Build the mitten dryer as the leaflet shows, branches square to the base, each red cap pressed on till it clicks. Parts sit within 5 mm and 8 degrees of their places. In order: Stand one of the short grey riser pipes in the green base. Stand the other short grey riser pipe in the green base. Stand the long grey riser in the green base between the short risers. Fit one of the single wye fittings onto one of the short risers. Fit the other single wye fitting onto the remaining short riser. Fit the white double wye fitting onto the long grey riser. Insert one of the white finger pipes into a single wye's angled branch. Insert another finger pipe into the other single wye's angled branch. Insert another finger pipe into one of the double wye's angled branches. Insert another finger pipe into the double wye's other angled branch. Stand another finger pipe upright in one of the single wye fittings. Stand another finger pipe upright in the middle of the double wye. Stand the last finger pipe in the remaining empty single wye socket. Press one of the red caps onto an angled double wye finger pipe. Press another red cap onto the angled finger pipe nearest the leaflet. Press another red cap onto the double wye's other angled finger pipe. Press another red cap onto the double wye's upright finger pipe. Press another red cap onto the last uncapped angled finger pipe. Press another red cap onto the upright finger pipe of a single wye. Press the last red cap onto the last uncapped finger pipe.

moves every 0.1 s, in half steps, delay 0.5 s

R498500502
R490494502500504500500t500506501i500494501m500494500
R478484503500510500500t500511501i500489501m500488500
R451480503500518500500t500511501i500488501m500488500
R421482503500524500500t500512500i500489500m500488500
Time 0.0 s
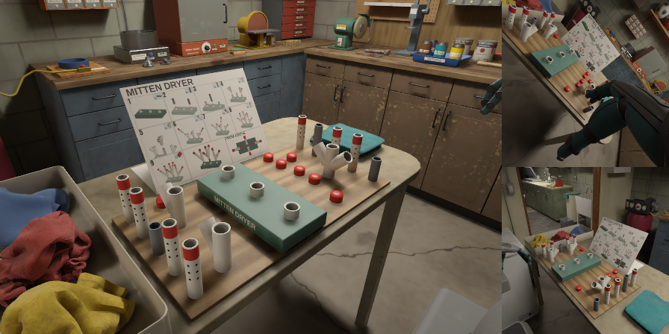C529 R611543373500600500429500571081t513490603i518589604m503590605e606497282

R390492502500528500500t500507501i500496500m500498500
R369504502500530500500t501526498i500484499m500492499
R358514505500530500500t500502500i500498500m500497500
R354520506500528500500t501518497i500489499m500492499
R352522506500526500500t500491500i500504500m500499501
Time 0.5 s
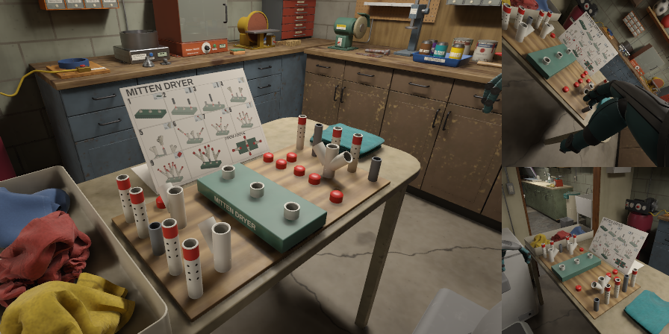C529 R608541373500600500433500574068t513499605i518579606m503580605e604496281

R351526504500526500500t500492500i500504500m500501500
R352528506500526500500i500507500
R352532506500524502500
R351534504500524502500
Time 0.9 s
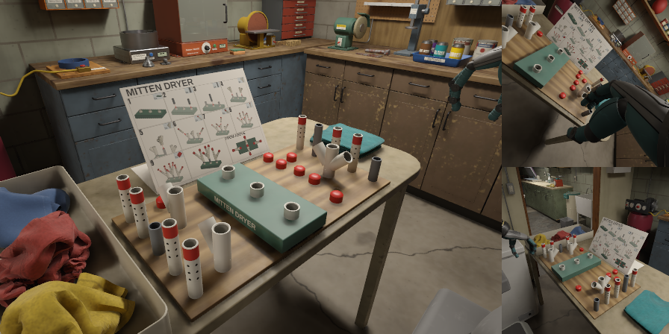C529 R586541373500600500448500585042t513515605i518567605m503572605e594494274

R353538504500524502500
R355540501500524502500
R355544501500524502500
R354544499500524502500
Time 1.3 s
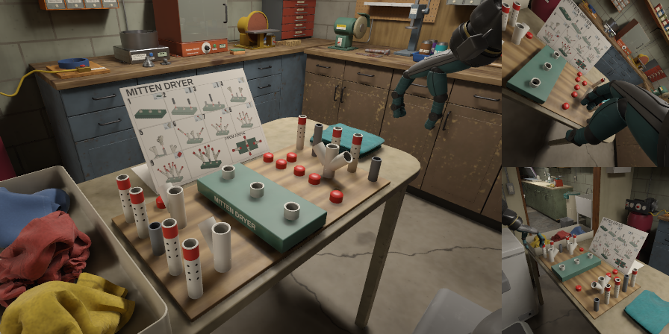C529 R565544374501600500459501591049t513509605i518571605m503571605e589493274

R354546499500524502500
R354548499500524502500
R357550501500524502500
R357550503503524503500
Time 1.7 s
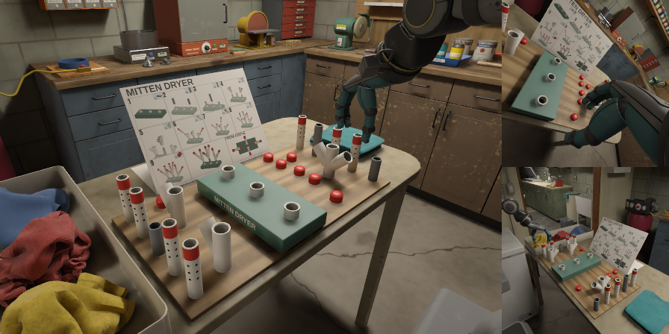C529 R538551374502600500474500597052t513507605i518572605m503572605e578489281

R359552502503524503500
R359554502502526502500
R361558502502526502500
R364564503502526502500
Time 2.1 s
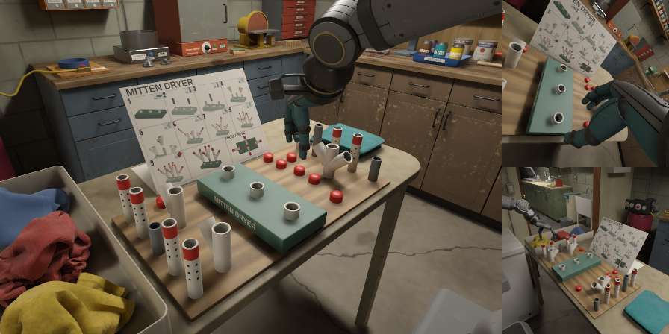C529 R518558374502600500486501599052t513507605i518572605m503572605e571488291

R367568503500526502500
R372574504500526502500
R376580503500526500500
R390586502502526500500
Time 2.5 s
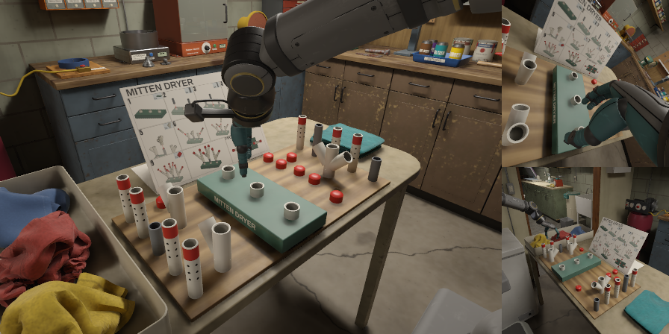C529 R495566374502600500499500600052t513507605i518572605m503572605e561492312

R410590501502526500500
R439584501502520500500
R463570500500514502500
R484548501500508502500
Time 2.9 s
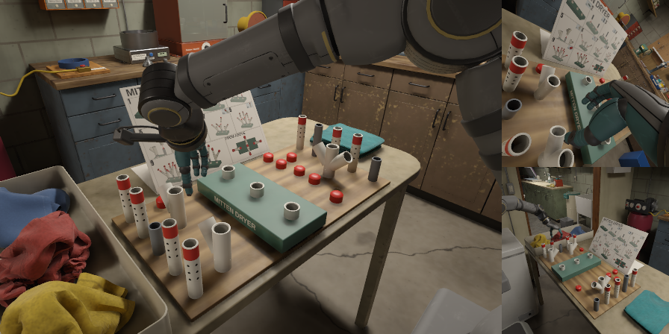C529 R470578375501600500516500599052t513507605i518572605m503572605e536511326

R494526501
hold
hold
hold
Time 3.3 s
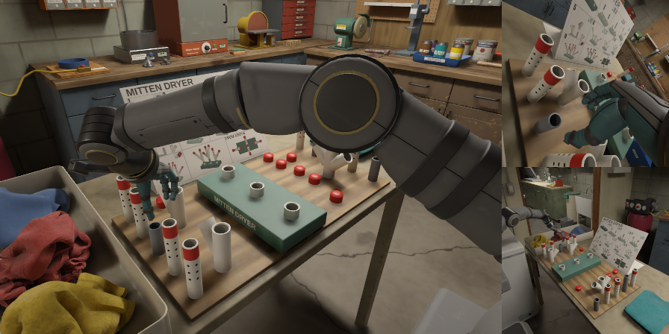C529 R455592375502600500530499596052t513507605i518572605m503572605e522530326

hold
hold
hold
R502498502
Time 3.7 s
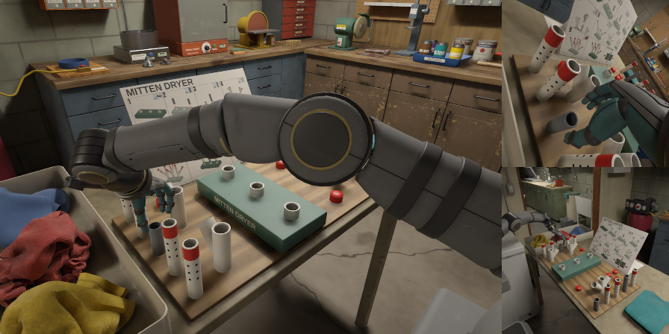C529 R454597375502600500532500595053t513507605i518572605m503572605e520533326

hold
hold
R502498502
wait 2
R500500502t500501500i500499500
R498508502500500502500t500505500i500495500m500495500
R496520501
R496532501t500505500i500495500m500495500
R496540501500500502500t500504500i500495500m500495500
R498538502t500504500i500495500m500495500
R500530502t500504500i500495500m500495500
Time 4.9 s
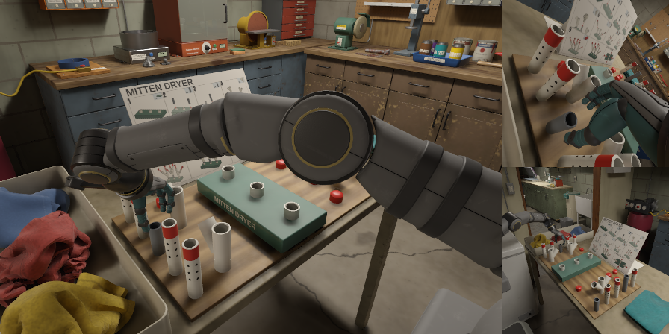C529 R454597375501600500532500595052t513507605i518572605m503572605e521533326

Rt500504500i500495500m500495500
R502508500t500504500i500495500m500495500
Rt500504500i500495500m500495500
Rt500505500i500495500m500495500
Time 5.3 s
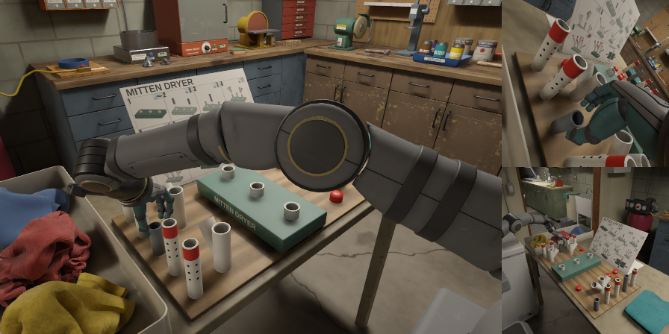C529 R453601375501600500532500595041t513512605i518566605m503566605e520535326

Rt500505500i500495500m500495500
R500498502t499505500i500495500m500495500
Rt499500500i500500499m500495500
Rt500502500i500499500m500499500
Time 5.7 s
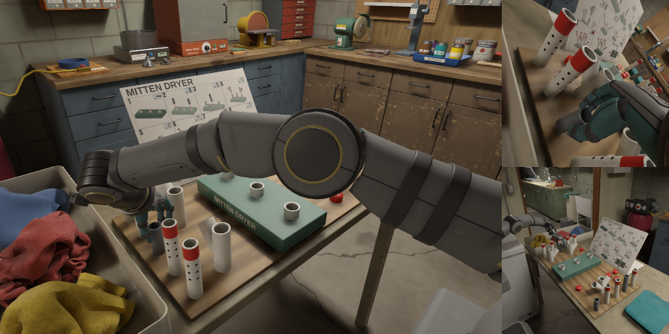C529 R453605375500600500532500595030t513517605i518559605m504559605e519537326

Rt501511497i500494498m500498499
R502496500t502520494i499488497m500496498
R502480500
R502460502i499488497m500494498
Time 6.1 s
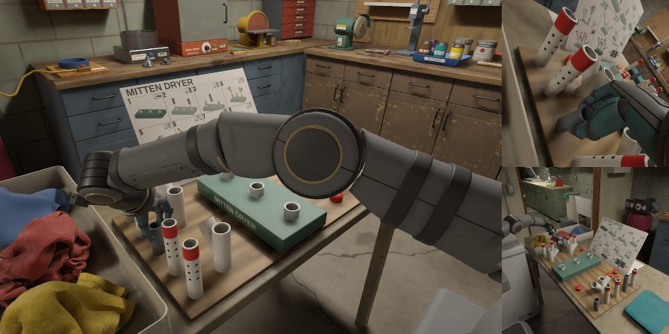C529 R453606375500600500532500595023t513520605i518556606m504555605e519537326

R504432501i500487496
R511410502t501517495m501494497
R530394508i499486495
R556388514t501518494e558408512
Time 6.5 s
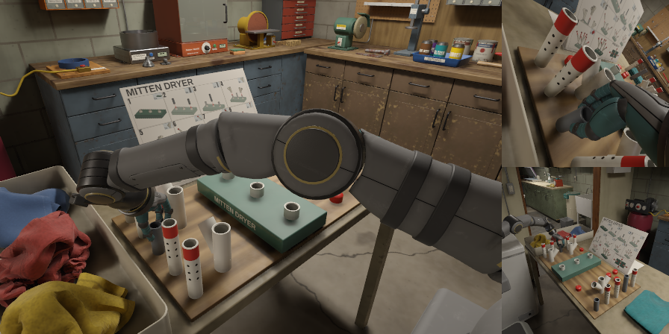C529 R453605375500600500532500595020t513522604i518555605m503554605e519537326

R587400524m500494498
R609418529t502521493i499485495m500493498
R626440534t502523492i500484494m500493497
R634456534
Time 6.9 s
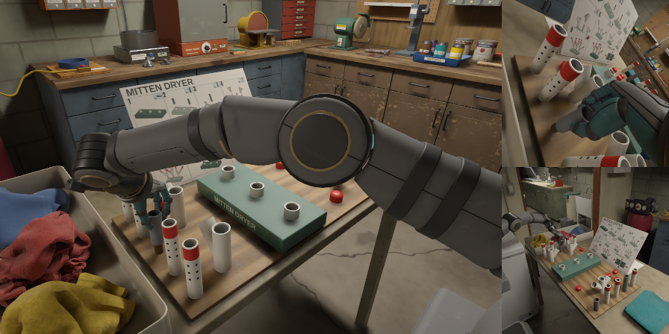C529 R453597375500600500532500595019t513523604i518555606m503554605e521532325

R639472535
R641482535498502498500
R641494535
R641502536
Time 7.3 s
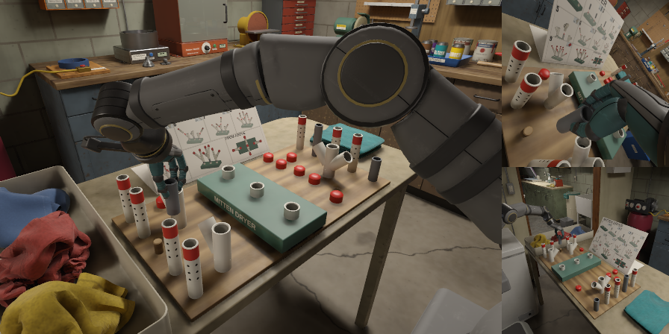C529 R465580378500600500532500595019t513522604i517555605m503553605e532516327

R641514536
R636526533
R619538529
R600548525
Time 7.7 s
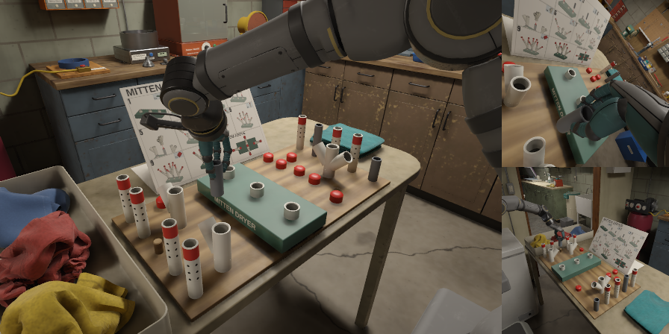C529 R490574385500600500532500595019t512522604i519554605m503553605e551500323

R567552518
R537548510
R515534505t504523492
hold
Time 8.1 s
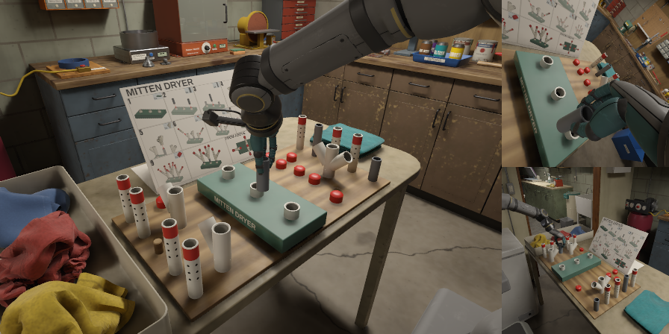C529 R510576390500600500532500595018t512522604i519554605m503553605e559495319

hold
hold
R500500500
hold
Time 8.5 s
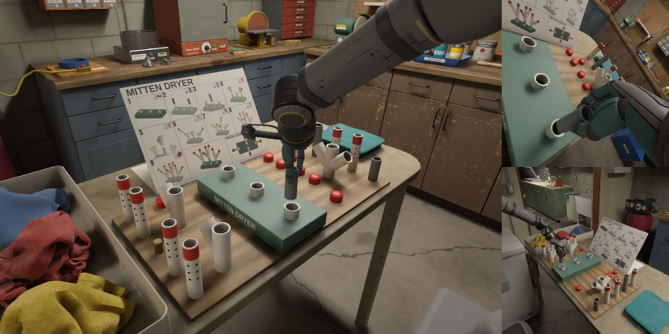C529 R523584393500600500532500595018t512522604i519554605m503553605e562494319

R502504500502500502500t504525490i497482493m501493497
R504510499507500503500t504526490e506500501
R504514499507500505500
R504514499
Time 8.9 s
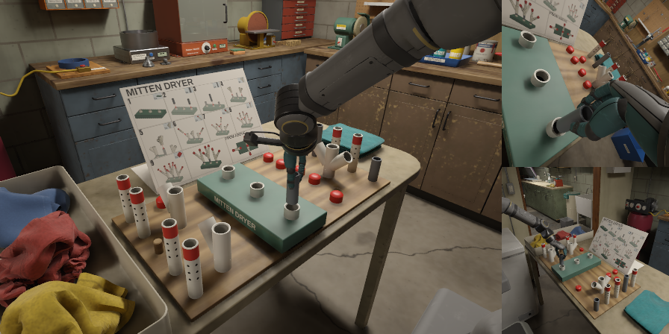C529 R523586393500600500532500595019t513522604i519554605m503553604e561495320

R500512500
R500512500t500526490
R500510502
R503508503
R502506502
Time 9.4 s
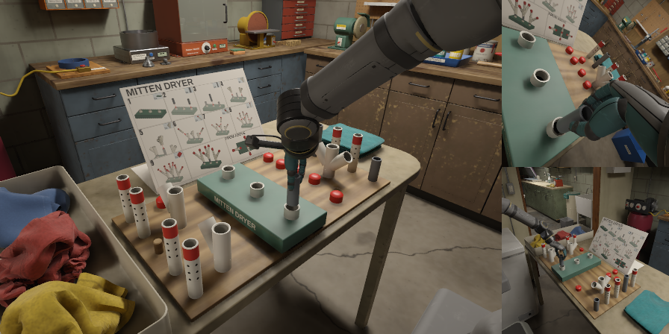C529 R524588393499600502532498595019t515522604i516555605m504553604e562495320

R503506497
R501506496
R495508497t499526490m500493498
R494508501
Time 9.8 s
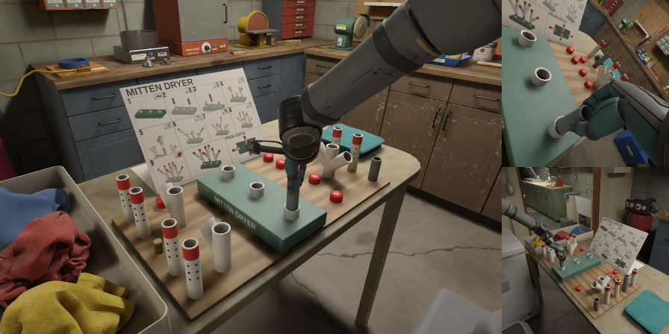C529 R524590393498600503532498595019t515522604i516555605m504553604e562495321

R495510505
R499512504
R504514501
R504516499
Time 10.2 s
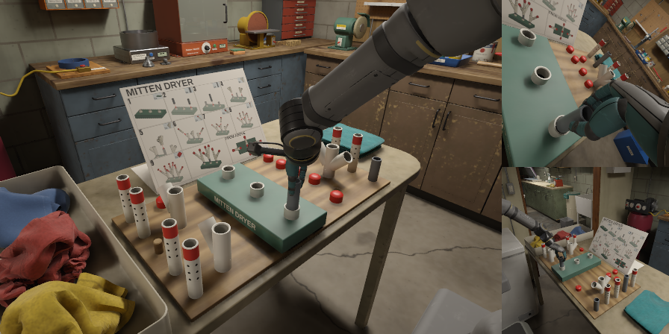C529 R524590393498600503533498595019t515522604i516555605m504553604e562495321

R502516500
hold
hold
hold
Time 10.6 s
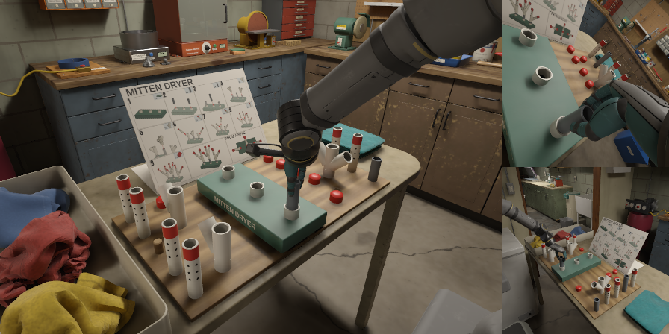C529 R524591393498600503533498595019t513522604i516555605m503553605e561496322

hold
R500502502
R498496502500500500500
R498494502
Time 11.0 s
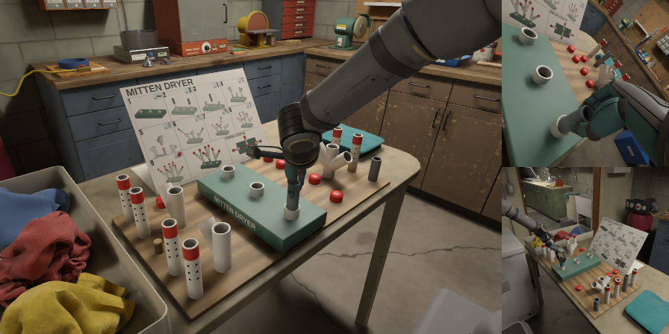C529 R524592393498600503532498595019t513522604i516554605m503553605e561496322

Rt500526491m501492497
hold
hold
Rt500514496i501490497m501496498
R500498502t501500500i500501500m499500500
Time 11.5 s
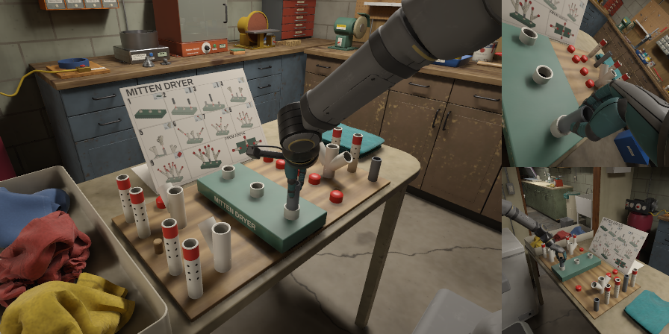C529 R524592393498600503532498595019t513522604i516554605m503553605e561496322

Rt501499500m500501500
Rt500499500i499502500m500502500
Rt500499500i499502500m500502500
Rt500498500i500503500m500503500
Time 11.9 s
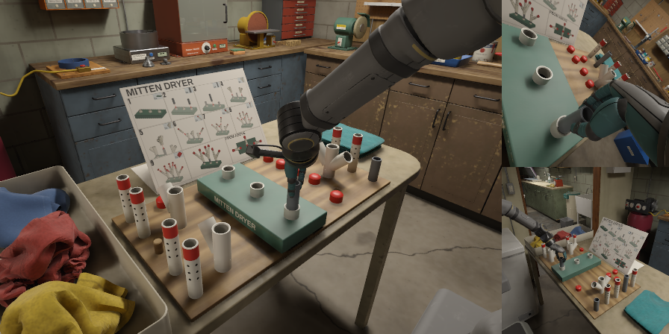C529 R524591393498600503533498595020t512522605i517554605m503554605e561496322

Rt500495499i501506500m500507500
Ri501505500
Rt500498500i501503500
Ri501501500
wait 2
Rm501500500
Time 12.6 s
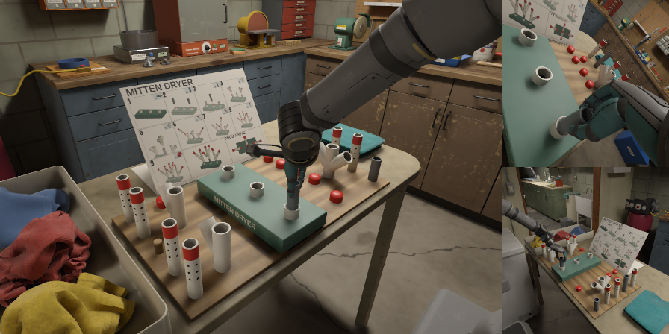C529 R524591393498600503532497595028t512518605i516559605m503558605e561496322

hold
R500494500
R500488500
R500476500
R500468502
R500462502
R500462502
R500472500
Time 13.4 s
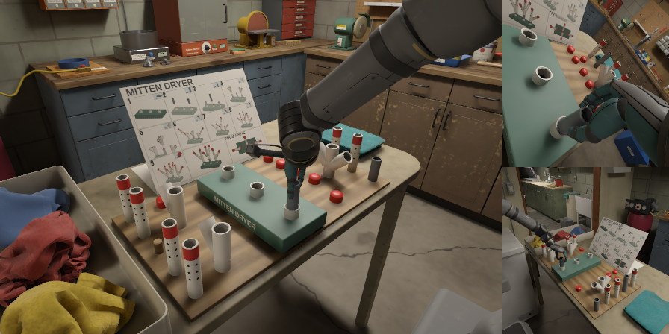C529 R524591393498600503533498595034t512516605i517562605m504562605e561495321

R500482500
hold
hold
hold
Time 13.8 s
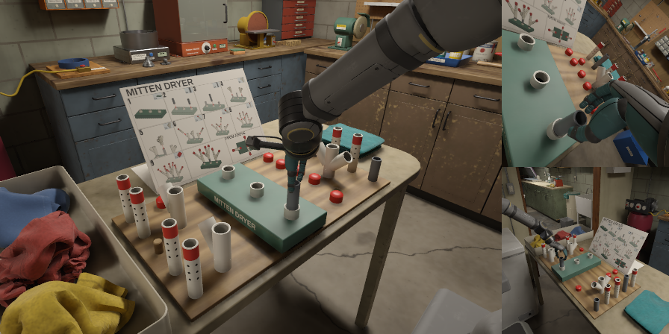C529 R524586393498600504532497595034t512516605i517562605m504562605e562494320

hold
hold
hold
hold
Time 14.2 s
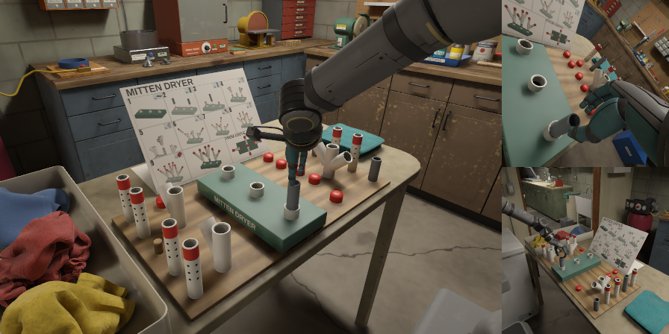C529 R524583393498600503532497595034t512516605i517562605m504562605e563493318

R498502502
hold
hold
R500500500
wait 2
Rt500506500i500495500m500495500
hold
R500500500t500506500i500495500m500495500
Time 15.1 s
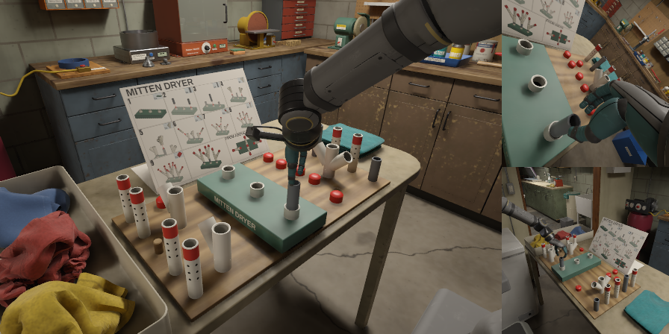C529 R524583393498600503532497595034t512516605i517562605m504562605e563494318

Rt500505500i500495500m500495500
Rt500505500i500495500m500495500
Rt500505500i500495500m500495500
Rt500505500i500495500m500495500
Rt500505500i500495500m500495500
Rt500505500i500495500m500495500
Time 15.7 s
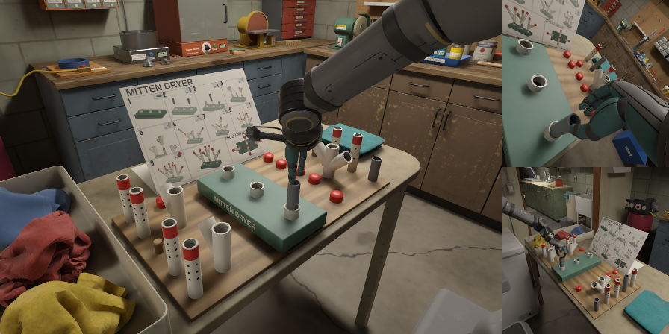C529 R524583393498600503532497595024t512521605i517558605m504558605e563494318

Rt501507498i500496499m500498499
Rt500502500i500498500m500498500
Rt501508497i500494498m500497499
Rt500499500i500500501m500499500
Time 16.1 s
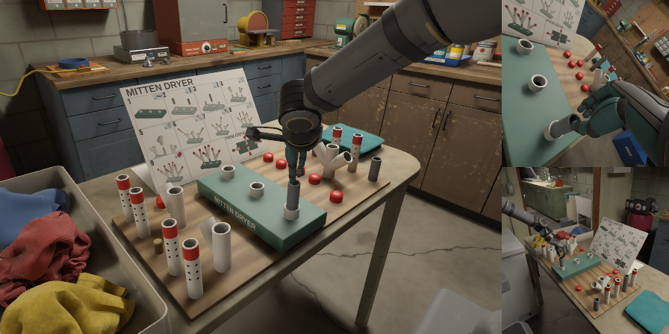C529 R524583393498600503532497595013t513526605i517552605m504552605e563494318

R502500500i500501500
R502500498t499497501
hold
R500500498
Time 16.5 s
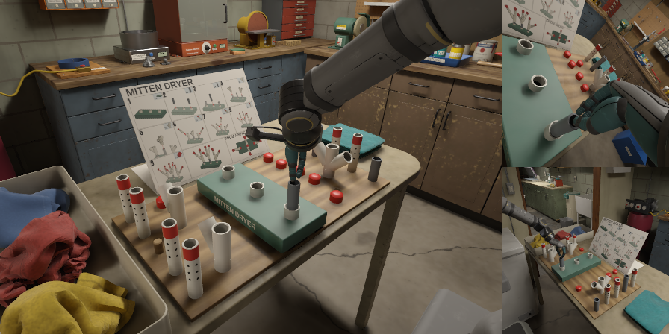C529 R524583393498600503532497595002t513532604i517547605m504548605e563494318

hold
hold
hold
R500502500
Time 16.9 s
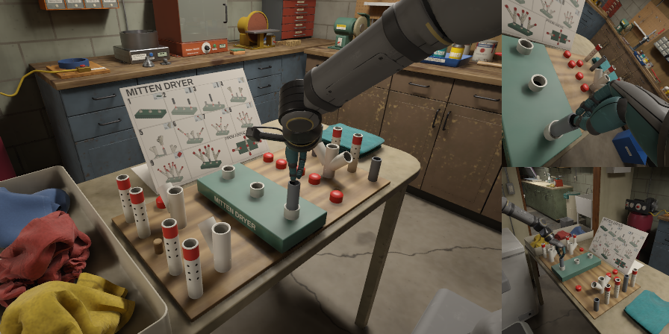C529 R524583393498600503532497595002t513532604i517547605m504547605e563493318

R500508500
R500510500
R500512502
R500510502
R500510500
R500510500
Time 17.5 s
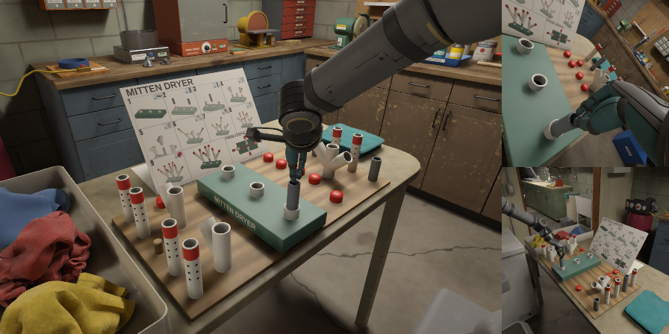C529 R524584393498600503532497595003t512532604i518547605m504547605e563493318

R500514500
R500518502
R500522502
R500526500t501497501m499501501
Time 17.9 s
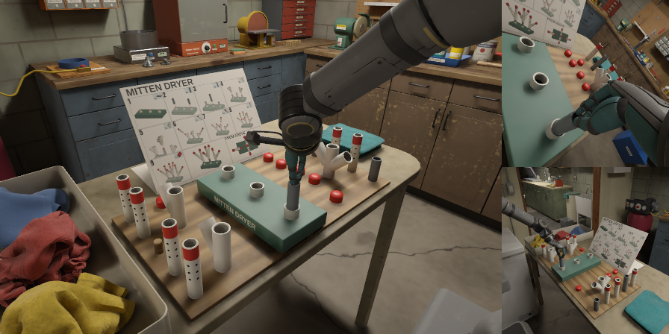C529 R524585393498600504532497595003t512532604i517547605m504547605e563494318

R500528500t501502500i500498499m499500500
R500528498t501509497i500494498m500499500
R500528498t502516493i499491496m500497498
R500528498t500496501i500503502m500503503
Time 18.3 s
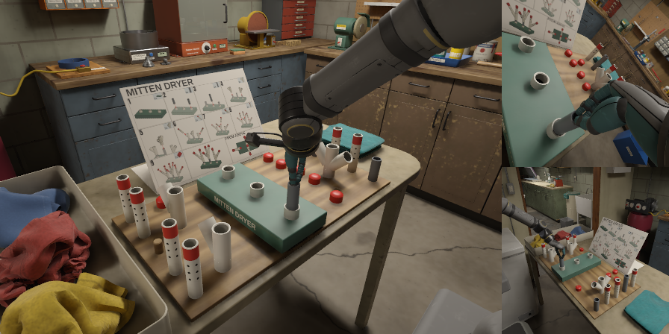C529 R523586393497600504532497595001t512534603i517547605m504547605e562494319

R500528500m500505504
R498526500i501505502m500506504
Ri501505502m500507505
Ri501506502m500508506
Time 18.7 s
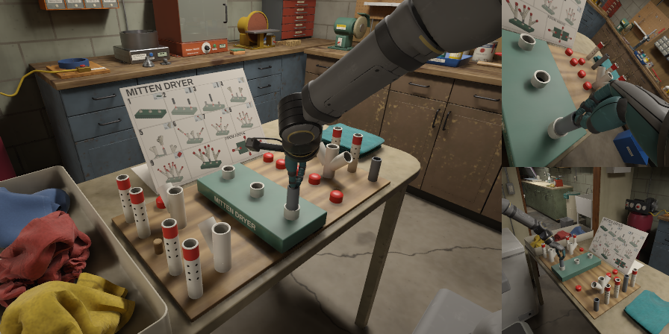C529 R524588393498600504532497595000t512536603i517543603m504542601e561495320

Rt501495502i501507502m499509506
R498502502500500500500m499510507
Rt501494502i502508502m499511507
Rt501493502i502508503m499513508
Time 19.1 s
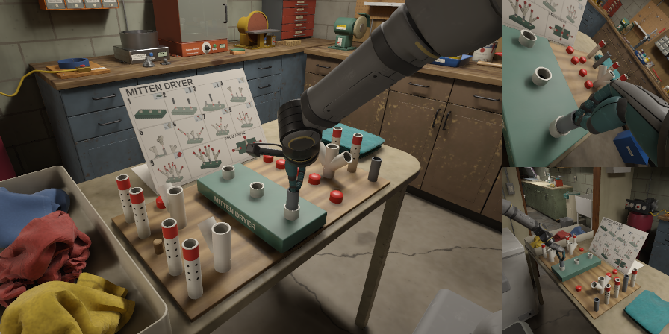C529 R524590393498600504533497595000t512535603i517543604m504542601e561495321

Rt501493502i502508503m499513507
Rt501492502m499514507
hold
R498502502i500505501m500513505
Rt500492501i500503500m500513504
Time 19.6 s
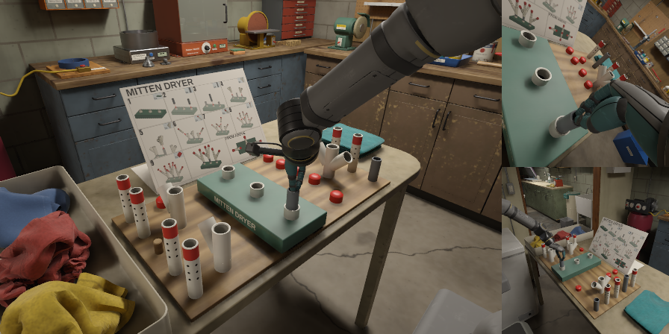C529 R524590393498600504533497594000t513535604i518545604m504543603e561495321

Ri499497498m500513504
Rt499500500i499495498
Rt500504499
R500500502t500505499i499497500m500507502
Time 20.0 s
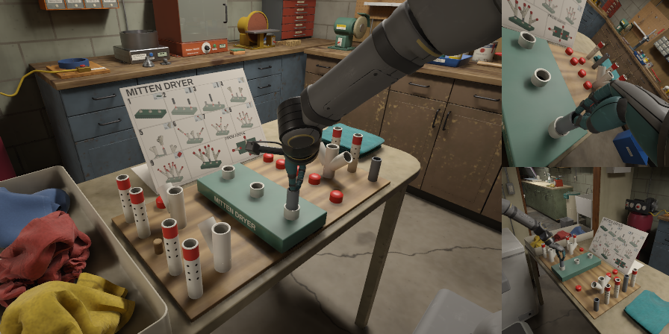C529 R524589393498600504533496594004t513533604i519552607m503546606e561495320

hold
Rm500505501
R500502502m499502501
Rt500499500i500501500m500498499
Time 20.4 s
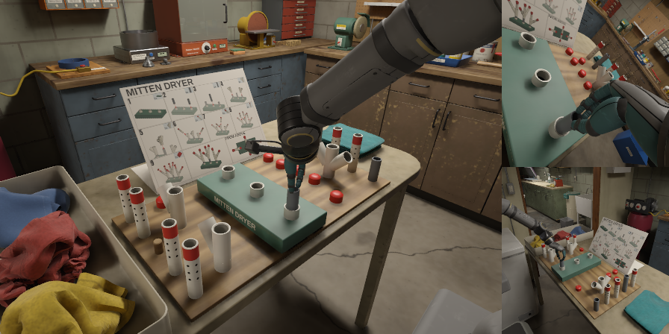C529 R523589393498600504532496595009t513528605i518549605m503551607e561495320

R500504502t500496500i500505500m500498497
R500508502m500497497
R500510502
Rm500497498
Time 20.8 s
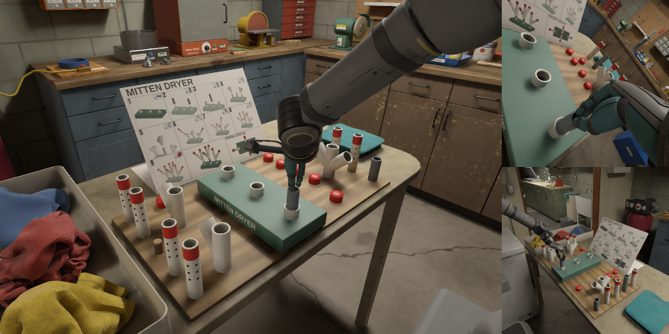C529 R523589393498600504532497595008t513531604i517547606m503556608e561495320

Rt500498500i500503500
Rt500498500
R502504500t500498501i501504501m501497499
R502498500t500498501i501504501
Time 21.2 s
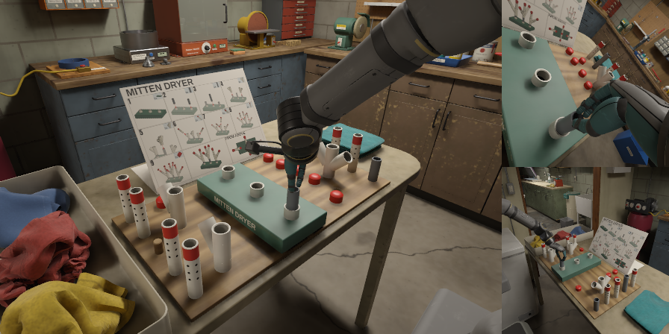C529 R524589393498600504533497594011t513528604i517550605m503554606e561495320

R500492500t500501500i500501500m500498499
R500486500t500505498i500496498
R500482500t500507498i499494499m500498500
R500480502t500499500i500500501m500501501
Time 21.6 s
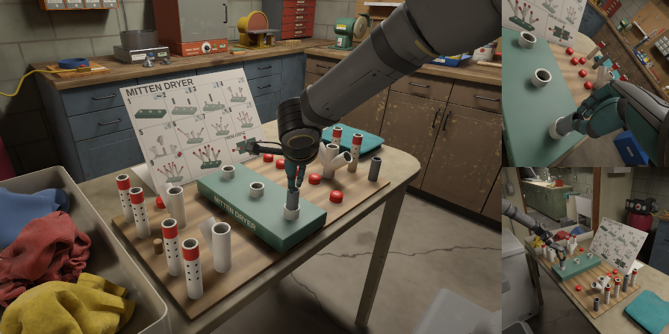C529 R524589393498600504533497595013t513527604i517551605m503553605e561495321

R500484502i500502501
hold
hold
hold
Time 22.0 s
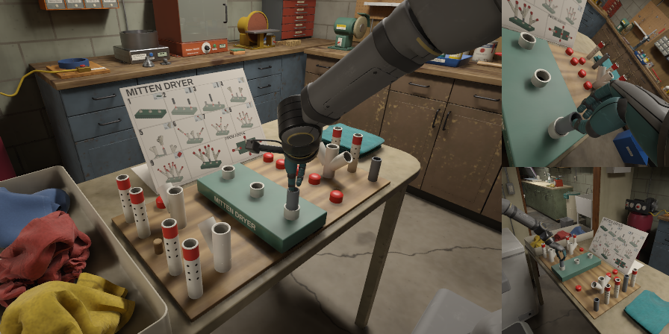C529 R524588393498600504533497595007t513530603i518550604m503551604e562495320

hold
R500498500
R500488500e500490500
R500472500e500472502
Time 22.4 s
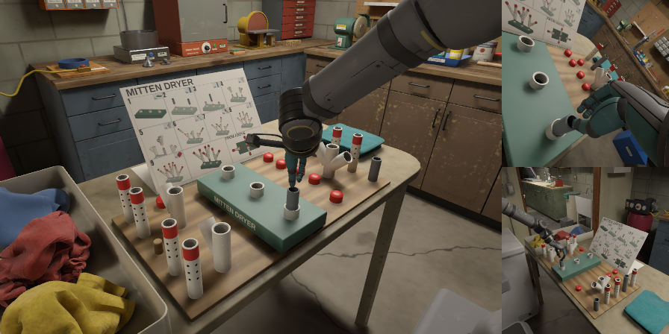C529 R524586393498600504533497594012t513527604i518552605m503552605e562494319

R500452502e500454500
R500440502e502444498
R500434500e501442496
R500438500e502444498
R500450500e498448502
Re497462507
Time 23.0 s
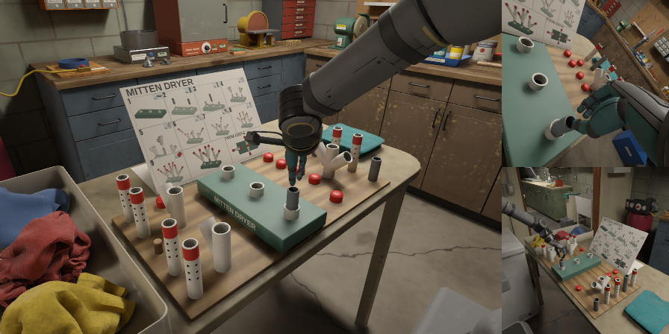C529 R524584393498600504533497595012t513527604i518552605m503552605e562493318

hold
hold
hold
hold
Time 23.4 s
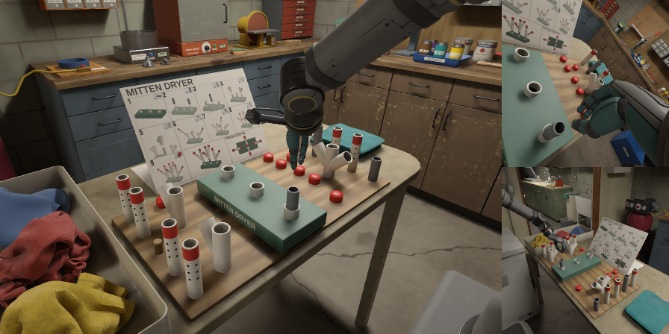C529 R524573393498600504533497595012t513527604i518552605m503552605e562481318

B502498499
B510492497
B522483495
B533473492
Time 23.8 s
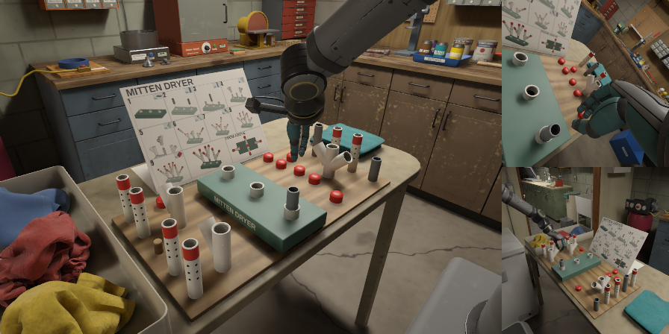C529 R524570393498600504533497595012t513527604i518552605m503552605e562479319

B540467489
B544463488
B545463488
B542466489
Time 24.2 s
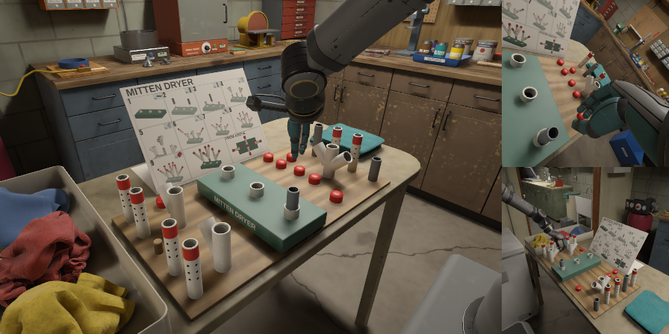C529 R524570396498600505533496594012t513527604i518552605m503552605e562479321

B535471490
B525479493
B514488496
hold
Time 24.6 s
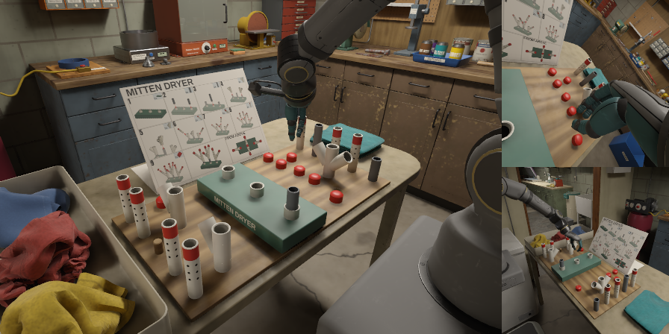C529 R526570421498600504536497593012t513527604i518552605m503552605e561479342

hold
hold
hold
hold
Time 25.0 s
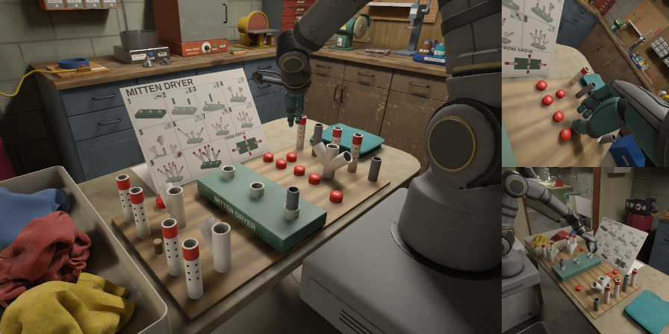C529 R528571441498600504538497592012t513527604i518552605m503552605e561479363

R515494503t500493500i500506500m500506500
R536492504t500488500i500512500m500512500
R566496510500502500500t500483500i500517500m500516500
R589506513500504500500t500484500i500515500m500515500
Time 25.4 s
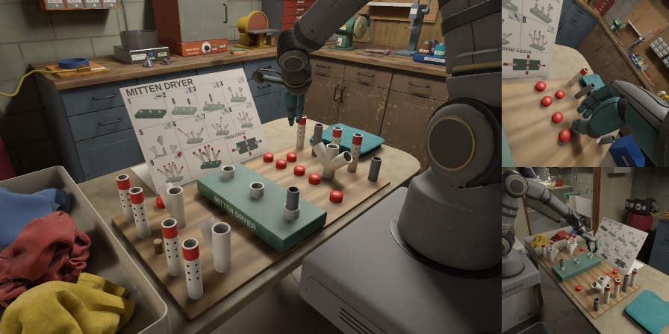C529 R528570441498600504539497592012t513527604i518552605m503552605e561479364

R612516516498512500500i500510500
R625526520498518498500
R633536520498524498500t500498500
R635542519498528498500
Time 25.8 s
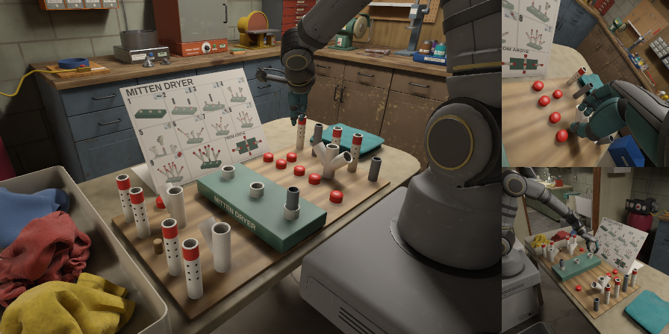C529 R532569441498600504539497592032t513517604i518562605m503562605e563478363

R635548519496530499500
R633552520496530499500
R631560518496532499500
R623566518498534498500
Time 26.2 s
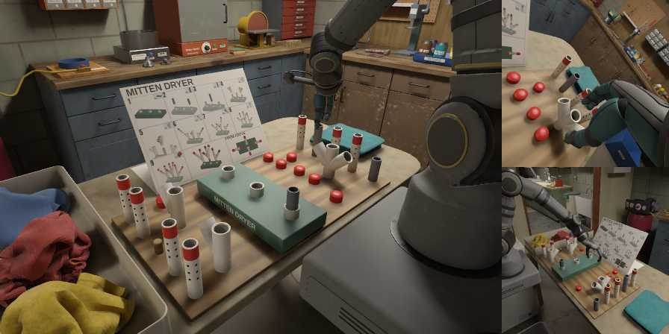C529 R549572444499600504545497589052t513507604i518572605m503571605e566477362

R605572514498532498500e520540563
R587574512498530498500
R557566508498522498500
R532556505500514498500
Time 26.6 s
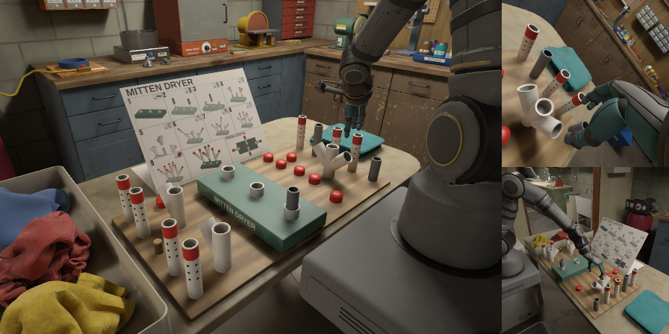C529 R571580447499600502559499581053t513507604i518572605m503572605e569479367

R513536501500508498500
hold
hold
hold
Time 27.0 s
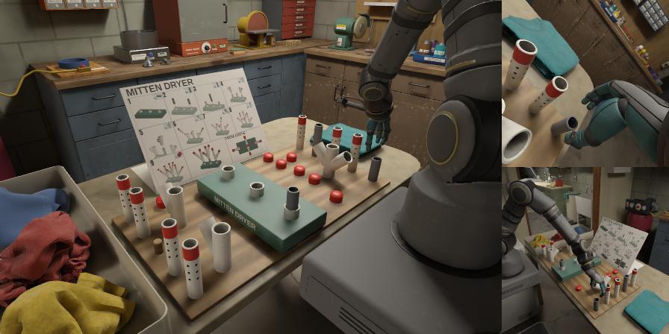C529 R588592449500600500572500569052t513507604i518572605m503572605e572485377

hold
R500508500t500506500i500495500m500495500
R500518498500500502500
R502530498t500506500i500495500m500495500
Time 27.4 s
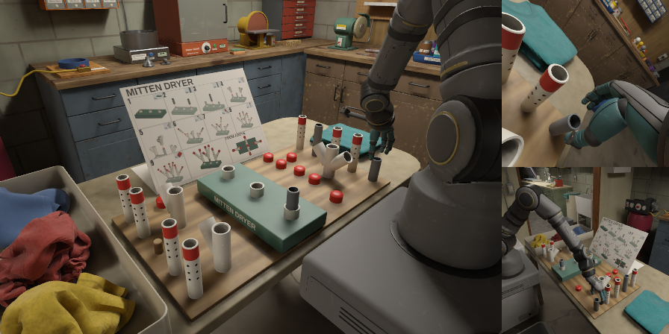C529 R591598450501600499576500565052t513507604i518572605m503572605e572489382

R500538498t500505500i500495500m500495500
R500534500t500504500i500495500m500495500
R500528500t500504500i500495500m500495500
Rt500504500i500495500m500495500
R500508500i500495500m500495500
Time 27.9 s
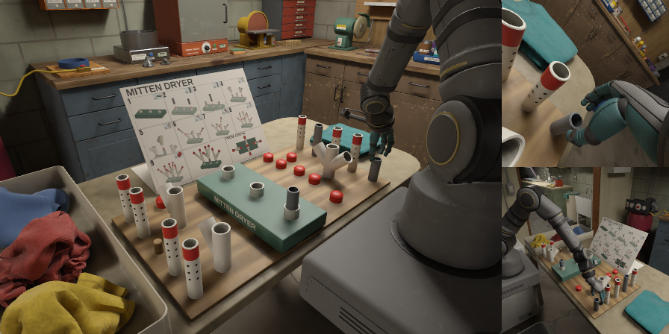C529 R591600449500600499576500565044t513511604i518568605m503568605e571490383

Rt500504500i500495500m500495500
Rt500504500i500495500m500495500
Rt500504500i500495500m500495500
Rt500504500i500495500m500495500
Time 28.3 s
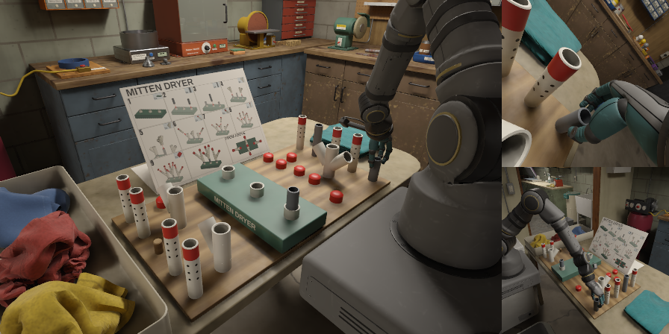C529 R591605449500600499576501565034t513516604i518562605m503562605e570493386

Rt500499500i500499500m500495500
Rt500501500i500498500m500499500
Rt500511498i500494498m500498499
R500496500t501520495i499488496m500496498
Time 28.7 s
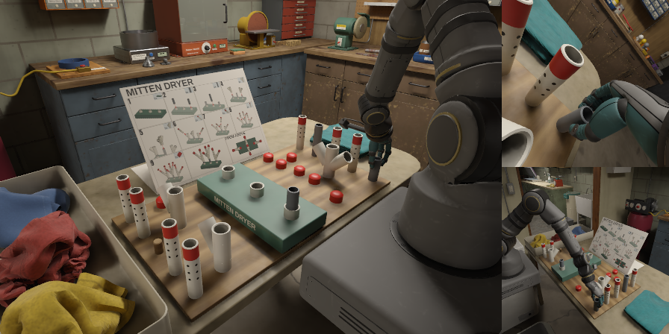C529 R591606449500600499576500565024t513520604i518556605m503556605e570494387

R500480500t501518495i499490496
R498460500t502518495i499488497m500494498
R496432501t502518495i500488496
R490408500500498500500i500487496m501493497
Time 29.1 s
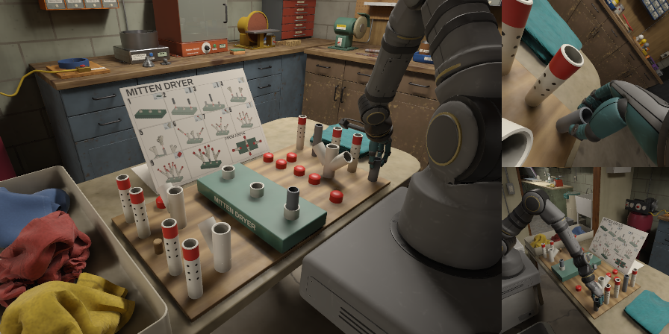C529 R591606449500600499576500565022t513519605i518554606m503553606e570494387

R469392497500494500500t502519494
R443386492500492500500
R415394488500492500500t503521493i499486495
R395404488500492500500t503523493i498485495m500492497
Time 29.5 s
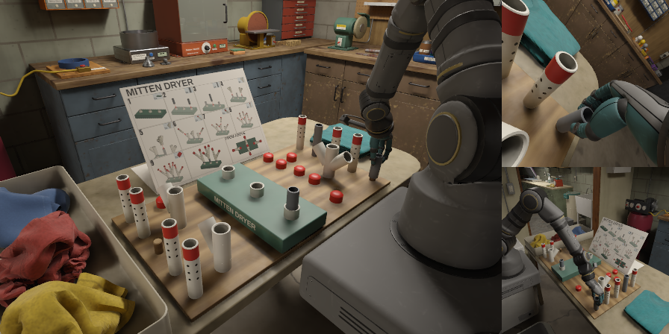C529 R591600449500600500576500565019t512521604i518554606m503553605e571490384

R380420487500492500500t503523492i498484494
R372432485498492500500
R366444485498492500500
R363454483498490500500
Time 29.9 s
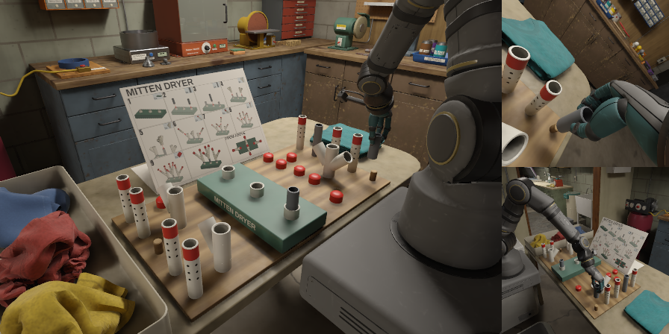C529 R583583448500600500573500568019t512522604i519553605m504553605e571482372

R359466484500490500500e478502501
R357474484500490500500
R355486483500492500500
R355496483500492500500
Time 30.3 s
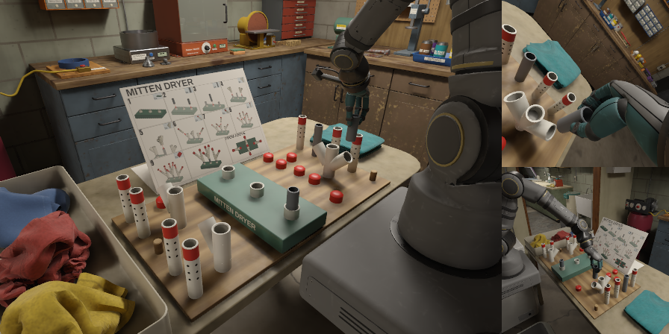C529 R566572446500600500571500571019t513522604i517554605m503553605e568479366

R355508483500492500500
R355516483500490502500
R357528482498490502500
R361536483500490502500
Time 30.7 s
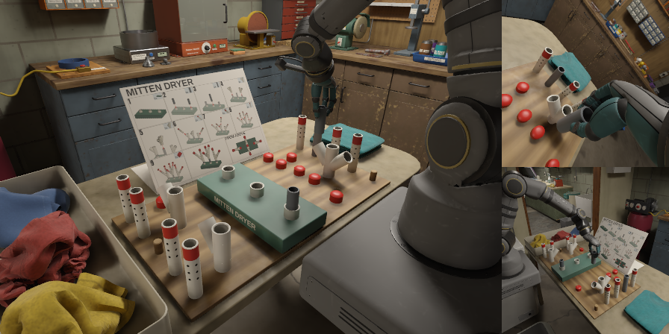C529 R543566444500600500567500575019t513522604i517554605m503553605e564478365

R366548485500490500500
R370556486500490500500
R384564487500492500500
R405568488500492502500
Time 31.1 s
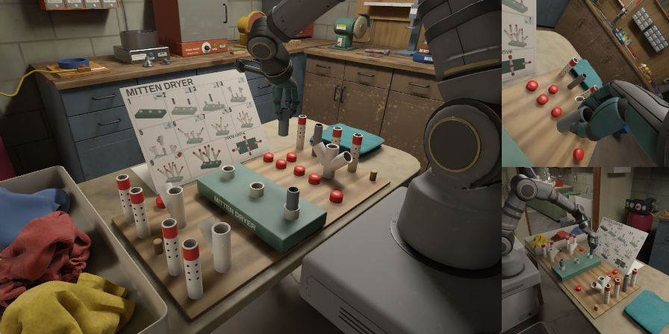C529 R516568440500600500562500578019t513522604i517554605m503553605e554484372

R437564491500494502500e457556520
R464554496500494502500
R484534500
hold
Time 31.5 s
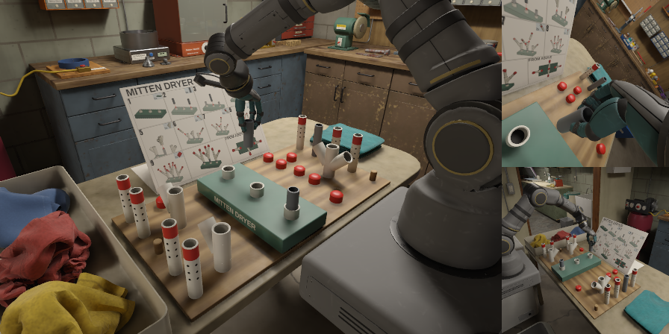C529 R497575438500600500559500581019t513522604i517554605m503553605e544492376

hold
hold
hold
hold
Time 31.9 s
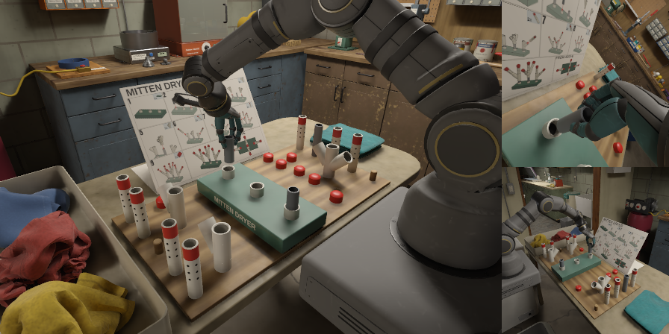C529 R486585437500600500556500583019t513522604i517554605m503553605e536502380

hold
R504498499
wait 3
R500500502
hold
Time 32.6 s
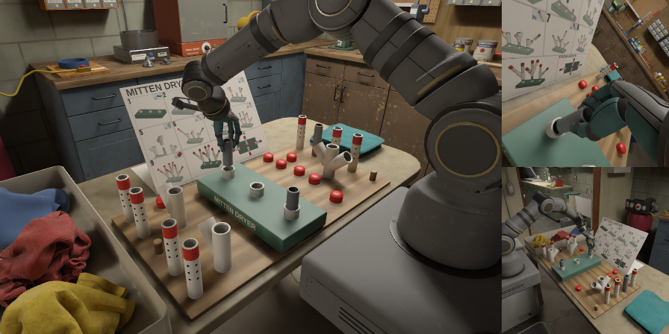C529 R486586437500600500555500583019t513522604i517554605m503553605e535503380

hold
R500506500502500500500t503526490i500483493m501491496
R500512500
R498514500503500497500i499482493
R500514500
R500512500
R502510502
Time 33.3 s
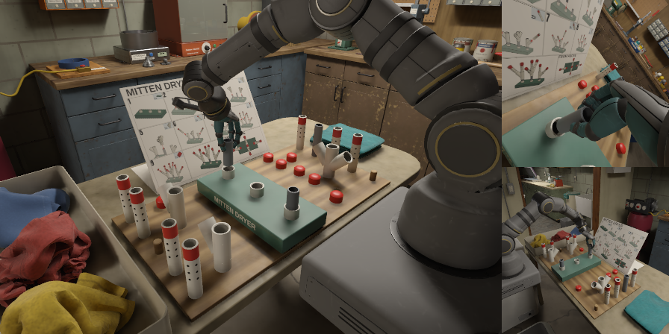C529 R486586437500600500555500583019t513522604i517554605m503553605e535503380

R502508502
R503506503
R502506500
R502506498
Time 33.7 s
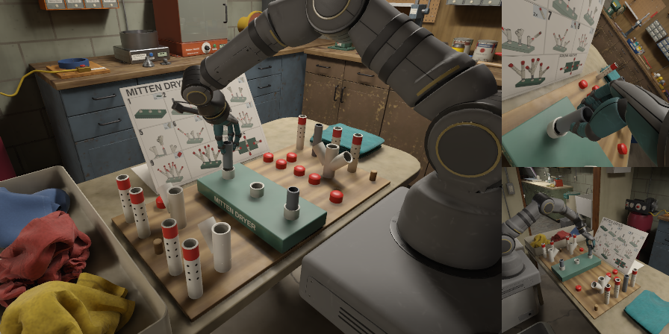C529 R486588437501600501555498583019t513522604i518553605m504553605e534504380

R499506496
R496508499
R497510503
R499512506
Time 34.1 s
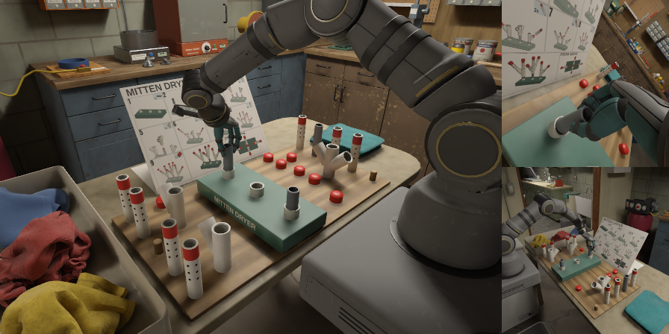C529 R486590437501600502555498583019t513522604i518553605m504553605e534505380

R503514503
R504516501498500500500
R504516499
R502516500
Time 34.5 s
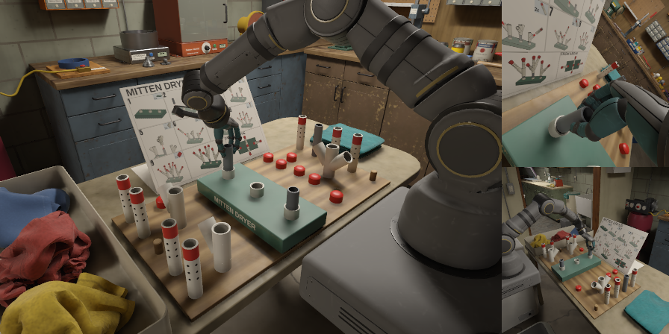C529 R486590436501600502555498583019t513522604i518553605m504553605e533505380

R500514500
hold
hold
R500510500
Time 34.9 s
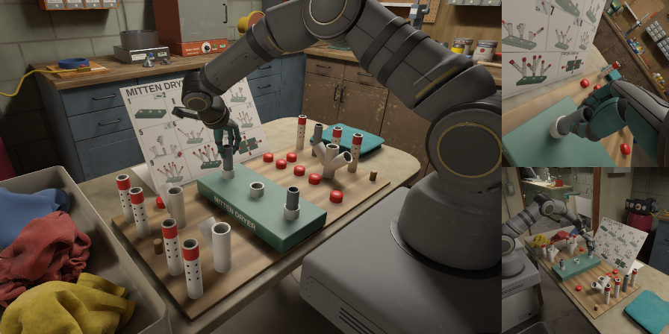C529 R486591437501600502555498583019t513521604i518553605m504553605e533506381

hold
hold
R500514500
R500520500
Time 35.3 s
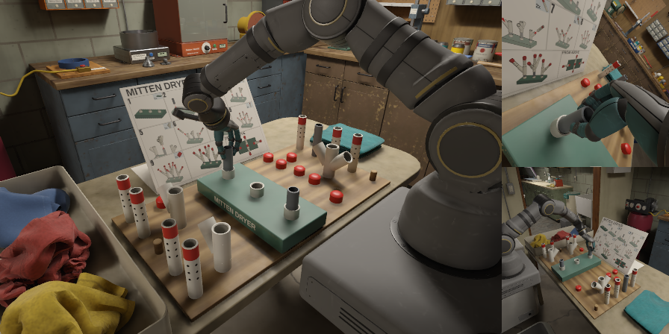C529 R486592437501600501555498583019t513521604i518553605m504553605e533506381

R500524500
R500526500
R500528500
R500528500
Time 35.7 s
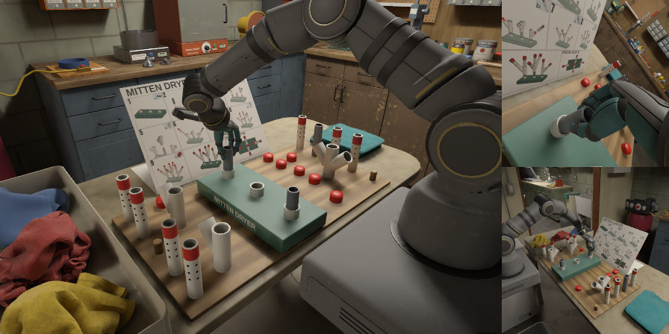C529 R486592437501600502555498583019t513521604i518553605m504553605e533506381

R500528500
R502528500
Ri499484494
hold
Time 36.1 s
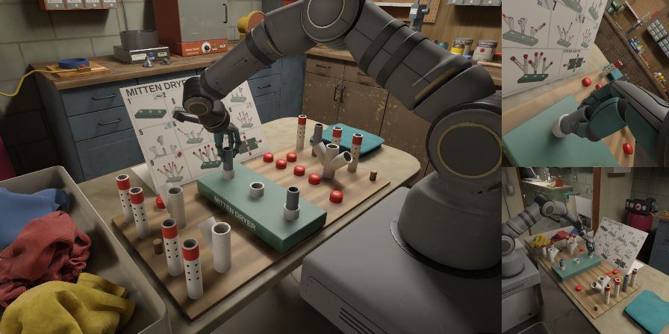C529 R486594437501600502555498583019t513521604i518553605m504553605e532507381

R502506500
R502496502
R502494502
hold
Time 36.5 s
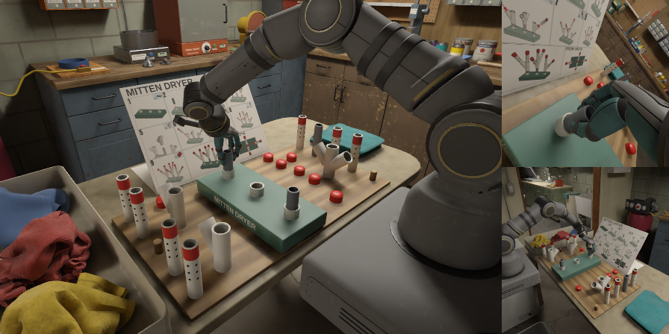C529 R486597437501600502555498583019t514521604i517553605m504553605e532508381

hold
hold
Rt501514496i500491497m500495498
Rt500499500i500499500m500499500
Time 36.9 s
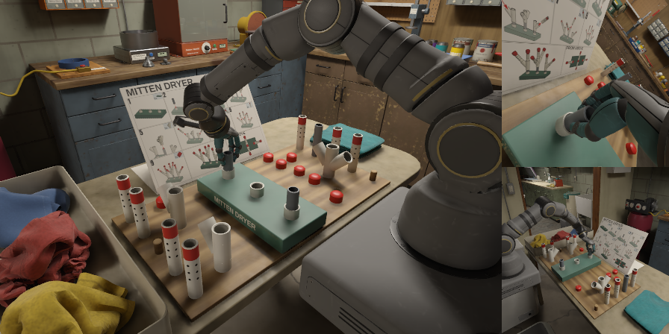C529 R486597437501600501555499583019t514521604i517553605m504553605e532508381

Ri500501500m500501500
Rt500499500i500502500m500502500
Rt500499500i500502500m500503500
Rt500498500i500503500m500503500
Rt500495500i500507500m500507500
Rt499496500
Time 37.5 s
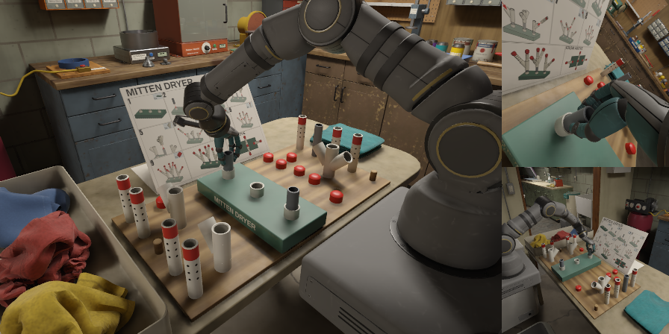C529 R486596437501600501555499583021t514519604i517553605m504553605e532508381

Rt499499500
Rm500502500
Ri501501500
hold
hold
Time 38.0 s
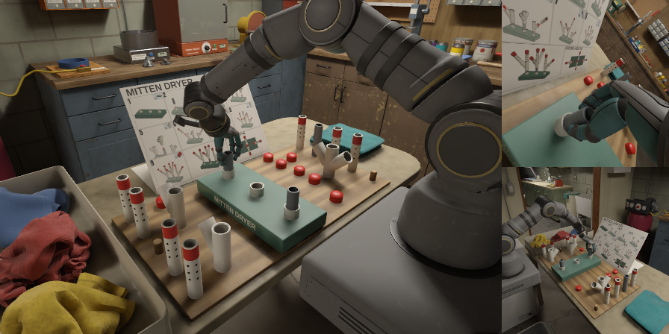C529 R486596437501600501555499583032t514515605i517560605m504560605e532508381

hold
R500494502
R500486500
R500474500
R502462500
R502458502
R502458502
R502468500
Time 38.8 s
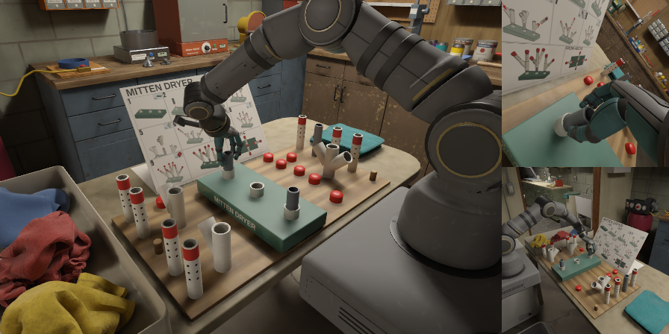C529 R486596437501600501555499583034t513516605i518562605m504562605e532508381

R500480500
R500490500
hold
hold
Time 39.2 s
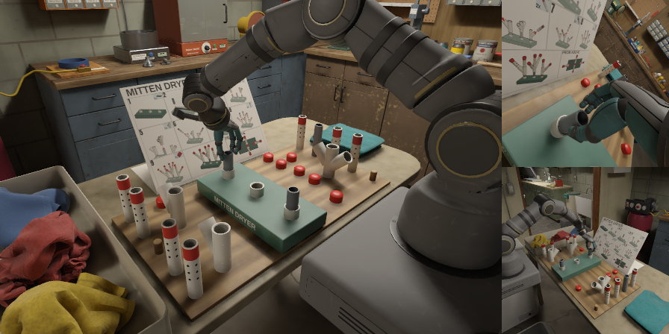C529 R486590437501600501555499583034t513516605i518562605m504562605e534504380

hold
Rt500503500i500497500m500497500
R500500500t500505500i500495500m500495500
R500500498t500505500i500495500m500495500
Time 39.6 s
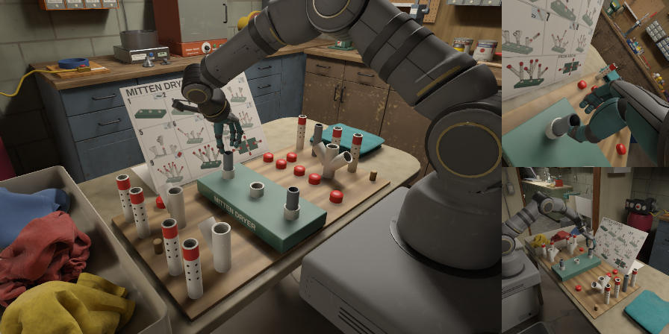C529 R486587437501600501556499583034t513516605i518562605m504562605e534503380

Rt500505500i500494500m500495500
R500500498t500505500i500494500m500495500
R500498498t500504500i500494500m500495500
Rt500504500i500494500m500495500
Rt500504500i500494500m500495500
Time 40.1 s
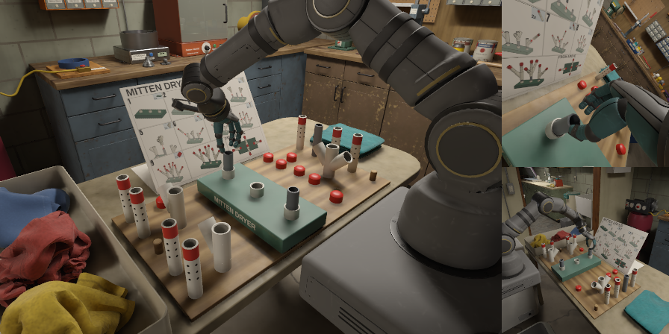C529 R486587437501600501555499583026t513520605i518558605m504558605e534503380

Rt500505500m500495500
R500500500t500505500m500496500
R500504500m500499500
R500510500t500507498i499495498m500498499
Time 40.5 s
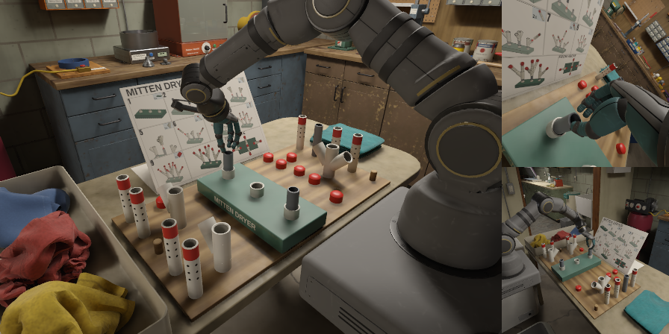C529 R486587436501600501555499583016t513524605i518553606m504553605e534503379

R502512502t499502500i500499500m500499500
R502512502
R500510500i500502501
R500508500i500501500
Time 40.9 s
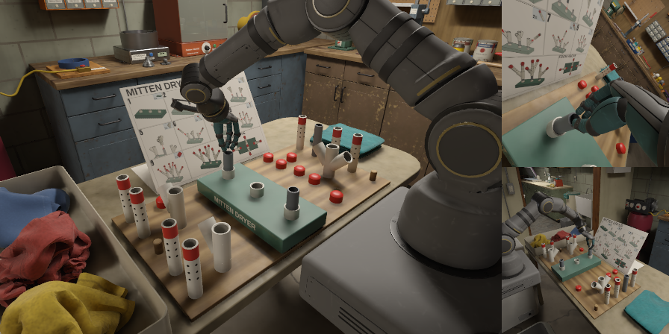C529 R486587436501600501555499583005t513529605i518548606m504548605e534503379

R500512500t500499500e502508508
R500516502
R500522502
R500528500t500498501
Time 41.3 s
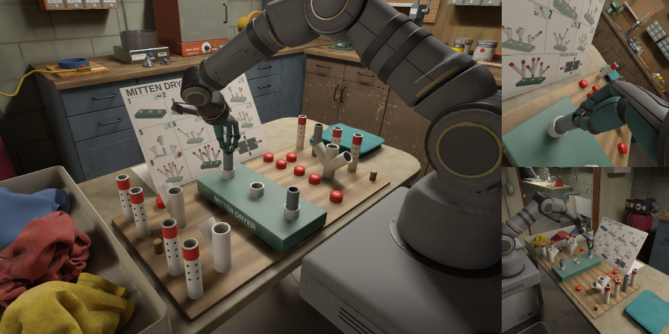C529 R486588436501600501555499583002t513532604i518547606m504547605e533504380

Rm500501500
hold
R500514502t500497501i500501500
R502504502
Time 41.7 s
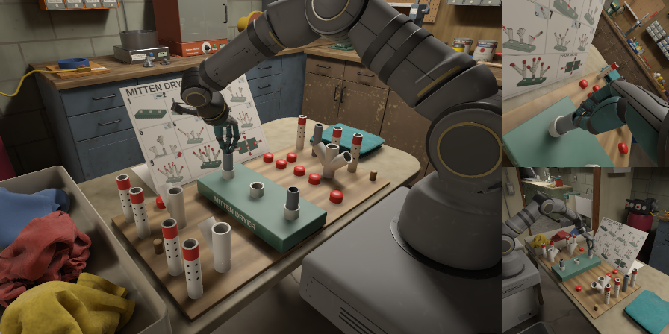C529 R485589436500600501555499583001t513533604i518547605m504546605e534505380

R502494502t500496501m499501500
R502486502
R500484500t500496501m500500501
R500486500t500499500m500499500
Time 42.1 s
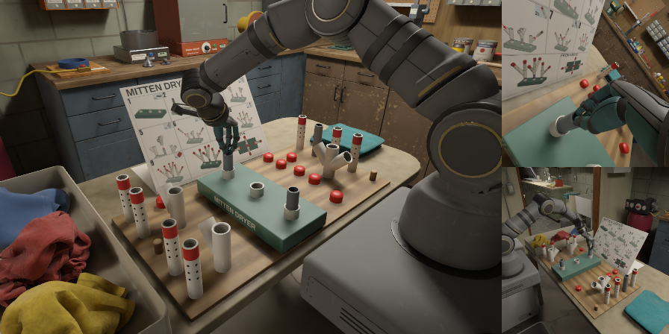C529 R485589436500600502556499583001t512533604i518547605m504547605e533505380

Rt500501500i500499500
hold
Rt500502500
hold
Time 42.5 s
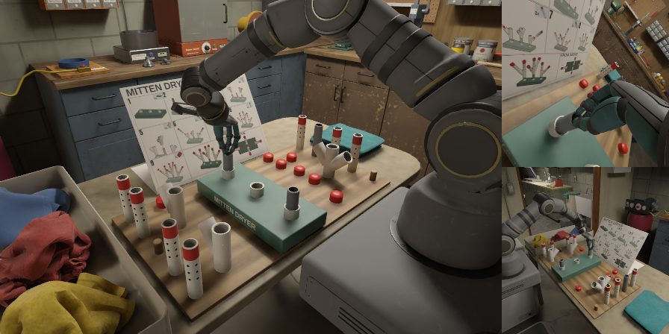C529 R485588436501600501555499583005t512530605i518548605m503548605e534504380

R505494503t500495500i500506500m500506500
R512480508t500489500i500512500m500512500
R529470522t500484500i500516500m500516500
R551468538t500482499i500518500m500518500
R576470557t500484499i500515500m500515500
R593474570t500489500i500510500
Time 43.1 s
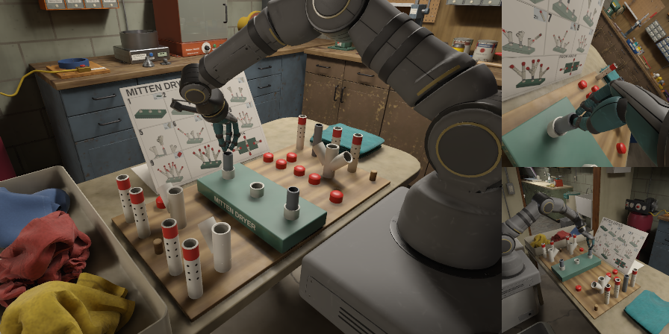C529 R485587436501600501555499583003t513531605i518547605m503547605e534504380

R605478579e559476518
R610482582
R615484585
R615488585
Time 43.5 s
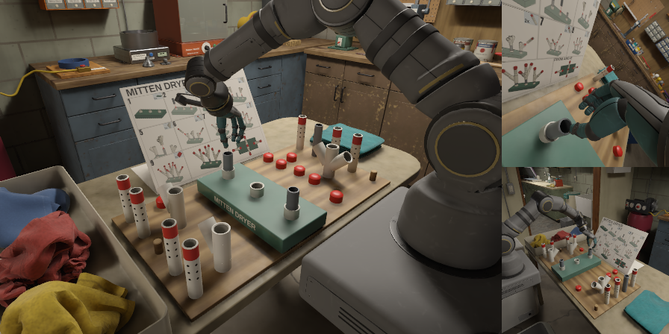C529 R489583439501600501555499583032t512517605i518562605m503562605e537501380

R615490585
R615494585
R615498583
R615502585500500500500e548522532
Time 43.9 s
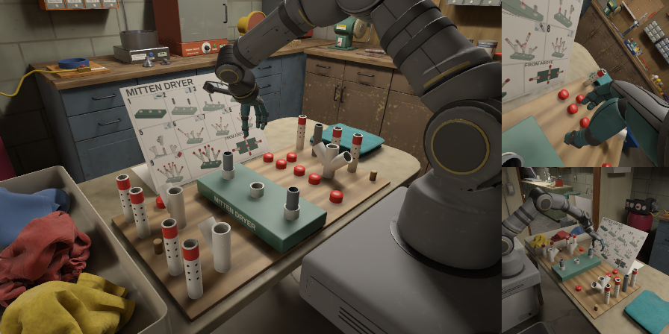C529 R507579453501600501555499583053t512506605i518572605m503572605e548496383

R613506584e549530536
R613514584
R605522577500502500500
R593532568
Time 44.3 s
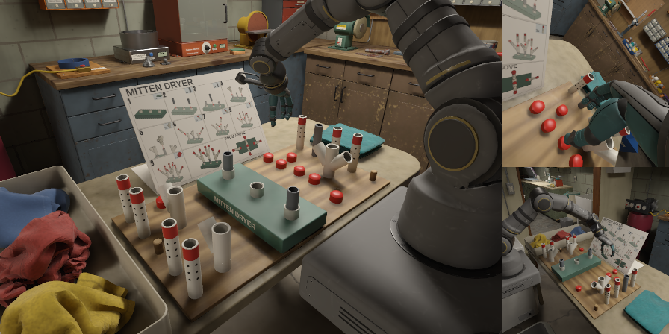C529 R526578467501600501555499583053t512506605i518572605m503572605e555496387

R571540552
R544544533500500498500
R522538516
R508524507
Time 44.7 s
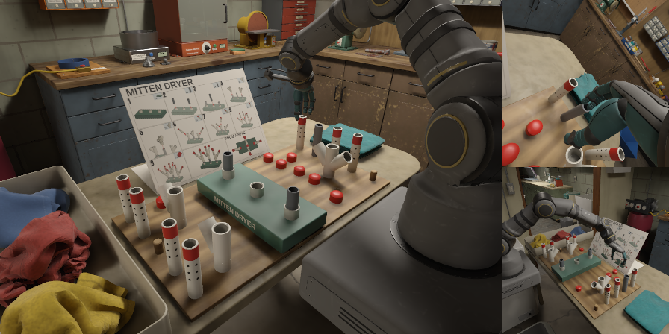C529 R544579480501600500555499583053t512506605i518572605m503572605e563502393

hold
hold
hold
hold
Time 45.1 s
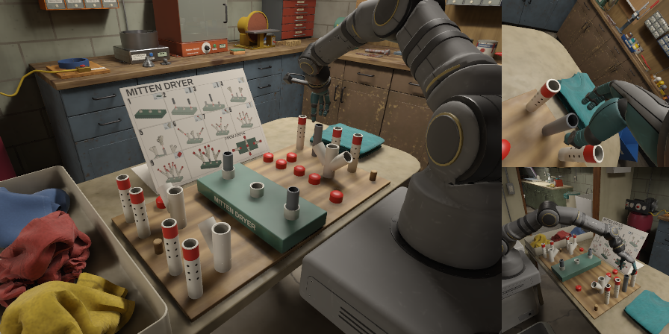C529 R555586489501600500556500583053t512506605i518572605m503572605e566509397

hold
hold
R498500498
hold
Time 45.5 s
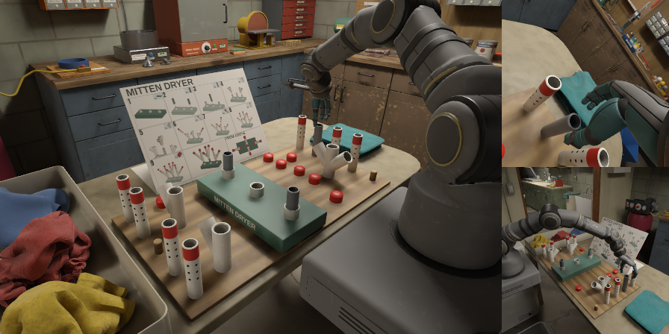C529 R556588489502600500556499583053t512506605i518572605m503572605e565510397

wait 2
R502510500500500502500t500502500i500497500m500497500
R504520499501500504500t500504500i500495500m500495500
R504536499i500495500
R502544500t500504500i500495500m500495500
R500542498t500504500i500495500m500495500
R500532498i500495500m500495500
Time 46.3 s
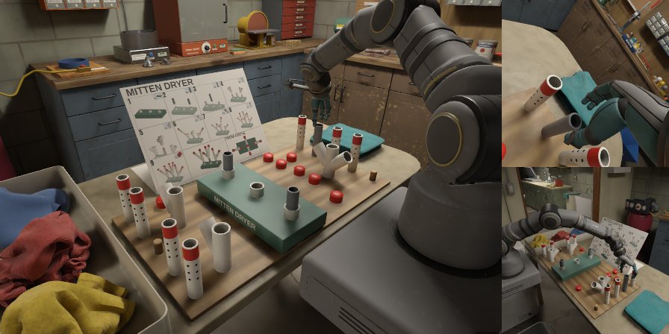C529 R556588489501600500556499583053t512506605i518572605m503572605e565510397

R502518500t500504500i500495500m500495500
Rt500504500i500495500m500495500
Rt500505500i500495500m500495500
Rt500505500i500495500m500495500
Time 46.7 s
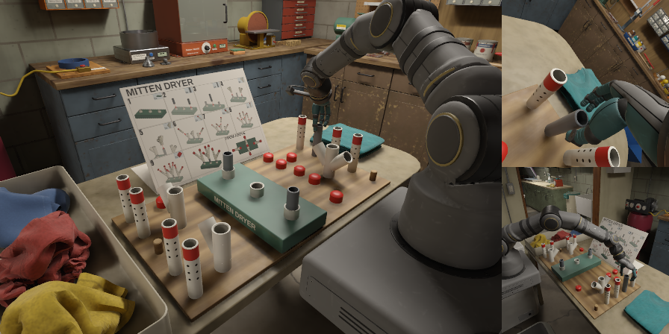C529 R556595489500600500556500583042t513511605i518565605m503565605e565513399

Rt500506500i500495500m500495500
Rt500506500i500495500m500495500
Rt500506500i500495500m500495500
Rt500501500i500499500m500495500
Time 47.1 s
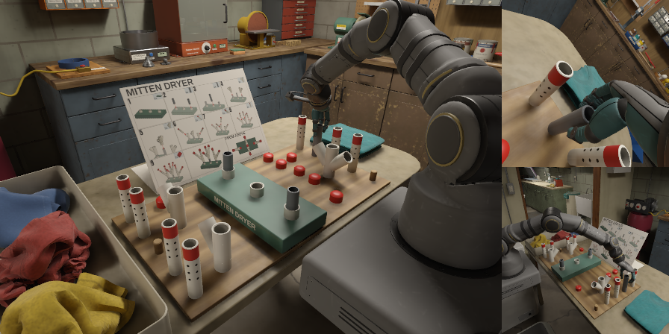C529 R556597489500600500556500583031t513515605i518559605m503559605e565514399

Rt500506499i500496499m500499500
R500496500t501515496i499491497m501497498
R500480500t502524492i499486495m501495497
R498458498t503526491i499484494m501493496
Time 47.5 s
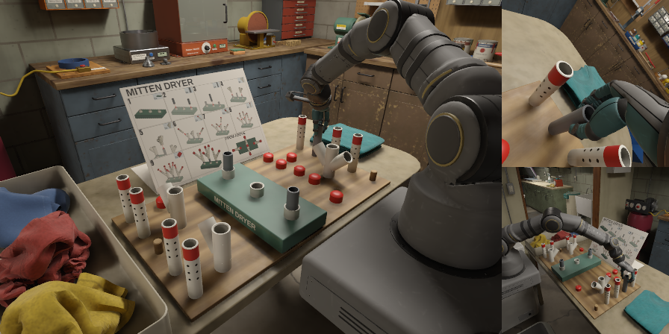C529 R556597489500600500556500583022t513520605i518555606m503554605e565514399

R497430497m500492497
R494406491i499483494e515450476
R481394469
R461392445
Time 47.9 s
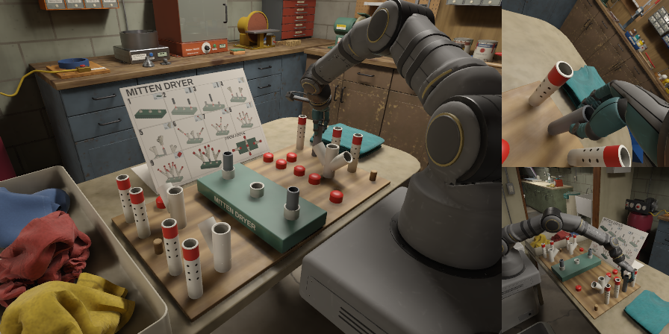C529 R556596489500600500556500583020t513521605i518554605m503553605e565513399

R441406419
R431424399
R422444388
R418460381
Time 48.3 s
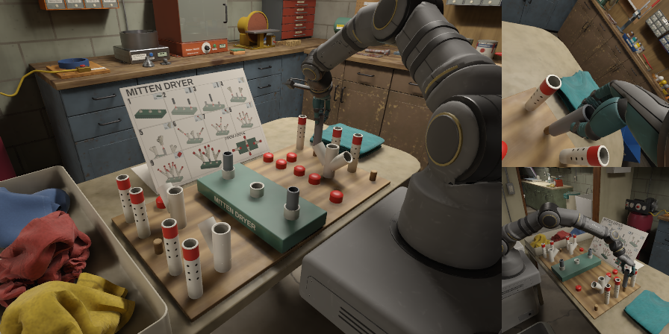C529 R555583487500600500556500583019t513522605i517554605m503553605e566506395

R416472379
R416480377e484456438
R416488377
R416496377
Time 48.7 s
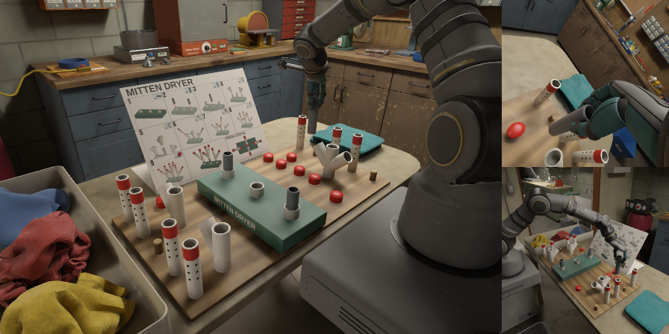C529 R545570473500600501556499583019t513522605i517554606m503553605e564492384

R413502376t501524492
R414510378
R416516379
R419526383
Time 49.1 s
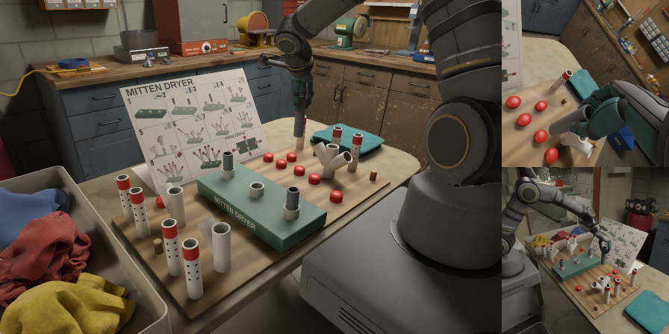C529 R533566455500600501556499583019t513522605i517554606m503553605e561485376

R427536393
R437546409
R458550438498498500500
R476548464e478518519
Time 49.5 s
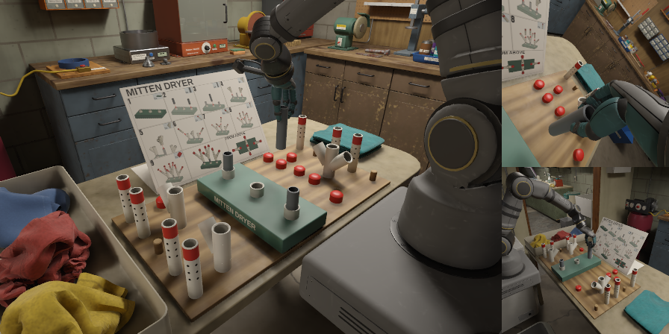C529 R519566435500600501556500583019t512522605i517554605m503553605e558481367

R491534486
hold
hold
hold
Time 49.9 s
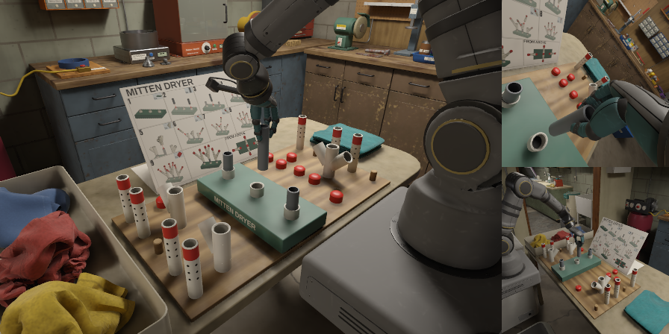C529 R506573417500600500556500583019t512522605i517554605m503553605e552481365

hold
hold
hold
R500500502
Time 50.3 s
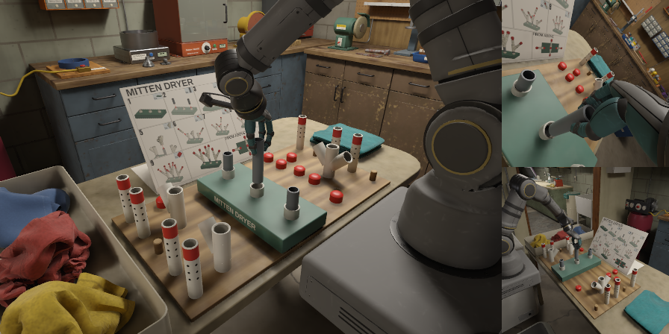C529 R505578415500600500555500583019t512522605i517554605m503553605e550483367

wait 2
R500506502502500500500t503526490i500482493m501491496
R500512502504500501500t503527490
R500516502
R500514502m501490496
R500512502502500500500
R502510502
R502508502
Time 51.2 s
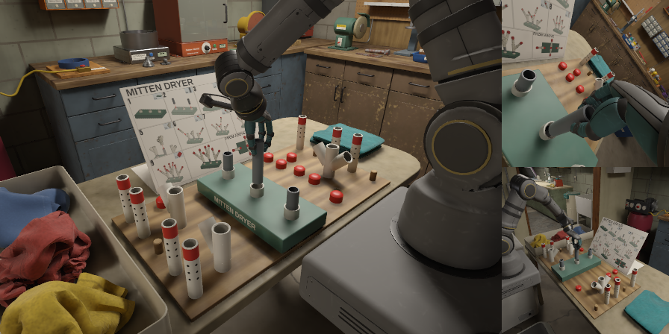C529 R505578415500600500555500583019t512522605i518554605m503553605e550483367

R502508502
R502508500
R502508498
R498508498
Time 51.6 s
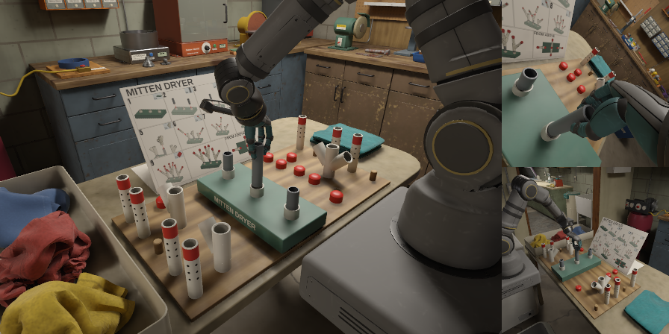C529 R505581415500600502555498583019t512522605i518554605m504553605e549484368

R496510501t504527490
R497512505
R499512506
R503516505
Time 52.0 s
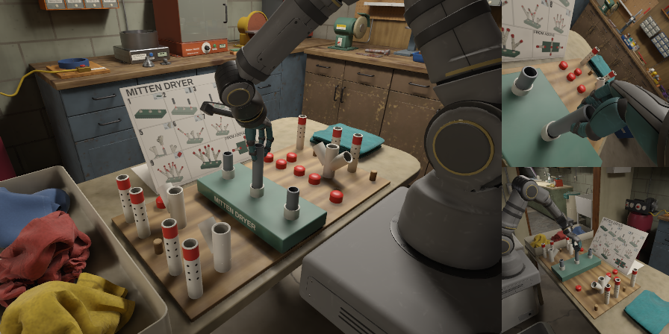C529 R505582415500600502555498583019t512522605i518554605m504553605e548484368

R504516501
R504516499
R500516500
Rt505527489m500491496
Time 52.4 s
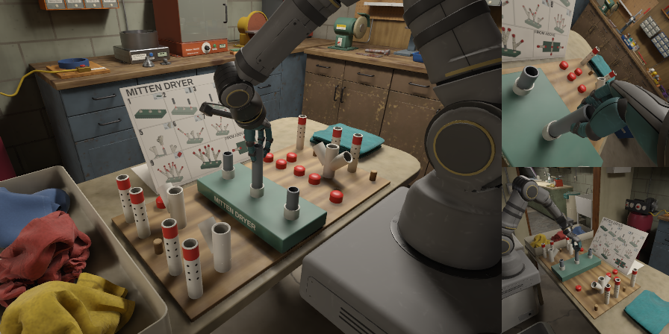C529 R505582415500600502555498583019t512522605i518553605m504553605e548485369

hold
hold
hold
hold
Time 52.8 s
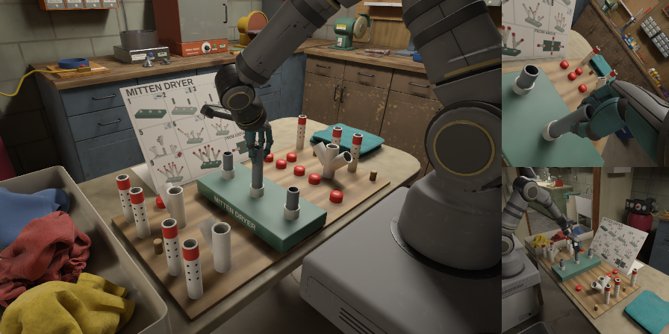C529 R505583415499600503555498583018t512522605i518553605m504553605e548485369

R500502502
R500496502
R500494502500500500500
hold
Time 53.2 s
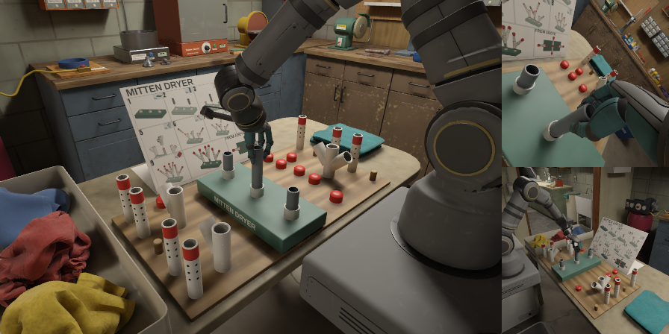C529 R505584415499600503555498583018t513522604i518553605m503552604e547485369

hold
hold
Rt502521494i499487496m501494498
Rt501507499i500495499m500498500
Rt500499500i500501500m500501500
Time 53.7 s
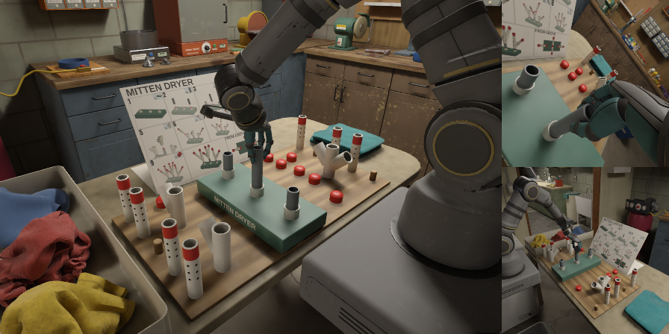C529 R505583415500600502555498583018t513522604i518553605m503552604e548485369

Rt500499500
Rt500499499i500502499m500502499
Rt500498500i500502500m500502500
Rt500495500i500506500m500507500
Ri499507500m500507500
Rt500498500i499505500m500506500
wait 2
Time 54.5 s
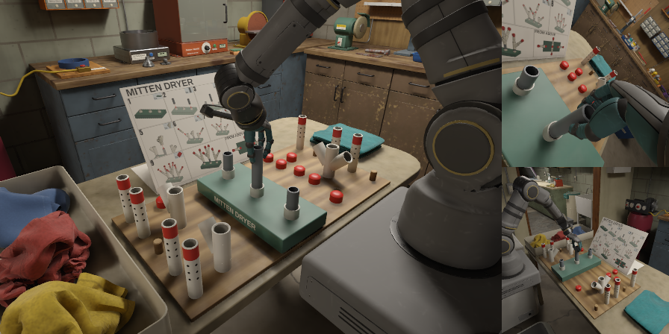C529 R505583415500600503555498583023t513519604i519556605m503554605e548485369

hold
hold
Rt499501500
R500498502
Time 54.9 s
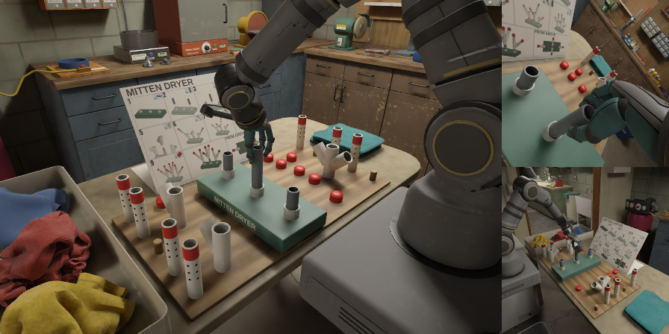C529 R505583415500600503555498583034t513515605i518562605m503562605e548485369

R500490502
R500480502
R500466502
R500458502
R500456502
R500460502
R502474502
hold
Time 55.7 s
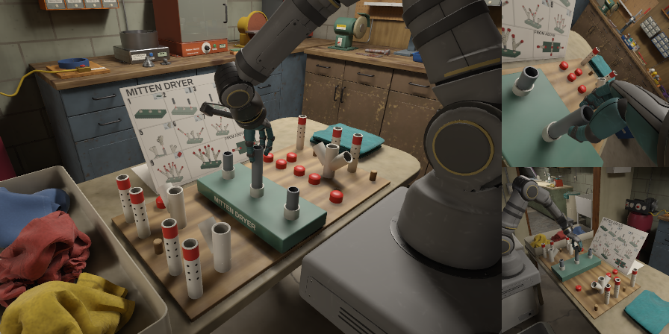C529 R505581416499600503555498583033t512516604i518562605m503562605e549484368

hold
R500498500
hold
hold
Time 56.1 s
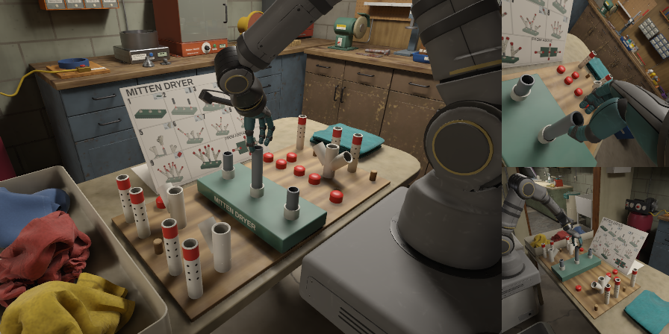C529 R505575416499600503555498583033t512516604i518562605m503562605e551482365

hold
Rt500503500i500497500m500498501
Rt500505500i500495500m500496501
Rt500505500i500495500
Rt500505500i500495500m500494500
Rt500504500i500495500m500494500
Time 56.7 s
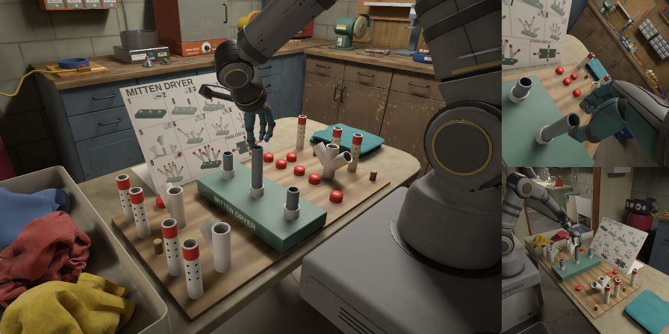C529 R505573416500600503555498583033t512516604i518562605m503562605e551481365

Rt500504500i500495500m500494500
Rt500504500i500494500m500494500
Rt500504500i500494500m500494500
Rt500504500i500494500
Rt500505500
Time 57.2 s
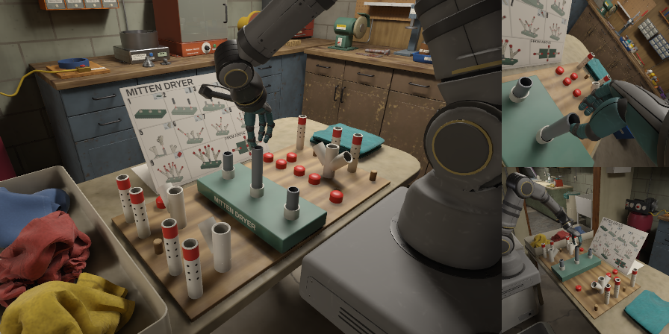C529 R505573416500600503555498583023t513521604i518557605m503558606e551481365

Rt500503500i500499500
Rt500507498i500495498m501497498
R498500500t500502500i500500499m500499500
hold
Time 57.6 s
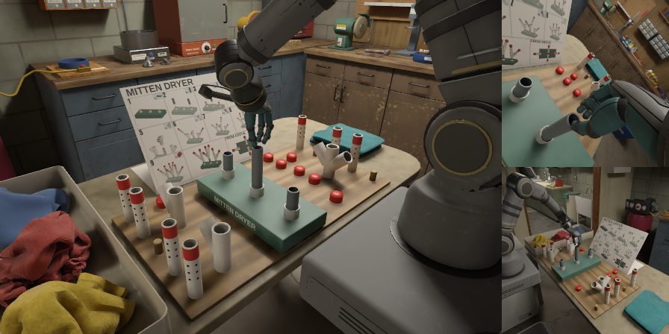C529 R505573416500600503555498583012t513526605i518551606m503550606e551481365

Ri500502501
R498500500
hold
hold
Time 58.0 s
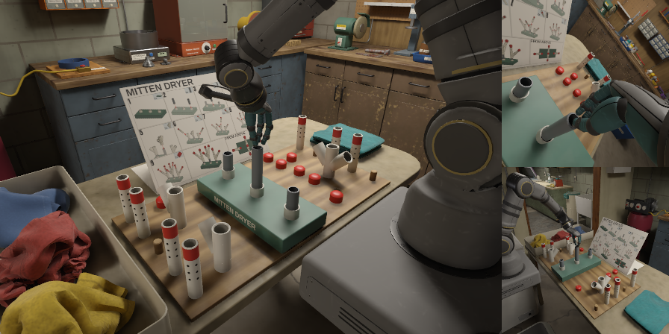C529 R505573416500600503555498583004t513530604i518547605m503547605e551481365

hold
hold
hold
R500504500
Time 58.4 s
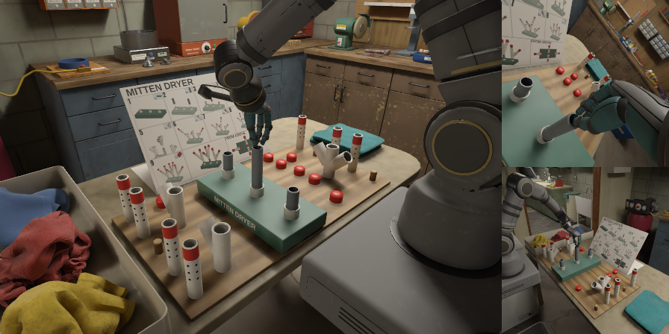C529 R504573415500600503555498583003t513531605i518547605m503547606e551482365

R500508500
R500512500
R500512502
R500510500
R502510498
R501514496
R501516496m501501500
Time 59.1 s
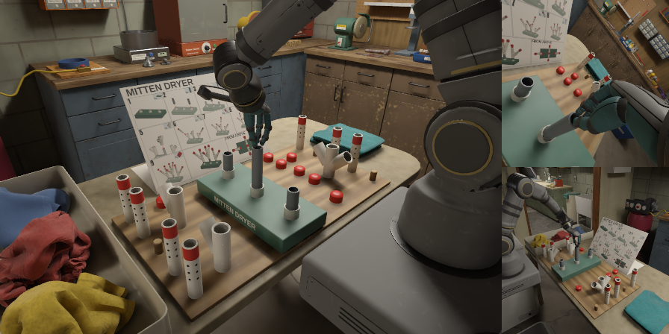C529 R504574415500600503555498583003t513531605i518547605m503547606e551482365

R502522498
R502526502
R502528502m500501500
R500528502
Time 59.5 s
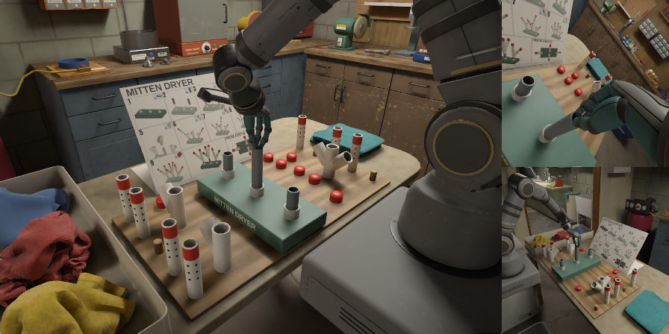C529 R504575415499600503555498583003t513532605i518547605m503547605e550482365

R500528502t500498501
R501528504i500501500
R503528503
R503526503
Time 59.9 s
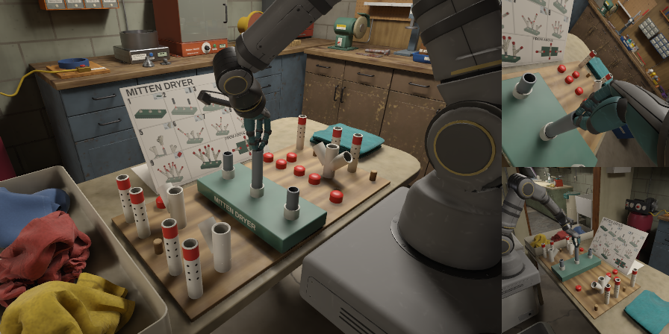C529 R504577414499600503555498583002t513533604i518547605m504547605e550483366

R502526502t501497501
R503524503
R503516503t501496501
R503506503m499499501
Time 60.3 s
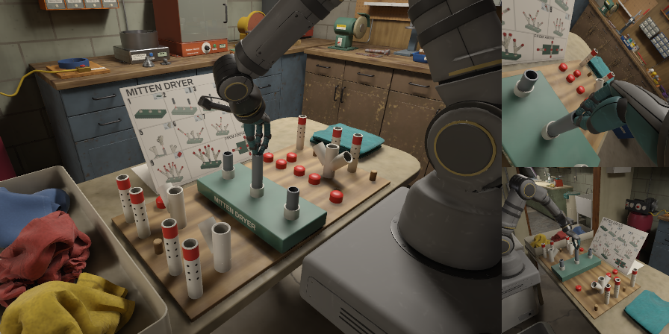C529 R504579414499600503555498583002t512533604i518547605m504548605e549483367

R502494502
R502486502t501496501
R500486502
R500488500t499500500
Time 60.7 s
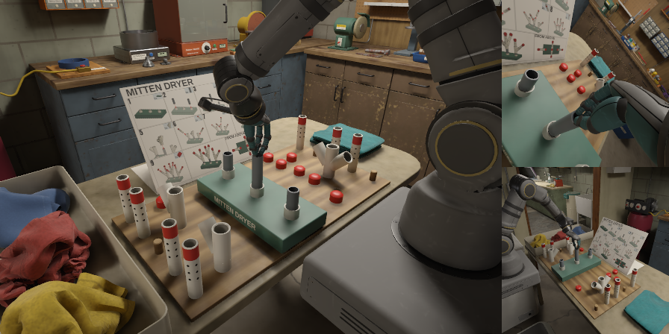C529 R504579414499600503555498583002t512533604i518547605m504548605e549483367

Rt500502499m501500499
hold
Rt500502500
Rm500501500
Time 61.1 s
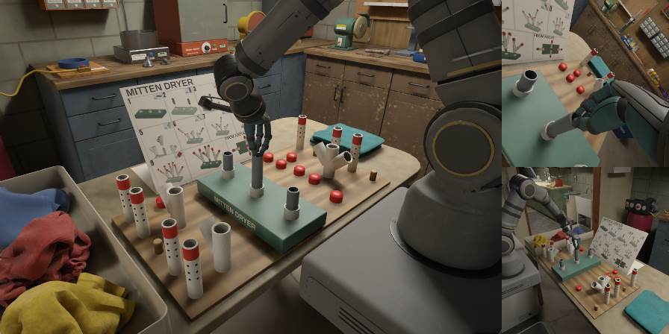C529 R504578414499600503555498583005t513530605i518547605m503547606e549483366

R496492501500502500500t500494500i500506500m500507500
R489480498500504500500t500488500i500512500m500512500
R471474490498508500500t500483500i500516500m500517500e493506506
R446478479498510500500t500481500i500518500m500518500e476518513
R417488469498514500500t500481500i500518500m500519500e454534522
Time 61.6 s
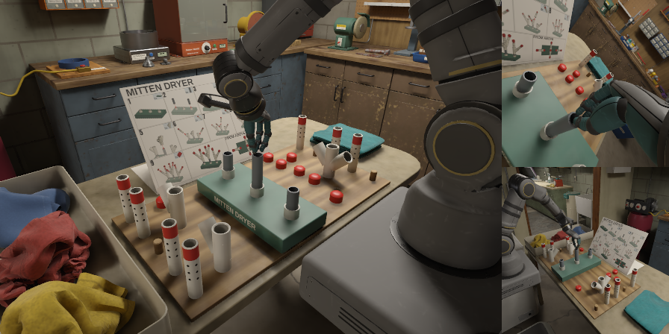C529 R504577414499600503555498583003t513531604i518547605m504547605e549483366

R395500462498516500500i500513500
R382512456498518500500
R377522453498518500500i500503500
R379532453498518500500t500498500
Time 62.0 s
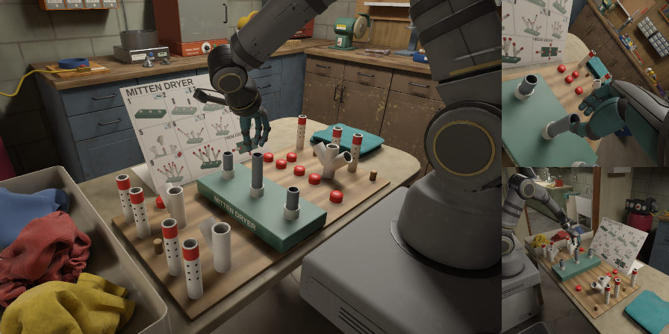C529 R502574413499600502557498582028t513519605i518560605m504560605e549483365

R381542454498518500500
R395554460498516500500
R415562466498514500500
R440562476500512502500
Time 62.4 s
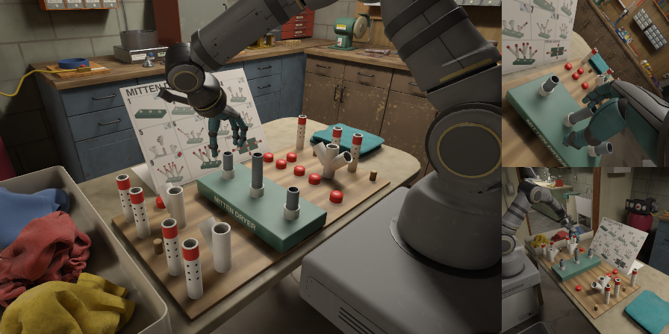C529 R482575406500600501566499575059t513504605i518575605m504576605e536493370

R466556487500508502500
R485542495
R496524499
hold
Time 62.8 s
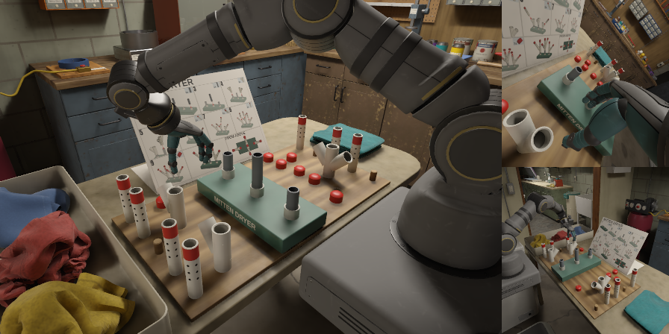C529 R466581400500600500572500569061t513502605i518576606m504576605e523505369

hold
R500500502
hold
hold
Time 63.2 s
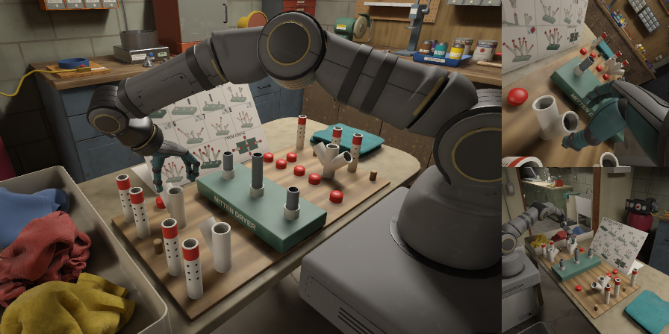C529 R460591397500600500575500566061t513502605i518576606m504576605e515518366

R500508502t500501500i500498500m500497501
R500516500t500503500i500496500m500495501
R500528500m500495500
R500532500t500504500i500496500m500495500
R500532502t500503500i500496500m500495500
R500524502t500504500i500496500m500495500
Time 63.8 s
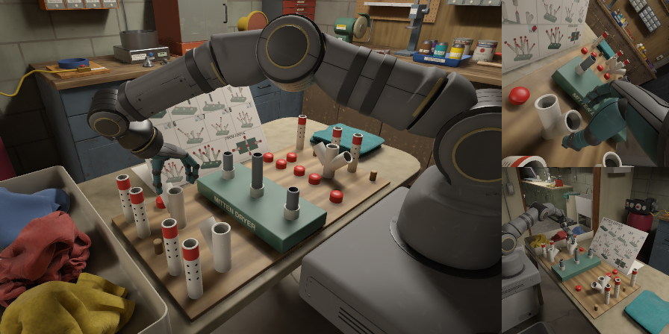C529 R460591397500600500575500566061t513502605i518576606m504576605e515519366

R500514502i500495500m500495500
Rt500504500i500495500m500494500
Rt500504500i500495500m500495500
Rt500504500i500495500m500494500
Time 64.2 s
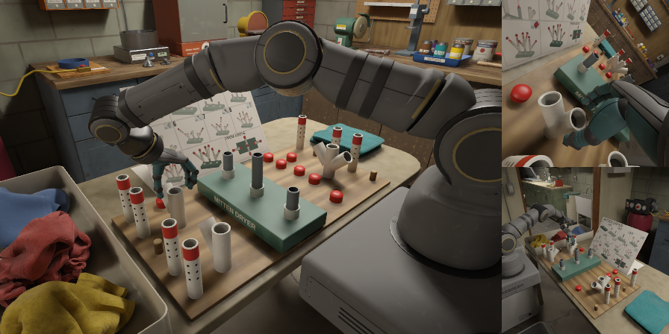C529 R459595397500600500575500566054t513505605i518572606m504571605e514521366

Rt500504500i500494500m500494500
Rt500504500i500494500m500494500
Rt500505500i500494500m500494500
Rt500505500i500494500m500494500
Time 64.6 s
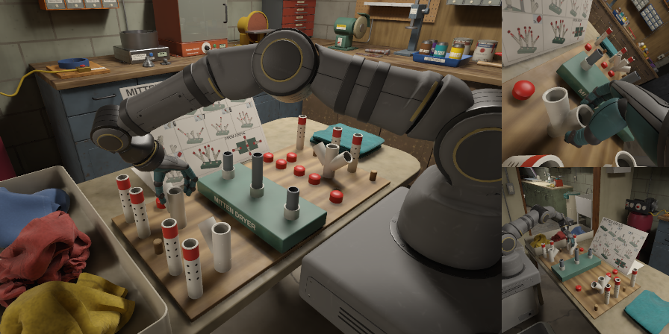C529 R459598397500600500575500566043t513509605i518566606m504564606e514523366

Rt499500500i500494500m500500499
R502496500t500505499i500497499m500497499
R502484500t501515497i500492497m500495497e502496508
R502464502t502524494i499488495m500492497
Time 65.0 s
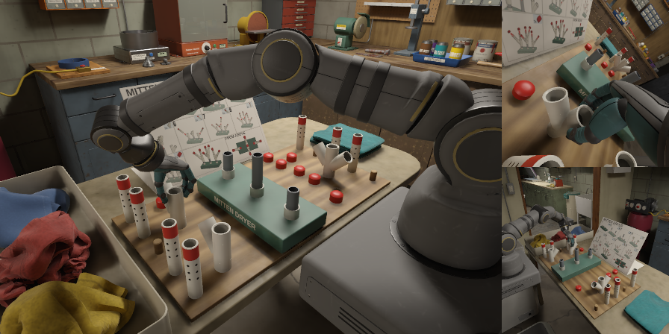C529 R459598397500600500575500566033t513513605i518560606m504558606e514523366

R503438503t501519496i499490497m500493498
R506416507
R518404525t501519496i500489497m500493498
R535400548t501518496i500490497
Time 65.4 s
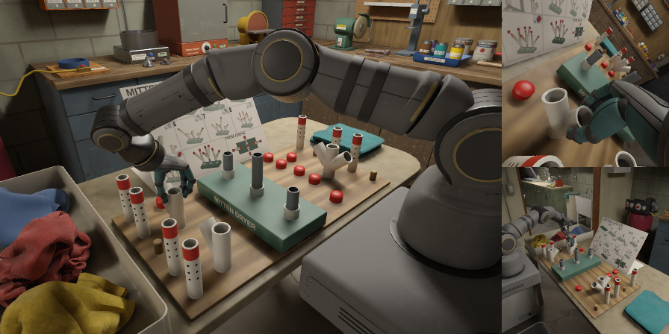C529 R459598397500600500575500566030t513513605i518556606m504556606e514523366

R551408573t501520495i500488496m501492497
R563420589t501523494i499487495m501491496
R569434599i499486495
R572444605t502524494
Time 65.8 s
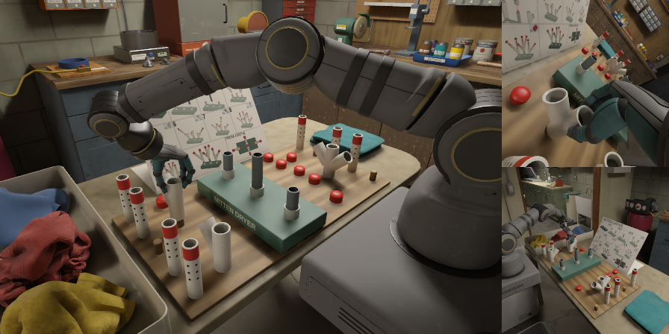C529 R460588398500600500575500566028t513515604i517556605m503556606e516516367

R573454607t501517497i500491498m500494498e549472536
R573462607t501517496e547482537
R569474599
R560486587
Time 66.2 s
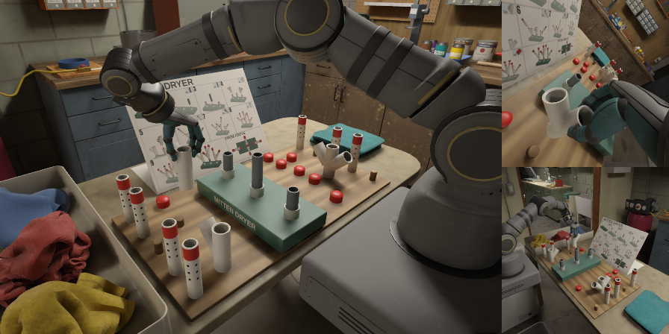C529 R467574409499600500575500566027t513515604i518555605m504555605e524506371

R545504564
R529518541
R514518519
hold
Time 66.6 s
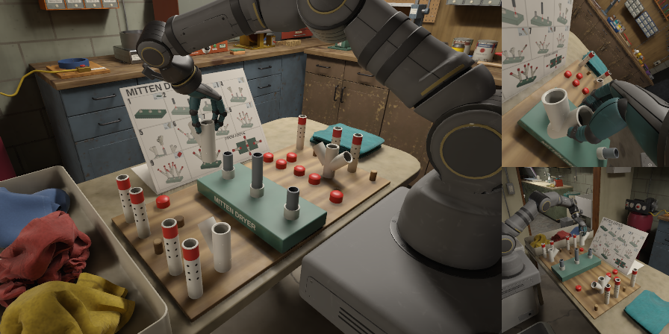C529 R477567424500600500575500566028t513515605i518555605m503555605e530503375

hold
hold
hold
R502506502502502500500t502520495i499488496m500492497
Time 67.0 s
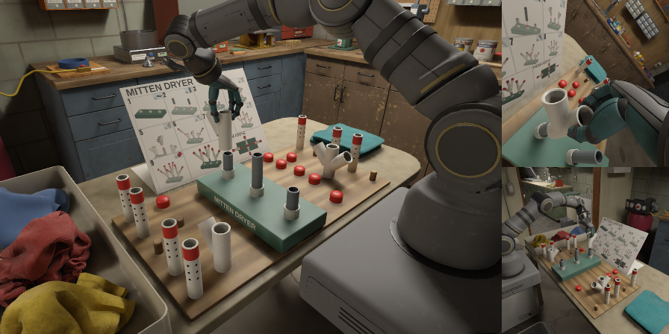C529 R486566436500600500575500566028t513515604i518556605m503556606e535502379

R502510502502504500500t502521495i499487496
R502514502
R500512502502502500500
R500512500
R500510500
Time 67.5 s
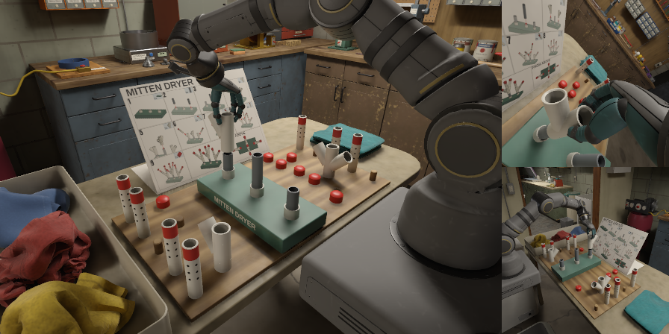C529 R486568437500600500575500566028t513515604i518556605m503556606e535503380

R502508502
R504506501
R504506499
R501508496
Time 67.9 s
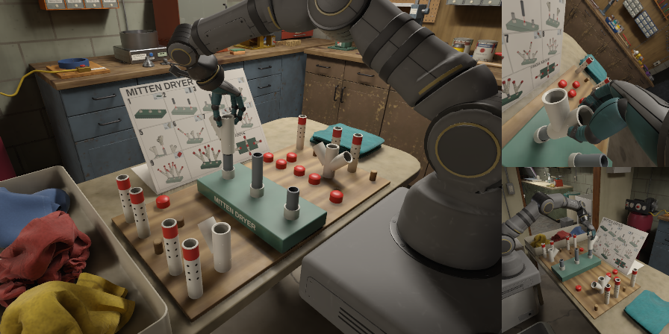C529 R486570437500600501576499565027t513515604i518555605m503555605e534503380

R498508498t502523494i499487495m501491497
R494510501t502526492i499485494m501490496
R497510505t502529491i499483493m501489496
R501512506t503530491i499482494
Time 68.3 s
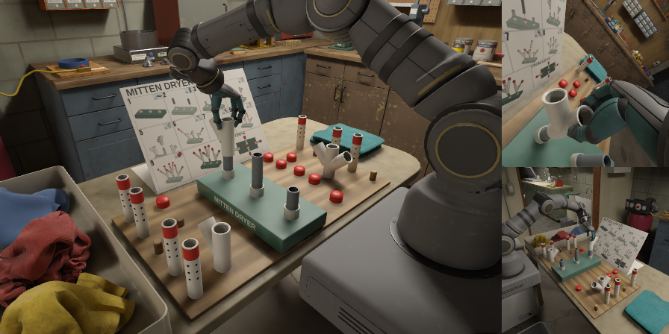C529 R487571437500600502576499565027t513515604i518555605m503555605e534504380

R505514503
R504518499
R502516500
R500516500
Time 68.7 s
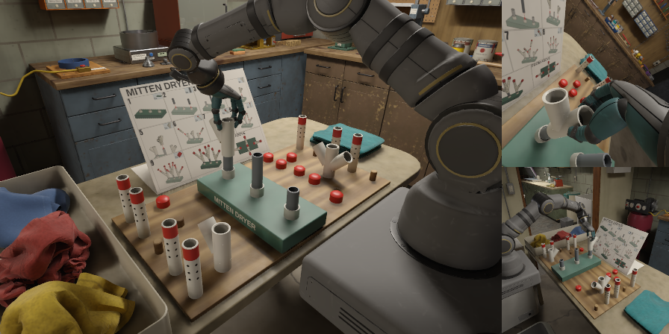C529 R486572437500600502576499565027t513516604i518555605m503555605e534504380

hold
R500514500
hold
hold
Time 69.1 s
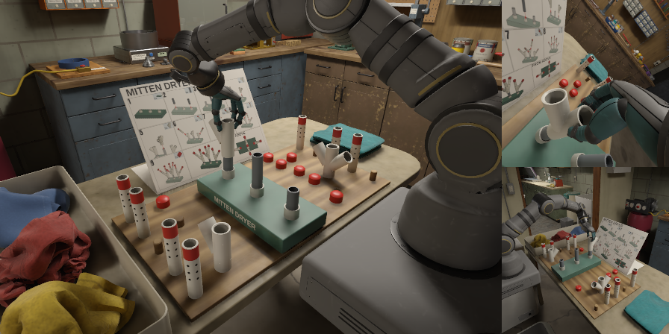C529 R487573437500600502576499565027t513515604i519554605m504555605e534504380

hold
R500504502
R500496502
R500496502500500500500
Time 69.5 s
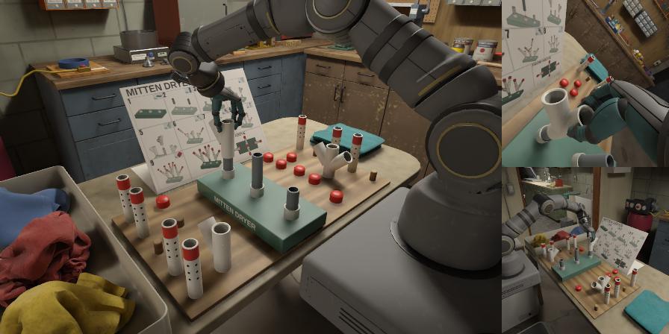C529 R486573437500600502576499565026t513515604i519554605m504555605e534504380

R500496502
Rt502527492i498485494m500491496
Rt502522494i498488495m500492497
hold
Ri499488496
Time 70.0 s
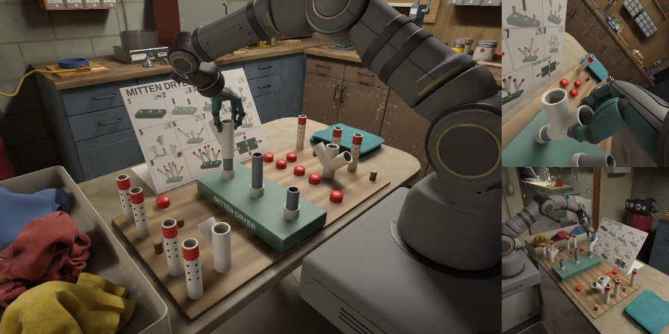C529 R486573437500600502576499565027t513515604i519554605m504555605e534504380

Rt501511498i500494499m501496499
Rt500501500i501500500m500499500
Rt500499500i500501500m500501500
Rt500499500i500501500m500502500
Rt500499500i500502500
Rt500498500i500502500m500503500
Rt500494500i500509500m500510500
Rt500496500
Rt500499500i500507500m500507499
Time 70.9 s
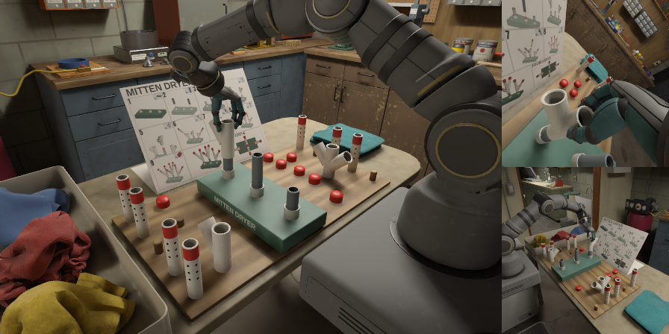C529 R486573437500600502576499565031t513513605i518557605m503557606e534504380

Rt500503500
hold
hold
hold
hold
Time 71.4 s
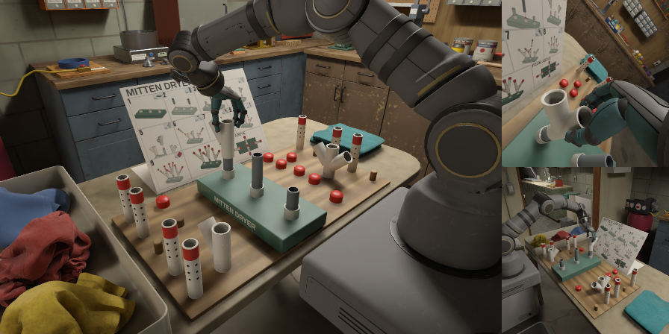C529 R486572437500600502576499565044t513509605i518565605m503566606e534504380

R500496500
R500488500
R500478500
R502470502
R502466502
R502466502
R502472500
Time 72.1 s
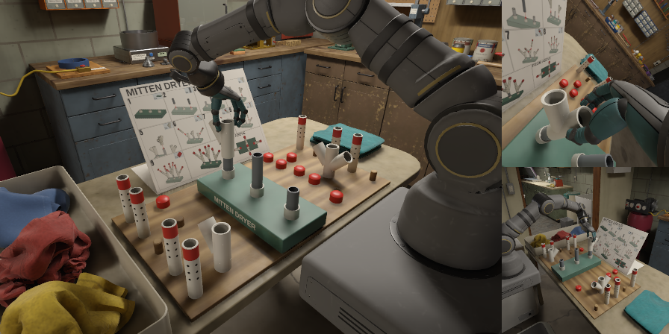C529 R486572437500600502576499565042t513512605i518566605m503567605e534504380

R500484500
hold
hold
hold
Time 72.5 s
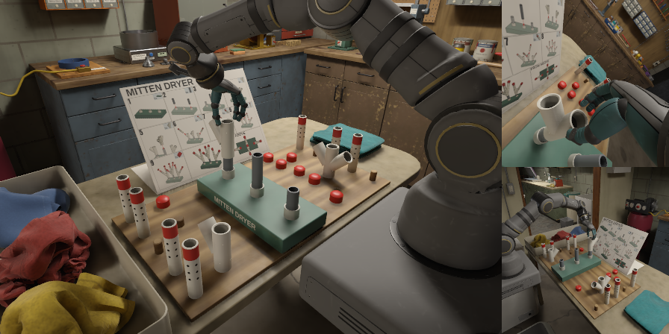C529 R486568437500600502576499565042t513512605i518566605m503567605e534503379

Rt500505500i500495500m500495500
R500498498
R498498498t500505500i500495500
R497498497t500505500i500495500m500496500
R497500497t500505500i500495500m500496500
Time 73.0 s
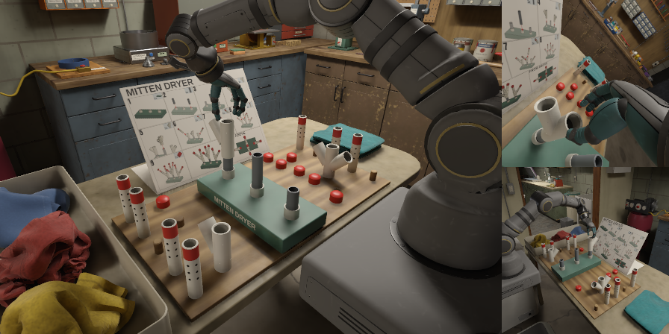C529 R486565437500600502576499565042t513512605i518566605m503567605e535502379

Rt500505500i500495500m500496500
R500500498t500505500i500495500m500496500
Rt500505500i500495500m500496500
R500498500t500505500i500495500m500496500
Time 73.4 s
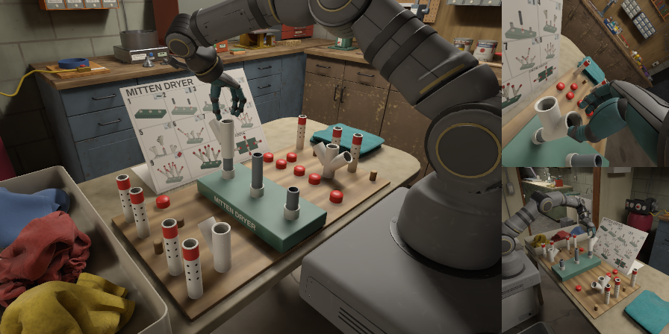C529 R486565437500600502576499565032t513517605i518561605m503562605e534502378

Rt500505500i500495500m500496500
Rt499505500i500495500m500496501
Rt499505500i500494500m500496501
Rt500506500i500494500m500495500
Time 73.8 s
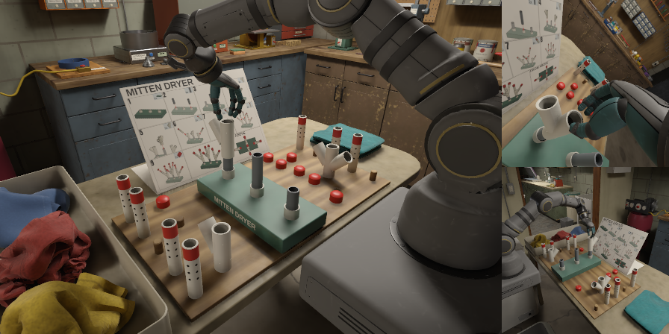C529 R486565436500600502576499565021t513523605i518555605m503557605e534502378

Rt500506500i500494500m500494500
R502504502t500506500i500495500m500494500
R502510502t500506500m500494500
R502514502t500502499m500498499
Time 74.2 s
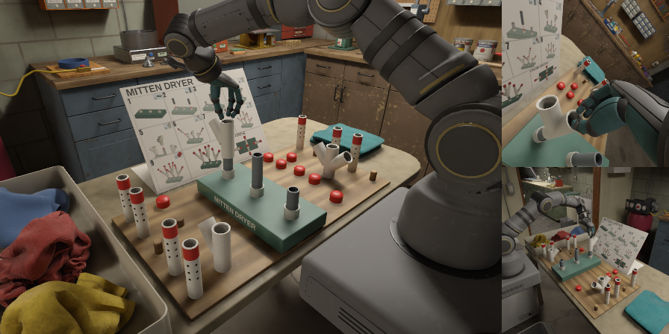C529 R485565436500600502576499565010t513528605i518549606m503552606e534502378

R500516500t501509497i499494498m500496498
R500516500t501508497i499495498
R500516500t501506499i499496499m500498500
R500514500t501505499
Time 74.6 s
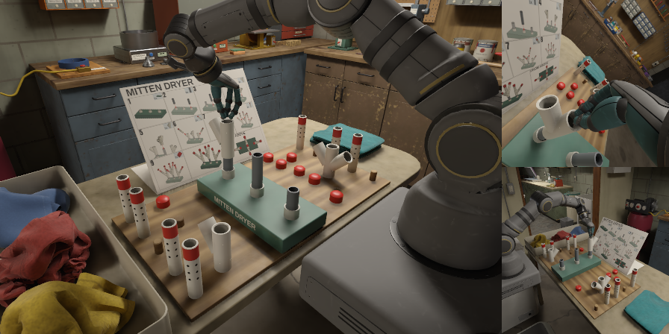C529 R486566436500600502576499565000t513534605i518544606m503546606e534502378

R500512500t501505499i500498499
R500514500t501506498i500496499
R500518500t502513495i499491497m500498499
R500522500t503521490i498486493m501495497
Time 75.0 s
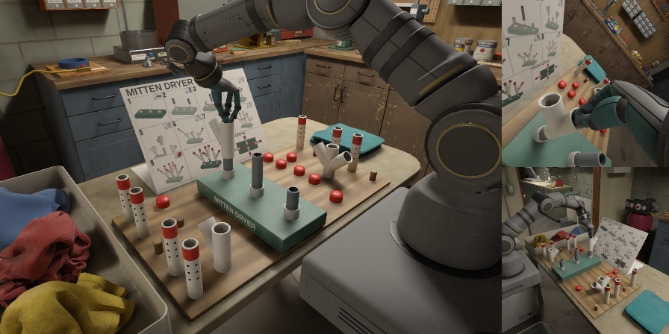C529 R486568436500600502576499565000t512535605i518542605m503543605e534503379

R498526500t503519491i498486494e500510510
R498526500t503519491
R500528500t504522488i497485492m500496497
Rt502509496i497494497m499500500
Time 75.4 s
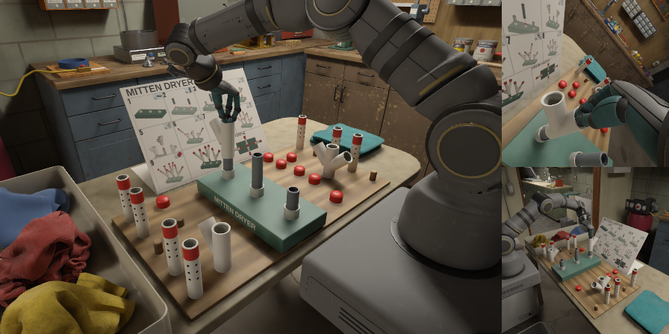C529 R486569436500600502576498565000t512536605i518543606m503542605e533503379

hold
Rt505523488i498484492m500496498
Rt505524487
hold
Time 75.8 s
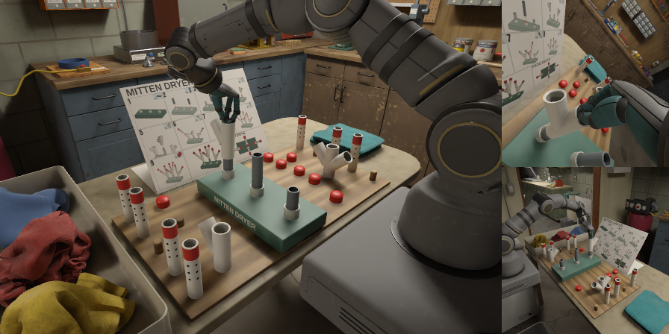C529 R486571436500600503576498565000t512539604i519540605m504539603e533504380

Rt504520490i499486493m500497499
R498518500498498500500t505524487i498482490m501496498
R498520500498492500500
R500524500498488500500i498483491
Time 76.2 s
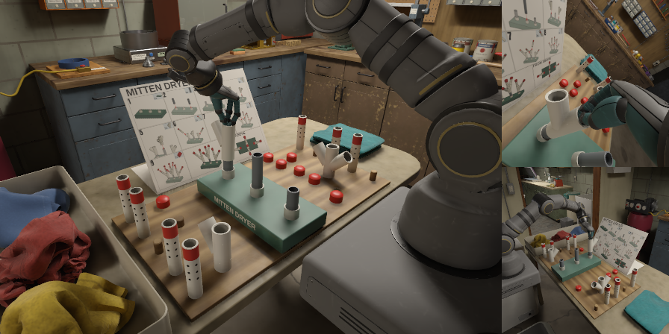C529 R486572436500600502576498565000t511539603i517541605m503539603e533504380

R498526502498484500500
R500528502498486500500
R498532502
R500534500
R500536500
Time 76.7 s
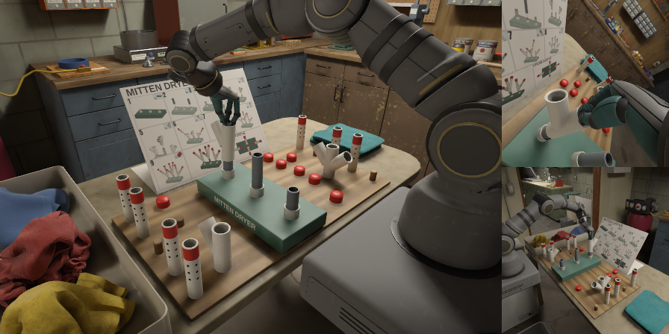C529 R486572436500600502575498566000t511539604i518539604m504539603e533504380

R500534500
hold
R500524500t504525487
R500510502m499496498
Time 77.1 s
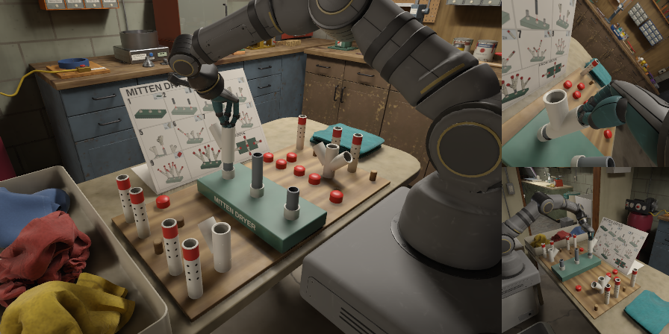C529 R486574436501600502570498571000t512539604i518539604m505539603e534503380

R500498502
R500486502
R500474500t505526487
R500464500500500502500
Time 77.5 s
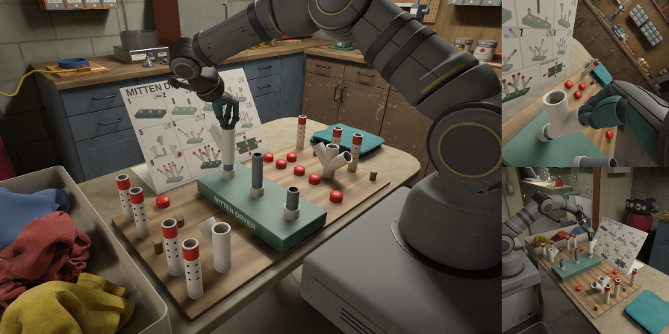C529 R485575436500600503570498571000t512539604i518538604m505538603e534503380

R500466500t505523489i498486492m502496498
R500478502t502497501i500504502m501503502
R500490502
Rt503508496i499495498m500498499
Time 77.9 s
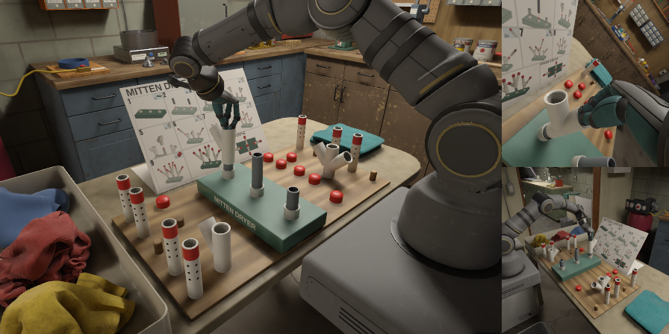C529 R486574436501600502570498572000t510539604i518537604m503538603e534503380

Rt503513494i498490496m500496498
Rt503514494
Rt503505498i500495498m501498499
Rt502500499i502499500m500500501
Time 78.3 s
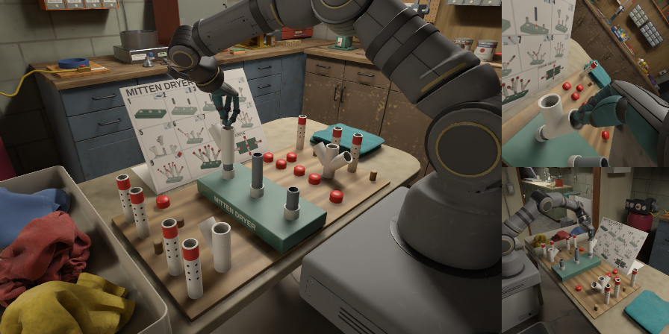C529 R485569436500600502570499572000t511540604i518540605m504541604e535501379

Rt502497500i503502501m500501501
hold
Rt500498500m500502501
hold
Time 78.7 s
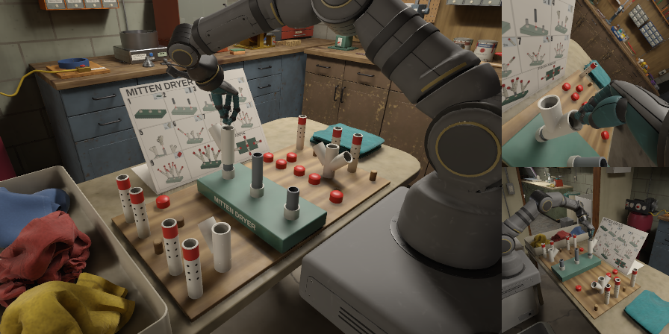C529 R485569436500600502570499572000t510541603i516540605m503541604e535501379

Rt500499499i501500500m499501500
Rt500500499
hold
R502498500t500499500i500501500
R502488500500496500500t499489502i501509502m500510502
R500480500500488500500t499472503i502525504m499524503
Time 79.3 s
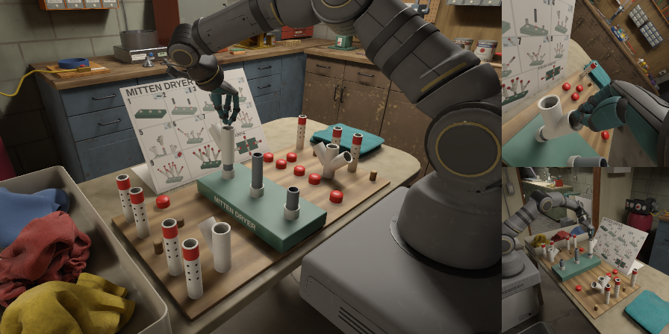C529 R485569436500600502570499572000t511539602i520541605m502542605e535501379

R497472497500478500500t500464502i501534502m499532501
R494472493500468500500t501471500i499527499m501523499
R490472490500460500500i498516498m502515498
R487476487500454500500i498507498e532466487
R484478483500450500500t501498500m501503499
R483482479500448500500i499500499
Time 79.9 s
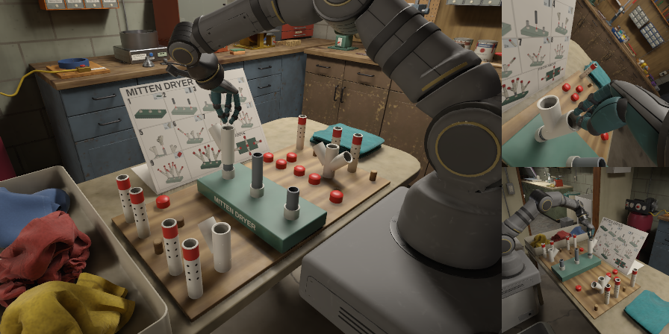C529 R485568436500600502568499573008t510530603i521549607m501551607e536500378

R482484475500448500500i499500499
R482488473500450500500t501501500i499499499
R482490473500450500500
R481492471500450498500i499500500
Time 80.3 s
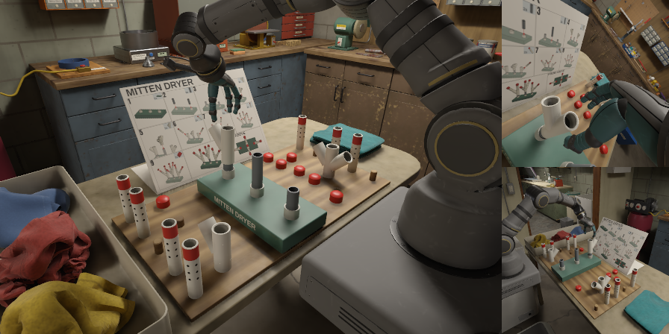C529 R483563434500600502549498587062t511502604i520577607m503576606e541493375

R481494471500448500500
R483496469500448500500
R484498467498450500500
R486500464500450500500
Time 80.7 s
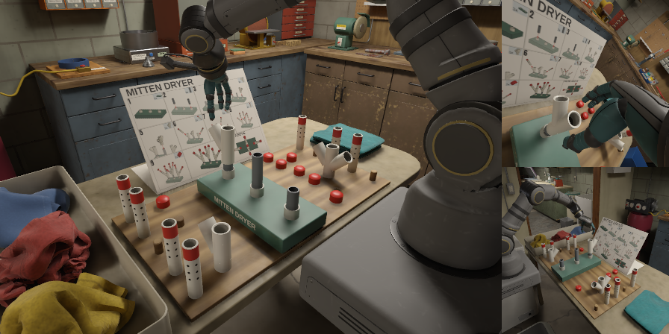C529 R480561430499600502522498598062t512502604i518576605m503577605e546488372

R488502464500450500500
R489504461500448500500e527486492
R491504461500448498500
R493506459500450498500
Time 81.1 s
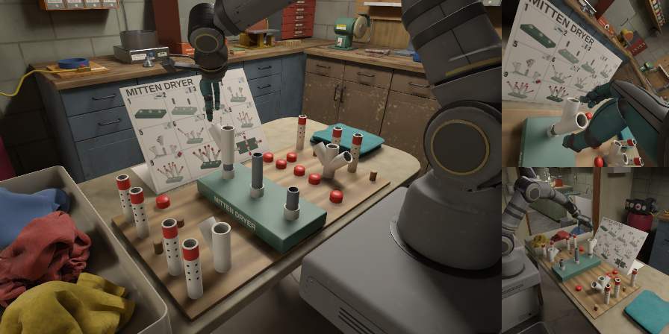C529 R477560425499600502492498600061t512503604i518576605m503577605e550484369

R494508456498450500500
R496510456498450500500
R498512455500450500500
R500514453500448500500
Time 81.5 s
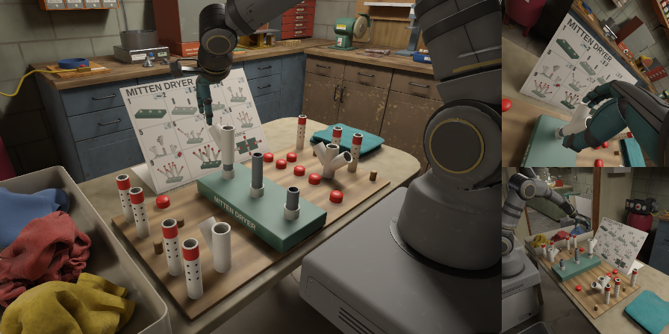C529 R475560419499600502464498593061t512503604i518576605m503577605e554482367

R503516450500448500500
R505516450498448500500
R507518447500450500500
R509520447500450500500
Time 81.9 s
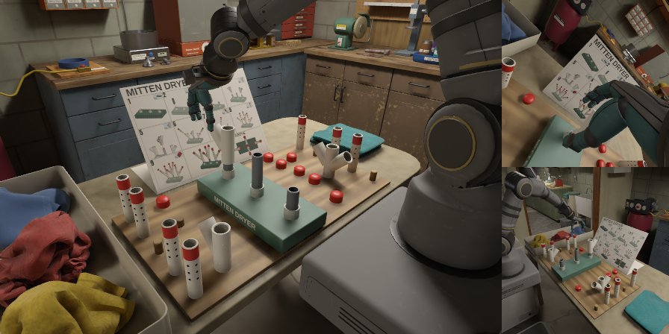C529 R474562412499600501439499579061t512503604i518576605m503577605e558480366

R511524446500450498500e538516541
R513524446498448498500
R515524446498448500500
R514524444498448500500
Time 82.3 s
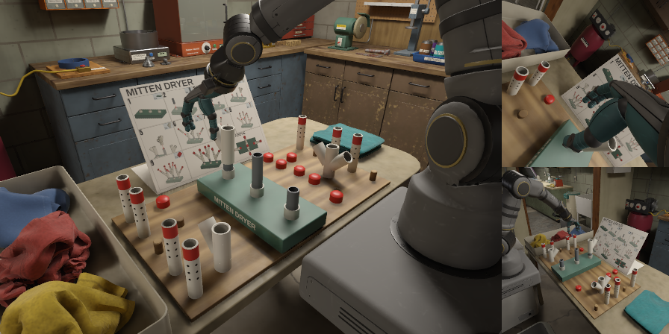C529 R475564403499600501419499558061t512503604i518576605m503577605e563479366

R516526443500450500500
R516528443500450500500
R517532445500450500500
R517532445500448500500
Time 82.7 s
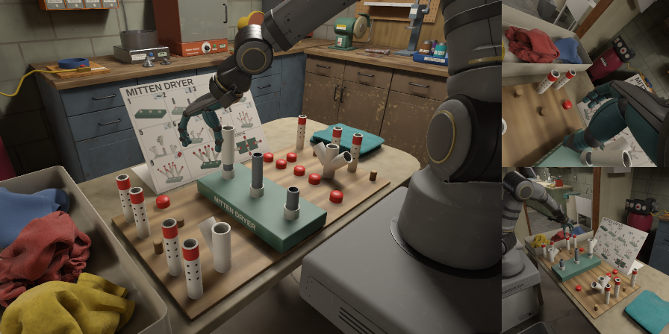C529 R476568394500600501405500533061t512503604i518576605m503577605e569482373

R517534445500448498500
R517534447498448498500
R517536447498450500500
R519538449498450500500
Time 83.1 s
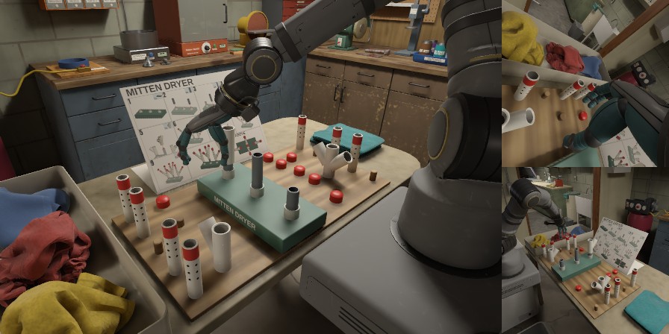C529 R479573385500600501400500504061t512503604i518576605m503577605e574489382

R522540450500450500500
R523540454500450498500
R522540460500454498500
R518536469500460500500
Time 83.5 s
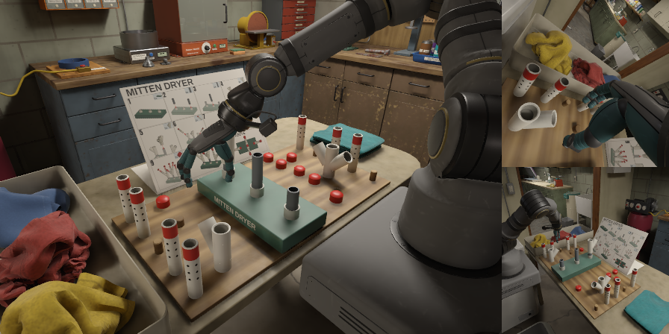C529 R481578377500600501402500479061t512503604i518576605m503577605e577496389

R512534481500470500500e496552521
R506528490500480500500e495540515
R503520497500488498500e496528511
Re497512505
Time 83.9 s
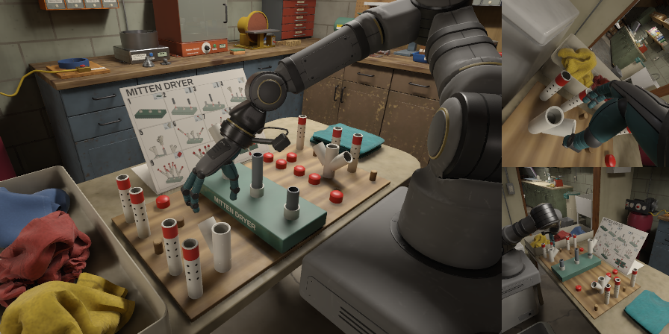C529 R485584369500600501412500452061t512503604i518576605m503577605e578507396

hold
hold
hold
R498506500t500506501i500497500m501497500
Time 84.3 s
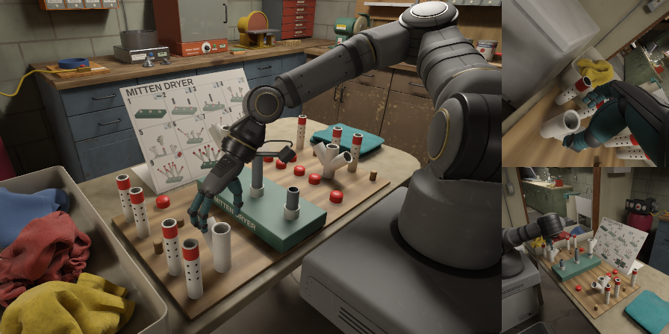C529 R487590365500600501423500436061t512503604i518576605m503577605e577516400

R498516500498500502500t500507501i500496500m501495500
R498528500i500496500
R498534500t500504500i500496500m500495500
R498530500t500503500i500496500m500495500
R500524500i500496500m500495500
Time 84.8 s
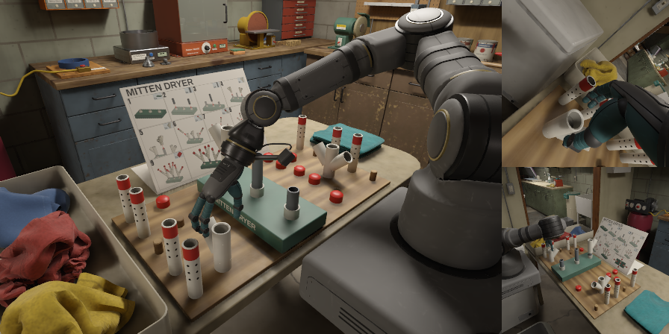C529 R487591364501600500425501434061t512503604i518576605m503577605e576517401

R500514502t500503500i500495500m500495500
Rt500504500i500495500m500495500
Ri500495500m500495500
Rt500504500i500495500m500495500
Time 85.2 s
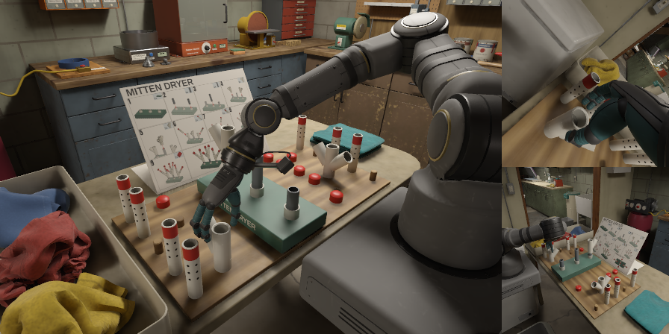C529 R487596364500600500425500434048t513510605i517571605m504570605e575520401

Rt500504500i500495500m500495500
Rt500504500i500494500m500495500
Rt500505500i500494500m500495500
Rt500500499i500499500m500494500
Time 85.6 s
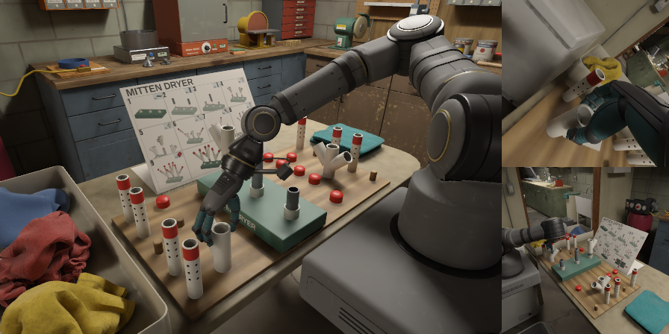C529 R487598364500600500425499434039t513513605i517565606m504564605e575520402

Rt500506499i500497499m500498499
R500496500t501516496i500491497m500497498
R500480500t502523494i500487496m500495497
R500460500500502500500t501518496i500490498m500495498
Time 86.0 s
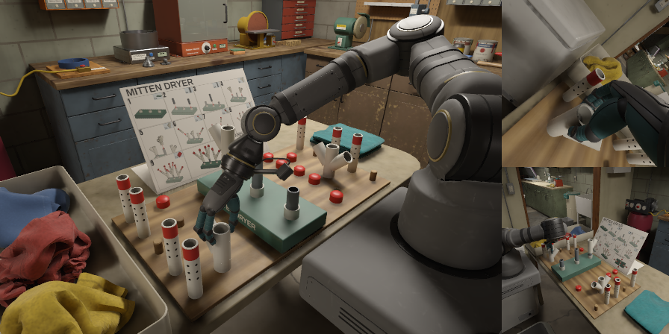C529 R487598364500600500425499434031t513516605i517560606m504559606e575520402

R500442502500506500500
R498434502500510500500i499489497
R498448502i499489497
Rt502517496i499488497m500494498
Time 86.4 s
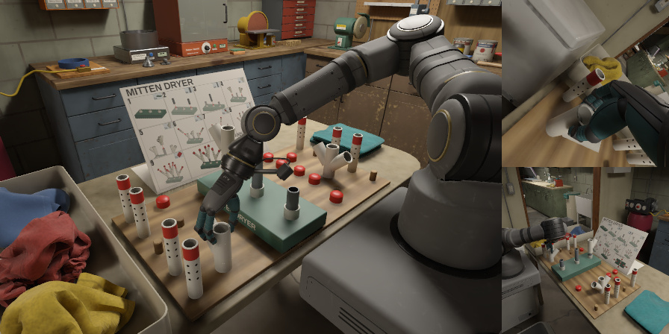C529 R487598364500600500425500434028t513517604i518559605m504558605e575520402

R500488500500502500500t502520495i499487497
Rt502522494i499486496m500493498
Rt502523493i500485495
Ri500484495m500492497
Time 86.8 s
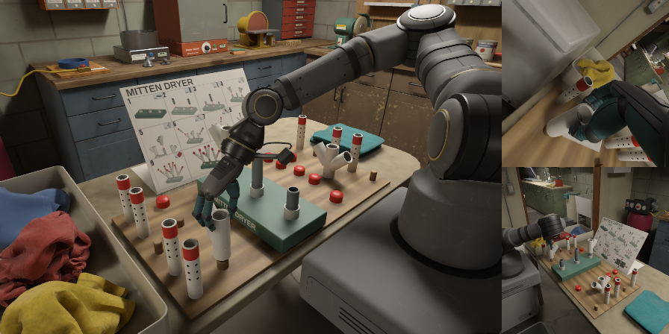C529 R487588365500600500422500437028t513518604i518559605m504558605e577515399

R495494505500510500500
R487482513500524500500
R477472524500538500500
R468464532500546500500
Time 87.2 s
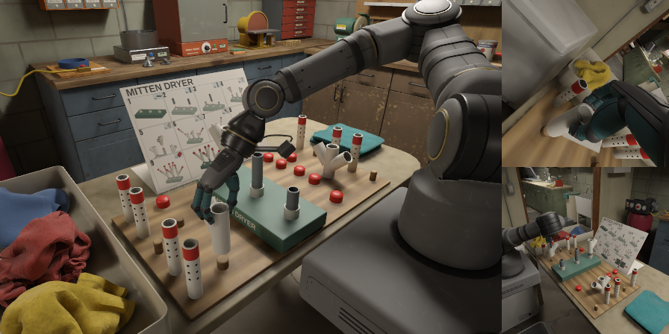C529 R487587365500600500422500438027t513518604i517559605m503558605e578514399

R463462535500550500500e482434463
R463460535500552500500
R468462532500552500500
R475462528500552500500
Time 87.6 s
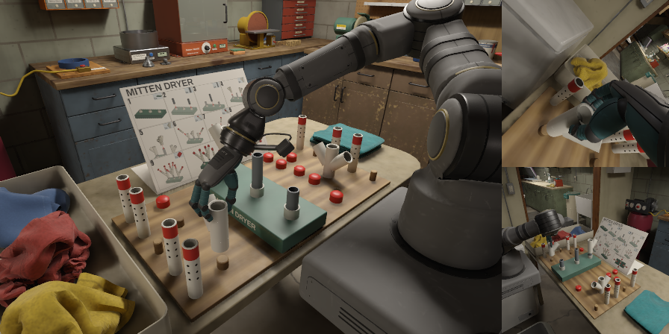C529 R485585366500600500417500444027t513518604i518559605m503558605e577512398

R481462525500550502500
R484460522500550502500
R488462521500550502500
R492462518500552500500
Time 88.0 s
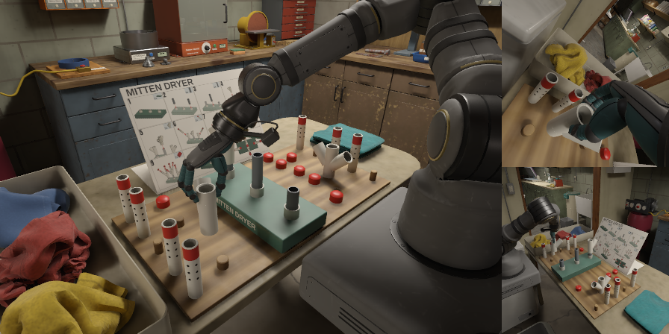C529 R479578372500600500404500473027t513518604i518559605m503558605e574498390

R495464515500552500500
R497464513500552500500
R501466512500552500500
R503466512500550500500
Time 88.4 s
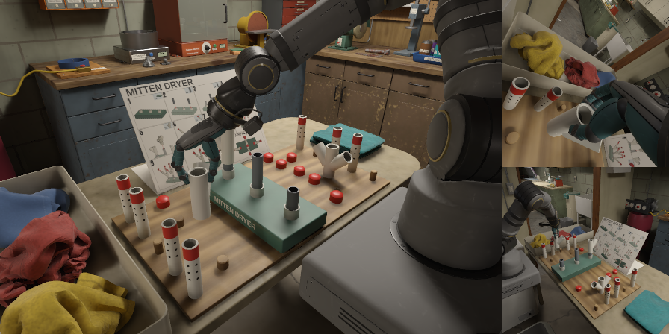C529 R476573375500600500400500498027t513518604i518559605m503558605e571488381

R506468511500550500500
R510470510500550500500
R514472507500552500500
R518474506500552500500
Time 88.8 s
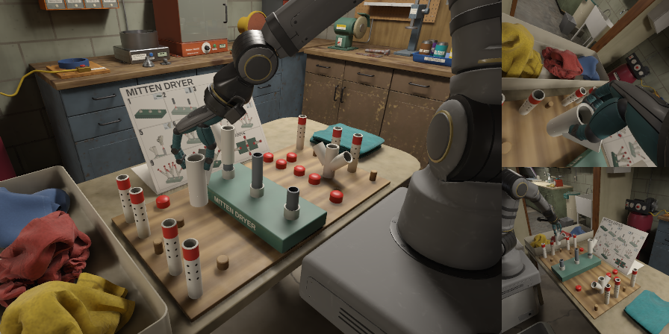C529 R475567378500600500405500530027t513518604i518559605m503558605e566477361

R522476505500552500500
R526478507500550500500
R528480506500550500500
R530482506500550500500
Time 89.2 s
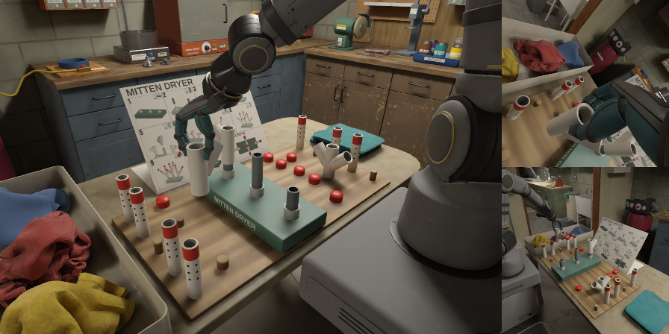C529 R477562379500600500417500556027t513518604i518559605m503558605e564474348

R532486507500552500500
R534488507500552500500
R539490508500552500500e492506455
R541492507500550498500
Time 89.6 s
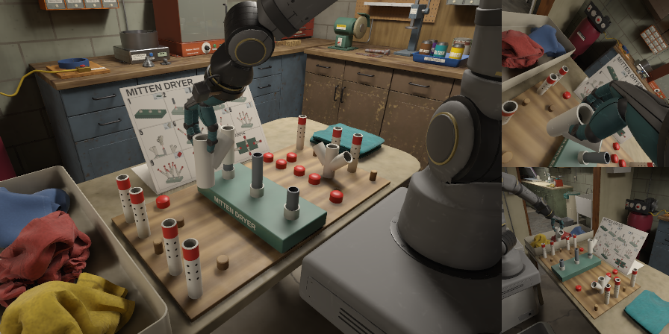C529 R480558380500600500437500578027t513518604i518559605m503557605e563473337

R543494507500550498500
R543496509500550498500
R543498511500552500500
R545500510500552500500
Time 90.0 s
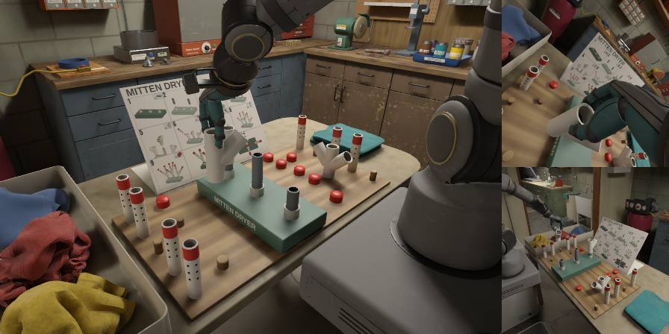C529 R485556381499600500459500591027t513518604i518559605m503557605e563473332

R548502512500552498500
R548502512500550498500
R548504514500550498500
R548506514500550500500
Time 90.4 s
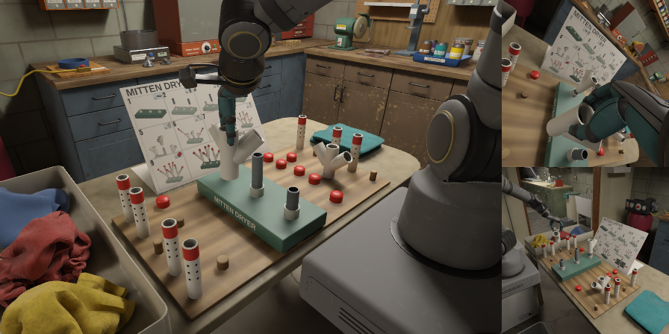C529 R492555382500600499486500599027t513518604i518559605m503557605e562475325

R550508514500552500500t501523493m501493498
R550508514500552500500
R548510514500552498500
R549510516500550498500
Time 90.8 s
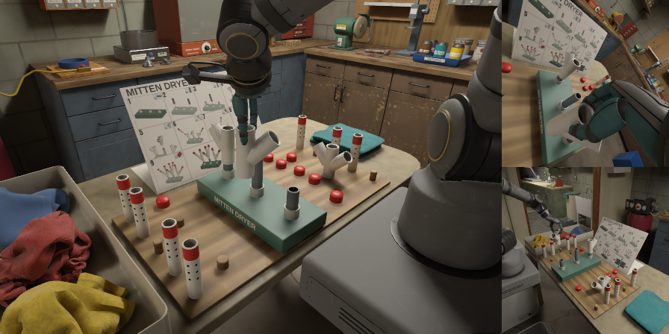C529 R500556384500600499519501598027t513518604i518559605m503557605e559476321

R547512518500550498500
R547514520500550500500
R551520526500544500500
R557532537500532500500
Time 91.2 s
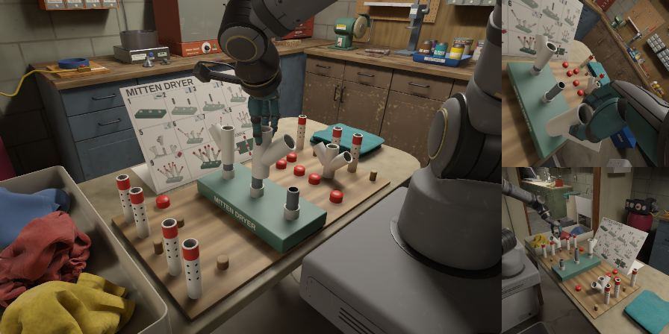C529 R508557385500600500547501588027t512518604i518559605m504558605e556477319

R556540539500518500500
R545546529
R528538516
hold
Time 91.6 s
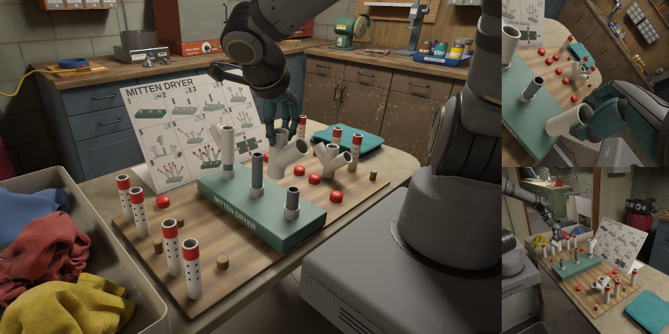C529 R516560388500600500570500572027t512519604i518559605m504558605e551479320

R505510505
hold
hold
hold
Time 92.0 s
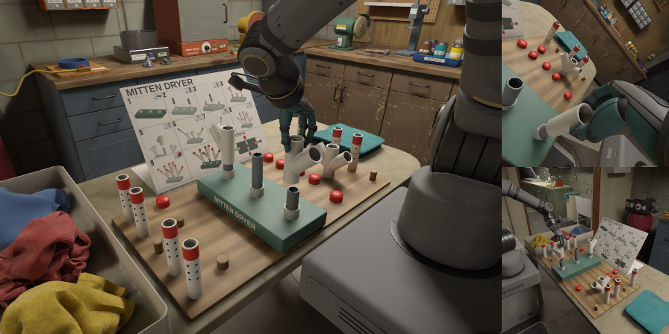C529 R524567393500600500575500566027t512519604i518559605m504558605e548479321

R498504498499498496500t504526492i499482495m501491497
R497508497499496494500t504528490i499481493m501490496
R498512498499496494500i499480493
R498512500499496496500t503529490
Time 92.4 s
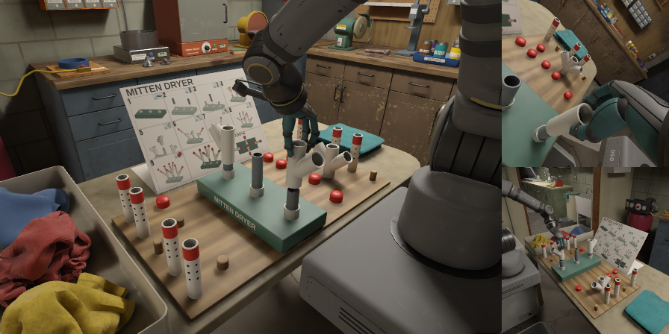C529 R524568394500600500575500566027t512519604i518559605m504558605e547480321

R500512502m500491497
R500510502t504529490
R502508502
R502506502
R502506500
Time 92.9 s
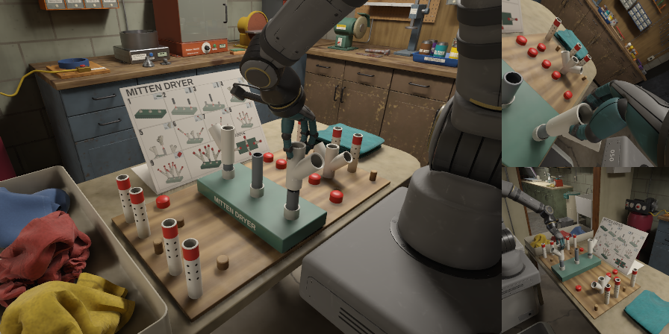C529 R524569393502600499574499567027t512518604i518558605m505558605e546480321

R500506498
R498508498
R495508503
R497510507
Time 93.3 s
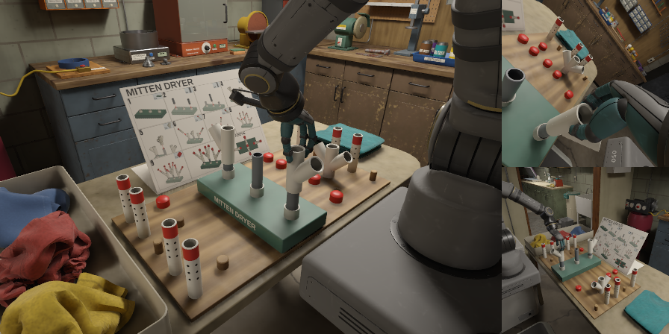C529 R524571393503600499573498568027t513518604i518558605m505558605e544481321

R500510508
R503512503
R504514499
R503516497
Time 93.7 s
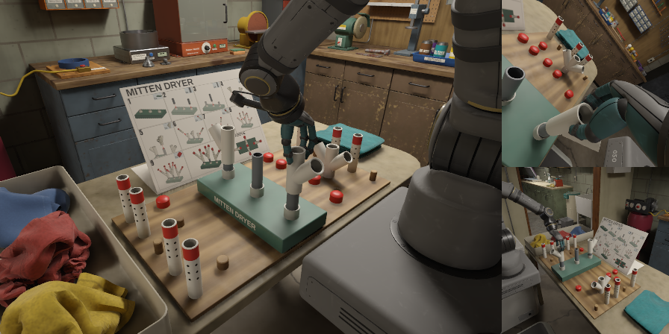C529 R524572393503600500573498568027t513518604i518558605m505558605e544481321

R500516500
hold
hold
hold
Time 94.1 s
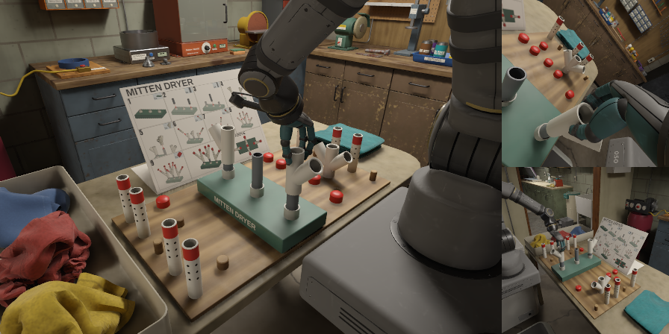C529 R524572393503600500573498568027t513518604i518558605m504557605e543482321

hold
R500502502e503496505
R501494504
hold
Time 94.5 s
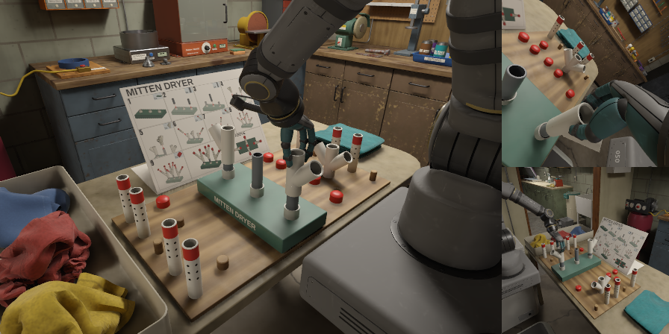C529 R524573393503600500573498568027t513518604i518558605m504557605e542482321

hold
R500496502t505530489
hold
hold
Rt503523493i498485496m500493498
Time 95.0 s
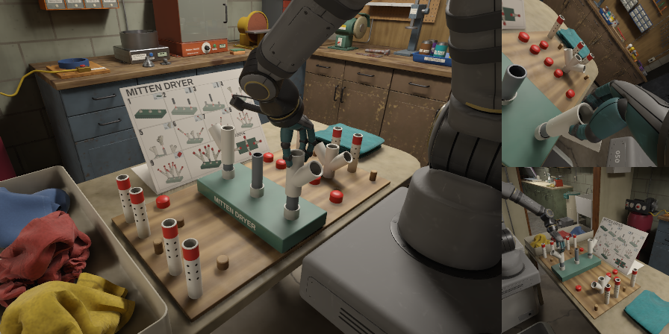C529 R524573393503600499573498568027t513518604i518558605m504557605e543481322

Rt501508499i499495499m500498500
Rt500499500i501500500m500501500
Rt500499500i501501500
Rt500498500i501501500m500502500
Rt500498500i500502500m500502500
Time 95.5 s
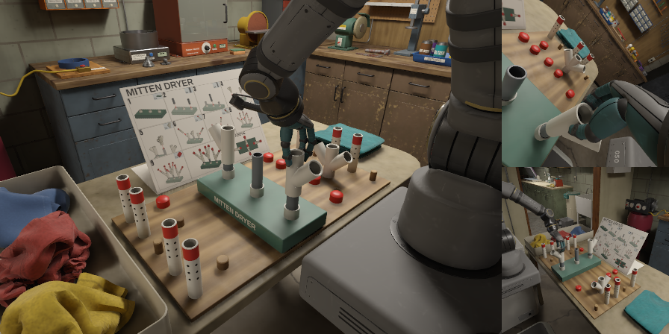C529 R524573393503600499573498568027t513518604i518558605m504557605e543481322

Rt500495500i500505500m500506500
Rt500495500i499507500m500507500
Rt500497500i499505500m499505500
Ri499502500m499503500
hold
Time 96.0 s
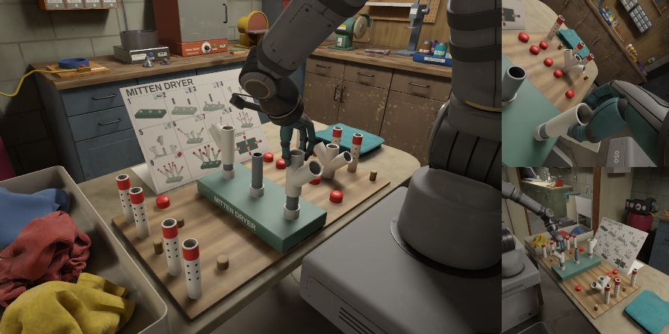C529 R524573393503600499573498568032t513515605i519561606m504559606e543481322

Rt500501500
hold
hold
R500498502
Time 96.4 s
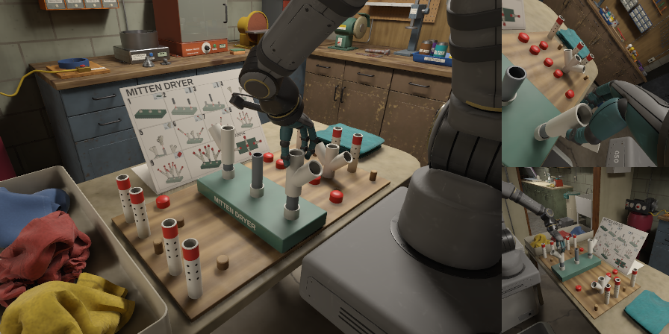C529 R524573393503600499573498568043t513511605i518567606m504566606e543481322

R500492502
R500484502
R500474502
R500468502
R500466502
R500470502
hold
R500490502
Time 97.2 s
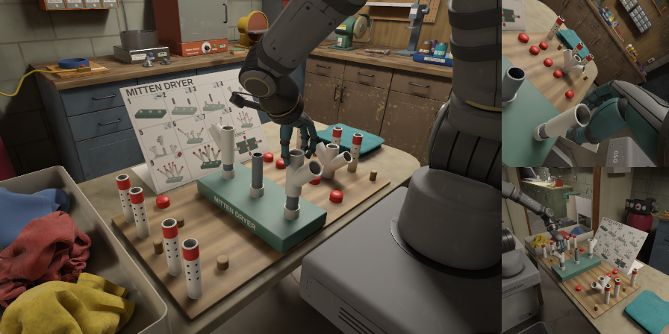C529 R524571393503600499573498568042t513512605i518567606m504567606e545480322

hold
hold
hold
R498500502t500503500i500497500m500497500
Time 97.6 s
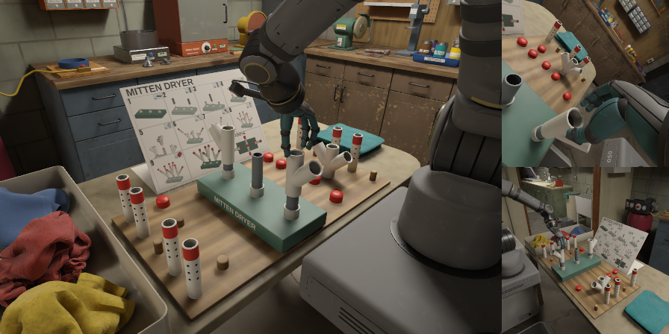C529 R524566393503600499573498568042t513512605i518567606m504567606e547479322

Rt500505500i500495500m500494500
R497500503i500495500
Rt500505500i500494500m500494500
R497500503t499505500i500494500m500494500
Rt499505500i500494500m500494500
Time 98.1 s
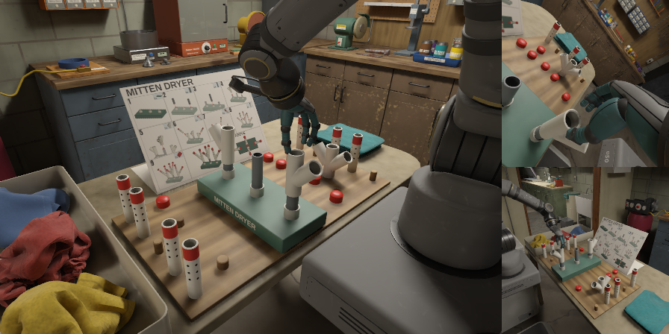C529 R524565393503600499573498568042t513512605i518566606m504567606e548479322

R498502502t500505500i500494500m500494500
Rt500505500i500494500m500494500
Rt500505500i500494500m500494500
Rt500505500i500494500m500494500
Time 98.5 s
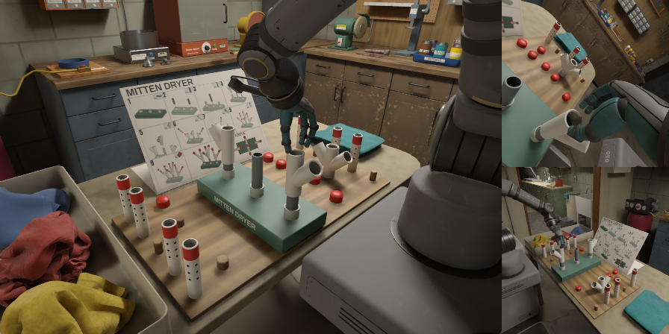C529 R523565393503600499573498568032t513517605i518561606m504561606e548479322

Rt500506500i500494500m500494500
Rt500506500i500493500m500494500
Rt500506499i500493499m500494499
Rt500506499m500495499
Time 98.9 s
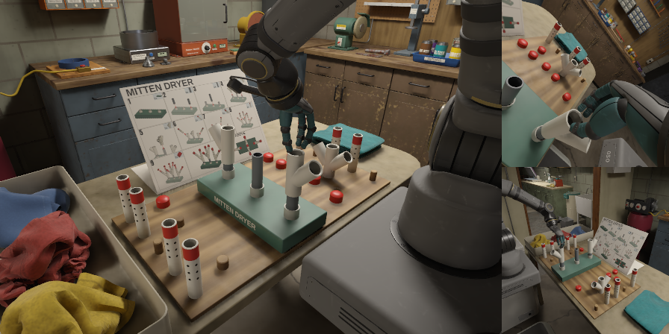C529 R523566393503600499573498568019t513522605i518554606m504554606e547479322

R500504502t500506500
R500508502t500504500i500499500
R500514502t500503500m500501500
R500516502t501507497i499494498m500498499
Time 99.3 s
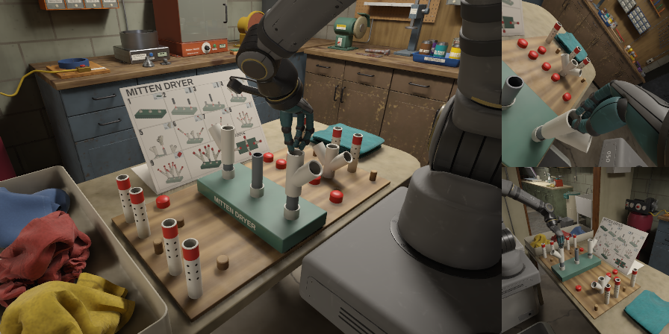C529 R523566393503600499573498568004t513529605i518546606m504546606e547479322

R500518502t502516493i499488495m500494497
R500516500t502518492i499487494
R502514500t501508497i499493497m500497499
R502512498t501501500i498498500m500500501
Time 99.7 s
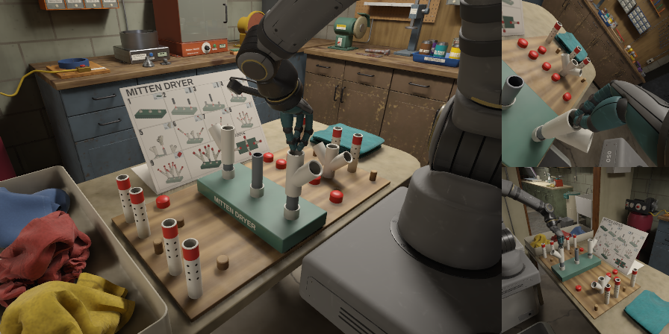C529 R523566393503600499573498568000t513534605i518543606m504542605e546480322

R502512500t501500500
R502516500i500498499
R500520502t502511495i499491496m501498498
R500522502t503520490i498484492m501496497
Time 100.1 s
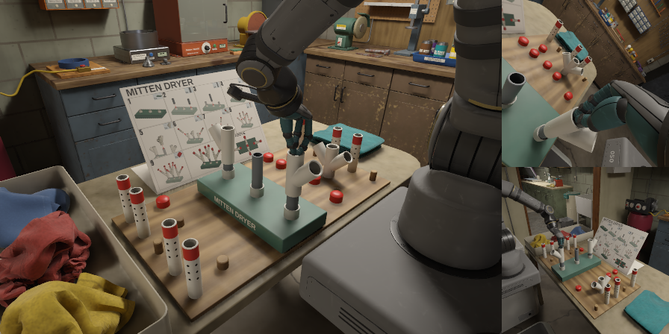C529 R523569393503600499573498568000t512537603i519541605m503540604e545480322

R500524502t504524487i498482491m500496497
R500524502t503522488m500496498
R502522502
Rt505521489
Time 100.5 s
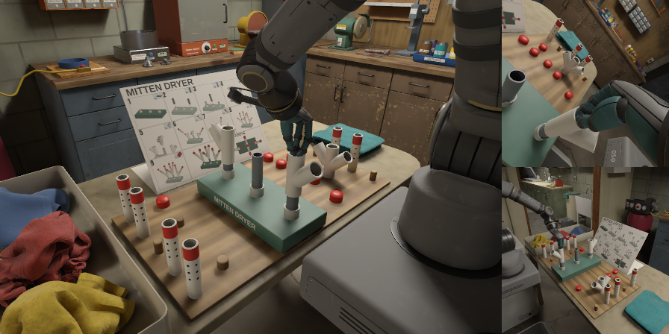C529 R523570393503600500573498568000t512536604i518542605m503538604e544481321

R500514500
hold
hold
R500514502498494502500e503498505
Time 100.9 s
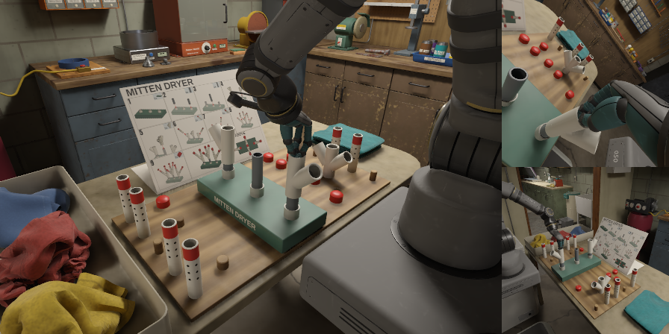C529 R523572393504600500573498568000t511539602i517539604m503535602e542482321

R500516502498486502500e509494504
R500518502498482502500e511494502
R500518500500478500500e510496500
R500518500500478500500e510496498
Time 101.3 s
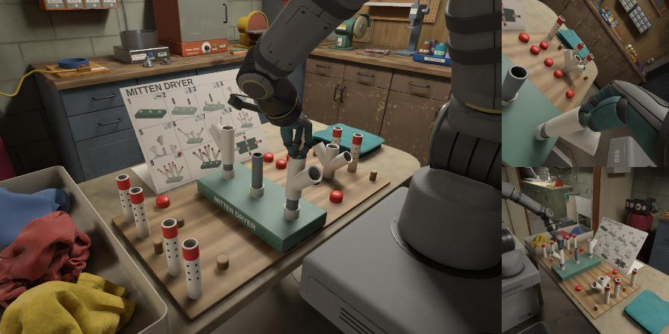C529 R523573393504600500573498568000t511539602i517539604m503535602e542482321

R500518500500478502500
R500520502
R500524502
R500526502
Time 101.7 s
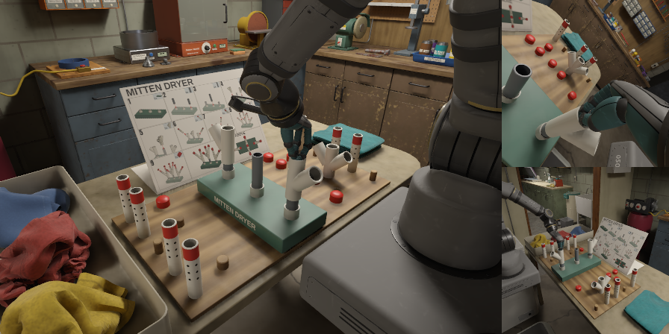C529 R523574393503600500567498574000t511540602i517539604m503535602e544481322

R500526502
hold
hold
R502510500
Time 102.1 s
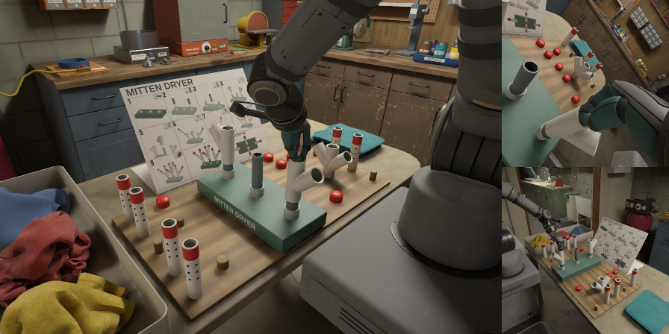C529 R523575393503600500560498580000t511540602i517539604m503535602e545480321

R502498500498500500500
R502486500
R502476500
R502466502
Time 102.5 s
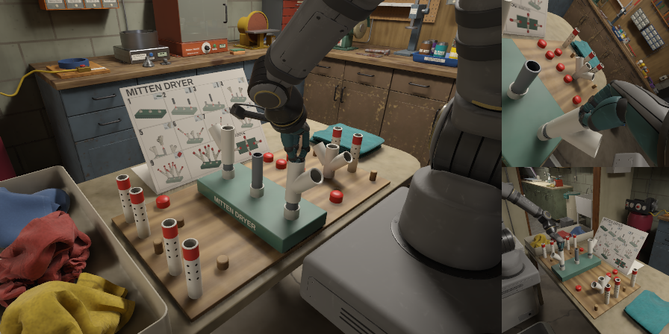C529 R523575393503600501560497580000t511540602i517538604m504534601e545481321

R500464502i498485492
R500474502m501499500
hold
hold
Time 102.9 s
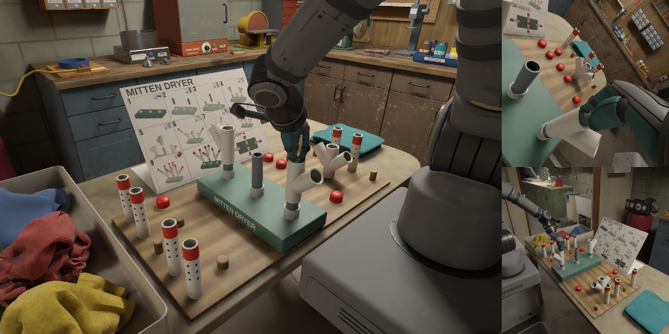C529 R523574393503600500560498580000t511540602i517539604m504534601e547480321

Ri497485492
Rt502516491i497486493m499498499
Rt500509495i498492496m498501500
R498494502500498500500t499504497i499495499m499504502
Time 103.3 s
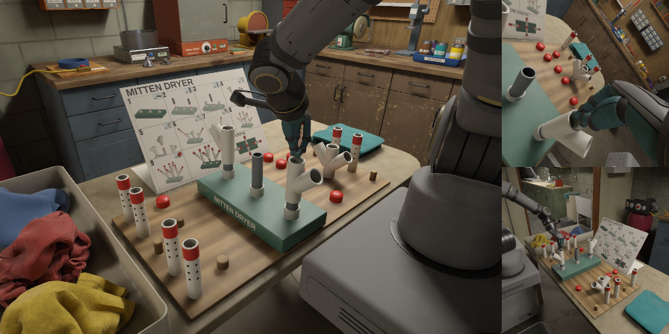C529 R523569393503600500560498580000t513541602i518540605m505536602e550478321

R495480505500494500500t499486501i502511503m498519505
R483466516500486500500t499466502i503529504m499535505e523490511
R467454534500476500500t498460502i501535502m499537504
R455452549498466500500t499469500i499527499m500525500
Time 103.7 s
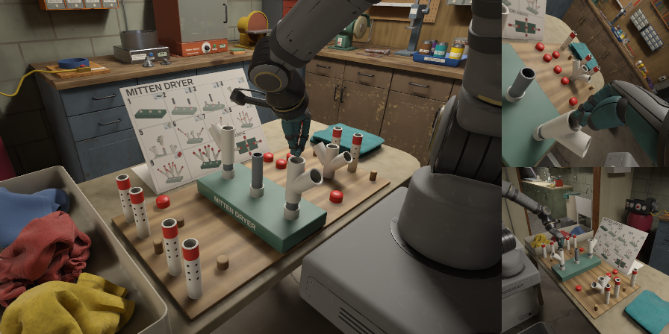C529 R523569393503600500560498580000t513541602i519541605m504535602e550478321

R454456561498458500500t500484499i498514497m501512498
R461464564500452500500t501495500i498506498
R471476562500450500500
R478486558500450500500i499501499m500501500
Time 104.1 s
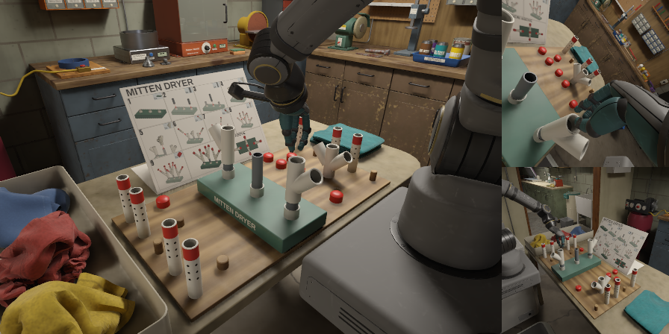C529 R521565395503600500554498584035t511517604i522564609m502564607e553477322

R483494555500450502500i499500499
R485500552500450502500t501501501i499499499
R486506550500450502500e520492545
R488512548500450500500e513496540
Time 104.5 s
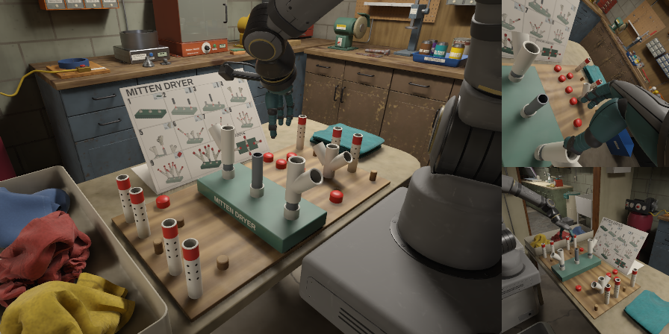C529 R514559403503600500535499594062t511501604i519576607m503576605e555476328

R489516543500450500500e501500531
R493520541500452500500
R496526538498452502500
R500534537498450502500
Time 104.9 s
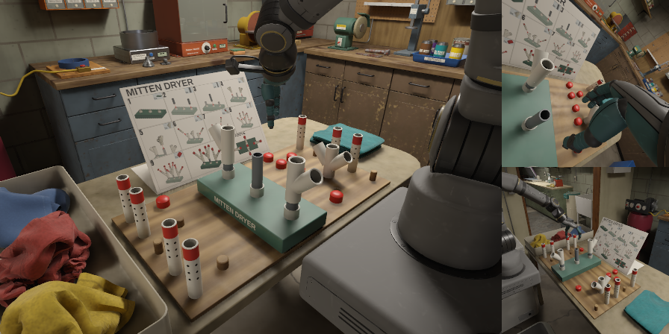C529 R511558413503600501504499600061t512502605i518576606m503576605e560474337

R506540536498450500500
R511540532500456500500
R513532524502466500500
R513528513500476500500e498504527
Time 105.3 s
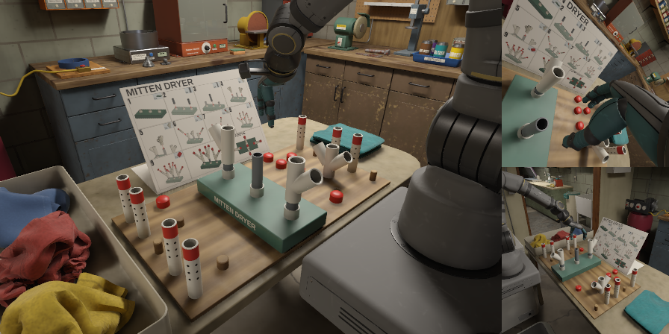C529 R510561419503600501476500597061t512503605i518576606m503576605e559474341

R512526508500480500500e484506512
R510524508500482500500e479506509
R510522510500482502500e487506515
R517530504500478502500e496506521
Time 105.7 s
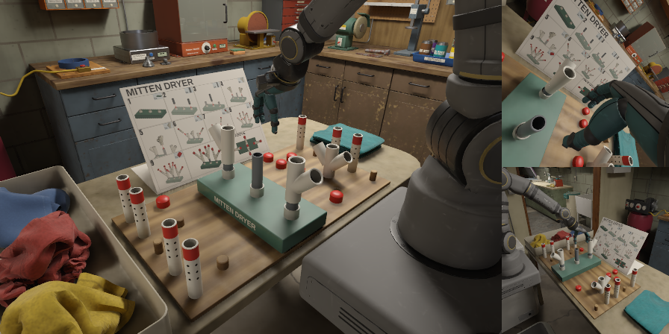C529 R510567424502600501452501588061t512503605i518576606m503576605e557475348

R526542498500472500500e500506529
R530548496500468500500e490510531
R525548503500470502500e476514532
R516538509502476502500e471516527
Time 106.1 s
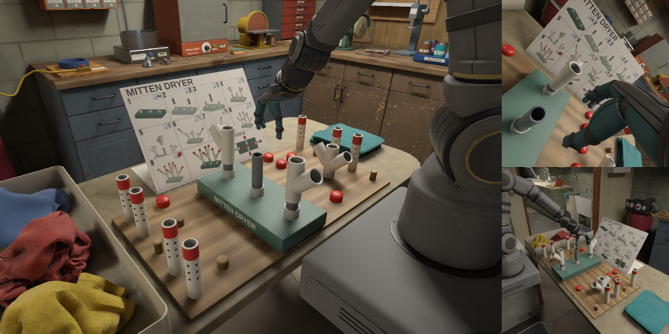C529 R512572425502600501443501582061t512503605i518576606m503576605e555476350

hold
R503510505
hold
hold
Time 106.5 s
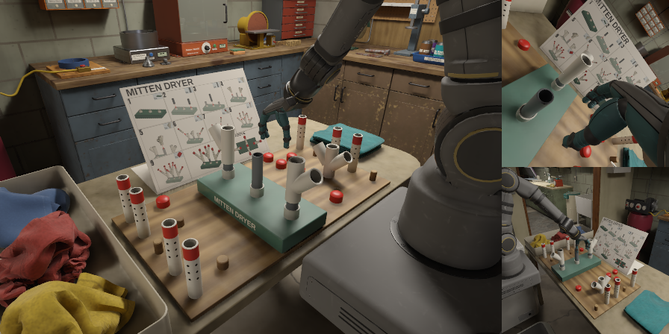C529 R516578425502600500432501574061t512503605i518576606m503576605e554476353

R500500502
hold
B497494500
B491482500
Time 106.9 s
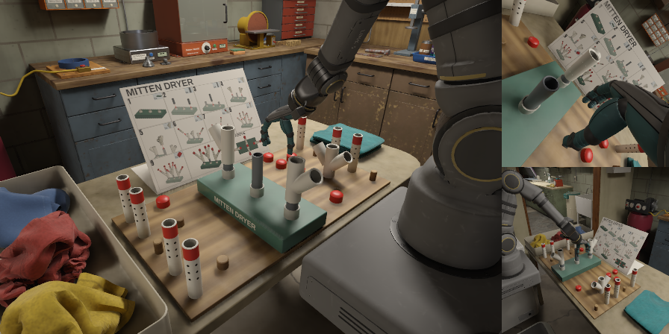C529 R517582426502600502426500568061t512503605i518576606m503576605e551478357

B485469500
B479458499
B476450499
B474447499
B475448500
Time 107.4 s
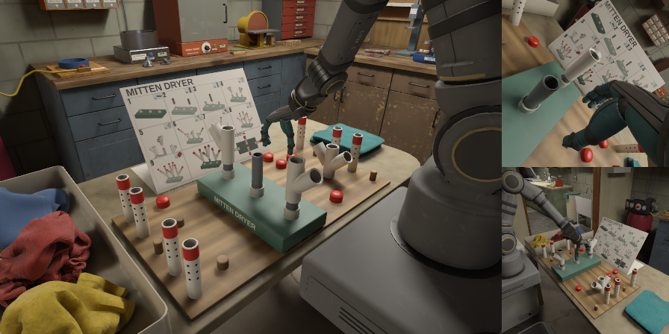C529 R519582426502600502426500568061t512503605i518576606m503576605e554479358

B477453500
B481461499
B486472499
B493485500
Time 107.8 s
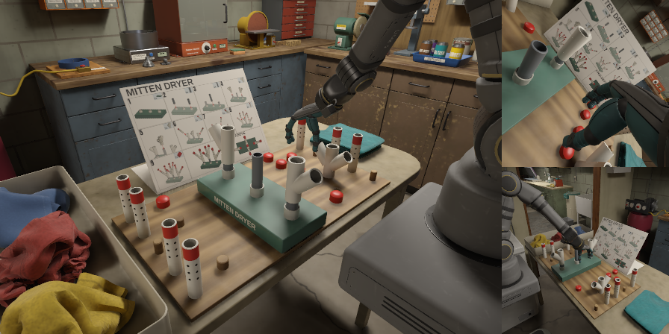C529 R536582431502600502427500568061t512503605i518576606m503576605e569479362

hold
hold
hold
hold
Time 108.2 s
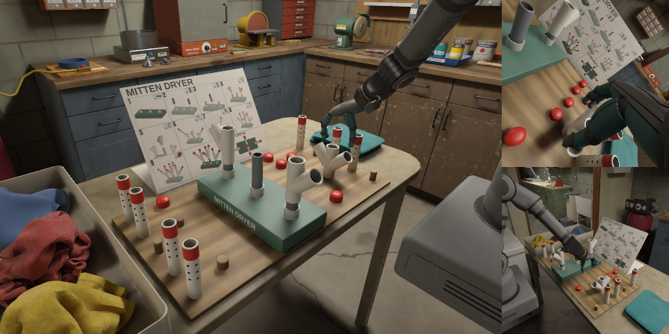C529 R559582437501600502427500568061t512503605i518576606m503576605e591479368

hold
hold
R498494502
R497486507502498502500
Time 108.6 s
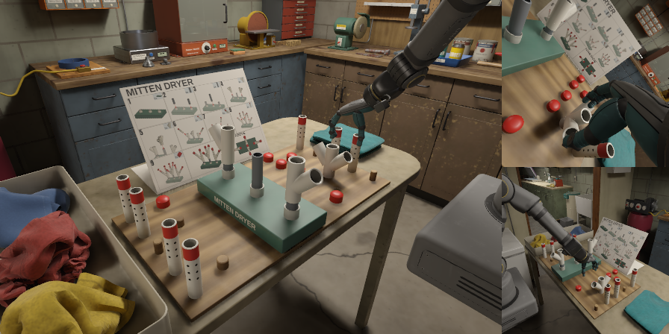C529 R562582438502600502427500568061t512503605i518576606m503576605e595479369

R494476511507498503500
R491466516509496504500e502494483
R488454519511496506500e502494479
R482442520514494507500e505492474
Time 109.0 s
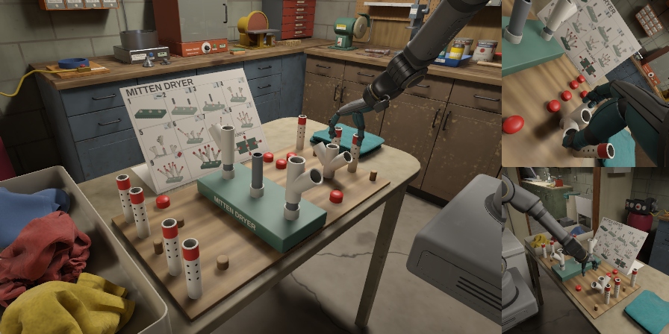C529 R562582438502600502427500568061t512503605i518576606m503576605e595479369

R480432523516494509500e510490473
R478422523517492511500e516488470
R478412523519492512500e520488469
R478404523518490517500e526488470
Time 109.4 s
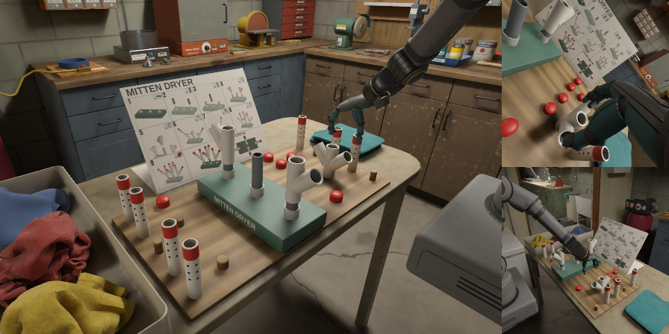C529 R561578440500600505426496567061t512503605i518576606m503576605e596478367

R480398521518490518500e533488472
R482398518517490521500e538488475
R485398516515490521500e543488480
R489402515513490522500e544490488
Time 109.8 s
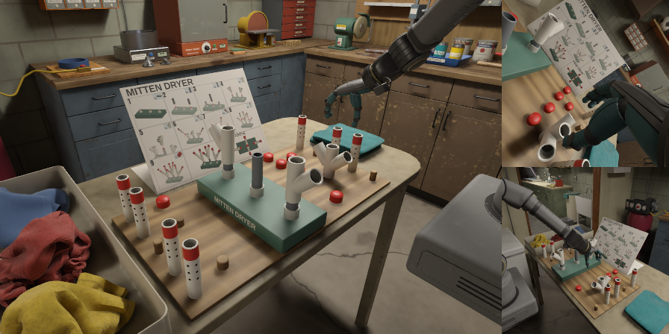C529 R558568443496599513424488564061t512503605i518576606m503576605e598476363

R495410513511490522500e548492496
R499422515507490523500e548496506
R503438516503490522500
R506456517498490521500e545502527
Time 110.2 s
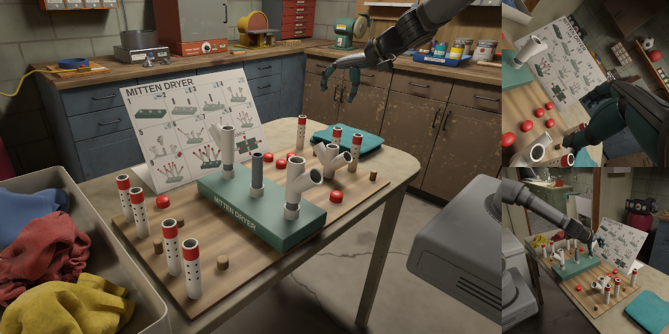C529 R554550447483596524422473557061t512503605i518576606m503576605e604474358

R509476521494490520500e541504536
R511496520491490516500e534508544
R509518521488490511500e523510550
R509538521487490505500e512512555
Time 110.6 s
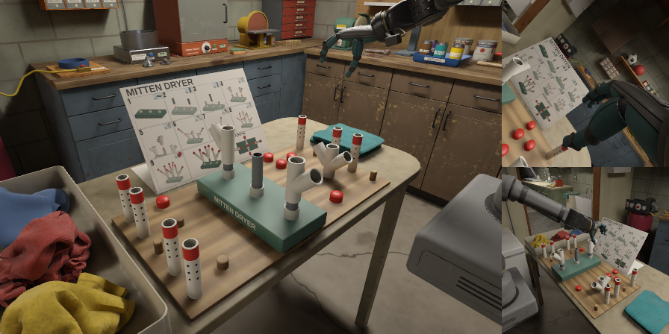C529 R553536449472592528423461551061t512503605i518576606m503576605e610473357

R506554519484490500500e500516557
R506570517482488494500e488518558
R505580513483488489500e477520554
R504586509484488485500e468520550
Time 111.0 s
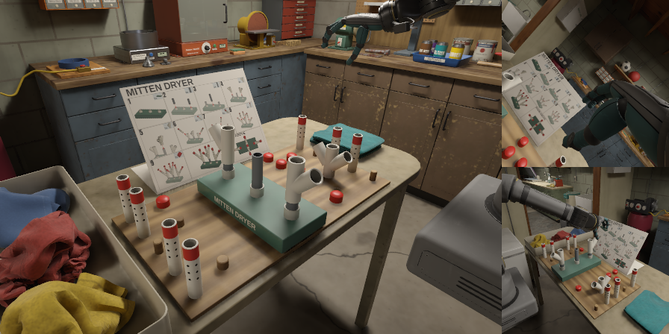C529 R554531452459588523425453547061t512503605i518576606m503576605e618474364

R503586505487490480500e458520544
R505584503489488478500e453520537
R506578499491488475500e447518530
R508570498494488473500e446518522
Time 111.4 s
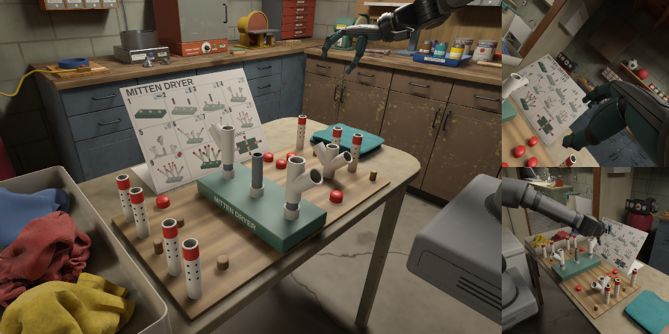C529 R555540455458590512422457546061t512503605i518576606m503576605e617477373

R508562498496488472500e444516514
R508552498498488472500e444516508
R508542498500490473500e445516502
R508532500503490475500e450514497
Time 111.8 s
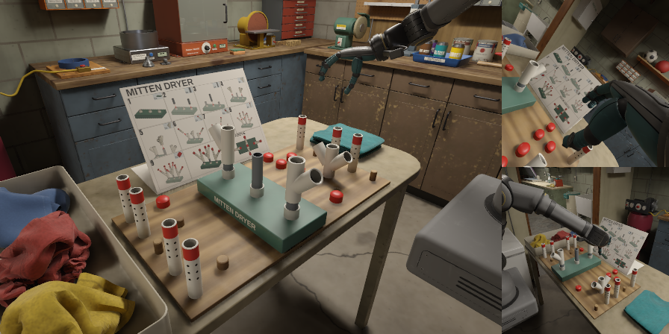C529 R556554455467594503416469544061t512503605i518576606m503576605e610480380

R508522500503490477500e456512493
R506516501504490479500e459510493
R504508501504492483500e465508491
R502504502505494487500e472506492
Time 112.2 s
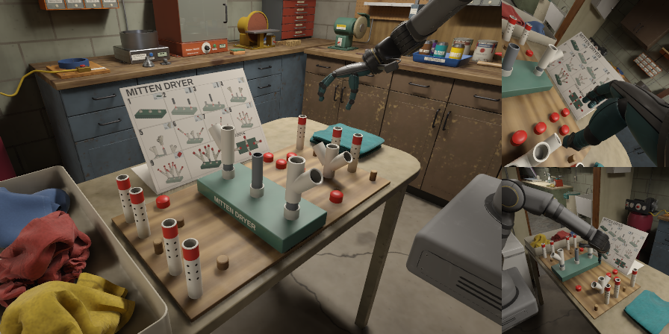C529 R557563455480598498410482539061t512503605i518576606m503576605e603482382

R502502502504496489500
R502502502503496493500
R502502500501498496500
hold
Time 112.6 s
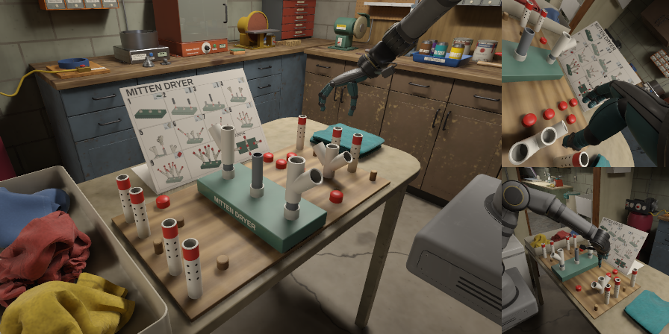C529 R559568455495600499406495533061t512503605i518576606m503576605e594485382

hold
R500498502
hold
hold
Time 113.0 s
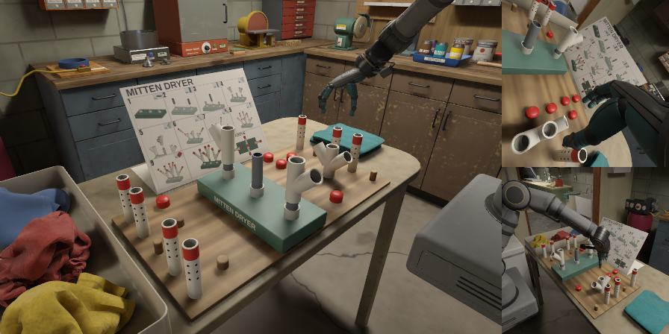C529 R559569455500600501405500531061t512503605i518576606m503576605e592485381

R500494500500494500500
R500488500500486500500
R500488500500476500500
R500492502500468500500
R500502500498460500500
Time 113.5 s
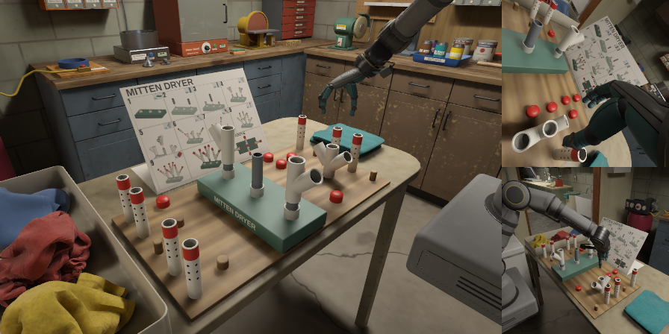C529 R560569455501600501405500530061t512503605i518576606m503576605e592485381

R500512500498454500500e489530535
R500522500498450500500
R500530500498450500500
R500536502498450500500
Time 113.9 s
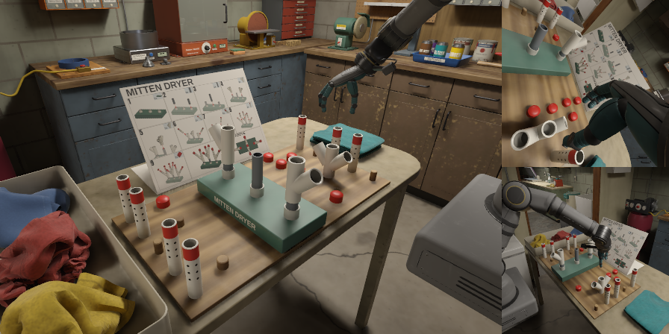C529 R560567455501600502402500522061t512503605i518576606m503576605e592485381

R500540502500450500500
R500544502500450500500
R500548500500450500500
R500550500498450500500
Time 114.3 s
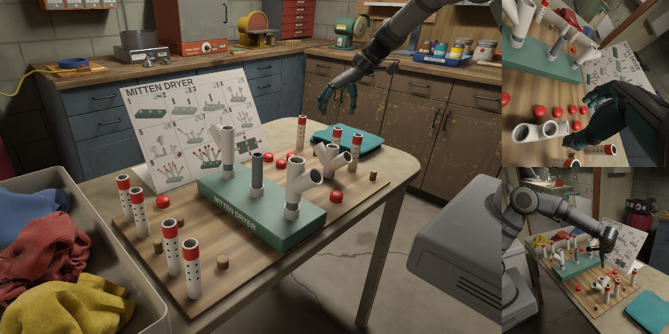C529 R559570455500600501400501493061t512503605i518576606m503576605e590491388

R502554500498450500500
R500554500498454500500
R500552500500460502500
R500546500500470502500
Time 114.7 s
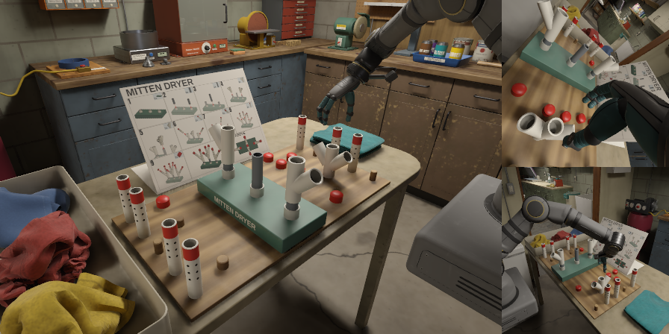C529 R559577455500600501406501465061t512503605i518576606m503576605e589499396

R500538500500480500500
R500526500500488500500
hold
hold
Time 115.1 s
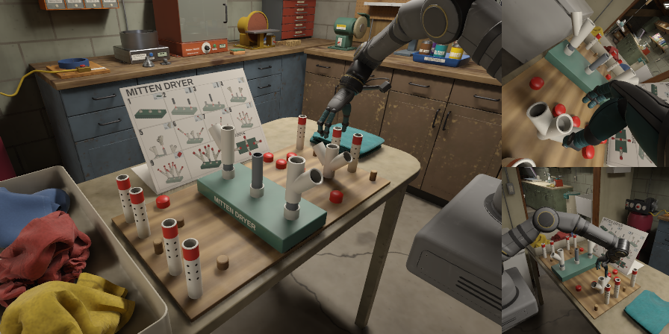C529 R559585455500600500418500443061t512503605i518576606m503576605e588506401

hold
hold
R502508500t500503500i500496500m500495500
R502516498500502498500
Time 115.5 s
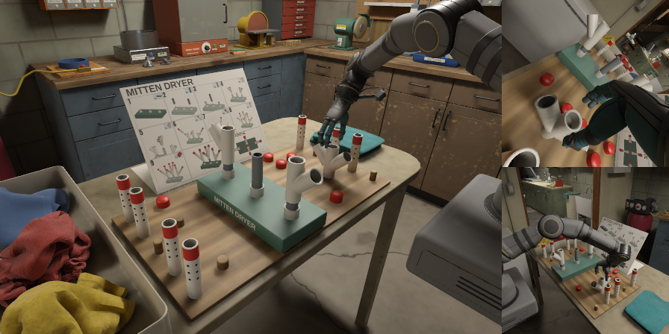C529 R559591455500600500425500434061t512503605i518576606m503576605e588513404

R502528498i500496500m500495500e492514502
R500534498t500503500i500496500m500495500e491520504
R500532500i500496500m500495500
R500526500i500496500m500495500
Rt500503500i500495500m500495500
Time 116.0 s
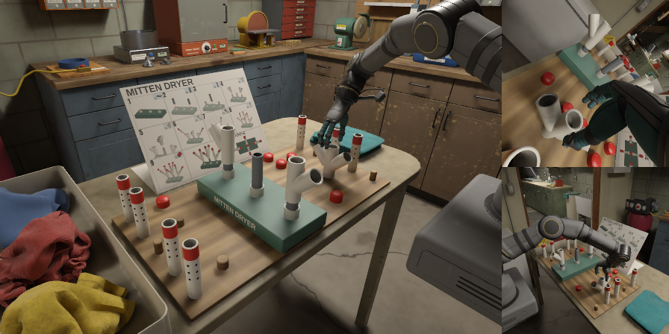C529 R559592455500600500425500434056t513504605i518573606m503573605e588513404

Ri500495500m500495500
R500502500t500503500i500495500m500495500
Rt500503500i500494500m500495500
Rt500504500i500494500m500495500
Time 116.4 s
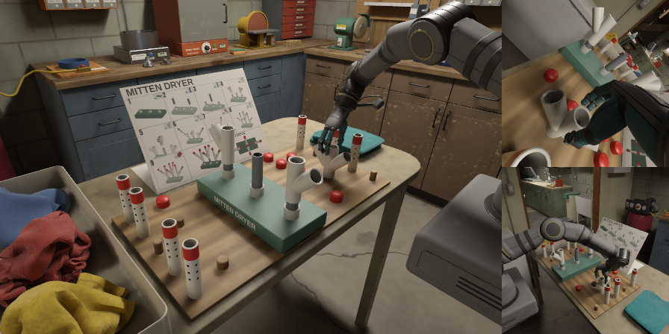C529 R559597455500600500425500434050t513507605i518569605m503568605e587516405

Ri500494500m500495500
Rt500505500i500494500m500495500
Rt500505500i500494500m500495500
Rt500502500i500494500m500495500
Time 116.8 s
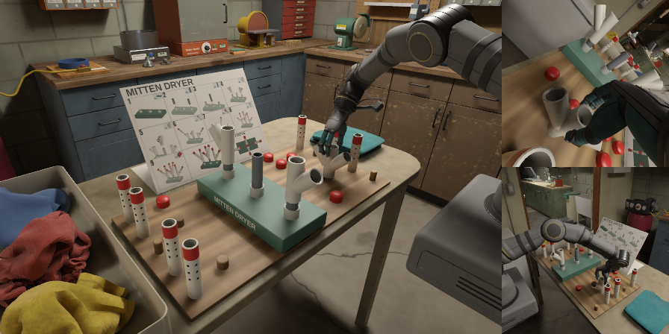C529 R559598455500600500425500434040t513510605i518563606m503562605e587517405

R500496500t500505499i500496499m500498499
R502482500t501515497i499491497m501496498
R502462500t502524494i499487495m501495497
R500438500500504500500t502526493i499486495m501493497
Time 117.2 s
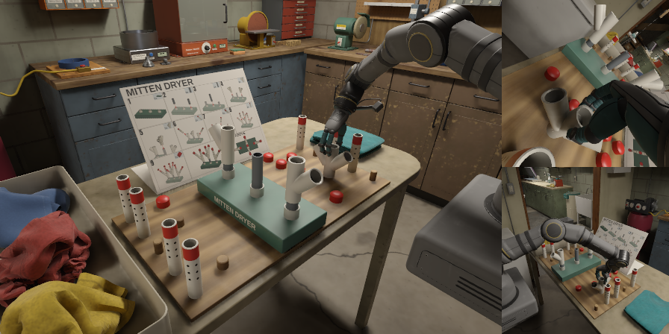C529 R559598455500600500425500434031t513513605i518557606m503557605e587517405

R496420499500510500500t502526493i499484494m500491497
R485414489500522500500
R473418479500534500500t502524494
R458424468500544500500
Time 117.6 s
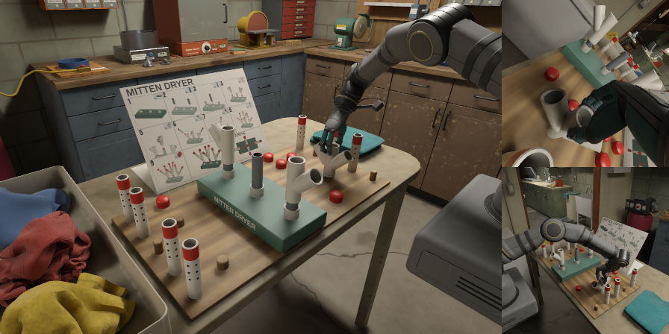C529 R559597454500600500425500434028t513514605i518555606m503555605e587516405

R449430462500548500500e489426433
R442436458500548500500
R439440454498548502500
R434444453498550502500
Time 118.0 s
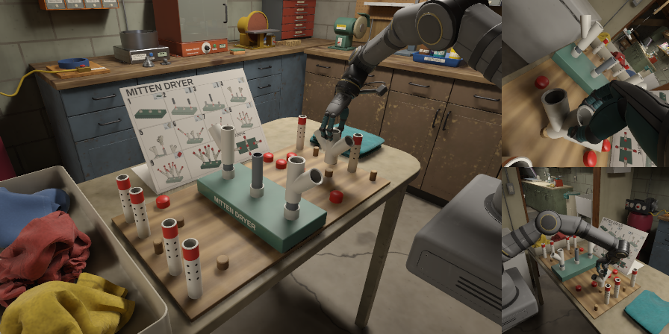C529 R557583453501600500418501442027t513515605i517555605m503555605e587506400

R434446451498550500500
R432448450500548500500
R430450450500548500500
R430454450500548500500
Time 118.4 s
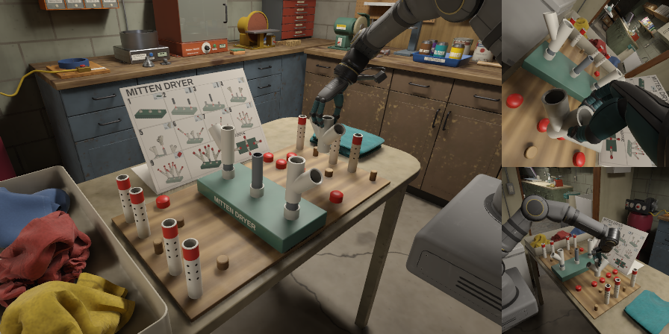C529 R550574448501600500407501463027t513515605i517555605m503555605e586496391

R430456450500550502500
R429460448500550502500
R430462450500550502500
R430466450500548500500e500486443
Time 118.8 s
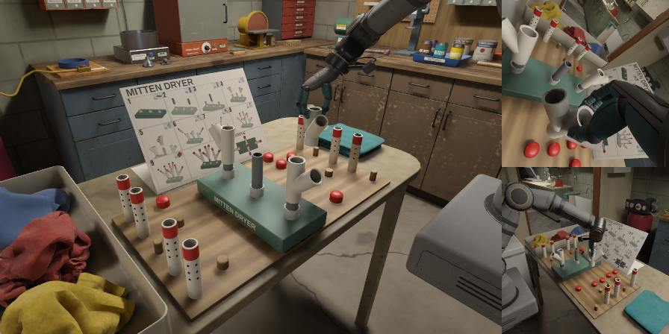C529 R537564439500600500400500494027t513515605i517555605m503555605e587485376

R432470451500548500500e492492444
R432476451500548500500e482498445
R434480453500550502500e475504444
R439488456500550502500e464514440
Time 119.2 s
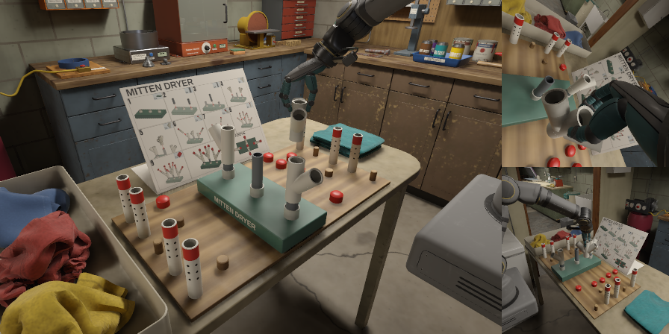C529 R526557430500600500402500522027t513515605i517555605m503555605e590480366

R444496461500548502500e456522438
R454506467500544502500e452528441
R464514475500540502500e454530449
R478524484500530500500
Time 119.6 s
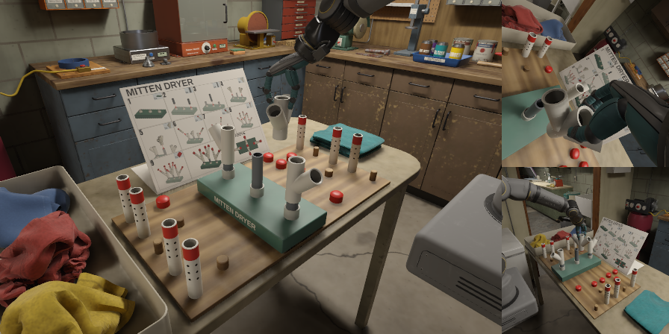C529 R514553422501600500412501548027t513515605i517555605m503555605e587479357

R490528492500520500500
R496520499500512500500
R500512500
hold
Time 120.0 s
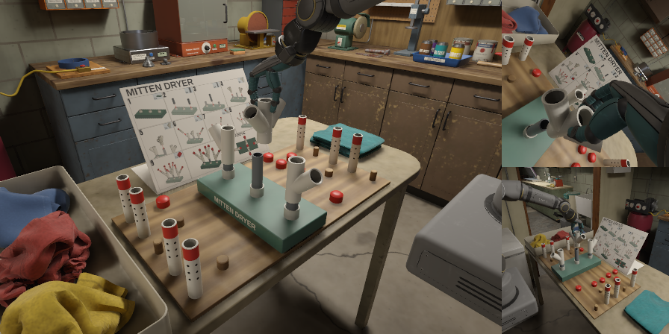C529 R507554417500600500425500566027t513515605i517555605m503555605e582482350

hold
hold
R497504505500504498500t502528492i500482494m501490496
R495510507497506497500t502531490i500481493
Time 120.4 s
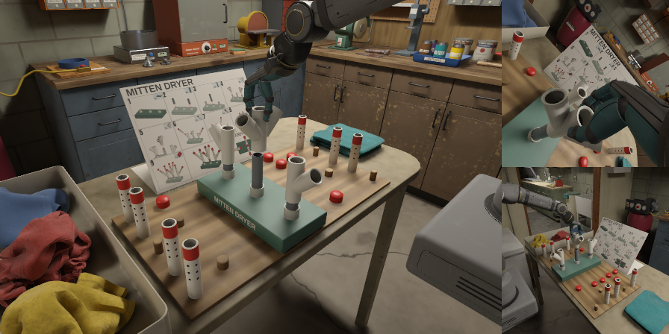C529 R505558415500600500434500575027t513515605i517555605m503555605e577486344

R495514507m501489496
R497514505
R500512502500502500500
R500510502t504531490m500488495
R500508502
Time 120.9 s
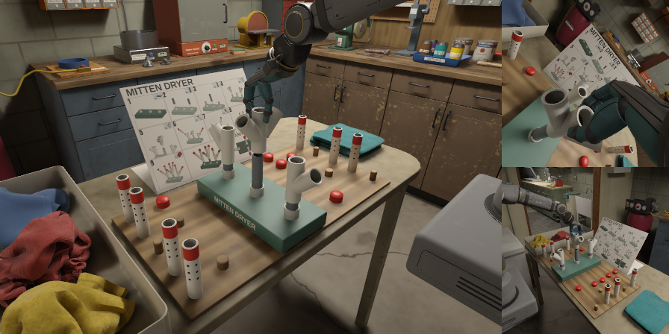C529 R505558415500600500434500575027t513515605i518555605m503555605e576486344

R500506502
R503506503
R506506501t506531490
R506508499
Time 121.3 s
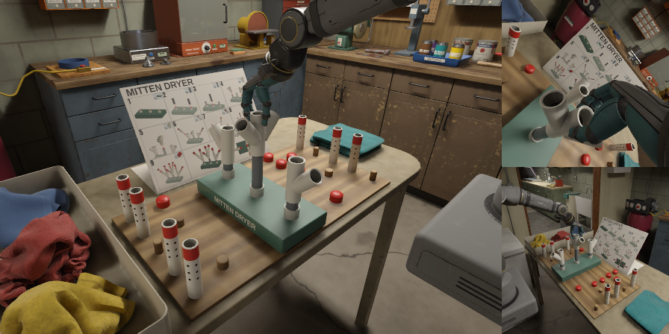C529 R504560416502600499436502577027t511516604i520554605m504556606e574488344

R503508495
R498510498
R496512501
R499514504
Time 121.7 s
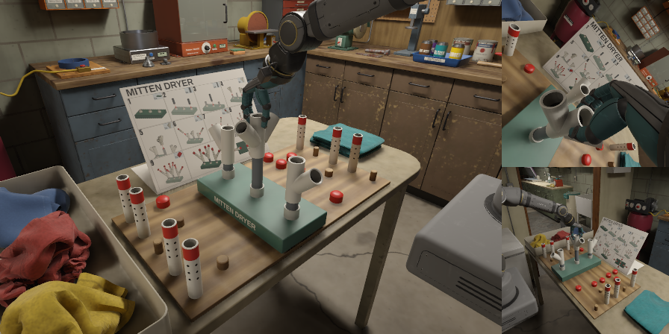C529 R504561416501600499436501577027t511516604i520554605m504555606e573489344

R503518505
R505518503
R504516499
R502514500
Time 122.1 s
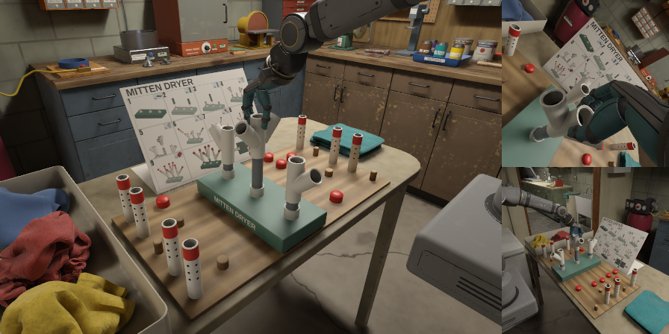C529 R504562415501600500436501577026t513515605i520554605m504555605e574488344

hold
hold
R500504502
R500496502500500500500t505531490i497481493
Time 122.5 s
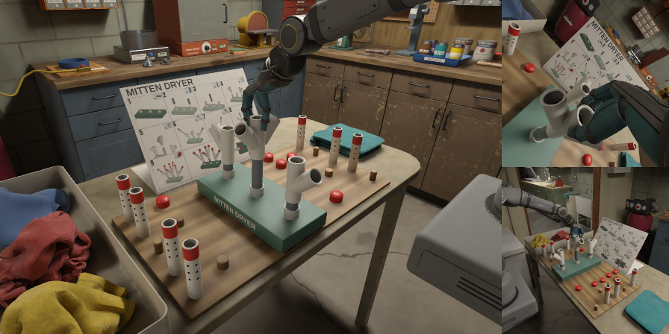C529 R504563416501600500436501577026t513515605i520554605m504555605e573489345

R500494502
hold
hold
hold
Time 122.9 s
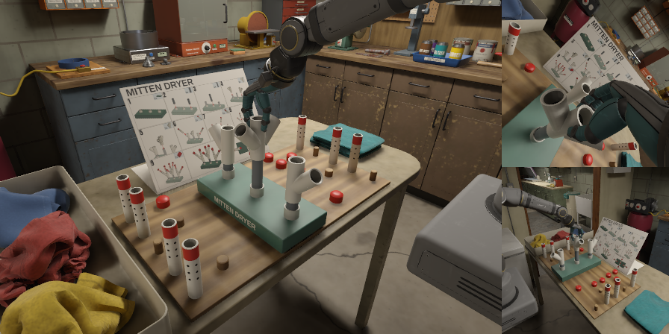C529 R504563415501600500436501577026t513515605i520554605m504555605e573489344

hold
Rt503524494i497485495m500492497
Rt501509499i499495499m500497499
Rt500499500i501500500m500501500
Rt500499500i501501500m500501500
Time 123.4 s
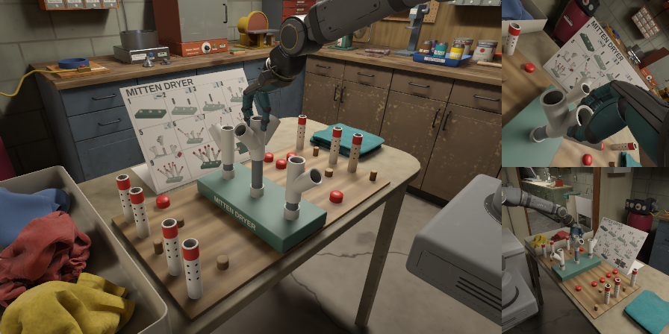C529 R504563415501600500436501577027t514515605i520554606m504555605e574489344

Rt500499500i501502500m500502500
Rt500498500i500502500m500502500
Rt500496499i500507499m500507499
Rt499495499i499510499m500509499
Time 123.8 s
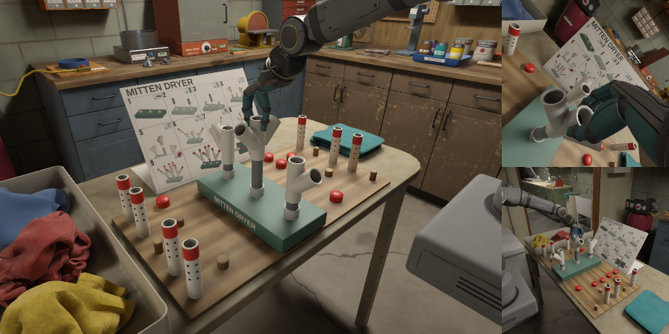C529 R504563415501600500436501577027t514515605i519555606m504555605e574489344

Rt499498500m500508500
Rt499502500i498505500
hold
hold
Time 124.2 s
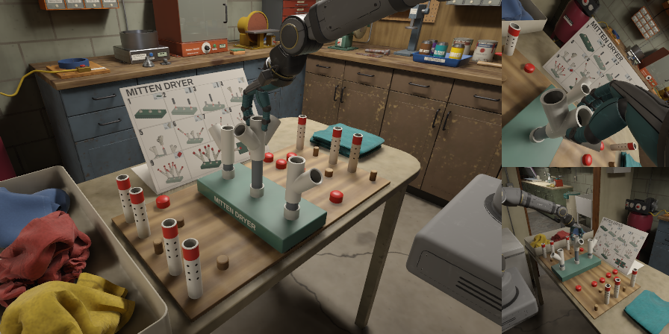C529 R504562415501600500436501577034t514511605i520558606m504559605e574488344

hold
hold
R500498502
R500492502
R502484502
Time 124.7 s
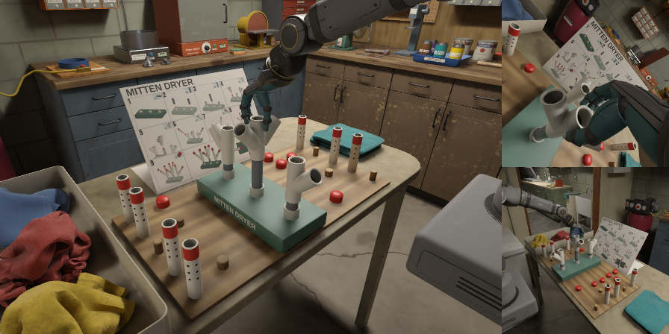C529 R504562415501600500436501577043t513511604i518567605m504566605e574488344

R502474502
R502466502
R500466502
R500470502
R500480502
R500488500
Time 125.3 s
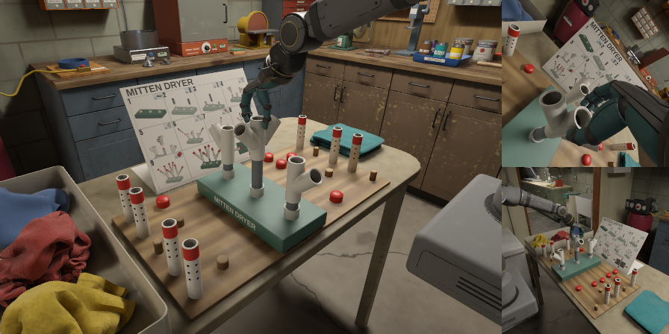C529 R504561415501600500437501577043t513511604i518567605m504566605e574488344

hold
hold
hold
R502500502t500504500i500497500m500497500
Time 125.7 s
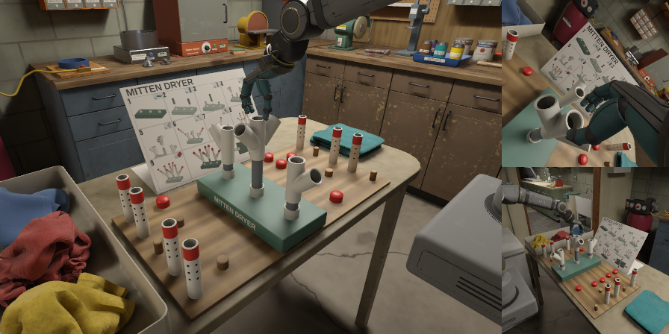C529 R504556416501600500436501577043t513511604i518567605m504566605e575487344

Rt500506500i500495500m500495500
R504500499i500495500
Rt500505500i500495500m500495500
R503500497t500504500i500495500m500495500
R503500497t500504500i500495500m500495500
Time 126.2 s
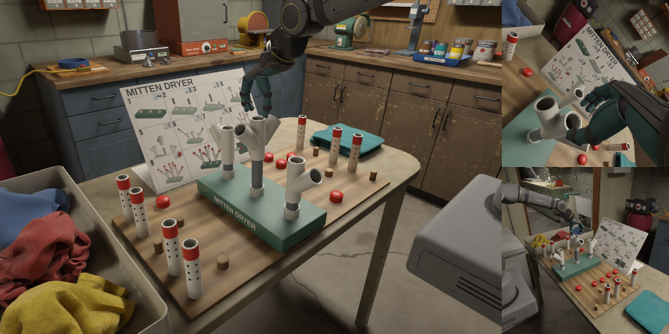C529 R504555415501600500436501577043t513511604i518567605m504566605e576487344

Rt500504500i500495500m500495500
Rt500504500i500495500m500495500
R502498502t500504500i500495500m500495500
Rt500504500i500494500m500495500
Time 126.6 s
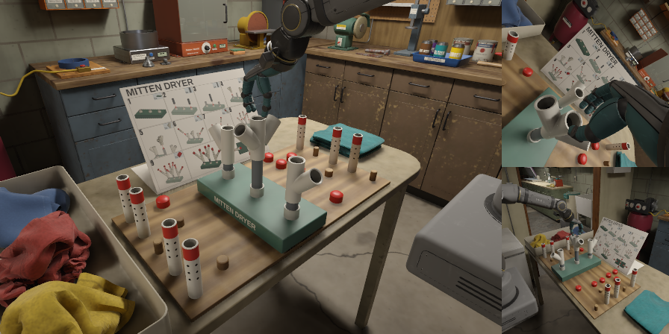C529 R504555415501600500437501577031t513517604i518561605m504561605e576487343

Rt500504500i500494500m500495500
Rt500504500i500494500m500495500
Rt499504500i500494500m500495500
R500500502t499505500i500494500m499495500
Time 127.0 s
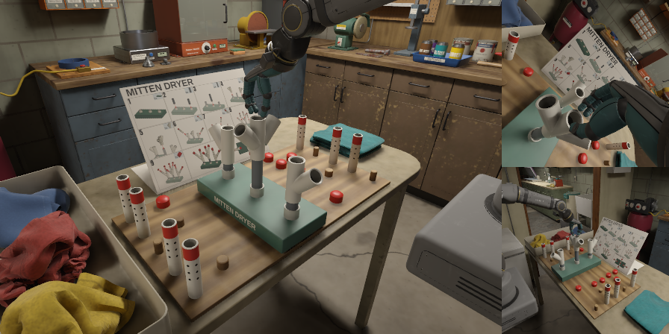C529 R504555414501600500436501577019t513522604i518554605m504554605e576486343

R500504502t500505500i500494500m499495500
R500510502t500505500m500495500
R502514502t500505500
R502516502t500505500
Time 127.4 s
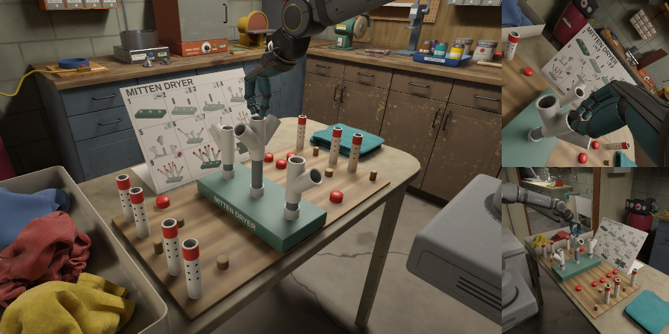C529 R505555415501600500436501577008t513527605i518547606m504548606e576486343

R502516502
R502516500t501508497i499496498m500497498
R502514500t501504498i500498499m500499499
R502514500t501505498i500497499m500499499
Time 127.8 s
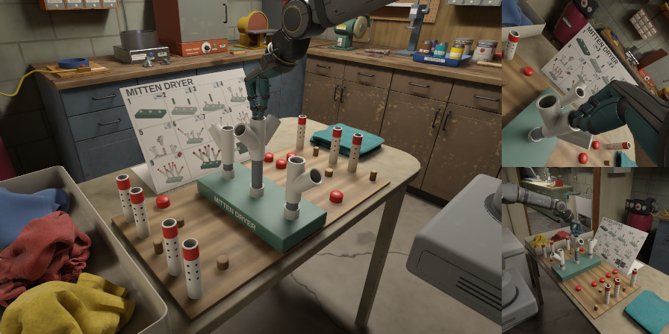C529 R505556415501600500436501577000t513532605i518541605m504542606e576487343

R502514502t502515494i499491496m500497498
R502518502t503522490i498487494m500495497
R502522502t504524489i498486493m500494497
R502526500t505526487i498485492
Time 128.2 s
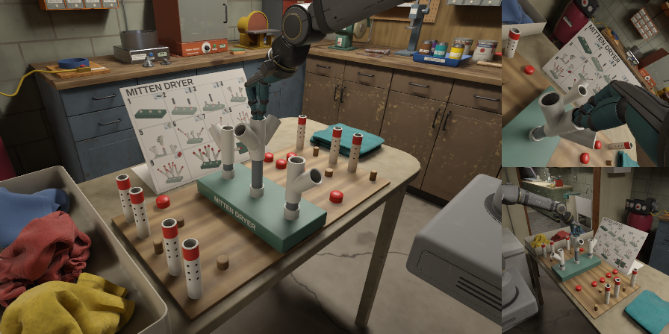C529 R505559414501600500436501577000t512534605i517541605m504541605e576487343

R502526500t504520490i498488494m501497499
R502528500t504515494i499491496m501499500
R502528500t504514494i499492496m501500500
Rt504520490i499487493m500498498
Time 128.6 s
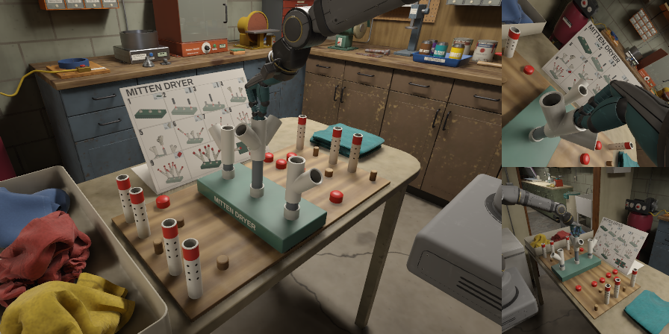C529 R505560414500600501436500577000t511536603i518538604m503537603e575487343

Rm500498499
Rt505522490i501484493
Rt505523488i499484492m501497499
Ri499485492
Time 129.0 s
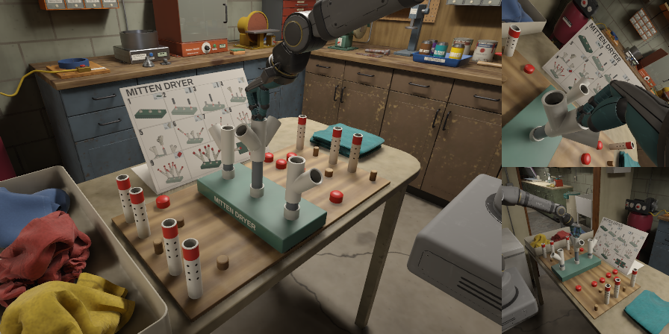C529 R505561415500600501437500577000t511536604i514541605m504536602e575488344

R500520500498498498500t503513495i499493497m500501501
R500526500498494498500t503512495i499494497
R500532500498492498500t504519491i498488494m500499499
R502536500t503515493i499491495m500500499
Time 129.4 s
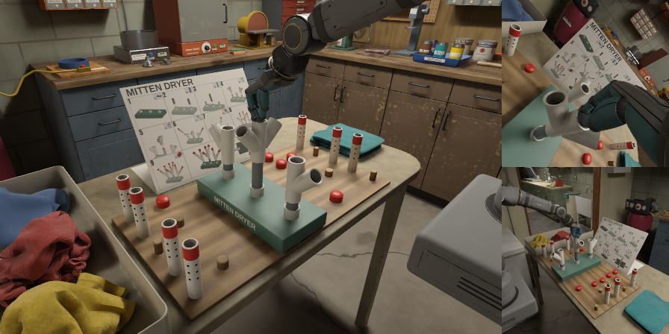C529 R505562415500600501436500577000t511537604i517539605m503536602e575488344

R502536500t503519491i498489494m500499499
R502536500t502511495i498494497m499501500
R502534500t504524487i497488494m500497498
hold
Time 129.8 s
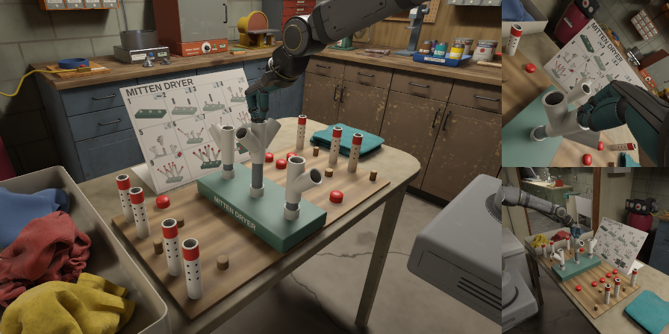C529 R505563414500600501435500576000t512536604i518539605m504536603e575488344

R502526502i498487493
R502512500t504522489i498487493m500498499
R502500500t504520490i498488494m500499499
R502486500t504521490i498488494m500498499
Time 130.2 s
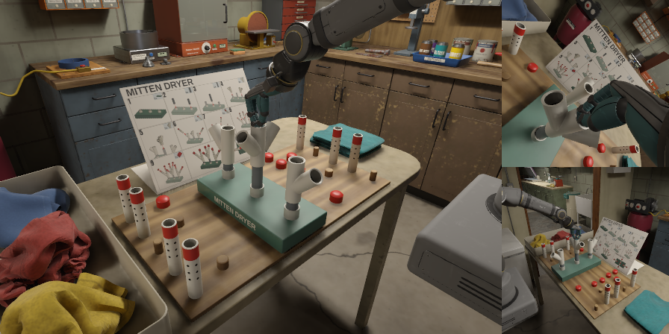C529 R505565414500600501434499575000t511537604i518537604m504536602e575488345

R502474500t503512496i499495498m500502501
R500464500t503514494i498493496m499500500
R500466502t502511496i498493497
R500478502t502511495i498492496
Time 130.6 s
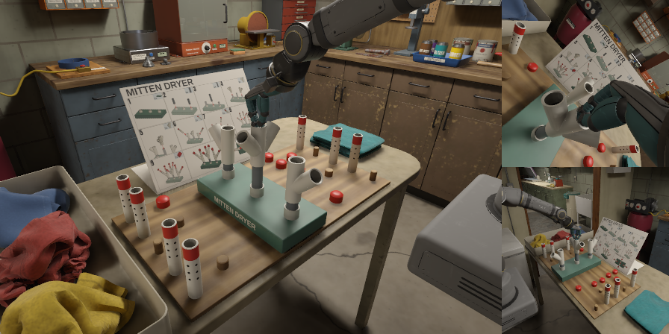C529 R505565415500600501434500575000t512537604i518538604m504536602e574488345

Rt505522488i498484491m501494497
Rt505520490i499485493m501495498
Rt505522488i499484492m501494497
hold
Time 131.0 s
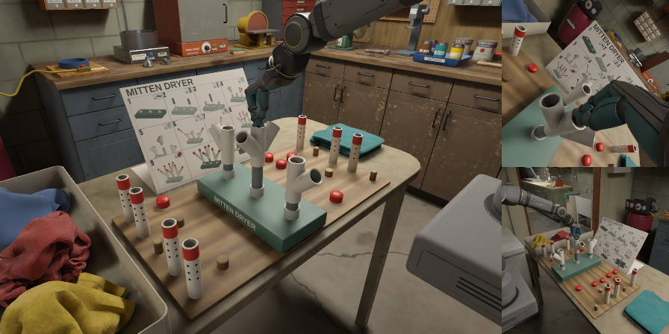C529 R505561414501600500434501575000t511538604i518540605m504539603e576487345

R502500502t503512494i499491496m500496498
Rt501505497i500497499m498499500
Rt501497500i502502501m498502501
Rt501498499
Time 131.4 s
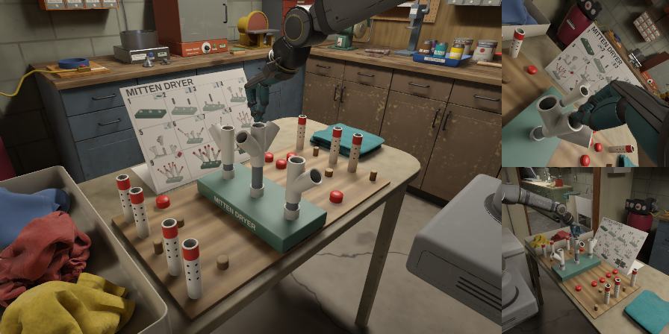C529 R505559414501600500434501575000t511540603i518538604m504539604e577486345

R503490503500498500500t500493500i502507502m499507502
R505476505500494500500t499481502i503517504m498518503e510492500
R522466516500486500500t499470502i503528503m497530503e526480515
R541466528500476500500t500472501i502529501m500525500
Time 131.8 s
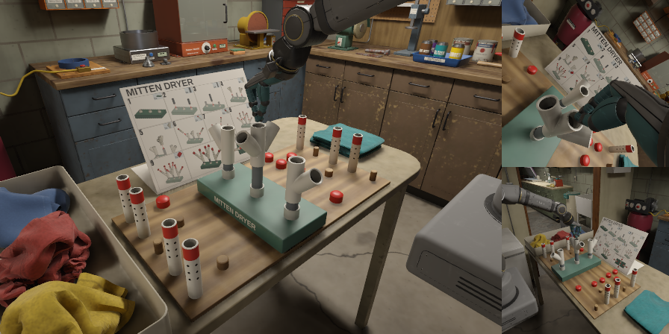C529 R505559414501600500434501575000t510539602i517539604m503540604e577486345

R567478545500466500500t501482500i500521499m501518499
R591490560500460500500i498513497m502507498
R605502569500458502500t501498500i498507497
R612512572500458502500t501500500
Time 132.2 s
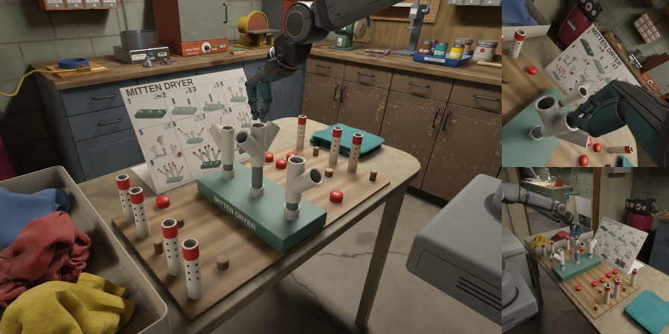C529 R506556415501600500432501573018t510523604i521553608m501556608e578485345

R614520573500458500500t501500500i499501498m501500499
R612526574500460500500t502501500i499499499
R613532575500460500500e504512554
R613536575500462500500e493520559
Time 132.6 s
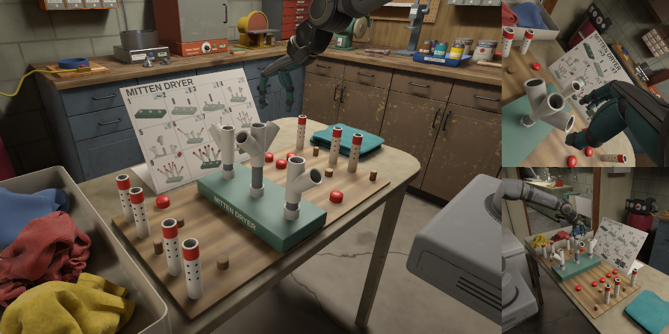C529 R518554423501600500418501558054t511506604i519572607m502573606e589478356

R612540574500462500500e486526567
R610542572500462502500e486534575
R610548572500462502500
R608552570500462500500
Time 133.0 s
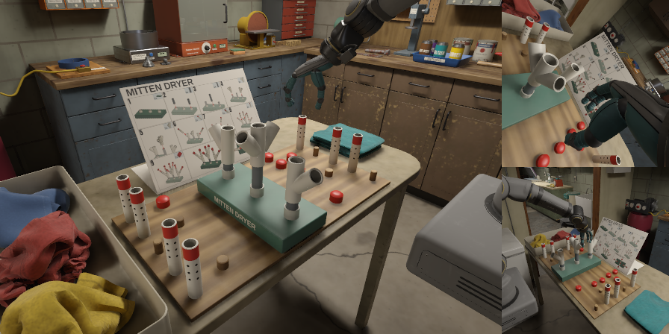C529 R537558435501600500407501538053t512506604i518572605m503572605e594478365

R605558569500460500500
R602564565500460500500
R591568558500462500500
R576570547500466500500
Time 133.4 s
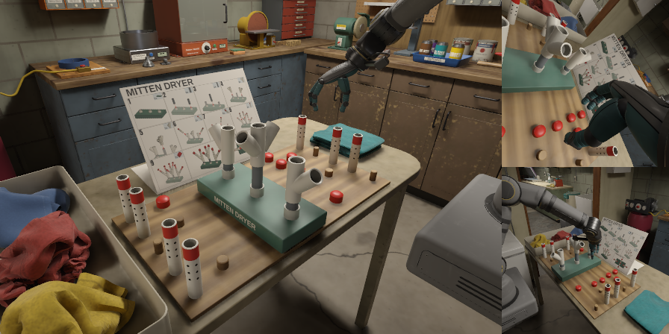C529 R553564445501600500402501520053t513507604i518572605m503572605e593481373

R552564534500472500500
R531556520500480500500
R514538509
hold
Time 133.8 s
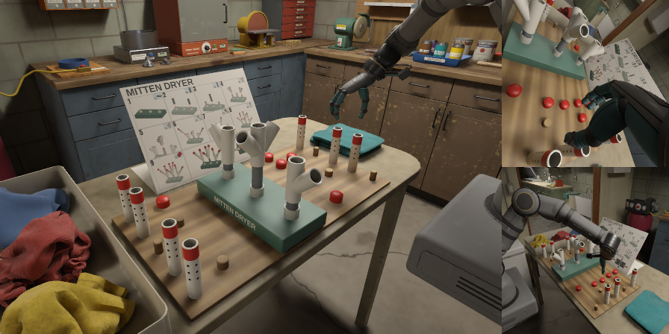C529 R571575458500600500400500495053t513507604i518572605m503572605e593493393

R502508502502498500500
hold
R500500500
hold
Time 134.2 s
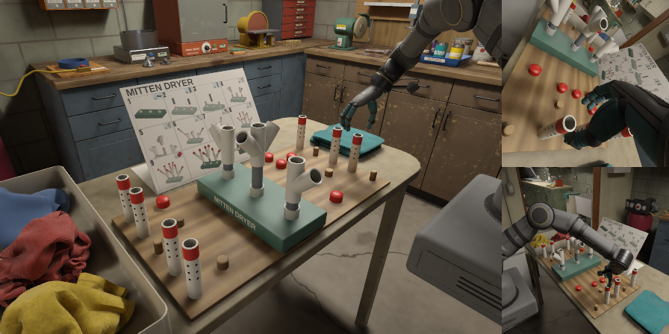C529 R578584462500600500402500481053t513507604i518572605m503572605e595502401

R500502500t500505500i500496500m500496500
R502512498t500506500i500495500m500495500
R502526498498500500500t500506500i500495500m500495500
R500540498t500505500i500495500m500495500
R500546500t500504500i500495500m500495500
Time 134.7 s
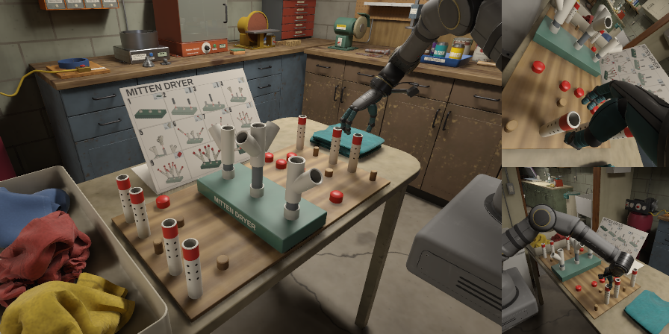C529 R578585462500600501402500480053t513507604i518572605m503572605e595502401

R500542500t500504500i500495500m500495500
R500532500t500504500i500495500m500495500e493518508
Ri500495500m500495500
R500508500t500503500i500495500m500495500
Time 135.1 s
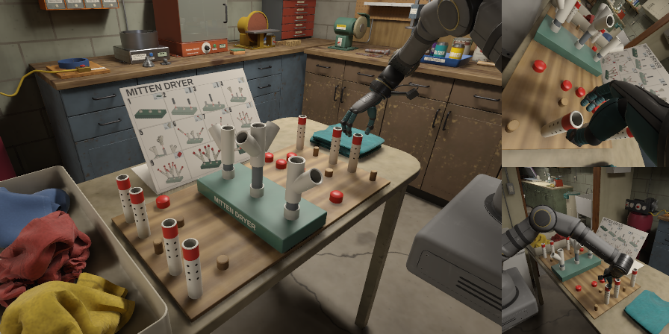C529 R579589462500600500402500481041t513513604i518566605m503567605e595504403

Rt500503500i500495500m500495500
Rt500503500i500495500m500495500
Rt500503500i500495500m500495500
Rt500503500i500495500m500495500
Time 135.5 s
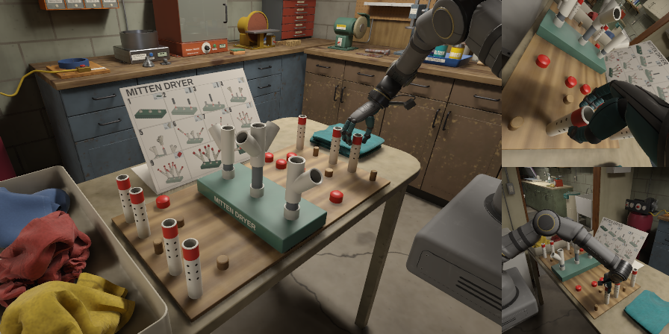C529 R579595462500600500402500481031t513517604i518560605m503561605e595507404

Rt500499500i499500500m500495500
Ri500501500m500495500
Rt500507499i499495498m500499499
R500494500t501517496i500489497m500497498
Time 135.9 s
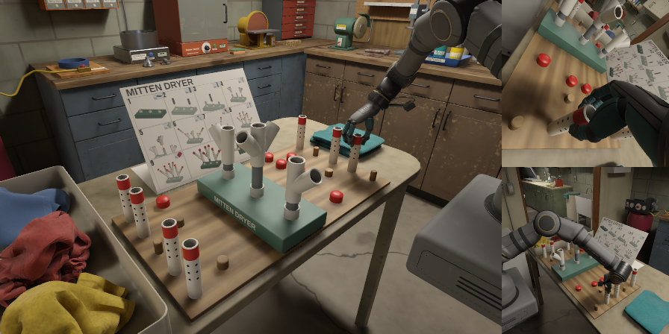C529 R579595462500600500402500480024t513519604i518555605m503556605e594507404

R500478500t501516496m500498498
R500456500t501516496i500490497m501496498
R500436498502494500500t501516496i499489496m501495498
R500428498504492499500t501516496i499488496
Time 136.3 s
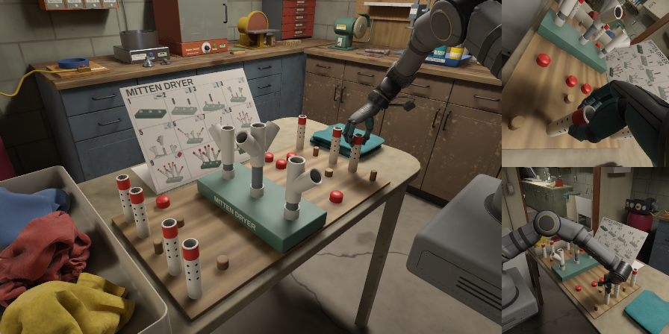C529 R579595462500600500402500480023t513517604i518555606m503552606e594507404

R500446498t501517496
Rt502518495
Rm500494498
Ri498488496
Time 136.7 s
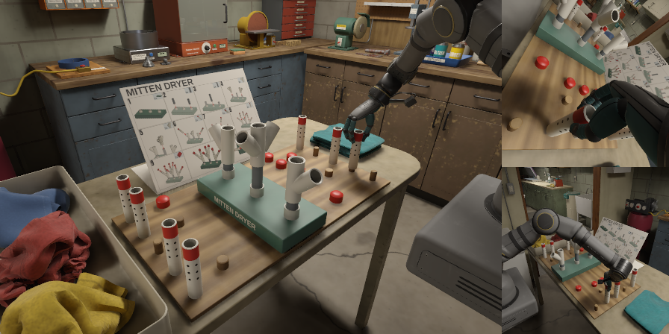C529 R578590462500600500402500480020t513521604i518553605m504553605e595504403

Rt502519494i498487495m500494497
hold
R492486493506490499500t503520494i500486495
R484466481511476495500i500486495
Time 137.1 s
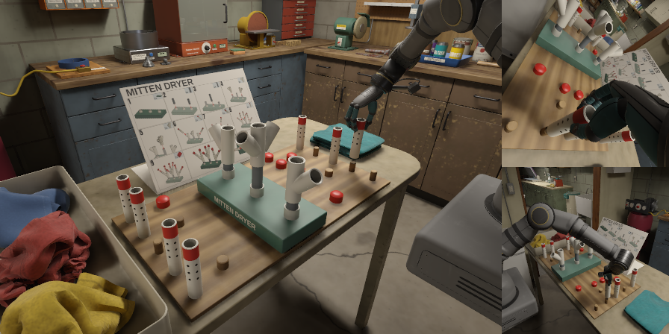C529 R578583462501600501403501477019t513521604i519553605m504553605e595501400

R473450469517462494500
R464444459519456492500t502521494i499486495m500494498
R459446452521454493500t502522493i499485495e482454445
R457448446521456493500
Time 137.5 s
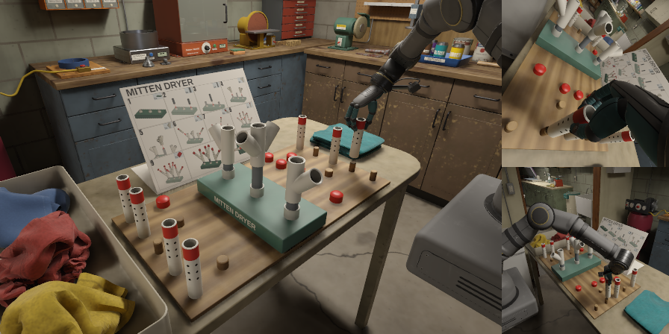C529 R578583461501600502403501476019t513521604i517553605m503552605e595501400

R457450442519456494500i499485494m501493497
R456452438519456492500
R457456434519454492500
R458458429521454491500
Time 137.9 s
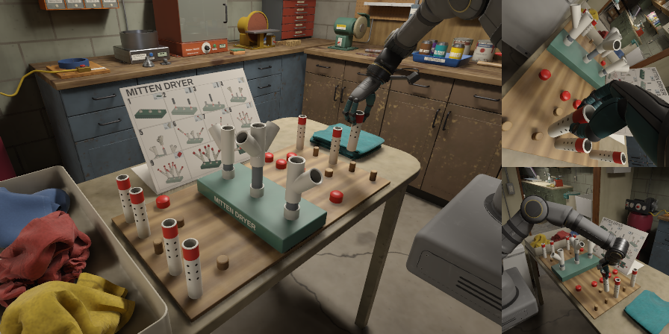C529 R574575457503599511409507458019t513521604i518553605m503552605e594496395

R461460425521454491500
R462462420521454493500
R465466416519456494500
R467470413519456494500
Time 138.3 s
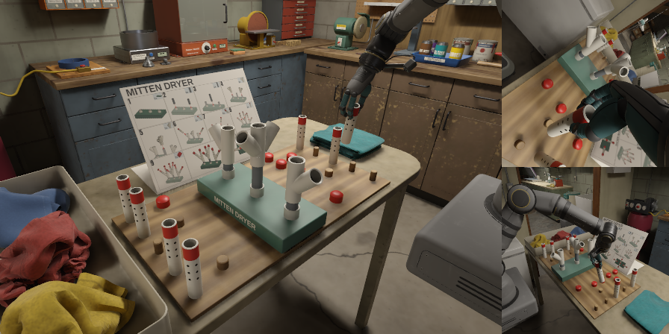C529 R567567448502597524423517439019t513521604i519553605m503552605e592488385

R470472410519456492500
R472476408519454492500
R475478403521454491500
R476480401521454493500
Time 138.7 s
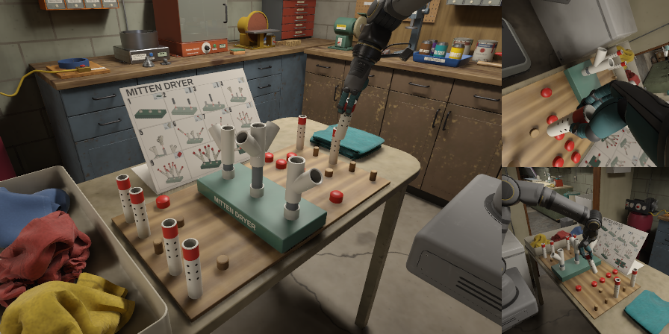C529 R559560434498593537445530422019t513521604i519552605m504552605e596479370

R480482398521456493500
R482486398519456492500
R482488398519456492500
R482488398519454492500
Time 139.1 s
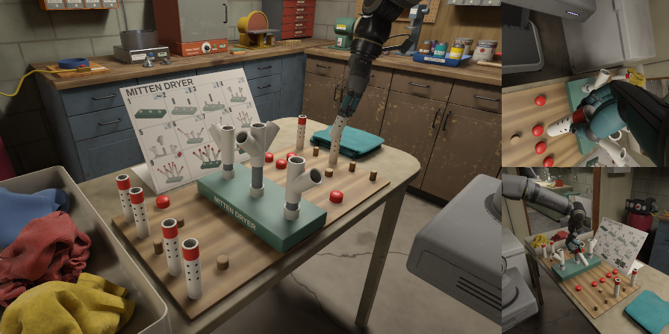C529 R555556421492589545464539415019t513521604i519552605m504552605e602475363

R482490398519454494500
R480490400521454493500t503522492
R480494402521456491500
R481498404521456491500
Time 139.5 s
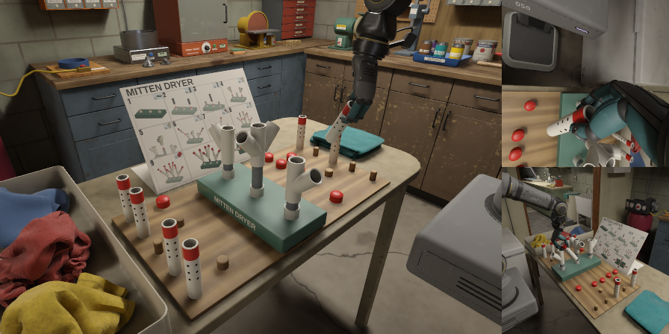C529 R551553402482583553491552415019t513521604i519552605m504552605e615473354

R488506408519456492500
R498516415519454494500
R505526429517458494500
R511532448517462494500
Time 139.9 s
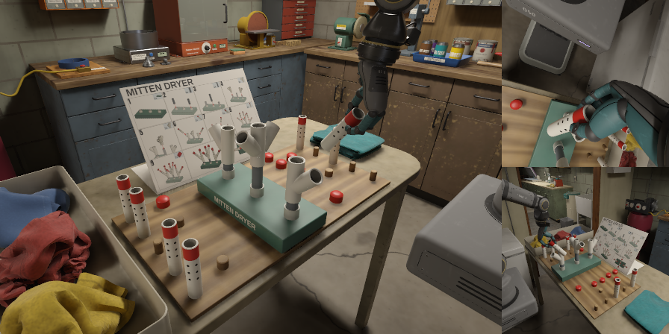C529 R547552387473578556512561421019t513521604i519553605m504552605e621473352

R509532474513470495500
R501530494509478496500
R497522505
hold
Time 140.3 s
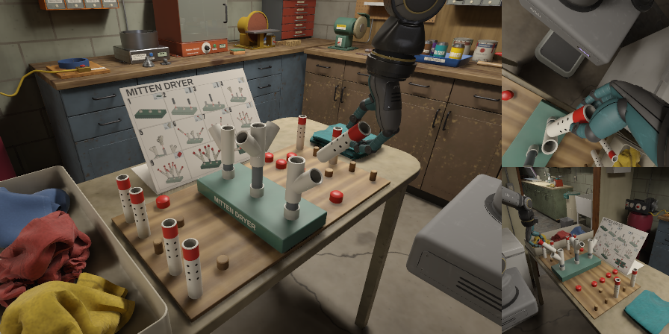C529 R545553371460572557535569437019t514521604i519553605m504552605e624473350

R499504504
hold
hold
hold
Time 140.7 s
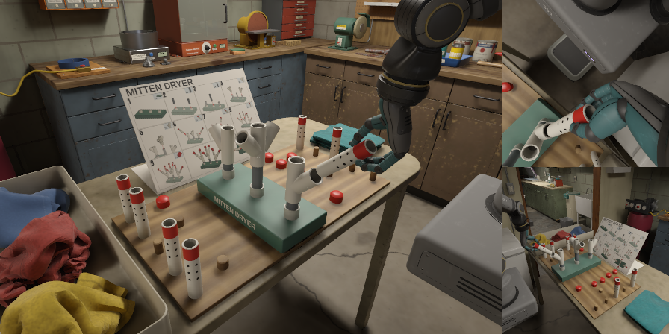C529 R546558367454570555545572447019t514521604i519553605m504552605e624473350

hold
R498498502
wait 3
R497506505500502498500t504523492i498483493
R495510507501502496500t504525491i498482493
R493512508
R493510508502502498500
R493508508
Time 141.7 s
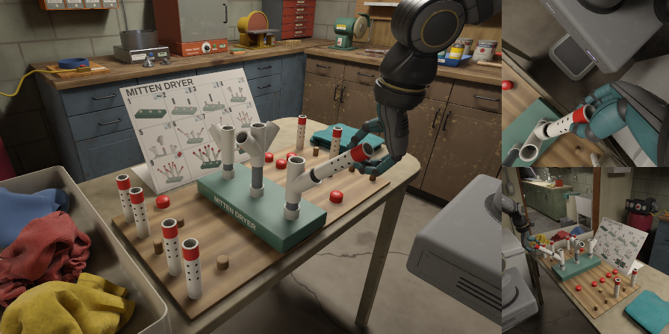C529 R545559368454570555546572447019t514521604i519553605m504552605e623473350

R493508508
R494506510498500498500
R494504510
R490498510495500497500
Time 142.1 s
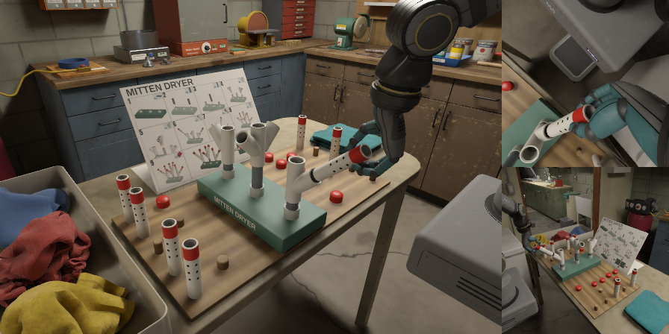C529 R545560368455570555547571447019t514521604i520553605m504552605e621473350

R488496511495500497500
R487494517495500495500
R492494518495500495500
R496498517
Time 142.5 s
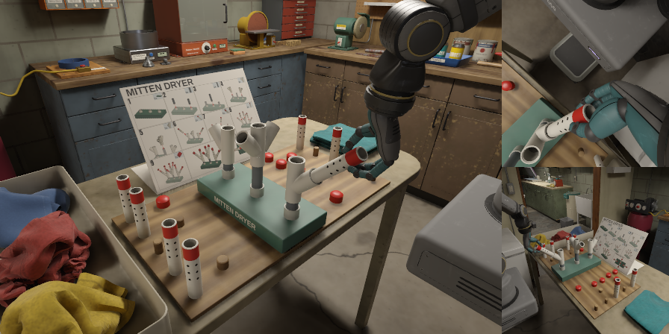C529 R544562369456570556547571447019t514521604i520553605m504552605e618472350

R497504513495500497500
R494506510
R490506508
R490506508498500498500
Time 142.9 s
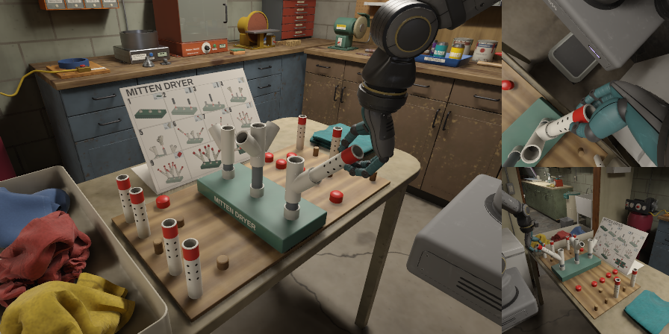C529 R542561370457573554548569446018t514521604i520553605m504552605e616472351

R492504510
hold
hold
hold
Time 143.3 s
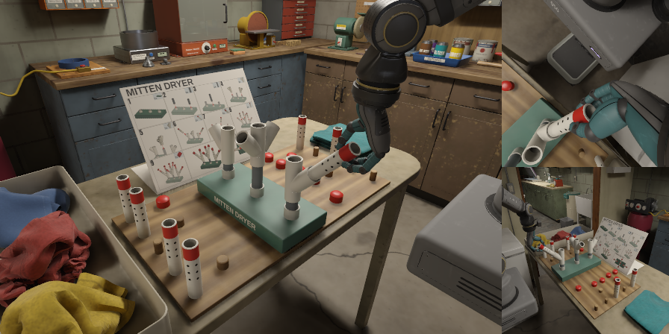C529 R542561372459575552549566444018t514521604i520553605m504552605e614472351

R497508505502500502500i497481492
R497512507
R496512509
R492508512
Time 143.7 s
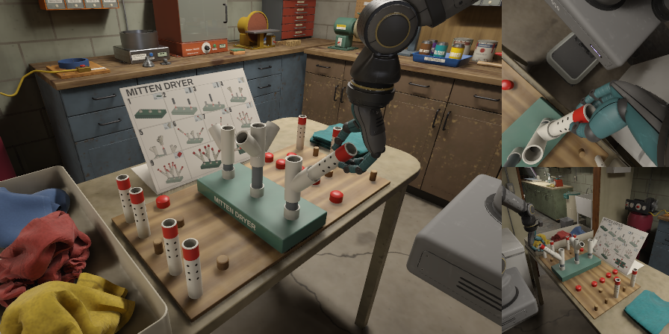C529 R541561373460575552550566443018t514521604i520553605m504552605e612473351

R493508516498498500500
R496508517496498501500
R498510517
R499510515496498501500
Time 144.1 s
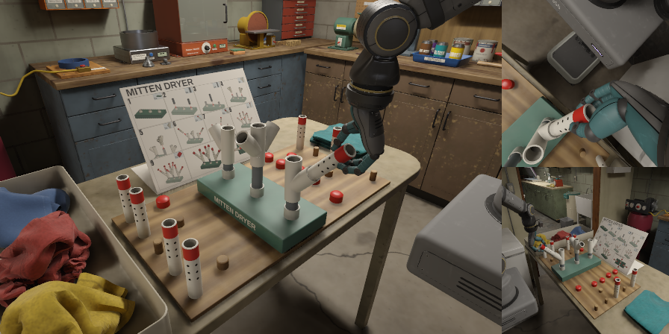C529 R540563373459575552550566444018t514521604i520553605m504552605e612473351

R498508511
hold
R495504507500498502500
R498502502
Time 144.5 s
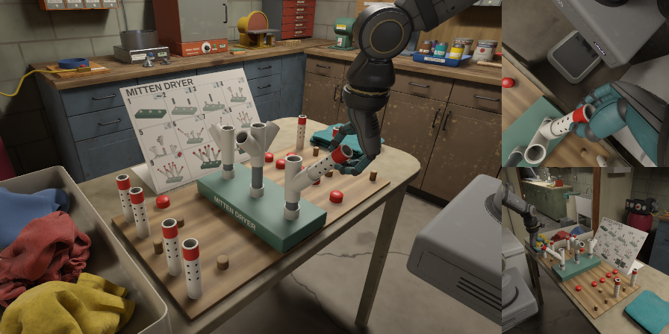C529 R540564375459575551550566443018t514521604i520553605m504552605e610473352

R502504500503498503500
R503506497505500503500
R507508494505500505500
R508510492508500507500
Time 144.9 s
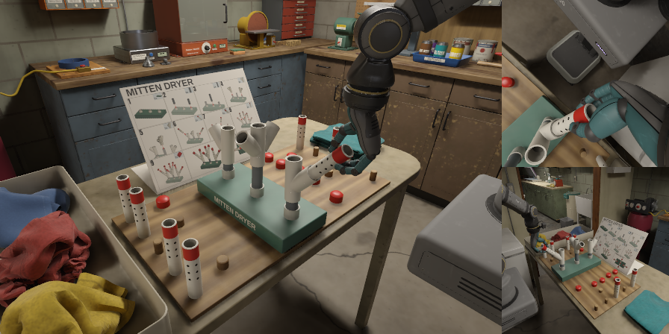C529 R540564375458576550550565443018t514521604i520552605m504552604e610473352

hold
hold
R500502502500500502500
hold
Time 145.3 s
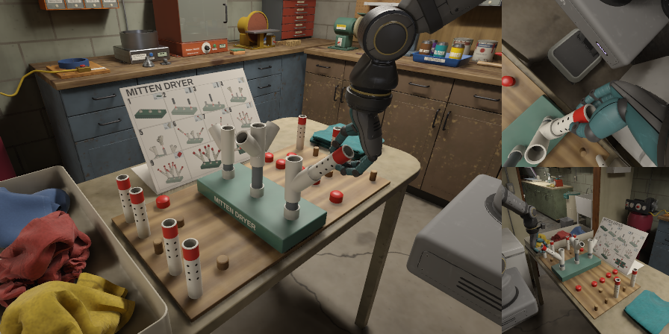C529 R540564375456574551549567445018t515521604i520552605m504552604e612473352

hold
hold
Rt501513497i498490497m500497499
Rt501500500i500499500m500499500
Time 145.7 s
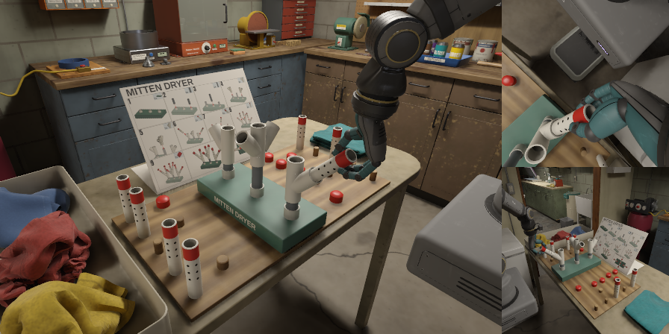C529 R541565374454571553548570447018t515521604i520552605m504552604e614472351

Rt500499500i500501500m500501500
Rt500499500i500502500m500502500
Rt500499500i500502500m500503500
Rt500498500i500503500m500503500
Rt499493500i500510500m500510500
Rt499488500i499515500m500515501
Ri499514500m500515501
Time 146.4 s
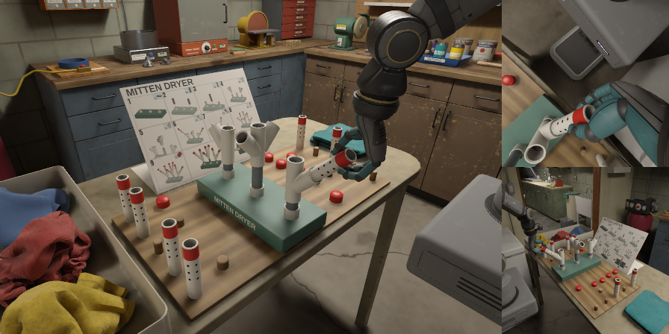C529 R541565374454571553547570447023t514518604i520555605m504554605e614472351

Rt499494500i498509500m500510500
hold
hold
hold
hold
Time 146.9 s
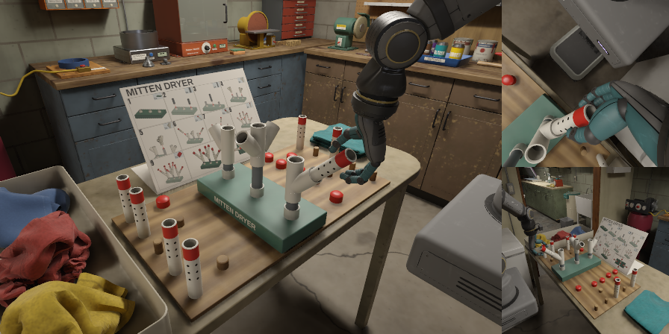C529 R541565374454571553547570447042t514511604i519566606m503565605e614472351

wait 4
R505492497
R513480487
R523462474500502500500
R533444464498506500500
R528428471492516502500e564504500
R515420495486528503500
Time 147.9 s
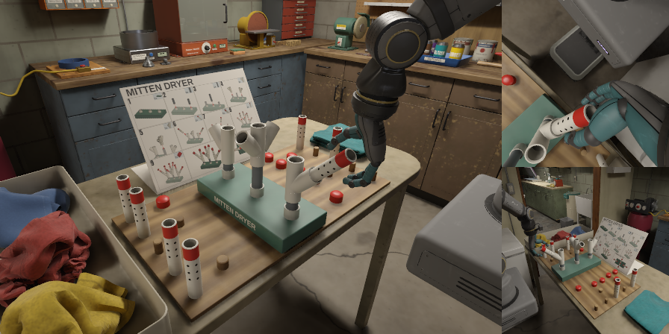C529 R541565374454571553547570447052t513507604i518572606m503572605e614472351

R503428524483538506500
R501446551481542506500
R509468570481544506500
R518486580481544506500
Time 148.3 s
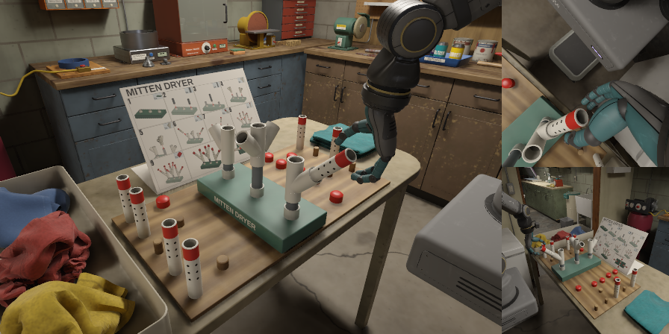C529 R545559369455571554546570445052t513507604i518572606m503572605e623473350

R525500587481546506500
R532510587481546506500
R535518586481546508500
R537526584481544508500
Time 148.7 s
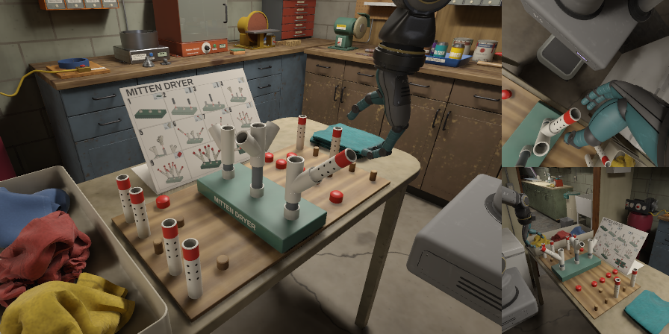C529 R546549372462575555534566433053t513507604i518572606m503572605e626473351

R539530584481544508500
R540532581481544506500
R544536578481546506500
R547538576481546506500
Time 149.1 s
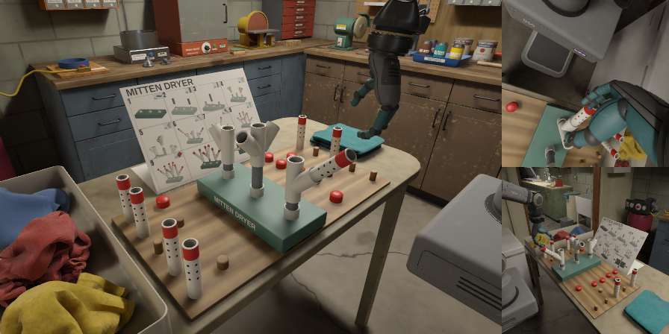C529 R551548386475580554510557419053t513507604i518572606m503572605e625473351

R551542575481546506500
R555544572481544506500
R558548569481544508500
R563550564481544508500
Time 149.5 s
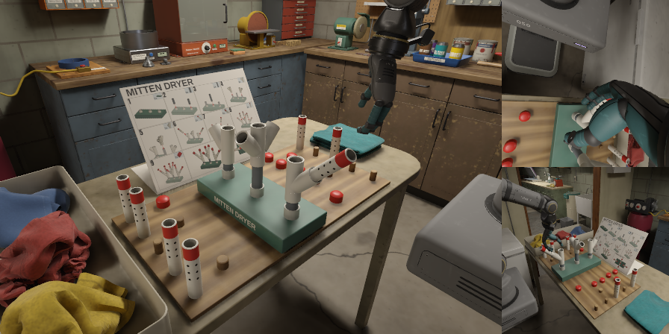C529 R557553400485585550486548413053t513507604i518572606m503572605e621473353

R567554561481546508500
R569554561481546506500
R566554559481544506500
R562550558483540506500
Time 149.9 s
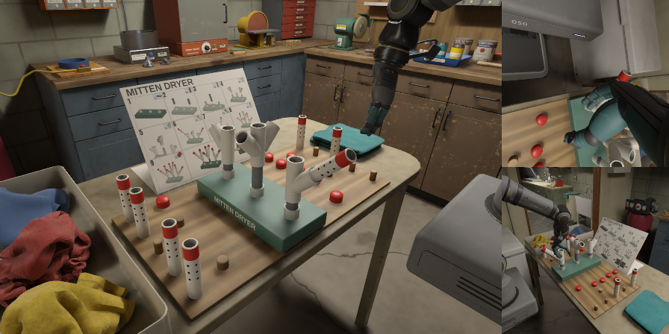C529 R566560411494590542462537415053t513507604i518572606m503572605e614473357

R554542552485536505500
R542532544489530505500
R528520533493520504500
R514510519496512501500
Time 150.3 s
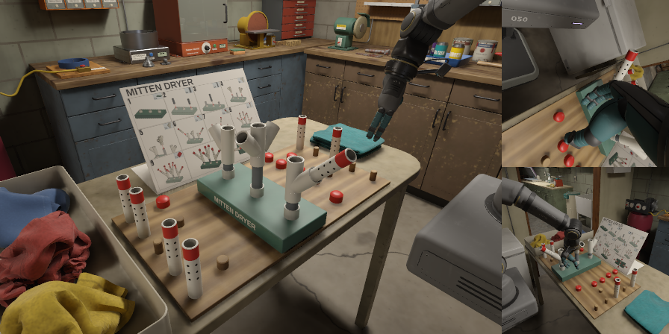C529 R577569421499594533440526424053t513507604i518572606m503572605e604475365

R506504509
hold
hold
hold
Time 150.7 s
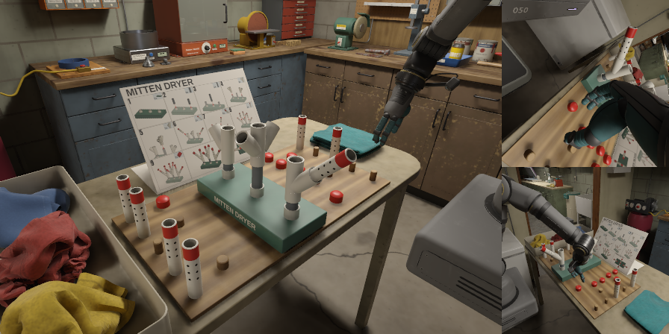C529 R586576429502597524425518436053t513507604i518572606m503572605e599479374

hold
hold
R500500498
hold
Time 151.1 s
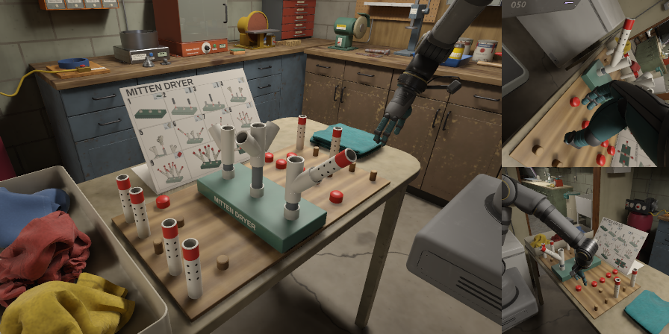C529 R587577430503597523423517439053t513507604i518572606m503572605e598480376

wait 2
B500499500
B500490500
B500476501
B500465502
R506500507 B500465501
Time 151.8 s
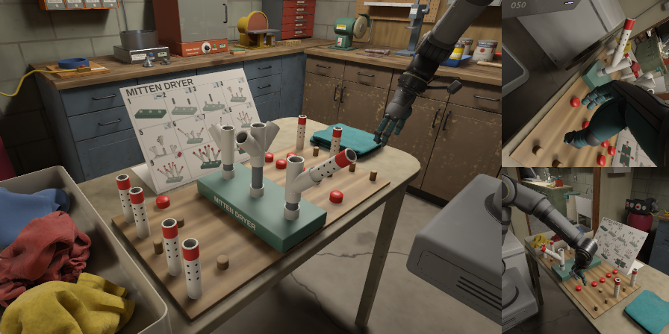C529 R587577430503597523423517439053t513507604i518572606m503572605e598480375

B500476501
B502491500
R493498495500500500500 B509500500
B520502500
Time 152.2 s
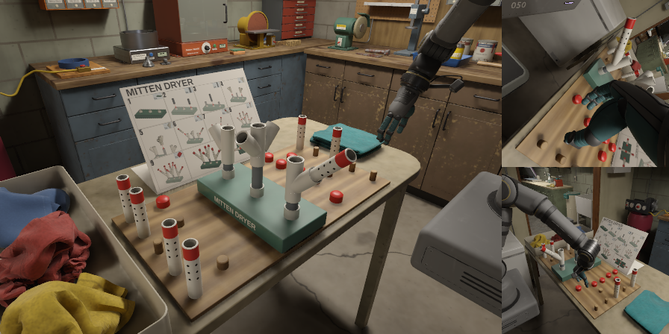C529 R593577436503597523423517438052t513507604i518572606m503572605e605480381

B532501501
B542500501
B550500500
B557500500
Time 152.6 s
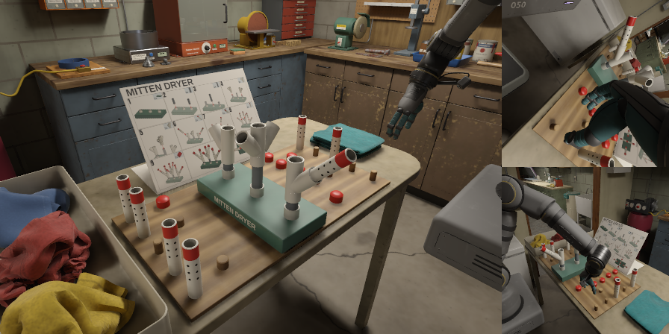C529 R597577441503597523423517438052t513507604i518572606m503572605e609480386

B562500501
B566500501
B567500501
B566500501
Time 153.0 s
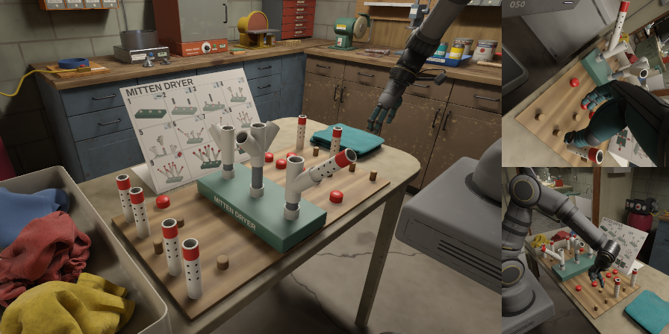C529 R585577453502597523423517438052t513507604i518572606m503572605e597480399

B563500501
B558500500
B551500500
B543500500
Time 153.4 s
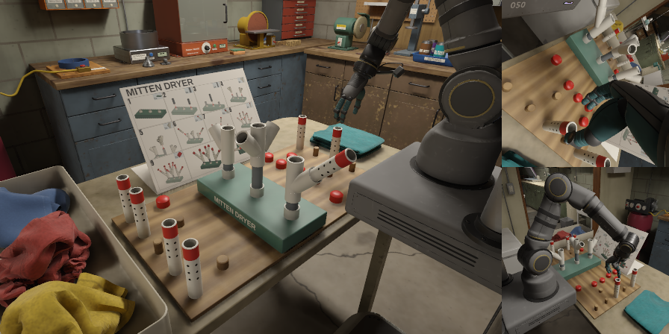C529 R567577474502597523423517438052t513507604i518572606m503572605e579480420

B534500501
B523500501
B512500500
hold
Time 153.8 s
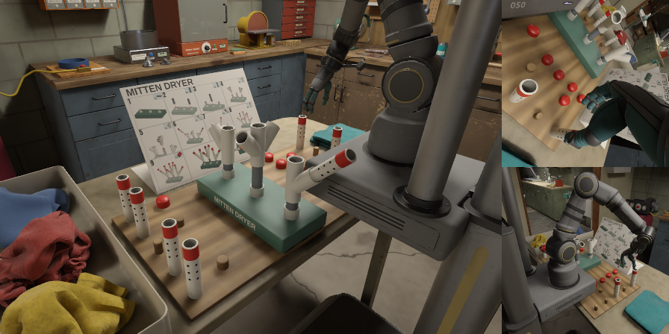C529 R551577492502597523423517438052t513507604i518572606m503572605e565480435

hold
hold
hold
hold
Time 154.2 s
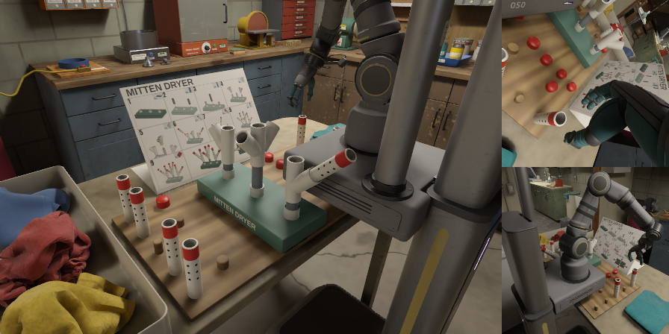C529 R542577501503597523424517438052t513507604i518572606m503572605e555480446

R500494502498506500500
R500490502494512501500
R500490502491520504500
R502496502489526505500
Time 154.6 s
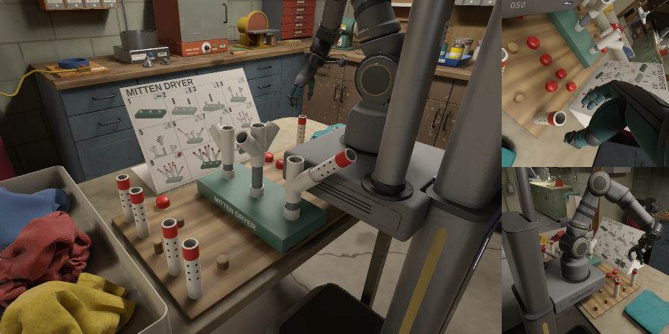C529 R542577501502597523423517438052t513507604i518572606m503572605e555480447

R503506503485534505500
R505514503483538506500
R505522503481542506500
R505528503481542506500
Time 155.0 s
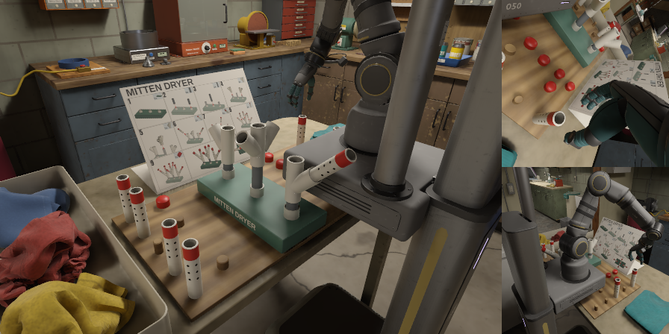C529 R543576501503598521421515441052t513507604i518572606m503572605e555480446

R505532503483540506500
R503534503485534505500
R503532503489526505500
R502530502492518502500
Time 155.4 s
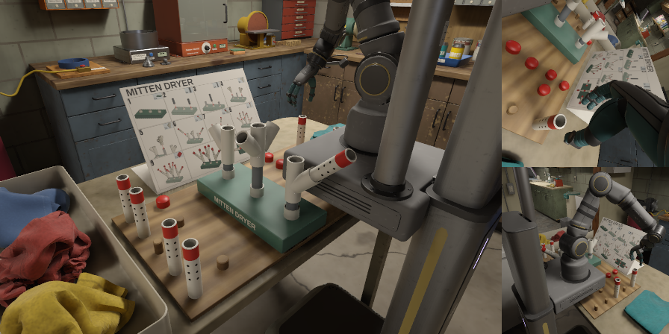C529 R543577501503599513411508456052t513507604i518572606m503572605e555480448

R502522500
R500512500
hold
hold
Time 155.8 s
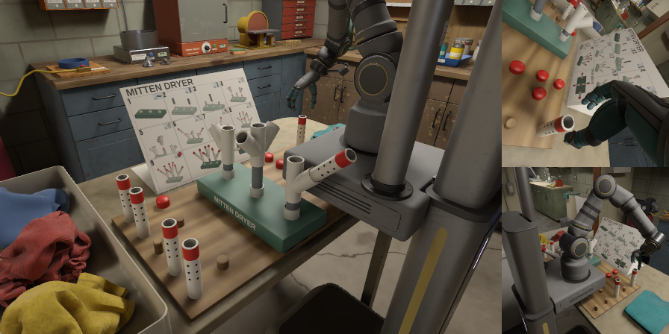C529 R543583501501600501403501477052t513507604i518572606m503572605e554484453

hold
R500510500t500504500i500498500m500497500
R500524500500500502500t500506500i500496500m500495500
R500540502
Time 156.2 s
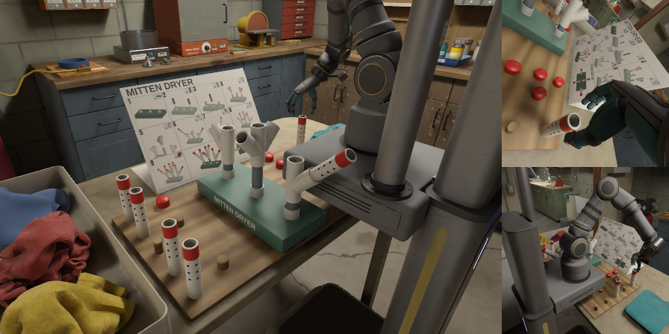C529 R544586501501600500402501481052t513507604i518572606m503572605e553485455

R500548502t500505500i500496500m500495500e484528528
R500544502t500504500i500495500m500495500
R500534500t500504500i500495500m500495500
R500520500t500504500i500495500m500495500
Rt500504500i500494500m500495500
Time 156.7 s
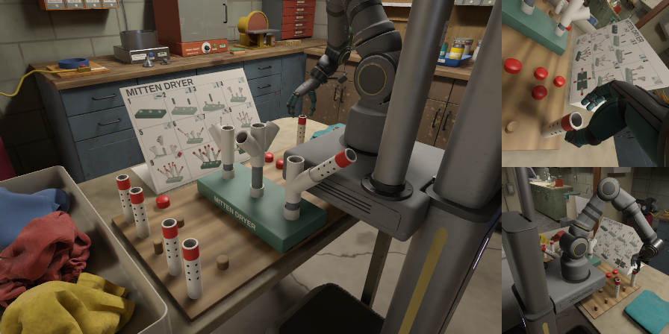C529 R544589501500600500402500481045t513511604i518569606m503568605e552486457

Rt500504500i500494500m500495500
Rt500504500i500494500m500495500
Rt499504500i500494500m500495500
Rt499504500i500494500m500495500
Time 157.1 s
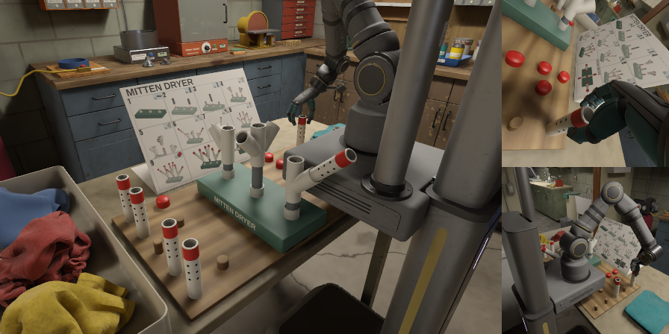C529 R544595501500600500402500481036t513515604i518564606m503563605e550490460

Rt500502500i500498500m500495500
Rt500499500m500495500
Rt501505499i500495499m500499500
R500498500t501515497i500489497m500498499
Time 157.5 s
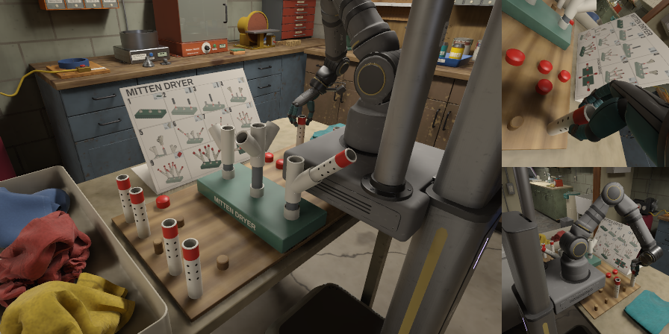C529 R544595501500600500402500481024t513519605i518556606m504557605e550490461

R500484500t501520495i500487496m500497498
R500464500i499488496m500496498
R498438500500500498500t502519495i499486496m500494498
R489418498496502493500
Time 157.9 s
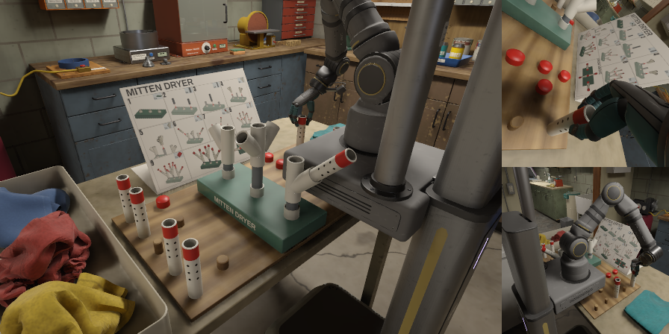C529 R544595501500600500402500481022t513519605i518555606m503553606e550490461

R463410490488506484500t503519494i499486495m501493497
R434412480480510476500t503521493i498485494
R407422469475512471500t503523492i498484494m501493497
R391432462475512469500t503525491i499483493m500493497e474486446
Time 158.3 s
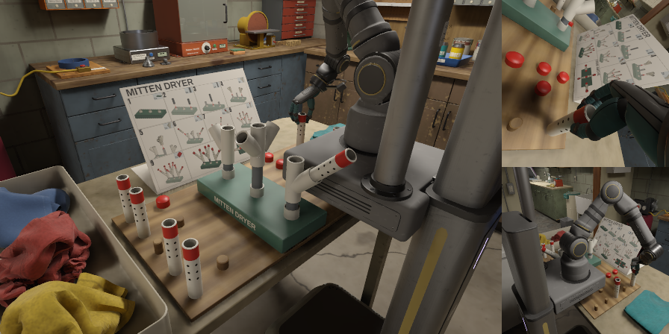C529 R544591501500600500402500481020t512521605i518554606m503553605e551488458

R384440458475512469500
R379446455475512469500
R379452451475512471500
R377456451477512472500
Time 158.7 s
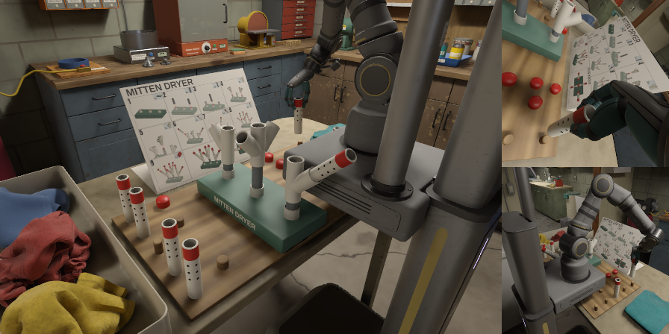C529 R535576498512599491402510485019t512521605i518553606m504553605e552481447

R378460449477510472500
R378462449480510474500
R378464447480510476500e437538493
R377468445480510476500t505524492m500492497
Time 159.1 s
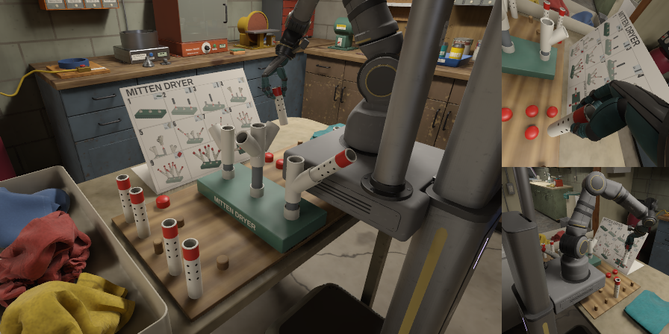C529 R517567491528593476404526488018t512522604i520552606m503553605e546481441

R377470443481510478500
R378474441483508479500
R380478438486508483500
R385484435489506488500
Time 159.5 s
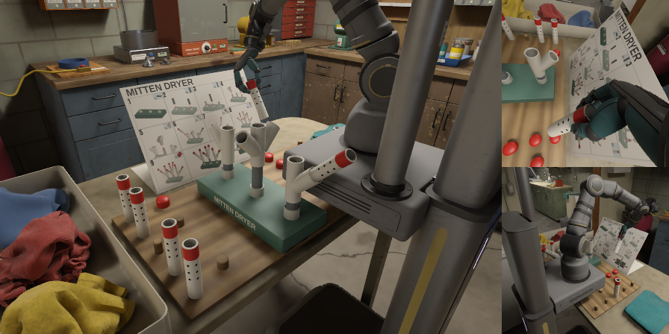C529 R497560482540584464409539490018t511522604i520552606m503553605e537486439

R401494434492504493500
R420502436
R453514447
R483520461
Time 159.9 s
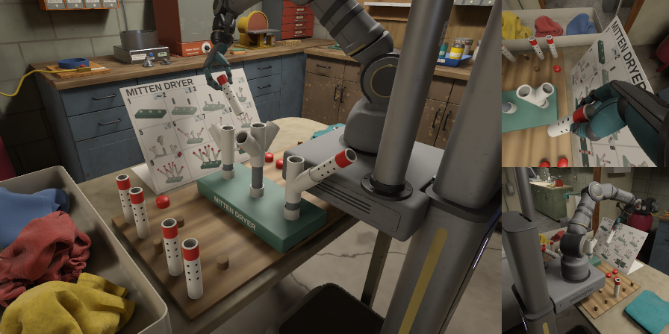C529 R477555472548575455414550490018t513521605i520553606m503552605e527494440

R499518478
R504510491
hold
hold
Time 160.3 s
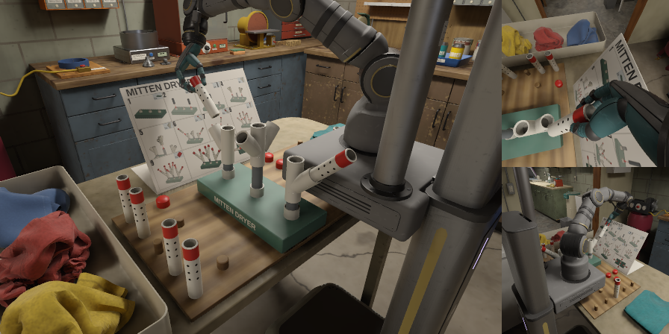C529 R463555461550572452415552490018t513521605i520553606m503552605e522501440

hold
hold
hold
R502498502e497502495
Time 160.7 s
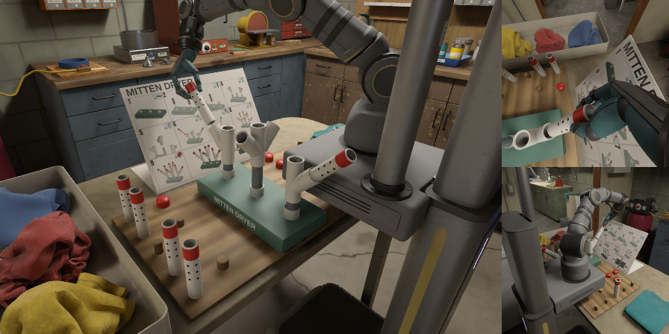C529 R462558458550572451415552490018t513521605i520553606m503552605e522500438

R505498503
hold
hold
Rt505525491i497482493m501493497
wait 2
R504504499496502499500t503527490i498481492m501492497
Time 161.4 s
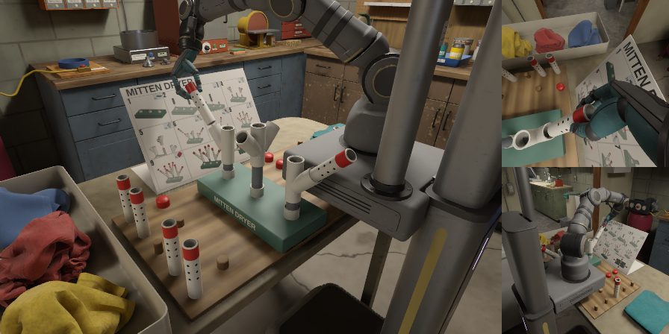C529 R462558458550572451415552490018t513521605i520553606m503552605e522500437

R506510499491504498500t503528490i498480492
R507512496
R507510496
R507508496
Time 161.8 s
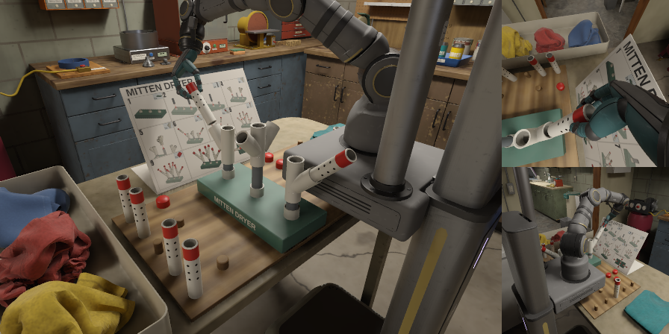C529 R463558458550572451415552490019t514521605i519553606m503552605e522500437

R507506496t501528489
R509504496
R509502496502500502500
R509502496
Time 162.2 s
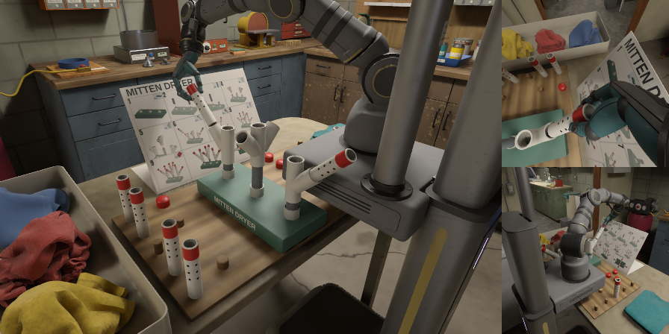C529 R463559458549570448415552489018t515521605i517553606m504552605e522500437

R507502494503500503500
R504502491503500503500
R506502489
R510500488502500502500t500527490
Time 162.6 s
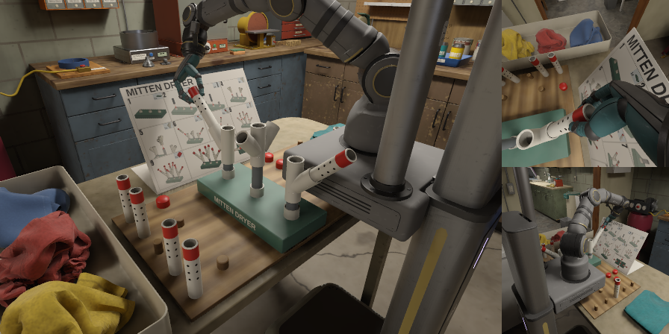C529 R464560457549570448415552489018t515521605i517553606m504552605e522499437

R514500489502500502500
R516504490
R515510493502500502500
R513512493
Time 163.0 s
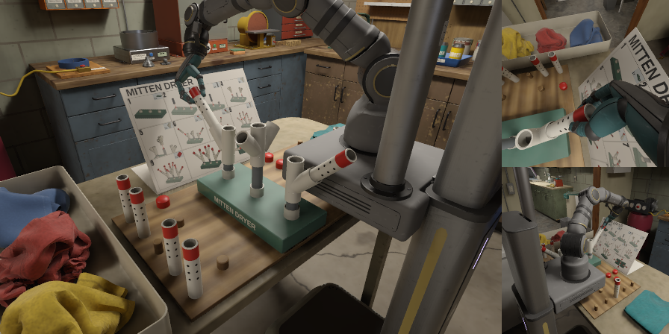C529 R465560456548571449414551490018t515522605i517553606m504552605e523497435

R510514492
hold
hold
hold
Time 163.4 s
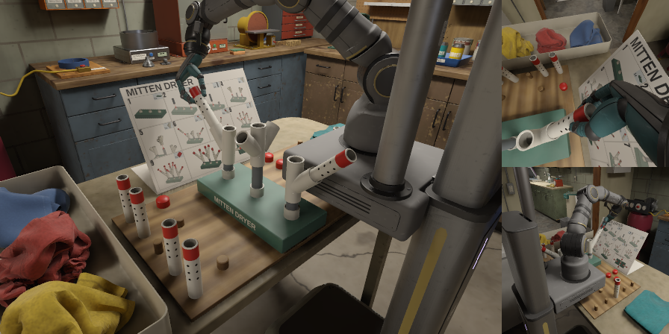C529 R466560455547573450414550491018t514522605i517553606m504552605e525495434

R504500499t500527490
R501496504500500500500
R501496504
hold
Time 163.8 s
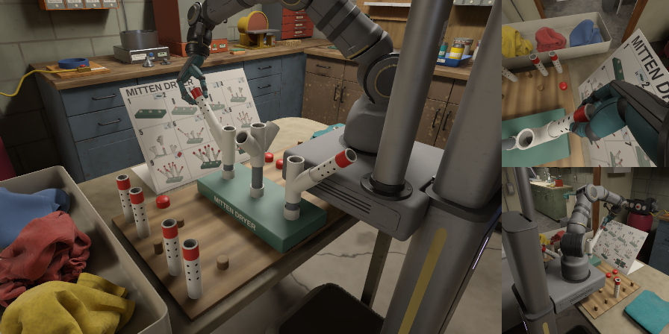C529 R467561455547573450413549492018t514522605i517553606m504552605e525494433

hold
hold
Rt500521493i500485494m500494497
Rt500507498i500495498m500498499
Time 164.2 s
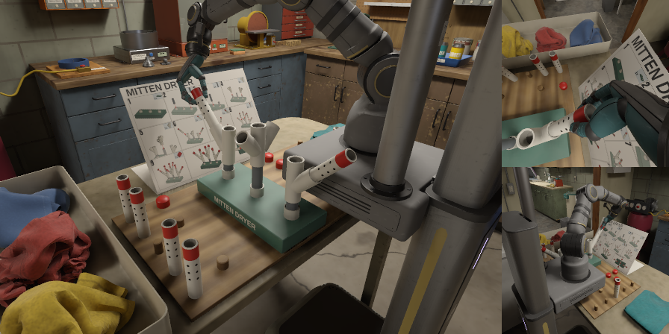C529 R466560455547573450414550492019t513522605i517553606m504552605e525494433

Rt500499500i500501500m500501500
Rt500499500
Rt500499500i499502500m500502500
Rt500498500i499502500m500502500
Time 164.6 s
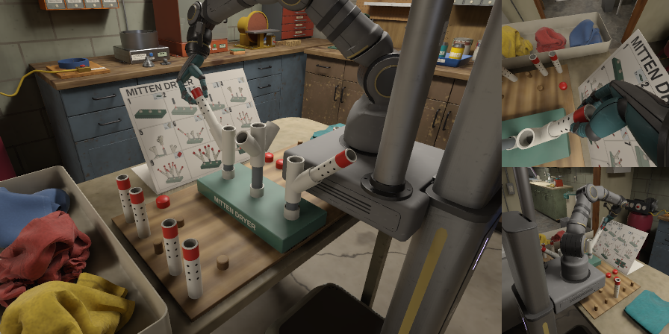C529 R467560455547573450413549492019t513522605i517553606m504553605e525494433

Rt500495500i499507500m500506500
Rt500494500i500509500m500508500
Rt500497500i501506499m500506500
Rt501500500i501502499
hold
Rt500501500
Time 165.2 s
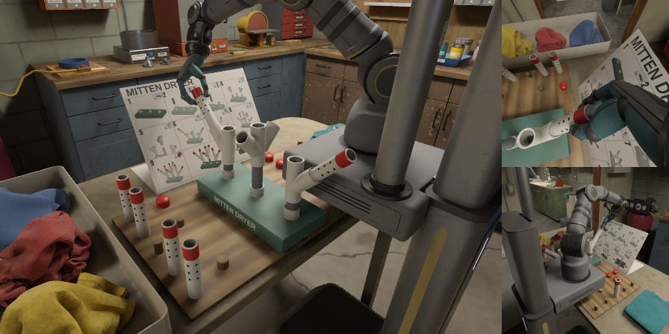C529 R467560455547573450414550492025t512518605i517557606m503556605e525494433

Rt500501500
R500498502
R499498504
R495492507
R492484512
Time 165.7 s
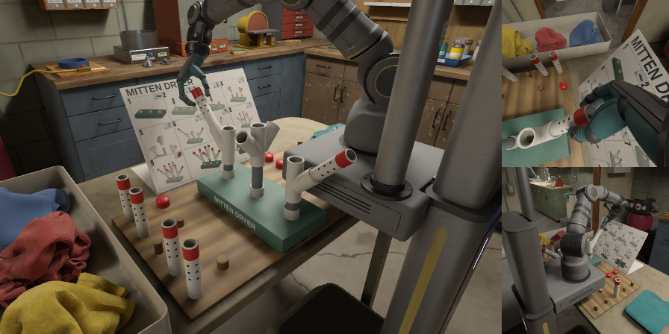C529 R467560455547573450414550492034t513516605i518563605m503562605e525494433

R485474518
R480466523
R478464523
R482468520
R488478513
hold
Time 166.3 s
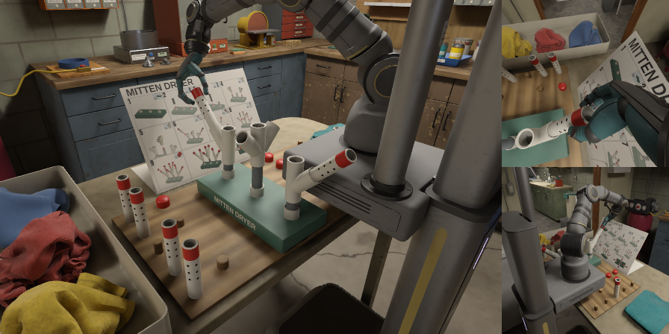C529 R465558456547573450414550492034t513516605i518563605m503562605e524495435

hold
R500498502
hold
hold
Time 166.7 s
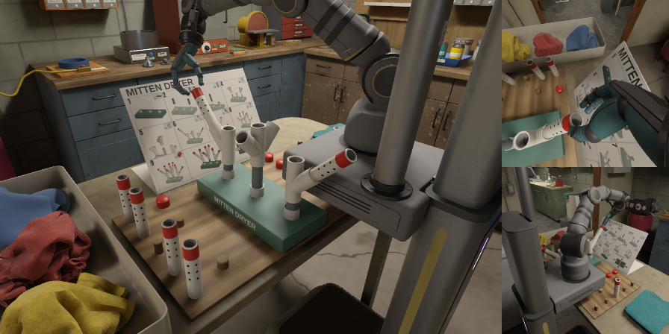C529 R462553460547573451414550492034t513516605i518563605m503562605e523498438

R502498502t500505500i500496500m500495500
hold
R504496501t500505500i500496500m500495500
Rt500505500i500496500m500495500
Rt500505500i500496500m500495500
R504498501i500496500m500495500
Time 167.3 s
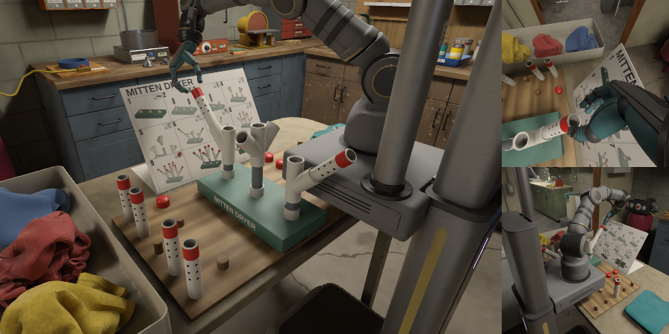C529 R462553460547573450414550492034t513516605i518563605m503562605e523499438

Rt500504500i500496500m500495500
R502498502t500505500i500496500m500495500
Ri500496500m500495500
Rt500505500i500496500
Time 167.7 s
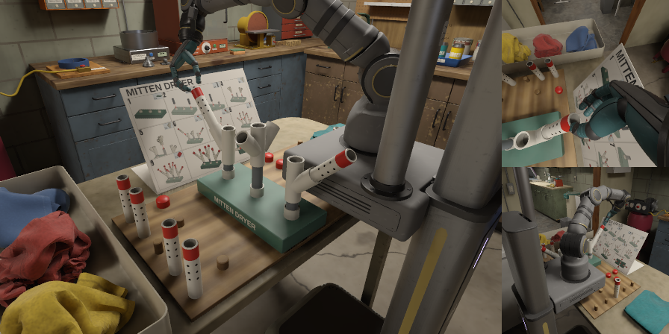C529 R462552460547573450413549492022t513522605i518558605m503556605e523498438

R504502499i500496500
R506506499t500501500i500499500
R507508496t500508498i500496499m500497499
R507508496t499501500i500498500m500500499
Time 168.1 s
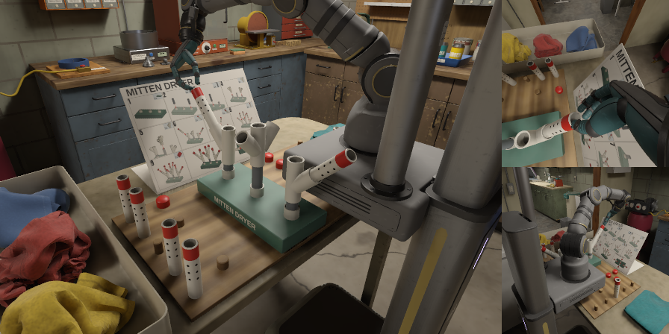C529 R462552460547573450413549492010t513528605i518552605m503549606e523498438

R509506496m500501500
R509504496
R511506495m500501501
R513510493
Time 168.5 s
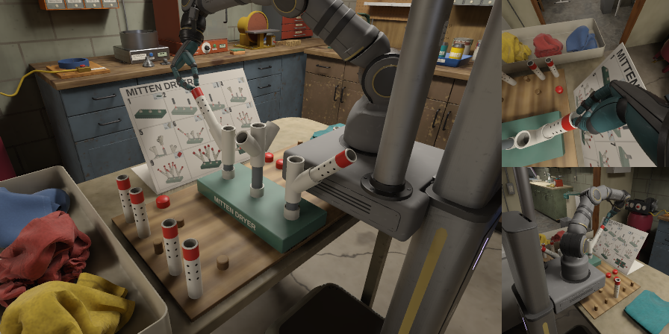C529 R462553460547573450413549492005t513531605i518549605m503547605e523498438

R514512491t500499500i500501501m500502501
R516516488
R515518486i500503502m500503502
R515520486i501505502m500504502
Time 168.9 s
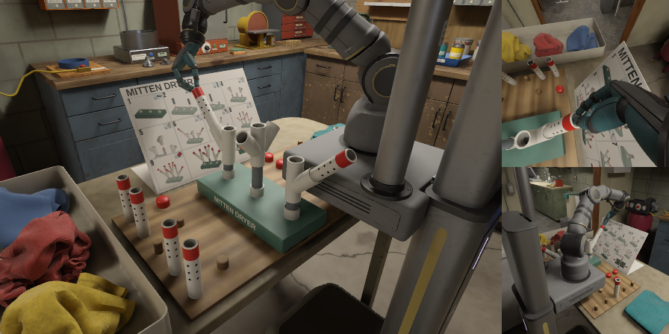C529 R463553459546573450413549492001t513533604i518546605m503546604e524496437

R515522484i501507503m500504503
R515522484i501508503m500505503e500496484
R517522484i501509503
R515522486i501510502m500505503
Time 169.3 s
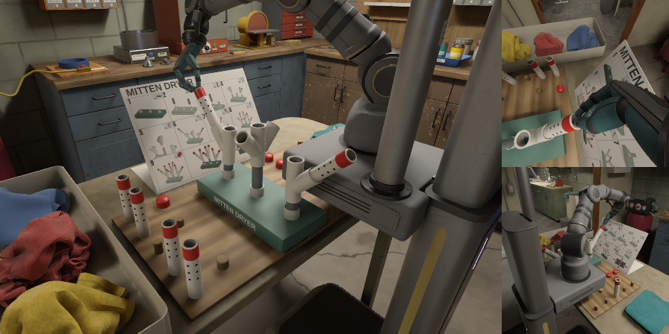C529 R464555458546574450413549492000t512532605i517543604m504545604e525495436

R513520487i501510502m499506503
R512516489i501511502
R508508492
R505500497i501511503m499506504
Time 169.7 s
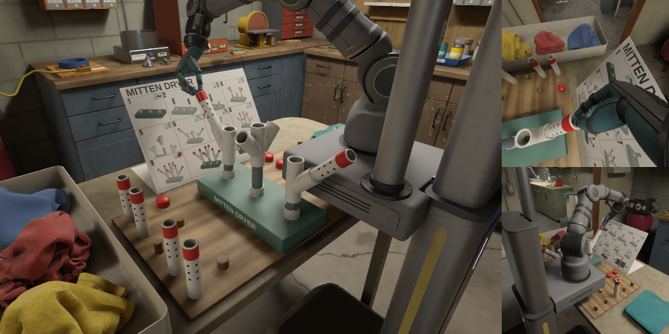C529 R465556457546574450413549492000t512532605i518543605m504545604e525495435

R500492502i500510503
R497488505i500509503
R497488505i500503501
R497492505i500494499m501503501
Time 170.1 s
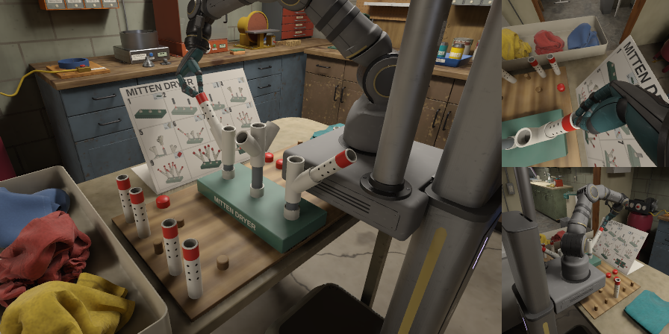C529 R466557457546574451413548492001t512532604i518545604m503546604e525494434

Ri500492498m501497498
hold
Ri500497499m500496498
hold
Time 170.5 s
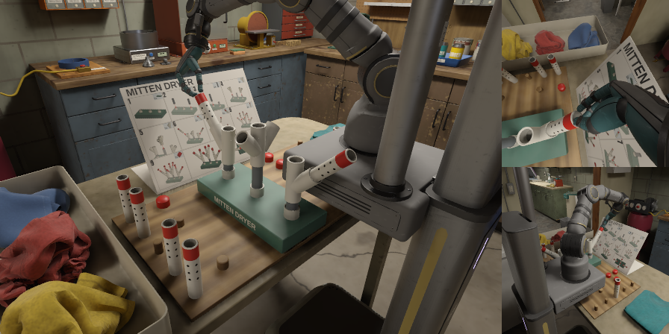C529 R465555457547573451413549492009t512532604i518556607m503551608e525495435

R499494504500500502500t500494500i500505500m500505499
R494486510503498503500t500488500i500511500m500511500
R490478512506496509500t500483500i500516500m500516500
R490474512511494514500t500481500i500518500m500518500
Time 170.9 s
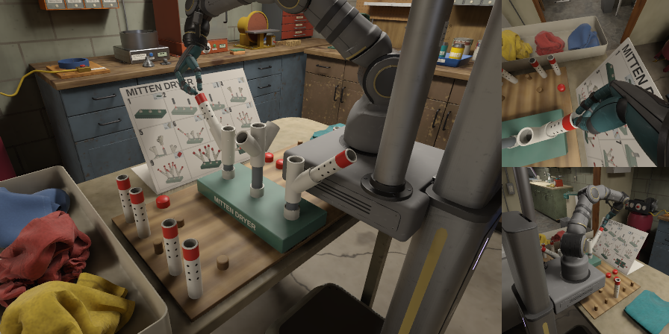C529 R465555458547573450414550492003t513532604i518548605m503548606e524496435

R492474510517492521500t500484500i500515500m500515500
R497474505522490526500
R500476502525488529500
R505478497523488528500
R511482494520490524500
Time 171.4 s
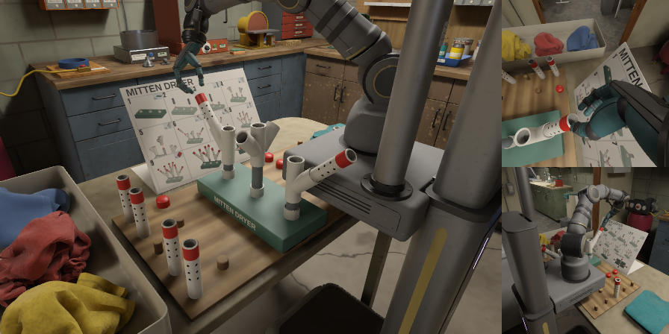C529 R463552459545576453412546492033t512517605i518563605m503563605e525495435

R514486489517492521500
R512492489512494516500
R508496492508496508500
hold
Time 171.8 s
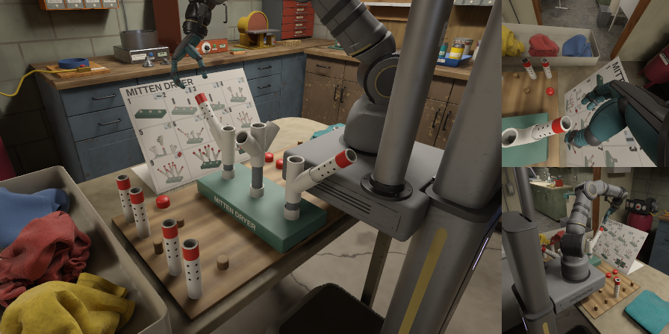C529 R463549460536586465407535491052t512507605i518572605m503572605e529491432

hold
hold
B499500500
B493500500
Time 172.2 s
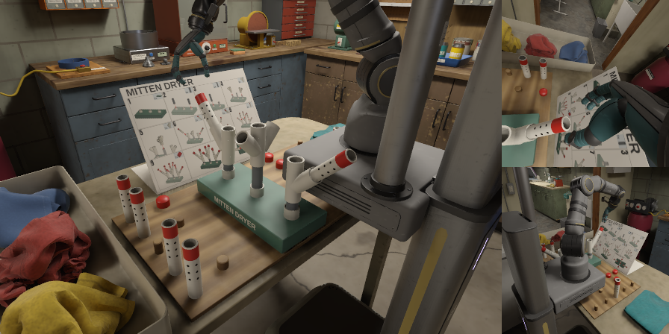C529 R464547458527593475404525490053t512506605i518572605m503572605e537484428

B480500500
B466500500
B454500500
B445500500
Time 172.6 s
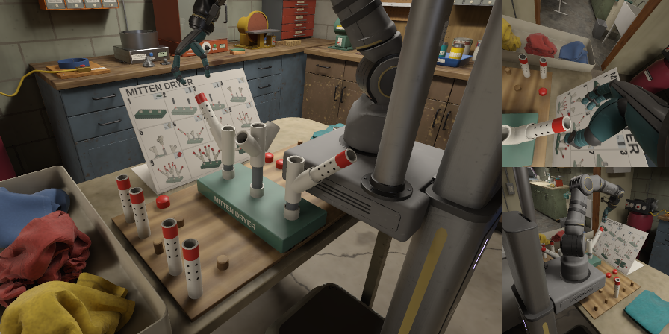C529 R464548458527593475404525490053t512506605i518572605m503572605e537483428

B440500499
B438500499
B441500500
B446500500
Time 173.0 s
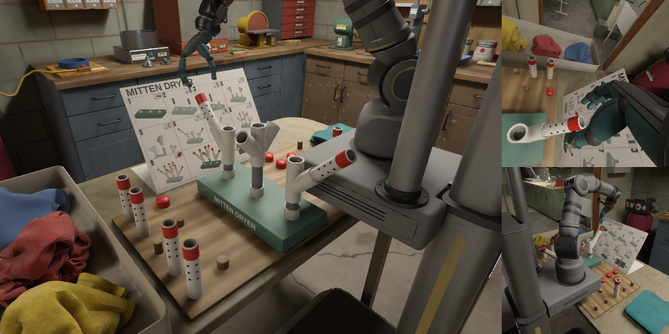C529 R473548449527593475404525490053t512506605i518572605m503572605e546483418

B455500500
B467500500
B481500500
B493502500
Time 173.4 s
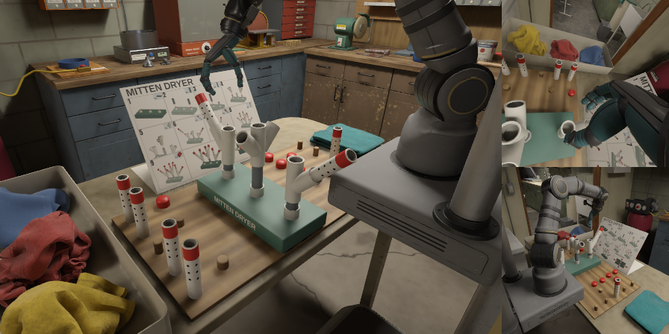C529 R491547429527593475404525490053t512506605i518572605m503572605e563483399

B500509500
R498500502 B501521500
B500534500
B500545500
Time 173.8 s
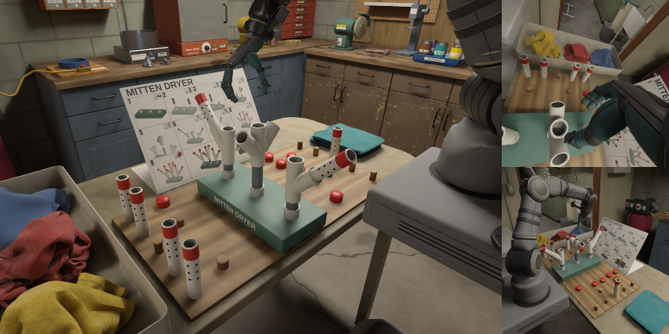C529 R501547417526593475404525490053t512506605i518572605m503572605e573483387

B500553500
B500559500
B500563500
B500565501
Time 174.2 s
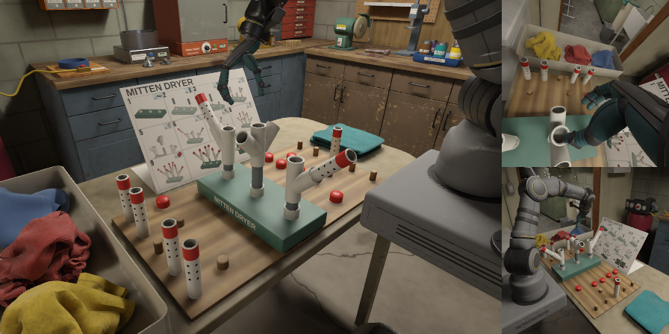C529 R496547415526593475404525490053t512506605i518572605m503572605e570483385

B500564501
B500561500
B500555500
B500546500
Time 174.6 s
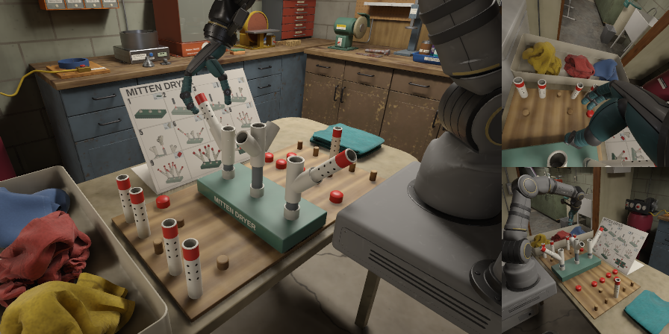C529 R478547398527593475404525490053t512506605i518572605m503572605e554483370

B500535500
B500524500
B500512500
hold
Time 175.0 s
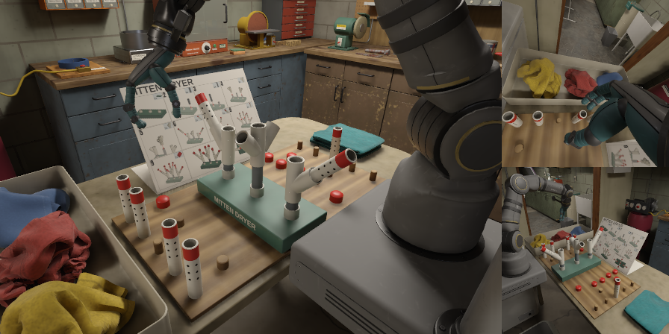C529 R455548378527593475404525490053t512506605i518572605m503572605e529483348

hold
hold
hold
hold
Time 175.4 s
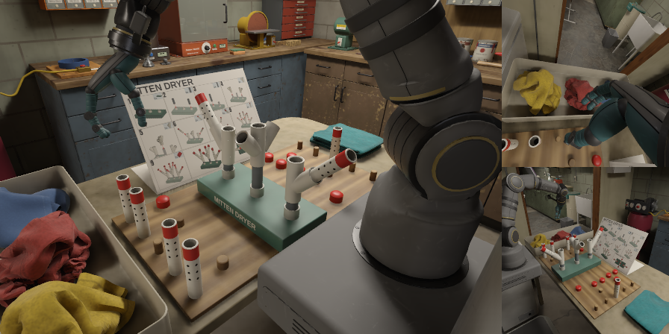C529 R447548371527593475404525490053t512506605i518572605m503572605e520483341

hold
R499486506
R497478513
R491496526503494505500
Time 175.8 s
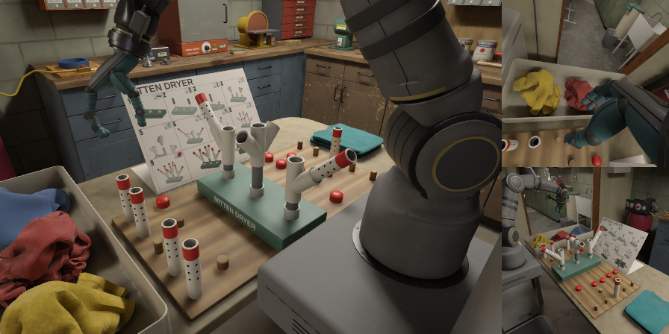C529 R447547371527593475404525490053t512506605i518572605m503572605e520483341

R488526538506488509500
R485558544510480516500
R486578546513476522500
R485594544516472525500
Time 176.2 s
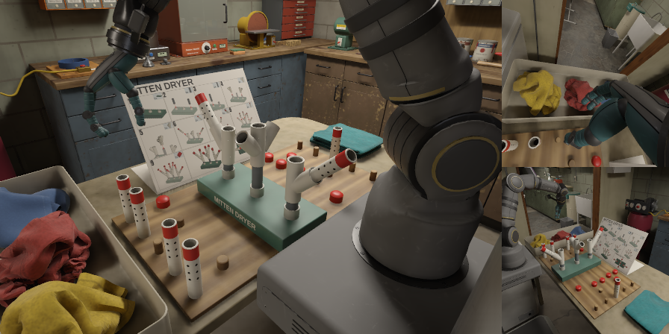C529 R447547371527593475404525490053t512506605i518572605m503572605e520483341

R487602542516470527500
R488606538516470527500
R491608535516470525500e474534532
R494602528515474523500e474534530
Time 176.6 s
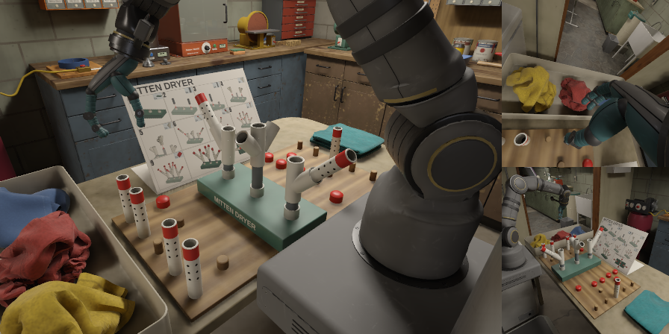C529 R445553378522596482403518482053t512506605i518572605m503572605e517486344

R496592519513478520500
R499572513509484514500
R502554508506490509500
R501532504
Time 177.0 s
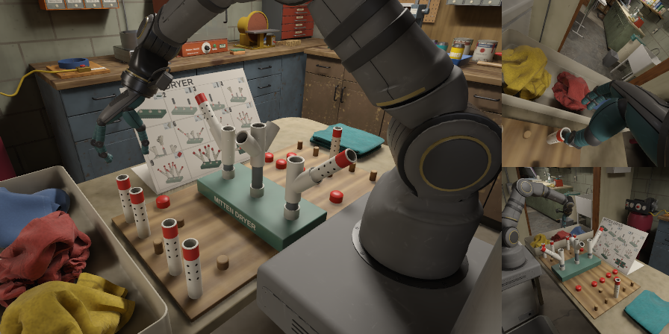C529 R442568384511599492405508468053t512506605i518572605m503572605e514490348

hold
hold
hold
hold
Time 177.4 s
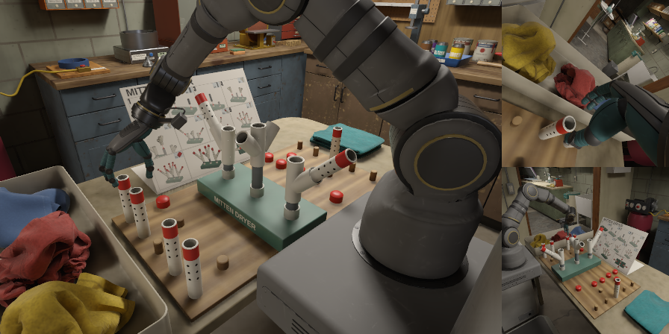C529 R441583387501600499410500457053t512506605i518572605m503572605e510496354

R502510500t500505500i500495500m500495500
R504524499
R504540499t500505500m500495500
R502546502t500504500i500495500m500495500
R500542502t500504500i500495500m500495500
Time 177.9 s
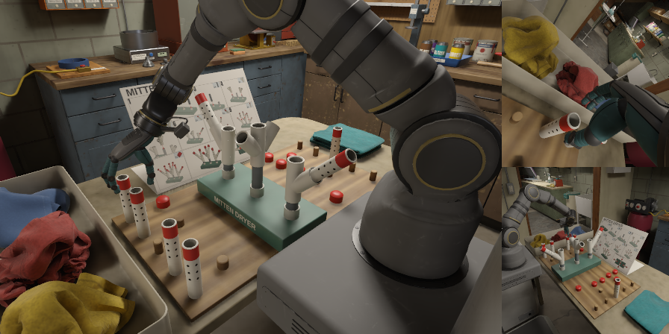C529 R441585387500600500410500456053t512506605i518572605m503572605e509497355

R500534502t500504500i500495500m500495500
Rt500504500i500495500m500495500
Rt500504500i500495500m500495500
R502502500t500504500i500495500m500494500
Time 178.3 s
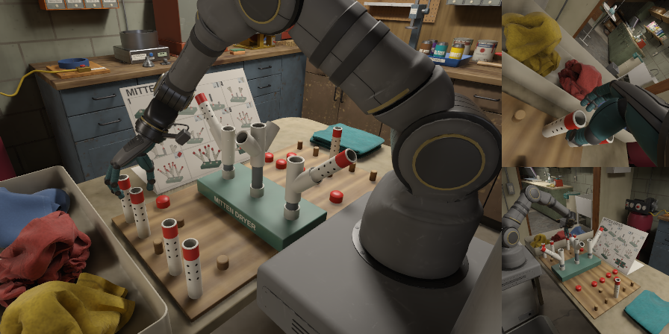C529 R441590387500600500410500456044t513511605i518567605m503567605e508498355

Rt500505500i500495500m500494500
Rt500505500i500494500m500494500
Rt500505500i500494500m500494500
Rt500501500i500494500m500494500
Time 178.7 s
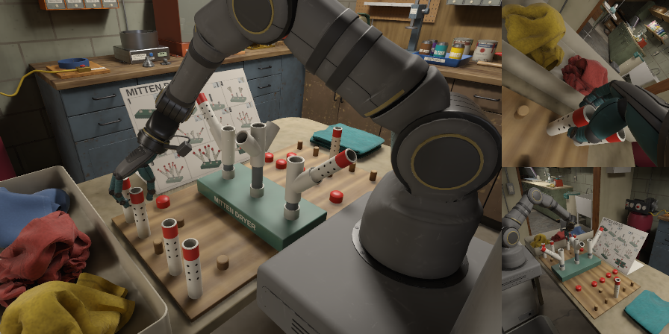C529 R441595387500600500410500456032t513516605i518560605m503560605e507501357

Rt500509498i499495499m500498499
Rt501518494i499491496m500496497
R500496502t502526491i499487494m500494496
R500482502
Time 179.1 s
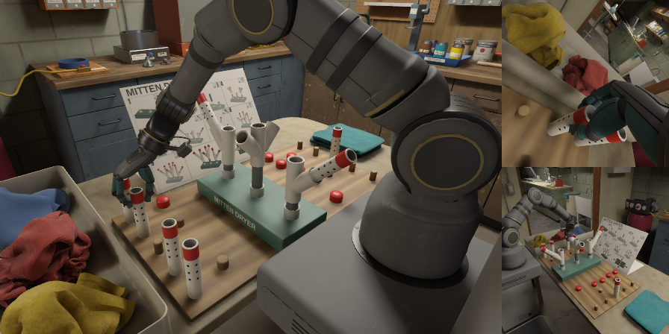C529 R441595387500600500410500456023t513520605i518555606m503555606e507501357

R500464502i499484494m501491496
R502440500502500500500
R504418499503500497500e520462469
R516398499512500489500
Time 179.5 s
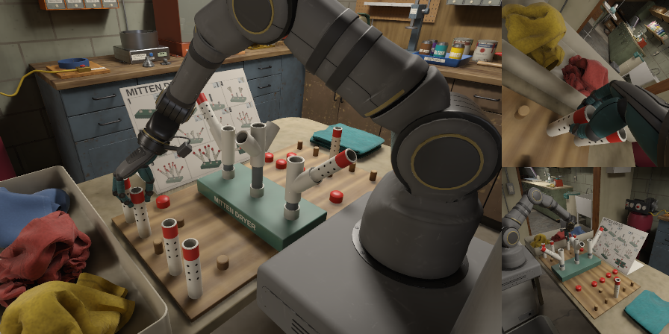C529 R441595387500600500410500456020t513521604i518554605m503554605e507501357

R532386495518498480500
R550384493525498474500
R564386494528498469500
R575392496532500468500
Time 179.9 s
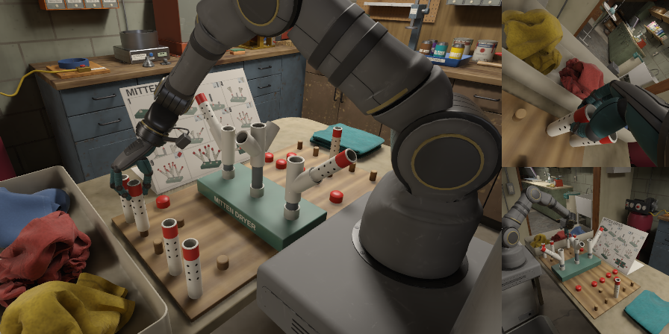C529 R441587387500600501410501456019t513522604i518554605m503554605e509497355

R583398496533500466500
R587406497533500466500
R592414500533500466500
R593428506531498464500
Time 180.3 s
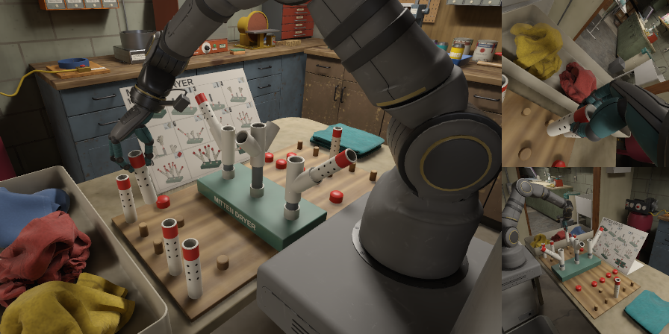C529 R447571387510599511411514456019t513522604i518554605m503554605e514490348

R593442512532498466500
R586466518530498469500
R574486521527500472500
R556506522520500479500
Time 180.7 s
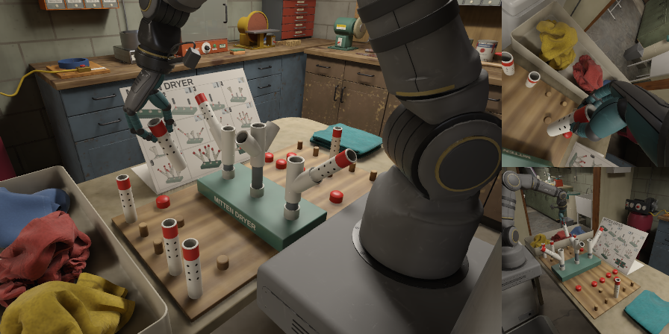C529 R460555386527592529416537461019t513522604i518554605m503554605e525480339

R540516522513500485500
R524516517
hold
hold
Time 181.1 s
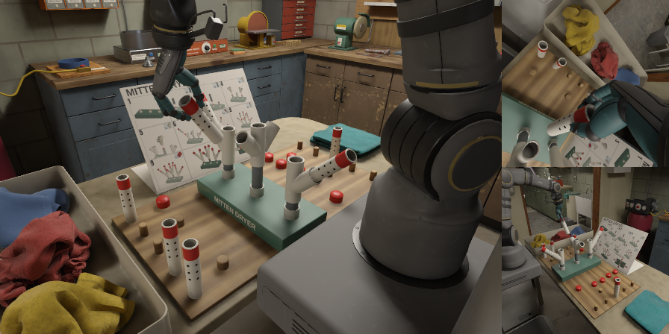C529 R477546389544578545426560469019t513522604i518554605m503554605e538475336

hold
R500500502
hold
hold
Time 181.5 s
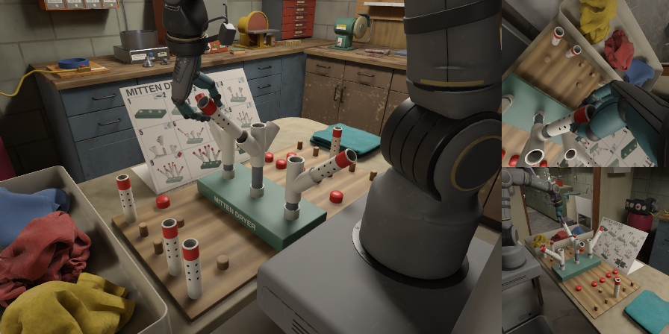C529 R482548392548572550430566473019t513522604i518554605m503554605e539475336

R503506505t502524492i499483494m500490497
R506512507t502525491
R508514508i499482493m500490496
R508512508t502526490
R508510508
R508508507
R508504507498500502500
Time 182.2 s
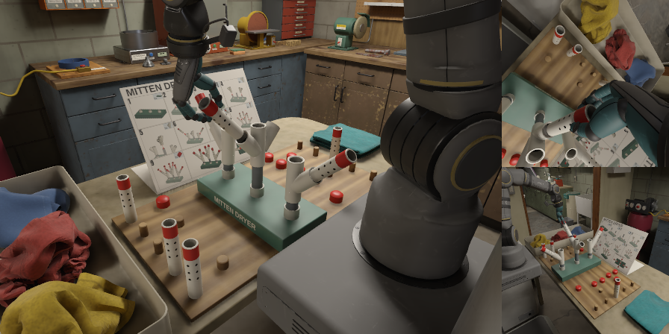C529 R482548392549572550430566473019t513522604i518554605m503554605e539475336

R508500508
R506500511497500503500
R505502513
R506504509497500503500
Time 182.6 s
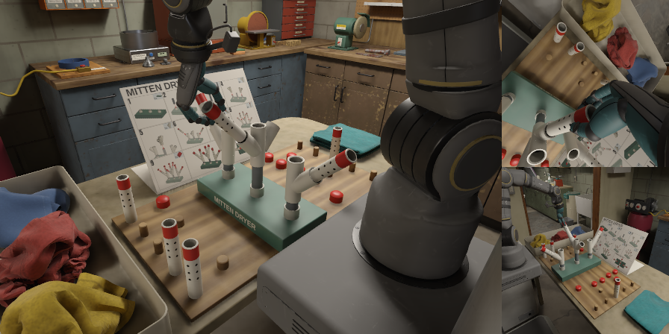C529 R484550393549572550430566473019t513522604i517554605m502553605e538475337

R510506506
R516504507497500503500
R518502508
R516502515498500502500
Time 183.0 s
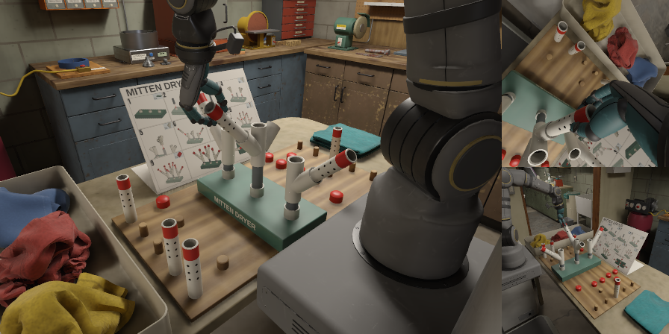C529 R484550394548573549429565472018t513522604i517554605m502553605e539475337

R510506518
R508508517
R509510512
R508510508498500500500
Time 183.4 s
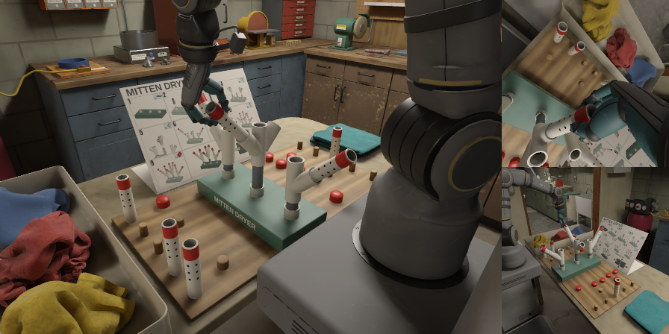C529 R485551394547574548428564471018t513522604i517554605m502553605e540474337

hold
Rt501526491
hold
hold
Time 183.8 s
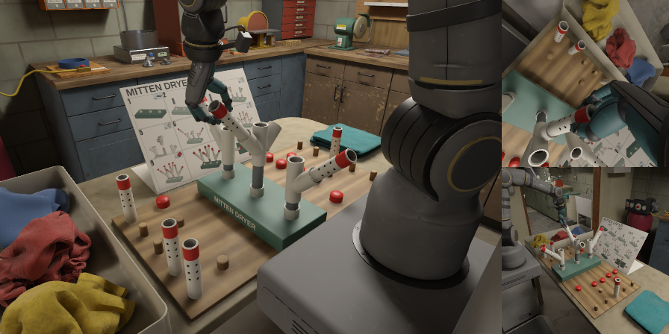C529 R486551396546575548428563471018t513522604i517553605m502553605e541474338

R503502505
R500496500500500500500
R498496500
hold
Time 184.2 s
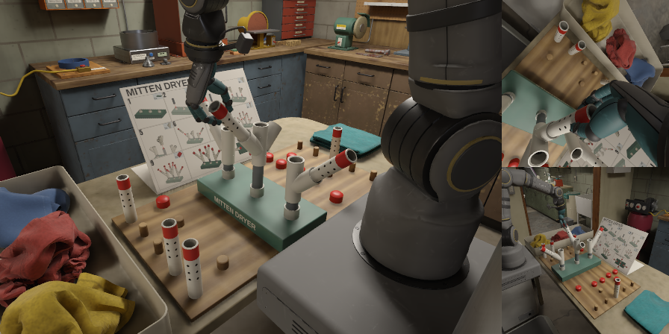C529 R486551396545576547427562470018t512521604i517553605m502552605e541474338

hold
R500498502
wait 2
Rt500514496i500491497m501496498
Rt501500500i500499500m500499500
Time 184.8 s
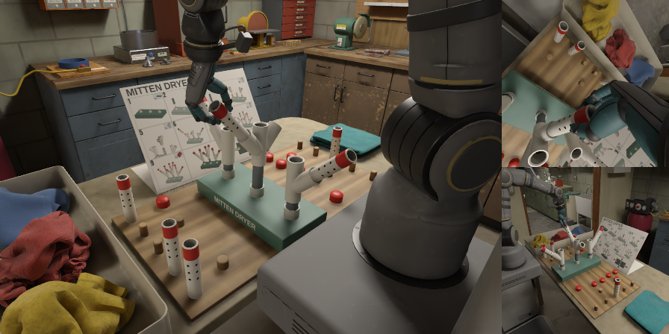C529 R486551395545575547427562470019t512521604i517553605m502553605e541474338

Rt500499500i500501500m500501500
Rt500499500i500502500m500501500
Rt500499500i500502500m500502500
Rt500498500i500502500m500503500
Rt500494500i500507500m500509500
Rt500496500m501507500
Rt500498500i500505500
hold
Rt500501500
hold
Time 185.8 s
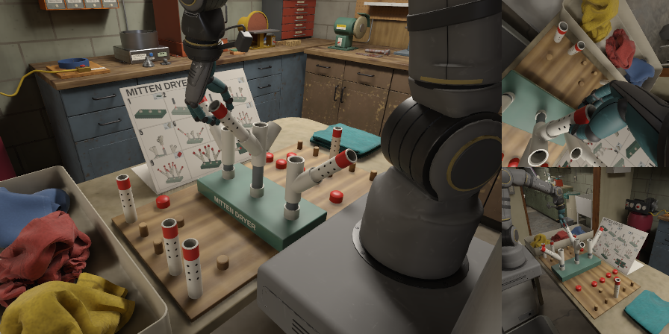C529 R486550395545576547427562470024t513519605i518556605m502555605e541474338

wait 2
R498496498
R492488493
R487478487
R482470482
R479466478
R479466480
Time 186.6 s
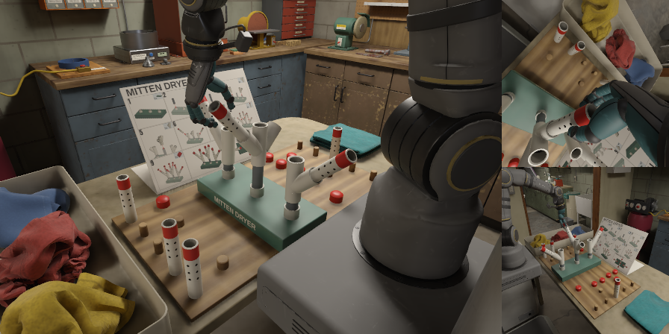C529 R486550395545575547427562470034t513516605i518562605m503562605e541474338

R484474485
R490484492
hold
hold
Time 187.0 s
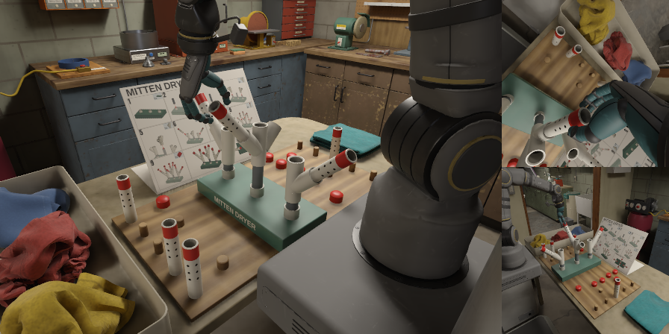C529 R484547393545576547427562470034t513516605i518562605m503562605e542474338

hold
hold
Rt500505500i500495500m500495500
hold
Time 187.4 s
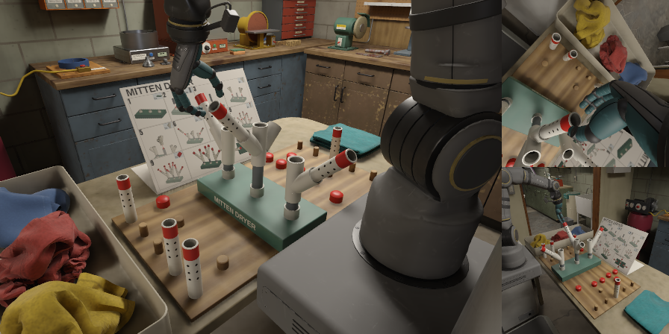C529 R481543390545575547427562470034t513516605i518562605m503562605e542474337

R500498502t500505500i500495500m500495500
Rt500505500i500495500m500495500
Rt500504500i500495500m500495500
Rt500504500i500495500m500495500
Rt500504500i500495500m500495500
Rt500505500i500495500m500495500
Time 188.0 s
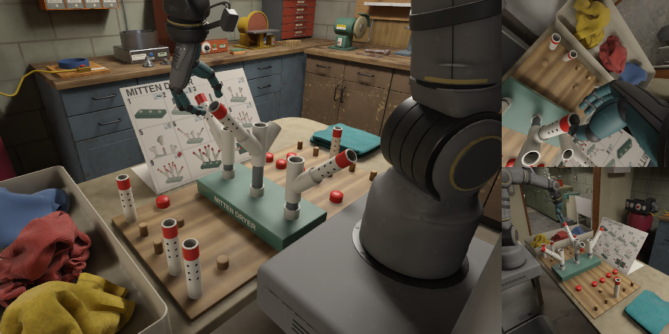C529 R481543390545575547427562470028t513519605i518559605m503559605e542474337

Rt500505500i500495500m500495500
Rt500505500
Rt500503499i500497499
Rt501511496i499492497m500496498
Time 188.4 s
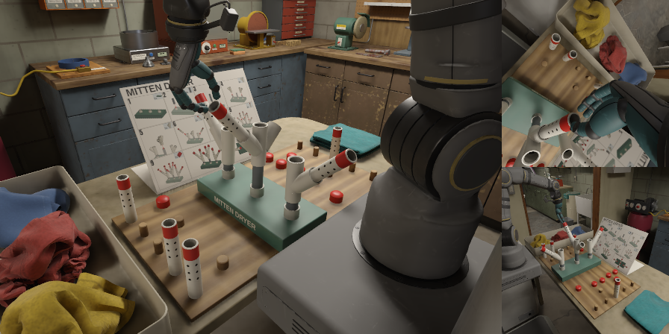C529 R481543390545575547427562470016t513524605i518553605m503553605e542474337

Rt500501500i500499500m500499500
R502500502i500501501m500501500
Rm500502501
R502498502
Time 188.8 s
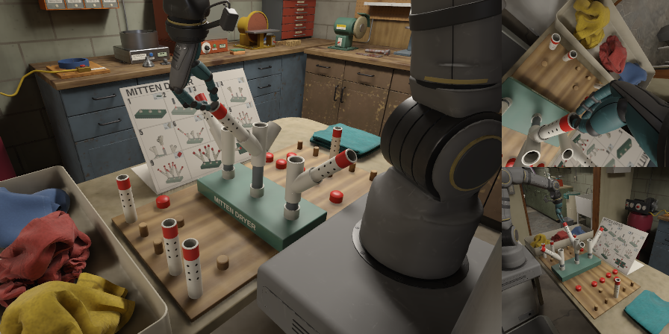C529 R481543390545575547427562470006t513529605i518548606m503548605e542474337

Ri500501500
hold
hold
hold
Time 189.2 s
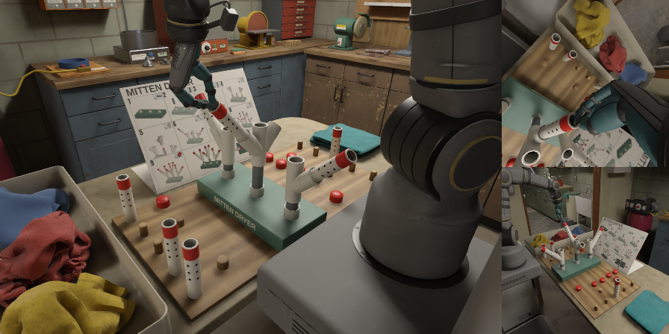C529 R481543390545575547427562470002t513532604i518546605m503547605e542474337

R503502503
R505506505
R506508507
R506508509
R506508509
R506506509
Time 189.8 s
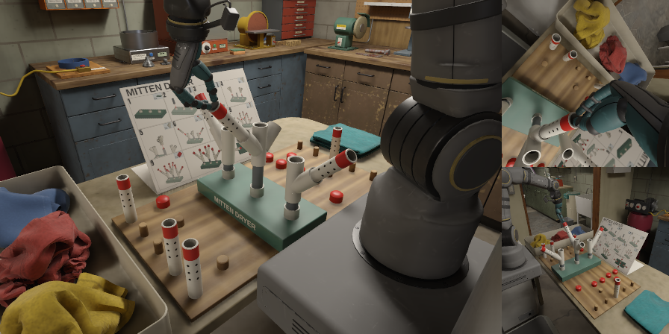C529 R482543390545575547427562470004t513531605i518547605m503547605e542474337

R509508512t500501500
R510508516
R512512518t499500500
R513516520
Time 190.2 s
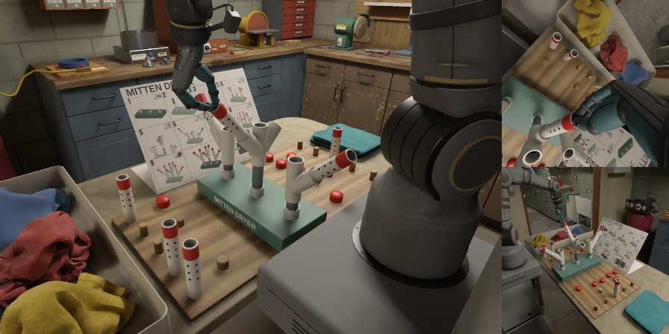C529 R482544391545576548427562470004t513531605i518547605m503547605e542474338

R514520519
R516520519
R516520519t500498501
R516522519
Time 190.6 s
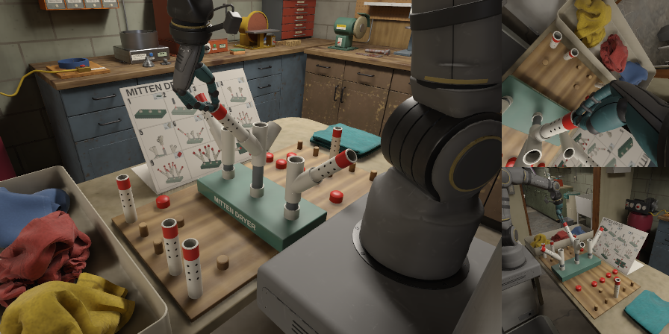C529 R482544392545575548427562470002t513533604i518547605m503547605e542474338

R516522517t501497501e495502495
R516522517
R514520515
Ri501502501
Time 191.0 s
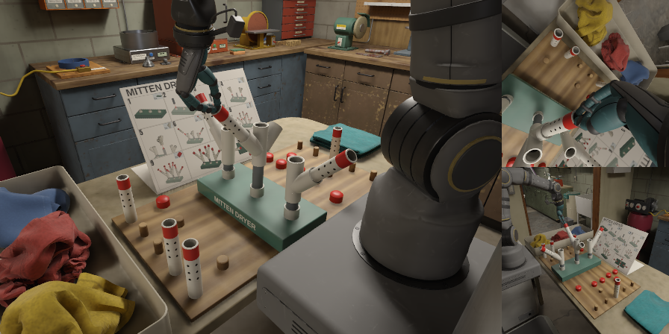C529 R483545393545576548427562470001t512533604i517547605m503547605e542474338

R512512516
R508504510i501504502
R503496505t501501500
R498488500t501502500i500505502
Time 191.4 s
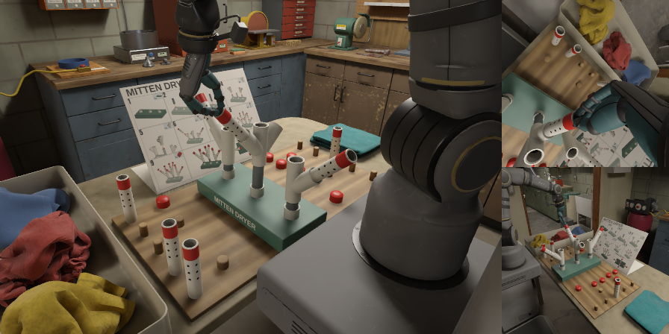C529 R484547394545576547427562470003t512530605i517545604m503546605e541474337

R496486499
Rt500501500
Ri500499500
Ri500498499
hold
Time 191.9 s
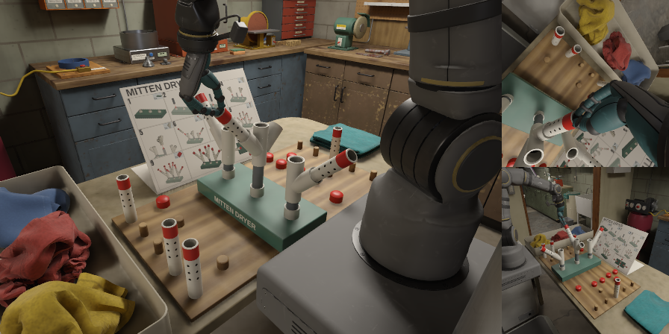C529 R484547394545576547427562470003t513530605i518545605m503547605e541474337

hold
hold
R500500500
hold
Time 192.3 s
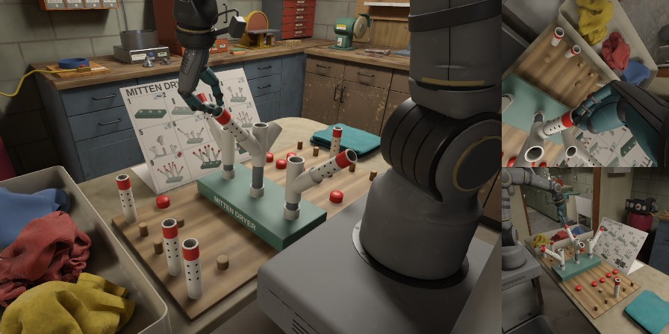C529 R484545394545575547428562470004t513531605i518549606m503547605e541474337

R498500500
hold
hold
R500500502
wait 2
R495486495498504502500t500495500i500505500m500505500
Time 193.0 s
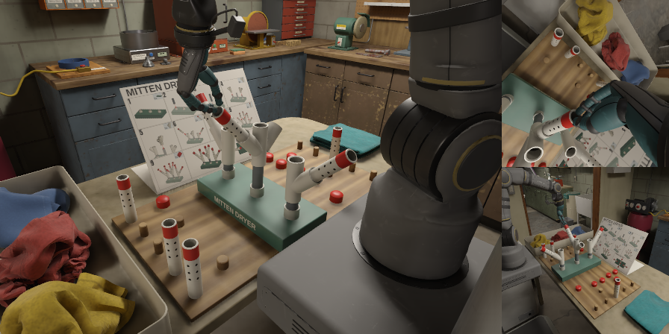C529 R483545393545575547427562470003t513531605i518547605m503547605e541474337

R490470492499508506500t500489500i500511500m500511500
R496456499498518511500t500484500i500516500m500516500
R511452514497526515500t500482500i500518500m500518500
R538456541496534521500t500484500i500516500m500516500
R561464564497540523500m500510500
R584478586497544525500
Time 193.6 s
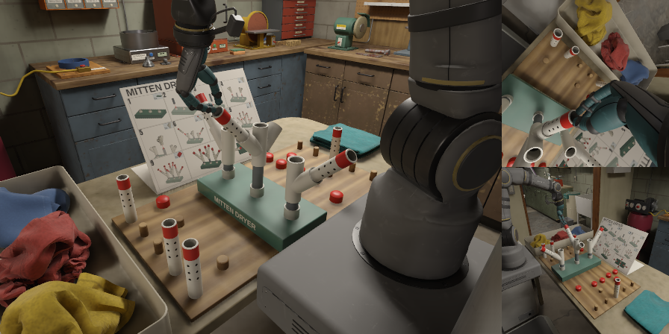C529 R483544393545576547427562471007t513529605i518549605m503549605e541474337

R597490597497544525500
R605504604497542525500
R605514606497540523500
R605524606496538521500
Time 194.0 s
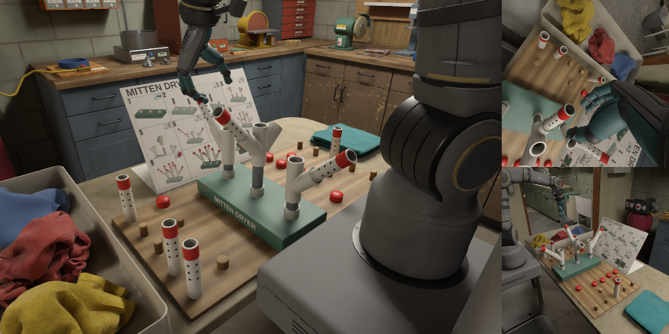C529 R485537395544581539418554482046t513511605i518569606m503569605e546473339

R605532606496536521500
R605536604498536521500e404510511
R603540606500536520500
R603546604500534520500
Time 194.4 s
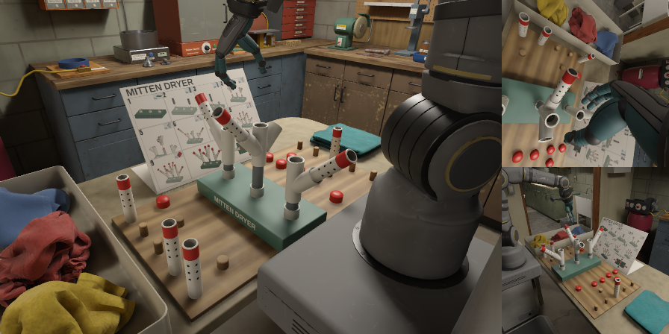C529 R503536413539588526408540505053t513507605i518572605m503572605e556473342

R603554604500534520500
R602562600498532521500
R602566598498532519500
R599568597498532519500e490560615
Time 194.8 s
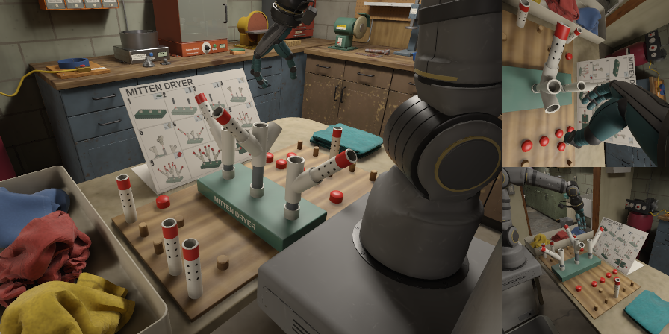C529 R520542429533593516407529523053t513507605i518572605m503572605e544474344

R596572593498534519500e507566613
R594576592498534521500e522572610
R594580590498534521500e537576604
R591586587498534521500e551582599
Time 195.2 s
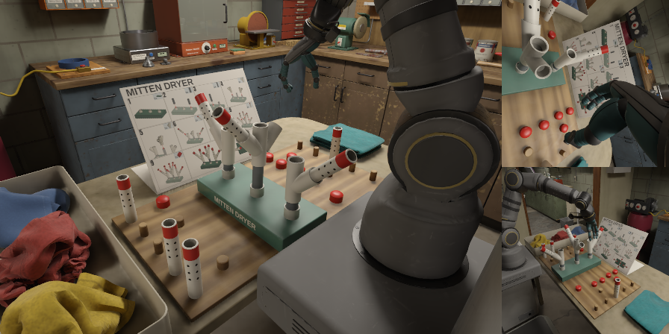C529 R536551445525596509410519540053t513507605i518572605m503572605e535481359

R586588583498534521500e559586589
R576588573500534520500e559584573
R562584560500532518500
R542570540499524515500
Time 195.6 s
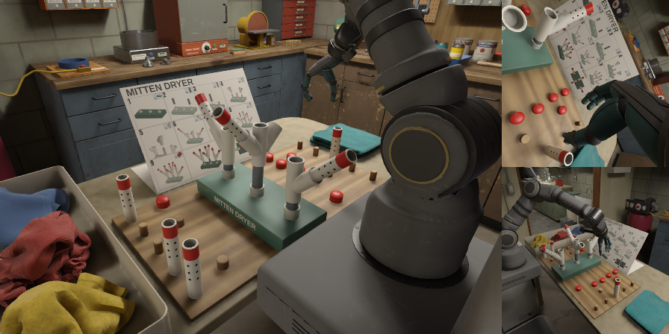C529 R549562459517598504417512554053t513507605i518572605m503572605e535489373

R522554524500518510500
R506532511
R501516504
hold
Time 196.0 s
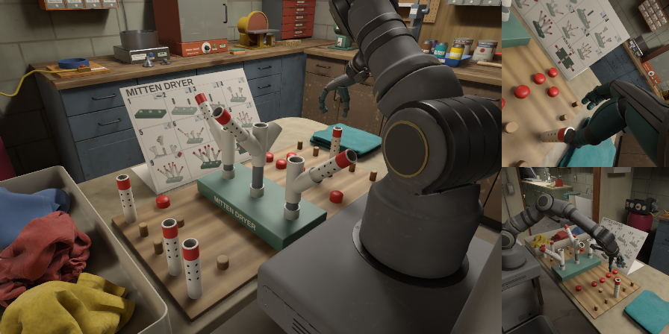C529 R564578473505600501429503570053t513507605i518572605m503572605e546507391

hold
hold
hold
hold
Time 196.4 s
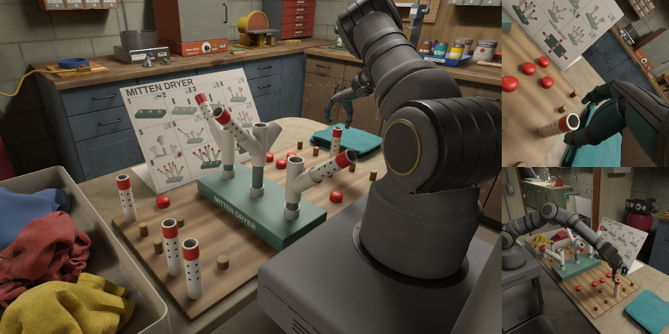C529 R567585476500600500434500575053t513507605i518572605m503572605e550511394

hold
R500498498
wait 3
R500510500t500502500i500498500m500497500
R500524500498500500500t500504500i500495500m500495500
R500540500m500495500
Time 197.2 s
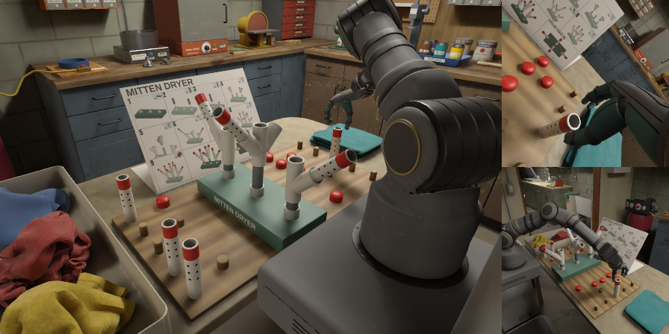C529 R567585476500600500434500575053t513507605i518572605m503572605e550511394

R500548500i500495500m500495500
R500544500t500503500i500495500m500495500
R500534500t500503500i500495500m500495500
R500520500t500504500i500495500m500495500
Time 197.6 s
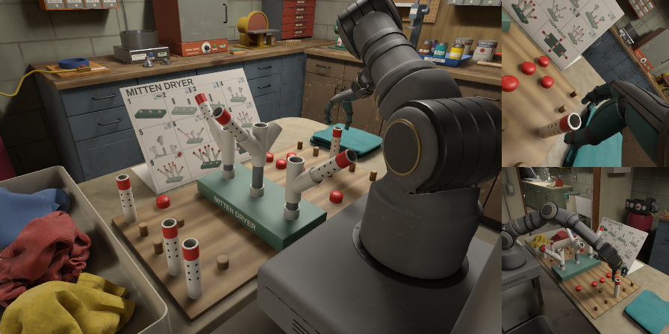C529 R567587476500600500434500575049t513508605i518571605m503570605e550512394

Rt500504500i500495500m500495500
Rt500505500i500494500m500495500
Rt500505500i500494500m500495500
Rt500506500i500494500m500495500
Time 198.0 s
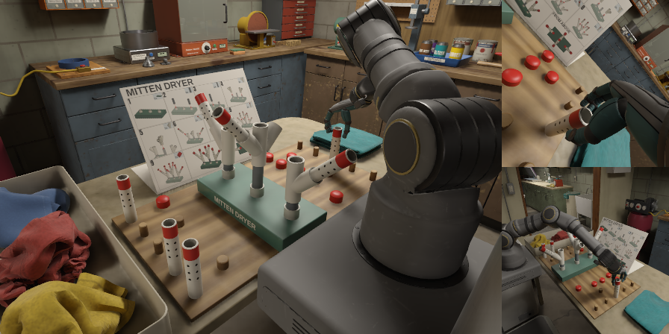C529 R567593476500600499434501575041t513511605i518565605m503564605e551515396

Rt500506500i500494500m500495500
Rt500506500i500494500m500495500
Rt500501500i500499500m500495500
Rt500506498i499496498m500498499
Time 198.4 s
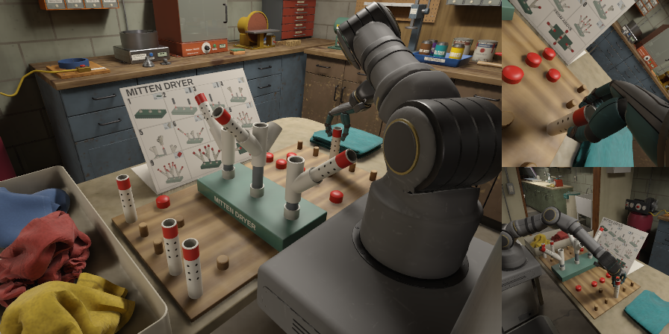C529 R567595475500600500434500575029t513516605i518558606m503558605e551516396

R500498500t501515496i499491497m500497498
R500484500t502524492i499486495m500495497
R498464500t502526491i499484494m500493496
R498436500498502502500t502524492m501492497
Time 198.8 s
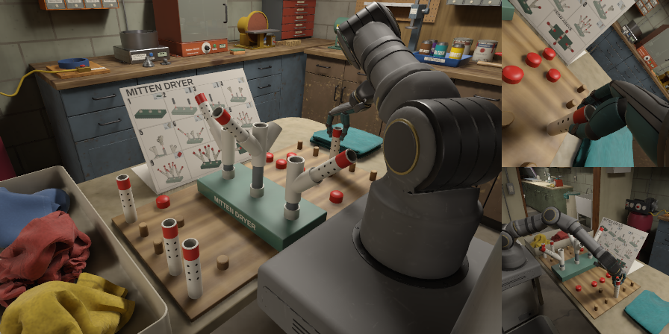C529 R567595475500600500434500575022t513519605i518554606m503553606e551516396

R495416497495504505500e491468486
R487400488486510509500
R474394475475516516500
R461394463469520519500
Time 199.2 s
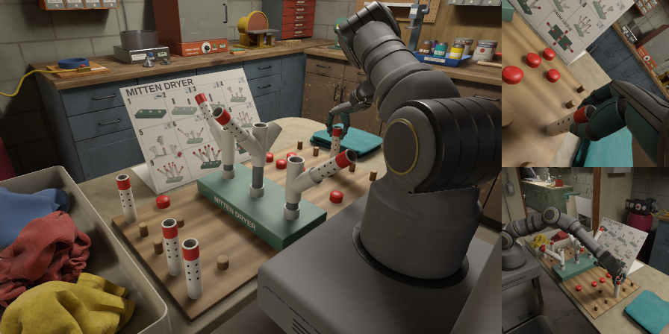C529 R567594476500600500434500575019t513521604i518554605m503553605e551516396

R453400455466524522500
R448408448464524522500
R442416443464524522500
R440424440464524522500
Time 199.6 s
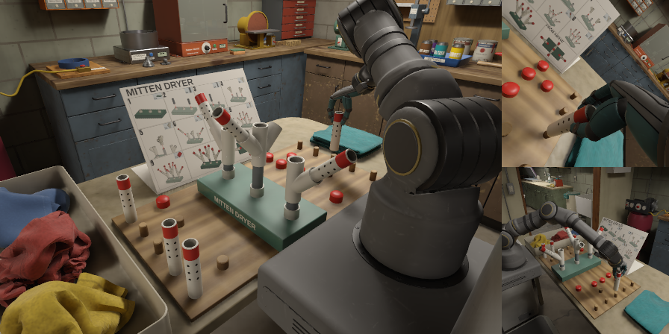C529 R565579474495600493438502578019t513521604i517553605m504553605e549509393

R437428436464524522500e471456459
R434436435464524522500
R434442433466524522500
R432452433466522522500
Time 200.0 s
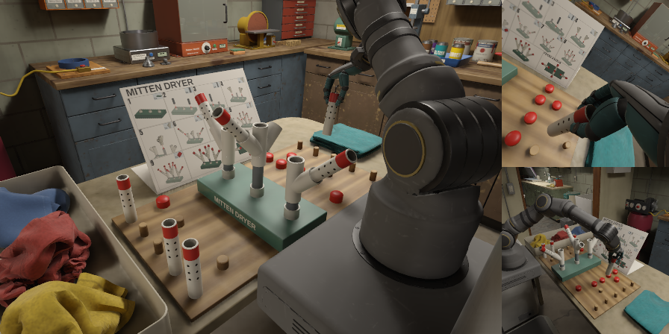C529 R558565466483596478447510584019t513521604i517553605m504553605e547503389

R432464431466522522500
R437480436467520519500
R444496443471518517500
R455510455478514513500
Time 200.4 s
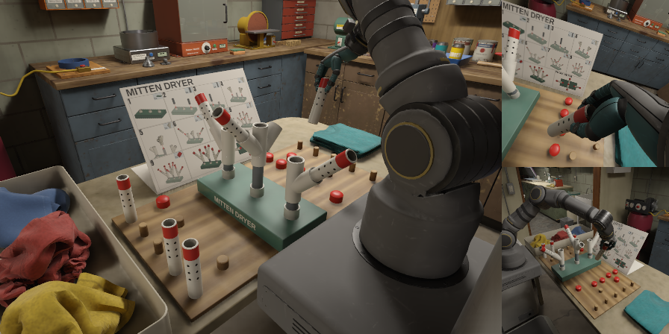C529 R545552454466586462458522588019t513521604i517553605m504553605e542493380

R466518467486508509500
R477516480493504506500
Re491502496
hold
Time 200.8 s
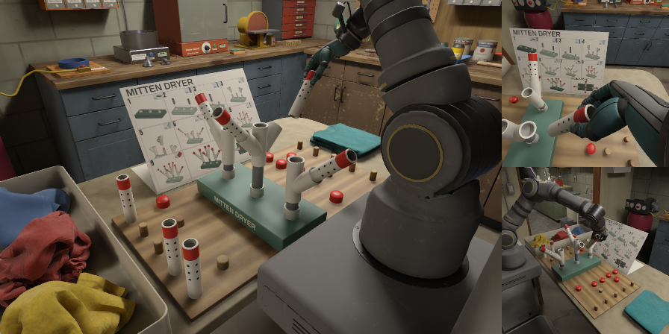C529 R536547444453575453465533588019t513521604i517553605m504553605e540488374

hold
hold
hold
hold
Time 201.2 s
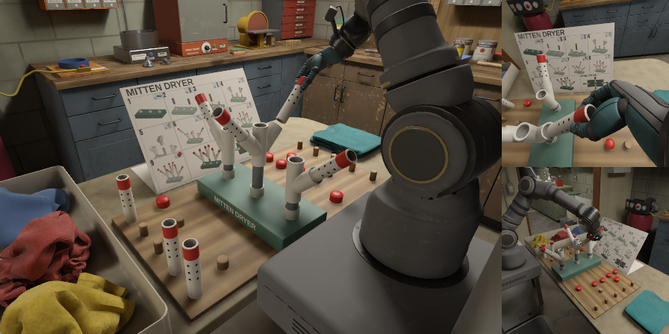C529 R530549439446568450467538587019t513521604i517553605m504553605e538486370

hold
R502500502
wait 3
R495504497500502502500t503525491i500483494m500491496
R492508493499504504500t503526490i500482493
R492510492t503527490
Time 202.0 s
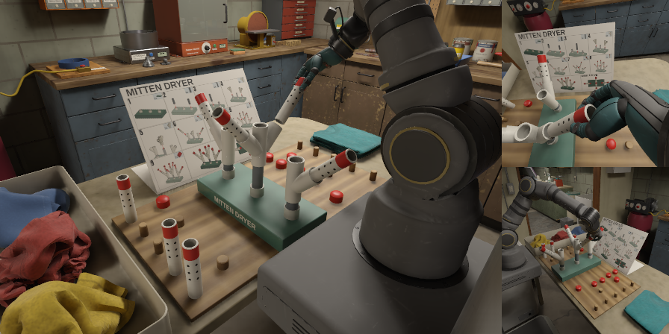C529 R530549439446568450467538587019t513521604i517553605m504553605e537486370

R492508493
R493506495500500500500
R493506495
R492502492502500498500
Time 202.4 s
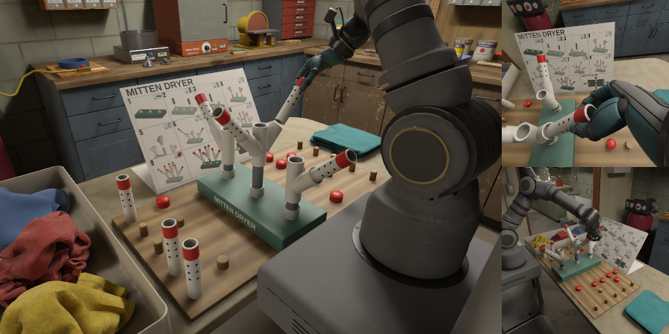C529 R530550438446568450468538587019t513522604i518553605m503553605e538486370

R492500490503500497500
R491498488505500495500
R490500492505500495500
R484498491505500495500
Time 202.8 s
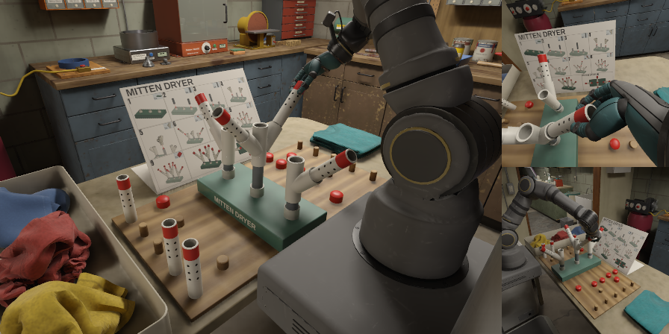C529 R528551437445567451468538587018t512522604i520552605m503553605e537486369

R480496492505500495500
R481492486505500495500t505526491m501490496
R484494483505500495500
R488500482503498495500
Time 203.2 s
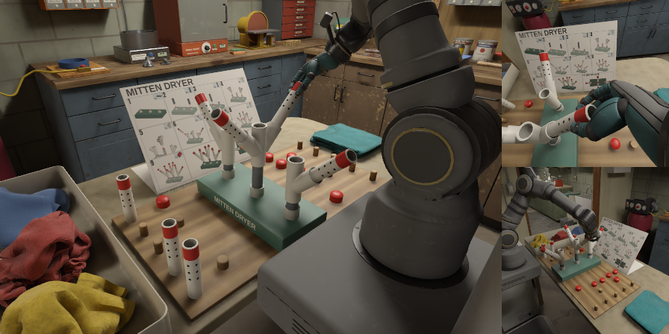C529 R527551435446569452469536588018t512522604i521552605m503553605e537484366

R491506486
R492508493502500498500
R493508495
R493506497
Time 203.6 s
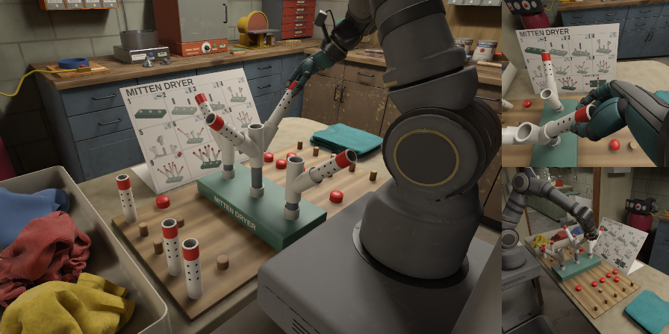C529 R525551434448572454470535589018t513522604i521552605m503553605e537482363

hold
hold
R495504497500498498500
R493506495501498496500
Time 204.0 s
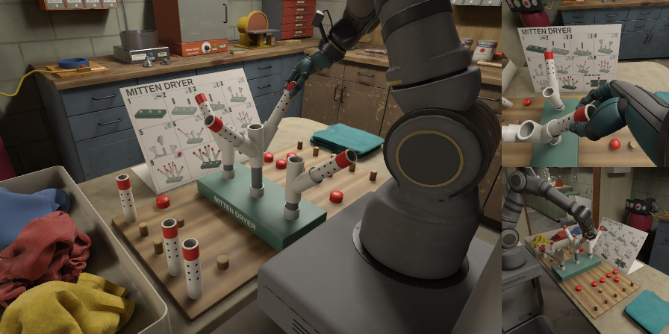C529 R523551432449574455470534589018t514522605i521552605m503553605e538480360

R492510493
R494512493
R494510493500502500500
R492508493500502502500
R494508491502502502500
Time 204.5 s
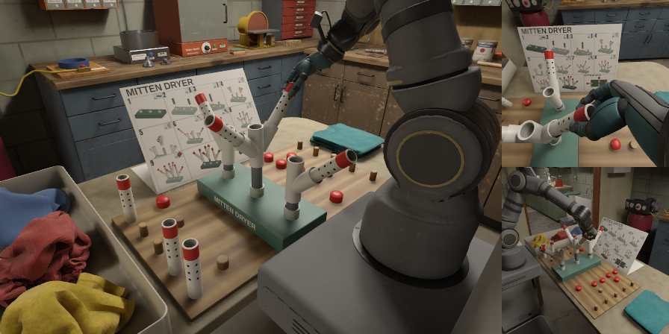C529 R523551432449574455470534589018t514522605i521552605m503553605e538480360

R495508489502502502500
R497510488502502502500
R500512490502502502500
R498510492
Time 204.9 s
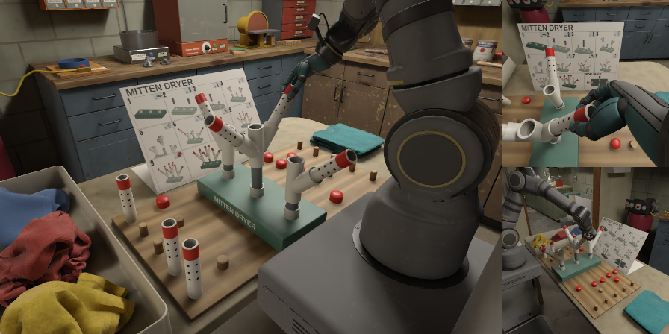C529 R522553431451575456471534590018t515522605i521552605m503553605e538480359

R495508495
R498506498498500502500
R500504502
R503504503497500505500
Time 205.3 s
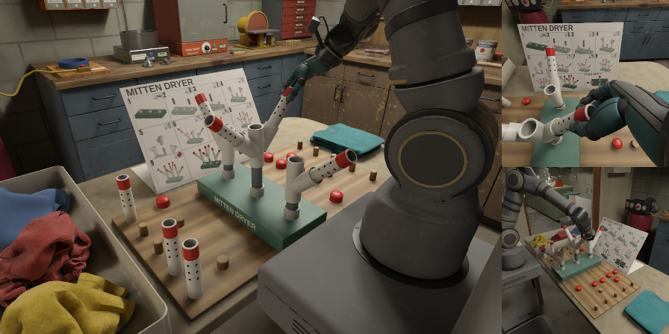C529 R522554430449575458472532590018t515522604i521552605m503553605e539479357

R505506505495500505500
R508508508493500508500t501526490i496483493
R510510510493500508500
R510508508
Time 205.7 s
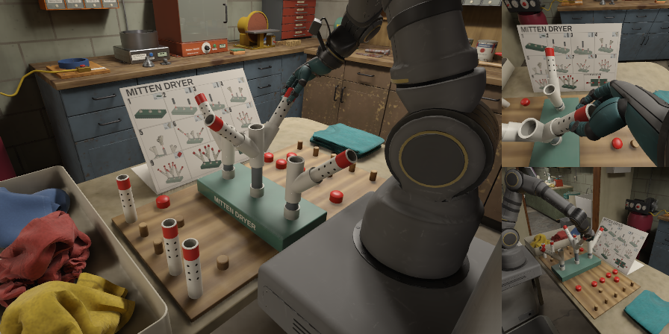C529 R522554430448575458472531591018t515522605i521552605m503552605e539479357

hold
hold
hold
Rt501521494i499487496m501493497
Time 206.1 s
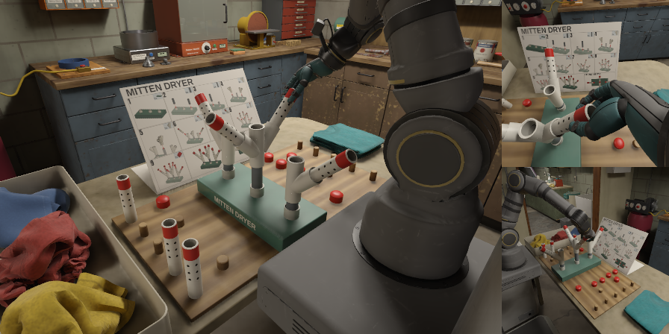C529 R523554430446572457471532590018t515522605i520552605m503552605e538480359

Rt500507499i500496499m500498499
Rt500499500i500501500m500501500
Rt500499500m500501500
Rt500499500i500502500m500502500
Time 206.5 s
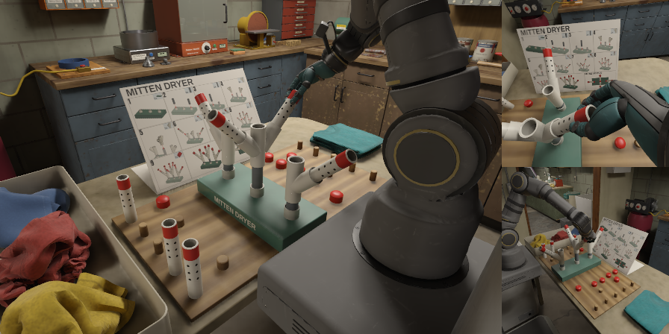C529 R524555431444570455470533590020t514520605i518553606m503553605e538481362

Rt500498500i500502500m500503500
Rt500495500i500506500m500507500
Rt499490499i500511500m500512500
R500500502t499487499i500515500m500515500
Rt499491500
Rt499496500
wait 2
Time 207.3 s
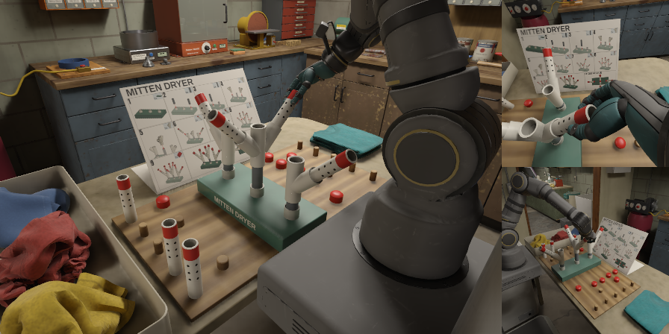C529 R524555431444570455470533589033t514515605i518560606m503560605e538481362

hold
hold
hold
R501496504
R508486508
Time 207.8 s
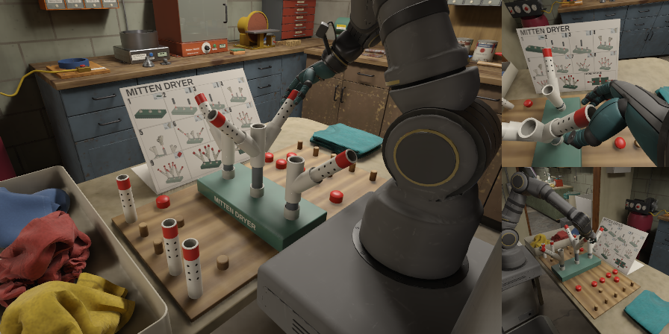C529 R524555431444570455470533589052t513507604i518571606m503571605e538481362

R518474517
R526454527
R526436533e503506512
R495420522e500494492
R452412504e500482463
R416414482502502498500e507470437
R397422467503502495500
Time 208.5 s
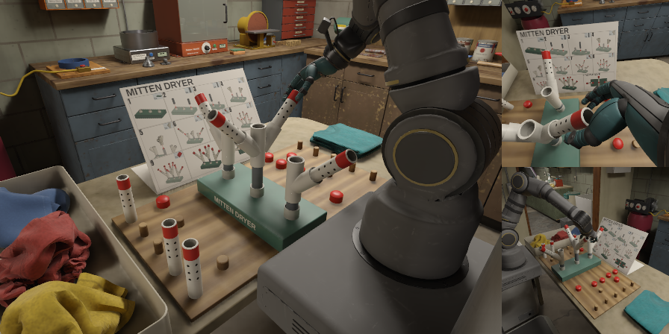C529 R527552434444570455470533590052t513507604i518571606m503571605e539482363

R387434453506504490500
R383448444509506486500
R383464432510508481500
R385480423512508479500
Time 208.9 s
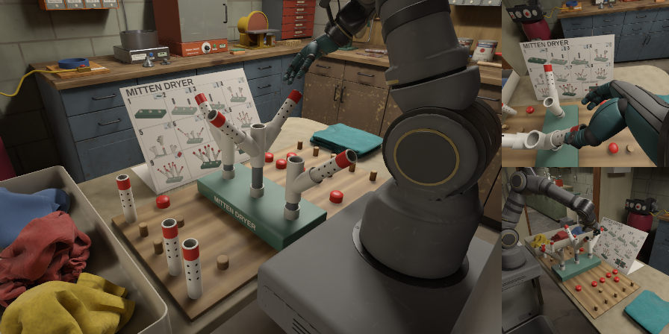C529 R524540436445570455470533589052t513507604i518571606m503571605e539481362

R391498413514508479500
R396510408518508478500
R405524402519508475500
R414538398519508475500
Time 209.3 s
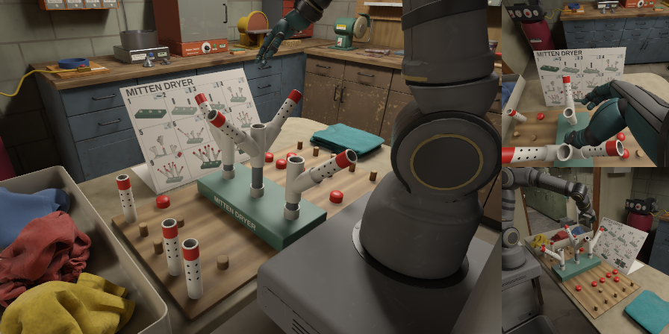C529 R504529427449577460476532592052t513507604i518571606m503572605e547474345

R426554397517510476500
R436566397515510476500
R445574398515510476500
R451582398513508477500
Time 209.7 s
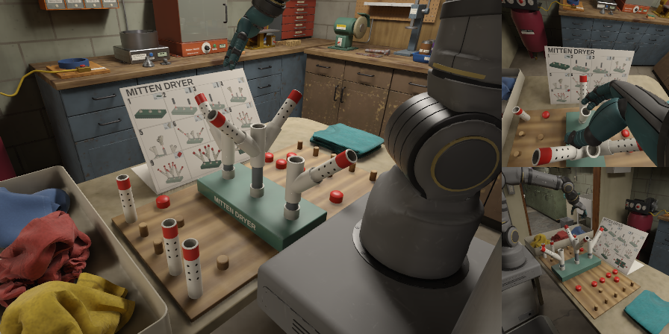C529 R487531412459585469484527595052t513507604i518571606m503572605e560473341

R456588401514508479500
R460592404514508479500
R467598407514508479500
R470602410514508479500
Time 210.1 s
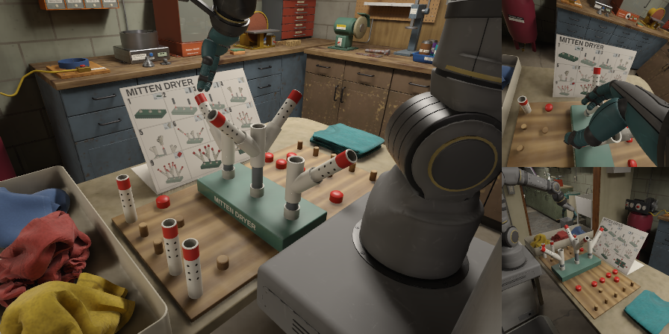C529 R476541395470593479493519598052t513507604i518571606m503572605e558473339

R475606415512508479500
R477608421512508479500
R481604434512508481500
R487596450511506483500
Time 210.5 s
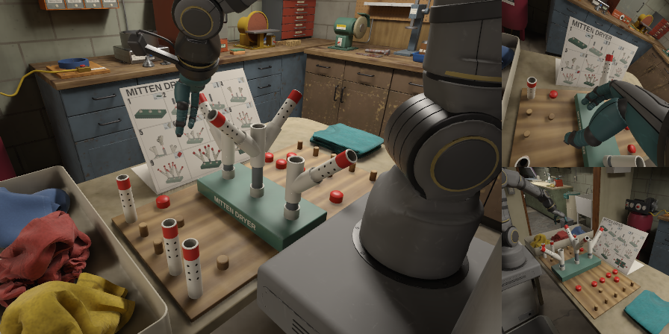C529 R469556379482598488499512599052t513507604i518571606m503572605e548473337

R491580469508504488500
R497560484504504491500e446530479
R499538494
hold
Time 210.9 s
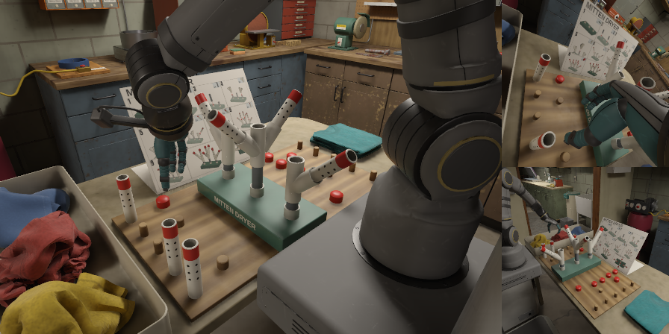C529 R465573366493600496505504600052t513507604i518571606m503572605e531477334

hold
hold
hold
hold
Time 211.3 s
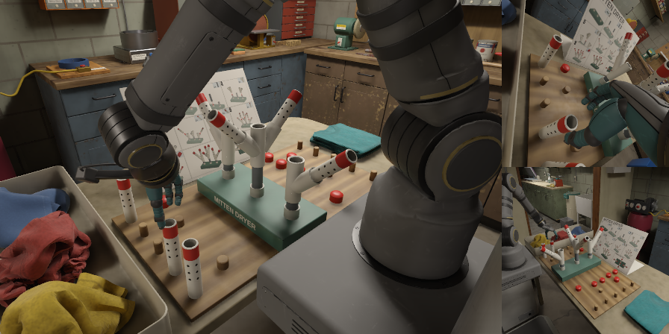C529 R464585362500600500507500600052t513507604i518571606m503572605e521483331

hold
R501498504
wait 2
R501510504t500506500i500496500m501495500
R503522503
R503538503t500506500i500495500
R500546502t500505500i500495500m500495500
R500542502t500504500i500495500m500495500
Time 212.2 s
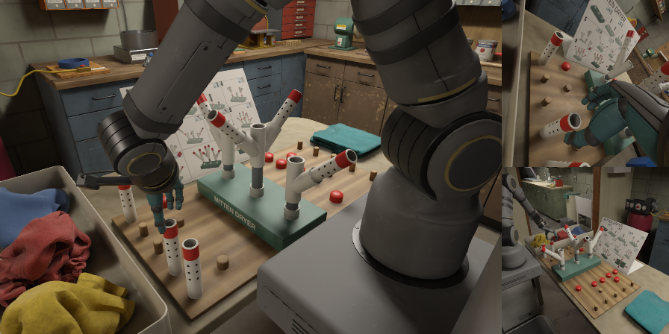C529 R464586362500600500507500600052t513507604i518571606m503572605e520483330

R500532502t500504500i500495500m500495500
R502520502t500504500i500494500m500495500
Rt500504500i500494500m500495500
Rt500504500i500494500m500495500
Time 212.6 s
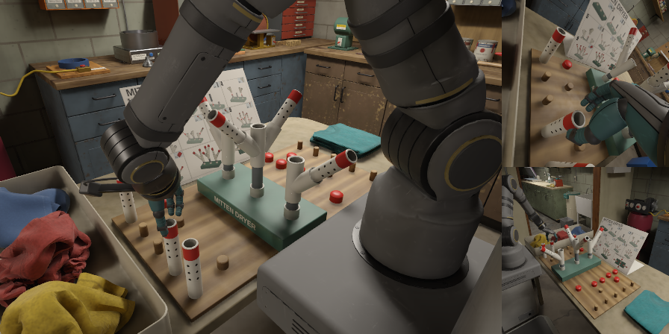C529 R464590362500600500507500600042t513512604i518567606m504567605e519484330

Rt500504500i500494500m500495500
Rt500504500i500494500m500495500
R500498502t500502500i500494500m500495500
Rt500499500i500499499m500495500
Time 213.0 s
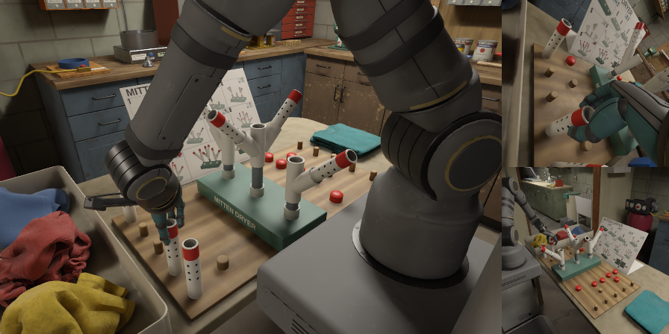C529 R464595362500600500507500600030t513517605i518560606m504560605e515487329

Ri500500499m500495500
Rt500508499i500494499m500499500
R500496502t501517496i499489497m500498498
R500480502t501517496
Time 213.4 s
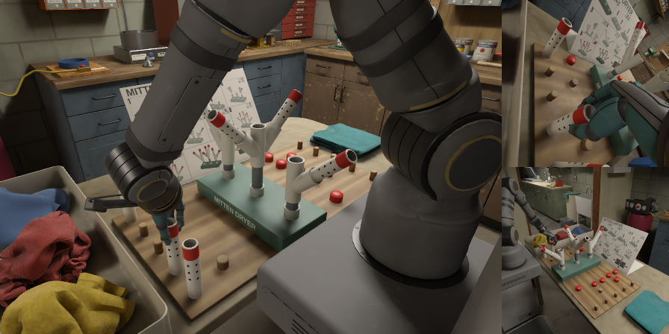C529 R465595362500600500507500600023t513519605i518555606m504554605e515487329

R500460502t502518495i499488496m500496498
R505432503500504500500t502518495i500487496m500495498
R514408507500512500500
R537396520500526500500t502518495i499486495
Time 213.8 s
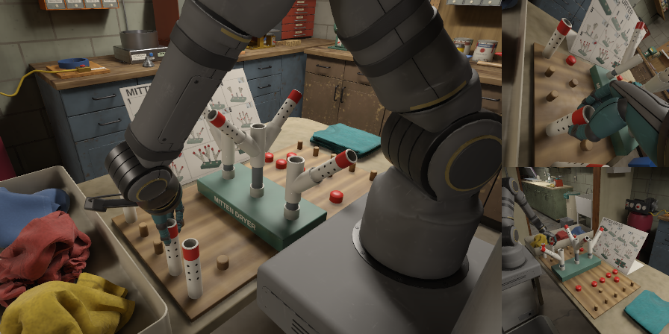C529 R464595362500600500507500600022t513519605i518553606m504552606e515487329

R563392535500538500500t502519495
R586400547500546498500t503521494i498485495m500494498
R600406554500548498500t503523492i499484493m500493497
R607416558500550498500t504524492i499483493
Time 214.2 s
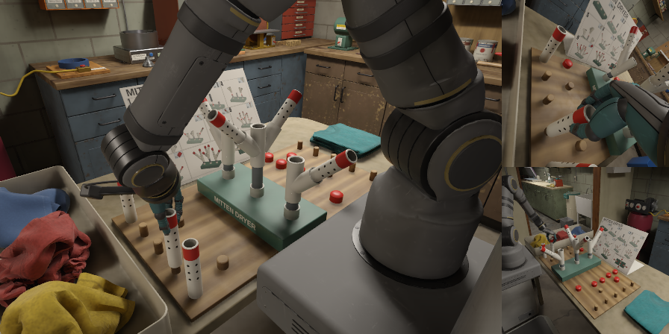C529 R465586362500600500509500600020t512521604i519553606m503553605e520483330

R612422561500550498500
R616426562500550498500
R619430564500548498500
R621434566500550498500
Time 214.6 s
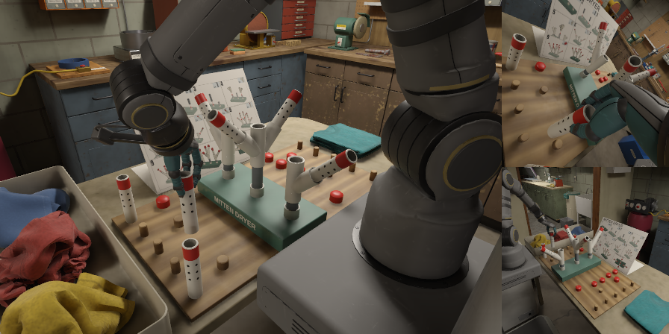C529 R474571367499600500528500596019t512521605i518553606m503553605e530477333

R619438566500550498500
R616446562500552498500
R609454560500552498500
R596466553500548498500
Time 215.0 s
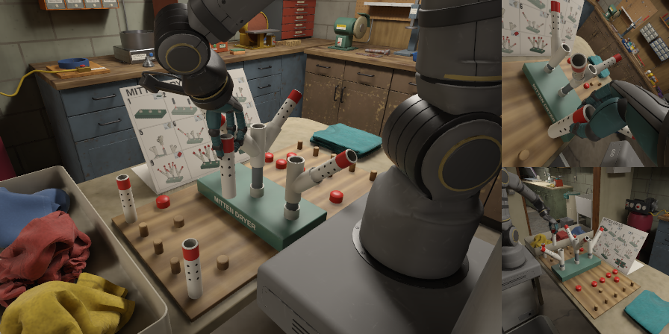C529 R492558377499600500554501584019t513521605i517553605m503552605e546473336

R577480542500542498500
R549498528500532498500
R528510516500522498500
R512512508
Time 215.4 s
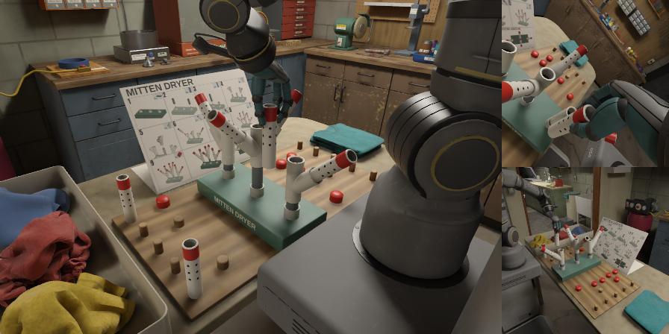C529 R512548387499600499575501566019t513521605i517553605m503552605e559472338

R505508503500506500500
hold
R500502502
hold
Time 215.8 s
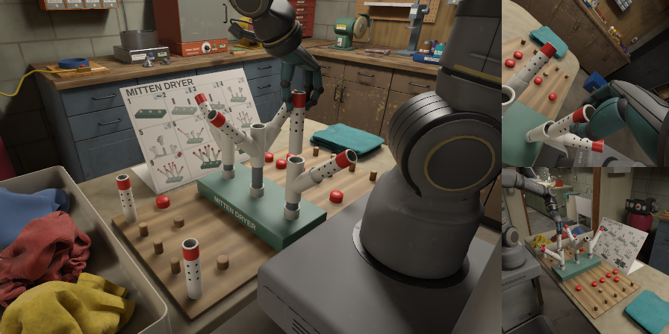C529 R524545394500600499589501546019t513521605i517553605m503552605e562473337

Rt502524492m501494498
R500502500504500501500t502526491i499481493
R500508500509500502500t502527490i499481492
R500514498511500504500m500493497
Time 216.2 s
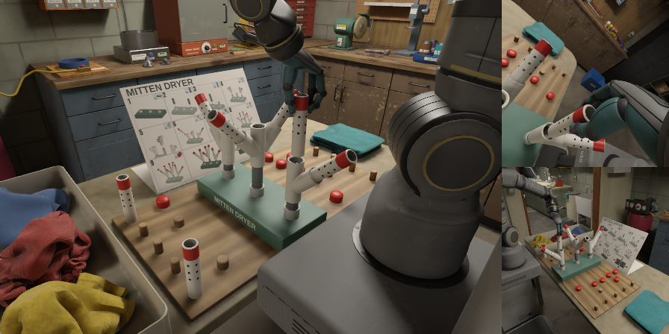C529 R524547394500600499590501544019t513521605i517553605m503552605e562473337

R500516500i501480492
R500514500
R500510502
R500510500
R498508500
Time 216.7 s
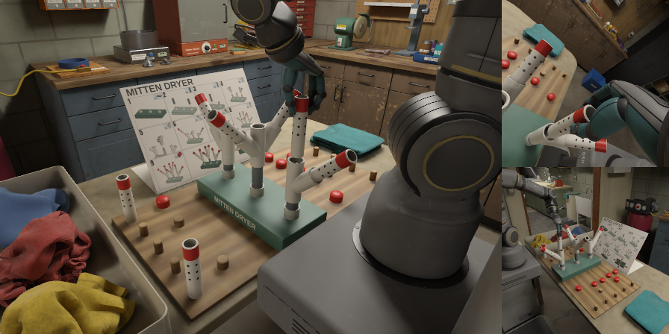C529 R524548394499600502590500544019t512521605i515553605m503553605e563473337

R500508498
R502506498
R504508501
R503508505
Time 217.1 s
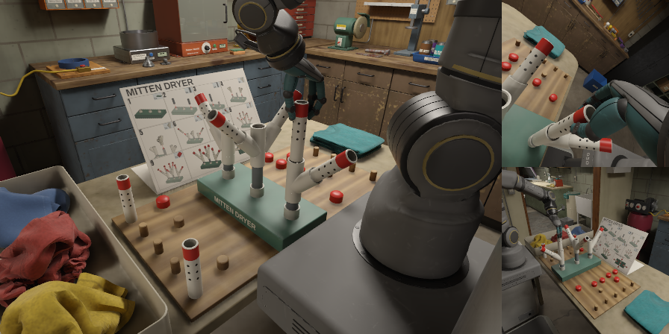C529 R524550394498600504590500544019t512521604i516553606m503553605e563473337

R499510506
R495512503
R494514501
R498514498
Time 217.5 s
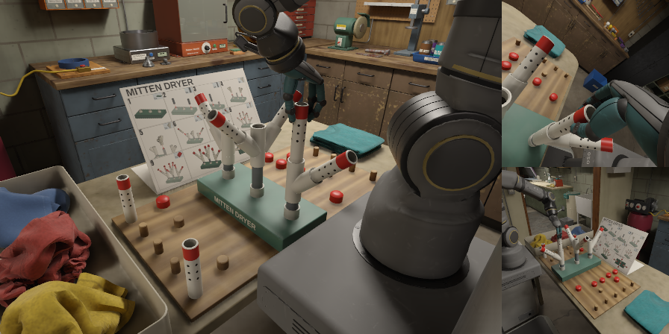C529 R525551393498600504590500544019t512521604i516553606m503552605e562473337

R500514498
R502516500
R500514502
R501512504
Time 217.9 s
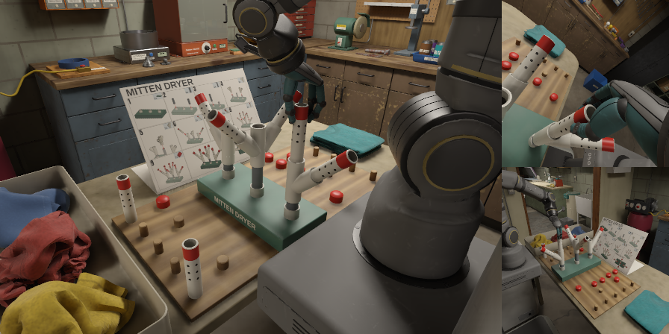C529 R524551394498600504590500544019t512521604i516553606m503552605e562473337

hold
hold
hold
hold
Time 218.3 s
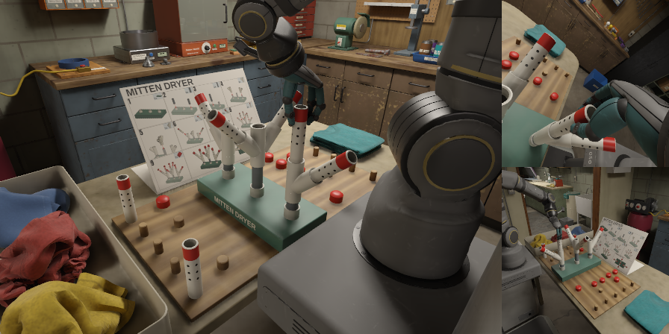C529 R524552393498600504590500544019t512521604i516553605m503552604e561472337

R500500502
R500496502500500500500
R498494502t502526491m501494499
hold
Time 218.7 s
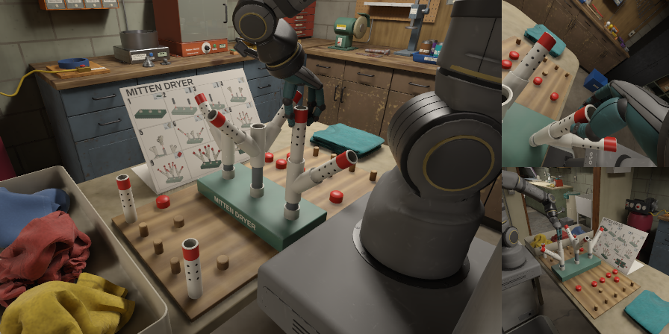C529 R524553394498600504590500544019t512521604i516553605m503552604e561473337

hold
R500498502
hold
R500498502
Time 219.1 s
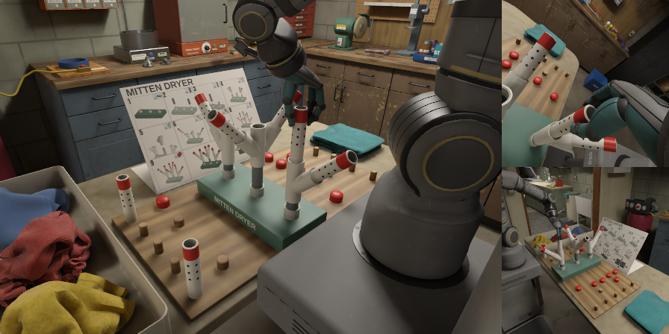C529 R524552394498600504590500544019t512521604i516553605m503552605e561473337

Rt501514497i501489497m500497499
Rt501500500i500499500m500499500
Rt500499500i500501500m500501500
Rt500499500i499502500m500502500
Rt500499500i499502500m500503500
Rt500498500i499503500m500503500
Rt500494499i500508499m500508499
Rt501496499i502507499
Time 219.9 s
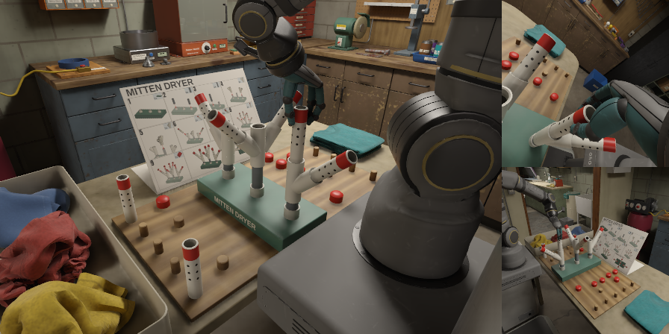C529 R524552394498600505590500544021t512519605i516554606m503553606e561473337

Rt501499500
hold
Ri501500500
Rt500501500
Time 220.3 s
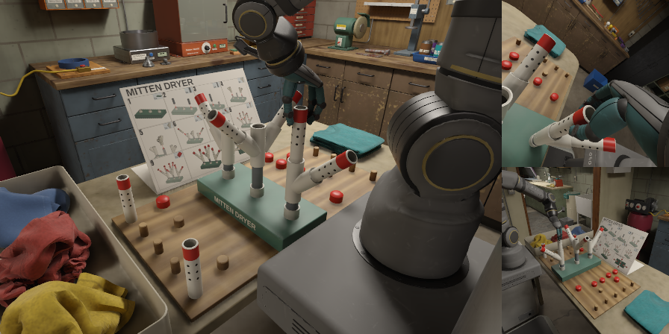C529 R524552394498600505590500544026t512517605i515557606m503556606e561473337

Rt500501500
hold
R500494502
R500486502
R500472502
R500460502e521504502
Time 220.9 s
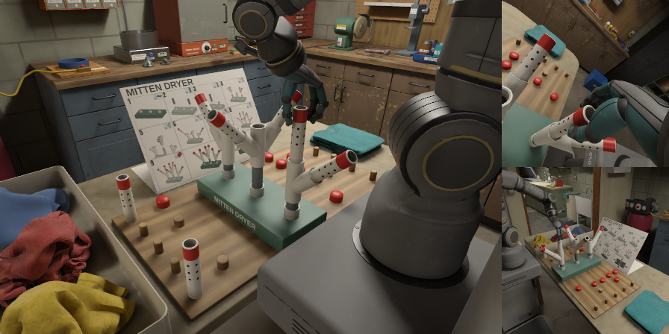C529 R524552394498600505590500544034t513516605i518562605m503563605e561473337

R500454502
R500456502
R500466500
R500480500
hold
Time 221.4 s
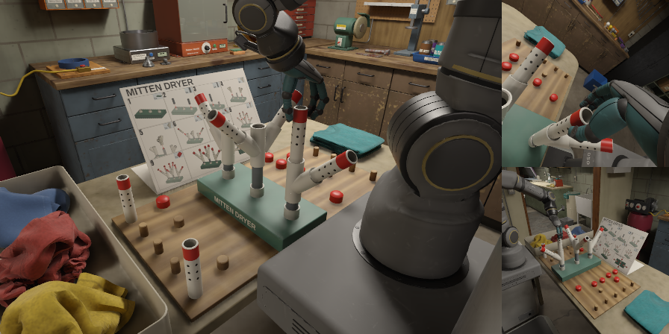C529 R524548394498600505590500544034t513516605i518562605m503563605e563473337

hold
hold
hold
hold
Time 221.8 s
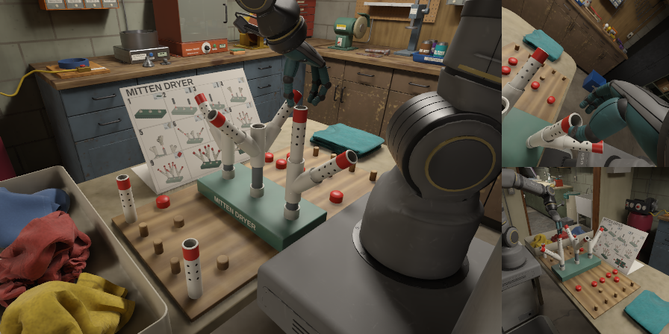C529 R524542394498600505590500544034t513516605i518562605m503563605e566473337

hold
R498502502
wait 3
Rt500503500i500498500m501498500
Rt500505500i500496500m501496500
Rt500505500
Rt500505500i500496501m500496501
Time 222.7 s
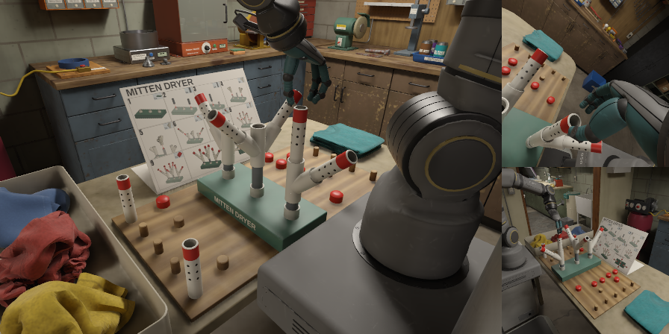C529 R524542394498600504590500544034t513516605i518562605m503563605e566473337

Rt500505500i500496500m500496500
Rt500505500i500495500m500496500
Rt500504500i500494500m500495500
Rt500505500i500495500m500495500
Rt500505500i500495500m500495500
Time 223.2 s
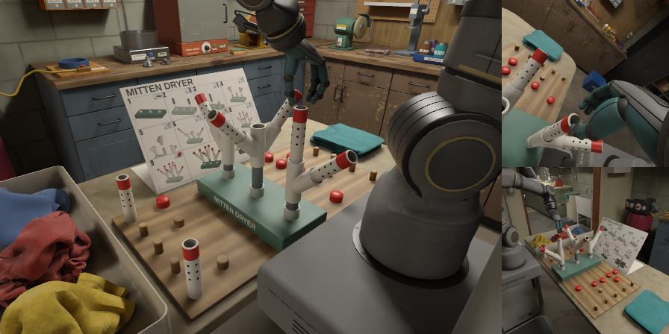C529 R524542394498600505590500544025t513521605i517559605m504559605e566473337

Rt500505500i500495500m500495500
Rt500502500i500497500m500497500
Rt500507498i500495498m500498499
R498500500t500501500i500498500m500498500
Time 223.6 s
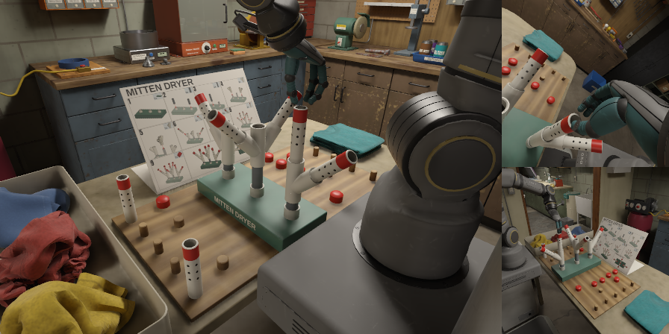C529 R524542394498600505590500544014t513526605i517553606m504553605e566473337

Rt500508497i500494498m500497499
Rt502515494i499490496m500495498
R498500500t500498500i500501500m500499500
Rt500495502m500501501
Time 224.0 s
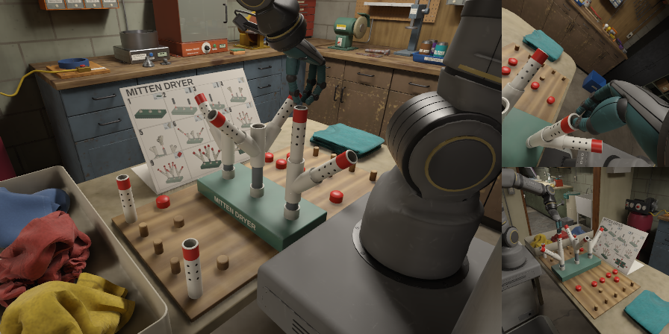C529 R524542394498600505590500544005t513531604i517548605m504549605e566473337

hold
hold
hold
hold
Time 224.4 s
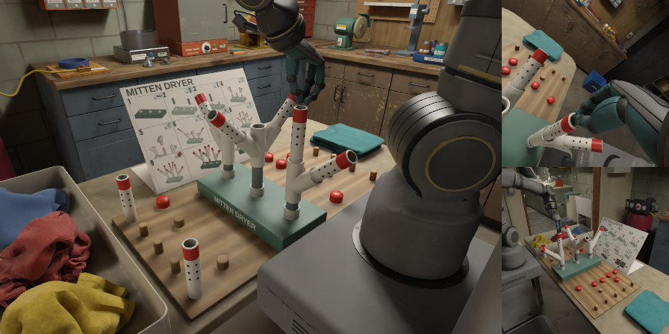C529 R524542394498600504590500544000t513537602i517544604m504545604e566473337

R500504500
R500508500
R500512500
R498512502
R498510502
R498510502
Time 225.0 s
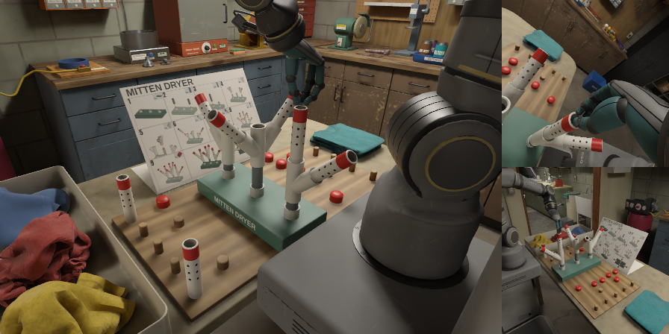C529 R524542393498600504590500544003t513531605i517547605m504547605e566473337

R498514502
R498518500
R498524500
R500526502
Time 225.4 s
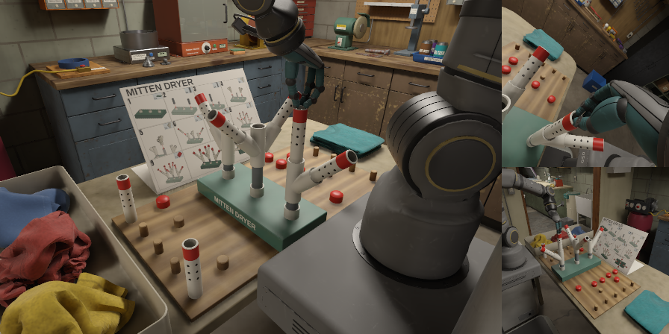C529 R524544393498600505590500544003t513531605i517547605m504547605e565473337

R500530502m499501501
R500530502m499502502
R500532502t499497501
R500530502t498497501m500503502
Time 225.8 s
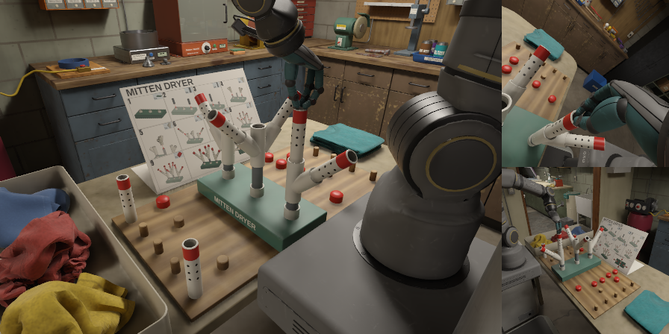C529 R523544393498600505590500544001t513533604i517547605m504546604e565473337

R500526502t498496501m500504502
R501524504i500501501
R501516504t497495501m500505503
R501506504
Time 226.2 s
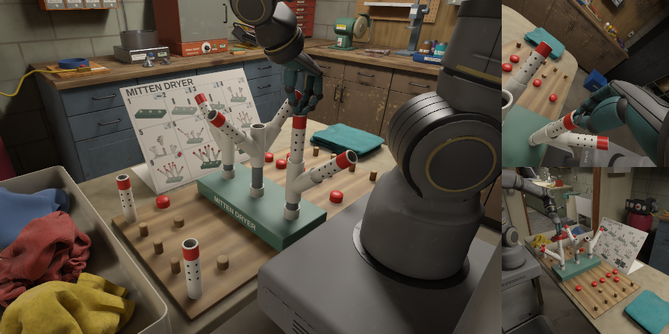C529 R523547393498600505590500544000t514534604i517547605m503545604e564473337

R500494502t497495501m500506503
R500486502t497495501i501502501
R500486502t498495501
Rt501501500m500502501
Ri500500499m500498499
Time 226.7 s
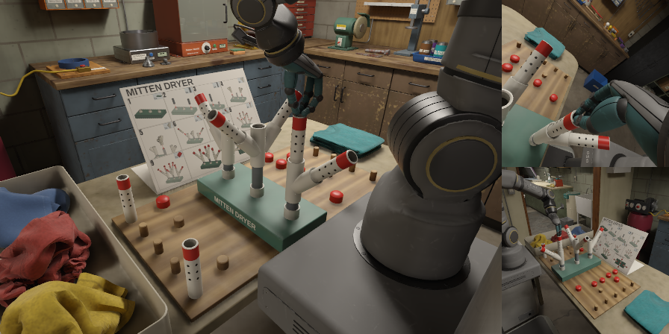C529 R524548393497600505590500544000t514533604i517546605m503545604e564473337

R498498502m500497498
hold
Rt501501500m500498499
R498492500500498500500t500495500i500506500m500505500
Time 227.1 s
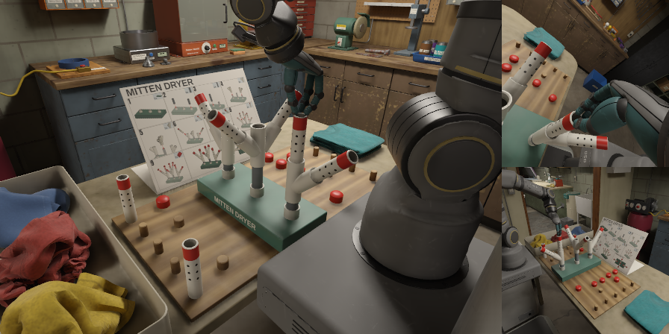C529 R524546393498600504590500544008t511528605i518548606m503551607e564473337

R498480498500494500500t500489500i500511500m500511500
R488472492500486500500t500484500i500516500m500516500
R475472481500478498500t500482500i500518500m500518500
R454484467500468498500t500484500i500515500m500515500
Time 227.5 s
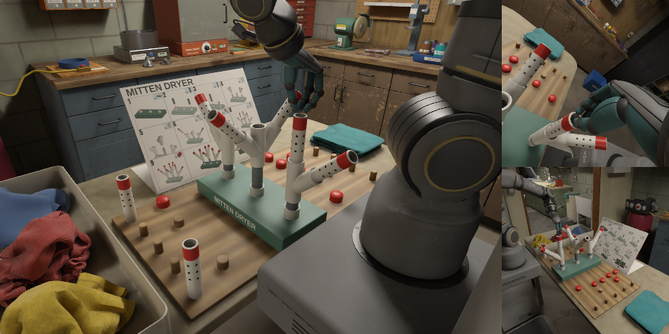C529 R524546393498600504590500544004t512531605i518547605m503548605e564473337

R432500451500460498500
R415516439498456498500
R405532431498454498500
R404546425498454498500
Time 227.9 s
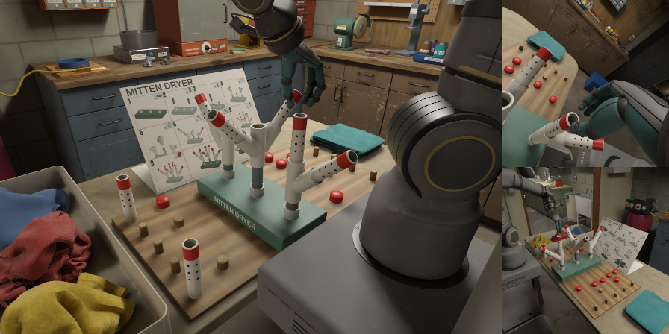C529 R523542392498600505588500548027t512520605i518560605m503560605e566473337

R405556423498454498500
R411564419498454500500
R415572420498456500500
R421580421498456500500
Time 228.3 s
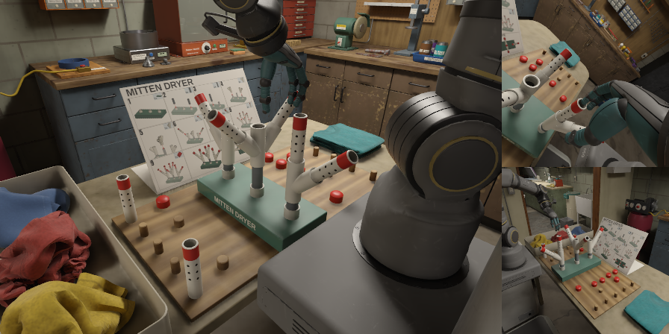C529 R512543384498600504575499566052t512507605i518571605m503572605e565473337

R427586422496456499500
R434592424496454499500
R439598427498454498500
R445598436498456500500e424522470
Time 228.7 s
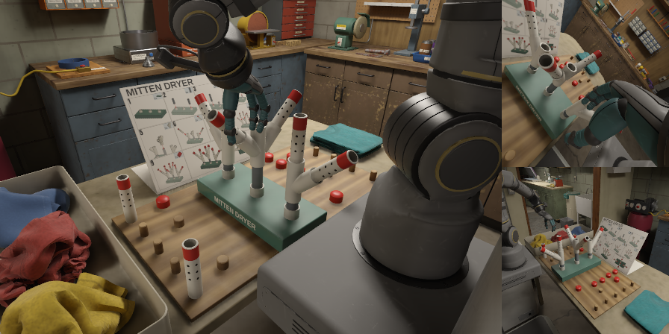C529 R494553369499600503553498585053t512506605i518572605m503572605e553472336

R453594447498460500500
R466580465498468500500
R481566480498476500500
R490546492
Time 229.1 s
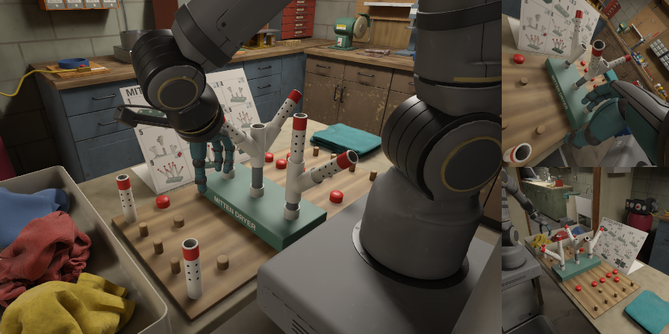C529 R483568357499600501530499596053t512506605i518572605m503572605e541474333

R498526498
hold
hold
hold
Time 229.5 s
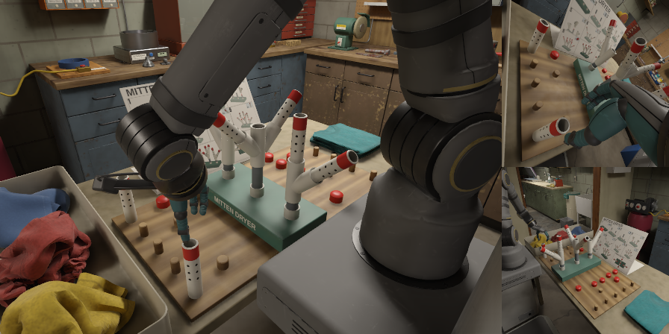C529 R476582349500600501510499599053t512506605i518572605m503572605e530478329

hold
R500510502t500504500i500494500m500495500
R500522502
R500538502500498498500t500504500m500495500
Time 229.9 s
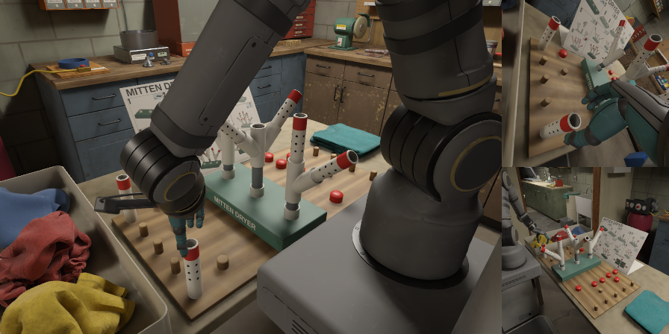C529 R476586349499600500507500600053t512506605i518572605m503572605e528479328

R500546502t500504500i500495500m500495500
R500544502t500504500i500495500m500495500
R502534502t500504500i500495500m500495500
R502520502t500504500i500495500m500495500
Rt500504500i500496500m500495500
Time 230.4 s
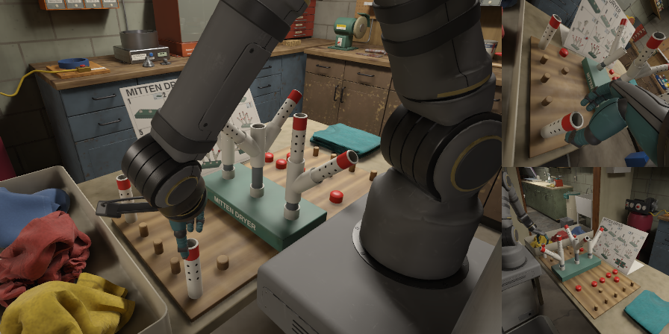C529 R476588349499600500507500600046t512509605i518567605m503568605e527480328

Rt500505500i500496500m500495500
R500500502t500505500i500496500m500495500
Rt500505500i500496500m500495500
Rt500506500i500496500m500495500
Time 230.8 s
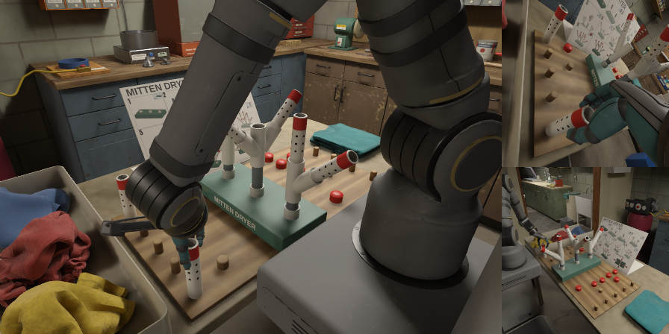C529 R476595349500600500507500600036t513513605i518561605m503562605e522483326

Rt500506500i500495500m500495500
Rt500501500i500501500m500497500
Rt501510497i499495498m500497498
R500496502t502519494i499490496m500495497
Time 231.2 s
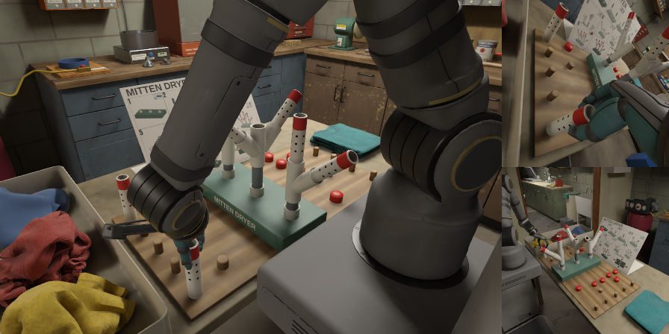C529 R476595349500600500507500600026t513518605i518557605m503556605e521483326

R500482502t502522493i499487496m500494497
R500464502t501517495i499489497m501495498
R503438503
R503414505
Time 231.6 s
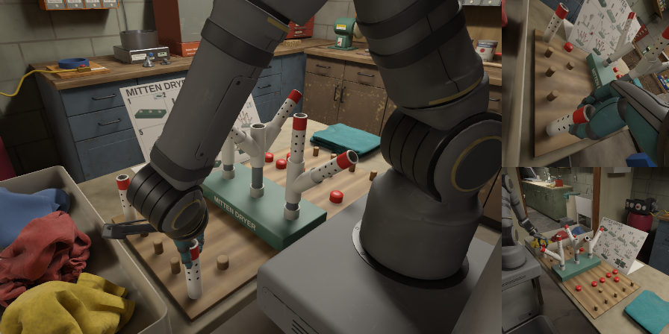C529 R476595349500600500507500600022t513519605i518555606m503553606e521483326

R505392515m500494498
R510380528
R518376543t501518494i500488496
R524378554t501520493i500486495m500493497
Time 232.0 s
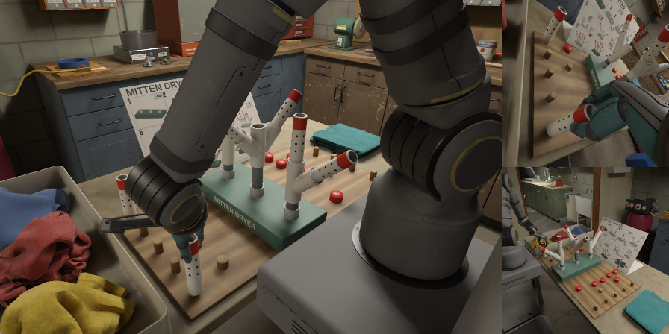C529 R476591349500600500507500600020t513522604i517555605m504553605e524481327

R529382565t502522493i500485495m501492497
R534386572
R538392580
R539398586
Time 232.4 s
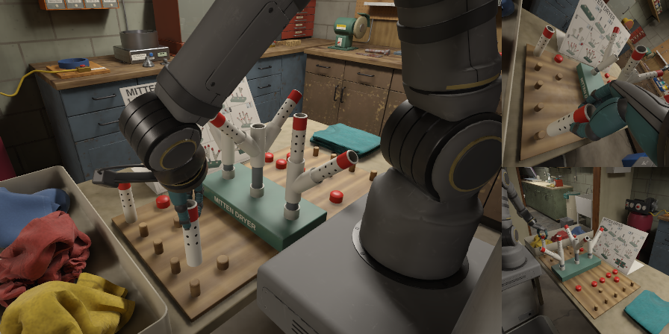C529 R477572352500600500507500600020t513522604i517555605m503554605e538475332

R541404591
R544410597
R545418603
R548426608
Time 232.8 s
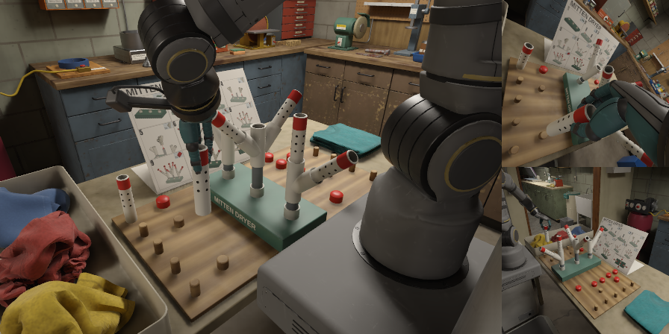C529 R482553363500600500506500600019t512522604i519554605m504553605e554473336

R550440614
R553452619e522504507
R554472623
R553490621502500502500
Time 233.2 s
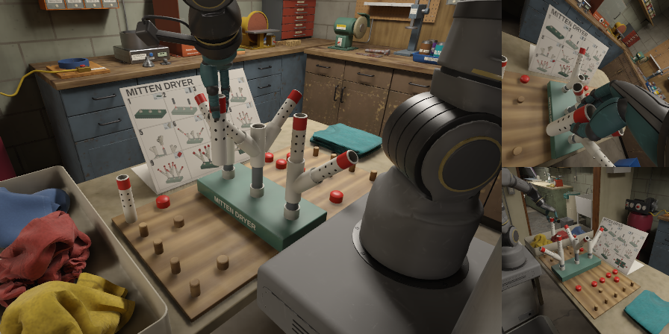C529 R489538378500600500506500600019t512522604i519554605m504553605e565473337

R548512608
R540530589
R528540561t504522492i498486495
R516542535
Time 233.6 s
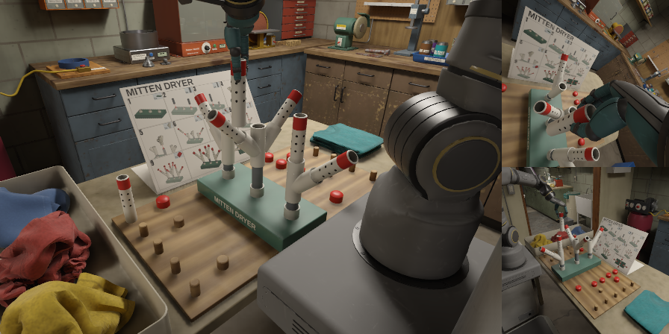C529 R497529397500600499506501600019t512522604i519554605m504553605e569474338

R505530515502500500500
R501518506
hold
hold
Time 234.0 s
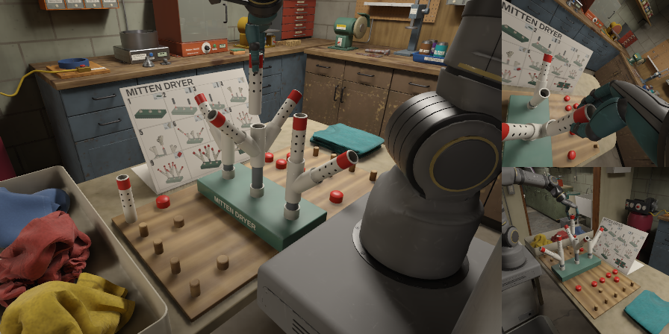C529 R504532412499600500507500600019t512522604i519554605m504553605e567474339

hold
hold
R500504500502500500500t502524491i499484494m500491496
R500510500504500499500t503525491
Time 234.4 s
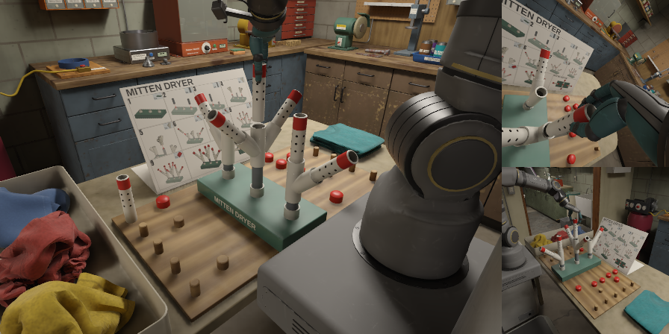C529 R505537414500600501507499600019t513522604i518554605m504553605e565473339

R502514502
R502514502
R500512502
R500510502
R501510504
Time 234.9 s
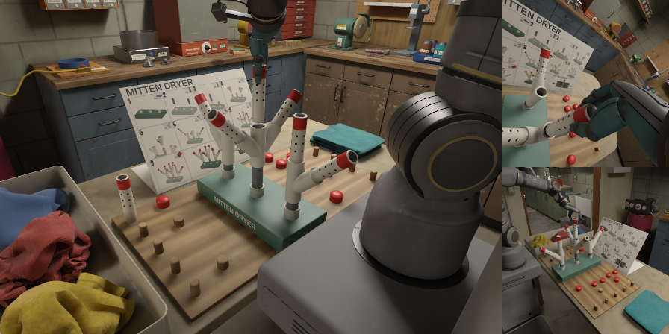C529 R505537414500600501507499600019t513522604i518554605m504553605e565473339

R501508504
R502506502
R502506500
R500508498
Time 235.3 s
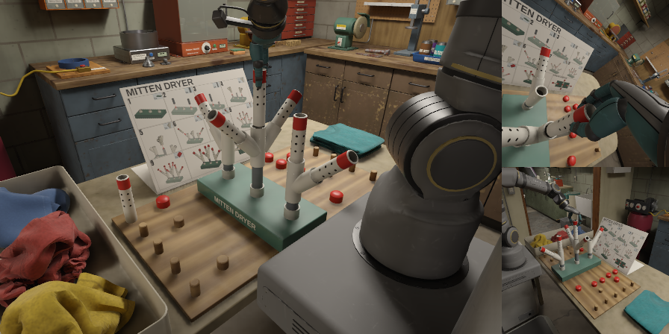C529 R505539414500600503507497600019t513522604i519554605m503553605e565473339

R496510499
R495510503
R495512507
R499514506
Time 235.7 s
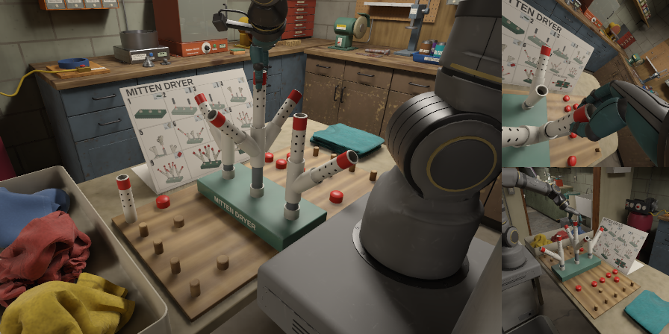C529 R505541415500600503507497600019t513522604i519554605m503553605e564473339

R503518503
R504518501
R502518502t501525491
R500516500
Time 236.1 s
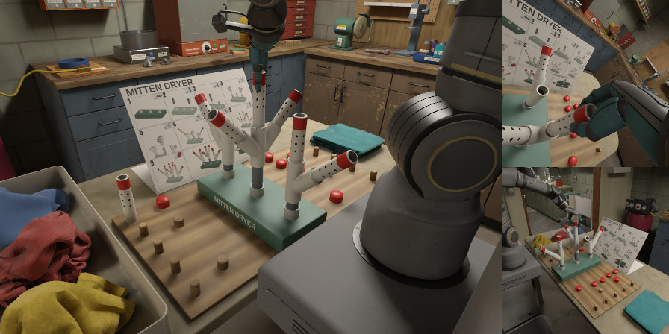C529 R505541415500600503506497600019t513522604i519554605m503553605e564473339

hold
hold
hold
R500508502
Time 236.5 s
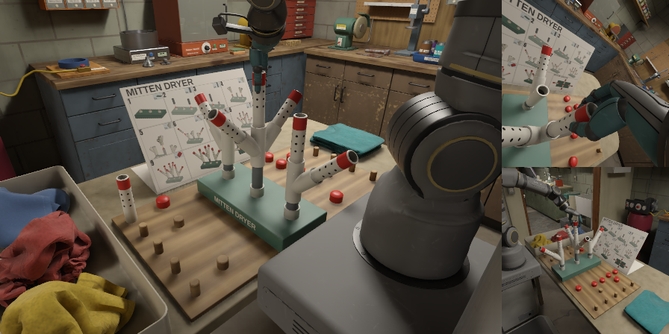C529 R505542415500600503506497600018t514522604i519554605m503552604e563473339

hold
R500504502
R498500502500500500500
R498496502
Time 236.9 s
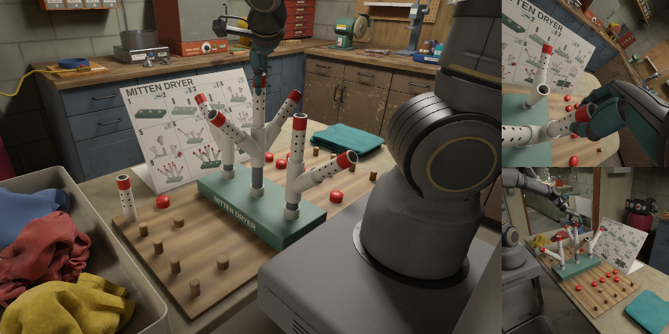C529 R505543415500600503507497600018t514522604i519554605m503553604e563473339

hold
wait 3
Rt500519494i499488496m500494498
Rt500507499i499496499m500498500
Rt500499500i500501500m500501500
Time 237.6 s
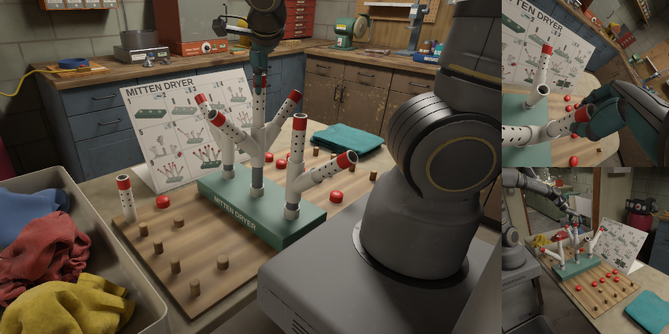C529 R505542415500600503507497600020t513521605i518554605m503553605e563473339

Rt500499500i500501500
Rt500499500i500502500m500502500
Rt500498500i500502500m500502500
Rt500495500i500506500m500507500
Rm500507500
Rt500498500
Ri499502500
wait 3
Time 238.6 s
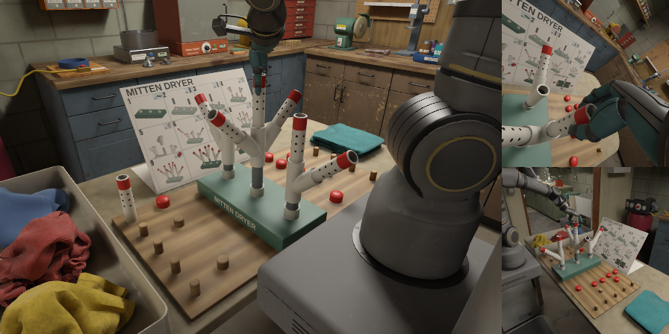C529 R505542415500600503507497600029t513517605i519559605m503558605e563473339

hold
R500498502
R500490500
R500478500
R500462500
R500452502
R500450502
R500456502
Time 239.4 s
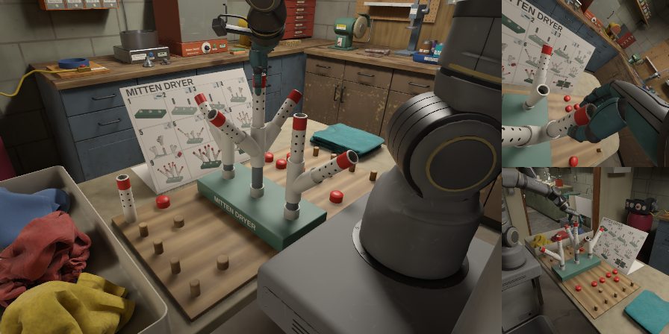C529 R505542415500600503507497600033t513516605i518562605m503562605e563473339

R498470502
R500484500
Re507502505
hold
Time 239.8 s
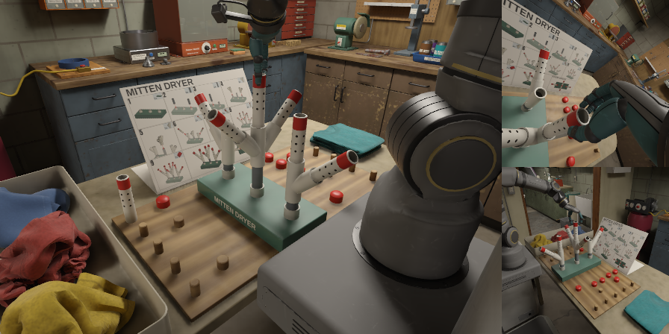C529 R505536415500600503507497600033t513516605i518562605m503562605e565473338

R500500502
hold
hold
Rt500506500i500496500m500495500
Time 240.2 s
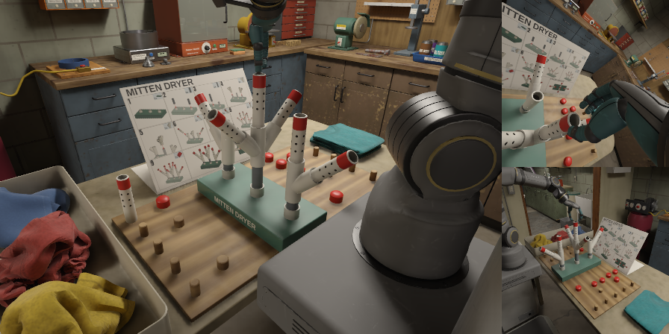C529 R505531415500600503507497600033t513516605i518562605m503562605e566473338

hold
Rt500506500i500495500m500495500
Rt500505500i500495500m500495500
Rt499505500i500496500m500495500
Ri500495500m500495500
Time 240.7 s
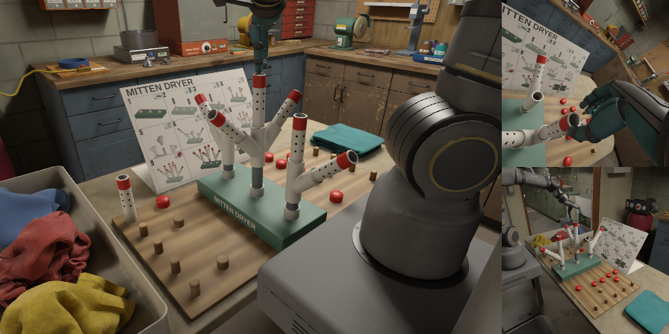C529 R505531415500600503507497600032t513517605i518561605m503561605e567474339

Rt500505500i500495500m500495500
Rt500505500i500495500m500495500
Rt500505500i500495500m500495500
Rt500503499i500498499m500499499
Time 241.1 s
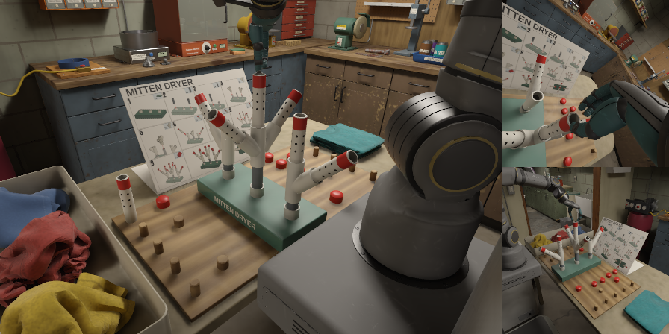C529 R505531415500600503507497600020t513523605i518556605m503556605e567474339

Rt501512496i500492497m501496498
Rt500504499i500498500m500498500
Rt501511496i500493498m500495499
R498502500t502517492i499489495m500494497
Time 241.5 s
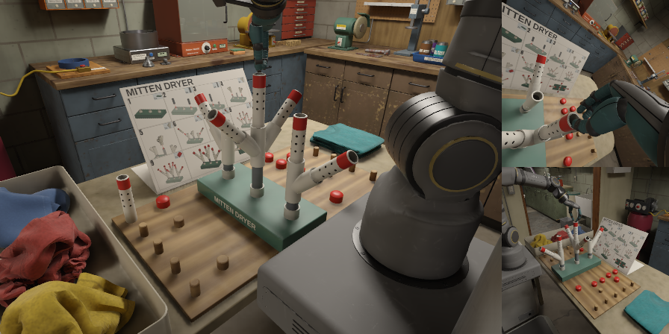C529 R505531415500600503507497600008t513529605i518550605m503549605e567474339

Rt500496502i500502501m500501501
hold
hold
hold
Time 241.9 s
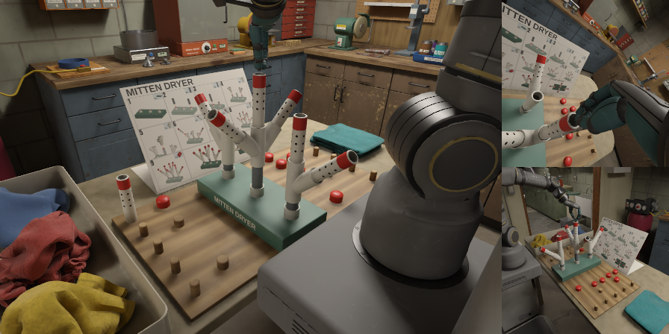C529 R505531415500600503507497600000t513535603i518546604m503546605e567474339

Rm500501500
hold
R500502502
R500508502
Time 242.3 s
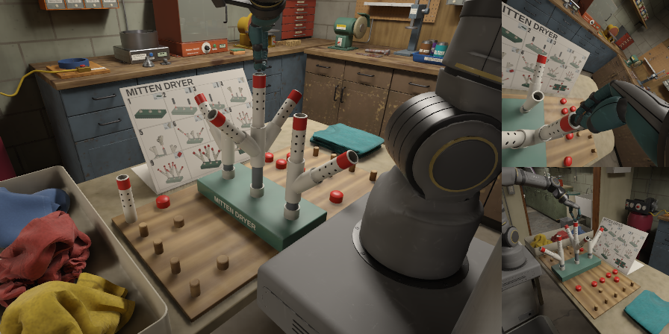C529 R505532414500600503507497600001t513533605i518547605m503546605e567474339

R500512502
R500512502
R498510502
R498512502
R498514502
R498518502t499498500
R498522502t499497500
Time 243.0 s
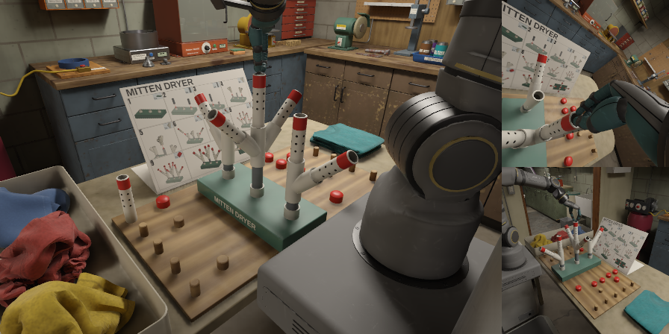C529 R505533414500600503507497600002t513532605i518547605m503547605e567473339

R499526504t499495501
R499528504
R500530502t499494501
R500532502t499494502
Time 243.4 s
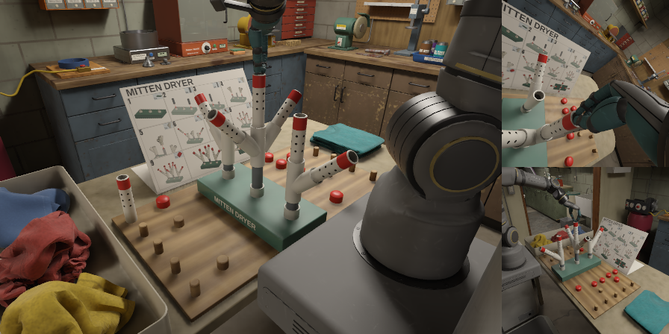C529 R504533414499600503507497600001t513534604i518547605m503547605e566473339

R500532502t499494502
R500532502t500496501i501500500
R500532502t501505498i500495498m500498499
R500530502t502512495i499490496m500495498
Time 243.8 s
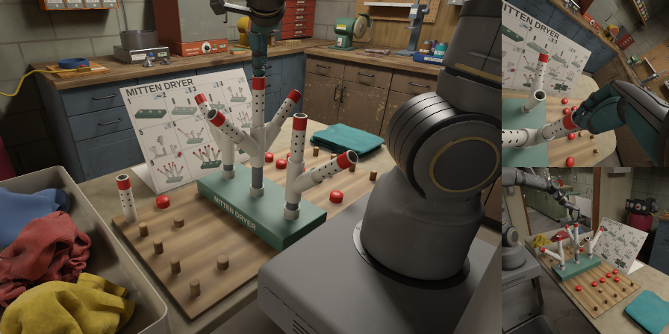C529 R504534414499600503507497600000t513534603i518547605m503546605e566473339

Rt502514495i499490496
R499516504t503518492i499489495m500496499
R500504502t504519491
R500498500t501496502i500508503m500507504
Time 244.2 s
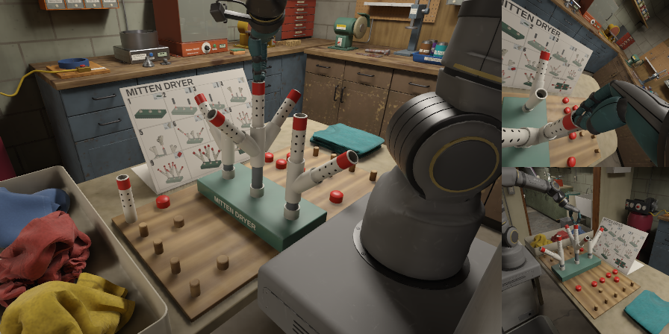C529 R504537414499600503507497600000t513534603i518547605m503547605e565473339

R498496500i500508503m500508505
Ri500506502m500509505
Ri500503501m500508505
Rt500496501m500508505
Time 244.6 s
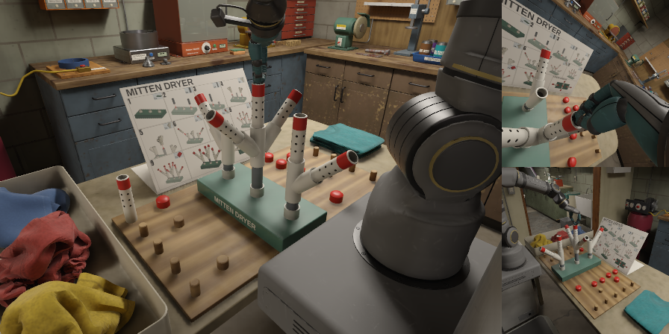C529 R504539414499600503506497600000t511536602i518540603m503540601e564473339

R500500502t500496501i499502500
Rt500495501m500508504
Ri499500500
Rt500495501
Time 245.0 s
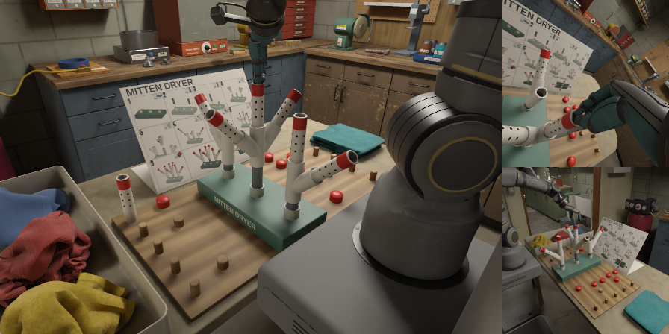C529 R504538414500600503507497600000t512534604i518546605m504544603e565473339

Rt500499500i500499500m500505502
Rt500501500
R498500500t500498500i501504500m500508501
R496484501t500492500i501510500m500514500
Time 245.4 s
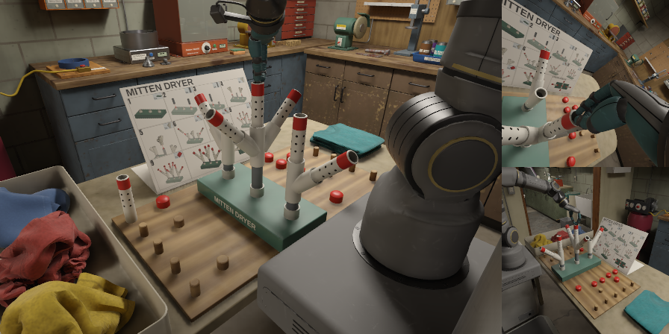C529 R504537414500600503507497600003t513532604i517548605m504548606e565473339

R484472500500496500500t500486500i500515500m500521499
R452474494498492500500t500483500i500518500m500518498
R417492487498490500500t500483499i500517500
R389520481498488500500m500504499
R375544480498488500500t500493500
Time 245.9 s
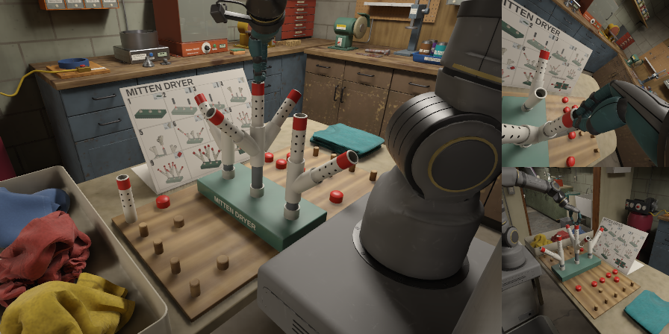C529 R504537414500600503507497600012t512528605i518550605m504556607e565473339

R371560479498488500500
R371570479498488500500
R374576479498490500500
R377580480500490502500
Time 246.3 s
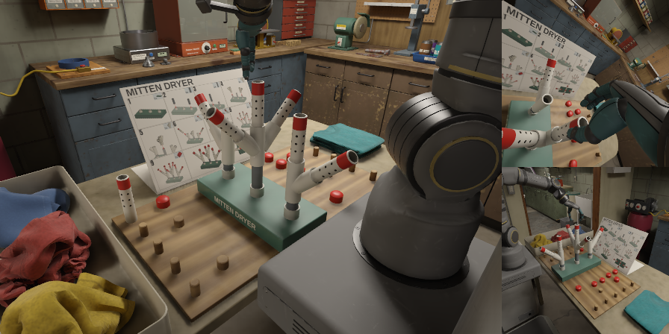C529 R494535413500600502502498600049t512510604i518570605m504573605e558473339

R379584480500490502500
R381586481498490502500
R383590481498488500500
R385592482498488502500
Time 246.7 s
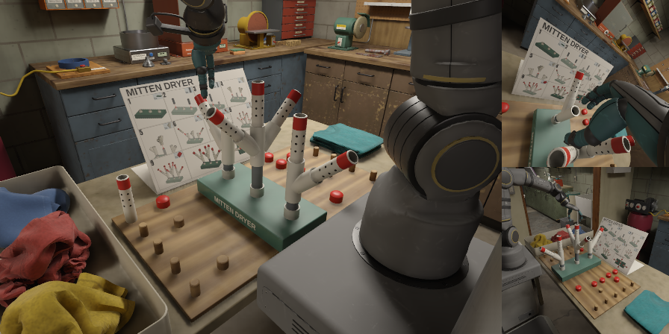C529 R473545409500600501496499600053t512506605i518572605m504573605e538475340

R392596483498490502500
R398598484498490502500
R413596486498490502500
R430590491498492502500
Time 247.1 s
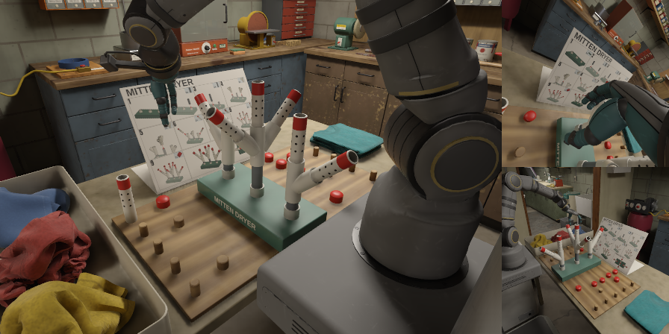C529 R455557406500600501491499600053t512506605i518572605m504573605e524481340

R456576493500494502500
R475558497500496500500
R490534500500496500500
R498516500
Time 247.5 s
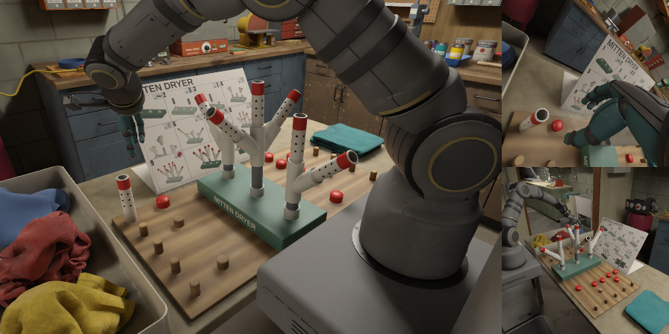C529 R437573403500600500485500599053t512506605i518572605m504573605e509493342

hold
hold
hold
hold
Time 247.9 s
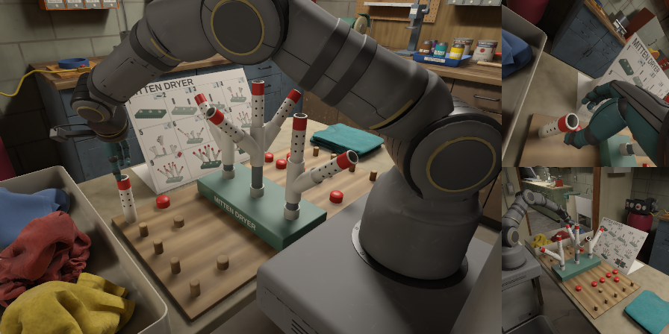C529 R429586401500600500481500598053t512506605i518572605m504573605e500505344

hold
hold
R502496502
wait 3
R502510502i500499500m500499500
R502522502t500504500i500495500m500495500
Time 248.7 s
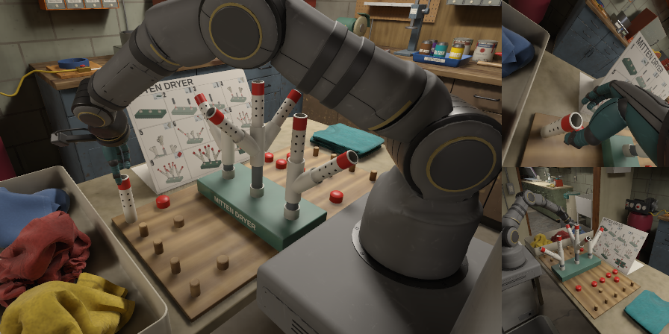C529 R429586401500600500481500598053t512506605i518572605m504573605e500505344

R502536502
R502544502i500495500m500495500
R500540502t500504500i500495500m500495500
R500532502i500495500m500495500
R500518500t500503500i500495500m500495500
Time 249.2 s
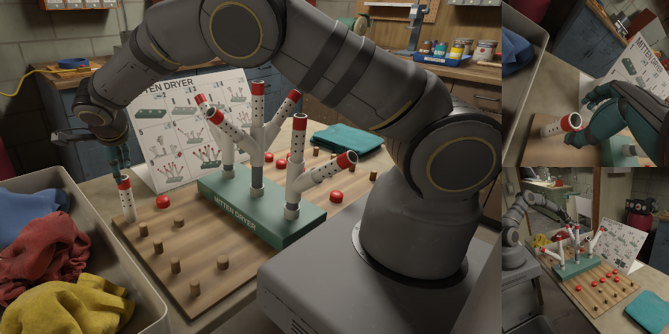C529 R430587401500600500481500598053t512506605i518572605m504572605e500505344

R502510502t500504500i500495500m500495500
Rt500504500i500495500m500495500
R502500502t500505500i500495500m500495500
Rt500505500i500495500m500495500
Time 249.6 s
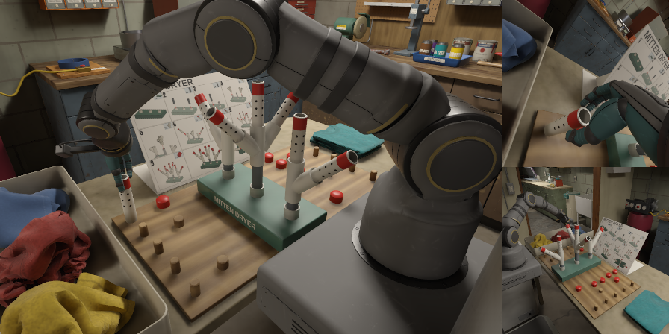C529 R430593401500600500481500598043t513510605i518566605m504567605e498508344

Rt500505500i500495500m500495500
Rt500506500i500495500m500495500
Rt500506500i500495500m500495500
Rt500501500i500500499m500495500
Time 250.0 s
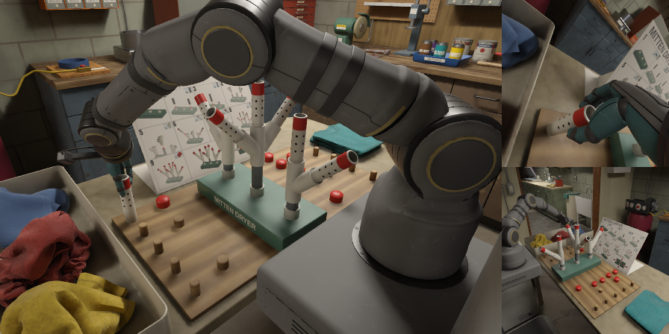C529 R429595401500600500481500598033t513514605i518560605m504560605e498510344

R502496502t500507499i500496499m500499500
R502482502t501516495i499491497m500497498
R502464502t502524492i499486496m500495497
R502438502t502519494i499489496m500495497
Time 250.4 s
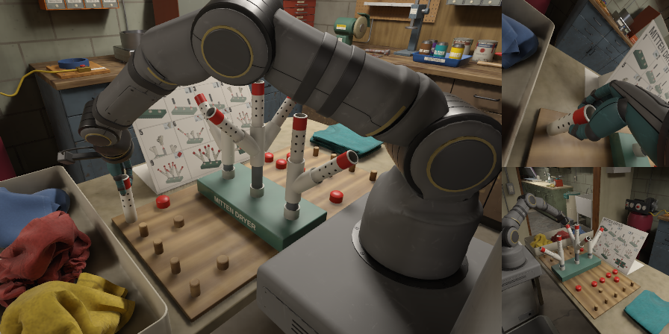C529 R430595401500600500481500598023t513519605i518555606m504555605e498510344

R507416505t502517495i499488496m500494497
R528402516i499487496
R552396530t502518495
R575400543
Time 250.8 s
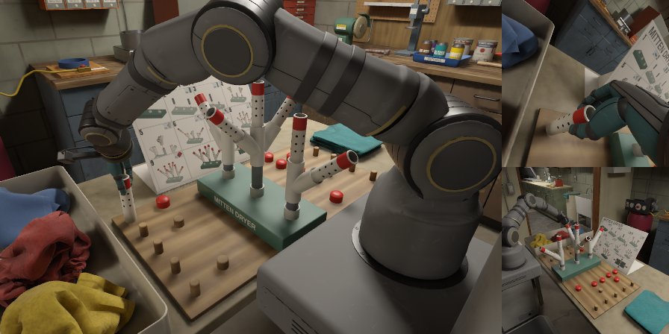C529 R430594401500600500481500598020t512521605i518554605m504554605e498508343

R587408550502500500500t502520494i499486495m501494498
R596416555t502522492i499484494m501493497
R600424556t502523492
R605428559i500484494
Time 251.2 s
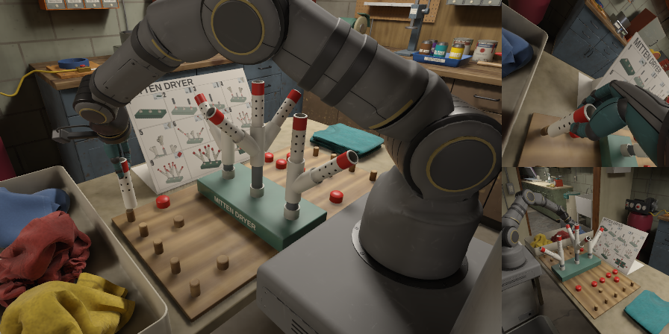C529 R431583402500600500481500598019t513522604i518554605m503554605e502502343

R606432561502500502500
R608436562
R608438562
R610442564
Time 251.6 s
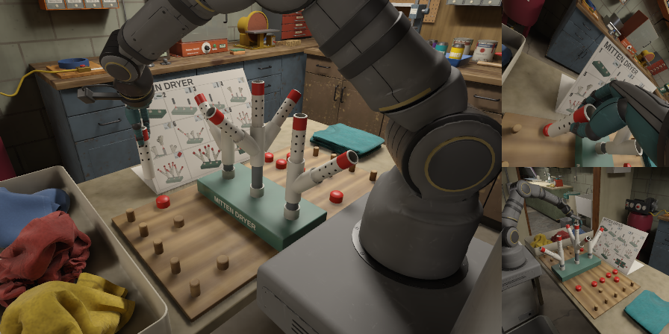C529 R445566410499600501480499598019t513522604i517554605m504554605e515488345

R608448562502500500500
R601458558502500502500
R589468552
R566488539
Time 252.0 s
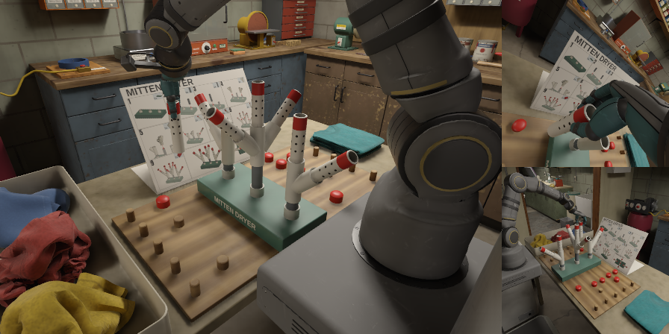C529 R463555420498600502480498598019t512522604i518554605m504554605e528480346

R543506527502502500500
R521512514
hold
hold
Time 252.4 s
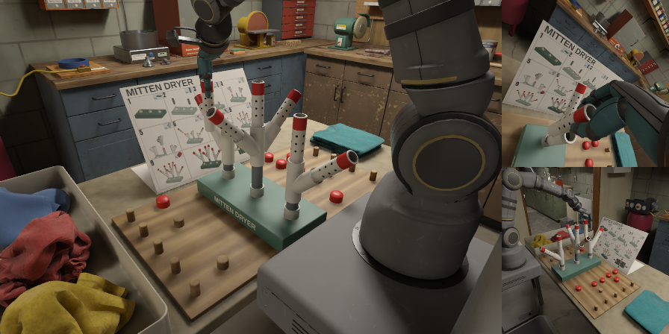C529 R478547429498600502480497598019t512522604i518554605m504554605e536477347

hold
R500500502
hold
R500504502500500502500t503525491i499483494m500491497
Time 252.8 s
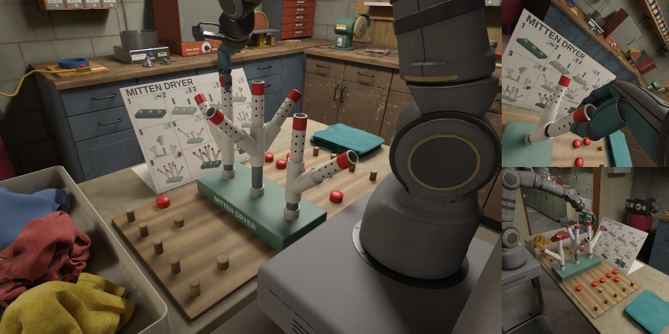C529 R487547434498600504481496598019t512522604i518554605m504554605e539476347

R501508504499500506500i498482493
R501512506500500508500t503526490
R499514504
R499512504
R500512502
R500510502
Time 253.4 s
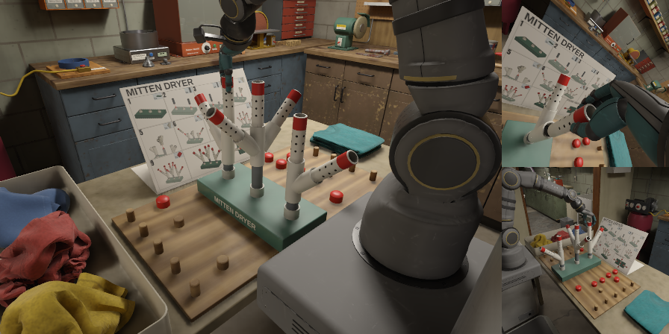C529 R487547434497600504481496598019t512522604i519553605m504554605e539476347

R502508500
R500508502
R501508506498498498500
R500510508
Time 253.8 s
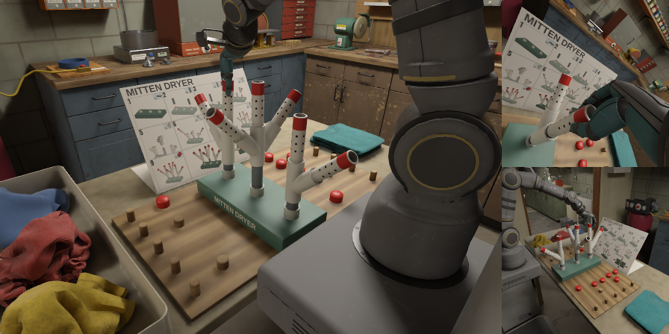C529 R487550435494600504481495598019t513522604i516554605m503553605e539476348

R495510507
R493512504498500498500
R494512499
R498516498
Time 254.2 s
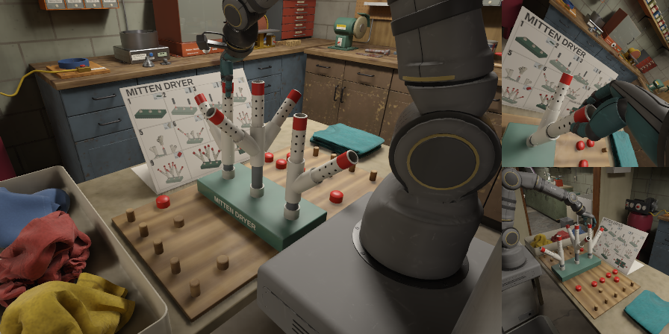C529 R487550435494600504481495598019t513522604i516554605m503553605e538476348

R502518500498500498500
R504520501
R503518503t501526490i501482493
R500518502
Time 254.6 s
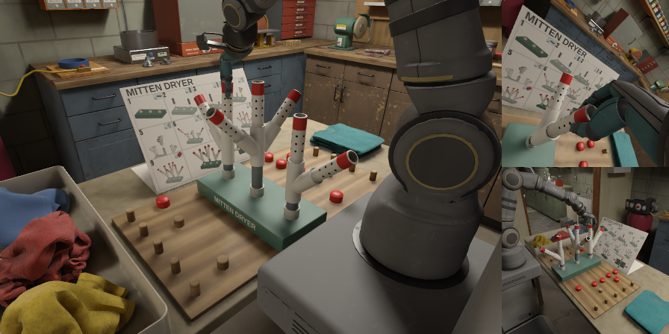C529 R486551436494600503480496598019t513522604i516554605m503553605e537477349

R498516502
hold
hold
hold
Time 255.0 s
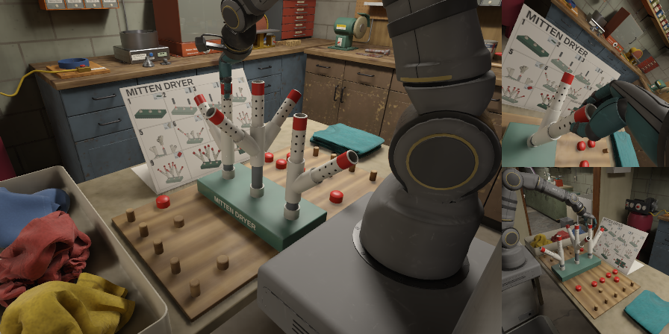C529 R486552436495600503480496598019t513522604i516554605m503553605e537477349

R500506502
R500500502500500500500
R500498502
hold
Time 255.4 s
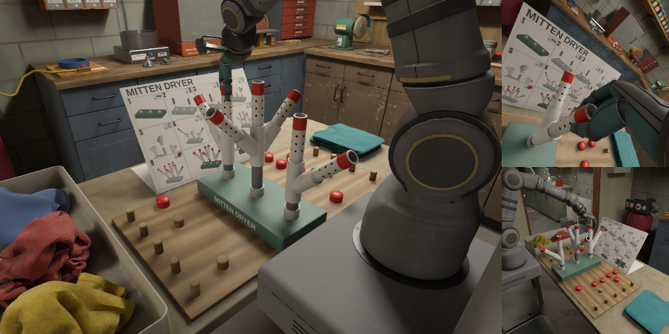C529 R486553436495600503480496598019t512522604i518553605m503553605e536477349

hold
hold
Rt501513496i500491497m500496498
Rt501500500i500499500m500499500
Rt500499500i500501500m500501500
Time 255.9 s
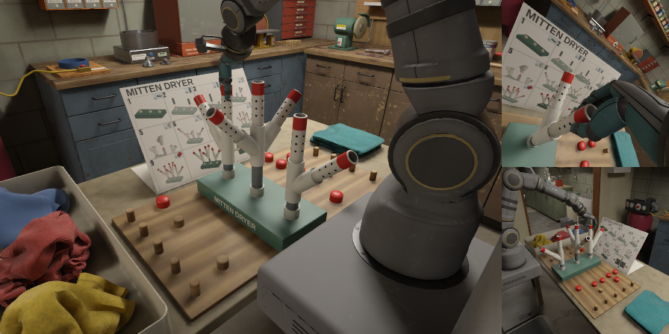C529 R486552436495600503481496598019t512521604i518553605m503553605e537477349

Rt500499500i500502500m500502500
Rt500499500i500502500m500503500
Rt500498500i500503500m500503500
Rt500494500i500507500m500507500
Rt500496500
Rt500498500
hold
Rt501501500
hold
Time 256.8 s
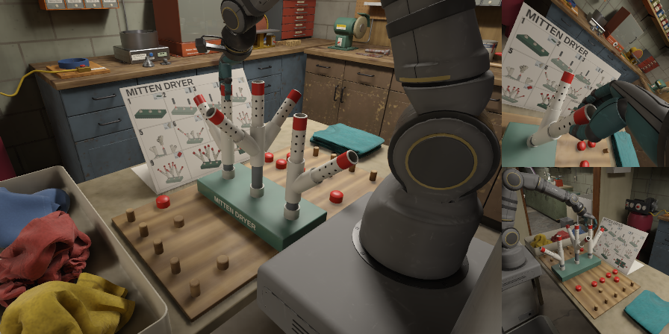C529 R486552436495600503480496598028t512517604i518558605m503558605e537477349

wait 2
R500494500
R500486500
R500472500
R500460500
R500454502
R502454502
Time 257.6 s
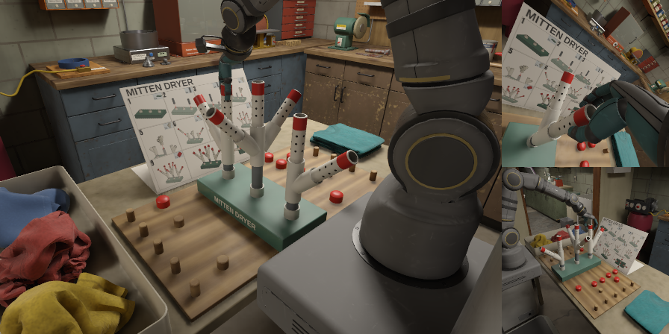C529 R486552436495600503480496598034t513516604i518563605m503562605e537477349

R502464502
hold
R500490500
hold
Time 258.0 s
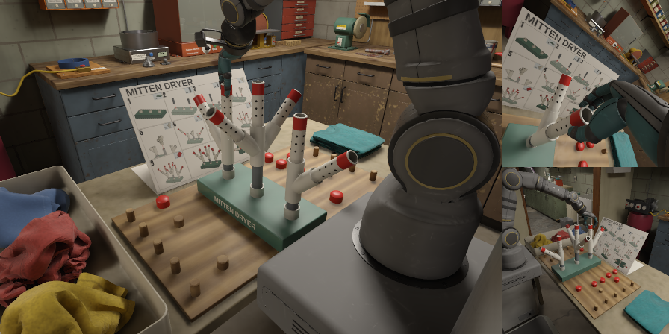C529 R486548436495600503480496598034t513516604i518563605m503562605e539476348

hold
hold
hold
hold
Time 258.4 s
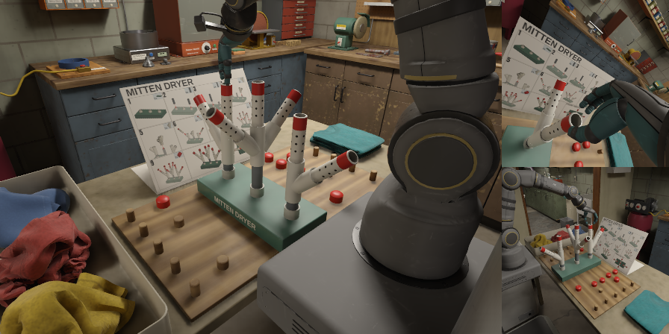C529 R486542436495600503480496598034t513516604i518563605m503562605e540476348

R500502502
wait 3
R500500500t500503500i500497500m500497500
Rt500505500i500495500m500495500
R500498498t500505500i500495500
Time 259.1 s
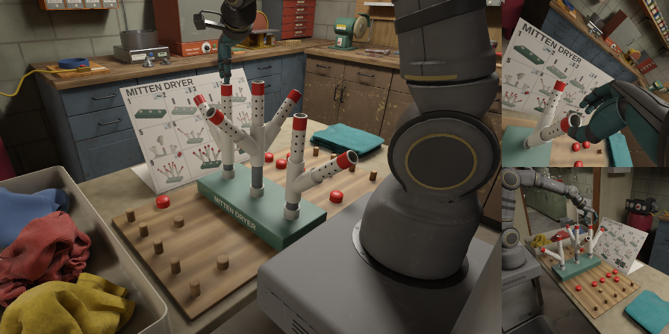C529 R486542436495600503480496598034t513516604i518563605m503562605e540476348

Rt500504500i500495500m500495500
R502498498t500504500i500495500m500495500
Rt500504500i500495500m500495500
R502498500t500504500i500494500m500495500
Rt500504500i500494500m500495500
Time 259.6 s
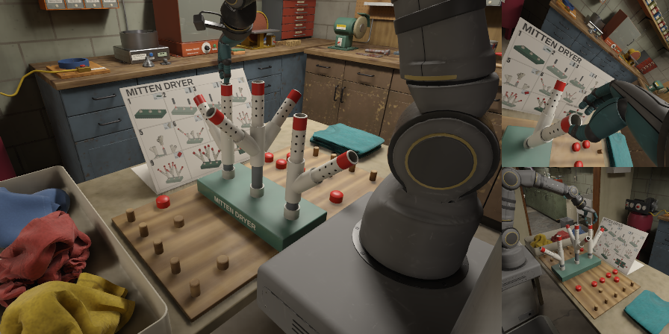C529 R486542436495600503480496598026t513520604i518559605m503558605e540476348

Rt500504500i500494500m500495500
R500500502t500504500
R500504502t500505500
R500508502t500501500
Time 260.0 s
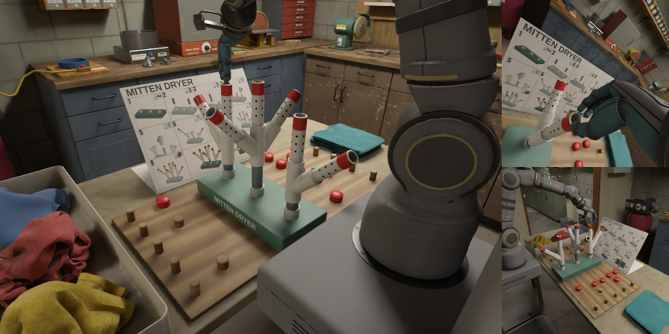C529 R486542435495600503480496598016t513524604i518553606m503553605e540476347

R500512502t500507498i499495498m501497499
R500512502t499502500i499500500m500499500
R500510502t500507498i500496498m500498499
R498510502t501513495i500493497m500496498
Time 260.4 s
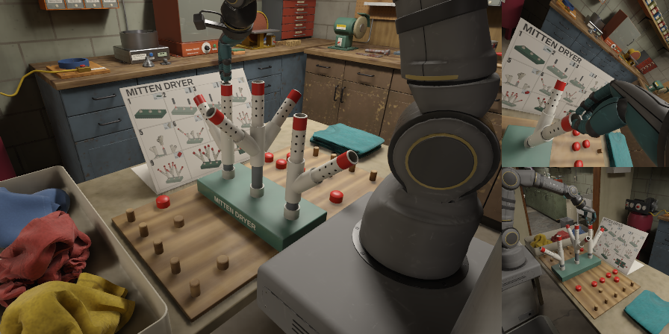C529 R486542435495600503480496598007t513528605i518547606m503548605e540476347

R498514502t499498501i500502501m500501501
R497518503
R498524502t499493503i500503501m500504502
R498530502t499493502m500504502
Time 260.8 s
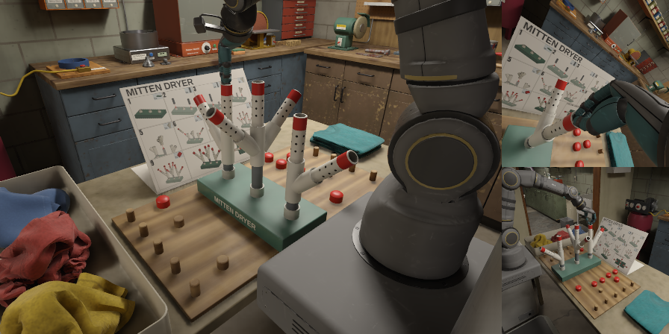C529 R486543435494600503480496598000t513533604i517545605m503546605e540476347

R500534502t499492503m500505502
R500538502t499491502i500501500
R500538502m500505502
R500538502t499491502
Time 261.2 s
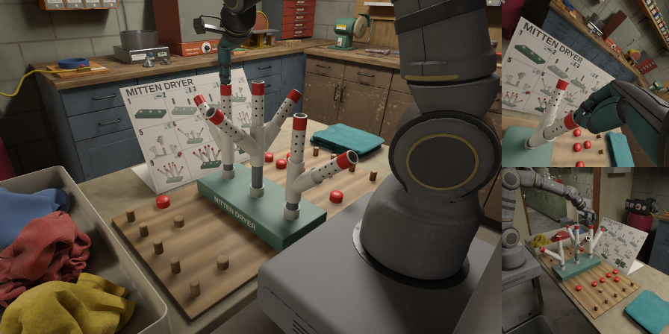C529 R486544435494600503480496598000t513536603i517546605m503544604e539476348

R500532502t499491502m500504502
R500526502
R500518502
R500508502t498490503
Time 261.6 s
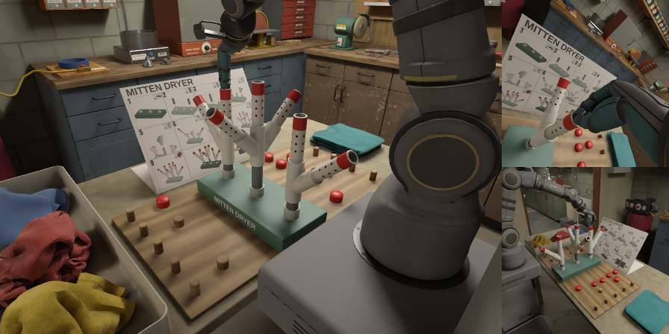C529 R486547435494600503480496598000t513534604i518547605m504547605e538476348

R500498502
R500488502t498490503
hold
R500490502t500497500m500499500
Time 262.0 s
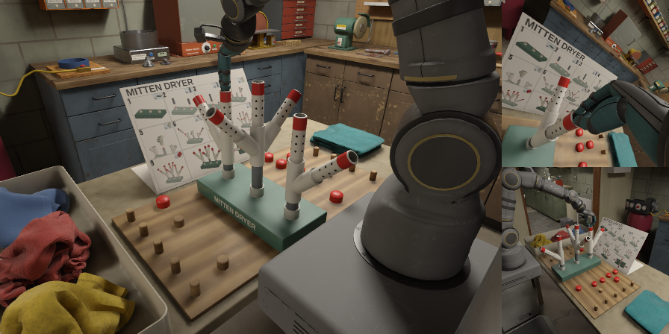C529 R486547435494600503480496598001t513533604i518547605m504547605e538476348

Rt501505498m500498499
Rt501507498m500497499
Rt501506498
hold
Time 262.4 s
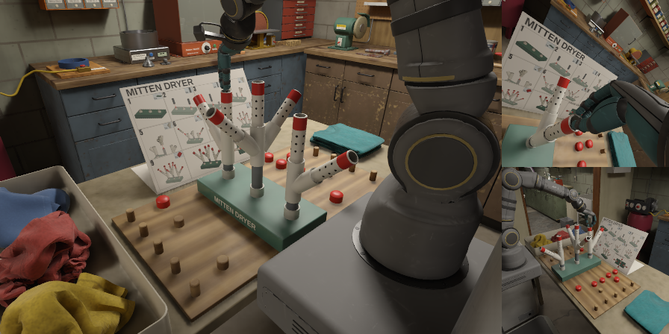C529 R486547436495600502480497598011t512525606i518547605m504550606e539476348

R496498499t500496500i500506500m500506500
R489496496t500489500i500512500m500512500
R473508490t500484500i500516500m500516500
R455532481t500482500i500518500m500518500
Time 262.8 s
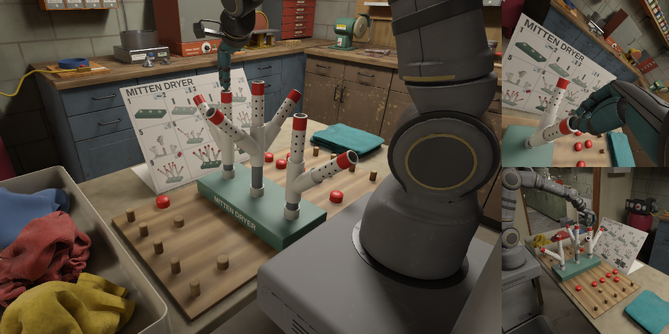C529 R486546436495600503480496598005t513530605i518547605m504547606e539476348

R439562475t500484500i500515500m500515500
R428586469498500498500i500510500
R423600466
R420606464498500498500
R422610464
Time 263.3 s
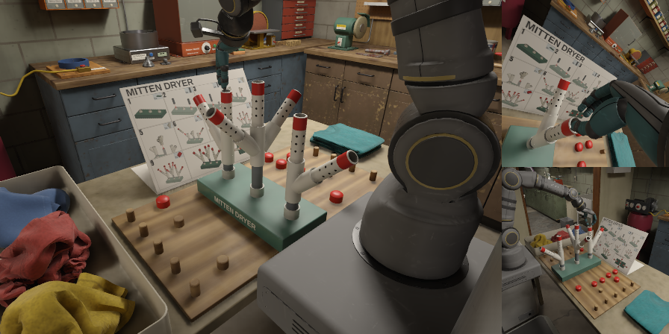C529 R483546435495600503481496598028t513519605i518560605m504560606e537477348

R424612463498500498500
R425614467
R428616469498500498500
R432618470498500498500
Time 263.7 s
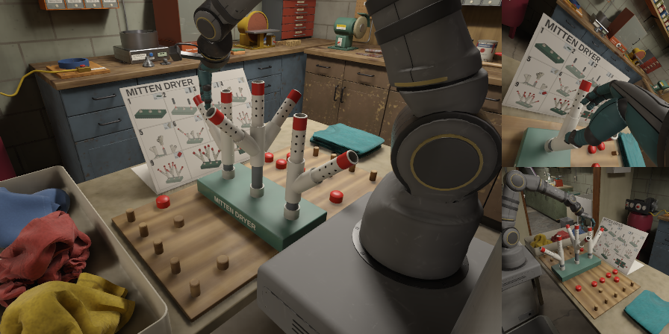C529 R473557430495600502481497598052t512507605i518572605m504572606e529480349

R434618470498500498500
R443614474498500498500
R452608478
R468592485
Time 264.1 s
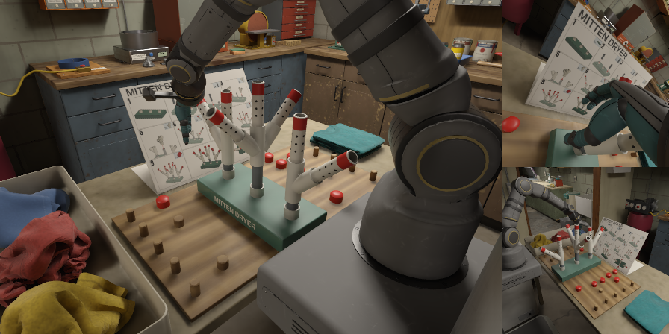C529 R460576424497600501481499598053t512506605i518572605m504572606e516489350

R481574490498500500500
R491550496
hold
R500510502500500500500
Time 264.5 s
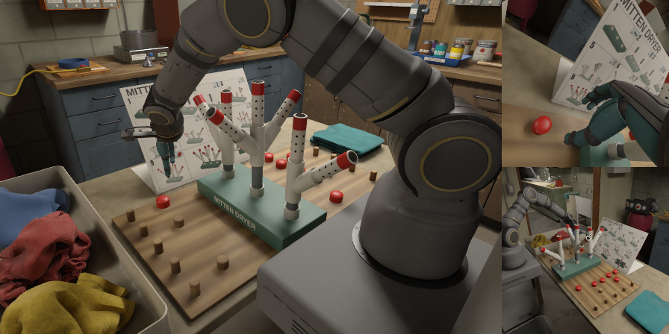C529 R448597419498600499481500598053t512506605i518572605m504572606e501505350

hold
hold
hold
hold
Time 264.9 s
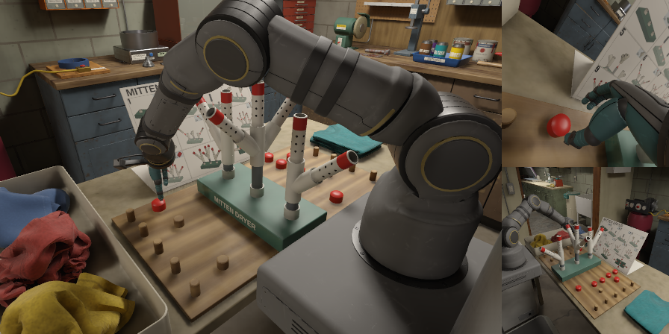C529 R445609417498600498481501598053t512506605i518572605m504572606e497513350

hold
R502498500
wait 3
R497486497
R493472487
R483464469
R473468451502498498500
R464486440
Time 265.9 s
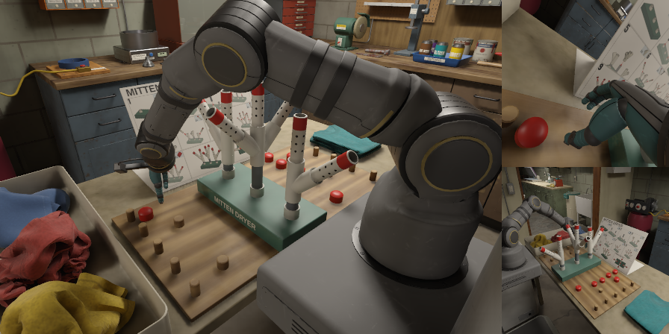C529 R445610417498600499481501598053t512506605i518572605m504572606e497513350

R464508440
R476526456502500498500
R486532474
R495524489
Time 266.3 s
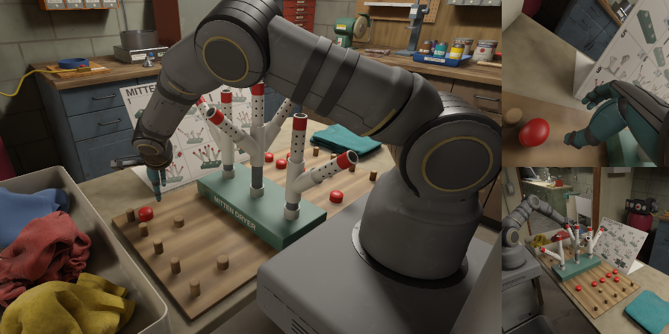C529 R443606414498600499481501598053t512506605i518572605m504572606e498510347

hold
hold
hold
R500500502
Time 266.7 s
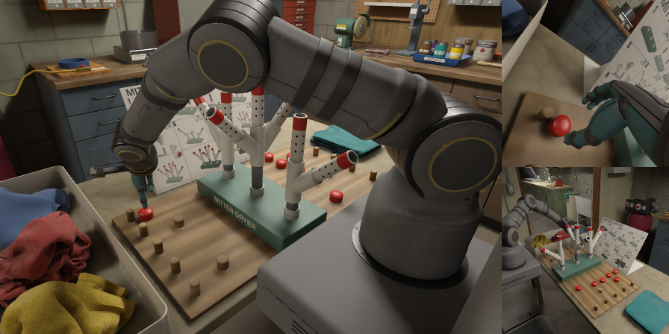C529 R438607405500600500480500598053t512506605i518572605m504572606e496513342

hold
hold
R502506502t500505500i500495500m500495500
R502514502498500502500
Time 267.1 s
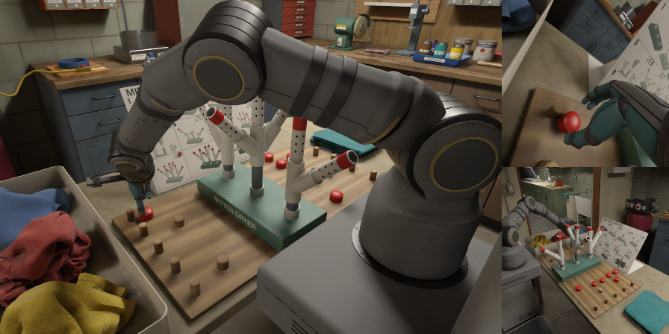C529 R437609404500600500480500598053t512506605i518572605m504572606e495515341

R503522503i500495500m500495500
R502526502t500504500i500495500m500495500
R500524502t500504500i500495500m500494500
R500520502t500504500i500495500m500494500
Rt500504500i500495500m500494500
R502506502t500504500i500495500m500494500
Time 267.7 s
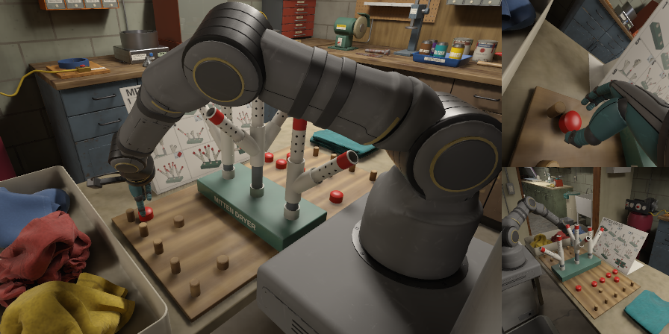C529 R437610404500600500480500598047t513509605i518569605m504569606e495515342

Rt500505500i500495500m500494500
Rt500505500i500495500m500494500
Rt500500499i500497500m500500499
Rt500509498i500495498m500497498
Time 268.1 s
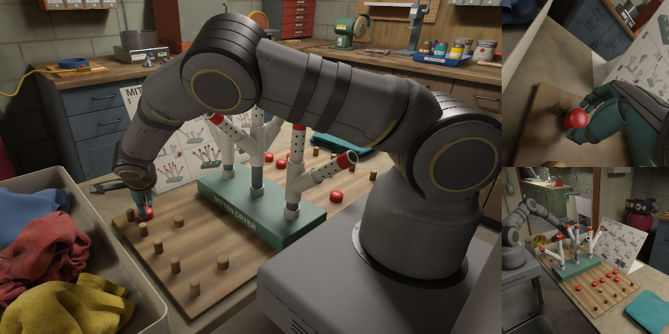C529 R437615404499600499480501598036t513514605i518563605m504562606e494518342

Rt501519495i500490497m500494497
R500496502t502526493i499486496m500492497
R500482502
R502462500502498498500t502520495i499488497
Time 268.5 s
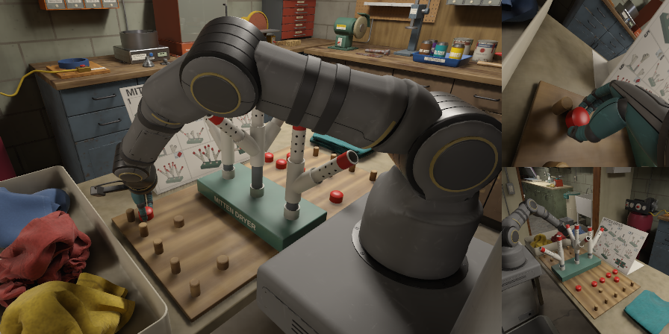C529 R438615404499600499480501598030t513516605i518559606m504557606e494519342

R507438496504494491500t501516496i500490497m501493498
R514416491507490484500
R524396487509486477500
R533382481510482473500
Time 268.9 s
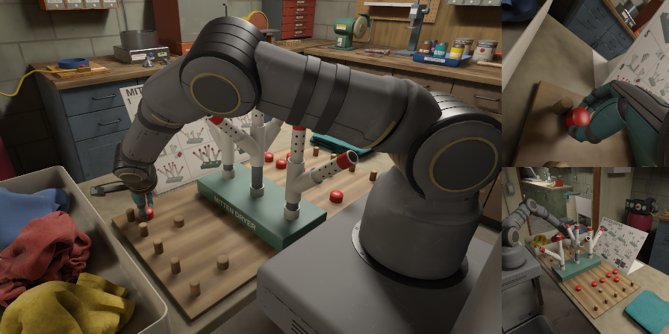C529 R437615404499600499480501598027t513518604i518557605m503557605e494518342

R542376476512480471500t502519496i499489497
R547374473514480468500t502521494i499488496m500492497
R551376472514480468500t503523493i499486495m500491497
R555378471514480468500i499486496
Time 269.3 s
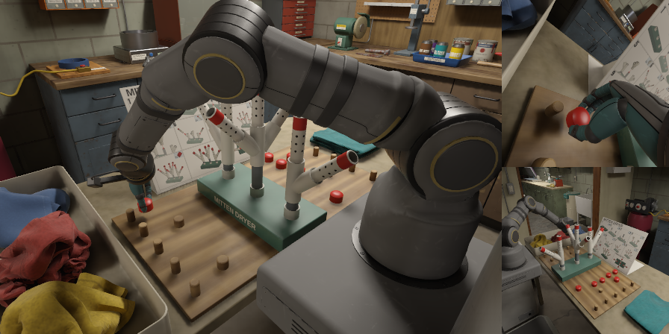C529 R438607404503600501478500597027t513517604i518557605m504557605e496513341

R557380471513480466500
R561382472515480466500
R564384474515478464500
R568386475517478464500
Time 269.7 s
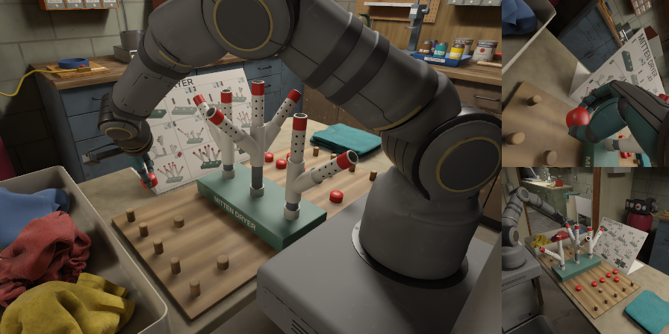C529 R445587400518598509467497594027t512518604i518557605m504557605e503499336

R573394476517478464500
R574406482517478464500
R570432491515478466500
R563458498512480469500
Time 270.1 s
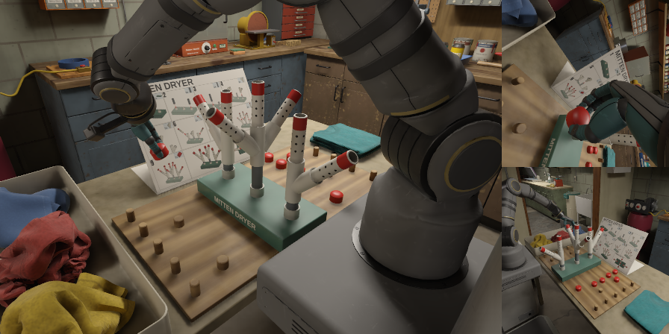C529 R455565395535591521454497589026t513518604i519558605m503557605e517485331

R551486507509486476500
R538504512507492484500t501515497i499489497m500493498
R523510513504496491500
R512508508
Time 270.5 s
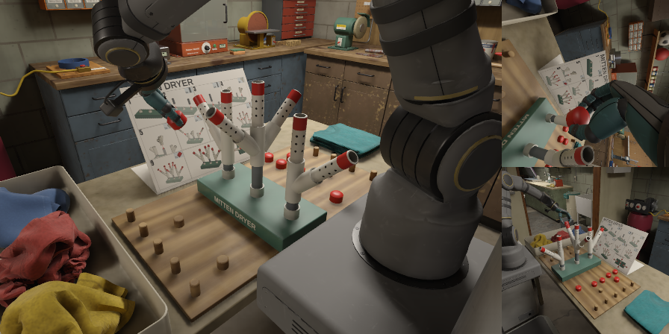C529 R466550392547582533444499583026t513518604i519558605m503557605e528479330

Ri499490497m501494498
hold
hold
hold
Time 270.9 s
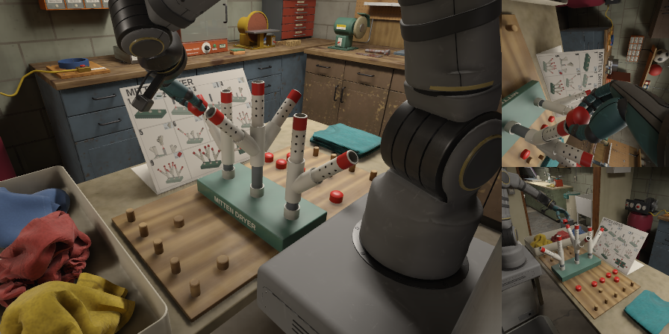C529 R475545392555572543437503577027t513518604i519558605m503557605e536476332

hold
R501500504
hold
hold
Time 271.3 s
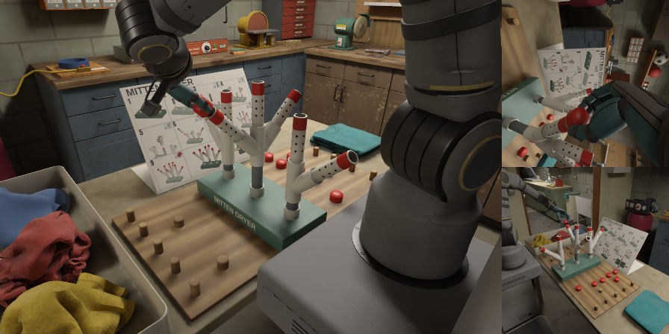C529 R477546393556571544436503577027t513517605i518557605m503557605e536476332

R500500502
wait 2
R504502507
R506504511498502500500
R507506513
R508506510
R508508508
R508506507
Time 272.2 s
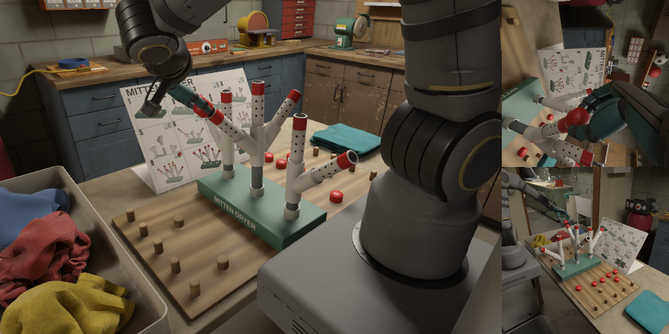C529 R477546394556571544436503577027t513517605i518557605m504557605e536476332

R506506507
R504504507
R505504505
hold
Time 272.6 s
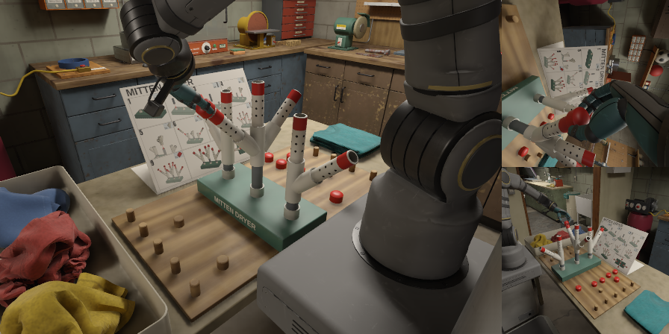C529 R478547395556571543437504577027t513517605i518557605m504557605e536476332

R507504503
R504506501
R509506502500498502500
R513504503501496504500
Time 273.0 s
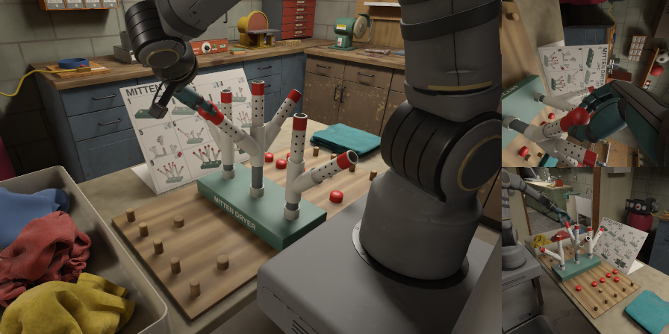C529 R479548396556571543437504577027t513517605i518557605m504557605e536476332

R519500502501496506500
R520496500500494508500
R520496500500494508500
R518496498500494508500
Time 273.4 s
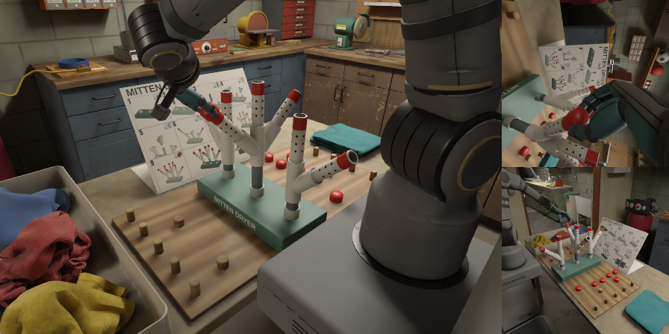C529 R479549396556571543437503577027t513517605i518557605m504557605e536476333

R512498499
hold
hold
hold
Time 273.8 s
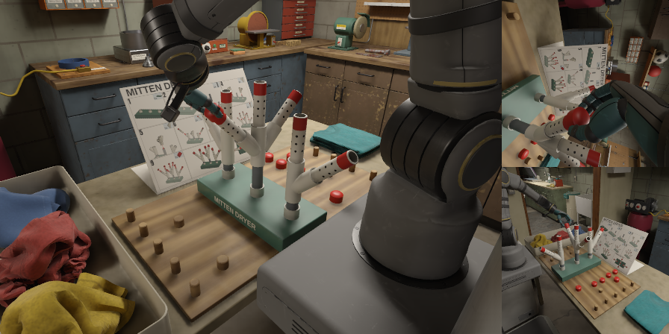C529 R482549396552573545434501575027t513517605i518557605m504557605e540475334

Rt500513497i499493498m500496499
Rt500504500i500498500m500499500
Rt500499500i500501500m500501500
Rt500499500i500501500m500501500
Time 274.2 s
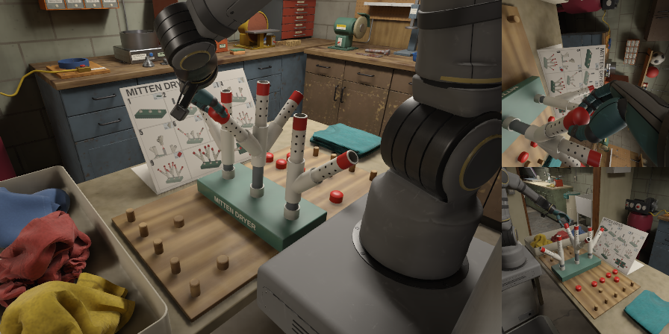C529 R483549395549574546433499574027t513517605i518557605m504557605e545473336

Rt500498500i500502500m500502500
Rt500498500i500502500m500502500
Rt500495500i500506500m500507500
Rt500496500i500506500m500507500
Rt500499500
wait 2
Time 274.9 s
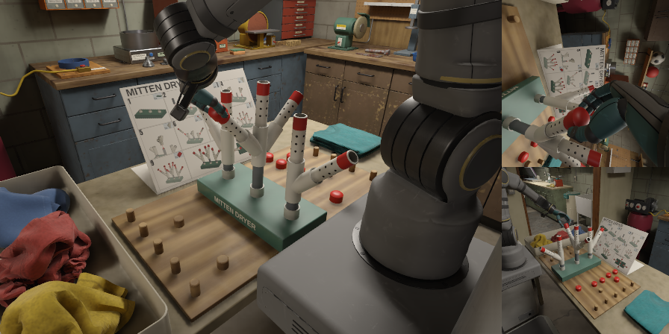C529 R483549395549574546433499574032t513515605i518559605m503559606e545473336

hold
R502498502
hold
R500498502
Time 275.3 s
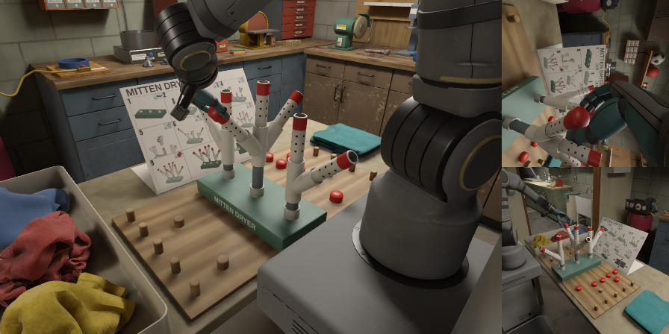C529 R484549395549574546433499574041t513511605i518565605m503565606e545473336

R495492497
R490484492
R485478489
R485478489
R490484492
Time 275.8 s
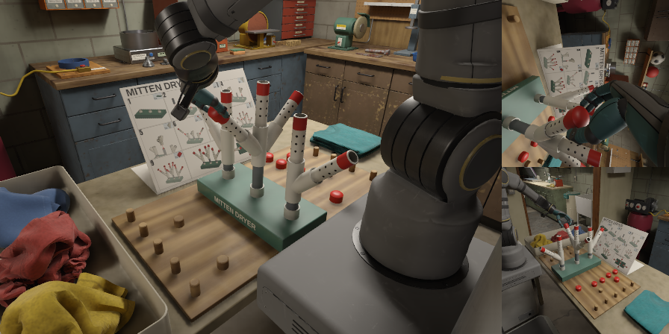C529 R484549395549574546433499574041t513512605i518565605m503566606e545473336

hold
hold
hold
hold
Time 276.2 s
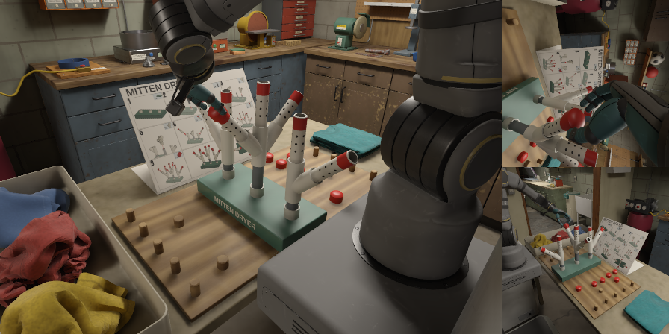C529 R482546394549574546433499574041t513512605i518565605m503566606e545473336

R500498500t500507500i499495500m500494500
hold
R498500498i500495500m500494500
R498500498t500505500i500495500m500494500
R500500498t500505500i500495500m500494500
R500500498t500505500i500495500m500494500
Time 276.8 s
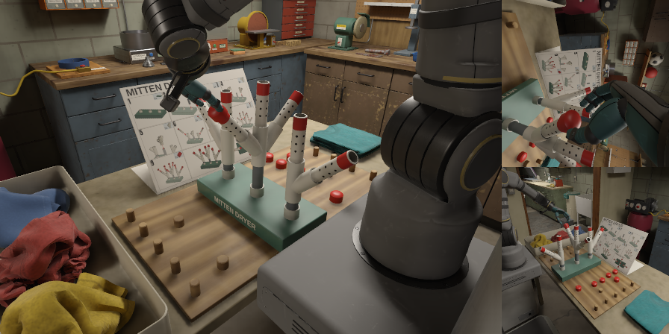C529 R481545393549574546433499574041t513512605i518565605m503566606e545473336

Rt500505500i500495500m500494500
Rt500505499i500495500m500494499
Rt500506499i500495500m500494499
Rt500505500i500495500m500495500
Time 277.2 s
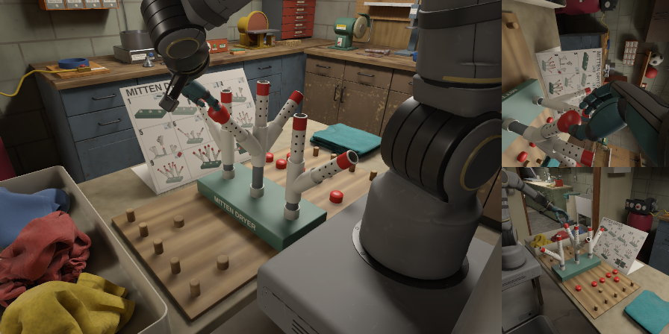C529 R481545393549574546433499574028t513519605i518560605m503559606e545473336

Ri500495500m500497500
Rt500503500
R503502503t500503499i500497499m500498499
R506506507t501511496i500492497m500496498
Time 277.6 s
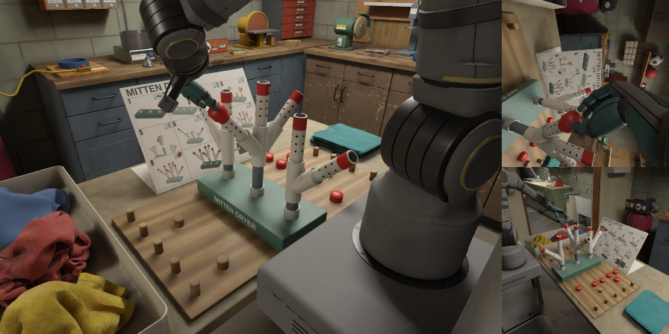C529 R481545392549574546433499574016t513524605i518554605m503552606e545473335

R508508508t500503499i500498499m500499499
R508508508t500509497i500494498m500497499
R506506509t501509497i499494498m500498499
R506504509t502516493i499489495m500495498
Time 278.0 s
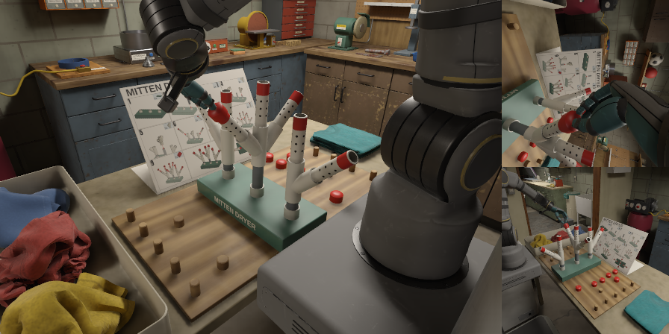C529 R481545392549574546433499574006t513529605i518548605m503547605e545473335

R509506512t502512495i499492497m500497499
R512508516t502510496i499493497m500499499
R514512517t502507497i500495498m501500500
R514516517t502504499i500497499m500501501
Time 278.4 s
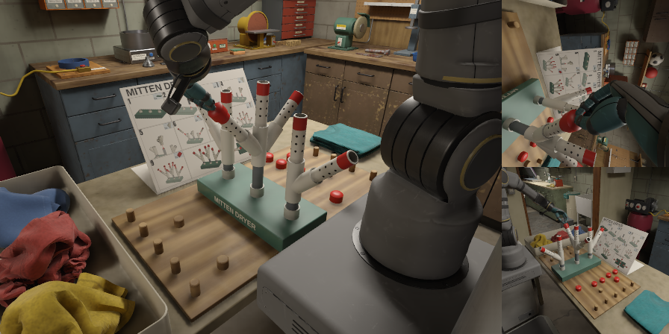C529 R482546393549574546433499574000t513535603i518544604m503544604e545473336

R514516515t502502500i500498500m500501501
Ri500499500
R513514513500502498500t501501500m500502501
Rt501499501i500501500
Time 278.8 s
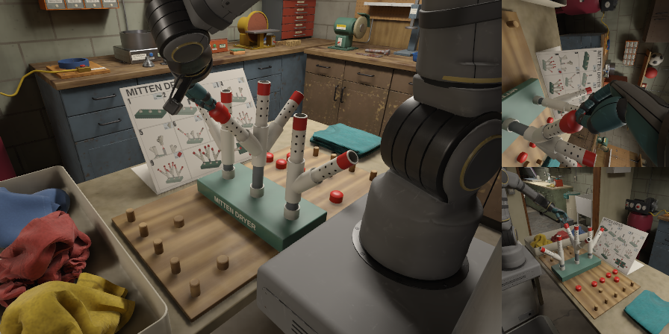C529 R482546394549574546433499574000t512538602i517543604m503543603e546473336

Rt501498501m500502501
Rt501497501i500501501m500503501
R510510510t501497501m500502501
R506504507t501500500i500499500m500501501
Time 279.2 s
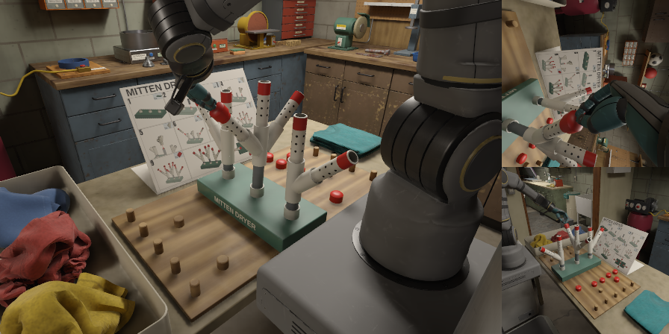C529 R482546394548574546432498574000t512538602i518543604m504543604e546473336

R502496502t501503499i500498499
R495488497
R493486495
hold
R495494497t501495502i500503501m500502501
hold
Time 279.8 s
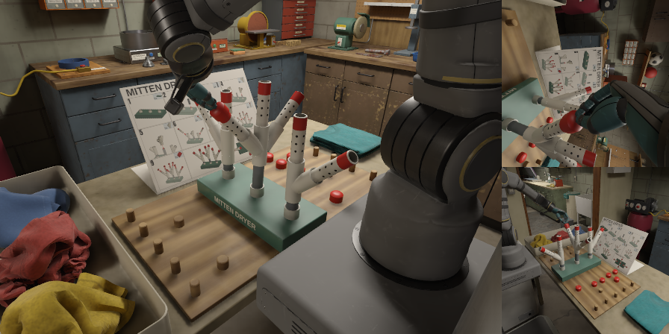C529 R482546394549574546433499574000t512537602i517543604m504544604e546473336

hold
Rm500501500
Rt500498500i500502500m500502500
R495490497498498500500t500492500i500507500m500507500
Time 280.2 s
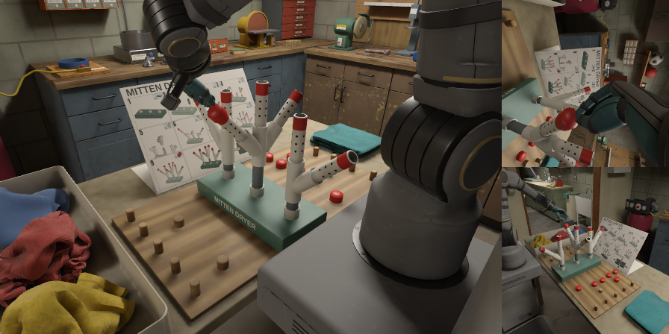C529 R481544393549574546433499574000t512537602i518544604m504545604e546473336

R490478492496494501500t500487500i500512500m500513500
R485466487491488504500t500483500i500516500m500517500
R487458488485480505500t500482500i500518500m500518500
R494456493481474506500t500485500i500515500m500515500
R502454502479470507500t500490500
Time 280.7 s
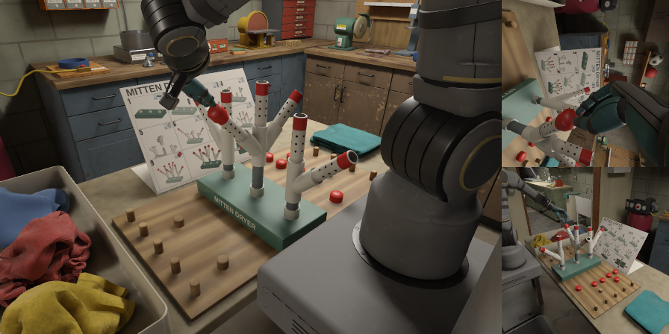C529 R481544393549574546433499574003t513532604i518547605m504547605e545473336

R510456508481472506500
R514456515483478506500
R513468513489484505500
R508480510
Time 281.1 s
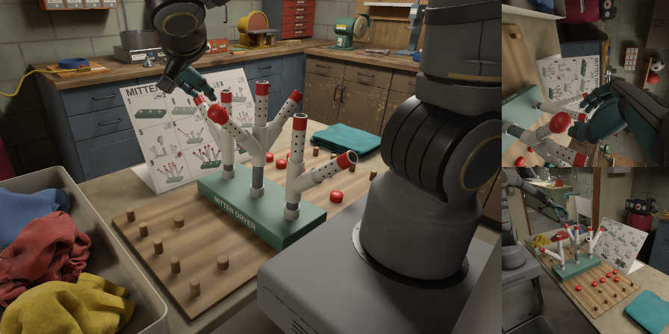C529 R479539391544578545428502569040t513514604i518566605m503566605e549473337

hold
hold
hold
hold
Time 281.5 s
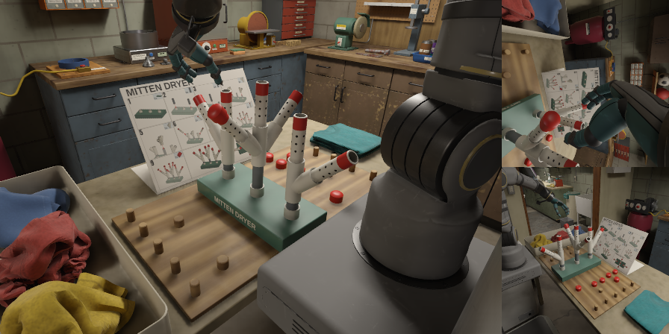C529 R480532392535584542418506557053t513506604i518572605m503573605e560473342

B500496500
B500486500
B500474500
B500462499
B500452499
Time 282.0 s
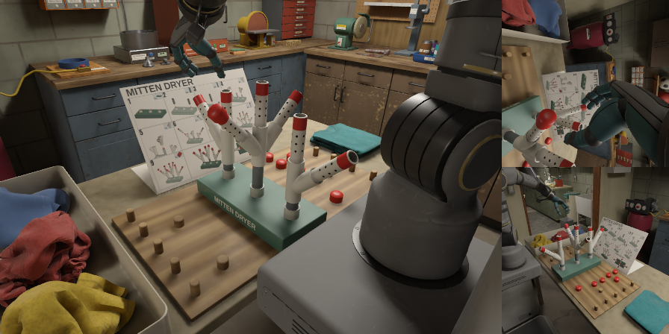C529 R480530393533585542416506555054t513506604i518572605m503573605e563473343

B500444499
B500438500
B500436500
B500436499
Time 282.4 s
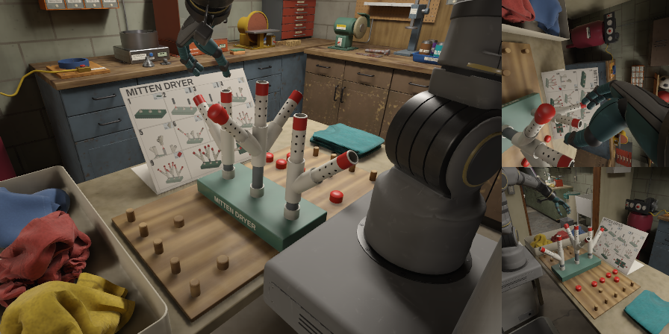C529 R484530396533584542417506555054t513506604i518572605m503573605e567473347

B500438499
B500442499
B499449500
B499459500
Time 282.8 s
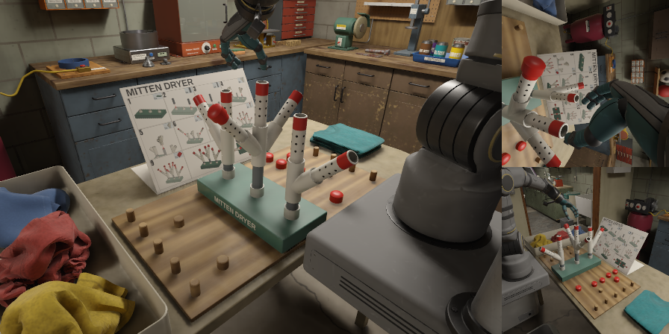C529 R505530414533584542417506555054t513506604i518572605m503573605e590473367

B500470500
B500482500
B502493500
B510499500
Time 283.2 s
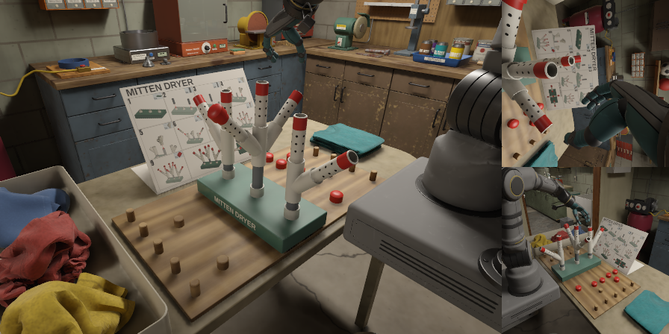C529 R525530432533585542417506555054t513506604i518572605m503573605e609473383

B523501500
B536500499
B547500499
B556500500
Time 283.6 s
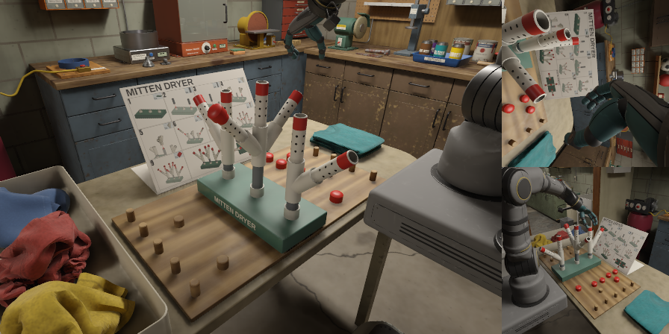C529 R534530440533585542417506555054t513506604i518572605m503573605e616473390

B561500500
B561500499
B558500499
B552500500
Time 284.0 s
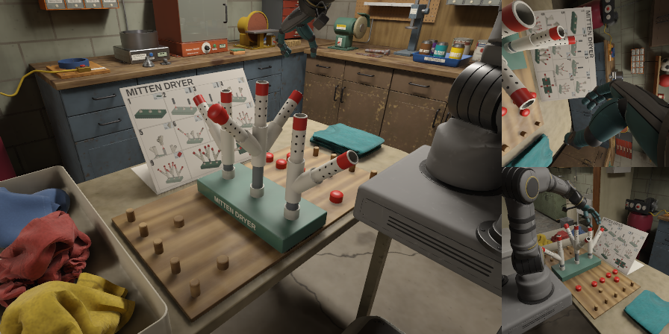C529 R526530448533584542417506555054t513506604i518572605m503573605e606473400

B543500500
B531500500
B517500500
hold
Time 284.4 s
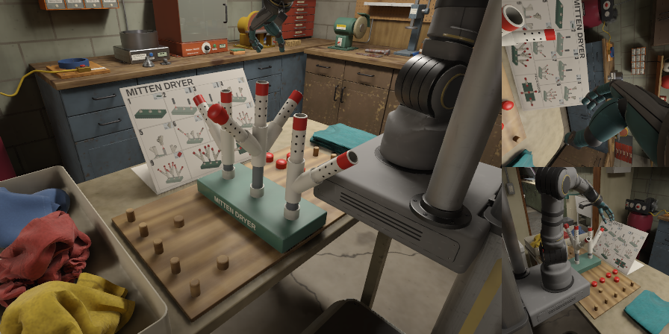C529 R509530467534584542417506555054t513506604i518572605m503573605e589473419

R505498497500500500500
hold
hold
R498500502
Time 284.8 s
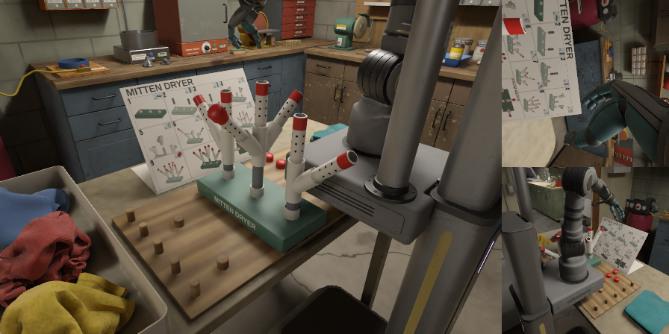C529 R498530480534585541417506555054t513506604i518572605m503573605e581473429

hold
hold
R500494502500506502500
R503488503499512504500
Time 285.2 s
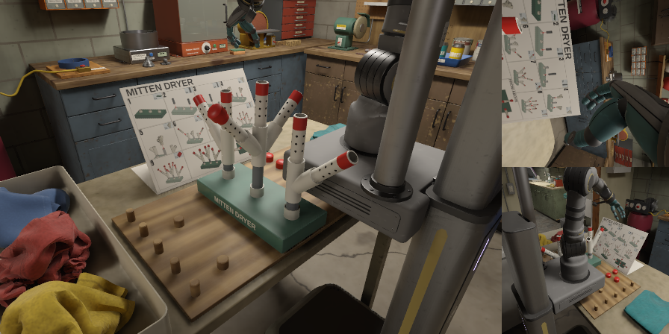C529 R498530480534585541417506555054t513506604i518572605m503573605e580473430

R505490505498520509500
R507498505498528511500
R511512504499534515500
R513526503500540516500
R517542504498542519500
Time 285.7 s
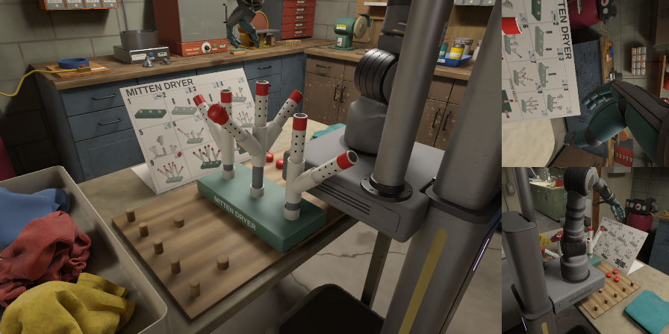C529 R498530480534585541417506556054t513506604i518572605m503573605e580473430

R519554504498544519500
R519564504498544519500
R519572504498544517500
R519576504498544517500
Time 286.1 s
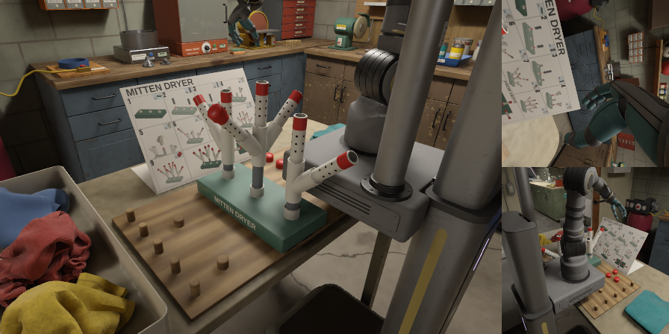C529 R499529480534587536426502567054t513506604i518572605m503573605e579473429

R520580506498546519500
R518584506498546519500
R516586507498544519500
R514590507498544519500
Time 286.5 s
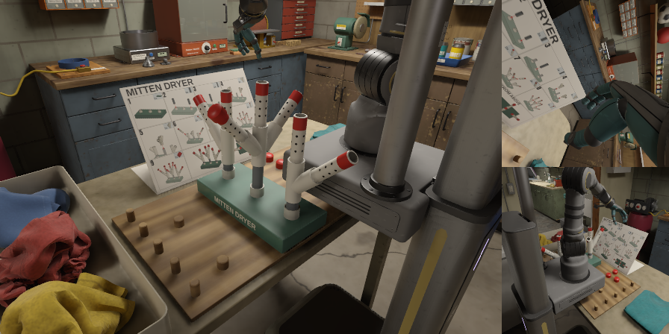C529 R501537480533591527444496583054t513506604i518572605m503573605e575473427

R512592508498544519500
R512594508498544519500
R512596508498544519500e412526481
R514600507498544519500
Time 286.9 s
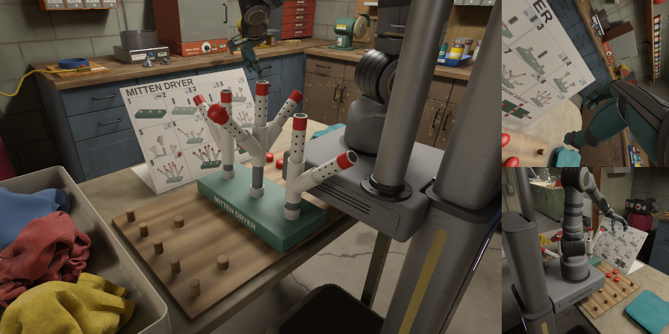C529 R504551480529594518468492594054t513506604i518572605m503573605e568473425

R518602506498544519500
R522604505498546519500
R525604503496546519500
R529604500496544519500
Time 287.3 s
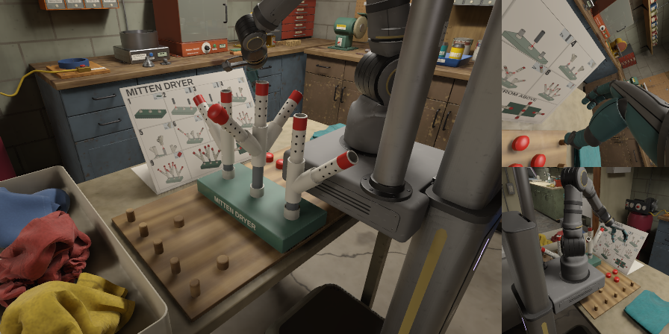C529 R506568481522597509496491600054t513506604i518572605m503573605e553476422

R532600497498542519500
R532590495498540517500
R529578494499536515500
R520562496498526511500
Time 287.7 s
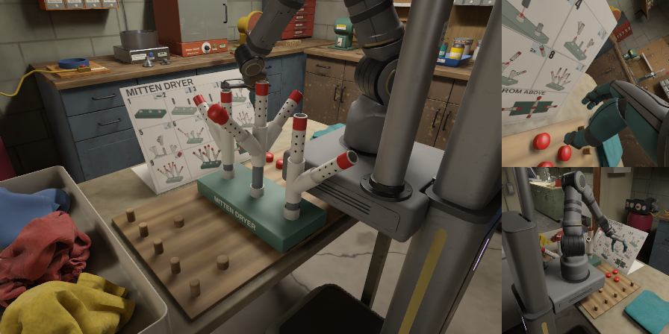C529 R509585482513599504523493597054t513506604i518572605m503573605e538483420

R512548497499518506500
R506530501
R504516501498504502500
hold
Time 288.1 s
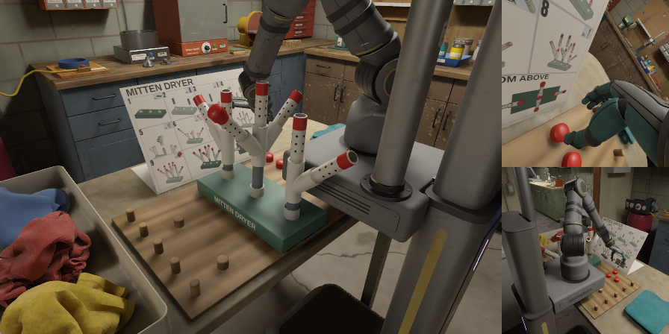C529 R513601481503600500546498589054t513506604i518572605m503573605e527491420

R500500502
hold
hold
hold
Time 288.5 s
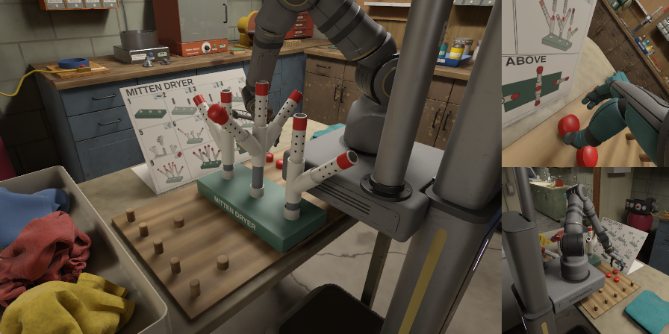C529 R515608480500600500554500584054t513506604i518572605m503573605e523495421

R502506498t500504500i500497500m500497500
R505514495t500506500i500494500m500495500
R505524495t500506500m500495500
R503528497t500505500i500495500m500495500
R502528500t500504500i500495500m500495500
R500522500502500500500t500504500i500495500m500495500
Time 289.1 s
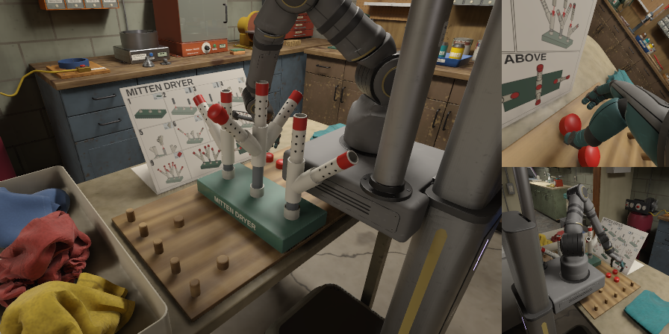C529 R515609480499600499555501584053t513506604i518572605m503573605e523495421

Rt500504500i500495500m500495500
Rt500504500i500495500m500495500
Rt500504500i500496500m500495500
Rt500504500i500496500m500495500
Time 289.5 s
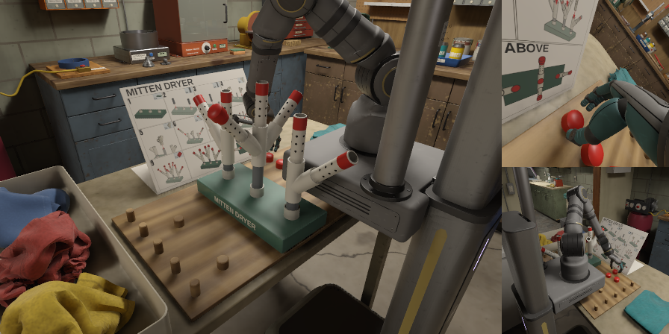C529 R516613479499600499555501584041t513512604i518566605m504567605e521498421

Rt500499500i500501500m500495500
R500496502t500504499i500498499m500499499
R500484502498498500500t501514497i500492498m500497498
R500466502496496499500t502522495i500487497m500495498
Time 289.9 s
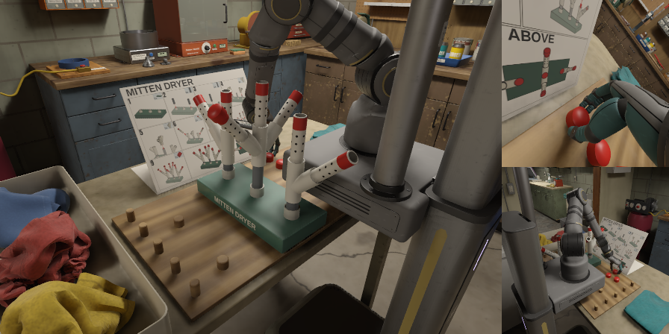C529 R516615479499600500555500584032t513516604i518561605m504562605e519500420

R492450502492486500500t501517496i500490498m500495498
R480438502485476499500i499489497m500494498
R467428499480466500500t501516496
R456422497476460501500
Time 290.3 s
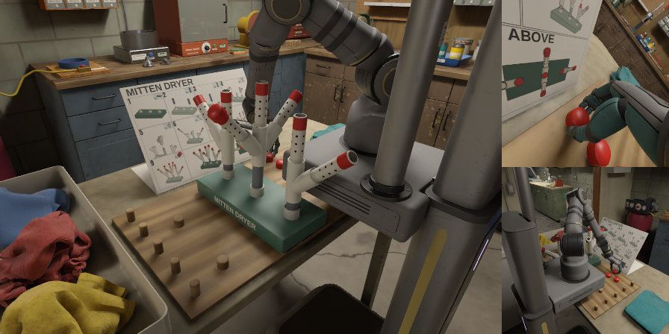C529 R515615479499600500555500584030t513516604i518559605m503558605e520499420

R446420496476458501500t501517495
R439418493476456501500i499488497
R435418492473456500500t501518495
R430420491473454500500m501493498
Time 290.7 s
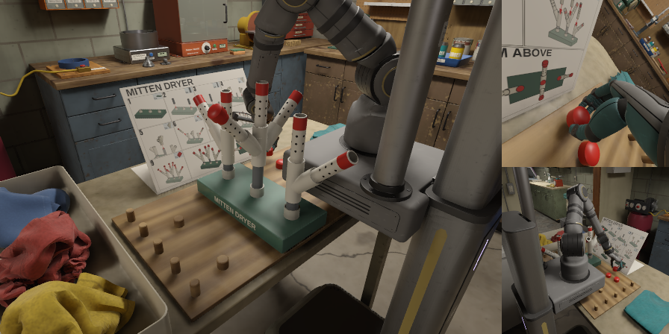C529 R514607479500600495547505588027t513519604i518559605m503559605e527491423

R428422491473454500500t501519495
R426426490474456502500i500487496
R426428490474456502500
R426430488474456502500t502521494i500486496
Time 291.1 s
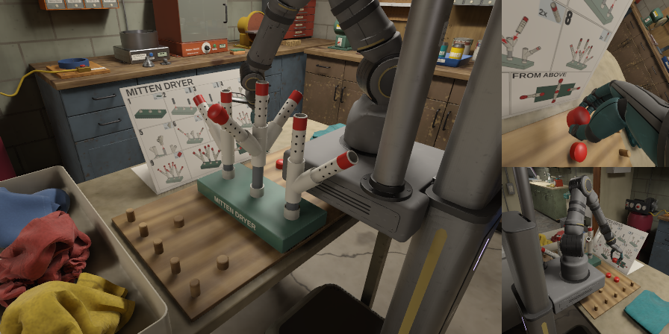C529 R506596478502599483528516595027t513519604i518558605m503558605e537484427

R425432486473454500500
R427434485473454500500t503522494i499486496m500492498
R427436485474454502500
R429440485474456502500
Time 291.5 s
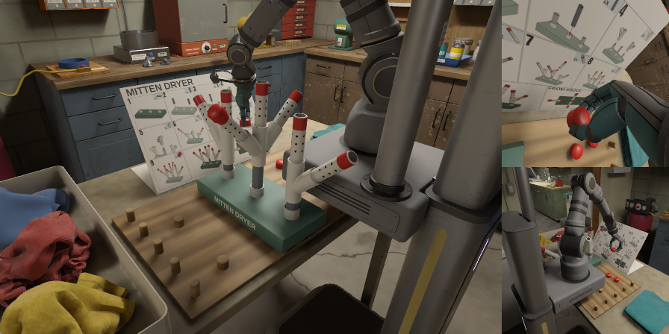C529 R493581475509594468501532595027t512519604i518558605m504559605e544480432

R431442483474456502500
R433446482473456500500
R436450481472456502500
R440454480472456502500
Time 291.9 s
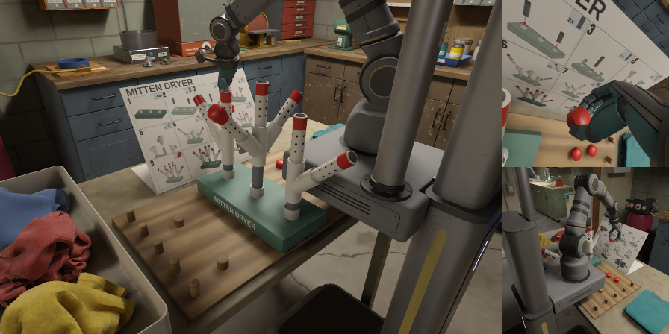C529 R481570473518589458478545587027t512519604i518558605m503558605e542482435

R446462477474456502500
R454470475474456502500
R466482475476460501500
R480494476478464501500
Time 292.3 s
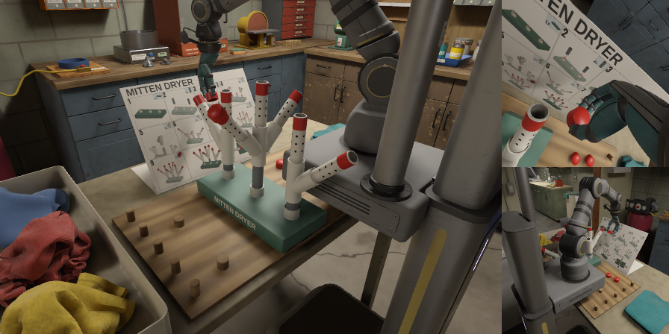C529 R471561470528583452460555573027t513519604i518558605m503558605e538486439

R495506479484474500500
R504514481490482500500
R508512488
R507508494496496501500
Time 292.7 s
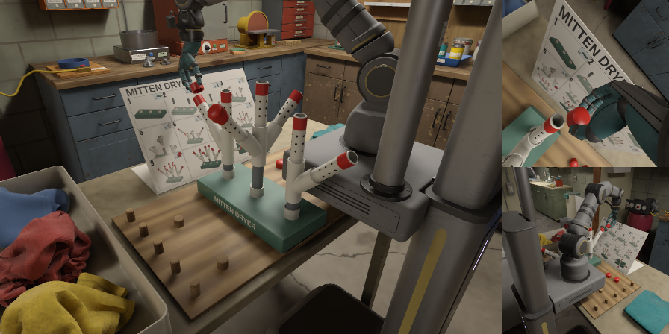C529 R461554465542575449442565549027t513519604i518558605m503558605e529496445

R504502499
hold
R500498502500500500500
hold
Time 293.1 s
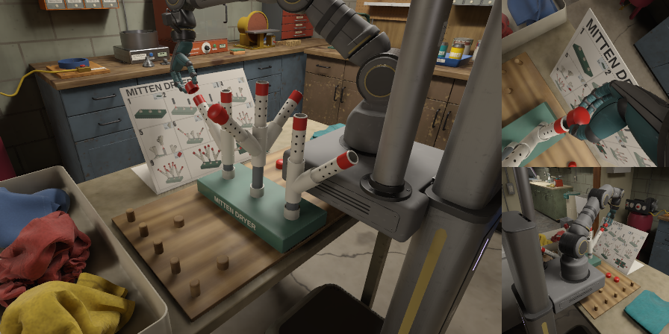C529 R460555462550571449436569534027t513519604i518558605m503558605e527498447

hold
hold
R505504497502500502500
R509506494505498503500
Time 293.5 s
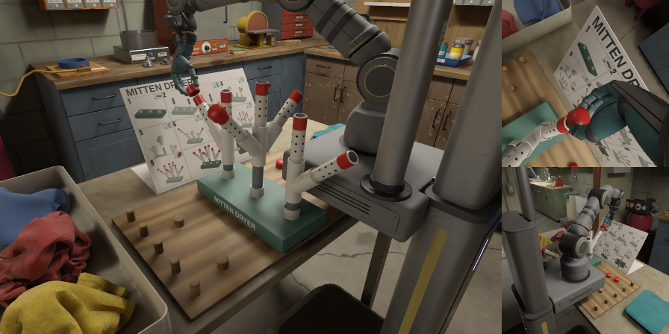C529 R461556461550570449436569532027t513519604i518558605m503558605e527498447

R511508494
R511508494
R509508494
R507508494
R507504496
R505502497
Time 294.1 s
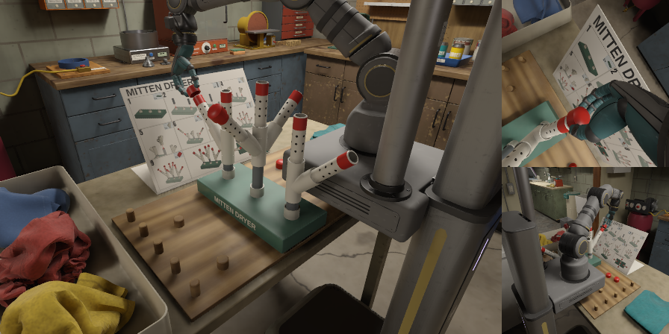C529 R462557460550572451435568533027t513519604i518558605m503558605e528496446

R506502499
R504506501
R504506499
R503506497
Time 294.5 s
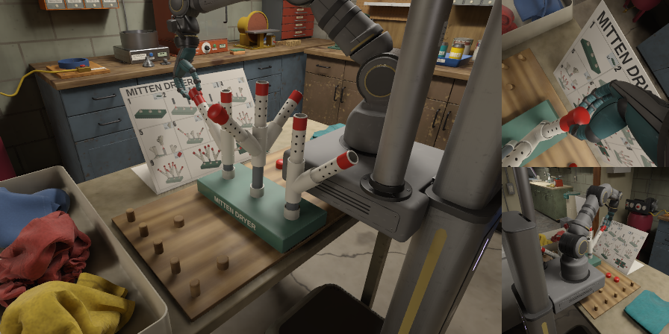C529 R463558459550572451435568533027t513519604i518558605m503558605e530495445

R511500494501502504500
R519498494502506508500
R526494496503506512500
R526494498505506511500
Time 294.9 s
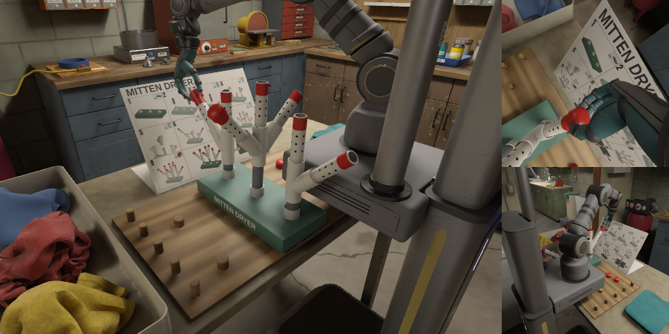C529 R463559459549572451434568533027t513519604i518558605m503558605e530494445

R518494500504504509500
hold
hold
hold
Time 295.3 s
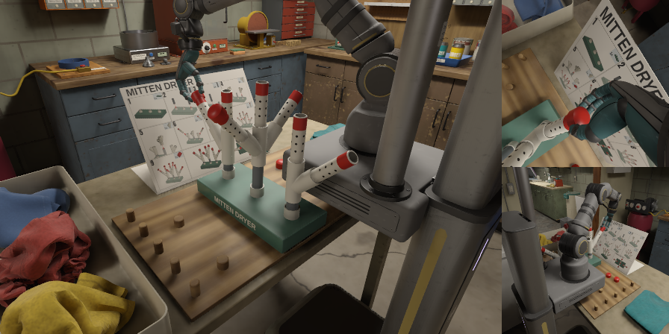C529 R465559458546574451433565535026t513519604i518558605m503558605e533490444

hold
Rt502517496i499489497m501494498
Rt501506499i499496499m500498499
Rt500499500i500501500m500501500
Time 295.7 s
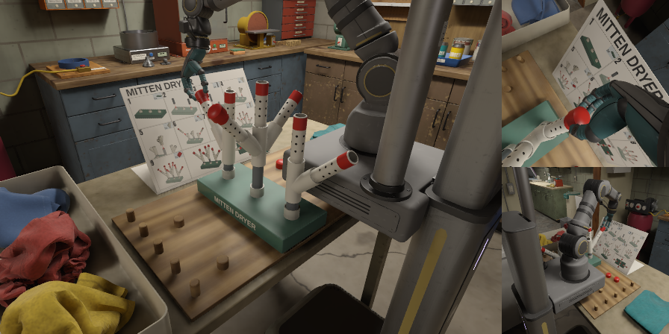C529 R467558458542576451431562538026t513519604i518558605m503558605e537487442

Rt500499500i500501500m500501500
Rt500498500i500502500m500502500
R502500502t500498500i500502500m500502500
Rt500495500i500506500m500507500
Rm500506500
Rt500497500m500504500
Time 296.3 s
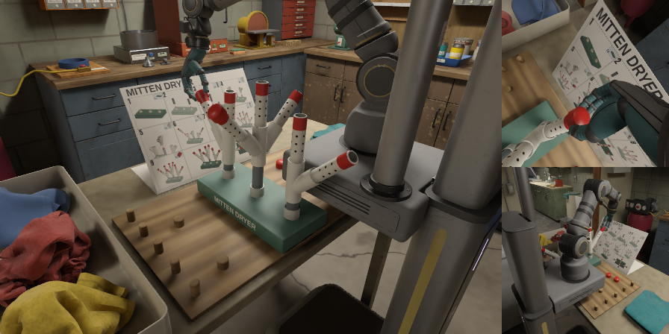C529 R467558458542576451431562538029t513517604i518560605m503559605e537487442

hold
hold
hold
hold
hold
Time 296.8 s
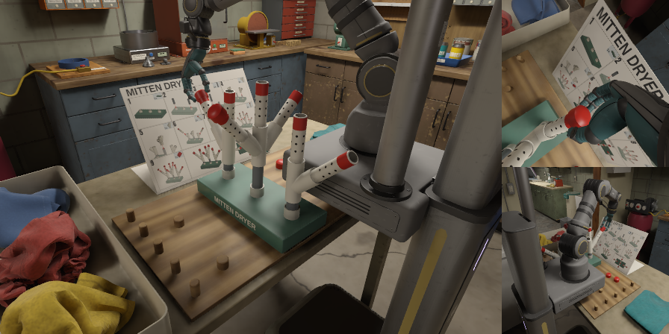C529 R468559458542576451431562538039t513513604i518565605m503565605e537487442

R500498502
R495490507
R492482512
R487476517
R488474519
R491480514
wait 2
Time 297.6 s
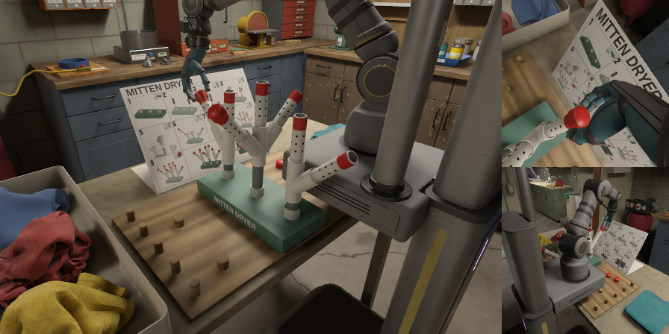C529 R467557459542576451431562538041t513512604i518566605m503566605e537488443

hold
hold
Rt500506500i500495500m500495500
R500500502
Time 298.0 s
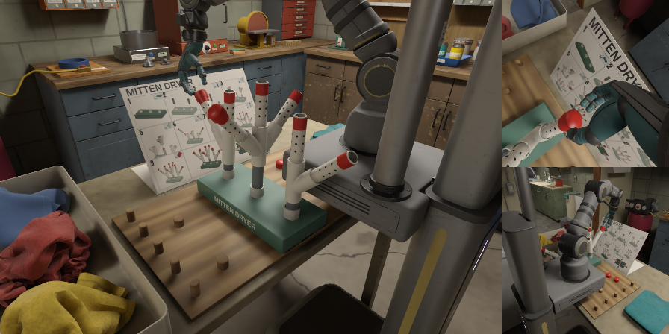C529 R465554461542576451431562538041t513512604i518566605m503566605e535489443

Rm500495500
Rt500504500i500496500m500495500
Rt500504500i500496500m500495500
Rt500504500i500496500m500495500
Rt500504500i500496500m500495500
Rt500504500i500496500m500495500
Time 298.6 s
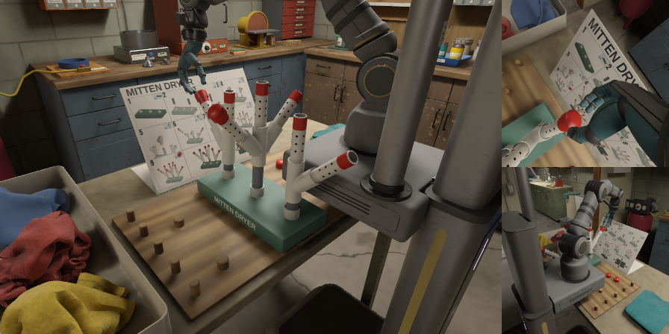C529 R465554461542576451431562538034t513516604i518563605m503563605e535489444

Rt500504500i500496500m500495500
Rt500504500i500496500m500495500
Rt500504500i500496500m500495500
Rt500504500i500496500m500496500
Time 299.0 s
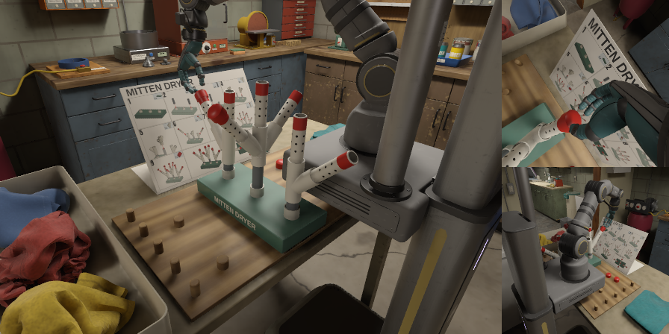C529 R465554461542576451431562538025t513521604i518558605m503557605e535489444

Rt500505500i500496500
Rt500503500
Rt500507498i499496499m500497499
Rt500502500i500498500m500499500
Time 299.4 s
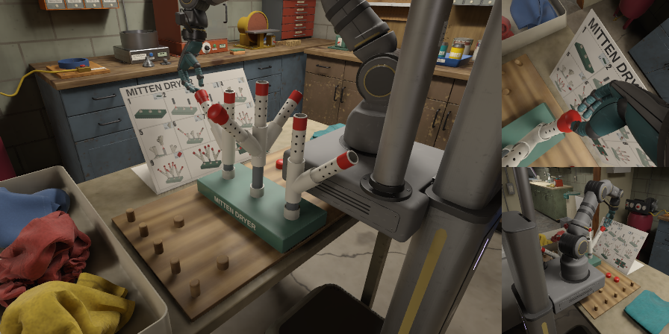C529 R465554461542576451431562538014t513525605i518553605m503551605e535489444

Rt500507498i499496499m500497499
R500500502t501514494i499491496m500495497
R498500502t500499500i500500501m500501500
Rt500495502
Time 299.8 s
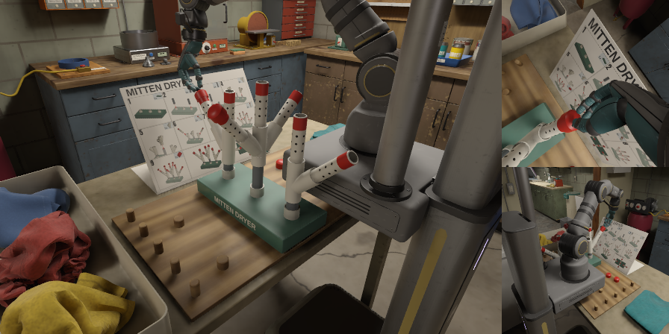C529 R465554461542576451431562538006t513530605i518549605m503548605e535489444

Ri501502501
Rt500497501
hold
hold
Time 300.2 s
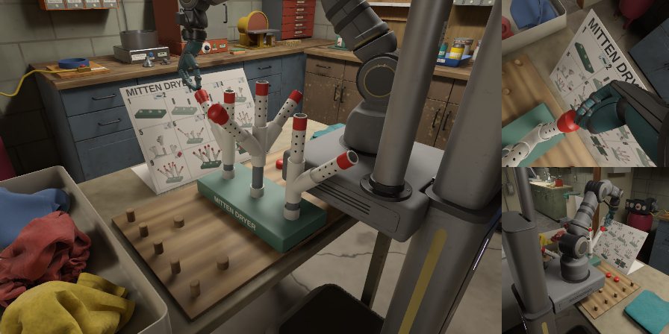C529 R465554461542576451431562538000t513536603i517545604m503545604e535489444

hold
hold
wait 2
R502500500
R503504497
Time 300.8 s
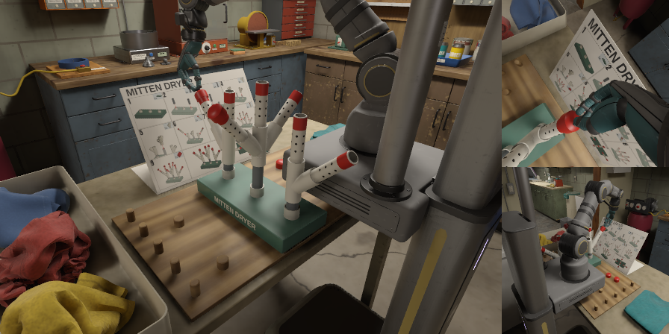C529 R465554461542576451431562538003t513532604i518547605m503547605e535489444

R505506495
R507508494
R507506494
R507504492
R508504488
R511506485
R513512483
R515518482t499500501
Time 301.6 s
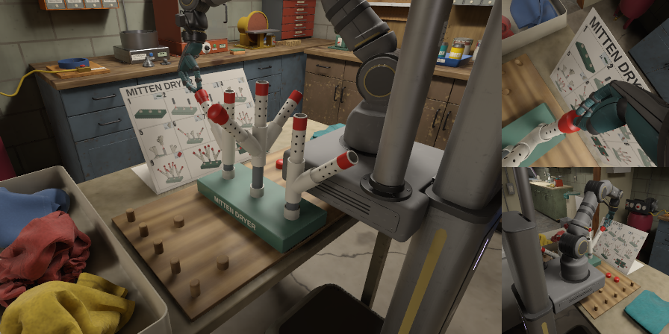C529 R465555460542577451431562538003t513532604i518547605m503547605e535489443

R515520482498500498500m500501501
hold
R510516488
R505508493t499498500
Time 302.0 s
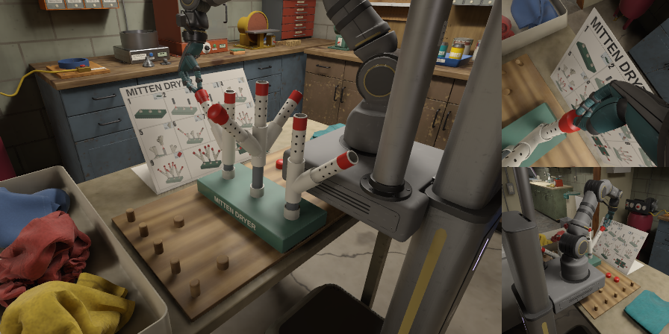C529 R465555459542577451431562538003t513532604i518547605m503547605e536488443

R500500498t498498500m501500501
R497492503
R495488505t498498500
Rt499499500m500500501
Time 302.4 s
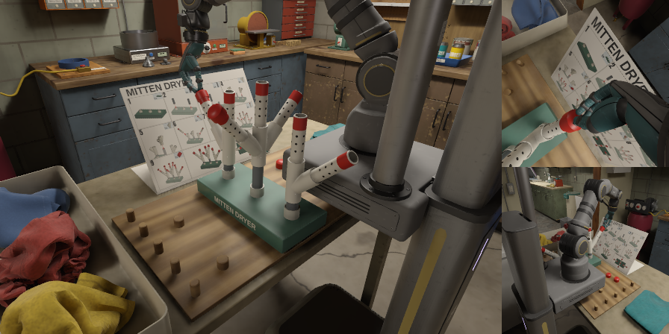C529 R466555459541577451431561538002t513533605i518547605m503548605e537487443

Rt501500500
R499496504m499499499
hold
hold
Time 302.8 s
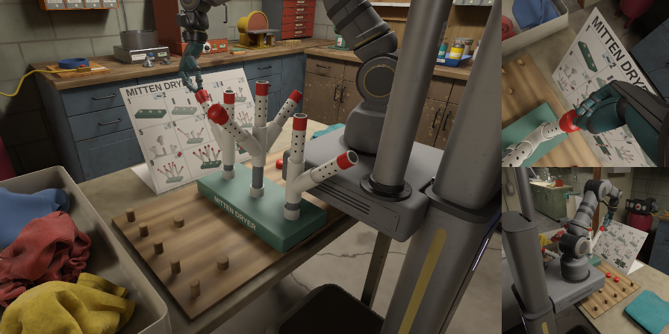C529 R465555459542576450431562537003t512531604i518547605m504548606e536488443

R494488510t500497500i500503500m500503500
R490474521t500492500i500509500m500509500
R496458540t500487500i500514500m500514500
R508448556t500483500i500517500m500518500
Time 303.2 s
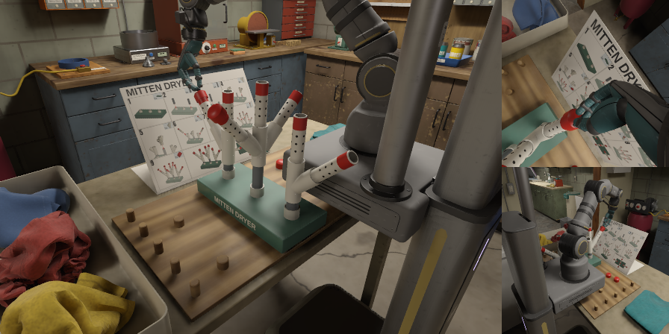C529 R465554459542576450431562537004t512531604i518547605m504547606e536489443

R529448567t500481500i500518500m500519500
R544452570
R551462565
R546472551
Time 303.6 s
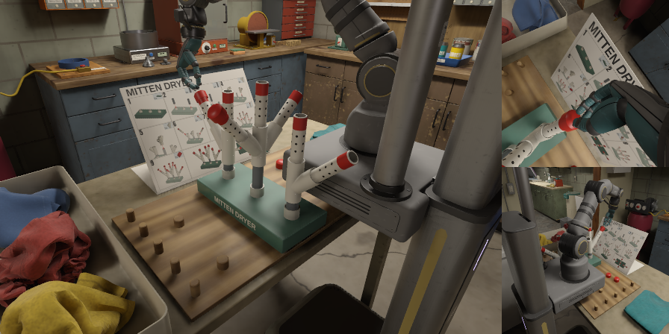C529 R464552461542576451431562538008t513529604i518550605m503549605e535489444

R532482532
hold
hold
hold
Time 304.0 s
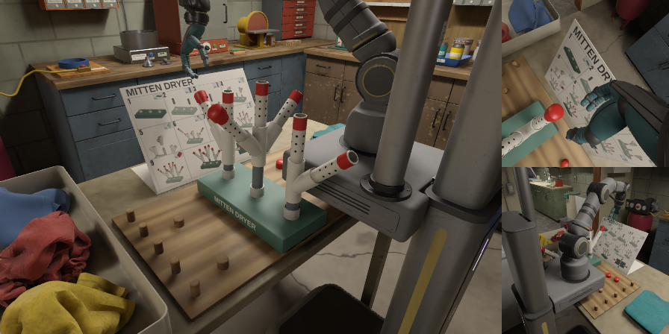C529 R468543472542576450431562538051t513508605i518571605m503571605e536490448

hold
R500500502 B499500500
B494500500
B483500500
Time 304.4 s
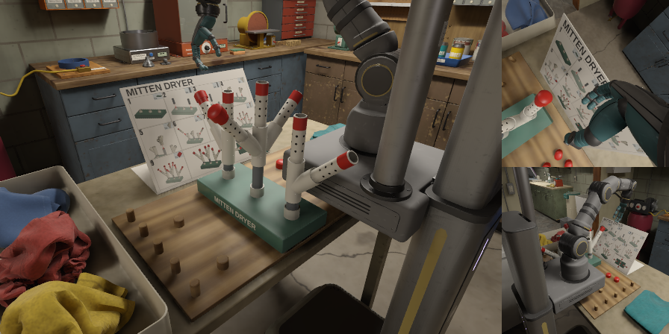C529 R473540477542576450431562538054t513506605i518572605m503573605e538489449

B470500500
B459499501
B450499501
B442499501
B437499501
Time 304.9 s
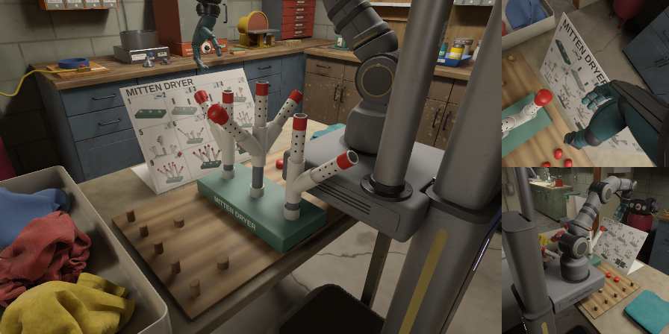C529 R474541476542576450431562537054t513506605i518572605m503573605e540490446

B435499501
B436499501
B438499501
B443499501
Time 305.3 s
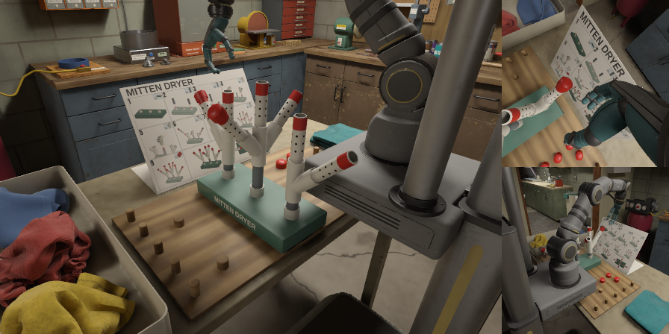C529 R486540462542576450431562537054t513506605i518572605m503573605e554490431

B451499500
B460500500
B471500501
B483500501
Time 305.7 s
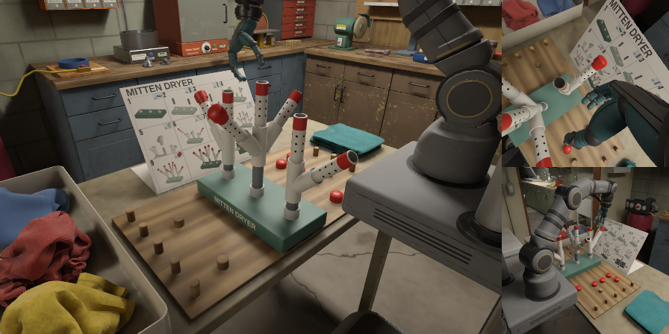C529 R505540440542576451431562537054t513506605i518572605m503573605e572490410

hold
hold
hold
hold
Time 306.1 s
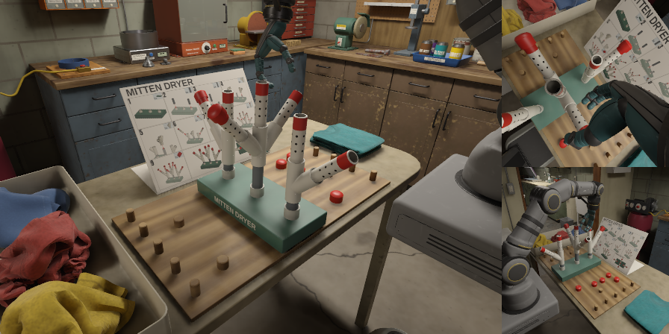C529 R519540425542576451431562537054t513506605i518572605m503573605e584490397

hold
hold
hold
R499490506501496504500
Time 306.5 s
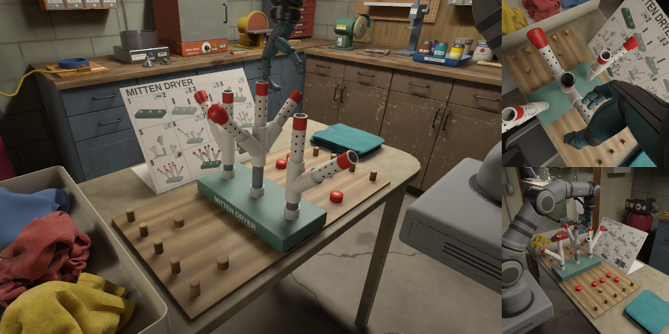C529 R520540424542576451431562537054t513506605i518572605m503573605e585490396

R497482515504490509500
R493484532507482515500
R489498552511476520500
R485524573514472526500
R486550587515468530500
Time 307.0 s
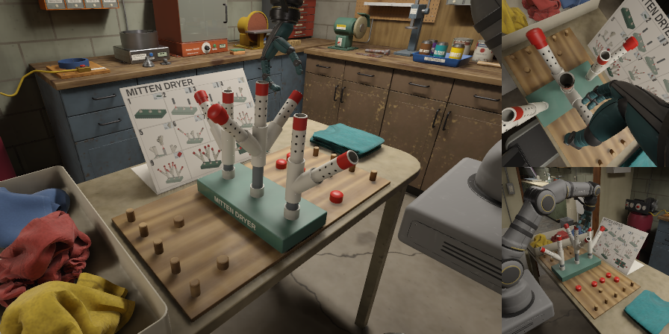C529 R520540424542576451431562537054t513506605i518572605m503573605e585490396

R490574596515466531500
R498590595515464531500
R511606586515466531500
R525616574515468531500
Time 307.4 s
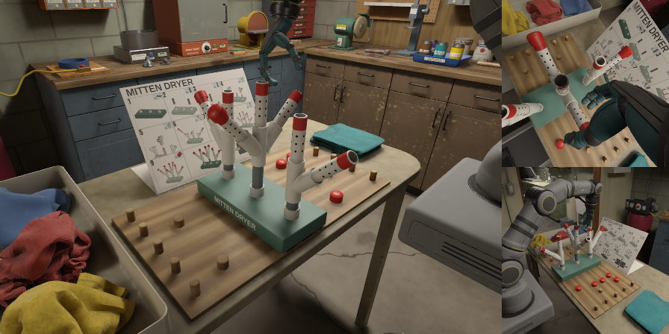C529 R518539429540582458422554532054t513506605i518572605m503573605e585491398

R540624559515468530500
R549626545514470528500
R558628530514472526500
R564628521513474524500
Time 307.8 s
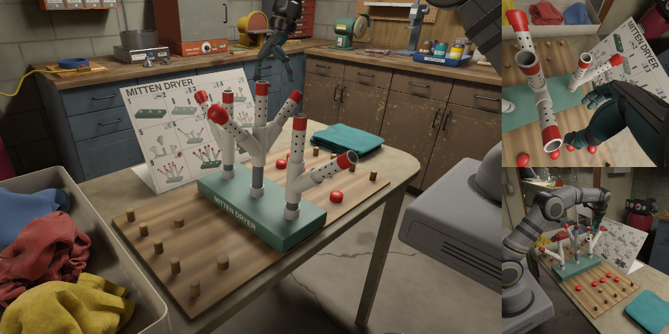C529 R516549443533590471411540521054t513506605i518572605m503573605e586495404

R567628514513474524500
R565628508513474524500
R558620504511476522500
R549608501510478518500
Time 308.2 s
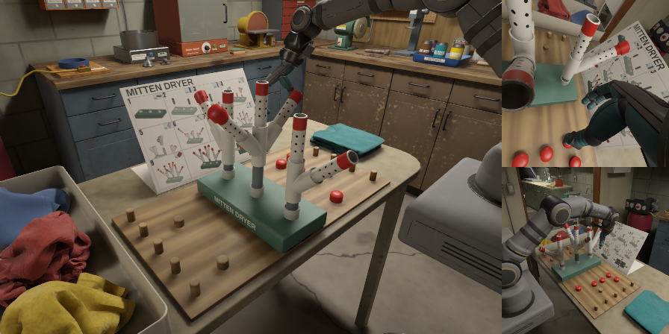C529 R521569454522596483403523506054t513506605i518572605m503573605e591497411

R535586500507482515500
R520566500506488511500
R508540498
R504520499
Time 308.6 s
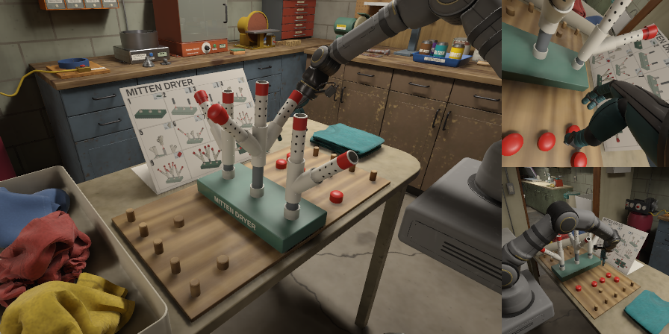C529 R532593457509599493401508491054t513506605i518572605m503573605e602503421

hold
hold
hold
R500506500t500503500i500497500m500497500
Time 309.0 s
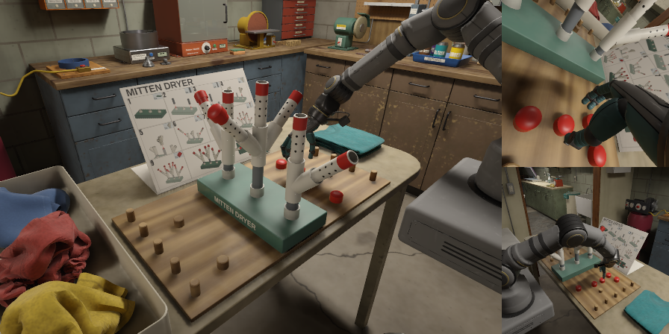C529 R537606457501600498402501482054t513506605i518572605m503573605e607509426

R500514500t500505500i500494500m500495500
R500524500t500505500
R500530500t500505500i500495500m500495500
R500528500t500504500i500495500m500495500
R500522500t500504500i500495500m500495500
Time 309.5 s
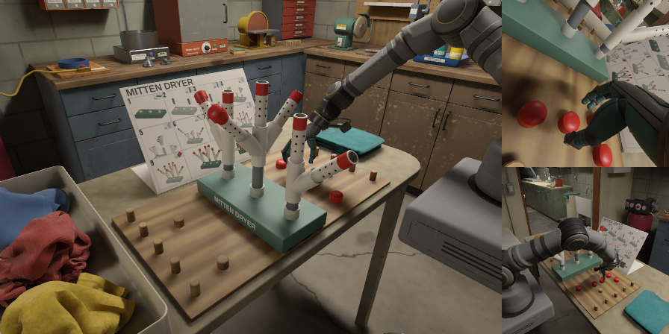C529 R538609457500600499402500481054t513506605i518572605m503573605e608511427

Rt500504500i500495500m500495500
Rt500504500i500495500m500495500
Rt500504500i500495500m500495500
Rt500504500i500495500m500495500
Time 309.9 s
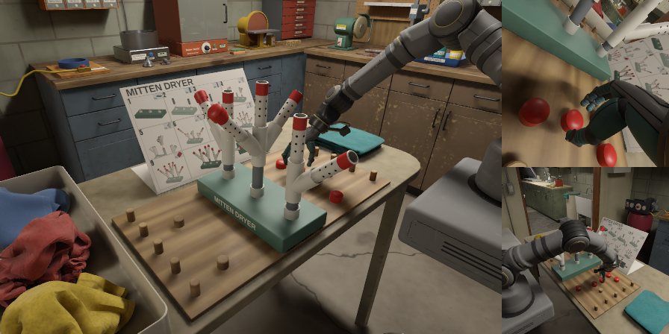C529 R538612457500600499402500481044t513511605i518567605m503568605e607513428

Rt500499500i499500500m500496500
Ri500501500m500495500
Rt500502500i500498500m500501500
R500496502t501513498i500493498m500499499
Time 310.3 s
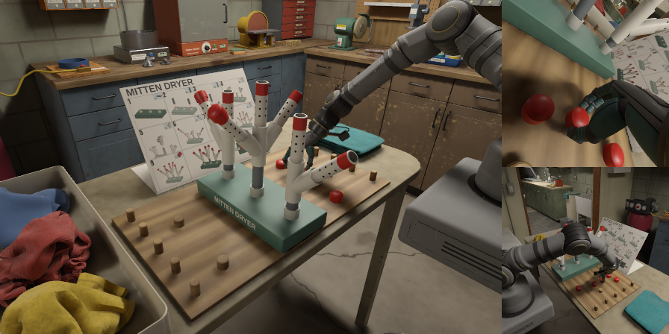C529 R537615457500600499402500481034t513515605i518561605m503562605e607515429

R500482502t501520495i499488497m500497498
R500462502498500502500t501512497i500493498m500497499
R502436498494500510500t501512497i500491498m500496499
R505412495487500515500t501514497i500489498m501495499
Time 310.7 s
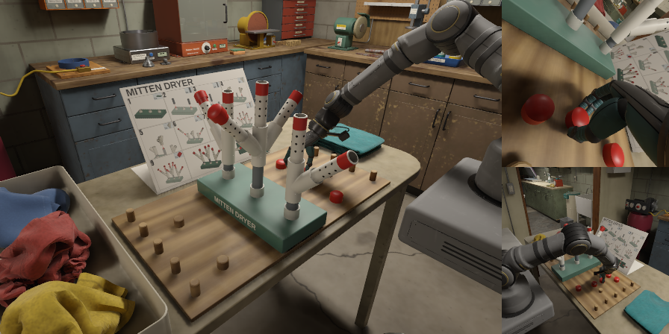C529 R537615457500600499402500481031t513515605i518559605m503557605e607515429

R507390492482498520500t501516496i499489497
R508374490479498525500t501517496i499488497
R509366486475500528500t502519495i499487496m500494498
R508362482474500530500t502522494i499486495m500493497
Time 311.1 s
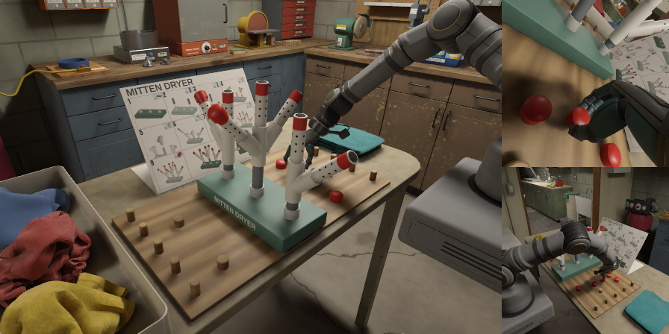C529 R537613458500600499402500481027t513518604i518558605m503558605e607514428

R507362478474500530500i499485495
R507362476472498531500t502523494
R504364472472500533500
R504366471470500533500e535470474
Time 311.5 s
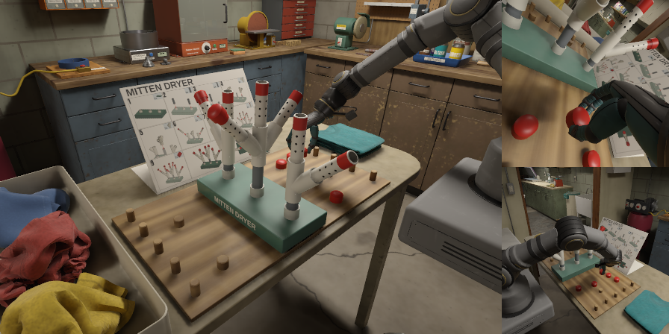C529 R538594456488599489403486482027t512518604i518557605m504557605e617505425

R499372467469500536500
R494384462469498536500
R486412462471498535500
R479442462474500530500
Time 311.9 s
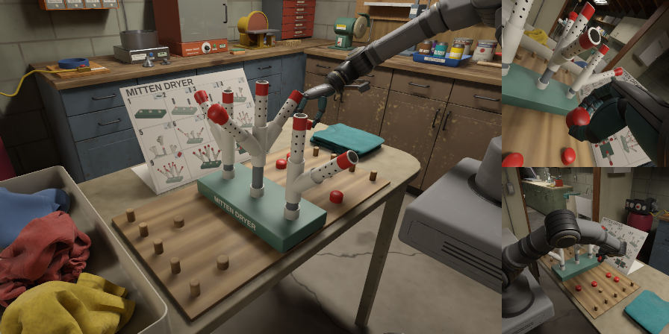C529 R539571452472593475407468485026t512518604i518557605m503557604e625499421

R476476466478500523500
R476500473485500516500
R482508482
R490508490
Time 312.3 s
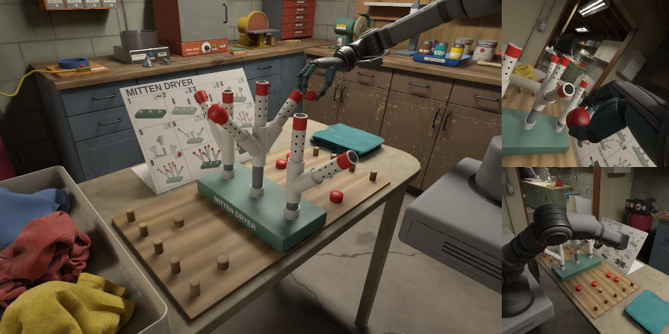C529 R538552447457582462413451491026t512518604i518557605m503557604e629495418

hold
hold
hold
R498504498498500502500t503523493m500494498
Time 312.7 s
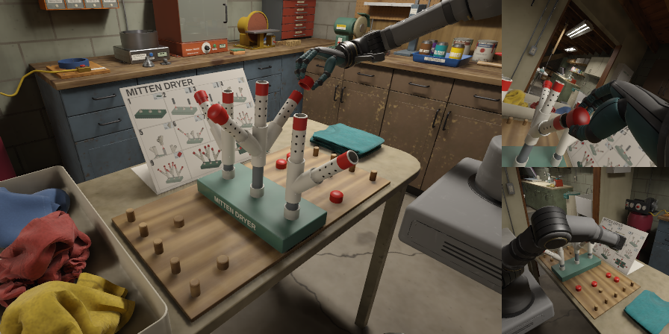C529 R534545440446570453421438498026t512518604i518557605m503557604e632497419

R495508495495500505500
R492510492
R492510493
R492508493
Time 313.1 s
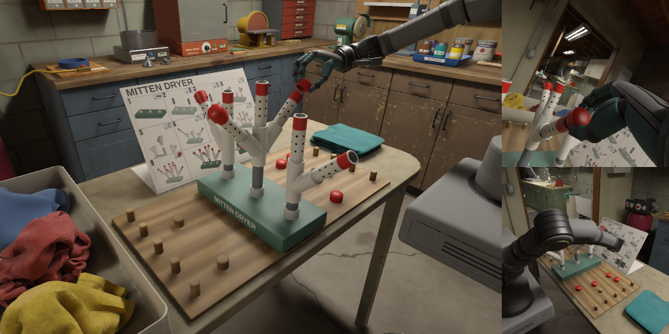C529 R533546439445568451423437499026t512518604i518557605m503557604e632498419

R495508495
R495508495
R497506497
R496504499
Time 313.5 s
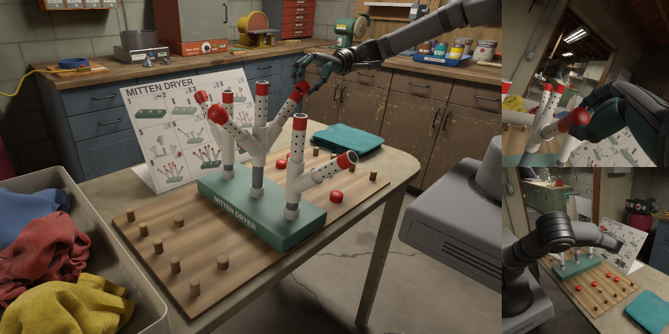C529 R532548438444566450424435500026t513518604i518557605m503557604e632500421

R496502499
R493502497
R494502493
R492500490503500497500
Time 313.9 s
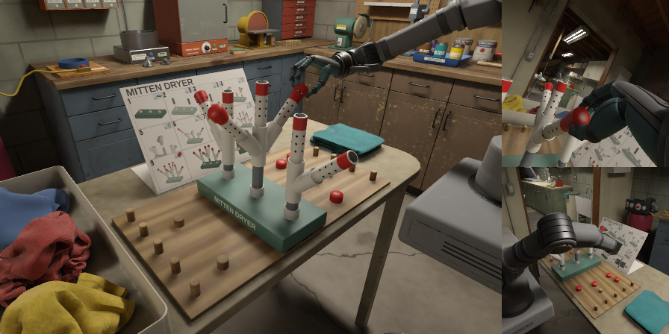C529 R531549437444566450424435500026t513518604i518557605m503557604e632500421

R489500486505500495500
R485496487507500492500
R481492488507500492500
R481490488507500492500
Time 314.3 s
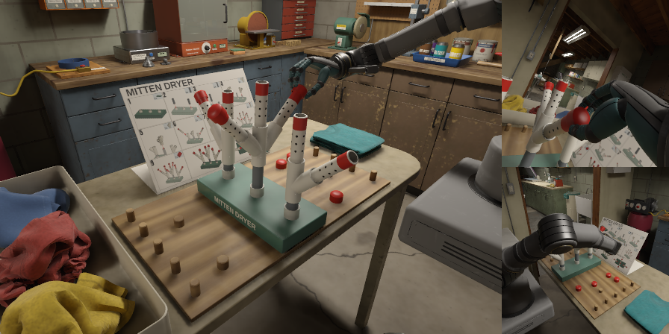C529 R530549437444566450424435500026t513518604i518557605m503557605e631501421

R483490487507500492500
hold
hold
R498498498
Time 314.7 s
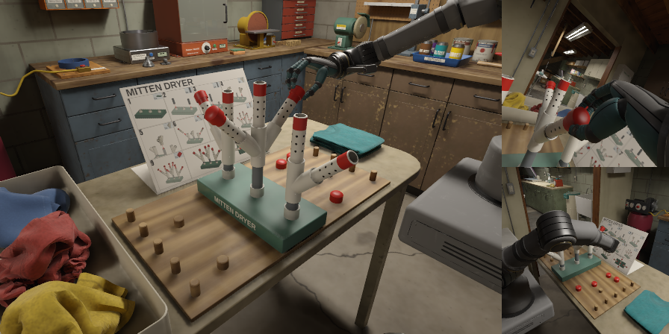C529 R528549435446569452422438498026t513518604i518557605m503557604e630498420

hold
hold
hold
hold
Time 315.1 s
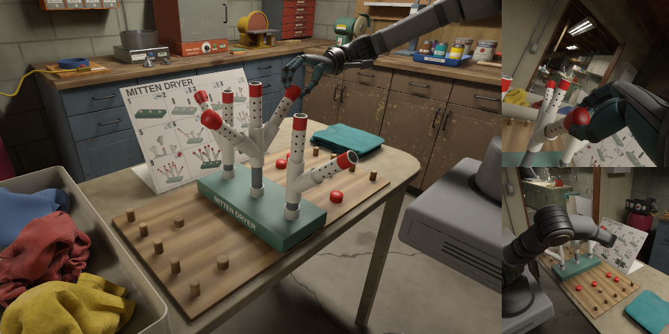C529 R526548433448572454420440496026t513518604i518557605m503557604e628496419

hold
R498500498
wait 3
Rt501512498i499492498m500497499
Rt500499500i500499500m500499500
Ri500501500m500501500
Rt500499500i500502500m500502500
Rt500499500i500502500m500503500
Rt500498500i500503500m500503500
Rt500495500i500506500m500506500
Rt500496500m500506500
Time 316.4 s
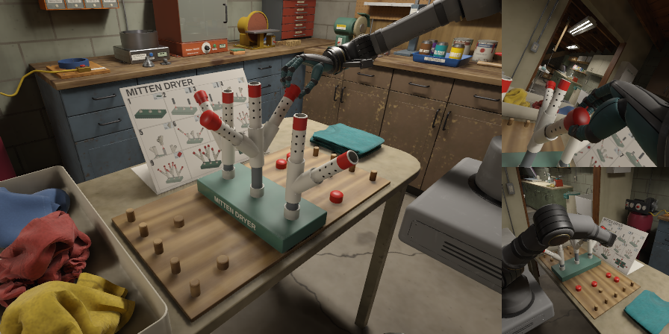C529 R526548433448572454420440496029t513516604i518558605m503557605e628496419

Rt500498500
hold
Rt500501500
hold
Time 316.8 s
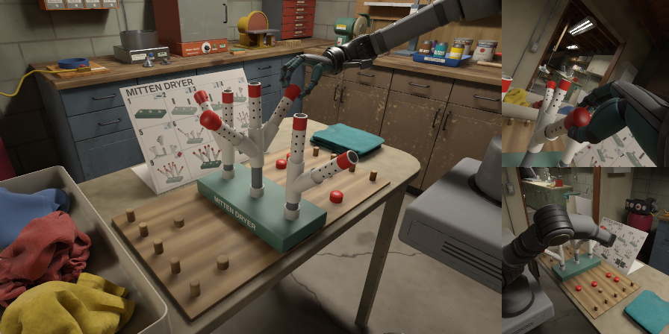C529 R526548433448572454420440496035t513514604i518562605m503561605e628496419

Ri500501500
hold
R505494505
R510486508
R515480513
R516476515
R513478513
hold
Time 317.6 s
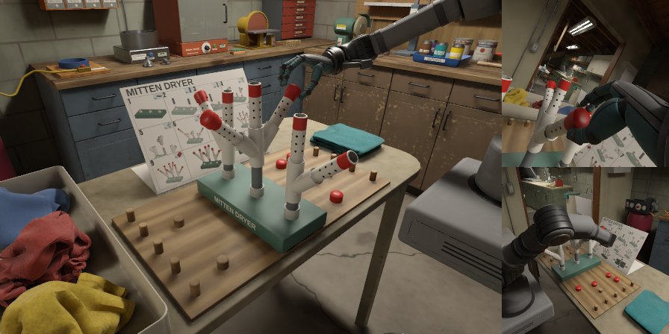C529 R526548433448572454420440496041t513512604i518566605m503566605e628496419

R505492505
hold
hold
hold
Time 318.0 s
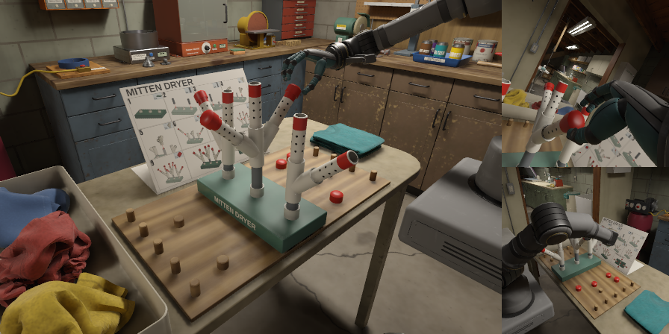C529 R528545435448572454420440496041t513512604i518566605m503566605e629495417

Rt500503500i500497500m501498500
R502502500t500505500i500495500m501496500
R502502502t500505500
R502502502t500505500i500495500m500496501
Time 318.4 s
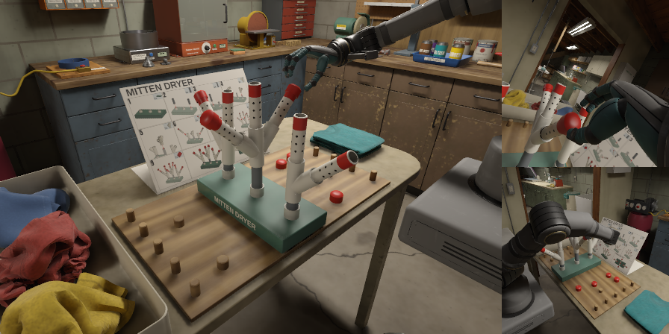C529 R529544435448572454420440496041t513512604i518566605m503566605e629494417

R502502502t500504500i500495500m500496501
R502502502t500504500i500495500m500496500
Rt500504500i500495500m500494500
Rt500504500i500495500m500494500
Rt500505500i500495500m500495500
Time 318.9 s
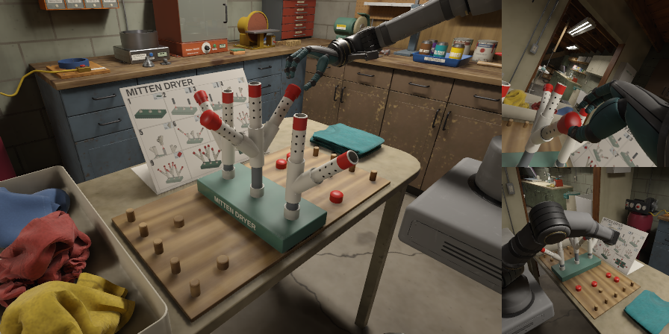C529 R529544435448572454420440496033t513517605i518562605m504562605e629494417

R500500500i500495500m500494500
Rt500504500i500495500m500494500
Rt500505500i500495500m500495500
R498502498t500505500m500496500
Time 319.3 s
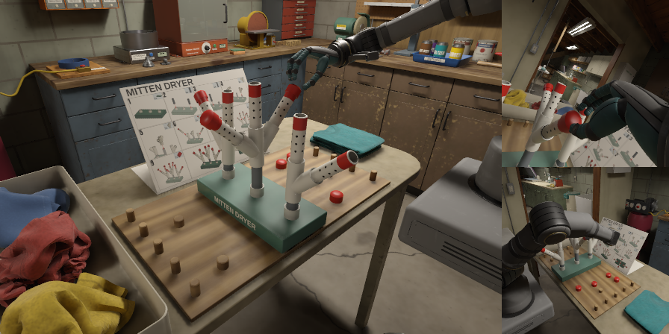C529 R529544436448572454420440496023t513521605i518556605m504557605e629494417

R495506495t500505500
R495508495t500506498i499495499m500497499
R495508495t500502500i500499500m500499500
R495508495
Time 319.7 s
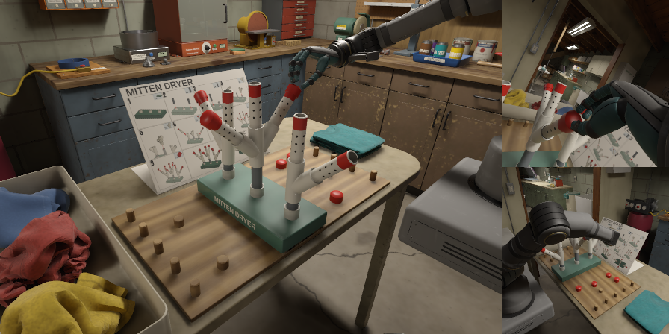C529 R529544436448572454420440496010t513526605i518549605m504549606e629494417

R492508493m500502501
R490508490i500501500
R485510489
R484514485m499502501
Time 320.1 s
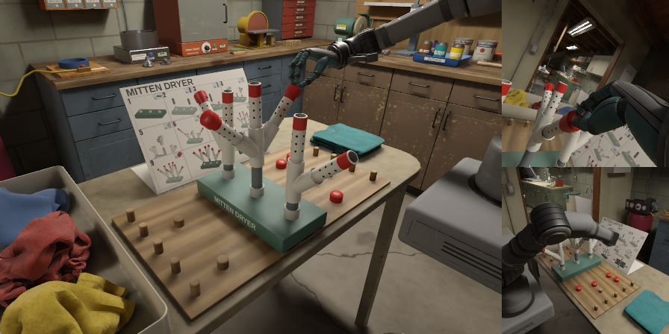C529 R529545435448572454420440496001t513532604i518545605m504546605e629495417

R482518485t499498501m499502501
R485518487t499497501m499502501
hold
R490510492500498498500t499496501
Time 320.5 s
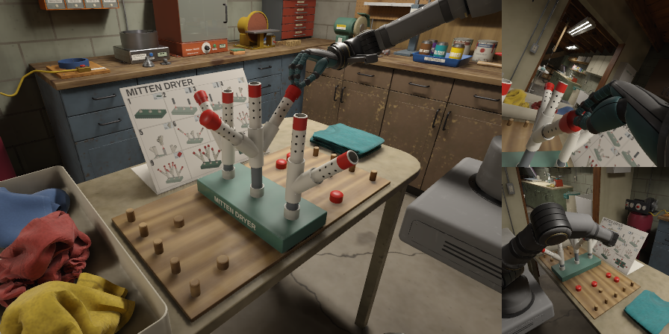C529 R529545435448572454420440497001t513533604i518547605m504546605e629495417

R495502497t499495501m500502502
R500494502
R505488505t499494501
R505488505
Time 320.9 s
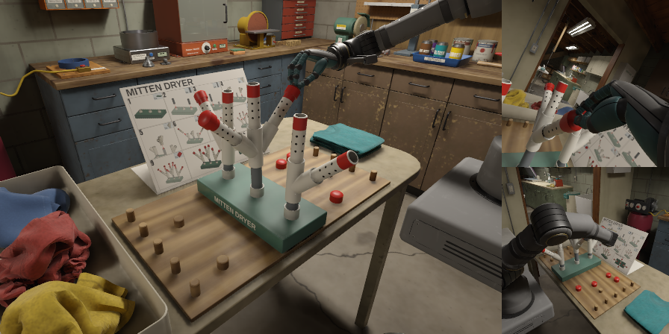C529 R528546434448572454420440497001t513534604i518548605m503547605e629495418

R505490505t500501500
Rm500499499
hold
hold
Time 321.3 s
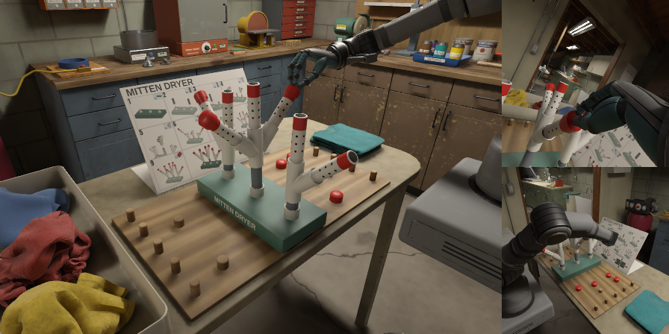C529 R528545434449572454420441496003t513531605i518547605m503547605e629495417

hold
hold
R508490508502502498500t500495500i500506500m500505500
R514484519505506493500t500489500i500511500m500511500
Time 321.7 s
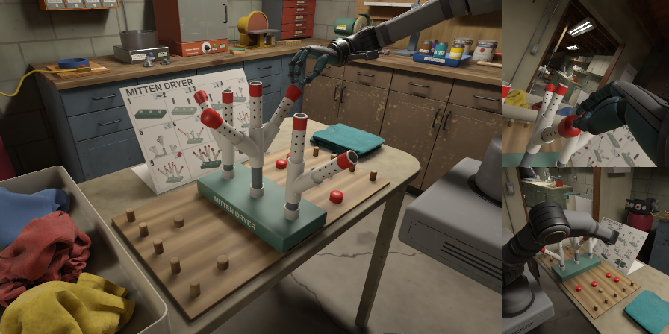C529 R529544435449572454420441496004t513531605i518547605m503547605e629494417

R518492533507512484500t500484500i500516500m500516500
R514512544511516477500t500482500i500518500m500518500
R506546556514522470500t500484500i500516500m500516500
R500574564517526466500
R492598567519528465500
R486614567519526463500
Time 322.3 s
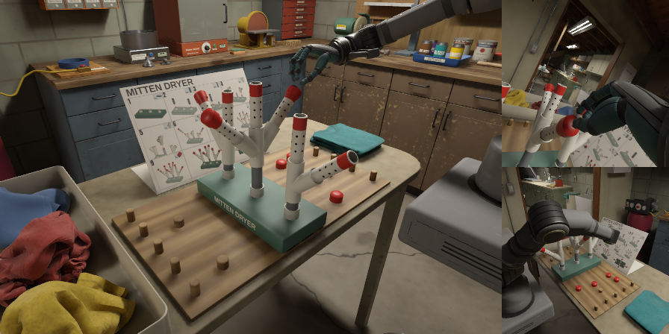C529 R530542437449574456418442497016t512525605i518554605m503554605e629492415

R483622561519526465500
R480628558519526465500
R479630554517526467500
R479632552517524467500
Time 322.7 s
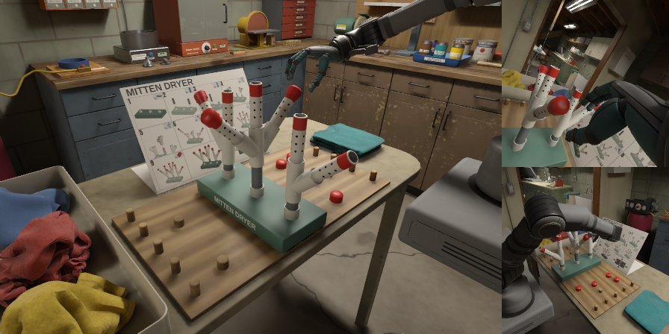C529 R532548444457583466411454502049t512509605i518571605m503571605e627491414

R478634548517524467500
R479634544517524467500
R481626535516522470500
R484612528515520474500
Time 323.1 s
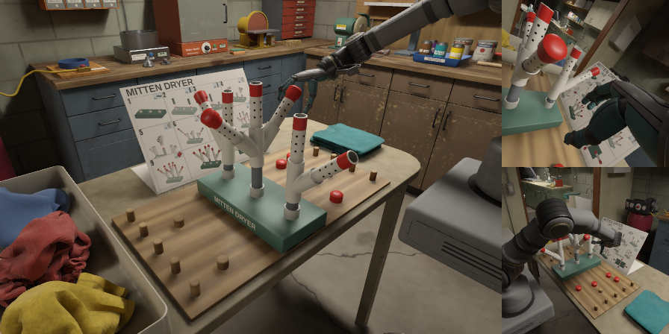C529 R529571456472594482404474514053t512506605i518572605m503572605e617496419

R487590517510514481500
R494568510508510488500
R497542503505506493500
hold
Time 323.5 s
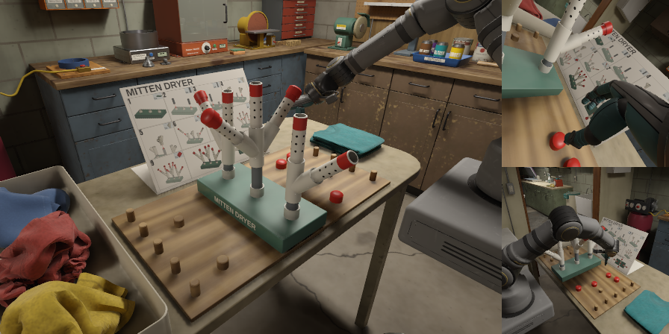C529 R526590464486599491403488523053t512506605i518572605m503572605e608502422

hold
hold
hold
R502506502t500501500i500497500m501497500
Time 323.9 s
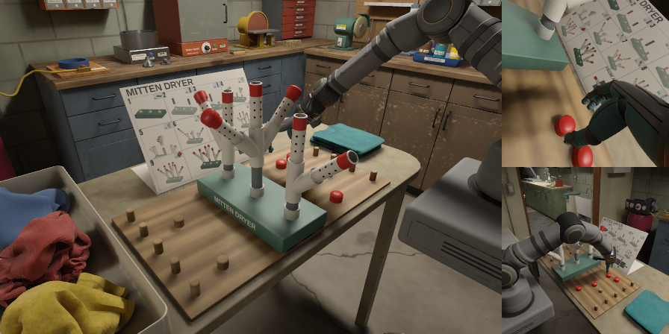C529 R525606468498600498405498532053t512506605i518572605m503572605e597510423

R502514502t500503500i500495500m501495500
R502524502t500504500i500495500
R502528502i500495500m500495500
R500528500t500503500i500495500m500495500
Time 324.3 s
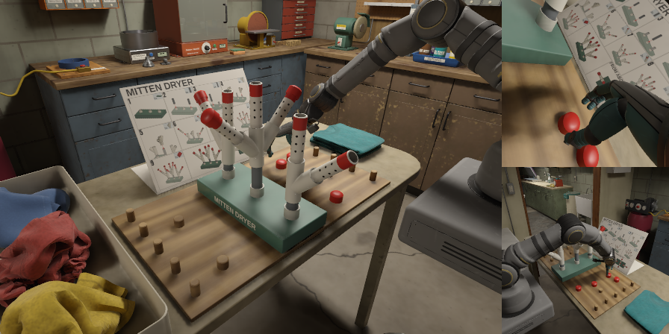C529 R524609468499600500406499533053t512506605i518572605m503572605e596511423

R500522500t500503500i500495500m500495500
Rt500504500i500495500m500495500
Rt500504500i500495500m500495500
Rt500505500i500495500m500495500
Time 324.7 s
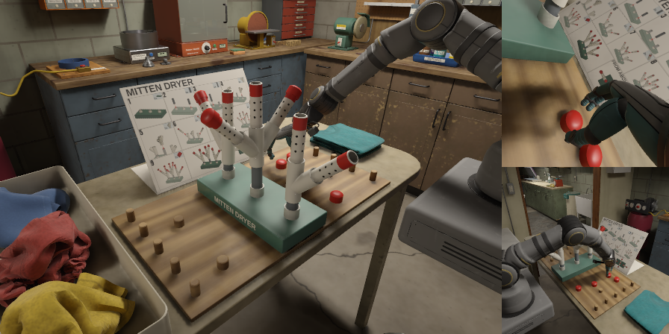C529 R525611468499600500406499533046t513509605i518568605m504568605e596513424

Rt500505500i500495500m500495500
Rt500505500i500495500m500495500
Rt500501500i499500500m500495500
Rt500506499i500497499m500499499
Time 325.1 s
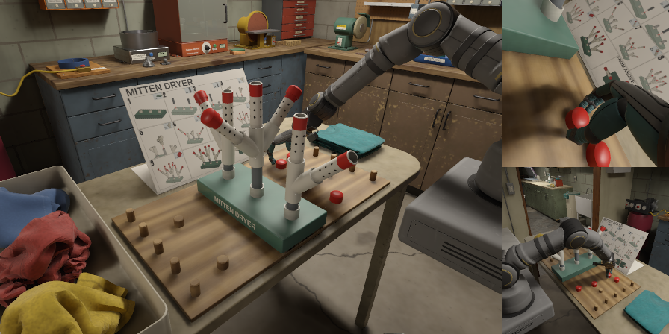C529 R525615468499600499406499533037t513513605i518562605m504562605e596516425

R500496500t501515497i500492498m500497499
R500480500t502524494i500486496m500494497
R500460500t502525493i499485495m500492497
R499430494500500498500i499483495m500491497
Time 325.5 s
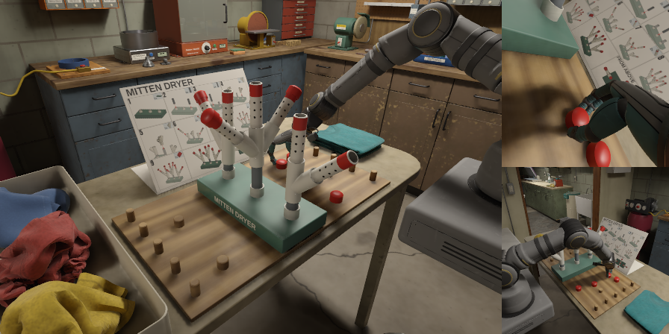C529 R525615468499600500406499533030t513515605i518558606m504557606e596516425

R497406488t502524493m500491497
R493382479
R490368472
R486362466
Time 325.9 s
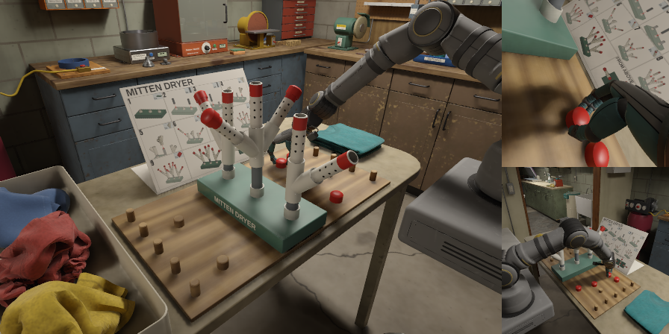C529 R525613468499600500406499533027t513518605i518557605m504557605e596515425

R485358460
R482360457
R481360453
R481362449502498498500
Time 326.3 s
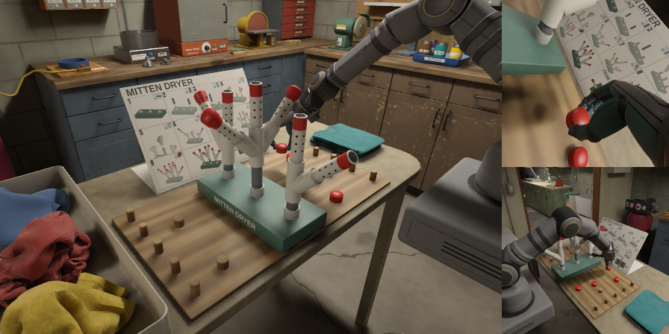C529 R524595465500600500406500533026t513518605i519557605m503556605e595501417

R480362445
R477366444
R476368440
R473372434
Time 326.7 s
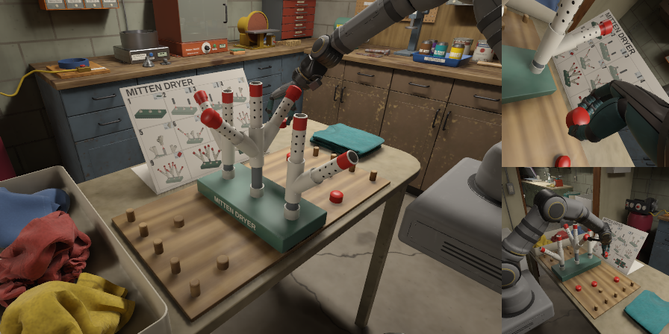C529 R521575459500600500406500533026t513518605i519557605m503556605e596491408

R472376426
R467384417
R463396408
R456420393
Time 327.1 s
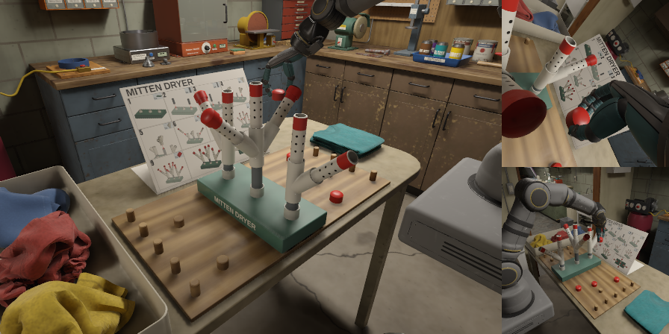C529 R517550449501600501405500532026t513518605i519557605m503556605e599481393

R452448386500500498500
R456488391
R463522406
R476542436
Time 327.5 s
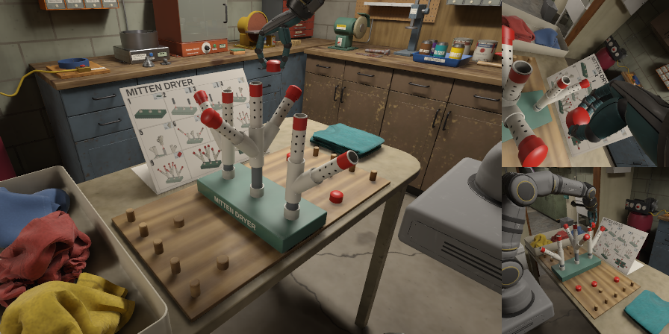C529 R513533438501600501405500532026t513518605i519557605m503556605e600478387

R486546464
R495534487
R499520496
hold
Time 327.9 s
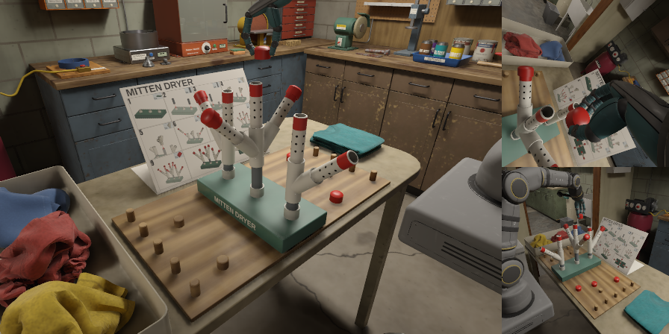C529 R505526418502600501405502532026t513518605i519557605m503556605e601476380

hold
hold
hold
hold
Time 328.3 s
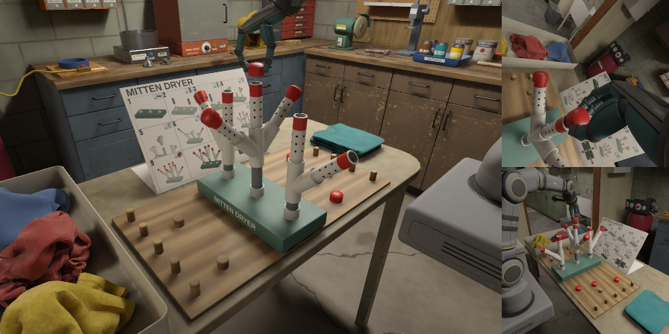C529 R503532413502600501405501532026t513518605i519557605m503556605e600476379

hold
R503498503
hold
hold
R501498504
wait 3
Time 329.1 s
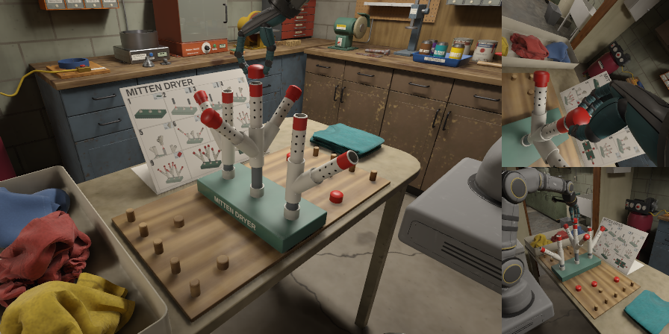C529 R503533413502600501405501532026t513518605i519557605m503556605e600476379

R500506500502500502500
R500512500
R500514500
R500514500
R500512502
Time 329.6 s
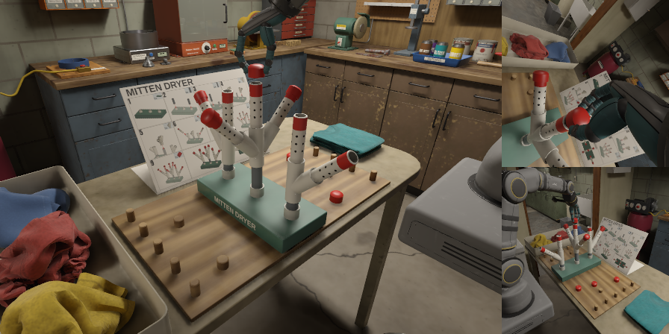C529 R503533414502600501405501532026t513518605i519557605m503556605e600476379

R500510502
R500508502
R500508502
R503506503
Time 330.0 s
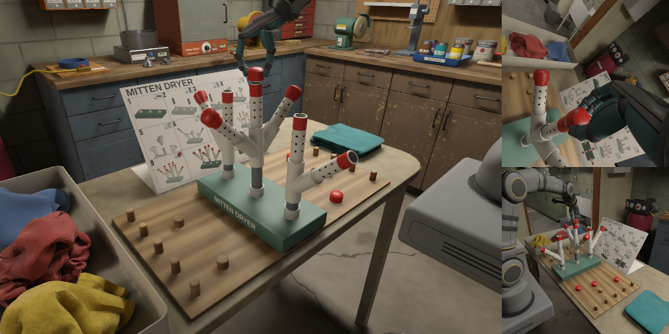C529 R503535413501600502405500532026t513518605i519557605m503556605e600476379

R503506503
R504506501
R504506499
R504508501498500502500
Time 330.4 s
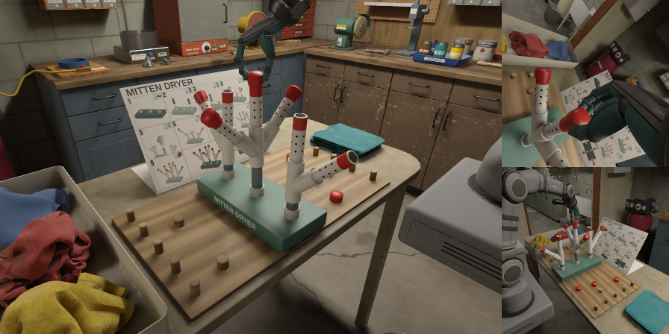C529 R503536413501600502405500532026t513518605i519557605m503556605e600476379

R505508505499500504500
R508508508499500504500
R510506510499500504500
R510504506
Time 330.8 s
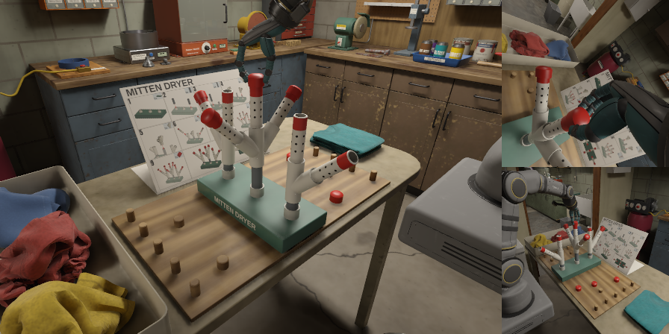C529 R503537413501600502405500532026t513518605i519557605m503556605e600476379

R507502505498500502500
hold
hold
R500500502
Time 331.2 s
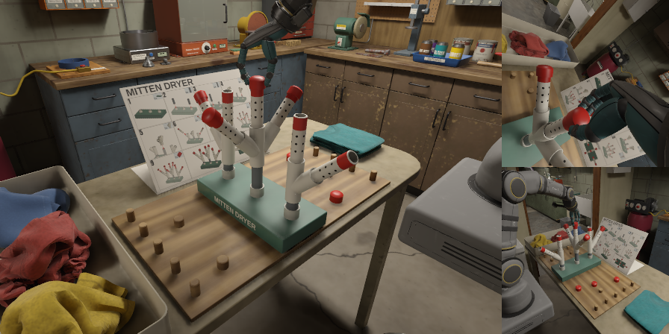C529 R504539414499600501405499532026t513518605i519557605m503556605e601476379

hold
hold
hold
R500500500
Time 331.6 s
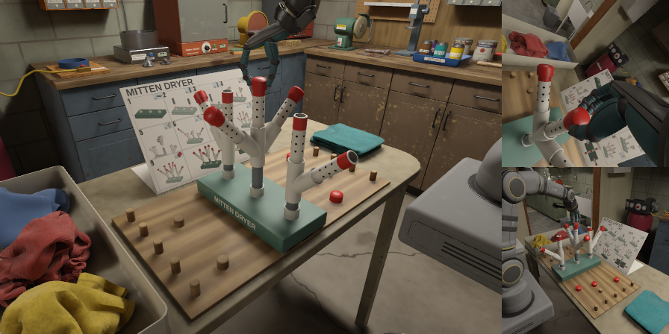C529 R505539414498600501405498532026t513518605i519557605m503556605e602476379

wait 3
Rt501519495i498487496m501493498
Rt500506499i499496499m500498499
Rt500499500i500501500m500501500
Rt500499500i501501500
Rt500499500i501502500m500502500
Rt500498500i500502500m500502500
Rt500495500i500507500m500507500
R500500502t500495500i500507500m500507500
Rt500498500i499505500
hold
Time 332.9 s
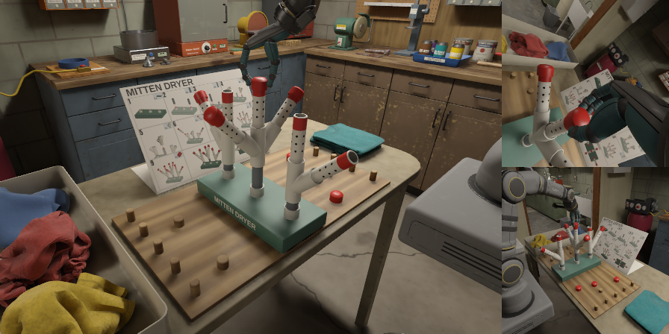C529 R504539414498600501405498532030t512515605i518559606m503558605e602476379

hold
hold
hold
Rt500501500
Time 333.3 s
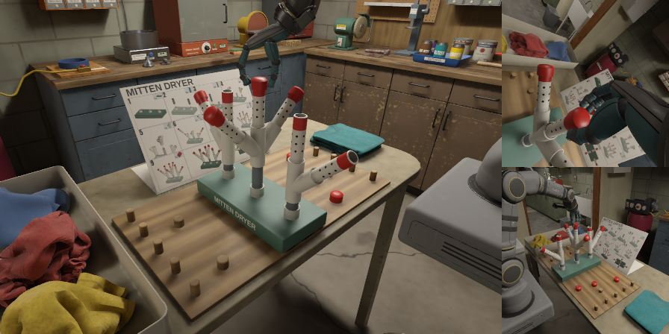C529 R504539414498600501405498532042t512511605i518565606m503565605e602476379

R500496502
R500488502
R500478502
R500470502
R502466502
R500474502
hold
R500494502
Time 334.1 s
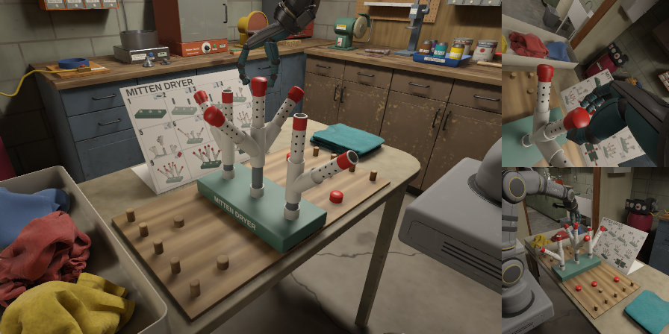C529 R504538414498600501405498532041t512512605i518566606m503566605e602476379

hold
hold
hold
R502500502t500503500i500497500m501497500
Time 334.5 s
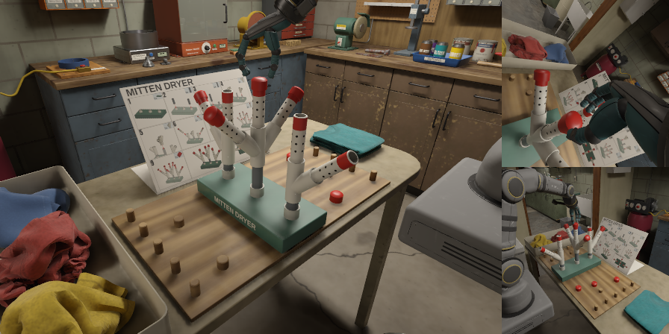C529 R504534414498600501405498532041t512512605i518566606m503566605e603476378

Rt500505500i500494500m501495500
R504500501t500506500m500495500
Rt500505500i500494500m500495500
R504500499t500505500i500494500m500495500
Rt500505500i500494500m500495500
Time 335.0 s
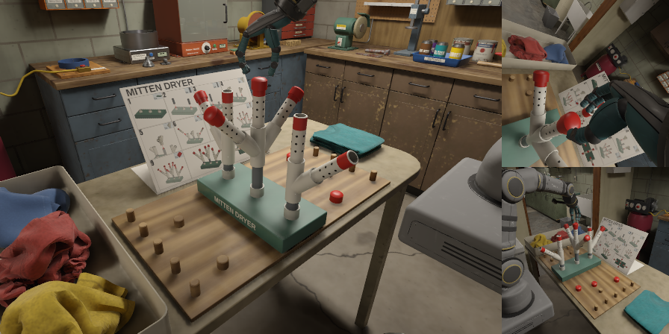C529 R504533414498600501405498532041t512512605i518566606m503566605e603476378

Rt500506500i500494500m500495500
Rt500506500i500494500m500495500
Rt500505500i500494500m500495500
Rt500506500i500494500m500495500
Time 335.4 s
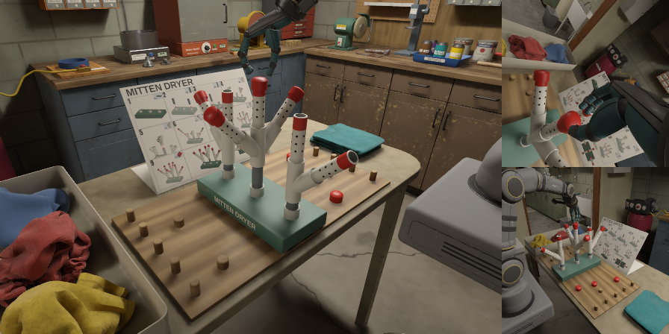C529 R505534414498600501405498532027t512519605i518558606m504559605e603475378

Rt500506500m500494500
Rt500504499i500496499m500498500
R502504502t501513496i500492497m500495498
R502508502t500502500i500500499m500498500
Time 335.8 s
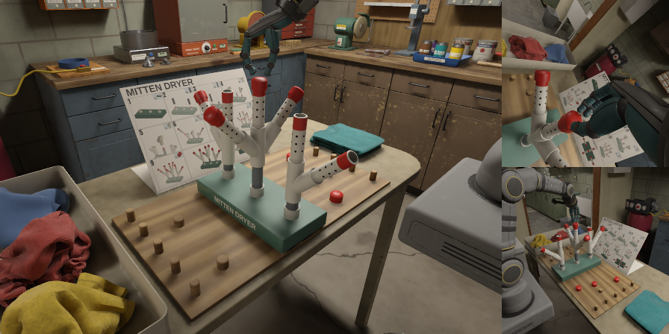C529 R505534414498600501405498532016t513524605i518552606m504554605e603475378

R500512502i500502500m500499500
R500512502i500503501
R500510502
R500512502t500499500
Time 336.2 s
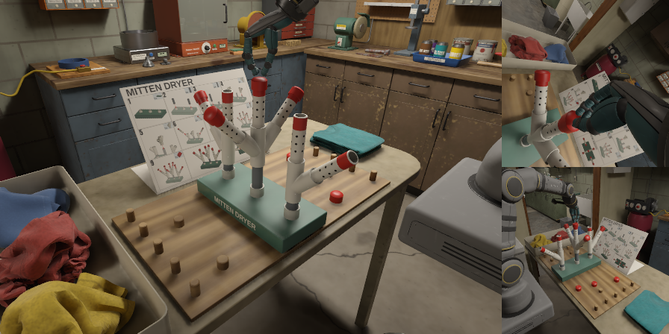C529 R505534414498600501405498532002t513532604i518545605m504548605e603475378

R500516502
R500518502t500498500
R500522502m500501501
R501524504
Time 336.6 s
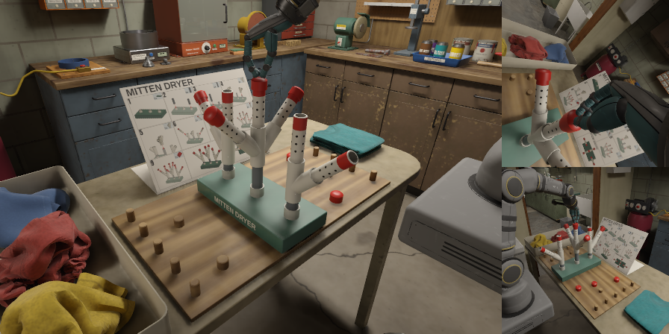C529 R505535414498600501405497532001t513533605i518547605m504546605e603475378

R501526504i500501500
R500530502m500502501
Rt500498501m500502502
hold
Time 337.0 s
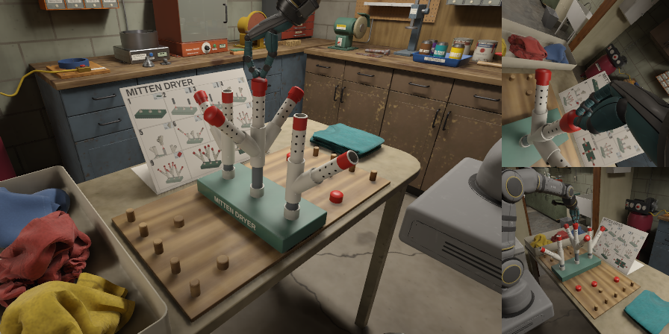C529 R505535414497600501405497532002t513532604i518546605m504546604e603475378

R498520502
R498510502t500497501m499502502
R498498502
R500490502m499503502
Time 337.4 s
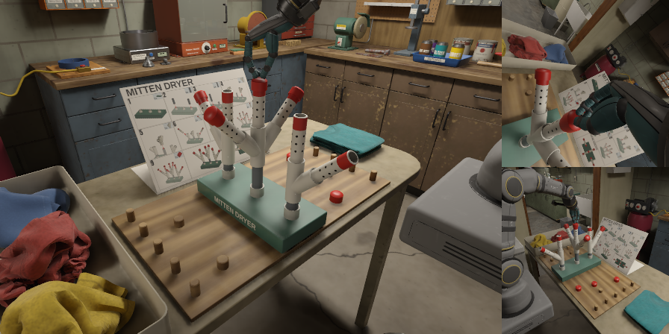C529 R505535414496600501405496532002t513532604i518547605m504547604e603475378

R502488502t501497501
Rt501500500m500503502
Rm501500499
R500496502t500502499m501498498
hold
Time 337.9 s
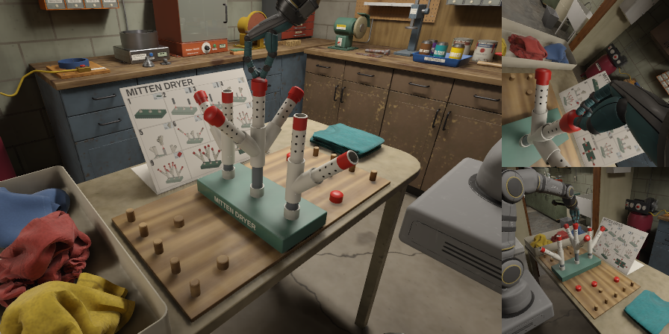C529 R505535414498600501405497532002t512532604i518547605m503546605e603476378

Rm500499500
R500492502500498500500t499494500i500506500m500506500
R502476502500496500500t500488500i500512500m500512500
R507460503500488500500t500483500i500516500m500516500
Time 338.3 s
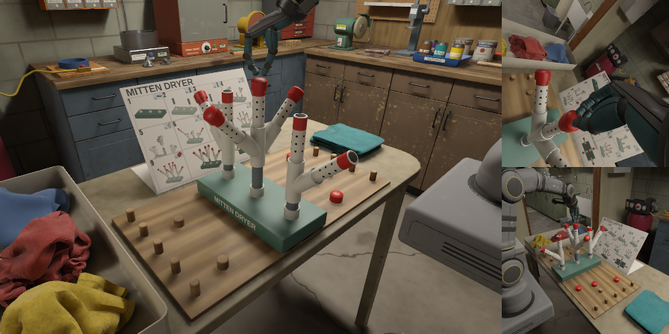C529 R505534414498600501405498532005t513530605i518547605m503549606e603475378

R517450504500478500500t500481500i500518500m500518500
R532458507500468500500t500484500i500515500m500515500
R547476510500460500500i500510500m500510500
R560502511500456500500
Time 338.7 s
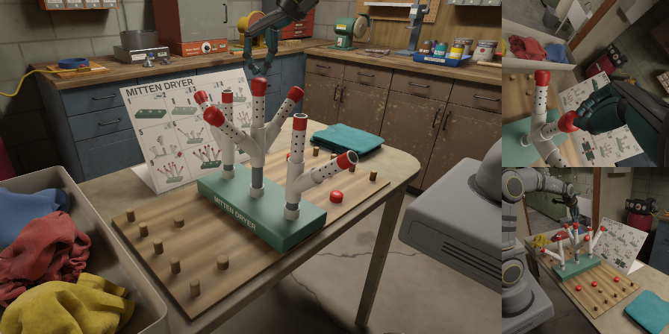C529 R505533414498600501405498532008t513529604i518550605m504550605e603475378

R566524512500454500500
R572546513500452500500
R575564514500452498500
R577582514500452498500
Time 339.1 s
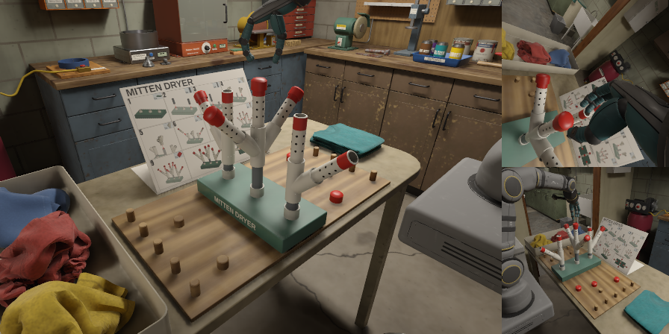C529 R507527414498600501403498522044t513511604i518568605m504568605e605475378

R577596514500452500500
R577606514500454500500
R575612514500456500500
R570616513500458500500
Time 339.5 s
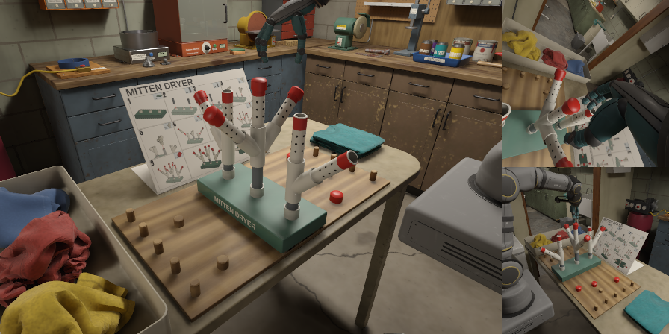C529 R519530416498600500400498494053t513506604i518572605m504572605e610474377

R566620512500460498500
R562622511500460498500
R559624509500462500500e466526559
R557624510500464500500
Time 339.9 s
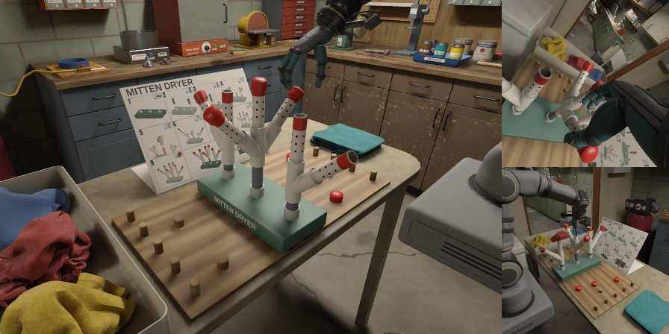C529 R530544418498600500404498471054t513506604i518572605m504572605e610474379

R556626510502464500500
R553626509502464500500
R549626508502464500500
R543620507500466500500
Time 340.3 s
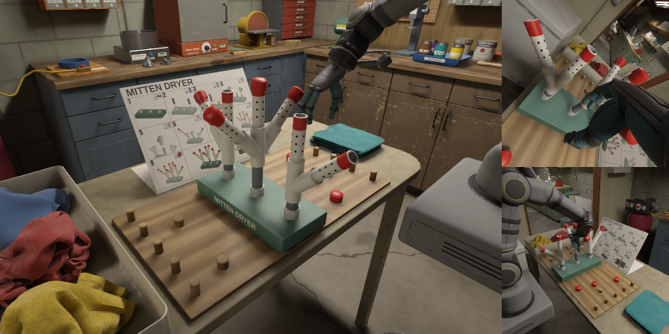C529 R541563420499600499414499450054t513506604i518572605m504572605e607476386

R536610506500468500500
R526592505500474500500
R515572503502480500500
R508548500502488500500
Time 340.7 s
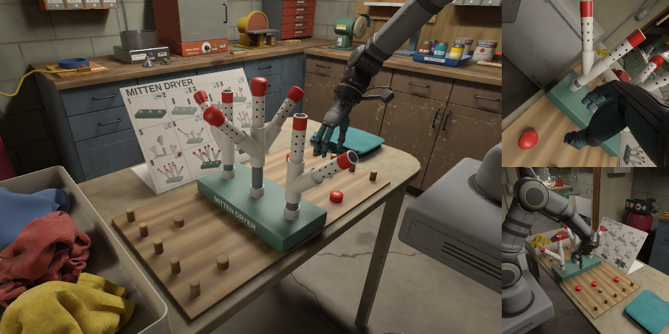C529 R550584422499600499426499433054t513506604i518572605m504572605e601482398

R504526501
hold
hold
R500500500
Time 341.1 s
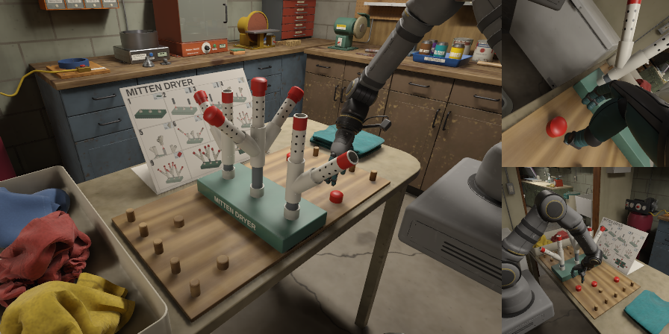C529 R557604423499600499441498419054t513506604i518572605m504572605e596494411

hold
R500500500t500504500i500497500m500497500
R500506500502500498500t500506500i500495500m500495500
R500514500t500506500i500495500m500495500
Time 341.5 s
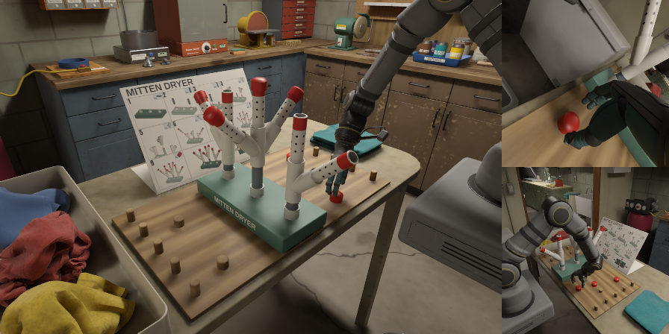C529 R557609423499600499444499417054t513506604i518572605m504572605e595496413

R500524500t500505500i500495500m500495500
R500530500t500504500i500495500m500495500
R500528500t500504500i500495500m500495500
R500522500t500504500i500495500m500495500
Rt500504500i500495500m500495500
Rt500504500i500495500m500495500
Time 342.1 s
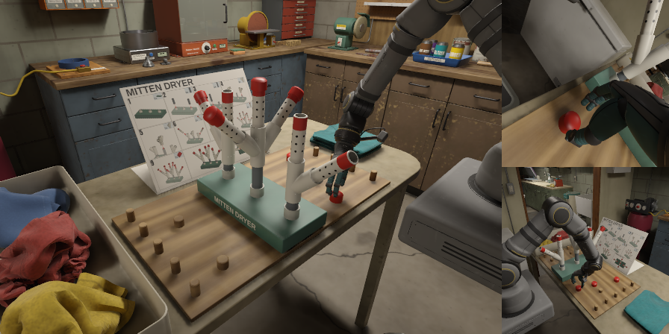C529 R557610423500600500444500417044t513511604i518568605m504568605e594497413

Rt500504500i500495500m500495500
Rt500499500i500501500m500495500
Rt500505499i500497499m500499499
Rt501514497i500492498m500497498
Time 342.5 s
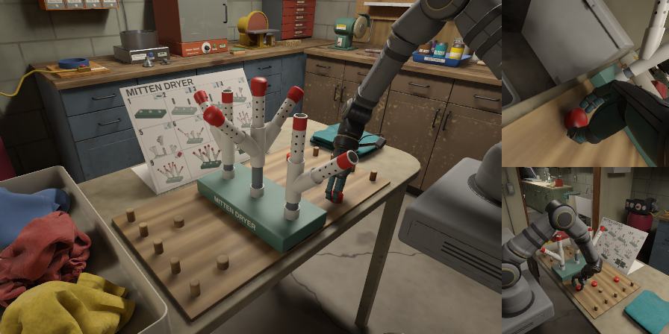C529 R557614422500600500444500417035t513515604i518563605m504563605e593500415

Rt501522495i499487497m500495498
R500496500t501517496i499490497m500495498
R500482500502498500500i499489497m500494498
R500460498502496500500t501516496i500488497
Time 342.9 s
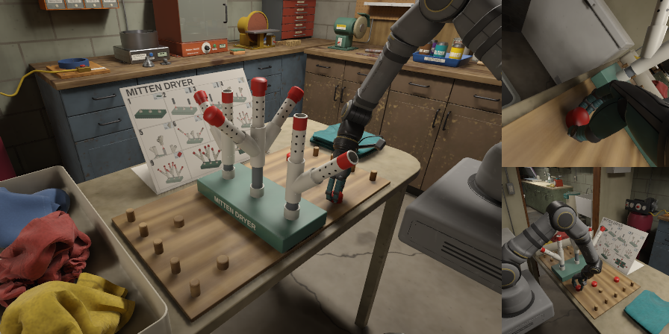C529 R557615422500600500444500417030t513516605i518559605m504558606e593500415

R500434492508490500500t501517495
R500410482512482499500e512432434
R499390466518472500500t501518495
R497378451521466502500t502519495i499487496m501493498
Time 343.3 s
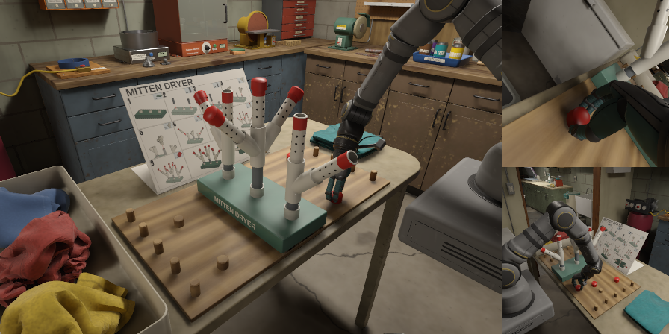C529 R557614422500600500444500417027t513519604i517559605m503558605e593500415

R495374440523462503500t502521494i499485496m501492498
R494374434525460503500t502522494
R488376429527460502500
R484380428527460502500
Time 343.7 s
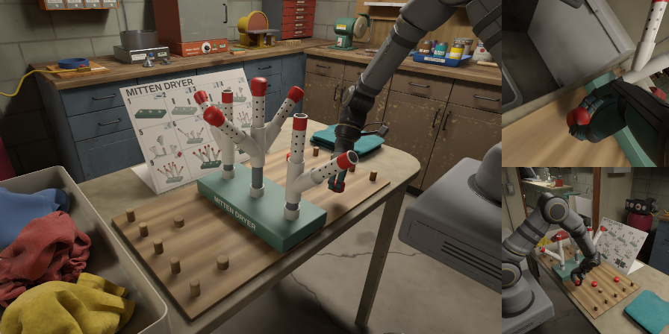C529 R557601420500600507451506413027t513519604i518558605m503558605e595490405

R480388427527460502500
R477394425527458500500
R478404421527458500500
R480412416527458502500
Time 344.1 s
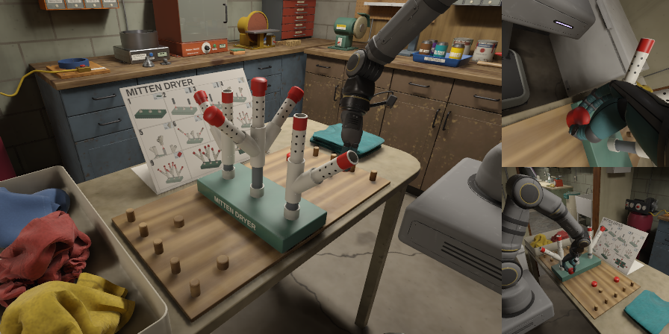C529 R556583412496598519469517407026t513519604i518558605m504558605e601479391

R483426414527460502500
R487436413527460502500
R489450412527460502500
R491460412527458502500
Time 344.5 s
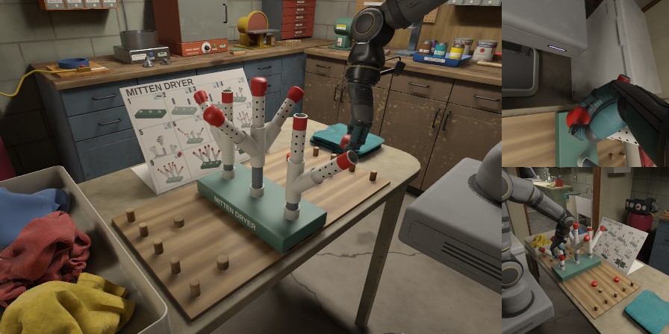C529 R552563398488593534493533406026t513519604i518558605m504558605e615473371

R494474415527458502500
R497486421527458502500
R501502430527460502500
R506516441525460503500
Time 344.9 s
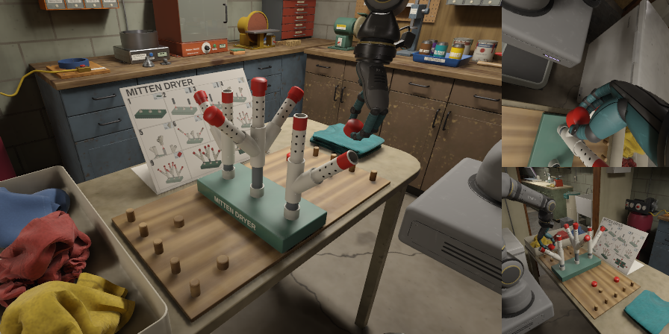C529 R549551384478587545514548413026t513519604i518558605m504558605e624473363

R510530461523462503500t503522493
R512540479521466502500
R505540497515474501500
R498534509511482502500
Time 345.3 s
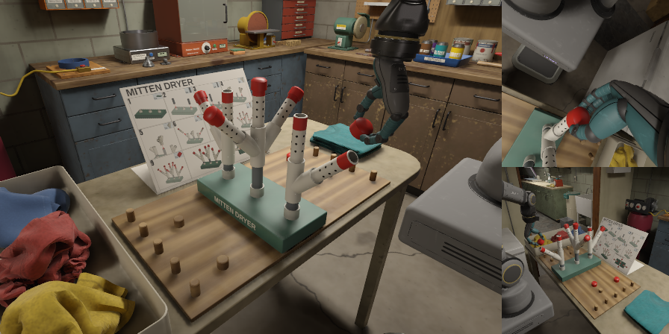C529 R548548372467580550530560426026t513519604i518558605m504558605e627473360

hold
R497510507
R499504504
hold
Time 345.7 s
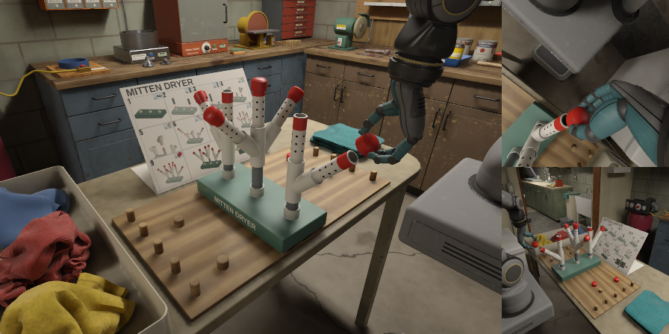C529 R549553365455572553543569442026t513519604i518558605m504558605e630474359

hold
hold
R500498502
hold
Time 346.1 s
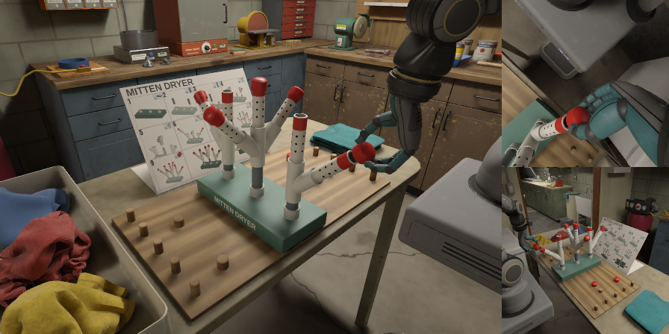C529 R548556366451570552546572447026t514519604i518558605m504558605e628474359

R496502509500500498500
R493506514497500497500
R491508516
R492508512
R494506510
R496506509
R496504509
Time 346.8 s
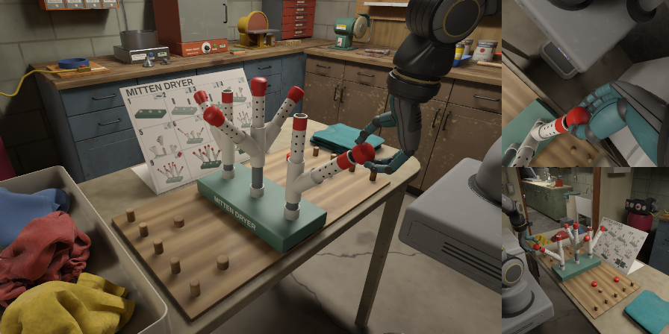C529 R548556366451570552546571447026t514519604i518558605m504558605e628474360

R495504507
R495504505
R497506503
R499506504
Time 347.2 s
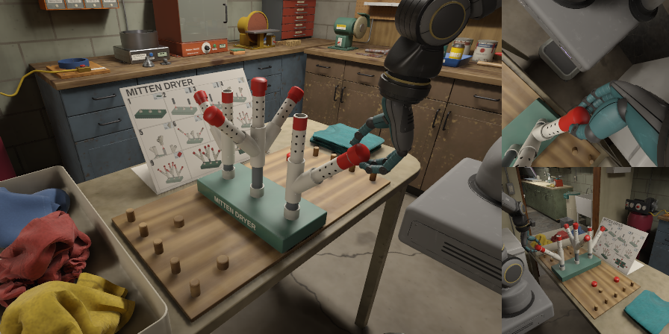C529 R547558368452571552547570446026t514519604i518558605m504558605e625473361

R499506506
R492502510497502497500
R485496514496504493500
R479494515494504491500
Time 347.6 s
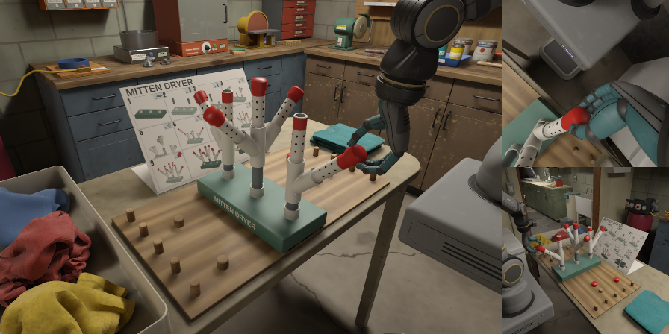C529 R546559369452571552547570446026t514519604i518558605m504558605e624473361

R479492515494504491500
hold
hold
R497498505500500498500
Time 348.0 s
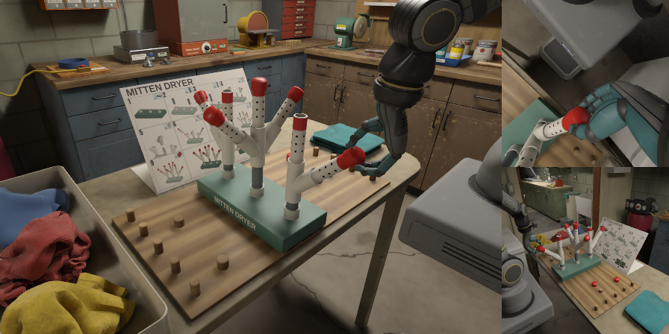C529 R546559369453571552547570446026t514519604i518558605m504558605e623473362

hold
hold
hold
Rt501511498i499492498m500496499
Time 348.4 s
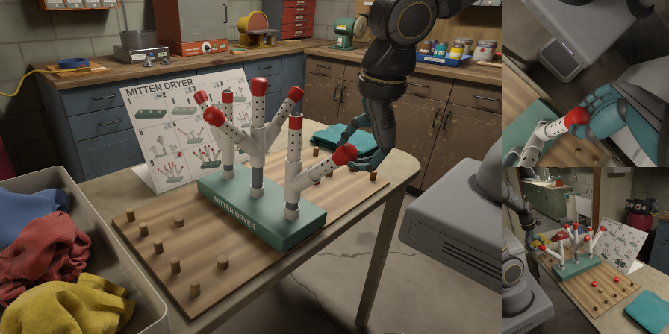C529 R543559371458575550549566443026t514519604i518558605m504558605e618473365

Rt500501500i500499500m500499500
Rt500499500i500501500m500501500
Rt500499500i500502500m500502500
Rt500499500i500502500m500503500
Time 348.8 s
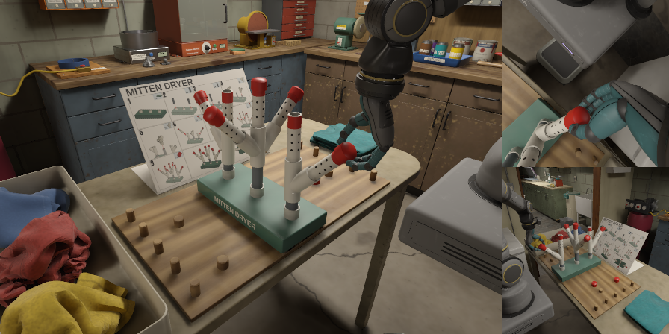C529 R543558371458576550550565443029t513517604i518559606m504559605e617473365

Rt500498500i500503500m500503500
Rt500494500i500506500m500506500
Rt500496500i500505500
hold
Rt499499500
hold
R500500500
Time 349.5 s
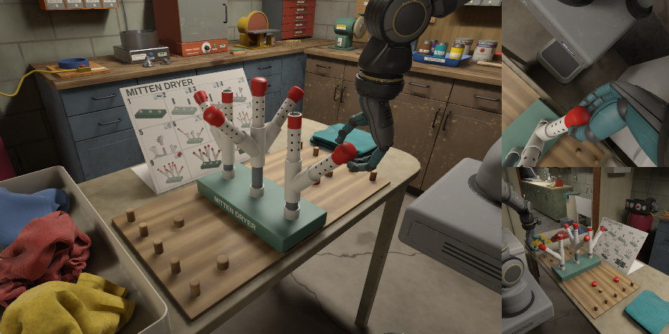C529 R542558371458576550550565443035t513515604i518563606m504563605e617473365

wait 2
R504494499
R509486494
R512478489
R515476484
R513478487
hold
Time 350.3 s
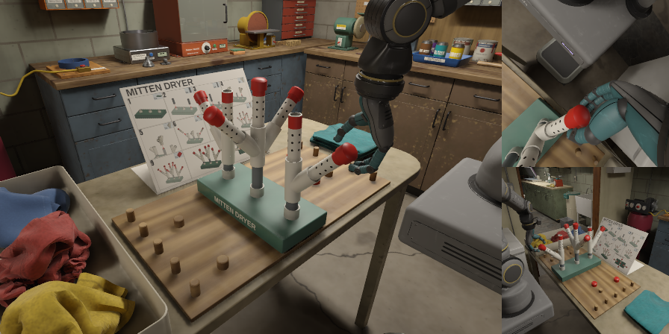C529 R542558371458576550550565443041t513512604i518566606m503566605e617473365

hold
hold
hold
Rt500503500i500497500m500497500
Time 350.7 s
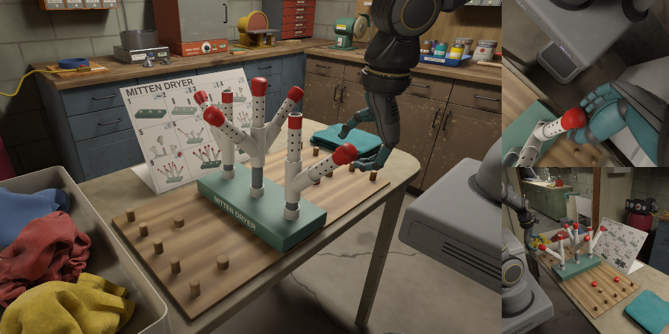C529 R544556369458576550550565443041t513512604i518566606m503566605e620473364

Rt500505500i500495500m500495500
Rt500505500i500494500m500495500
Rt500505500i500494500m500495500
Rt500504500i500494500m500495500
Rt500504500i500494500m500495500
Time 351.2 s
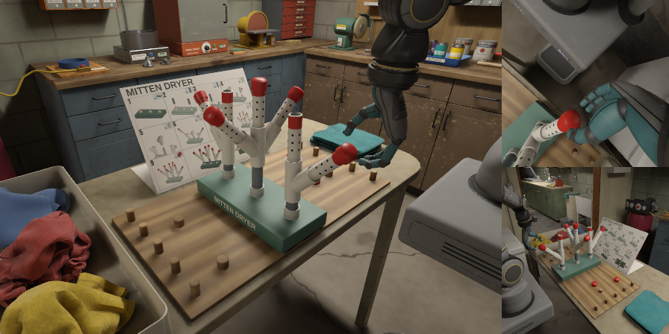C529 R545554368458576550550565443041t513512604i518566606m503566605e622473363

Rt500504500i500494500m500494500
Rt500504500i500494500m500494500
Rt500504500i500494500m500494500
Rt500505500i500494500m500494500
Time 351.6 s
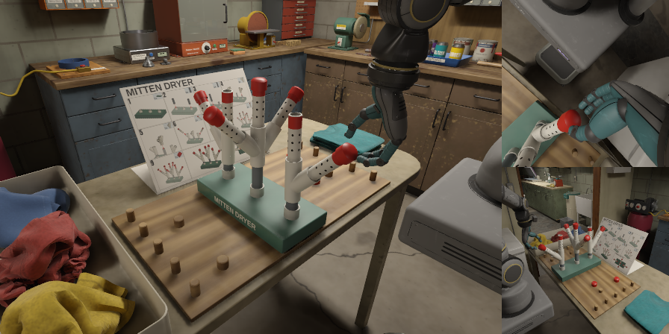C529 R545554368458576550550565443028t513518605i518559606m504560605e622473363

Rt500505500m500494500
Rt500505500
Rt500505500
Ri500499500
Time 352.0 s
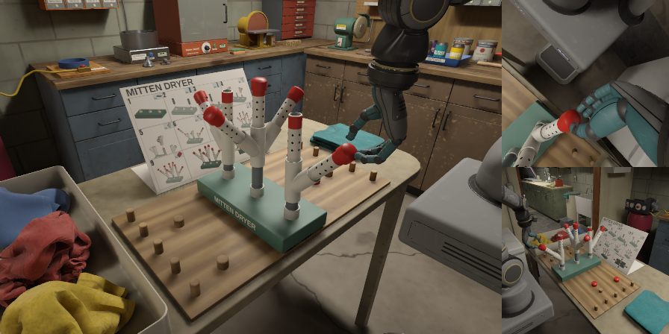C529 R545554368458576550550565443019t513522605i518553606m504554606e622473363

Rt500507498i499495498m500498499
R501500504t500502500i500499500m500500499
Rm500501500
hold
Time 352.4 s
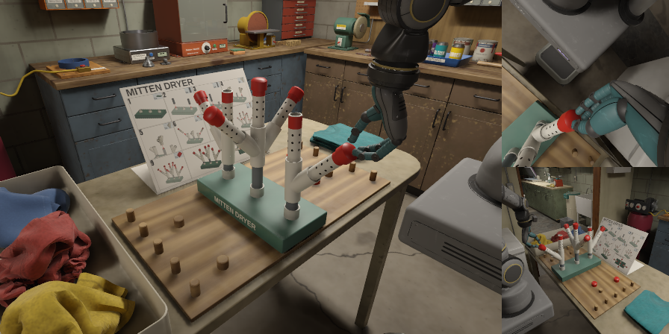C529 R545554368458576550550565443008t513527605i518548606m504547606e622473363

R503500503i500501500
hold
hold
hold
hold
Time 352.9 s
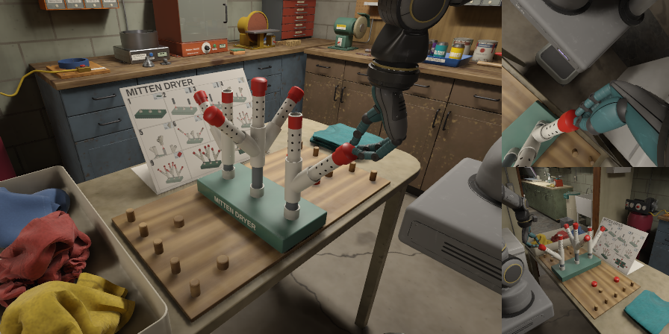C529 R545554368458576550550565443003t513531605i518547606m504547605e622473363

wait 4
R497502505
R495506507
R494508510
R494508510
R494506510
R492506512
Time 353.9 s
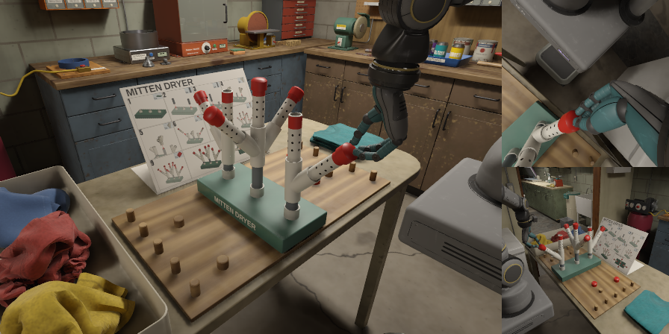C529 R545554368458576550550565443003t513531605i518547605m504547605e622473363

R491506514t500501500
R487510517
R486514519
R484518522
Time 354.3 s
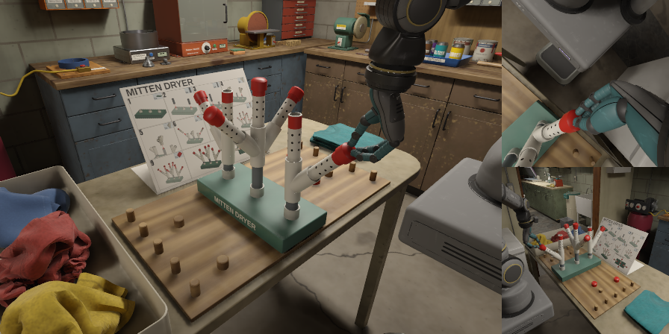C529 R545555369458576550550565443003t513531605i518547605m504547605e621473363

R486520521
R488518519t499502499i500501500
R491512514m499502502
R496502509
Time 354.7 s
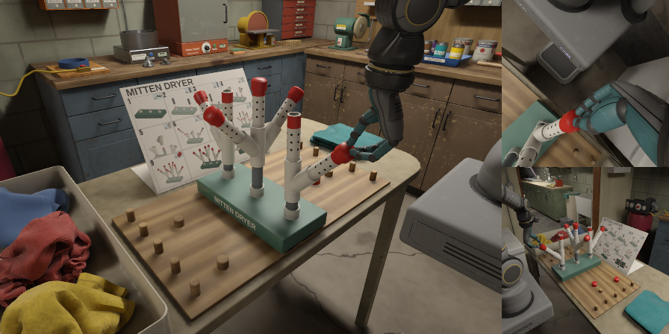C529 R544555369458576550550565443003t513531605i518547605m504546605e620473364

R500494502
R505488497m500503503
R507488496
Rt501500500
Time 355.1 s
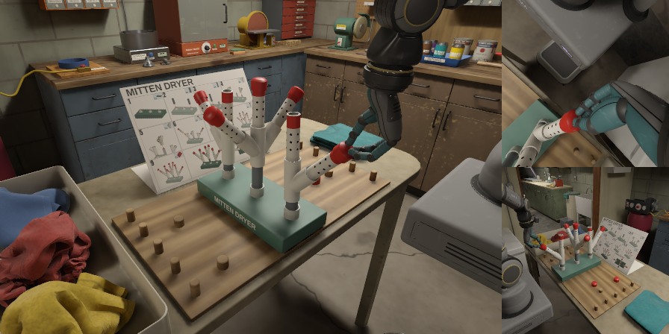C529 R544555370458575550549566443003t513531605i518546605m504546604e619473364

Rm500500499
Rm500499498
Rm500498498
hold
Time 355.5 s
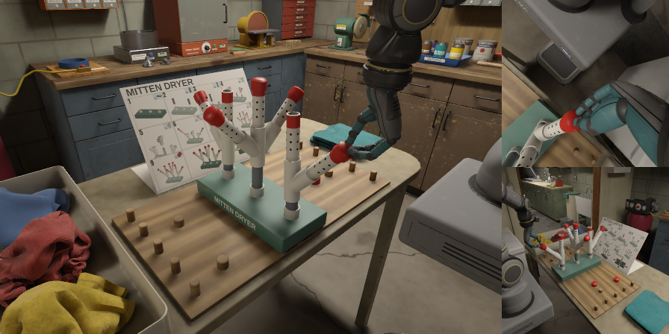C529 R544554370458576550550565443003t512532604i518547605m503548606e621473363

R503492497498502500500t500493500i500506500m500506500
R510480492496504499500t500488500i500512500m500512500
R518466490492512500500t500483500i500516500m500517500
R524458499488520501500t500481500i500518500m500518500
R524462517484528500500t500484500i500515500m500515500
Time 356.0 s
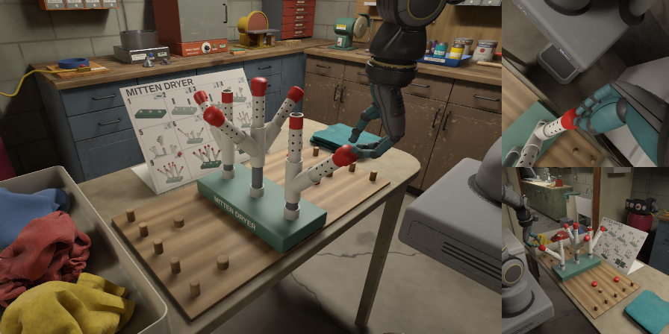C529 R545553369458576550550565443003t513532604i518547605m503548605e622473363

R521472540479536498500i500510500
R516486562475540497500
R509500580475542497500
R506516593475542499500
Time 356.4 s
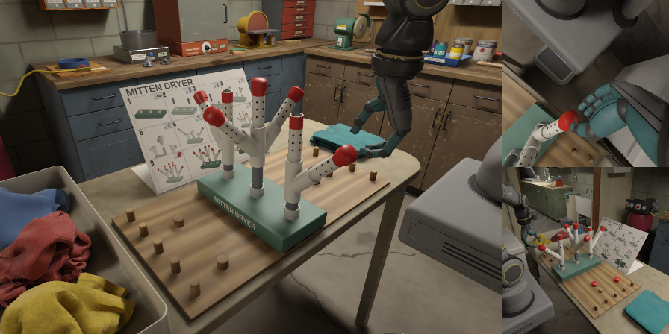C529 R547550368460577550548564439028t513520604i518560605m503560605e624473362

R502530602475542499500
R500542611475542499500
R497552615475542499500
R495562618475542499500
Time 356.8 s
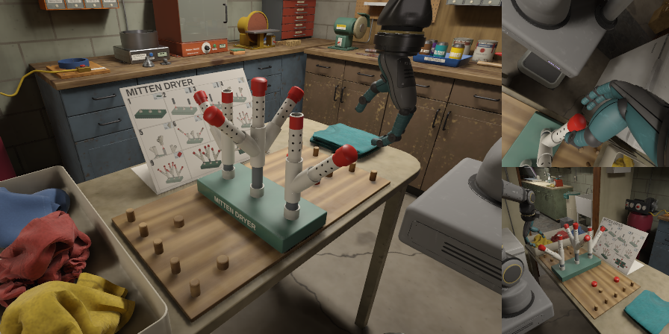C529 R550546376472584546532554422053t513507604i518572605m503572605e627473361

R495572618475542499500
R495582616477542499500
R495588616477540499500
R494594612477538499500
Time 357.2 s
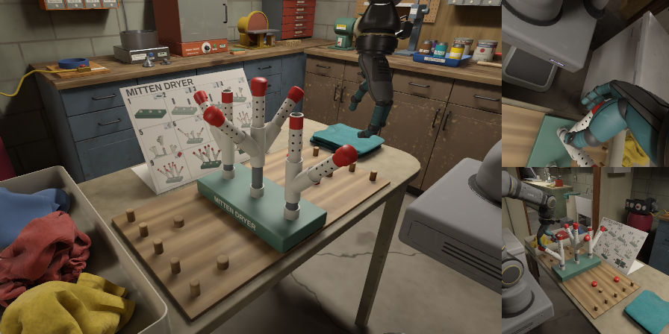C529 R551551390482590540515543411053t513506604i518572605m503572605e622473365

R493598608479538498500
R492602604479536498500
R491604600480536500500
R492606596480536500500
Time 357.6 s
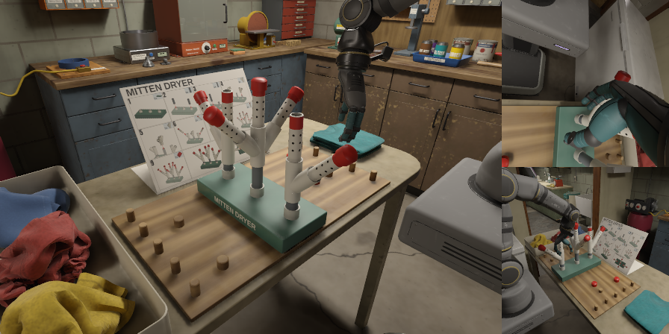C529 R550565411492595529490528404053t513506604i518572605m503572605e607475381

R492610592480536500500
R493608581482536500500
R495602569482534500500
R495586550485528499500
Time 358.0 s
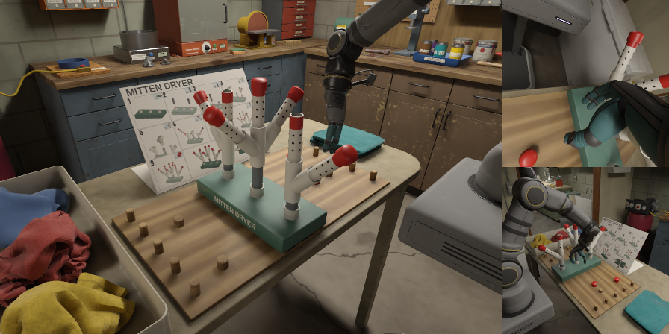C529 R549582428498598517471516406053t513506604i518572605m503572605e596485398

R497566531488520501500
R497544515494512501500
R499524504
hold
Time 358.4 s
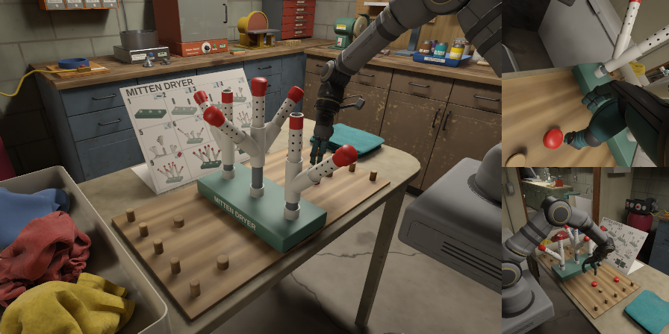C529 R548597440501600507454507411053t513506604i518572605m503572605e591497411

hold
R500500500
hold
Rt500504500i500497500m500497500
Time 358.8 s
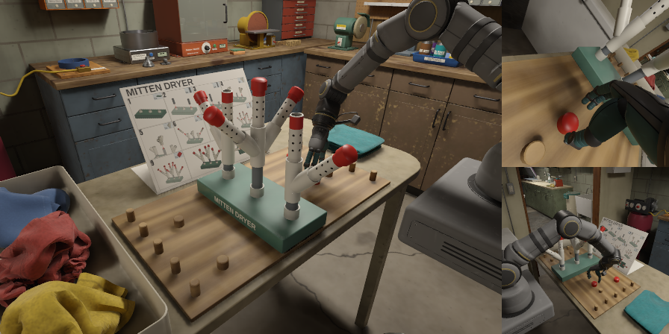C529 R547608445501600500445501417053t513506604i518572605m503572605e590509419

R500506500t500506500i500495500m500495500
R500514500498500500500t500506500i500495500
R500524500t500505500i500495500m500495500
R500528502t500504500i500495500m500495500
R500526502t500504500i500495500m500495500
R500522502t500504500i500495500m500495500
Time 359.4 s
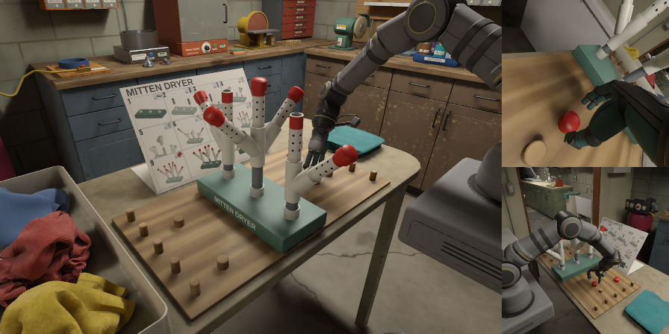C529 R547609445501600501444501417049t513509604i518570605m503570605e590510420

Rt500504500i500495500m500495500
Ri500495500m500495500
Rt500504500i500495500m500495500
Rt500499500i499500500m500495500
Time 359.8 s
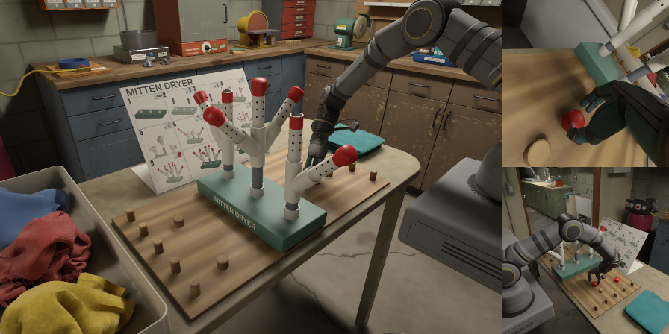C529 R547613445501600500444500417039t513514604i518565605m503565605e590512421

Rt499500500i500499500m500499500
Rt500509499i500494499m500498499
Rt501519496i500488497m501496498
R500496500t501514497i500491498m501497498
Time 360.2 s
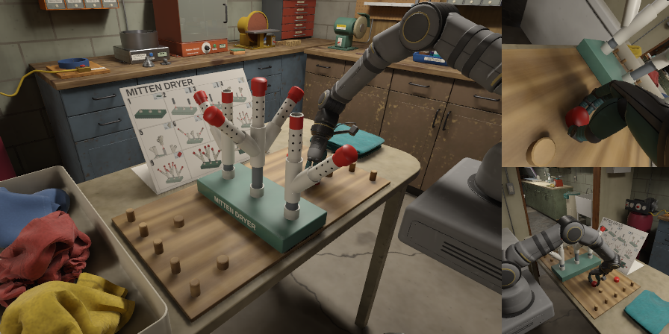C529 R547615445501600500444500417030t513517604i518560605m503559605e589514422

R502482498500502500500t501515496i499490497m500496498
R501462496500504500500t502515496i499489497m500495498
R505436485500512498500t502516496
R506416472500522498500
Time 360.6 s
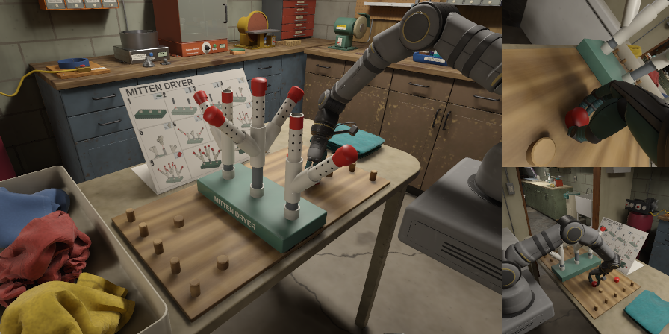C529 R547615445501600500444500417028t513517604i518558605m503558605e589514421

R510398453500530498500t502517496
R513388438500534500500t502519495i499487496m500494498
R514384425498534500500t502521494i499486495
R513384419498534498500t502522494i499485496
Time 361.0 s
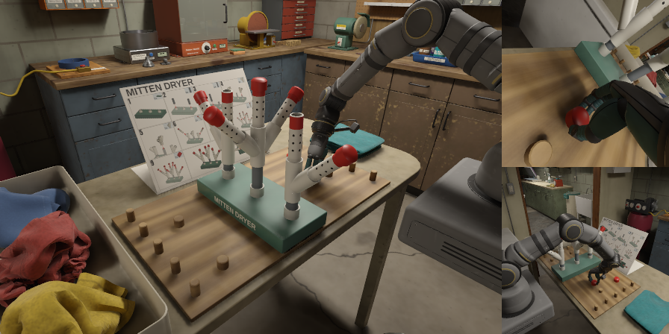C529 R547612445501600500443500418027t513518604i518558605m503558605e590512421

R508384416498534498500
R502384416498534498500
R494384415498536498500
R488386417498536498500
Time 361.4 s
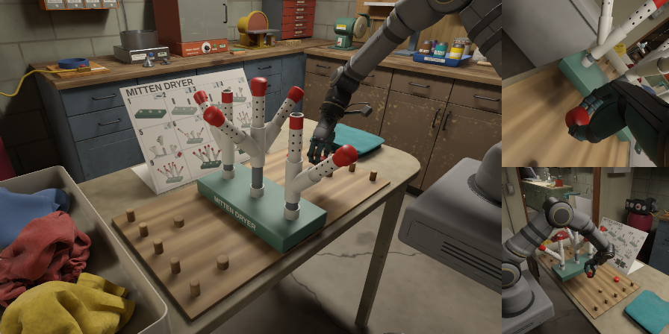C529 R549593436501600500429501430027t513518604i517558605m503557605e597492409

R476388419498536498500
R466390419498536500500
R451394425500536500500
R439398427500534500500
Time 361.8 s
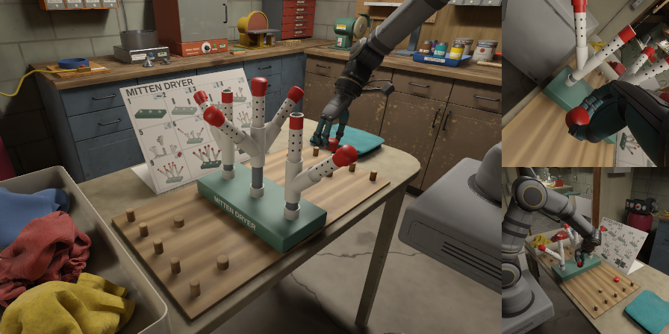C529 R550576424502600499418501443027t513518604i517558605m503557605e604481396

R422406433498532498500
R411416438498526498500
R404438447498518500500
R409462457
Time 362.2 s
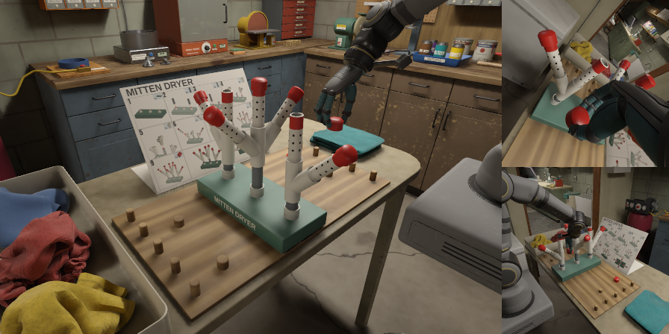C529 R545558410502600499408501462027t513518604i517558605m503557605e614473376

R432494470
R458518485
R480522494
hold
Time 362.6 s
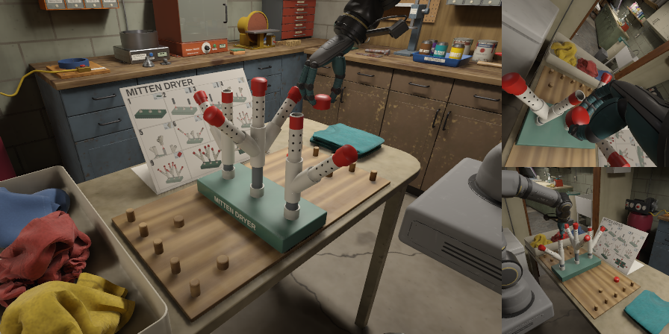C529 R533543399503600498403503478027t513518604i517558605m503557605e619473367

hold
hold
hold
R503504505496502499500
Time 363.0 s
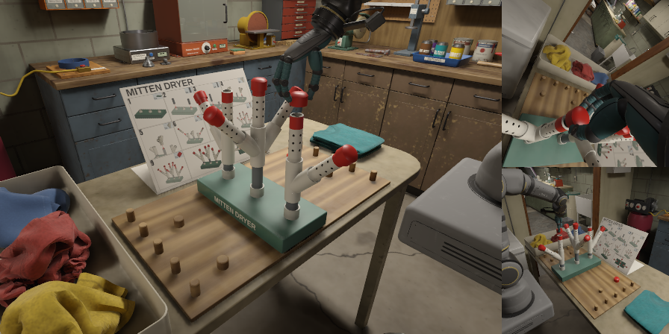C529 R522541394503600498402502480027t513518604i517558605m503557605e615473370

R505508505493502497500
R505512505
R505512503
R503512503
R500510502
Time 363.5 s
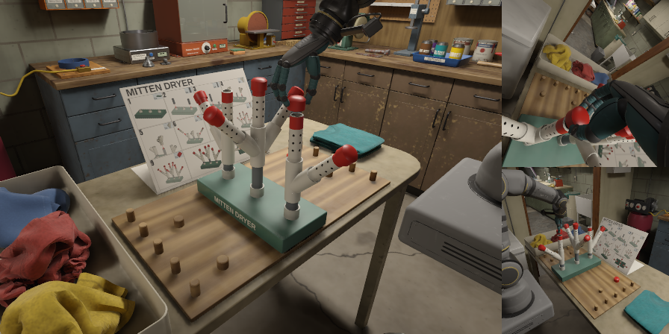C529 R522543394502600498402502480027t513518604i517558605m503557605e614473371

R500510502
R498508502
R500506502
R503506503
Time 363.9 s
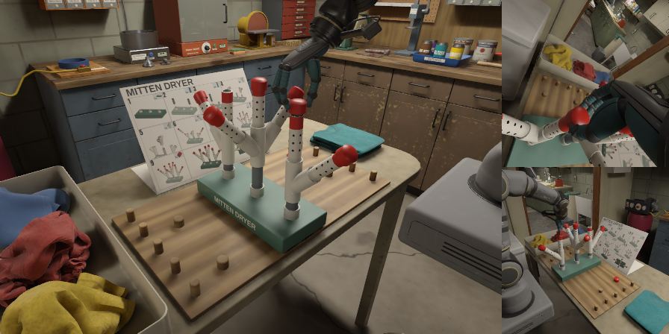C529 R522545394503600495402502481027t513518604i517558605m503557605e613473372

R504506501t501522494i500485495m501495499
R504506499
R503508497500500502500
R503508497
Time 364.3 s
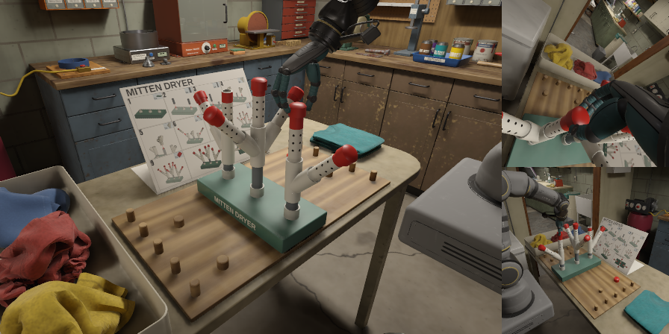C529 R522546394503600495402502481027t513518604i517558605m503557605e612473373

R505508497503500503500
R506506499503500503500
R504504501503500503500
R502502502
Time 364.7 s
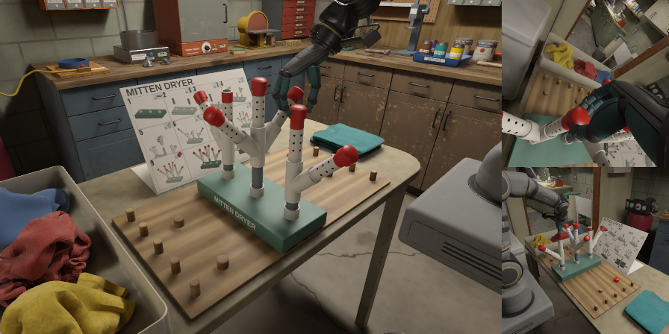C529 R523548394503600495402502481027t512519604i518558605m503558605e613473372

hold
hold
Rt502516496i499488497m500495499
Rt501506499i500496499m500498500
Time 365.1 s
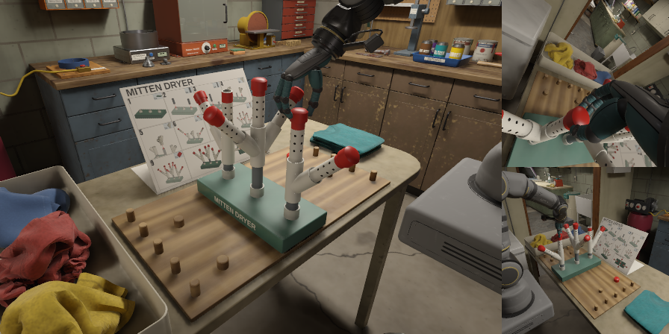C529 R523549393501600496402501481027t512519604i518558605m503558605e613473371

Rt500499500i500501500m500501500
Rt500499500i500501500
Rt500498500i500502500m500502500
Rt500498500i500502500m500503500
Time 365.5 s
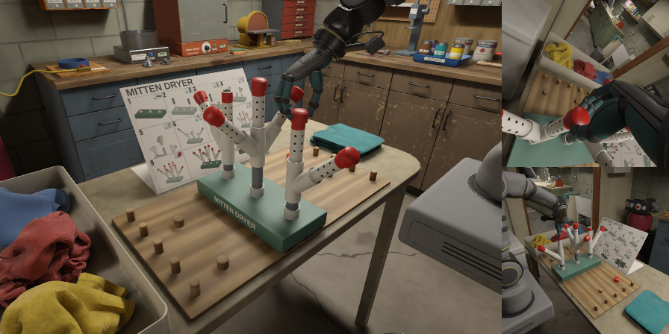C529 R523549393501600497402500481027t512519604i518558605m503558605e614473371

Rt500495500i500506500m500507500
hold
Rt501497500
hold
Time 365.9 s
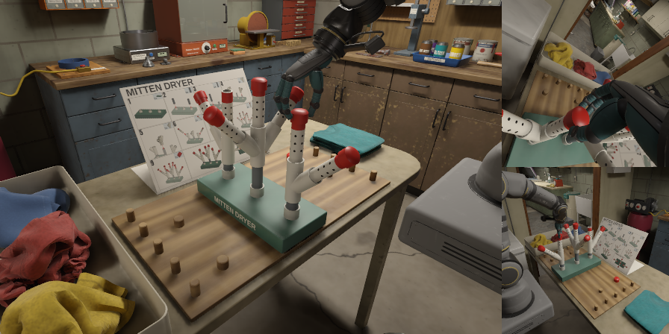C529 R523549393501600497402500481031t512516604i518560605m503559605e614473371

Rt501500500
hold
hold
hold
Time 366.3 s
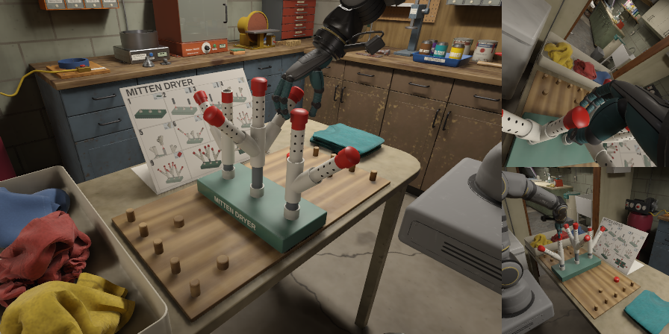C529 R523549393501600497402500481040t512512604i518565605m503565605e614473371

R500496502
R500488502
R500478502
R501472504
R501470504
R500478502
R500488502
hold
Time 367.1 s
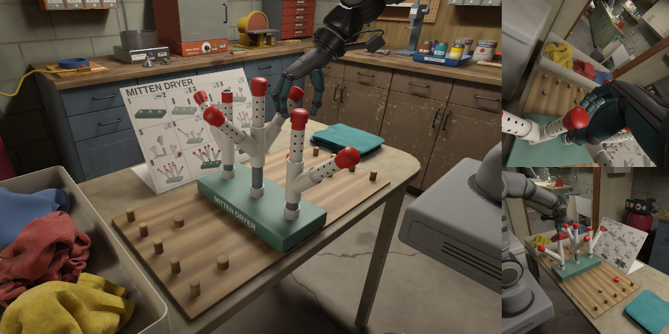C529 R523547393501600497402500481042t513512604i518566605m503566605e614473371

hold
hold
Rt500505500i499495500m500495500
hold
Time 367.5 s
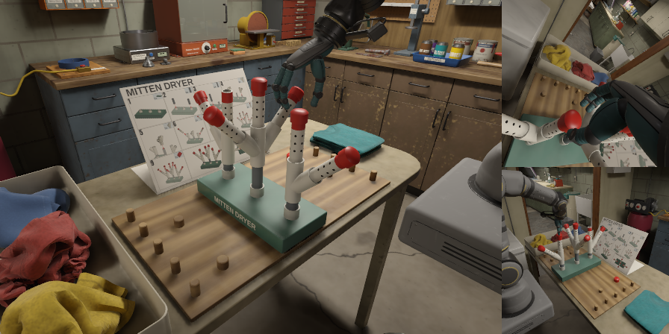C529 R524544393501600497402500481042t513512604i518566605m503566605e615473370

R502498500t500505500i500495500m500495500
Rt500504500i500495500m500495500
Rt500504500i500495500m500495500
Rt500504500i500495500m500495500
Rt500504500i500494500m500494500
Rt500504500i500494500m500494500
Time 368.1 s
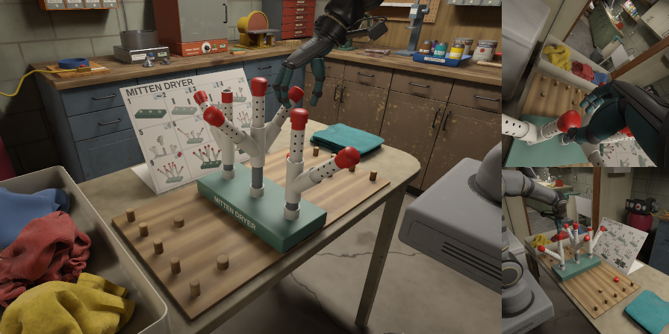C529 R523544393501600497402500481034t513516604i517562605m503562605e615473370

Rt500504500i500494500m500494500
Rt500504500i500494500m500494500
Rt500504500i500495500m500495500
Rt500505500
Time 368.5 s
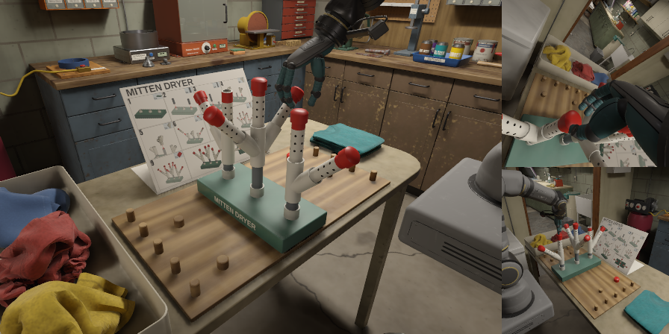C529 R524543393501600497402500481024t513520604i518557605m503557605e615473370

Rt500505500
Rt500505500
Rt500503499i500498499m500499499
Rt501510497i500493497m500497498
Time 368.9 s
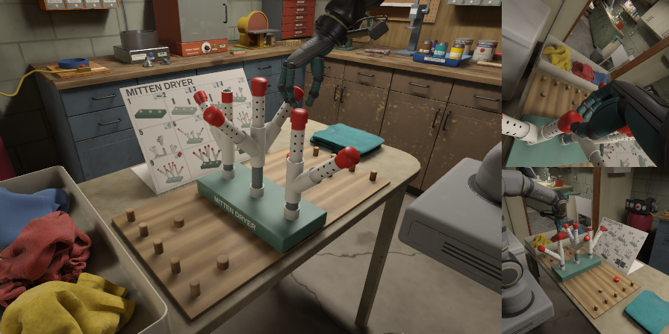C529 R524543393501600497402500481014t513523605i518550606m503550606e615473370

Rt500502500i500501500m501500500
Rt499500501i500502501m500501501
R502498502m500502501
hold
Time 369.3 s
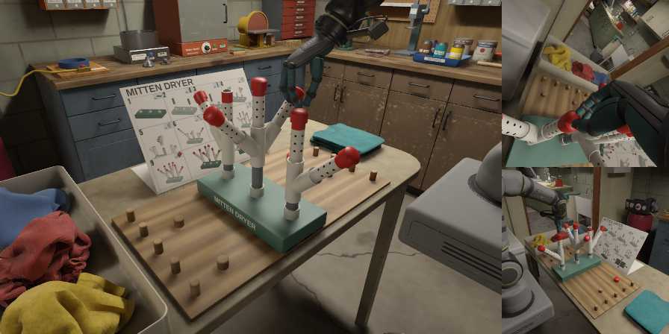C529 R524543393501600497402500481006t513529605i518547606m503547606e615473370

hold
hold
hold
hold
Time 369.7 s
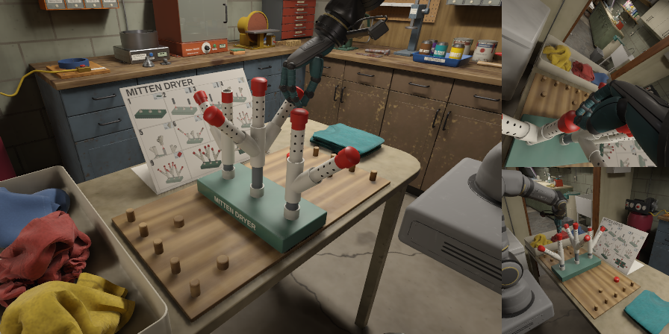C529 R524543393501600497402500481002t513532604i518547605m504547605e615473370

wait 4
R500502500
R500508500
R502510502
R502512502
R500510502
R500510502
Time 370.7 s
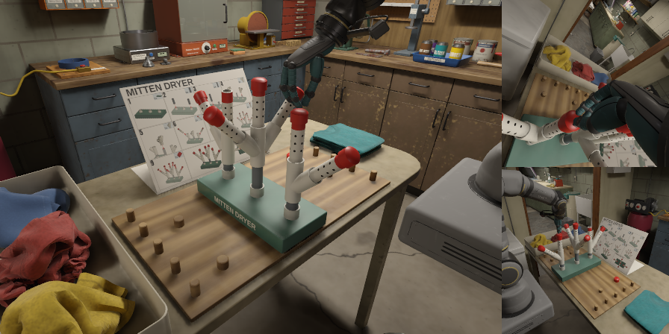C529 R524543393501600497402500481003t513531605i518547606m503547605e615473369

R500512502
R500514500
R500518500i500501500
R500522500
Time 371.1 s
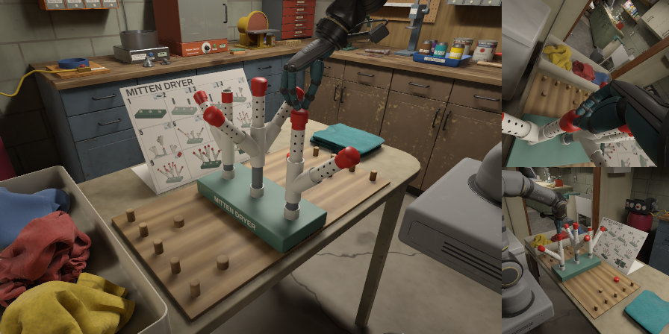C529 R524545393501600497402500481003t513531605i518547606m503546605e615473370

R500524502m500502502
R500526502
R500528502m500503502
Rt500501499i500501500
R500522502
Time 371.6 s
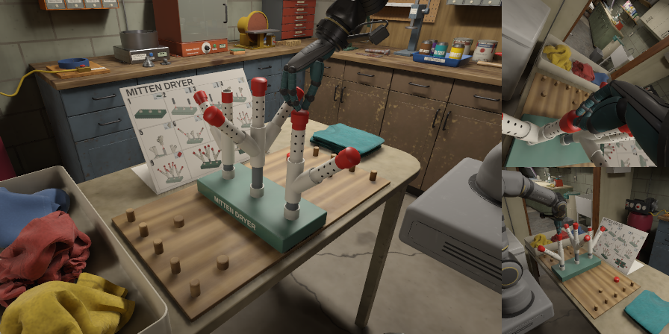C529 R524545393500600497402500481002t512531605i518546605m503546604e615473370

R500512502
R500500502m500504503
R500490502t501506498i500498499m500501501
R500484502t502514495i499492497m500498499
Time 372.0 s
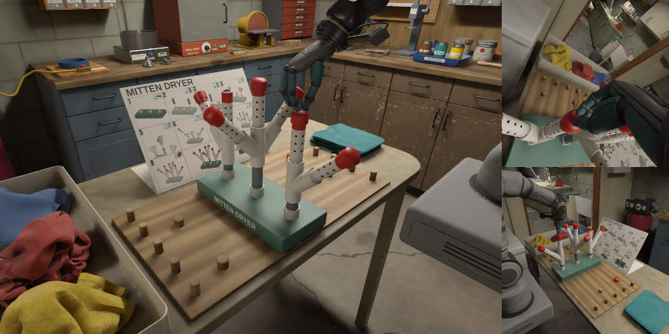C529 R524545393500600497402499481003t513531604i518547605m503546604e615473370

Rt503521491i499487494m500494497
hold
Rt500493503i501503502m500503502
Rm500504502
Ri500502501
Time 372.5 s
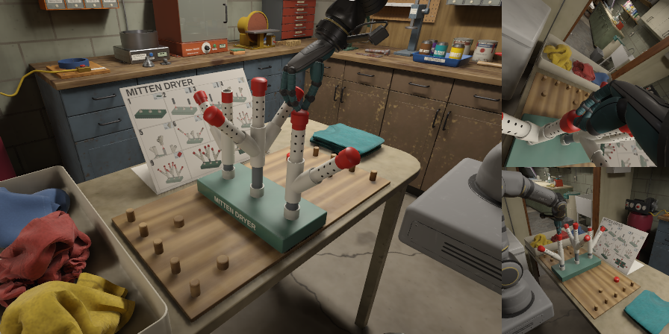C529 R524545393501600497402500481002t513532604i518547605m504547605e615473370

R500496502t500494501i500503500m500504501
R501482506t500491500i500508500m500508500
R501464514t500486500i500513500m500513500
R505450540t500483500i500517500m500517500
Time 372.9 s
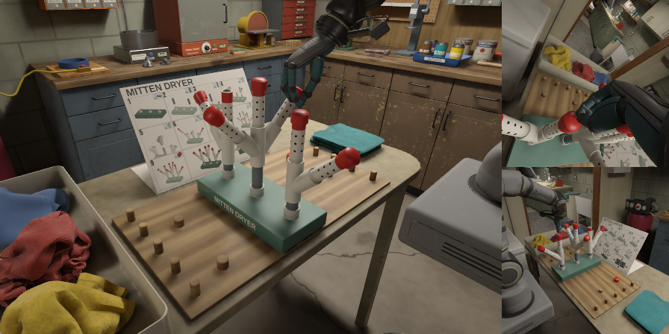C529 R524543393501600497402500481000t512539602i517545604m503544604e616473369

R507442568t500481500i500518500m500518500
R512448600t500486500i500514500m500514500
R515460624500502500500
R518484637500506500500
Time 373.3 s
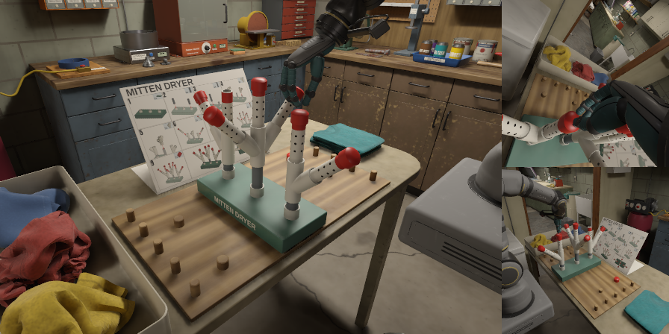C529 R524542393501600497402500481011t513528605i518551606m503551605e616473369

R517506644502510500500
R517530642502510500500
R518550635502510500500
R516568628502512500500
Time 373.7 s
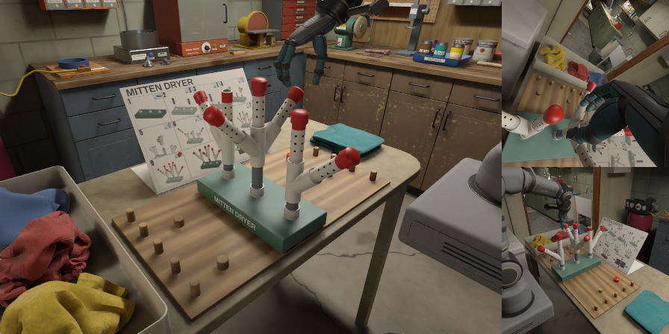C529 R525534402501600497402500481047t513510605i518569606m503569605e615473371

R516582621502512500500
R514592612502512500500
R513602606502510500500
R511608598502510500500
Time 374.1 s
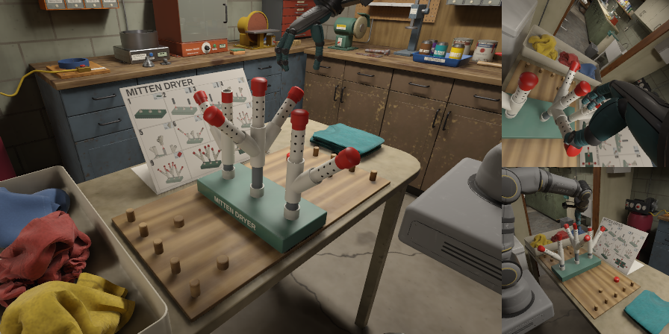C529 R527533424501600497401501485054t513506605i518573606m503573605e609474381

R512614592502510500500
R511618586502510500500
R512622581502510502500
R510624576502510502500
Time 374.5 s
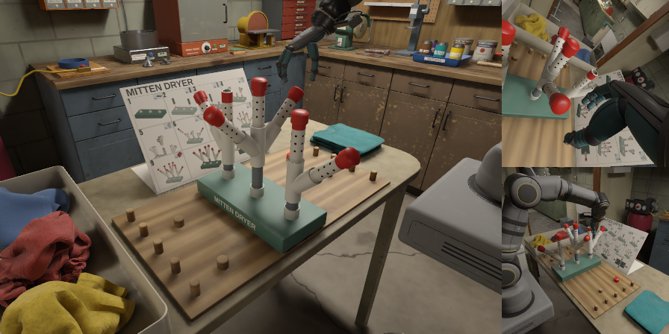C529 R530548447501600497400501492054t513506605i518573606m503573605e603481396

R510628572502510500500
R508630566502510500500
R509630559502508500500
R509622549502508500500
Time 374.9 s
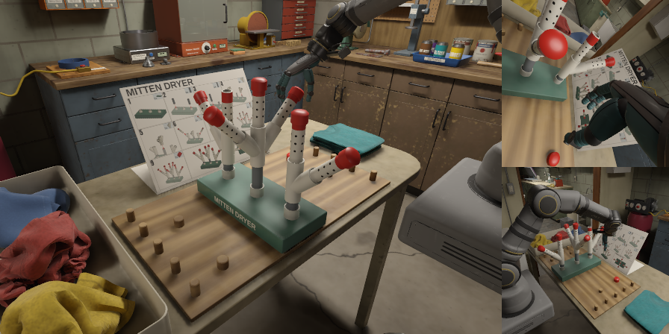C529 R532566462502600498400502497054t513506605i518573606m503573605e599491409

R506612538502508500500
R503590524
R503568512
R501540506
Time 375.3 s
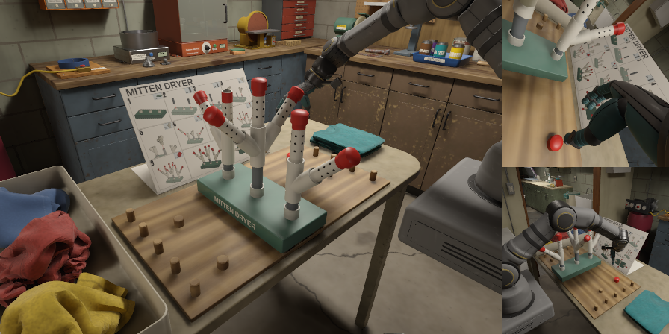C529 R533587473502600498400502503054t513506605i518573606m503573605e596505420

R500520502
hold
hold
hold
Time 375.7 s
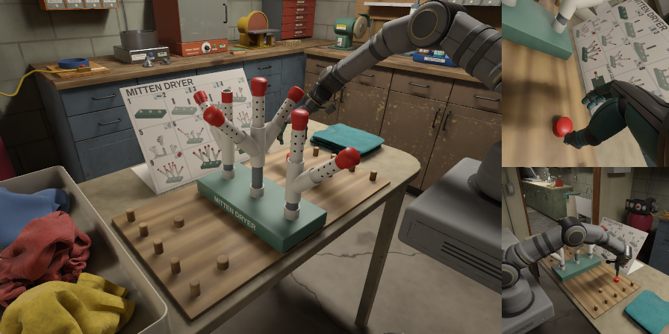C529 R534605479502600499400502506054t513506605i518573606m503573605e595517425

R502506500500500502500t500502500i500498500m500497500
R502514500t500505500i500496500m500495500
R502524500501500504500m500495500
R502528500i500496500m500495500
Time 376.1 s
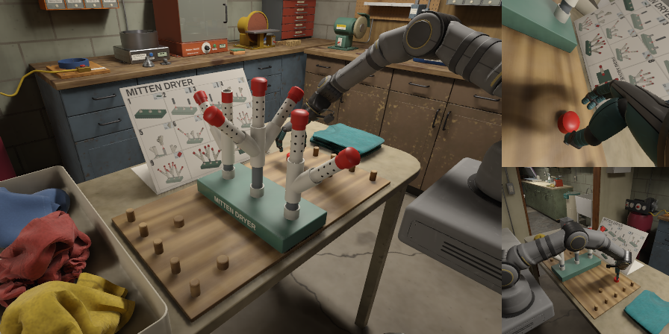C529 R534609480502600499400502507054t513506605i518573606m503573605e594519426

R502526500t500504500i500496500m500495500
R500520500t500504500i500495500m500495500
R500512500t500504500i500495500m500495500
R500506500t500504500i500494500m500495500
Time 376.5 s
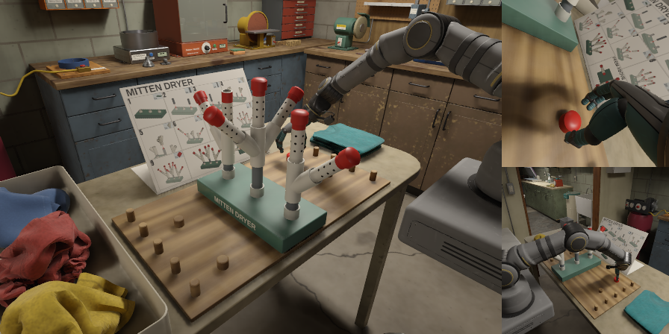C529 R534611480501600499400501507047t513510605i518570606m503569605e595520427

Rt500504500i500494500m500495500
Rt500505500i500494500m500495500
Rt500505500i500494500m500495500
Rt500500499i500499500m500497500
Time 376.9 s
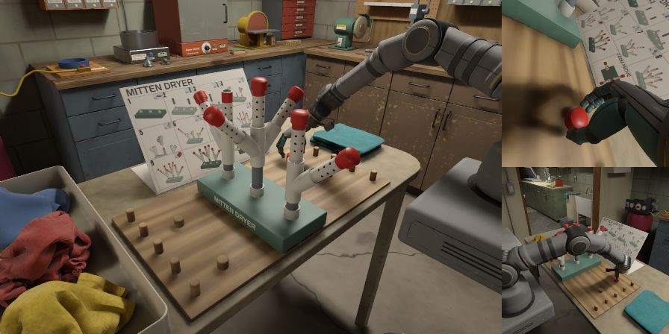C529 R534614480500600500400500507039t513513605i518565606m503564605e595522427

Rt500509498i500494498m500498499
R500496500t501519496i499489497m500496498
R500482500t502525493i499485495m500493497
R498462498
R490438490t502524493i500484495m501492497e491452479
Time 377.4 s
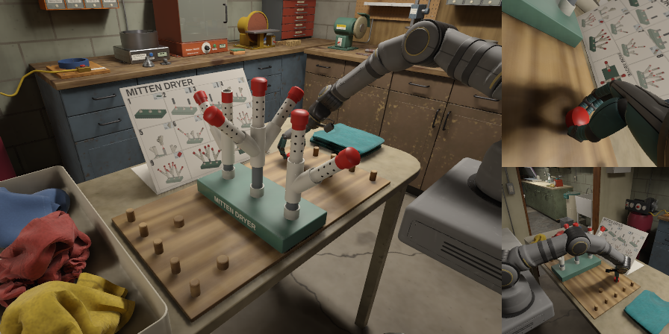C529 R534615480500600500400500507029t513516605i518559606m503558606e595523428

R479416480
R466400467
R456390457
R448386448
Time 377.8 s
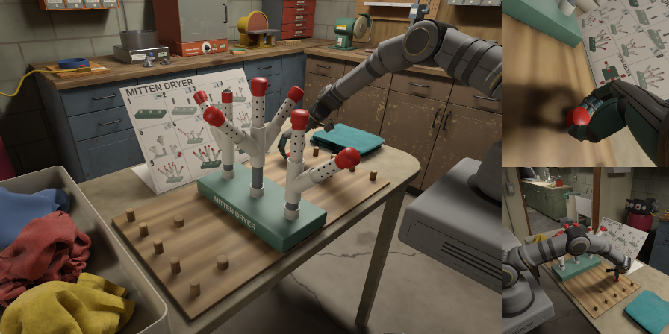C529 R534614479500600500400500507027t513518604i518558605m503557605e595522427

R442386443
R440388440500500500500
R437390438
R435392437
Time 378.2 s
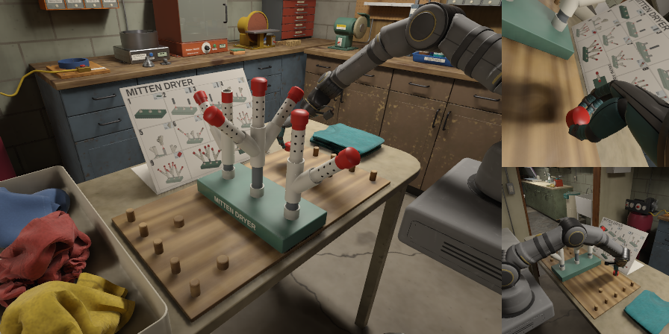C529 R530600476500600500400500507026t513519604i519558605m504557605e593510422

R434392435502500502500
R434394433
R432396433
R430398432t503524493i498484495
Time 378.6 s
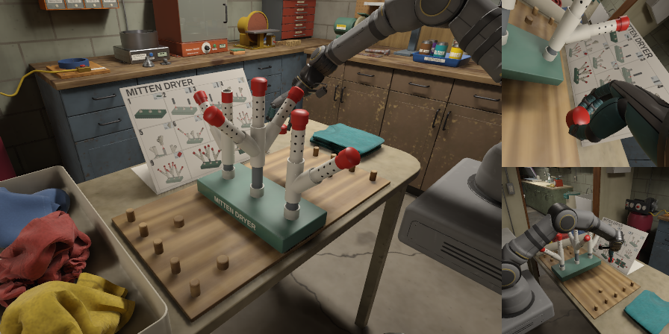C529 R522584468500600500400500507026t512519604i519557605m504557605e591501415

R427400430502500502500
R427404428
R427410428
R429426430502500502500
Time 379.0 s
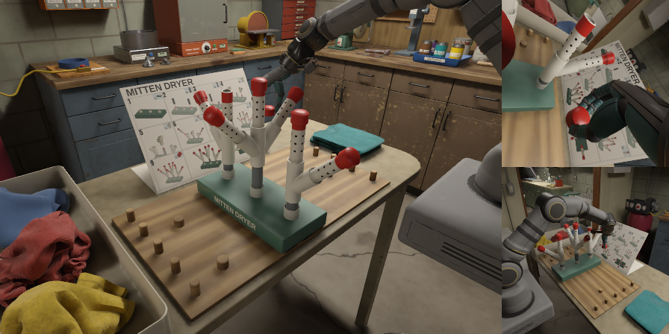C529 R510564456499600501400499507026t512519604i519557605m504557605e589492403

R435446437
R451478453
R469506472
R485516489
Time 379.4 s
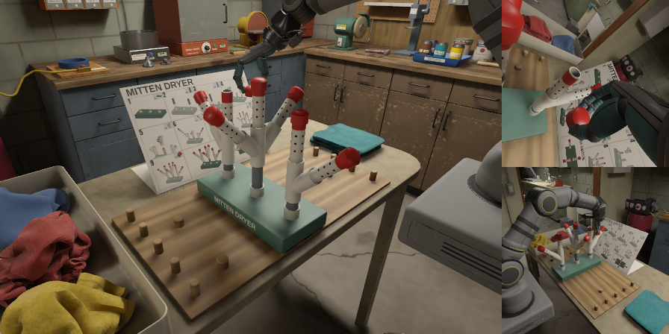C529 R498548444499600502400499507026t513518605i518558605m504557605e585490396

R495514497500500502500
hold
hold
hold
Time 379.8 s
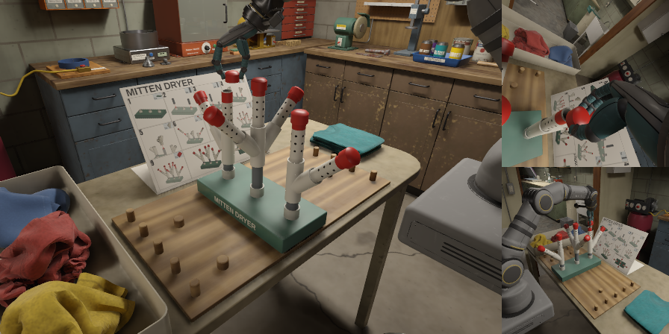C529 R488541435499600503400498507026t513518605i518558605m504557605e581491392

hold
R501504506
R500510508496500501500
R500514508
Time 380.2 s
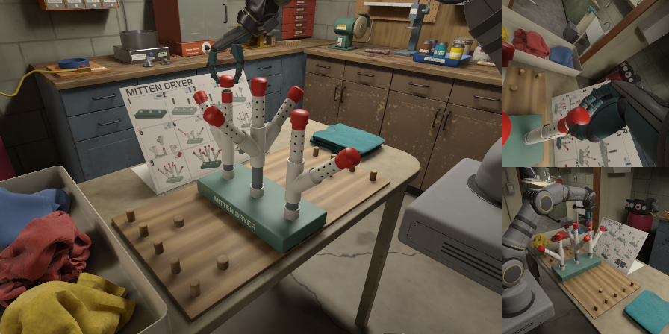C529 R487543434498600504400498507026t513518605i518558605m504557605e581492392

R501514506
R501512504t504524492
R502510502
R502508502
R502506502
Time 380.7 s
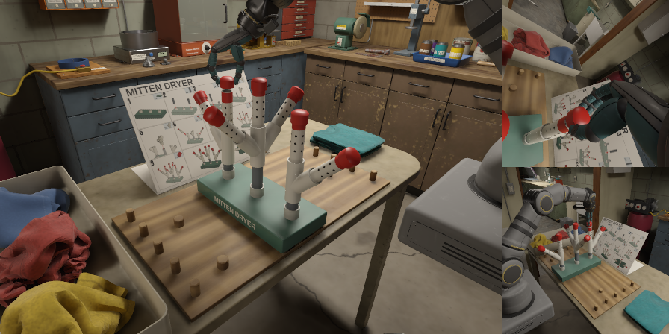C529 R487544434498600503400498507026t513518605i518558605m504557605e580492393

R503506503
R501506504t501523493
R498506502
R498506500
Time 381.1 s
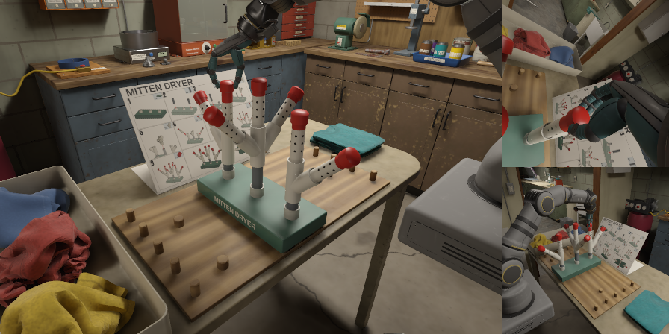C529 R487546435498600502400497507026t515519604i518558605m504557605e580493394

R500508500
R501510504498498498500
R501508506
R500506508496500499500
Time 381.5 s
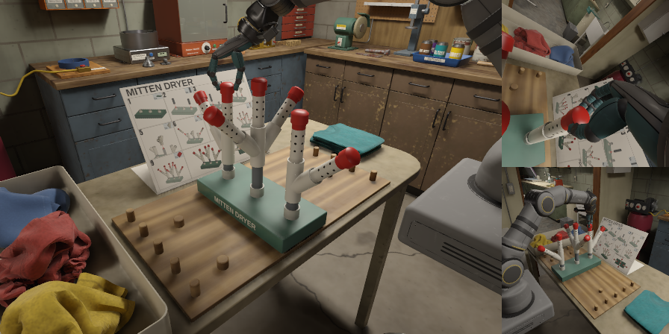C529 R487547435498600502400497507026t515519604i518558605m504557605e580493394

R499502506
hold
hold
hold
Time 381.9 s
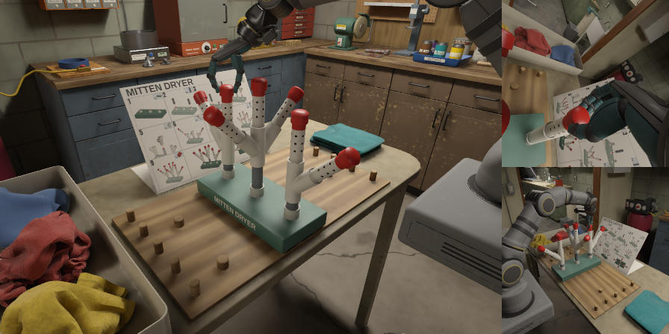C529 R486549435498600501400498507026t515519604i518558605m504557605e579494395

Rt500518495i499487496m500494498
Rt500506499i500496499m500498499
Rt500499500i500501500m500501500
Rt500499500i500501500
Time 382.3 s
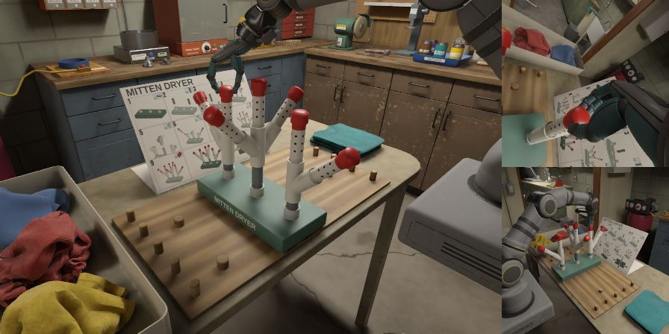C529 R486549436498600500400498507026t515519604i518558605m504557605e579494395

Rt500499500i500502500m500502500
Rt500498500i500502500m500503500
Rt500495500i500506500m500506500
Rt499495500i500506500m500507500
Rt499497500m500505500
Rt499499500
Ri499500500
hold
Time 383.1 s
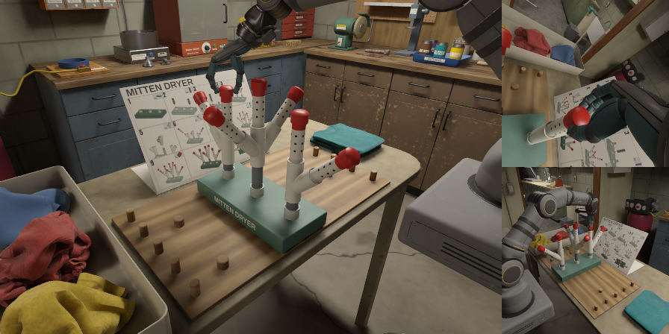C529 R486549436498600500400498507034t514515605i518562606m504561605e579495395

hold
Rt499501500
R500496502
R500488502
R502478502
R502468500
R502466500
R500474500
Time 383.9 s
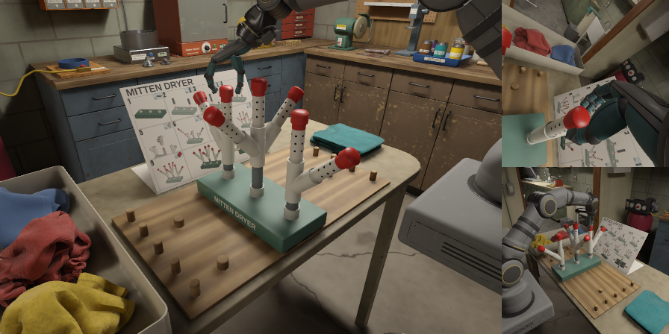C529 R486549436498600500400498507041t513512605i517566606m503566605e579495395

hold
R500494502
hold
hold
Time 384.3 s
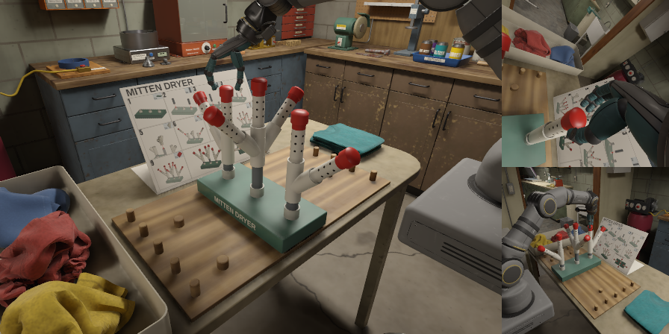C529 R486546436498600500400498507041t513513605i517566606m503566605e579494395

Rt500505500i500495500m500495500
R502500500
Rt500505500i500494500
R502498500t500505500i500494500m500495500
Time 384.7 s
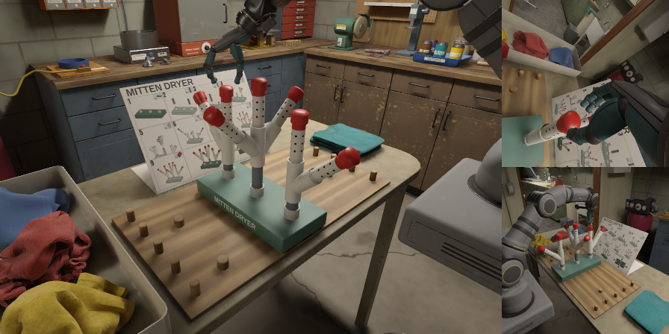C529 R486543436498600500400498507041t513513605i517566606m503566605e579494395

Rt500504500i500494500m500495500
Rt500504500i500494500
Rt500504500i500494500m500495500
Rt500505500i500494500m500495500
Rt500505500i500494500m500495500
Rt500505500i500495500m500495500
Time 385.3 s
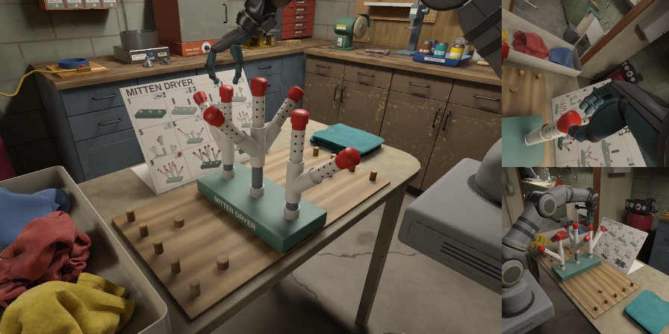C529 R486544436498600500400498507028t513519605i517559606m504560605e579494395

Rt500505500m500495500
Rt500505500m500495500
Rt500501500i500498500m500499500
Rt500508498i500494498m500498499
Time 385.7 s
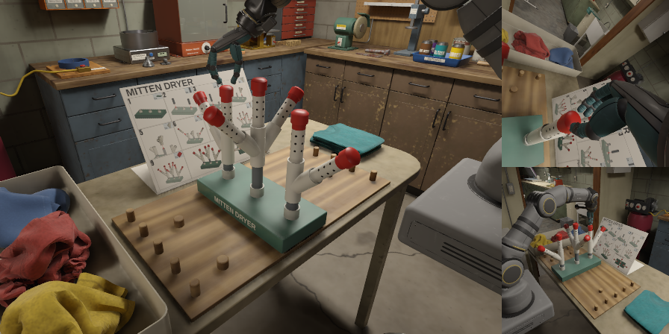C529 R486543436498600500400498507017t513523605i517552606m504554605e579494395

Rt500502500i501500500m500499500
R502500500
R504500499
Ri500501500
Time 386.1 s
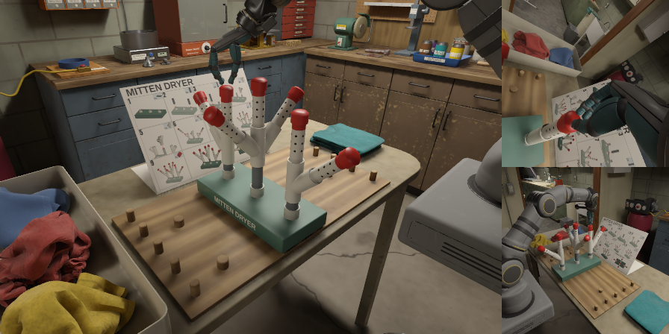C529 R486543436498600500400498507007t513528605i517548606m504549605e579494395

hold
hold
hold
hold
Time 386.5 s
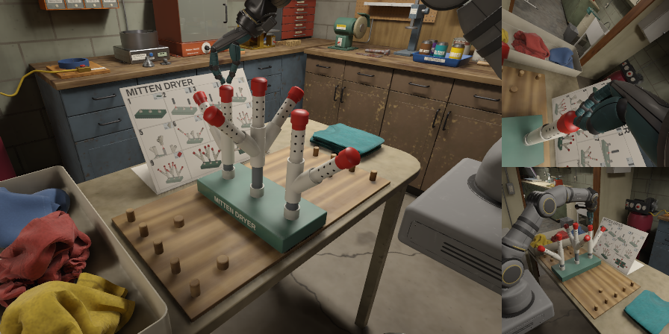C529 R486544435498600500400498507003t513531604i518547605m504547605e579494395

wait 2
R502502502
R502506502
R502510502
R502510500
R502510500
R502510502
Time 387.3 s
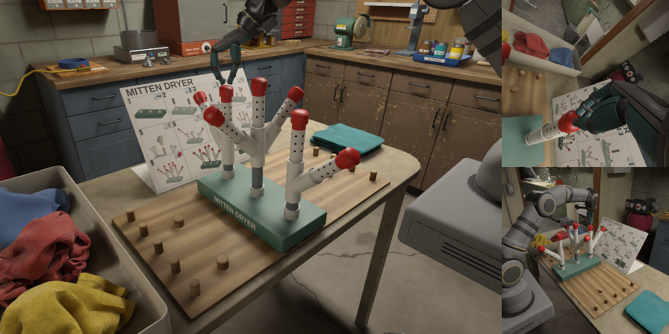C529 R486544435498600500400498507003t513531605i518547605m504547605e580494395

R500514502t500501500
R500516502m500501501
R500520502
R500524502
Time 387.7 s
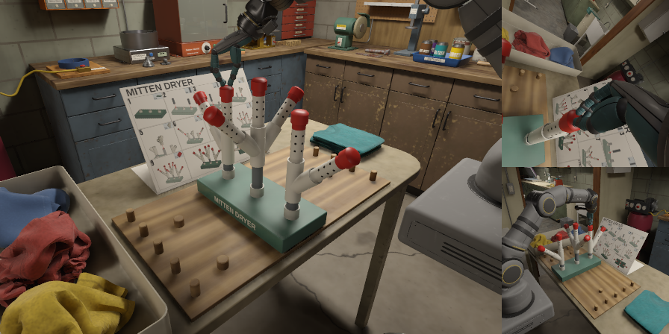C529 R487545435498600500400498507003t513531605i518547605m504546605e580493395

R500528502m500502501
R500530502t500501499
R500532502
Rm500502502
R501524504
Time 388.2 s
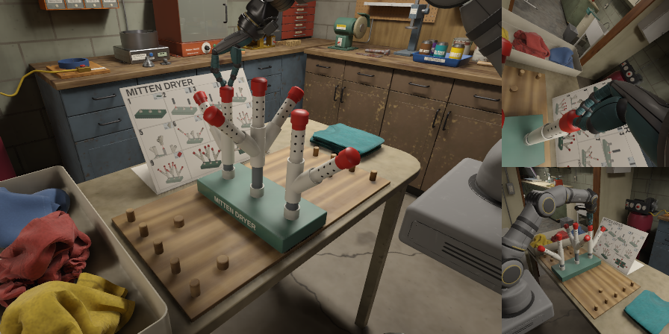C529 R487545435497600500400497507003t513531605i518547605m504546605e580493395

R500514502t500502499m500502501
R500504502t501509497i499495498m500499500
R500492502t501516494i499490496m500497498
R500486502t502521491i499486494m500495497
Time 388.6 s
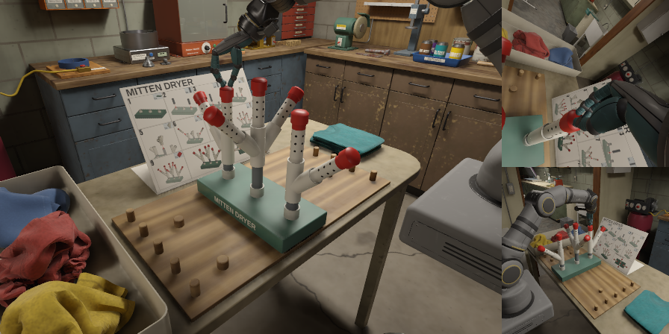C529 R487545435497600501400496507003t513531604i518547605m504547604e580493395

R500486502500500498500m500495498
Rt503514494
Rt501492503i500503501m500503502
hold
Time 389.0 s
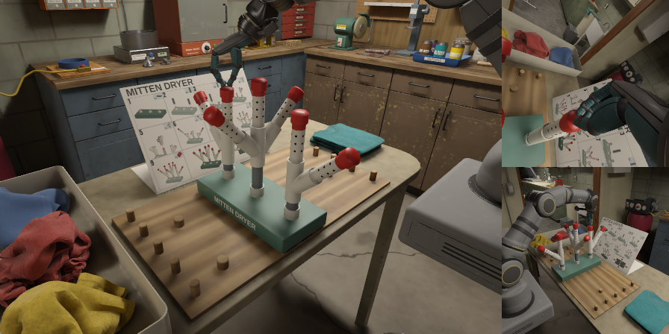C529 R487545435498600500400498507000t513536602i517545604m504545604e580494395

hold
R502486502t500495501i499502500m500503501
R502472500t500491501i499507501m500508501
R509454496t500487500i499513500m500513500
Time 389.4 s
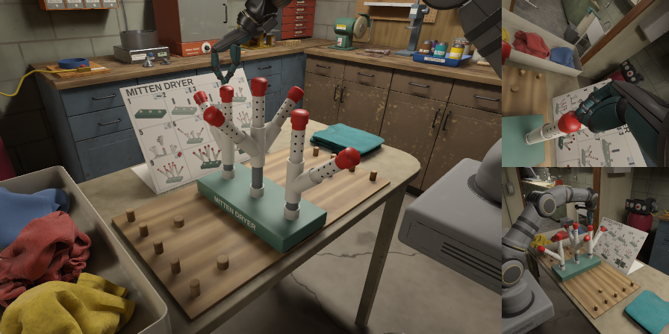C529 R486544435499600500400499507000t512540601i519544604m503543603e580494395

R515442493t500483500i500517500m500516500
R509434496t500482500i500518500m500518500
R498432502t500486500i500513500
R493440506
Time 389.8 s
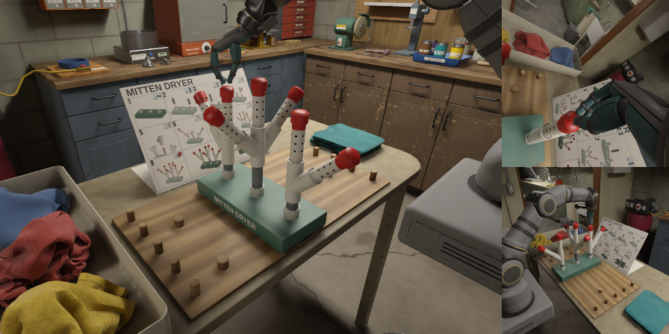C529 R487542435499600500400499507005t513531604i518548605m503549605e580494395

R493452508
R497470505
hold
hold
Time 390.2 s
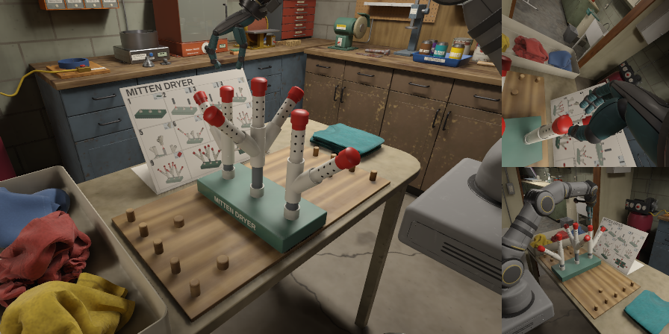C529 R488533435499600500400499507039t513514605i518566606m503566605e581492394

hold
hold
hold
hold
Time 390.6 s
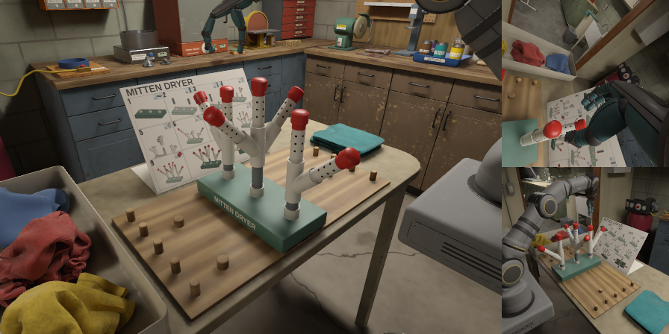C529 R487526435499600500400499507050t513508604i518570605m503571605e578495395

hold
hold
hold
hold
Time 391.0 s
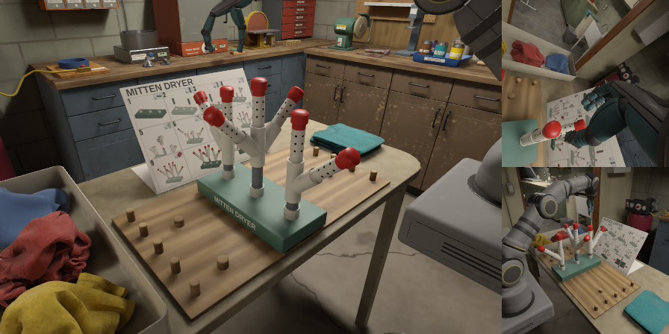C529 R487526435499600500400499507050t513508604i517570605m503571605e578495395

hold
hold
hold
hold
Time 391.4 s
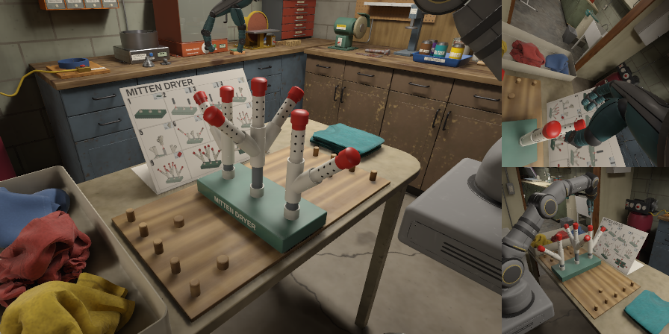C529 R487526435499600500400499507050t513508604i518570605m503571605e578495395

done
